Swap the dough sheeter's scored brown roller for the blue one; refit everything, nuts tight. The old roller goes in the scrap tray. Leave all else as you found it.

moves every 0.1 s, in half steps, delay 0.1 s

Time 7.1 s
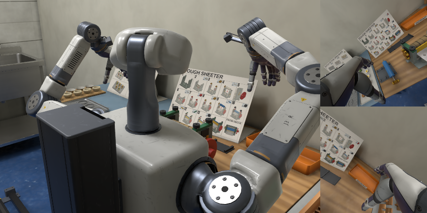C520 R590574507500600500573500569096t515488623i521606624m504606625r487607622l472604602e593550413 L457578547500600500428500431096t515512623i521394624m504394625r487393622l472396602e396593502

hold
R500494500 L500494500
R500482500e500482500 L500482500e500482500
R500464500e500464500 L500464500e500464500
R500448500e498450501 L500448500e501450502
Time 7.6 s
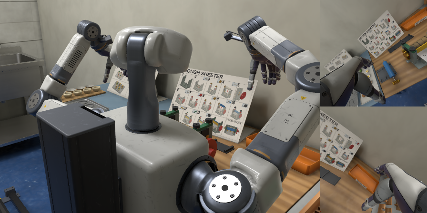C520 R590570507500600500573500569096t515488623i521606624m504606625r487607622l472604602e593546413 L457575547500600500428500431096t515512623i521394624m504394625r487393622l472396602e396590502

R499444498e496450501 L499444498e503448503
R500448500e496452501 L500448500e503452503
R500454500e500456500 L500456500e500456500
R501464502e504458499 L500464500e497460497
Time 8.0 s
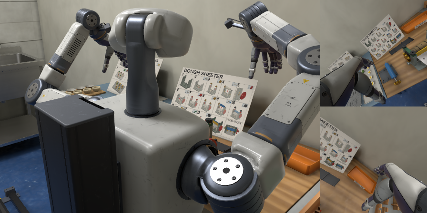C520 R590560507500600500573500569096t515488623i521606624m504606625r487607622l472604602e592537413 L457565547500600500428500431096t515512623i521394624m504394625r487393622l472396602e397580503

R500478500e506470498 L500478500e494472494
hold
hold
hold
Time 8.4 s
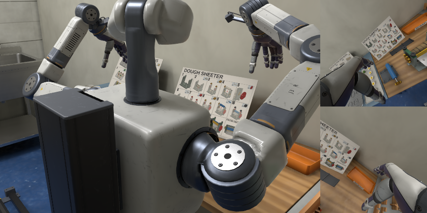C520 R590557507500600500572500569096t515488623i521606624m504606625r487607622l472604602e593533413 L457562547500600500428500431096t515512623i521394624m504394625r487393622l472396602e396577502

hold
hold
B500501500
B500506500
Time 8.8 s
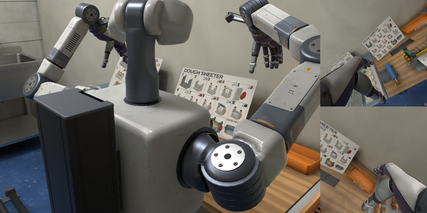C520 R590557507500600500573500569096t515488623i521606624m504606625r487607622l472604602e593533413 L457562547500600500428500431096t515512623i521394624m504394625r487393622l472396602e396577502

B500514500
B500524499
B501534499
B501543498
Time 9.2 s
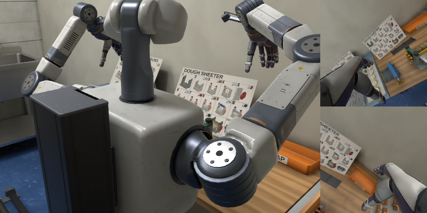C520 R584557513500600500573500569096t515488623i521606624m504606625r487607622l472604602e587533419 L452562553500600500428500431096t515512623i521394624m504394625r487393622l472396602e390577509

B500550498
B500556498
B501562499
B500567498
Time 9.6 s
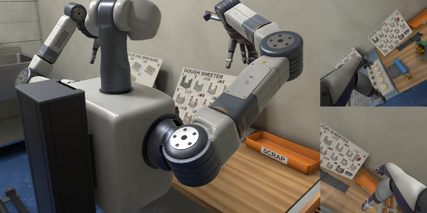C520 R569557529500600500573500568096t515488623i521606624m504606625r487607622l472604602e572533435 L437562569500600500427500431096t515512623i521394624m504394625r487393622l472396602e375577526

B500571498
B500572498
R498500501 B500573498
B500572497
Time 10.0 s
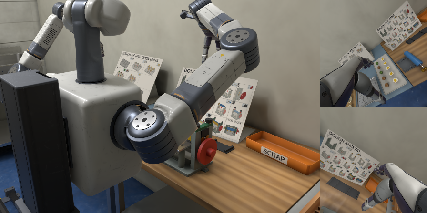C520 R549557551500600500573500568096t515488623i521606624m504606625r487607622l472604602e551533456 L417562592500600500427500432096t515512623i521394624m504394625r487393622l472396602e356577548

B500571497
B500568498
B500563498
B499558498
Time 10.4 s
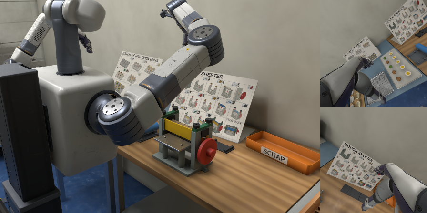C520 R531557571500600500574500567096t515488623i521606624m504606625r487607622l472604602e532533476 L398562613500600500426500432096t515512623i521394624m504394625r487393622l472396602e337577569

B499552498
B500546499
B500537499
B499528499
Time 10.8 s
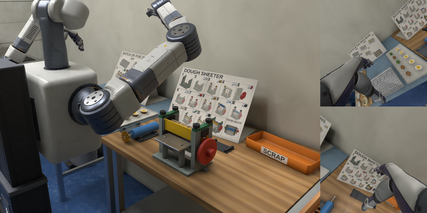C520 R518557585500600500574500567096t515488623i521606624m504606625r487607622l472604602e519533490 L386562627500600500426500433096t515512623i521394624m504394625r487393622l472396602e324577584

B500519499
B500509500
hold
hold
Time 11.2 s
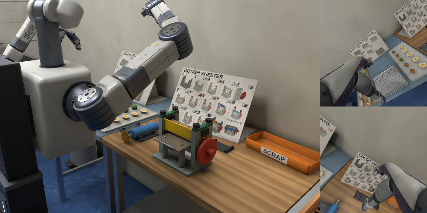C520 R514558588500600500574500567096t515488623i521606624m504606625r487607622l472604602e515533493 L383562631500600500426500433096t515512623i521394624m504394625r487393622l472396602e321577587

hold
hold
hold
hold
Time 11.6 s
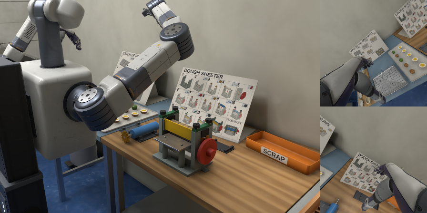C520 R515557588500600500574500567096t515488623i521606624m504606625r487607622l472604602e516533493 L383562631500600500426500433096t515512623i521394624m504394625r487393622l472396602e321577587

hold
hold
hold
Rr500497501
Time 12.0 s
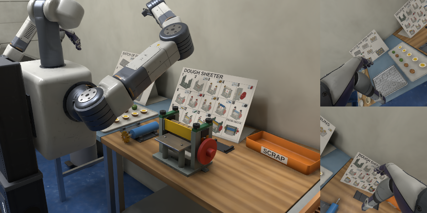C520 R515557588500600500574500567096t515488623i521606624m504606625r487607622l472604602e515533493 L383562630500600500426500433096t515512623i521394624m504394625r487393622l472396602e321577587

Ri501500500m501500500r500476499l501488505
Ri502500500m502500500r501442481l504457504
Ri502500500r502441455l507438480
Rr502464451l505452456
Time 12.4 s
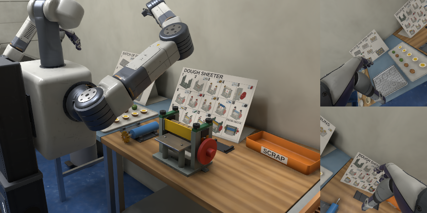C520 R515557588500600500574500567096t515488623i523605624m506606625r489549601l476558604e515533493 L383562630500600500426500433096t515512623i521394624m504394625r487393622l472396602e321577587

Rr501490469l502480458
Rr501499490l500499477
Rr501500497l501500495
Rr500501496l501501497
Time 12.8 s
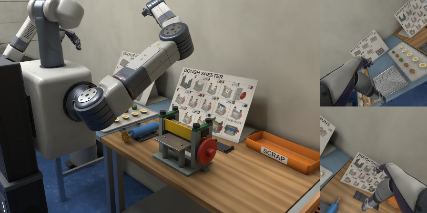C520 R515557588500600500574500567096t515488623i523606624m506606625r490539570l478538562e515533493 L383562631500600500426500433096t515512623i521394624m504394625r487393622l472396602e321577587

R498500501501500502500r500501496
R494500502501500504500r500500498l500500498
R488502502503502508500r500500499l500500499e499496496
R482504502506504511500e500492494
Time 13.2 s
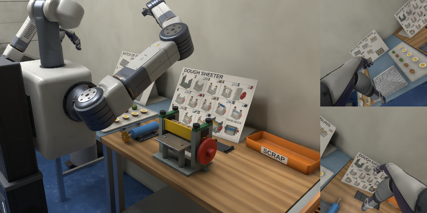C520 R514558588498600501574501567096t515488623i523606624m506606625r490540567l479539560e515533493 L383562630500600500426500433096t515512623i521394624m504394625r487393622l472396602e321577587

R475502503508506516500e500490494
R470502505509506520500e501490491
R463502505510508526500e499488492
R457504505509510531500e498486490
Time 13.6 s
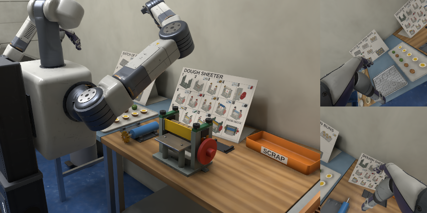C520 R507558589485599507577507564096t515488623i523606624m506606625r490540566l479539559e515531491 L383562630500600500426500433096t515512623i521394624m504394625r487393622l472396602e321577587

R452502503510512535500e498484488
R446498503510516539500e497482486
R443496501509520543500e498482484
R439494501510522550500e498480484
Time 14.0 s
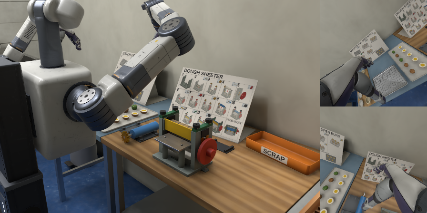C520 R496558590462591516579523557096t515488623i523606624m506606625r490540566l479539559e515528489 L383562630500600500426500433096t515512623i521394624m504394625r487393622l472396602e321577587

R438492499509526554500e499480479
R437490497507530559500e498480477
R437482497502536563500e496478478
R439478497499538568500e496476476
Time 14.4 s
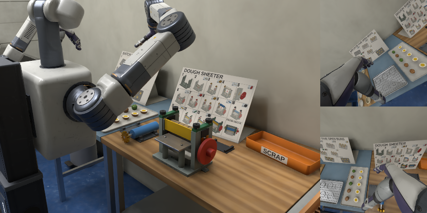C520 R483555590435570530575551542096t515488623i523606624m506606625r490540566l479539559e514524485 L383562630500600500426500433096t515512623i521394624m504394625r487393622l472396602e321577587

R444474497496544572500e497476474
R452470496494548577500e498476471
R459462498490554584500e497476469
R469454503488560590500e497476467
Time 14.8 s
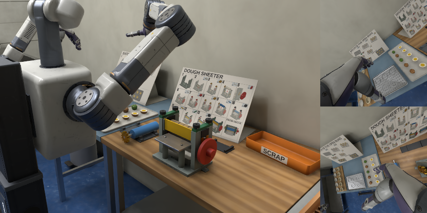C520 R472548591422534552549585519096t515488623i523606624m506606625r490540566l479539559e514519479 L383562631500600500426500433096t515512623i521394624m504394625r487393622l472396602e321577587

R481446507486566597500e498480467
R500440511483570606500e502482463
R520434514484574614500e505486460
R544430516485580623500e508488459
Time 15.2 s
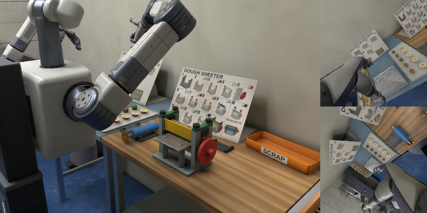C520 R472535594446492584486599500096t515488623i523606624m506606625r490540566l479539559e513515472 L383562631500600500426500433096t515512623i521394624m504394625r487393622l472396602e321577587

R566434512486580626500e514494457
R587442507488580632500
R604454499492580635500
R615470488493578634500
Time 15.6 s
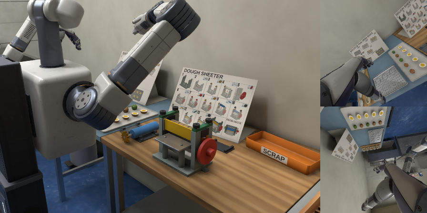C520 R490523596512481597419554521096t515488623i523606624m506606625r490540566l479539559e516514464 L383562630500600500426500433096t515512623i521394624m504394625r487393622l472396602e321577587

R621486475497574633500
R622504462501572632500e522514456
R620522450504572628500e520514456
R616536439507574625500e517510458
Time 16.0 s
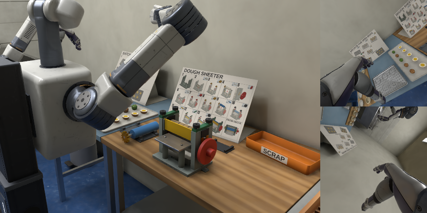C520 R515524589560517578425479562096t515488623i523606624m506606625r490540566l479539559e520516456 L383562631500600500426500433096t515512623i521394624m504394625r487393622l472396602e321577587

R606552430508574623500e515512460
R594564419511576617500e514512461
R582574411512578610500e512512462
R569580403513580602500e510510464
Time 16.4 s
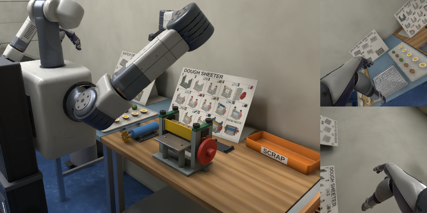C520 R535537573559564549498440580096t515488623i523606624m506606625r490540566l479539559e523519448 L383562631500600500426500433096t515512623i521394624m504394625r487393622l472396602e321577587

R556584397513580593500e510510464
R543586391512582585500e509512465
R531582387508582576500e507512468
R519578387505582566500e506512470
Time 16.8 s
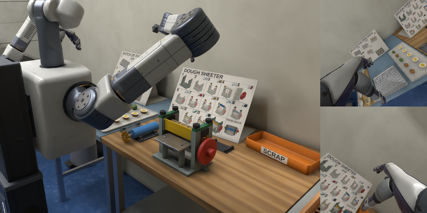C520 R543555551534589531569454556096t515488623i523606624m506606625r490540566l479539559e525522440 L383562630500600500426500433096t515512623i521394624m504394625r487393622l472396602e321577587

R508572387502580559500e505510473
R500566389501576549500
R493556392497572539500
R487550394495568534500
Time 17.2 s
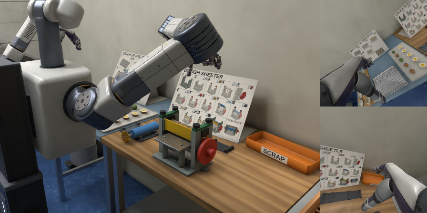C520 R543568529514597520598484510096t515488623i523606624m506606625r490540566l479539559e526524434 L383562630500600500426500433096t515512623i521394624m504394625r487393622l472396602e321577587

R483542400491564529500
R483534406489558523500e505512483
R481526413487552517500e505512485
R481520424488546513500e506510487
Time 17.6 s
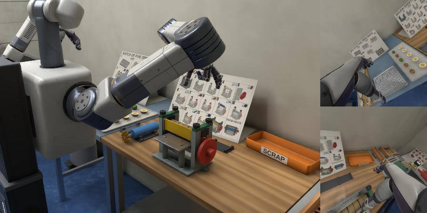C520 R539576510504599512596500471096t515488623i523606624m506606625r490540566l479539559e527526430 L383562630500600500426500433096t515512623i521394624m504394625r487393622l472396602e321577587

R482516432488540509500e502506489
R483510440489534506500e501506491
R486506450489528504500e502506493
R488504460491522503500
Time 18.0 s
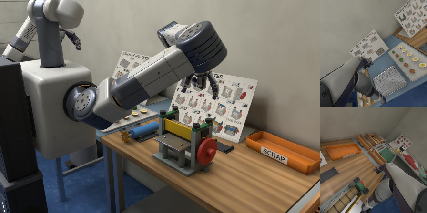C520 R535578497501600504586501449096t515488623i523606624m506606625r490540566l479539559e528528427 L383562630500600500426500433096t515512623i521394624m504394625r487393622l472396602e321577587

R492504471492518503500
R494502479494512502500
R496500489496506501500
hold
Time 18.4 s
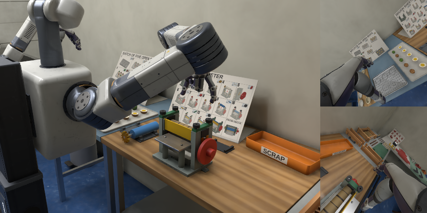C520 R534579492500600500581500441096t515488623i523606624m506606625r490540566l479539559e528528426 L383562630500600500426500433096t515512623i521394624m504394625r487393622l472396602e321577587

hold
hold
R500518500t500506501i500490501m500493500e498498501
R500538500t500512501i500485501m500488500e496496501
R501562497t500513501i500487500m500488500e502504506
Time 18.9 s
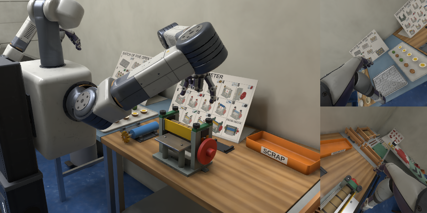C520 R534581492500600500581500441094t515492624i523599625m506602625r490540566l479539559e527528427 L383562630500600500426500433096t515512623i521394624m504394625r487393622l472396602e321577587

R502574499t500513500i501489500m500488500
R501572497t500513500i501488500m500488500
R502554499t500513500i500488500m500488500
R500528500t500512500i500488500m500488500
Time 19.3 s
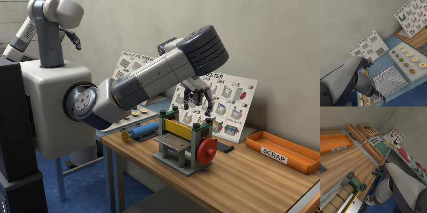C520 R534594492500600500581500441060t515509624i524582625m506586625r490540566l479539559e530531428 L383562631500600500426500433096t515512623i521394624m504394625r487393622l472396602e321577587

Rt500510500i500495500m500488500
Rt500508500i500495500m500495500
Rt500502500i500497500m500495500
Rt500503500i500497500
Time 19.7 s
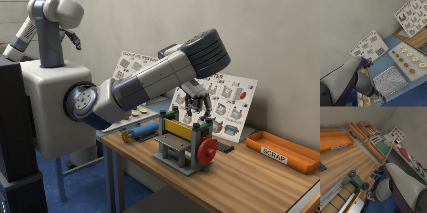C520 R534596492500600500581500441038t515521624i524573625m506574625r490540566l479539559e530532428 L383562630500600500426500433096t515512623i521394624m504394625r487393622l472396602e321577587

Rt501508498i499496499m500494498r500500499
Rt500502500i500499500m501499500
hold
hold
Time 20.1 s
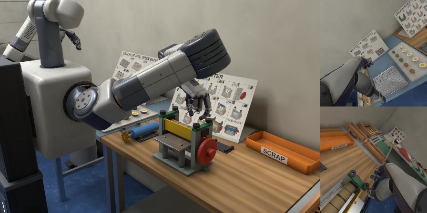C520 R534596492500600500581500441031t515524624i524570625m507570625r490540566l479539559e530532428 L383562630500600500426500433096t515512623i521394624m504394625r487393622l472396602e321577587

R500502500500506500500
R500504500500514500500
R500504500500524500500
R500506500500530500500
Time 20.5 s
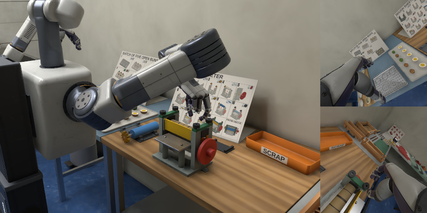C520 R534596492500600500576500435033t515523624i524570625m507571625r490540566l479539559e530531430 L383562630500600500426500433096t515512623i521394624m504394625r487393622l472396602e321577587

R500506500500534500500
R501508502499536498500
R501510502498536501500e499492528
R500514500498534501500
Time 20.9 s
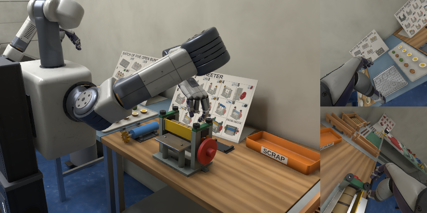C520 R534598492500600500558500419033t515523624i524570625m507571625r490540566l479539559e531531435 L383562630500600500426500433096t515512623i521394624m504394625r487393622l472396602e321577587

R500522500500526500500
R500530500500518500500
R502534499500510500500
R502530499
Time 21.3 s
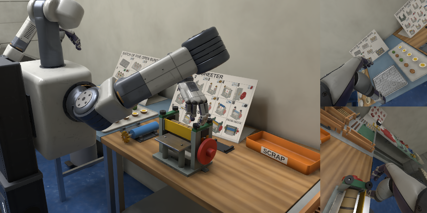C520 R534603492500600499546499411033t515523624i524570625m507571625r490540566l479539559e532532438 L383562630500600500426500433096t515512623i521394624m504394625r487393622l472396602e321577587

R500520500
hold
hold
hold
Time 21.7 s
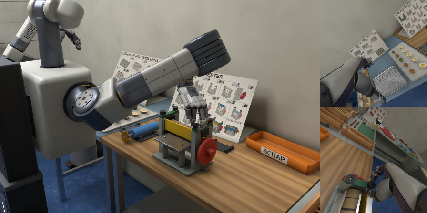C520 R534606492500600499546499411033t515523624i524570625m507571625r490540566l479539559e532533439 L383562630500600500426500433096t515512623i521394624m504394625r487393622l472396602e321577587

R500500500500498500500t500505500i500495500m500495500
hold
R500500500500496500500t500505500i500495500m500495500
R500500500500496500500t500501500i500499500m500499500
R500500500500496500500t500506498i499498499m499498499
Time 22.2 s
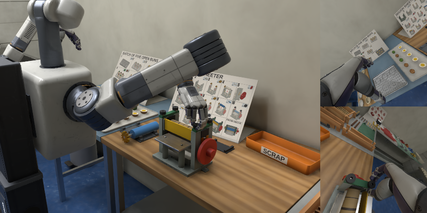C520 R534606492500600499548499412024t515527625i524565625m507566625r490540566l479539559e532533439 L383562631500600500426500433096t515512623i521394624m504394625r487393622l472396602e321577587

R500500500500490500500t501513496i499495498m499495497r500500498l500500498
R501500497500452500500t502520493i499492497m499492496r500500497l501500497
R501500497500410500500t501519494i499492498r500500497e497506444
R501498496501382502500t501519494m500494498r500500497l501501498
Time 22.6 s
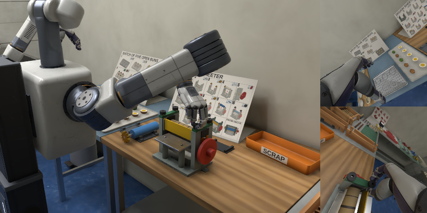C520 R534606493500600499564499423018t516530623i523563624m506562623r490540563l479539557e532534434 L383562631500600500426500433096t515512623i521394624m504394625r487393622l472396602e321577587

R501498496501376502500r500500497l501501498e491532393
R501500497503374501500i499492498r500500497l500500498e490566372
R501500497502374499500r500500497l500500498
R501498497502378499500t499518494m500494498r500501497l500500498
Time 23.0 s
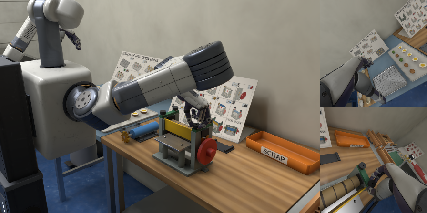C520 R534606493499600500600501494017t517530624i523563625m506562624r490540560l479540554e530544412 L383562631500600500426500433096t515512623i521394624m504394625r487393622l472396602e321577587

R499500498502382499500
R499500498502388499500l500501498
R499500498502390499500
R500500500502394499500m500493497r499501499
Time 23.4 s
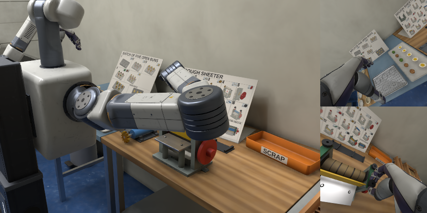C520 R534606492500600499576501565017t516531623i524563625m506563624r490540558l479541552e524563392 L383562630500600500426500433096t515512623i521394624m504394625r487393622l472396602e321577587

R500500500502394499500
R499500498501396502500
R499500498501394502500m500492497r500502499l500501499
R500500500501394502500
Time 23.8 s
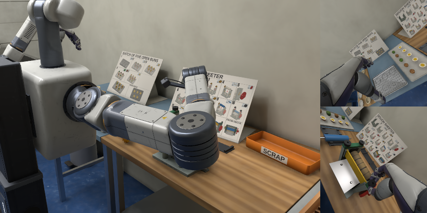C520 R534606492500600499517501599017t515531623i524563625m506564624r490541557l478541551e521568388 L383562631500600500426500433096t515512623i521394624m504394625r487393622l472396602e321577587

R500498500501390502500
R499498498501388502500
R499498498501382502500
R499500498500378500500
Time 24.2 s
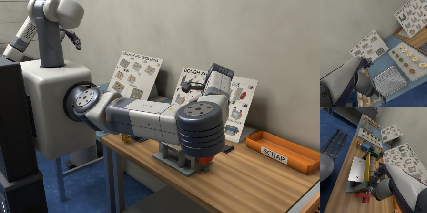C520 R534606492500600499447501585017t515531623i524563625m506564624r490543556l478542551e528562398 L383562631500600500426500433096t515512623i521394624m504394625r487393622l472396602e321577587

R499498498500374500500t501513496i499492497m500493497
R497498499500374500500t501510497i499494498m500494498e543464606
R499498498500376500500t502510497
R499498498500376500500t502511497i499496499e526466601
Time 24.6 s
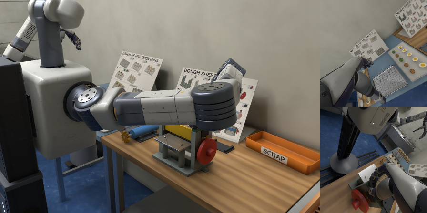C520 R534606492500600500402500518018t514530624i523562625m506564624r490543556l478542550e536555417 L383562631500600500426500433096t515512623i521394624m504394625r487393622l472396602e321577587

R499498498498374501500
R499498498498374501500e512474585
R499498498498376501500t502514496i499494498m500494498e504472571
R499498498500376500500t502515496i499493498e495458557
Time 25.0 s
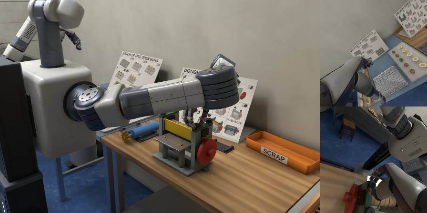C520 R534606493500600500421500439018t515530624i523562625m506563624r490543556l478542550e539550434 L383562631500600500426500433096t515512623i521394624m504394625r487393622l472396602e321577587

R499498496500400500500t502516495m500493498
R499498496500446500500t501518495i499492498m500493498e494478519
Rt501521493i499491497m500492497
Ri499492497m500493497
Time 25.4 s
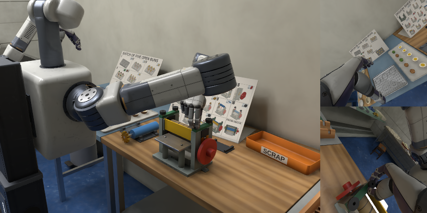C520 R534605493500600500465500406017t516529624i523561625m506562624r490543556l478542550e538546439 L383562631500600500426500433096t515512623i521394624m504394625r487393622l472396602e321577587

Rt501519494i499493498m500494498
Rt500514496i499495498m500496498
Rt500505499i500498500m500498500
R499498498500510500500t500499500i500501500m500501500
R499500498500550500500t500497500i500503500m500503500
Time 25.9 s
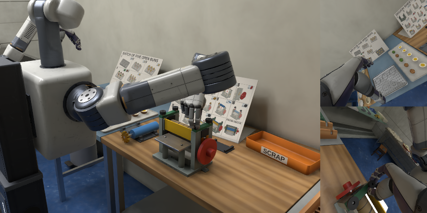C520 R534605492500600500464500407020t516527625i523562625m506562625r490543556l478542550e538546439 L383562631500600500426500433096t515512623i521394624m504394625r487393622l472396602e321577587

R502500499500592500500t500496500i500505500m500505500e500508470
R502502499500618500500m500504500
R502500499501624497500m500503500r500500501l500500501e493512434
R499502498502628499500i500502500m500502500r500497503l500498504
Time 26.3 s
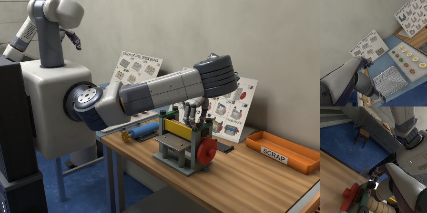C520 R534606492501600499413500451028t515524624i523567625m506567625r490543556l478542551e538548431 L383562631500600500426500433096t515512623i521394624m504394625r487393622l472396602e321577587

R500500500502626499500i500502501r500498506l501497504
R500500500501626502500i500502501m500502501r500499504l501499503
R500500500502626499500i500502500r500500503l500500502
R500498500502628499500r500500502l500500502
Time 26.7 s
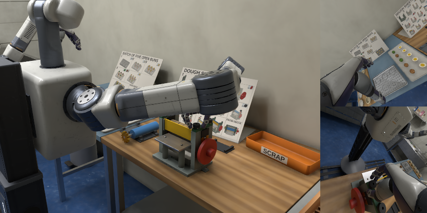C520 R534606492500600499405501532031t515523625i523569626m506570625r490541561l478540555e534554412 L383562631500600500426500433096t515512623i521394624m504394625r487393622l472396602e321577587

R497498499502626499500r500500502
R498498501502624499500r500500502l501500502
R498500501502622499500r500500502
R499500503504614499500r500500502l500500502
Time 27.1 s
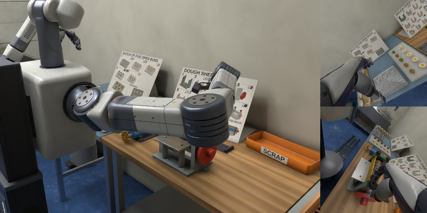C520 R534606492500600498460502591031t515523625i523570625m506570626r490541564l479540557e525564394 L383562630500600500426500433096t515512623i521394624m504394625r487393622l472396602e321577587

R499498503503608497500r500500502
R499498503501606497500
R500498500502604499500l501500501
R500500500502604499500
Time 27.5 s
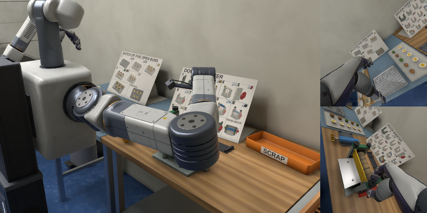C520 R534606492500600499529501596031t515523625i523570625m506570626r490541566l478539559e521569388 L383562630500600500426500433096t515512623i521394624m504394625r487393622l472396602e321577587

R500500500500608500500
R501500502499608498500
R501500502499614498500
R501500502499616498500e553416604
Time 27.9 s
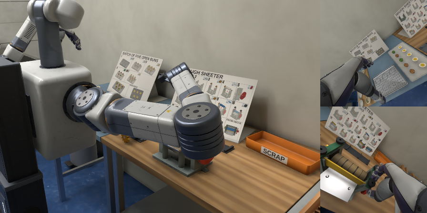C520 R534606492500600500585500553031t515523625i523570625m506570626r490541566l479540559e527562396 L383562630500600500426500433096t515512623i521394624m504394625r487393622l472396602e321577587

R499500503500620500500e548402625
R501500502498624501500
R500500500497626499500e529424638
R500500500496626499500e513430629
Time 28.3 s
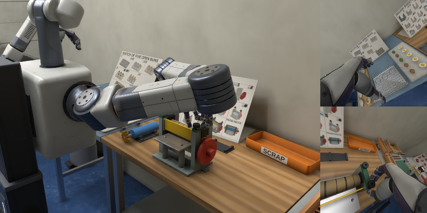C520 R534606492500600501597500475031t515523625i523570625m506570626r490541566l479540559e534546420 L383562630500600500426500433096t515512623i521394624m504394625r487393622l472396602e321577587

R500500500496626501500e496428612
R500498500498626501500e489440593
R497498499498594501500
R498498501498548501500
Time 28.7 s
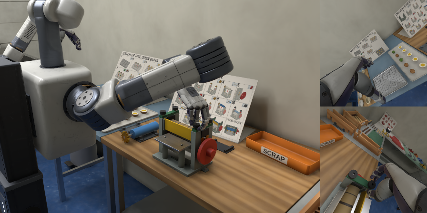C520 R534605492501600500551500414031t515523625i523570625m506570626r490541566l479540559e533535437 L383562631500600500426500433096t515512623i521394624m504394625r487393622l472396602e321577587

hold
hold
hold
R500500500t500506500i500496500m500494500
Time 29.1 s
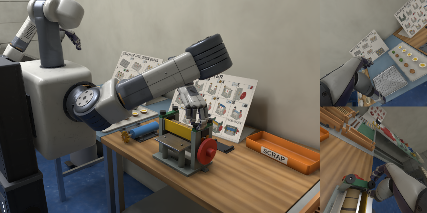C520 R534605492500600500546500411031t515523625i523570625m506570626r490541566l479540559e534535438 L383562630500600500426500433096t515512623i521394624m504394625r487393622l472396602e321577587

R500500500500498500500
R500500500500496500500i500496500m500494500
R500500500500496500500t499501499m500499499
R501500497500496500500t500506499m500498499r500500499
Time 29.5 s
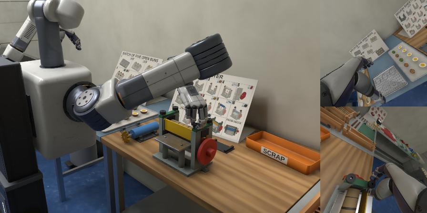C520 R534605493500600500548500412023t516527625i523565625m506563625r490541566l479540559e533535438 L383562631500600500426500433096t515512623i521394624m504394625r487393622l472396602e321577587

R501500497500488500500t501513497i500496499m500495498r500500497l500500498
R499500498500452500500t501517495i499494498m500493497
R499500498500410500500t501519494i499494498r500500497l501500497e495506446
R501500497500382500500t501519494i499495498m500493497r500500497
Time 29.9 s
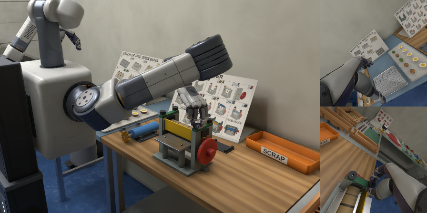C520 R534605493500600500571500430018t516529624i523563624m506562624r490541563l479540557e533536433 L383562631500600500426500433096t515512623i521394624m504394625r487393622l472396602e321577587

R501500496500376500500t500519494i499494498m500492497r500500497l501500498e491532393
R501500497500374500500r500500497l500500498
R501500497501374502500r500500497l500500498
R501500497501376502500l500500498
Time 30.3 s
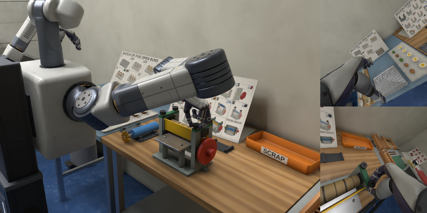C520 R534605493499600499600501505018t517530624i523563624m507562624r490540560l479540554e531545412 L383562631500600500426500433096t515512623i521394624m504394625r487393622l472396602e321577587

R501500497502380499500r500501497l500501498
R500500500502382499500
R500500500502386499500
R500500500503390501500t498518494i499492498r499501499l500501499
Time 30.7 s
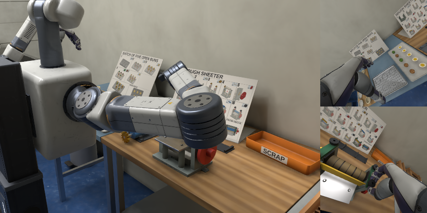C520 R534605492500600499568501573018t517531624i523564624m507562625r490541557l479541552e523564392 L383562630500600500426500433096t515512623i521394624m504394625r487393622l472396602e321577587

R500500500503394501500
R500500500503396501500
R497500499503396501500m499491496r500501499
R497500499503394501500
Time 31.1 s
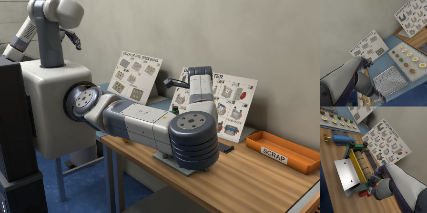C520 R534605492500600499505501600018t516531624i523564625m506563625r490542556l478542552e521568389 L383562631500600500426500433096t515512623i521394624m504394625r487393622l472396602e321577587

R500500500501390502500
R500500500501384502500
R500498500501378502500
R497498499501376502500e548454591
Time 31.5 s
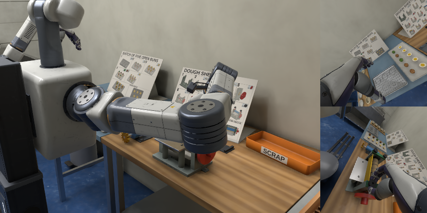C520 R534605492500600499436500576018t515531624i523564625m506563625r490542556l478542551e529562399 L383562631500600500426500433096t515512623i521394624m504394625r487393622l472396602e321577587

R497498499500374500500t499513496i500494498m500492497l500500499
R497498499500374500500t500511497i500496499
R497498499500376500500r500501500e534470605
R499498498498376501500t501513496e524466600
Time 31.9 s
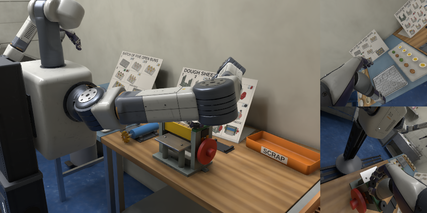C520 R534605493500600500400500503018t514530624i523563624m506563625r490543556l478542551e537555419 L383562631500600500426500433096t515512623i521394624m504394625r487393622l472396602e321577587

R499498498498376501500t501516495i500495499m500492497e516468590
R499498498498374501500t501519494i499494498m500491496
R499498498500376500500e505480566
R499498496500378500500t501518494i499495498e496462553
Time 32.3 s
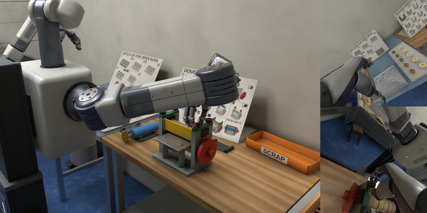C520 R534605493499600500430500428018t514530624i523562624m506562624r490543556l478542551e539551435 L383562631500600500426500433096t515512623i521394624m504394625r487393622l472396602e321577587

R499498496499410498500e491458533
R499498496499454498500
Rt502519494
R501498496500498500500
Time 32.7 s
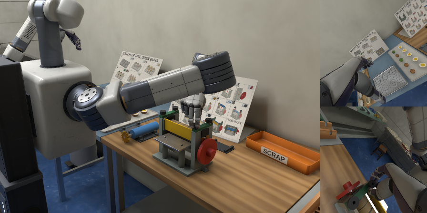C520 R534605493500600500465500406018t515529624i523562624m506562624r490543556l478542551e538546439 L383562631500600500426500433096t515512623i521394624m504394625r487393622l472396602e321577587

hold
hold
Rt500513496i500497499m500495498
R499498496501512497500t500503500i500499500m500499500
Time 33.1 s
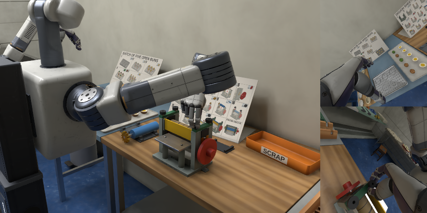C520 R534605493499600499465499406018t515529624i523562624m506562624r490543556l478542551e538546439 L383562631500600500426500433096t515512623i521394624m504394625r487393622l472396602e321577587

R499498496501550497500t500498500i500502500m500502500
R501500496501594497500t500497500i500504500m500504500e498506467
R501500497500618500500t500497500i500504500m500504500
R502500499500626500500i500501500m500503500e493512433
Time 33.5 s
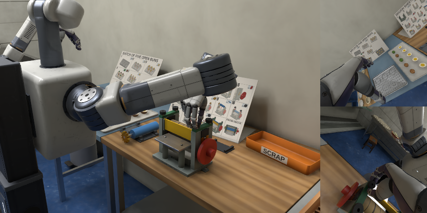C520 R534605492500600499425500434025t515525625i524566624m506565624r490543556l478542551e538547434 L383562631500600500426500433096t515512623i521394624m504394625r487393622l472396602e321577587

R502502499502626499500i500501500m500503500r500499502l500499501
R502502499501628497500i500502501r500500504l501498505
R499500498500630500500i500503501m501502501r500499504l501499504
R499500498500628500500m501502501r500497504l501498504
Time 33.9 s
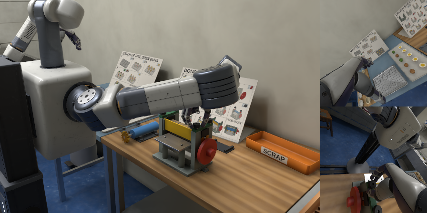C520 R534605492500600499401500511029t515524625i524568625m506568625r490543560l478540554e535552418 L383562631500600500426500433096t515512623i521394624m504394625r487393622l472396602e321577587

R500500500502628499500r500497504l500499504
R500500500501628497500i500501500r500499504
R500498500502626499500r500501503l500501503
R500498500502622499500r500500502l501500502
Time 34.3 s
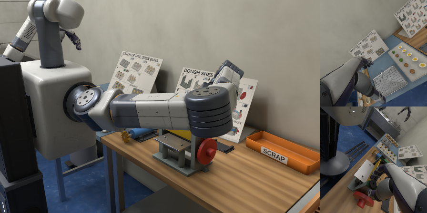C520 R534605492500600498441502581030t515524625i523569625m507570625r490540564l478539558e528561398 L383562630500600500426500433096t515512623i521394624m504394625r487393622l472396602e321577587

R500500500504616499500r500500502
R499500503503610497500
R499498503501608497500
R499496503501606497500
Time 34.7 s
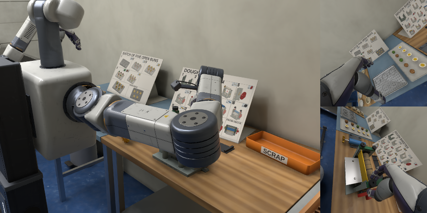C520 R534605492500600499512501599031t515524625i523570625m507570625r490540566l479539560e521569388 L383562630500600500426500433096t515512623i521394624m504394625r487393622l472396602e321577587

R501498502502606499500
R500500500502606499500
R500500500500608500500
R499500503499612498500
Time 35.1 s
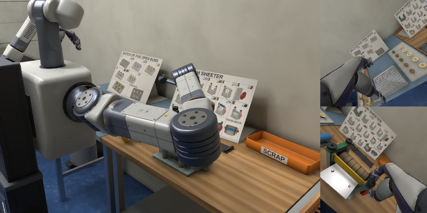C520 R534605492499600500573500568031t515524625i523570625m507570625r490540566l479539560e524565392 L383562630500600500426500433096t515512623i521394624m504394625r487393622l472396602e321577587

R499500503499616498500e552412609
R499500503497622499500e550402626
R500500500498624501500e537406638
R500500500497626499500
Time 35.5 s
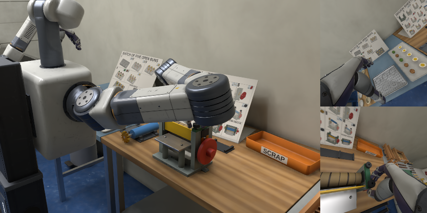C520 R534605492500600501600500496031t515524625i523570625m507570625r490540566l479539560e533549413 L383562630500600500426500433096t515512623i521394624m504394625r487393622l472396602e321577587

R500500500497626499500e514430627
R500500500496626501500e500434611
R500498500496624501500e488436591
R500498500498592501500
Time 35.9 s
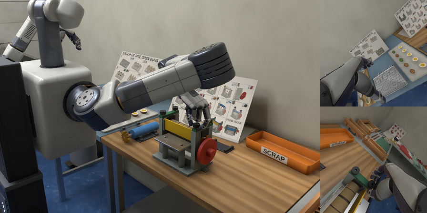C520 R534605492500600500564500423031t515524625i523570625m507570625r490540566l479539560e534536434 L383562631500600500426500433096t515512623i521394624m504394625r487393622l472396602e321577587

R500498500498548501500
hold
hold
R500500500500500500500
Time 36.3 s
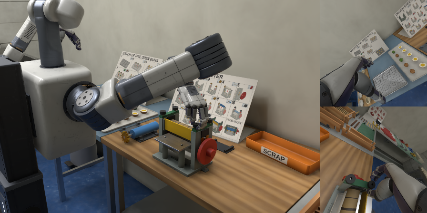C520 R534605492500600500547500411031t515524625i523570625m507570625r490540566l479539560e533535438 L383562630500600500426500433096t515512623i521394624m504394625r487393622l472396602e321577587

hold
hold
Rt500506500i500496500m500495500
R499502498500498500500
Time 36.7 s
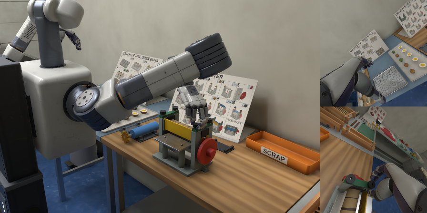C520 R534605492500600500546500411029t515525625i523569625m507569625r490540566l479539560e533535438 L383562631500600500426500433096t515512623i521394624m504394625r487393622l472396602e321577587

R499500498500496500500t500506500i500496501m500494500
R500500500500496500500t500503499i500501500m500499500
R500500500500496500500t500508498i500499499m500498499r500500499l500501499
R501502497500490500500t500504499i500497500m500499500r500499500l500501500
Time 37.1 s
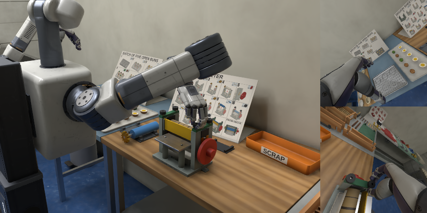C520 R534605493500600500549500413022t515528625i523566625m507564625r490540566l479539559e533535438 L383562631500600500426500433096t515512623i521394624m504394625r487393622l472396602e321577587

R501500497500452500500t500504499r500499500e496498476
R501500497501410502500t500505499i500501500
R499500496501382502500t501512497i500498499m499496498r500501498l500500499e493516415
R499500496500374500500t501518495i499494498m499493497r500500497l500500497
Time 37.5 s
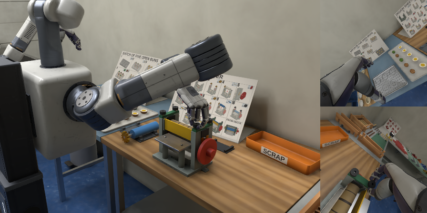C520 R534605493499600500584501446020t516529625i524565625m506563625r490540566l479540559e533536429 L383562631500600500426500433096t515512623i521394624m504394625r487393622l472396602e321577587

R499500498500374500500t500517495i499494498r500500497
R499500498502374499500t498517495i499493498m500493498r500500497l501500497
R501500497503376501500t498515496r500500497
R501500497502380499500t498514496m500494498r500500497l501501498
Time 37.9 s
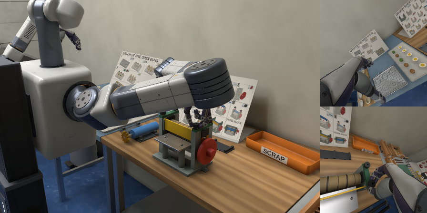C520 R534605492499600500597501525017t517531624i524564625m506562625r490540561l479540556e529550405 L383562631500600500426500433096t515512623i521394624m504394625r487393622l472396602e321577587

R500500500502382499500t497512497i499495499m500495498r500500497l500500498
R500500500502386499500t497509497i499496499m500496498l500500498
R499500498503390501500t497507498i499497499m501497499r500501497l500500498
R499500498503392501500t498505498i500498499r500501498l500501498
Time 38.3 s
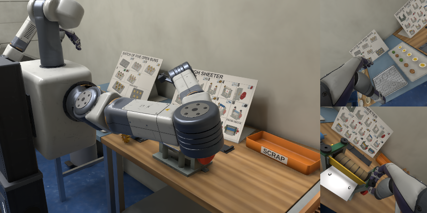C520 R534605492500600499554501584018t516531624i524565625m506563625r491540558l479540553e522567389 L383562630500600500426500433096t515512623i521394624m504394625r487393622l472396602e321577587

R500500500503394501500i499496499r499502499
R500500500503394501500t498506498i499495499m500494498
R499498498503394501500t499511497i499493498m500492497
R499500498503390501500t500515496i499492498m499490497r500501499l500501499
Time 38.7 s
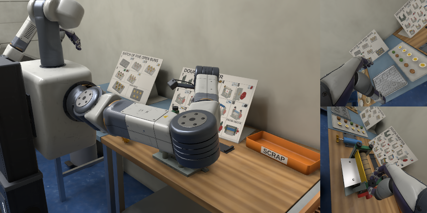C520 R534605492500600499487501599018t515531624i524565625m507564625r490542557l478541552e522567390 L383562631500600500426500433096t515512623i521394624m504394625r487393622l472396602e321577587

R499500498501380502500m499490496
R499498498501376502500t501513496m500491496r500501499
R498498501501374502500t500510497i499493498m500493497
R497498499501374502500t500509498i499495499m500494498
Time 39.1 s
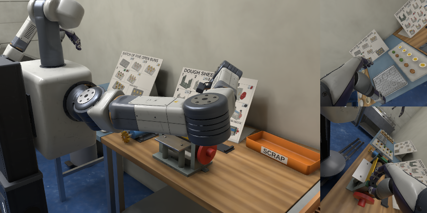C520 R534605492500600500420500560017t514531624i524564625m506563625r490543556l478542551e531560404 L383562631500600500426500433096t515512623i521394624m504394625r487393622l472396602e321577587

R497498499500376500500t500505499i499497499m500496499
R499498498500376500500t501505499e532466605
R499500498498376501500i500499500m501497499r500500501l501499501
R499498498498374501500t501505499r500500502e517470594
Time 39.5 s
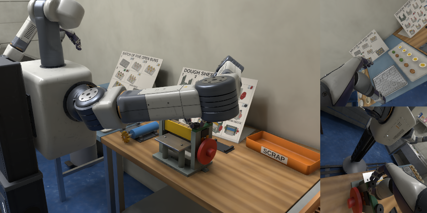C520 R534605492500600500402500481019t514530625i523564625m506563625r490543556l478542551e538554424 L383562631500600500426500433096t515512623i521394624m504394625r487393622l472396602e321577587

R499500498498376501500r500499502l501499502e510474581
R499500498500376500500r500499502e501462568
R499498496500378500500t501505499m500498499l500500502e492452554
R499498498498412501500t501504499i500500499r500500502
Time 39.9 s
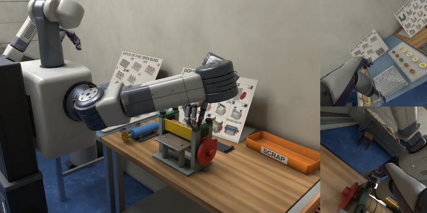C520 R534605493500600500448500415019t514529625i524564625m506563625r490541559l479541553e539548437 L383562631500600500426500433096t515512623i521394624m504394625r487393622l472396602e321577587

R499498498498458501500m500499500l500499502e494478513
Rr500500502
R501500497t500509498i500499500m500497499
Rt500513497i499497500m500495498r500500499l500501499
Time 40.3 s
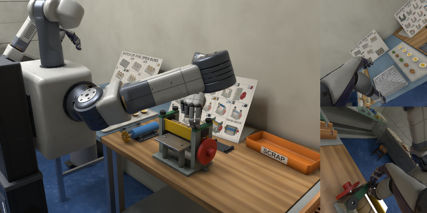C520 R534605492500600499465499406020t515528625i524564624m506562625r490541561l478540555e538545439 L383562631500600500426500433096t515512623i521394624m504394625r487393622l472396602e321577587

Rt500508498i500498500m500497499
Rt500501500i500500499m500500501r500500499l501500500
R501500497502520499500t500497500i500503500m500502500r500500501l500499501
R499500498502562499500t500496500i500505500m500504500
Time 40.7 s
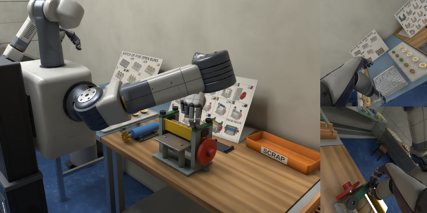C520 R534605492500600499462499408021t515527625i524564624m506563626r490541560l479540555e538545439 L383562631500600500426500433096t515512623i521394624m504394625r487393622l472396602e321577587

R499502498500602500500t500495500i500506501m500508500r500500501e500510464
R500502500500622500500i500502501r500500502l500500502
R502500499500626500500t500499499i500501500e492512431
R500500500500626500500m500501499r500500502
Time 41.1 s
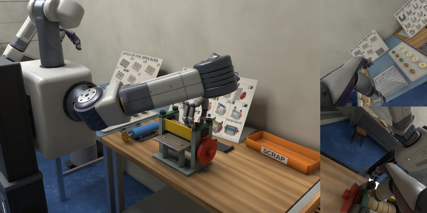C520 R534605492500600499410500457032t515523625i523569625m506570626r490541563l478540557e537548430 L383562631500600500426500433096t515512623i521394624m504394625r487393622l472396602e321577587

R500500500500626500500i500501500r500500502l501500502
R500500500502626499500
R500500500502626499500r500500502e470558388
R500500500502626499500t500501500r500499501l500500501
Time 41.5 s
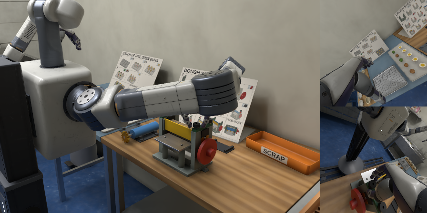C520 R534605492500600499408500538032t515523624i524570625m506570625r490541565l479540559e533555411 L383562631500600500426500433096t515512623i521394624m504394625r487393622l472396602e321577587

R499500498502624499500r500499501
R498498501502622499500r500499501
R498498501501618497500
R498498501501614497500
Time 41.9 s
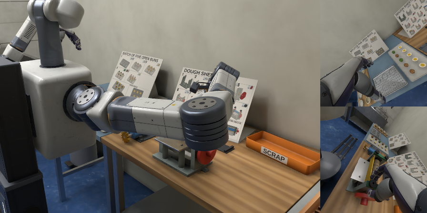C520 R534605492499600499464501593031t515524624i524570625m506570625r490540566l478540559e525565393 L383562630500600500426500433096t515512623i521394624m504394625r487393622l472396602e321577587

R498498501501608497500
R499498503502606499500
R501500502502604499500
R501500502500604500500
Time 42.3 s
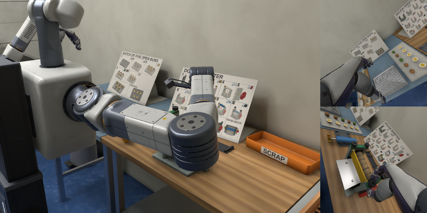C520 R534605492499600500534501594031t515524624i524570625m506570625r490540566l478540559e521569388 L383562630500600500426500433096t515512623i521394624m504394625r487393622l472396602e321577587

R500500500499606498500e523456534
R500500500499610498500e538440558
R500498500499614498500
R499500503500618500500
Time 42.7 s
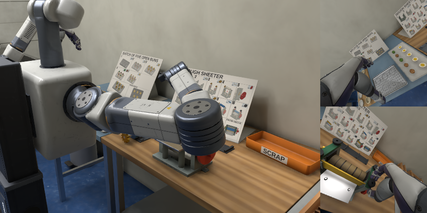C520 R534605492499600501588500548031t515524624i524570625m506570625r490540566l478540559e527560397 L383562630500600500426500433096t515512623i521394624m504394625r487393622l472396602e321577587

R501500502497622499500e548406633
R501500502497624499500
R501500502496626499500e524424636
R498500501496628501500e509430624
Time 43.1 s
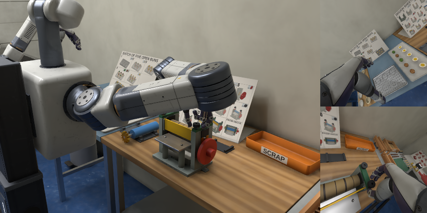C520 R534605492500600501595500469031t515524624i524570625m506570625r490540566l478540559e534545421 L383562631500600500426500433096t515512623i521394624m504394625r487393622l472396602e321577587

R500500500496626501500e492426607
R499498498498618501500e488446585
R499498498498580501500
R499498498498538501500
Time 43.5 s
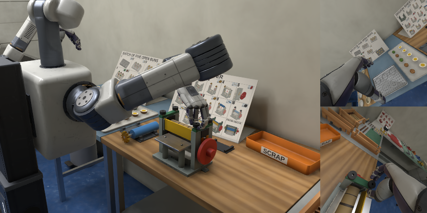C520 R534605492501600500549500413031t515524624i524570625m506570625r490540566l478540559e533535437 L383562631500600500426500433096t515512623i521394624m504394625r487393622l472396602e321577587

R500500500
hold
hold
R500500500500498500500t500504500i500495500m500496500
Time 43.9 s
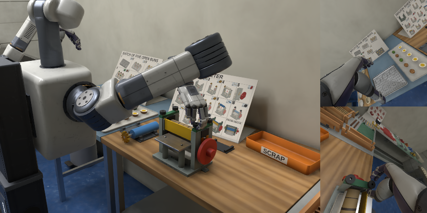C520 R534605492500600500546500411031t515524624i524570625m506570625r490540566l478540559e533535438 L383562630500600500426500433096t515512623i521394624m504394625r487393622l472396602e321577587

R500500500500496500500
R500500500500496500500t500504500i500495500m500496500
R500500500500496500500t500499500i500497500m500496500
R500500500500496500500t500502500i500499500m500499500
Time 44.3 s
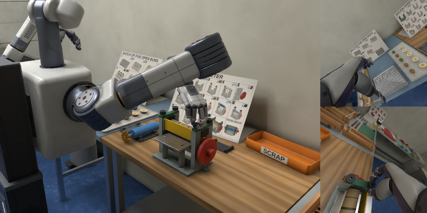C520 R534605492500600500548500412023t515527624i524564625m506565625r490540566l478540559e533535438 L383562630500600500426500433096t515512623i521394624m504394625r487393622l472396602e321577587

R500500500500488500500t500509498i499497499m500498499r500500498l501500499
R500500500500452500500t501515496i499494498m500496498r500500497l501500497
R499500498501410502500t500508498i500497499m500499499r500500497
R499500496501384502500t500508498i500496499m500498500r500500497l500500497e493518415
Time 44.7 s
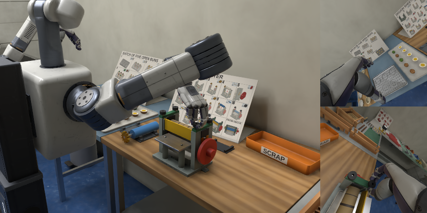C520 R534605493500600500571500430019t516530624i523563625m506564624r490540563l479540557e533536433 L383562631500600500426500433096t515512623i521394624m504394625r487393622l472396602e321577587

R501500496500376500500t500510497i499495498m500497499r500500497
R501500497500376500500t500512496i499494498m500496498r500500497l500500498
R499500498500374500500t500515496i499493498m500495498r500500497l501501498
R499500498503376501500t500516495i499492498l501501498
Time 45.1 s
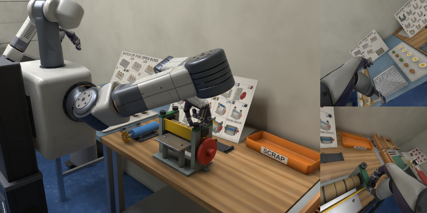C520 R534605493499600499600501504018t517530624i524563625m506563624r490540560l479540554e531545412 L383562631500600500426500433096t515512623i521394624m504394625r487393622l472396602e321577587

R499500498503378501500t500517495m499494498r500501497l500501498
R499500498502382499500t499518494i498489497m499491497l500500498
R499500498502388499500l500501498
R500500500503390501500i498488496r499501499l500501499
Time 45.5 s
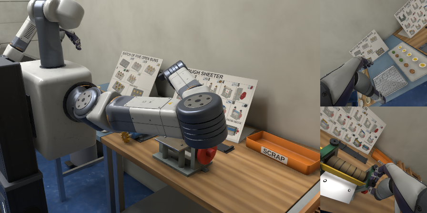C520 R534605492500600499568501573017t516532623i523563625m505564624r491541557l479541552e523564392 L383562630500600500426500433096t515512623i521394624m504394625r487393622l472396602e321577587

R502500499503394501500
R501500497503396501500
R499500498503394501500i499489497r500502499
R500500500501394502500
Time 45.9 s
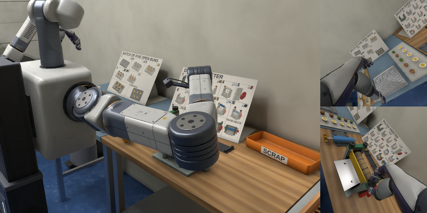C520 R534605492500600499504501600017t515531623i523563625m505564624r490542556l478542551e521569389 L383562631500600500426500433096t515512623i521394624m504394625r487393622l472396602e321577587

R500500500501392502500
R499500498501386502500
R499500498501380502500t501516495i498490497e545450577
R500498500501376502500
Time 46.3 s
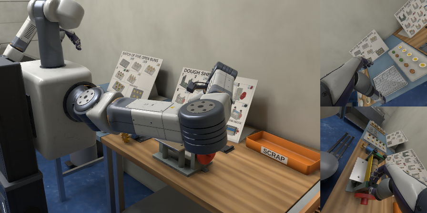C520 R534605492500600500435500576017t514531624i524562625m505564624r490543556l478542551e529562399 L383562631500600500426500433096t515512623i521394624m504394625r487393622l472396602e321577587

R500498500501376502500
R500500500501376502500t502511497i499493498m501494498
R499500498500376500500t501509498i499495499m501495499e534470607
R497500499500376500500t501509498e524464602
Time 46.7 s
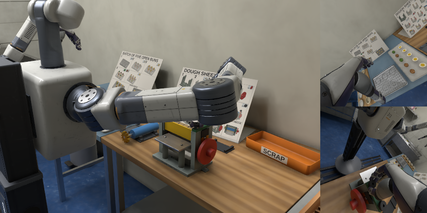C520 R534605492499600500400499503018t514530624i523562625m506564625r490543556l478542551e537555419 L383562631500600500426500433096t515512623i521394624m504394625r487393622l472396602e321577588

R499498498500376500500t501509498i499496499m500496499
R499500498500374500500t501509498e510476581
R500500500500376500500t501509498i500497499m500498499
R499500498499378498500e494460555
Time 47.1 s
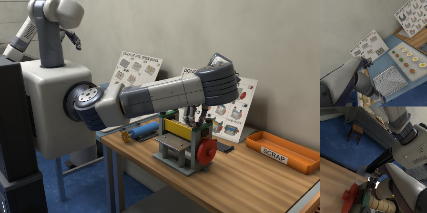C520 R534605493500600500431500428018t515529624i523562625m506563625r490543556l478542551e539550434 L383562631500600500426500433096t515512623i521394624m504394625r487393622l472396602e321577587

R499500498498410501500t501508498i500497499e491460535
R499498498497454499500t500508498
hold
hold
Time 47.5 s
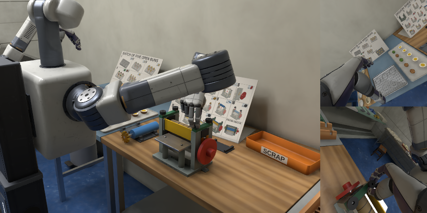C520 R534605493500600499465499406019t516529624i524562625m506563625r490543556l478542551e538545439 L383562631500600500426500433096t515512623i521394624m504394625r487393622l472396602e321577587

hold
Rt500506498i500498499m500499499
R499500498502512499500t500501500i500499500m500499500
R499500498502550499500t500499500i500502500m500502500
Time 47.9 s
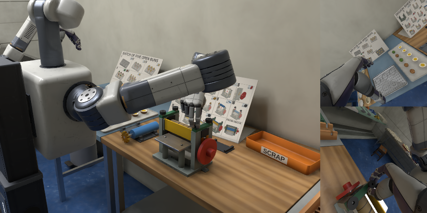C520 R534605492501600499463499407019t515528624i524562625m506563625r490543556l478542551e538545439 L383562631500600500426500433096t515512623i521394624m504394625r487393622l472396602e321577587

R499500498502592499500t500497500i500504500m500504500e499508468
R500502500500618500500t500495500i500508500m500506500r500499501l500500501
R502500499500624500500r500498504l501498503e493512434
R500500500500626500500t500498500r500499503l501497504
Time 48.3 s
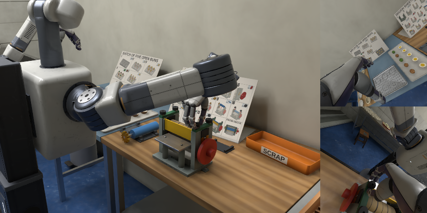C520 R534605492500600499413500451031t515523625i524569625m506569625r490542557l478541552e538547431 L383562631500600500426500433096t515512623i521394624m504394625r487393622l472396602e321577587

R500500500502626499500t500501500r500499506l500499502
R500500500502626499500t500501500r500499505l500499505
R500498500502626499500r500500504e472554389
R500498500502628499500r500500502
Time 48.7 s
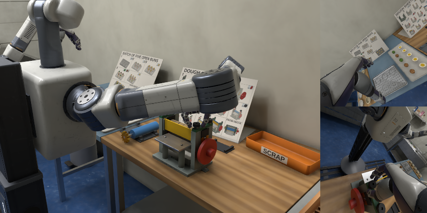C520 R534605492500600498405501532031t515524625i524570625m506570625r490541564l479539558e534554413 L383562631500600500426500433096t515512623i521394624m504394625r487393622l472396602e321577587

R499500498502626499500r500500502
R500500500502624499500l500500501
R498498501502622499500
R499498503502616499500
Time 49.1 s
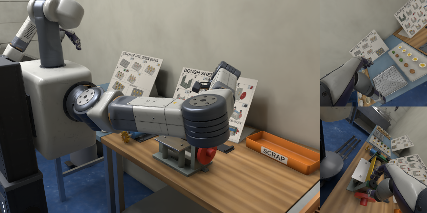C520 R534605492499600498459501591031t515524625i524570625m506570625r490541566l478539559e526564394 L383562630500600500426500433096t515512623i521394624m504394625r487393622l472396602e321577587

R499498503501610497500
R501498502501606497500
R500498500501604497500
R500498500502604499500
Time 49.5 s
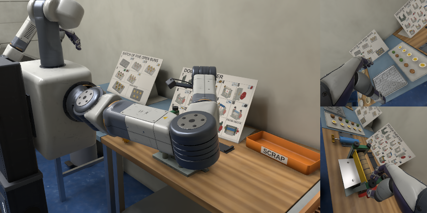C520 R534605492499600499529501596031t515524625i524570625m506570625r490541566l478539560e521569388 L383562630500600500426500433096t515512623i521394624m504394625r487393622l472396602e321577587

R498500501502606499500e516464526
R501500502499610498500e536444551
R501498502499612498500
R499500503498616501500
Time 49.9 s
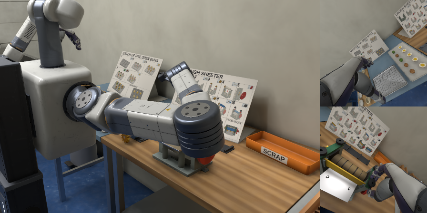C520 R534605492499600500585500553031t515524625i524570625m506570625r490541566l478539560e526561396 L383562630500600500426500433096t515512623i521394624m504394625r487393622l472396602e321577587

R501500502498620501500e549410625
R501500502497624499500e540408639
R500500500497624499500
R500500500496626499500e513430629
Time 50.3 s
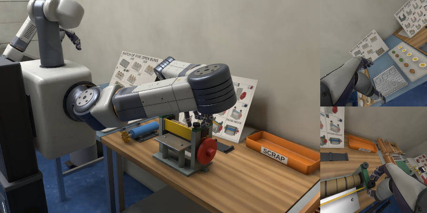C520 R534605492500600502597500476031t515524625i524570625m506570625r490541566l478539560e534545419 L383562631500600500426500433096t515512623i521394624m504394625r487393622l472396602e321577587

R500500500496628501500e500434613
R500500500496626501500e488436596
R498500501498594501500
R498498501498546501500
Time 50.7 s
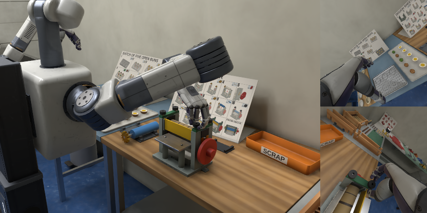C520 R534605493501600500551500414031t515524625i524570625m506570625r490541566l478539560e533535437 L383562631500600500426500433096t515512623i521394624m504394625r487393622l472396602e321577587

R499500498498512501500
hold
hold
Rt500506500i500495500m500496501
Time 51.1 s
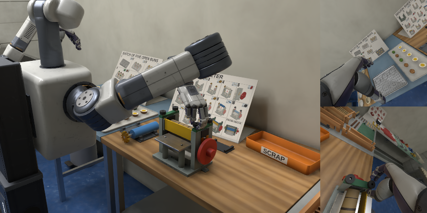C520 R534605492500600500547500412031t515524625i524570625m506570625r490541566l478539560e533534438 L383562630500600500426500433096t515512623i521394624m504394625r487393622l472396602e321577587

R501500502500498500500
R500500500500496500500t500506500i500495500m500495500
R500500500500496500500t500502499i499500500m500499499
R499500498500496500500t501507498i499498499m500498499r500500499l501500499
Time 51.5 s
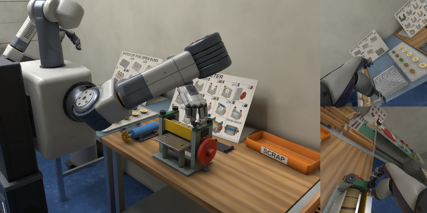C520 R534605493500600500548500412023t515527625i524565625m506565625r490541566l478539560e533534438 L383562631500600500426500433096t515512623i521394624m504394625r487393622l472396602e321577587

R499500498500490500500t501514496i499495498m500495498r500500497l501501498
R501500497500452500500t502522493i499491497m499491496l501500497
R501500497501410502500r500500497l501500497e495506444
R501498497501382502500t501521493i499492498m500493497r500500497
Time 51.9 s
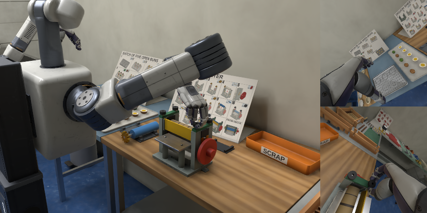C520 R534605493500600500571500430018t516530624i523563624m506562624r490541563l479539557e533535433 L383562631500600500426500433096t515512623i521394624m504394625r487393622l472396602e321577587

R501498496502376499500m500493498r500500497l500500498e489532393
R501498497502374499500r500500497l500500498
R500500500502374499500l500500498
R500500500502376499500i499491497r500501497l500501498
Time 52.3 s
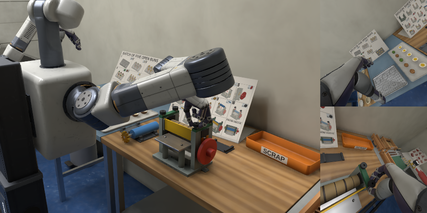C520 R534605493499600500600501505018t516530624i523563625m506562624r490540559l479539554e531545411 L383562631500600500426500433096t515512623i521394624m504394625r487393622l472396602e321577587

R499500498502378499500
R499500498502382499500
R500500500502386499500t500519494r499501499l500501499
R500498500503392501500
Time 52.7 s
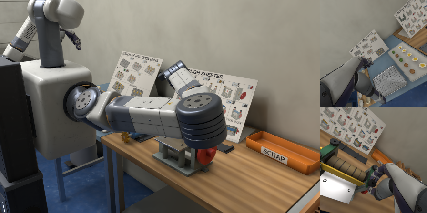C520 R534605492500600499568501574018t516531624i523564625m506563625r490541557l479540552e523564391 L383562630500600500426500433096t515512623i521394624m504394625r487393622l472396602e321577587

R500498500503392501500
R500500500503394501500r500501499l500501499
R498500501503396501500
R498498501501396502500
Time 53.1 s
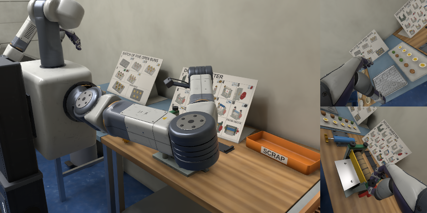C520 R534605492500600500504500600017t515531624i523564625m506563625r490543556l478542551e521568389 L383562630500600500426500433096t515512623i521394624m504394625r487393622l472396602e321577587

R498498501501390502500
R498498501501384502500
R497498499503380501500m500491496
R497498499502376499500e548456591
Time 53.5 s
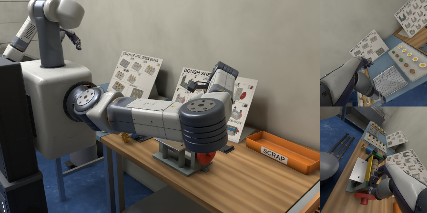C520 R534605492499600499435500576017t515531624i523563624m506563625r490543556l478542551e529561400 L383562631500600500426500433096t515512623i521394624m504394625r487393622l472396602e321577587

R497498499502376499500
R497498499500376500500e541462606
R497498499498376501500
R497498499498376501500e524466602
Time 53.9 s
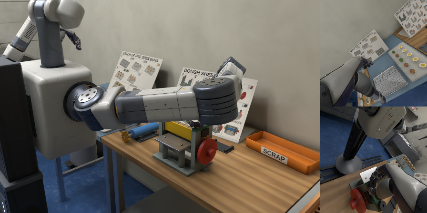C520 R534605493500600500400500503017t514530624i523562624m506563624r490543556l478542551e537555419 L383562631500600500426500433096t515512623i521394624m504394625r487393622l472396602e321577587

R497498499500374500500e515466595
R497498499500376500500
R497498499499376498500t503520493i499493498e505480566
R499500498499376498500e494460555
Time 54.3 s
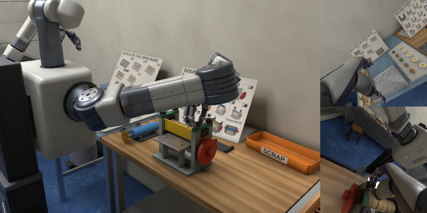C520 R534605493499600500430499429017t514530624i523562624m506563624r490543556l478542551e539550435 L383562631500600500426500433096t515512623i521394624m504394625r487393622l472396602e321577587

R499494496499408498500e490456536
R499488496499454498500e488464515
R499484496e492478503
R501486497e494482500
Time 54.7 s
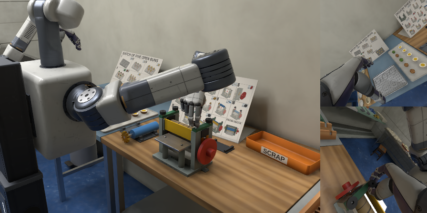C520 R534603493500600499465499406017t515531624i524563625m506563624r490543556l478542551e537543439 L383562631500600500426500433096t515512623i521394624m504394625r487393622l472396602e321577587

R502490499e496488499
R502496499500500500500
hold
hold
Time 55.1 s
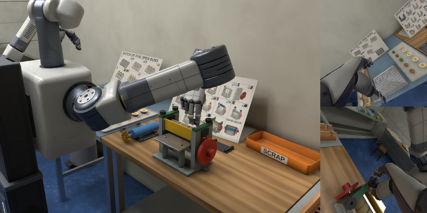C520 R534601492500600499465499406017t515531624i524563625m506563624r490543556l478542551e537542439 L383562631500600500426500433096t515512623i521394624m504394625r487393622l472396602e321577587

R500500500
R500494500500502500500
R501476502500510500500e491478499
R507460502499524498500e486468497
R524456502499548498500e487472492
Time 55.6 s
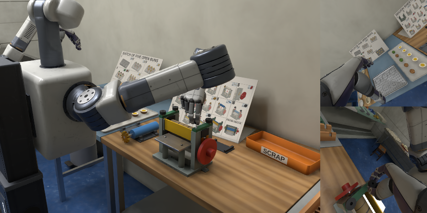C520 R534599492500600499461499408017t515531624i524563625m506563624r490543556l478542551e535538439 L383562630500600500426500433096t515512623i521394624m504394625r487393622l472396602e321577587

R548472502500566500500e495492493
R573502503500578500500e505512496
R589528504500580500500e511526502
R595542504500580500500e515534507
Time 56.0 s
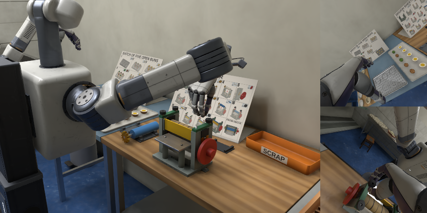C520 R544595493500600499425499433017t515531624i524563625m506563624r490543556l478542551e536540438 L383562630500600500426500433096t515512623i521394624m504394625r487393622l472396602e321577587

R593544505502580499500t503519494i498491497e520550503
R587550505499580498500e519556500
R580558503499580498500e519566493
R573564503499580498500e515562488
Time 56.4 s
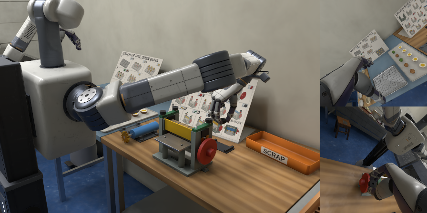C520 R562604494499600499402499481017t517531624i523563625m506563624r490543556l478542551e539550439 L383562630500600500426500433096t515512623i521394624m504394625r487393622l472396602e321577587

R566572501501580497500e514562480
R556578503501580497500e509556471
R552586502501582497500e505562462
R546590503501582497500e504558458
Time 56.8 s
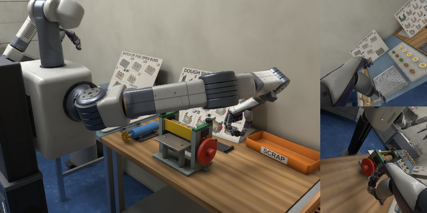C520 R574618494499600499406499535017t517531624i523563625m506563624r490543556l478542551e541561435 L383562631500600500426500433096t515512623i521394624m504394625r487393622l472396602e321577587

R544594503501580497500t500518494
R537598503501580497500
R530598502501574497500
R517590500501560497500
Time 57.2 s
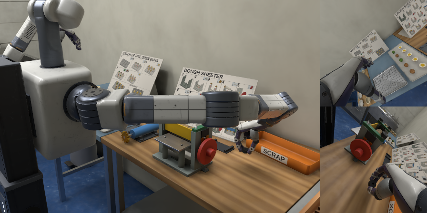C520 R583637495499600499438500578016t516531624i523562624m506563624r490543556l478542551e541571428 L383562630500600500426500433096t515512623i521394624m504394625r487393622l472396602e321577587

R507574502501542497500
R499552503502524499500
R499532503
R498514501
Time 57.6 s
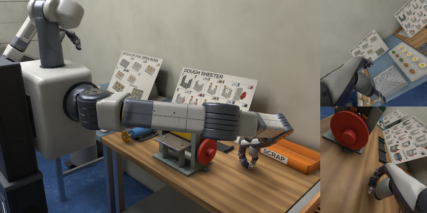C520 R584650495499600499460500592016t516531624i523562624m506563624r490543556l478542551e540575424 L383562630500600500426500433096t515512623i521394624m504394625r487393622l472396602e321577587

hold
hold
hold
Rt499512497i499496499m500494498
Rt500503500i500499500m500498500
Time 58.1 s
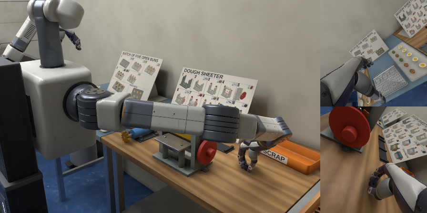C520 R584651495500600500460500592017t516531624i523562624m506563624r490543556l478542551e540575424 L383562630500600500426500433096t515512623i521394624m504394625r487393622l472396602e321577587

Rt500499500i500502500m500502500
Rt500497500i500504500m500504500
Rt500494499i500506500m500506500r500500501l500500501
Rt500493500i500506501m500506501r500500503l500498504
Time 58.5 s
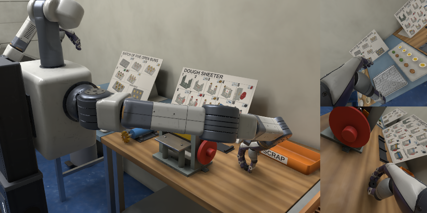C520 R584651495499600500460500592024t516527624i523566624m506568625r490543556l478542551e540575424 L383562630500600500426500433096t515512623i521394624m504394625r487393622l472396602e321577587

R501500502t499495500i501504501m500503500r500499503l500499503
R501492502t499498500r500498506l501498505
R500476500i501501500r500499504l501500503
R500452500500510500500i500501500r500500504l500500503
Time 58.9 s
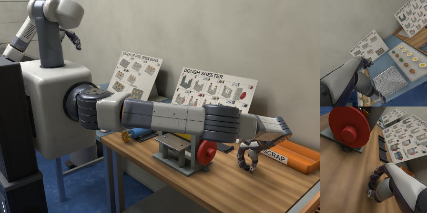C520 R584649495499600500460500592032t515523624i524570625m506571625r490541562l478540557e540575424 L383562631500600500426500433096t515512623i521394624m504394625r487393622l472396602e321577587

R498428501500528500500r500500502l500500502
R492418503499552498500r500500502
R484420504499572498500r500500502e471454425
R476428504500582500500l501500501e464454424
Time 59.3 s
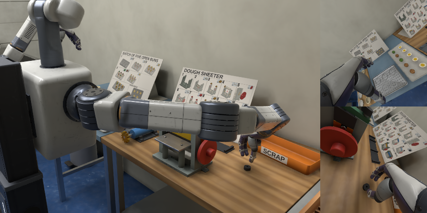C520 R583635495500600499489501599033t515523624i524570625m506571625r490541565l478539558e536568413 L383562630500600500426500433096t515512623i521394624m504394625r487393622l472396602e321577587

R472438506500580500500r500499501
R473446508500578500500
R473450508500576500500
R475448507501576502500e487504477
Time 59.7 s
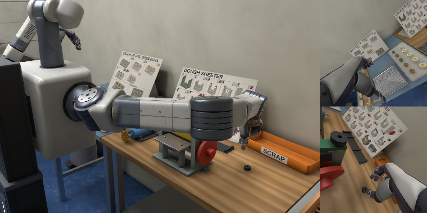C520 R578624497500600499540501592033t515523624i524570625m506571625r490540566l479539559e531562403 L383562631500600500426500433096t515512623i521394624m504394625r487393622l472396602e321577587

R475448507500576500500e496514489
R475444507500584500500
R473440508499590498500
R470436511500596500500
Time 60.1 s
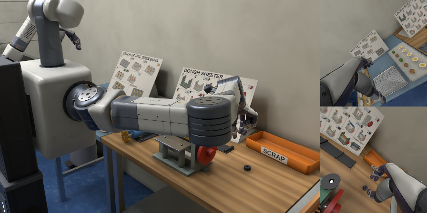C520 R572613498500600500581500558033t515523624i524570625m506571625r490540566l479540559e531562403 L383562630500600500426500433096t515512623i521394624m504394625r487393622l472396602e321576587

R465436510498598501500
R462438512498598501500e525442580
R457444511497598499500e520428595
R450452514498598501500e514426603
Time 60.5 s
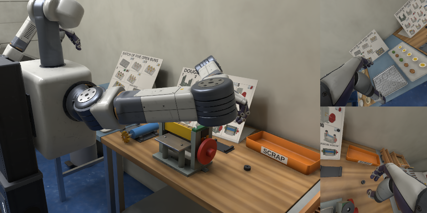C520 R565601500500600501600500498033t515523624i524570625m506571625r490540566l479540559e535552416 L383562630500600500426500433096t515512623i521394624m504394625r487393622l472396602e321577587

R444458516496598501500e508430610
R438466516496598501500e495420608
R436472517496598501500e480412609
R440492516496596501500e475422601
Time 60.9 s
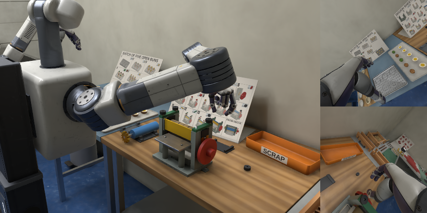C520 R554595503501600501578500438033t515523624i524570625m506571625r490540566l479540559e534537436 L383562631500600500426500433096t515512623i521394624m504394625r487393622l472396602e321577587

R449514512499590503500e477448589
R469540507499570503500e491482563
R488552502499546503500
R499552498499522503500
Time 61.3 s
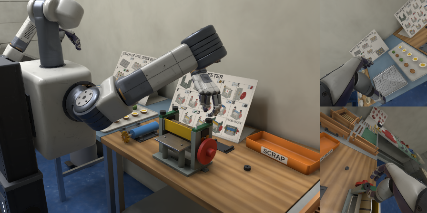C520 R547600504501600500541500409033t515523624i524570625m506571625r490540566l479540559e532532449 L383562631500600500426500433096t515512623i521394624m504394625r487393622l472396602e321577587

R501542497
R500522500
R498510501
hold
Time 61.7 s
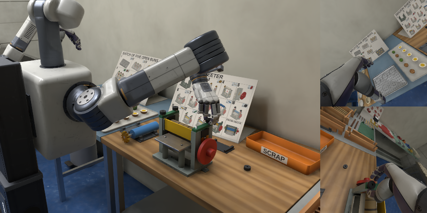C520 R547606504500600500537500407033t515523624i524570625m506571625r490540566l479540559e533535450 L383562630500600500426500433096t515512623i521394624m504394625r487393622l472396602e321577587

hold
hold
Rt500504500i500495500m500496500
R500498500500498500500
Ri500495500
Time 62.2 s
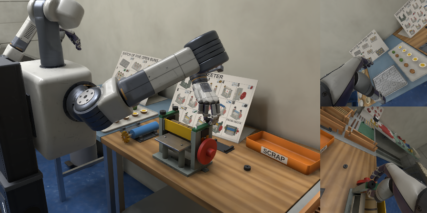C520 R547606504500600500538500407027t515525624i524567625m506568625r490540566l479540559e533535450 L383562630500600500426500433096t515512623i521394624m504394625r487393622l472396602e321577587

R500500500500496500500t500503500i500496500m500496500
R500500500500496500500t500503500
R500500500500488500500t500501500i500499500m500501500
R500500500500452500500t500507498i500497499m500499499r500500499l500500499
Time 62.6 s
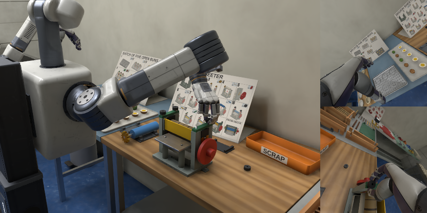C520 R547606504500600500541500409022t515527624i524564626m506565625r490540566l479540559e533535450 L383562631500600500426500433096t515512623i521394624m504394625r487393622l472396602e321577587

R500500500500410500500t501514496i499494498m500496498r500500497l500500497e498494448
R499500498501382502500t501511497i499495498m500496499
R499500496500376500500t500511497i499495498m500497499r500500497l501500497e497508399
R499500496501374502500t499513496i499494498m500496499r500500497e503542380
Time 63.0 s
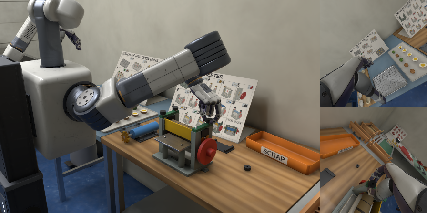C520 R547606505499600500589500454018t517529624i523562625m506563624r490540563l479540556e533535437 L383562631500600500426500433096t515512623i521394624m504394625r487393622l472396602e321577587

R499500496502374499500t499515496i499492498l501501498
R499500496503374501500t499516495i499491497m500495498r500500497l500500498e497592363
R501498496502374499500l500500498
R501500496502380499500t499517495i498488497m500492497r500501497l500500498
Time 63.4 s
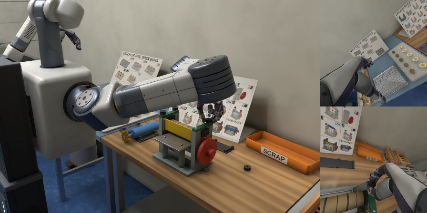C520 R547606505499600499593501535017t517531623i524563625m506563624r490540559l479540553e533549413 L383562631500600500426500433096t515512623i521394624m504394625r487393622l472396602e321577587

R501498497502386499500t498517495l500501498
R501500497503394501500
R501500497503400501500t498516495r499501499l500501499
R501500497503402501500t499515495i499490496l500501499
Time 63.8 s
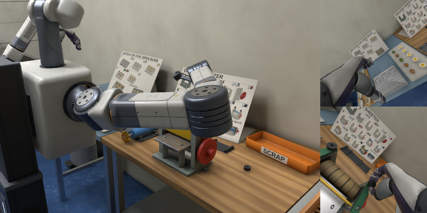C520 R547606505500600499547501588017t516531624i524562626m506564624r490541557l479541552e529559400 L383562631500600500426500433096t515512623i521394624m504394625r487393622l472396602e321577587

R501500497503402501500t499514496i499490497m500493498r500501499
R501500497501404502500t499513496i499491497r500501499
R501498497501398502500e523516534
R501500497501388502500t500512496r500501499
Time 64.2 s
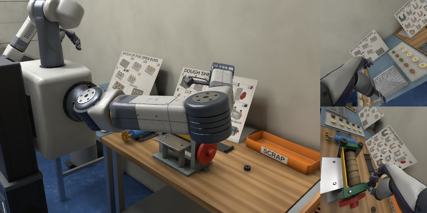C520 R547605504500600499484501599017t515531624i524562625m507564625r490542556l478542551e531562403 L383562631500600500426500433096t515512623i521394624m504394625r487393622l472396602e321577587

R501500497501378502500t500511497i498492497
R500500500501374502500
R500500500501374502500t501510497
R500500500501374502500t501512497e532492612
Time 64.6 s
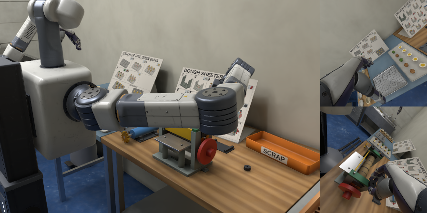C520 R547606504501600500417500556017t515530624i524562625m506564625r490543556l478542551e538562419 L383562631500600500426500433096t515512623i521394624m504394625r487393622l472396602e321577587

R499498498499374503500e523484611
R499498498498374501500t501513496
R500498500498376501500e508484597
R500500500500382500500e498464582
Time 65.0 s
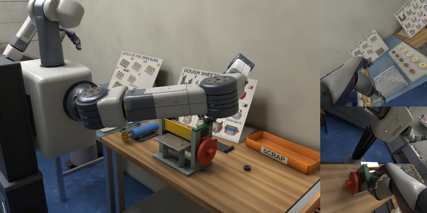C520 R547606504500600500403500477017t515530624i524561625m506563625r490543556l478542551e542560439 L383562631500600500426500433096t515512623i521394624m504394625r487393622l472396602e321576587

R497498499500384500500e484422574
R497498499500382500500e475408560
R499498498498396501500e476426545
R499498498498436501500
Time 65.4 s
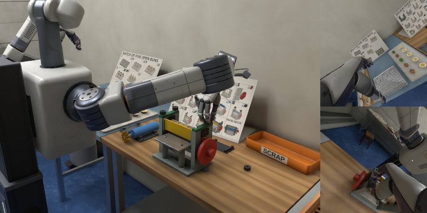C520 R547605504500600500446500416017t516529624i523561625m506562624r490543556l478542551e538546451 L383562631500600500426500433096t515512623i521394624m504394625r487393622l472396602e321577587

Rt501514496i499494499
R499498498500496500500
hold
Rt501511497i499496499m500496498
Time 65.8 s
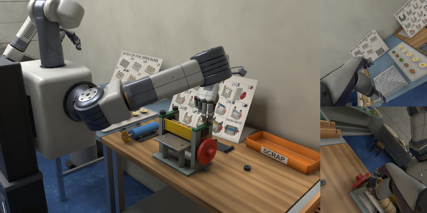C520 R547605504500600499456499410017t516529624i523561625m506562624r490543556l478542551e538545453 L383562631500600500426500433096t515512623i521394624m504394625r487393622l472396602e321577587

Rt500505499i500498499m500498499
R499500498502506499500t500499500i500501500m500501500
R499500498502540499500t500497500i500503500m500503500e501500491
R499500498502584499500t500496500i500505500m500505500
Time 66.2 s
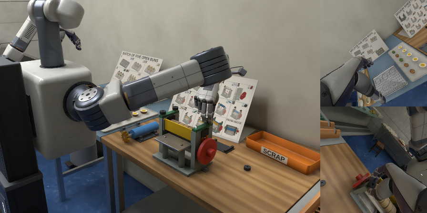C520 R547605504500600500449500414022t516526624i524562625m506564624r490543556l478542551e538545452 L383562631500600500426500433096t515512623i521394624m504394625r487393622l472396602e321577587

R500500500500616500500t500496500i500507500m500505500r500500503l500499503e505508460
R500502500500626500500t500498500m500504501r500499503
R500502500500626500500r500498507l501498506
R499500498500626500500r500499504e504536401
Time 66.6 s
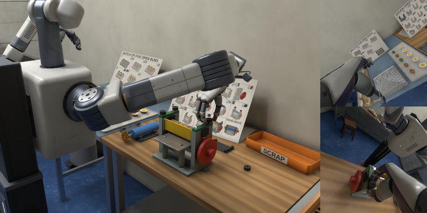C520 R547606504500600499403500476031t515523624i524569625m506569625r490541560l478540554e539547442 L383562631500600500426500433096t515512623i521394624m504394625r487393622l472396602e321577587

R499500498500626500500i500501500m500501500r500500504l500500503
R500500500502626499500r500500502l500500502
R500500500502626499500r500500502e478534380
R500498500502626499500r500500502
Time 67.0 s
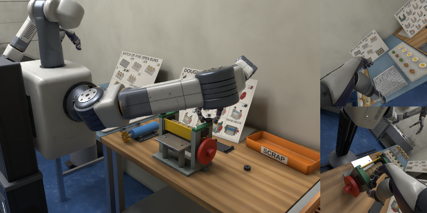C520 R547606504500600499417501556031t515523624i524570625m506570625r490541564l479539558e537553421 L383562630500600500426500433096t515512623i521394624m504394625r487393622l472396602e321577587

R500498500502622499500l500500501
R498498501502616499500r500499501
R498500501504606499500r500499501
R499500503504600499500e471502449
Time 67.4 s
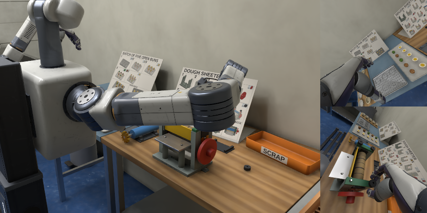C520 R547606504500600499480501598032t515523624i524570625m506570625r490540566l478539559e531558404 L383562630500600500426500433096t515512623i521394624m504394625r487393622l472396602e321577587

R499498503502596499500
R498498501500594500500e490502484
R498500501499594498500e504516499
R500500500499594498500
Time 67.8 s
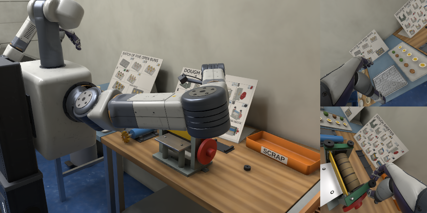C520 R547606504499600499541501591032t515523624i524570625m506570625r490540566l478539559e528558400 L383562630500600500426500433096t515512623i521394624m504394625r487393622l472396602e321577587

R503500501499600498500e523498539
R501500502500606500500
R499500503500614500500
R499498503499620498500
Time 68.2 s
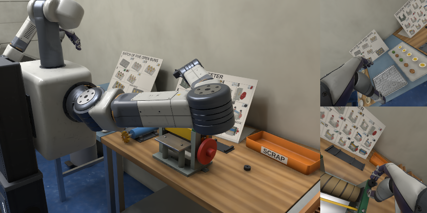C520 R547606504499600500590501544032t515523624i524570625m506570625r490540566l478539559e533556409 L383562630500600500426500433096t515512623i521394624m504394625r487393622l472396602e321577587

R501500502497626499500e530440623
R501500502497626499500e521444629
R500500500496626499500e510446626
R497502499496626501500e495442617
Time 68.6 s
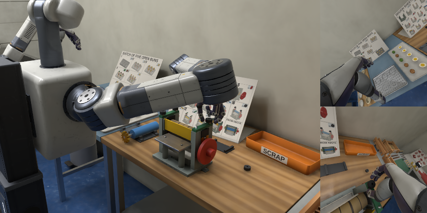C520 R547606504500600501593500463032t515523624i524570625m506570625r490540566l478539559e537546432 L383562631500600500426500433096t515512623i521394624m504394625r487393622l472396602e321577587

R500500500496626501500e487444605
R500498500498624501500e480448592
R498498501498588501500
R498498501498544501500
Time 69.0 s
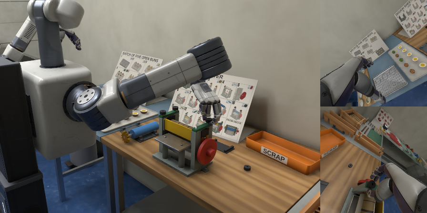C520 R547605504500600500542500409032t515523624i524570625m506570625r490540566l478539559e534537449 L383562631500600500426500433096t515512623i521394624m504394625r487393622l472396602e321577587

R499500498
hold
R500500500500500500500
hold
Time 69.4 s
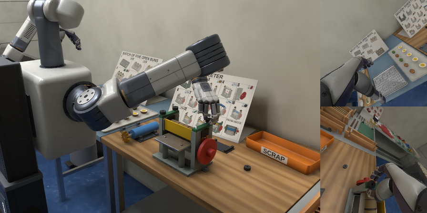C520 R547605504500600500537500407032t515523624i524570625m506570625r490540566l478539559e535537450 L383562630500600500426500433096t515512623i521394624m504394625r487393622l472396602e321577587

hold
R500500500500498500500t500505500i500495500m500495500
hold
R502500499500496500500t499505500i500495500m500495500
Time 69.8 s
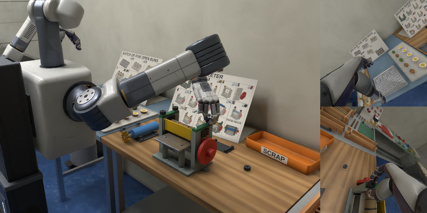C520 R547605504500600500538500407025t516526625i524566625m506566625r490540566l478539559e535537450 L383562630500600500426500433096t515512623i521394624m504394625r487393622l472396602e321577587

Rt500502500i500499500m500499500
R499500498500496500500t500508498i500498499m500498499r500500498l501500499
R499500498500490500500t501516495i499494498m500495497r500500497l501500497
R499500498500452500500t502521493i499492497m499492496r500500497e496492478
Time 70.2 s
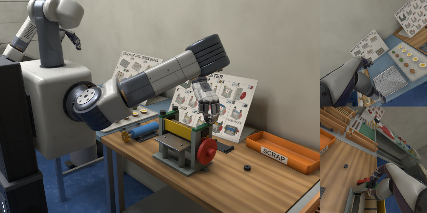C520 R547605505500600500541500409020t515528624i523563625m506563624r490540564l479540558e535537449 L383562631500600500426500433096t515512623i521394624m504394625r487393622l472396602e321577587

R501500497500410500500r500500497l500500498
R501498496500382500500t501520494i499491498m500493498r500500497l500500498e497498420
R502498495501374502500r500500497l500500498
R501500497501374502500r500500497l501501498e494524385
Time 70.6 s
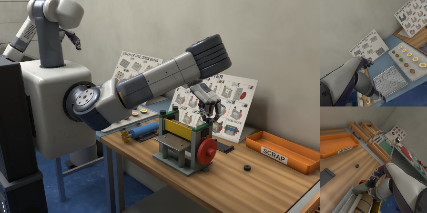C520 R547605504500600500589500455018t516530624i524563625m506561624r490540561l479540555e534537436 L383562631500600500426500433096t515512623i521394624m504394625r487393622l472396602e321577587

R502500499503374501500r500500497l501501498e497558374
R500500500502374499500t500518494i499492497m499495498l500501498
R499500498502374499500t500516495r499501498l500500498
R499500498502380499500m500495498l500501498
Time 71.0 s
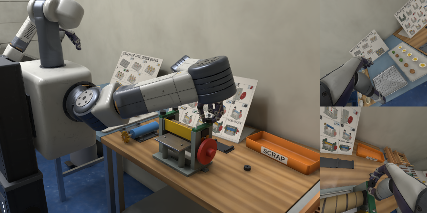C520 R547605504499600499594501535017t516530624i524563625m506562624r490540558l479541552e533548413 L383562630500600500426500433096t515512623i521394624m504394625r487393622l472396602e321577587

R500500500502386499500t500517495m500494498l500501499
R500500500503392501500t500517494i498490497r500502499e477548436
R500500500503398501500t500518494m500493497
R497500499503400501500t500517494
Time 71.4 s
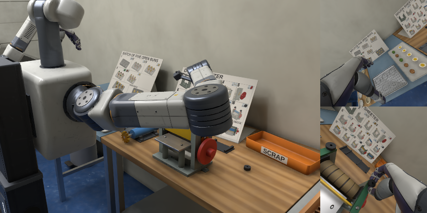C520 R547605504500600499548501588017t516531624i523564625m506562624r490542556l478542551e529558400 L383562630500600500426500433096t515512623i521394624m504394625r487393622l472396602e321577587

R497500499503402501500i499489497r500501499
R497500499503404501500e514524516
R497498499503398501500
R497500499501390502500
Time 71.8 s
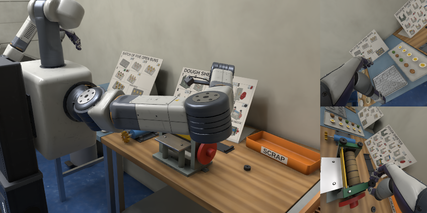C520 R547605504500600500485500599017t514531624i524564625m506563624r490543556l478542551e531562403 L383562631500600500426500433096t515512623i521394624m504394625r487393622l472396602e321577587

R497500499500382500500
R497500499500378500500
R497498499501376502500
R499498498501374502500
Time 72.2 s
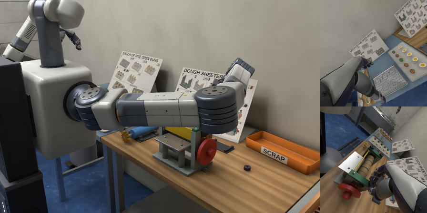C520 R547605504500600500419500558018t513530624i524562625m506563624r490543556l478542551e538561419 L383562631500600500426500433096t515512623i521394624m504394625r487393622l472396602e321577587

R499498498500374500500t504517495i498491497e524484613
R497498499500374500500
R497498499497378499500e508480597
R499500498498380501500e500474583
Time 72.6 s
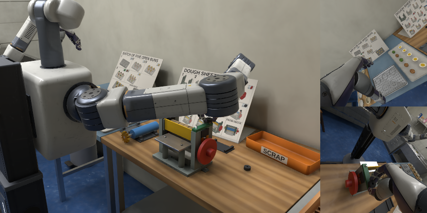C520 R547605505500600501402500479018t515529624i523562625m506562624r490543556l478542551e541559439 L383562631500600500426500433096t515512623i521394624m504394625r487393622l472396602e321577587

R499498496497384499500e488436572
R499498496499382498500e476410562
R499498496500392500500i499493498m500494498e474420546
R501498496498430501500m500495498
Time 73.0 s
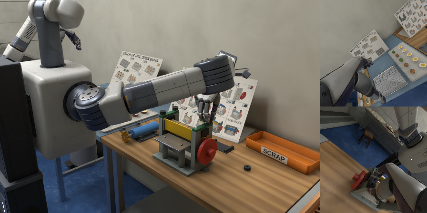C520 R547605505500600500444500417018t515529624i523562625m506562624r490543556l478542551e538546451 L383562631500600500426500433096t515512623i521394624m504394625r487393622l472396602e321577587

Rt502517495
hold
Rt501516495m499496499
Rt501515496i500494498
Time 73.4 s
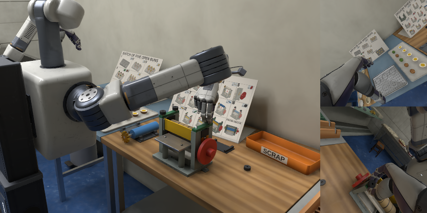C520 R547605505500600499456499410018t515529624i523562625m506561624r490543556l478542551e537544453 L383562631500600500426500433096t515512623i521394624m504394625r487393622l472396602e321577587

Rt501507498i500497499m500498499
R501500496502504499500t501500500i500501500m501501500
R501500496502536499500t500498500i499503500m501503500e501498491
R501500497502580499500t500497500i500505500m500505500
R502500499500614500500t501498500i500505500e507512461
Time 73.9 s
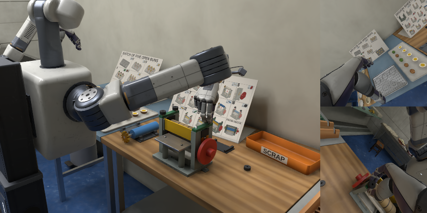C520 R547605504500600500444500417023t515525625i523564625m507563624r490543556l478542551e538544451 L383562631500600500426500433096t515512623i521394624m504394625r487393622l472396602e321577587

R500502500500626500500t501498500m500503500
R500500500500628500500t500499500m500503501r500498504l500499501
R500500500502626499500i500502501r500499504l501498505e504536401
R500498500502628499500r500498507l500499504
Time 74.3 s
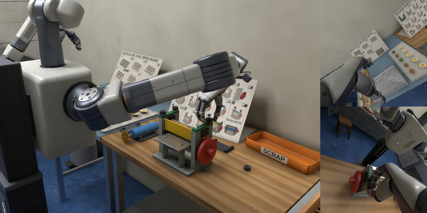C520 R547605504500600499401500483029t515524624i523568625m506568625r490541558l478541552e539549437 L383562631500600500426500433096t515512623i521394624m504394625r487393622l472396602e321577587

R500500500503628501500i501501500m500501500l500499502
R500498500503628501500m500501500r500500503l500500502e478534380
R498498501502628499500r500500502
R498498501502624499500r500500502
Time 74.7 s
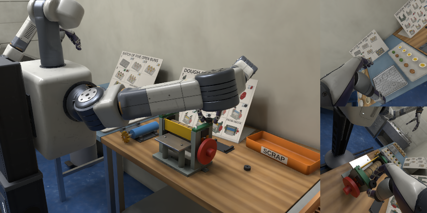C520 R547606504500600499422501562031t515524624i524569625m506569625r490541564l478540556e536555416 L383562630500600500426500433096t515512623i521394624m504394625r487393622l472396602e321577587

R499498503502618499500r500500502l500500502
R499498503504610501500e466512429
R499498503504602499500r500500501
R499498503504596499500l500500501
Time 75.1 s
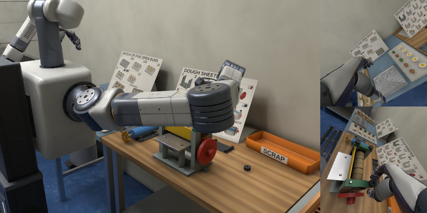C520 R547606504500600499486501599031t515523624i524569625m506570625r490541566l478540558e529557402 L383562630500600500426500433096t515512623i521394624m504394625r487393622l472396602e321577587

R498498501502594499500
R500498500502592499500e499508498
R500498500500594500500l501499501e512512515
R503500501500600500500e522502537
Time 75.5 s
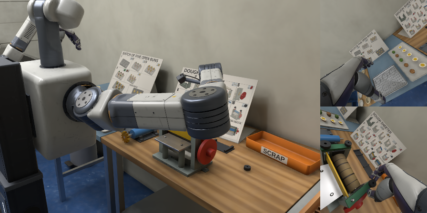C520 R547605504500600500546500589031t515523624i524569625m506570625r490540566l478540559e529559400 L383562630500600500426500433096t515512623i521394624m504394625r487393622l472396602e321577587

R501500502500606500500
R501500502499614498500
R499498503497620499500
R499500503497624499500e530440623
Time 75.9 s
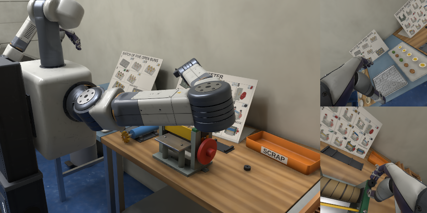C520 R547605504500600501593500536031t515523624i524569625m506570625r490540566l479539560e534553414 L383562630500600500426500433096t515512623i521394624m504394625r487393622l472396602e321577587

R501500502498626501500
R501500502497626499500e512452626
R500500500496626501500e498446618
R498500501496626501500e486442609
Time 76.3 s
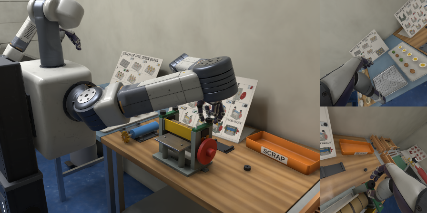C520 R547605504500600501590500456031t515523624i524569625m506570625r490540566l479539560e537543437 L383562630500600500426500433096t515512623i521394624m504394625r487393622l472396602e321577587

R498498501498624501500e480446592
R498498501498594501500
R500498500498548501500e492484531
hold
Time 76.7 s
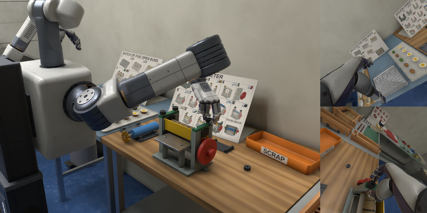C520 R547605505500600500539500408031t515523624i524569625m506570625r490540566l479539560e534537449 L383562631500600500426500433096t515512623i521394624m504394625r487393622l472396602e321577587

hold
hold
R500500500500498500500t500505500i500496500m500495500
R500500500500496500500
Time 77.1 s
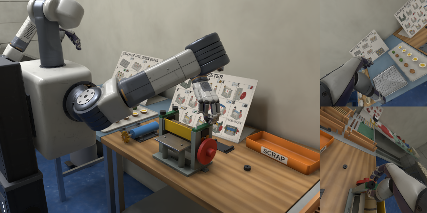C520 R547605504500600500537500407031t515524624i524569625m506569625r490540566l479539560e534536450 L383562630500600500426500433096t515512623i521394624m504394625r487393622l472396602e321577587

R500500500t500505500i500496500m500495500
R500500500500496500500t500501500i500501500m500499500
R500500500500496500500t500506498i499499499m500498499r500500499l500500499
R500500500500488500500t501514496i499495499m500495498r500500497l500500497
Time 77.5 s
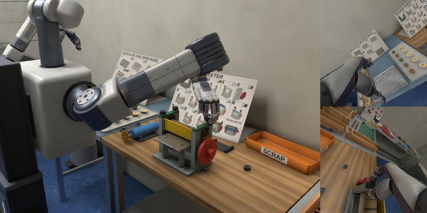C520 R547605504500600500539500408024t515526625i524566625m506564625r490540566l479539560e534536449 L383562631500600500426500433096t515512623i521394624m504394625r487393622l472396602e321577587

R500500500500452500500t502521494i499491498m500492497
R501500497500410500500t502520494m500493497r500500497l501500497e497496446
R501500496503384501500t502520494i499492498m500492497r500500497l501501497
R502500495503376501500i499491498r500500497e495510400
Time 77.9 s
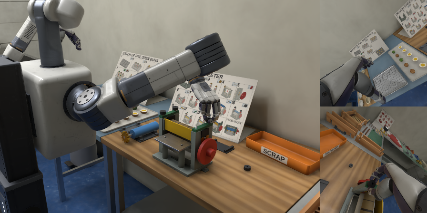C520 R547605505500600500571500430017t516530624i523563625m506562624r490540563l479539556e534536441 L383562631500600500426500433096t515512623i521394624m504394625r487393622l472396602e321577587

R501500497500374500500t501520493r500500497l500500498
R502500499500374500500t500520493r500500497l500500498e499560375
R500500500502376499500t499518494i499492498m499494498l500500498
R502500499502376499500t499516495i499493497m499495498r500501498l500501498
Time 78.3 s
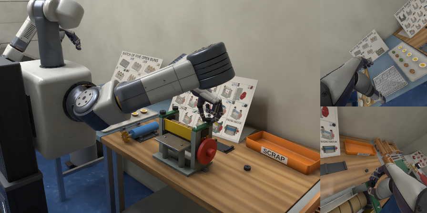C520 R547605504499600499600501506017t516530624i524563625m507561624r491540559l479540553e534545418 L383562631500600500426500433096t515512623i521394624m504394625r487393622l472396602e321577587

R500500500502380499500t499514496i499493498
R500500500502386499500t499512496i499494498m500496498r499501499l500501499
R499500498503394501500t500513496i499493498m500495498r499501499l500501499e476546439
R499500498503400501500m500494498
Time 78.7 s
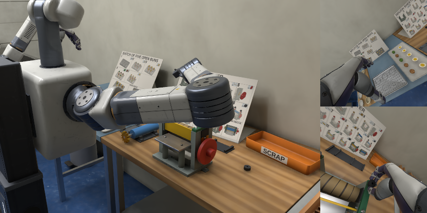C520 R547605504500600499567500574017t515531624i524564625m506562624r490541557l479541552e529557402 L383562630500600500426500433096t515512623i521394624m504394625r487393622l472396602e321577587

R500500500503404501500t500515495i498491497m500493497r500501499
R500500500503404501500t500516495i498490497m500492497r500501499
R500500500501402502500e515520518
R499500498501398502500t501518494m500491497r500501499e526524537
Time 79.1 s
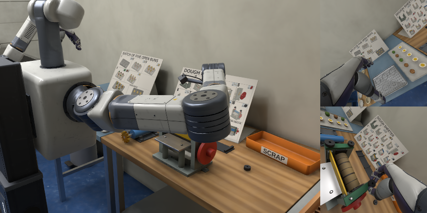C520 R547605504501600500509500600017t515531624i523564625m506562624r490542556l478541551e529561401 L383562631500600500426500433096t515512623i521394624m504394625r487393622l472396602e321577587

R497500499501390502500
R497500499501384502500t501517494
R497500499501378502500t501516495m499491496
R497500499501374502500e539492607
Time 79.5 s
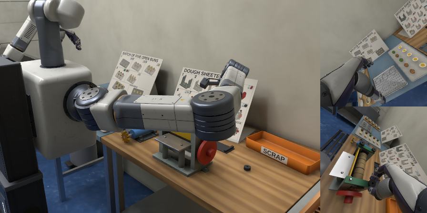C520 R547605504500600501440500580017t514531624i523564625m507563625r490543556l478541551e536562414 L383562631500600500426500433096t515512623i521394624m504394625r487393622l472396602e321577587

R497500499500374500500
R497498499500376500500t502516495i499491497m500492497e523480611
R499498498498376501500
R499498496497376499500i499492498m500493498e508480599
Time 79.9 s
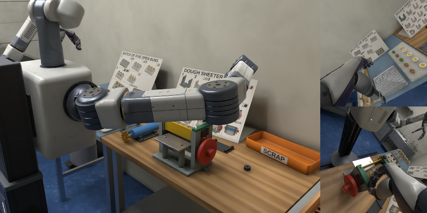C520 R547605505500600501400499510017t514530624i523563625m506562624r490543556l478541551e541560434 L383562631500600500426500433096t515512623i521394624m504394625r487393622l472396602e321577587

R499500496499380498500t503516495e500464587
R499498496499384498500i499493498m500494497e486430573
R499498496499382498500t502515496m500495498e476412564
R501498496498392501500t501514496i500494498e475424547
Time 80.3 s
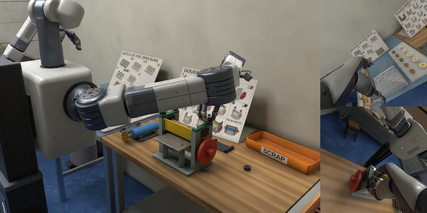C520 R547605505500600501424500435017t515530624i523563625m506561624r490543556l478541551e539549449 L383562631500600500426500433096t515512623i521394624m504394625r487393622l472396602e321577587

R501498496498430501500m500496498
Rt501514496
Ri499495498
Ri499495499m500497499
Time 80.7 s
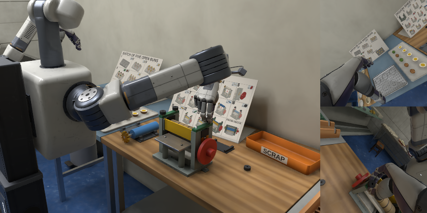C520 R547605505499600500456499410018t515529624i524563625m506561624r490543556l478541551e537544453 L383562631500600500426500433096t515512623i521394624m504394625r487393622l472396602e321577587

Rt501513497i499496499
Rt501506499i500498500m500499500
R501500497502504499500t500499500i501500500m500500499
R501500497502536499500t500498500i500502500m500502500
R501500497501580497500t500496500i500505500m500505500e504506477
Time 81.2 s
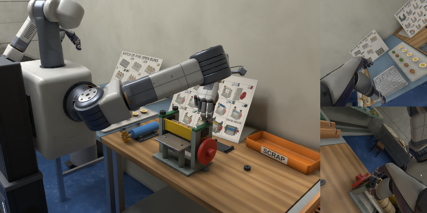C520 R547605504499600500454499411020t515527625i524563625m506562624r490543556l478541551e537545452 L383562631500600500426500433096t515512623i521394624m504394625r487393622l472396602e321577587

R501502497499614498500
R502502499500626500500i500502500e505508443
R500502500501628502500i500501500m500503500r500499502l500499502e506522421
R500498500500628500500i500501500r500498506l500498505e504536401
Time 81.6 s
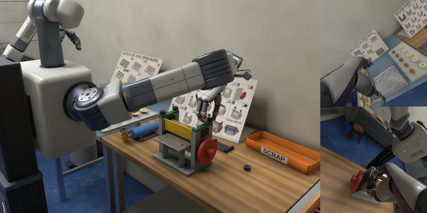C520 R547605504500600500407500463028t515524625i524567625m506566625r490543556l478541551e539547442 L383562631500600500426500433096t515512623i521394624m504394625r487393622l472396602e321577587

R499500498500628500500i500502501m500502501r500499505l500499504
R500498500502628499500m501502501r500499503e490544378
R500498500502628499500i500501500r500500502l501500502
R500498500502628499500r500500502
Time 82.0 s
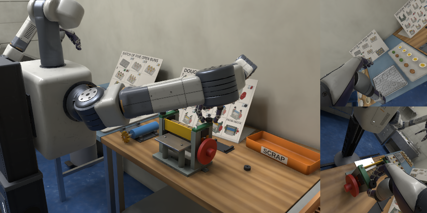C520 R547605504500600499410501544031t515524625i524569626m506569625r490541561l478540555e537554421 L383562630500600500426500433096t515512623i521394624m504394625r487393622l472396602e321577587

R500498500503624501500r500500502l500500502e462516397
R498498501503616501500r500500502l500500502
R499498503504610499500r500500502
R499498503502602499500r500500502l500500502
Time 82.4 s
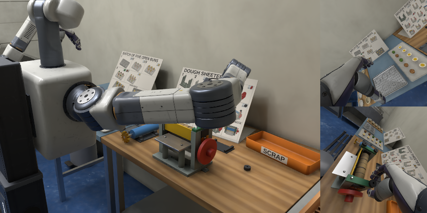C520 R547605504500600499469501595031t515524625i524570625m507570625r490541564l478540558e531557404 L383562630500600500426500433096t515512623i521394624m504394625r487393622l472396602e321577587

R499498503502596499500
R499498503502594499500r500499501
R499498503501594497500l501499500e499504496
R500498500502594499500e508508510
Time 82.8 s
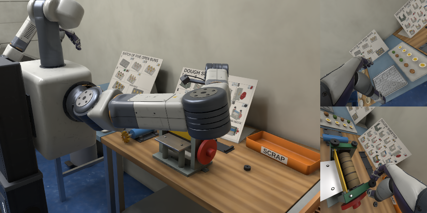C520 R547605504500600500532500595031t515524625i524570625m507570625r490540566l478540559e528558400 L383562630500600500426500433096t515512623i521394624m504394625r487393622l472396602e321577587

R500500500500600500500e520502533
R500500500500604500500
R499500503499612498500
R501498502497620499500
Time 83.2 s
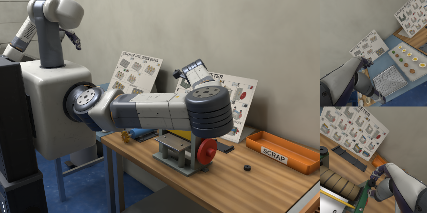C520 R547605504500600501584500554031t515524625i524570625m507570625r490540566l479539559e533556409 L383562630500600500426500433096t515512623i521394624m504394625r487393622l472396602e321577587

R501500502498624501500e528436624
R501500502498628501500
R501500502497626499500e512446626
R498500501496626501500e498444618
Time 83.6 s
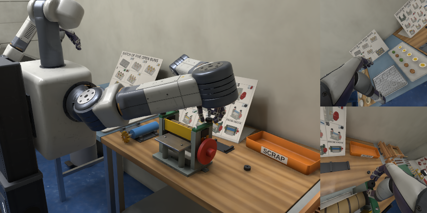C520 R547605504500600501597500476031t515524625i524570625m507570625r490540566l479539559e537546431 L383562631500600500426500433096t515512623i521394624m504394625r487393622l472396602e321577587

R498500501496626501500e486440609
R498498501496626501500e479446595
R498498501498594501500e483464566
R500498500498548501500
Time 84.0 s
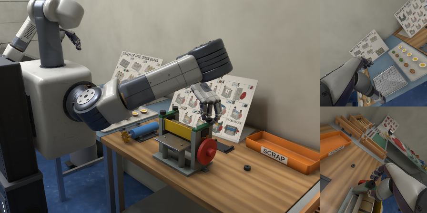C520 R547605504500600500548500412031t515524625i524570625m507570625r490540566l479539559e534536449 L383562631500600500426500433096t515512623i521394624m504394625r487393622l472396602e321577587

hold
hold
hold
R501500502500498500500t500506500i500495500m500495500
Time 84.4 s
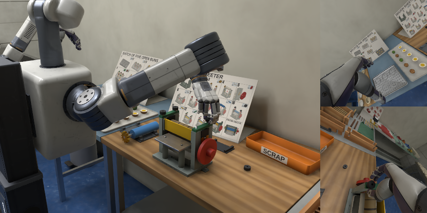C520 R547605504500600500537500407031t515524625i524570625m507570625r490540566l479539559e534535450 L383562630500600500426500433096t515512623i521394624m504394625r487393622l472396602e321577587

R501500502500496500500
R500500500t500506500i500495500m500494500
R499500498500496500500t501503499i500500499m500499499
Rt501509497i500498499m499498498r500501498l500501499
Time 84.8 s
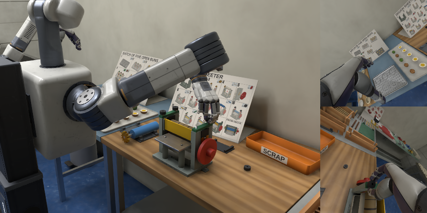C520 R547605504500600500539500408021t515528625i524564625m507564625r490540566l479539559e534535450 L383562631500600500426500433096t515512623i521394624m504394625r487393622l472396602e321577587

R500500500500488500500t501513496i499496499m499497498r500500497l500500497
R502500499500452500500t502518495i499494499m499494498r500500497l501500497
R501500497503410501500t502520494i499492498m500494498r500500497l501500497e499496443
R501500496503384501500t502520493i499490497m500493498r500500497
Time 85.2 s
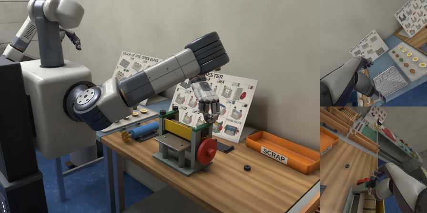C520 R547605505500600499557500418018t515530624i523564625m506562624r490540563l479539556e534535445 L383562631500600500426500433096t515512623i521394624m504394625r487393622l472396602e321577587

R501500496502376499500t502520493r500500497l500500498
R501500497500374500500t501520493r500500497l500500498
R502500499500372500500l500500498
R502500499502374499500t500519494r500501498l500501498
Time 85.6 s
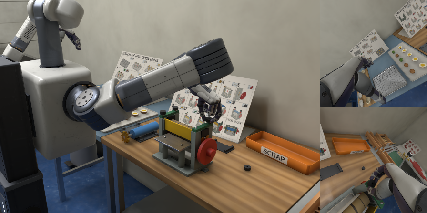C520 R547605504499600500599501484017t516531624i524564625m506561624r491540559l479539554e534541425 L383562631500600500426500433096t515512623i521394624m504394625r487393622l472396602e321577587

R499500498502374499500
R499500498502380499500t500517494i499491497m500495498r499501498l500501499
R500500500502388499500t500516495l500501499
R500500500503394501500t500514495m500495498r499501499
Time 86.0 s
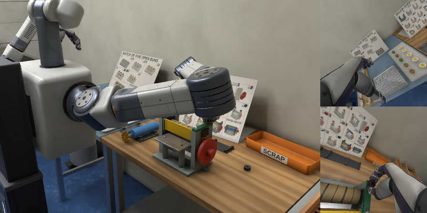C520 R547605504500600499580501560017t516531624i524564625m506562624r490541557l479541552e530554404 L383562630500600500426500433096t515512623i521394624m504394625r487393622l472396602e321577587

R499500498503400501500t500514496i498492498r500502499l500501499
R499500498503402501500
R500500500503402501500t501515496i498491498m500494498
R498500501503402501500e512514517
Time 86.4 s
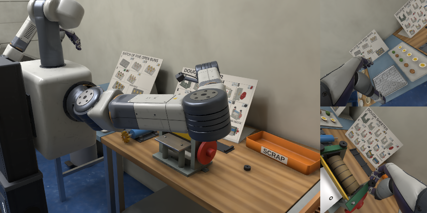C520 R547605504500600500526500597017t515532624i523565625m506562624r490543556l478542551e529560400 L383562631500600500426500433096t515512623i521394624m504394625r487393622l472396602e321577587

R498500501503400501500e522518532
R497500499501392502500t501512496i499492498m500495498
R497500499500384500500t501509497i500494498m500496499
R497500499502378499500t501508498m500497499
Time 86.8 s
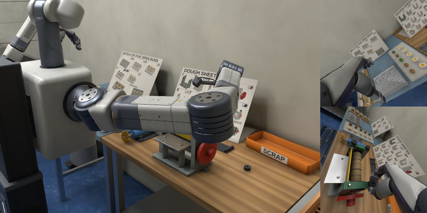C520 R547605504499600500459500591017t514531624i523565625m506563624r490543556l478542551e534562409 L383562631500600500426500433096t515512623i521394624m504394625r487393622l472396602e321577587

R497500499502376499500m500496498
R499500498500374500500t503511497i499494498m500495498e532488612
R499498498498374501500t503513496i499494498
R499498498498376501500t503515495i499493498m500494498e516480609
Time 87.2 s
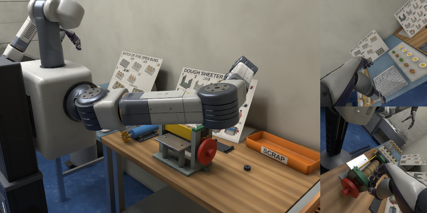C520 R547605505500600501405499531017t514530624i524563625m505562624r490543556l478542551e540560429 L383562631500600500426500433096t515512623i521394624m504394625r487393622l472396602e321577588

R499498498500376500500t503516495i499492498
R499498496499380498500t503517495e500468583
R499498496499384498500i498492498m501494498e486432573
R499498496499382498500e474406565
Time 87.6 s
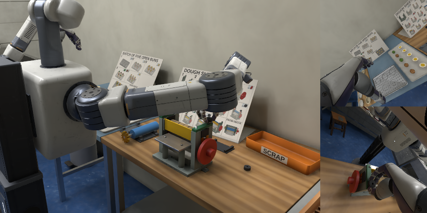C520 R547605505499600501412499453017t515530624i524563625m505561624r490543556l478542551e541554446 L383562631500600500426500433096t515512623i521394624m504394625r487393622l472396602e321576587

R499498496499388498500t502516495m500496498e473418548
R501498496499426498500t501515496i499493498m500496499
Rt500513496i499494498m500497499
R502498495499494498500m500498499
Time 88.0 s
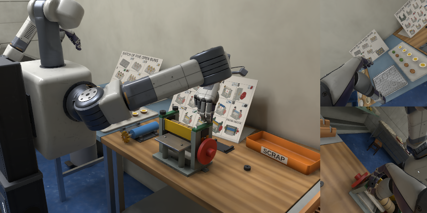C520 R547605505498600500455499411017t517530624i524563625m506561624r490543556l478542551e537544452 L383562631500600500426500433096t515512623i521394624m504394625r487393622l472396602e321577587

Rt499511497i499495499m500499499
Rt500511497i499496499
Rt500505499i500498500m500499500
R501500497501504497500t501500500i500500499m500499500
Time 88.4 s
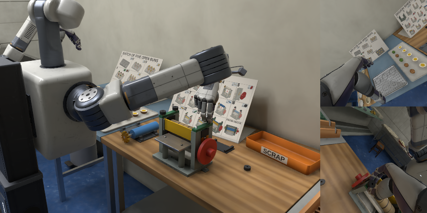C520 R547605505498600500456499410018t515529625i523563625m506561624r490543556l478542551e537544453 L383562631500600500426500433096t515512623i521394624m504394625r487393622l472396602e321577587

R501500497501532497500t500498500i500502500m500502500e500498494
R501500497499576498500t500496500i500504500m500505500
R503500497499610498500t500496499i500506500m500507500r500499502l500499502e506508464
R504502499499626498500t500497499i500504500r500499504l500499503
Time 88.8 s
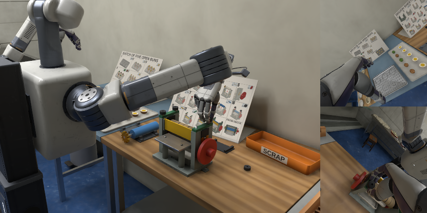C520 R547605504499600500424499434027t515524625i524567625m506566624r490542556l478541551e538545450 L383562631500600500426500433096t515512623i521394624m504394625r487393622l472396602e321577587

R504500499499628498500m500504501r500497505l501497504
R499500498500628500500t500500501r500499506l501499505e505534402
R499500498500626500500t500501501e500542387
R499500498500628500500t500501500r500501503l500500503e492548377
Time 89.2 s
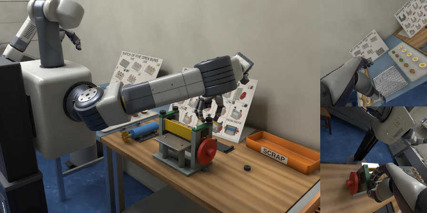C520 R547605504499600499401500513031t515523625i524569625m506570625r490541563l479539557e539550433 L383562631500600500426500433096t515512623i521394624m504394625r487393622l472396602e321577587

R502500499502626499500r500500502
R500500500502628499500l500500502
R500498500502624499500r500499501e461514393
R500498500502618499500
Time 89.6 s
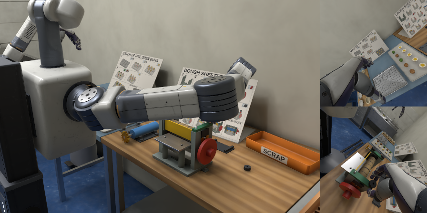C520 R547605504499600499442500582030t515524624i524569625m506570625r490540565l478539559e534556412 L383562630500600500426500433096t515512623i521394624m504394625r487393622l472396602e321577587

R500498500501610497500r500500501
R499498503502602499500
R499498503502596499500
R499500503502594499500
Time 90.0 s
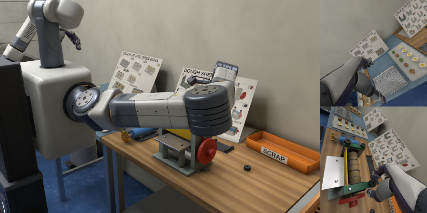C520 R547605504499600500508500600030t515524624i524569625m506570625r490540566l478539560e529558400 L383562630500600500426500433096t515512623i521394624m504394625r487393622l472396602e321577587

R498500501499592498500e500512494
R500500500499594498500
R502500499500598500500e518498532
R501498502500604500500
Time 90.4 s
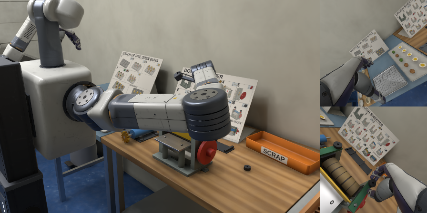C520 R547605504499600500565500576030t515524624i524569625m506570625r490540566l478539560e530558402 L383562630500600500426500433096t515512623i521394624m504394625r487393622l472396602e321577587

R499498503500612500500
R499498503497620499500
R501502502497624499500e529438621
R501500502497626499500
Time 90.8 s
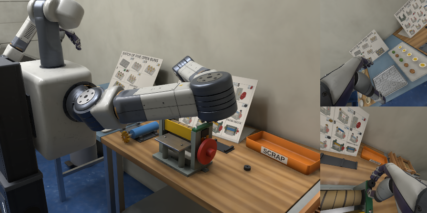C520 R547605504499600501600501509031t515524624i524569625m506570625r490540566l478539560e535550419 L383562630500600500426500433096t515512623i521394624m504394625r487393622l472396602e321577587

R500500500496626499500e512448627
R498500501496626501500e501450621
R500500500496626501500e488444608
R500498500496626501500e482448596
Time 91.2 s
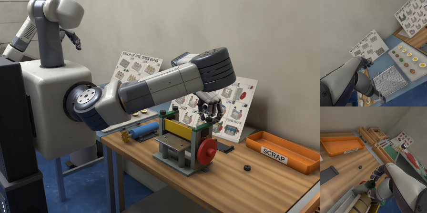C520 R547605504500600501573501432031t515524624i524569625m506570625r490540566l478539560e536540441 L383562631500600500426500433096t515512623i521394624m504394625r487393622l472396602e321577587

R498498501498598501500e480460569
R498498501498552501500
hold
hold
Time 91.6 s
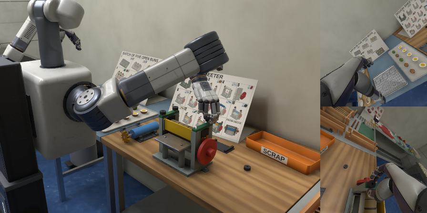C520 R547605504500600500538500407031t515524624i524569625m506570625r490540566l478539560e534535450 L383562631500600500426500433096t515512623i521394624m504394625r487393622l472396602e321577587

R500500500500500500500
hold
hold
R500500500t500504500i500496500m500495500
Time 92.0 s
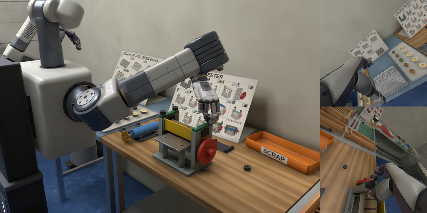C520 R547605504500600500537500407031t515524624i524569625m506570625r490540566l478539560e534535450 L383562631500600500426500433096t515512623i521394624m504394625r487393622l472396602e321577587

R501500497500498500500
R501500497500496500500t500504500m500495500
R500500500500496500500t500499500i500496500m500496500
R500500500500496500500
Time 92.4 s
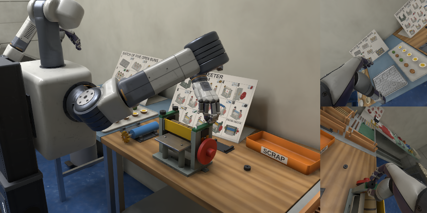C520 R547605504500600500539500408023t515526624i524565625m506564625r490540566l478539560e534535450 L383562631500600500426500433096t515512623i521394624m504394625r487393622l472396602e321577587

R500500500500488500500t500505499i500499500m500499499r500500499
R500500500500452500500t501514497i499496499m500495498r500500497l501500498
R500500500500410500500t501516496i499495498m500495497e498494448
R499500498500382500500t500515496i499494498m500494498r500500497l501500497
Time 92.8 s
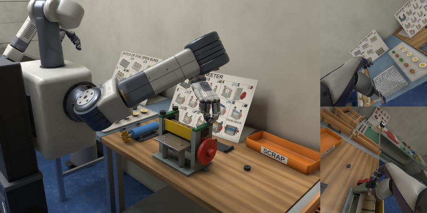C520 R547605505500600500564500423018t516529624i523563625m506562625r490540564l479540558e534535445 L383562631500600500426500433096t515512623i521394624m504394625r487393622l472396602e321577587

R501498497503376501500t500516495i499493498m500493497r500500497e497508397
R499500498503374501500t500518495m500492497r500500497l500500498e500538383
R499500498502376499500t500518494i499492497r500500497l500500498
R499500498502376499500t500519494i499490497m500490496r500500497l500500498
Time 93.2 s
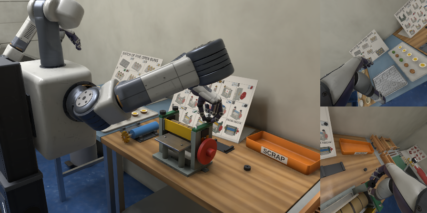C520 R547605504500600500600500496017t516530624i524563625m506562624r490540560l479540555e533540424 L383562631500600500426500433096t515512623i521394624m504394625r487393622l472396602e321577587

R499498498500378500500l500501498
R499500498502382499500r500501498l500501498
R499500498502390499500
R499500498503396501500r499501498l500501498
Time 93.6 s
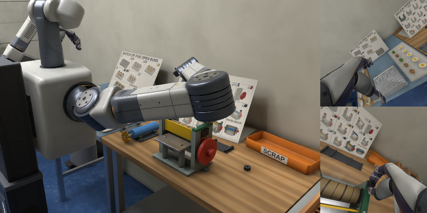C520 R547605504501600499574500567017t516531624i524563625m506562625r490541558l479541553e530554404 L383562630500600500426500433096t515512623i521394624m504394625r487393622l472396602e321577587

R500500500501400502500
R500500500503404501500
R497500499503404501500r500502499
R499498498501404504500e514522516
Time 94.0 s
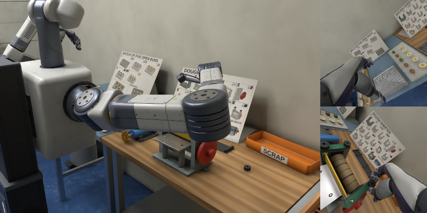C520 R547605504501600500518500598017t516531624i524563625m506562625r490542556l478541551e529560400 L383562631500600500426500433096t515512623i521394624m504394625r487393622l472396602e321577587

R499498498499398503500e526526537
R499500498499388503500
R497500499501380502500
R497498499501376504500
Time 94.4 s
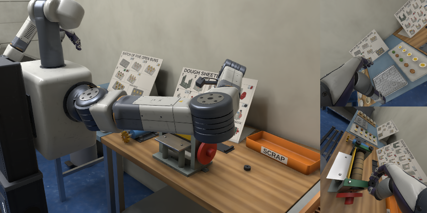C520 R547605505501600500449501586017t515531624i524563625m506562625r490543556l478541551e534563409 L383562631500600500426500433096t515512623i521394624m504394625r487393622l472396602e321577587

R497498499499374504500
R499498498499376503500e531490608
R499498498500376500500t502512497i498493498m500491497e523480611
R499498496500376500500
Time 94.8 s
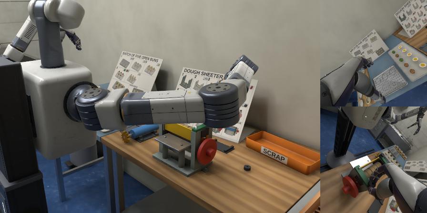C520 R547605505500600501402500520017t514531624i524563625m506562625r490543556l478541551e541561430 L383562631500600500426500433096t515512623i521394624m504394625r487393622l472396602e321577587

R499498498500374500500e508482599
R499500498500374500500i499494498m500492497e497450591
R499500498499376498500e481410577
R499498498499376498500e473402565
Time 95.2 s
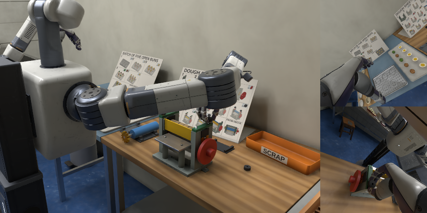C520 R547605505500600501420500440017t515529624i524562625m506562625r490543556l478541551e540552447 L383562631500600500426500433096t515512623i521394624m504394625r487393622l472396602e321577587

R499496498498398501500t503515495e475426547
R501490497498440501500t503516495i499494498m499492496
R501488497e490476508
R501486497t502518494i499492497m500492496e492482503
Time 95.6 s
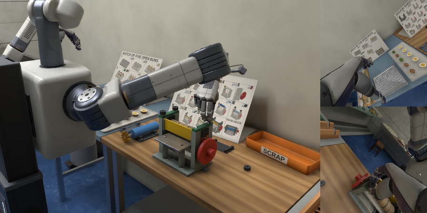C520 R547603504500600500456500410017t516530624i524562625m505561624r490543556l478541551e537542452 L383562631500600500426500433096t515512623i521394624m504394625r487393622l472396602e321577587

R500488500500500500500t502519493i498491497m500491496
R499492503
Rt501519494
hold
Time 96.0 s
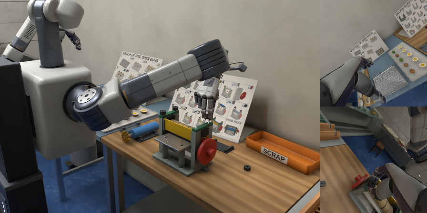C520 R547601504500600500456499410016t516530624i523562625m505561624r490543556l478541551e536540453 L383562631500600500426500433096t515512623i521394624m504394625r487393622l472396602e321577587

hold
R500480500500510500500e491482499
R502460499500522500500e485466499
R518458491500546500500e488472491
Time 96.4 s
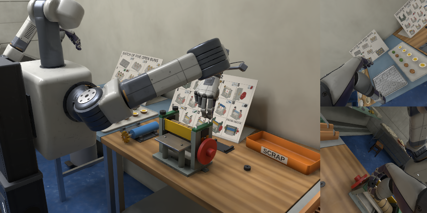C520 R547598504500600500450500413017t516530624i523562625m505561624r490543556l478541551e534537453 L383562630500600500426500433096t515512623i521394624m504394625r487393622l472396602e321577587

R536476481500568500500
R557510469500584500500e519536463
R568538465500588500500e526560454
R575556460500590500500e527568450
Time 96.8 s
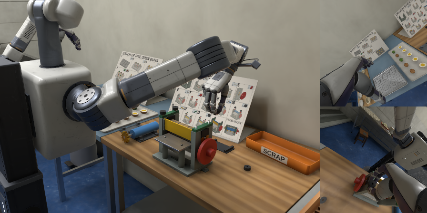C520 R556598500500600500414500449017t516530624i523562625m505561624r490543556l478541551e537542447 L383562631500600500426500433096t515512623i521394624m504394625r487393622l472396602e321577587

R573556461500588500500
R571556461500588500500e516560451
R569556462499588498500
R569560462499590498500e507558442
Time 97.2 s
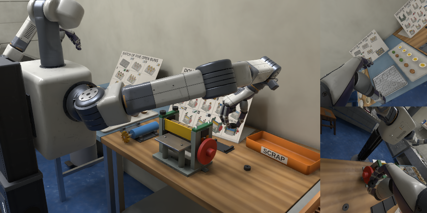C520 R570609492499600500400499506017t516530624i523562625m505561624r490543556l478541551e540554438 L383562631500600500426500433096t515512623i521394624m504394625r487393622l472396602e321577587

R567564463501590497500
R564568464502590499500
R559572468502590499500t500519493
R554576472499590498500
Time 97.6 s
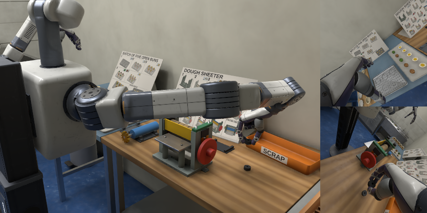C520 R583622485499600500422499562017t516530624i523562625m505561624r490543556l478541551e540563427 L383562630500600500426500433096t515512623i521394624m504394625r487393622l472396602e321577587

R551580475499590498500e487544435
R547586477499588498500e483544436
R541590479501584497500e483538442
R527586486501568497500
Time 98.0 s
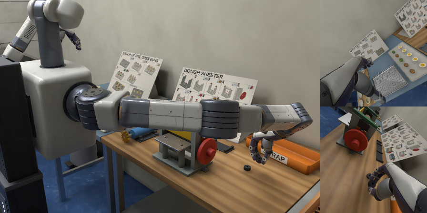C520 R592638480499600500470500595016t515530624i523562625m505561624r490543556l478541551e538571416 L383562630500600500426500433096t515512623i521394624m504394625r487393622l472396602e321577587

R511576494501550497500
R500558500499528498500
R497538503
R499518503
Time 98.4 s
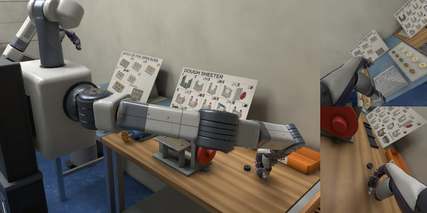C520 R594650479499600500494500600016t515530624i523562625m505561624r490543556l478541551e536574412 L383562630500600500426500433096t515512623i521394624m504394625r487393622l472396602e321577587

hold
hold
Rt500514496i499493498m500493497
Rt500505499i500498499m500497499
Rt500499500i500501500m500501500
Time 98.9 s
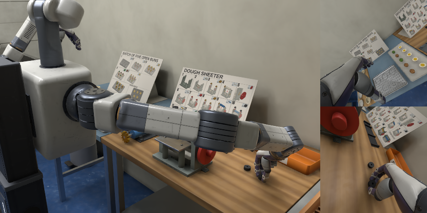C520 R594651480500600500493500600017t515530624i524562625m505561624r490543556l478541551e536575413 L383562630500600500426500433096t515512623i521394624m504394625r487393622l472396602e321577587

Rt500497500i500503500m500503500
Rt500496500i500505500m500505500
Rt500494500i500507500m500508500r500498504l500499501
Rt500496500r500499504l501498505
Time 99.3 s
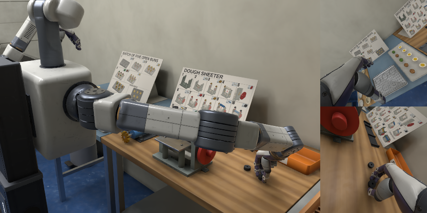C520 R594651480500600500493500600025t515526624i524567625m505566625r490543556l478541551e536575413 L383562630500600500426500433096t515512623i521394624m504394625r487393622l472396602e321577587

R500498500m501504501r500498507l500499504
R500486500
R500468500r500500503l500500502
R499442503502514499500r500500502
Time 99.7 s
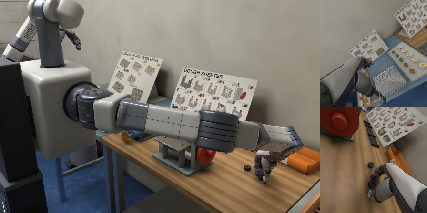C520 R594650480500600500493500600033t515523624i524571625m506571625r490540563l478540556e536574412 L383562631500600500426500433096t515512623i521394624m504394625r487393622l472396602e321577587

R495420504500534500500r500500502e478466457
R481406513500552500500r500500502l500500502e471460444
R465404526498560501500
R451406535500564500500r500500501
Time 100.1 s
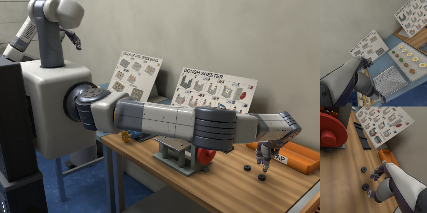C520 R592634481500600500517500599033t515523624i524571625m506571626r490540565l478540558e531567402 L383562630500600500426500433096t515512623i521394624m504394625r487393622l472396602e321577587

R447408541500566500500l501500501
R445412543500566500500
R444414544500566500500
R439418548500570500500l500499501
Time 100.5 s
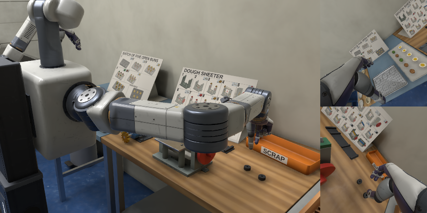C520 R581617489500600500557500582033t515523624i524571625m506571626r490540566l479540559e528564397 L383562630500600500426500433096t515512623i521394624m504394625r487393622l472396602e321577587

R432422552500574500500e516452537
R426430559500576500500e523430562
R420442561500576500500
R413454566498574501500
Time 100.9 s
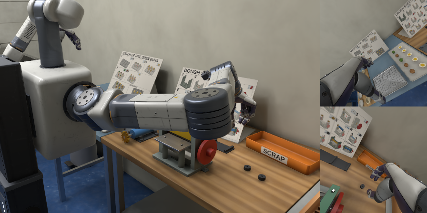C520 R568602499500600501588499547033t515523624i524571625m506571626r490540566l479539560e531553407 L383562630500600500426500433096t515512623i521394624m504394625r487393622l472396602e321577587

R408466569499574503500
R407476572499572503500e514414644
R404484571499570503500e501422655
R404488571496570501500e490432659
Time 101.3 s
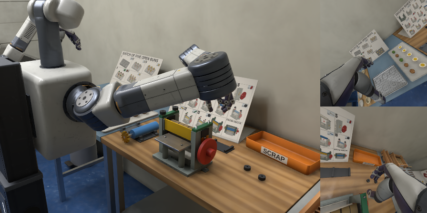C520 R550595512501600501600499500033t515523624i524571625m506571626r490540566l479539560e534537432 L383562630500600500426500433096t515512623i521394624m504394625r487393622l472396602e321576587

R403490572497570503500e480450661
R401488574499570503500e460448659
R401488574499570503500e436436651
R406498570499572503500e420440642
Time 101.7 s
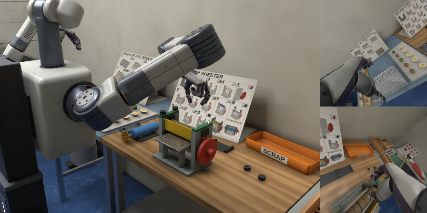C520 R532593525501600501590500456033t515523624i524571625m506571626r490540566l479539560e527526461 L383562631500600500426500433096t515512623i521394624m504394625r487393622l472396602e321577587

R414514563499574503500e417458630
R436536547499566503500e441492602
R469552526501550502500
R492560507501530502500
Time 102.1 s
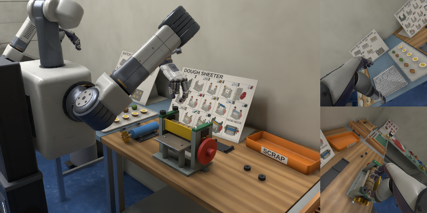C520 R517596536500600500561500420033t515523624i524571625m506571626r490540566l479539560e515522482 L382562631500600500426500433096t515512623i521394624m504394625r487393622l472396602e321577587

R502552499501514502500
R501534497
hold
R498504501
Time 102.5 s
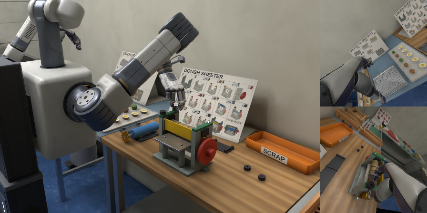C520 R517605536500600500553500415033t515523624i524571625m506571626r490540566l479539560e516526484 L383562630500600500426500433096t515512623i521394624m504394625r487393622l472396602e321577587

hold
hold
R500500500500498500500t500504501i500496501m500495500
R500500500
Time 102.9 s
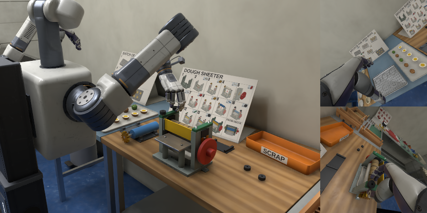C520 R517605536499600500553500415033t515523624i524571625m506571626r490540566l479539560e516526484 L383562630500600500426500433096t515512623i521394624m504394625r487393622l472396602e321577587

R500500500500496500500t500504500i500496500m500494500
Rt500505500i500494500m500495500
R500500500500496500500t500506499i500497499m500498499r500500499l500500499
R500500500500488500500t501512497i499495499m500496498r500500497l501501498
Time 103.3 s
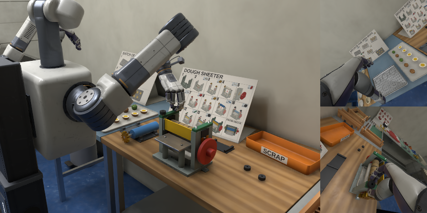C520 R517605537499600500554500416022t515527625i524565626m506564626r490540566l479539560e516526484 L383562631500600500426500433096t515512623i521394624m504394625r487393622l472396602e321577587

R502500499500452500500t501516495i499494498m500495497l501500497
R501500497500410500500t501517494i499493497m500494497r500500497l501501497e508478459
R503498497502384499500t501518494i499492497m499493497r500500497
R501498497502374499500t501518494r500500497l500500498
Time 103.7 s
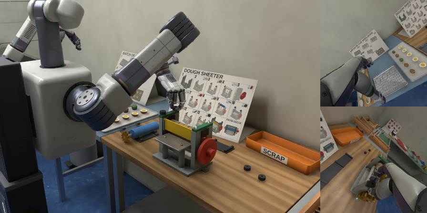C520 R517606537499600500582501443018t516530624i524563624m506563624r490540563l479540557e518523478 L383562631500600500426500433096t515512623i521394624m504394625r487393622l472396602e321577587

R501498497502374499500t501520494i499492498m500492497r500500497l500500498e534494407
R501498497500374500500r500500497l500500498
R501498497500374500500l500501498e543518384
R501498497502374499500t500519494i498491497r500501497l500501498
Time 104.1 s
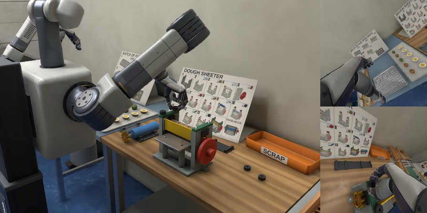C520 R517606537499600500598501522017t516530624i524563625m507563624r490540559l479540554e526524459 L383562631500600500426500433096t515512623i521394624m504394625r487393622l472396602e321577587

R501498497502378499500e542546381
R501500497503382501500t500517494m499492497l500501498
R500500500503394501500r499501499e524550415
R500498500503404501500
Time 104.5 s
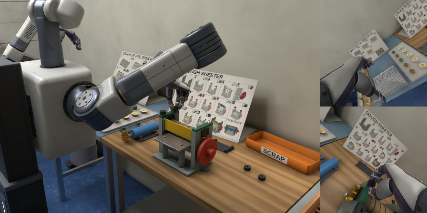C520 R517606537500600499552501585017t516531624i523563625m506563624r490541557l478541552e533533439 L383562631500600500426500433096t515512623i521394624m504394625r487393622l472396602e321577587

R500498500502414499500
R500498500503416501500t499518494i499490497r500502499e529576468
R499498498503416501500e534596483
R501498497501416502500
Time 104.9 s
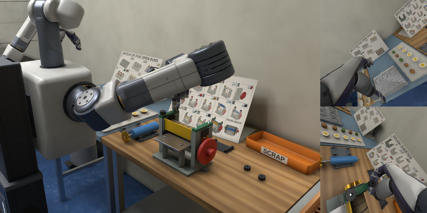C520 R517605537500600500497500600017t515531624i523563625m506563625r490543556l478542551e538546433 L383562631500600500426500433096t515512623i521394624m504394625r487393622l472396602e321577587

R499500498500412500500
R500498500500406500500t501516494i499491497m500490496
R499498498500398500500
R500498500500386500500
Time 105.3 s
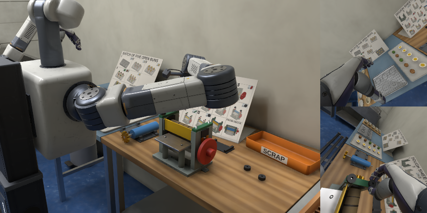C520 R517605537500600500442500581017t515531624i524563625m506564625r490543556l478541551e541557439 L383562631500600500426500433096t515512623i521394624m504394625r487393622l472396602e321577587

R499498498501378502500e504526599
R499498498501376502500
R499498498500374500500e487508611
R499498498500376500500
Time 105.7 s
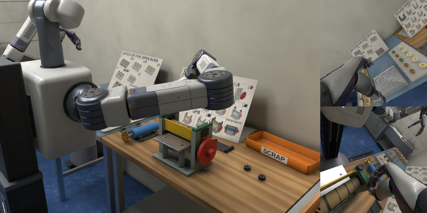C520 R517605537499600500401499515017t514530623i524562625m506563625r490543556l478541551e541562459 L383562631500600500426500433096t515512623i521394624m504394625r487393622l472396602e321577587

R499498498499376498500t502518494e472494606
R499498498499376498500e466470593
R497498499501374497500e457434581
R497496499499374498500e448408568
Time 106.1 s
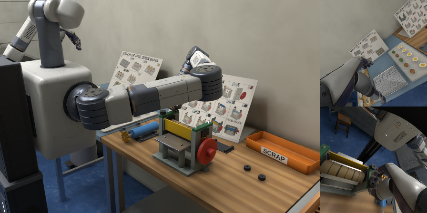C520 R517605537499600501422500437017t514530623i524562624m506563624r490543556l478541551e535557477 L383562631500600500426500433096t515512623i521394624m504394625r487393622l472396602e321576587

R499496496499394498500e455420546
R501496496497436499500
hold
R501498496500496500500
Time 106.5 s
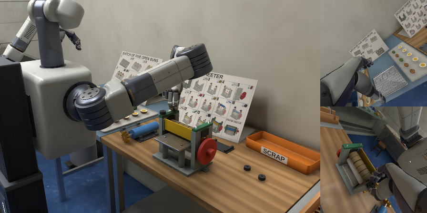C520 R517605537500600500471500404017t516530624i524562624m506562624r490543556l478541551e529547484 L383562631500600500426500433096t515512623i521394624m504394625r487393622l472396602e321577587

hold
Rt500515496i499494499m500494498
Rt500507498i499498499m500498499
R501498497502506499500t500499500i500501500m500501500
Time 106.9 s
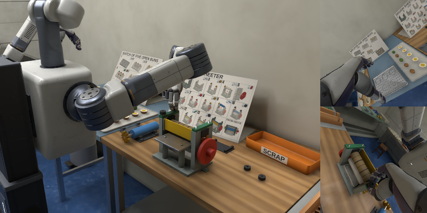C520 R517605537500600500472500404018t515529624i524561625m506562624r490543556l478541551e529547484 L383562631500600500426500433096t515512623i521394624m504394625r487393622l472396602e321577587

R501498497502540499500t500498500i500503500m500503500e508500487
R499500498502584499500t500496500i500505500m500505500
R501500497500616500500i500504500e526504448
R502502499500626500500
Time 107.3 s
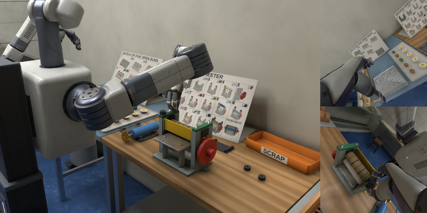C520 R517605537500600500441500419026t515525624i524566625m506566625r490543556l478541551e532548479 L383562631500600500426500433096t515512623i521394624m504394625r487393622l472396602e321577587

R502500499500628500500i500502500m500502500r500499502l501498503e531496414
R499500498501626502500r500498506l501498505e534508400
R499500498501626502500i500502501m500502501r500498504l500499504
R500500500501626502500r500498506l500500502e527520380
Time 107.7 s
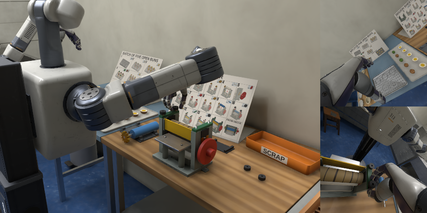C520 R517605536500600499401500489030t515524624i524568625m506569625r490542560l479540555e538548461 L383562631500600500426500433096t515512623i521394624m504394625r487393622l472396602e321577587

R500500500502628499500r500499505l500500502
R500500500502626499500e498480390
R498498501502620499500r500500502l500500502
R498498501503614501500e472436429
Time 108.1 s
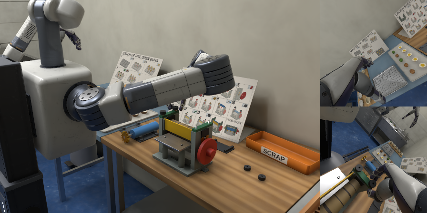C520 R517606536500600499425501566031t515524624i524569626m506570626r490540565l478540557e538545441 L383562630500600500426500433096t515512623i521394624m504394625r487393622l472396602e321577587

R498498501503602501500r500500501l500500502
R498500501502590499500
R498500501502582499500l501500501e436386511
R498500501502576499500
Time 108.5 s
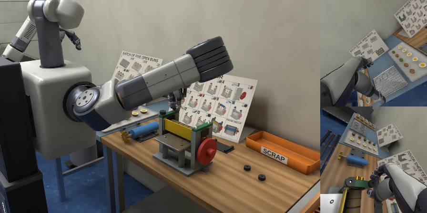C520 R517605536500600499482501598031t515524624i524569626m506570626r490540566l478539559e530529437 L383562630500600500426500433096t515512623i521394624m504394625r487393622l472396602e321577587

R497498499502570499500e424394538
R497498499500562500500e448438534
R500500500500560500500e477474523
R504500501500562500500e496496523
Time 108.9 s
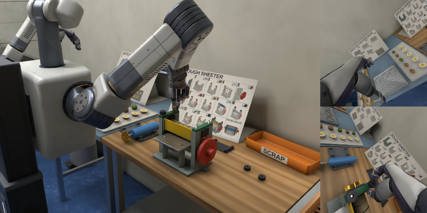C520 R516605536500600500526500597031t515524624i524569626m506570626r490540566l479540559e519514443 L382562631500600500426500433096t515512623i521394624m504394625r487393622l472396602e321577587

R501500502500582500500e515516531
R499500503500602500500e527532552
R499500503499618498500e531542578
R501500502499622498500e508524599
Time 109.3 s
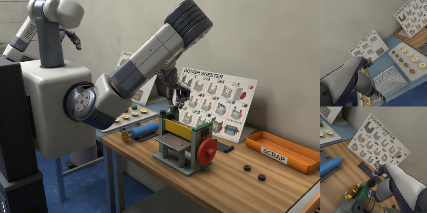C520 R517605536499600500574500567031t515524624i524569626m506570626r490540566l479540559e523519452 L383562630500600500426500433096t515512623i521394624m504394625r487393622l472396602e321577587

R500500500498626501500
R498500501498626501500
R496500499498626501500e455496606
R496500501498626501500e476520592
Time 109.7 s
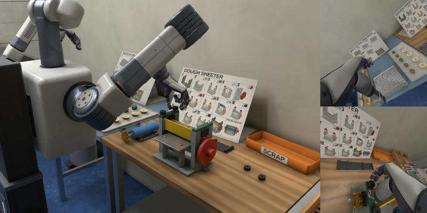C520 R517605537500600501600500491031t515524624i524569626m506570626r490540566l479540559e518519472 L383562631500600500426500433096t515512623i521394624m504394625r487393622l472396602e321577587

R498502501498628501500
R500504500499624503500
R499502498499588503500
R497500499498544501500
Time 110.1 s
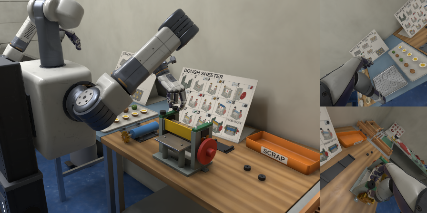C520 R517605537500600501561501421031t515524624i524569626m506570626r490540566l479540559e516525484 L383562631500600500426500433096t515512623i521394624m504394625r487393622l472396602e321577587

R497500499498510501500
hold
R500500500
Rt500504501i500494500m500494500
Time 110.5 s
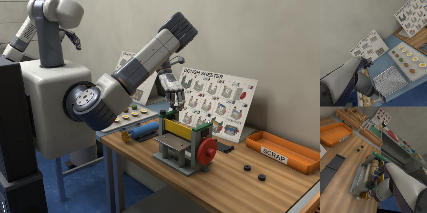C520 R517605536500600500553500415031t515524624i524569626m506570626r490540566l479540559e516525485 L383562630500600500426500433096t515512623i521394624m504394625r487393622l472396602e321577587

R500500500500498500500
Rt500505500i500495500m500494500
R500500500500496500500t500503499i500499499m500499499
Rt501509498i499497499m500498499r500500498l500500499
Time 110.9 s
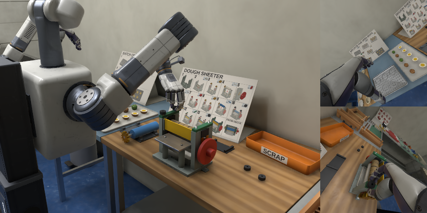C520 R517605537500600500553500415022t515526625i524563626m506564626r490540566l479540559e516525485 L383562631500600500426500433096t515512623i521394624m504394625r487393622l472396602e321577587

R502500499500496500500t501515496i499494498m500495498r500500497l500500497
R501500497500480500500t502521493i499491497m499492496r500500497
R501500497500438500500r500500497l501500498
R501500497501400502500t502521493i499490497m500492497r500500497l501501498
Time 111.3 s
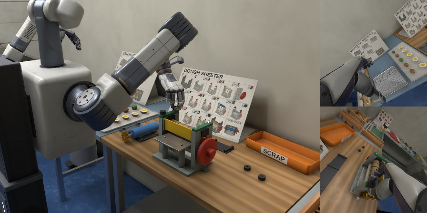C520 R517605537500600500561500421018t516529624i524562625m506562624r490540563l479540556e516524483 L383562631500600500426500433096t515512623i521394624m504394625r487393622l472396602e321577587

R501498497503380501500r500500497l501501498e523482430
R501498497502374499500i498490497r500500497l500500498
R501498497502372499500t501520494m499493498r500500497l500500498e537496402
R502500499500374500500t500518495i498492498m499494498l500500498
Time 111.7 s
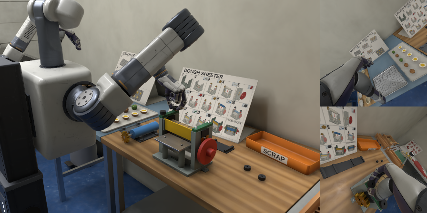C520 R517605537500600500599500487018t516529624i524562625m507561624r490540560l479540554e522522468 L383562630500600500426500433096t515512623i521394624m504394625r487393622l472396602e321577587

R502500499500374500500t500516495m500495498r500501498l500501498e546526381
R499500498502376499500t499514496i499492498m500496498
R499500498503378501500t499512497i499494498m500497499r500501499l500501499e540550381
R499500498503384501500t499510497m500497499r499501499
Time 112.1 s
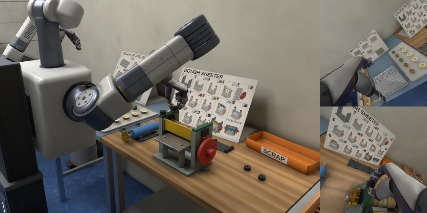C520 R517605537500600500577500563018t516529624i524563625m506562625r490541557l478541552e531529446 L383562630500600500426500433096t515512623i521394624m504394625r487393622l472396602e321577587

R499500498503396501500i499493498
R499500498503408501500r500501499
R498500501503414501500t499511497i499492498m500495498r500502499e521558463
R498500501503414501500i499491498m500494498e528580473
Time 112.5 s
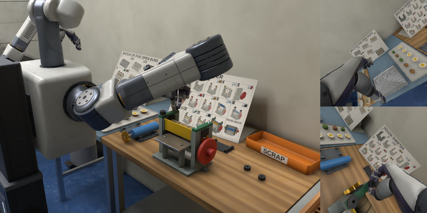C520 R517605537499600500521500598018t515530624i524564625m506563625r490542556l478542551e535539434 L383562631500600500426500433096t515512623i521394624m504394625r487393622l472396602e321577587

R499500498503414501500t500512497e533600490
R499500498500410500500t501510497i499493498m500495498e533610509
R499500498500400500500e527604535
R499500498500390500500t501509498i499494498
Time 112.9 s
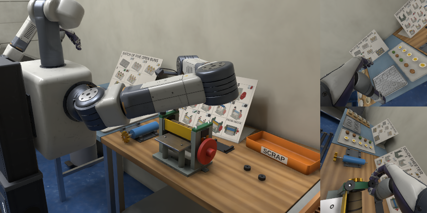C520 R517605537500600500464500593018t514529624i524563626m506563625r490543556l478542551e541558435 L383562631500600500426500433096t515512623i521394624m504394625r487393622l472396602e321577587

R499500498501382502500m500495498
R499500498500378500500
R499500498500376500500e497518608
R499500498500374500500e488502613
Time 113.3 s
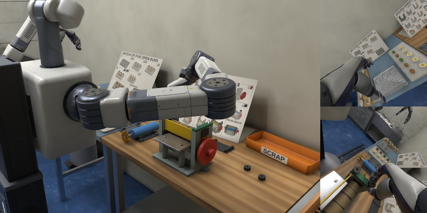C520 R517605537499600500409500541019t514529624i523562625m506563625r490543556l478542551e542566452 L383562631500600500426500433096t515512623i521394624m504394625r487393622l472396602e321577587

R499500498500374500500e480488614
R499498498500374500500
R499498498500376500500t502511497e467466597
R499500498500374500500e460436583
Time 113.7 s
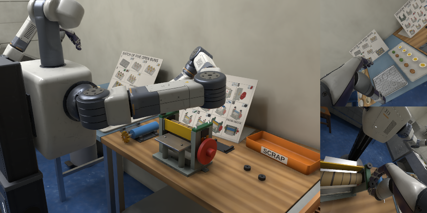C520 R517605537499600500408499460019t514528624i523562625m506562625r490543556l478542551e538564473 L383562631500600500426500433096t515512623i521394624m504394625r487393622l472396602e321576587

R499498498501376497500e452402568
R501498497499384498500e451402552
R501498497499422498500
Re483470512
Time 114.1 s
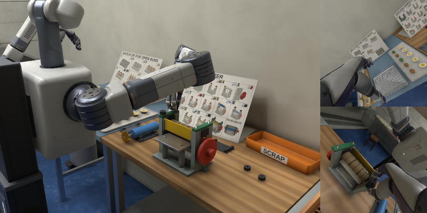C520 R517605537500600500465500407019t515528624i523562625m506562624r490543556l478542551e529548483 L383562631500600500426500433096t515512623i521394624m504394625r487393622l472396602e321576587

hold
R501498497500500500500
hold
Rt501506499i500498500m500499500
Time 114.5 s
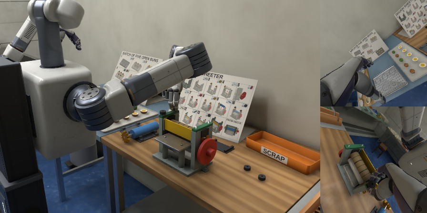C520 R517605537500600500472500404019t515528624i523562625m506562624r490543556l478542551e529547484 L383562631500600500426500433096t515512623i521394624m504394625r487393622l472396602e321577587

R501500497500502500500t500501500i500501500m500500501
R501500497500528500500t500498500i500502500m500502500
R501500497500572500500t500496500i500504500m500504500e516506473
R502500499500608500500t501496499i500506500m500506499r500499502l500499501
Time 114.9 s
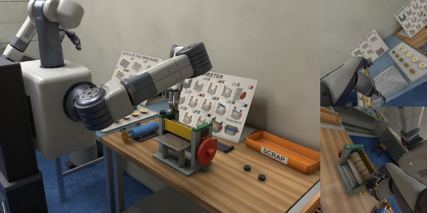C520 R517605536500600500461500408023t514526625i524563625m506563625r490543556l478542551e530547482 L383562631500600500426500433096t515512623i521394624m504394625r487393622l472396602e321577587

R502500499500622500500i500505500m500505500r500500504l500498504e529502434
R500502500500626500500t500499500r500499505l500499503
R500500500500628500500t500501500i500502500r500499503l501499505
R500500500501626502500m500501500r500497504l501499504
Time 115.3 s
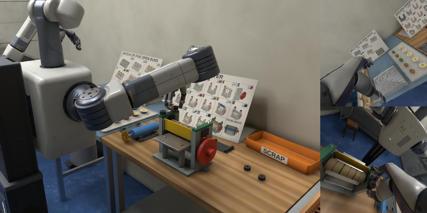C520 R517605536501600499407500463031t515523624i524569625m506569625r490542560l478540555e536548468 L383562631500600500426500433096t515512623i521394624m504394625r487393622l472396602e321577587

R500500500503626501500t500501500l501499504e529520381
R500500500502626499500r500499503l500500502
R500498500502628499500r500500502e503488386
R498496501503624501500l500500501
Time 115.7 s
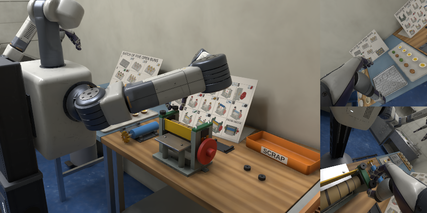C520 R517606536500600499410501544031t515524624i524570625m506570625r490540564l479539559e539549447 L383562630500600500426500433096t515512623i521394624m504394625r487393622l472396602e321577587

R498496501503616501500r500500501e478444421
R498498501503606501500
R498498501502594499500e456408473
R496500501502584499500
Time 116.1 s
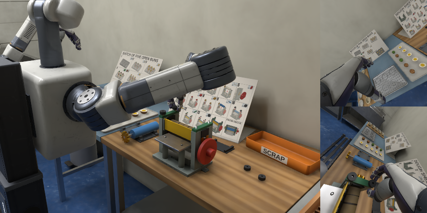C520 R517605536499600499464500593031t515524624i524570625m506570625r490540565l479539560e534536436 L383562630500600500426500433096t515512623i521394624m504394625r487393622l472396602e321577587

R498498501502578499500e423374528
R498498501500570500500e419384540
R500498500500566500500e433416539
R500500500500562500500e458452532
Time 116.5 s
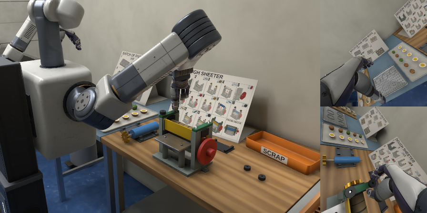C520 R517605536499600500513500599031t515524624i524570625m506570625r490540566l479539560e520516441 L383562630500600500426500433096t515512623i521394624m504394625r487393622l472396602e321577587

R502500499500562500500e482480526
R502500499500574500500e504502528
R501500502500596500500e522526543
R499500503500614500500e531540568
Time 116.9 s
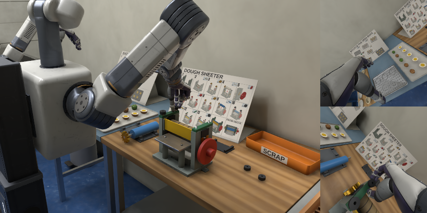C520 R517605536499600500556500583031t515524624i524570625m506570625r490540566l479539560e520515447 L383562630500600500426500433096t515512623i521394624m504394625r487393622l472396602e321577587

R499500503499622498500e525542591
R501500502498626501500
R500500500498626501500
R498500501498626501500
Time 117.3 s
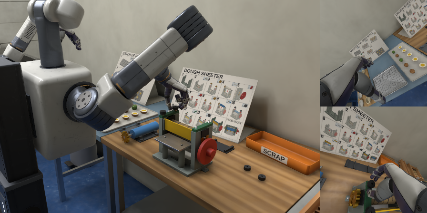C520 R517605537499600501598500517031t515524624i524570625m506570625r490540566l479539560e520520465 L383562631500600500426500433096t515512623i521394624m504394625r487393622l472396602e321577587

R496500499498626501500
R496502501496626501500e486530584
R498502501496626501500
R498502501496600501500
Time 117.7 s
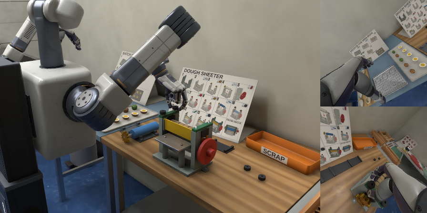C520 R517605537500600501579500438031t515524624i524570625m506570625r490540566l479539560e517524481 L383562631500600500426500433096t515512623i521394624m504394625r487393622l472396602e321577587

R499502498498556501500
R497500499
hold
hold
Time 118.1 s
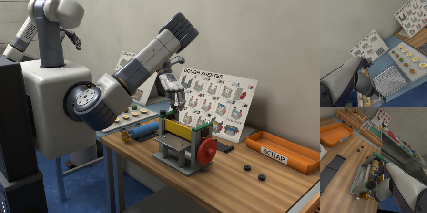C520 R517605536500600500553500415031t515524624i524570625m506570625r490540566l479539560e516526485 L383562630500600500426500433096t515512623i521394624m504394625r487393622l472396602e321577587

R501502502501498502500t500504500i500495500m500496500
hold
R500500500500496500500t500504500i500495500m500496500
R499498498500496500500t499500500i500499500m500501500
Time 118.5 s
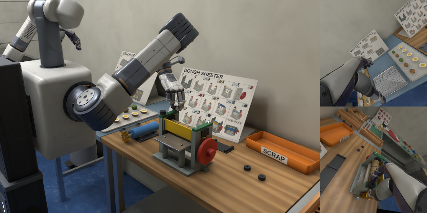C520 R517605537500600500553500415025t515526624i524566625m506566625r490540566l479539560e516526484 L383562631500600500426500433096t515512623i521394624m504394625r487393622l472396602e321577587

R499500498500496500500t500505499i500498500m500499500l500500499
R502500499500490500500t501513496i499495498m500496498r500501498l501500497
R502500499500452500500t502520494i499492497m499491497r500500497
R501500497500410500500t502519494i499493497r500500497l501501497
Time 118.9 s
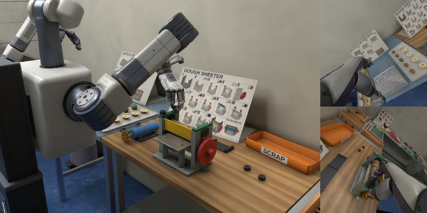C520 R517605537500600500559500419019t515529624i523563625m506563624r490540564l479539558e517525483 L383562631500600500426500433096t515512623i521394624m504394625r487393622l472396602e321577587

R503498497502382499500t502519494i499491497m500494498r500500497l501500497e521480435
R503498497503374501500r500500497l500500498
R503498497502374499500r500500497l500500498e534492405
R502498499502376499500t501519494i499491498r500500497l500500498
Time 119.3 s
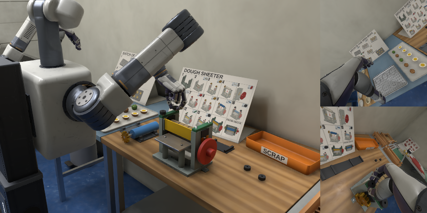C520 R517605537499600500598501481017t516530624i523563624m506561623r490540561l479539555e522523469 L383562630500600500426500433096t515512623i521394624m504394625r487393622l472396602e321577587

R502498499502374499500t500519494l500501498e545522384
R502498499502374499500
R501500497502376499500r500501498l500501499e541548379
R500500500503382501500
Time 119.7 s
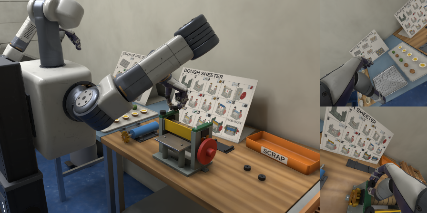C520 R517605537499600500580501560017t516530624i524563625m506562624r490540558l479540552e531529447 L383562630500600500426500433096t515512623i521394624m504394625r487393622l472396602e321577587

R500500500503394501500
R500500500503406501500t500517495r499501499l500501499
R500500500502414499500
R500498500502416499500e520560474
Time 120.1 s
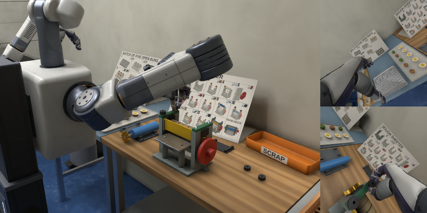C520 R517605537499600500525500597017t515531624i524564625m506563624r490541556l478541551e535539434 L383562630500600500426500433096t515512623i521394624m504394625r487393622l472396602e321577587

R500498500503416501500t501516495r500502499e529584485
R500500500501414502500e532600501
R499500498501408502500e528594524
R499500498500400500500
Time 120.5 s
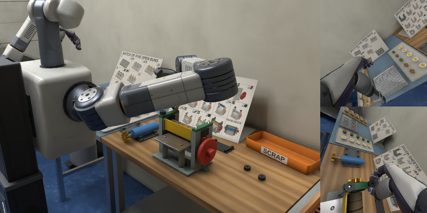C520 R517605537499600500470500595017t515531624i524564625m506563624r490543556l478542551e540555434 L383562630500600500426500433096t515512623i521394624m504394625r487393622l472396602e321577587

R497500499502390499500t502515495
R497500499502382499500
R499500498501376502500t502514495e501524604
R499500498500374500500t502515495
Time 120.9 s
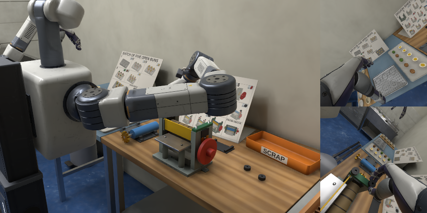C520 R517605537499600500414499551017t514531624i524563625m506563624r490543556l478542551e542564449 L383562631500600500426500433096t515512623i521394624m504394625r487393622l472396602e321577587

R497498499500374500500e484502614
R499498496500374500500t503516495
R499498496499374498500e470484605
R499498498501374497500e463452592
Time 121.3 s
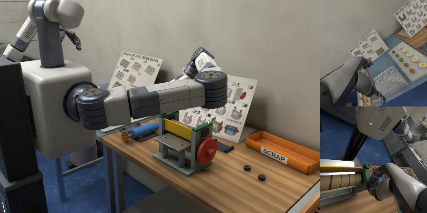C520 R517605537498600500405498469017t514530624i524563625m506562624r490543556l478542551e538564471 L383562631500600500426500433096t515512623i521394624m504394625r487393622l472396602e321577587

R499498496501376497500e457420575
R501498496499376498500e450400561
R501498496499400498500e456418544
R501498497499444498500
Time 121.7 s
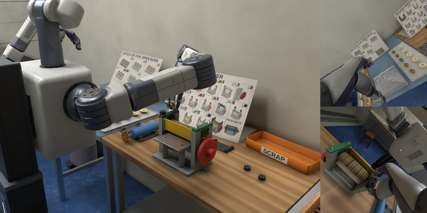C520 R517605537499600500458500409017t515530624i524562625m506562624r490543556l478542551e530548483 L383562631500600500426500433096t515512623i521394624m504394625r487393622l472396602e321576587

hold
R503498497
hold
Rt501513497i499494498m500497499
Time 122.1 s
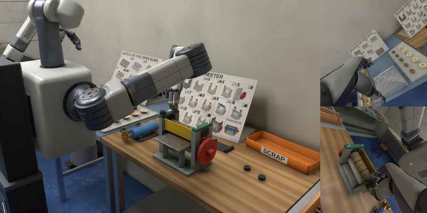C520 R517605537499600500472500404017t515530624i524562625m506561624r490543556l478542551e529547484 L383562631500600500426500433096t515512623i521394624m504394625r487393622l472396602e321577587

Rt500504499i500498499m500499499
R503498497500510500500t500499500i500501500m500501500
R503500497500548500500t500497500i500503500m500503500e509502484
R501500497499592498500t501497499i500505500m500505500
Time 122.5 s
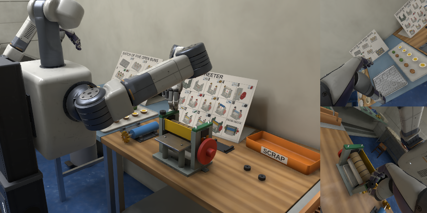C520 R517605537499600499462499407022t515526624i524564625m506563624r490543556l478542551e529547483 L383562631500600500426500433096t515512623i521394624m504394625r487393622l472396602e321577587

R502500499499620498500t501498500m500504500e526502444
R502502499500628500500m500502500
R502502499500628500500i500502500m500502501r500498504l500498504e533498409
R499502498500628500500m500502501l500499503e536514395
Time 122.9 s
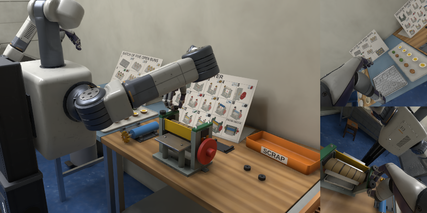C520 R517605536500600499407499463028t515524624i524568625m506567624r490542557l478541552e535548471 L383562631500600500426500433096t515512623i521394624m504394625r487393622l472396602e321577587

R500500500500628500500m500502501r500498507l501498506e534524383
R500500500502628499500m500502501
R502498499502628499500r500500504l501499504e508490382
R500498500502626499500r500500502
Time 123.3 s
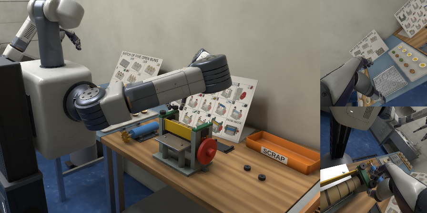C520 R517605536500600499410501543030t515524624i524569625m506570625r490540564l479539558e539549449 L383562630500600500426500433096t515512623i521394624m504394625r487393622l472396602e321577587

R498498501503620501500r500500502e482452409
R498498501503612501500r500500502l500500501
R500498500503602501500e461416457
R498498501503590501500
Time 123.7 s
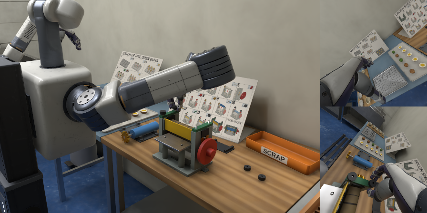C520 R517605536499600499464501593030t515524624i524569625m506570625r490540566l479539559e535538436 L383562630500600500426500433096t515512623i521394624m504394625r487393622l472396602e321577587

R496498501502580499500e433382514
R496498501502574499500
R500498500499568498500e427402539
R500498500500562500500e450440533
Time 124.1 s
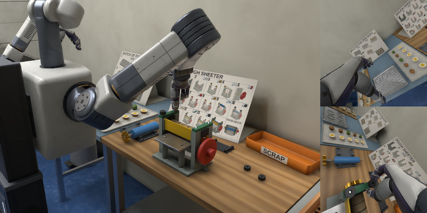C520 R517605536499600500514500599030t515524624i524569625m506570625r490540566l479539560e521516441 L383562631500600500426500433096t515512623i521394624m504394625r487393622l472396602e321577587

R500500500500560500500e475472526
R502500499500566500500e492492524
R501500502500586500500e514516533
R501500502500606500500e528532554
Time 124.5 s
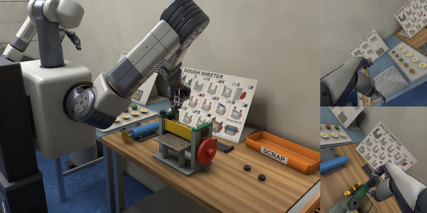C520 R517605536499600500556501583030t515524624i524569625m506570625r490540566l479539560e519514446 L383562630500600500426500433096t515512623i521394624m504394625r487393622l472396602e321577587

R501498502499618498500e533544579
R501500502497624499500e512530602
R498500501498626501500
R498502501498626501500
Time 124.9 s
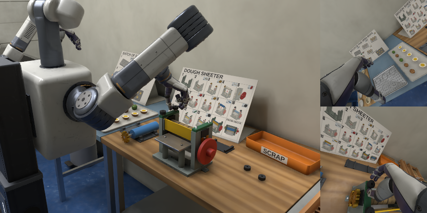C520 R517605536499600501599500517030t515524624i524569625m506570625r490540566l479539560e521520463 L383562630500600500426500433096t515512623i521394624m504394625r487393622l472396602e321577587

R496500501498624501500e458500602
R496502501498626501500e480526590
R498500501498628501500
R499502498497620503500
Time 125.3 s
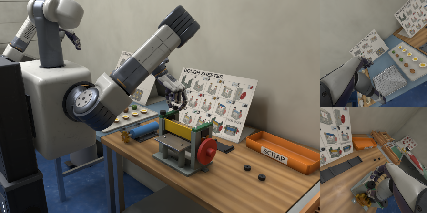C520 R517605537501600501579500439030t515524624i524569625m506570625r490540566l479539560e517523480 L383562631500600500426500433096t515512623i521394624m504394625r487393622l472396602e321577587

R499502498497580503500
R497502499
R497500499500506500500
R498500501500500500500
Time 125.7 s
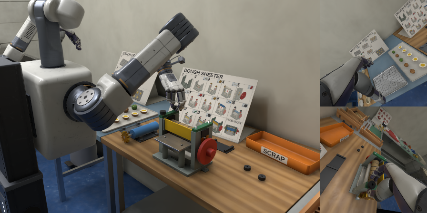C520 R517605536500600500553500415030t515524624i524569625m506570625r490540566l479539560e516526484 L383562630500600500426500433096t515512623i521394624m504394625r487393622l472396602e321577587

hold
hold
R500500500t500505500i500496500m500495500
R500500500500498500500
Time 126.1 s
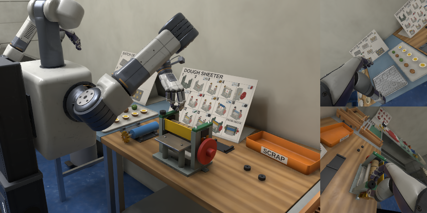C520 R517605537500600500553500415028t516525624i524568625m506569626r490540566l479539560e516526484 L383562631500600500426500433096t515512623i521394624m504394625r487393622l472396602e321577587

R500500500500496500500m500494500
R500500500500496500500t499500500m500499500
R502500499500496500500t500506499i500499500m500498499r500500499
R501500497500490500500t501513497i499496499m500496498r500500497l500500498
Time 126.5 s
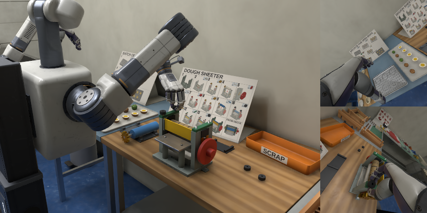C520 R517605537500600500555500416022t515527625i524565625m506564625r490540566l479539560e516526484 L383562631500600500426500433096t515512623i521394624m504394625r487393622l472396602e321577587

R501500497500452500500t502520494i499492498m499492497l501500497
R501500497500410500500t502520493m499492497r500500497
R501498497500382500500t501521493i499491498m500491497r500500497l501501497e519478436
R503498497503376501500r500500497
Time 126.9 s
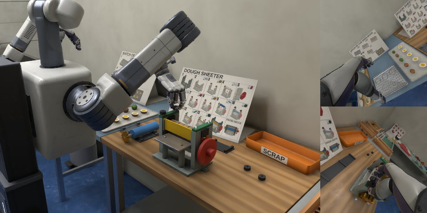C520 R517605537500600500588500452017t517531624i524564625m506562624r490540562l479539556e518523478 L383562631500600500426500433096t515512623i521394624m504394625r487393622l472396602e321577587

R503500497503374501500i499491497r500500497l500500498e534494407
R501500497502374499500t499519494i499492497m500493497r500500497l500500498
R501500497500374500500t499516495i499494498m500495498l500500498
R501500497500376500500t499514496i499495499r500501498l500501498e547538379
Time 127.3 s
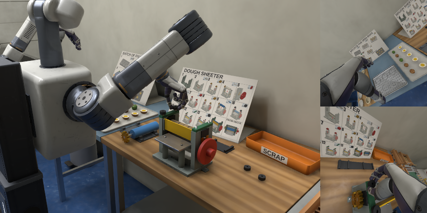C520 R517605537499600500595501533017t517530624i524563625m507562625r490540559l479540553e526525458 L383562631500600500426500433096t515512623i521394624m504394625r487393622l472396602e321577587

R501500497503380501500t498513496m499495498r500501498
R499500498503382501500t498512496l500501499e531552393
R499500498503392501500m500495498r499501499l500501499
R502500499502404499500t498511497
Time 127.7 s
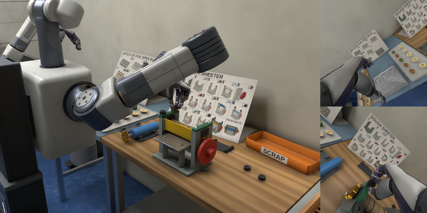C520 R517605537499600499545501589017t516531624i524564625m506562625r490541557l478541552e533534439 L383562630500600500426500433096t515512623i521394624m504394625r487393622l472396602e321577587

R500500500503414501500t498512497i499493498m500494498r500501499l500501499
R500500500503416501500e524564472
R500500500503414501500e531588487
R502500499501412502500e534604505
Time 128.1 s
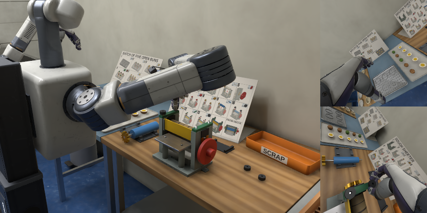C520 R517605537500600500490500599018t514530624i524564625m506563625r490542556l478542551e537546433 L383562630500600500426500433096t515512623i521394624m504394625r487393622l472396602e321577587

R502500499500406500500t500511497i499495499m500494498r499501500e528594524
R502500499500398500500t500509497m500495498
R500500500500388500500t500508498i499495499
R500500500501380502500t500507498i499495498m500496498e507532591
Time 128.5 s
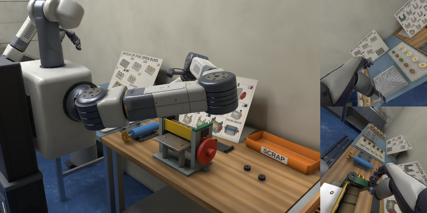C520 R517605537500600499431500572018t515531624i524564625m506563625r490543556l478542551e542561441 L383562631500600500426500433096t515512623i521394624m504394625r487393622l472396602e321577587

R500500500501376502500m500495498
R499500498501374502500t500507498i499496499e492508612
R499500498502374499500t500510497i499494499m500494498
R499498498500376500500t501514496i499493498m500493497
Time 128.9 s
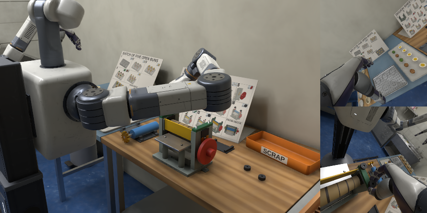C520 R517605537499600500400499498018t514530624i523564625m506563625r489543556l478542551e541564461 L383562631500600500426500433096t515512623i521394624m504394625r487393622l472396602e321577587

R499498498499376498500e470486600
R500498500499376498500i499494498m500494498e462448588
R499498498501374497500t501513496i499495498e455416576
R499498498500376500500e449402559
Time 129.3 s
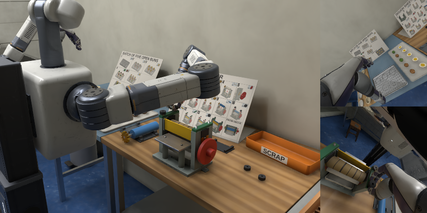C520 R517605537500600501434500425018t515530624i523563625m506562625r489543556l478542551e534556478 L383562631500600500426500433096t515512623i521394624m504394625r487393622l472396602e321577587

R499498498498404501500e459424538
R501498497497448499500
Rt500516495i499493498m500494497
hold
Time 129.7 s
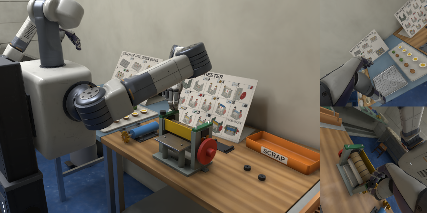C520 R517605537500600499472499404018t515530624i523563624m506562625r489543556l478542551e529547484 L383562631500600500426500433096t515512623i521394624m504394625r487393622l472396602e321577587

Rt501517495
Rt501512497i499496499m500496499
Rt500503500i500499500m500499500
R499498498502514499500t500499500i500501500m500501500
R499500498502554499500t500497500i500503500m500503500e510502481
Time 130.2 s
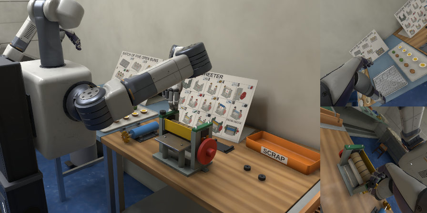C520 R517605537500600499472499404019t514528625i523563625m506562625r489543556l478542551e529547484 L383562631500600500426500433096t515512623i521394624m504394625r487393622l472396602e321577587

R502500499502596499500t500496500i500505500m500505500
R502500499500620500500i500503500m500504500e528506443
R502502499501626502500m500503500e531500427
R500502500501628502500i500501500m500503500r500500503l500499501
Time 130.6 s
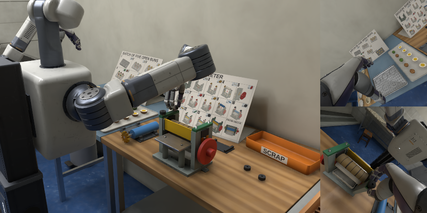C520 R517605537501600500422500437028t514524625i523567625m506567625r489543556l478542551e533547474 L383562631500600500426500433096t515512623i521394624m504394625r487393622l472396602e321577587

R500500500501628502500i500502500r500499504l501498505e537518391
R499498498500628500500r500498507l500498504e535528385
R502498499500628500500r500499504l501499506
R500500500502628499500i500501501r500500503e506488383
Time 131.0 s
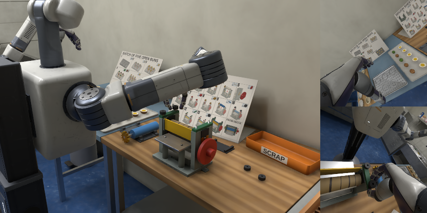C520 R517605536501600499401501516030t514524625i523569625m506569625r490541562l478540555e539550454 L383562631500600500426500433096t515512623i521394624m504394625r487393622l472396602e321577587

R500500500503626501500t501500500r500500502l501500504
R498498501503618501500l500500502e481448411
R498498501503612501500r500500501
R498498501502600499500r500499501e459412462
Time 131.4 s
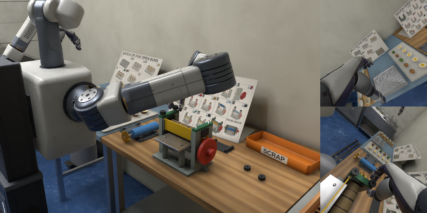C520 R517605536500600499443501582031t515524625i523570626m506569625r490541564l478539559e536541438 L383562630500600500426500433096t515512623i521394624m504394625r487393622l472396602e321577587

R498498501502588499500
R496498501502578499500r500499501e431382516
R498498501502572499500e419380536
R500498500500566500500e429406539
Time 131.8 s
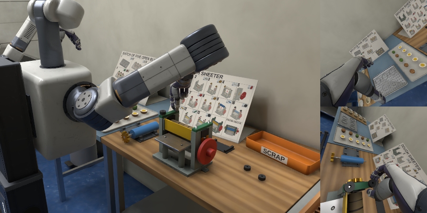C520 R517605537499600500498500600031t515524625i523570626m506569625r490540566l478539560e524521439 L383562630500600500426500433096t515512623i521394624m504394625r487393622l472396602e321577587

R500498500500564500500e449440536
R500500500500562500500e473470527
R502500499500566500500e494492525
R501500502500584500500e515516535
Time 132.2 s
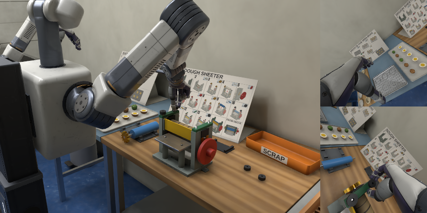C520 R517605536499600500539500592031t515524625i523570626m506569625r490540566l478539560e518513444 L383562631500600500426500433096t515512623i521394624m504394625r487393622l472396602e321577587

R499500503500602500500e526532554
R499500503499618498500e531544578
R501500502499624498500e511530600
R500500500498626501500
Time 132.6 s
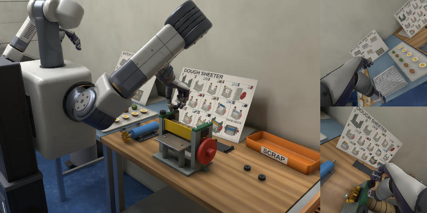C520 R517605536500600501588500547031t515524625i523570626m506569625r490540566l478539560e522519457 L383562630500600500426500433096t515512623i521394624m504394625r487393622l472396602e321577587

R498500501498626501500
R496500499498626501500e459500604
R496502501498626501500e480524590
R498502501496626501500
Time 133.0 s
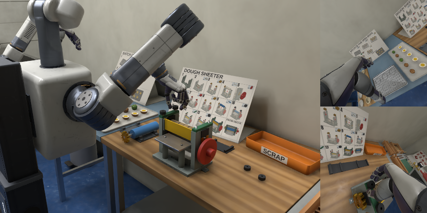C520 R517604537500600501594500466031t515524625i523570626m506569625r490540566l478539560e516520476 L383562630500600500426500433096t515512623i521394624m504394625r487393622l472396602e321576587

R500502500497618503500
R500502500498578501500
R497500499498536501500
R497500499
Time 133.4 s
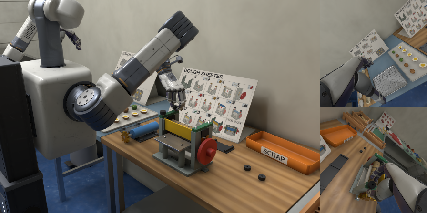C520 R517605537500600500554500416031t515524625i523570626m506569625r490540566l478539560e516525484 L383562631500600500426500433096t515512623i521394624m504394625r487393622l472396602e321576587

hold
hold
hold
R500500500500498500500t500506500i500494500m500496501
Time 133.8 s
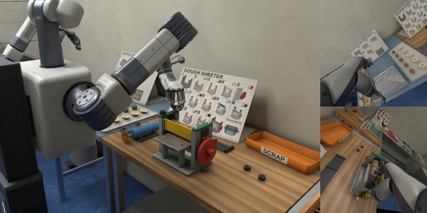C520 R517605537500600500552500415031t515524625i523570626m506569625r490540566l478539560e516525485 L383562631500600500426500433096t515512623i521394624m504394625r487393622l472396602e321576587

hold
R500500500502496499500t500506500i500493500m500495500
Rt500503499i500498499m500499499
R502500499500496500500t500509497i500496498m500497498r500500499l501500499
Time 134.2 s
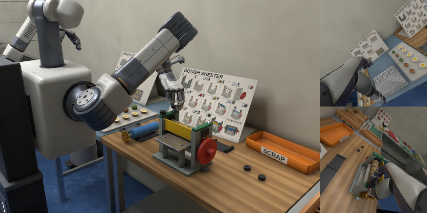C520 R517605537500600500554500416021t515528625i523564626m506565626r490540566l478539560e516525484 L383562631500600500426500433096t515512623i521394624m504394625r487393622l472396602e321576587

R501500497500488500500t501517494i499493497m500494497r500500497l501500497
R501500497500452500500t502522493i499491497m500492497
R501498497500410500500r500500497l501500497
R501498497500382500500i499491498r500500497
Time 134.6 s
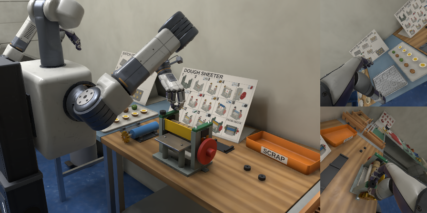C520 R517605537500600500569500428017t515530624i524562625m506562624r490540563l479539557e517524481 L383562631500600500426500433096t515512623i521394624m504394625r487393622l472396602e321576587

R503498497500374500500l501500498e526484420
R503498497502374499500i498491497r500500497l500500498
R501498497502376499500l500500498e540506394
R501498497502374499500r500501497l500500498
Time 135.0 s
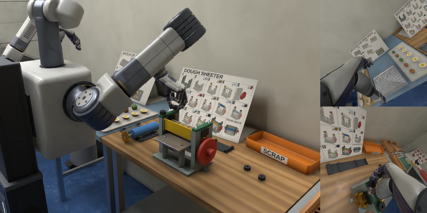C520 R517605537500600500600500502017t516530624i524562625m506562624r490540560l479540554e523523464 L383562631500600500426500433096t515512623i521394624m504394625r487393622l472396602e321577587

R501500497500376500500e547534377
R501500497500378500500t500520493m500493497l500501498
R501498497502382499500e534554390
R502498499503394501500r500501499l500501499
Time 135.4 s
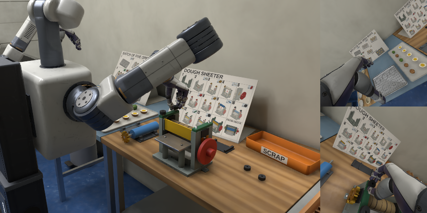C520 R517605537500600499567501574017t517531624i524563625m506563624r490541557l478540552e532531443 L383562630500600500426500433096t515512623i521394624m504394625r487393622l472396602e321577587

R502498499503406501500
R500498500503412501500
R500498500503414501500t499518494i499489497r500501499l500501499e527574469
R500498500503414501500e533596486
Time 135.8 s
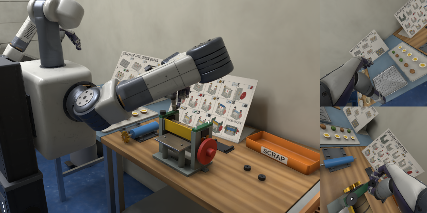C520 R517605537500600500511500599017t516531624i524563625m506563624r490541557l478541551e536541433 L383562631500600500426500433096t515512623i521394624m504394625r487393622l472396602e321577587

R502498499503412501500t500516495i499491497m500493497r499502499e534608500
R500498500500404500500t500512496i498493498m500495498e530608525
R500498500500394500500
R500500500500386500500t500514496m500493498
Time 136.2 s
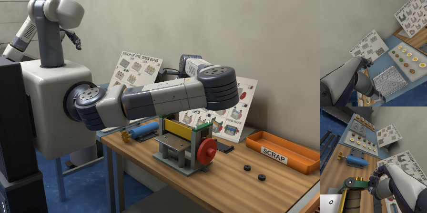C520 R517605537500600500453500588017t515531624i524563625m506563624r490543556l478542550e542561437 L383562630500600500426500433096t515512623i521394624m504394625r487393622l472396602e321576587

R500498500503378501500t500512497m500494498
R500498500503374501500t501515495i499491497m500493497
R500498500500374500500t501512497i499493498e490510614
R500498500499374498500t501513496i499493498e481492613
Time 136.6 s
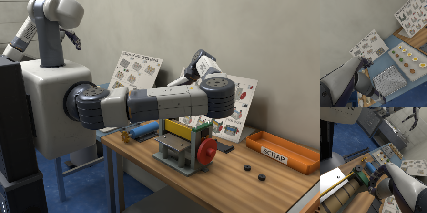C520 R517605537499600501404499527017t515531624i524563625m506563624r489543556l478542550e542567456 L383562631500600500426500433096t515512623i521394624m504394625r487393622l472396602e321576587

R500498500499376498500t501515495i498492497e474484611
R499500498499374498500t502518494i498491497m500492497e469474603
R500502500499374498500t502519494i498490497e462446588
R500500500499374498500m500492497e454410572
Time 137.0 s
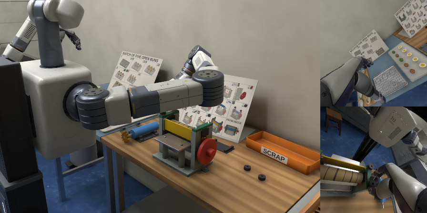C520 R517604537499600501415499447017t515531624i523562625m506563624r489543556l478542550e536562475 L383562631500600500426500433096t515512623i521394624m504394625r487393622l472396602e321577587

R499498498499378498500e446390558
R499494498499410498500e456412537
R501490497499454496500
R501486497e488474502
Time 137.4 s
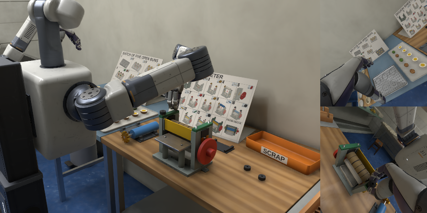C520 R517604537498600500469499405017t516531624i524562625m506563624r489543556l478542550e529546483 L383562631500600500426500433096t515512623i521394624m504394625r487393622l472396602e321577587

R501486497501498497500e493480498
R502488499e495484498
Rt502518494i499491497
Rt501512496i499494498m500495498
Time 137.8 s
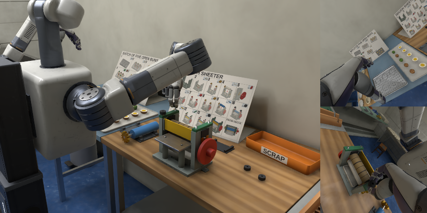C520 R517601537499600500472500404017t515531624i524562625m506563624r489543556l478542550e528543483 L383562630500600500426500433096t515512623i521394624m504394625r487393622l472396602e321577587

hold
hold
R500480500500510500500e495484498
R503458497500522500500e490468491
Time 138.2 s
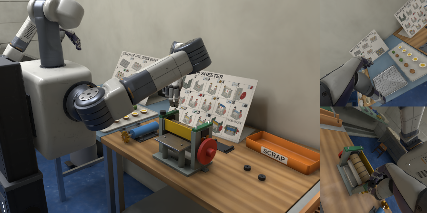C520 R517601537500600500471500404017t515530624i524563625m506563624r489543556l478542550e527543483 L383562630500600500426500433096t515512623i521394624m504394625r487393622l472396602e321577587

R524444478500546500500e502466465
R548450455500564500500e519478436
R574468435500576500500t501514496m500494497e534492411
R589488423500578500500t501513496e538502399
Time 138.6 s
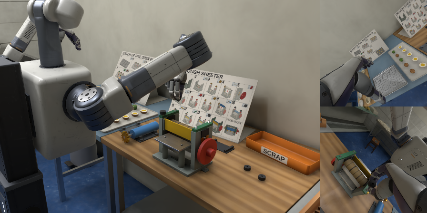C520 R523592532500600500442500418017t515530624i524563625m506563624r489543556l478542550e530538473 L383562631500600500426500433096t515512623i521394624m504394625r487393622l472396602e321577587

R593500417498578501500e535510396
R591502418499578503500t502515496i499493498m500493498e528514396
R590506420500578500500t502517495i498492498m500492497e523518398
R592514420500578500500t502519494i498491497m500491496e521532399
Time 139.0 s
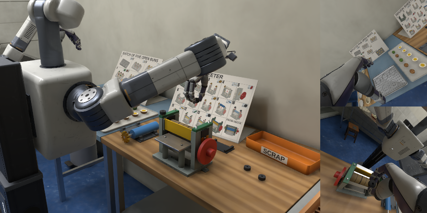C520 R540591516499600500409499459017t516531624i524563625m506563624r489543556l478542550e536540453 L383562630500600500426500433096t515512623i521394624m504394625r487393622l472396602e321577587

R590524420500580500500i498490497e517542400
R588534421500580500500e511546402
R585544424499580498500e508552406
R582552428499580498500e501550410
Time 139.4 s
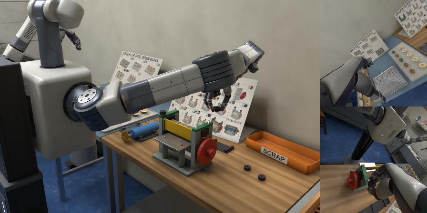C520 R558596501499600500401499511017t516531624i524563625m506563624r489543556l478542550e538549434 L383562630500600500426500433096t515512623i521394624m504394625r487393622l472396602e321577587

R579562431500580500500e497554416
R576568434500580500500e493556422
R572576435500578500500e488550426
R569578439499578498500e484542431
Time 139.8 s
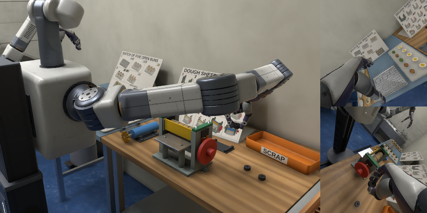C520 R573608488499600500421499561017t516531624i524563625m506563624r489543556l478542550e537559418 L383562630500600500426500433096t515512623i521394624m504394625r487393622l472396602e321577587

R569582439499576498500e480530439
R567582439499576498500e482540445
R569580439499576498500
R568582441499576498500
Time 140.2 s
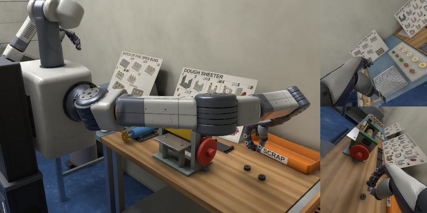C520 R587624475499600500462500592017t516531624i524563625m506563624r489543556l478542550e534567408 L383562631500600500426500433096t515512623i521394624m504394625r487393622l472396602e321577587

R565584445499576498500
R556590450499574498500
R537586467499564498500
R517578488501548497500
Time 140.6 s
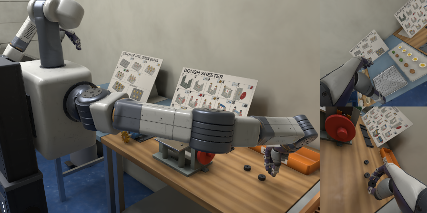C520 R599641465499600500511500599017t516531624i524563625m506562624r489543556l478542550e531572402 L383562630500600500426500433096t515512623i521394624m504394625r487393622l472396602e321577587

R503558501501526497500
R499538503499512498500
R499516503t501515495i499492497m500493497
R499506503500500500500t500512497i499494498m500494498
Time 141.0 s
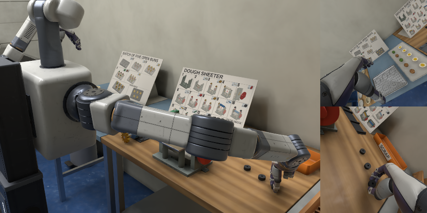C520 R600651464500600500529500596017t516531624i524562625m506562624r489543556l478542550e531574401 L383562631500600500426500433096t515512623i521394624m504394625r487393622l472396602e321577587

Rt501513496i499494498
Rt501516495i498493498m499493497
Rt502518494i498492497m499492496
Rt501509498i499496499m500496499
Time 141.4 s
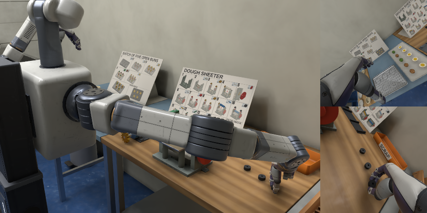C520 R600651464500600500529500596017t515530624i524562625m506562623r489543556l478542550e531574401 L383562630500600500426500433096t515512623i521394624m504394625r487393622l472396602e321577587

Rt500499500i501500500m501500500
Rt500497500i501502500m501503500
Rt500496500i500504500m501504500
Rt500494500i500507500m500507501r500499502l500499501
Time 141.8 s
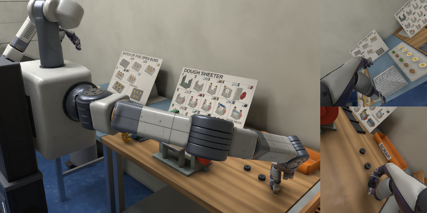C520 R600651464500600500529500596021t516528624i525564625m506564623r489543556l478542550e531574401 L383562631500600500426500433096t515512623i521394624m504394625r487393622l472396602e321577587

Rt500493500i499506500m500507501r501496504l501498505
Rt500493500m500503501r500499505l501499504
R500500500m500501501r500499503l501498504
R500484500t499496501i500501501r500501504l501499504
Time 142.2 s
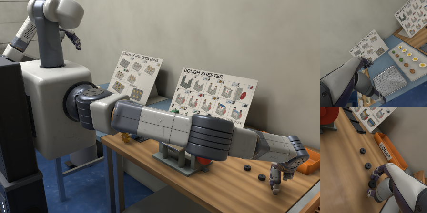C520 R600651464500600500528500596033t515523624i524570625m506571625r490541560l478540555e531574402 L383562631500600500426500433096t515512623i521394624m504394625r487393622l472396602e321577587

R500464500500502500500t500499500r500499506l501499505
R497434503500518500500t500508499i500498500m500497499r500500503l500500502
R489416506500536500500t500503500i500499500m499500500r500500502l500500501
R467408520500548500500m500501501r500500501
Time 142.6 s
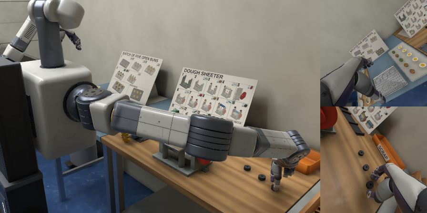C520 R600643464499600500535500594031t515524624i524570625m506569625r490541565l479539559e528571397 L383562631500600500426500433096t515512623i521394624m504394625r487393622l472396602e321577587

R443412536500552500500i500501500m500502501l500500501
R426418548500552500500
R423422551500552500500
R423424551500550500500
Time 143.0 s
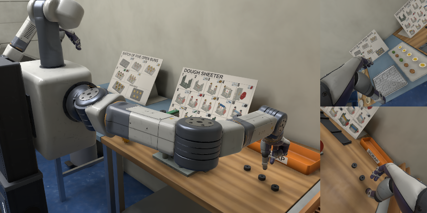C520 R588626471500600500563500577033t515523624i524571625m506571626r490540566l478539560e521572388 L383562630500600500426500433096t515512623i521394624m504394625r487393622l472396602e321577587

R423424551500550500500
R422424550498550501500
R421424552499550503500
R417428553499550503500e534454547
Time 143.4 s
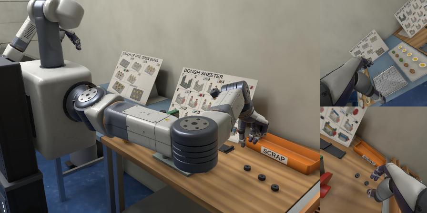C520 R573611481500600500585500552033t515523624i524571625m506571626r490540566l478539560e523569391 L383562630500600500426500433096t515512623i521394624m504394625r487393622l472396602e321577587

R416434556501550502500e538438563
R410440558498552501500e543430578
R407448559498552501500e544426597
R405458562499552503500e539420613
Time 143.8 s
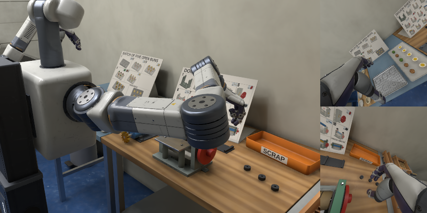C520 R557599491501600501598499521033t515523624i524571625m506571626r490540566l478539560e531557404 L383562630500600500426500433096t515512623i521394624m504394625r487393622l472396602e321577587

R402466565499552503500e531416627
R399474567497552503500e517406641
R397482567497550503500e495392644
R397490567497550503500e470380645
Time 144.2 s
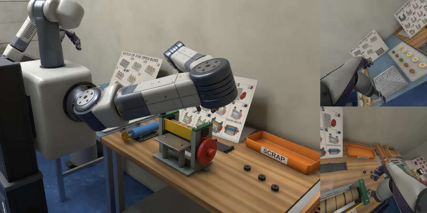C520 R538592503501600501599499487033t515523624i524571625m506571626r490540566l478539560e534539429 L383562630500600500426500433096t515512623i521394624m504394625r487393622l472396602e321577587

R396494565499552503500e444378646
R396498565499552503500e430396642
R398502565499550503500e419414636
R404516563499554503500e414434631
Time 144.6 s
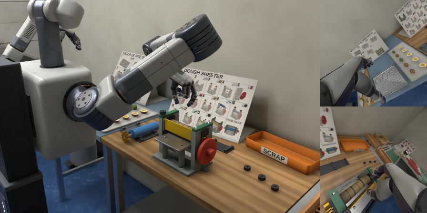C520 R518591516501600500589500454033t515523624i524571625m506571626r490540566l478539560e522519457 L383562631500600500426500433096t515512623i521394624m504394625r487393622l472396602e321577587

R417532553501556502500e422460620
R446550534501550502500e456492590
R478562515501536502500e500526558
R499558503501520502500e520536531
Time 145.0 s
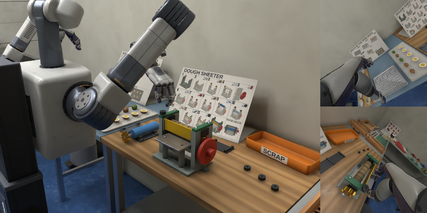C520 R504598525501600500569499427033t515523624i524571625m506571626r490540566l478539560e512515475 L382562631500600500426500433096t515512623i521394624m504394625r487393622l472396602e321576587

R504546499501508502500e518528519
R502524499
hold
hold
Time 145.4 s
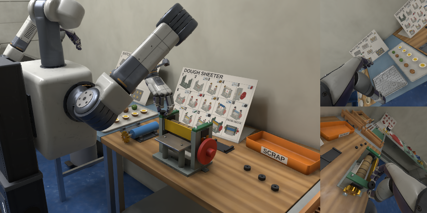C520 R504606525500600500564500423033t515523624i524571625m506571626r490540566l478539560e514519478 L383562630500600500426500433096t515512623i521394624m504394625r487393622l472396602e321576587

R500500500
hold
hold
Rt500505500i500495500m500494499
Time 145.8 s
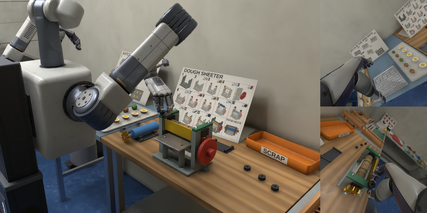C520 R504606525500600500564500423033t515523624i524571625m506571626r490540566l478539560e514519478 L383562630500600500426500433096t515512623i521394624m504394625r487393622l472396602e321577587

R498500501500498500500
R500500500500496500500t500505500i500495500m500494500
Rt500501500i500499500m500501500
R502500499500496500500t500506498i500498499m500499499r500500499l501500499
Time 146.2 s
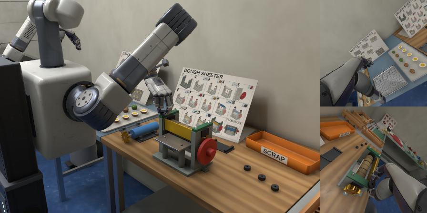C520 R504606525500600500565500424024t515527625i524565625m506565625r490540566l478539560e514519478 L383562631500600500426500433096t515512623i521394624m504394625r487393622l472396602e321576587

R500500500500490500500t501513496i499495498m500496497r500500497l501500497
R500500500500452500500t502521494i499492498m500491497
R501500497500410500500i499493498r500500497l501500497
R503498497500382500500t501519494i499492498m500493498r500500497l501501497e522492437
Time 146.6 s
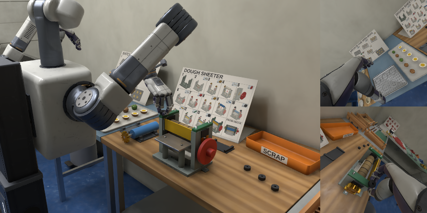C520 R504606525500600500579500438018t516530624i523563625m506563623r490540563l479539557e516518475 L383562631500600500426500433096t515512623i521394624m504394625r487393622l472396602e321576587

R503500497502376499500i499491498
R504500499502374499500r500500497l500500498e539508401
R502500499502374499500l500500498
R502500499500374500500r500501497l500500498e552540373
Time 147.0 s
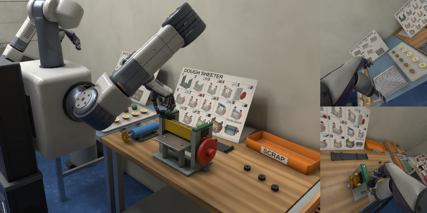C520 R504606525499600500599501515017t516530624i523563625m506562624r490540560l479539554e523520457 L383562631500600500426500433096t515512623i521394624m504394625r487393622l472396602e321577587

R502500499500376500500
R502500499502382499500e540564371
R500500500503388501500m499495498r500501498l500501499
R500500500503398501500
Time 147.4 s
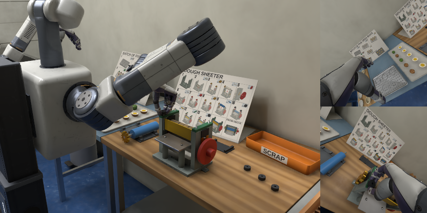C520 R504606525500600500558500581017t516530624i523563625m506562624r490541558l479540552e531531434 L383562630500600500426500433096t515512623i521394624m504394625r487393622l472396602e321577587

R500500500503408501500t500517495i499491497l500501499e513550431
R500500500502416499500r499501499l500501499
R500500500502418499500e519560470
R500500500501418502500e529586487
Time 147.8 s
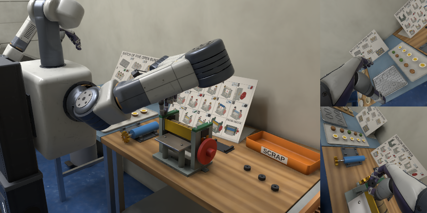C520 R504605525500600500501500600017t516530624i524563625m506562624r490542556l478541551e534540424 L383562630500600500426500433096t515512623i521394624m504394625r487393622l472396602e321576587

R500500500501416502500t500511497i499494498m500497499e533596503
R500500500500410500500r500501500e532594524
R500500500502400499500t500512497e529584545
R500500500500388500500m500496499
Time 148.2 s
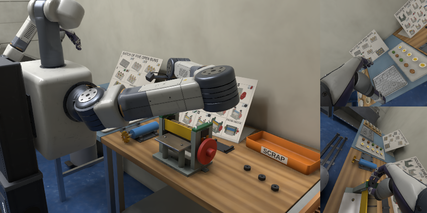C520 R504605525500600500447500585018t515530624i523564625m506563624r490543556l478541551e540558428 L383562630500600500426500433096t515512623i521394624m504394625r487393622l472396602e321577587

R500500500500380500500
R500500500500376500500t501515496i499491498m500493498
R499500498501376502500t501516495i499490497m500492497e504514611
R499500498500374500500t501515495
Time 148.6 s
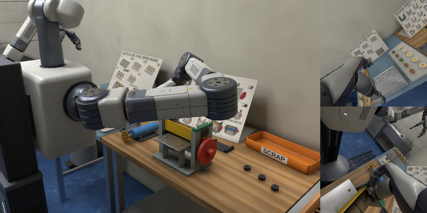C520 R504605525500600500402500522018t515530624i523563625m506563624r490543556l478541551e542564446 L383562631500600500426500433096t515512623i521394624m504394625r487393622l472396602e321576587

R499500498500374500500t501512496i499493498m500495498e487484611
R499500498499376498500t501511497i499494498
R499498498499376498500e475470596
R499500498500376500500t502513496e468444582
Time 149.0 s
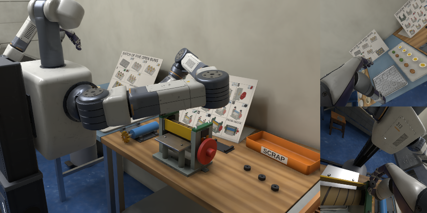C520 R504605525499600501418500442018t514529624i523563625m506562624r490543556l478541551e539562466 L383562631500600500426500433096t515512623i521394624m504394625r487393622l472396602e321577587

R499498498500376500500t502516495i499493498m500495498e458404566
R499498498499394498500t501515496e458404547
R501498497499436498500m500496499
Rt501516495m500495498
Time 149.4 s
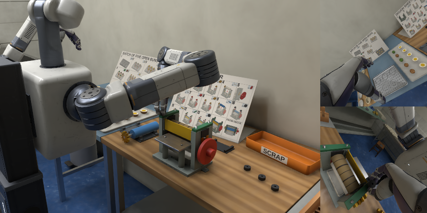C520 R504605525500600500481500402018t515529624i523563625m506562624r490543556l478541551e532547476 L383562631500600500426500433096t515512623i521394624m504394625r487393622l472396602e321576587

Rt501518494i499491497m500494498
R501500497500500500500
Rt502516496i499493498m500495498e497494499
Rt501507498i499497499m500498499
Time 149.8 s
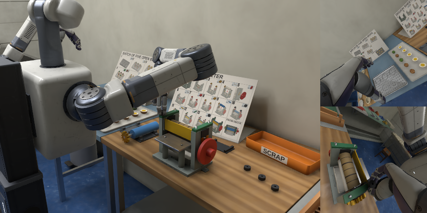C520 R504605525500600500486500401017t514529624i524562625m506561624r490543556l478541551e532546477 L383562631500600500426500433096t515512623i521394624m504394625r487393622l472396602e321577587

R501500497500506500500t500499500i500501500m500501500e494482496
R501500497502540499500t500497500i500503500m500503500e498476484
R502500499502586499500t500496500i500505500m500505500e508482463
R502500499501618502500
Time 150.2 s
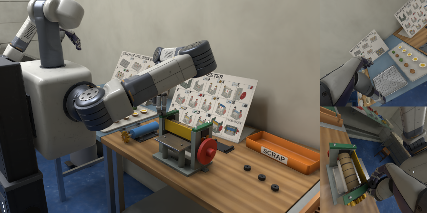C520 R504605525500600500471500404023t514526624i523564625m506563624r490543556l478541551e532543474 L383562631500600500426500433096t515512623i521394624m504394625r487393622l472396602e321576587

R502500499501626502500i500503500m500503500r500499501l500500501
R500500500501628502500i500502501m500503501r500498503l500499503e529514411
R500500500500628500500r500497505l501497504
R498500501501628502500i500501500m501502501r500499506l501498505
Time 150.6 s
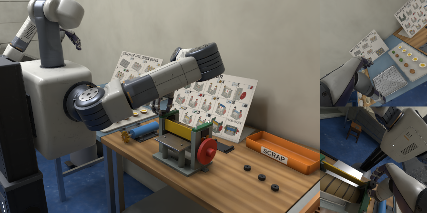C520 R504606525500600500410500455030t514524624i523569625m506568625r490542558l478541553e537545459 L383562631500600500426500433096t515512623i521394624m504394625r487393622l472396602e321577587

R500500500501628502500l500500503
R500498500501628502500r500501503l500500502
R500498500501628502500i500501500r500500502l500500502
R498498501503622501500r500500502
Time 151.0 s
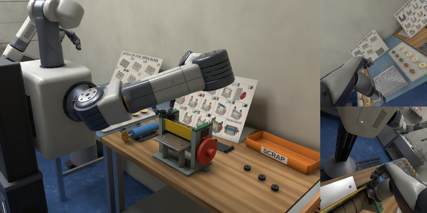C520 R504606524500600499407501537031t514524624i523569625m507569625r490541564l478539557e538545437 L383562630500600500426500433096t515512623i521394624m504394625r487393622l472396602e321577587

R498498501503614501500l501500502e471460421
R499496503503604501500r500499501
R499496503503590501500r500499501
R499498503502578499500e445406494
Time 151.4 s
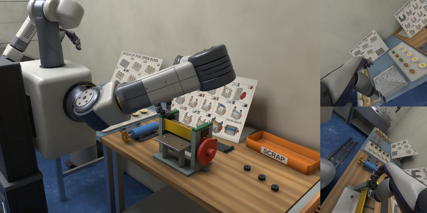C520 R505606524500600499455500589031t514524624i523570625m507569625r490540565l479539559e531535426 L383562630500600500426500433096t515512623i521394624m504394625r487393622l472396602e321577587

R498500501500572500500
R498498501500566500500e431398527
R497498499500562500500e454434525
R498500501500560500500e482472519
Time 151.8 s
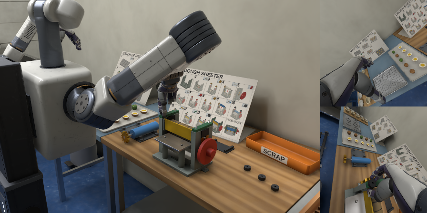C520 R504605525500600500500500600031t514523624i523570625m507569625r490540566l479539559e520517430 L383562631500600500426500433096t515512623i521394624m504394625r487393622l472396602e321577587

R502500499500560500500e504500518
R503500501500572500500e520518527
R501498502500588500500e531526550
R499500503500604500500e529524581
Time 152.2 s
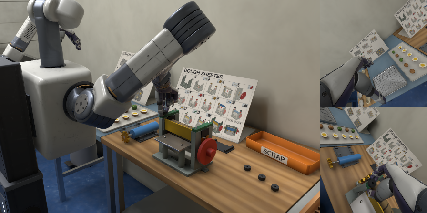C520 R504605524499600500543501590031t514523624i523570625m507569625r490540566l479539559e523519435 L383562630500600500426500433096t515512623i521394624m504394625r487393622l472396602e321577587

R499500503500616500500
R501502502500624500500
R499500503497626499500
R498500501497628499500e446472622
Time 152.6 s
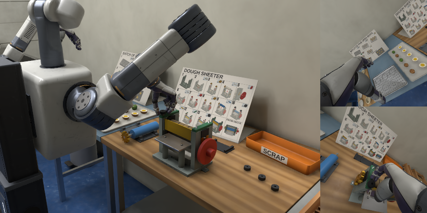C520 R505605525499600501594500535031t514523624i523570625m507569625r490540566l479539559e520516457 L383562630500600500426500433096t515512623i521394624m504394625r487393622l472396602e321577587

R497500499498626501500
R499500498498626501500
R499500498496626501500e472506574
R498502501496608501500
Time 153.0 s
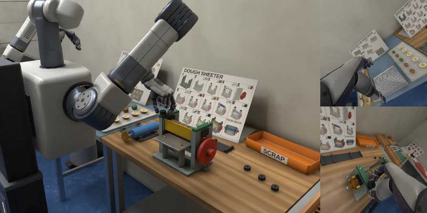C520 R504605525500600501589500454031t514523624i523570625m507569625r490540566l479539559e512515474 L383562631500600500426500433096t515512623i521394624m504394625r487393622l472396602e321577587

R498500501498566501500
hold
R499500498501504502500
hold
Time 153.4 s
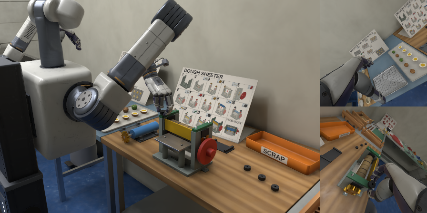C520 R504605525500600500564500423031t514523624i523570625m507569625r490540566l479539559e511516478 L383562631500600500426500433096t515512623i521394624m504394625r487393622l472396602e321577587

Rt501504500i500497500m500496500
Rt501505500i500496500m500495500
R500500500500498500500t500505500i500496500m500495500
R500500500500496500500t500501500i500496500m500497500
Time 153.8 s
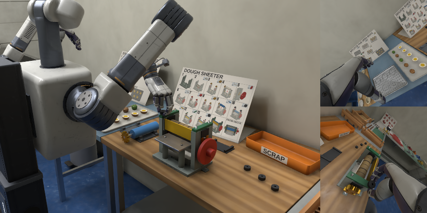C520 R504605525499600500564501423024t515527624i523567625m507565625r490540566l479539559e511516478 L383562631500600500426500433096t515512623i521394624m504394625r487393622l472396602e321577587

Rt500503499i501500500m500499499
R502500499500496500500t501510497i500497499m499496498r500500498l500500499
R502500499500494500500t502517495i499494498m499493497r500500497l500500497
R502500499500460500500t501515496i499495499m500495498r500500497l501500497
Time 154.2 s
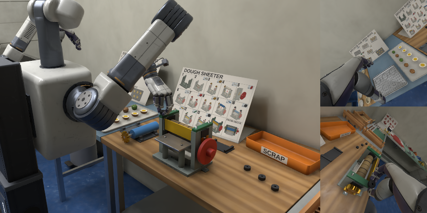C520 R504605525499600500566501425019t515529624i524564625m506562624r490540565l479539559e511516478 L383562631500600500426500433096t515512623i521394624m504394625r487393622l472396602e321577587

R501500497500418500500t502516495i499495498m500495498r500500497
R501500497502386499500t502518494i499494498m500494497r500500497l501501498e519488442
R503500497502376499500l500500498
R502498499502374499500r500500497l500500498
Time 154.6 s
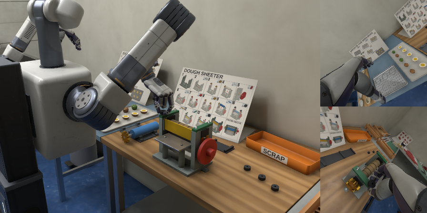C520 R504606525499600500595501470017t516530624i523563624m506561624r490540561l479540555e515514469 L383562631500600500426500433096t515512623i521394624m504394625r487393622l472396602e321576587

R502500499500374500500t500518494i499493498m500494498l500500498e549520389
R502500499500376500500r500501497l500501498
R502498499502374499500e553552366
R502500499503380501500
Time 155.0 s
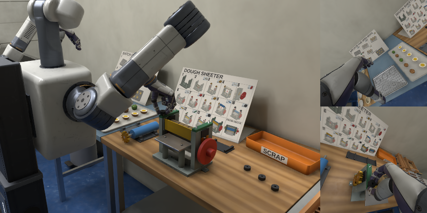C520 R504605525499600499586501551017t516531623i523564625m506561624r490540558l479540553e525521446 L383562630500600500426500433096t515512623i521394624m504394625r487393622l472396602e321577587

R500500500503388501500r500501499l500501499e536564383
R500500500503398501500
R500500500502408499500t499516495r500501499l500501499
R500500500503414501500
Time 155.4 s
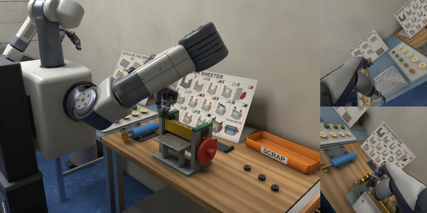C520 R504605525500600500531501595017t516531623i523564625m506562624r490541557l478541552e530532428 L383562630500600500426500433096t515512623i521394624m504394625r487393622l472396602e321577587

R500500500503418501500e526572465
R500498500501418502500r499501499e536592481
R500500500501418502500e538600499
R500500500500412500500e535596519
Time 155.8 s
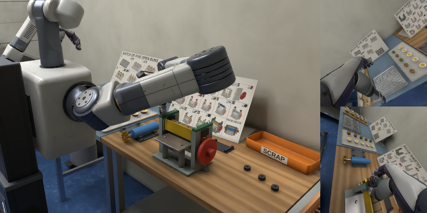C520 R504605525500600500477500597017t515531623i523564625m506562624r490542556l478542551e536547424 L383562630500600500426500433096t515512623i521394624m504394625r487393622l472396602e321576587

R500500500502402499500e532596542
R499500498500390500500
R499500498501382502500
R499498498500376500500
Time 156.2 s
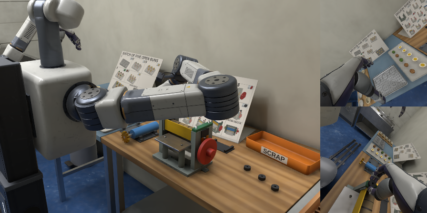C520 R504605525500600500422500563017t514531623i523564625m506563624r490542556l478542551e541562435 L383562631500600500426500433096t515512623i521394624m504394625r487393622l472396602e321577587

R497500499500374500500
R497498499500374500500m500491496r500501500e498504618
R499498498500376500500e489486610
R499498498500374500500
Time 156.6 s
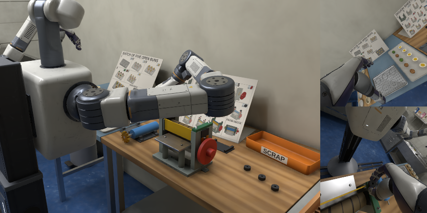C520 R504605525499600500401499485017t514531623i523564625m506562624r490543556l478542551e542564456 L383562631500600500426500433096t515512623i521394624m504394625r487393622l472396602e321576587

R499498498499376498500e476474598
R499498498499376498500e467436584
R499498498501376497500e457400569
R501498497501386497500e453396551
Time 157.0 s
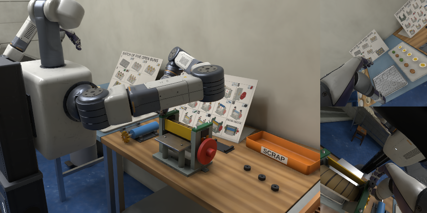C520 R504605525499600500445500417017t514530624i523563624m506562624r490543556l478542551e536553473 L383562631500600500426500433096t515512623i521394624m504394625r487393622l472396602e321576587

R501498497500426500500e466430529
R501498497498468501500
hold
hold
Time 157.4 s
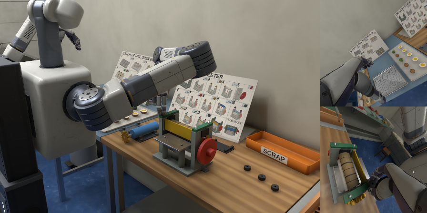C520 R504605525499600500486500401017t514530624i523563624m506562624r490543556l478542551e531545477 L383562631500600500426500433096t515512623i521394624m504394625r487393622l472396602e321577587

Ri500494498m499493497
Rt501508498i500497499m500497499
R501498497502512499500t500499500i500501500m501500500
R501500497502550499500t500498500i499503500m501502500
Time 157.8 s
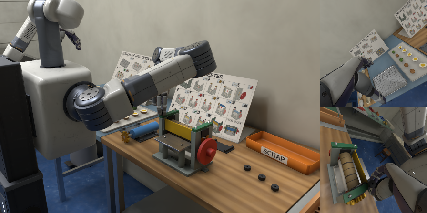C520 R504605525500600500484500401019t514529624i523564625m506562624r490543556l478542551e531545476 L383562631500600500426500433096t515512623i521394624m504394625r487393622l472396602e321577587

R501500497500592500500t500496500i500505500m500504500e517504460
R501502497500618500500i500503500
R502500499500628500500i500501500e523496422
R502500499500630500500m500503500r500498502l500499501
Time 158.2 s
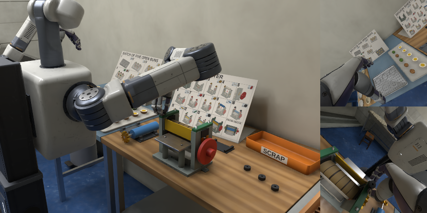C520 R504605525500600500426500433027t514525624i523568624m506566624r490543556l478542551e535545467 L383562631500600500426500433096t515512623i521394624m504394625r487393622l472396602e321577587

R500498500501628502500t501499500i500501500r500497504l501497503e518496398
R500500500501628502500i501502501m500503501r500498507l501498505e519512387
R500500500501628502500l500499503
R500500500501628502500r500499503l500500502
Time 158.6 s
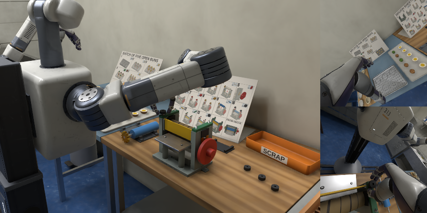C520 R504605525500600499401501511030t515524624i524569625m507569625r490540562l478539556e538546447 L383562631500600500426500433096t515512623i521394624m504394625r487393622l472396602e321577587

R500498500501626502500r500500502l500500502e486480390
R498498501502620499500r500500502
R498498501502616499500r500500502l501500502e463442428
R498498501503602501500r500500502l501500502
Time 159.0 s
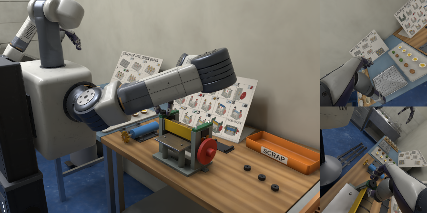C520 R504606524501600499439501579030t515524624i524569625m506569625r490540565l478539558e534540429 L383562630500600500426500433096t515512623i521394624m504394625r487393622l472396602e321577587

R499498503503584501500e451416477
R499498503503574501500l500500501
R498498501500568500500e431394521
R498498501500562500500e444418522
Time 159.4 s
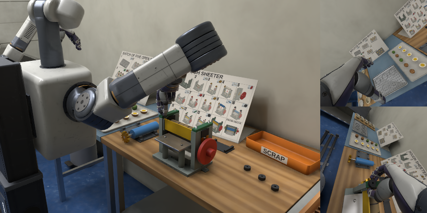C520 R504605525499600500487500599030t515524624i524569625m506570625r490540566l479539559e524522428 L383562630500600500426500433096t515512623i521394624m504394625r487393622l472396602e321577587

R497500499500558500500e464450519
R500500500500556500500e486480516
R502500499500556500500e503500514
R503500501500564500500e519516523
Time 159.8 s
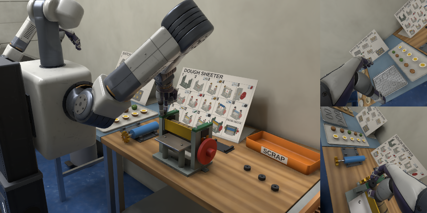C520 R504605524499600500524500597030t515524624i524569625m506570625r490540566l479539559e520516431 L383562630500600500426500433096t515512623i521394624m504394625r487393622l472396602e321577587

R501500502500584500500e529524545
R501500502500600500500e525520576
R501500502500614500500
R499500503497622499500
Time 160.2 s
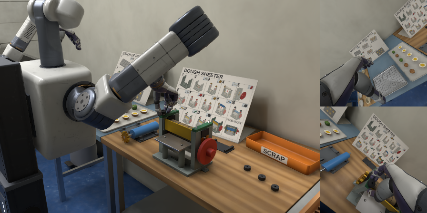C520 R505605524499600501576501565030t515524624i524569625m506570625r490540566l479539559e523519443 L383562630500600500426500433096t515512623i521394624m504394625r487393622l472396602e321576587

R498498501497626499500e442456634
R496500501497626499500
R498500501498626501500e447484606
R500502500498626501500e468504593
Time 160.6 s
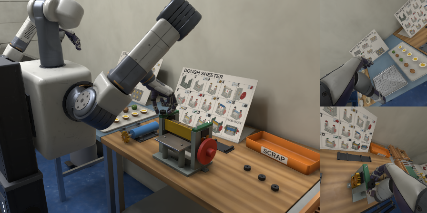C520 R504605525500600501599500487030t515524624i524569625m506570625r490540566l479539559e513513467 L383562631500600500426500433096t515512623i521394624m504394625r487393622l472396602e321577587

R499502498498626501500e493526575
R499502498498616501500
R498502501499576503500
hold
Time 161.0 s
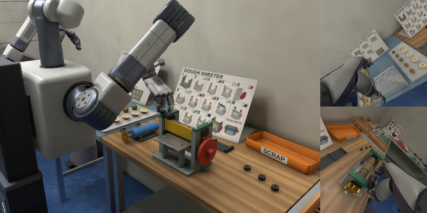C520 R504605525500600501566500425030t515524624i524569625m506570625r490540566l479539559e512517478 L383562631500600500426500433096t515512623i521394624m504394625r487393622l472396602e321576587

R497500499
R499498498498500501500
hold
R501500502500500500500
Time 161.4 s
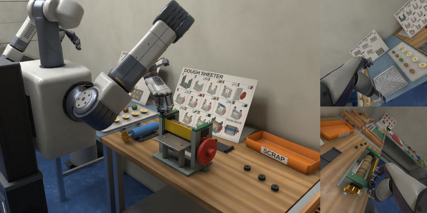C520 R504605525500600500564500423030t515524624i524569625m506570625r490540566l479539559e512517478 L383562630500600500426500433096t515512623i521394624m504394625r487393622l472396602e321577587

hold
Ri500499500m500499500
Rt500504501i500495500m500495500
R500500500500498500500i500495500
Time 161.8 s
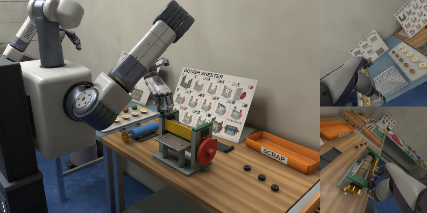C520 R504605525500600500564500423028t515525624i524568625m506568625r490540566l479539559e512517478 L383562630500600500426500433096t515512623i521394624m504394625r487393622l472396602e321577587

R500500500500496500500t500504500i500495500m500495500
Ri500499499m500499499
R500500500500496500500t501509498i499497499m500497499r500500498l500500499
R502500499500496500500t501516495i499494498m499495497r500500497l501500497
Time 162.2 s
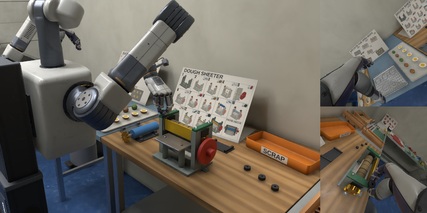C520 R504605525500600500566500425021t515528624i524564625m506564625r490540566l478539559e512517478 L383562631500600500426500433096t515512623i521394624m504394625r487393622l472396602e321577587

R502500499500468500500t502518494i499493498m499494497r500500497
R501500497500426500500i499492498m500494498r500500497l501501497
R501500497500390500500t502518494i499491497m500494498r500500497
R503500497500378500500r500500497l500501498e528494426
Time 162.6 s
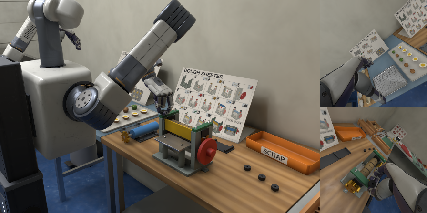C520 R504605525499600500590500457017t516530624i524563625m506562624r490540562l479540555e514516473 L383562631500600500426500433096t515512623i521394624m504394625r487393622l472396602e321577587

R504500499500376500500r500500497l500500498
R502500499502376499500l500500498
R502500499502374499500t500519494m500496498r500501497l500501498e553534376
R501500497503376501500
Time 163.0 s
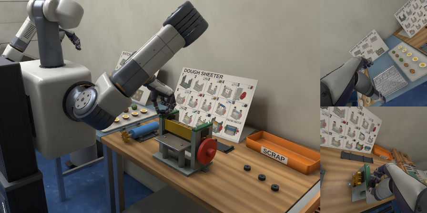C520 R504605525500600500593500538017t516530624i524563625m506561624r490540559l479540553e523519454 L383562631500600500426500433096t515512623i521394624m504394625r487393622l472396602e321577587

R501500497500380500500e545560367
R502500499500386500500t499517494m500495498r500501499l500501499
R502500499502394499500e525560399
R502500499503406501500
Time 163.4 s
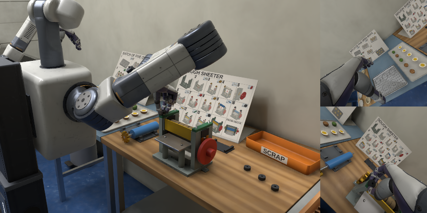C520 R504605525500600499541501591017t516531624i524564625m506562624r490542557l478542551e530530432 L383562630500600500426500433096t515512623i521394624m504394625r487393622l472396602e321577587

R500500500503414501500i498490497m500494498r500501499
R500500500501418502500e524570466
R500500500501418502500e532590478
R502500499501418502500e536600493
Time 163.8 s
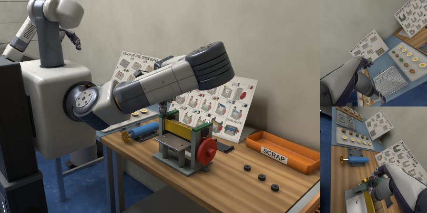C520 R504605525500600500486500599017t515531623i524563625m506563624r490542556l478542551e534543424 L383562631500600500426500433096t515512623i521394624m504394625r487393622l472396602e321577587

R502500499502414499500e533594514
R500500500500404500500e533594537
R500500500500394500500
R500500500500384500500
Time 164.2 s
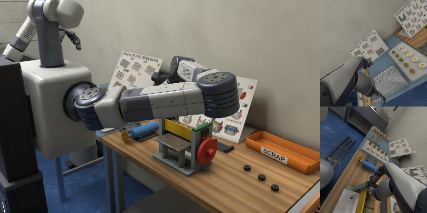C520 R504605525500600500431500572017t514531623i524564625m506563624r490542556l478542551e540560430 L383562630500600500426500433096t515512623i521394624m504394625r487393622l472396602e321577587

R500500500500378500500
R499500498500376500500
R499498498500376500500
R499498498500376500500e492494612
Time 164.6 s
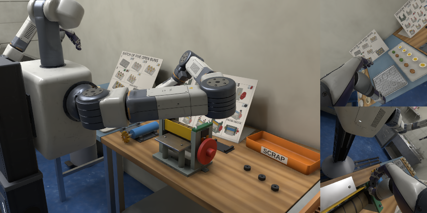C520 R504605525500600501400500499017t514531623i524563625m506563624r490542556l478542551e542565449 L383562631500600500426500433096t515512623i521394624m504394625r487393622l472396602e321576587

R499498498500374500500e484484608
R499498498499374498500e476470604
R499498498499376498500e469442586
R499498498499376498500e460410572
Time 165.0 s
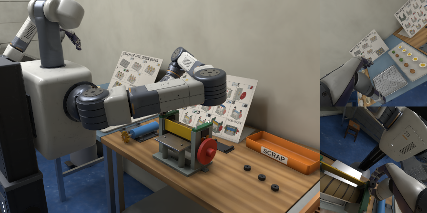C520 R504605525499600501433500425017t514530623i524563625m506562624r490542556l478542551e538560468 L383562631500600500426500433096t515512623i521394624m504394625r487393622l472396602e321577587

R499498498501380497500e453394558
R499498498499418498500e464424534
R501498497499462498500
hold
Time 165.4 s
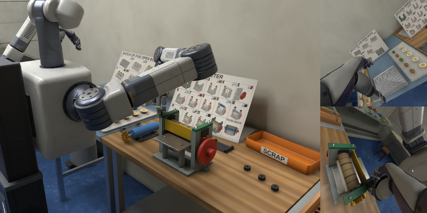C520 R504605525500600500485500401017t514530624i524563625m506562624r490542556l478542551e532546476 L383562631500600500426500433096t515512623i521394624m504394625r487393622l472396602e321577587

hold
Rt502517495r499501499
Rt501510498i499495499m500497499
Rt500501500i500499500m500499500r500499500e497488497
R501498497502524499500t500498500i500502500m500502500r501499500e495476491
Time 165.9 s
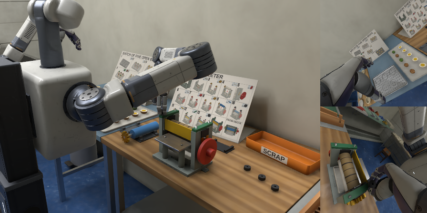C520 R504605525500600500485500401018t514529624i524562625m506562624r490543556l478542551e531545476 L383562631500600500426500433096t515512623i521394624m504394625r487393622l472396602e321577587

R499500498500566500500t500497500i500504500m500504500e503478473
R502500499500606500500t500497499i500505500m500505500
R502502499501622502500i500503500
R502502499501626502500e529512415
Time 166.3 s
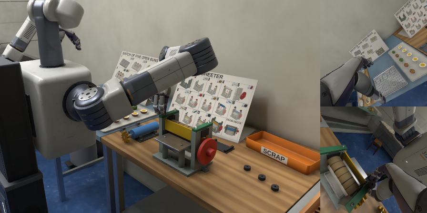C520 R504605525500600500442500419026t514525624i524567625m506566624r491542556l478542551e534543469 L383562631500600500426500433096t515512623i521394624m504394625r487393622l472396602e321576587

R499502498501626502500t501499500i500501500m500502500r499500503l500500502
R499500498500628500500t501499501m500502501r499499503l500499503
R499500498500628500500i500502501r500498507l500499503e519520382
R500500500502628499500r500500504l501498505
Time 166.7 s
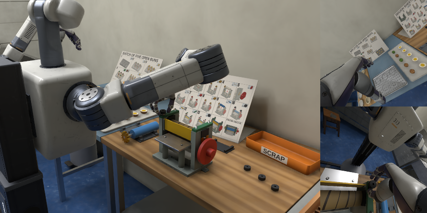C520 R504605524501600500401500488030t514524624i524568625m506569625r490541559l478541553e538545450 L383562631500600500426500433096t515512623i521394624m504394625r487393622l472396602e321576587

R500500500503628501500i500501500r500500503
R500498500503624501500m500501500r500500502l501499504e481476396
R498498501503616501500r500500502l500500502
R496498501502606499500r500500502e461438440
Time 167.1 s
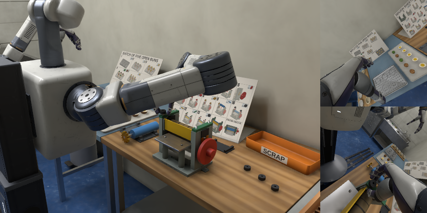C520 R505605524500600499424501565031t515524624i524569625m506570625r490541564l479539558e536542431 L383562630500600500426500433096t515512623i521394624m504394625r487393622l472396602e321577587

R496498501503594501500r500500502l500500501
R498498501503580501500e447410487
R498498501502572499500
R500500500499566498500e430394525
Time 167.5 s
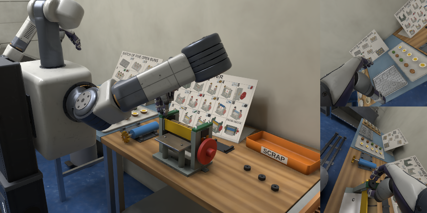C520 R504605525500600500474500597031t515524624i524570625m506570625r490541566l479539560e526525427 L383562630500600500426500433096t515512623i521394624m504394625r487393622l472396602e321577587

R498500501500562500500e448426525
R500500500501560502500e473464518
R502500499500558500500e495490515
R502500499500562500500e511508519
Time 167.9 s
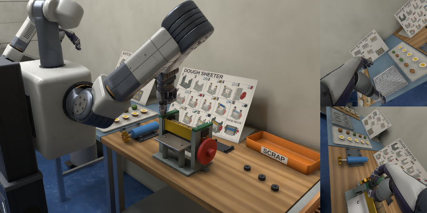C520 R504605524500600500515500599031t515524624i524570625m506570625r490541566l479539560e519516431 L383562631500600500426500433096t515512623i521394624m504394625r487393622l472396602e321577587

R500500500500576500500e526522535
R501498502500596500500e531524561
R499500503500610500500e510502597
R499500503500620500500
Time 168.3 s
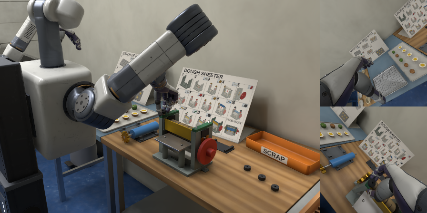C520 R504605524500600500564500577031t515524624i524570625m506570625r490541566l479539560e523519441 L383562630500600500426500433096t515512623i521394624m504394625r487393622l472396602e321577587

R499500503499624498500
R498498501497626499500e442462627
R498500501498626501500
R499502498498628501500
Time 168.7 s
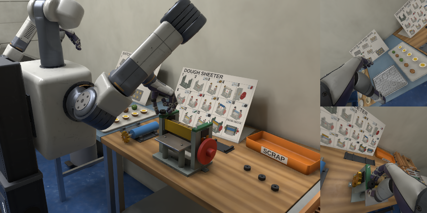C520 R504605525500600501600500506031t515524624i524570625m506570625r490541566l479539560e514512465 L383562631500600500426500433096t515512623i521394624m504394625r487393622l472396602e321576587

R500502500498626501500e487520581
R500502500499624503500
R498502501499592503500
R497500499498546501500
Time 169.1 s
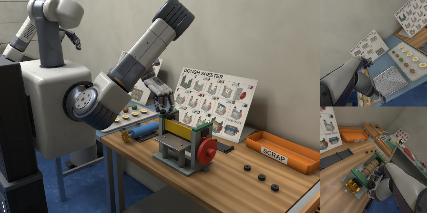C520 R504605525500600501572501431031t515524624i524570625m506570625r490541566l479539560e512516477 L383562631500600500426500433096t515512623i521394624m504394625r487393622l472396602e321576587

R497500499498512501500
hold
R500500500
Rt500505500i500496500m500495500
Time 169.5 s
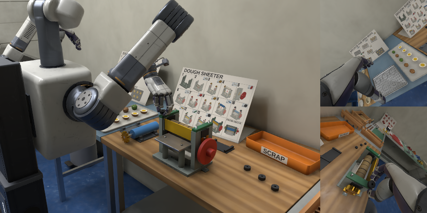C520 R504605524500600500564500423031t515524624i524570625m506570625r490541566l479539560e512516478 L383562630500600500426500433096t515512623i521394624m504394625r487393622l472396602e321576587

hold
R500500500500498500500t500505500i500496500m500495500
R500500500500496500500t500501500i499500500m501500500
Rt501506499i499498500m500498499r500500499l500500499
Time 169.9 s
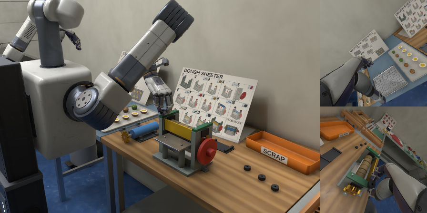C520 R504605525500600500565500424023t515527625i524565625m506565625r490541566l479539560e512516478 L383562631500600500426500433096t515512623i521394624m504394625r487393622l472396602e321576587

R500500500500496500500t501514496i499495498m500495497r500500497l500500497
R500500500500482500500t502521493i499491497m500491496l501500497
R501500497500442500500r500500497
R503500497500404500500t502519494i499491498m500493498r500500497l501501498
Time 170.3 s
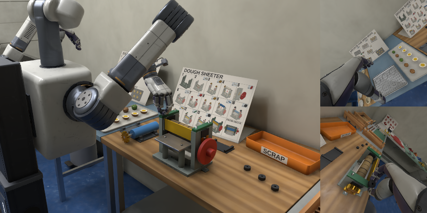C520 R504605525500600500571500429018t515530624i523564624m506562623r490541563l479539557e512516477 L383562631500600500426500433096t515512623i521394624m504394625r487393622l472396602e321576587

R503498497501380502500l501500498
R503500497501376502500r500500497l500500498e536502412
R502500499503374501500l500500498
R502500499502374499500r500501497l500500498e549526384
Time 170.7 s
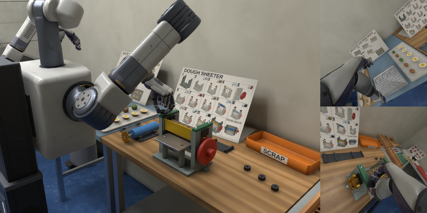C520 R504605525499600500600501499017t516530624i523563625m506561624r490541560l479540554e519516461 L383562631500600500426500433096t515512623i521394624m504394625r487393622l472396602e321577587

R500500500502374499500
R499500498502376499500t500518494m499495498r500501498l500501498e552558366
R499500498503386501500
R499500498501392502500
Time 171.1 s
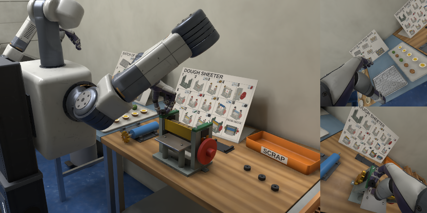C520 R504605525500600500569501573017t516531624i523564625m506562624r490541557l479540552e528526438 L383562630500600500426500433096t515512623i521394624m504394625r487393622l472396602e321576587

R500500500501402502500t500516495r499501499l500501499e520560414
R500500500503410501500
R500500500503418501500
R500500500501420502500
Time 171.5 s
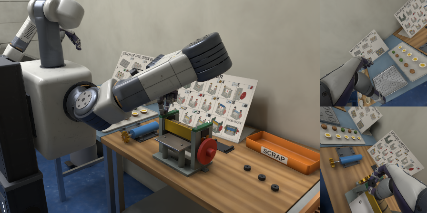C520 R504605525500600500512500599017t516531624i523564625m505562624r490542556l478542551e532537425 L383562631500600500426500433096t515512623i521394624m504394625r487393622l472396602e321577587

R500500500501420502500
R499500498500418500500
R499500498500412500500
R499500498500404500500
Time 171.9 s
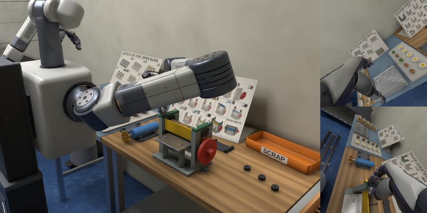C520 R504605525500600500460500592017t515532624i523564625m505562624r490542556l478542551e536547426 L383562631500600500426500433096t515512623i521394624m504394625r487393622l472396602e321577587

R499500498501396502500e524540559
R499500498501388502500
R497500499500380500500e515520601
R497500499500374500500
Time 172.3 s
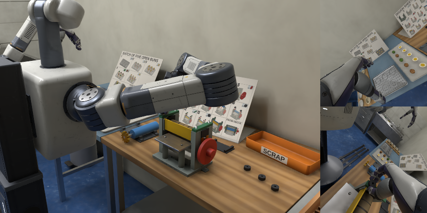C520 R504605525500600500410500544017t515532624i523564625m505563624r490542556l478542551e540554440 L383562631500600500426500433096t515512623i521394624m504394625r487393622l472396602e321577587

R497498499500374500500t501515495m501493497r500501499e499506615
R499500498500374500500t501515495i499492497
R499500498500374500500e483496606
R499498496499376498500t502516495
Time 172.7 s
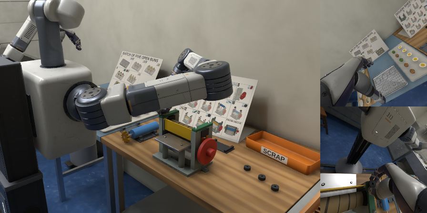C520 R504605525499600500407499462017t514531624i524563625m506562624r490543556l478542551e539555461 L383562631500600500426500433096t515512623i521394624m504394625r487393622l472396602e321576587

R499498498501376497500t502518494e471470583
R499498498501376497500t503519494i499492498m500493498e458432571
R501498497501388497500e451408554
R501498496499430498500
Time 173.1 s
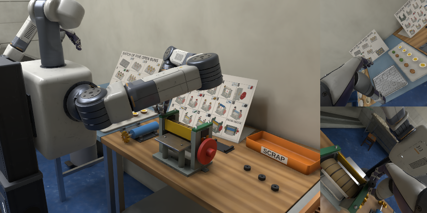C520 R504605525499600501465501406017t515530624i524563625m506562624r490543556l478542551e532545475 L383562631500600500426500433096t515512623i521394624m504394625r487393622l472396602e321576587

Rt501518494
Rt500517495i498493498m500495498
R503498497499500498500t500515495i498494498m500496498
R501498497t501514496m500497498
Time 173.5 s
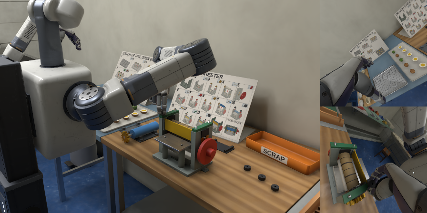C520 R504605525499600500485500401017t515530624i524562625m506561624r490543556l478542551e531543476 L383562631500600500426500433096t515512623i521394624m504394625r487393622l472396602e321576587

Rt501513497i499496499m500497499
R501500497502502499500t500506499i500498500m500499500
R501500497502504499500t500499500i501500500m500500501
R501500497502536499500t500498500i500502500m500502500e503496486
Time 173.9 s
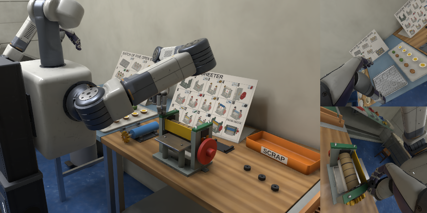C520 R504605525499600500485500401019t515529624i524563625m506562624r490543556l478542551e531543476 L383562631500600500426500433096t515512623i521394624m504394625r487393622l472396602e321576587

R502500499499580498500t500496500i500505500m500505500
R502500499500614500500e519498446
R502502499500626500500
R502500499500628500500m500502500r500499501l500500501
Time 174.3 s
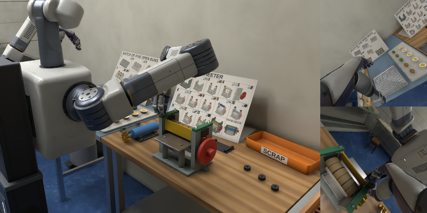C520 R504605525500600500438500422027t515524625i524568625m506566625r490543556l478542551e534542468 L383562631500600500426500433096t515512623i521394624m504394625r487393622l472396602e321576587

R502500499500628500500i500501500m500502500r500498504l500499504
R502500499500628500500i500501500m500503501l500499503
R500500500500628500500i500501500r500499506l501498505e518524381
R500500500502628499500i500501500r500499505l500500503
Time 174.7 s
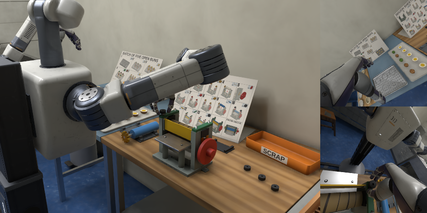C520 R504605524500600499400500494030t515524625i524569625m506569625r490541559l478541554e538545449 L383562631500600500426500433096t515512623i521394624m504394625r487393622l472396602e321577587

R500498500502628499500r500500504l500500503e492492384
R500498500502624499500r500500502
R498498501503616501500r500500502l501500501e467450421
R498498501503606501500l501500501
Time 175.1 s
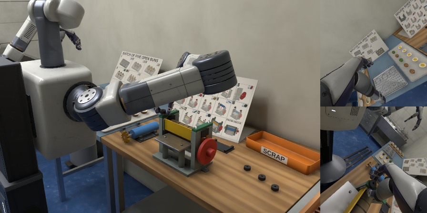C520 R504605524501600499428501569030t515524625i524569625m506570626r490541564l478540558e535541430 L383562630500600500426500433096t515512623i521394624m504394625r487393622l472396602e321577587

R499498503503592501500e452418468
R499498503502580499500r500500501l500499501
R498498501502574499500
R500498500500570500500e431400527
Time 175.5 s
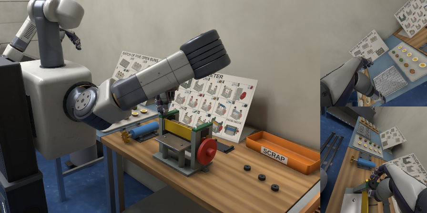C520 R504605525500600500480500598031t515524625i524569625m506570626r490540566l478540559e525523428 L383562630500600500426500433096t515512623i521394624m504394625r487393622l472396602e321577587

R499498498500564500500e448432527
R500500500500560500500l501500501e478470523
R500502500500562500500e500496519
R503500501500574500500e520518531
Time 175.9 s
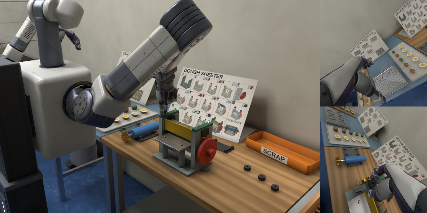C520 R504605524499600500522500598031t515524625i524569625m506570626r490540566l479539560e519515432 L383562631500600500426500433096t515512623i521394624m504394625r487393622l472396602e321577587

R501500502500590500500e529524551
R501498502500604500500e525520580
R499500503500614500500
R499500503497622499500
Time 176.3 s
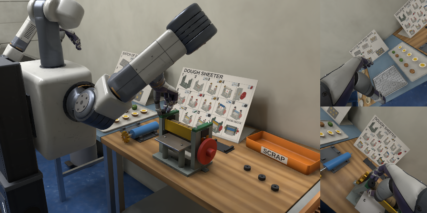C520 R504605524499600500574500568031t515524625i524569625m506570626r490540566l479539560e522518445 L383562630500600500426500433096t515512623i521394624m504394625r487393622l472396602e321577587

R498500501497624499500
R497500499497628499500e446472620
R499500498498628501500
R500500500498626501500e474512588
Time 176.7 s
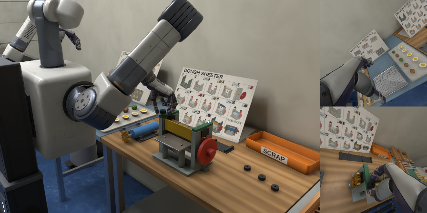C520 R504605525500600501600500492031t515524625i524569625m506570626r490540566l479539560e513512467 L383562631500600500426500433096t515512623i521394624m504394625r487393622l472396602e321576587

R500502500498626501500e498530571
R498502501498606501500
R498502501498560501500
R497500499499522503500
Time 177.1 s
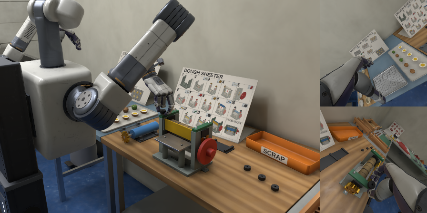C520 R504605525500600501567500426031t515524625i524569625m506570626r490540566l479539560e512517478 L383562631500600500426500433096t515512623i521394624m504394625r487393622l472396602e321576587

hold
hold
R500502500500498500500t500505500i500496500m500495500
R501502502t500506500i500495500
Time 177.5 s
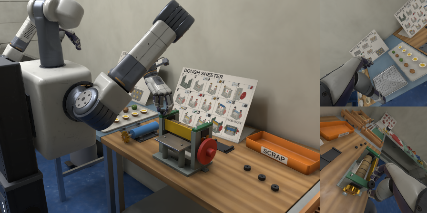C520 R504605524499600500564501423030t515524625i524569625m506569626r490540566l479539560e512517478 L383562630500600500426500433096t515512623i521394624m504394625r487393622l472396602e321577587

R500500500500496500500i500495500m500494500
R500500500500496500500t500501500m500499500
R502500499500496500500t501506498m500498498r500500499l500500499
R502500499500490500500t501514496i499496498m500495497r500500497l500500497
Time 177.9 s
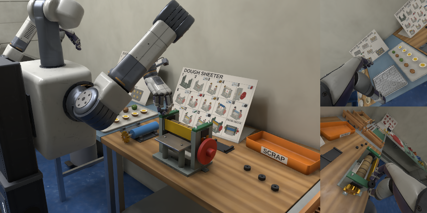C520 R504605525500600500566500425022t515527625i524564625m506564626r490540566l479539560e512517478 L383562631500600500426500433096t515512623i521394624m504394625r487393622l472396602e321577587

R502500499500452500500t502516495i499495498m500494497
R501500497500410500500t502517495i499494498m500494498r500500497l501500497
R501498497500382500500t501518494m500493497r500500497e521490435
R501498497502376499500t501520493i499493498m500492497r500500497l501501498
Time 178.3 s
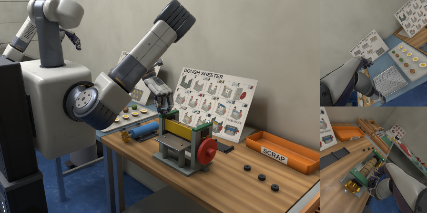C520 R504605525499600500589501455018t516530624i524563625m506562624r490540563l479539556e515516471 L383562631500600500426500433096t515512623i521394624m504394625r487393622l472396602e321577587

R504500499502374499500t500519494r500500497l500500498
R502500499500374500500r500500497l500500498e552524385
R502498499500374500500l500500498
R502500499501376502500r500501497l500501498e551554365
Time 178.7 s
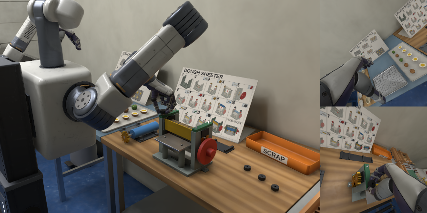C520 R504605525500600499593501535017t516530624i524563625m506562624r490540559l479540554e524520451 L383562631500600500426500433096t515512623i521394624m504394625r487393622l472396602e321577587

R502500499503382501500
R499500498503388501500
R499500498502398499500r499501499l500501499e522562409
R500500500503408501500
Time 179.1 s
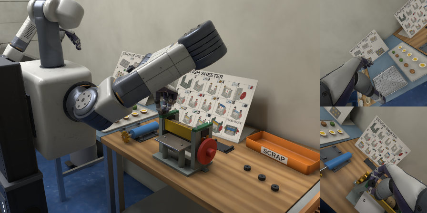C520 R504605525500600499542501591017t516531624i524564625m506563624r490541557l479541552e531532430 L383562630500600500426500433096t515512623i521394624m504394625r487393622l472396602e321577587

R500498500503414501500e518558455
R500498500501414502500t499517494i498491497r500502499e530580472
R500500500501414502500e535592490
R500500500501414502500e534596507
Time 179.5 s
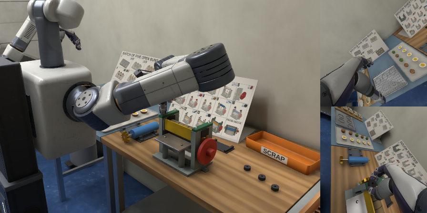C520 R504605525500600499486501599017t515531624i524564625m506563624r490543556l478541551e535546424 L383562630500600500426500433096t515512623i521394624m504394625r487393622l472396602e321576587

R500500500500404500500e532592531
R499500498500392500500
R499500498500382500500
R499498498501378502500
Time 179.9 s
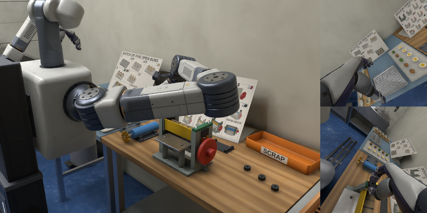C520 R504605525500600499429501570017t514531624i523563625m506564625r490543556l478541551e541560433 L383562631500600500426500433096t515512623i521394624m504394625r487393622l472396602e321576587

R499498498501376502500
R499498498500376500500e502510612
R499498498500374500500e493494615
R499500498500376500500t504517495i499492498m499490496e485486612
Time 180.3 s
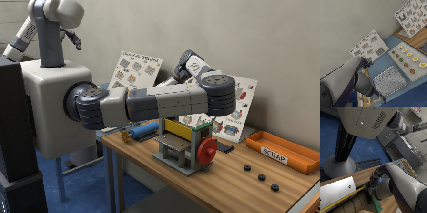C520 R504604525500600500400500495017t512531623i523563624m506564625r490543556l478541551e542562453 L383562631500600500426500433096t515512623i521394624m504394625r487393622l472396602e321577587

R499500498500374500500
R499500498499374498500e473468595
R499500498499374498500e463430579
R499498498499376498500e453394564
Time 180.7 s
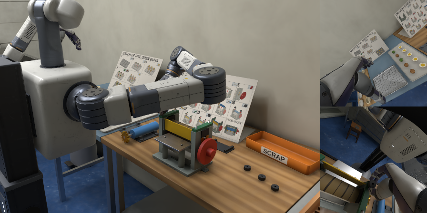C520 R504605525499600501437500422017t514530624i524562625m505562624r490543556l478541551e537556471 L383562631500600500426500433096t515512623i521394624m504394625r487393622l472396602e321577587

R499494498499406498500e457406539
R499490498500450500500t504519494i499494498m500492497e472436517
R501488497e484464504
R501484497e489472498
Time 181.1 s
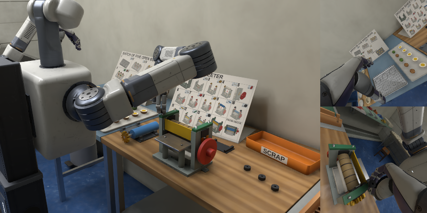C520 R504603525500600500485500401017t515530624i524563625m505562624r490543556l478541551e531542476 L383562631500600500426500433096t515512623i521394624m504394625r487393622l472396602e321576587

R502488499e491480499
Rt501518494i499492498
hold
hold
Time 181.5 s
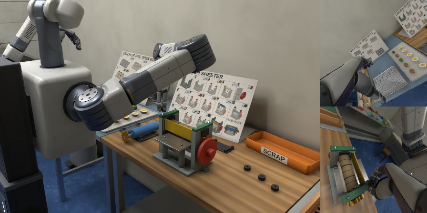C520 R504601525500600500485500401017t516531624i524563625m505562624r490543556l478541551e530540476 L383562631500600500426500433096t515512623i521394624m504394625r487393622l472396602e321577587

hold
hold
R500496500
R500480500500508500500
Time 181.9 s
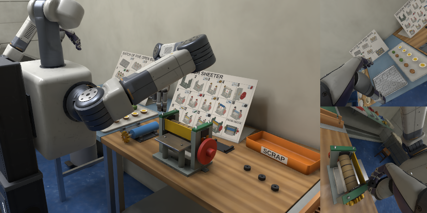C520 R504601525500600500485500401017t515531624i524563625m505562624r490543556l478541551e530540476 L383562630500600500426500433096t515512623i521394624m504394625r487393622l472396602e321577587

R503462497500520500500
R516448479500542500500
R533448456500560500500e515478424
R553464430500572500500e523488394
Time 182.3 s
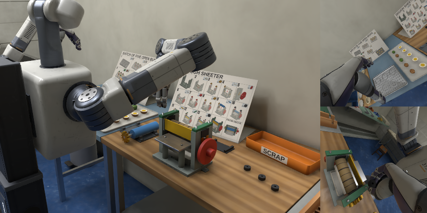C520 R506594522500600500467500406017t515531624i524563625m505562624r490543556l478541551e531537468 L383562631500600500426500433096t515512623i521394624m504394625r487393622l472396602e321577587

R564484413500576500500e526502373
R570498406500576500500e525518363
R570502406498576501500e516522362
R569504409498576501500t500517494i498492497e505528366
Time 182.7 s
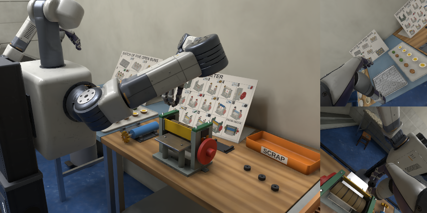C520 R518591506500600501425501433017t515531624i524563625m505562624r490543556l478541551e536539443 L383562630500600500426500433096t515512623i521394624m504394625r487393622l472396602e321577587

R569508409498576501500e497536367
R569516409500576500500e489544370
R569524409500578500500e482552375
R567534410499578498500e473558380
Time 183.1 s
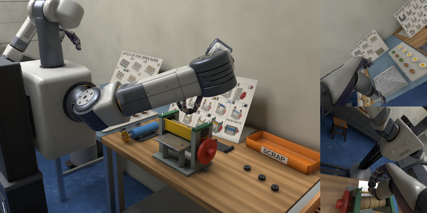C520 R532593488500600500402500479017t514531624i524563625m505562624r490543556l478541551e534547417 L383562631500600500426500433096t515512623i521394624m504394625r487393622l472396602e321576587

R567540414499578498500
R562548418499578498500
R561556421500578500500
R557564422500578500500
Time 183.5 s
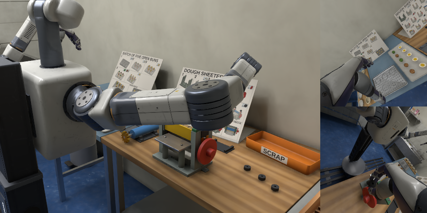C520 R544601472500600500405500532017t514531624i524563625m505562624r490543556l478541551e527561397 L383562631500600500426500433096t515512623i521394624m504394625r487393622l472396602e321577587

R556570425500576500500
R554572427497576499500
R555574429497574499500
R554574432499574498500
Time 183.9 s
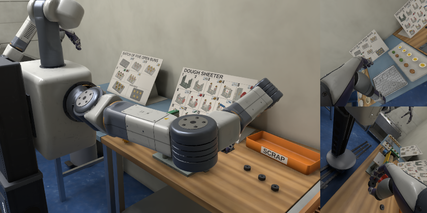C520 R555615457499600500433500575017t514531624i523563625m505562624r490543556l478541551e517574384 L383562630500600500426500433096t515512623i521394624m504394625r487393622l472396602e321577587

R553574430501574497500
R553574430499574498500
R551576430499574498500
R550582437499574498500e449542472
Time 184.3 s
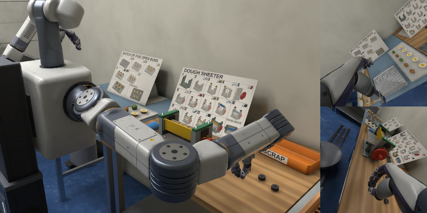C520 R566629444499600500477500597017t514531624i523563625m505562624r490543556l478541551e507583376 L383562630500600500426500433096t515512623i521394624m504394625r487393622l472396602e321577587

R540584447499572498500
R526580467499560498500
R510570486499542498500
R500550500499522498500
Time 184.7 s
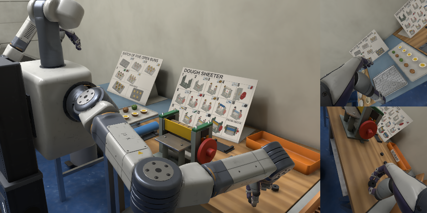C520 R573645434499600500521501598017t514531624i523563625m505563624r490543556l478541551e499589372 L383562630500600500426500433096t515512623i521394624m504394625r487393622l472396602e321577587

R499532503
R501516502
R500506500502500499500
Rt503518494m501491496
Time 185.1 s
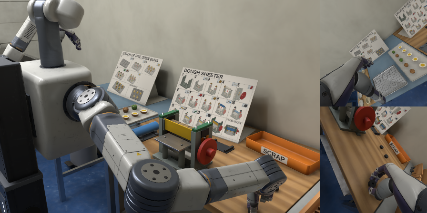C520 R573651435500600500528500596017t514531624i523563624m505562624r490543556l478541551e499589372 L383562631500600500426500433096t515512623i521394624m504394625r487393622l472396602e321577587

R500502500500500500500
hold
hold
Rt501509497i499496499m500496498
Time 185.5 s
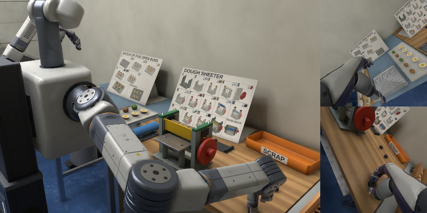C520 R573651435500600500528500596018t515530624i524563625m506563624r490543556l478541551e499589372 L383562631500600500426500433096t515512623i521394624m504394625r487393622l472396602e321577587

Rt499500500i499500500m499500500
Rt500498500i500502500m500502500
Rt500496500i500504500m500504500
Rt500494500i500507500m501506500r500499502l500499501
Rt501495500i500507500m500506500r500496503l501497503
Ri500503501m500504501r500499505l501498505
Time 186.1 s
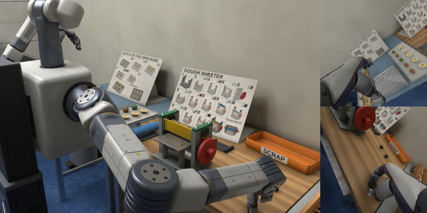C520 R573651435500600500528500596028t514525624i523569625m506568624r490542557l478541552e499589372 L383562630500600500426500433096t515512623i521394624m504394625r487393622l472396602e321577587

R501490502t501498501r500499503
R503472501r500500502l500500503
R501448502500494500500r500501504e498506501
R496424506500484500500r500501504l500500502
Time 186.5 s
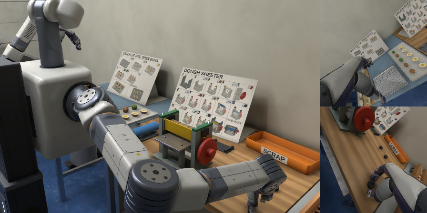C520 R573648435500600500528500596034t515522625i523571626m506571625r490541561l479539557e499589372 L383562630500600500426500433096t515512623i521394624m504394625r487393622l472396602e321577587

R485412523500476500500
R468410548500472500500r500499501l501500502
R457420569501474502500r500499501
R448424580501476502500l500500501
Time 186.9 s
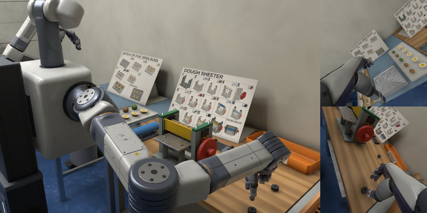C520 R569632441500600500512500599034t515522625i523571626m506571625r490541565l479539559e501587373 L383562630500600500426500433096t515512623i521394624m504394625r487393622l472396602e321577587

R447426583500478500500
R447426583500478500500e535482521
R449426582500476500500
R449428582501476502500
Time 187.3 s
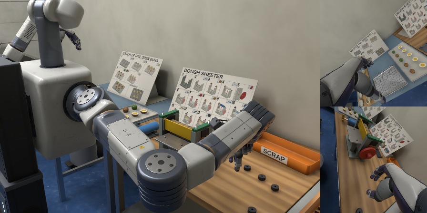C520 R559617456500600500497500600034t515522625i523571626m506571625r490541565l478539559e507583376 L383562630500600500426500433096t515512623i521394624m504394625r487393622l472396602e321576587

R445430584501476502500
R444436586501478502500
R441442589500478500500
R440448592500478500500
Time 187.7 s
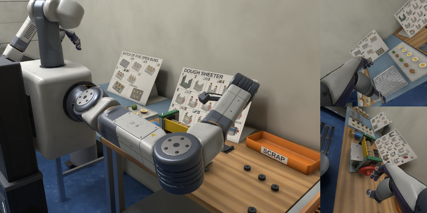C520 R548604473500600500482500598034t515522625i523571626m506571625r490541565l478539559e517574383 L383562630500600500426500433096t515512623i521394624m504394625r487393622l472396602e321576587

R439456595501476502500
R437466597503476501500
R436474600503476501500e545434571
R435482602500476500500e543432578
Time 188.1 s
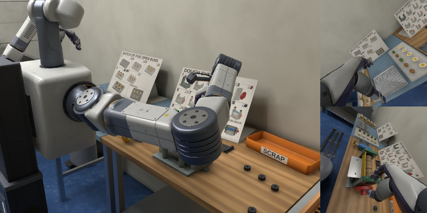C520 R536596491500600500466500594033t515522625i523571626m506571625r490541565l478539559e526563395 L383562630500600500426500433096t515512623i521394624m504394625r487393622l472396602e321577587

R435488602500478500500e541438585
R433496603501478502500e539446595
R435500602503478501500e534452598
R433500603502476499500e528452607
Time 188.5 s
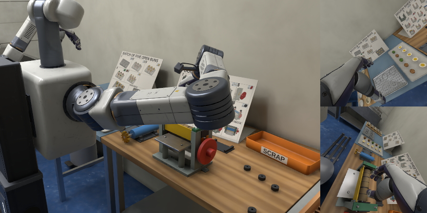C520 R523594511500600499452500588033t515522625i523571626m506571625r490541566l478539559e534551413 L383562631500600500426500433096t515512623i521394624m504394625r487393622l472396602e321577587

R439512595502476499500
R448534580500472500500
R467554555501474502500
R484560525503480501500
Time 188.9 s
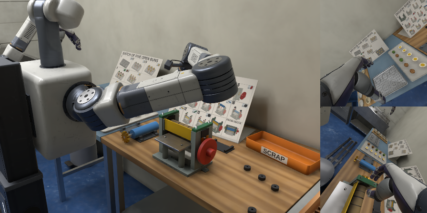C520 R512598529500600499437501578033t515522625i523571626m506571625r490541566l478539559e538548433 L383562631500600500426500433096t515512623i521394624m504394625r487393622l472396602e321577587

R496556506503488501500e509522514
R499548498e505514502
R499532498
R500518500
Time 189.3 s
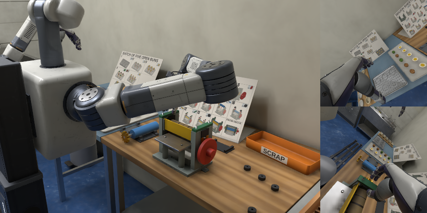C520 R510608530500600500432500573033t515522625i523571626m506571625r490541566l478539559e539551435 L383562630500600500426500433096t515512623i521394624m504394625r487393622l472396602e321577587

hold
hold
hold
Rt500508500i500493500m500494500
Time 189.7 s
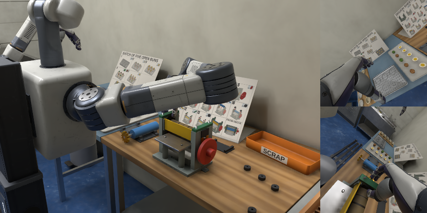C520 R511609531500600500432500573033t515522625i523571626m506571625r490541566l478539559e539551435 L383562630500600500426500433096t515512623i521394624m504394625r487393622l472396602e321577587

Rt500514500i500487500m500488500
Rm500488500
Rt500506499i500498499m500495500
Rt500506497i499496498m500498498
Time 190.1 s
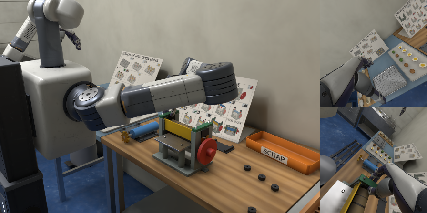C520 R510609531500600500432500573017t515531626i524562627m506563627r490541566l478539559e539551435 L383562631500600500426500433096t515512623i521394624m504394625r487393622l472396602e321576587

Rt501513496i499493498m500495497r500500498l501501498
Rt502518494i499489497m499492496r500500497
Rm499491496l501501497
R502498499i498489496r500500497
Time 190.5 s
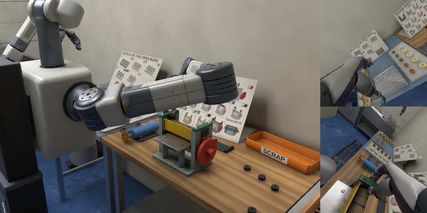C520 R510609531500600500432500573015t515533624i524562626m506564626r490541563l479540558e539551435 L383562631500600500426500433096t515512623i521394624m504394625r487393622l472396602e321577587

R502484499r500500497l500500498
R502468499l500500498
R500450500r500500497l500500498
R504442499
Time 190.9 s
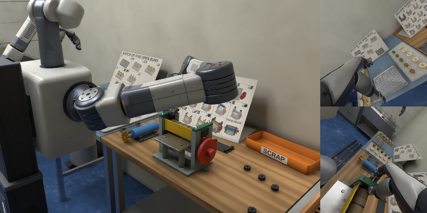C520 R511606531499600500432500573015t515533624i524562626m506563625r490541560l479540555e539550434 L383562631500600500426500433096t515512623i521394624m504394625r487393622l472396602e321577587

R523436492r500501497l500501498
R550434484e491482482
R578450474
R598468466r499501499l500501498
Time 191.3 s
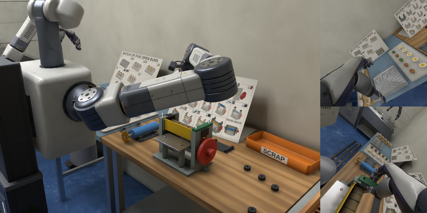C520 R517594529500600500432500573015t515532625i524562626m506563625r490541557l478541552e538547431 L383562631500600500426500433096t515512623i521394624m504394625r487393622l472396602e321577587

R608484463
R610486464e502512487
R609488467r500501499e501506496
R609492467e503508503
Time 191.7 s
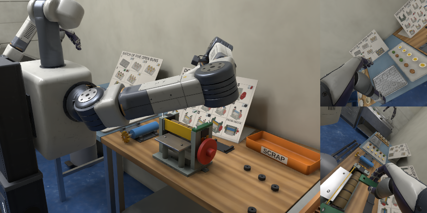C520 R537590522499600500432499573015t515532625i524562626m506563625r490542556l478542551e538550428 L383562630500600500426500433096t515512623i521394624m504394625r487393622l472396602e321576587

R607506466e505512509
R605520466499498498500e507516514
R597546467e508520516
R582566473e511528517
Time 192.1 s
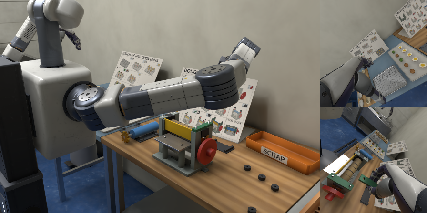C520 R558592515499600500431499573015t515532625i524562626m506563625r490543556l478542551e539554430 L383562630500600500426500433096t515512623i521394624m504394625r487393622l472396602e321577587

R561588480e508532510
R544600486e510538511
R529610492e510544509
R519612493e510544509
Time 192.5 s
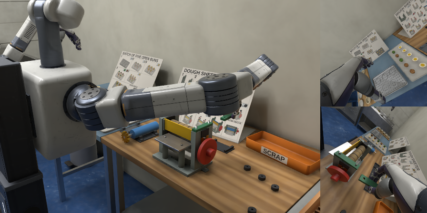C520 R569609511500600500431500573015t515532625i524562626m506563625r490543556l478542551e541561432 L383562631500600500426500433096t515512623i521394624m504394625r487393622l472396602e321576587

R513614495e508542510
R511614496e507546512
R511614496e507546519
R509610497e507548519
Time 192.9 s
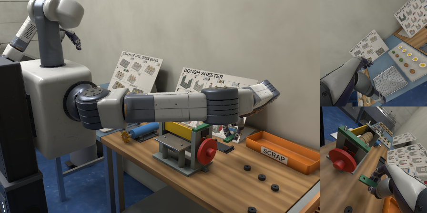C520 R572631510500600500431500572015t515532625i524562626m506563625r490543556l478542551e542570434 L383562630500600500426500433096t515512623i521394624m504394625r487393622l472396602e321577587

R506594498e505540519
R502574499
R500548500
R498530501
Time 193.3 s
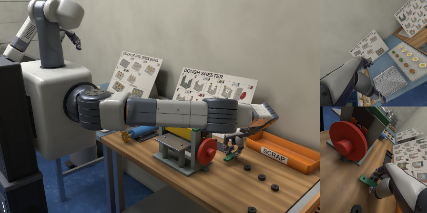C520 R573649510500600500431500573015t515532625i524562626m506563625r490543556l478542551e542577437 L383562631500600500426500433096t515512623i521394624m504394625r487393622l472396602e321577588

hold
hold
R499504498
hold
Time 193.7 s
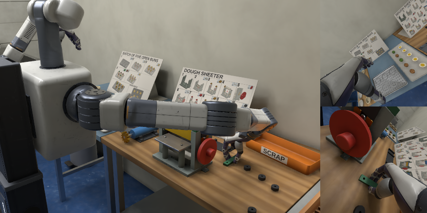C520 R573651510500600500431500573015t515532625i524562626m506563625r490543556l478542551e542577438 L383562630500600500426500433096t515512623i521394624m504394625r487393622l472396602e321577588

hold
R500504500t501509498i499495499m500496499
R500504500501498502500t501500500i500500501m500499500
Rt500498500i500502500m500502500
Rt500496500i500504500m500504500
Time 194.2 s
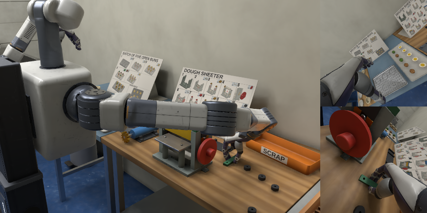C520 R573651510500600500431500572017t515531625i524562626m506563625r490543556l478542551e542578438 L383562630500600500426500433096t515512623i521394624m504394625r487393622l472396602e321577588

Rt500493499i500507499m500507499r500499502l500499501
Rt500492500i500507499m500505500r500497503l501497503
Rt500492500m500502500r500498506l500499504
R501494497t500493500r500499504l500499503
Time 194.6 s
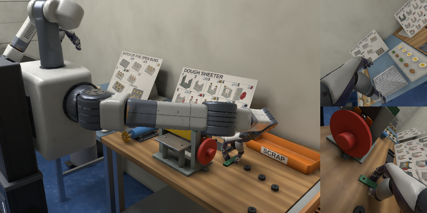C520 R573651510500600500431499572028t515527624i524570625m506570625r490541558l478540553e542578438 L383562630500600500426500433096t515512623i521394624m504394625r487393622l472396602e321577588

R501478497i500499500l501500505
R500450500t500504500i500499500m500499500r500500504l501499505
R498424501t501514499i499496500m500496499r500500502l501500502e498464484
R493404498t500502500i500499500m501500500r500500503l500500502e496452478
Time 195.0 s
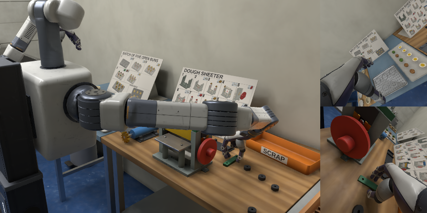C520 R573645510500600500430499572030t515524624i524570625m506569625r490540564l479539558e542574436 L383562630500600500426500433096t515512623i521394624m504394625r487393622l472396602e321577587

R485392493t500502500i500497500m500498500l500500501e496450472
R478388491498502501500t499495501i500501501m500502501r500500502e491450465
R476384492t500497501e490452465
R473384491i500501500e489454470
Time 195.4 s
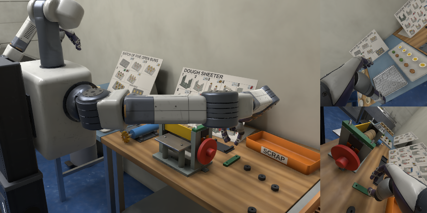C520 R570625509500600500431500572026t515527624i523568626m506568625r490540566l479539560e541564430 L383562631500600500426500433096t515512623i521394624m504394625r487393622l472396602e321576587

R473384491e488460472
R464392488500500500500e487464469
R446402481e485472459
R424428472e479480442
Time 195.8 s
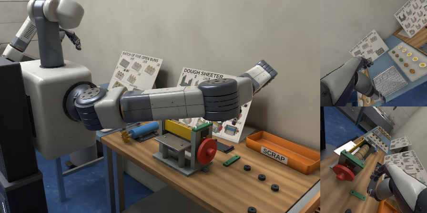C520 R564603507500600500431500573029t515525625i523569625m506569626r490540566l479539560e538557423 L383562631500600500426500433096t515512623i521394624m504394625r487393622l472396602e321577587

R404456465e474492429
R402494463
R412526468
R439548478501502502500
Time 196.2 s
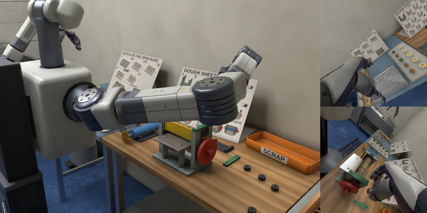C520 R546596500501600500431500573029t515525625i523569625m506569626r490540566l479539560e534558410 L383562630500600500426500433096t515512623i521394624m504394625r487393622l472396602e321577587

R471556489
R492552496
R501546502
R500532500
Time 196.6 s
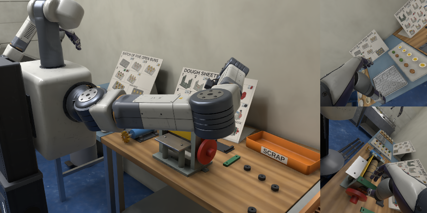C520 R541606498500600500432500573029t515525625i523569625m506569626r490540566l479539560e533562407 L383562630500600500426500433096t515512623i521394624m504394625r487393622l472396602e321577587

R500516500
hold
hold
hold
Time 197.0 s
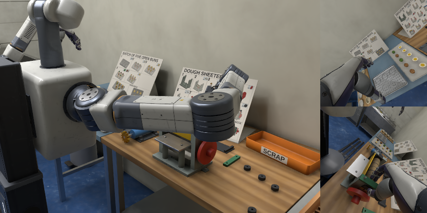C520 R541609498500600500432500573029t515525625i523569625m506569626r490540566l479539560e533563406 L383562630500600500426500433096t515512623i521394624m504394625r487393622l472396602e321577587

Rt500511500i500489500m500488500
Rt500505499i500498500m500497499
Rt500505500i500497500m500496500
Rt500504499i500497499m500496499
Rt501510497i499493498m500493498r500500498l500500498
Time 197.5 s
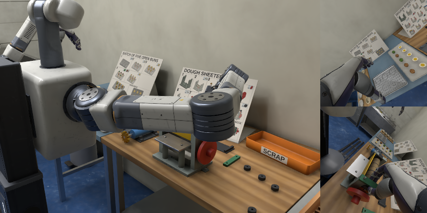C520 R541609498500600500432500573019t515531625i524564626m506564626r490540566l479539560e533563406 L383562631500600500426500433096t515512623i521394624m504394625r487393622l472396602e321577587

Rt501516495i499491498m500490496r500500497l501500497
R500492500t501517494i499491497m499489495r500500497
R500478500r500500497l501501497
R502460499i498491497r500500497
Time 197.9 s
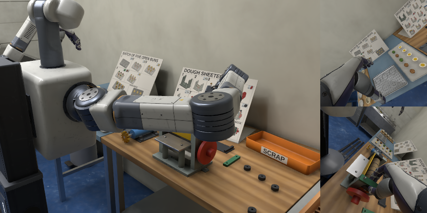C520 R541608498500600500432500573015t515533624i524562625m506563625r490540563l479539557e533562407 L383562631500600500426500433096t515512623i521394624m504394625r487393622l472396602e321577587

R500446500t502516495r500500497l500500498e499480504
R511448490r500500497l500500498
R532462471
R555496452m500491497r500501497l500501498
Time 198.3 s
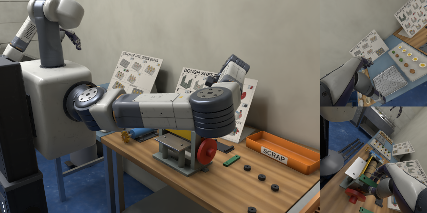C520 R542599497500600500432500573015t515532624i523562625m506562625r490540559l479540554e532560406 L383562631500600500426500433096t515512623i521394624m504394625r487393622l472396602e321576587

R570528441
R573556437498498501500
R571572438r500501499l500501499
R561580446e497516492
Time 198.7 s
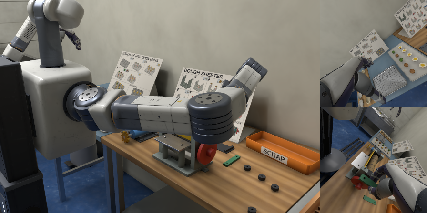C520 R555605486500600500432499573015t515532624i523562625m506562626r490541557l478541552e531564403 L383562630500600500426500433096t515512623i521394624m504394625r487393622l472396602e321576587

R551590454e498514494
R544596463t501517495r499501499
R537604467
R531610474
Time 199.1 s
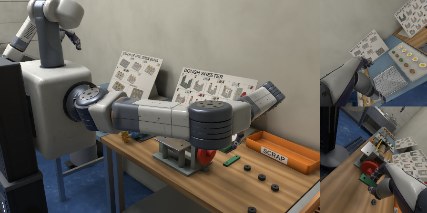C520 R565623477499600500431500573015t515532624i523562625m506562626r490542556l478542551e532568403 L383562630500600500426500433096t515512623i521394624m504394625r487393622l472396602e321577587

R526610478
R518602485
R509584490e509518520
R501564497e508510516
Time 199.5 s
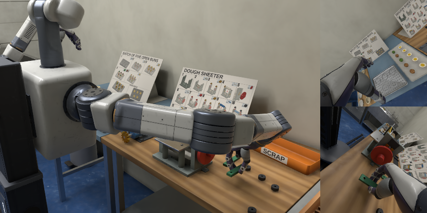C520 R569644473499600500431500573015t515532624i523562625m506562626r490542556l478542551e534573406 L383562630500600500426500433096t515512623i521394624m504394625r487393622l472396602e321577587

R500542500
R498522501
R500508500
hold
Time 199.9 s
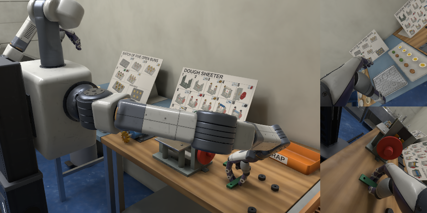C520 R570651473500600500431500573015t515532624i523562625m506562626r490542556l478542551e534573408 L383562630500600500426500433096t515512623i521394624m504394625r487393622l472396602e321576587

hold
hold
R500504500500498500500t500508498i500496499m500495498
Rt499500500i500499500m500499500
Rt500498500i500502500m500502500
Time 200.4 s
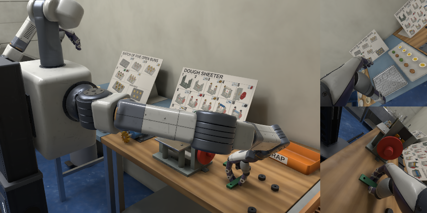C520 R570651474500600500431500572016t516532625i524563625m506562626r490542556l478542551e534573408 L383562630500600500426500433096t515512623i521394624m504394625r487393622l472396602e321577587

Rt500496500i500504500m500504500
Rt500493500i500507500m500507500r500499502l500499501
Rt499492500i500507500m500507500r501497503l500498504
Rt499492500i500506500m500506500r500499506l500499503
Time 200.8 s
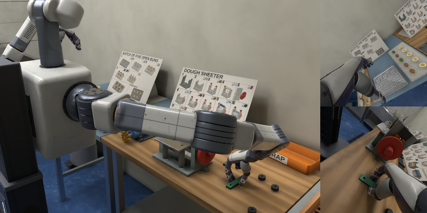C520 R570651474500600500431500572026t516527624i523569625m506568625r490541558l478540553e534573408 L383562630500600500426500433096t515512623i521394624m504394625r487393622l472396602e321576587

R499502498t499492500i500506500m500506500r500500504l501499506
R499490498t499491500i500508500m500507500r500500503
R499472498t499492500i500508500m500506500r500500502l501499504
R500442500t500498500i500501500m500501500r500500502
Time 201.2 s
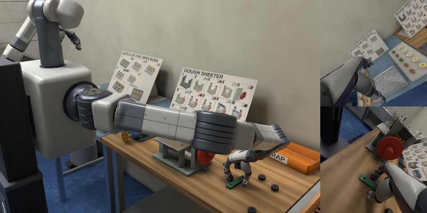C520 R570649473500600500431500572044t514517624i523577625m506576625r490540563l479539559e534573407 L383562631500600500426500433096t515512623i521394624m504394625r487393622l472396602e321577587

R498418501t501503500i500496500m500498500r500500502
R494398506i500495500m500497500r500500502
R489390510r500500502e491470486
R486384516
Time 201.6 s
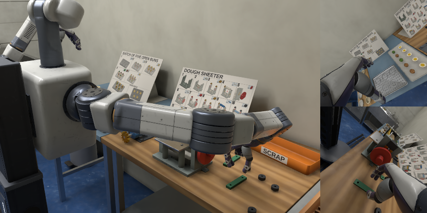C520 R569631474500600500431500572038t515520624i523573625m506573625r490540565l479539560e532569403 L383562630500600500426500433096t515512623i521394624m504394625r487393622l472396602e321576587

R485384516
R478388523
R470392530501502502500
R454406544
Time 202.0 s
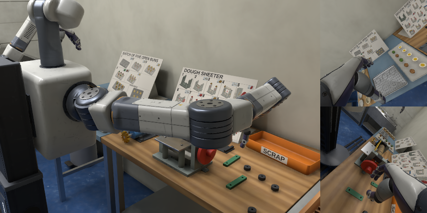C520 R564609478500600500431500572038t515520624i523573625m506573625r490540566l479539560e531565403 L383562630500600500426500433096t515512623i521394624m504394625r487393622l472396602e321576587

R442422557e505474515
R428446571e508474521
R420468578e509476524
R417488581e510480526
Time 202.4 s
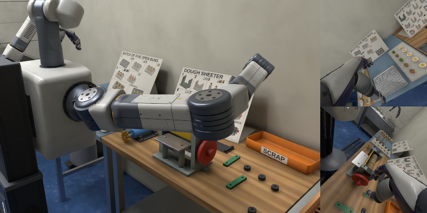C520 R551598491500600500431500573038t515520624i523573625m506573625r490540566l479539560e532560406 L383562630500600500426500433096t515512623i521394624m504394625r487393622l472396602e321577587

R417496581
R417498581
R415500582
R415500582
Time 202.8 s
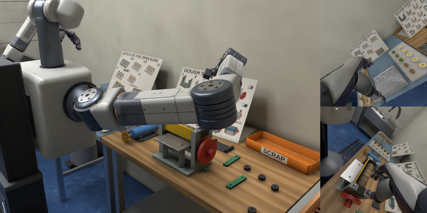C520 R535597507500600500431500573038t515520624i523573625m506573625r490540566l479539560e535556413 L383562630500600500426500433096t515512623i521394624m504394625r487393622l472396602e321577587

R414500585e516472560
R416500584500502500500e513464570
R417502581e510466575
R427522569e509482567
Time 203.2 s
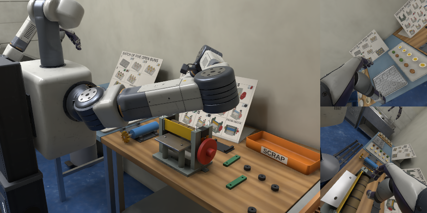C520 R519597523500600499432501573038t515520624i523573625m506573625r490540566l479539560e538550426 L383562630500600500426500433096t515512623i521394624m504394625r487393622l472396602e321577587

R441546555e510496556
R467560533e509510535
R486560514e508520516
R498550501e505520502
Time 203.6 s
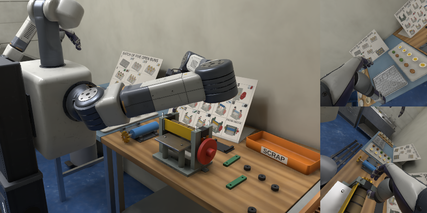C520 R511607531500600499432500573038t515520624i523573625m506573625r490540566l479539560e539551435 L383562631500600500426500433096t515512623i521394624m504394625r487393622l472396602e321577587

R499542498e504516501
R502528499e503510501
hold
hold
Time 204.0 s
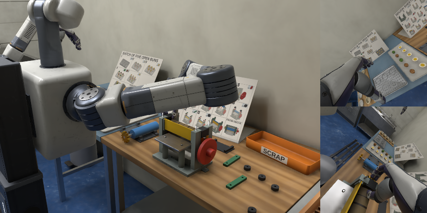C520 R510612531500600500432500573037t515520624i523573625m506572624r490540566l479539560e540553435 L383562630500600500426500433096t515512623i521394624m504394625r487393622l472396602e321576587

Rm500502502
hold
Rt500508500i500491500m500493501
Rt500511500i500489500m500490501
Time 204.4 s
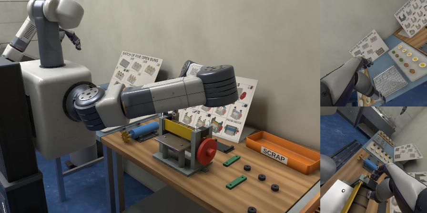C520 R510612531500600501432499573033t515522624i523571625m506569624r490540566l479539560e540553435 L383562630500600500426500433096t515512623i521394624m504394625r487393622l472396602e321577587

Rt500511500i500490500
Rt500501499i500501499m500502500
Rt501510496i499499498m500499498r500500497l500500498
Rt502518494i499495497m500495497l501500497
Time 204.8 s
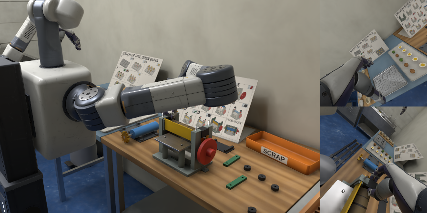C520 R510612531500600500432499573025t515527624i524567625m506566624r490540565l479539559e540553435 L383562631500600500426500433096t515512623i521394624m504394625r487393622l472396602e321577587

R502500499i499493498r500500497
R500484500t501517495i499490498m499491497r500500497l501501497
R500466500r500500497
R502452499m499490497r500500497l500500498
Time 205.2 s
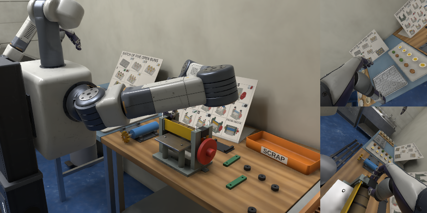C520 R510609531500600500432500573023t515529623i523566625m506567624r490540561l479540555e540552435 L383562631500600500426500433096t515512623i521394624m504394625r487393622l472396602e321577587

R502442495r500500497l500500498
R507426489e490472484
R519426470m500491497r500501498l500501498e488476468
R538444440e486496439
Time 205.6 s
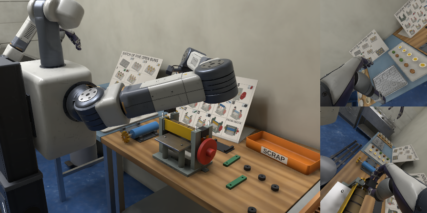C520 R512596528500600500432500573023t515528623i523566625m506566624r490540558l479540553e538548432 L383562631500600500426500433096t515512623i521394624m504394625r487393622l472396602e321576587

R553470411e486520414
R562482396r500501499l500501499e481530407
R564486394e477534408
R562488396e474534418
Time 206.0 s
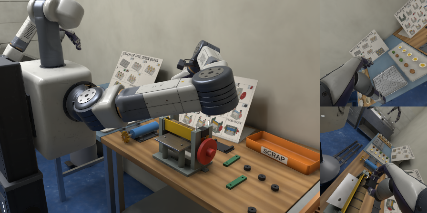C520 R523591510500600501432500573023t515528623i523566625m506566624r490541557l478541552e534553414 L383562630500600500426500433096t515512623i521394624m504394625r487393622l472396602e321577587

R561488399r499501499l500501499e473534425
R562490396e471532432
R564500396500498500500
R564512396
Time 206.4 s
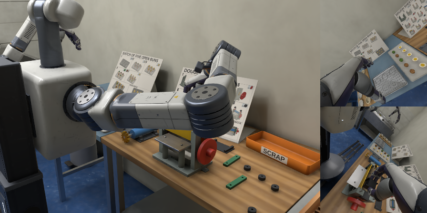C520 R535590490500600501432499573023t515528623i523566625m506566624r490542556l478542551e529560400 L383562631500600500426500433096t515512623i521394624m504394625r487393622l472396602e321577587

R563526398
R559542404
R553560413
R548576421
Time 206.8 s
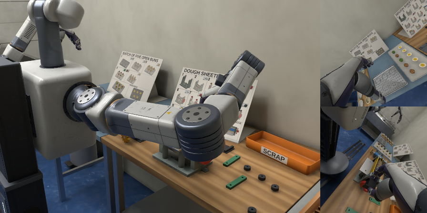C520 R546597471500600501431499573023t515528623i523566625m506566624r490542556l478542551e523568390 L383562630500600500426500433096t515512623i521394624m504394625r487393622l472396602e321577587

R544588429
R540596434
R535600443
R531602446
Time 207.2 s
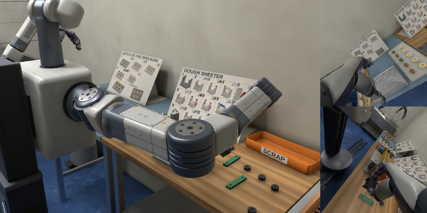C520 R554615458499600501431499573023t515528623i523566625m506566624r490542556l478542551e519573385 L383562630500600500426500433096t515512623i521394624m504394625r487393622l472396602e321577587

R530606449
R529608451
R524604461
R513592478
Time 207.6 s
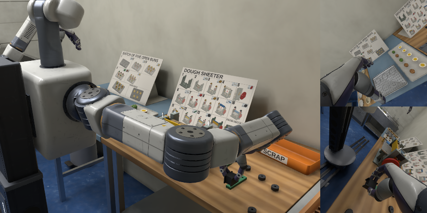C520 R560636449499600500431499573023t515528623i523566625m506566624r490542556l478542551e518574385 L383562630500600500426500433096t515512623i521394624m504394625r487393622l472396602e321577587

R505574492
R500550500
R500530500
hold
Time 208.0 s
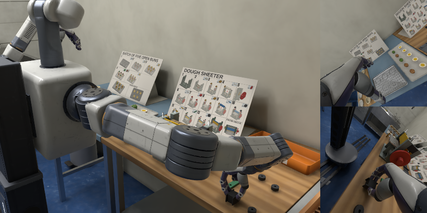C520 R561647448500600500431500573023t515528623i523566625m506566624r490542556l478542551e520574386 L383562631500600500426500433096t515512623i521394624m504394625r487393622l472396602e321577587

hold
hold
R500500500500498500500t501514496i499493498m500492497r500501500
Rt501506499i500497499m500497499
Rt500499500i500501500m500501500r500499500
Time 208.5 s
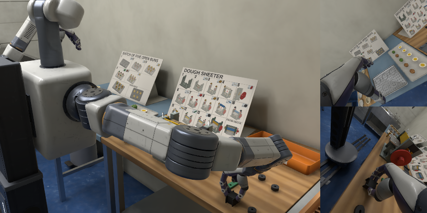C520 R561647448500600500431500572023t515528623i523566625m506566624r490543556l478542551e520574387 L383562630500600500426500433096t515512623i521394624m504394625r487393622l472396602e321577587

Rt500498500i500503500m500503500r500499500
Rt500496500i500504500m500504500
hold
Ri500502500r500500502l500499501
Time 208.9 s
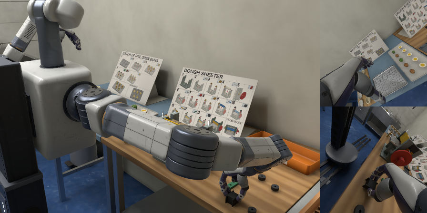C520 R561647448500600500431500572030t515525624i523570625m506570624r490542556l478542551e520574387 L383562630500600500426500433096t515512623i521394624m504394625r487393622l472396602e321577587

R500492500t500498500i500502500m500502500r500500504l500499503
R500474500m500502501r500499503l500499504
R499448503t500498501r500499506l501497504
R498424505l501498505
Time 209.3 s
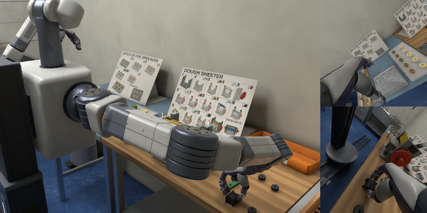C520 R561644448500600500431500572035t515522624i524572625m506572625r490541560l478541554e519574386 L383562631500600500426500433096t515512623i521394624m504394625r487393622l472396602e321577587

R493408517r500500504
R486402537r500500502
R478404557r500500502l500500502
R473408572
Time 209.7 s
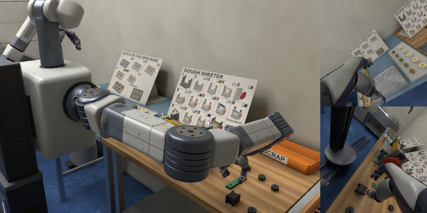C520 R559627453500600501431500572036t515521625i524572625m506573625r490540565l478539559e518573385 L383562630500600500426500433096t515512623i521394624m504394625r487393622l472396602e321577587

R469416579498502501500
R466424589
R462436595
R460446600e534470547
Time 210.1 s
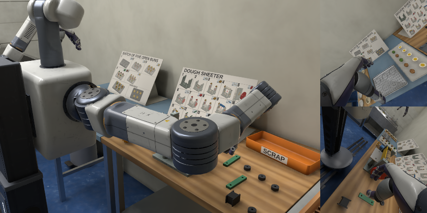C520 R553611468500600499431500573036t515521625i524572625m506573625r490540566l478539560e524570391 L383562630500600500426500433096t515512623i521394624m504394625r487393622l472396602e321576587

R459452604
R459454604
R461474597
R466502583
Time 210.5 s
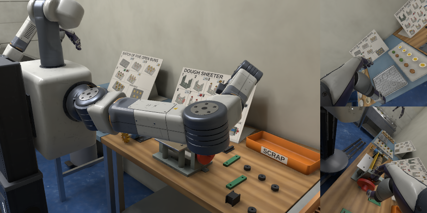C520 R544601488500600499431500573036t515521625i524572625m506573625r490540566l478539560e531564403 L383562631500600500426500433096t515512623i521394624m504394625r487393622l472396602e321576587

R477530559
R489548529
R498552507
R501548497502502499500e498508494
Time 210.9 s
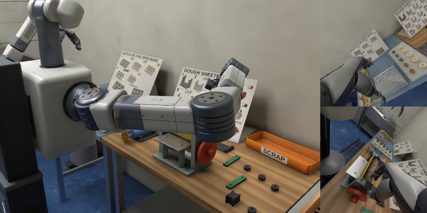C520 R541607499500600499431500573036t515521625i524572625m506573625r490540566l478539560e534565407 L383562631500600500426500433096t515512623i521394624m504394625r487393622l472396602e321576587

R501532497e499504496
R499516498e499502498
Re500502500
hold
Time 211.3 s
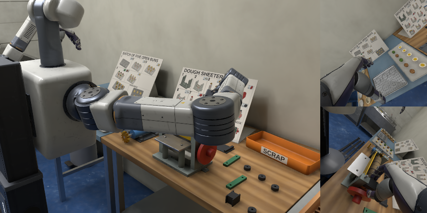C520 R541613498500600500432500573036t515521625i524572625m506572625r490540566l478539560e533565406 L383562630500600500426500433096t515512623i521394624m504394625r487393622l472396602e321576587

R500500500
Rt500507499i500496500m500494500
Rt500512499i500490500m500488500
Rt500508500i500490501m500490500
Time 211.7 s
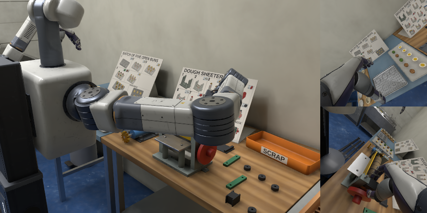C520 R541613498500600500432500573030t515525624i524570625m506569625r490540566l478539560e533565406 L383562630500600500426500433096t515512623i521394624m504394625r487393622l472396602e321576587

Rt500500501i500501500m500501499
Rt501507498i499499499m500497498r500500499l501500499
Rt502516495i499495498m500493497r500500497l501500497
R502498499t502521493i499490497m499489496
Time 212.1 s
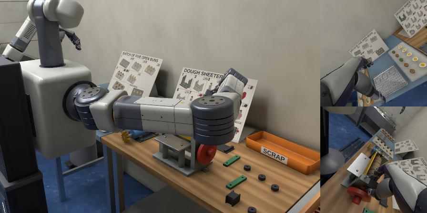C520 R541613498500600500432500573025t515528625i523568625m506567625r490540565l479539559e533565406 L383562631500600500426500433096t515512623i521394624m504394625r487393622l472396602e321576587

R500484500m499488496r500500497l501500497
R500468500i499489497m499487496r500500497l501501497
R500456500t502519494
R502450499r500500497l500500498
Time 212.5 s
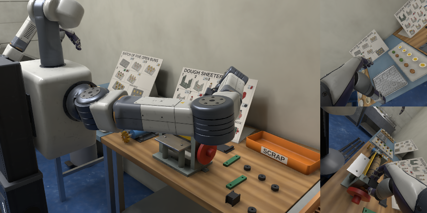C520 R541609498500600500432500573023t515529624i524567625m506567626r490540561l479540555e533564407 L383562631500600500426500433096t515512623i521394624m504394625r487393622l472396602e321576587

R508440493l500500498
R518440481r500501497l500500498
R539480460e490494484
R556532443t501520493r500501498l500501499
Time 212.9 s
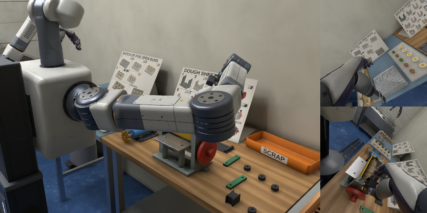C520 R543598496500600500432500573023t516529624i524567625m506566626r490541558l479540553e533562406 L383562631500600500426500433096t515512623i521394624m504394625r487393622l472396602e321576587

R569566432
R570572430501498502500
R570572430r499501499l500501499
R569570432
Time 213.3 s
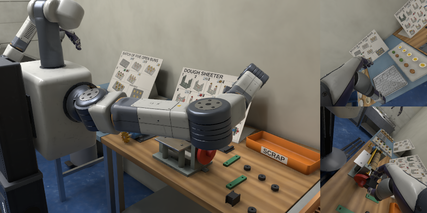C520 R556610483499600501432499573023t515529624i524566625m506566626r490541557l479541552e530567401 L383562630500600500426500433096t515512623i521394624m504394625r487393622l472396602e321577587

R569570432
R569570432
R569570432e505506509
R567570433
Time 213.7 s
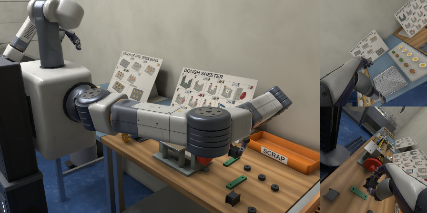C520 R569623470499600501431499573023t516529624i524566625m506566626r490542556l478541551e530570401 L383562631500600500426500433096t515512623i521394624m504394625r487393622l472396602e321577587

R564576436
R556582443
R536578466499498498500
R518572485
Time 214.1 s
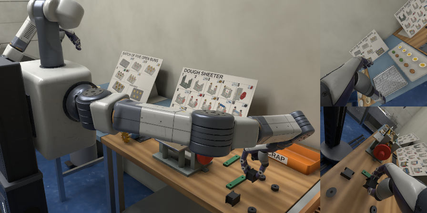C520 R581638458499600501431499573023t516529624i524566625m506566626r490542556l478541551e533573406 L383562630500600500426500433096t515512623i521394624m504394625r487393622l472396602e321577587

R502554499
R498536501
hold
R500504500
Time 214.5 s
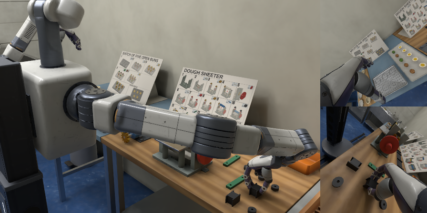C520 R582648458500600500431499572023t516528624i524566625m506566625r490542556l478541551e534576407 L383562631500600500426500433096t515512623i521394624m504394625r487393622l472396602e321577587

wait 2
Rt500511497i499495499m500494498
Rt500499500i500499500m500499500
Rt500498500i500502500m500502500
Rt500496500i500504500m500504500
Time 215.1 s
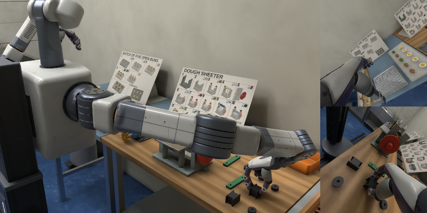C520 R582648458500600500431500572025t515526624i524567625m506566626r490542556l478541551e534576407 L383562631500600500426500433096t515512623i521394624m504394625r487393622l472396602e321577587

Rt500495500i500507500m500507500r500499502l500499501
Rt500495500i500505500r501497503l501497503
R500500500t500497500i500502500m500503500r500499506l501498505
R500490500t500491500i500508500m500508499r500500504
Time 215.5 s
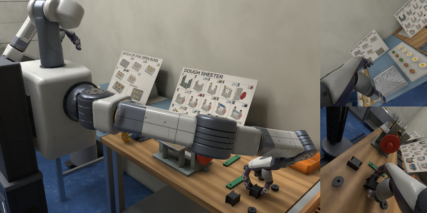C520 R582648457500600500431500572037t515521624i524573625m506573626r490540559l478539553e534576407 L383562630500600500426500433096t515512623i521394624m504394625r487393622l472396602e321577587

R500474500r500499503l500500503
R499446503500510500500m500506500r500500502
R496422506497526499500r500500502l500500502e480474463 Le501500502
R484408521494540496500r500500502e471472449
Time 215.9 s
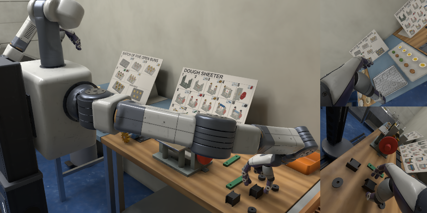C520 R582642458500600500434500575052t515513624i524580625m506581625r490540563l478539557e532573403 L383562631500600500426500433096t515512623i521394624m504394625r487393622l472396602e321577587

R467406544489544493500r500500502l501500502
R454410566484542491500r500500502
R447414577482540492500
R446418579480540492500
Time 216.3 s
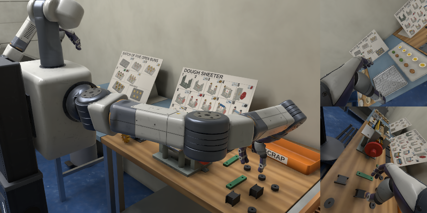C520 R576624466504600491457509590053t515513624i524581625m506581625r490540566l479539559e527569396 L383562630500600500426500433096t515512623i521394624m504394625r487393622l472396602e321577587

R446416579478542493500
R448416579479542495500
R448418579480540497500e523454547
R448418579478540499500
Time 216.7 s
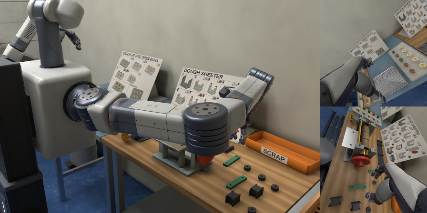C520 R565608481504597477483524596053t515513624i524581625m506581625r490540566l479539559e530564401 L383562630500600500426500433096t515512623i521394624m504394625r487393622l472396602e321577587

R448416579477542500500
R446424581477542500500
R443436584475544503500
R441462589474548505500e517434606
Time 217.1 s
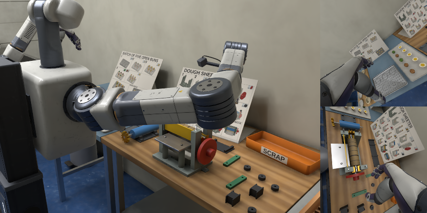C520 R554592496496592462509538592053t515513624i524581625m506581625r490540566l479539559e535552417 L383562630500600500426500433096t515512623i521394624m504394625r487393622l472396602e321577587

R440498594473552508500e513444612
R442536591474550510500e511464611
R446568581476546511500e510490603
R449586570481544511500
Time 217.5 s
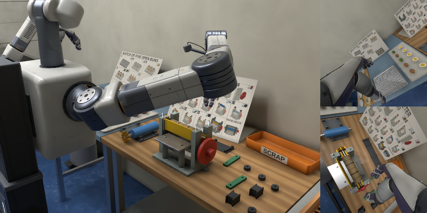C520 R542592513477584451535554576053t515513624i524581625m506581625r490540566l479539559e537544438 L383562631500600500426500433096t515512623i521394624m504394625r487393622l472396602e321577587

R451594554484544510500
R453588530490544508500
R457576499493540505500
R464560477499530503500e504514477
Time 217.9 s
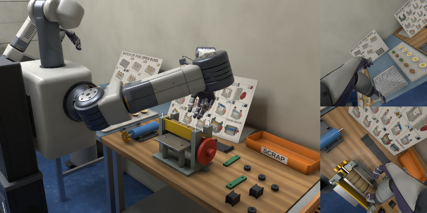C520 R532610522457577452551564557053t515513624i524581625m506581625r490540566l479539559e539549447 L383562631500600500426500433096t515512623i521394624m504394625r487393622l472396602e321577587

R473546472
R478536476
R481532482
R485524488
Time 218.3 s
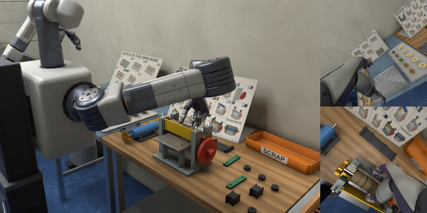C520 R526618517452576456556565552053t515513624i524581625m506581625r490540566l479539559e540551443 L383562630500600500426500433096t515512623i521394624m504394625r487393622l472396602e321577587

R492512495
hold
R499500498
hold
Rt500505500i500494500m500494500
Rt500512500i500488500m500488500
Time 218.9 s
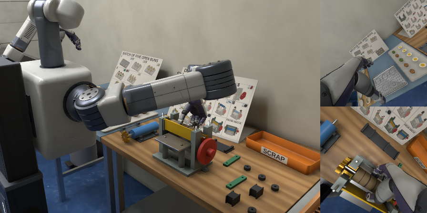C520 R525621516452576456556565552052t515514624i524580625m506581625r490540566l479539559e540551442 L383562631500600500426500433096t515512623i521394624m504394625r487393622l472396602e321577587

Ri500488500m500488500
Rt500510500i500501500m500500499
Rt500511498i499495499m500495498r500500499l500500499
Rt502524493i498488497m500488495r500500497l500500498
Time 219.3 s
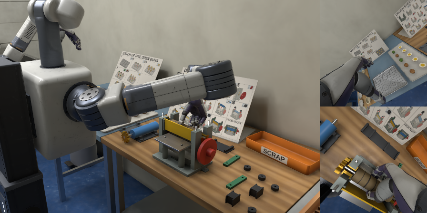C520 R525621516452576456556565552040t515520625i524575626m506575626r490540566l479539559e540551442 L383562631500600500426500433096t515512623i521394624m504394625r487393622l472396602e321577587

R500498500t503533488i498481495m499481493l501500497
R501484502r500500497
R501464502t503533488i498480495m499480493r500500497l501501497
R501446502r500500497
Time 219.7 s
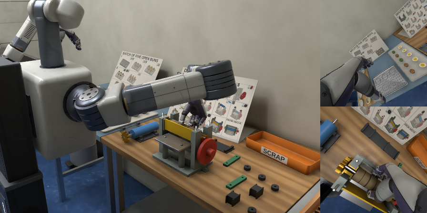C520 R525620516452576456555565552037t515522624i523575625m506574625r490540562l479539556e540551442 L383562631500600500426500433096t515512623i521394624m504394625r487393622l472396602e321577587

R500436500m500480494r500500497l500500498
R500436500r500501497l500500498
R503434501e490470497
R511426500501502497500e488466496
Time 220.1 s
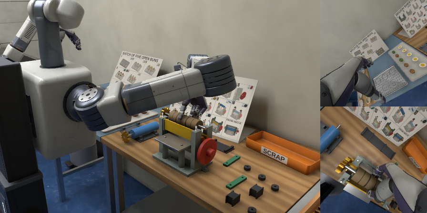C520 R525608516453577456556564552037t516522624i523574625m507574626r490540559l479540553e538546441 L383562630500600500426500433096t515512623i521394624m504394625r487393622l472396602e321577587

R524420502502504495500r500501498l500501498e488468491
R556446503509504490500e495486485
R589482506515504484500e500502481
R612508504518504479500r499501499l500501499e504518477
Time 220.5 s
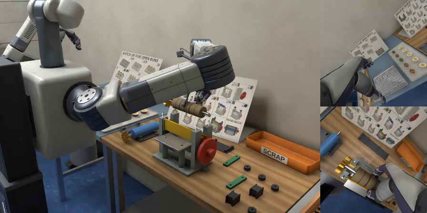C520 R532596517455580460560560554037t516522624i523574625m507574626r490541557l479541551e537543438 L383562631500600500426500433096t515512623i521394624m504394625r487393622l472396602e321577587

R617514505520504478500e505520479
R615514505520502478500e504518482
R615516505519502476500e503516486
R612520504519504476500
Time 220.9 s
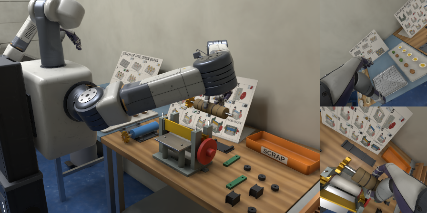C520 R555600518467590472568544559037t516522624i523574625m507574626r490542556l478541551e538546435 L383562630500600500426500433096t515512623i521394624m504394625r487393622l472396602e321577587

R612524504519504476500
R612528504519504476500
R611532507519504476500
R606534506519504476500e507526502
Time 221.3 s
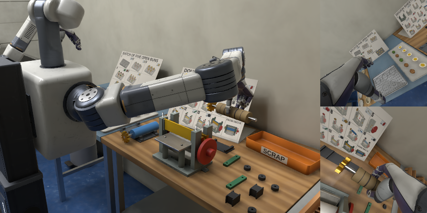C520 R577605519480597484575526561037t516522624i523574625m507574626r490542556l478541551e539552434 L383562631500600500426500433096t515512623i521394624m504394625r487393622l472396602e321577587

R606538506521504475500e508528504
R604542505521502475500e509532507
R604548505519502476500e509538514
R604550505518504474500e509540520
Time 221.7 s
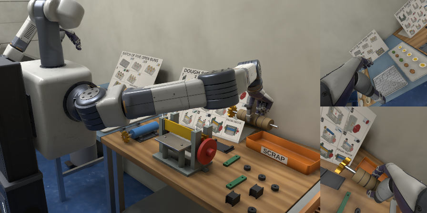C520 R598614521494600496579507561037t515521624i523573625m507573625r490542556l478541551e541558436 L383562631500600500426500433096t515512623i521394624m504394625r487393622l472396602e321577587

R603550507518504474500e510544528
R598548507519504476500e510546533
R594544506517504477500e508546540
R574534505514502480500
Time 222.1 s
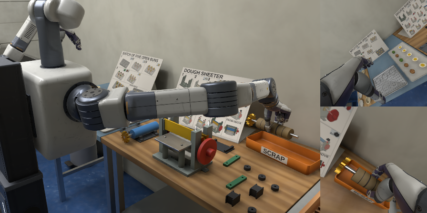C520 R619624522509599507580488559037t515521624i523573625m507573625r490542556l478541551e543567442 L383562631500600500426500433096t515512623i521394624m504394625r487393622l472396602e321576587

R553524504512502485500
R527510503
hold
R499494503501500497500
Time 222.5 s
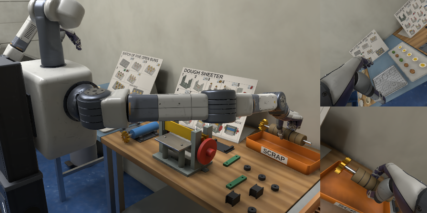C520 R629629522517598513579479557037t515521624i523573625m507573625r490542556l478541551e543571446 L383562631500600500426500433096t515512623i521394624m504394625r487393622l472396602e321576587

hold
hold
hold
Rt503535488i499483496m499483494r500501500
hold
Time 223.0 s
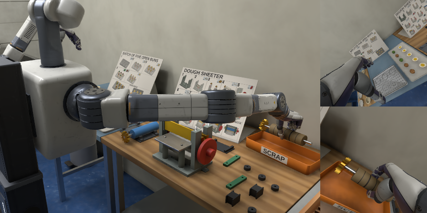C520 R629629523518597513579478557037t515521624i523573625m507573625r490542556l478541551e543571446 L383562631500600500426500433096t515512623i521394624m504394625r487393622l472396602e321576587

hold
R498494501
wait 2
R501512504500498500500
R504530505
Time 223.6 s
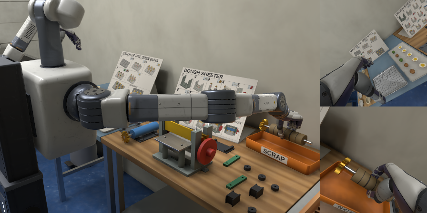C520 R629628523518597513579478557037t515521624i524573625m506573625r490543556l478541551e543572446 L383562631500600500426500433096t515512623i521394624m504394625r487393622l472396602e321576587

R505552507500498500500
R504560505
R499560503
R498552501
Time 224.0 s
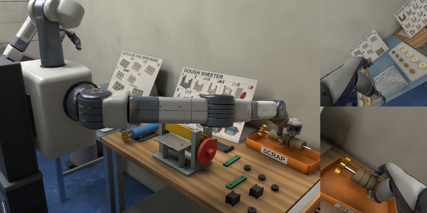C520 R629639524518598513578478558037t515521624i524573625m506573625r490543556l478541551e542579450 L383562631500600500426500433096t515512623i521394624m504394625r487393622l472396602e321576587

R499536498
R499524498
hold
R498500501
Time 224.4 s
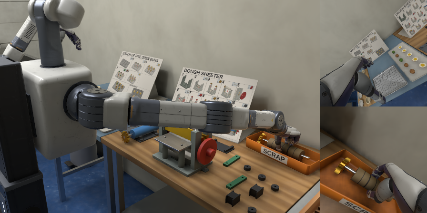C520 R629647524518597513579478558037t515521624i524573625m506573625r490543556l478541551e542582451 L383562631500600500426500433096t515512623i521394624m504394625r487393622l472396602e321576587

R498496501
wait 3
R499498498t502527492i498487497m499487496
Rt501510498i499495499m500495499
R500498500t500499500i500501500m500501500
Rt500497500i501503500m500503500
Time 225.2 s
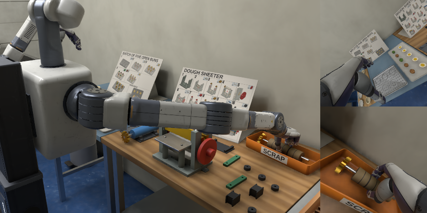C520 R629647524518597514578477558039t515520624i524573625m506573626r490543556l478541551e542583452 L383562631500600500426500433096t515512623i521394624m504394625r487393622l472396602e321576587

Rt500496500i500505500m500505500
Rt500494500i500508500m500507500r500499502l500499503
Ri500503500m500504500r500498506
Rt500498500m500503499r500499504l501498506
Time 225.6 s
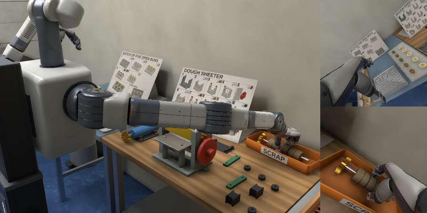C520 R629646524518597514579477558050t515514624i524580625m506578626r490542557l478541552e542583452 L383562630500600500426500433096t515512623i521394624m504394625r487393622l472396602e321576587

Rt500501500i500499500m500503499l500499503
R500494500t499500500i499501500m500505500r500500502
R500478500t500499500l500500502e502482495
R500460500t500499500m500505500r500500502e503470490
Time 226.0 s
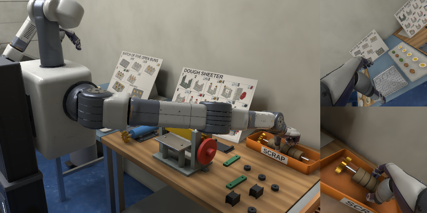C520 R629646524518597514579477558052t515513624i524580625m506580625r490541562l478539556e542581451 L383562630500600500426500433096t515512623i521394624m504394625r487393622l472396602e321577587

R500446500m500501500r500500502
R498440501500496500500m500498500r500500502l501500502
R500432500500486500500r500500502
R490428502498474501500
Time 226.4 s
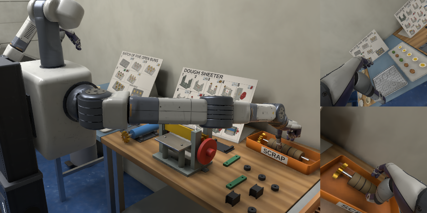C520 R629635524518597514578477559054t515512624i523581625m506582625r490541564l479539559e543576448 L383562631500600500426500433096t515512623i521394624m504394625r487393622l472396602e321577587

R463428509499464503500r500499501
R431436521497460503500r500499501
R408450527496462506500e499472456
R395464532494464506500e496468461
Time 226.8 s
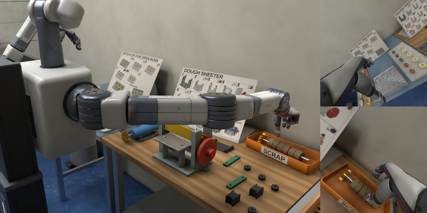C520 R621623527514598516562479575053t515512624i523581625m506581625r490540566l479539559e543572441 L383562630500600500426500433096t515512623i521394624m504394625r487393622l472396602e321577587

R388472532492468507500
R386474533491468505500
R386474533493468505500
R386474533493468505500
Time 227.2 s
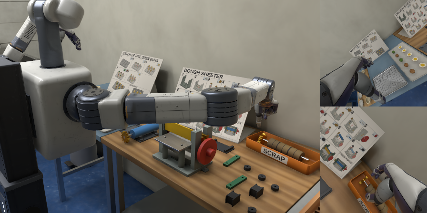C520 R599617533507599513545485588053t515512624i523581625m506581625r490540566l479539559e542567435 L383562631500600500426500433096t515512623i521394624m504394625r487393622l472396602e321577587

R387474535491468505500
R385474535491468505500e499480504
R387474535491468503500e498478507
R387474535492468503500e499476515
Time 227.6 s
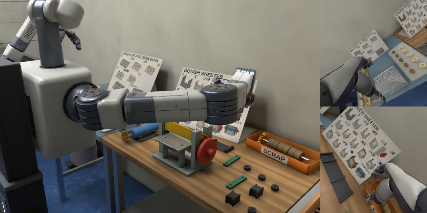C520 R577611539503600509525491596053t515512624i523581625m506581625r490540566l479539559e542563435 L383562631500600500426500433096t515512623i521394624m504394625r487393622l472396602e321576587

R387474535492468503500
R387474535492468503500
R387474535492468501500
R387480535492468501500e499480539
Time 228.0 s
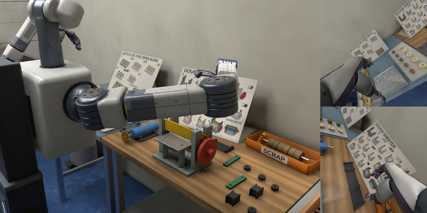C520 R555606545501600504504496600053t515512624i523581625m506581625r490540566l479539559e542560439 L383562630500600500426500433096t515512623i521394624m504394625r487393622l472396602e321577587

R387488535490468502500e497478546
R383498536490466502500e498484552
R385508535491466499500e497490556
R384520533491466499500e495496563
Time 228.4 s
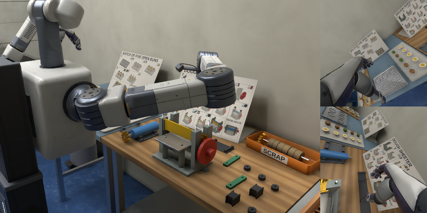C520 R533604552500600498482502598053t515512624i523581625m506581625r490540566l479539559e541557449 L383562630500600500426500433096t515512623i521394624m504394625r487393622l472396602e321576587

R388530532491466499500e493500569
R392542531491466499500e491506574
R396550531492466496500
R398560531492466496500
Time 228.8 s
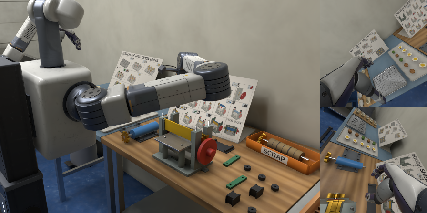C520 R512611558503600492460508591053t515512624i523581625m506581625r490540566l479539559e539557463 L383562630500600500426500433096t515512623i521394624m504394625r487393622l472396602e321577587

R402564529494468496500
R404568528494470496500
R408568527494470496500e474526580
R418560526495472498500e471518572
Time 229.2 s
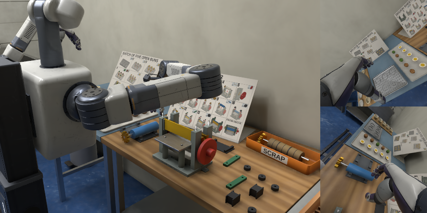C520 R493623563509599489442514580053t515512624i523581625m506581625r490540566l479539559e535562478 L383562630500600500426500433096t515512623i521394624m504394625r487393622l472396602e321577587

R435546519497478497500e476518556
R457532511497486499500e483514536
R481514505e492508518
Re498504505
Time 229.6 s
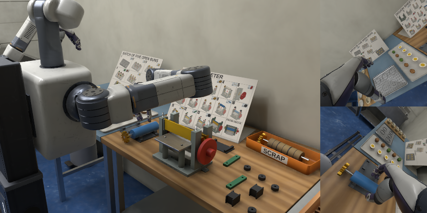C520 R481632567512598487432517571053t515512624i523581625m506581625r490540566l479539559e532565486 L383562631500600500426500433096t515512623i521394624m504394625r487393622l472396602e321576587

hold
hold
hold
hold
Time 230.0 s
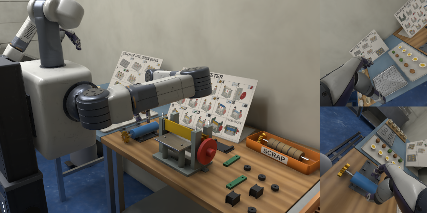C520 R481632567511599487432517571053t515512624i523581625m506581625r490540566l479539559e532565486 L383562631500600500426500433096t515512623i521394624m504394625r487393622l472396602e321577587

hold
R502502499
hold
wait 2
R500516500
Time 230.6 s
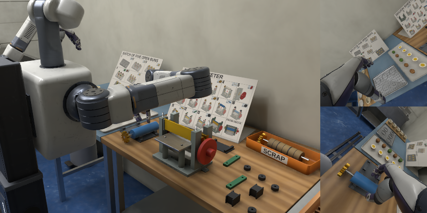C520 R481632567511599487432517571053t515512624i523581625m506581625r490540566l479539559e532566486 L383562630500600500426500433096t515512623i521394624m504394625r487393622l472396602e321577587

R501534502499502498500
R501552502
R501556502
R502550499
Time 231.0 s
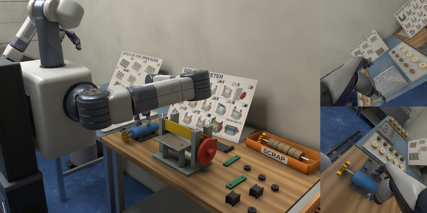C520 R481640567512598487433518572053t515512624i523581625m506581625r490540566l479539559e531570487 L383562631500600500426500433096t515512623i521394624m504394625r487393622l472396602e321577587

R502534499
R500518500e499506503
Re499498503
hold
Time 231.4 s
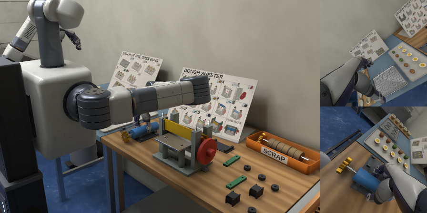C520 R481645567512598487433518572053t515512624i523581625m506581625r490540566l479539559e531572488 L383562630500600500426500433096t515512623i521394624m504394625r487393622l472396602e321576587

hold
hold
Rt500512500i500488500m500488500
hold
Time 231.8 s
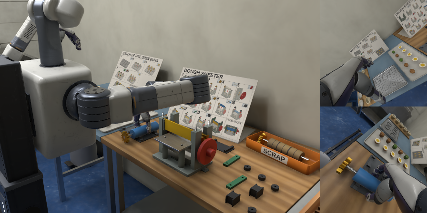C520 R481645567512598487433518572048t515515624i523578626m506578625r490540566l479539559e531572488 L383562630500600500426500433096t515512623i521394624m504394625r487393622l472396602e321576587

Rt500511500i500488500m500488500
Rt500504499i500496499m500497499
Rt501518495i499491497m499491496r500500498l500500498
Rt503531490i498484496m499485494r500500497
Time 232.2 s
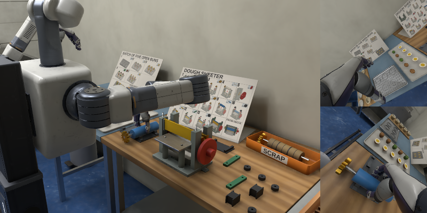C520 R481645567512598487433518572039t515520624i524574626m506574626r490540566l479539559e531572488 L383562631500600500426500433096t515512623i521394624m504394625r487393622l472396602e321576587

R502490499t503534488i498481495m499483493r500500497l501500497
R502474499500502500500t503534489i498479495m499481494r500500497
R502448499500512500500t503533489r500500497l501501498
R501422497500526500500i498480495r500500497l500500498e503440486
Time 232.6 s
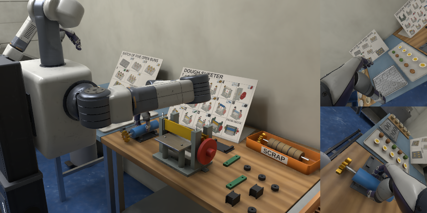C520 R482641567512598487435518573037t515521624i523573626m506573625r490540562l479540556e531570487 L383562631500600500426500433096t515512623i521394624m504394625r487393622l472396602e321576587

R508400493497538497500t504535488m500482494r500500497l500500498
R517390481491544493500
R524390472486544490500t503535488r500501497l500501498
R531392468482544492500e490412472
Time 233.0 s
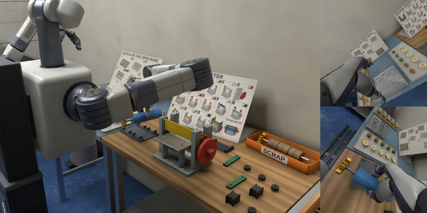C520 R484622563511597479457524587037t515521624i523573626m506573625r490540559l479540553e531554483 L383562631500600500426500433096t515512623i521394624m504394625r487393622l472396602e321576587

R534394464481546494500e487418471
R537398461479546495500r500501499l500501498e485424469
R541408455477548496500e488436466
R549420448475548496500e492446460
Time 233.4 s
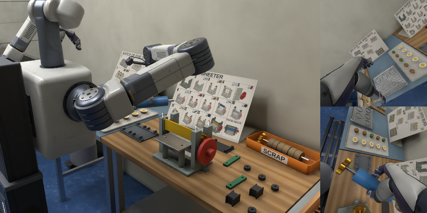C520 R491603555505593464486537592037t515521624i523573626m506573625r490541557l478541551e529540477 L383562631500600500426500433096t515512623i521394624m504394625r487393622l472396602e321577587

R557438439476550498500r499501499e498460454
R565456432477550500500e506474447
R571474425478550504500e512486440
R577490419477548506500e517496434
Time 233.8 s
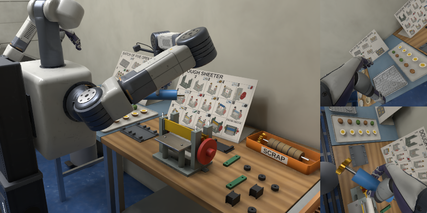C520 R502593542491587451516550585037t515521624i523573626m506573625r490542556l478541551e530534467 L383562631500600500426500433096t515512623i521394624m504394625r487393622l472396602e321577587

R579506414477546506500e520506431
R579514414479544508500e519514429
R577518414482544509500e518518427
R576520417482544509500e517522430
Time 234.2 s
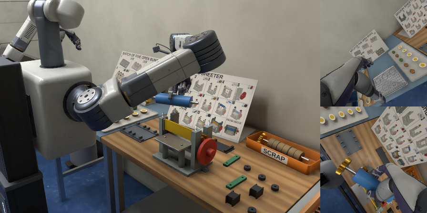C520 R517595525470579446537562569037t515521624i523573626m506573625r490542556l478541551e534536452 L383562631500600500426500433096t515512623i521394624m504394625r487393622l472396602e321577587

R562524431484544508500e513522442
R538532459491542505500e509518461
R514536484497534503500
R501532497500520500500
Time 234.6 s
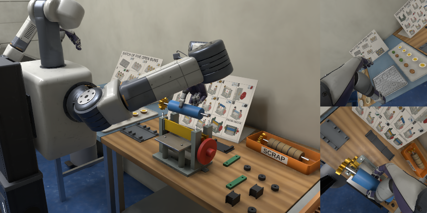C520 R525601516452573452551568552037t515521624i523573626m506573625r490542556l478541551e536540443 L383562630500600500426500433096t515512623i521394624m504394625r487393622l472396602e321577587

R498520501499508498500
R500508500499502498500
hold
hold
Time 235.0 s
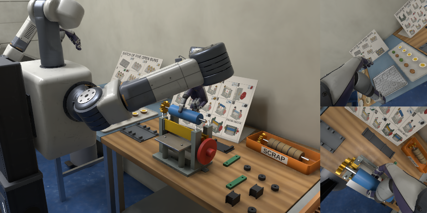C520 R525604516450573453554568550037t515521624i523573626m506573625r490542556l478541551e537541443 L383562631500600500426500433096t515512623i521394624m504394625r487393622l472396602e321577587

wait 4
R499512503
R499528503
R499540503501500502500
R499540504
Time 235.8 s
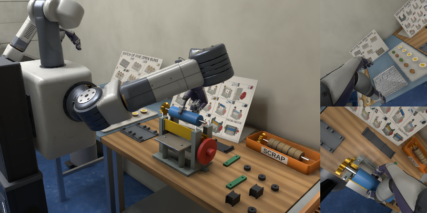C520 R525608516451573453554568550037t515521624i523573626m506573625r490542556l478541551e537543444 L383562631500600500426500433096t515512623i521394624m504394625r487393622l472396602e321577587

R501536502
R499530503e502506506
R498530501
R498530501
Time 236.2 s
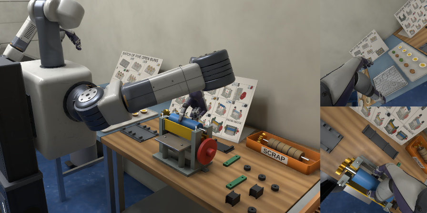C520 R525615517450573453553568550037t515521624i523573626m506573625r490542556l478541551e538545445 L383562630500600500426500433096t515512623i521394624m504394625r487393622l472396602e321577587

R499526498503500497500
R500516500506500494500
R497508499509500490500
R497504499509500490500
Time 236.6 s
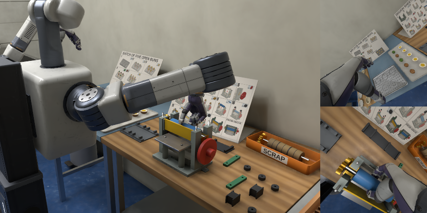C520 R525620517452575455555566552037t515521624i523573626m506573626r490542556l478541551e539547444 L383562631500600500426500433096t515512623i521394624m504394625r487393622l472396602e321577587

R497500499506500494500
R500498500503500497500
hold
hold
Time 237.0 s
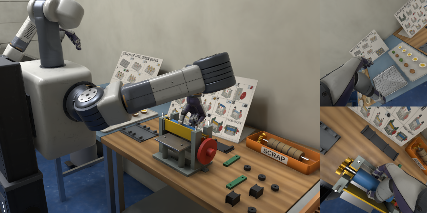C520 R525621517455579458557561554037t515521624i523573625m506573626r490542556l478541551e539547443 L383562630500600500426500433096t515512623i521394624m504394625r487393622l472396602e321577587

hold
R500502500t501518496i499490498m500491497
Rt500499500i500499500m500499500
Rt500498500i500502500m500502500
Rt500497500i500504500m500504500
Rt500493500i500508500m500507500r500499502l500499501
Ri500505500m500505500r501497503l501498505
Rt500497500i500502500m500502500r500499506l500499504
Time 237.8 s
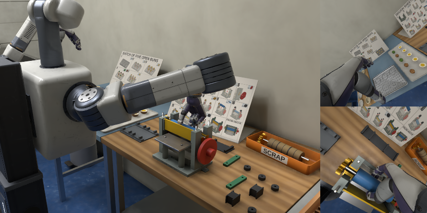C520 R525621517455579458557561554050t515515625i523580626m506579626r490541557l478541551e539547443 L383562630500600500426500433096t515512623i521394624m504394625r487393622l472396602e321577587

R503492503i500499500r500500504l500499503
R512478510t501500500r500500503l501499504
R519464518r500500502l501499504
R523458523500498500500t500501500r500500502
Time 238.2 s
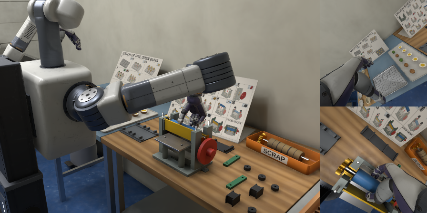C520 R526619518455579458557561554051t515514625i523580626m506580626r490540562l479539557e538546444 L383562630500600500426500433096t515512623i521394624m504394625r487393622l472396602e321577587

R529448526500488500500r500500502e493478522
R536434528502472499500r500500502l500500501
R537424503505460496500r500500502
R537424461510456492500
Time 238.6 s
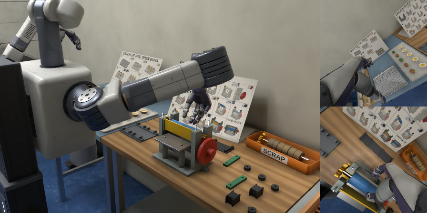C520 R532608523460579454551561561050t515514625i523580626m506580626r490540565l479539559e537542447 L383562631500600500426500433096t515512623i521394624m504394625r487393622l472396602e321576587

R533430422514456491500
R533434403516456492500e488504385
R531440397518456491500e482514381
R530446395519456493500e479528378
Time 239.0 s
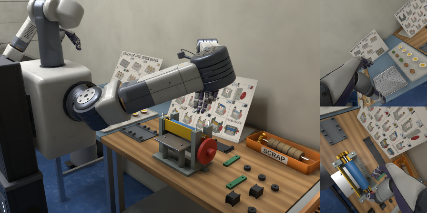C520 R540594508480586453533552579050t515514625i523580626m506580626r490540566l478539560e535543426 L383562630500600500426500433096t515512623i521394624m504394625r487393622l472396602e321577587

R530464395521454494500e476548381
R534486394522450496500e473566384
R532518395523448498500e467576393
R532546401523448500500
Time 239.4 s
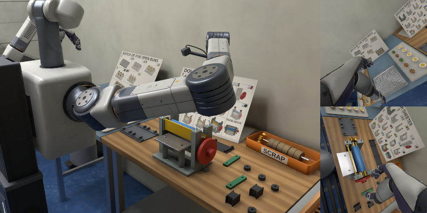C520 R546589488497593463508538592050t515514625i523580626m506580626r490540566l478539560e530554404 L383562631500600500426500433096t515512623i521394624m504394625r487393622l472396602e321577587

R529570409522450503500
R524584421520454503500
R523594428518456504500
R522598432519458506500
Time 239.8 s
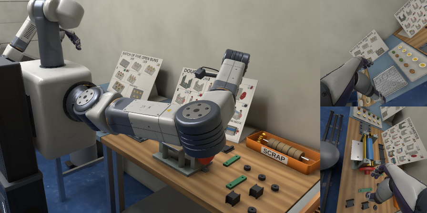C520 R552602472506597477477524594050t515514625i523580626m506580626r490540566l478539560e522569389 L383562630500600500426500433096t515512623i521394624m504394625r487393622l472396602e321577587

R524598432517458507500
R524598432518458508500
R524598432516458509500
R525594434516460509500
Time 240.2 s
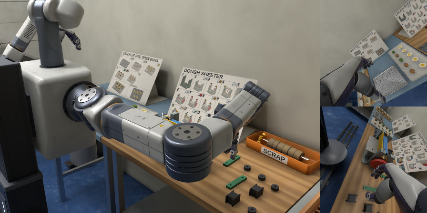C520 R557622459505599491450510586050t515514625i523580626m506580626r490540566l478539560e516575383 L383562630500600500426500433096t515512623i521394624m504394625r487393622l472396602e321577587

R522582443513466508500
R516564456511474507500
R510538475506482504500
R505516490
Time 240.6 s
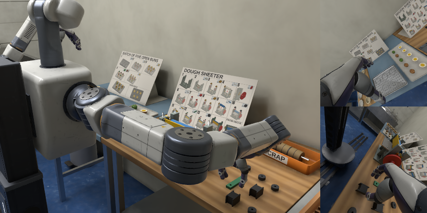C520 R560637449500600500433500574050t515514625i523580626m506580626r490540566l478539560e517574384 L383562630500600500426500433096t515512623i521394624m504394625r487393622l472396602e321577587

R501504497
hold
hold
hold
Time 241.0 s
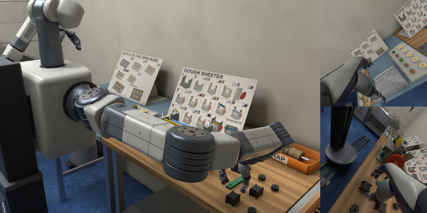C520 R560638448500600500431500573050t515514625i523580626m506580626r490540566l478539560e518574385 L383562630500600500426500433096t515512623i521394624m504394625r487393622l472396602e321577587

R501512502
R501526502
R501538502
R501542502
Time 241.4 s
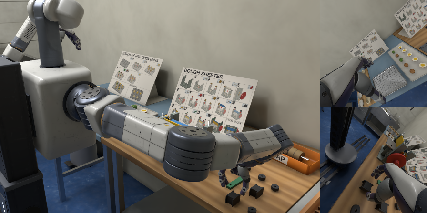C520 R560642448500600500431500573050t515514625i523580626m506580626r490540566l478539560e519574385 L383562631500600500426500433096t515512623i521394624m504394625r487393622l472396602e321577587

R500538500
R500528500
R499514498
hold
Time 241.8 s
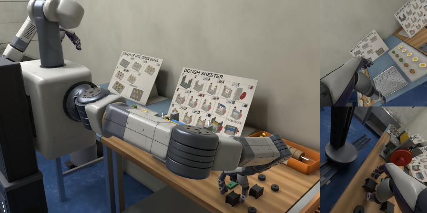C520 R561648448500600500431500573050t515514625i523580626m506580626r490540566l478539560e520574387 L383562630500600500426500433096t515512623i521394624m504394625r487393622l472396602e321577587

R500500500
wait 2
Rt500512500i500488500m500488500
hold
Rt500512500i500487500m500487500
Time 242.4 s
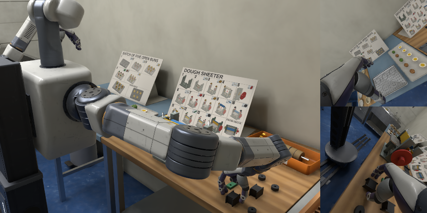C520 R561648448500600500431500573038t515520625i524573626m506573626r490540566l478539560e520574387 L383562630500600500426500433096t515512623i521394624m504394625r487393622l472396602e321577587

Rt500510500
Rt500501500i500493500m500494500
Rt501506498i500496499m500496498r500500499
Rt502515495i499493497m500493496r500500497l501501498
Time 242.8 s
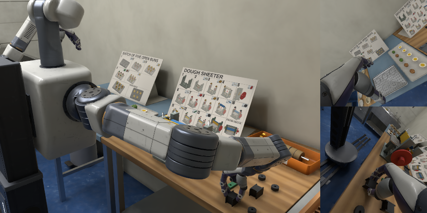C520 R560647448500600500431500573025t515525625i524565626m506565626r490540566l478539560e520574387 L383562631500600500426500433096t515512623i521394624m504394625r487393622l472396602e321577587

Rt502524492i498491496m499491495
R500490500t502522493r500500497l501501497
R500472500t502522493i499488497m499489496r500500497
R499446503l500500498
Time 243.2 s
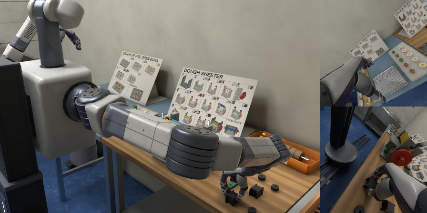C520 R561646448500600500431500573023t515528624i523565625m506565625r490540562l479540557e519574386 L383562630500600500426500433096t515512623i521394624m504394625r487393622l472396602e321577587

R496420508r500500497l500500498
R485404524
R472400546r500501497l500501498
R461406563
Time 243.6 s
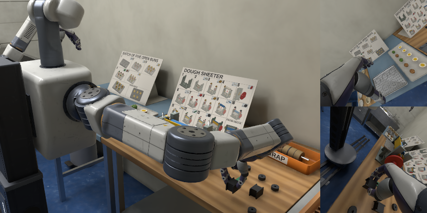C520 R559631451500600500431500573023t515527624i524565626m506565625r490540559l479540554e517574384 L383562630500600500426500433096t515512623i521394624m504394625r487393622l472396602e321577587

R458408571r500501498l500501498
R458410571
R458410571
R456410571r499501499l500501499
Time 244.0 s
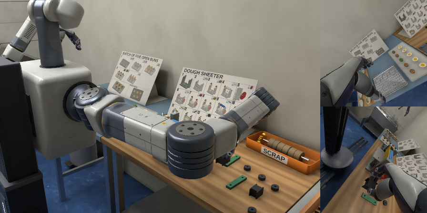C520 R551613465501600500431500573023t515527624i525565626m506565625r490541557l478541552e521571387 L383562631500600500426500433096t515512623i521394624m504394625r487393622l472396602e321577587

R456410573
R455414576e527460539
R453422581
R449434587
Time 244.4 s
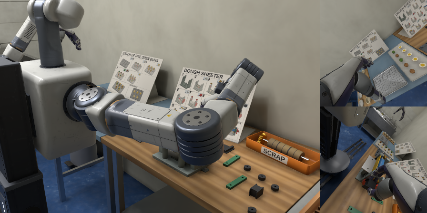C520 R542596479500600500431500573023t515527624i525565626m506565625r490542556l478542551e526564395 L383562630500600500426500433096t515512623i521394624m504394625r487393622l472396602e321577587

R442450593
R440470598
R438488604
R438508604500502500500e527460573
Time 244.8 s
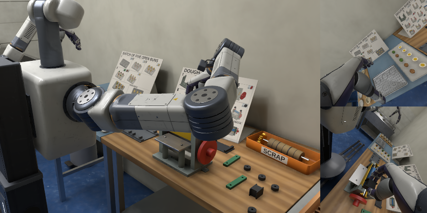C520 R531587497500600500431500573023t515527624i525565626m506565625r490542556l478542551e532557407 L383562630500600500426500433096t515512623i521394624m504394625r487393622l472396602e321577587

R439522601
R439532601
R441536600
R446542592503500501500e517482581
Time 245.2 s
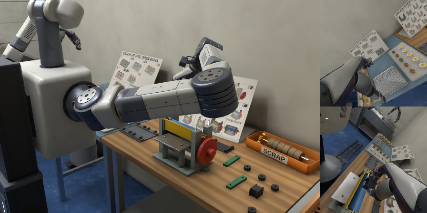C520 R519591517500600499432501573023t515527624i525565626m506565625r490542556l478542551e537551424 L383562630500600500426500433096t515512623i521394624m504394625r487393622l472396602e321577587

R455550576
R469552550
R485546524i497487496m500490497r500501499
R498532505
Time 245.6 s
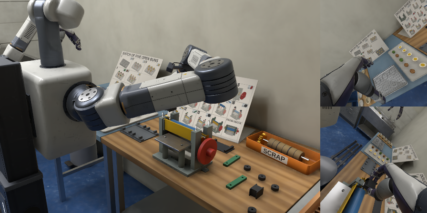C520 R510600530500600499432500573023t515527624i524565626m506565625r490542556l478542551e539550434 L383562631500600500426500433096t515512623i521394624m504394625r487393622l472396602e321577587

R502516499
hold
hold
hold
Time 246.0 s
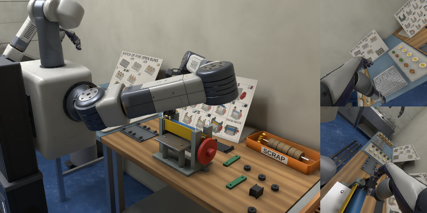C520 R511603531500600500432500573023t515527624i523565626m506565626r490543556l478542551e539551434 L383562630500600500426500433096t515512623i521394624m504394625r487393622l472396602e321577587

hold
hold
hold
R498502501500496500500
R496504501500494500500
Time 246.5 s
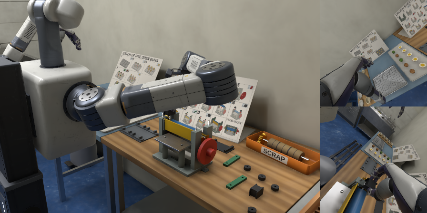C520 R511603531500600500432500573023t515527624i523565626m506565626r490543556l478542551e539551434 L383562630500600500426500433096t515512623i521394624m504394625r487393622l472396602e321577587

R496512501
R498520501
R500530500
R500536500e502508506
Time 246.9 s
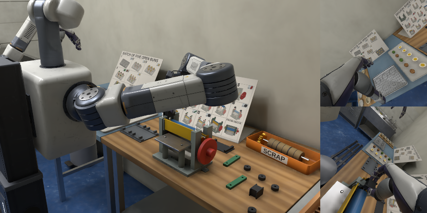C520 R510607531500600500430500571022t515527624i523565626m506565626r490543556l478542551e540553435 L383562631500600500426500433096t515512623i521394624m504394625r487393622l472396602e321577587

R500532500
R499522498
R499512498
hold
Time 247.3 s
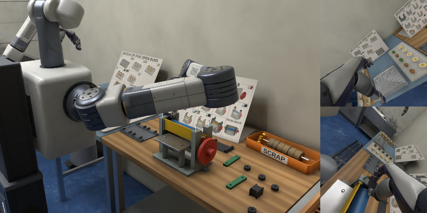C520 R510612531500600500430500572022t515527624i523565626m506565626r490543556l478542551e540554436 L383562631500600500426500433096t515512623i521394624m504394625r487393622l472396602e321577587

hold
Rt500511497i499494498m500495498
R500502500500498500500t501500500i500499500m500499500
Rt500498500i500502500m500502500
Rt500497500i500504500m500504500
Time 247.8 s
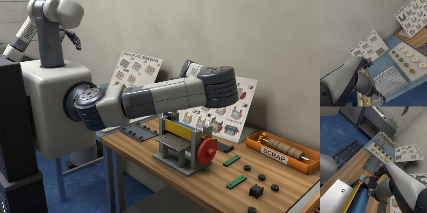C520 R510612531500600500430500571025t515525624i523565626m506565626r490543556l478542551e540554436 L383562631500600500426500433096t515512623i521394624m504394625r487393622l472396602e321577587

Rt500494500i500509500m500509500r500499502l500499501
Ri500507500r500498506l501497503
Rt500498500i500504500m500504500r500499504l500499503
Ri500500499l501499505
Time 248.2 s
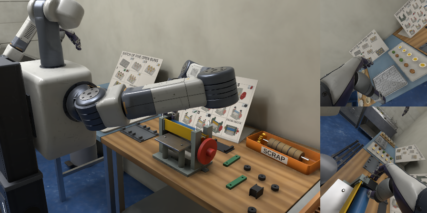C520 R510612531500600500430500571039t515520624i523573626m506574626r490541559l478540553e540554436 L383562630500600500426500433096t515512623i521394624m504394625r487393622l472396602e321577587

R500490500m500499500r500499505
R500474500r500499505l501499504
R502450499r500499504
R503430497r500500502e492470495
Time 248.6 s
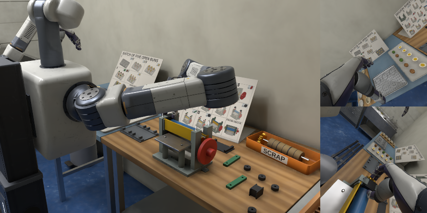C520 R510609531500600500430500571037t515521624i523573625m506573626r490540565l479539558e540553435 L383562631500600500426500433096t515512623i521394624m504394625r487393622l472396602e321577587

R518426481l500500501
R543440455
R568460431
R581474418e487518424
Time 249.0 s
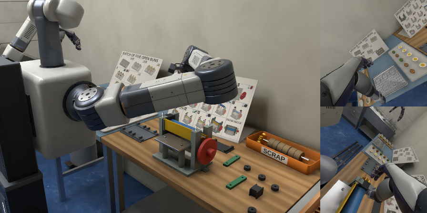C520 R515596526500600500430500571037t515521624i523573625m506573626r490540566l479539560e538551427 L383562631500600500426500433096t515512623i521394624m504394625r487393622l472396602e321577587

R582484415e485518429
R582486415e483518436
R580494416
R584502414497502499500
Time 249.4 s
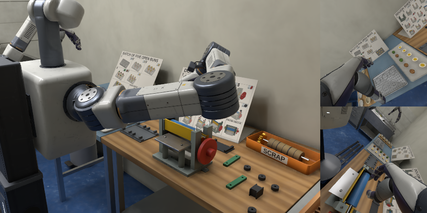C520 R531593509500600501430499571037t515521624i523573625m506573626r490540566l478539560e535555414 L383562630500600500426500433096t515512623i521394624m504394625r487393622l472396602e321577587

R583516417
R581528418
R576542421e484520463
R575552424
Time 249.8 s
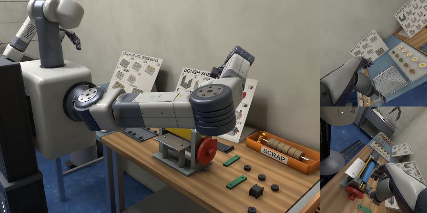C520 R547596493500600500430500572037t515521624i523573625m506573626r490540566l478539560e532561405 L383562630500600500426500433096t515512623i521394624m504394625r487393622l472396602e321577587

R568564431
R565574434
R562580437
R560580438
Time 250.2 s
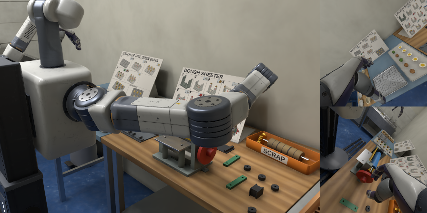C520 R560609479500600500430500572037t515521624i523573625m506573626r490540566l478539560e530566401 L383562630500600500426500433096t515512623i521394624m504394625r487393622l472396602e321577587

R558580438
R560580438
R561580440500502500500
R559578440e511512517
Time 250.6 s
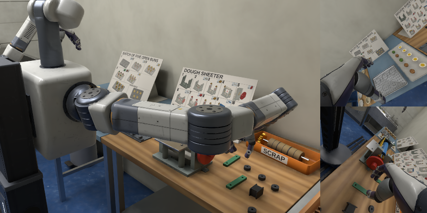C520 R572624467500600500430500572037t515521624i523573625m506573626r490540566l478539560e531570402 L383562630500600500426500433096t515512623i521394624m504394625r487393622l472396602e321577587

R550568450e511510519
R537552461e511506519
R522532477
R511514490
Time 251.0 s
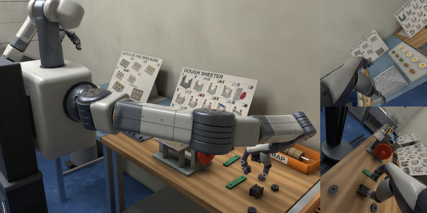C520 R581637458499600500431500572037t515521624i523573625m506573626r490540566l478539560e533571405 L383562630500600500426500433096t515512623i521394624m504394625r487393622l472396602e321576587

hold
hold
hold
R504510499500502500500
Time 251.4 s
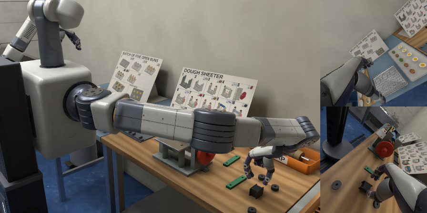C520 R582638457500600500431500572037t515521624i523573625m506573626r490540566l478539560e533571405 L383562631500600500426500433096t515512623i521394624m504394625r487393622l472396602e321577587

R506524498500504500500
R508538497
R506544498
R502538499500502500500
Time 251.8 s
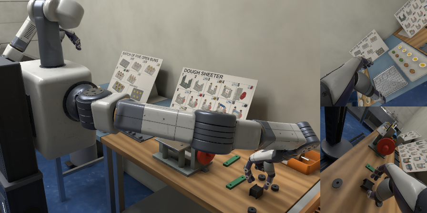C520 R583644457500600500432500573037t515521624i523573625m506573626r490540566l478539560e534573407 L383562630500600500426500433096t515512623i521394624m504394625r487393622l472396602e321577587

R500528500
R500514500
hold
hold
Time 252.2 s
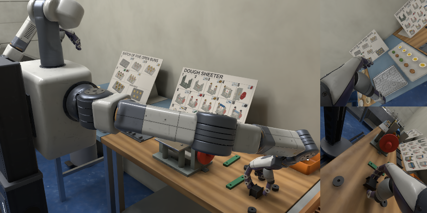C520 R583648457500600500433500574037t515521624i523573625m506573626r490540566l478539560e534574408 L383562630500600500426500433096t515512623i521394624m504394625r487393622l472396602e321577587

hold
R497500503
R492500507500498500500
hold
hold
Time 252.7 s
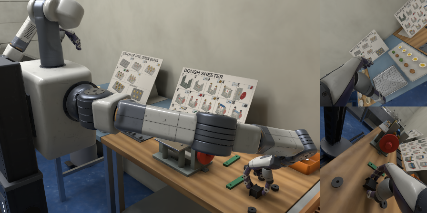C520 R582648458500600500432500573037t515521624i523573625m506573626r490540566l478539560e534574408 L383562630500600500426500433096t515512623i521394624m504394625r487393622l472396602e321577587

hold
Rt500506500i501496501m500493500
Rt500512500i501490501m500488500
Ri500489500m500494500
R501500502t500499500i500493500
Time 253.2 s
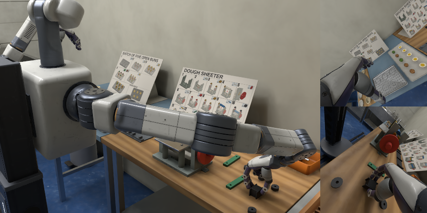C520 R582648458500600500432500573025t515526625i524567626m506566626r490540566l478539560e534574408 L383562630500600500426500433096t515512623i521394624m504394625r487393622l472396602e321577587

Rt500505498i499497499m500495498
Rt501515496i499494498m500491497r500501498l500500498
Rt502524493i498491497m500489496r500500497l501500497
Rt503524493i498490497r500500497
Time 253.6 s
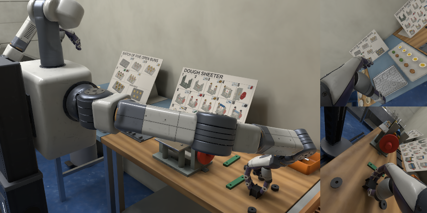C520 R582648458500600500432500573023t515526625i524565626m507564626r490541565l478539559e534574408 L383562631500600500426500433096t515512623i521394624m504394625r487393622l472396602e321577587

R500496500t502524492m499489495r500500497l501501497
R500482500i499489496m499488495r500500497
R498460501t502523493r500500497l500500498
R493432505r500500497l500500498
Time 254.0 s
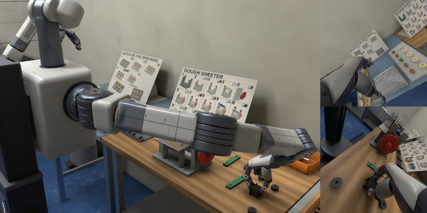C520 R582646458500600500432500573022t515527624i524565625m506565626r490540561l479540555e534573407 L383562631500600500426500433096t515512623i521394624m504394625r487393622l472396602e321577587

R486412514e486472479
R467408531i498490497r500501497l500501498
R446416551500500500500
R432422565
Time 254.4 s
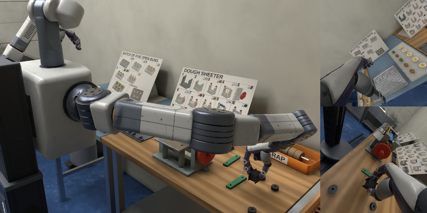C520 R578630462500600500432500573022t515527625i524565625m507564626r490541558l478541553e531569402 L383562630500600500426500433096t515512623i521394624m504394625r487393622l472396602e321577587

R429424568r500501499l500501499
R427428569
R427432569
R426434572r499501499e503478509
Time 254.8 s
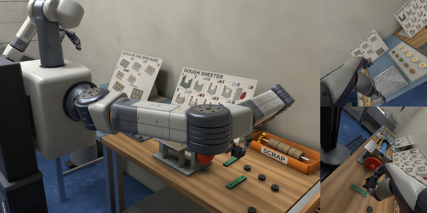C520 R564615475500600500432501573022t515527624i524565625m507564626r490542557l478542551e530567400 L383562630500600500426500433096t515512623i521394624m504394625r487393622l472396602e321577587

R425436574
R423440575
R423446575
R434466564
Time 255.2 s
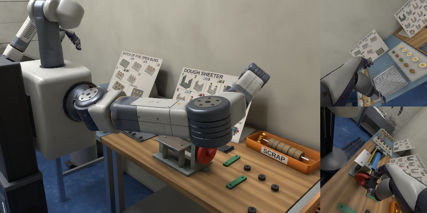C520 R549603489500600500432501573022t515527624i524565625m507564626r490542556l478542551e531563404 L383562631500600500426500433096t515512623i521394624m504394625r487393622l472396602e321577587

R446488551
R468512529e503490509
R487524511e501498502
R500520500
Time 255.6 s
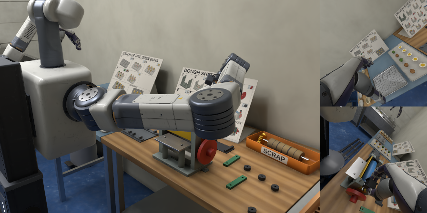C520 R540602498500600500432500573022t515527624i524565625m507564626r489542556l478542551e533561407 L383562631500600500426500433096t515512623i521394624m504394625r487393622l472396602e321577587

hold
R500502500
hold
hold
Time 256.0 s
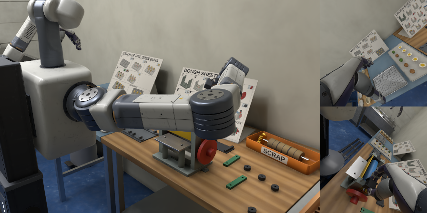C520 R540604498500600500432500573022t515527624i524565625m507564626r489542556l478542551e533561406 L383562630500600500426500433096t515512623i521394624m504394625r487393622l472396602e321577587

hold
hold
R501504504500496500500
R502510506500492500500
R500516506500492500500
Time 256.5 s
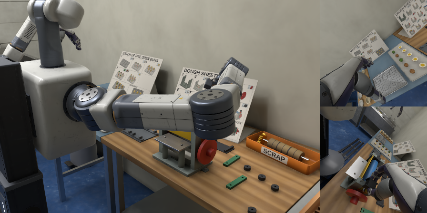C520 R540604498500600500431500572022t515527624i524565625m507564626r489542556l478542551e533561407 L383562630500600500426500433096t515512623i521394624m504394625r487393622l472396602e321577587

R501522502
R500530500
R500536500
R500532500
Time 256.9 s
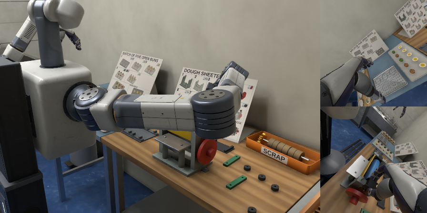C520 R540609499500600500429500571022t515527625i524565625m506564625r489542556l478542551e534563408 L383562630500600500426500433096t515512623i521394624m504394625r487393622l472396602e321577587

R500524500
R500512500
hold
hold
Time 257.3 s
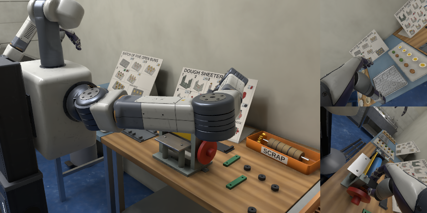C520 R540612499500600500429500571022t515527625i524565625m506564625r489542556l478542551e534564408 L383562630500600500426500433096t515512623i521394624m504394625r487393622l472396602e321577587

hold
Rt501518495i499493498m499492497
Rt500506498i500497499m500497499
Rt500499500i500501500m500501500
Rt500497500i500503500m500503500
Rt500495500i500505500m500505500
R500502500t500494500i500507500m500509500r500500503l501498502
Rt500496500i500505500m500509500r500499504l500499503
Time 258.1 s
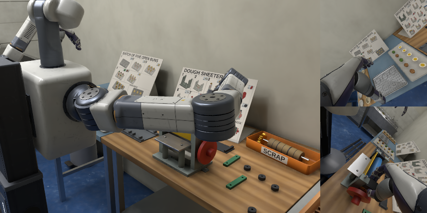C520 R540613499500600500429500571034t515521624i524571625m506569625r490542557l478541552e534564408 L383562630500600500426500433096t515512623i521394624m504394625r487393622l472396602e321577587

Rt500499500i500502500m500508500r500498507l501498506
R500498500r500500504
R500484500t500501500r500500503l500500503
R500464500m500500501r500500502l500500502
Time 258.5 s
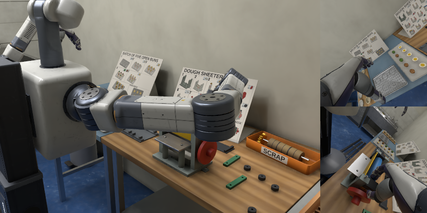C520 R540612499500600500429500571040t515520624i524573625m506577625r490541563l478539558e534563408 L383562631500600500426500433096t515512623i521394624m504394625r487393622l472396602e321577587

R503438497m500497500r500500502
R512430491m500496500r500500502e496476499
R538460469l501500501
R563502445r500499501
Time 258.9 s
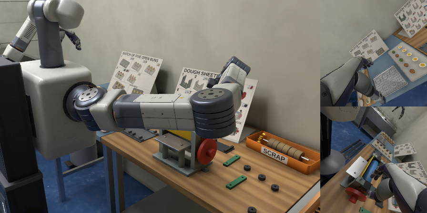C520 R543601497500600500429500571037t515521624i524573625m506573625r490541565l478539559e533560407 L383562631500600500426500433096t515512623i521394624m504394625r487393622l472396602e321577587

R582538428498502501500
R583550425
R577562432
R568572441499502498500
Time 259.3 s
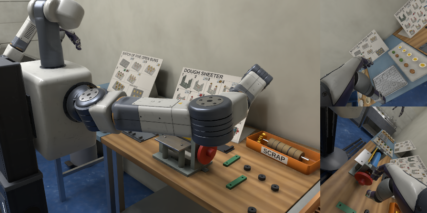C520 R558610483500600500430500571037t515521624i524573625m506573625r490540566l479539560e531565403 L383562630500600500426500433096t515512623i521394624m504394625r487393622l472396602e321577587

R557588452e498516494
R547600460e503512503
R532608471500502500500
R521606482
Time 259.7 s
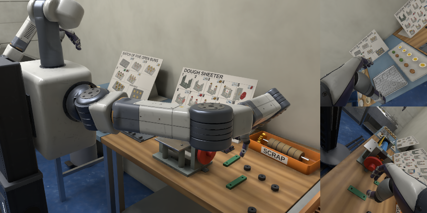C520 R568628475500600500431500572037t515521624i524573625m506573625r490540566l479539560e532568403 L383562630500600500426500433096t515512623i521394624m504394625r487393622l472396602e321577587

R511586490
R507560495
R502532499
hold
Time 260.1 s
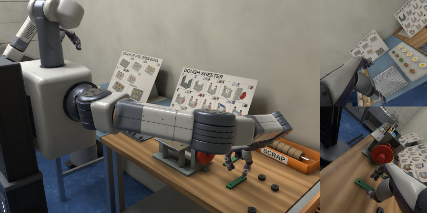C520 R570641474500600500431500572037t515521624i524573625m506573625r490540566l479539560e533572405 L383562631500600500426500433096t515512623i521394624m504394625r487393622l472396602e321577587

hold
hold
R502510499500504500500
R502522499500508500500
R502538499500510500500
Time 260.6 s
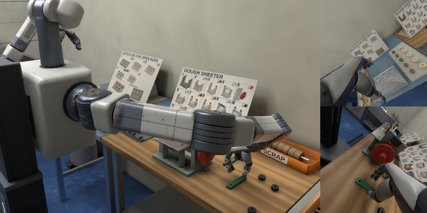C520 R570643474500600500432500573037t515521624i524573625m506573625r490540566l479539560e533572405 L383562631500600500426500433096t515512623i521394624m504394625r487393622l472396602e321577587

R500544500
R500540500500504500500
R500528500
R500514500
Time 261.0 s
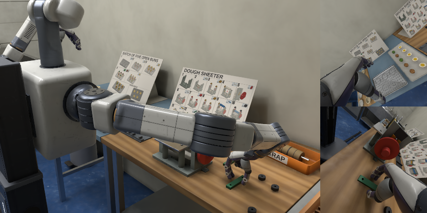C520 R570650473500600500435500576037t515521624i524573625m506573625r490540566l479539560e533574406 L383562630500600500426500433096t515512623i521394624m504394625r487393622l472396602e321577587

hold
hold
hold
Rt500506500i500494500m500494500
Rt500512500i500488500m500488500
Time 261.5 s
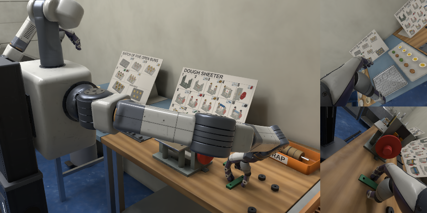C520 R570651474500600500435500576037t515520624i524573625m506573625r490540566l479539560e533574406 L383562630500600500426500433096t515512623i521394624m504394625r487393622l472396602e321577587

Rt500513500i500488500m500488500
Rt500513500i500494500m500495500
Rt500506500i500495500m500502500
Rt500506498i499497499m500498499
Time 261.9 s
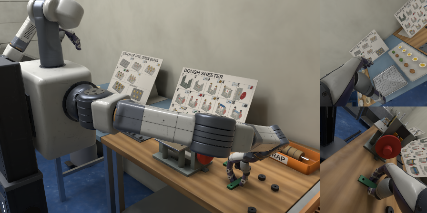C520 R570651473500600500436501576018t515529626i524562626m506562626r490540566l479539560e533574406 L383562630500600500426500433096t515512623i521394624m504394625r487393622l472396602e321577587

Rt501512496i499494498m500494498r500500498l500500498
Rt502518494i498492497m499491497r500500497
R498502501t502519494i499491497m499492497r500500497l501500497
R498486501t502519494i499490497m499492497r500500497
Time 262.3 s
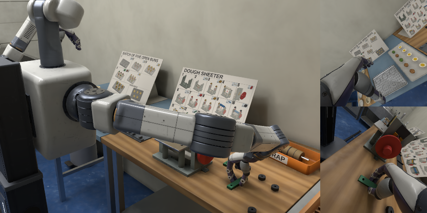C520 R570651473500600500435501576015t515530625i524560625m506561625r490540564l479539558e533574406 L383562630500600500426500433096t515512623i521394624m504394625r487393622l472396602e321577587

R498466501r500500497l501501497e495486493 Le500502500
R499434503i498490497m500491497r500500497e493480488
R495410504500498500500r500500497l500500498e490476484
R487394511r500501497l500500498e489478483
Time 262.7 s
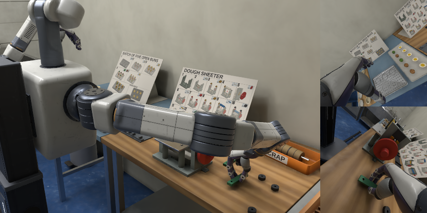C520 R570643474500600500435500576015t515530625i524560626m506560625r490540560l479540554e532571404 L383562630500600500426500433096t515512623i521394624m504394625r487393622l472396602e321577587

R477390519500498500500e490478484
R473388525r500501498l500501498e491478488
R470390528500498500500e497478497
R463394533e498478501
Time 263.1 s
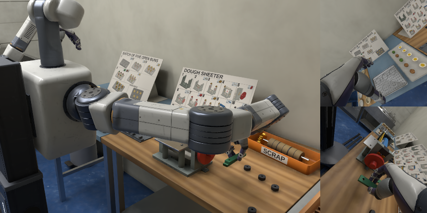C520 R565622477501600500435500576015t515530625i524560626m506560626r490541557l478541552e531567401 L383562630500600500426500433096t515512623i521394624m504394625r487393622l472396602e321577587

R454400538r500501499l500501499e499476503
R444408546
R437418555500498500500
R431430561
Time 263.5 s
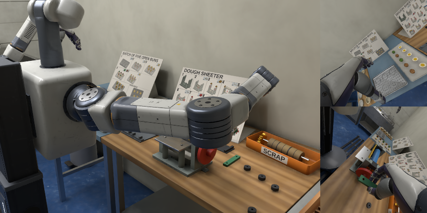C520 R556603485501600500434500575015t515530625i524560626m506560626r490542556l478542551e531563403 L383562630500600500426500433096t515512623i521394624m504394625r487393622l472396602e321577587

R427442563501498502500
R435466555501498502500
R448490544
R470514524
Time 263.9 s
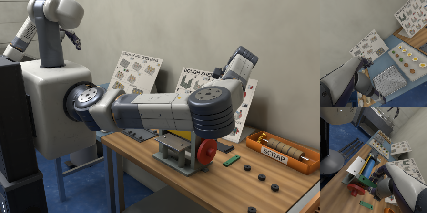C520 R543593496501600500433500574015t515530625i524560626m506560626r490542556l478542551e533559407 L383562631500600500426500433096t515512623i521394624m504394625r487393622l472396602e321577587

R488524509
R500520500
hold
hold
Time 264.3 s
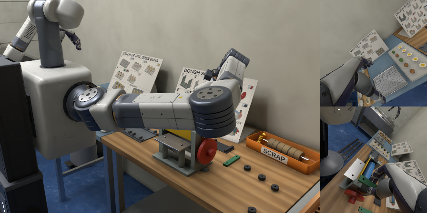C520 R540597498500600500433500574015t515530625i524560626m506560626r490542556l478542551e533560407 L383562630500600500426500433096t515512623i521394624m504394625r487393622l472396602e321577587

hold
hold
hold
hold
R498514501500498500500e501498502
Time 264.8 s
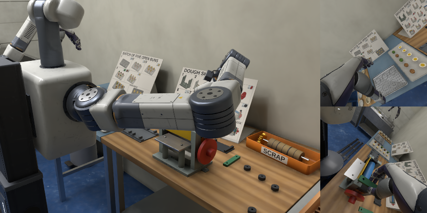C520 R541597498500600500433500574015t515530625i524560626m506560626r490542556l478542551e533560407 L383562630500600500426500433096t515512623i521394624m504394625r487393622l472396602e321577587

R496528501498496501500e501498502
R496534501
R498528501
R500526500
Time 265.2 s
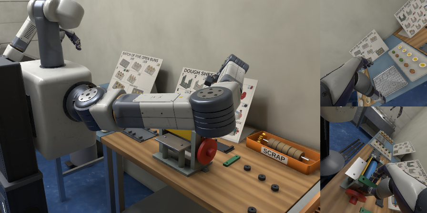C520 R540603499500600499432500573015t515530625i524560626m506560626r490542556l478542551e533561407 L383562631500600500426500433096t515512623i521394624m504394625r487393622l472396602e321577587

R500528500
R499526498
R499520498
R499510498
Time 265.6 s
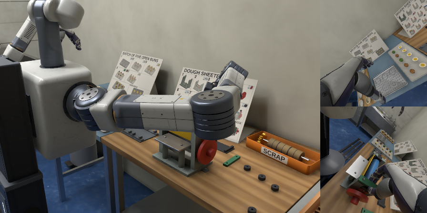C520 R540607499500600500432500573015t515530625i524560626m506560626r490542556l478542551e533562407 L383562631500600500426500433096t515512623i521394624m504394625r487393622l472396602e321577587

hold
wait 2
Rt501509498i499495499m500495498
Rt500499500i500499500m500499500
Rt500498500i500502500m500502500
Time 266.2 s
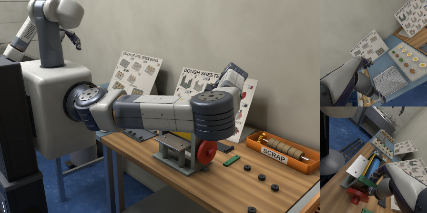C520 R540608499500600500432500573016t515529625i524561626m506561626r490542556l478542551e533562407 L383562631500600500426500433096t515512623i521394624m504394625r487393622l472396602e321577587

Rt500496500i500504500m500504500
Rt500494499i500509499m500509499r500499502l500499501
Rt500496499l501497503
Rt500499500i500504500m500504500r500499506l501498505
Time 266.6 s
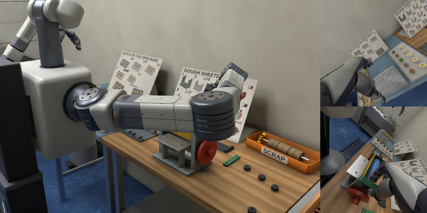C520 R540608498500600499432500573030t515524624i524569625m506569625r490541558l478540552e533562407 L383562630500600500426500433096t515512623i521394624m504394625r487393622l472396602e321577587

Rr500499504l500499503
R500488500i500499500l500500502
R500470500r500500502l500500502
R503446501r500500502
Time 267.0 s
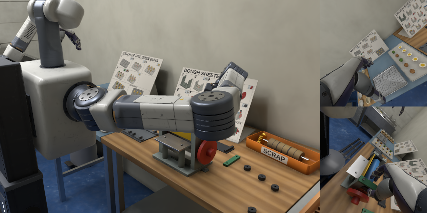C520 R540606498500600500432500573030t515524625i524569626m506569625r490540562l478539556e533562407 L383562630500600500426500433096t515512623i521394624m504394625r487393622l472396602e321577587

R506432504r500500502
R535440513r500500502l501500502e508470529
R569462526r500500502
R598492535r500500502l500500502
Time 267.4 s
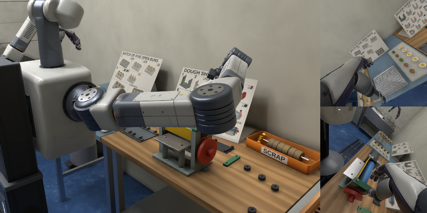C520 R546594501500600500432500573029t515525625i524569625m506569625r490540565l479539559e535557412 L383562630500600500426500433096t515512623i521394624m504394625r487393622l472396602e321577587

R603518537l500500501
R590548531
R568574524
R548596515e512524534
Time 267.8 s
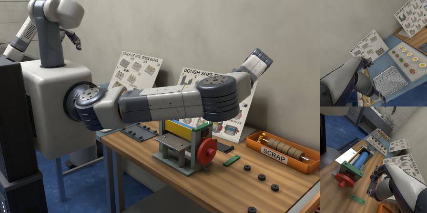C520 R563602507499600499432500573029t515525625i524569625m506569625r490540566l479539560e539559425 L383562631500600500426500433096t515512623i521394624m504394625r487393622l472396602e321577587

R533608509
R526612508501500497500
R524612508
R522608509e507538525
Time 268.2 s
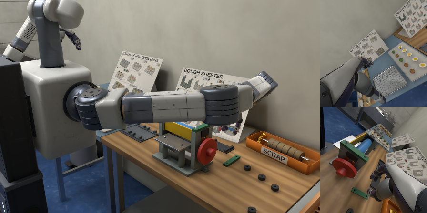C520 R569623509500600500431500573029t515525625i524569625m506569625r490540566l479539560e541566429 L383562630500600500426500433096t515512623i521394624m504394625r487393622l472396602e321577587

R520604508e510538533
R517586505e506530528
R512562504e505530519
R507532502e502518510
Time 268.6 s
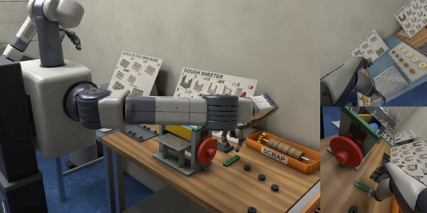C520 R573640510500600500432500573029t515525625i524569625m506569625r490540566l479539560e542572435 L383562631500600500426500433096t515512623i521394624m504394625r487393622l472396602e321577587

R503512501e501508504
hold
hold
hold
hold
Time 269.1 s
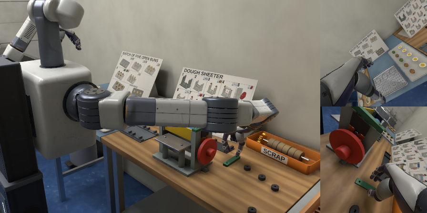C520 R573642510500600500431500573029t515525625i524569625m506569625r490540566l479539560e542573435 L383562631500600500426500433096t515512623i521394624m504394625r487393622l472396602e321577587

R501512502500498500500
R501526502500496500500
R501540502500496500500
R501542502500496500500
R501538502
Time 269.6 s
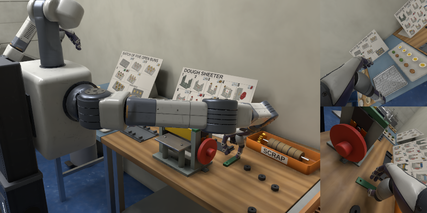C520 R573647510500600500430500571029t515525625i524569625m506569625r490540566l479539560e542577437 L383562631500600500426500433096t515512623i521394624m504394625r487393622l472396602e321577587

R500528500
R500514500
hold
hold
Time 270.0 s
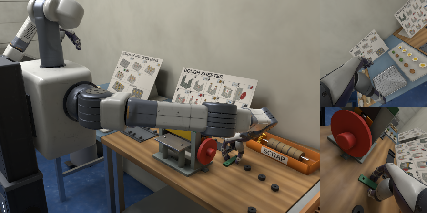C520 R573651511500600500429500571030t515524625i524569625m506569625r490540566l479539560e542578439 L383562630500600500426500433096t515512623i521394624m504394625r487393622l472396602e321577587

hold
Rt500507500i500494500m500494500
R499502498t500505500i500497500m500498500
Rt501512497i499495499m500495498r500500498l500500499
Rt502518495i499493498m500492497r500500497l501500497
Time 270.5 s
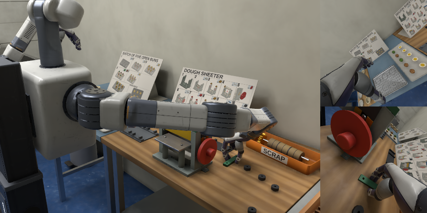C520 R573651510501600500429501571023t514528625i524565625m506566625r490540566l479539560e542578438 L383562630500600500426500433096t515512623i521394624m504394625r487393622l472396602e321577587

Rt502517495i499492498
Ri499492498m499493498r500500497l501501497
Rr500500497
Rl500500498
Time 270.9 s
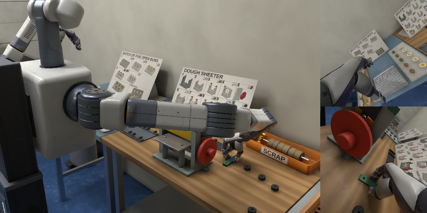C520 R573651511500600500429500571015t515533624i523563625m506563624r491540562l479540556e542578438 L383562631500600500426500433096t515512623i521394624m504394625r487393622l472396602e321577587

Rr500500497l500500498
Rl500500498
hold
Rr499501498l500501498
hold
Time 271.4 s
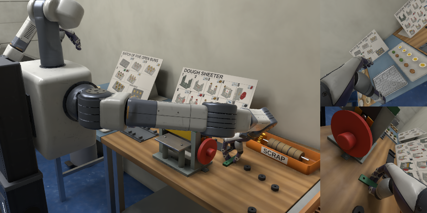C520 R573651510500600500429500571015t515533624i523563625m506563624r490541558l479540552e542578438 L383562631500600500426500433096t515512623i521394624m504394625r487393622l472396602e321577587

R500492500
R500474500r500501499l500501499e501480496
R501448502
R499420503
R494398502500502500500t501514496r500501499
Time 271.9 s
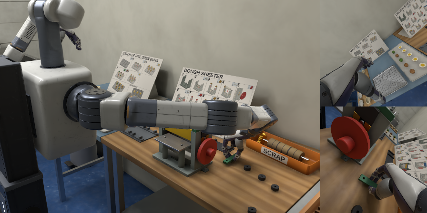C520 R573645510500600500429500571015t515533624i523563625m506563625r490542557l478542551e542574437 L383562631500600500426500433096t515512623i521394624m504394625r487393622l472396602e321577588

R491384503e498452482
R488382502e496450484
R485380505e493448486
R481382507e491452488
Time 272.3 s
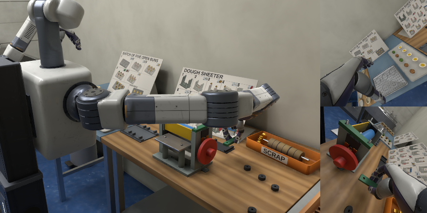C520 R571623511500600500430500571015t515533624i523563625m506563625r490542556l478542551e542565433 L383562630500600500426500433096t515512623i521394624m504394625r487393622l472396602e321577587

R476384509e491452493
R462390514
R443400519501502502500
R424418525
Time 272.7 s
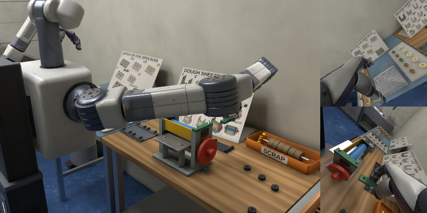C520 R566602513500600500430500571015t515533624i523563625m506563625r490542556l478542551e540556431 L383562631500600500426500433096t515512623i521394624m504394625r487393622l472396602e321577588

R408438529500502500500
R397462533e491474488
R390480536e493478492
R388494536e495482498
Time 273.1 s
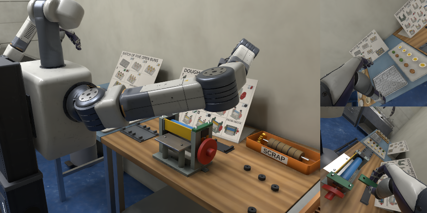C520 R548591519501600500431501572015t515533624i523563625m506563625r490542556l478542551e538551429 L383562630500600500426500433096t515512623i521394624m504394625r487393622l472396602e321577588

R388498536e497486503
R387500535501502502500e498482511
R387500535e498480518
R395508534e498482524
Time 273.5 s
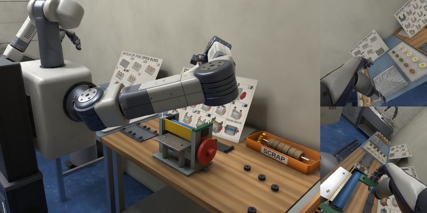C520 R526590526500600500431501573015t515533624i523563625m506563625r490542556l478542551e538548431 L383562630500600500426500433096t515512623i521394624m504394625r487393622l472396602e321577587

R415520529
R445532518
R475536507
R494528502
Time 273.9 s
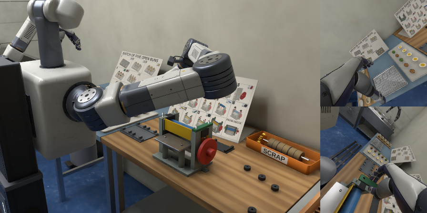C520 R511594531500600500432500573015t515533624i523563625m506563625r490542556l478542551e538547434 L383562631500600500426500433096t515512623i521394624m504394625r487393622l472396602e321577588

R502514499
hold
hold
Rt500514495r500501500
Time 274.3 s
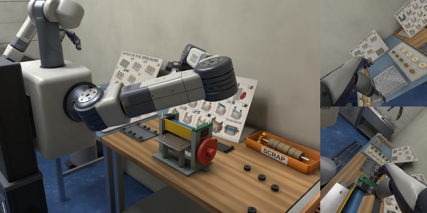C520 R511597531500600500432500573015t515533624i523563625m506563625r490542556l478542551e538548434 L383562630500600500426500433096t515512623i521394624m504394625r487393622l472396602e321577588

hold
hold
hold
R498514501
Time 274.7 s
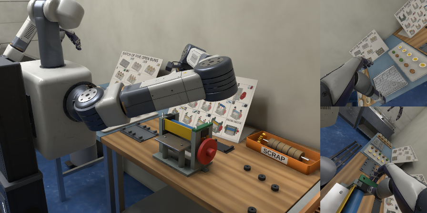C520 R511597531500600500432500573015t514533624i523563625m506563625r490543556l478542551e538548434 L383562630500600500426500433096t515512623i521394624m504394625r487393622l472396602e321577588

R498530501
R500538500500498500500
R500532500e502506506
R500530500
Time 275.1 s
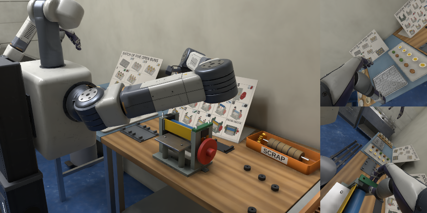C520 R511603531500600500431500572015t514533624i523563625m506563625r490543556l478542551e539551435 L383562631500600500426500433096t515512623i521394624m504394625r487393622l472396602e321577588

R497528499
R498526501
R500520500
hold
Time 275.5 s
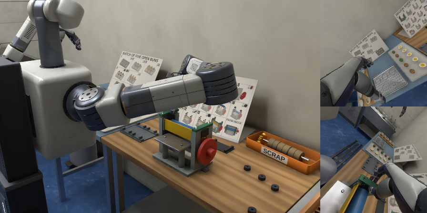C520 R510608531500600500431500572015t514533624i523563625m506563625r490543556l478542551e540552435 L383562630500600500426500433096t515512623i521394624m504394625r487393622l472396602e321577587

R500504500
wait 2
Rt501510497i499494498m500495498
Rt500504499i500498499m500498499
Rt500499500i500501500m500501500
Rt500497500i500503500m500503500
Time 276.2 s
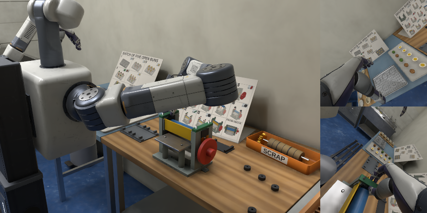C520 R510609531500600500431500572017t514532624i523564625m506564624r490543556l478542551e540552435 L383562630500600500426500433096t515512623i521394624m504394625r487393622l472396602e321577587

Rt500496500i500505500m500505500
hold
Rt500496500i500502500m500502500r500499502l500499502
R500490500t501495500i500502500m500502500r500500504l500499503
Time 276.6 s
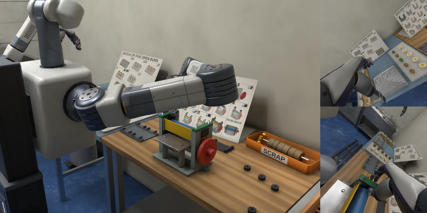C520 R510609531500600500431500572026t514528624i523568625m506568624r490543557l478541552e540552435 L383562630500600500426500433096t515512623i521394624m504394625r487393622l472396602e321577587

R500474500m500502501r500499504l501497504
R500450500500504500500i500502501r500497504l501499505
R503428497499514498500r500498504e488466485
R515426476499524498500i500501500r500499505l500500503e484468455
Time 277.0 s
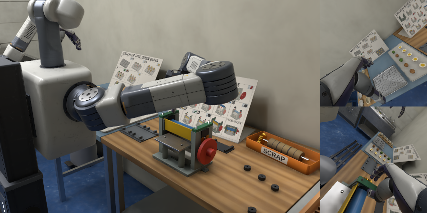C520 R511601531500600500433500575032t515524624i523571626m506570625r490540562l479539557e539549434 L383562631500600500426500433096t515512623i521394624m504394625r487393622l472396602e321577587

R535440443500528500500e480486422
R554464414500528500500l500500502e478512397
R566478401500526500500t500499501e473526391
R568484399500524500500
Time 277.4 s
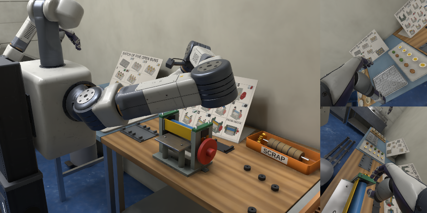C520 R520592517501600500449500586033t515523624i523571625m506571625r490540566l479539560e534550416 L383562630500600500426500433096t515512623i521394624m504394625r487393622l472396602e321577587

R564486400498524501500
R564490400498524501500
R564498400498524501500
R566510400500524500500
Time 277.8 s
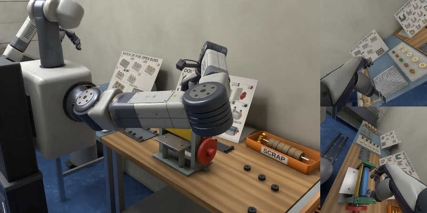C520 R532590497500600500463500593033t515523625i523571625m506571625r490540566l479539560e528560398 L383562631500600500426500433096t515512623i521394624m504394625r487393622l472396602e321577587

R564520402499526498500
R563532405499526498500
R560544408498526501500
R557556411498526501500
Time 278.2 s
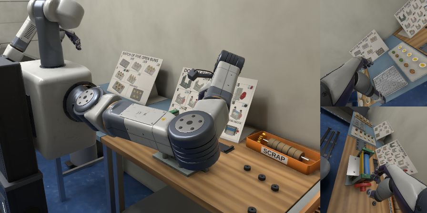C520 R544595479500600501480499598033t515523625i523571625m506571625r490540566l479539560e519571385 L383562630500600500426500433096t515512623i521394624m504394625r487393622l472396602e321577587

R557566416498526501500
R552572421499524498500e453550464
R551578424499524498500e454548468
R548580427499524498500e456548473
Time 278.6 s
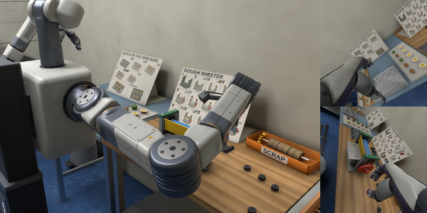C520 R555609463500600501496499600033t515523625i523571625m506571625r490540566l479539560e509581378 L383562630500600500426500433096t515512623i521394624m504394625r487393622l472396602e321577587

R546582426498524501500e457538475
R547584425500524500500e460530478
R548584427500524500500e466522483
R546582428499524498500
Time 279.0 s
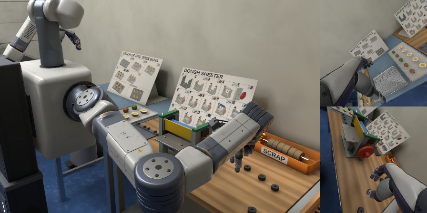C520 R564625448500600500513500599033t515523625i523571625m506571625r490540566l479539560e502587373 L383562630500600500426500433096t515512623i521394624m504394625r487393622l472396602e321577587

R545578430499524498500
R540570439499522498500
R530554453500516500500
R519532472
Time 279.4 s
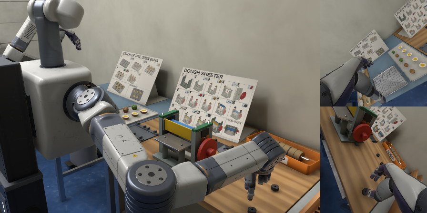C520 R572639436500600500527500596033t515523625i523571625m506571625r490540566l479539560e498589372 L383562630500600500426500433096t515512623i521394624m504394625r487393622l472396602e321577587

R508514487499504498500
hold
hold
hold
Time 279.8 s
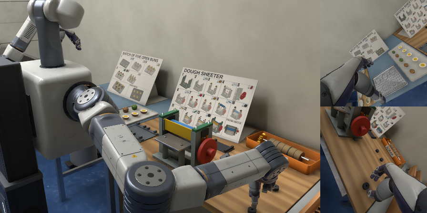C520 R573641435501600500528500596033t515523625i523571625m506571625r490540566l479539560e498589371 L383562631500600500426500433096t515512623i521394624m504394625r487393622l472396602e321577587

hold
R500512500
R499526498501500502500
R497538499e501506502
R499542498e503506503
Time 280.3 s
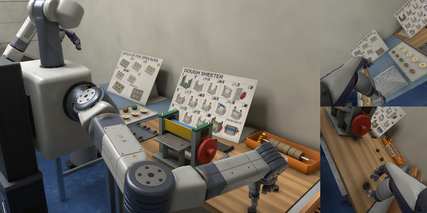C520 R573644435500600500528500596033t515523625i523571625m506571625r490540566l479539560e498590372 L383562631500600500426500433096t515512623i521394624m504394625r487393622l472396602e321577587

R499538498e503506503
R499528498
R498516501
R500506500
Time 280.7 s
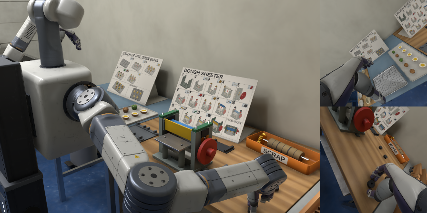C520 R573650434500600500528500596033t515523625i523571625m506571625r490540566l479539560e498590372 L383562630500600500426500433096t515512623i521394624m504394625r487393622l472396602e321577587

hold
hold
Rt500507500i500490500m500495500
hold
Rt500507500i500495500m500495500
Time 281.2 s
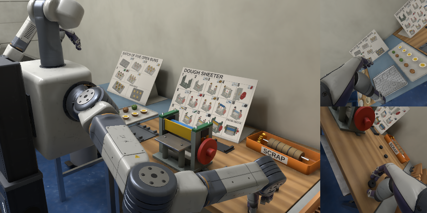C520 R573651434500600500528500596026t515526625i524566625m506568626r490540566l479539560e498590372 L383562630500600500426500433096t515512623i521394624m504394625r487393622l472396602e321577587

Rt500502500i500499500m500495500
Rt501507498i500497499m500498499r500500499l500500499
Rt501510497i499494498m500497498r500500497l500500497
R500490500500498500500t501511497i499494498m500497498l501500497
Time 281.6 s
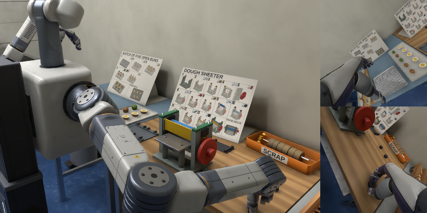C520 R573651434500600500528500596019t515530625i524564625m506564625r490540565l478539559e498590372 L383562630500600500426500433096t515512623i521394624m504394625r487393622l472396602e321577587

R500472500500496500500t501511497i499493498m500495498r500500497
R498444505500484500500t501513496i499492498m500495498r500500497l501501498
R493418511500464500500l500500498
R482406528500442500500t502515495i498490497m500493497r500500497l500500498
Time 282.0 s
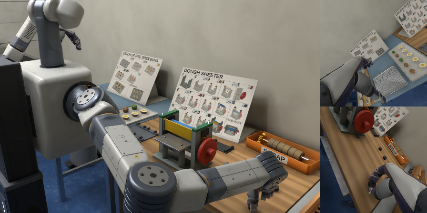C520 R572644435500600500522500598017t515531624i524563625m506564625r490540561l479540556e500589372 L383562630500600500426500433096t515512623i521394624m504394625r487393622l472396602e321577587

R465410549500426500500t502517495i498489497m500492497r500500497l500500498e550474527
R451416569498420501500t502519494i498488496m500491497l500501498
R443418576498418501500t503520493i498488496r500501498l500501498
R441420579501416502500l500501498
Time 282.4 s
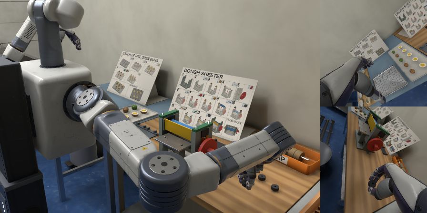C520 R565627444501600500475500597017t515531624i524562625m506563625r491540558l479540553e509582378 L383562630500600500426500433096t515512623i521394624m504394625r487393622l472396602e321577587

R439420579501416502500r499501498
R441422579501416502500
R441422579499416503500
R439426579499416503500r500502499l500501499
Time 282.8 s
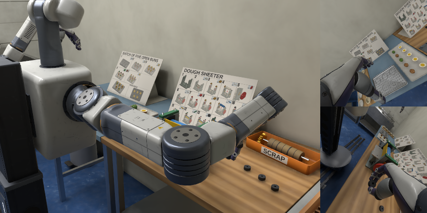C520 R554611459501600500427500569016t515531624i524562625m506563625r490541556l478541552e521569388 L383562630500600500426500433096t515512623i521394624m504394625r487393622l472396602e321577587

R438430582501416502500e554418585
R435438585501416502500e549420595
R434444588500416500500e545422605
R429454592500414500500e540432617
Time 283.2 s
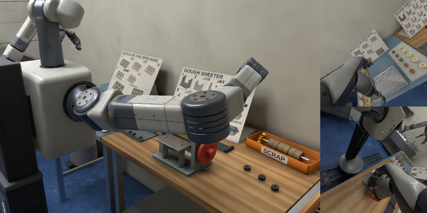C520 R542598475500600500402500519016t515531624i524562625m506563625r490543556l478542551e531554406 L383562630500600500426500433096t515512623i521394624m504394625r487393622l472396602e321577587

R430464594501414502500e532436624
R429474596501414502500e524446632
R427482599501416502500e516456639
R425490599500418500500e505462643
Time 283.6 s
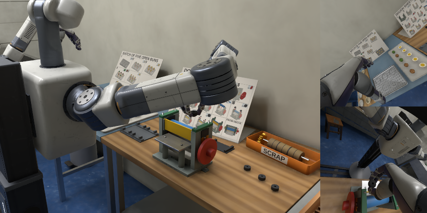C520 R528591494500600500408500461016t515531624i524562625m506563625r490543556l478542551e536543432 L383562630500600500426500433096t515512623i521394624m504394625r487393622l472396602e321577587

R425496598500420500500e496468646
R425498598500420500500e484474648
R427498597501420502500e474482646
R434508588501420502500e467492631
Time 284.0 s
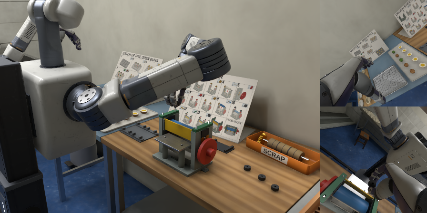C520 R513590513500600500442500419016t515531624i524562625m506563625r490543556l478542551e534538460 L383562630500600500426500433096t515512623i521394624m504394625r487393622l472396602e321577587

R449522570500420500500e469502609
R467534544502434499500e478508574
R485534518502460499500e488504536
R497528503503482501500e494500513
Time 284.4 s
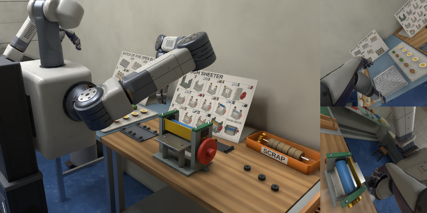C520 R504595525500600500486500401016t515531624i524562625m506563625r490543556l478542551e529539476 L383562631500600500426500433096t515512623i521394624m504394625r487393622l472396602e321577587

R501514497500494500500e497496503
hold
Rt504519494i497487496m500492497
hold
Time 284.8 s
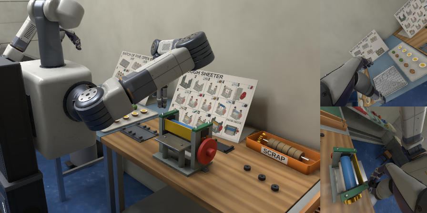C520 R504598525500600500491500400016t515531624i524562625m506563625r490543556l478542551e529538476 L383562630500600500426500433096t515512623i521394624m504394625r487393622l472396602e321577587

hold
hold
Rt502519494m500494498
hold
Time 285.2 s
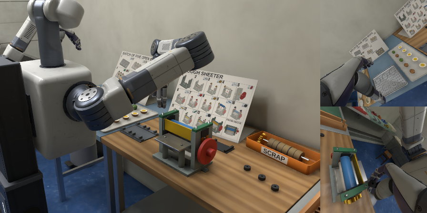C520 R504598525500600500491500400017t516531624i523563626m506562625r490543556l478542551e529538476 L383562630500600500426500433096t515512623i521394624m504394625r487393622l472396602e321577587

Rt501518495i498488496
hold
Rt501516495m500494498
Rt501515495i499489496m500495498
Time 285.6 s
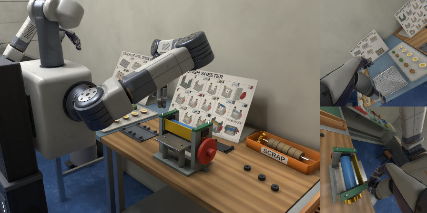C520 R504598525500600500491500400017t516531625i523563626m506563625r490543556l478542551e529538476 L383562631500600500426500433096t515512623i521394624m504394625r487393622l472396602e321577587

R500502500t501513496i499491497m500496498
R503514501
R503526501t502514496i498491497
R502530499t502515495m500495498
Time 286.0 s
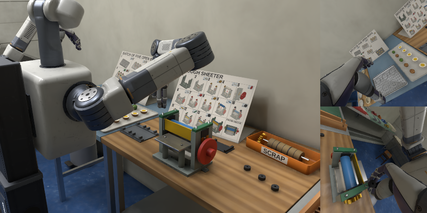C520 R504599525500600500491500400017t515530624i524562625m506563625r490543556l478542551e529539477 L383562630500600500426500433096t515512623i521394624m504394625r487393622l472396602e321577587

R502526499t503516495i498490496
R502520499t503517495i498489496m500494498
R500516500t503518494i498488496
Rt503520493m500493497
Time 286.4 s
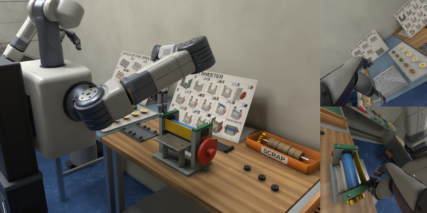C520 R504604525500600500491500400017t515531624i524562625m506563625r490543556l478542551e530542477 L383562630500600500426500433096t515512623i521394624m504394625r487393622l472396602e321577587

R500504500
Ri497487495
hold
hold
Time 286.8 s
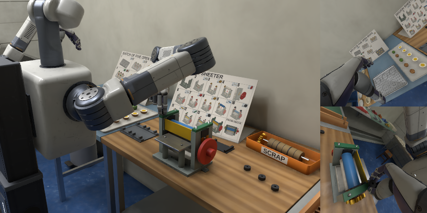C520 R504605525500600500491500400017t515531624i524562625m506563625r490543556l478542551e530542477 L383562631500600500426500433096t515512623i521394624m504394625r487393622l472396602e321577587

R500502500500544500500t501510497i499493498m500496499e503496486
R500504500500588500500t500501500i501500500m500500501
R500504500500616500500t500501500m500499500e520500448
R502504499500618500500i500499500
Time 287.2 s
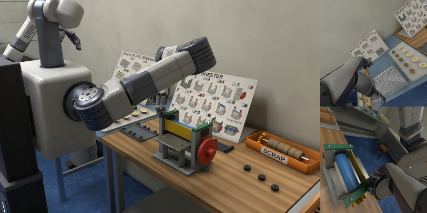C520 R504605525500600500456500410019t515529624i525563625m506564625r490543556l478542551e532542472 L383562631500600500426500433096t515512623i521394624m504394625r487393622l472396602e321577587

R500504500500620500500m500499499
R499504498500620500500
R500502500502618499500
R502500499502618499500t502504500m500499500e521524388
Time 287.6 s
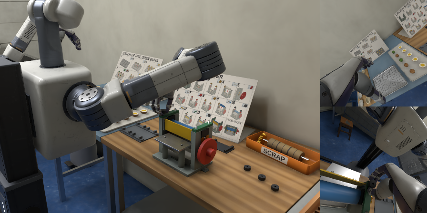C520 R504605525500600499405500469019t514529625i525563626m506563625r490543556l478542551e537544456 L383562631500600500426500433096t515512623i521394624m504394625r487393622l472396602e321577587

R499500498502618499500t502504499i499498499
R499502498501618502500t502504499i499497499m500498500e498500390
R499502498500618500500
R500500500502618499500t503505499i499496499m500498499e472456412
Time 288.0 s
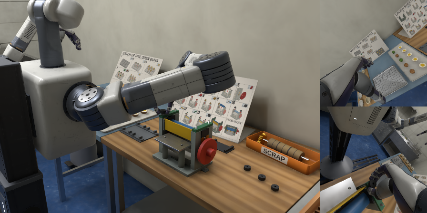C520 R504606525500600499411500545019t514529624i525564625m506563625r490543556l478542551e537544436 L383562630500600500426500433096t515512623i521394624m504394625r487393622l472396602e321577587

R497500499502608499500
R499500498502598499500m500498499e453420459
R499500498502584499500t502506498i498495499
R498500501501570497500m500497499
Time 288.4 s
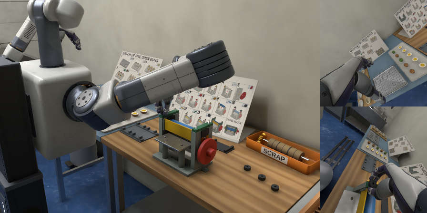C520 R504606525499600500462500593019t515530624i524564625m506563625r490543556l478542551e529531427 L383562630500600500426500433096t515512623i521394624m504394625r487393622l472396602e321577587

R497500499499560498500
R499500498497556499500t501506499i499497499m500499500r500497510l501497509e446424526
R499500498497556499500t501510498i500495499m500497499r500498508l501497507e465454521
R499502498499560498500t502515496i499492498m500494498r500500503l501499503e491486516
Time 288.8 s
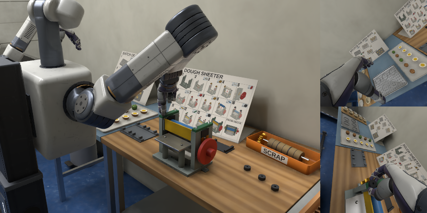C520 R504606525499600499502501600019t514530624i523564626m506563625r490540561l479540555e519516431 L383562631500600500426500433096t515512623i521394624m504394625r487393622l472396602e321577587

R500500500501564497500t503516496r500500497l501500498e509504520
R500500500502568499500t503513497r500500497e522522526
R501500502500582500500t503510497i499494498m500495498r500500497l500500498e532528548
R501500502497600499500t503508498i499495498m500496498l500500498e525518580
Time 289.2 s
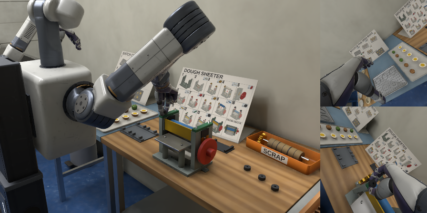C520 R504605525499600500543500590017t514531624i524564626m506563625r490541560l479539555e522519435 L383562630500600500426500433096t515512623i521394624m504394625r487393622l472396602e321577587

R501500502497614499500t503506499i499496499m500497499r500501497l500501498
R501500502499618498500t502505499m500498499r500501499
R501500502499620498500t502506498l500501499e446460626
R500500500499620498500
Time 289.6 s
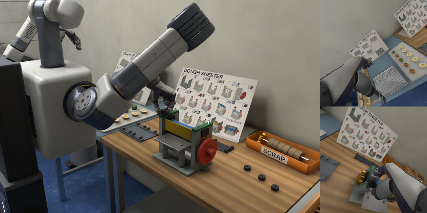C520 R504605525499600500593500537019t515529625i524563626m506563625r490542558l479540553e519515457 L383562631500600500426500433096t515512623i521394624m504394625r487393622l472396602e321577587

R500500500497620499500t502506499i499497499
R501500502498618501500t502509498i499496499m500497499
R501500502498620501500t502512497i499494498m500496499r499501499e491524574
R500500500500620500500l500501499
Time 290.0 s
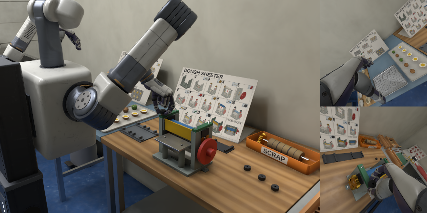C520 R504606525500600500591500460019t515530624i524563626m506563625r490542558l479541552e512515474 L383562631500600500426500433096t515512623i521394624m504394625r487393622l472396602e321577588

R500500500498592501500t503511497r500501498
R501498502498550501500t503510498i499495499
Rt503509498l500500499
Rt502506499i499497499m500498499
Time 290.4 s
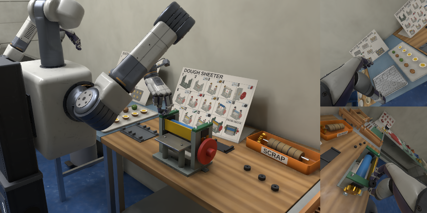C520 R504606525500600500560500420018t515530624i524564626m506563625r490543556l478542551e513518479 L383562631500600500426500433096t515512623i521394624m504394625r487393622l472396602e321577587

R502500499t502505499r500500501l501500501
Rt502504499m500499499r500499502l501499502
Ri500497499
Rt501502500i500499500
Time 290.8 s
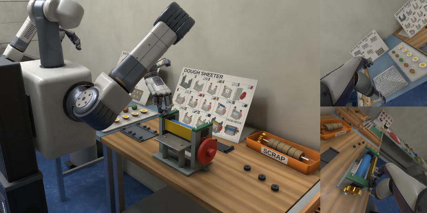C520 R504606525500600500560500420019t515529624i524564625m506563625r490542558l479541553e513518479 L383562631500600500426500433096t515512623i521394624m504394625r487393622l472396602e321577587

R500500500500498500500t500501500i500501500m500500501r500501498l500500499
R500498500500470500500t500498500i500503500m500502500
R500498500502428499500t500496500i500505500m500505500
R502498499502396499500t500494500i500505500m500507500r500499502l500500501
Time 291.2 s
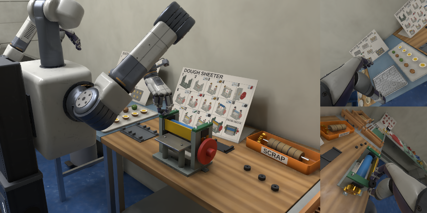C520 R504605525500600500575500433024t515527625i524567626m506566625r490543556l478541552e513517477 L383562631500600500426500433096t515512623i521394624m504394625r487393622l472396602e321577587

R499498498500384500500t500496500r500497503l500500503
R501498497500382500500m500502500r500498506l500499503e530498423
R499498498500382500500t501500500r500500504l501499505
R499500498500382500500r500500503l501499504e546520392
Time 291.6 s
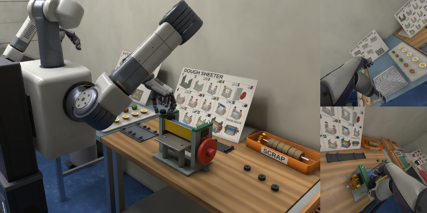C520 R504605525500600500600500505032t515523625i524570626m506570625r490540562l478540556e519517463 L383562631500600500426500433096t515512623i521394624m504394625r487393622l472396602e321577587

R500500500501382502500r500500502l501499504
R502500499501382502500r500500502l500500502e551552371
R502500499501382502500r500500502
R499500498503388501500r500500502
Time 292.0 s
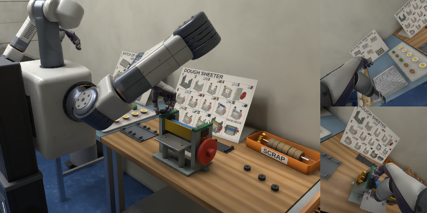C520 R504605525500600499566501575032t515523625i524570626m506570625r491540564l479539559e528526440 L383562630500600500426500433096t515512623i521394624m504394625r487393622l472396602e321577587

R500500500503400501500e522562407
R502500499501410502500
R503500501501416502500
R503500501501418502500e527576469
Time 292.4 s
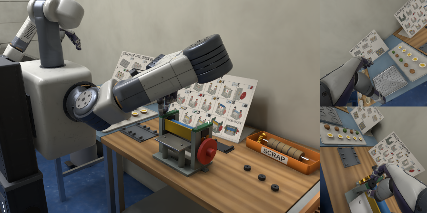C520 R504605525500600499509501600032t515523625i524570626m506570625r491540566l479539559e532537426 L383562630500600500426500433096t515512623i521394624m504394625r487393622l472396602e321577587

R503500501503418501500e533594486
R503502501501414502500e536602506
R502502499501408502500e532598524
R500500500500400500500
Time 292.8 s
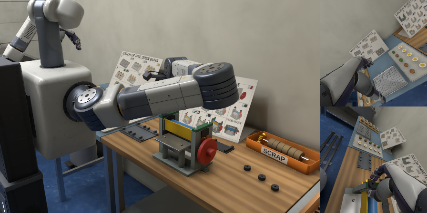C520 R504605525500600500453500588032t515523625i524570626m506570625r491540566l479539559e539555426 L383562630500600500426500433096t515512623i521394624m504394625r487393622l472396602e321577587

R500500500500392500500
R499500503500386500500
R499500503501382502500
R501500502500380500500e505512609
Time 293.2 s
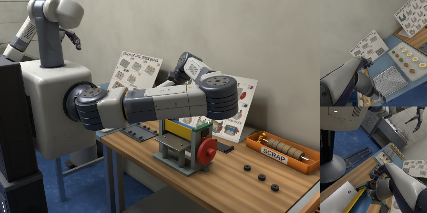C520 R504605525500600500406500534032t515523625i524570626m506570625r491540566l479539559e542563440 L383562630500600500426500433096t515512623i521394624m504394625r487393622l472396602e321577587

R500500500498380501500
R500502500497380499500e489486610
R498502501499380498500
R501500502499380498500e476472598
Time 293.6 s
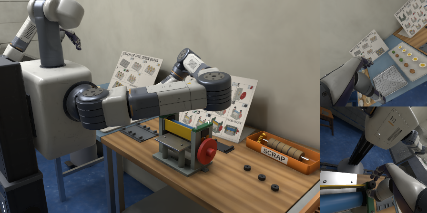C520 R504605525499600501410499457032t515523625i524570626m506570625r491540566l479539559e541562460 L383562631500600500426500433096t515512623i521394624m504394625r487393622l472396602e321577587

R501500502499380498500e469444584
R501500502499382496500e458408573
R500498500501382496500e449390559
R499498498499406498500e453408540
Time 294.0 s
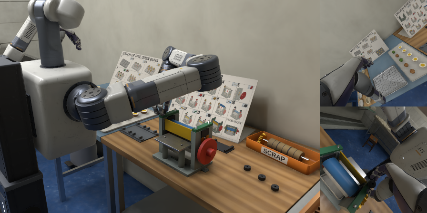C520 R504605525499600501468500405032t515523625i524570626m506570625r491540566l479539559e534549475 L383562631500600500426500433096t515512623i521394624m504394625r487393622l472396602e321577587

R502498499499448498500
hold
R504502499500498500500
hold
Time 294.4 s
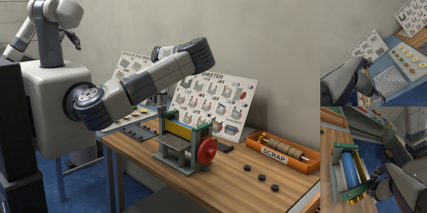C520 R504605525500600500490500400032t515523625i524570626m506570625r491540566l479539559e530542477 L383562630500600500426500433096t515512623i521394624m504394625r487393622l472396602e321577588

hold
R498498501
hold
Rt500506500i500494500m500495500
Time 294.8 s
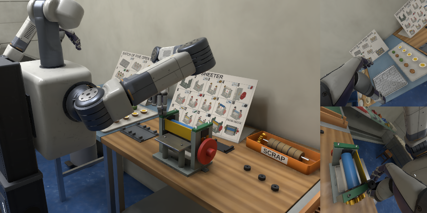C520 R504605525500600500490500400032t515523625i524570626m506570625r491540566l479539559e530542477 L383562631500600500426500433096t515512623i521394624m504394625r487393622l472396602e321577588

R500500500500502500500
R500500500t500506500i500494500m500495500
R500500500500504500500t500503499i500498499m500499499
Rt500510497i499496498m500497498r499500499l500500499
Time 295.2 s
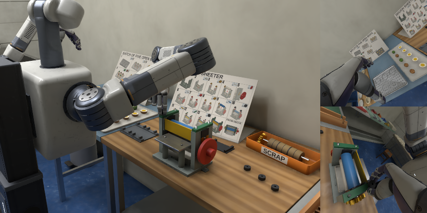C520 R504605525500600500489500401021t515528625i524564626m506565625r491540566l479539559e530542477 L383562631500600500426500433096t515512623i521394624m504394625r487393622l472396602e321577588

R500500500500504500500t501517494i499493497m500494497r500500497l500500497
R500500500500526500500t502520493i498491497m499492497r500500497e502496493
R499500498500568500500r500500497l501501497
R499500498500602500500t502519494i498490498r500500497l501501498e518500455
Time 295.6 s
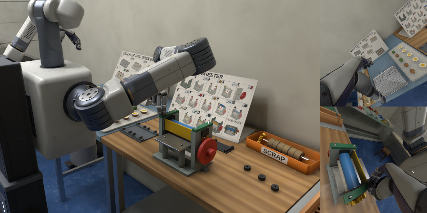C520 R504605525500600500470500404017t515531624i523564625m506563624r490540562l479540556e531542475 L383562631500600500426500433096t515512623i521394624m504394625r487393622l472396602e321577587

R499500498500616500500r500500497l501501498
R499500498500618500500i499490497r500500497l500500498e522498426
R499500498500618500500e527512411
R499500498502618499500i499491497r500501497l500500498
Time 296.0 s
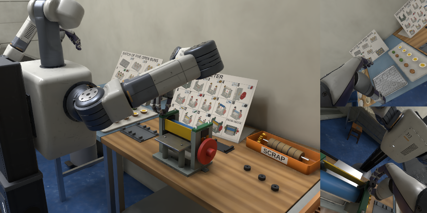C520 R504605525501600500412500453017t514531624i524563625m505563624r490540559l479540554e535543462 L383562631500600500426500433096t515512623i521394624m504394625r487393622l472396602e321577587

R500500500502618499500
R500500500502618499500e513518389
R498500501500618500500r499501499l500501499
R500500500502618499500e492492395
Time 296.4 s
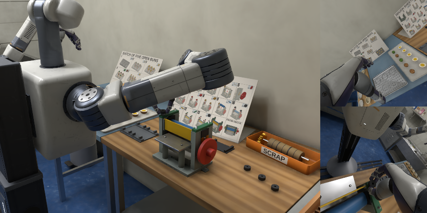C520 R504605525501600499404501530017t514531624i524563625m505563624r490541557l479541552e538546442 L383562630500600500426500433096t515512623i521394624m504394625r487393622l472396602e321577587

R500500500502616499500
R500500500502612499500t503518494r500502499e467448427
R498500501502602499500
R501500502502592499500e449410476
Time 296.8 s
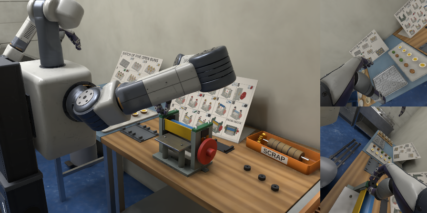C520 R504605525501600500449501586017t515531624i524563625m505563624r490543556l478542551e533537428 L383562630500600500426500433096t515512623i521394624m504394625r487393622l472396602e321577587

R501500502500580500500
R501500502500568500500e429390521
R501500502500560500500e436410528
R500500500500558500500e454440525
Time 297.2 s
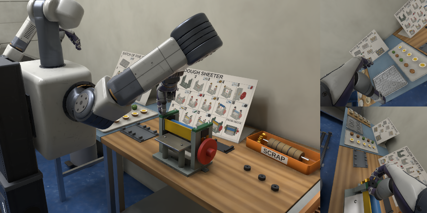C520 R504605525501600500494500600017t515531624i524563625m506563624r490543556l478542551e521519429 L383562630500600500426500433096t515512623i521394624m504394625r487393622l472396602e321577587

R500502500500562500500e484476521
R502502499500568500500e508502521
R503500501500574500500e523520528
R503500501500584500500e532528546
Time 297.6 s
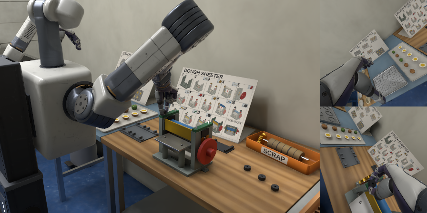C520 R504605525500600500537500593017t515531624i524563625m505563624r490543556l478542551e521517433 L383562630500600500426500433096t515512623i521394624m504394625r487393622l472396602e321577587

R503500501500600500500e519512580
R503500501500612500500
R503500501499618498500
R503500501499620498500e441456624
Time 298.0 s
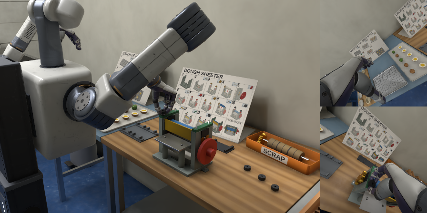C520 R504605525500600500588500547017t515531624i524563625m505562624r490543556l478542551e520515451 L383562630500600500426500433096t515512623i521394624m504394625r487393622l472396602e321577587

R503500501497618499500
R502500499498618501500t502517495
R502500499500618500500
R502500499500618500500e494524570
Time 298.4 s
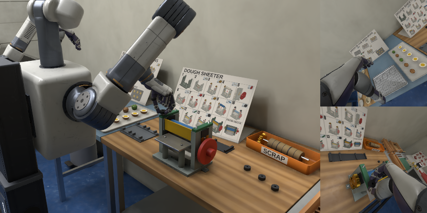C520 R504605525500600500596500471017t515530624i524563625m505562624r490543556l478542551e511512471 L383562631500600500426500433096t515512623i521394624m504394625r487393622l472396602e321577588

R502500499498620501500
R502500499499596503500t503516495i498492497m501496498
R502500499498554501500
R501500497500518500500t503515496m500496499
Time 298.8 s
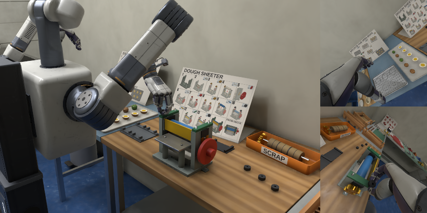C520 R504605525500600500561500420017t515530624i524563625m506563624r490543556l478542551e511517479 L383562631500600500426500433096t515512623i521394624m504394625r487393622l472396602e321577587

Rt503516495m500495498
Rt503517494i499491497
Rt502513496i499493498m500496498
R502500499500498500500t501505499i499498500m500499500
R502500499500490500500t500499500i500501500m500501500
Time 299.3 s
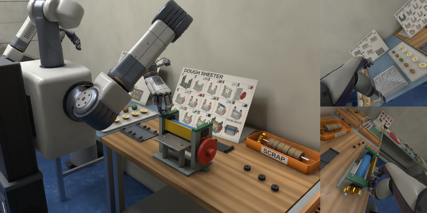C520 R504605525500600500560500420018t515530624i524563625m506562624r490543556l478542551e511517479 L383562631500600500426500433096t515512623i521394624m504394625r487393622l472396602e321577587

R502500499501454502500t500497500i500503500m500504500
R502500499501414502500t500496500i500505500m500505500
R499500498501388502500i500503500e514486446
R499500498500382500500t500497500r500499501l500499501
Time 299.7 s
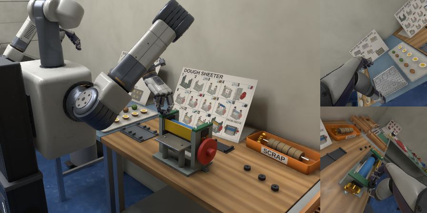C520 R504605525500600500585500447026t515526624i524567625m506567624r490543556l478542551e513515473 L383562631500600500426500433096t515512623i521394624m504394625r487393622l472396602e321577587

R497500499500382500500r500499502
R500500500500382500500i500501500m500501501r500500503l500499504e544514403
R500500500500382500500i500502500m500502501r500499504
R500500500501382502500e553542376
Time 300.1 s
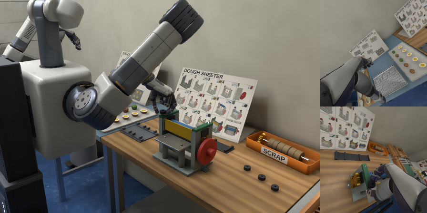C520 R504605525500600499597500523029t515524624i524568625m506568625r490543559l478540554e521517456 L383562631500600500426500433096t515512623i521394624m504394625r487393622l472396602e321577587

R500500500501382502500r500497504l500500502
R500500500501384502500r500498504e544566375
R500500500503394501500l500500502
R502500499503404501500r500500502e519554417
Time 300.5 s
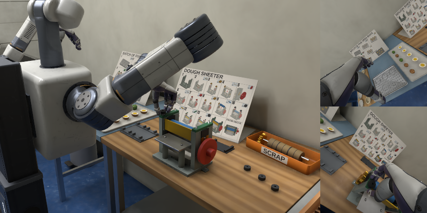C520 R504605525501600499553501585031t515524624i524569625m506569625r490540564l478540557e529529434 L383562630500600500426500433096t515512623i521394624m504394625r487393622l472396602e321577587

R503500501501412502500r500500502
R501500502501414502500r500501502l501499502e523564458
R501500502501418502500e535590473
R503502501501416502500e539604490
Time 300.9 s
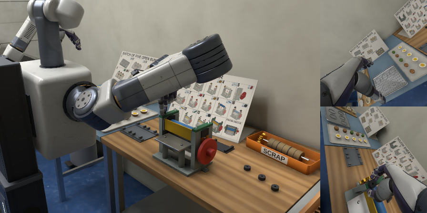C520 R504605525501600499496501600031t515524624i524569625m506569625r490540566l478540559e534541425 L383562630500600500426500433096t515512623i521394624m504394625r487393622l472396602e321577587

R504502499501412502500e537606508
R502502499501406502500e532592529
R500500500500396500500
R499500503500386500500
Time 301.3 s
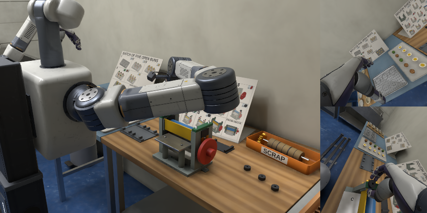C520 R504605525500600500441500581031t515524624i524569625m506569625r490540566l479539559e540558429 L383562630500600500426500433096t515512623i521394624m504394625r487393622l472396602e321577587

R499500503500382500500
R499500503499380503500e510516603
R500500500498380501500
R500500500500382500500e495500608
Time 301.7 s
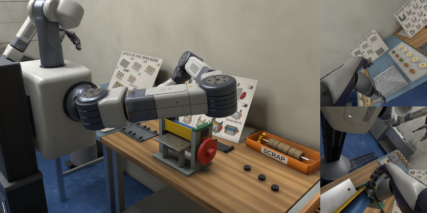C520 R504605525500600500401500516031t515524624i524569625m506569625r490540566l479539559e542562448 L383562630500600500426500433096t515512623i521394624m504394625r487393622l472396602e321577587

R500502500499382498500e487488605
R501502502499382498500
R501500502499380496500e475474594
R501500502499380498500e466442583
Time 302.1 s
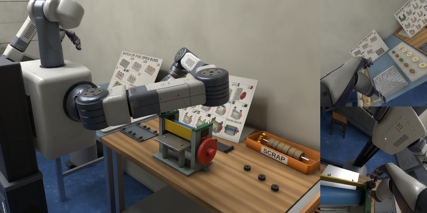C520 R504605525499600501419500442031t515524624i524569625m506569625r490540566l479539559e539561466 L383562631500600500426500433096t515512623i521394624m504394625r487393622l472396602e321577587

R500498500499380496500e455404570
R500498500499386496500e448390555
R499498498499420496500e459420534
hold
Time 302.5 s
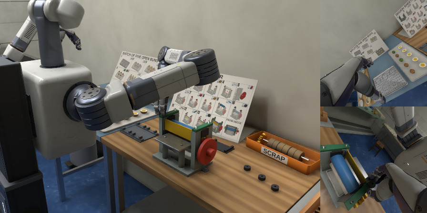C520 R504605525500600500482500402031t515524624i524569625m506569625r490540566l479539559e531543477 L383562631500600500426500433096t515512623i521394624m504394625r487393622l472396602e321577587

R502502499500492500500
R504502501
hold
Rt500505500i500496500m500496500
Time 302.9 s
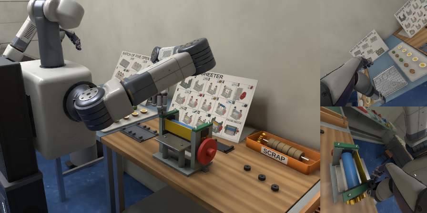C520 R504605525500600500491500400031t515524624i524569625m506569625r490540566l479539559e530543477 L383562630500600500426500433096t515512623i521394624m504394625r487393622l472396602e321577587

R498500501500502500500
R500500500500504500500m500496500
R502500499500504500500t500504500i500496500m500496500
R502500499500504500500t500504499i500499500m500499500r500500499
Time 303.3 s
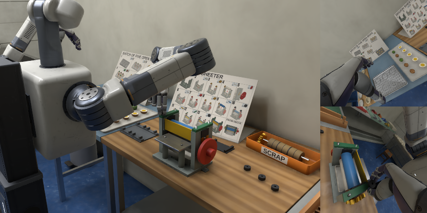C520 R504605525500600500489500401022t515528624i524566625m506565625r490540566l479539559e530543477 L383562631500600500426500433096t515512623i521394624m504394625r487393622l472396602e321577587

Rt501511497i499496499m500496498r500500497l500500498
R500500500500522500500t502519494i499493498m500493497
R499500498500562500500t502519494i499492498m500492497r500500497l501500497e509498478
R499500498500598500500t503519494i499490497m499491497r500500497
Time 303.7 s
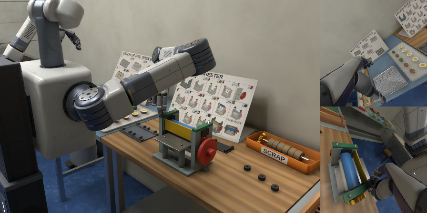C520 R504605525500600500480500402018t514531624i524564625m506563624r490540564l478539558e531543476 L383562631500600500426500433096t515512623i521394624m504394625r487393622l472396602e321577587

R499500498500616500500t503519494r500500497l501501498e521498439
R499500498500620500500r500500497l500501498
R499500498500618500500m500493497r500500497l500500498
R499500498500618500500l500500498
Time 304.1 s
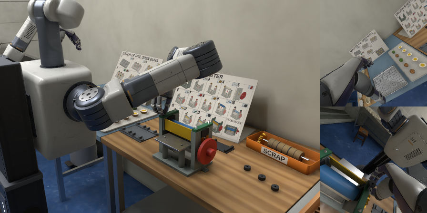C520 R504605525501600500418500442017t514531624i524563625m505562624r490540560l479540555e535544463 L383562631500600500426500433096t515512623i521394624m504394625r487393622l472396602e321577587

R499500498502620499500t503518494i498492498r500501497l500501498
R499500498502620499500m500494498l500501498e513514389
R499500498502618499500t503517495
R500500500503618501500r499501499l500501499
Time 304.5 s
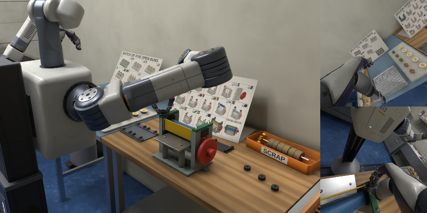C520 R504605525501600499402501518017t514531624i523563625m506562624r490541557l478541552e538546443 L383562630500600500426500433096t515512623i521394624m504394625r487393622l472396602e321577587

R498500501502618499500t504516495l500501499e481474407
R498500501502614499500t503515496i499493498m500494498r500501499
R498500501502602499500t503514496m500495498r500502499e462436448
R498500501502590499500t502513496i499494498
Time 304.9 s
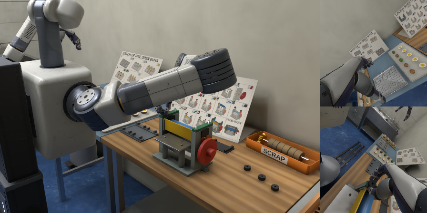C520 R504605525501600499442501581017t514531624i524564625m506562625r490542556l478542551e534538428 L383562630500600500426500433096t515512623i521394624m504394625r487393622l472396602e321577587

R498500501502580499500t503512496m500496498e443400495
R498500501500570500500
R500500500500562500500t503514496e432400529
R500500500500558500500t503518495i499492498m500494498e446428528
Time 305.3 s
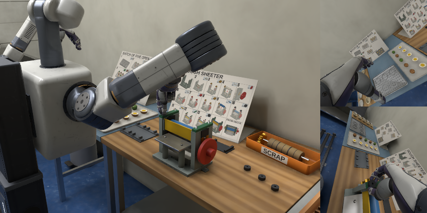C520 R504605525500600500490500599018t514530624i523563625m506562624r490543556l478542551e522520429 L383562630500600500426500433096t515512623i521394624m504394625r487393622l472396602e321577587

R498500501499562498500t503520494i499491498m500493498e475466524
R500500500500570500500i499491497e506500521
R501500502500574500500t504517495e524520530
R501502502500584500500t504514496i498493498m499494498e532528548
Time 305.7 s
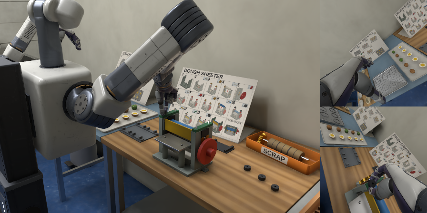C520 R504605525500600500532500595017t514531624i524563625m507563625r490543556l478542551e521517433 L383562630500600500426500433096t515512623i521394624m504394625r487393622l472396602e321577587

R501500502499598498500t504512496i498494498m499495498e517512581
R501500502499612498500t503511497
R501500502497618499500i499494498m500496498
R501500502497620499500t502513496i499493498e446458626
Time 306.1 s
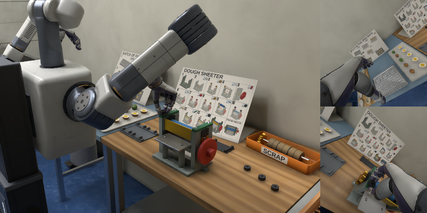C520 R504605525500600500583500556018t515530624i523564625m506562624r490543556l478542551e520516451 L383562630500600500426500433096t515512623i521394624m504394625r487393622l472396602e321577587

R501500502497620499500t502516495m500496498
R501500502499620498500i499493498m500495498e448482604
R501500502500620500500t503517495e470506587
R502500499498620501500e492526573
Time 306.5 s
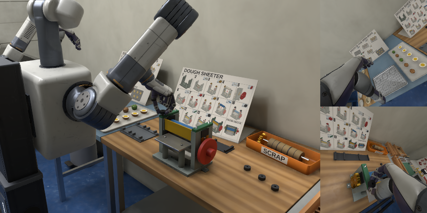C520 R504605525500600501598500481017t514530624i523563625m506562624r490543556l478542551e511512471 L383562631500600500426500433096t515512623i521394624m504394625r487393622l472396602e321577587

R502500499498620501500
R502500499498596501500t504516495
R500500500498554501500
hold
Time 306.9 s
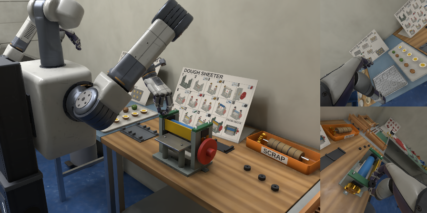C520 R504605525501600500562500422017t514530624i523563625m506562624r490543556l478542551e511516479 L383562631500600500426500433096t515512623i521394624m504394625r487393622l472396602e321577587

hold
R502500499
Rt503511497i499495499m500496499
Rt501504499i500498499m500499499
R502500499500492500500t500499500i500501500m500501500
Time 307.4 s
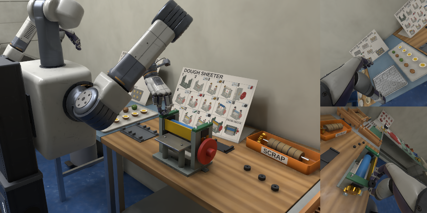C520 R504605525500600500560500420018t514530624i523564625m506563625r490543556l478542551e511517479 L383562631500600500426500433096t515512623i521394624m504394625r487393622l472396602e321577587

R502500499500454500500t500497500i500503500m500503500
R502500499500414500500t500496500i500505500m500505500
R499500498500388500500i500503500
R499500498500382500500e526494431
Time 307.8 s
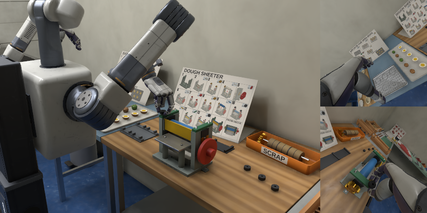C520 R504605525500600500589500455027t514526624i523568625m506567624r490543556l478542551e513515474 L383562631500600500426500433096t515512623i521394624m504394625r487393622l472396602e321577587

R499500498501380502500t500499500m500501500r500499501l500499501
R500500500500382500500i500501500m500501500r500500503l500500503e542512404
R500500500500382500500t501499500r500499504l501498505
R500500500500382500500m500502500r500499503l500499503e550540380
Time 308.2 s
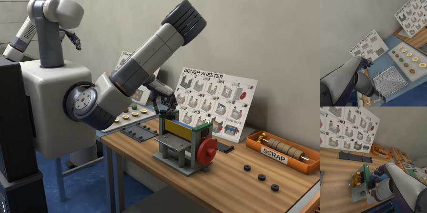C520 R504605525500600500595500533029t514525624i523569625m506568624r490543559l478541554e521518456 L383562631500600500426500433096t515512623i521394624m504394625r487393622l472396602e321577587

R499500498501382502500m500501501r500498506l501498504
R499500498501384502500i500501500l501499504e542566374
R502500499501394502500r500499504l501499503
R503500501501404502500r500500502l500500502
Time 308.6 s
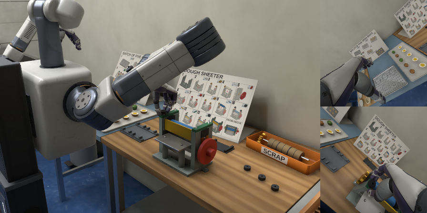C520 R504605525501600499545501589030t515524624i523570625m506570625r490541565l479539559e529529433 L383562630500600500426500433096t515512623i521394624m504394625r487393622l472396602e321577587

R501500502501412502500e517550441
R501500502501416502500r500500501e523562458
R501500502503418501500e531582474
R503502501501416502500e538602493
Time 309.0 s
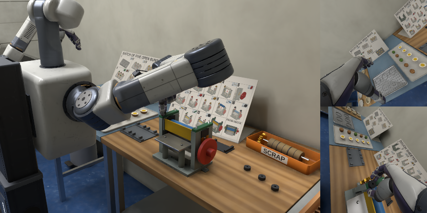C520 R504605525501600500490501599030t515524624i523570625m506569625r490541566l479539560e534541425 L383562631500600500426500433096t515512623i521394624m504394625r487393622l472396602e321577587

R502502499501410502500e536604510
R502502499501406502500e531592527
R502500499501398502500
R500500500500390500500
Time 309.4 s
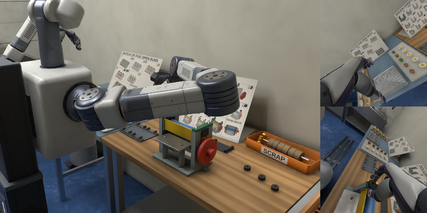C520 R504605525500600500434500575030t515524624i523570625m506569625r490541566l479539560e540558429 L383562630500600500426500433096t515512623i521394624m504394625r487393622l472396602e321577588

R499500503500382500500
R499500503500380500500e510514603
R501500502500380500500
R500500500500380500500e494498613
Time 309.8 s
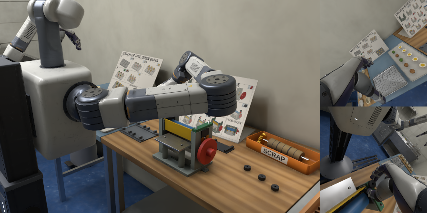C520 R504605525500600501400500507030t515524624i523570625m506569625r490541566l479539560e542562447 L383562631500600500426500433096t515512623i521394624m504394625r487393622l472396602e321577588

R498502501497380499500e487492611
R498502501497382499500e481484605
R501500502499380496500e475476596
R501500502499380496500e467444580
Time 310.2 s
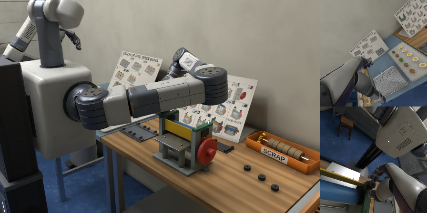C520 R504605525498600501425499434030t515524624i523570625m506569625r490541566l479539560e539560466 L383562631500600500426500433096t515512623i521394624m504394625r487393622l472396602e321577587

R501500502501380496500e456408567
R500500500499386496500e447388553
R501498497499422498500e460420531
R502498499497464499500
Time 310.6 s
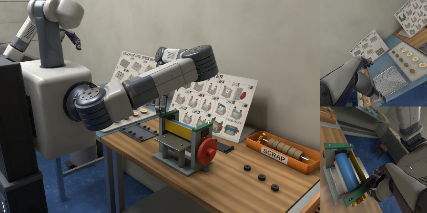C520 R504605525500600500487500401030t515524624i523570625m506569625r490541566l479539560e531544477 L383562631500600500426500433096t515512623i521394624m504394625r487393622l472396602e321577587

R504500499
hold
hold
Rt500504500i500496500m500495500
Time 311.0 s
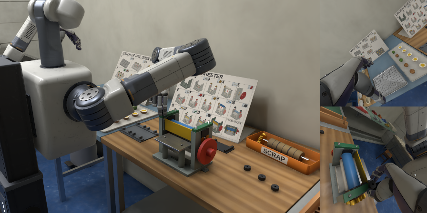C520 R504605525500600499491499400030t515524624i523570625m506569625r490541566l479539560e530543477 L383562630500600500426500433096t515512623i521394624m504394625r487393622l472396602e321577587

R498500501502502499500
R500500500502504499500t500504500i500496500m500495500
R502500499500504500500t500504500i500496500m500497500
R500500500500504500500t500501500i500501500m500499499
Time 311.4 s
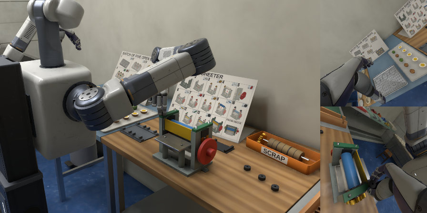C520 R504605525500600500489500401021t515528624i523565625m506564626r490541566l479539560e530543477 L383562631500600500426500433096t515512623i521394624m504394625r487393622l472396602e321577587

R500500500500510500500t501508498i500498499m500496498r500500499l500500499
R500500500500546500500t501511497i500497499m500495498r500500497l501500497e507502485
R502500499500586500500e513500465
R501500497500612500500t502512497i499496499m500494498r500500497l501501497
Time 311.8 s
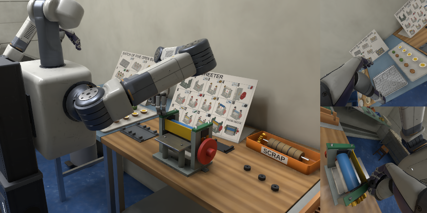C520 R504605525500600500462500407018t514530624i524564625m506563625r490541563l479539557e532543474 L383562631500600500426500433096t515512623i521394624m504394625r487393622l472396602e321577587

R501500497500618500500t502513496i499495499m500493498r500500497e523500430
R501500497501620502500t503515495i499494498m500492497l500500498
R499500498501618502500t503518494i499493498r500500497l500500498
R499500498501620502500t504519494i499492498m499491496l500500498
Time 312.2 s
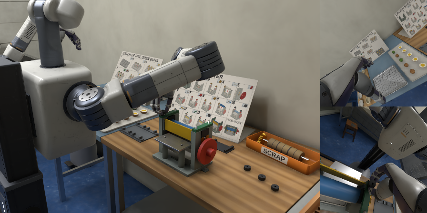C520 R504605525500600500408500461017t514530624i523563624m507562625r490540560l479540555e536544460 L383562631500600500426500433096t515512623i521394624m504394625r487393622l472396602e321577587

R499500498500620500500r500501497l500501498
R499500498502620499500l500501498e510516386
R499500498502618499500r500501498l500501498
R499500498502618499500
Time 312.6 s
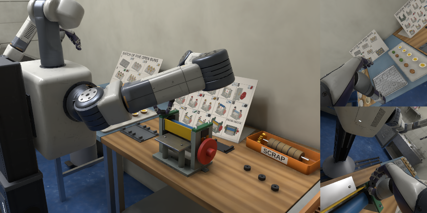C520 R504605525501600500408501538017t515531624i524563625m506562624r490541557l478541552e538546440 L383562630500600500426500433096t515512623i521394624m504394625r487393622l472396602e321577587

R499500498502616499500e473460414
R497500499503608501500t503517494m500492497r499501499l500501499
R498500501503598501500e456422461
R498500501503586501500
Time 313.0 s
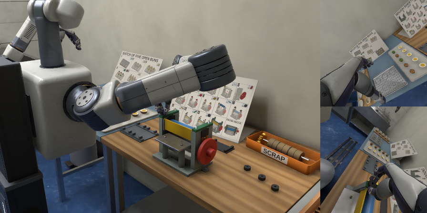C520 R504605525500600500456500590017t515531624i524563625m506562624r490542556l478542551e532537427 L383562630500600500426500433096t515512623i521394624m504394625r487393622l472396602e321577587

R498500501500574500500
R498500501499564498500
R498500501499560498500e439412531
R498500501499562498500t503516495i499493498m500493498r500501500e463448526
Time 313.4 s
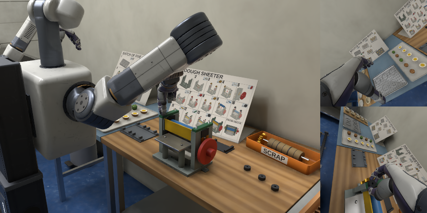C520 R504605525500600500500500600017t515531624i524563625m506562624r490542556l478542551e521518430 L383562630500600500426500433096t515512623i521394624m504394625r487393622l472396602e321577587

R500502500500568500500e497492520
R500500500500574500500e520518525
R500500500500580500500t503515496i499494498m500494498e530530542
R501500502499594498500e526520571
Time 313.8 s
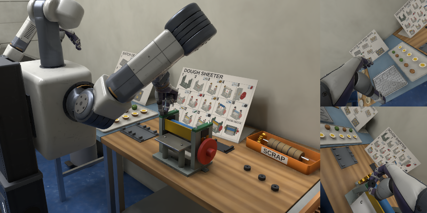C520 R504605525500600500546500589017t515531624i524564625m506562625r490543556l478542551e523519434 L383562630500600500426500433096t515512623i521394624m504394625r487393622l472396602e321577587

R501500502499610498500t502514496
R501500502499618498500
R501500502499620498500
R501500502500620500500e446468620
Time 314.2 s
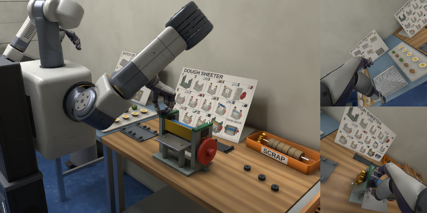C520 R504605525500600500594500535017t515530624i524563625m506562625r490543556l478542551e519515455 L383562631500600500426500433096t515512623i521394624m504394625r487393622l472396602e321577588

R501500502500620500500m500495498
R503500501498618501500
R501500502498618501500e486520578
R503500501498618501500
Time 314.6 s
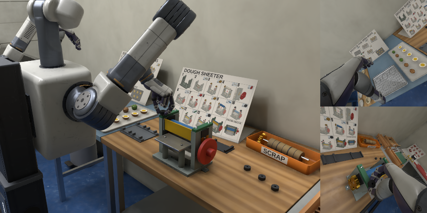C520 R504605525500600501591500458017t514530624i524563625m507562625r490543556l478542551e512514473 L383562631500600500426500433096t515512623i521394624m504394625r487393622l472396602e321577587

R503500501498606501500
R502500499498568501500
hold
R502500499
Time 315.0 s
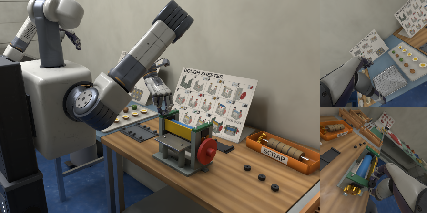C520 R504605525501600500560499420017t514530624i524563624m507562625r490543556l478542551e512517479 L383562631500600500426500433096t515512623i521394624m504394625r487393622l472396602e321577587

Rt504515496
Rt504513496i499495499
Rt502506498i500498499m500498499
R502500499500498500500t499500500i500501500m500501500
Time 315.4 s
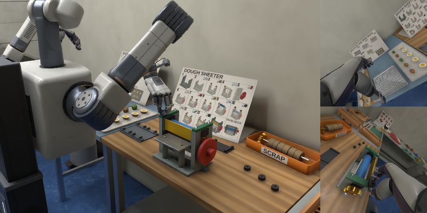C520 R504605525501600500560499420018t514529624i524563625m507562625r490543556l478542551e512517479 L383562631500600500426500433096t515512623i521394624m504394625r487393622l472396602e321577587

R502500499500468500500t500498500i500503500m500503500
R502500499501426502500t500496500i500505500m500505500
R500500500501394502500
R499500498500382500500i500501500m500504500
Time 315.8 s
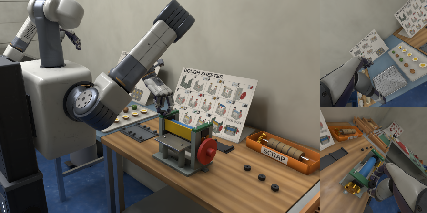C520 R504606525500600500587500450027t514525624i524568624m507567625r490543556l478542551e514516474 L383562631500600500426500433096t515512623i521394624m504394625r487393622l472396602e321577587

R499500498500382500500i500501500m500503500r500500503l500499501
R499500498500382500500t501499500r500497506l501498505e541510408
R500500500500384500500i500502500r500499504l500498504
R500500500500382500500i500501501r500497504l501498506e549536382
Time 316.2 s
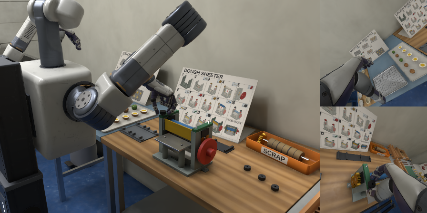C520 R504605525500600500596500527030t515524624i524569625m507570625r490541561l478540554e521518458 L383562631500600500426500433096t515512623i521394624m504394625r487393622l472396602e321577587

R500502500500382500500i500501501r500498503
R500500500501382502500r500499503l501500504e543564367
R501500497501390502500r500500502l500500502
R502500499503402501500e521558405
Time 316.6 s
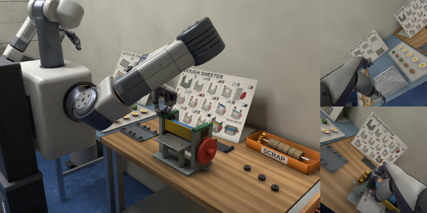C520 R504605525501600499550500587030t515524624i524570625m507570625r490540565l479539559e530529435 L383562630500600500426500433096t515512623i521394624m504394625r487393622l472396602e321577587

R503500501503410501500r500501502
R501500502501414502500r500501501e519556453
R501500502501418502500e528578471
R503500501501418502500e535594485
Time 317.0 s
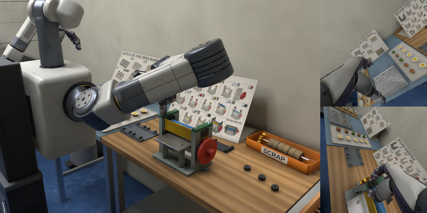C520 R504605525501600500494500600030t515524624i524570625m507570625r490540566l478539560e534540425 L383562630500600500426500433096t515512623i521394624m504394625r487393622l472396602e321577587

R504502501501412502500e536602504
R502500499500408500500e532596524
R500502500500400500500
R500500500500390500500
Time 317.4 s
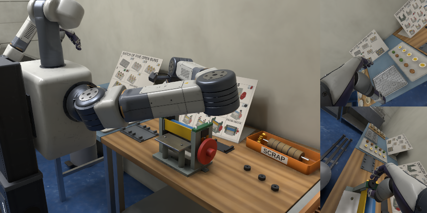C520 R504605525501600500439500579030t515524624i524570625m507570625r490540566l478539560e540558428 L383562630500600500426500433096t515512623i521394624m504394625r487393622l472396602e321577587

R501500502501382502500
R499500503500380500500e512518602
R499502503500380500500
R498500501497380499500e497500614
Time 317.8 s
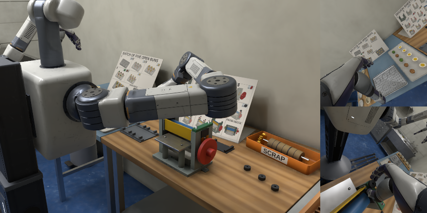C520 R504605525500600501401500513031t515524624i524570625m507570625r490540566l478539560e542563445 L383562630500600500426500433096t515512623i521394624m504394625r487393622l472396602e321577587

R500500500497380499500e489490610
R501500502499380498500e483482604
R501500502499382498500e478484597
R501500502499380496500e469452586
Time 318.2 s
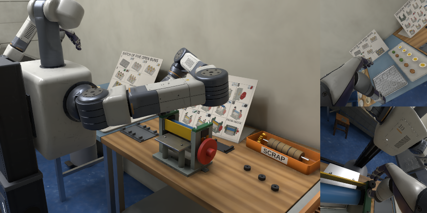C520 R504605525498600501421499438030t515524624i524570625m507570625r490540566l478539560e540561465 L383562631500600500426500433096t515512623i521394624m504394625r487393622l472396602e321577587

R500502500499380496500e459416574
R500500500499382496500e449390559
R500498500499410496500e457412539
R502498499499450498500
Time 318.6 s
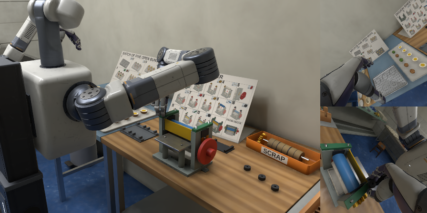C520 R504606525500600500484500401030t515524624i524570625m507570625r490540566l478539560e531545477 L383562631500600500426500433096t515512623i521394624m504394625r487393622l472396602e321577587

hold
hold
R502500499
Rt500504500i500495500m500495500
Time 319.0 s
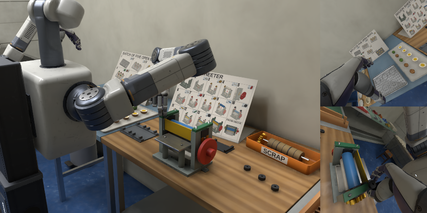C520 R504606525500600500491500400030t515524624i524570625m507570625r490540566l478539560e531543477 L383562630500600500426500433096t515512623i521394624m504394625r487393622l472396602e321577587

R498498501499502498500
R500500500500504500500i500494500m500495500
R500500500500504500500t500503500i500495500m500495500
R500500500500504500500t500503500
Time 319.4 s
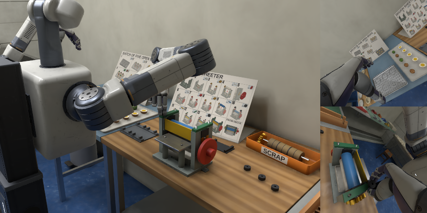C520 R504605525500600500489500401021t515528624i524564626m507564625r490540566l478539560e531544477 L383562631500600500426500433096t515512623i521394624m504394625r487393622l472396602e321577587

R500500500t501507499i499496499m499497499
R500500500500514500500t502519494i498491496m499492496r500500497l501501498e499494496
R500502500500550500500t504530488i497485494m499487493
R500500500500590500500t504531487i498485494r500500497l501500497e514500463
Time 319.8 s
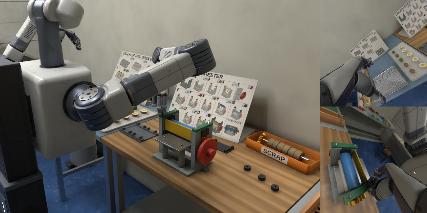C520 R504606525500600500477500403017t515530624i523562625m506561624r490540564l479540558e531543476 L383562631500600500426500433096t515512623i521394624m504394625r487393622l472396602e321577587

R502500499500612500500t504531487i498482494m499486494r500500497l501500498
R501498497502618499500l500500498e523500430
R499500498502618499500r500500497l500500498
R499500498502620499500t506529488i496484494l500500498
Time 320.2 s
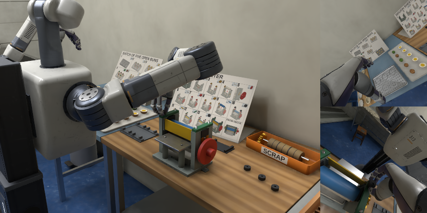C520 R504606525501600500416501446016t513531624i525561625m505561624r490540561l479540555e535544464 L383562631500600500426500433096t515512623i521394624m504394625r487393622l472396602e321577587

R500500500501618502500t505525490i496486495m501489495r500501497l500501498
R500500500503618501500t505522492i497488496m501491496l500501498
R500500500502618499500t505520493i498489496m501492497r500501498l500501498e508514388
R501500497502618499500t504519494r500501498l500501498
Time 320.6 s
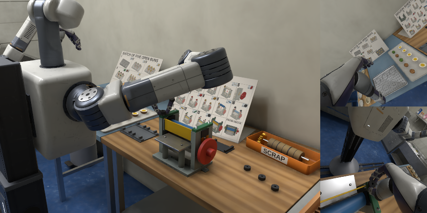C520 R504606525501600500402501521017t514530624i524562626m506561625r490541558l478541552e538545444 L383562630500600500426500433096t515512623i521394624m504394625r487393622l472396602e321577587

R501500497502618499500t503518494i498489496m499492497e485486401
R499500498502616499500m499492497r499501499
R500500500502604499500r499501499e466442440
R500500500502592499500t504522492i498486495m500490495
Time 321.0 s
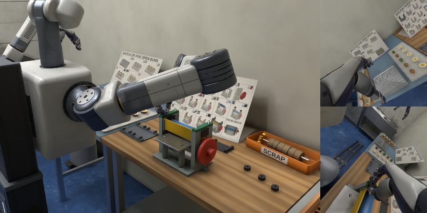C520 R504606525500600500444501583017t514530624i524562625m506562625r490542556l478542551e534540428 L383562630500600500426500433096t515512623i521394624m504394625r487393622l472396602e321577587

R500500500502582499500t505525491i498485495m500489495e448406487
R500500500502572499500t504526491m500488495r500501500
R499500498500564500500t504526490
R499500498499558498500m499489496e439414531
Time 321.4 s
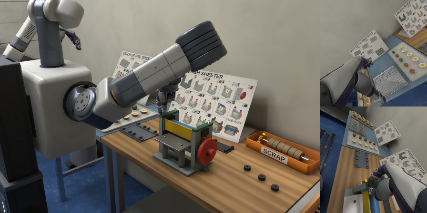C520 R504606525500600501490499599016t514530624i525562625m507561625r490543556l478542551e524522428 L383562630500600500426500433096t515512623i521394624m504394625r487393622l472396602e321577587

R499502498497560499500t504523492i497487495m499490496e463450526
R499502498498566501500t504521493e495490521
R500502500500572500500t505520493i497488496m499491496e522518524
R500502500502580499500e531528540
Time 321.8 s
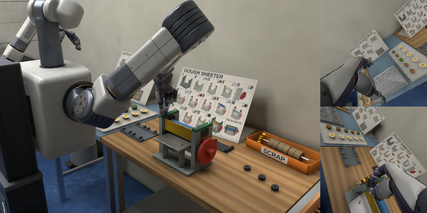C520 R504606525500600500531500595016t514530624i524562625m506561625r490543556l478542551e521517433 L383562631500600500426500433096t515512623i521394624m504394625r487393622l472396602e321577587

R500500500499596498500e531524568
R500500500500610500500i498487495m500491496
R500500500500618500500t503522492i498486495
R500500500499618498500t503523492m500491496e450456627
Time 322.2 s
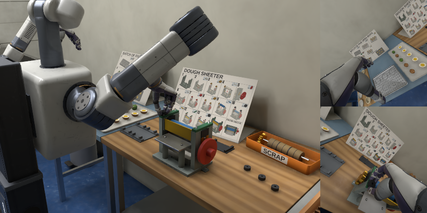C520 R504606525500600500584500554016t515530624i524562625m506561625r490543556l478542551e522518449 L383562631500600500426500433096t515512623i521394624m504394625r487393622l472396602e321577587

R500500500497618499500t504524491
R500500500498618501500i497486495m500490496e448480608
R502500499500620500500
R502500499500618500500e483518576
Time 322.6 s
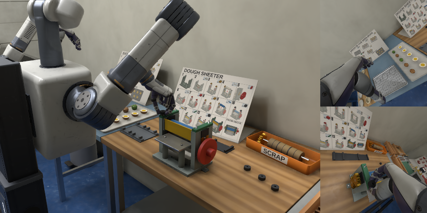C520 R504606525500600500598500478016t510530623i524561625m507562625r490543556l478542551e513513470 L383562631500600500426500433096t515512623i521394624m504394625r487393622l472396602e321577587

R501500497500620500500t510523492i498488496m499489495e504534563
R499500498500608500500
R499500496498570501500t514521493i498491497
Rt512520494i498494498
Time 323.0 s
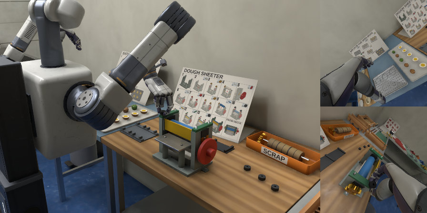C520 R505606526501600500562499422015t509531623i524557624m507564626r490543556l478542551e513518479 L383562631500600500426500433096t515512623i521394624m504394625r487393622l472396602e321577587

Rt513519494i498495498
Rm499488495
Rt513517495m499489495
Rt506508498i499497499m500495498
Rt499500500i500499500m501500500
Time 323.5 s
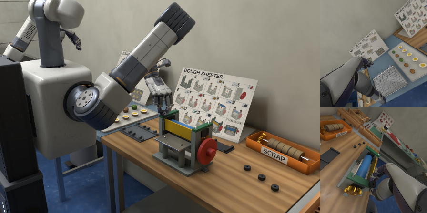C520 R504606525500600499560499420016t510530623i525558625m506564625r490543556l478542551e513518480 L383562631500600500426500433096t515512623i521394624m504394625r487393622l472396602e321577587

Rt499498500i500502500m500503500
Rt500496500i500504500m500504500
Rt503493500i501511500m500508500r500499502l500499501
Rt504493501i500512500m500505500r500497504l501497503
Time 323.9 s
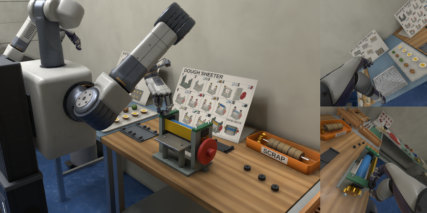C520 R504606525500600499560499420026t510526623i526564625m506569625r490543556l478541551e513518479 L383562630500600500426500433096t515512623i521394624m504394625r487393622l472396602e321577587

Rt504497501i498508500m500502500r500498506l501498505
Ri498502501r500500504l501499503
Rt502501500i499499500r500500503l500500502
R501500502502500499500r500500502l500500502
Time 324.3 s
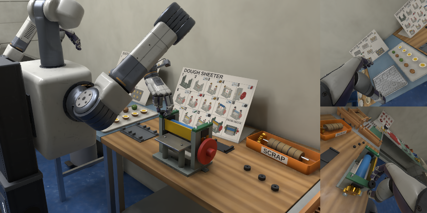C520 R504606525500600499560499420034t514523624i524571626m506571625r490541562l479539556e513518479 L383562631500600500426500433096t515512623i521394624m504394625r487393622l472396602e321577587

Rr500500502
Rr500500502l501500502
Rr500500502
Rl500500502
Rr500499501
R500496500l500500501
R500482500
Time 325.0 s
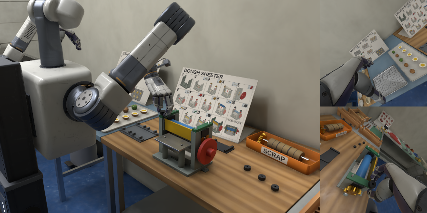C520 R504606525500600500560500420033t515523624i524571625m506571625r490540566l478539559e513518479 L383562630500600500426500433096t515512623i521394624m504394625r487393622l472396602e321577587

R500462500500496500500
R503438497500480500500
R515426488498462501500
R545442471500448500500
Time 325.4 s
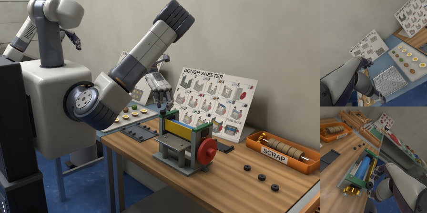C520 R505597525500600500566500425033t515523624i524571625m506571625r490540566l478539560e512514473 L383562631500600500426500433096t515512623i521394624m504394625r487393622l472396602e321577587

R576468451500444500500
R597492439500446500500e547514377
R600498436500448500500e544526369
R598502437500448500500e540538364
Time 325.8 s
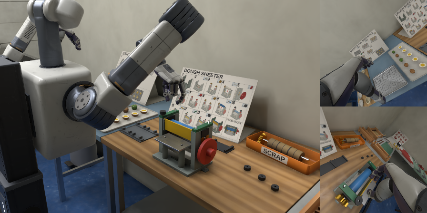C520 R519591516500600500589500454033t515523624i524571625m506571625r490540566l478539560e520516450 L383562630500600500426500433096t515512623i521394624m504394625r487393622l472396602e321577587

R596504437500446500500e540558358
R598510437499446498500e542586357
R598518437499446498500e539616356
R598526437500446500500e528634360
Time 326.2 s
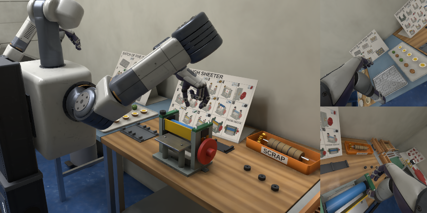C520 R538592504500600500599500488033t515523624i524571625m506571625r490540566l478539560e528531423 L383562631500600500426500433096t515512623i521394624m504394625r487393622l472396602e321577587

R597534439502446499500e509636371
R593542441502446499500e490626384
R590552442501444497500e476616400
R586560445499446498500e470600417
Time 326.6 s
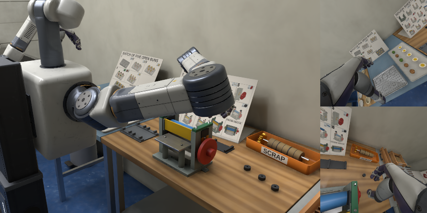C520 R556599492500600500597500524033t515523624i524571625m506571625r490540566l478539560e528556400 L383562630500600500426500433096t515512623i521394624m504394625r487393622l472396602e321577587

R583566447500446500500
R582572449500446500500
R578574452502448499500
R577578453502448499500
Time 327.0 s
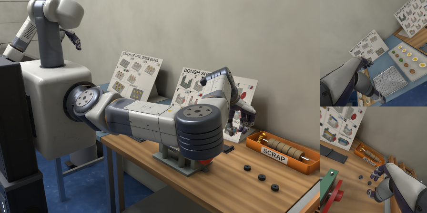C520 R572612482500600499582500557033t515523624i524571625m506571625r490540566l478539560e522569390 L383562630500600500426500433096t515512623i521394624m504394625r487393622l472396602e321577587

R575578454502448499500
R577580453503448501500
R577576453502448499500
R575574454500450500500
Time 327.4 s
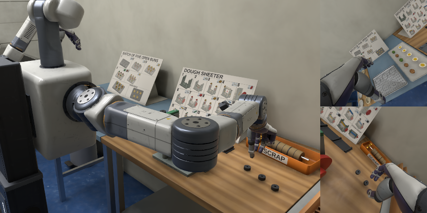C520 R587627473499600500557501582033t515523624i524571625m506571625r490540566l478539560e523570390 L383562630500600500426500433096t515512623i521394624m504394625r487393622l472396602e321577587

R570568458501454497500
R556554467501462497500
R539538477501472497500
R517518489
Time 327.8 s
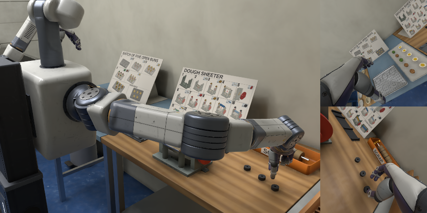C520 R599639465500600500532500595033t515523624i524571625m506571625r490540566l478539560e529570399 L383562631500600500426500433096t515512623i521394624m504394625r487393622l472396602e321577587

hold
hold
hold
hold
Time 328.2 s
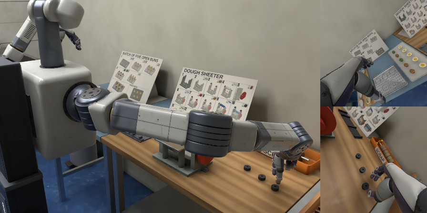C520 R601640464501600500529500596033t515523624i524571625m506571625r490540566l478539560e530570400 L383562630500600500426500433096t515512623i521394624m504394625r487393622l472396602e321577587

hold
hold
R499500498
hold
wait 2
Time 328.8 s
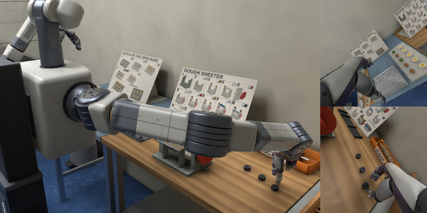C520 R601640464501600500529500596033t515523624i524571625m506571625r490540566l478539560e530570399 L383562630500600500426500433096t515512623i521394624m504394625r487393622l472396602e321577587

R497514499
R497526497
R497540497
R500542500
R500540500
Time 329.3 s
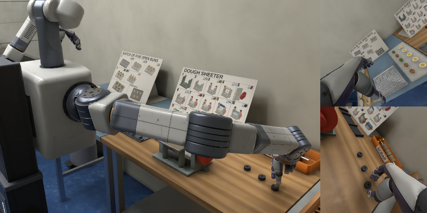C520 R600646464500600500529500596033t515523624i524571625m506571625r490540566l478539560e530572400 L383562630500600500426500433096t515512623i521394624m504394625r487393622l472396602e321577587

R500528500
R499514498
R500504500
hold
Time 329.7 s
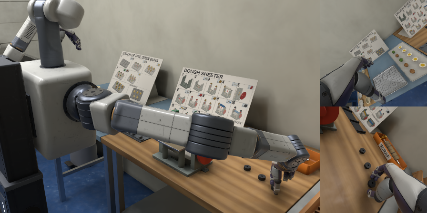C520 R600651464500600500529500596033t515523624i524571625m506571625r490540566l478539560e531573401 L383562630500600500426500433096t515512623i521394624m504394625r487393622l472396602e321577587

hold
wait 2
Rt500504500i500491500m500495500
hold
Rt500504500i499495500m500495500
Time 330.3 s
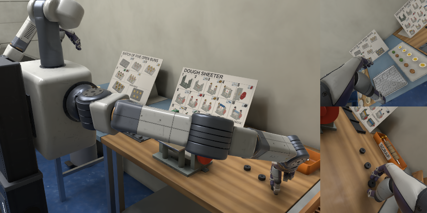C520 R600651464500600500529500596025t515526624i524564625m506567625r490540566l478539560e531573401 L383562630500600500426500433096t515512623i521394624m504394625r487393622l472396602e321577587

Rt500504500i499497500m500495500
Rt500504500m500495500
Rt501503499m500499499
Rt501509498i499495499m500497498r500501498l501501498
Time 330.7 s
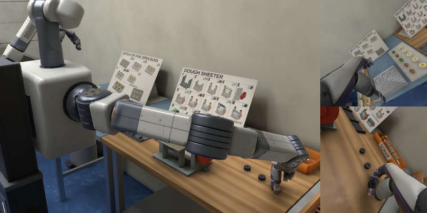C520 R600651464501600500529500596020t515528624i524563626m506563626r490540566l478539560e531573401 L383562630500600500426500433096t515512623i521394624m504394625r487393622l472396602e321577587

Rt502516495i499492497m500494497r500500497
R500492500500498500500t502517495i499491497m499493497r500500497l501500497
R500474500500496500500t502518495i499489497m499491497r500500497l500500497
R499446503500484500500i498489497r500500497
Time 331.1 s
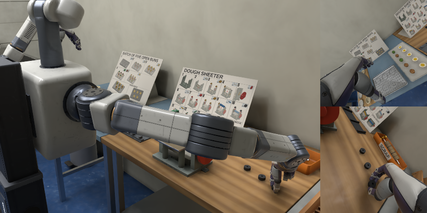C520 R600649464501600500527500596017t515530624i524562625m506562625r490540562l479539556e531572401 L383562630500600500426500433096t515512623i521394624m504394625r487393622l472396602e321577587

R492420507501464502500r500500497l500500498
R477406519500444500500t501519494i498489496m500491496r500500497l501501498
R455408540500432500500l501501498
R438416557498424501500i498490496r500501498l500501498
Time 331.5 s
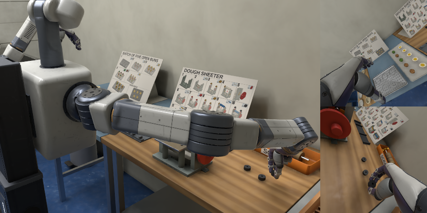C520 R596633467501600500496500600016t515530624i524560625m506562625r490540559l479540553e531570402 L383562630500600500426500433096t515512623i521394624m504394625r487393622l472396602e321577587

R430420564499422503500i498491497r500501498l500500498
R430422564499422503500e522470549
R430420564501422502500r500501499l500501499e522466554
R428420565501420502500e523464562
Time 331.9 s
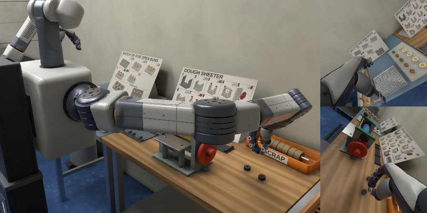C520 R583617479501600500447500585016t515530624i524560625m506562625r490541557l479541552e535565411 L383562630500600500426500433096t515512623i521394624m504394625r487393622l472396602e321577587

R426422565501420502500e519464565
R426426565498420501500r499501499
R423430568498420501500
R421436569499420503500
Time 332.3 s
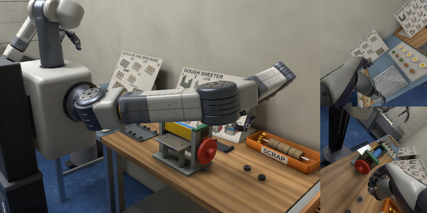C520 R569603491501600500412501547016t515530624i523560625m506562625r490542556l478542551e539558423 L383562630500600500426500433096t515512623i521394624m504394625r487393622l472396602e321577588

R416444573499418503500e511466588
R415452576501416502500e506466593
R412462579500418500500t501515495i499493497m500493497r500501500e501466597
R412472579500420500500t501513496i499494498m500494498e498476599
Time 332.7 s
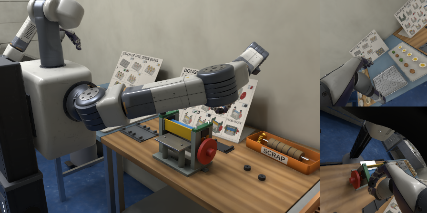C520 R552593505500600500400500494015t515530624i523559625m506562625r490542556l478542551e540552440 L383562630500600500426500433096t515512623i521394624m504394625r487393622l472396602e321577587

R408482580498420501500t501512496i499495498e491476603
R410492580498422501500t501513496m500493497e481464605
R408496580500422500500t501515495i499494498m500491496e467448608
R408498580501424502500t501517494i499493497m500490496e454442608
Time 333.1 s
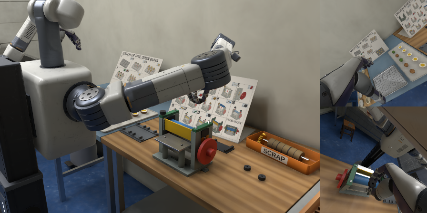C520 R535591521501600500418500443015t515531624i523559624m506563625r490543556l478542551e536545461 L383562631500600500426500433096t515512623i521394624m504394625r487393622l472396602e321577587

R406500581501424502500t502518494i499492497e443446612
R418508572500424500500e441456602
R438522557500424500500t501516495i498494498e451474582
R461532533500438500500t501518494i498493498e469494556
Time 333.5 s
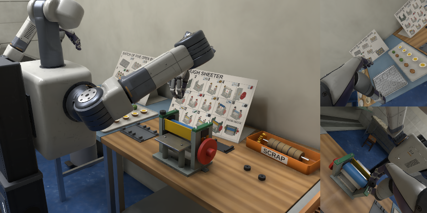C520 R518592535500600500456500410015t515531623i524559624m506563625r490543556l478542551e526536480 L383562631500600500426500433096t515512623i521394624m504394625r487393622l472396602e321577587

R484534514501462502500t501516495i498494498e489506528
R497528503501482502500t501514496i499494498m500491496
Rt501512497i499495499m500492497
hold
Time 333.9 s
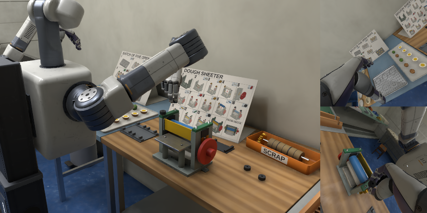C520 R516598537499600500474500403015t515531624i523559625m506563625r490543556l478542551e524537484 L383562630500600500426500433096t515512623i521394624m504394625r487393622l472396602e321577587

hold
Rt501512496i499496498m500493497
Rt501511497
Rt500510497
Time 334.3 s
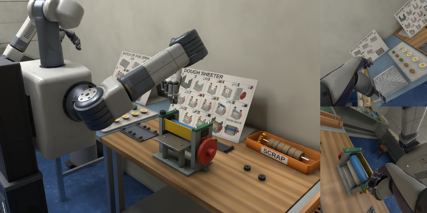C520 R516598537500600500474500404015t515531624i523559625m506563625r490543556l478542551e524537484 L383562631500600500426500433096t515512623i521394624m504394625r487393622l472396602e321577587

Rt500511497
Rt501512496
hold
hold
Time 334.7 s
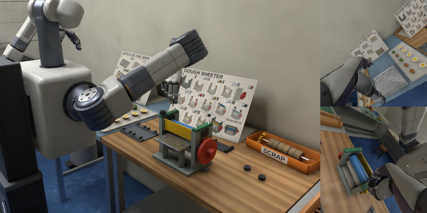C520 R516598537500600500473500404016t514530624i523560625m506563625r490543556l478542551e524537484 L383562631500600500426500433096t515512623i521394624m504394625r487393622l472396602e321577587

R504514501
R506526500501500497500
R504530501
R503524501
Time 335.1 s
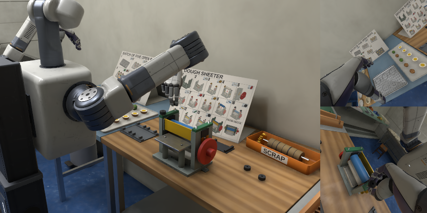C520 R517601537501600500473501404017t514530624i523561625m506563625r490543556l478542551e525539484 L383562631500600500426500433096t515512623i521394624m504394625r487393622l472396602e321577587

R500520500
R500516500
Ri499492498
R500504500t501514496m500493497
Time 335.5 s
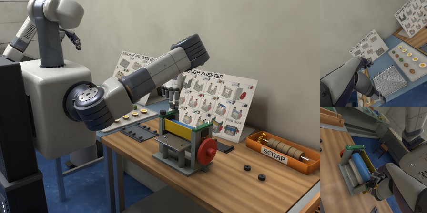C520 R517604537501600500474500404017t514530624i524562625m506563625r490543556l478542551e526541484 L383562630500600500426500433096t515512623i521394624m504394625r487393622l472396602e321577587

hold
hold
R500502500500544500500t501511497i498493498m500494498e505500492
R500504500500588500500t501509498i498494498m500495498
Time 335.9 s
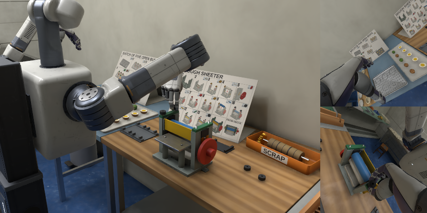C520 R517605537501600500467501406017t514530624i524561625m506563625r490543556l478542551e526541484 L383562631500600500426500433096t515512623i521394624m504394625r487393622l472396602e321577587

R502502499501616502500t501508499i498495499m500496499e526506454
R502504499501618502500e537518433
R502504499500618500500t502508498e547534413
R500506500500618500500t502506498i499496498m501496498e552548396
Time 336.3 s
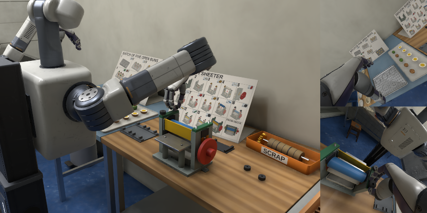C520 R517605537501600499410500456017t513530624i524561626m506563625r490543556l478542551e533544473 L383562630500600500426500433096t515512623i521394624m504394625r487393622l472396602e321577587

R502506499502620499500t502504499i499497499m501498499e546548387
R502504499502620499500t502503499r500499501l500499501
R502504499502618499500t502505499m500497499r500499502l501499502
R502504499502618499500t502509498i499494498m500494498r500500501l501500501e500478394
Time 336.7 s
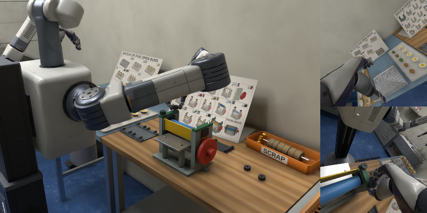C520 R517605537501600499406501534018t514529624i524562625m506563625r490542557l478541552e539549452 L383562630500600500426500433096t515512623i521394624m504394625r487393622l472396602e321577587

R502504499502620499500t502510498r500501499l500501499
R501504497502618499500e475442420
R501504497502606499500t502509498i498494498
R499504498502594499500m500495499e454408474
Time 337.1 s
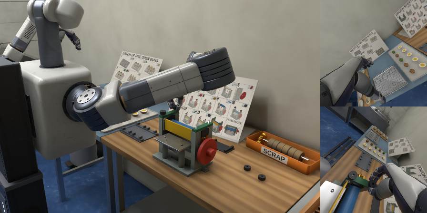C520 R517605537500600499456500590017t514530624i524562625m506563625r490543557l478542551e535539437 L383562630500600500426500433096t515512623i521394624m504394625r487393622l472396602e321577587

R499504498502582499500t502507498m500496499
R499504498499572498500e428382524
R501504497499562498500i499495499r500500499e428394537
R501504497499556498500m500495498e441422536
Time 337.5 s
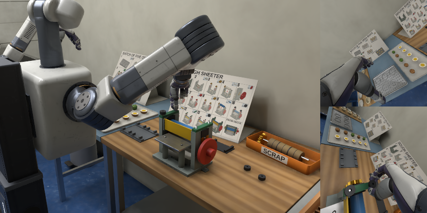C520 R517605537500600500504500600018t514530624i524561625m506563625r490543556l478542551e524520439 L383562630500600500426500433096t515512623i521394624m504394625r487393622l472396602e321577587

R501504496499554498500t503508498e460452530
R501504497499560498500e481480524
R499504498497568499500m500496499e501502525
R499504498499574498500e517520528
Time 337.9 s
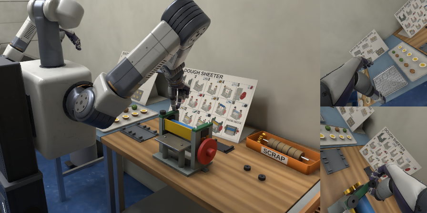C520 R517605537500600501543500590017t515530624i524562625m506563625r490543556l478542551e519514444 L383562631500600500426500433096t515512623i521394624m504394625r487393622l472396602e321577587

R499504498499586498500e527532545
R500504500499602498500t502506498e532542569
R500504500498614501500e513528595
R500504500498618501500
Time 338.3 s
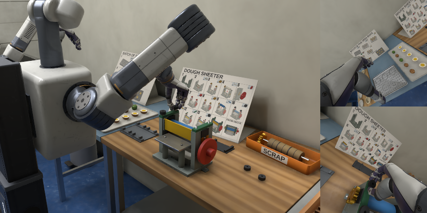C520 R517605537499600501589500546018t515529624i524561625m506563625r490543556l478542551e524520455 L383562630500600500426500433096t515512623i521394624m504394625r487393622l472396602e321577587

R500502500497620499500t501509498i498494498m500496498
R498502501497620499500t501512497i498493498m500495498e456494607
R498502501497618499500t502514497
R500502500498618501500e488534579
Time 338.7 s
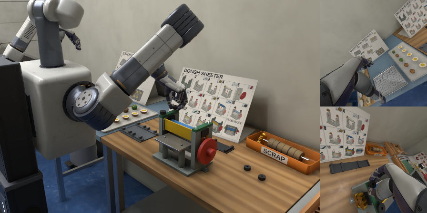C520 R517605537500600502595500469017t514529624i524561625m506562625r490543556l478542551e517519474 L383562631500600500426500433096t515512623i521394624m504394625r487393622l472396602e321577587

R500502500498618501500t503512497
R500502500499618503500t502509498i498494498m500496499
R500502500498586501500t502507498i499495498m500497499
R498502501498544501500t502506499
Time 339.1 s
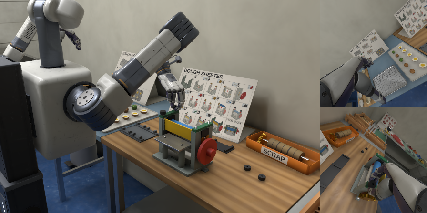C520 R517605537501600501550501413018t515529624i524561625m506563625r490543556l478542551e517526485 L383562631500600500426500433096t515512623i521394624m504394625r487393622l472396602e321577588

Rt502505499i499496499m500497499
Rt502506499r500500501
hold
Rt501504499i499497499m500498499
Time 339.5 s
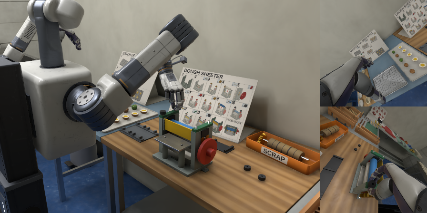C520 R517605537501600501545500411018t515529624i524562625m506563625r490543557l478542551e516527485 L383562630500600500426500433096t515512623i521394624m504394625r487393622l472396602e321577587

Rt500501500i500499500m500499500r500500499
R500502500498484501500t500498500i500501500m500501500
R500502500498446501500t500496500i500504500m500504500
R500502500500406500500t500494500i500507500m500507500r500500501l500500501e506478464
R499498498500386500500t500496500i500507500m500507500r500500503l501498503
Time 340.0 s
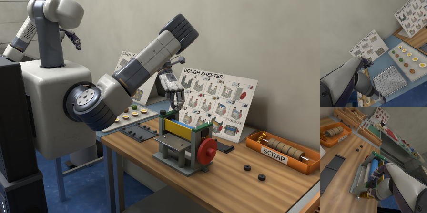C520 R517605537500600500563500422024t515526624i524564625m506566625r490543556l478542551e517525482 L383562631500600500426500433096t515512623i521394624m504394625r487393622l472396602e321577587

R499498496500382500500t500499500i500504500m500503500r500499503l500499503
R499498498500382500500r500498506l501498505e530488419
R502500499500380500500l500500503
R502498499500382500500r500500504l500500503e541510396
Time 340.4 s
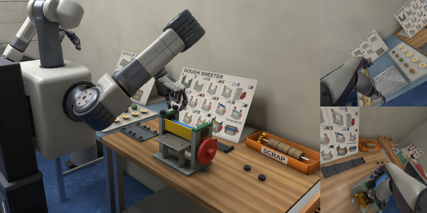C520 R517605537500600500600500490031t515524624i524570625m506570625r490541561l478540556e522523468 L383562630500600500426500433096t515512623i521394624m504394625r487393622l472396602e321577587

R499498498500382500500r500500502l500500502
R499498498501382502500r500500502e542538382
R499500498501386502500r500500502
R502500499501394502500r500500502l501500501
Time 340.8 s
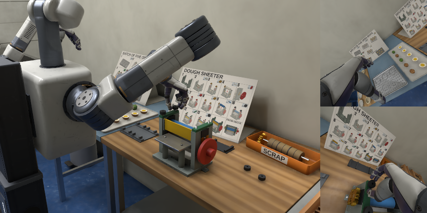C520 R517605537500600499577500564031t515524624i524570625m506570625r490541565l478540558e531529446 L383562630500600500426500433096t515512623i521394624m504394625r487393622l472396602e321577587

R502500499503402501500e523548422
R503500501503406501500
R503500501503412501500l500499501e519554459
R503502501501414502500e529580475
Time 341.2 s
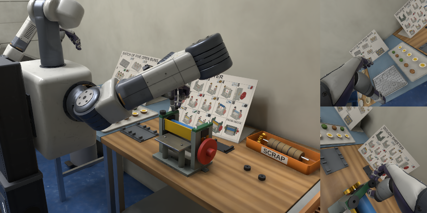C520 R516605536501600500521500598031t515524624i524570625m506570625r490541566l479540559e535538434 L383562630500600500426500433096t515512623i521394624m504394625r487393622l472396602e321577587

R503502501501414502500e535602490
R503502501499412503500e535614509
R502500499500406500500e528606530
R502500499500396500500
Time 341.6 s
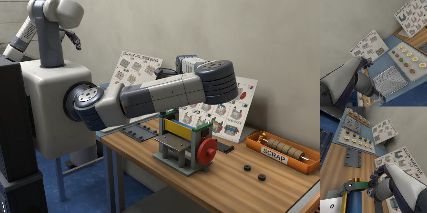C520 R517605537500600500464500593031t515524624i524570625m506570625r490541566l479539560e541558435 L383562630500600500426500433096t515512623i521394624m504394625r487393622l472396602e321577587

R500500500500386500500
R499500503500380500500
R499500503498380501500
R499502503498382501500e490506608
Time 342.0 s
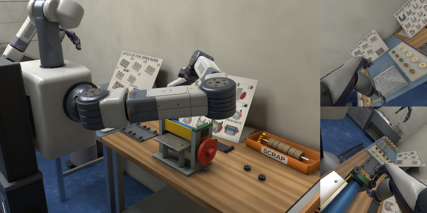C520 R517605536500600501410500544031t515524624i524570625m506570625r490541566l479539560e542566451 L383562630500600500426500433096t515512623i521394624m504394625r487393622l472396602e321577587

R499502503498382501500e482490609
R498500501499380498500
R500498500499380498500e470474600
R500500500499380496500e464444588
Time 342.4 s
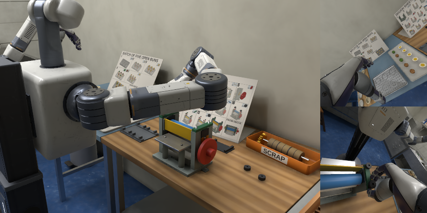C520 R517605536499600501406500467031t515524624i524570625m506570625r490541566l479539560e538565470 L383562631500600500426500433096t515512623i521394624m504394625r487393622l472396602e321577587

R501500502499380496500e456414578
R500498500499382496500e450402563
R500498500499400496500e454414544
R502498499497438497500
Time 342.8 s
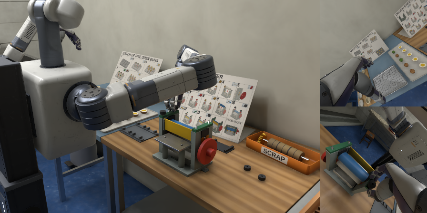C520 R517605537499600501457501410031t515524624i524570625m506570625r490541566l479539560e530549482 L383562631500600500426500433096t515512623i521394624m504394625r487393622l472396602e321577587

hold
R504500499
hold
Rt500504500i500497500m500496500
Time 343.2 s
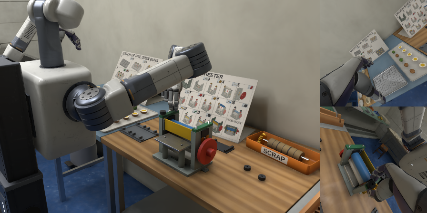C520 R517605536500600500474500404031t515524624i524570625m506570625r490541566l479539560e529547484 L383562630500600500426500433096t515512623i521394624m504394625r487393622l472396602e321577587

Rt500505500i500495500m500495500
R500500500502502499500t500505500i500495500m501495500
R500500500500504500500t500501500i499500500m501500500
R500500500500504500500t500506498i499498499m500498499r500500499l500501499
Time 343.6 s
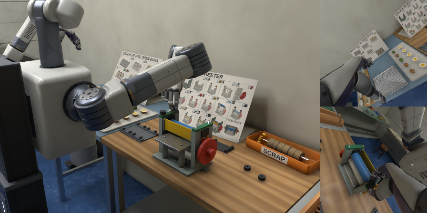C520 R517605537501600500473500404022t515528625i524565625m506565625r490541566l479539560e529547483 L383562631500600500426500433096t515512623i521394624m504394625r487393622l472396602e321577587

R500500500500504500500t501514496i499495498m499495497r500500497l501500497
R500500500500506500500t502521493i499491497m499491496l501500497
R499500498500538500500t502519494i499493498r500500497l501500497e506500487
R499500498500578500500t502519494i499492498r500500497l501500497
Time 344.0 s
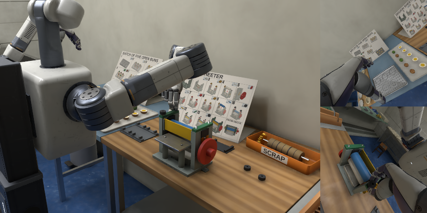C520 R517605537501600500469500405018t515530624i523563624m506563624r490540564l479539557e529547483 L383562631500600500426500433096t515512623i521394624m504394625r487393622l472396602e321577587

R499498498501608502500m500493498r500500497e525504451
R499500498501618502500r500500497l500500498e529500434
R499500498500620500500r500500497l500500498
R499500498500620500500
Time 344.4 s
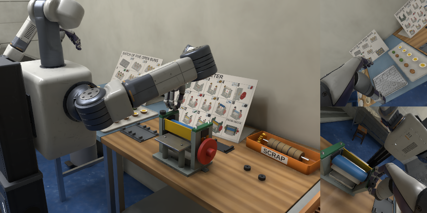C520 R517605537500600500415500447017t514531624i524563624m506563624r491540560l479539554e534547472 L383562631500600500426500433096t515512623i521394624m504394625r487393622l472396602e321577587

R499500498501620502500r499501497l500501498
R499500498503620501500
R499500498502618499500e516504386
R499500498502620499500
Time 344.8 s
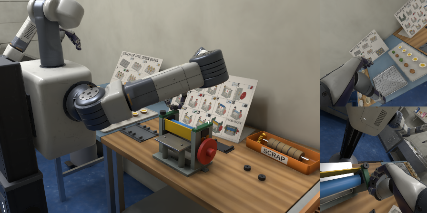C520 R517605537500600500402501522017t514531624i524563624m506563624r490541557l479540552e539548453 L383562630500600500426500433096t515512623i521394624m504394625r487393622l472396602e321577587

R500500500503620501500t503518494m500492497r500502499l500501499
R500500500503620501500e479450418
R500500500503608501500
R500500500502594499500e457412471
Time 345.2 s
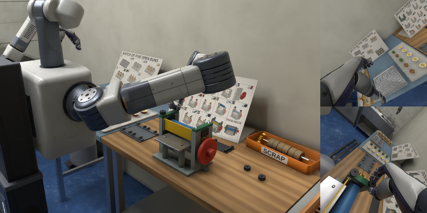C520 R517605537500600500447500585017t515531624i524563625m506563624r490543556l478541551e536540437 L383562630500600500426500433096t515512623i521394624m504394625r487393622l472396602e321577587

R500500500500584500500
R500500500500574500500e433384520
R500500500500566500500
R502500499500558500500e436416536
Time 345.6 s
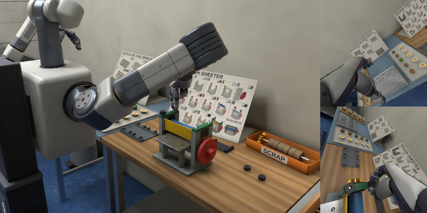C520 R517605537500600500498500600017t515531624i524563625m506563624r490543556l478541551e524520439 L383562630500600500426500433096t515512623i521394624m504394625r487393622l472396602e321577587

R502500499500556500500e457450528
R502502499500562500500e480480522
R502500499500570500500e500500523
R502500499500576500500e518518525
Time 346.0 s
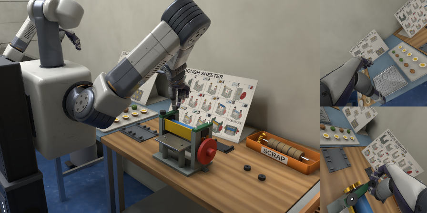C520 R517605537500600500536500593017t515531624i524563625m506563624r490543556l478541551e519514444 L383562631500600500426500433096t515512623i521394624m504394625r487393622l472396602e321577587

R502502499500588500500e528532541
R502502499500602500500e532542565
R502500499500614500500e516530590
R502500499500618500500
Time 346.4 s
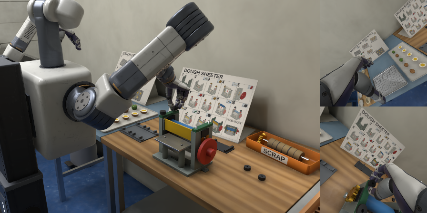C520 R517605537500600501583499556017t516531624i524563625m506563624r490543556l478541551e524520455 L383562630500600500426500433096t515512623i521394624m504394625r487393622l472396602e321577587

R502500499498618501500
R502500499498618501500e456492601
R504500499498620501500
R502500499498618501500e484526578
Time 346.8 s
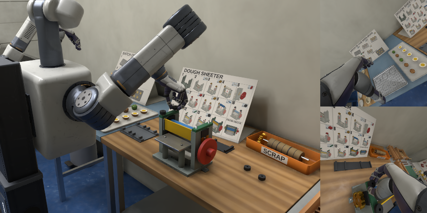C520 R517605537500600501598500480017t516531624i524563625m506563624r490543556l478541551e517520474 L383562631500600500426500433096t515512623i521394624m504394625r487393622l472396602e321577587

R501500497498618501500
R503500497500618500500
R501500497500592500500t500518494i498492497m500494497l500501500
R501500497500550500500
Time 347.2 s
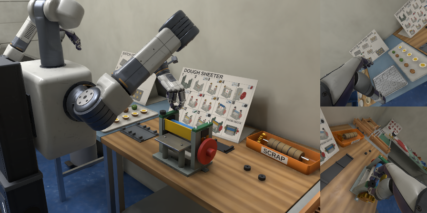C520 R517605537501600501556500417017t516530624i524563625m506562624r490543556l478541551e516526485 L383562631500600500426500433096t515512623i521394624m504394625r487393622l472396602e321577587

hold
hold
hold
Rt501513496i499494498m500496498
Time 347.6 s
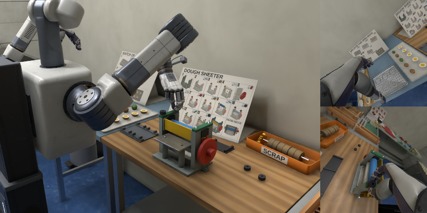C520 R517605537501600501545500410017t514530624i523563624m506563624r490543556l478542551e516526485 L383562631500600500426500433096t515512623i521394624m504394625r487393622l472396602e321577587

R501500496500490500500t500504499i500498500m500499500
R501500496500452500500t500499500i500501500m500501500
R501500497501412502500t500497500i500504500m500504500
R499500498501386502500t499497500i500504500m500504500
R499500498500380500500e518480434
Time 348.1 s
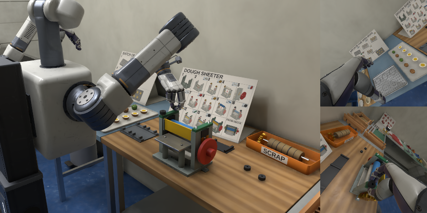C520 R517605537500600501573500432024t515527624i523565624m506565624r490543556l478542551e518524480 L383562631500600500426500433096t515512623i521394624m504394625r487393622l472396602e321577587

R500500500500378500500i499500500
R500500500500380500500t500499500i500501500m500501500r500499502l500499501e533494409
R500500500500382500500i500502501m500502501r500498504l501497503
R500500500502380499500t501498500r500499503l500499504e543520389
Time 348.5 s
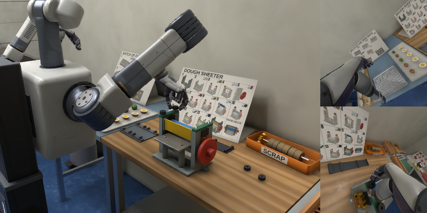C520 R517605537500600500600500505027t514525624i523567625m506567624r490542557l478541551e524523464 L383562631500600500426500433096t515512623i521394624m504394625r487393622l472396602e321577587

R500500500502380499500i500502501m500502501r500499506l500499503
R499498498501380502500l500501504
R499500498501388502500r500499505l501499504e533552397
R500500500503398501500r500500502
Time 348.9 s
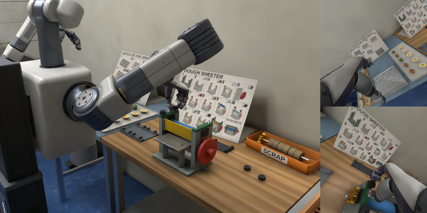C520 R517605536500600499566501575031t515524624i523569626m506570625r490541564l478540557e532531443 L383562630500600500426500433096t515512623i521394624m504394625r487393622l472396602e321577587

R501500502503406501500r500500502l501499502
R501500502503412501500
R501498502503414501500e526572471
R501500502503412501500e533598486
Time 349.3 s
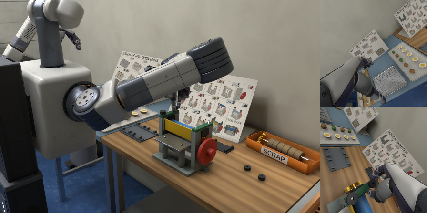C520 R517605537500600500510500599031t515524624i523569626m506570625r490540566l479539559e536541433 L383562630500600500426500433096t515512623i521394624m504394625r487393622l472396602e321577587

R503500501501412502500e535612502
R502502499500406500500e530608523
R502500499500396500500e522588549
R500500500500388500500
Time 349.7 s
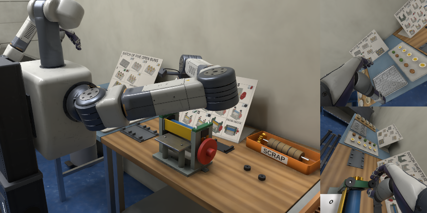C520 R517605536500600500452500588031t515524624i523569626m506570625r490540566l479539559e542561437 L383562630500600500426500433096t515512623i521394624m504394625r487393622l472396602e321577587

R499500503500382500500
R499500503500380500500e499518603
R499500503500380500500
R499500503498380501500e483490611
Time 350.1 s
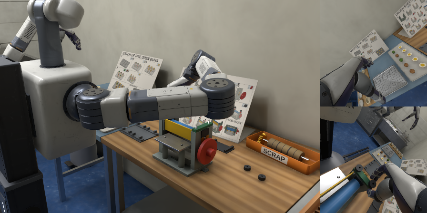C520 R517605536500600501404500529031t515524624i523569626m506570625r490540566l479539559e542567455 L383562630500600500426500433096t515512623i521394624m504394625r487393622l472396602e321577587

R498500501497382499500
R500500500499380496500e471474602
R498500501499380496500e464452590
R501500502499380496500e458422577
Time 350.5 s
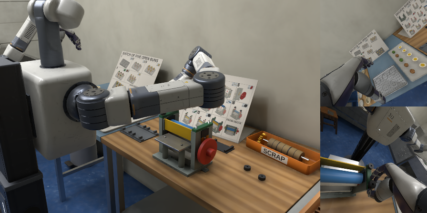C520 R517605536499600501412500453031t515524624i523569626m506570625r490540566l479539559e537563474 L383562631500600500426500433096t515512623i521394624m504394625r487393622l472396602e321577587

R501498502499382496500e452406566
R502498499499390496500e453410551
R501498497499428498500
hold
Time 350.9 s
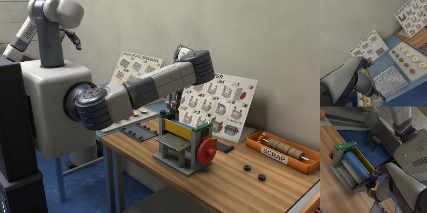C520 R517605537500600500468500405031t515524624i523569626m506570625r490540566l479539559e529548483 L383562631500600500426500433096t515512623i521394624m504394625r487393622l472396602e321577587

hold
R503500501499500498500
hold
Ri501498500m500499500
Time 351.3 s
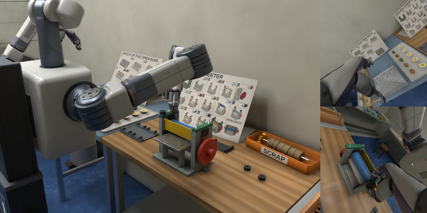C520 R517605537500600500474500404031t515524624i523569626m506570625r490540566l479539559e529548484 L383562630500600500426500433096t515512623i521394624m504394625r487393622l472396602e321577587

R500500500t500504500i501494500m500495500
R502500499500502500500i500494500
R502500499500504500500m500495500
Rt500503501e497494499
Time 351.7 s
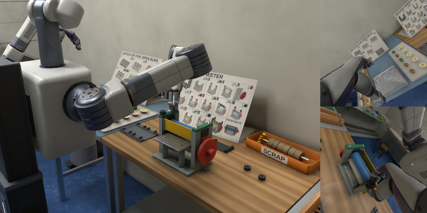C520 R517605537500600500473500404023t515527624i524564626m506565625r490540566l479539559e529548483 L383562630500600500426500433096t515512623i521394624m504394625r487393622l472396602e321577587

R498500501500504500500t500504501
R498500501500504500500t500503499i500496499m500498499
R500502500500530500500t501511497i499492498m500494498r500500497l500500498
R500502500500570500500t501513495i499491497m500493497e515506476
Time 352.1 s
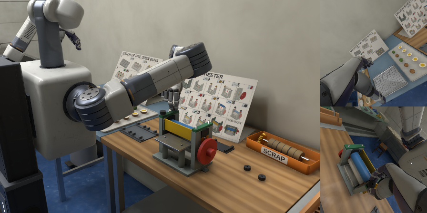C520 R517605537501600500470500405020t515528625i524563626m506563625r490540566l479539559e529547483 L383562631500600500426500433096t515512623i521394624m504394625r487393622l472396602e321577588

R500500500500604500500t501508497i499494498m500497498r500500497l501500497
R502500499501616502500t501507498i499495499m500498499r500500497e527498439
R502500499503618501500t502509498i499495498m500497499r500500497l501501498
R500500500502618499500t502515496i498492497m500494498r500500497l500500498
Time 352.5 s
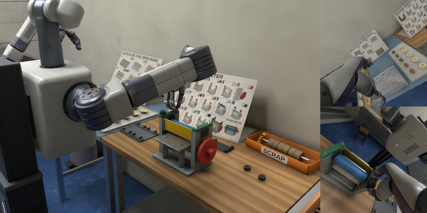C520 R517605537500600500417500444018t514529624i524562626m506563625r490540562l479539556e534547473 L383562630500600500426500433096t515512623i521394624m504394625r487393622l472396602e321577587

R500500500500618500500t503516495i498491497m500493497r500500497l500500498
R502500499500618500500i498490497m500492497l500500498
R502500499502618499500m500493498r500501497l500501498
R501500497502618499500t503515496
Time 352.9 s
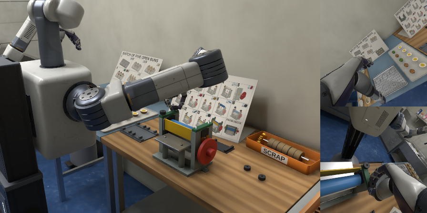C520 R517605537501600499402501519017t514530623i524562625m506562625r490540559l479540553e538548454 L383562630500600500426500433096t515512623i521394624m504394625r487393622l472396602e321577587

R501500497502618499500l500501499
R501500497502614499500t503514496r499501499l500501499
R500500500502608499500t503512497i498492498m499494498
R499500498502594499500t503510497m499495498r500501499l500501499
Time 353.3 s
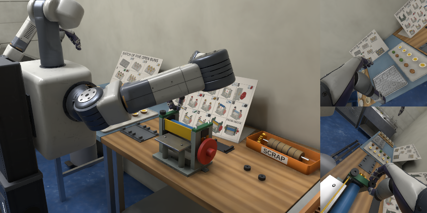C520 R517605537500600499443501582017t515530624i524562625m506562625r490541557l478541552e536541438 L383562631500600500426500433096t515512623i521394624m504394625r487393622l472396602e321577587

R499500498501586497500t502509498i499493498r500501499e449402489
R499502498501576497500t502508498m500497499
R499500498499566498500r500501499
R501500497499560498500t502508498e429404539
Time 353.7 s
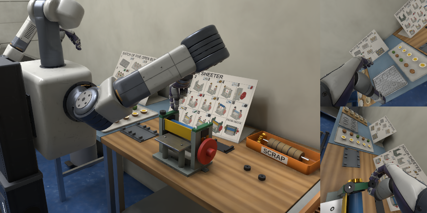C520 R517605537500600501495499600018t515529624i524562625m506562625r490542556l478542551e526522438 L383562631500600500426500433096t515512623i521394624m504394625r487393622l472396602e321577587

R501502497497558499500t502507498i499494498e443432538
R501502497499560498500e468464529
R501502497499568498500e494494524
R501500497499574498500t502509498i498493498e513512525
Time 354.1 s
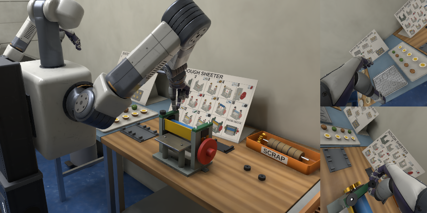C520 R517605537499600500535500594018t515529624i525562625m506562625r490543556l478542551e519514444 L383562631500600500426500433096t515512623i521394624m504394625r487393622l472396602e321577587

R501500497499584498500t502511497i498491498m500495498e526528537
R501500497499598498500t502512497e533540561
R501500497499610498500t502511497e520536584
R500502500499618498500t501510498i498492498
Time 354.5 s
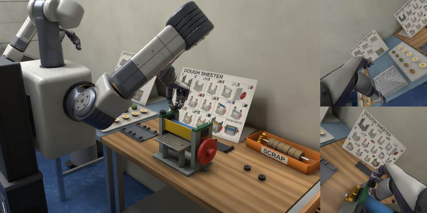C520 R517605537500600501581500559017t516530624i525562626m506562625r490543556l478542551e524520454 L383562631500600500426500433096t515512623i521394624m504394625r487393622l472396602e321577587

R500500500498618501500t500508498i498493498m500497499
R499500498498618501500t500507498i498494498m501499500e457490605
R499500498498618501500t501505499i499495498r500500501
R499500498499618498500t501504499m500499500r500500502l501499501e484526580
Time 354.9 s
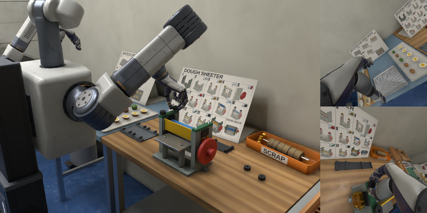C520 R517605537500600501599500484018t515529624i524562626m506562625r490543556l478542551e517519474 L383562631500600500426500433096t515512623i521394624m504394625r487393622l472396602e321577587

R499500498499618498500i499495499r500499502l501499502
R500502500500618500500t501505499r500499502
R500500500500598500500t501506498
R500500500500554500500t501506499
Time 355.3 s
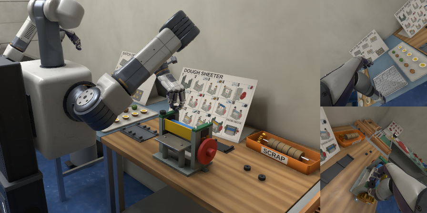C520 R517605537501600500558500419019t515528624i524562626m506562625r490542558l479541553e517526485 L383562631500600500426500433096t515512623i521394624m504394625r487393622l472396602e321577587

R499500498500518500500t501505499l500500501
Rt501506499
Rt501505499
Rt501504499i499497499m500500499
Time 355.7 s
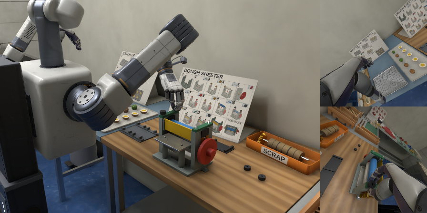C520 R517605537501600500545500411019t515528624i524562626m506562625r490542559l478541553e517527485 L383562631500600500426500433096t515512623i521394624m504394625r487393622l472396602e321577587

Rt500502500i500499500m500500499
R500500500500494500500t500499500i500501500m500501500
R500500500500458500500t500497500i500503500m500503501
R500500500500418500500t500495500i500505500m500505501
R500500500500390500500t500495500i500508499m500508500r500500502l500500502e510476452
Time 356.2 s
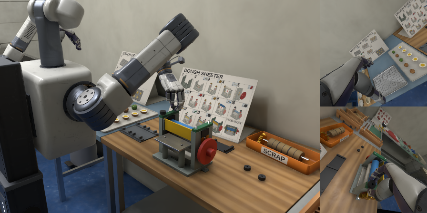C520 R517605537500600500566500425025t515525624i524565626m506565626r490542559l478541553e517525483 L383562631500600500426500433096t515512623i521394624m504394625r487393622l472396602e321577587

R500500500500382500500t500499500i500506500m500505500r500500503
R500500500500382500500i500503500r500500504
R500500500500382500500l500500502e534496411
R500500500500382500500
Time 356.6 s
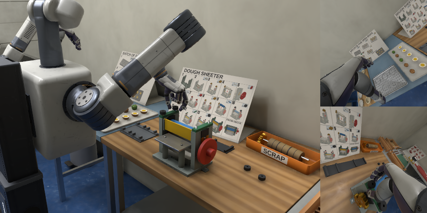C520 R517605537500600500600500494032t515523624i524571626m506570626r490542563l478541556e522523469 L383562631500600500426500433096t515512623i521394624m504394625r487393622l472396602e321577587

R500500500500382500500r500500502l500500502e541518391
R499500498501382502500i500499500
R499500498501382502500e539544386
R502500499501390502500r500499501l500499501
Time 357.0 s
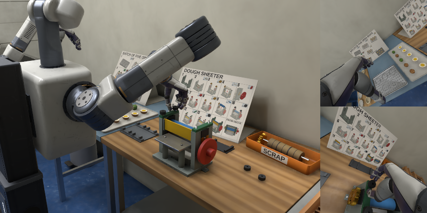C520 R516605537500600499574500567031t515523624i524570626m506570626r490542564l478541558e530529448 L383562630500600500426500433096t515512623i521394624m504394625r487393622l472396602e321577587

R503500501500398500500
R503500501501404502500r500499501
R501500502501410502500l501500501
R503500501501414502500l501499501e526572467
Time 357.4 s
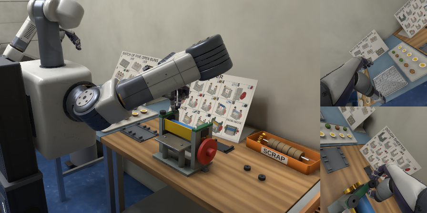C520 R516605537501600499517501598031t515523624i524570626m506570626r490540566l478540559e535538435 L383562630500600500426500433096t515512623i521394624m504394625r487393622l472396602e321577587

R503500501501414502500e532594484
R504502499501412502500
R502502499501406502500
R500500500501398502500
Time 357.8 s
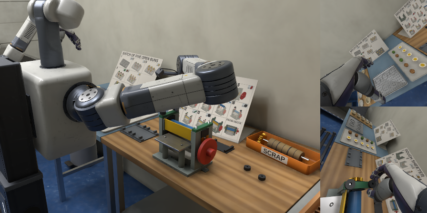C520 R517605537501600500460501592031t515523624i524570626m506570626r490540566l479539560e540553435 L383562630500600500426500433096t515512623i521394624m504394625r487393622l472396602e321577588

R499500503501392502500
R501500502500386500500e509534584
R501502502498382501500
R500500500498380501500e494512606
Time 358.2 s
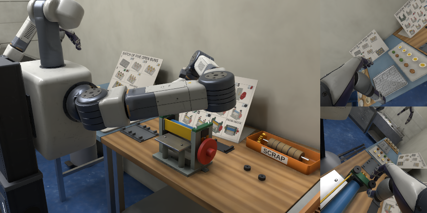C520 R517605537501600501409500541031t515523624i524570626m506570626r490540566l479539560e542561449 L383562630500600500426500433096t515512623i521394624m504394625r487393622l472396602e321577588

R498500501498380501500
R498500501499380498500e479500612
R501502502499382498500
R501502502499380496500e465466591
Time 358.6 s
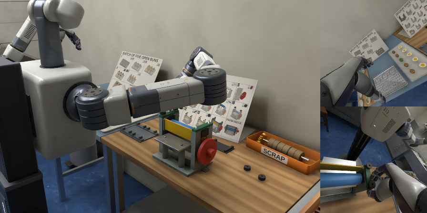C520 R517605537500600501407500463031t515523624i524570626m506570626r490540566l479539560e539562469 L383562631500600500426500433096t515512623i521394624m504394625r487393622l472396602e321577587

R501500502499380496500e457432580
R500498500499382496500e448404568
R499498498497388497500e453422553
R501498497497424497500
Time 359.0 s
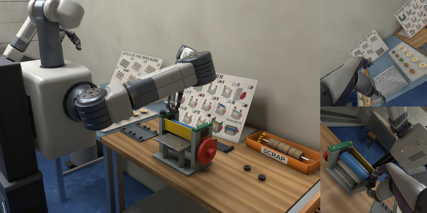C520 R516605537500600501459501409031t515523624i524570626m506570626r490540566l479539560e530549482 L383562631500600500426500433096t515512623i521394624m504394625r487393622l472396602e321577587

hold
hold
R503500501500500500500
hold
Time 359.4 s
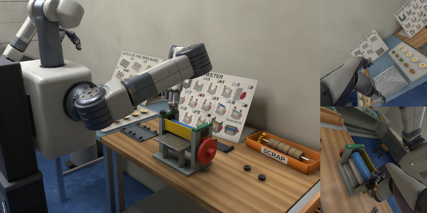C520 R517605537500600500473500404031t515523624i524570626m506570626r490540566l479539560e529547484 L383562630500600500426500433096t515512623i521394624m504394625r487393622l472396602e321577587

hold
Rt500505500i500493500m500494500
R500502500500502500500
R502502499500504500500t500505500m500494499
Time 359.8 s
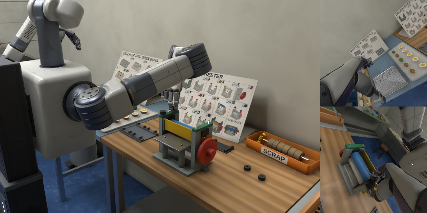C520 R517605537500600500473500404023t515527624i524565626m506566626r490540566l479539560e529547484 L383562631500600500426500433096t515512623i521394624m504394625r487393622l472396602e321577587

Rt500499500m500499499
R500500500500504500500t501505499i499495499m500498499r500500499l500500499
R500500500500510500500t501510497i499493498m500496498r500500497l501500497
R500500500500546500500t501509498i499494498m500496499e507500485
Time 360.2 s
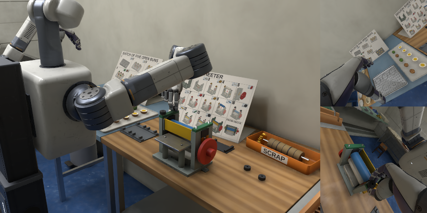C520 R517605537500600500470500405019t515529624i524563626m506563625r490540564l479539558e529548484 L383562630500600500426500433096t515512623i521394624m504394625r487393622l472396602e321577587

R500500500502586499500r500500497l501501497
R500500500502612499500t501510498i498493498m500497499r500500497l501500497e524500449
R500500500500618500500t502511497m500496499l500500498
R500500500500616500500t502510497r500500497l500500498e526494420
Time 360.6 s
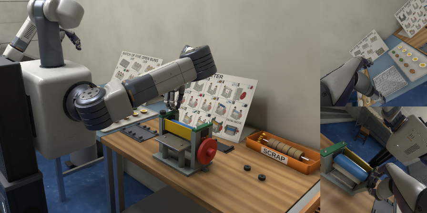C520 R517605537501600500418501443018t514530624i524563626m506562625r491540561l479539555e533548475 L383562630500600500426500433096t515512623i521394624m504394625r487393622l472396602e321577587

R500500500501616502500l500500498e532508406
R500500500502618499500t502511497m500496498r499501497l500501498
R499500498503620501500
R500500500502618499500t502510498m500497499l500501499e509484390
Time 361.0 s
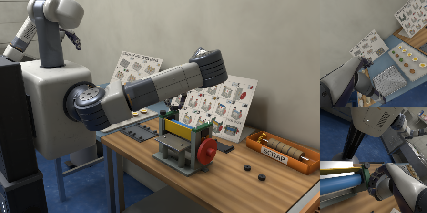C520 R517605537501600500402501517018t514529624i524563626m506562624r490541558l479540552e538548457 L383562630500600500426500433096t515512623i521394624m504394625r487393622l472396602e321577587

R500500500500618500500t502511497r500501499l500501499e503486397
R500500500500616500500
R500500500502612499500t503510497r500501499l500501499
R500500500502600499500r500501499e468430448
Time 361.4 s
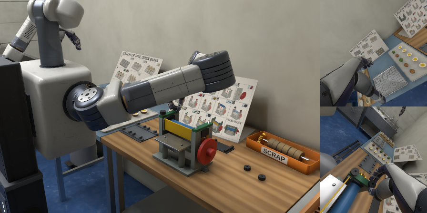C520 R517605537500600499442501581018t514530624i524563626m506562625r490542557l478541551e537544439 L383562630500600500426500433096t515512623i521394624m504394625r487393622l472396602e321577587

R500500500502590499500t502509498
R500500500500582500500r500501499e441392502
R500500500500572500500t502510497m500496498
R499500498500564500500t503509498i499494498m500497499e424390536
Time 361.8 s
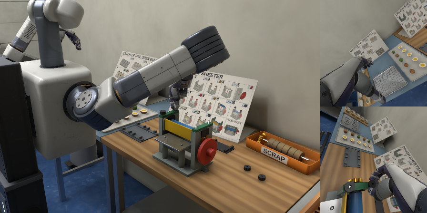C520 R517605537500600500494500600018t514529624i524562626m506562624r490543556l478542551e527525438 L383562630500600500426500433096t515512623i521394624m504394625r487393622l472396602e321577587

R499500498499558498500t503508498i499495498m500498499e438420535
R499500498499558498500e456448531
R500500500500564500500t503510498i499493498m500496499e479478525
R500500500500570500500t503513496i499491497m500494497e502502523
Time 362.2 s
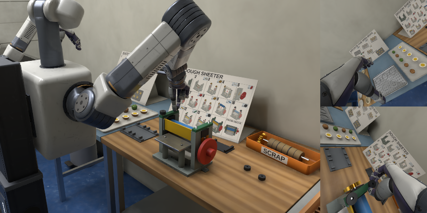C520 R517605537500600500532500595018t514530624i524563625m506563625r490543556l478542551e518514444 L383562631500600500426500433096t515512623i521394624m504394625r487393622l472396602e321577587

R500500500500576500500t503515496i499490497m499493497e520520527
R500500500499588498500t503514496e531534544
R500500500499604498500t503513496e533544569
R500500500500616500500m500495498e514530591
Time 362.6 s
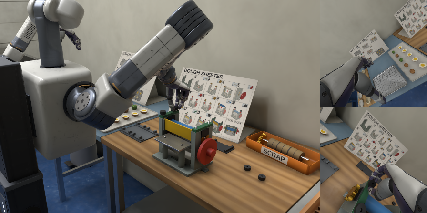C520 R517605537500600500579500562017t515530624i525563625m505562624r490543556l478542551e523519452 L383562630500600500426500433096t515512623i521394624m504394625r487393622l472396602e321577587

R500500500500618500500t502512496
R500500500500618500500
R500498500499618498500e458494602
R500500500500618500500t502514496
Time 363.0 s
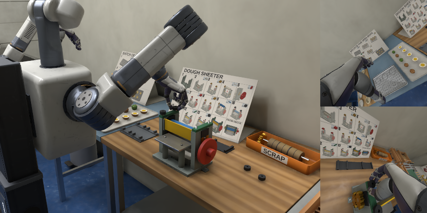C520 R517605537500600501599500488017t515530624i525562625m506562624r490543556l478542551e519520471 L383562631500600500426500433096t515512623i521394624m504394625r487393622l472396602e321577587

R500498500500618500500e487530577
R500500500500618500500t503516496i498489497m500494498
R502500499498614501500
R500498500498584501500
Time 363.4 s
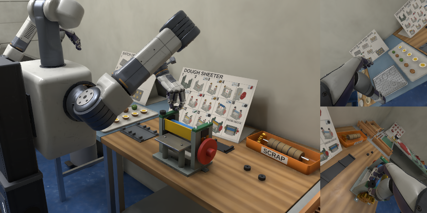C520 R517605537500600500561500421017t515530624i525562626m506561624r490543556l478542551e517525484 L383562631500600500426500433096t515512623i521394624m504394625r487393622l472396602e321577587

R500500500500544500500t503514496i498492497m500496498
Rt502510497i498493498m500497499
Rt502504499i498496499m500499500
Rr500500501l500500501
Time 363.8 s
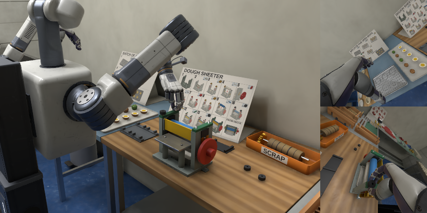C520 R517605537501600500545500411018t515529624i524563626m506562625r490543556l478542551e517527486 L383562630500600500426500433096t515512623i521394624m504394625r487393622l472396602e321577587

Rt501503499i499497499m500499500
R500500500500498500500t500501500i500499500r500500499l501500500
R500500500500484500500t500499500i501501500m500501500r500500499l500500499
R500500500500446500500t500497500i501503500m500504500
R500500500500408500500t500495500i500508500m500506500r500500501l500500501e504478464
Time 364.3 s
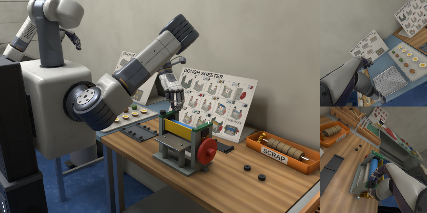C520 R517606537500600500557500418022t515527624i525564626m506563625r490543556l478542551e517526484 L383562631500600500426500433096t515512623i521394624m504394625r487393622l472396602e321577587

R500500500500386500500i499507499m500507500r500500503l501499504
R499498498500382500500t500498500i499504499m501504500r500499503l501497504
R499498498500382500500r500498506l500499504e529490421
R500500500500382500500i500499500r500499504l500500503
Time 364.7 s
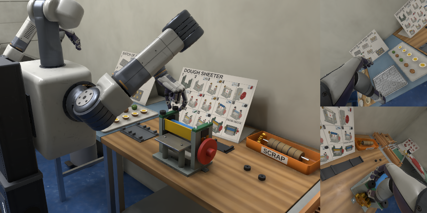C520 R517605537500600500598500481032t515523624i524571625m506570625r490541560l478539555e521523472 L383562631500600500426500433096t515512623i521394624m504394625r487393622l472396602e321577587

R500500500500382500500r500500504l500500503e538510399
R500500500500384500500r500500503
R500500500501382502500l500500502e543536384
R500502500501384502500r500500502
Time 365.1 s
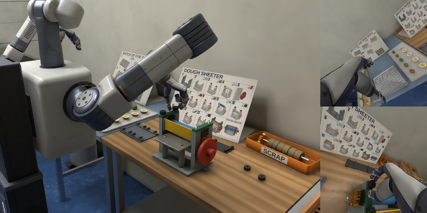C520 R516605537500600499583500556031t515523624i524570625m507570625r490541564l478540558e529527452 L383562631500600500426500433096t515512623i521394624m504394625r487393622l472396602e321577587

R502502499501390502500r500500502l501500501
R502502499501398502500l501499501e524550419
R502500499501406502500
R503500501503412501500e519554459
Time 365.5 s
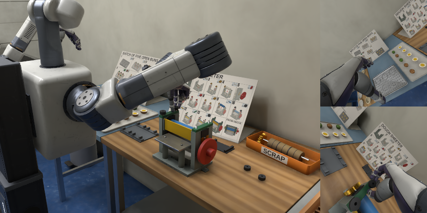C520 R516605537501600499527501596031t515523624i524570625m507570625r490541566l479539560e534536437 L383562630500600500426500433096t515512623i521394624m504394625r487393622l472396602e321577587

R503500501501414502500e531582474
R503500501501414502500e535604491
R502502499501412502500e533612509
R502502499500404500500e528608530
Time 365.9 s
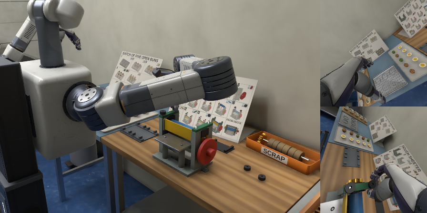C520 R517605537501600500470500595031t515523624i524570625m507570625r490541566l479539560e540553434 L383562630500600500426500433096t515512623i521394624m504394625r487393622l472396602e321577587

R502500499500394500500
R501500502498386501500
R499500503499380503500
R499502503498380501500e497514608
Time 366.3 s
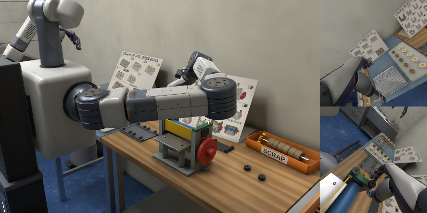C520 R517605537501600500414501551031t515523624i524570625m507570625r490541566l479539560e542566447 L383562630500600500426500433096t515512623i521394624m504394625r487393622l472396602e321577587

R499502503500380500500
R498500501499380498500e481488607
R498500501497380499500
R500498500497380499500e468468601
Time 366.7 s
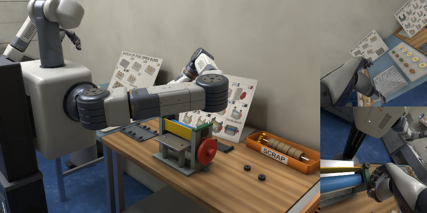C520 R517605537500600501403500474031t515523624i524570625m507570625r490541566l479539560e540566467 L383562630500600500426500433096t515512623i521394624m504394625r487393622l472396602e321577587

R501500502497380499500e462444588
R501498502499382496500e456416573
R500498500499382496500e451404558
R499498498499400496500e456418544
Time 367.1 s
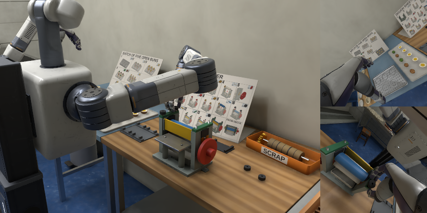C520 R516606537499600501451500413031t515523624i524570625m507570625r490541566l479539560e532553481 L383562631500600500426500433096t515512623i521394624m504394625r487393622l472396602e321577587

R501498497497444499500
R504500499499480498500
hold
R503500501
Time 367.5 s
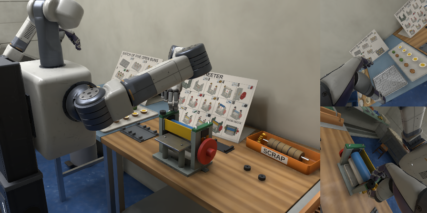C520 R517606537500600500474500403031t515523624i524570625m507570625r490541566l479539560e529548484 L383562630500600500426500433096t515512623i521394624m504394625r487393622l472396602e321577587

Rt500504500i500496500m500496500
hold
R498500501500502500500t500504500i500496500m500496500
R500500500500504500500t500504500i500496500m500496500
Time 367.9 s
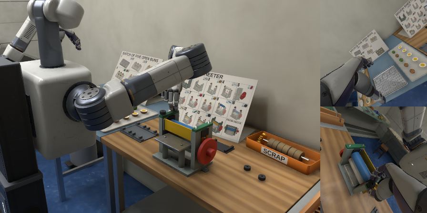C520 R517605537500600500474500404024t515527624i524566625m507566625r490541566l479539560e529547484 L383562631500600500426500433096t515512623i521394624m504394625r487393622l472396602e321577587

R502500499500504500500t500504500i500496500m500496500
R500500500500504500500t500499500i500498500m500499500
R500500500500508500500t502510497i499496498m499497498r500500499l500500499
R500502500500542500500t503523492i498490496m499491496r500500497l500500497e506500487
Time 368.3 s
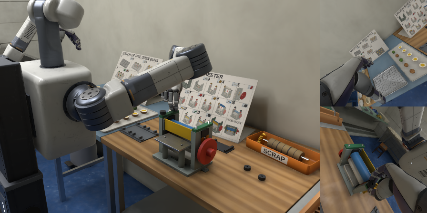C520 R517605537500600500470500405020t515529624i524563625m506563625r490541566l479539559e529548484 L383562630500600500426500433096t515512623i521394624m504394625r487393622l472396602e321577587

R500502500500582500500t504532487i497485495m499486494l501500497
R501500497500610500500m500488495r500500497e525502451
R501500497502618499500i497484495m500488495r499500497l501501497
R501500497502618499500t505530487i498484494e530496419
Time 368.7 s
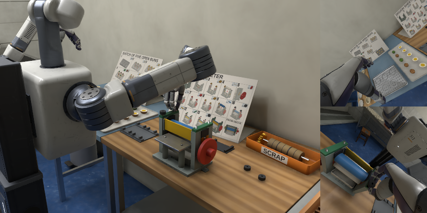C520 R517605537501600500420501440016t513531623i523563625m506561624r490541562l479539556e533548476 L383562631500600500426500433096t515512623i521394624m504394625r487393622l472396602e321577587

R499500498501618502500r500500497l500500498e533508403
R499500498501620502500t506529488r500501497l500500498
R499500498503618501500t506528489i497486495m499489495l500500498
R499500498502618499500t506527490i497487496r500501497l500501498e509484390
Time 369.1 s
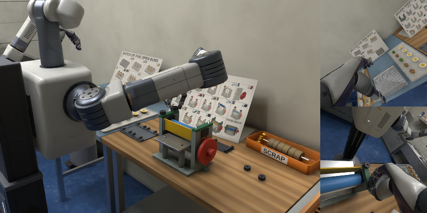C520 R517605537501600500401501515016t513531623i524562625m506561624r490541559l479540553e538549457 L383562631500600500426500433096t515512623i521394624m504394625r487393622l472396602e321577587

R499500498502620499500t506526490i497488496m499490496
R497500499502620499500t506525491r500501498l500501499e485454405
R497500499502618499500t506524491m500491496l500501499e473434425
R497500499502608499500r499501499e459412451
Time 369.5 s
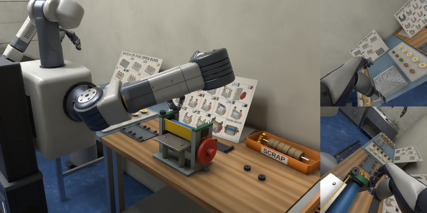C520 R517605537501600499441501581016t514531624i523563625m505561624r490542557l478541551e536541440 L383562630500600500426500433096t515512623i521394624m504394625r487393622l472396602e321577587

R497502499502598499500t505524491
R496502501502588499500l500501500e419370517
R497500499502574499500e421386529
R497500499500560500500e442426527
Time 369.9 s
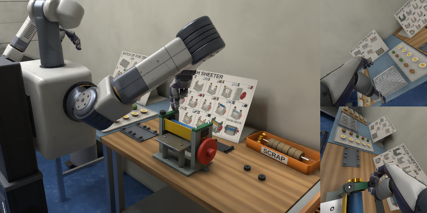C520 R517605537500600500497500600016t514531624i523563625m506561624r489543556l478542551e524520440 L383562630500600500426500433096t515512623i521394624m504394625r487393622l472396602e321577587

R498502501500554500500e467460520
R498502501499552498500e474472522
R497500499499560498500e485484523
R498502501499570498500e504504524
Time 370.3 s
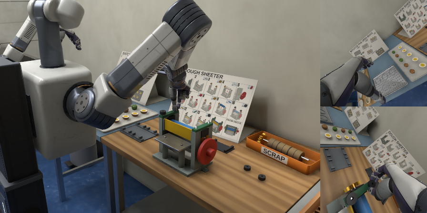C520 R517605537500600500533500595016t514531624i523563625m506561624r489543556l478542551e519514444 L383562630500600500426500433096t515512623i521394624m504394625r487393622l472396602e321577587

R498502501499578498500t506525490i498486495m500490496e521522529
R498502501499590498500e532534546
R501502502499604498500e532544571
R499500503499614498500t505526490i498485495e511526594
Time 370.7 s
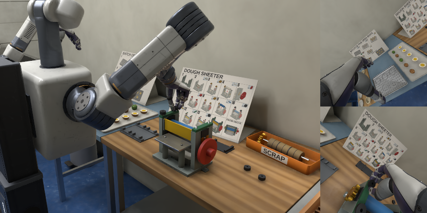C520 R517606537500600500580500560016t514531624i523563625m506561624r489543556l478542551e524520452 L383562630500600500426500433096t515512623i521394624m504394625r487393622l472396602e321577587

R499500503499618498500
R499500503499618498500e460490608
R501500502499620498500
R500500500498620501500t508525491i498488496
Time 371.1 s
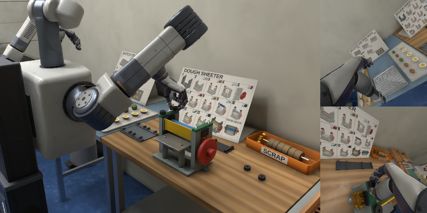C520 R517606537500600501599500487015t510531623i524561625m506562624r489543556l478542551e519520471 L383562631500600500426500433096t515512623i521394624m504394625r487393622l472396602e321577587

R500500500498620501500t510524492e489532576
R499500498498618501500t511523492i498490496
R499500498498616501500t513522492e492528554
R499500498500584500500t515521493i498492497m499489496
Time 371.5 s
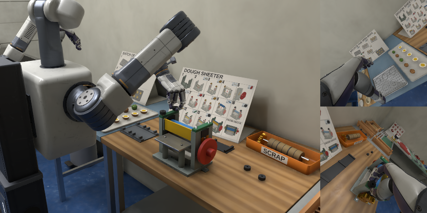C520 R517606537500600500561500421014t507532623i525561625m506561624r489543556l478542551e516525484 L383562631500600500426500433096t515512623i521394624m504394625r487393622l472396602e321577587

R500500500500542500500i497491497m500492497
Rt518520494
Rt519520494
hold
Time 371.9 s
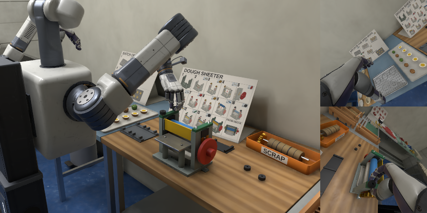C520 R517606537500600500546500411016t512531624i525561625m506562625r489543556l478542551e516526486 L383562631500600500426500433096t515512623i521394624m504394625r487393622l472396602e321577587

Rt507513496i498495498m499494497
Rt498503499i500499500m500499500
Rt496499499i500502500m500501500
Rt497497500i500504500m501503500
Rt500493500i500508500m500507500r500499501l500499501
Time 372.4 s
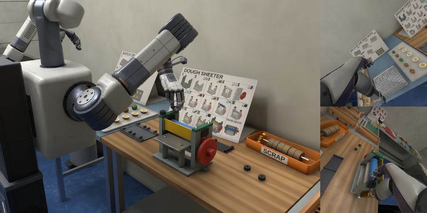C520 R517606537500600500545500411019t510529623i525563625m506564625r489543556l478542551e516526486 L383562631500600500426500433096t515512623i521394624m504394625r487393622l472396602e321577587

Rt503493500i499508500m500507500r500499504l500500503
Rt504495500i499505500l500499504
Rt504499501r500499507l501498506
Ri500500501
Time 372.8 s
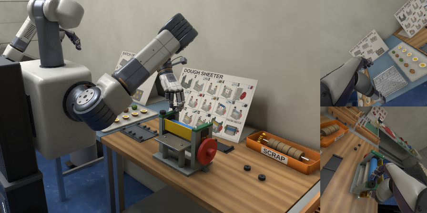C520 R517606537500600500545500411034t512522624i524571625m506571625r490542560l478541554e516526486 L383562631500600500426500433096t515512623i521394624m504394625r487393622l472396602e321577587

R500492500r500499504l501500502
R500478500t501500500l501500502
R502456499500492500500r500500502
R505434496500474500500
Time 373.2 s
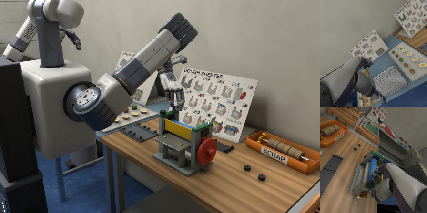C520 R517603537500600500546500411033t514523624i524571626m506571625r490540565l479540559e515525484 L383562631500600500426500433096t515512623i521394624m504394625r487393622l472396602e321577587

R518428485500454500500l500499501e494458449
R548446461499438498500
R577472442500430500500
R594492432500428500500
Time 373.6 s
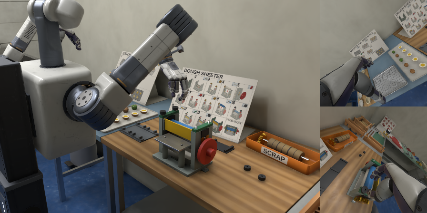C520 R522591532501600500571500430033t515523624i524571626m506571625r490540566l478539560e518519470 L382562631500600500426500433096t515512623i521394624m504394625r487393622l472396602e321577587

R599500428500430500500e546512362
R596502429499430498500
R592502431500430500500e545554349
R592504431500428500500e545586343
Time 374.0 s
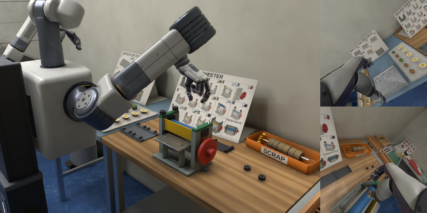C520 R541591519500600500596500470033t515523624i524571626m506571625r490540566l478539560e527524443 L383562630500600500426500433096t515512623i521394624m504394625r487393622l472396602e321577587

R596510429500428500500e538608341
R596520429499426498500e516608352
R592530432502422499500e500610364
R585544435502420499500e488612379
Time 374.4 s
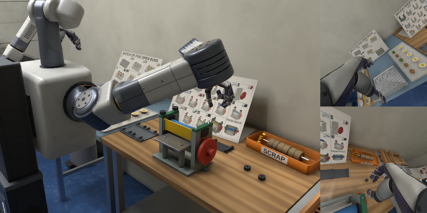C520 R559593506500600500598500519033t515523624i524571626m506571625r490540566l478539560e531544414 L383562630500600500426500433096t515512623i521394624m504394625r487393622l472396602e321577587

R582556438502420499500
R578570444500420500500
R573582448500420500500
R563590456500424500500
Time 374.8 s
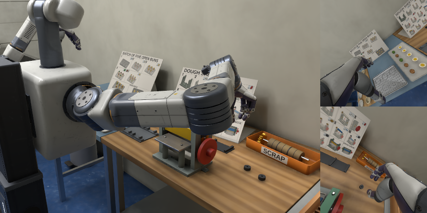C520 R575605494500600499575501567033t515523624i524571626m506571625r490540566l478539560e528561399 L383562630500600500426500433096t515512623i521394624m504394625r487393622l472396602e321577587

R556594461502426499500
R553598464502428499500
R551600464502430499500e520534525
R548598468502432499500
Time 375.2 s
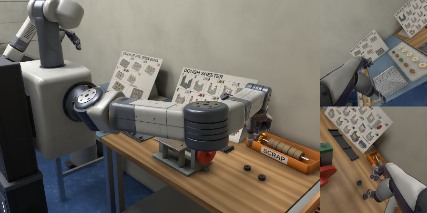C520 R586623486500600500535501594033t515523624i524571626m506571625r490540566l478539560e530567400 L383562630500600500426500433096t515512623i521394624m504394625r487393622l472396602e321577587

R542590470502438499500
R532568478501450497500
R521544486501468497500
R509520495501484497500
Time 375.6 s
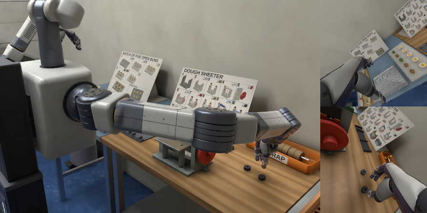C520 R593639481500600500498500600033t515523624i524571626m506571625r490540566l478539560e535572409 L383562630500600500426500433096t515512623i521394624m504394625r487393622l472396602e321577587

hold
hold
hold
hold
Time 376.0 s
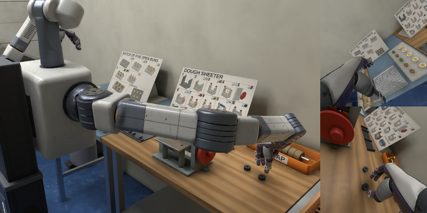C520 R594640480501600501493499600033t515523624i524571626m506571625r490540566l478539560e535573410 L383562630500600500426500433096t515512623i521394624m504394625r487393622l472396602e321577587

R499512498498500501500
R499526496
R499540496
R501544496
R501540497
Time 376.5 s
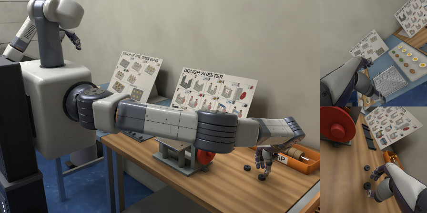C520 R594646480500600500493500600033t515523624i524571626m506571625r490540566l478539560e536575411 L383562630500600500426500433096t515512623i521394624m504394625r487393622l472396602e321577587

R499528498
R498514501
R498506501
hold
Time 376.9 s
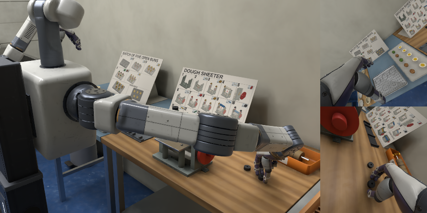C520 R594651479500600500493500600033t515523624i524571626m506571625r490540566l478539560e536576411 L383562630500600500426500433096t515512623i521394624m504394625r487393622l472396602e321577587

hold
Rt500505500i499493500m500494500
Rm500490500
Rt500505500i500493499m500495500
Rt500504500i500496499m500496500
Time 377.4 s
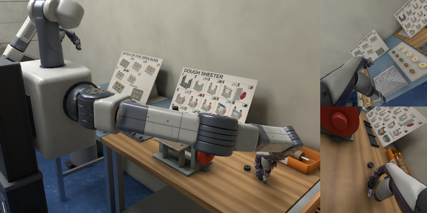C520 R594651480500600500493500600023t515527624i523565626m506564625r490540566l478539560e536576411 L383562630500600500426500433096t515512623i521394624m504394625r487393622l472396602e321577587

Rt501500500i500499500m500499500
Rt501506498i499496499m500497499r500500499l500500499
Rt501512497i499493498m500495498r500500497l501500497
Rt501509498i499495499m500496499
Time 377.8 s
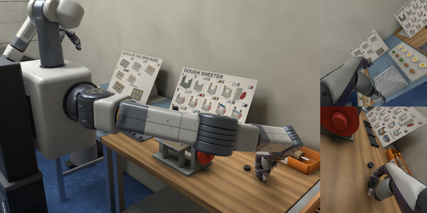C520 R594651480501600500493500600020t515528624i524563625m506562625r490540566l478539559e536576411 L383562630500600500426500433096t515512623i521394624m504394625r487393622l472396602e321577587

R500498500t501510497i499494498m500496498r500500497l501501497
R500482500500498500500t501512497i499493498m500495498r500500497l501501497e503486501
R500460500500494500500t501513496i499492497m500494497
R497430503500474500500t502514497i499491498m499494498r500500497l500500498
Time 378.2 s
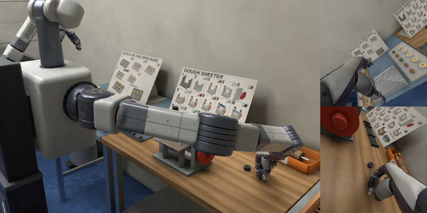C520 R594649480501600500493500600018t515529624i524563625m506562625r490540562l479540555e536574411 L383562630500600500426500433096t515512623i521394624m504394625r487393622l472396602e321577587

R489412506501452502500l500500498
R476406515500430500500t502515496m500493498r500501497l500500498
R461414523498416501500t502517495i498490497m500493497r500501497l500501498
R449418529498408501500t502518494i498489496m500492497e519470563
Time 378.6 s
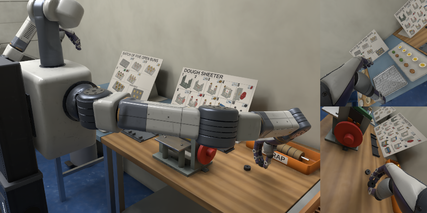C520 R591633481501600500460500592017t515530624i524562626m506561625r490541559l479540553e538571417 L383562630500600500426500433096t515512623i521394624m504394625r487393622l472396602e321577587

R445422531499408503500r500501498l500501499e516464567
R441424532499408503500t502516495i498490497m500493497l500501499
R439428533499408503500
R435434537499408503500r500502499
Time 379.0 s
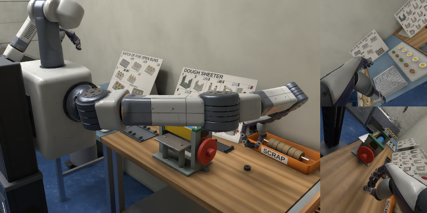C520 R580618487501600500415501552017t515530624i525562626m506561625r490542556l478541551e541565429 L383562631500600500426500433096t515512623i521394624m504394625r487393622l472396602e321577587

R433440537498408501500e506472557
R429442539500408500500e502464552
R427444539501408502500e496444555
R425444540499408503500e483412559
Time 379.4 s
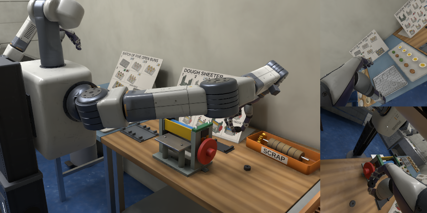C520 R567606494501600500400501494017t515530624i525562626m506561625r490543556l478542551e541558439 L383562631500600500426500433096t515512623i521394624m504394625r487393622l472396602e321577587

R425444540498408501500t502515496m500494498e473390565
R427444539498410501500e460386566
R430450536499412503500i498491497e457402558
R444474529499416503500t502514496e468436546
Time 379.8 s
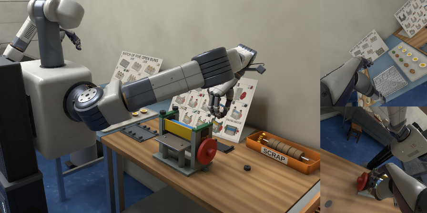C520 R553595502501600500422501438017t515530624i525562626m506561625r490543556l478542551e535537450 L383562631500600500426500433096t515512623i521394624m504394625r487393622l472396602e321577587

R463502520501426502500t502513496m500495498e483470530
R484524510500450500500i498492497
R497528503500474500500
R502520499t502514496
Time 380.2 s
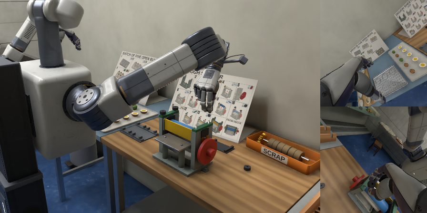C520 R546596505500600500456500410017t515529624i524562626m507561625r490543556l478542551e533534454 L383562631500600500426500433096t515512623i521394624m504394625r487393622l472396602e321577587

Rt502511497i498493498m500496498
Ri498492498
R498500501t502512497
hold
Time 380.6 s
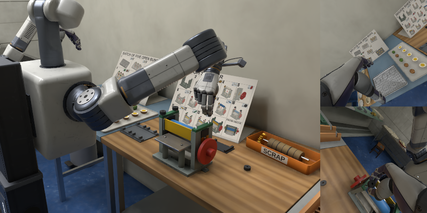C520 R546597505500600500457500410018t516529624i524563626m507561625r490543556l478542551e533534454 L383562630500600500426500433096t515512623i521394624m504394625r487393622l472396602e321577587

hold
hold
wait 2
R501514497
R503526497
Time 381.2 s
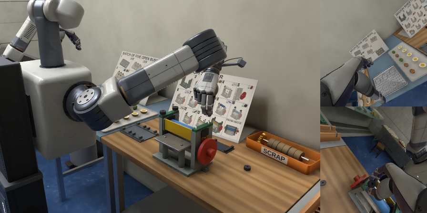C520 R546598505500600500457500410018t516529624i524562626m507561625r490543556l478542551e533535454 L383562631500600500426500433096t515512623i521394624m504394625r487393622l472396602e321577587

R503530497
R502524499
R500518500t500512497
R498516501e499500504
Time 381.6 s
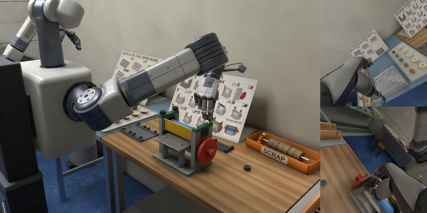C520 R547603505500600500457500410018t515529624i524562626m507561625r490543556l478542551e534537454 L383562630500600500426500433096t515512623i521394624m504394625r487393622l472396602e321577587

hold
R500504500
hold
hold
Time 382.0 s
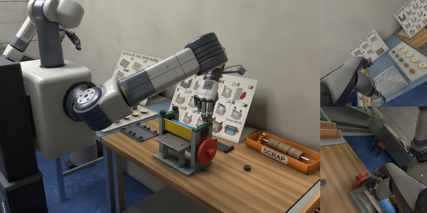C520 R547605505500600500457500410018t514529624i524562626m507561625r490543556l478542551e534537455 L383562631500600500426500433096t515512623i521394624m504394625r487393622l472396602e321577587

R500500500500544500500t501506499i499496499m500498500e514526484
R500502500500588500500t501500500i501500500m500499500
R503504501500616500500t501500500i500499500m500499500
R503504501500618500500t500501500e516536439
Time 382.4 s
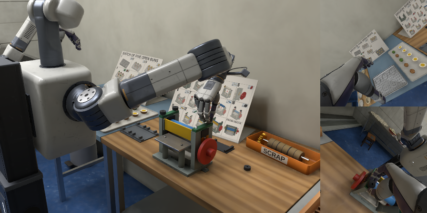C520 R547605505500600500421500438020t514528624i525563626m507562626r490543556l478542551e537542450 L383562630500600500426500433096t515512623i521394624m504394625r487393622l472396602e321577587

R503504501502618499500i499499500e517548417
R502502499502618499500e511550402
R502502499500620500500m500498499e503550392
R502502499500618500500t501502499
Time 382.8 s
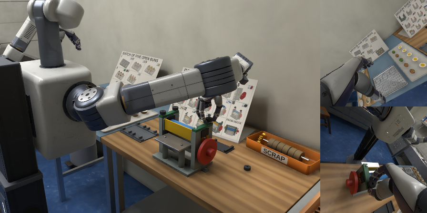C520 R547605505501600499401501512020t513528625i524563626m507562626r490543556l478542551e539551433 L383562631500600500426500433096t515512623i521394624m504394625r487393622l472396602e321577587

R502502499502618499500t502502499
R501502497502618499500i500498499m500497498
R501500497502620499500t502502500e464512394
R501500497502618499500
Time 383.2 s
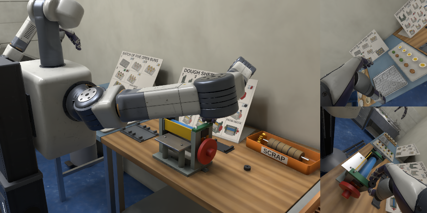C520 R547605505500600499439501579020t514528624i524563626m507563625r490543556l478542551e535555413 L383562631500600500426500433096t515512623i521394624m504394625r487393622l472396602e321577587

R501500497501610497500t502504500i499495499r500497510l501497508
R499500498501602497500t502509498i499493498m499495499r500497508l501498507e470508441
R499502498501596497500t502513496i498490497m499493497r500499503l501500502
R499502498501594497500t502511497i498491497m499494498r500500497l501501498e485510471
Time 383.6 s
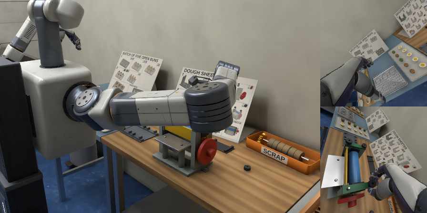C520 R547605505500600499505501600018t514530624i524563626m507562625r490541563l479540557e529556401 L383562631500600500426500433096t515512623i521394624m504394625r487393622l472396602e321577587

R499500498501592497500t501507498i499494498m499496498e497516491
R499500498499594498500m500496499r500500497l500500498e508520505
R499500498499596498500m500496499l500500498e518510525
R499500498499602498500t502508498i499493498r500501497l500500498
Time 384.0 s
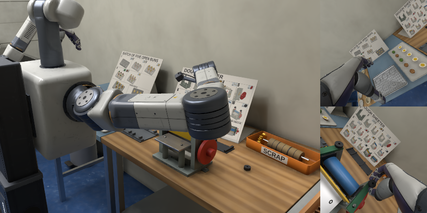C520 R547605504499600500562501579018t514530624i524563626m507562625r490541559l479540554e530559402 L383562631500600500426500433096t515512623i521394624m504394625r487393622l472396602e321577587

R499500498499612498500m500495498l500501498
R500500500499618498500
R498500501499618498500t501507498r499501499l500501499e529446611
R500500500499618498500
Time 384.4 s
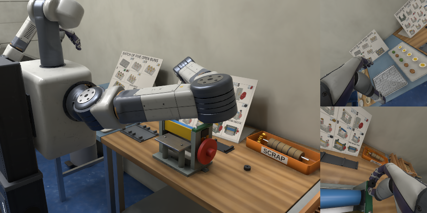C520 R547605504500600500599500514018t514529624i525562626m507562625r490542557l479541552e535552418 L383562631500600500426500433096t515512623i521394624m504394625r487393622l472396602e321577587

R500498500498618501500e514454616
R498500501498620501500e506450615
R498500501498620501500t501510498m499497499r500501499e490438608
R498498501497618499500e484442595
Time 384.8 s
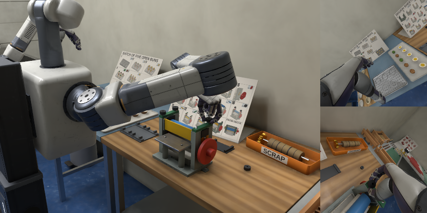C520 R547606504500600500580500440018t514528624i524561625m507561625r490542557l478541551e537542439 L383562631500600500426500433096t515512623i521394624m504394625r487393622l472396602e321577587

R500498500500618500500e481456581
R500498500500596500500
R500498500500554500500
Rt503507499i498495499
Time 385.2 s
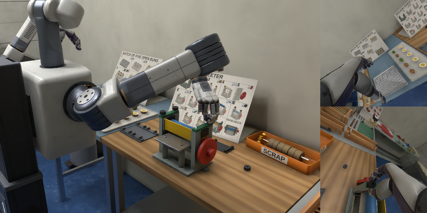C520 R547605505500600500530500404018t513529624i524562625m506562625r490543556l478541551e534537451 L383562631500600500426500433096t515512623i521394624m504394625r487393622l472396602e321577587

Rt503506499i499496499m500498499
Rr500500501
Rt502505499i499497499m500499500r500499502l500500501
Rt501504499r500499503l500499502
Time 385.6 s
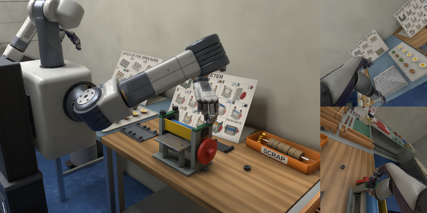C520 R547605504500600500529500404019t514528624i524562626m506562625r490542557l478541552e534537451 L383562631500600500426500433096t515512623i521394624m504394625r487393622l472396602e321577587

Rt501503499i499497499r500499503l501499503
R500498500t501502499i500498499m500500499r500499503l501499503
Rr500499503
Rt502507499i499496499m500498499r500500501
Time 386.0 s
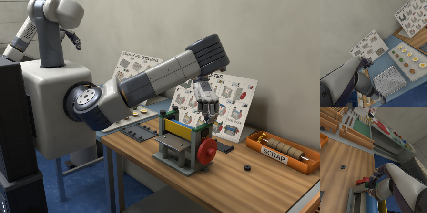C520 R547605504500600500529500404019t513528624i524562626m506562625r490541561l479540555e534537451 L383562631500600500426500433096t515512623i521394624m504394625r487393622l472396602e321577587

Rt502511498i499494499m500496499r500500499l500500499
Rt502517496i498491498m500493498r500501498l500501498
Rt502514496i499492498m500494498r500500498l500500499
Rt501504499i500498499m500499499r500500501
R502498499500490500500t500498500i500502500m500502500l500500501
R502498499500454500500t500496500i500504500m500504500l500500501
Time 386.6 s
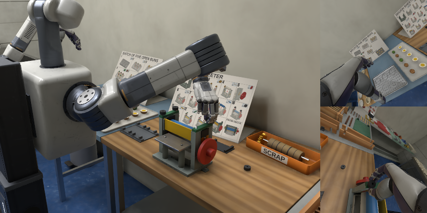C520 R547605505500600500530500405020t513528624i524563626m506562625r490541561l478540554e534537451 L383562631500600500426500433096t515512623i521394624m504394625r487393622l472396602e321577587

R502498499500414500500t500494500i500505500m500506500e497490456
R499498498500388500500t501495500i500507499m500506500r500500502l500500502
R499500498500382500500t502499500i500505499r500499503
R500500500500382500500i500502500r500499503e498514405
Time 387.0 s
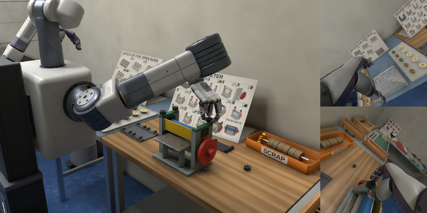C520 R547605504500600500582500443032t514523624i524570625m506569625r490541563l478540556e534536439 L383562631500600500426500433096t515512623i521394624m504394625r487393622l472396602e321577587

R500500500500382500500r500500502l500500502
R498500501501382502500r500500502e497556380
R498498501501382502500
R501500497503382501500
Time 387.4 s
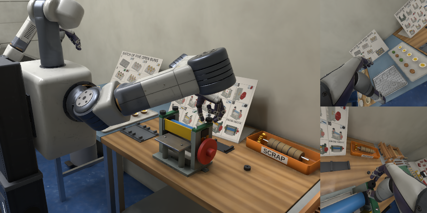C520 R547605505499600499598501518031t515524624i524570626m506569625r490540565l478540558e533545418 L383562631500600500426500433096t515512623i521394624m504394625r487393622l472396602e321577587

R501500497503384501500l501499501
R500502500503388501500
R501500502503396501500
R503500501503400501500e485530465
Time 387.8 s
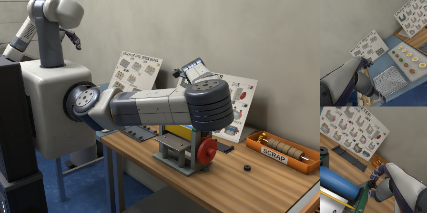C520 R547605505500600499560501580031t515524624i524570626m506569625r490540566l479539559e530557402 L383562630500600500426500433096t515512623i521394624m504394625r487393622l472396602e321577587

R502500499503404501500
R502500499503406501500
R502500499501404502500e516520520
R503500501501402502500e526524537
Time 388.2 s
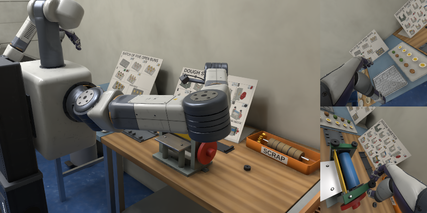C520 R547604504501600500501500600031t515524624i524570626m506569625r490540566l479539559e530560401 L383562630500600500426500433096t515512623i521394624m504394625r487393622l472396602e321577588

R501502502501394502500
R501500502501388502500
R500500500500382500500
R500500500500380500500
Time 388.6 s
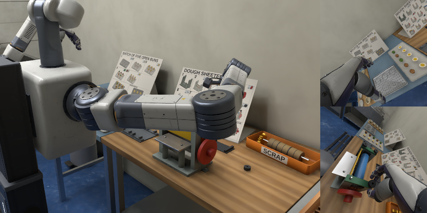C520 R547605504500600500434500575031t515524624i524570626m506569625r490540566l479539559e536562414 L383562630500600500426500433096t515512623i521394624m504394625r487393622l472396602e321577587

R499500503500380500500e533492607
R501500502500382500500e524482608
R500500500498380501500e515476607
R500500500497382499500
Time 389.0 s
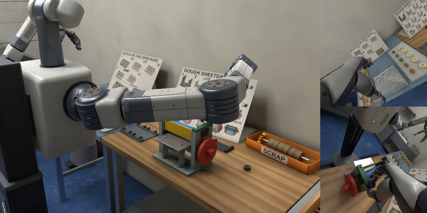C520 R547605505500600501400500506031t515524624i524570626m506569625r490540566l479539559e541560433 L383562630500600500426500433096t515512623i521394624m504394625r487393622l472396602e321577587

R500498500497384499500e503476590
R500500500497388499500e492446577
R502498499497388497500e480416567
R502498499499386496500e474412556
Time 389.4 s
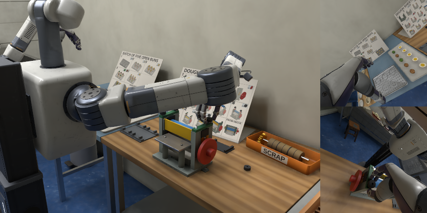C520 R547605505499600501423500436031t515524624i524570626m506569625r490540566l479539559e540552448 L383562631500600500426500433096t515512623i521394624m504394625r487393622l472396602e321577587

R501498497499406498500e478436538
R499498498498448501500
R501500497498482501500
hold
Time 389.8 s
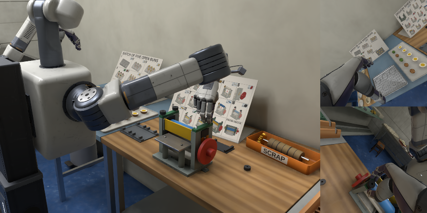C520 R547604505499600500457500410031t515524624i524570626m506569625r490540566l479539559e537543453 L383562631500600500426500433096t515512623i521394624m504394625r487393622l472396602e321577587

hold
R500500500499502498500t500504500i500494500m500496500
hold
R501500502502504499500t500504500i500495499m500496500
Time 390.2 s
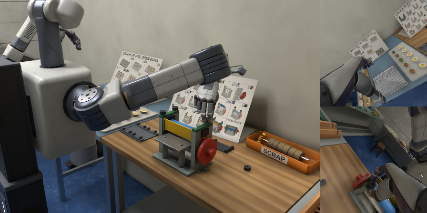C520 R547605504500600499457500410025t515526624i524565626m506566625r490540566l479539559e537544453 L383562631500600500426500433096t515512623i521394624m504394625r487393622l472396602e321577587

R500500500502504499500t501500500i499499500m500501500
R500500500500504500500t501505499i499497499m500499499
R500500500500510500500t501512497i499494498m500495498r500500497l500500498
R500500500500546500500t502520494i499490497m500491497
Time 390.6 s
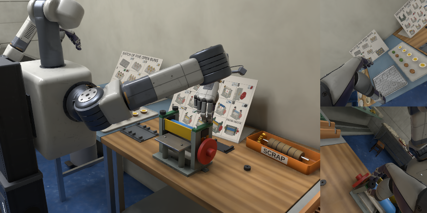C520 R547605505500600500454500411020t515528624i523563625m506564624r490540565l479539559e537544453 L383562630500600500426500433096t515512623i521394624m504394625r487393622l472396602e321577587

R499500498500586500500r500500497l501500497e504506475
R499500498500612500500t502519494i498489497m499492498r500500497
R499498498500618500500i498490497r500500497l501501498e503504444
R500500500502618499500t503519494r500500497l500500498e506522423
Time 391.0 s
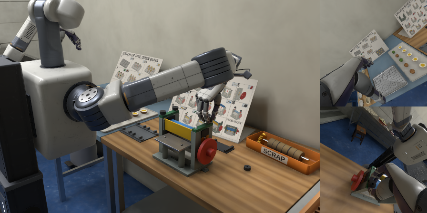C520 R547605504500600500409500458017t514530624i524561625m506563624r490540561l479540555e538545446 L383562630500600500426500433096t515512623i521394624m504394625r487393622l472396602e321577587

R498500501502618499500m500492497r500500497l500500498e506536406
R500500500502618499500
R500500500503618501500t503517494i499491497m500493497r500501498l500501498e492542390
R500500500502616499500t502516495i499492497m500494497
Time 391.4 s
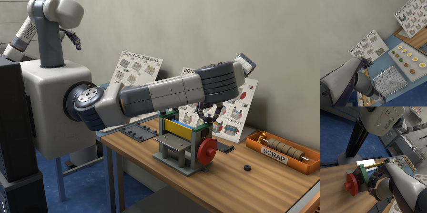C520 R547605504501600500406501534017t515530624i524561625m506563624r491540558l479540553e538552427 L383562630500600500426500433096t515512623i521394624m504394625r487393622l472396602e321577587

R500500500500618500500t502515496i498492498m500494498r499501498l500501498
R500500500500618500500i498493498r499501499
R502500499502618499500t503515496l500501499e463514411
R500500500502610499500t503514496r500502499
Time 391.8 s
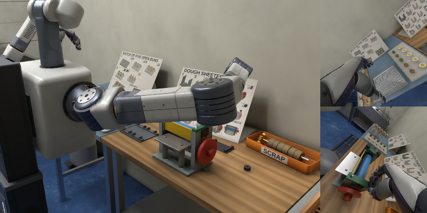C520 R547605504501600500458501591018t515530624i524562625m506563625r490541557l478541551e532557408 L383562630500600500426500433096t515512623i521394624m504394625r487393622l472396602e321577587

R500500500502600499500t503512497
R501502502500596500500m499494498e479498465
R500502500500592500500t502511497i499493498e487498481
R500502500500592500500m500495498e498508494
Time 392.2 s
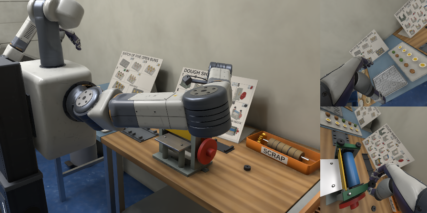C520 R547605505501600500521500598018t515529624i524562625m506563625r490543556l478542551e528557400 L383562630500600500426500433096t515512623i521394624m504394625r487393622l472396602e321577587

R502502499500596500500t502511497i499494498e510514511
R502502499500600500500e520506531
R502502499499608498500
R502502499499612498500
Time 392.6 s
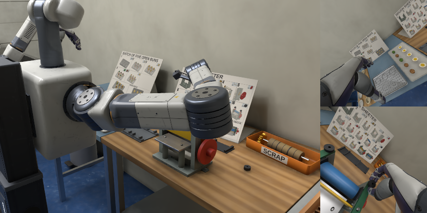C520 R547605505501600500576499565018t515530624i524562625m507563624r490543556l478542551e531558405 L383562630500600500426500433096t515512623i521394624m504394625r487393622l472396602e321577587

R502500499500618500500
R502502499500618500500t502512497i498492498e526440614
R502502499500618500500
R502500499498618501500e513450619
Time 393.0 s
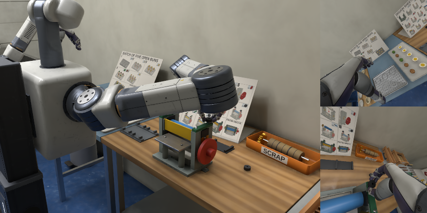C520 R547605505501600501600499493018t516529624i523562625m507563624r490543556l478542551e536548424 L383562631500600500426500433096t515512623i521394624m504394625r487393622l472396602e321577587

R500502500498620501500e503452614
R499500498498620501500e491446603
R499500498497618499500t501511497i499494498e484452591
R499500498500618500500m499496498e481460577
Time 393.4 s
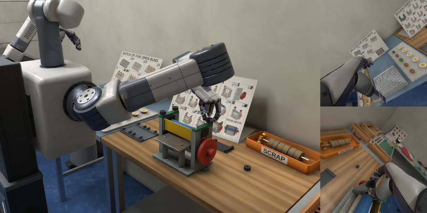C520 R547605505500600500565500424018t516529624i523562625m507563624r490543556l478542551e535538444 L383562631500600500426500433096t515512623i521394624m504394625r487393622l472396602e321577587

R499500498500590500500t501510497
R499500498500548500500i499495498m500497499
R499500498500514500500t501511497i499494498m500496499
Rt501514496i499493498m500495498
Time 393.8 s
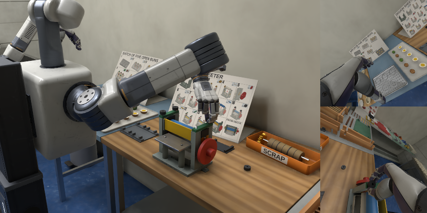C520 R547605505500600500529499404018t515529624i523561625m506562624r490543556l478542551e534536451 L383562631500600500426500433096t515512623i521394624m504394625r487393622l472396602e321577587

Rt502517495i499492498m500494498
Rt501512497i499495498m500496498
Rt500503499i500499499m500499499
R499500498500486500500t500498500i500502500m500501500
R499500498500448500500t500496500i500503500m500503500e496490478
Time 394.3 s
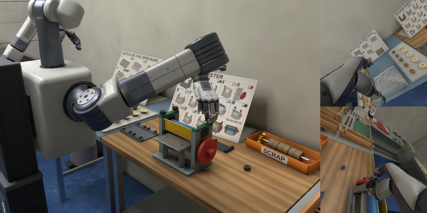C520 R547605505500600500531499405020t515527624i524562625m506563624r490543556l478542551e534536451 L383562631500600500426500433096t515512623i521394624m504394625r487393622l472396602e321577587

R500500500500410500500t500496500i500505500m500505500
R500500500500388500500
R500500500500382500500t500499500i500504500m500503501r500499502l500499501e499504415
R499500498500380500500i500503500m500502501r500499504l501498505
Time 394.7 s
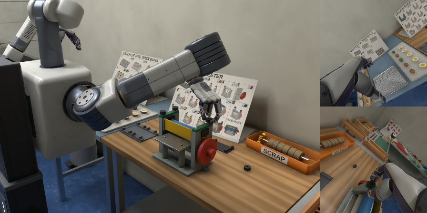C520 R547605505500600500583499444029t515524624i524567625m506568624r490543556l478541551e534535440 L383562631500600500426500433096t515512623i521394624m504394625r487393622l472396602e321577587

R497500499500382500500l500499504
R498500501500382500500r500499506l500499503e500564377
R500500500500382500500m500501500l500500502
R502502499501382502500r500499504
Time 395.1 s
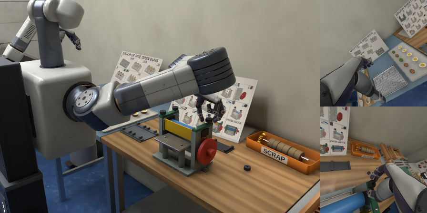C520 R547605505501600499598500520030t515524624i524569625m506569625r490541563l478540556e533545418 L383562631500600500426500433096t515512623i521394624m504394625r487393622l472396602e321577587

R502500499503384501500l500500502e474568394
R502500499503390501500r500500502
R502500499503396501500l500500502
R502500499503402501500r500500501
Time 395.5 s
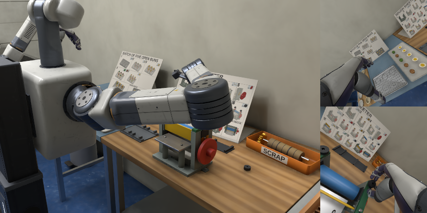C520 R547605504501600499558500581031t515524624i524569625m506570625r490541566l478540558e529556402 L383562630500600500426500433096t515512623i521394624m504394625r487393622l472396602e321577587

R503500501503404501500l501500501
R503500501501404502500e506520504
R503500501501402502500e518526521
R500500500501398502500l500499501
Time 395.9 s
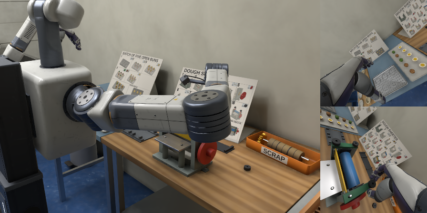C520 R547605504501600500498500600031t515524624i524569625m506570625r490541566l479540559e530561401 L383562630500600500426500433096t515512623i521394624m504394625r487393622l472396602e321577588

R500500500501392502500
R500500500500386500500
R501498502500382500500
R501500502500380500500e534488598
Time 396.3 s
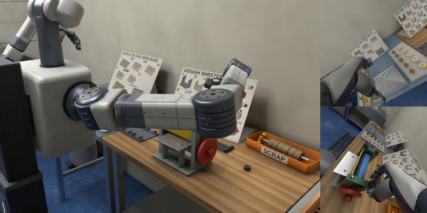C520 R547605504501600500431500572031t515524624i524569625m506570625r490541566l478539560e536562414 L383562630500600500426500433096t515512623i521394624m504394625r487393622l472396602e321576587

R501500502500380500500
R500500500498380501500e522482609
R500500500498382501500
R500500500497382499500e508480597
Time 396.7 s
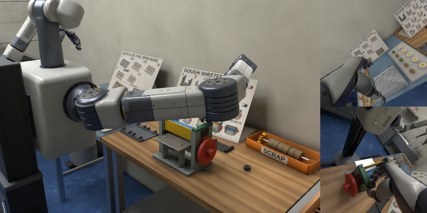C520 R547605505500600502400500502031t515524624i524569625m506570625r490541566l478539560e541560434 L383562631500600500426500433096t515512623i521394624m504394625r487393622l472396602e321577587

R501500502497380499500e500470587
R501500502497380497500e489438581
R502498499497382497500e478418568
R501498497497386497500e474420552
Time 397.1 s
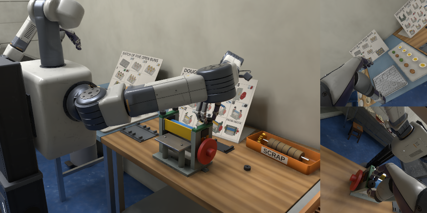C520 R547605505499600501429500430031t515524624i524569625m506570625r490541566l478539560e540550449 L383562631500600500426500433096t515512623i521394624m504394625r487393622l472396602e321577587

R501498497497422499500
R502498499499464498500
hold
hold
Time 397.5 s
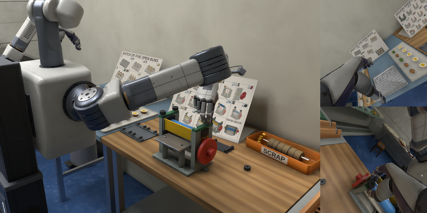C520 R547605505500600500457500410031t515524624i524569625m506570625r490541566l478539560e538544452 L383562630500600500426500433096t515512623i521394624m504394625r487393622l472396602e321577587

hold
Rt500504500i500497500m500496500
R500500500500502500500
R500502500500504500500t500504500i500497500m500496500
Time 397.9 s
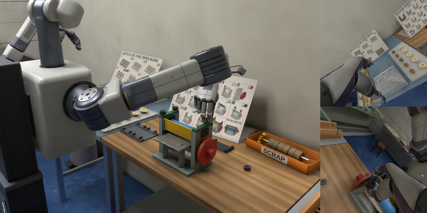C520 R547605505500600500457500410025t515527624i524567625m506567625r490541566l478539560e538544452 L383562631500600500426500433096t515512623i521394624m504394625r487393622l472396602e321577587

Rt500504500i500496500m500496500
R500500500500504500500t500499500
R500500500500510500500t500502500i500501500m500500499e498496501
R499500498500546500500t501510497i499498499m500497498r500500498l501501498e500498494
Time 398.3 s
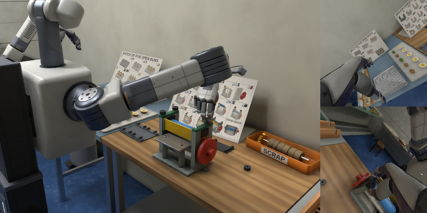C520 R547605505500600500453500412022t515527624i524564625m506564625r490541566l478539560e538544452 L383562631500600500426500433096t515512623i521394624m504394625r487393622l472396602e321577587

R500500500500586500500t502518495i499494498m500493497r500500497
R501500497500612500500t502520494i499493498m499492497r500500497l501500497e507510459
R501500497500618500500i499492498m499491497r500500497l501500497
R499500498500618500500t502519494m499490497r500500497
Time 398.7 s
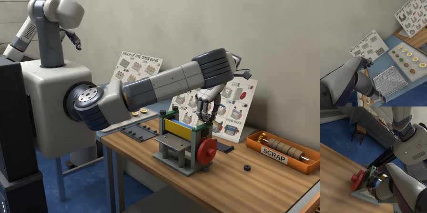C520 R547605505501600500410501457018t514531624i524563624m506563624r490540563l479539556e538546446 L383562631500600500426500433096t515512623i521394624m504394625r487393622l472396602e321577587

R499500498501618502500t503519494i499492498r500500497l500500498e504534405
R499500498502618499500r500500497l500500498
R499500498502620499500e492544384
R499500498502618499500t504519494r500501497l500501498
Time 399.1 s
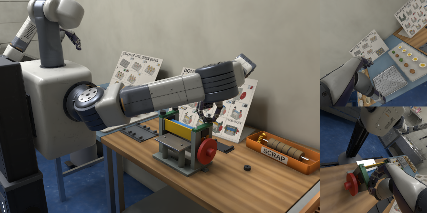C520 R547605505501600499406501534017t514531624i524563625m505562624r490540559l479540554e538552427 L383562631500600500426500433096t515512623i521394624m504394625r487393622l472396602e321577587

R499500498503620501500
R497500499502620499500t504517495m501492497l500501498
R497500499502618499500r499501499e463516409
R497500499502612499500t504516495i498493498l500501499
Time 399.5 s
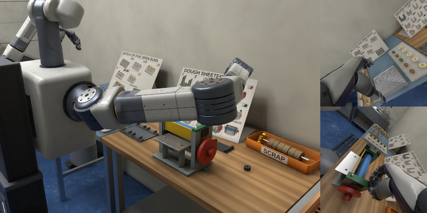C520 R547605505501600499457501590017t514531624i524563625m506562625r490541557l479541552e533556408 L383562630500600500426500433096t515512623i521394624m504394625r487393622l472396602e321577587

R497500499502604499500t504515495i498494498m500493497r500501499
R498500501502598499500t504514496r500501499e478500463
R498500501500594500500r500501499e488502479
R498500501500592500500e499508498
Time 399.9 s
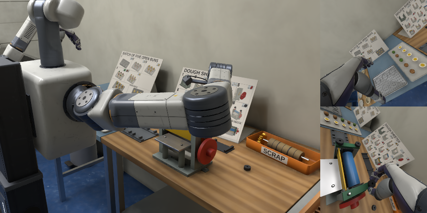C520 R547605504500600500522500597017t515530624i524563625m506563625r490543556l478542551e528557400 L383562630500600500426500433096t515512623i521394624m504394625r487393622l472396602e321577587

R498502501499596498500t503516495e511514513
R498500501499600498500e520504531
R498500501499608498500i499492498m499492497
R499500503499614498500t503517495
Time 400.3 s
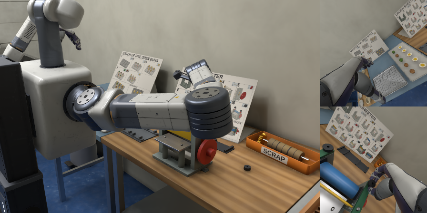C520 R547605504499600500577501564017t515531624i524563625m506563625r490543556l478542551e531558405 L383562630500600500426500433096t515512623i521394624m504394625r487393622l472396602e321577587

R501500502499618498500
R501500502499618498500t503516495e525438616
R501500502499618498500t503515495i498493498
R503500501497620499500e512450621
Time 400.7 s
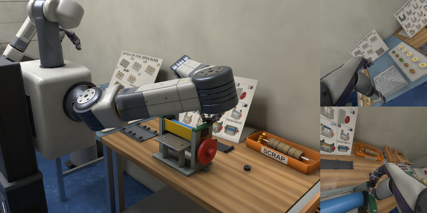C520 R547605505499600501600501491017t515530624i524563625m505562624r490543556l478542551e536548424 L383562630500600500426500433096t515512623i521394624m504394625r487393622l472396602e321577587

R503500501497620499500t503514496i498494498m501494498e502452616
R502500499497620499500e488440608
R500500500497620499500t503515495e484450595
R502500499497618499500e483462581
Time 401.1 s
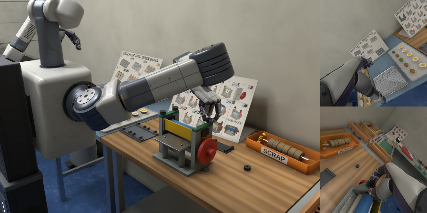C520 R547605505500600501564500423018t515530624i523563625m506562625r490543556l478542551e535538444 L383562631500600500426500433096t515512623i521394624m504394625r487393622l472396602e321577587

R502500499498588501500
R502500499498546501500
Rt504516495i499493498m499492496
Rt504517495
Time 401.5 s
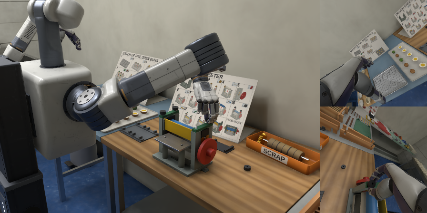C520 R547605505500600500529500404018t515530624i523563625m506562625r490543556l478542551e534536451 L383562631500600500426500433096t515512623i521394624m504394625r487393622l472396602e321577587

hold
Rt502512497i499496499m500496498
R502500499500498500500t500503500i500499500m500499500
R502500499500484500500t500498500i500502500m500502500
R502500499500446500500t500497500i500504500m500504500
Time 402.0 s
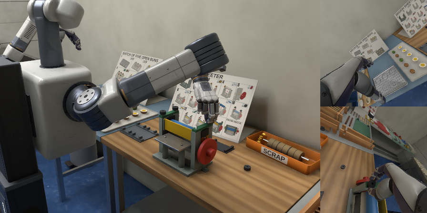C520 R547605505500600499530500404019t514529624i524563625m505562624r490543556l478542551e534536451 L383562631500600500426500433096t515512623i521394624m504394625r487393622l472396602e321577587

R502500499500408500500t500496500i500504500m500504500e497490450
R499500498500386500500t500497500
R499500496500382500500e496500414
R497500499500382500500i500501500m501502500r500500503l500499501
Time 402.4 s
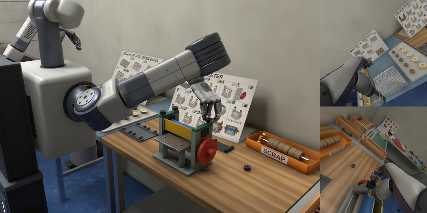C520 R547605505500600499578500438027t515525624i524567625m505566624r490543556l478542551e534536439 L383562631500600500426500433096t515512623i521394624m504394625r487393622l472396602e321577587

R498500501501382502500i500502500m501503500r500499504l501498505
R500502500501382502500r500498507l500499504e498566377
R502500499503382501500l500499503
R501500497502382499500r500501503l500500502
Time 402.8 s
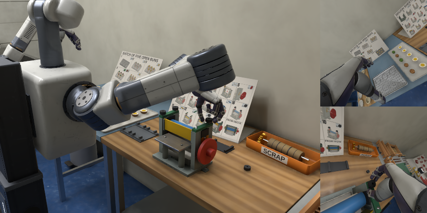C520 R547605505500600499599500512030t515524624i524569625m506569625r490541562l478540555e533546417 L383562631500600500426500433096t515512623i521394624m504394625r487393622l472396602e321577587

R499500498502384499500m500500501r500500502
R500500500503392501500r500500502l500500502e476558422
R503500501501396502500
R503500501501402502500r500499501l500500502
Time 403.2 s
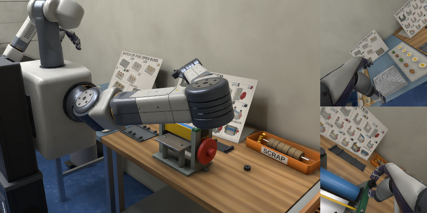C520 R547605504501600499564500577030t515524624i524569625m506570625r490541565l478540557e529557402 L383562630500600500426500433096t515512623i521394624m504394625r487393622l472396602e321577587

R502502499503404501500r500499501
R502500499503404503500l501500501e506520504
R502500499501402502500e519528523
R501500502501398502500
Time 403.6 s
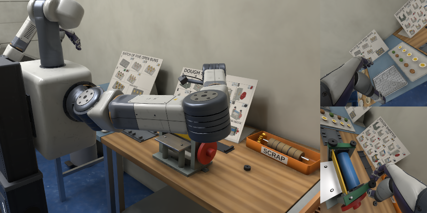C520 R547605504501600500504500600030t515524624i524569625m506569625r490540566l478540559e530561402 L383562630500600500426500433096t515512623i521394624m504394625r487393622l472396602e321577587

R501502502501392502500
R501500502501384502500
R500500500500382500500e538492593
R500500500500380500500
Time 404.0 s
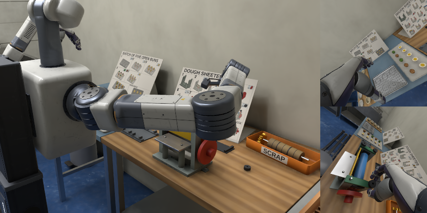C520 R547605504500600500437500578030t515524624i524569625m506569625r490540566l479540559e537562415 L383562630500600500426500433096t515512623i521394624m504394625r487393622l472396602e321577587

R500500500500380500500e527484605
R501500502498382501500
R501498502497382499500e515478605
R500500500497380499500
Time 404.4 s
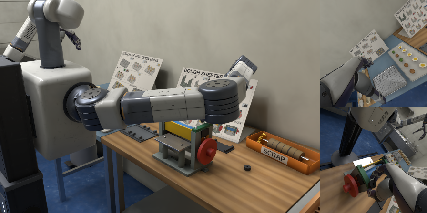C520 R547605505500600501401500510030t515524624i524569625m506569625r490540566l479540559e541560434 L383562631500600500426500433096t515512623i521394624m504394625r487393622l472396602e321577588

R500500500497380499500e500466587
R500502500497380499500e487438577
R502498499497382497500e477414566
R501498497497388497500e473420550
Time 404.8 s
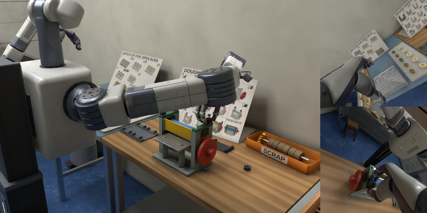C520 R547606505499600501423500436030t515524624i524569625m506569625r490540566l479540559e540550449 L383562630500600500426500433096t515512623i521394624m504394625r487393622l472396602e321577587

R501498497497426499500
R502498499500466500500
hold
hold
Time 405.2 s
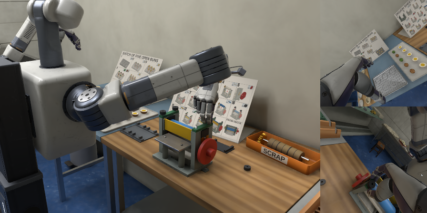C520 R547605505499600500457500410030t515524624i524569625m506569625r490540566l479540559e537545452 L383562631500600500426500433096t515512623i521394624m504394625r487393622l472396602e321577587

R500500500
Rt500504501i500497501m500495500
R498500501499502498500t500504501
Rt500505500i500495500m500495500
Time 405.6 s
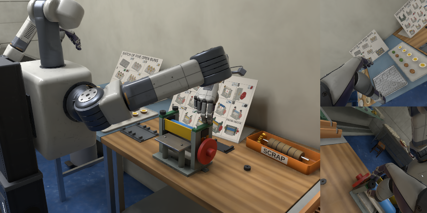C520 R547605505500600500457500410026t515526625i524568626m506567626r490540566l479540559e537545452 L383562631500600500426500433096t515512623i521394624m504394625r487393622l472396602e321577587

R502500499500504500500t500504499i500498499m500498499
Rt501510497i499496498m500496498r500500499l500500499
R499500498500504500500t502515495i499494498m500494497r500500497l500500497
R499500498500526500500t503520493i499492498m499491496e501498497
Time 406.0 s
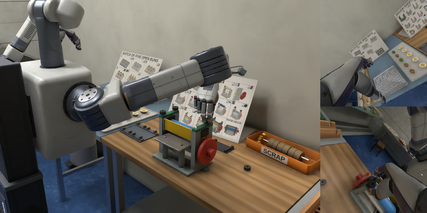C520 R547605505500600500455500411019t514529624i523564624m506564625r490540565l479540559e537545452 L383562631500600500426500433096t515512623i521394624m504394625r487393622l472396602e321577587

R499500498500568500500t502520493r500500497l501500498
R499498498500602500500i499493498m499491497r500500497l501501498e505508468
R499500498500618500500l501501498
R499500498500620500500r500500497l500500498
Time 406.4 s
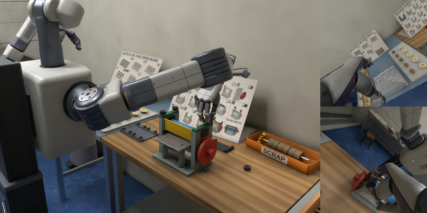C520 R547605505501600500420500440017t514531624i524562624m505563625r490540561l479540555e538546447 L383562631500600500426500433096t515512623i521394624m504394625r487393622l472396602e321577587

R497500499502618499500t503519494l500500498
R497500499502620499500i499492498r500501497l500500498e501536397
R499500498502618499500
R499500498503620501500i498493498l500501498
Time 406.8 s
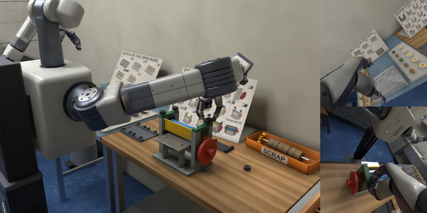C520 R547605505501600500401501514017t514531624i524562624m505563625r490540558l479540553e539552430 L383562630500600500426500433096t515512623i521394624m504394625r487393622l472396602e321577587

R497500499502620499500t503518495r499501498
R497500499502620499500t503516495i498494498m501492497
R500500500502620499500i499494498m501493497r500501499
R500500500503616501500t503515495i499495498r500502499
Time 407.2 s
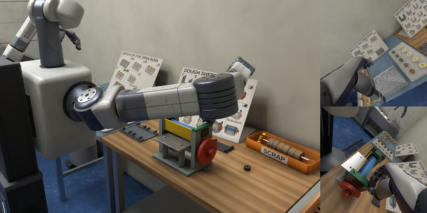C520 R547605505501600499440502580017t514530624i523562625m506563625r490541556l478541551e533556410 L383562630500600500426500433096t515512623i521394624m504394625r487393622l472396602e321577587

R500500500502608499500t502514496
R500500500502602499500
R498500501502596499500t502516495i499492498m499491497
R500500500502594499500t502518494
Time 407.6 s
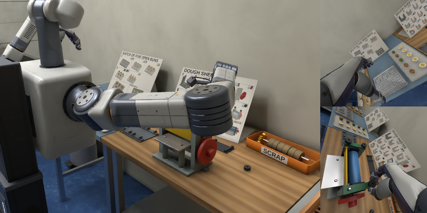C520 R547605504501600499507501600018t515531624i523563624m506564625r490543556l478541551e529558400 L383562630500600500426500433096t515512623i521394624m504394625r487393622l472396602e321577587

R500500500500594500500e505506507
R500500500499598498500e515502522
R500500500499604498500t503516495e525496546
R500500500499610498500
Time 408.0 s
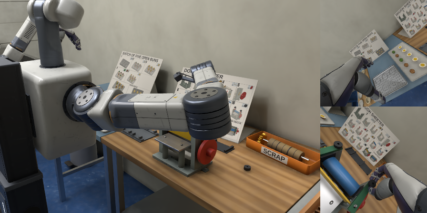C520 R547605504501600499564500576017t514531624i524563625m506564625r490543556l478541551e531558404 L383562631500600500426500433096t515512623i521394624m504394625r487393622l472396602e321577587

R502500499502618499500t502514496m500492497
R502500499500618500500e529444609
R502500499500618500500t501514496i499493498m500493497
R502500499497620499500t501514496e516448622
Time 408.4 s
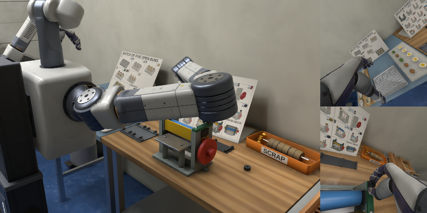C520 R547605505500600500599500510017t515530624i524563625m506563625r490543556l478541551e536549422 L383562631500600500426500433096t515512623i521394624m504394625r487393622l472396602e321577587

R500500500499620498500t501513496i499494498m500494498e507454614
R500500500497618499500e494444606
R501500497500618500500e485446595
R501500497500618500500e481452581
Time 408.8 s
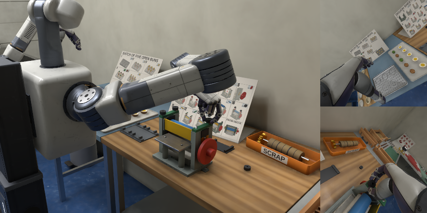C520 R547605505500600500577500437018t515530624i524562624m506563625r490543556l478541551e536540443 L383562631500600500426500433096t515512623i521394624m504394625r487393622l472396602e321577587

R501500497500606500500
R499500498500564500500
R499500498500526500500
hold
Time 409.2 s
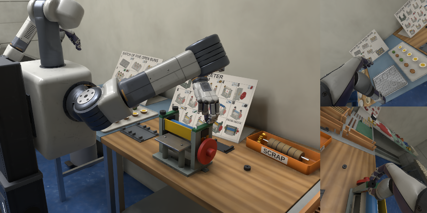C520 R547606505500600500529500404018t514530624i524562624m506563625r490543556l478541551e535537451 L383562631500600500426500433096t515512623i521394624m504394625r487393622l472396602e321577587

hold
R499500498500498500500t501513497i499495499m500495498
R499500498500490500500t501506498i499498499m500498499e497492497
R501500497500454500500t500499500i500501500m500501500e495488481
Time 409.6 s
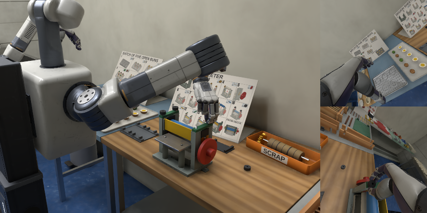C520 R547605505500600500529500404018t514530624i524562625m506563625r490543556l478541551e534537451 L383562631500600500426500433096t515512623i521394624m504394625r487393622l472396602e321577587

R499500498500412500500t500497500i500503500m500503500
R499500498500386500500t500496500i500504500m500505500
R499500498500380500500t499497500i500504500e499502415
R500500500500380500500m500504500r500499502l500499502
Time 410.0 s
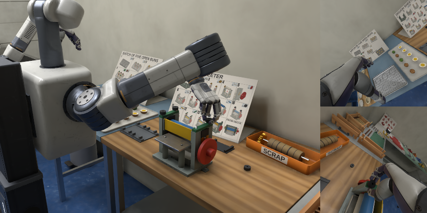C520 R547606505500600499575499434026t515526624i524566624m506567625r490543556l478541551e534536440 L383562631500600500426500433096t515512623i521394624m504394625r487393622l472396602e321577587

R500500500500380500500i500502501r500498504l500499503
R498500501501380502500t500499500i500502501r500499503e499562379
R500500500501380502500r500499506l501499505
R499500498500382500500i500501500m501500500
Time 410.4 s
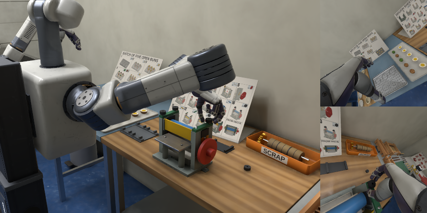C520 R547605505500600499600500508030t515524624i524569625m506570625r490541559l478540554e534545418 L383562631500600500426500433096t515512623i521394624m504394625r487393622l472396602e321577587

R500500500502384499500r500500504l500500503
R500498500502388499500r500500502l500500502
R503498501503394501500r500500502e477548438
R502498499503400501500
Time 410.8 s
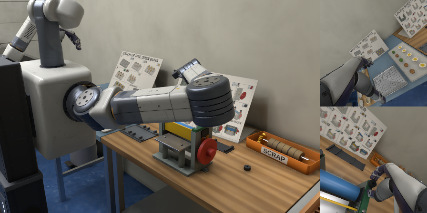C520 R547606504501600498566501575031t515524624i524569625m507570625r490541564l478540558e530557402 L383562630500600500426500433096t515512623i521394624m504394625r487393622l472396602e321577587

R503500501503404501500r500499501l500500501
R501500502503406501500
R501500502501404502500e515520518
R500500500501402502500
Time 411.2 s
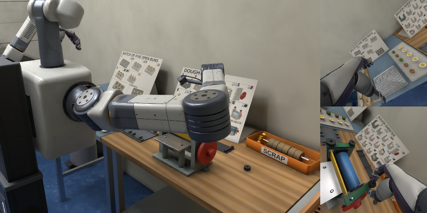C520 R547606504501600499509501600031t515524624i524570625m507570625r490540566l478539559e530561401 L383562630500600500426500433096t515512623i521394624m504394625r487393622l472396602e321577587

R502500499501394502500e532518552
R503500501501388502500
R501500502501384502500e538498588
R501500502500380500500
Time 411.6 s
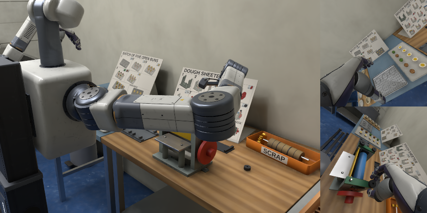C520 R547606504501600500442501581031t515524624i524570625m507570625r490540566l478539559e536563413 L383562630500600500426500433096t515512623i521394624m504394625r487393622l472396602e321577587

R500498500500380500500e533488607
R500500500498380501500e524484608
R500500500498382501500e517480605
R500500500497380499500
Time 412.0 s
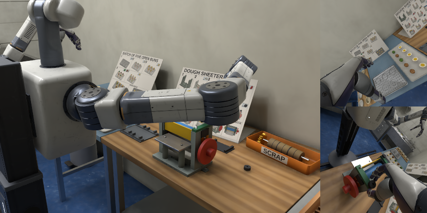C520 R547606504500600501401500515031t515524624i524570625m507570625r490540566l478539559e541560433 L383562630500600500426500433096t515512623i521394624m504394625r487393622l472396602e321577587

R501500502497382499500e502474589
R500502500497380499500e491444580
R502498499497380499500e480420569
R502496499499382496500e476418556
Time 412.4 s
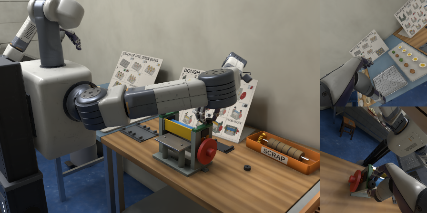C520 R547606505499600501420500440031t515524624i524570625m507570625r490540566l478539559e540552448 L383562631500600500426500433096t515512623i521394624m504394625r487393622l472396602e321577587

R502498499499414496500e480444533
R501500497497456499500
hold
hold
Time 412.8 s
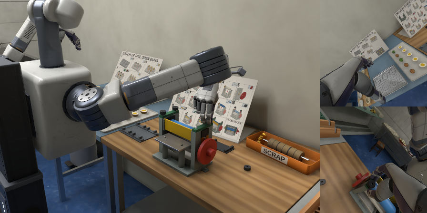C520 R546605504499600500457500410031t515524624i524570625m507570625r490540566l478539559e537545452 L383562631500600500426500433096t515512623i521394624m504394625r487393622l472396602e321577587

R502500499499500498500
hold
Rt500505500i500495500m500495500
R500500500502502499500
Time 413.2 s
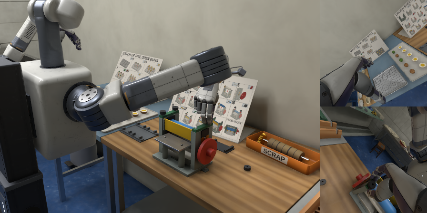C520 R547605504500600499457499409030t515524624i524569625m507569625r490540566l478539559e537545453 L383562631500600500426500433096t515512623i521394624m504394625r487393622l472396602e321577587

Rt500505500i500495500m500495500
R500500500500504500500t500499500i500495500m500495500
Rt501505499i500498500m500499500
R500500500500504500500t502517495i499494498m499494497r500501498l501500498
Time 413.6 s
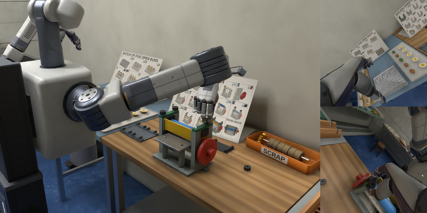C520 R547605504500600500456500410021t514527625i524563625m507563625r490540566l478539559e537545452 L383562630500600500426500433096t515512623i521394624m504394625r487393622l472396602e321577587

R500500500500516500500t503529489i498489495m499489494r500500497
R500500500500554500500t504532486i498486494m499486493r500500497l501500497e502504489
R499500498500592500500t504532487i498486495m499486494r500500497
R499498498502614499500r500500497l500500498e506510453
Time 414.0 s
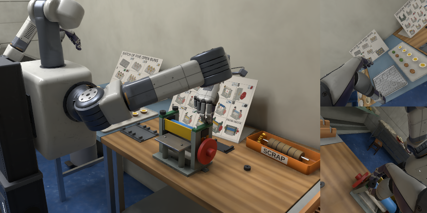C520 R547606505500600500437500422016t514531623i524561624m506562624r490540563l479540557e538546450 L383562631500600500426500433096t515512623i521394624m504394625r487393622l472396602e321577587

R499498496502620499500t504530488i497486495r500500497l500500498
R499498498502620499500r500500497l500500498
R497500499501618502500t505528489m501488495l500501498e503538403
R497500499503618501500t505526490i497488496r500501497l500501498
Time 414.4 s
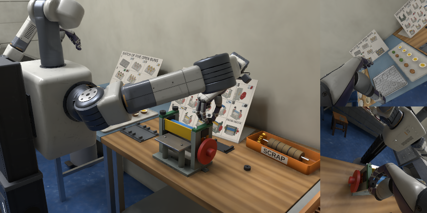C520 R547606505501600500401501489015t513531624i524561625m505562624r490540559l479540554e539549436 L383562631500600500426500433096t515512623i521394624m504394625r487393622l472396602e321577587

R499500498503620501500t505525490m500489495l500501498
R499500498502620499500t505524491i497489496l500501498e474514388
R497500499500620500500t505523492m499489496r499501499
R497500499502620499500t505522492l500501499e465526398
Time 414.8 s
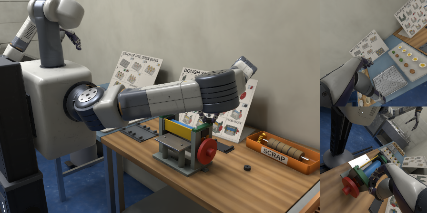C520 R547606504501600500422501562016t513531624i524562625m505562624r490541557l478541552e535554416 L383562630500600500426500433096t515512623i521394624m504394625r487393622l472396602e321577587

R500500500502616499500i498489496r500502499
R500500500502608499500
R500500500502600499500
R500500500502596499500t504524492i498488496m501489495
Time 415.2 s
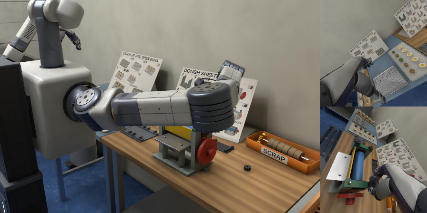C520 R547606504501600499485501599016t514531624i524562625m505562625r490543556l478542551e530558402 L383562630500600500426500433096t515512623i521394624m504394625r487393622l472396602e321577587

R499500498502594499500
R499500498501592497500e499506496
R498500501499594498500e511504513
R500502500499598498500t503521492m499489495e522500537
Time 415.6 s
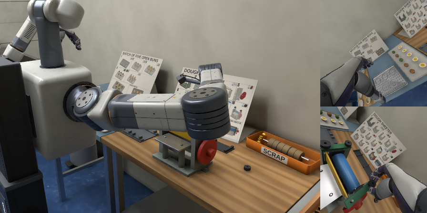C520 R547606504501600500545500589016t514532624i525562625m507563625r490543556l478542551e529559400 L383562631500600500426500433096t515512623i521394624m504394625r487393622l472396602e321577587

R500502500500604500500t503519493i497489496
R500500500500610500500m500490496
R500500500500616500500t503520493i497488496m500490496
R500500500499618498500t503522491i497487495m500489495e529446615
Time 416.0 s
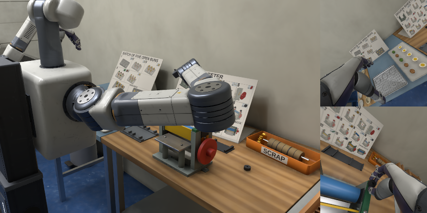C520 R547606505500600500592500539016t514531624i524562625m506563625r490543556l478542551e535554414 L383562631500600500426500433096t515512623i521394624m504394625r487393622l472396602e321577587

R500500500499620498500
R502500499497618499500t503524491e513452617
R499500498498618501500t504527490i498486495m499487495e498444611
R501500497500618500500t505530488i498484494m499486494e487440600
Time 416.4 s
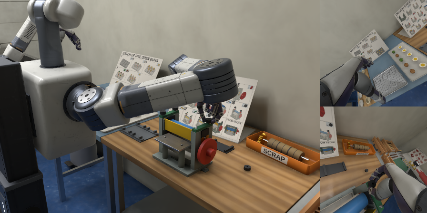C520 R547606505500600500592500462016t513531624i524562625m506562624r490543556l478542551e537544436 L383562631500600500426500433096t515512623i521394624m504394625r487393622l472396602e321577587

R499500496500618500500t506529488i497485494e481446590
R501500496500618500500t507527489i497486495m500487494e482462574
R499498496500588500500t508525490i497488495m500488494
R499498496500546500500t509524491i497488496m500488495
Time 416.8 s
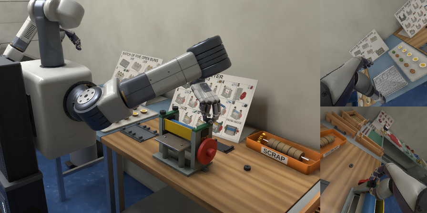C520 R547606505500600500539500408015t509531623i525560624m506562625r490543556l478542551e534536451 L383562631500600500426500433096t515512623i521394624m504394625r487393622l472396602e321577587

R496498495t512522492i497490496m500488495
Ri497491497m500489495
Rt514521493
Rt508514496i498494498m500494497
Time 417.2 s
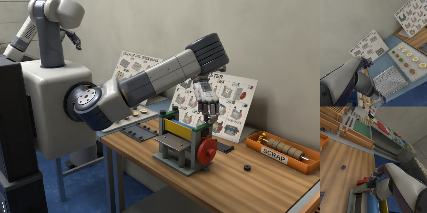C520 R547606505501600499529499404015t510531623i524561625m506562624r490543556l478542551e534536451 L383562631500600500426500433096t515512623i521394624m504394625r487393622l472396602e321577587

R499500498t500504499i500498499m500499500
Rt498499500i501500500m500502501
Rt498497500i500503500m500504501
Rt500494500i500506500m500508500r500500501l500500501
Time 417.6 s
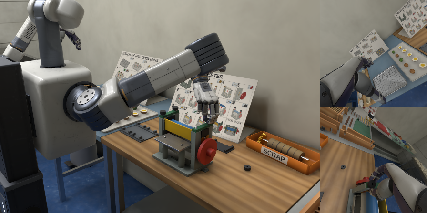C520 R547606504500600500529499404019t509529624i525562625m507563625r490543556l478542551e534536451 L383562631500600500426500433096t515512623i521394624m504394625r487393622l472396602e321577587

Rt503493500i499508500r500498504l501498503
Rt505495500r500499503l501498506
Rt505498500r500498506l500499503
R500488500t503500501l501498503
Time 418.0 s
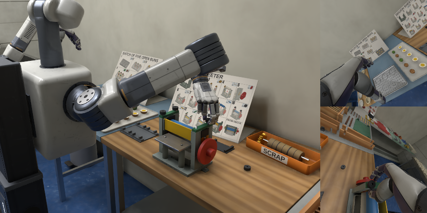C520 R547606504500600500529500404033t512522624i524570625m507570625r490541559l479540555e534536451 L383562630500600500426500433096t515512623i521394624m504394625r487393622l472396602e321577587

R500470500r499500504l501499503e490482497
R502448499500484500500r500500502e480460490
R506434498500462500500t501501500r500500502l500500502e472446481
R521446494500436500500r500500502e479460459
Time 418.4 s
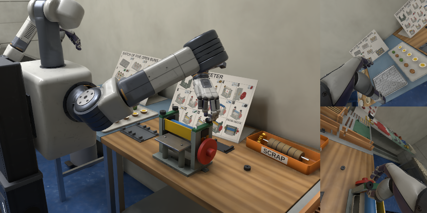C520 R547599504500600500535500406033t514522625i524570625m507570625r490540564l479539558e531530449 L383562631500600500426500433096t515512623i521394624m504394625r487393622l472396602e321577587

R541476489500418500500l500500501
R558508485498406501500m500501501
R565522485500402500500
R563532486500402500500e518564398
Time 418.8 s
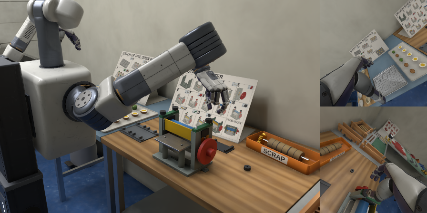C520 R555595503500600499579500438033t515523625i524570625m507571625r490540566l479539559e531532435 L383562631500600500426500433096t515512623i521394624m504394625r487393622l472396602e321577587

R557538486502402499500e519590389
R548546487502402499500e511600390
R545552488502402499500e500602396
R539558490502400499500e489592404
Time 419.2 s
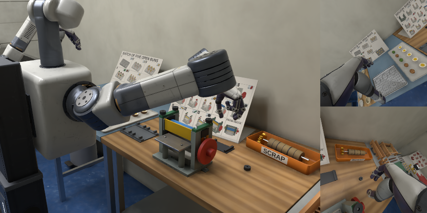C520 R566602500500600499600500499033t515523625i524570625m507571626r490540566l479539559e534549415 L383562630500600500426500433096t515512623i521394624m504394625r487393622l472396602e321577587

R535564491502402499500e482572421
R531564493502404499500
R529564492502408499500
R527560492503412501500
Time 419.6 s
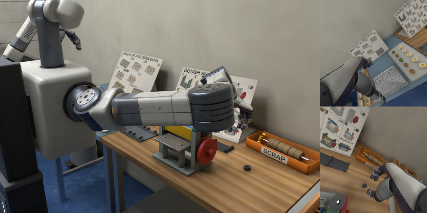C520 R572614499500600499580500560033t515523625i524570625m507571626r490540566l479539559e531560403 L383562630500600500426500433096t515512623i521394624m504394625r487393622l472396602e321577587

R527558492503418501500
R526554495503422501500
R525554493502424499500e516534520
R526552495502422499500e522540532
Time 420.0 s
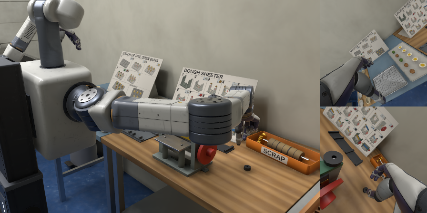C520 R577625497500600499537501593033t515523625i524570625m507571626r490540566l479539559e532566404 L383562630500600500426500433096t515512623i521394624m504394625r487393622l472396602e321577587

R526554495500420500500e527546545
R528558494500414500500e532538565
R524556496502418499500e531532574
R518542498502434499500
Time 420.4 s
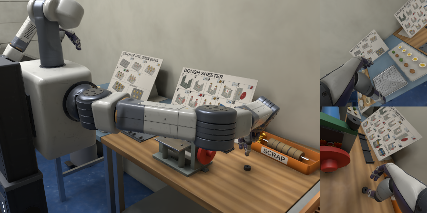C520 R582636496500600499484501599033t515523625i524570625m507571626r490540566l479539559e537573415 L383562630500600500426500433096t515512623i521394624m504394625r487393622l472396602e321577587

R512526498502458499500
R506512498500480500500
hold
hold
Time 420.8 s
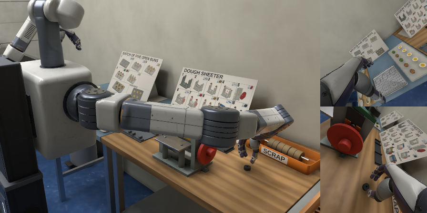C520 R584640496500600501460500591033t515523625i524570625m507571626r490540566l479539559e539575421 L383562631500600500426500433096t515512623i521394624m504394625r487393622l472396602e321577587

hold
R501512497
R505526496
R505540496
R506544498
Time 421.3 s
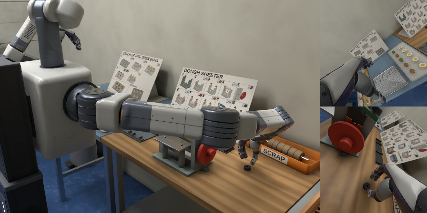C520 R585643495500600500460500591033t515523625i524570625m507571626r490540566l479539559e540577422 L383562630500600500426500433096t515512623i521394624m504394625r487393622l472396602e321577587

R501540497
R499528498
R500514500
hold
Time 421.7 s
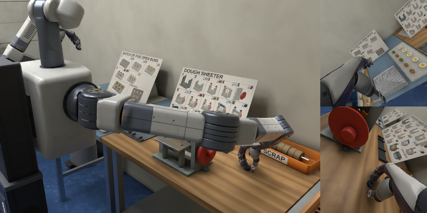C520 R585650495500600500460500592033t515523625i524570625m507571626r490540566l479539559e540580423 L383562631500600500426500433096t515512623i521394624m504394625r487393622l472396602e321577587

hold
hold
Rt500506500i499491501m500494500
hold
Rt500505500i500495500m500494500
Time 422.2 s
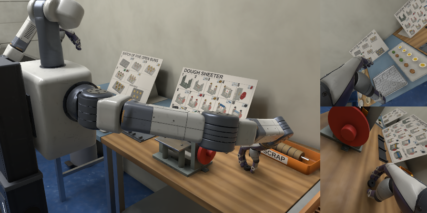C520 R585651495500600500460500592026t515526625i524566626m507568626r490540566l479539559e540580423 L383562630500600500426500433096t515512623i521394624m504394625r487393622l472396602e321577587

Rt500501499i500498499
Rt501507498i500495498m500497498r500500499l500500499
Rt501510497i499493498m499496498r500500497l501500497
R499490498
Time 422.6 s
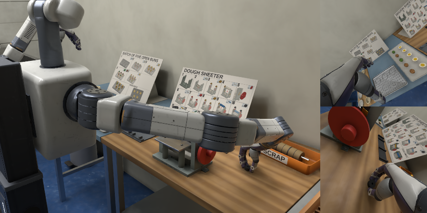C520 R585651495500600500460500592020t515528624i524563625m507563625r490540565l479539559e540580423 L383562630500600500426500433096t515512623i521394624m504394625r487393622l472396602e321577587

R500474500498498501500t501510498r500500497l501501497
R498446501500484500500t502511497i499493498m500496498r500500497l501500497
R494420502500464500500t502514497i498491498m500495498l500500498e508466523
R481404500500442500500t502514496r500500497l500500498
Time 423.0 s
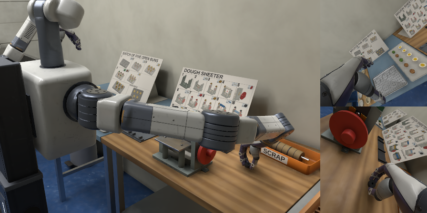C520 R585644495500600500454500589018t515529624i524563625m506563624r490540561l479539555e540577424 L383562630500600500426500433096t515512623i521394624m504394625r487393622l472396602e321577587

R464404500498428501500t502515496i498490497m500494498l500500498
R451410499498420501500t502517495i498489497r500501497l500501498
R444414497498416501500t502519494i498488496m500492497l500501498
R442416498499416503500t503520494i498488496e503464533
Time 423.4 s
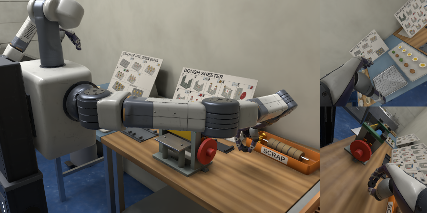C520 R578626495501600500419501558018t515530624i523562626m506563624r490541558l479540553e541570430 L383562631500600500426500433096t515512623i521394624m504394625r487393622l472396602e321577587

R442416498499416503500r499501499l500501499e504462535
R442416500498418501500e503462533
R442422500498420501500e499462526
R441428500498420501500r500501499l500501499e494438525
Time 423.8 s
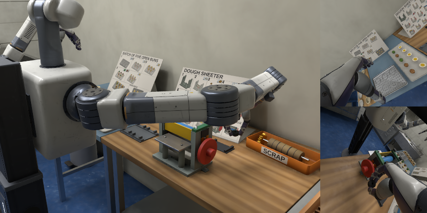C520 R567610494501600500400501507017t515530624i523562626m506562624r490542557l478541551e542563435 L383562631500600500426500433096t515512623i521394624m504394625r487393622l472396602e321577587

R434436499498418501500e482402521
R425442498498418501500e475388518
R413450495499416503500e469396513
R407460495497416503500e470416511
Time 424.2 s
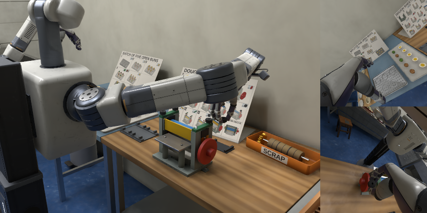C520 R554598494501600500411502454017t515530624i523562626m506562624r490542556l478542551e537544438 L383562631500600500426500433096t515512623i521394624m504394625r487393622l472396602e321577587

R405468496499416503500e471430508
R413480495498420501500e477448506
R435502498498426501500e488474507
R463522497498438501500e498494511
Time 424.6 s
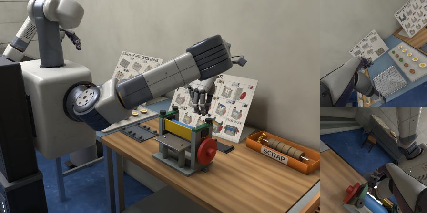C520 R537592493501600500448501415017t515530624i523562626m506562624r490542556l478542550e533534439 L383562631500600500426500433096t515512623i521394624m504394625r487393622l472396602e321577587

R485532499499460503500
R496528499501482502500
R500516500501494502500t503518494m500494498
Rt502513496i499490497m500496499
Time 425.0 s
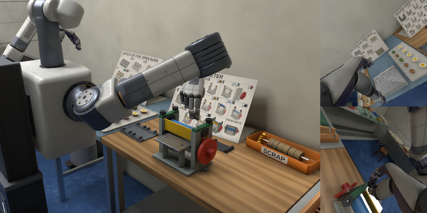C520 R533597493500600500470500405017t515530624i523562626m506562624r490542556l478542550e534535440 L383562631500600500426500433096t515512623i521394624m504394625r487393622l472396602e321577587

hold
Rm500495498
Rt503513496
hold
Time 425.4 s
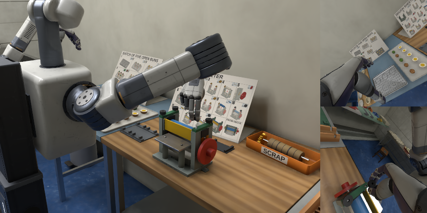C520 R533598493500600500471500404018t514530624i524562626m506563625r490542556l478542550e534535440 L383562631500600500426500433096t515512623i521394624m504394625r487393622l472396602e321577587

hold
hold
hold
R503514501
R504526501
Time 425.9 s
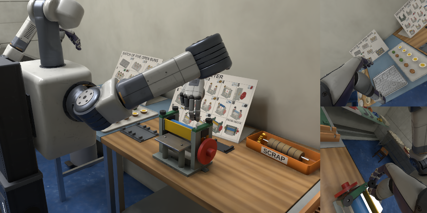C520 R533598493500600500470500404018t515530624i524562626m506563625r490542556l478542550e534535440 L383562630500600500426500433096t515512623i521394624m504394625r487393622l472396602e321577587

R504532501
R502524499
R500520500
R500514500
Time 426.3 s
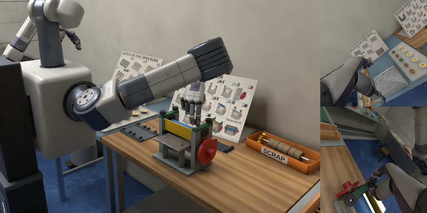C520 R534603493500600500470500404018t515530624i524562626m506563625r490542556l478542550e535538441 L383562631500600500426500433096t515512623i521394624m504394625r487393622l472396602e321577587

R500510500
hold
hold
hold
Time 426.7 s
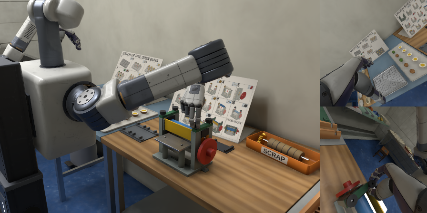C520 R534605493500600500470500404018t515530624i524562626m506563625r490542556l478542550e535539441 L383562630500600500426500433096t515512623i521394624m504394625r487393622l472396602e321577587

R502500499500544500500t503512497i498491497m500496499e498498494
R502502499500588500500t503509498i498492497m500498499
R503504501500618500500t502508498i498493497
R502504499500618500500i498493498m500498499e508538440
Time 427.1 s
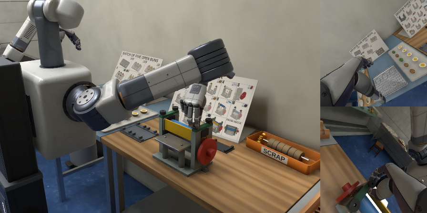C520 R534605493500600500439500421018t515529624i524562625m506563625r490542556l478542550e536540437 L383562631500600500426500433096t515512623i521394624m504394625r487393622l472396602e321577587

R502504499500620500500t503508498r500501500e508552423
R502504499502620499500t503512497i498491498m500496499e503562408
R502504499502618499500t503513497i498490497e493564398
R501504497502620499500
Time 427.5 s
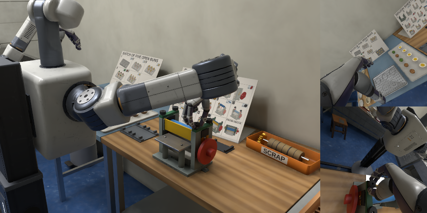C520 R534605493501600499401501489018t515530624i524562626m506563625r490543556l478542550e536550421 L383562631500600500426500433096t515512623i521394624m504394625r487393622l472396602e321577587

R501504497500618500500t503511497i499491497
R501504497502620499500t503510497i499492497m500497499
R501504497502620499500t503509498
R501504497502618499500i498493498m500498499
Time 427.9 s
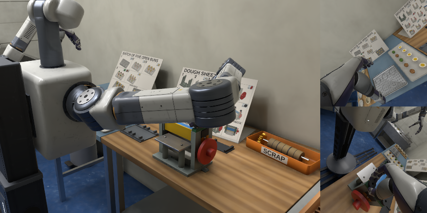C520 R534605493500600499422501563018t514530624i524562625m506563625r490543556l478542550e530559402 L383562631500600500426500433096t515512623i521394624m504394625r487393622l472396602e321577587

R501504497502614499500t504510498i498492498m500497499
R499504498501610497500t504512497m500496499
R499504498501608497500i498490497
R499504498499606498500t503510497
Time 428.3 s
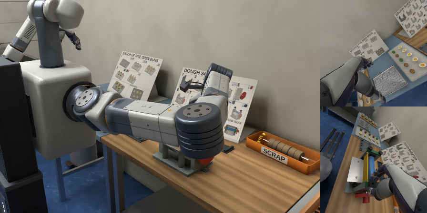C520 R534605493500600499487501599018t515530624i524562626m506563625r490543556l478542550e522568389 L383562630500600500426500433096t515512623i521394624m504394625r487393622l472396602e321577587

R499504498500604500500i499491497
R499504498499604498500
R499504498499604498500
R497504499499606498500e533446550
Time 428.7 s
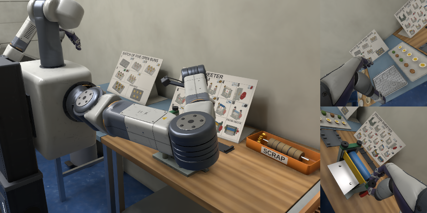C520 R534605493500600500553500585018t515530624i524562625m506563625r490543556l478542550e523567390 L383562631500600500426500433096t515512623i521394624m504394625r487393622l472396602e321577587

R498504501499608498500
R498502501499612498500
R498504501497616499500t503511497i498490497e549410623
R500502500497618499500e537406631
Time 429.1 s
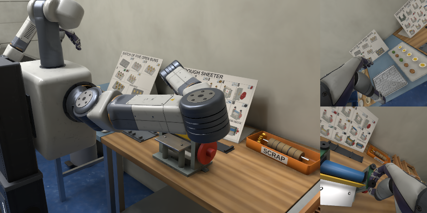C520 R534605493500600501596500528018t515530624i524562625m506563625r490543556l478542550e531553406 L383562630500600500426500433096t515512623i521394624m504394625r487393622l472396602e321577587

R500502500497620499500
R500502500497620499500e518442625
R498502501497620499500e505444613
R498502501497618499500e494446596
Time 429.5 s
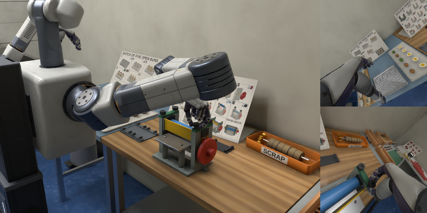C520 R534605493500600501587500451018t515530624i524562625m506563625r490543556l478542550e534540429 L383562631500600500426500433096t515512623i521394624m504394625r487393622l472396602e321577587

R499502503497612499500e487450577
R501502502498576501500
hold
R500502500
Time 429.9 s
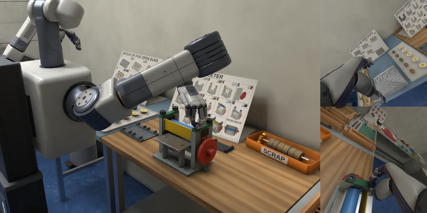C520 R534605493501600500542500409018t515530624i524562625m506563625r490543556l478542550e533533439 L383562631500600500426500433096t515512623i521394624m504394625r487393622l472396602e321577587

hold
Rt504511497i498492497
Rt502505499i499496499m500498499
Rt499500500i500499500m500499500
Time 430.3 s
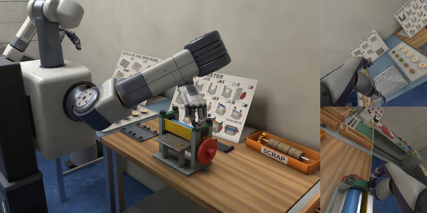C520 R534605493501600500542500409018t515530624i524562625m506563625r490543556l478542550e533533439 L383562630500600500426500433096t515512623i521394624m504394625r487393622l472396602e321577587

R500502500500476500500t500498500i500502500m500502500
R500502500500434500500t500496500i500504500m500504500e495498470
R500500500500398500500t500495500i500507500m500506500r500499502l500499501
R499498498500384500500t500496500m500505500r500500504l501498505
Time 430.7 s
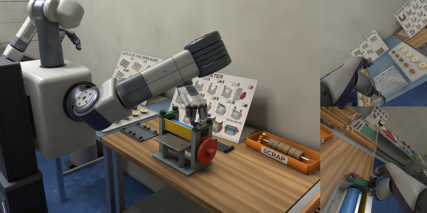C520 R534606493500600500565500424024t514526624i524565625m506566625r490543556l478542550e532534434 L383562631500600500426500433096t515512623i521394624m504394625r487393622l472396602e321577587

R499498498500382500500t501498500i499503500r500499504l500499504e493530398
R501498497500382500500m500501500l500500504
R500498500500380500500r500497504l501499504e486584369
R500498500500382500500
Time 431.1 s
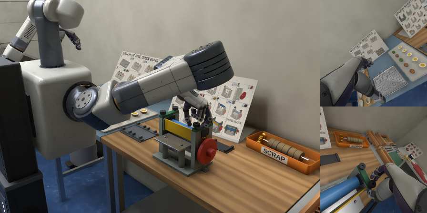C520 R534605493500600500600500492031t515523624i524570626m506570625r490542561l478541556e531543413 L383562631500600500426500433096t515512623i521394624m504394625r487393622l472396602e321577587

R501500497500384500500r500499504l501499503
R501500497500388500500r500500502
R500500500503392501500r500500502
R501500502503394501500
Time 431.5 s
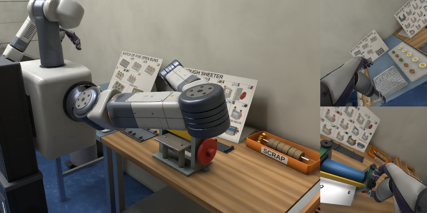C520 R534605492501600499577500564032t515523624i523570626m506570625r490540565l479539559e524562393 L383562630500600500426500433096t515512623i521394624m504394625r487393622l472396602e321577587

R502500499503396501500
R502500499501398502500
R502500499501398502500
R501500502501396502500
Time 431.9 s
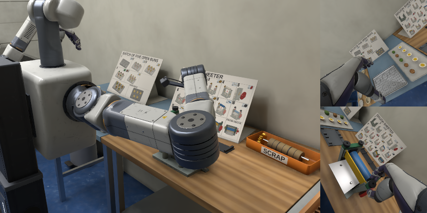C520 R534605492501600499519501598032t515523624i523570626m506570625r490540566l479539559e521568389 L383562630500600500426500433096t515512623i521394624m504394625r487393622l472396602e321577587

R501498502501394502500
R501500502501390502500
R503500501501386502500
R502500499501384502500
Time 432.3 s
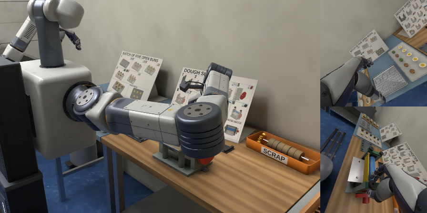C520 R534605493501600500450501586032t515523624i523570626m506570625r490540566l479539559e528562398 L383562630500600500426500433096t515512623i521394624m504394625r487393622l472396602e321577587

R500500500500382500500
R498500501500380500500e542466599
R501500502498380501500
R501500502498380501500e529466602
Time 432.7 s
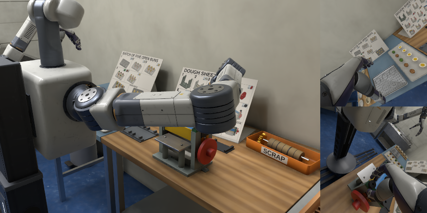C520 R534605493500600501403500525032t515523624i523570626m506570625r490540566l479539559e536556416 L383562630500600500426500433096t515512623i521394624m504394625r487393622l472396602e321577587

R500502500497380499500
R499500498497382499500e514474584
R501500497497382499500e508476576
R502500499497382499500e500464566
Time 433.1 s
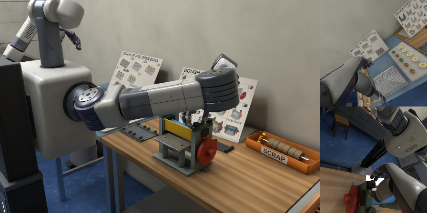C520 R534605493500600501414500449032t515523624i523570626m506570625r490540566l479539559e539552432 L383562631500600500426500433096t515512623i521394624m504394625r487393622l472396602e321577587

R502500499499380498500e494456553
R500498500497404499500e490458538
R500498500497446499500
hold
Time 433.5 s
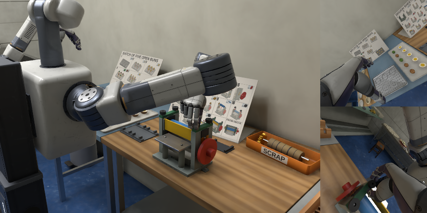C520 R534605493500600500467500405032t515523624i523570626m506570625r490540566l479539559e538545440 L383562631500600500426500433096t515512623i521394624m504394625r487393622l472396602e321577587

hold
hold
hold
hold
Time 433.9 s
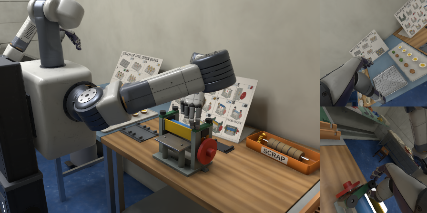C520 R534605493500600499470499405032t515523624i523570626m506570625r490540566l479539559e538545440 L383562630500600500426500433096t515512623i521394624m504394625r487393622l472396602e321577587

hold
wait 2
R498500501t500504500i500495500m500495500
R498500501502502499500
R498500501502504499500i500494500m500495500
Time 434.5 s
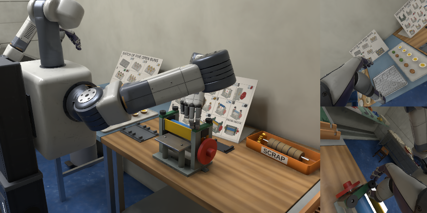C520 R534605493500600499470500405027t515525624i523567626m506567625r490540566l479539559e538545440 L383562630500600500426500433096t515512623i521394624m504394625r487393622l472396602e321577587

R500500500500504500500t500503500m500496500
R500500500500504500500t500503500i500499499
R500500500500510500500t500503500m500499500
R500500500500546500500t500504499i500495499m500498499
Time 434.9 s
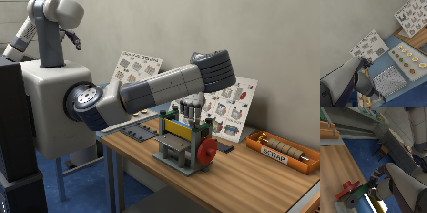C520 R534605493501600500467500406021t515528624i524564625m506563625r490540566l479539559e538545439 L383562630500600500426500433096t515512623i521394624m504394625r487393622l472396602e321577587

R502500499500586500500t501511497i499491498m500494497r500500497l500500498e499506475
R502502499501612502500t502517495i498489497m499492497
R502500499500616500500t503517495i498490497r500500497l501500497e496512442
R499500498500618500500t504518494i498489497m500493497r500500497e492512431
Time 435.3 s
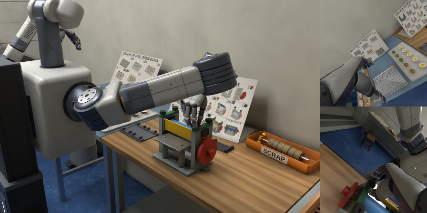C520 R534605493500600500422500438017t514530624i524563625m506561624r490540563l479539557e538547432 L383562631500600500426500433096t515512623i521394624m504394625r487393622l472396602e321577587

R500500500500616500500r500500497l501501498
R499500498502618499500t504516495i498490497m500494498r500500497l500500498e484538404
R499500498502618499500t504515495i498491497m500495498r500500497l500500498
R499500498502618499500t504513496i498492497m500496498l500500498e471560391
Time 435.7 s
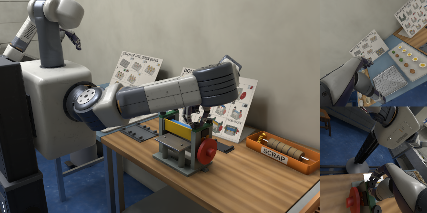C520 R534605493500600499401500511017t514529624i524562625m506561624r490540560l479540555e535553415 L383562631500600500426500433096t515512623i521394624m504394625r487393622l472396602e321577587

R499500498502616499500t504511497i499493498m500497499r500501498l500501498
R499500498502618499500t504511497i499494498m500498499l500501498
R499500496502616499500t505511497i499493498m500497499
R497502497502614499500r499501499l500501499
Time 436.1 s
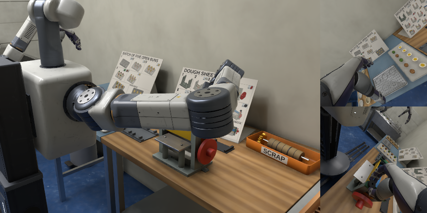C520 R534605493500600499438500578018t514529623i524562625m506561624r490540558l479541552e527563397 L383562631500600500426500433096t515512623i521394624m504394625r487393622l472396602e321577587

R497502499501610497500t505513496i498492497m500495498
R497500499499606498500t505515496i498491497r500501499l500501499
R496500499499604498500t506516495i498490497m499494497r500502499
R496500499499602498500t506517495i498489497m499493497
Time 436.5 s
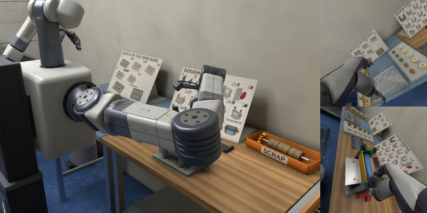C520 R534605493499600500506500600017t514530623i523563625m506561624r490541557l478542551e521569388 L383562630500600500426500433096t515512623i521394624m504394625r487393622l472396602e321577587

R496500499501602497500
R496500499499602498500t505518495e520466525
R496500499499608498500t505516495m500494498
R496500501497612499500
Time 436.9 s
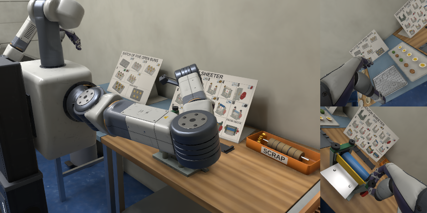C520 R534605493499600501568500574017t515531623i523563626m505561624r490543556l478542551e524564392 L383562630500600500426500433096t515512623i521394624m504394625r487393622l472396602e321577587

R496502501497616497500t504513496i499490497m500495498
R497500503497616497500t503511497i499491497e550410626
R499500503497616499500t503510497m501496498e537412631
R499500503497618499500t503509497m501496499
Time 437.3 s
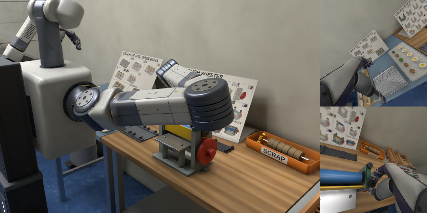C520 R534605493500600501600500506017t515530624i524563625m505561624r490543556l478542551e533548413 L383562630500600500426500433096t515512623i521394624m504394625r487393622l472396602e321577587

R498500501497618499500m500497499e515438622
R499500503497618499500t504512497m500496499e502442612
R499500503497618499500t504515496i498489497m500494498e490436595
R499500503497608499500t504517494i498488496m500493497e485446576
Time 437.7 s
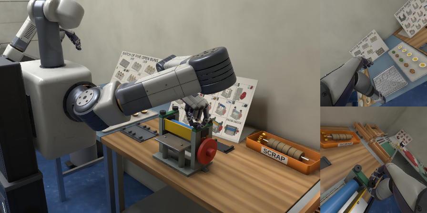C520 R534605493500600501575501433017t515530623i524563625m506561624r490543556l478542551e534537434 L383562630500600500426500433096t515512623i521394624m504394625r487393622l472396602e321577587

R501500502498570501500
R501500502498530501500t503516495m500494498
Rt503515496m500495498
hold
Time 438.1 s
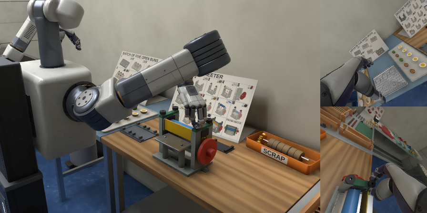C520 R534605493501600500541500409017t515530623i524563625m506561624r490543556l478542551e533533440 L383562630500600500426500433096t515512623i521394624m504394625r487393622l472396602e321577587

Rt503514496i498490497
R500500500500498500500t502507498i499495499m500498499
R500500500500496500500t500499500i500501500m500501500
R500500500500470500500t500498500i500502500m500502500
R500500500500430500500t500496500i500504500m500504500e496498465
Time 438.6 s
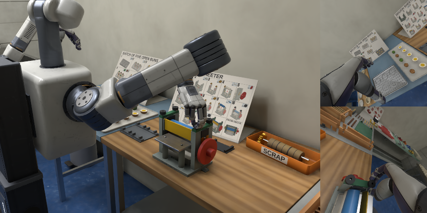C520 R534605493501600500543500410020t515528624i524564626m506562624r490543556l478542551e533533439 L383562630500600500426500433096t515512623i521394624m504394625r487393622l472396602e321577587

R500500500500396500500t500496500i500504500m500505500
R502500499500384500500e493516417
R500500500500382500500t500499500i500502500m500503500r500499502l500499501
R500500500500382500500m500502501r500500504l500498504
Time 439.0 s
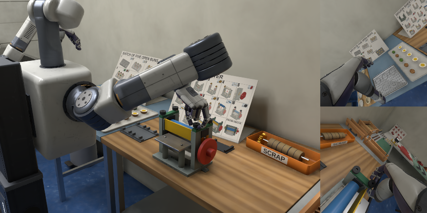C520 R534605493501600500590500456028t515525624i524569626m506567624r490543556l478542551e532536424 L383562631500600500426500433096t515512623i521394624m504394625r487393622l472396602e321577587

R499500498500382500500t500499501m500502501r500499503l501497504e488594366
R499500498500382500500r500498506l501499505e480622363
R501502497500384500500m500501500
R502502499502388499500r500499505l500500503
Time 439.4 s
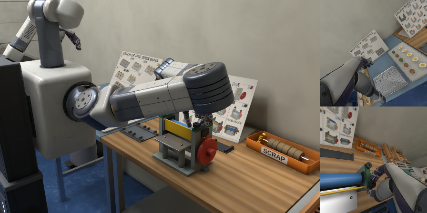C520 R534605493500600500594500533030t515524625i524569626m506569625r490541562l479539556e528556400 L383562630500600500426500433096t515512623i521394624m504394625r487393622l472396602e321577587

R502500499503392501500r500500502
R500500500501394502500r500500502l500500502
R500500500501396502500
R500500500503396501500
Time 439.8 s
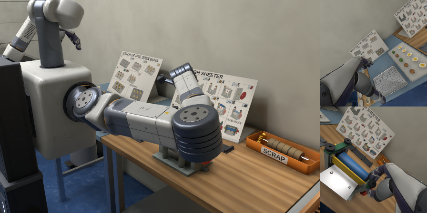C520 R534605493501600499549500587031t515524625i524569626m506570625r490540566l478539559e521568389 L383562630500600500426500433096t515512623i521394624m504394625r487393622l472396602e321577587

R502500499503398503500
R503500501501394502500
R503500501501390502500
R501500502501386502500
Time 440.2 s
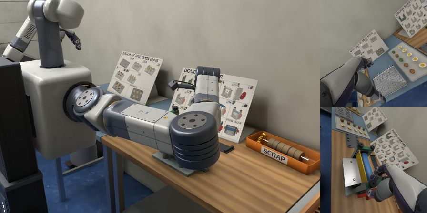C520 R534605492500600500482500598031t515524625i524569626m506570625r490540566l478539559e524566392 L383562630500600500426500433096t515512623i521394624m504394625r487393622l472396602e321577587

R501500502501382502500e546456573
R501500502500380500500
R500500500500380500500
R500500500500380500500e541462602
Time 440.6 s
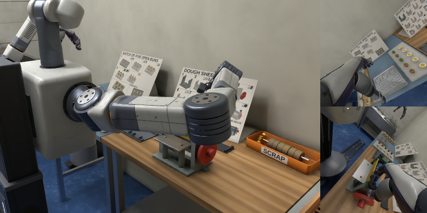C520 R534605493500600500418500557031t515524625i524569626m506570625r490540566l478539559e533559407 L383562630500600500426500433096t515512623i521394624m504394625r487393622l472396602e321577587

R500500500498380501500
R500500500498380501500e528468600
R500502500497382499500e520470595
R500500500499382498500
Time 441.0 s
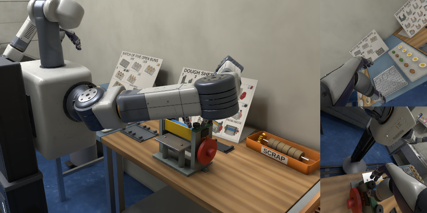C520 R534605493499600501402499482031t515524625i524569626m506570625r490540566l478539559e538553426 L383562631500600500426500433096t515512623i521394624m504394625r487393622l472396602e321577587

R502500499499382498500e509484571
R500500500497382499500e501470561
R502500499497382499500e492454550
R500498500497412499500
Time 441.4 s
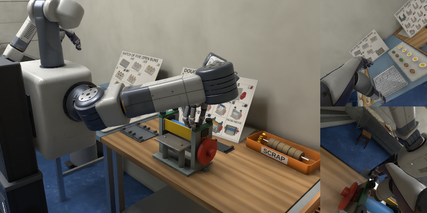C520 R534605493500600500444500417031t515524625i524569626m506570625r490540566l478539559e539547438 L383562630500600500426500433096t515512623i521394624m504394625r487393622l472396602e321577587

R500498500499456498500e494480513
hold
hold
hold
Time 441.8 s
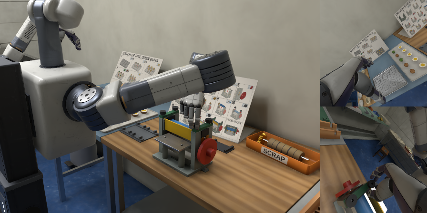C520 R534605493500600500470500405031t515524625i524569626m506570625r490540566l478539559e538545439 L383562630500600500426500433096t515512623i521394624m504394625r487393622l472396602e321577587

hold
Rt500503500i500497500m500498500
R499500498500502500500t500506500i500494500m500495500
R499502498500504500500t500506500i500494500
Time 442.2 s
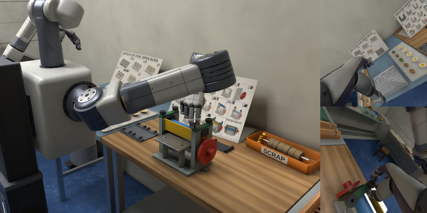C520 R534605493500600500470500405028t515525625i524568626m506569625r490540566l478539559e538545439 L383562631500600500426500433096t515512623i521394624m504394625r487393622l472396602e321577587

R500502500500504500500m500495500
R500500500500504500500t500506498i499498499m500499499r500500499
R500500500500510500500t501514496i499494498m500496498r500500497l501500498
R500500500500546500500t502517494i498492497m500495497
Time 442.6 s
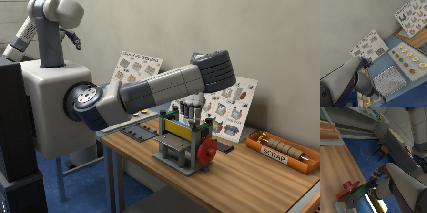C520 R534605493501600500467500405020t515529624i524564625m506564625r490540566l478539559e538545439 L383562631500600500426500433096t515512623i521394624m504394625r487393622l472396602e321577587

R499500498500586500500t502518494i498491497m500494498r500500497l501501497e499506475
R499500498500612500500t503518494i498490497m500495498r500500497
R499498498500618500500r500500497l500500498e496512442
R499500498500618500500r500500497l500500498
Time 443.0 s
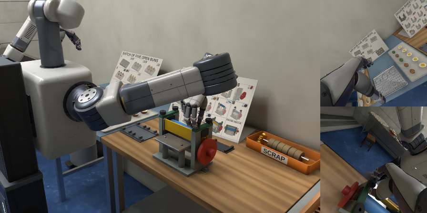C520 R534605493501600500422500437017t514531624i523563625m506562624r490540562l479540556e538547432 L383562631500600500426500433096t515512623i521394624m504394625r487393622l472396602e321577587

R499500498500620500500r500500497l500500498
R499500498502620499500
R497500499502618499500r500501498l500501498
R497500499502618499500
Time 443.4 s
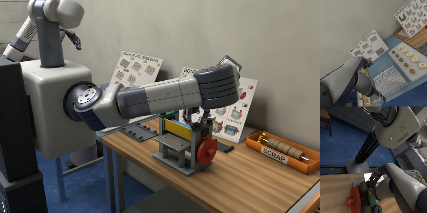C520 R534605493501600499401501511017t514531624i524563625m506562624r490540559l479540554e535553416 L383562631500600500426500433096t515512623i521394624m504394625r487393622l472396602e321577587

R497500499502618499500
R497500499502620499500t505517494i499491497r499501499l500501498
R497500499502620499500
R497500499502616499500
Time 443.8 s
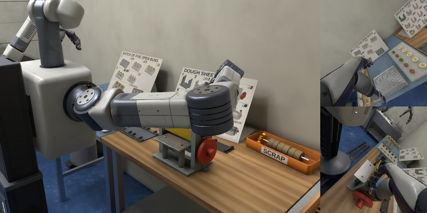C520 R534605493500600499438501578017t513531624i524563625m506562624r490541557l478542551e527562397 L383562631500600500426500433096t515512623i521394624m504394625r487393622l472396602e321577587

R497500499502610499500t506517495r500501499
R496500499502608499500
R496500501501604497500
R496500501501602497500
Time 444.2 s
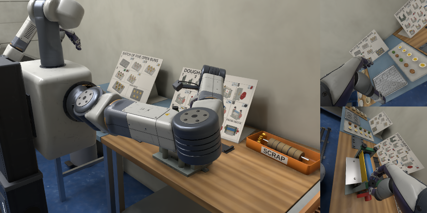C520 R534605492500600500506500600017t514531624i524563625m506563624r490542556l478542551e521569388 L383562630500600500426500433096t515512623i521394624m504394625r487393622l472396602e321577587

R496500501499604498500
R498500501500606500500
R498500501499608498500
R498500501499612498500
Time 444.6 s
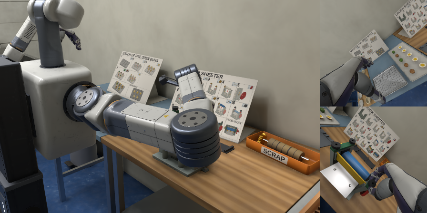C520 R534605492499600500568501573017t515531624i524564625m506563624r490542556l478542551e524565393 L383562630500600500426500433096t515512623i521394624m504394625r487393622l472396602e321577587

R499500503499616498500e553416604
R499500503499618498500i498489497r500501500e547406623
R499500503499618498500e536406634
R501500502497618499500
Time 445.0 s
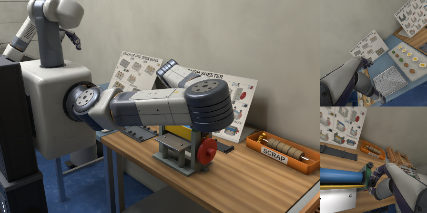C520 R534605492499600501600501506017t515532624i525564625m506563624r490543556l478542551e533549413 L383562630500600500426500433096t515512623i521394624m504394625r487393622l472396602e321577587

R501500502497618499500e513432623
R501500502497618499500t504515495e499436609
R501498502497620499500e489436593
R502498499497608499500e488454572
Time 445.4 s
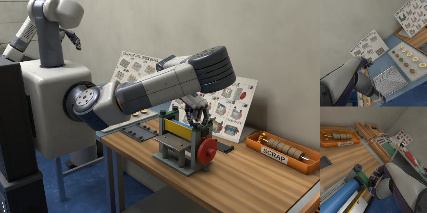C520 R534606493500600501575500434017t516531624i525564625m506562624r490543556l478542551e534537434 L383562631500600500426500433096t515512623i521394624m504394625r487393622l472396602e321577587

R502498499497572499500
hold
R502500499500506500500
Rt504512496i498492497m500497499
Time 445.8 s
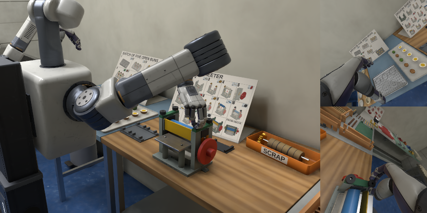C520 R534605493501600500542499409017t516531624i524563625m506562624r490543556l478542551e533534440 L383562631500600500426500433096t515512623i521394624m504394625r487393622l472396602e321577587

Rt504514496i498492497
Rt502507499i499496499m500499500
R500498500500498500500t499500500i501500500m500501500
R500500500500470500500t500498500i500502500m500502500e495494487
R502500499501428502500t500496500i500504500m500504500
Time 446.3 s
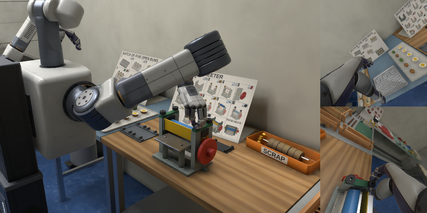C520 R534605493501600500543499410020t515529624i525564625m506563624r490543556l478542551e533533439 L383562631500600500426500433096t515512623i521394624m504394625r487393622l472396602e321577587

R499500498501396502500i500504500m500504500
R499498498500384500500e495518415
R499500498500382500500t500498500i500502500m500502500r500498503l500499503
R500500500500382500500m500502501r500497504
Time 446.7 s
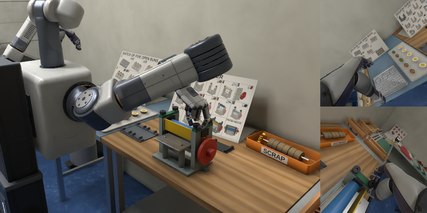C520 R534605493500600500590500456027t515526624i525569625m506567624r490543556l478542551e532536424 L383562630500600500426500433096t515512623i521394624m504394625r487393622l472396602e321577587

R498502501500380500500i499501500m500502501r500498506l501498506
R499500498502382499500t500499500r500499505l500499503
R499500498502384499500r500500504l500500503
R501500497503388501500l500500502
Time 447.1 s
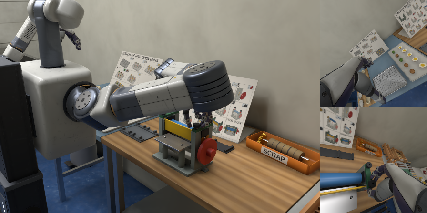C520 R534605493500600499594500533030t515524624i524570625m506569625r490540563l478540556e527554400 L383562631500600500426500433096t515512623i521394624m504394625r487393622l472396602e321577587

R502500499501392502500m500501500r500500502
R503500501501394502500r500500502
R501500502503396501500l501500501
R501500502503396501500
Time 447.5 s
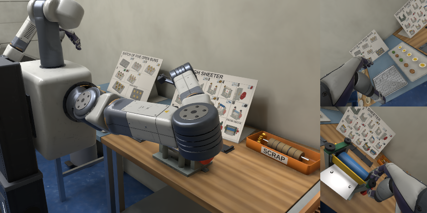C520 R534605492500600499549501587031t515524624i524570625m506570625r490540566l478540558e521568389 L383562630500600500426500433096t515512623i521394624m504394625r487393622l472396602e321577587

R502500499503398501500
R502500499501394502500l500499501
R501500502501390502500
R501500502501386502500
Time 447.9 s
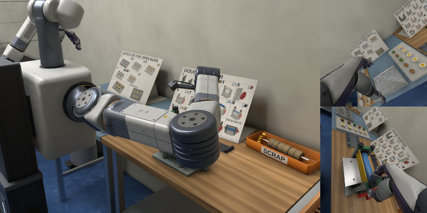C520 R534605492500600500482501598031t515524624i524570625m506570625r490540566l479539559e524566392 L383562630500600500426500433096t515512623i521394624m504394625r487393622l472396602e321577587

R501500502501384502500
R501500502501382502500
R501500502500380500500
R500500500500380500500
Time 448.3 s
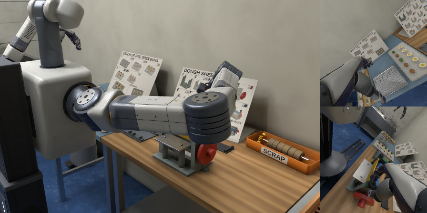C520 R534605493500600500418500558031t515524624i524570625m506570625r490540566l479539560e533559407 L383562630500600500426500433096t515512623i521394624m504394625r487393622l472396602e321577587

R500500500498382501500e535468602
R500500500498382501500e527468597
R500500500497382499500e520468595
R500500500499380498500
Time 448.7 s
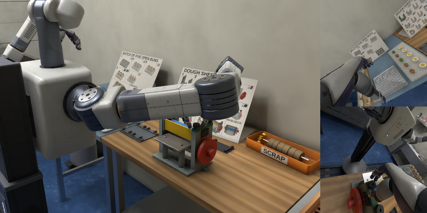C520 R534605493500600501402500482031t515524624i524570625m506570625r490540566l479539560e538553426 L383562631500600500426500433096t515512623i521394624m504394625r487393622l472396602e321577587

R500500500499380498500e508476574
R502500499497380499500e499464562
R502500499497384499500e492454550
R500500500497414499500
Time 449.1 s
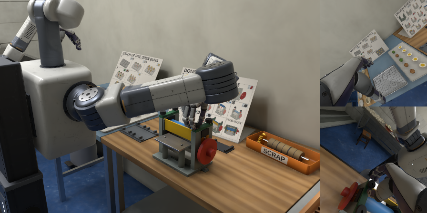C520 R534605493500600500444500417031t515524624i524570625m506570625r490540566l479539560e539547438 L383562631500600500426500433096t515512623i521394624m504394625r487393622l472396602e321577587

R500500500499454498500
R502500499e497492503
hold
hold
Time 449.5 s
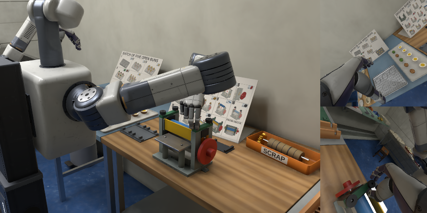C520 R534605493500600500471500404031t515524624i524570625m506570625r490540566l479539560e538545439 L383562630500600500426500433096t515512623i521394624m504394625r487393622l472396602e321577587

hold
R500500500500502500500t500504500i500495500m500496500
hold
R499500498500504500500t500504500i500495500m500496500
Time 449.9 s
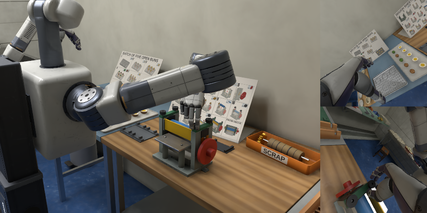C520 R534605493500600500470500405027t515526624i524567625m506568625r490540566l479539560e538545439 L383562631500600500426500433096t515512623i521394624m504394625r487393622l472396602e321577587

R499500498500504500500t500504500i500497500m500496500
R500500500500504500500t500501500i500499500m500499500
R500500500500510500500t501509498i499496499m500497499r500500498l500501499
R500502500500546500500t502517495i499493498m500495498r500500497l501500497
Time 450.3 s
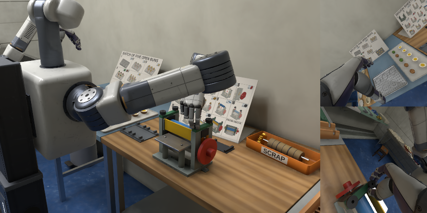C520 R534605493501600500467500405021t515528624i524564625m506564625r490540566l479539559e538545439 L383562631500600500426500433096t515512623i521394624m504394625r487393622l472396602e321577587

R499502498500586500500t502519494i499491497m500493497r500500497l501501497e500506477
R499500498500612500500t502520493i499489496m500492497r500500497
R499500498500618500500i498489497r500500497l501500498e495512440
R499500498500620500500t504520494r500500497l500500498
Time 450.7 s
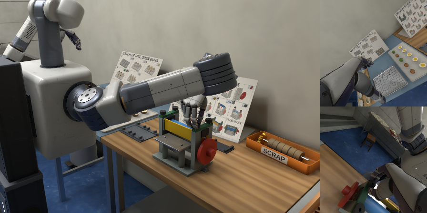C520 R534605493501600500422500437017t513530624i524562625m507562624r490540562l479540556e538547432 L383562631500600500426500433096t515512623i521394624m504394625r487393622l472396602e321577587

R499500498500618500500r500500497l500500498
R499500498500620500500t506519494i498491497m499494498r500500497l500500498
R499500498502620499500t506517495i499492497m499495498l500501498
R499500498502620499500t506514496i499493498m500496499r500501498l500501498
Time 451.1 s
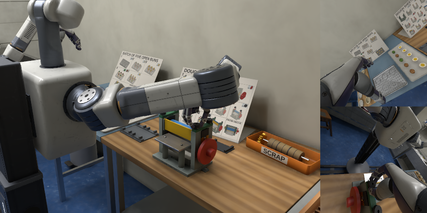C520 R534605493501600499401501511017t513530624i523562625m506561624r490540559l479540553e535553416 L383562631500600500426500433096t515512623i521394624m504394625r487393622l472396602e321577587

R497500499502618499500t505513497i499493498m500497499l500501498
R497500499502618499500r500501499
R497502497502618499500t505512497i499493498r499501499l500501499
R497502497502616499500t505511497i499494498m500497499
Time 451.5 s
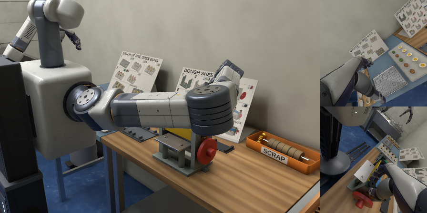C520 R534605493500600499437501578017t514530624i524563625m506562624r490541557l478541551e527561397 L383562631500600500426500433096t515512623i521394624m504394625r487393622l472396602e321577587

R497502499502612499500t505510497r500501499
R497500499502608499500m500497499r500502499
R497500499502604499500t505512497i498493498m500496499
R497502499500602500500t505514496i498491497m500495498
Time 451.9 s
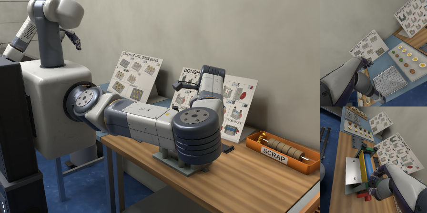C520 R534605493500600499506501600018t514530624i524563625m506562624r490543556l478542551e521569388 L383562630500600500426500433096t515512623i521394624m504394625r487393622l472396602e321577587

R497502499500604500500t505515496m500494498
R498502501499604498500i499490497
R498500501499608498500t505515495
R498500501499612498500i498489497
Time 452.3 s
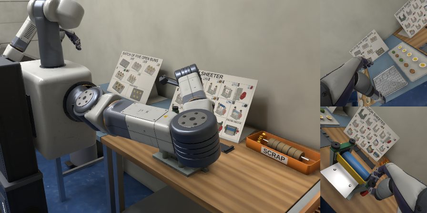C520 R534605492499600500568501574017t515531624i524564625m506562624r490543556l478542551e524565393 L383562630500600500426500433096t515512623i521394624m504394625r487393622l472396602e321577587

R498500501499616498500e551416605
R499500503499616498500t503514496e546406622
R498500501497620499500
R498500501497620499500e529426632
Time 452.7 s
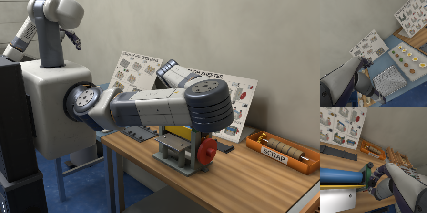C520 R534605492499600501600501507017t515531624i523564625m506562624r490543556l478542551e533549413 L383562630500600500426500433096t515512623i521394624m504394625r487393622l472396602e321577587

R499502503497620499500t503513496i499491497m500495498e513430623
R500500500497618499500e500438606
R500500500497618499500t503512497m500496499e491442593
R500500500497610499500e486450573
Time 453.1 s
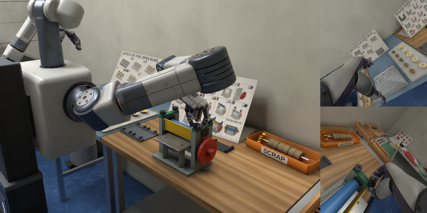C520 R534606493500600501575500434017t515530624i524563625m506562624r490543556l478542551e534537434 L383562631500600500426500433096t515512623i521394624m504394625r487393622l472396602e321577587

R500500500497572499500t503513496m499496498
R500500500500530500500
hold
Rt503509498i499494499m500499500
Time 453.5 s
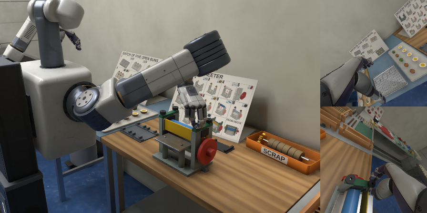C520 R534606493501600500542500409017t515530624i524563625m506561624r490543556l478542551e533534439 L383562631500600500426500433096t515512623i521394624m504394625r487393622l472396602e321577588

hold
Rt501505499i499497499
R502500499500498500500t499500500i500500499m500500499
R502500499500470500500t500498500i500502500m500502500
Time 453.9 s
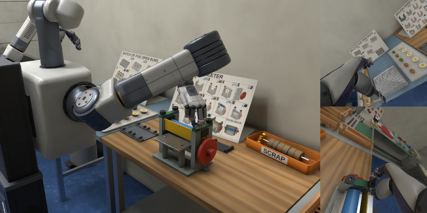C520 R534605493501600500542500409018t515529624i524564625m506562624r490543556l478542551e533534439 L383562631500600500426500433096t515512623i521394624m504394625r487393622l472396602e321577587

R500500500500428500500t500496500i500504500m500504500e496498465
R500500500500396500500t500496500i500504500m500504500
R499500498500386500500m500503500
R499500498501384502500i500502500m500502500r500499502l500499501e493534398
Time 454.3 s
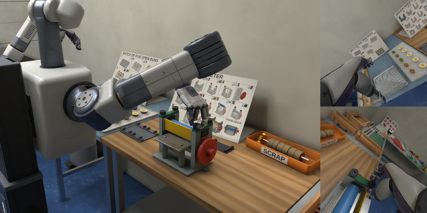C520 R534606493500600500580500440027t515525624i524568625m506566624r490543556l478542551e532535429 L383562631500600500426500433096t515512623i521394624m504394625r487393622l472396602e321577587

R500502500501382502500m500503501r500497503l501497503
R500500500500380500500r500499505l500499504e485586371
R499500498502380499500r500499503l500499503
R501500497502384499500r500500502l500501504
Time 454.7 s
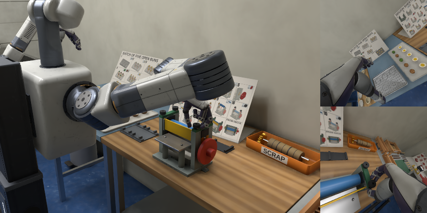C520 R534606493500600499599500514030t515524624i524569625m506569625r490541560l478540554e530549406 L383562631500600500426500433096t515512623i521394624m504394625r487393622l472396602e321577587

R502500499503388501500m501501500r500499505l501499504
R500500500503392501500l501499504
R501500502503394501500m500501500r500499503
R500500500503396501500r500500502
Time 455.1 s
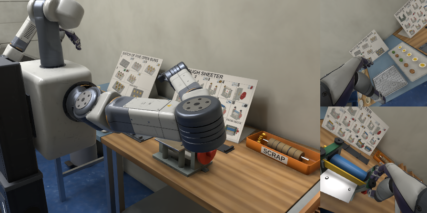C520 R534606492500600499563501578030t515524624i524569625m507570625r490540565l479539559e522566390 L383562630500600500426500433096t515512623i521394624m504394625r487393622l472396602e321577587

R502500499501398502500i500501500r500500501
R502500499501398502500
R503500501501394502500
R501500502501390502500
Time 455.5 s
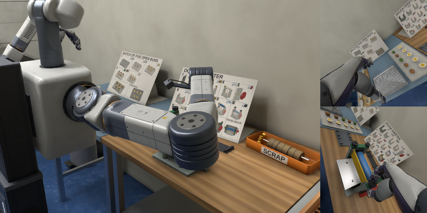C520 R534606492500600499500501600031t515524624i524570625m506570625r490540566l479539560e522567390 L383562630500600500426500433096t515512623i521394624m504394625r487393622l472396602e321577587

R501500502501386502500
R501500502501382502500
R501498502501380502500
R501500502501382502500
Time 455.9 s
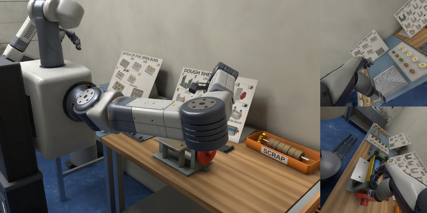C520 R534606492500600499431501572031t515524624i524570625m506570625r490540566l479539560e531560403 L383562630500600500426500433096t515512623i521394624m504394625r487393622l472396602e321577587

R500500500500382500500e541466600
R500502500500380500500
R500500500500380500500e526464601
R500500500498382501500
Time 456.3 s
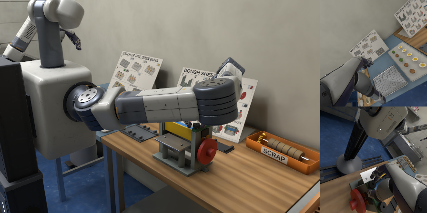C520 R534606493500600500400500501031t515524624i524570625m506570625r490540566l479539560e537555421 L383562630500600500426500433096t515512623i521394624m504394625r487393622l472396602e321577587

R502500499497382499500e514474584
R502502499497382499500e508478574
R502500499499380498500e499464562
R500498500499382498500e492458550
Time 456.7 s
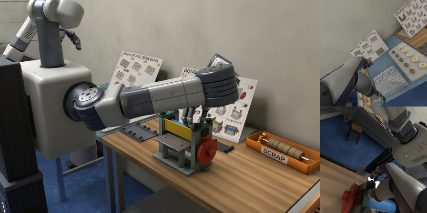C520 R534606493499600500429500430031t515524624i524570625m506570625r490540566l479539560e539550436 L383562631500600500426500433096t515512623i521394624m504394625r487393622l472396602e321577587

R499498498499412498500
R499500498497456499500
hold
hold
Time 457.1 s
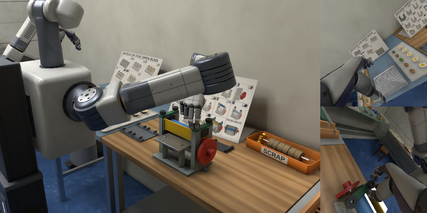C520 R534605493500600500470500405031t515524624i524570625m506570625r490540566l479539560e538546439 L383562631500600500426500433096t515512623i521394624m504394625r487393622l472396602e321577587

hold
hold
Rt500502500i500498500m500498500
R500500500502502499500t500505500i500495500m500495500
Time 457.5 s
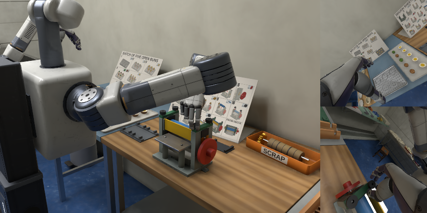C520 R534606492500600499470499405031t515524624i524570625m506570625r490540566l479539560e538546439 L383562631500600500426500433096t515512623i521394624m504394625r487393622l472396602e321577587

R500500500502504499500
R500500500500504500500t500504500i500495500m500495500e498492501
Rt500499500i500495500m500495500
R500500500500510500500t501503499i499499500m500499500
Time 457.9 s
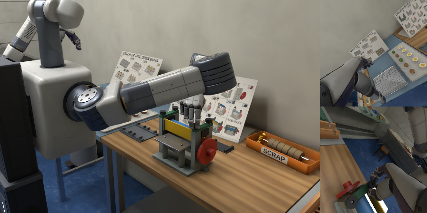C520 R534606493500600500468500405022t515527625i524564625m506564625r490540566l479539560e538545439 L383562630500600500426500433096t515512623i521394624m504394625r487393622l472396602e321577587

R500500500500546500500t502514496i499495498m500496498r500501498l500501498
R500500500500586500500t503527491i498490496m500491495r500500497l501500497e499506473
R502500499500612500500t504533487i498486495m500488494r500500497l501500497
R501498497500618500500i498486495r500500497l501500497
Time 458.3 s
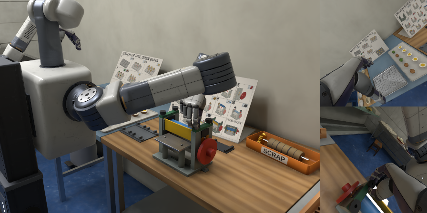C520 R534606493501600500436500423016t514531624i524563625m506561624r490540564l479539557e538546435 L383562631500600500426500433096t515512623i521394624m504394625r487393622l472396602e321577587

R501500496500620500500t506531487i498484494m499487494r500500497e492516426
R499500496500620500500r500500497l500500498
R499500496502620499500r500500497l500500498
R499500496503620501500t508529488i497486495m499488495l500501498
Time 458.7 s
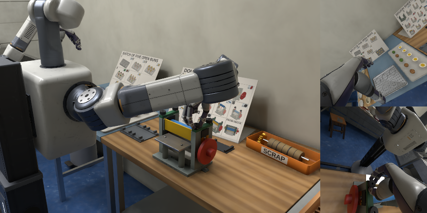C520 R534606493501600499400501491015t512531624i525562625m506561624r490540560l479539554e536550421 L383562631500600500426500433096t515512623i521394624m504394625r487393622l472396602e321577587

R499500496503620501500t508528489i497487495m499489495r500501498l500501498
R497500497501618502500t508526490i497488496m500489496r500501498l500501498
R497500497500618500500t508525491m500490496
R497500497500618500500r499501499l500501499
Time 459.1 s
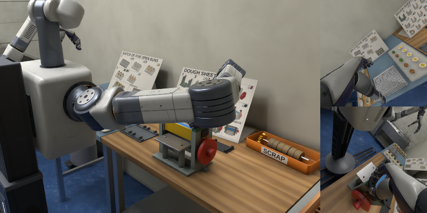C520 R534606493500600499423500564016t513531624i524562625m506561624r490541557l479541552e529559401 L383562631500600500426500433096t515512623i521394624m504394625r487393622l472396602e321577587

R497500497502614499500t507524491i498488496
R495500498502612499500t507523492m500491496r500501499
R495500498502608499500t507522492r500502499
R496500499500606500500
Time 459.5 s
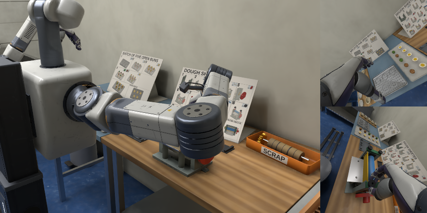C520 R534606493500600500488500599016t513531624i524563625m506561624r490542556l478541551e522568389 L383562630500600500426500433096t515512623i521394624m504394625r487393622l472396602e321577587

R496500499500604500500
R496500499499604498500
R496500499499606498500t507524492m499490496
R496500501499608498500
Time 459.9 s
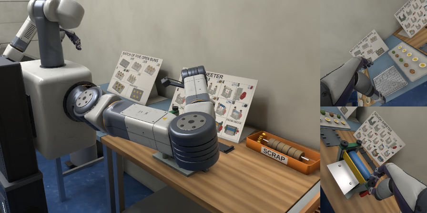C520 R534606492500600500554500584016t514531624i524563625m506561624r490543556l478541551e522567390 L383562630500600500426500433096t515512623i521394624m504394625r487393622l472396602e321577587

R496500501499612498500t506524491i497486495
R496500501499614498500
R497500503499618498500t505523491e549410623
R499500503499618498500e537410631
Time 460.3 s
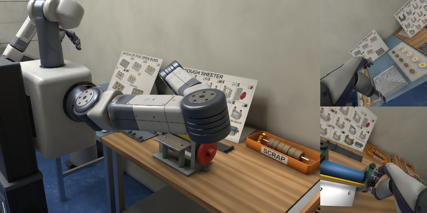C520 R534606492500600501597500526016t515532624i523564625m505561624r490543556l478541551e531554407 L383562630500600500426500433096t515512623i521394624m504394625r487393622l472396602e321577587

R501500502499620498500
R501500502497618499500e514434620
R500500500498620501500e500436611
R500500500497620499500t509524491i498487496m500489495e489436593
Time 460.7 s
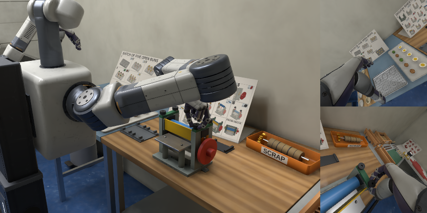C520 R534606493500600501587500450016t511531624i524562625m505562624r490543556l478541551e534540430 L383562631500600500426500433096t515512623i521394624m504394625r487393622l472396602e321577587

R499500498497610499500e488454572
R500498500497570499500t514523492
R499498498500530500500
Rt518520493i497490496m500491496
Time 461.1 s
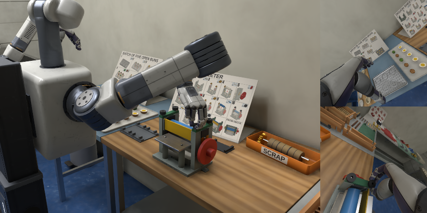C520 R534606493501600499543499410013t507533623i525561625m505561624r490543556l478541551e533534439 L383562631500600500426500433096t515512623i521394624m504394625r487393622l472396602e321577587

Rt518519494m500492497
Rt515517495i497491497m500493497
Rt508508499i498496499m500497499
Rt499500500i500499500m500501500
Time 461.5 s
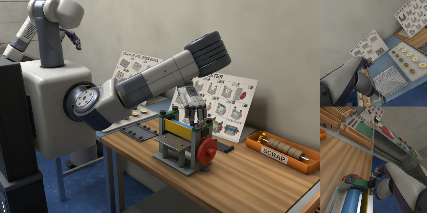C520 R534606493501600500543499410014t508532623i525562625m505561624r490543556l478541551e533534439 L383562631500600500426500433096t515512623i521394624m504394625r487393622l472396602e321577587

Rt499498500i500502500m500502500
R500500500t500496500i500504500m500504500
Rt504492500i500508500m500508500r500498502l500499501
Rt507491501i499507500m500507501r500497504l501497503
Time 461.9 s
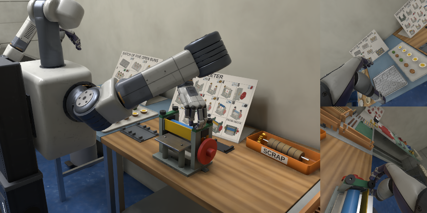C520 R534606492501600500542500409024t507527623i525567625m506566624r490543556l478541551e533534439 L383562630500600500426500433096t515512623i521394624m504394625r487393622l472396602e321577587

Rt506495501i499504500r500498506l501498505
R500496500t504494500i499506500m501507500
R500480500t502487500i499514500m501515500r500500503l500500502e492486496
R501460497500498500500t502488500r500500502l500500502e480466492
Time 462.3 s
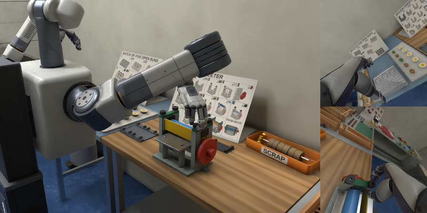C520 R534605493501600500542500409044t514517624i524577625m506576625r490540562l479539556e533533439 L383562630500600500426500433096t515512623i521394624m504394625r487393622l472396602e321577587

R502436495500488500500r500500502e471452479
R506424487500476500500i500502500r500500502l500500502e471462462
R517434470500464500500r500500502e481486437
R530458453500460500500r500500502l500500502e491512416
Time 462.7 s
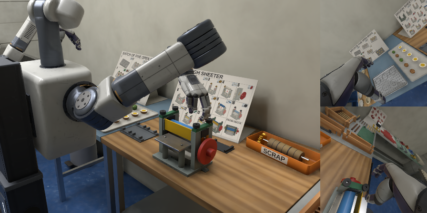C520 R535592490501600500554500416060t515509624i524584625m507584625r490540565l478539558e528527432 L383562631500600500426500433096t515512623i521394624m504394625r487393622l472396602e321577587

R541476443500458500500e493528405
R541482438498458501500
R540482439498458501500
R538480440500458500500
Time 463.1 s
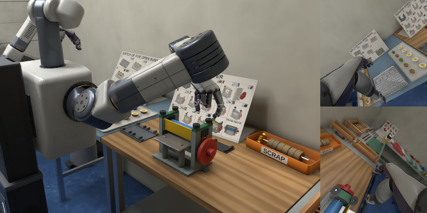C520 R543587479500600500576500435060t515509624i524584625m507584625r490540566l478539560e526534413 L383562630500600500426500433096t515512623i521394624m504394625r487393622l472396602e321577587

R540480441500458500500
R540482441500456500500e488594413
R539484443499458498500e489602428
R535486445499462498500e486600437
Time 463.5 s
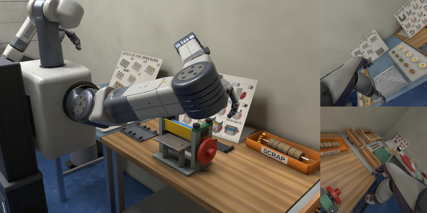C520 R551584467500600501591500459060t515509624i524584625m507584625r490540566l478539560e524551396 L383562630500600500426500433096t515512623i521394624m504394625r487393622l472396602e321577587

R529486456499470498500
R520490467500478500500
hold
hold
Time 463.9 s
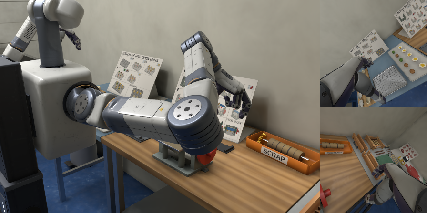C520 R555582460500600501596500474060t515509624i524584625m507584625r490540566l478539560e521562389 L383562630500600500426500433096t515512623i521394624m504394625r487393622l472396602e321577587

R501500502
hold
hold
hold
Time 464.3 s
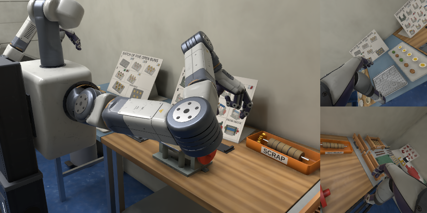C520 R555582461500600501596500474060t515509624i524584625m507584625r490540566l478539560e521562389 L383562631500600500426500433096t515512623i521394624m504394625r487393622l472396602e321577587

hold
R500500500
hold
hold
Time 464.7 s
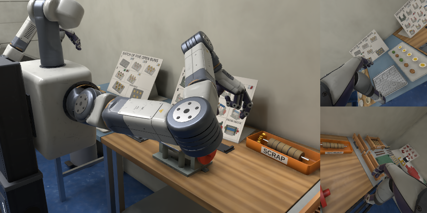C520 R555582461500600500596500473060t515509624i524584625m507584625r490540566l478539560e521562389 L383562631500600500426500433096t515512623i521394624m504394625r487393622l472396602e321577587

hold
hold
hold
hold
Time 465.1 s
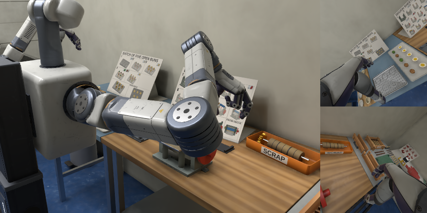C520 R555582461500600500596500473060t515509624i524584625m507584625r490540566l478539560e521562389 L383562631500600500426500433096t515512623i521394624m504394625r487393622l472396602e321577587

done
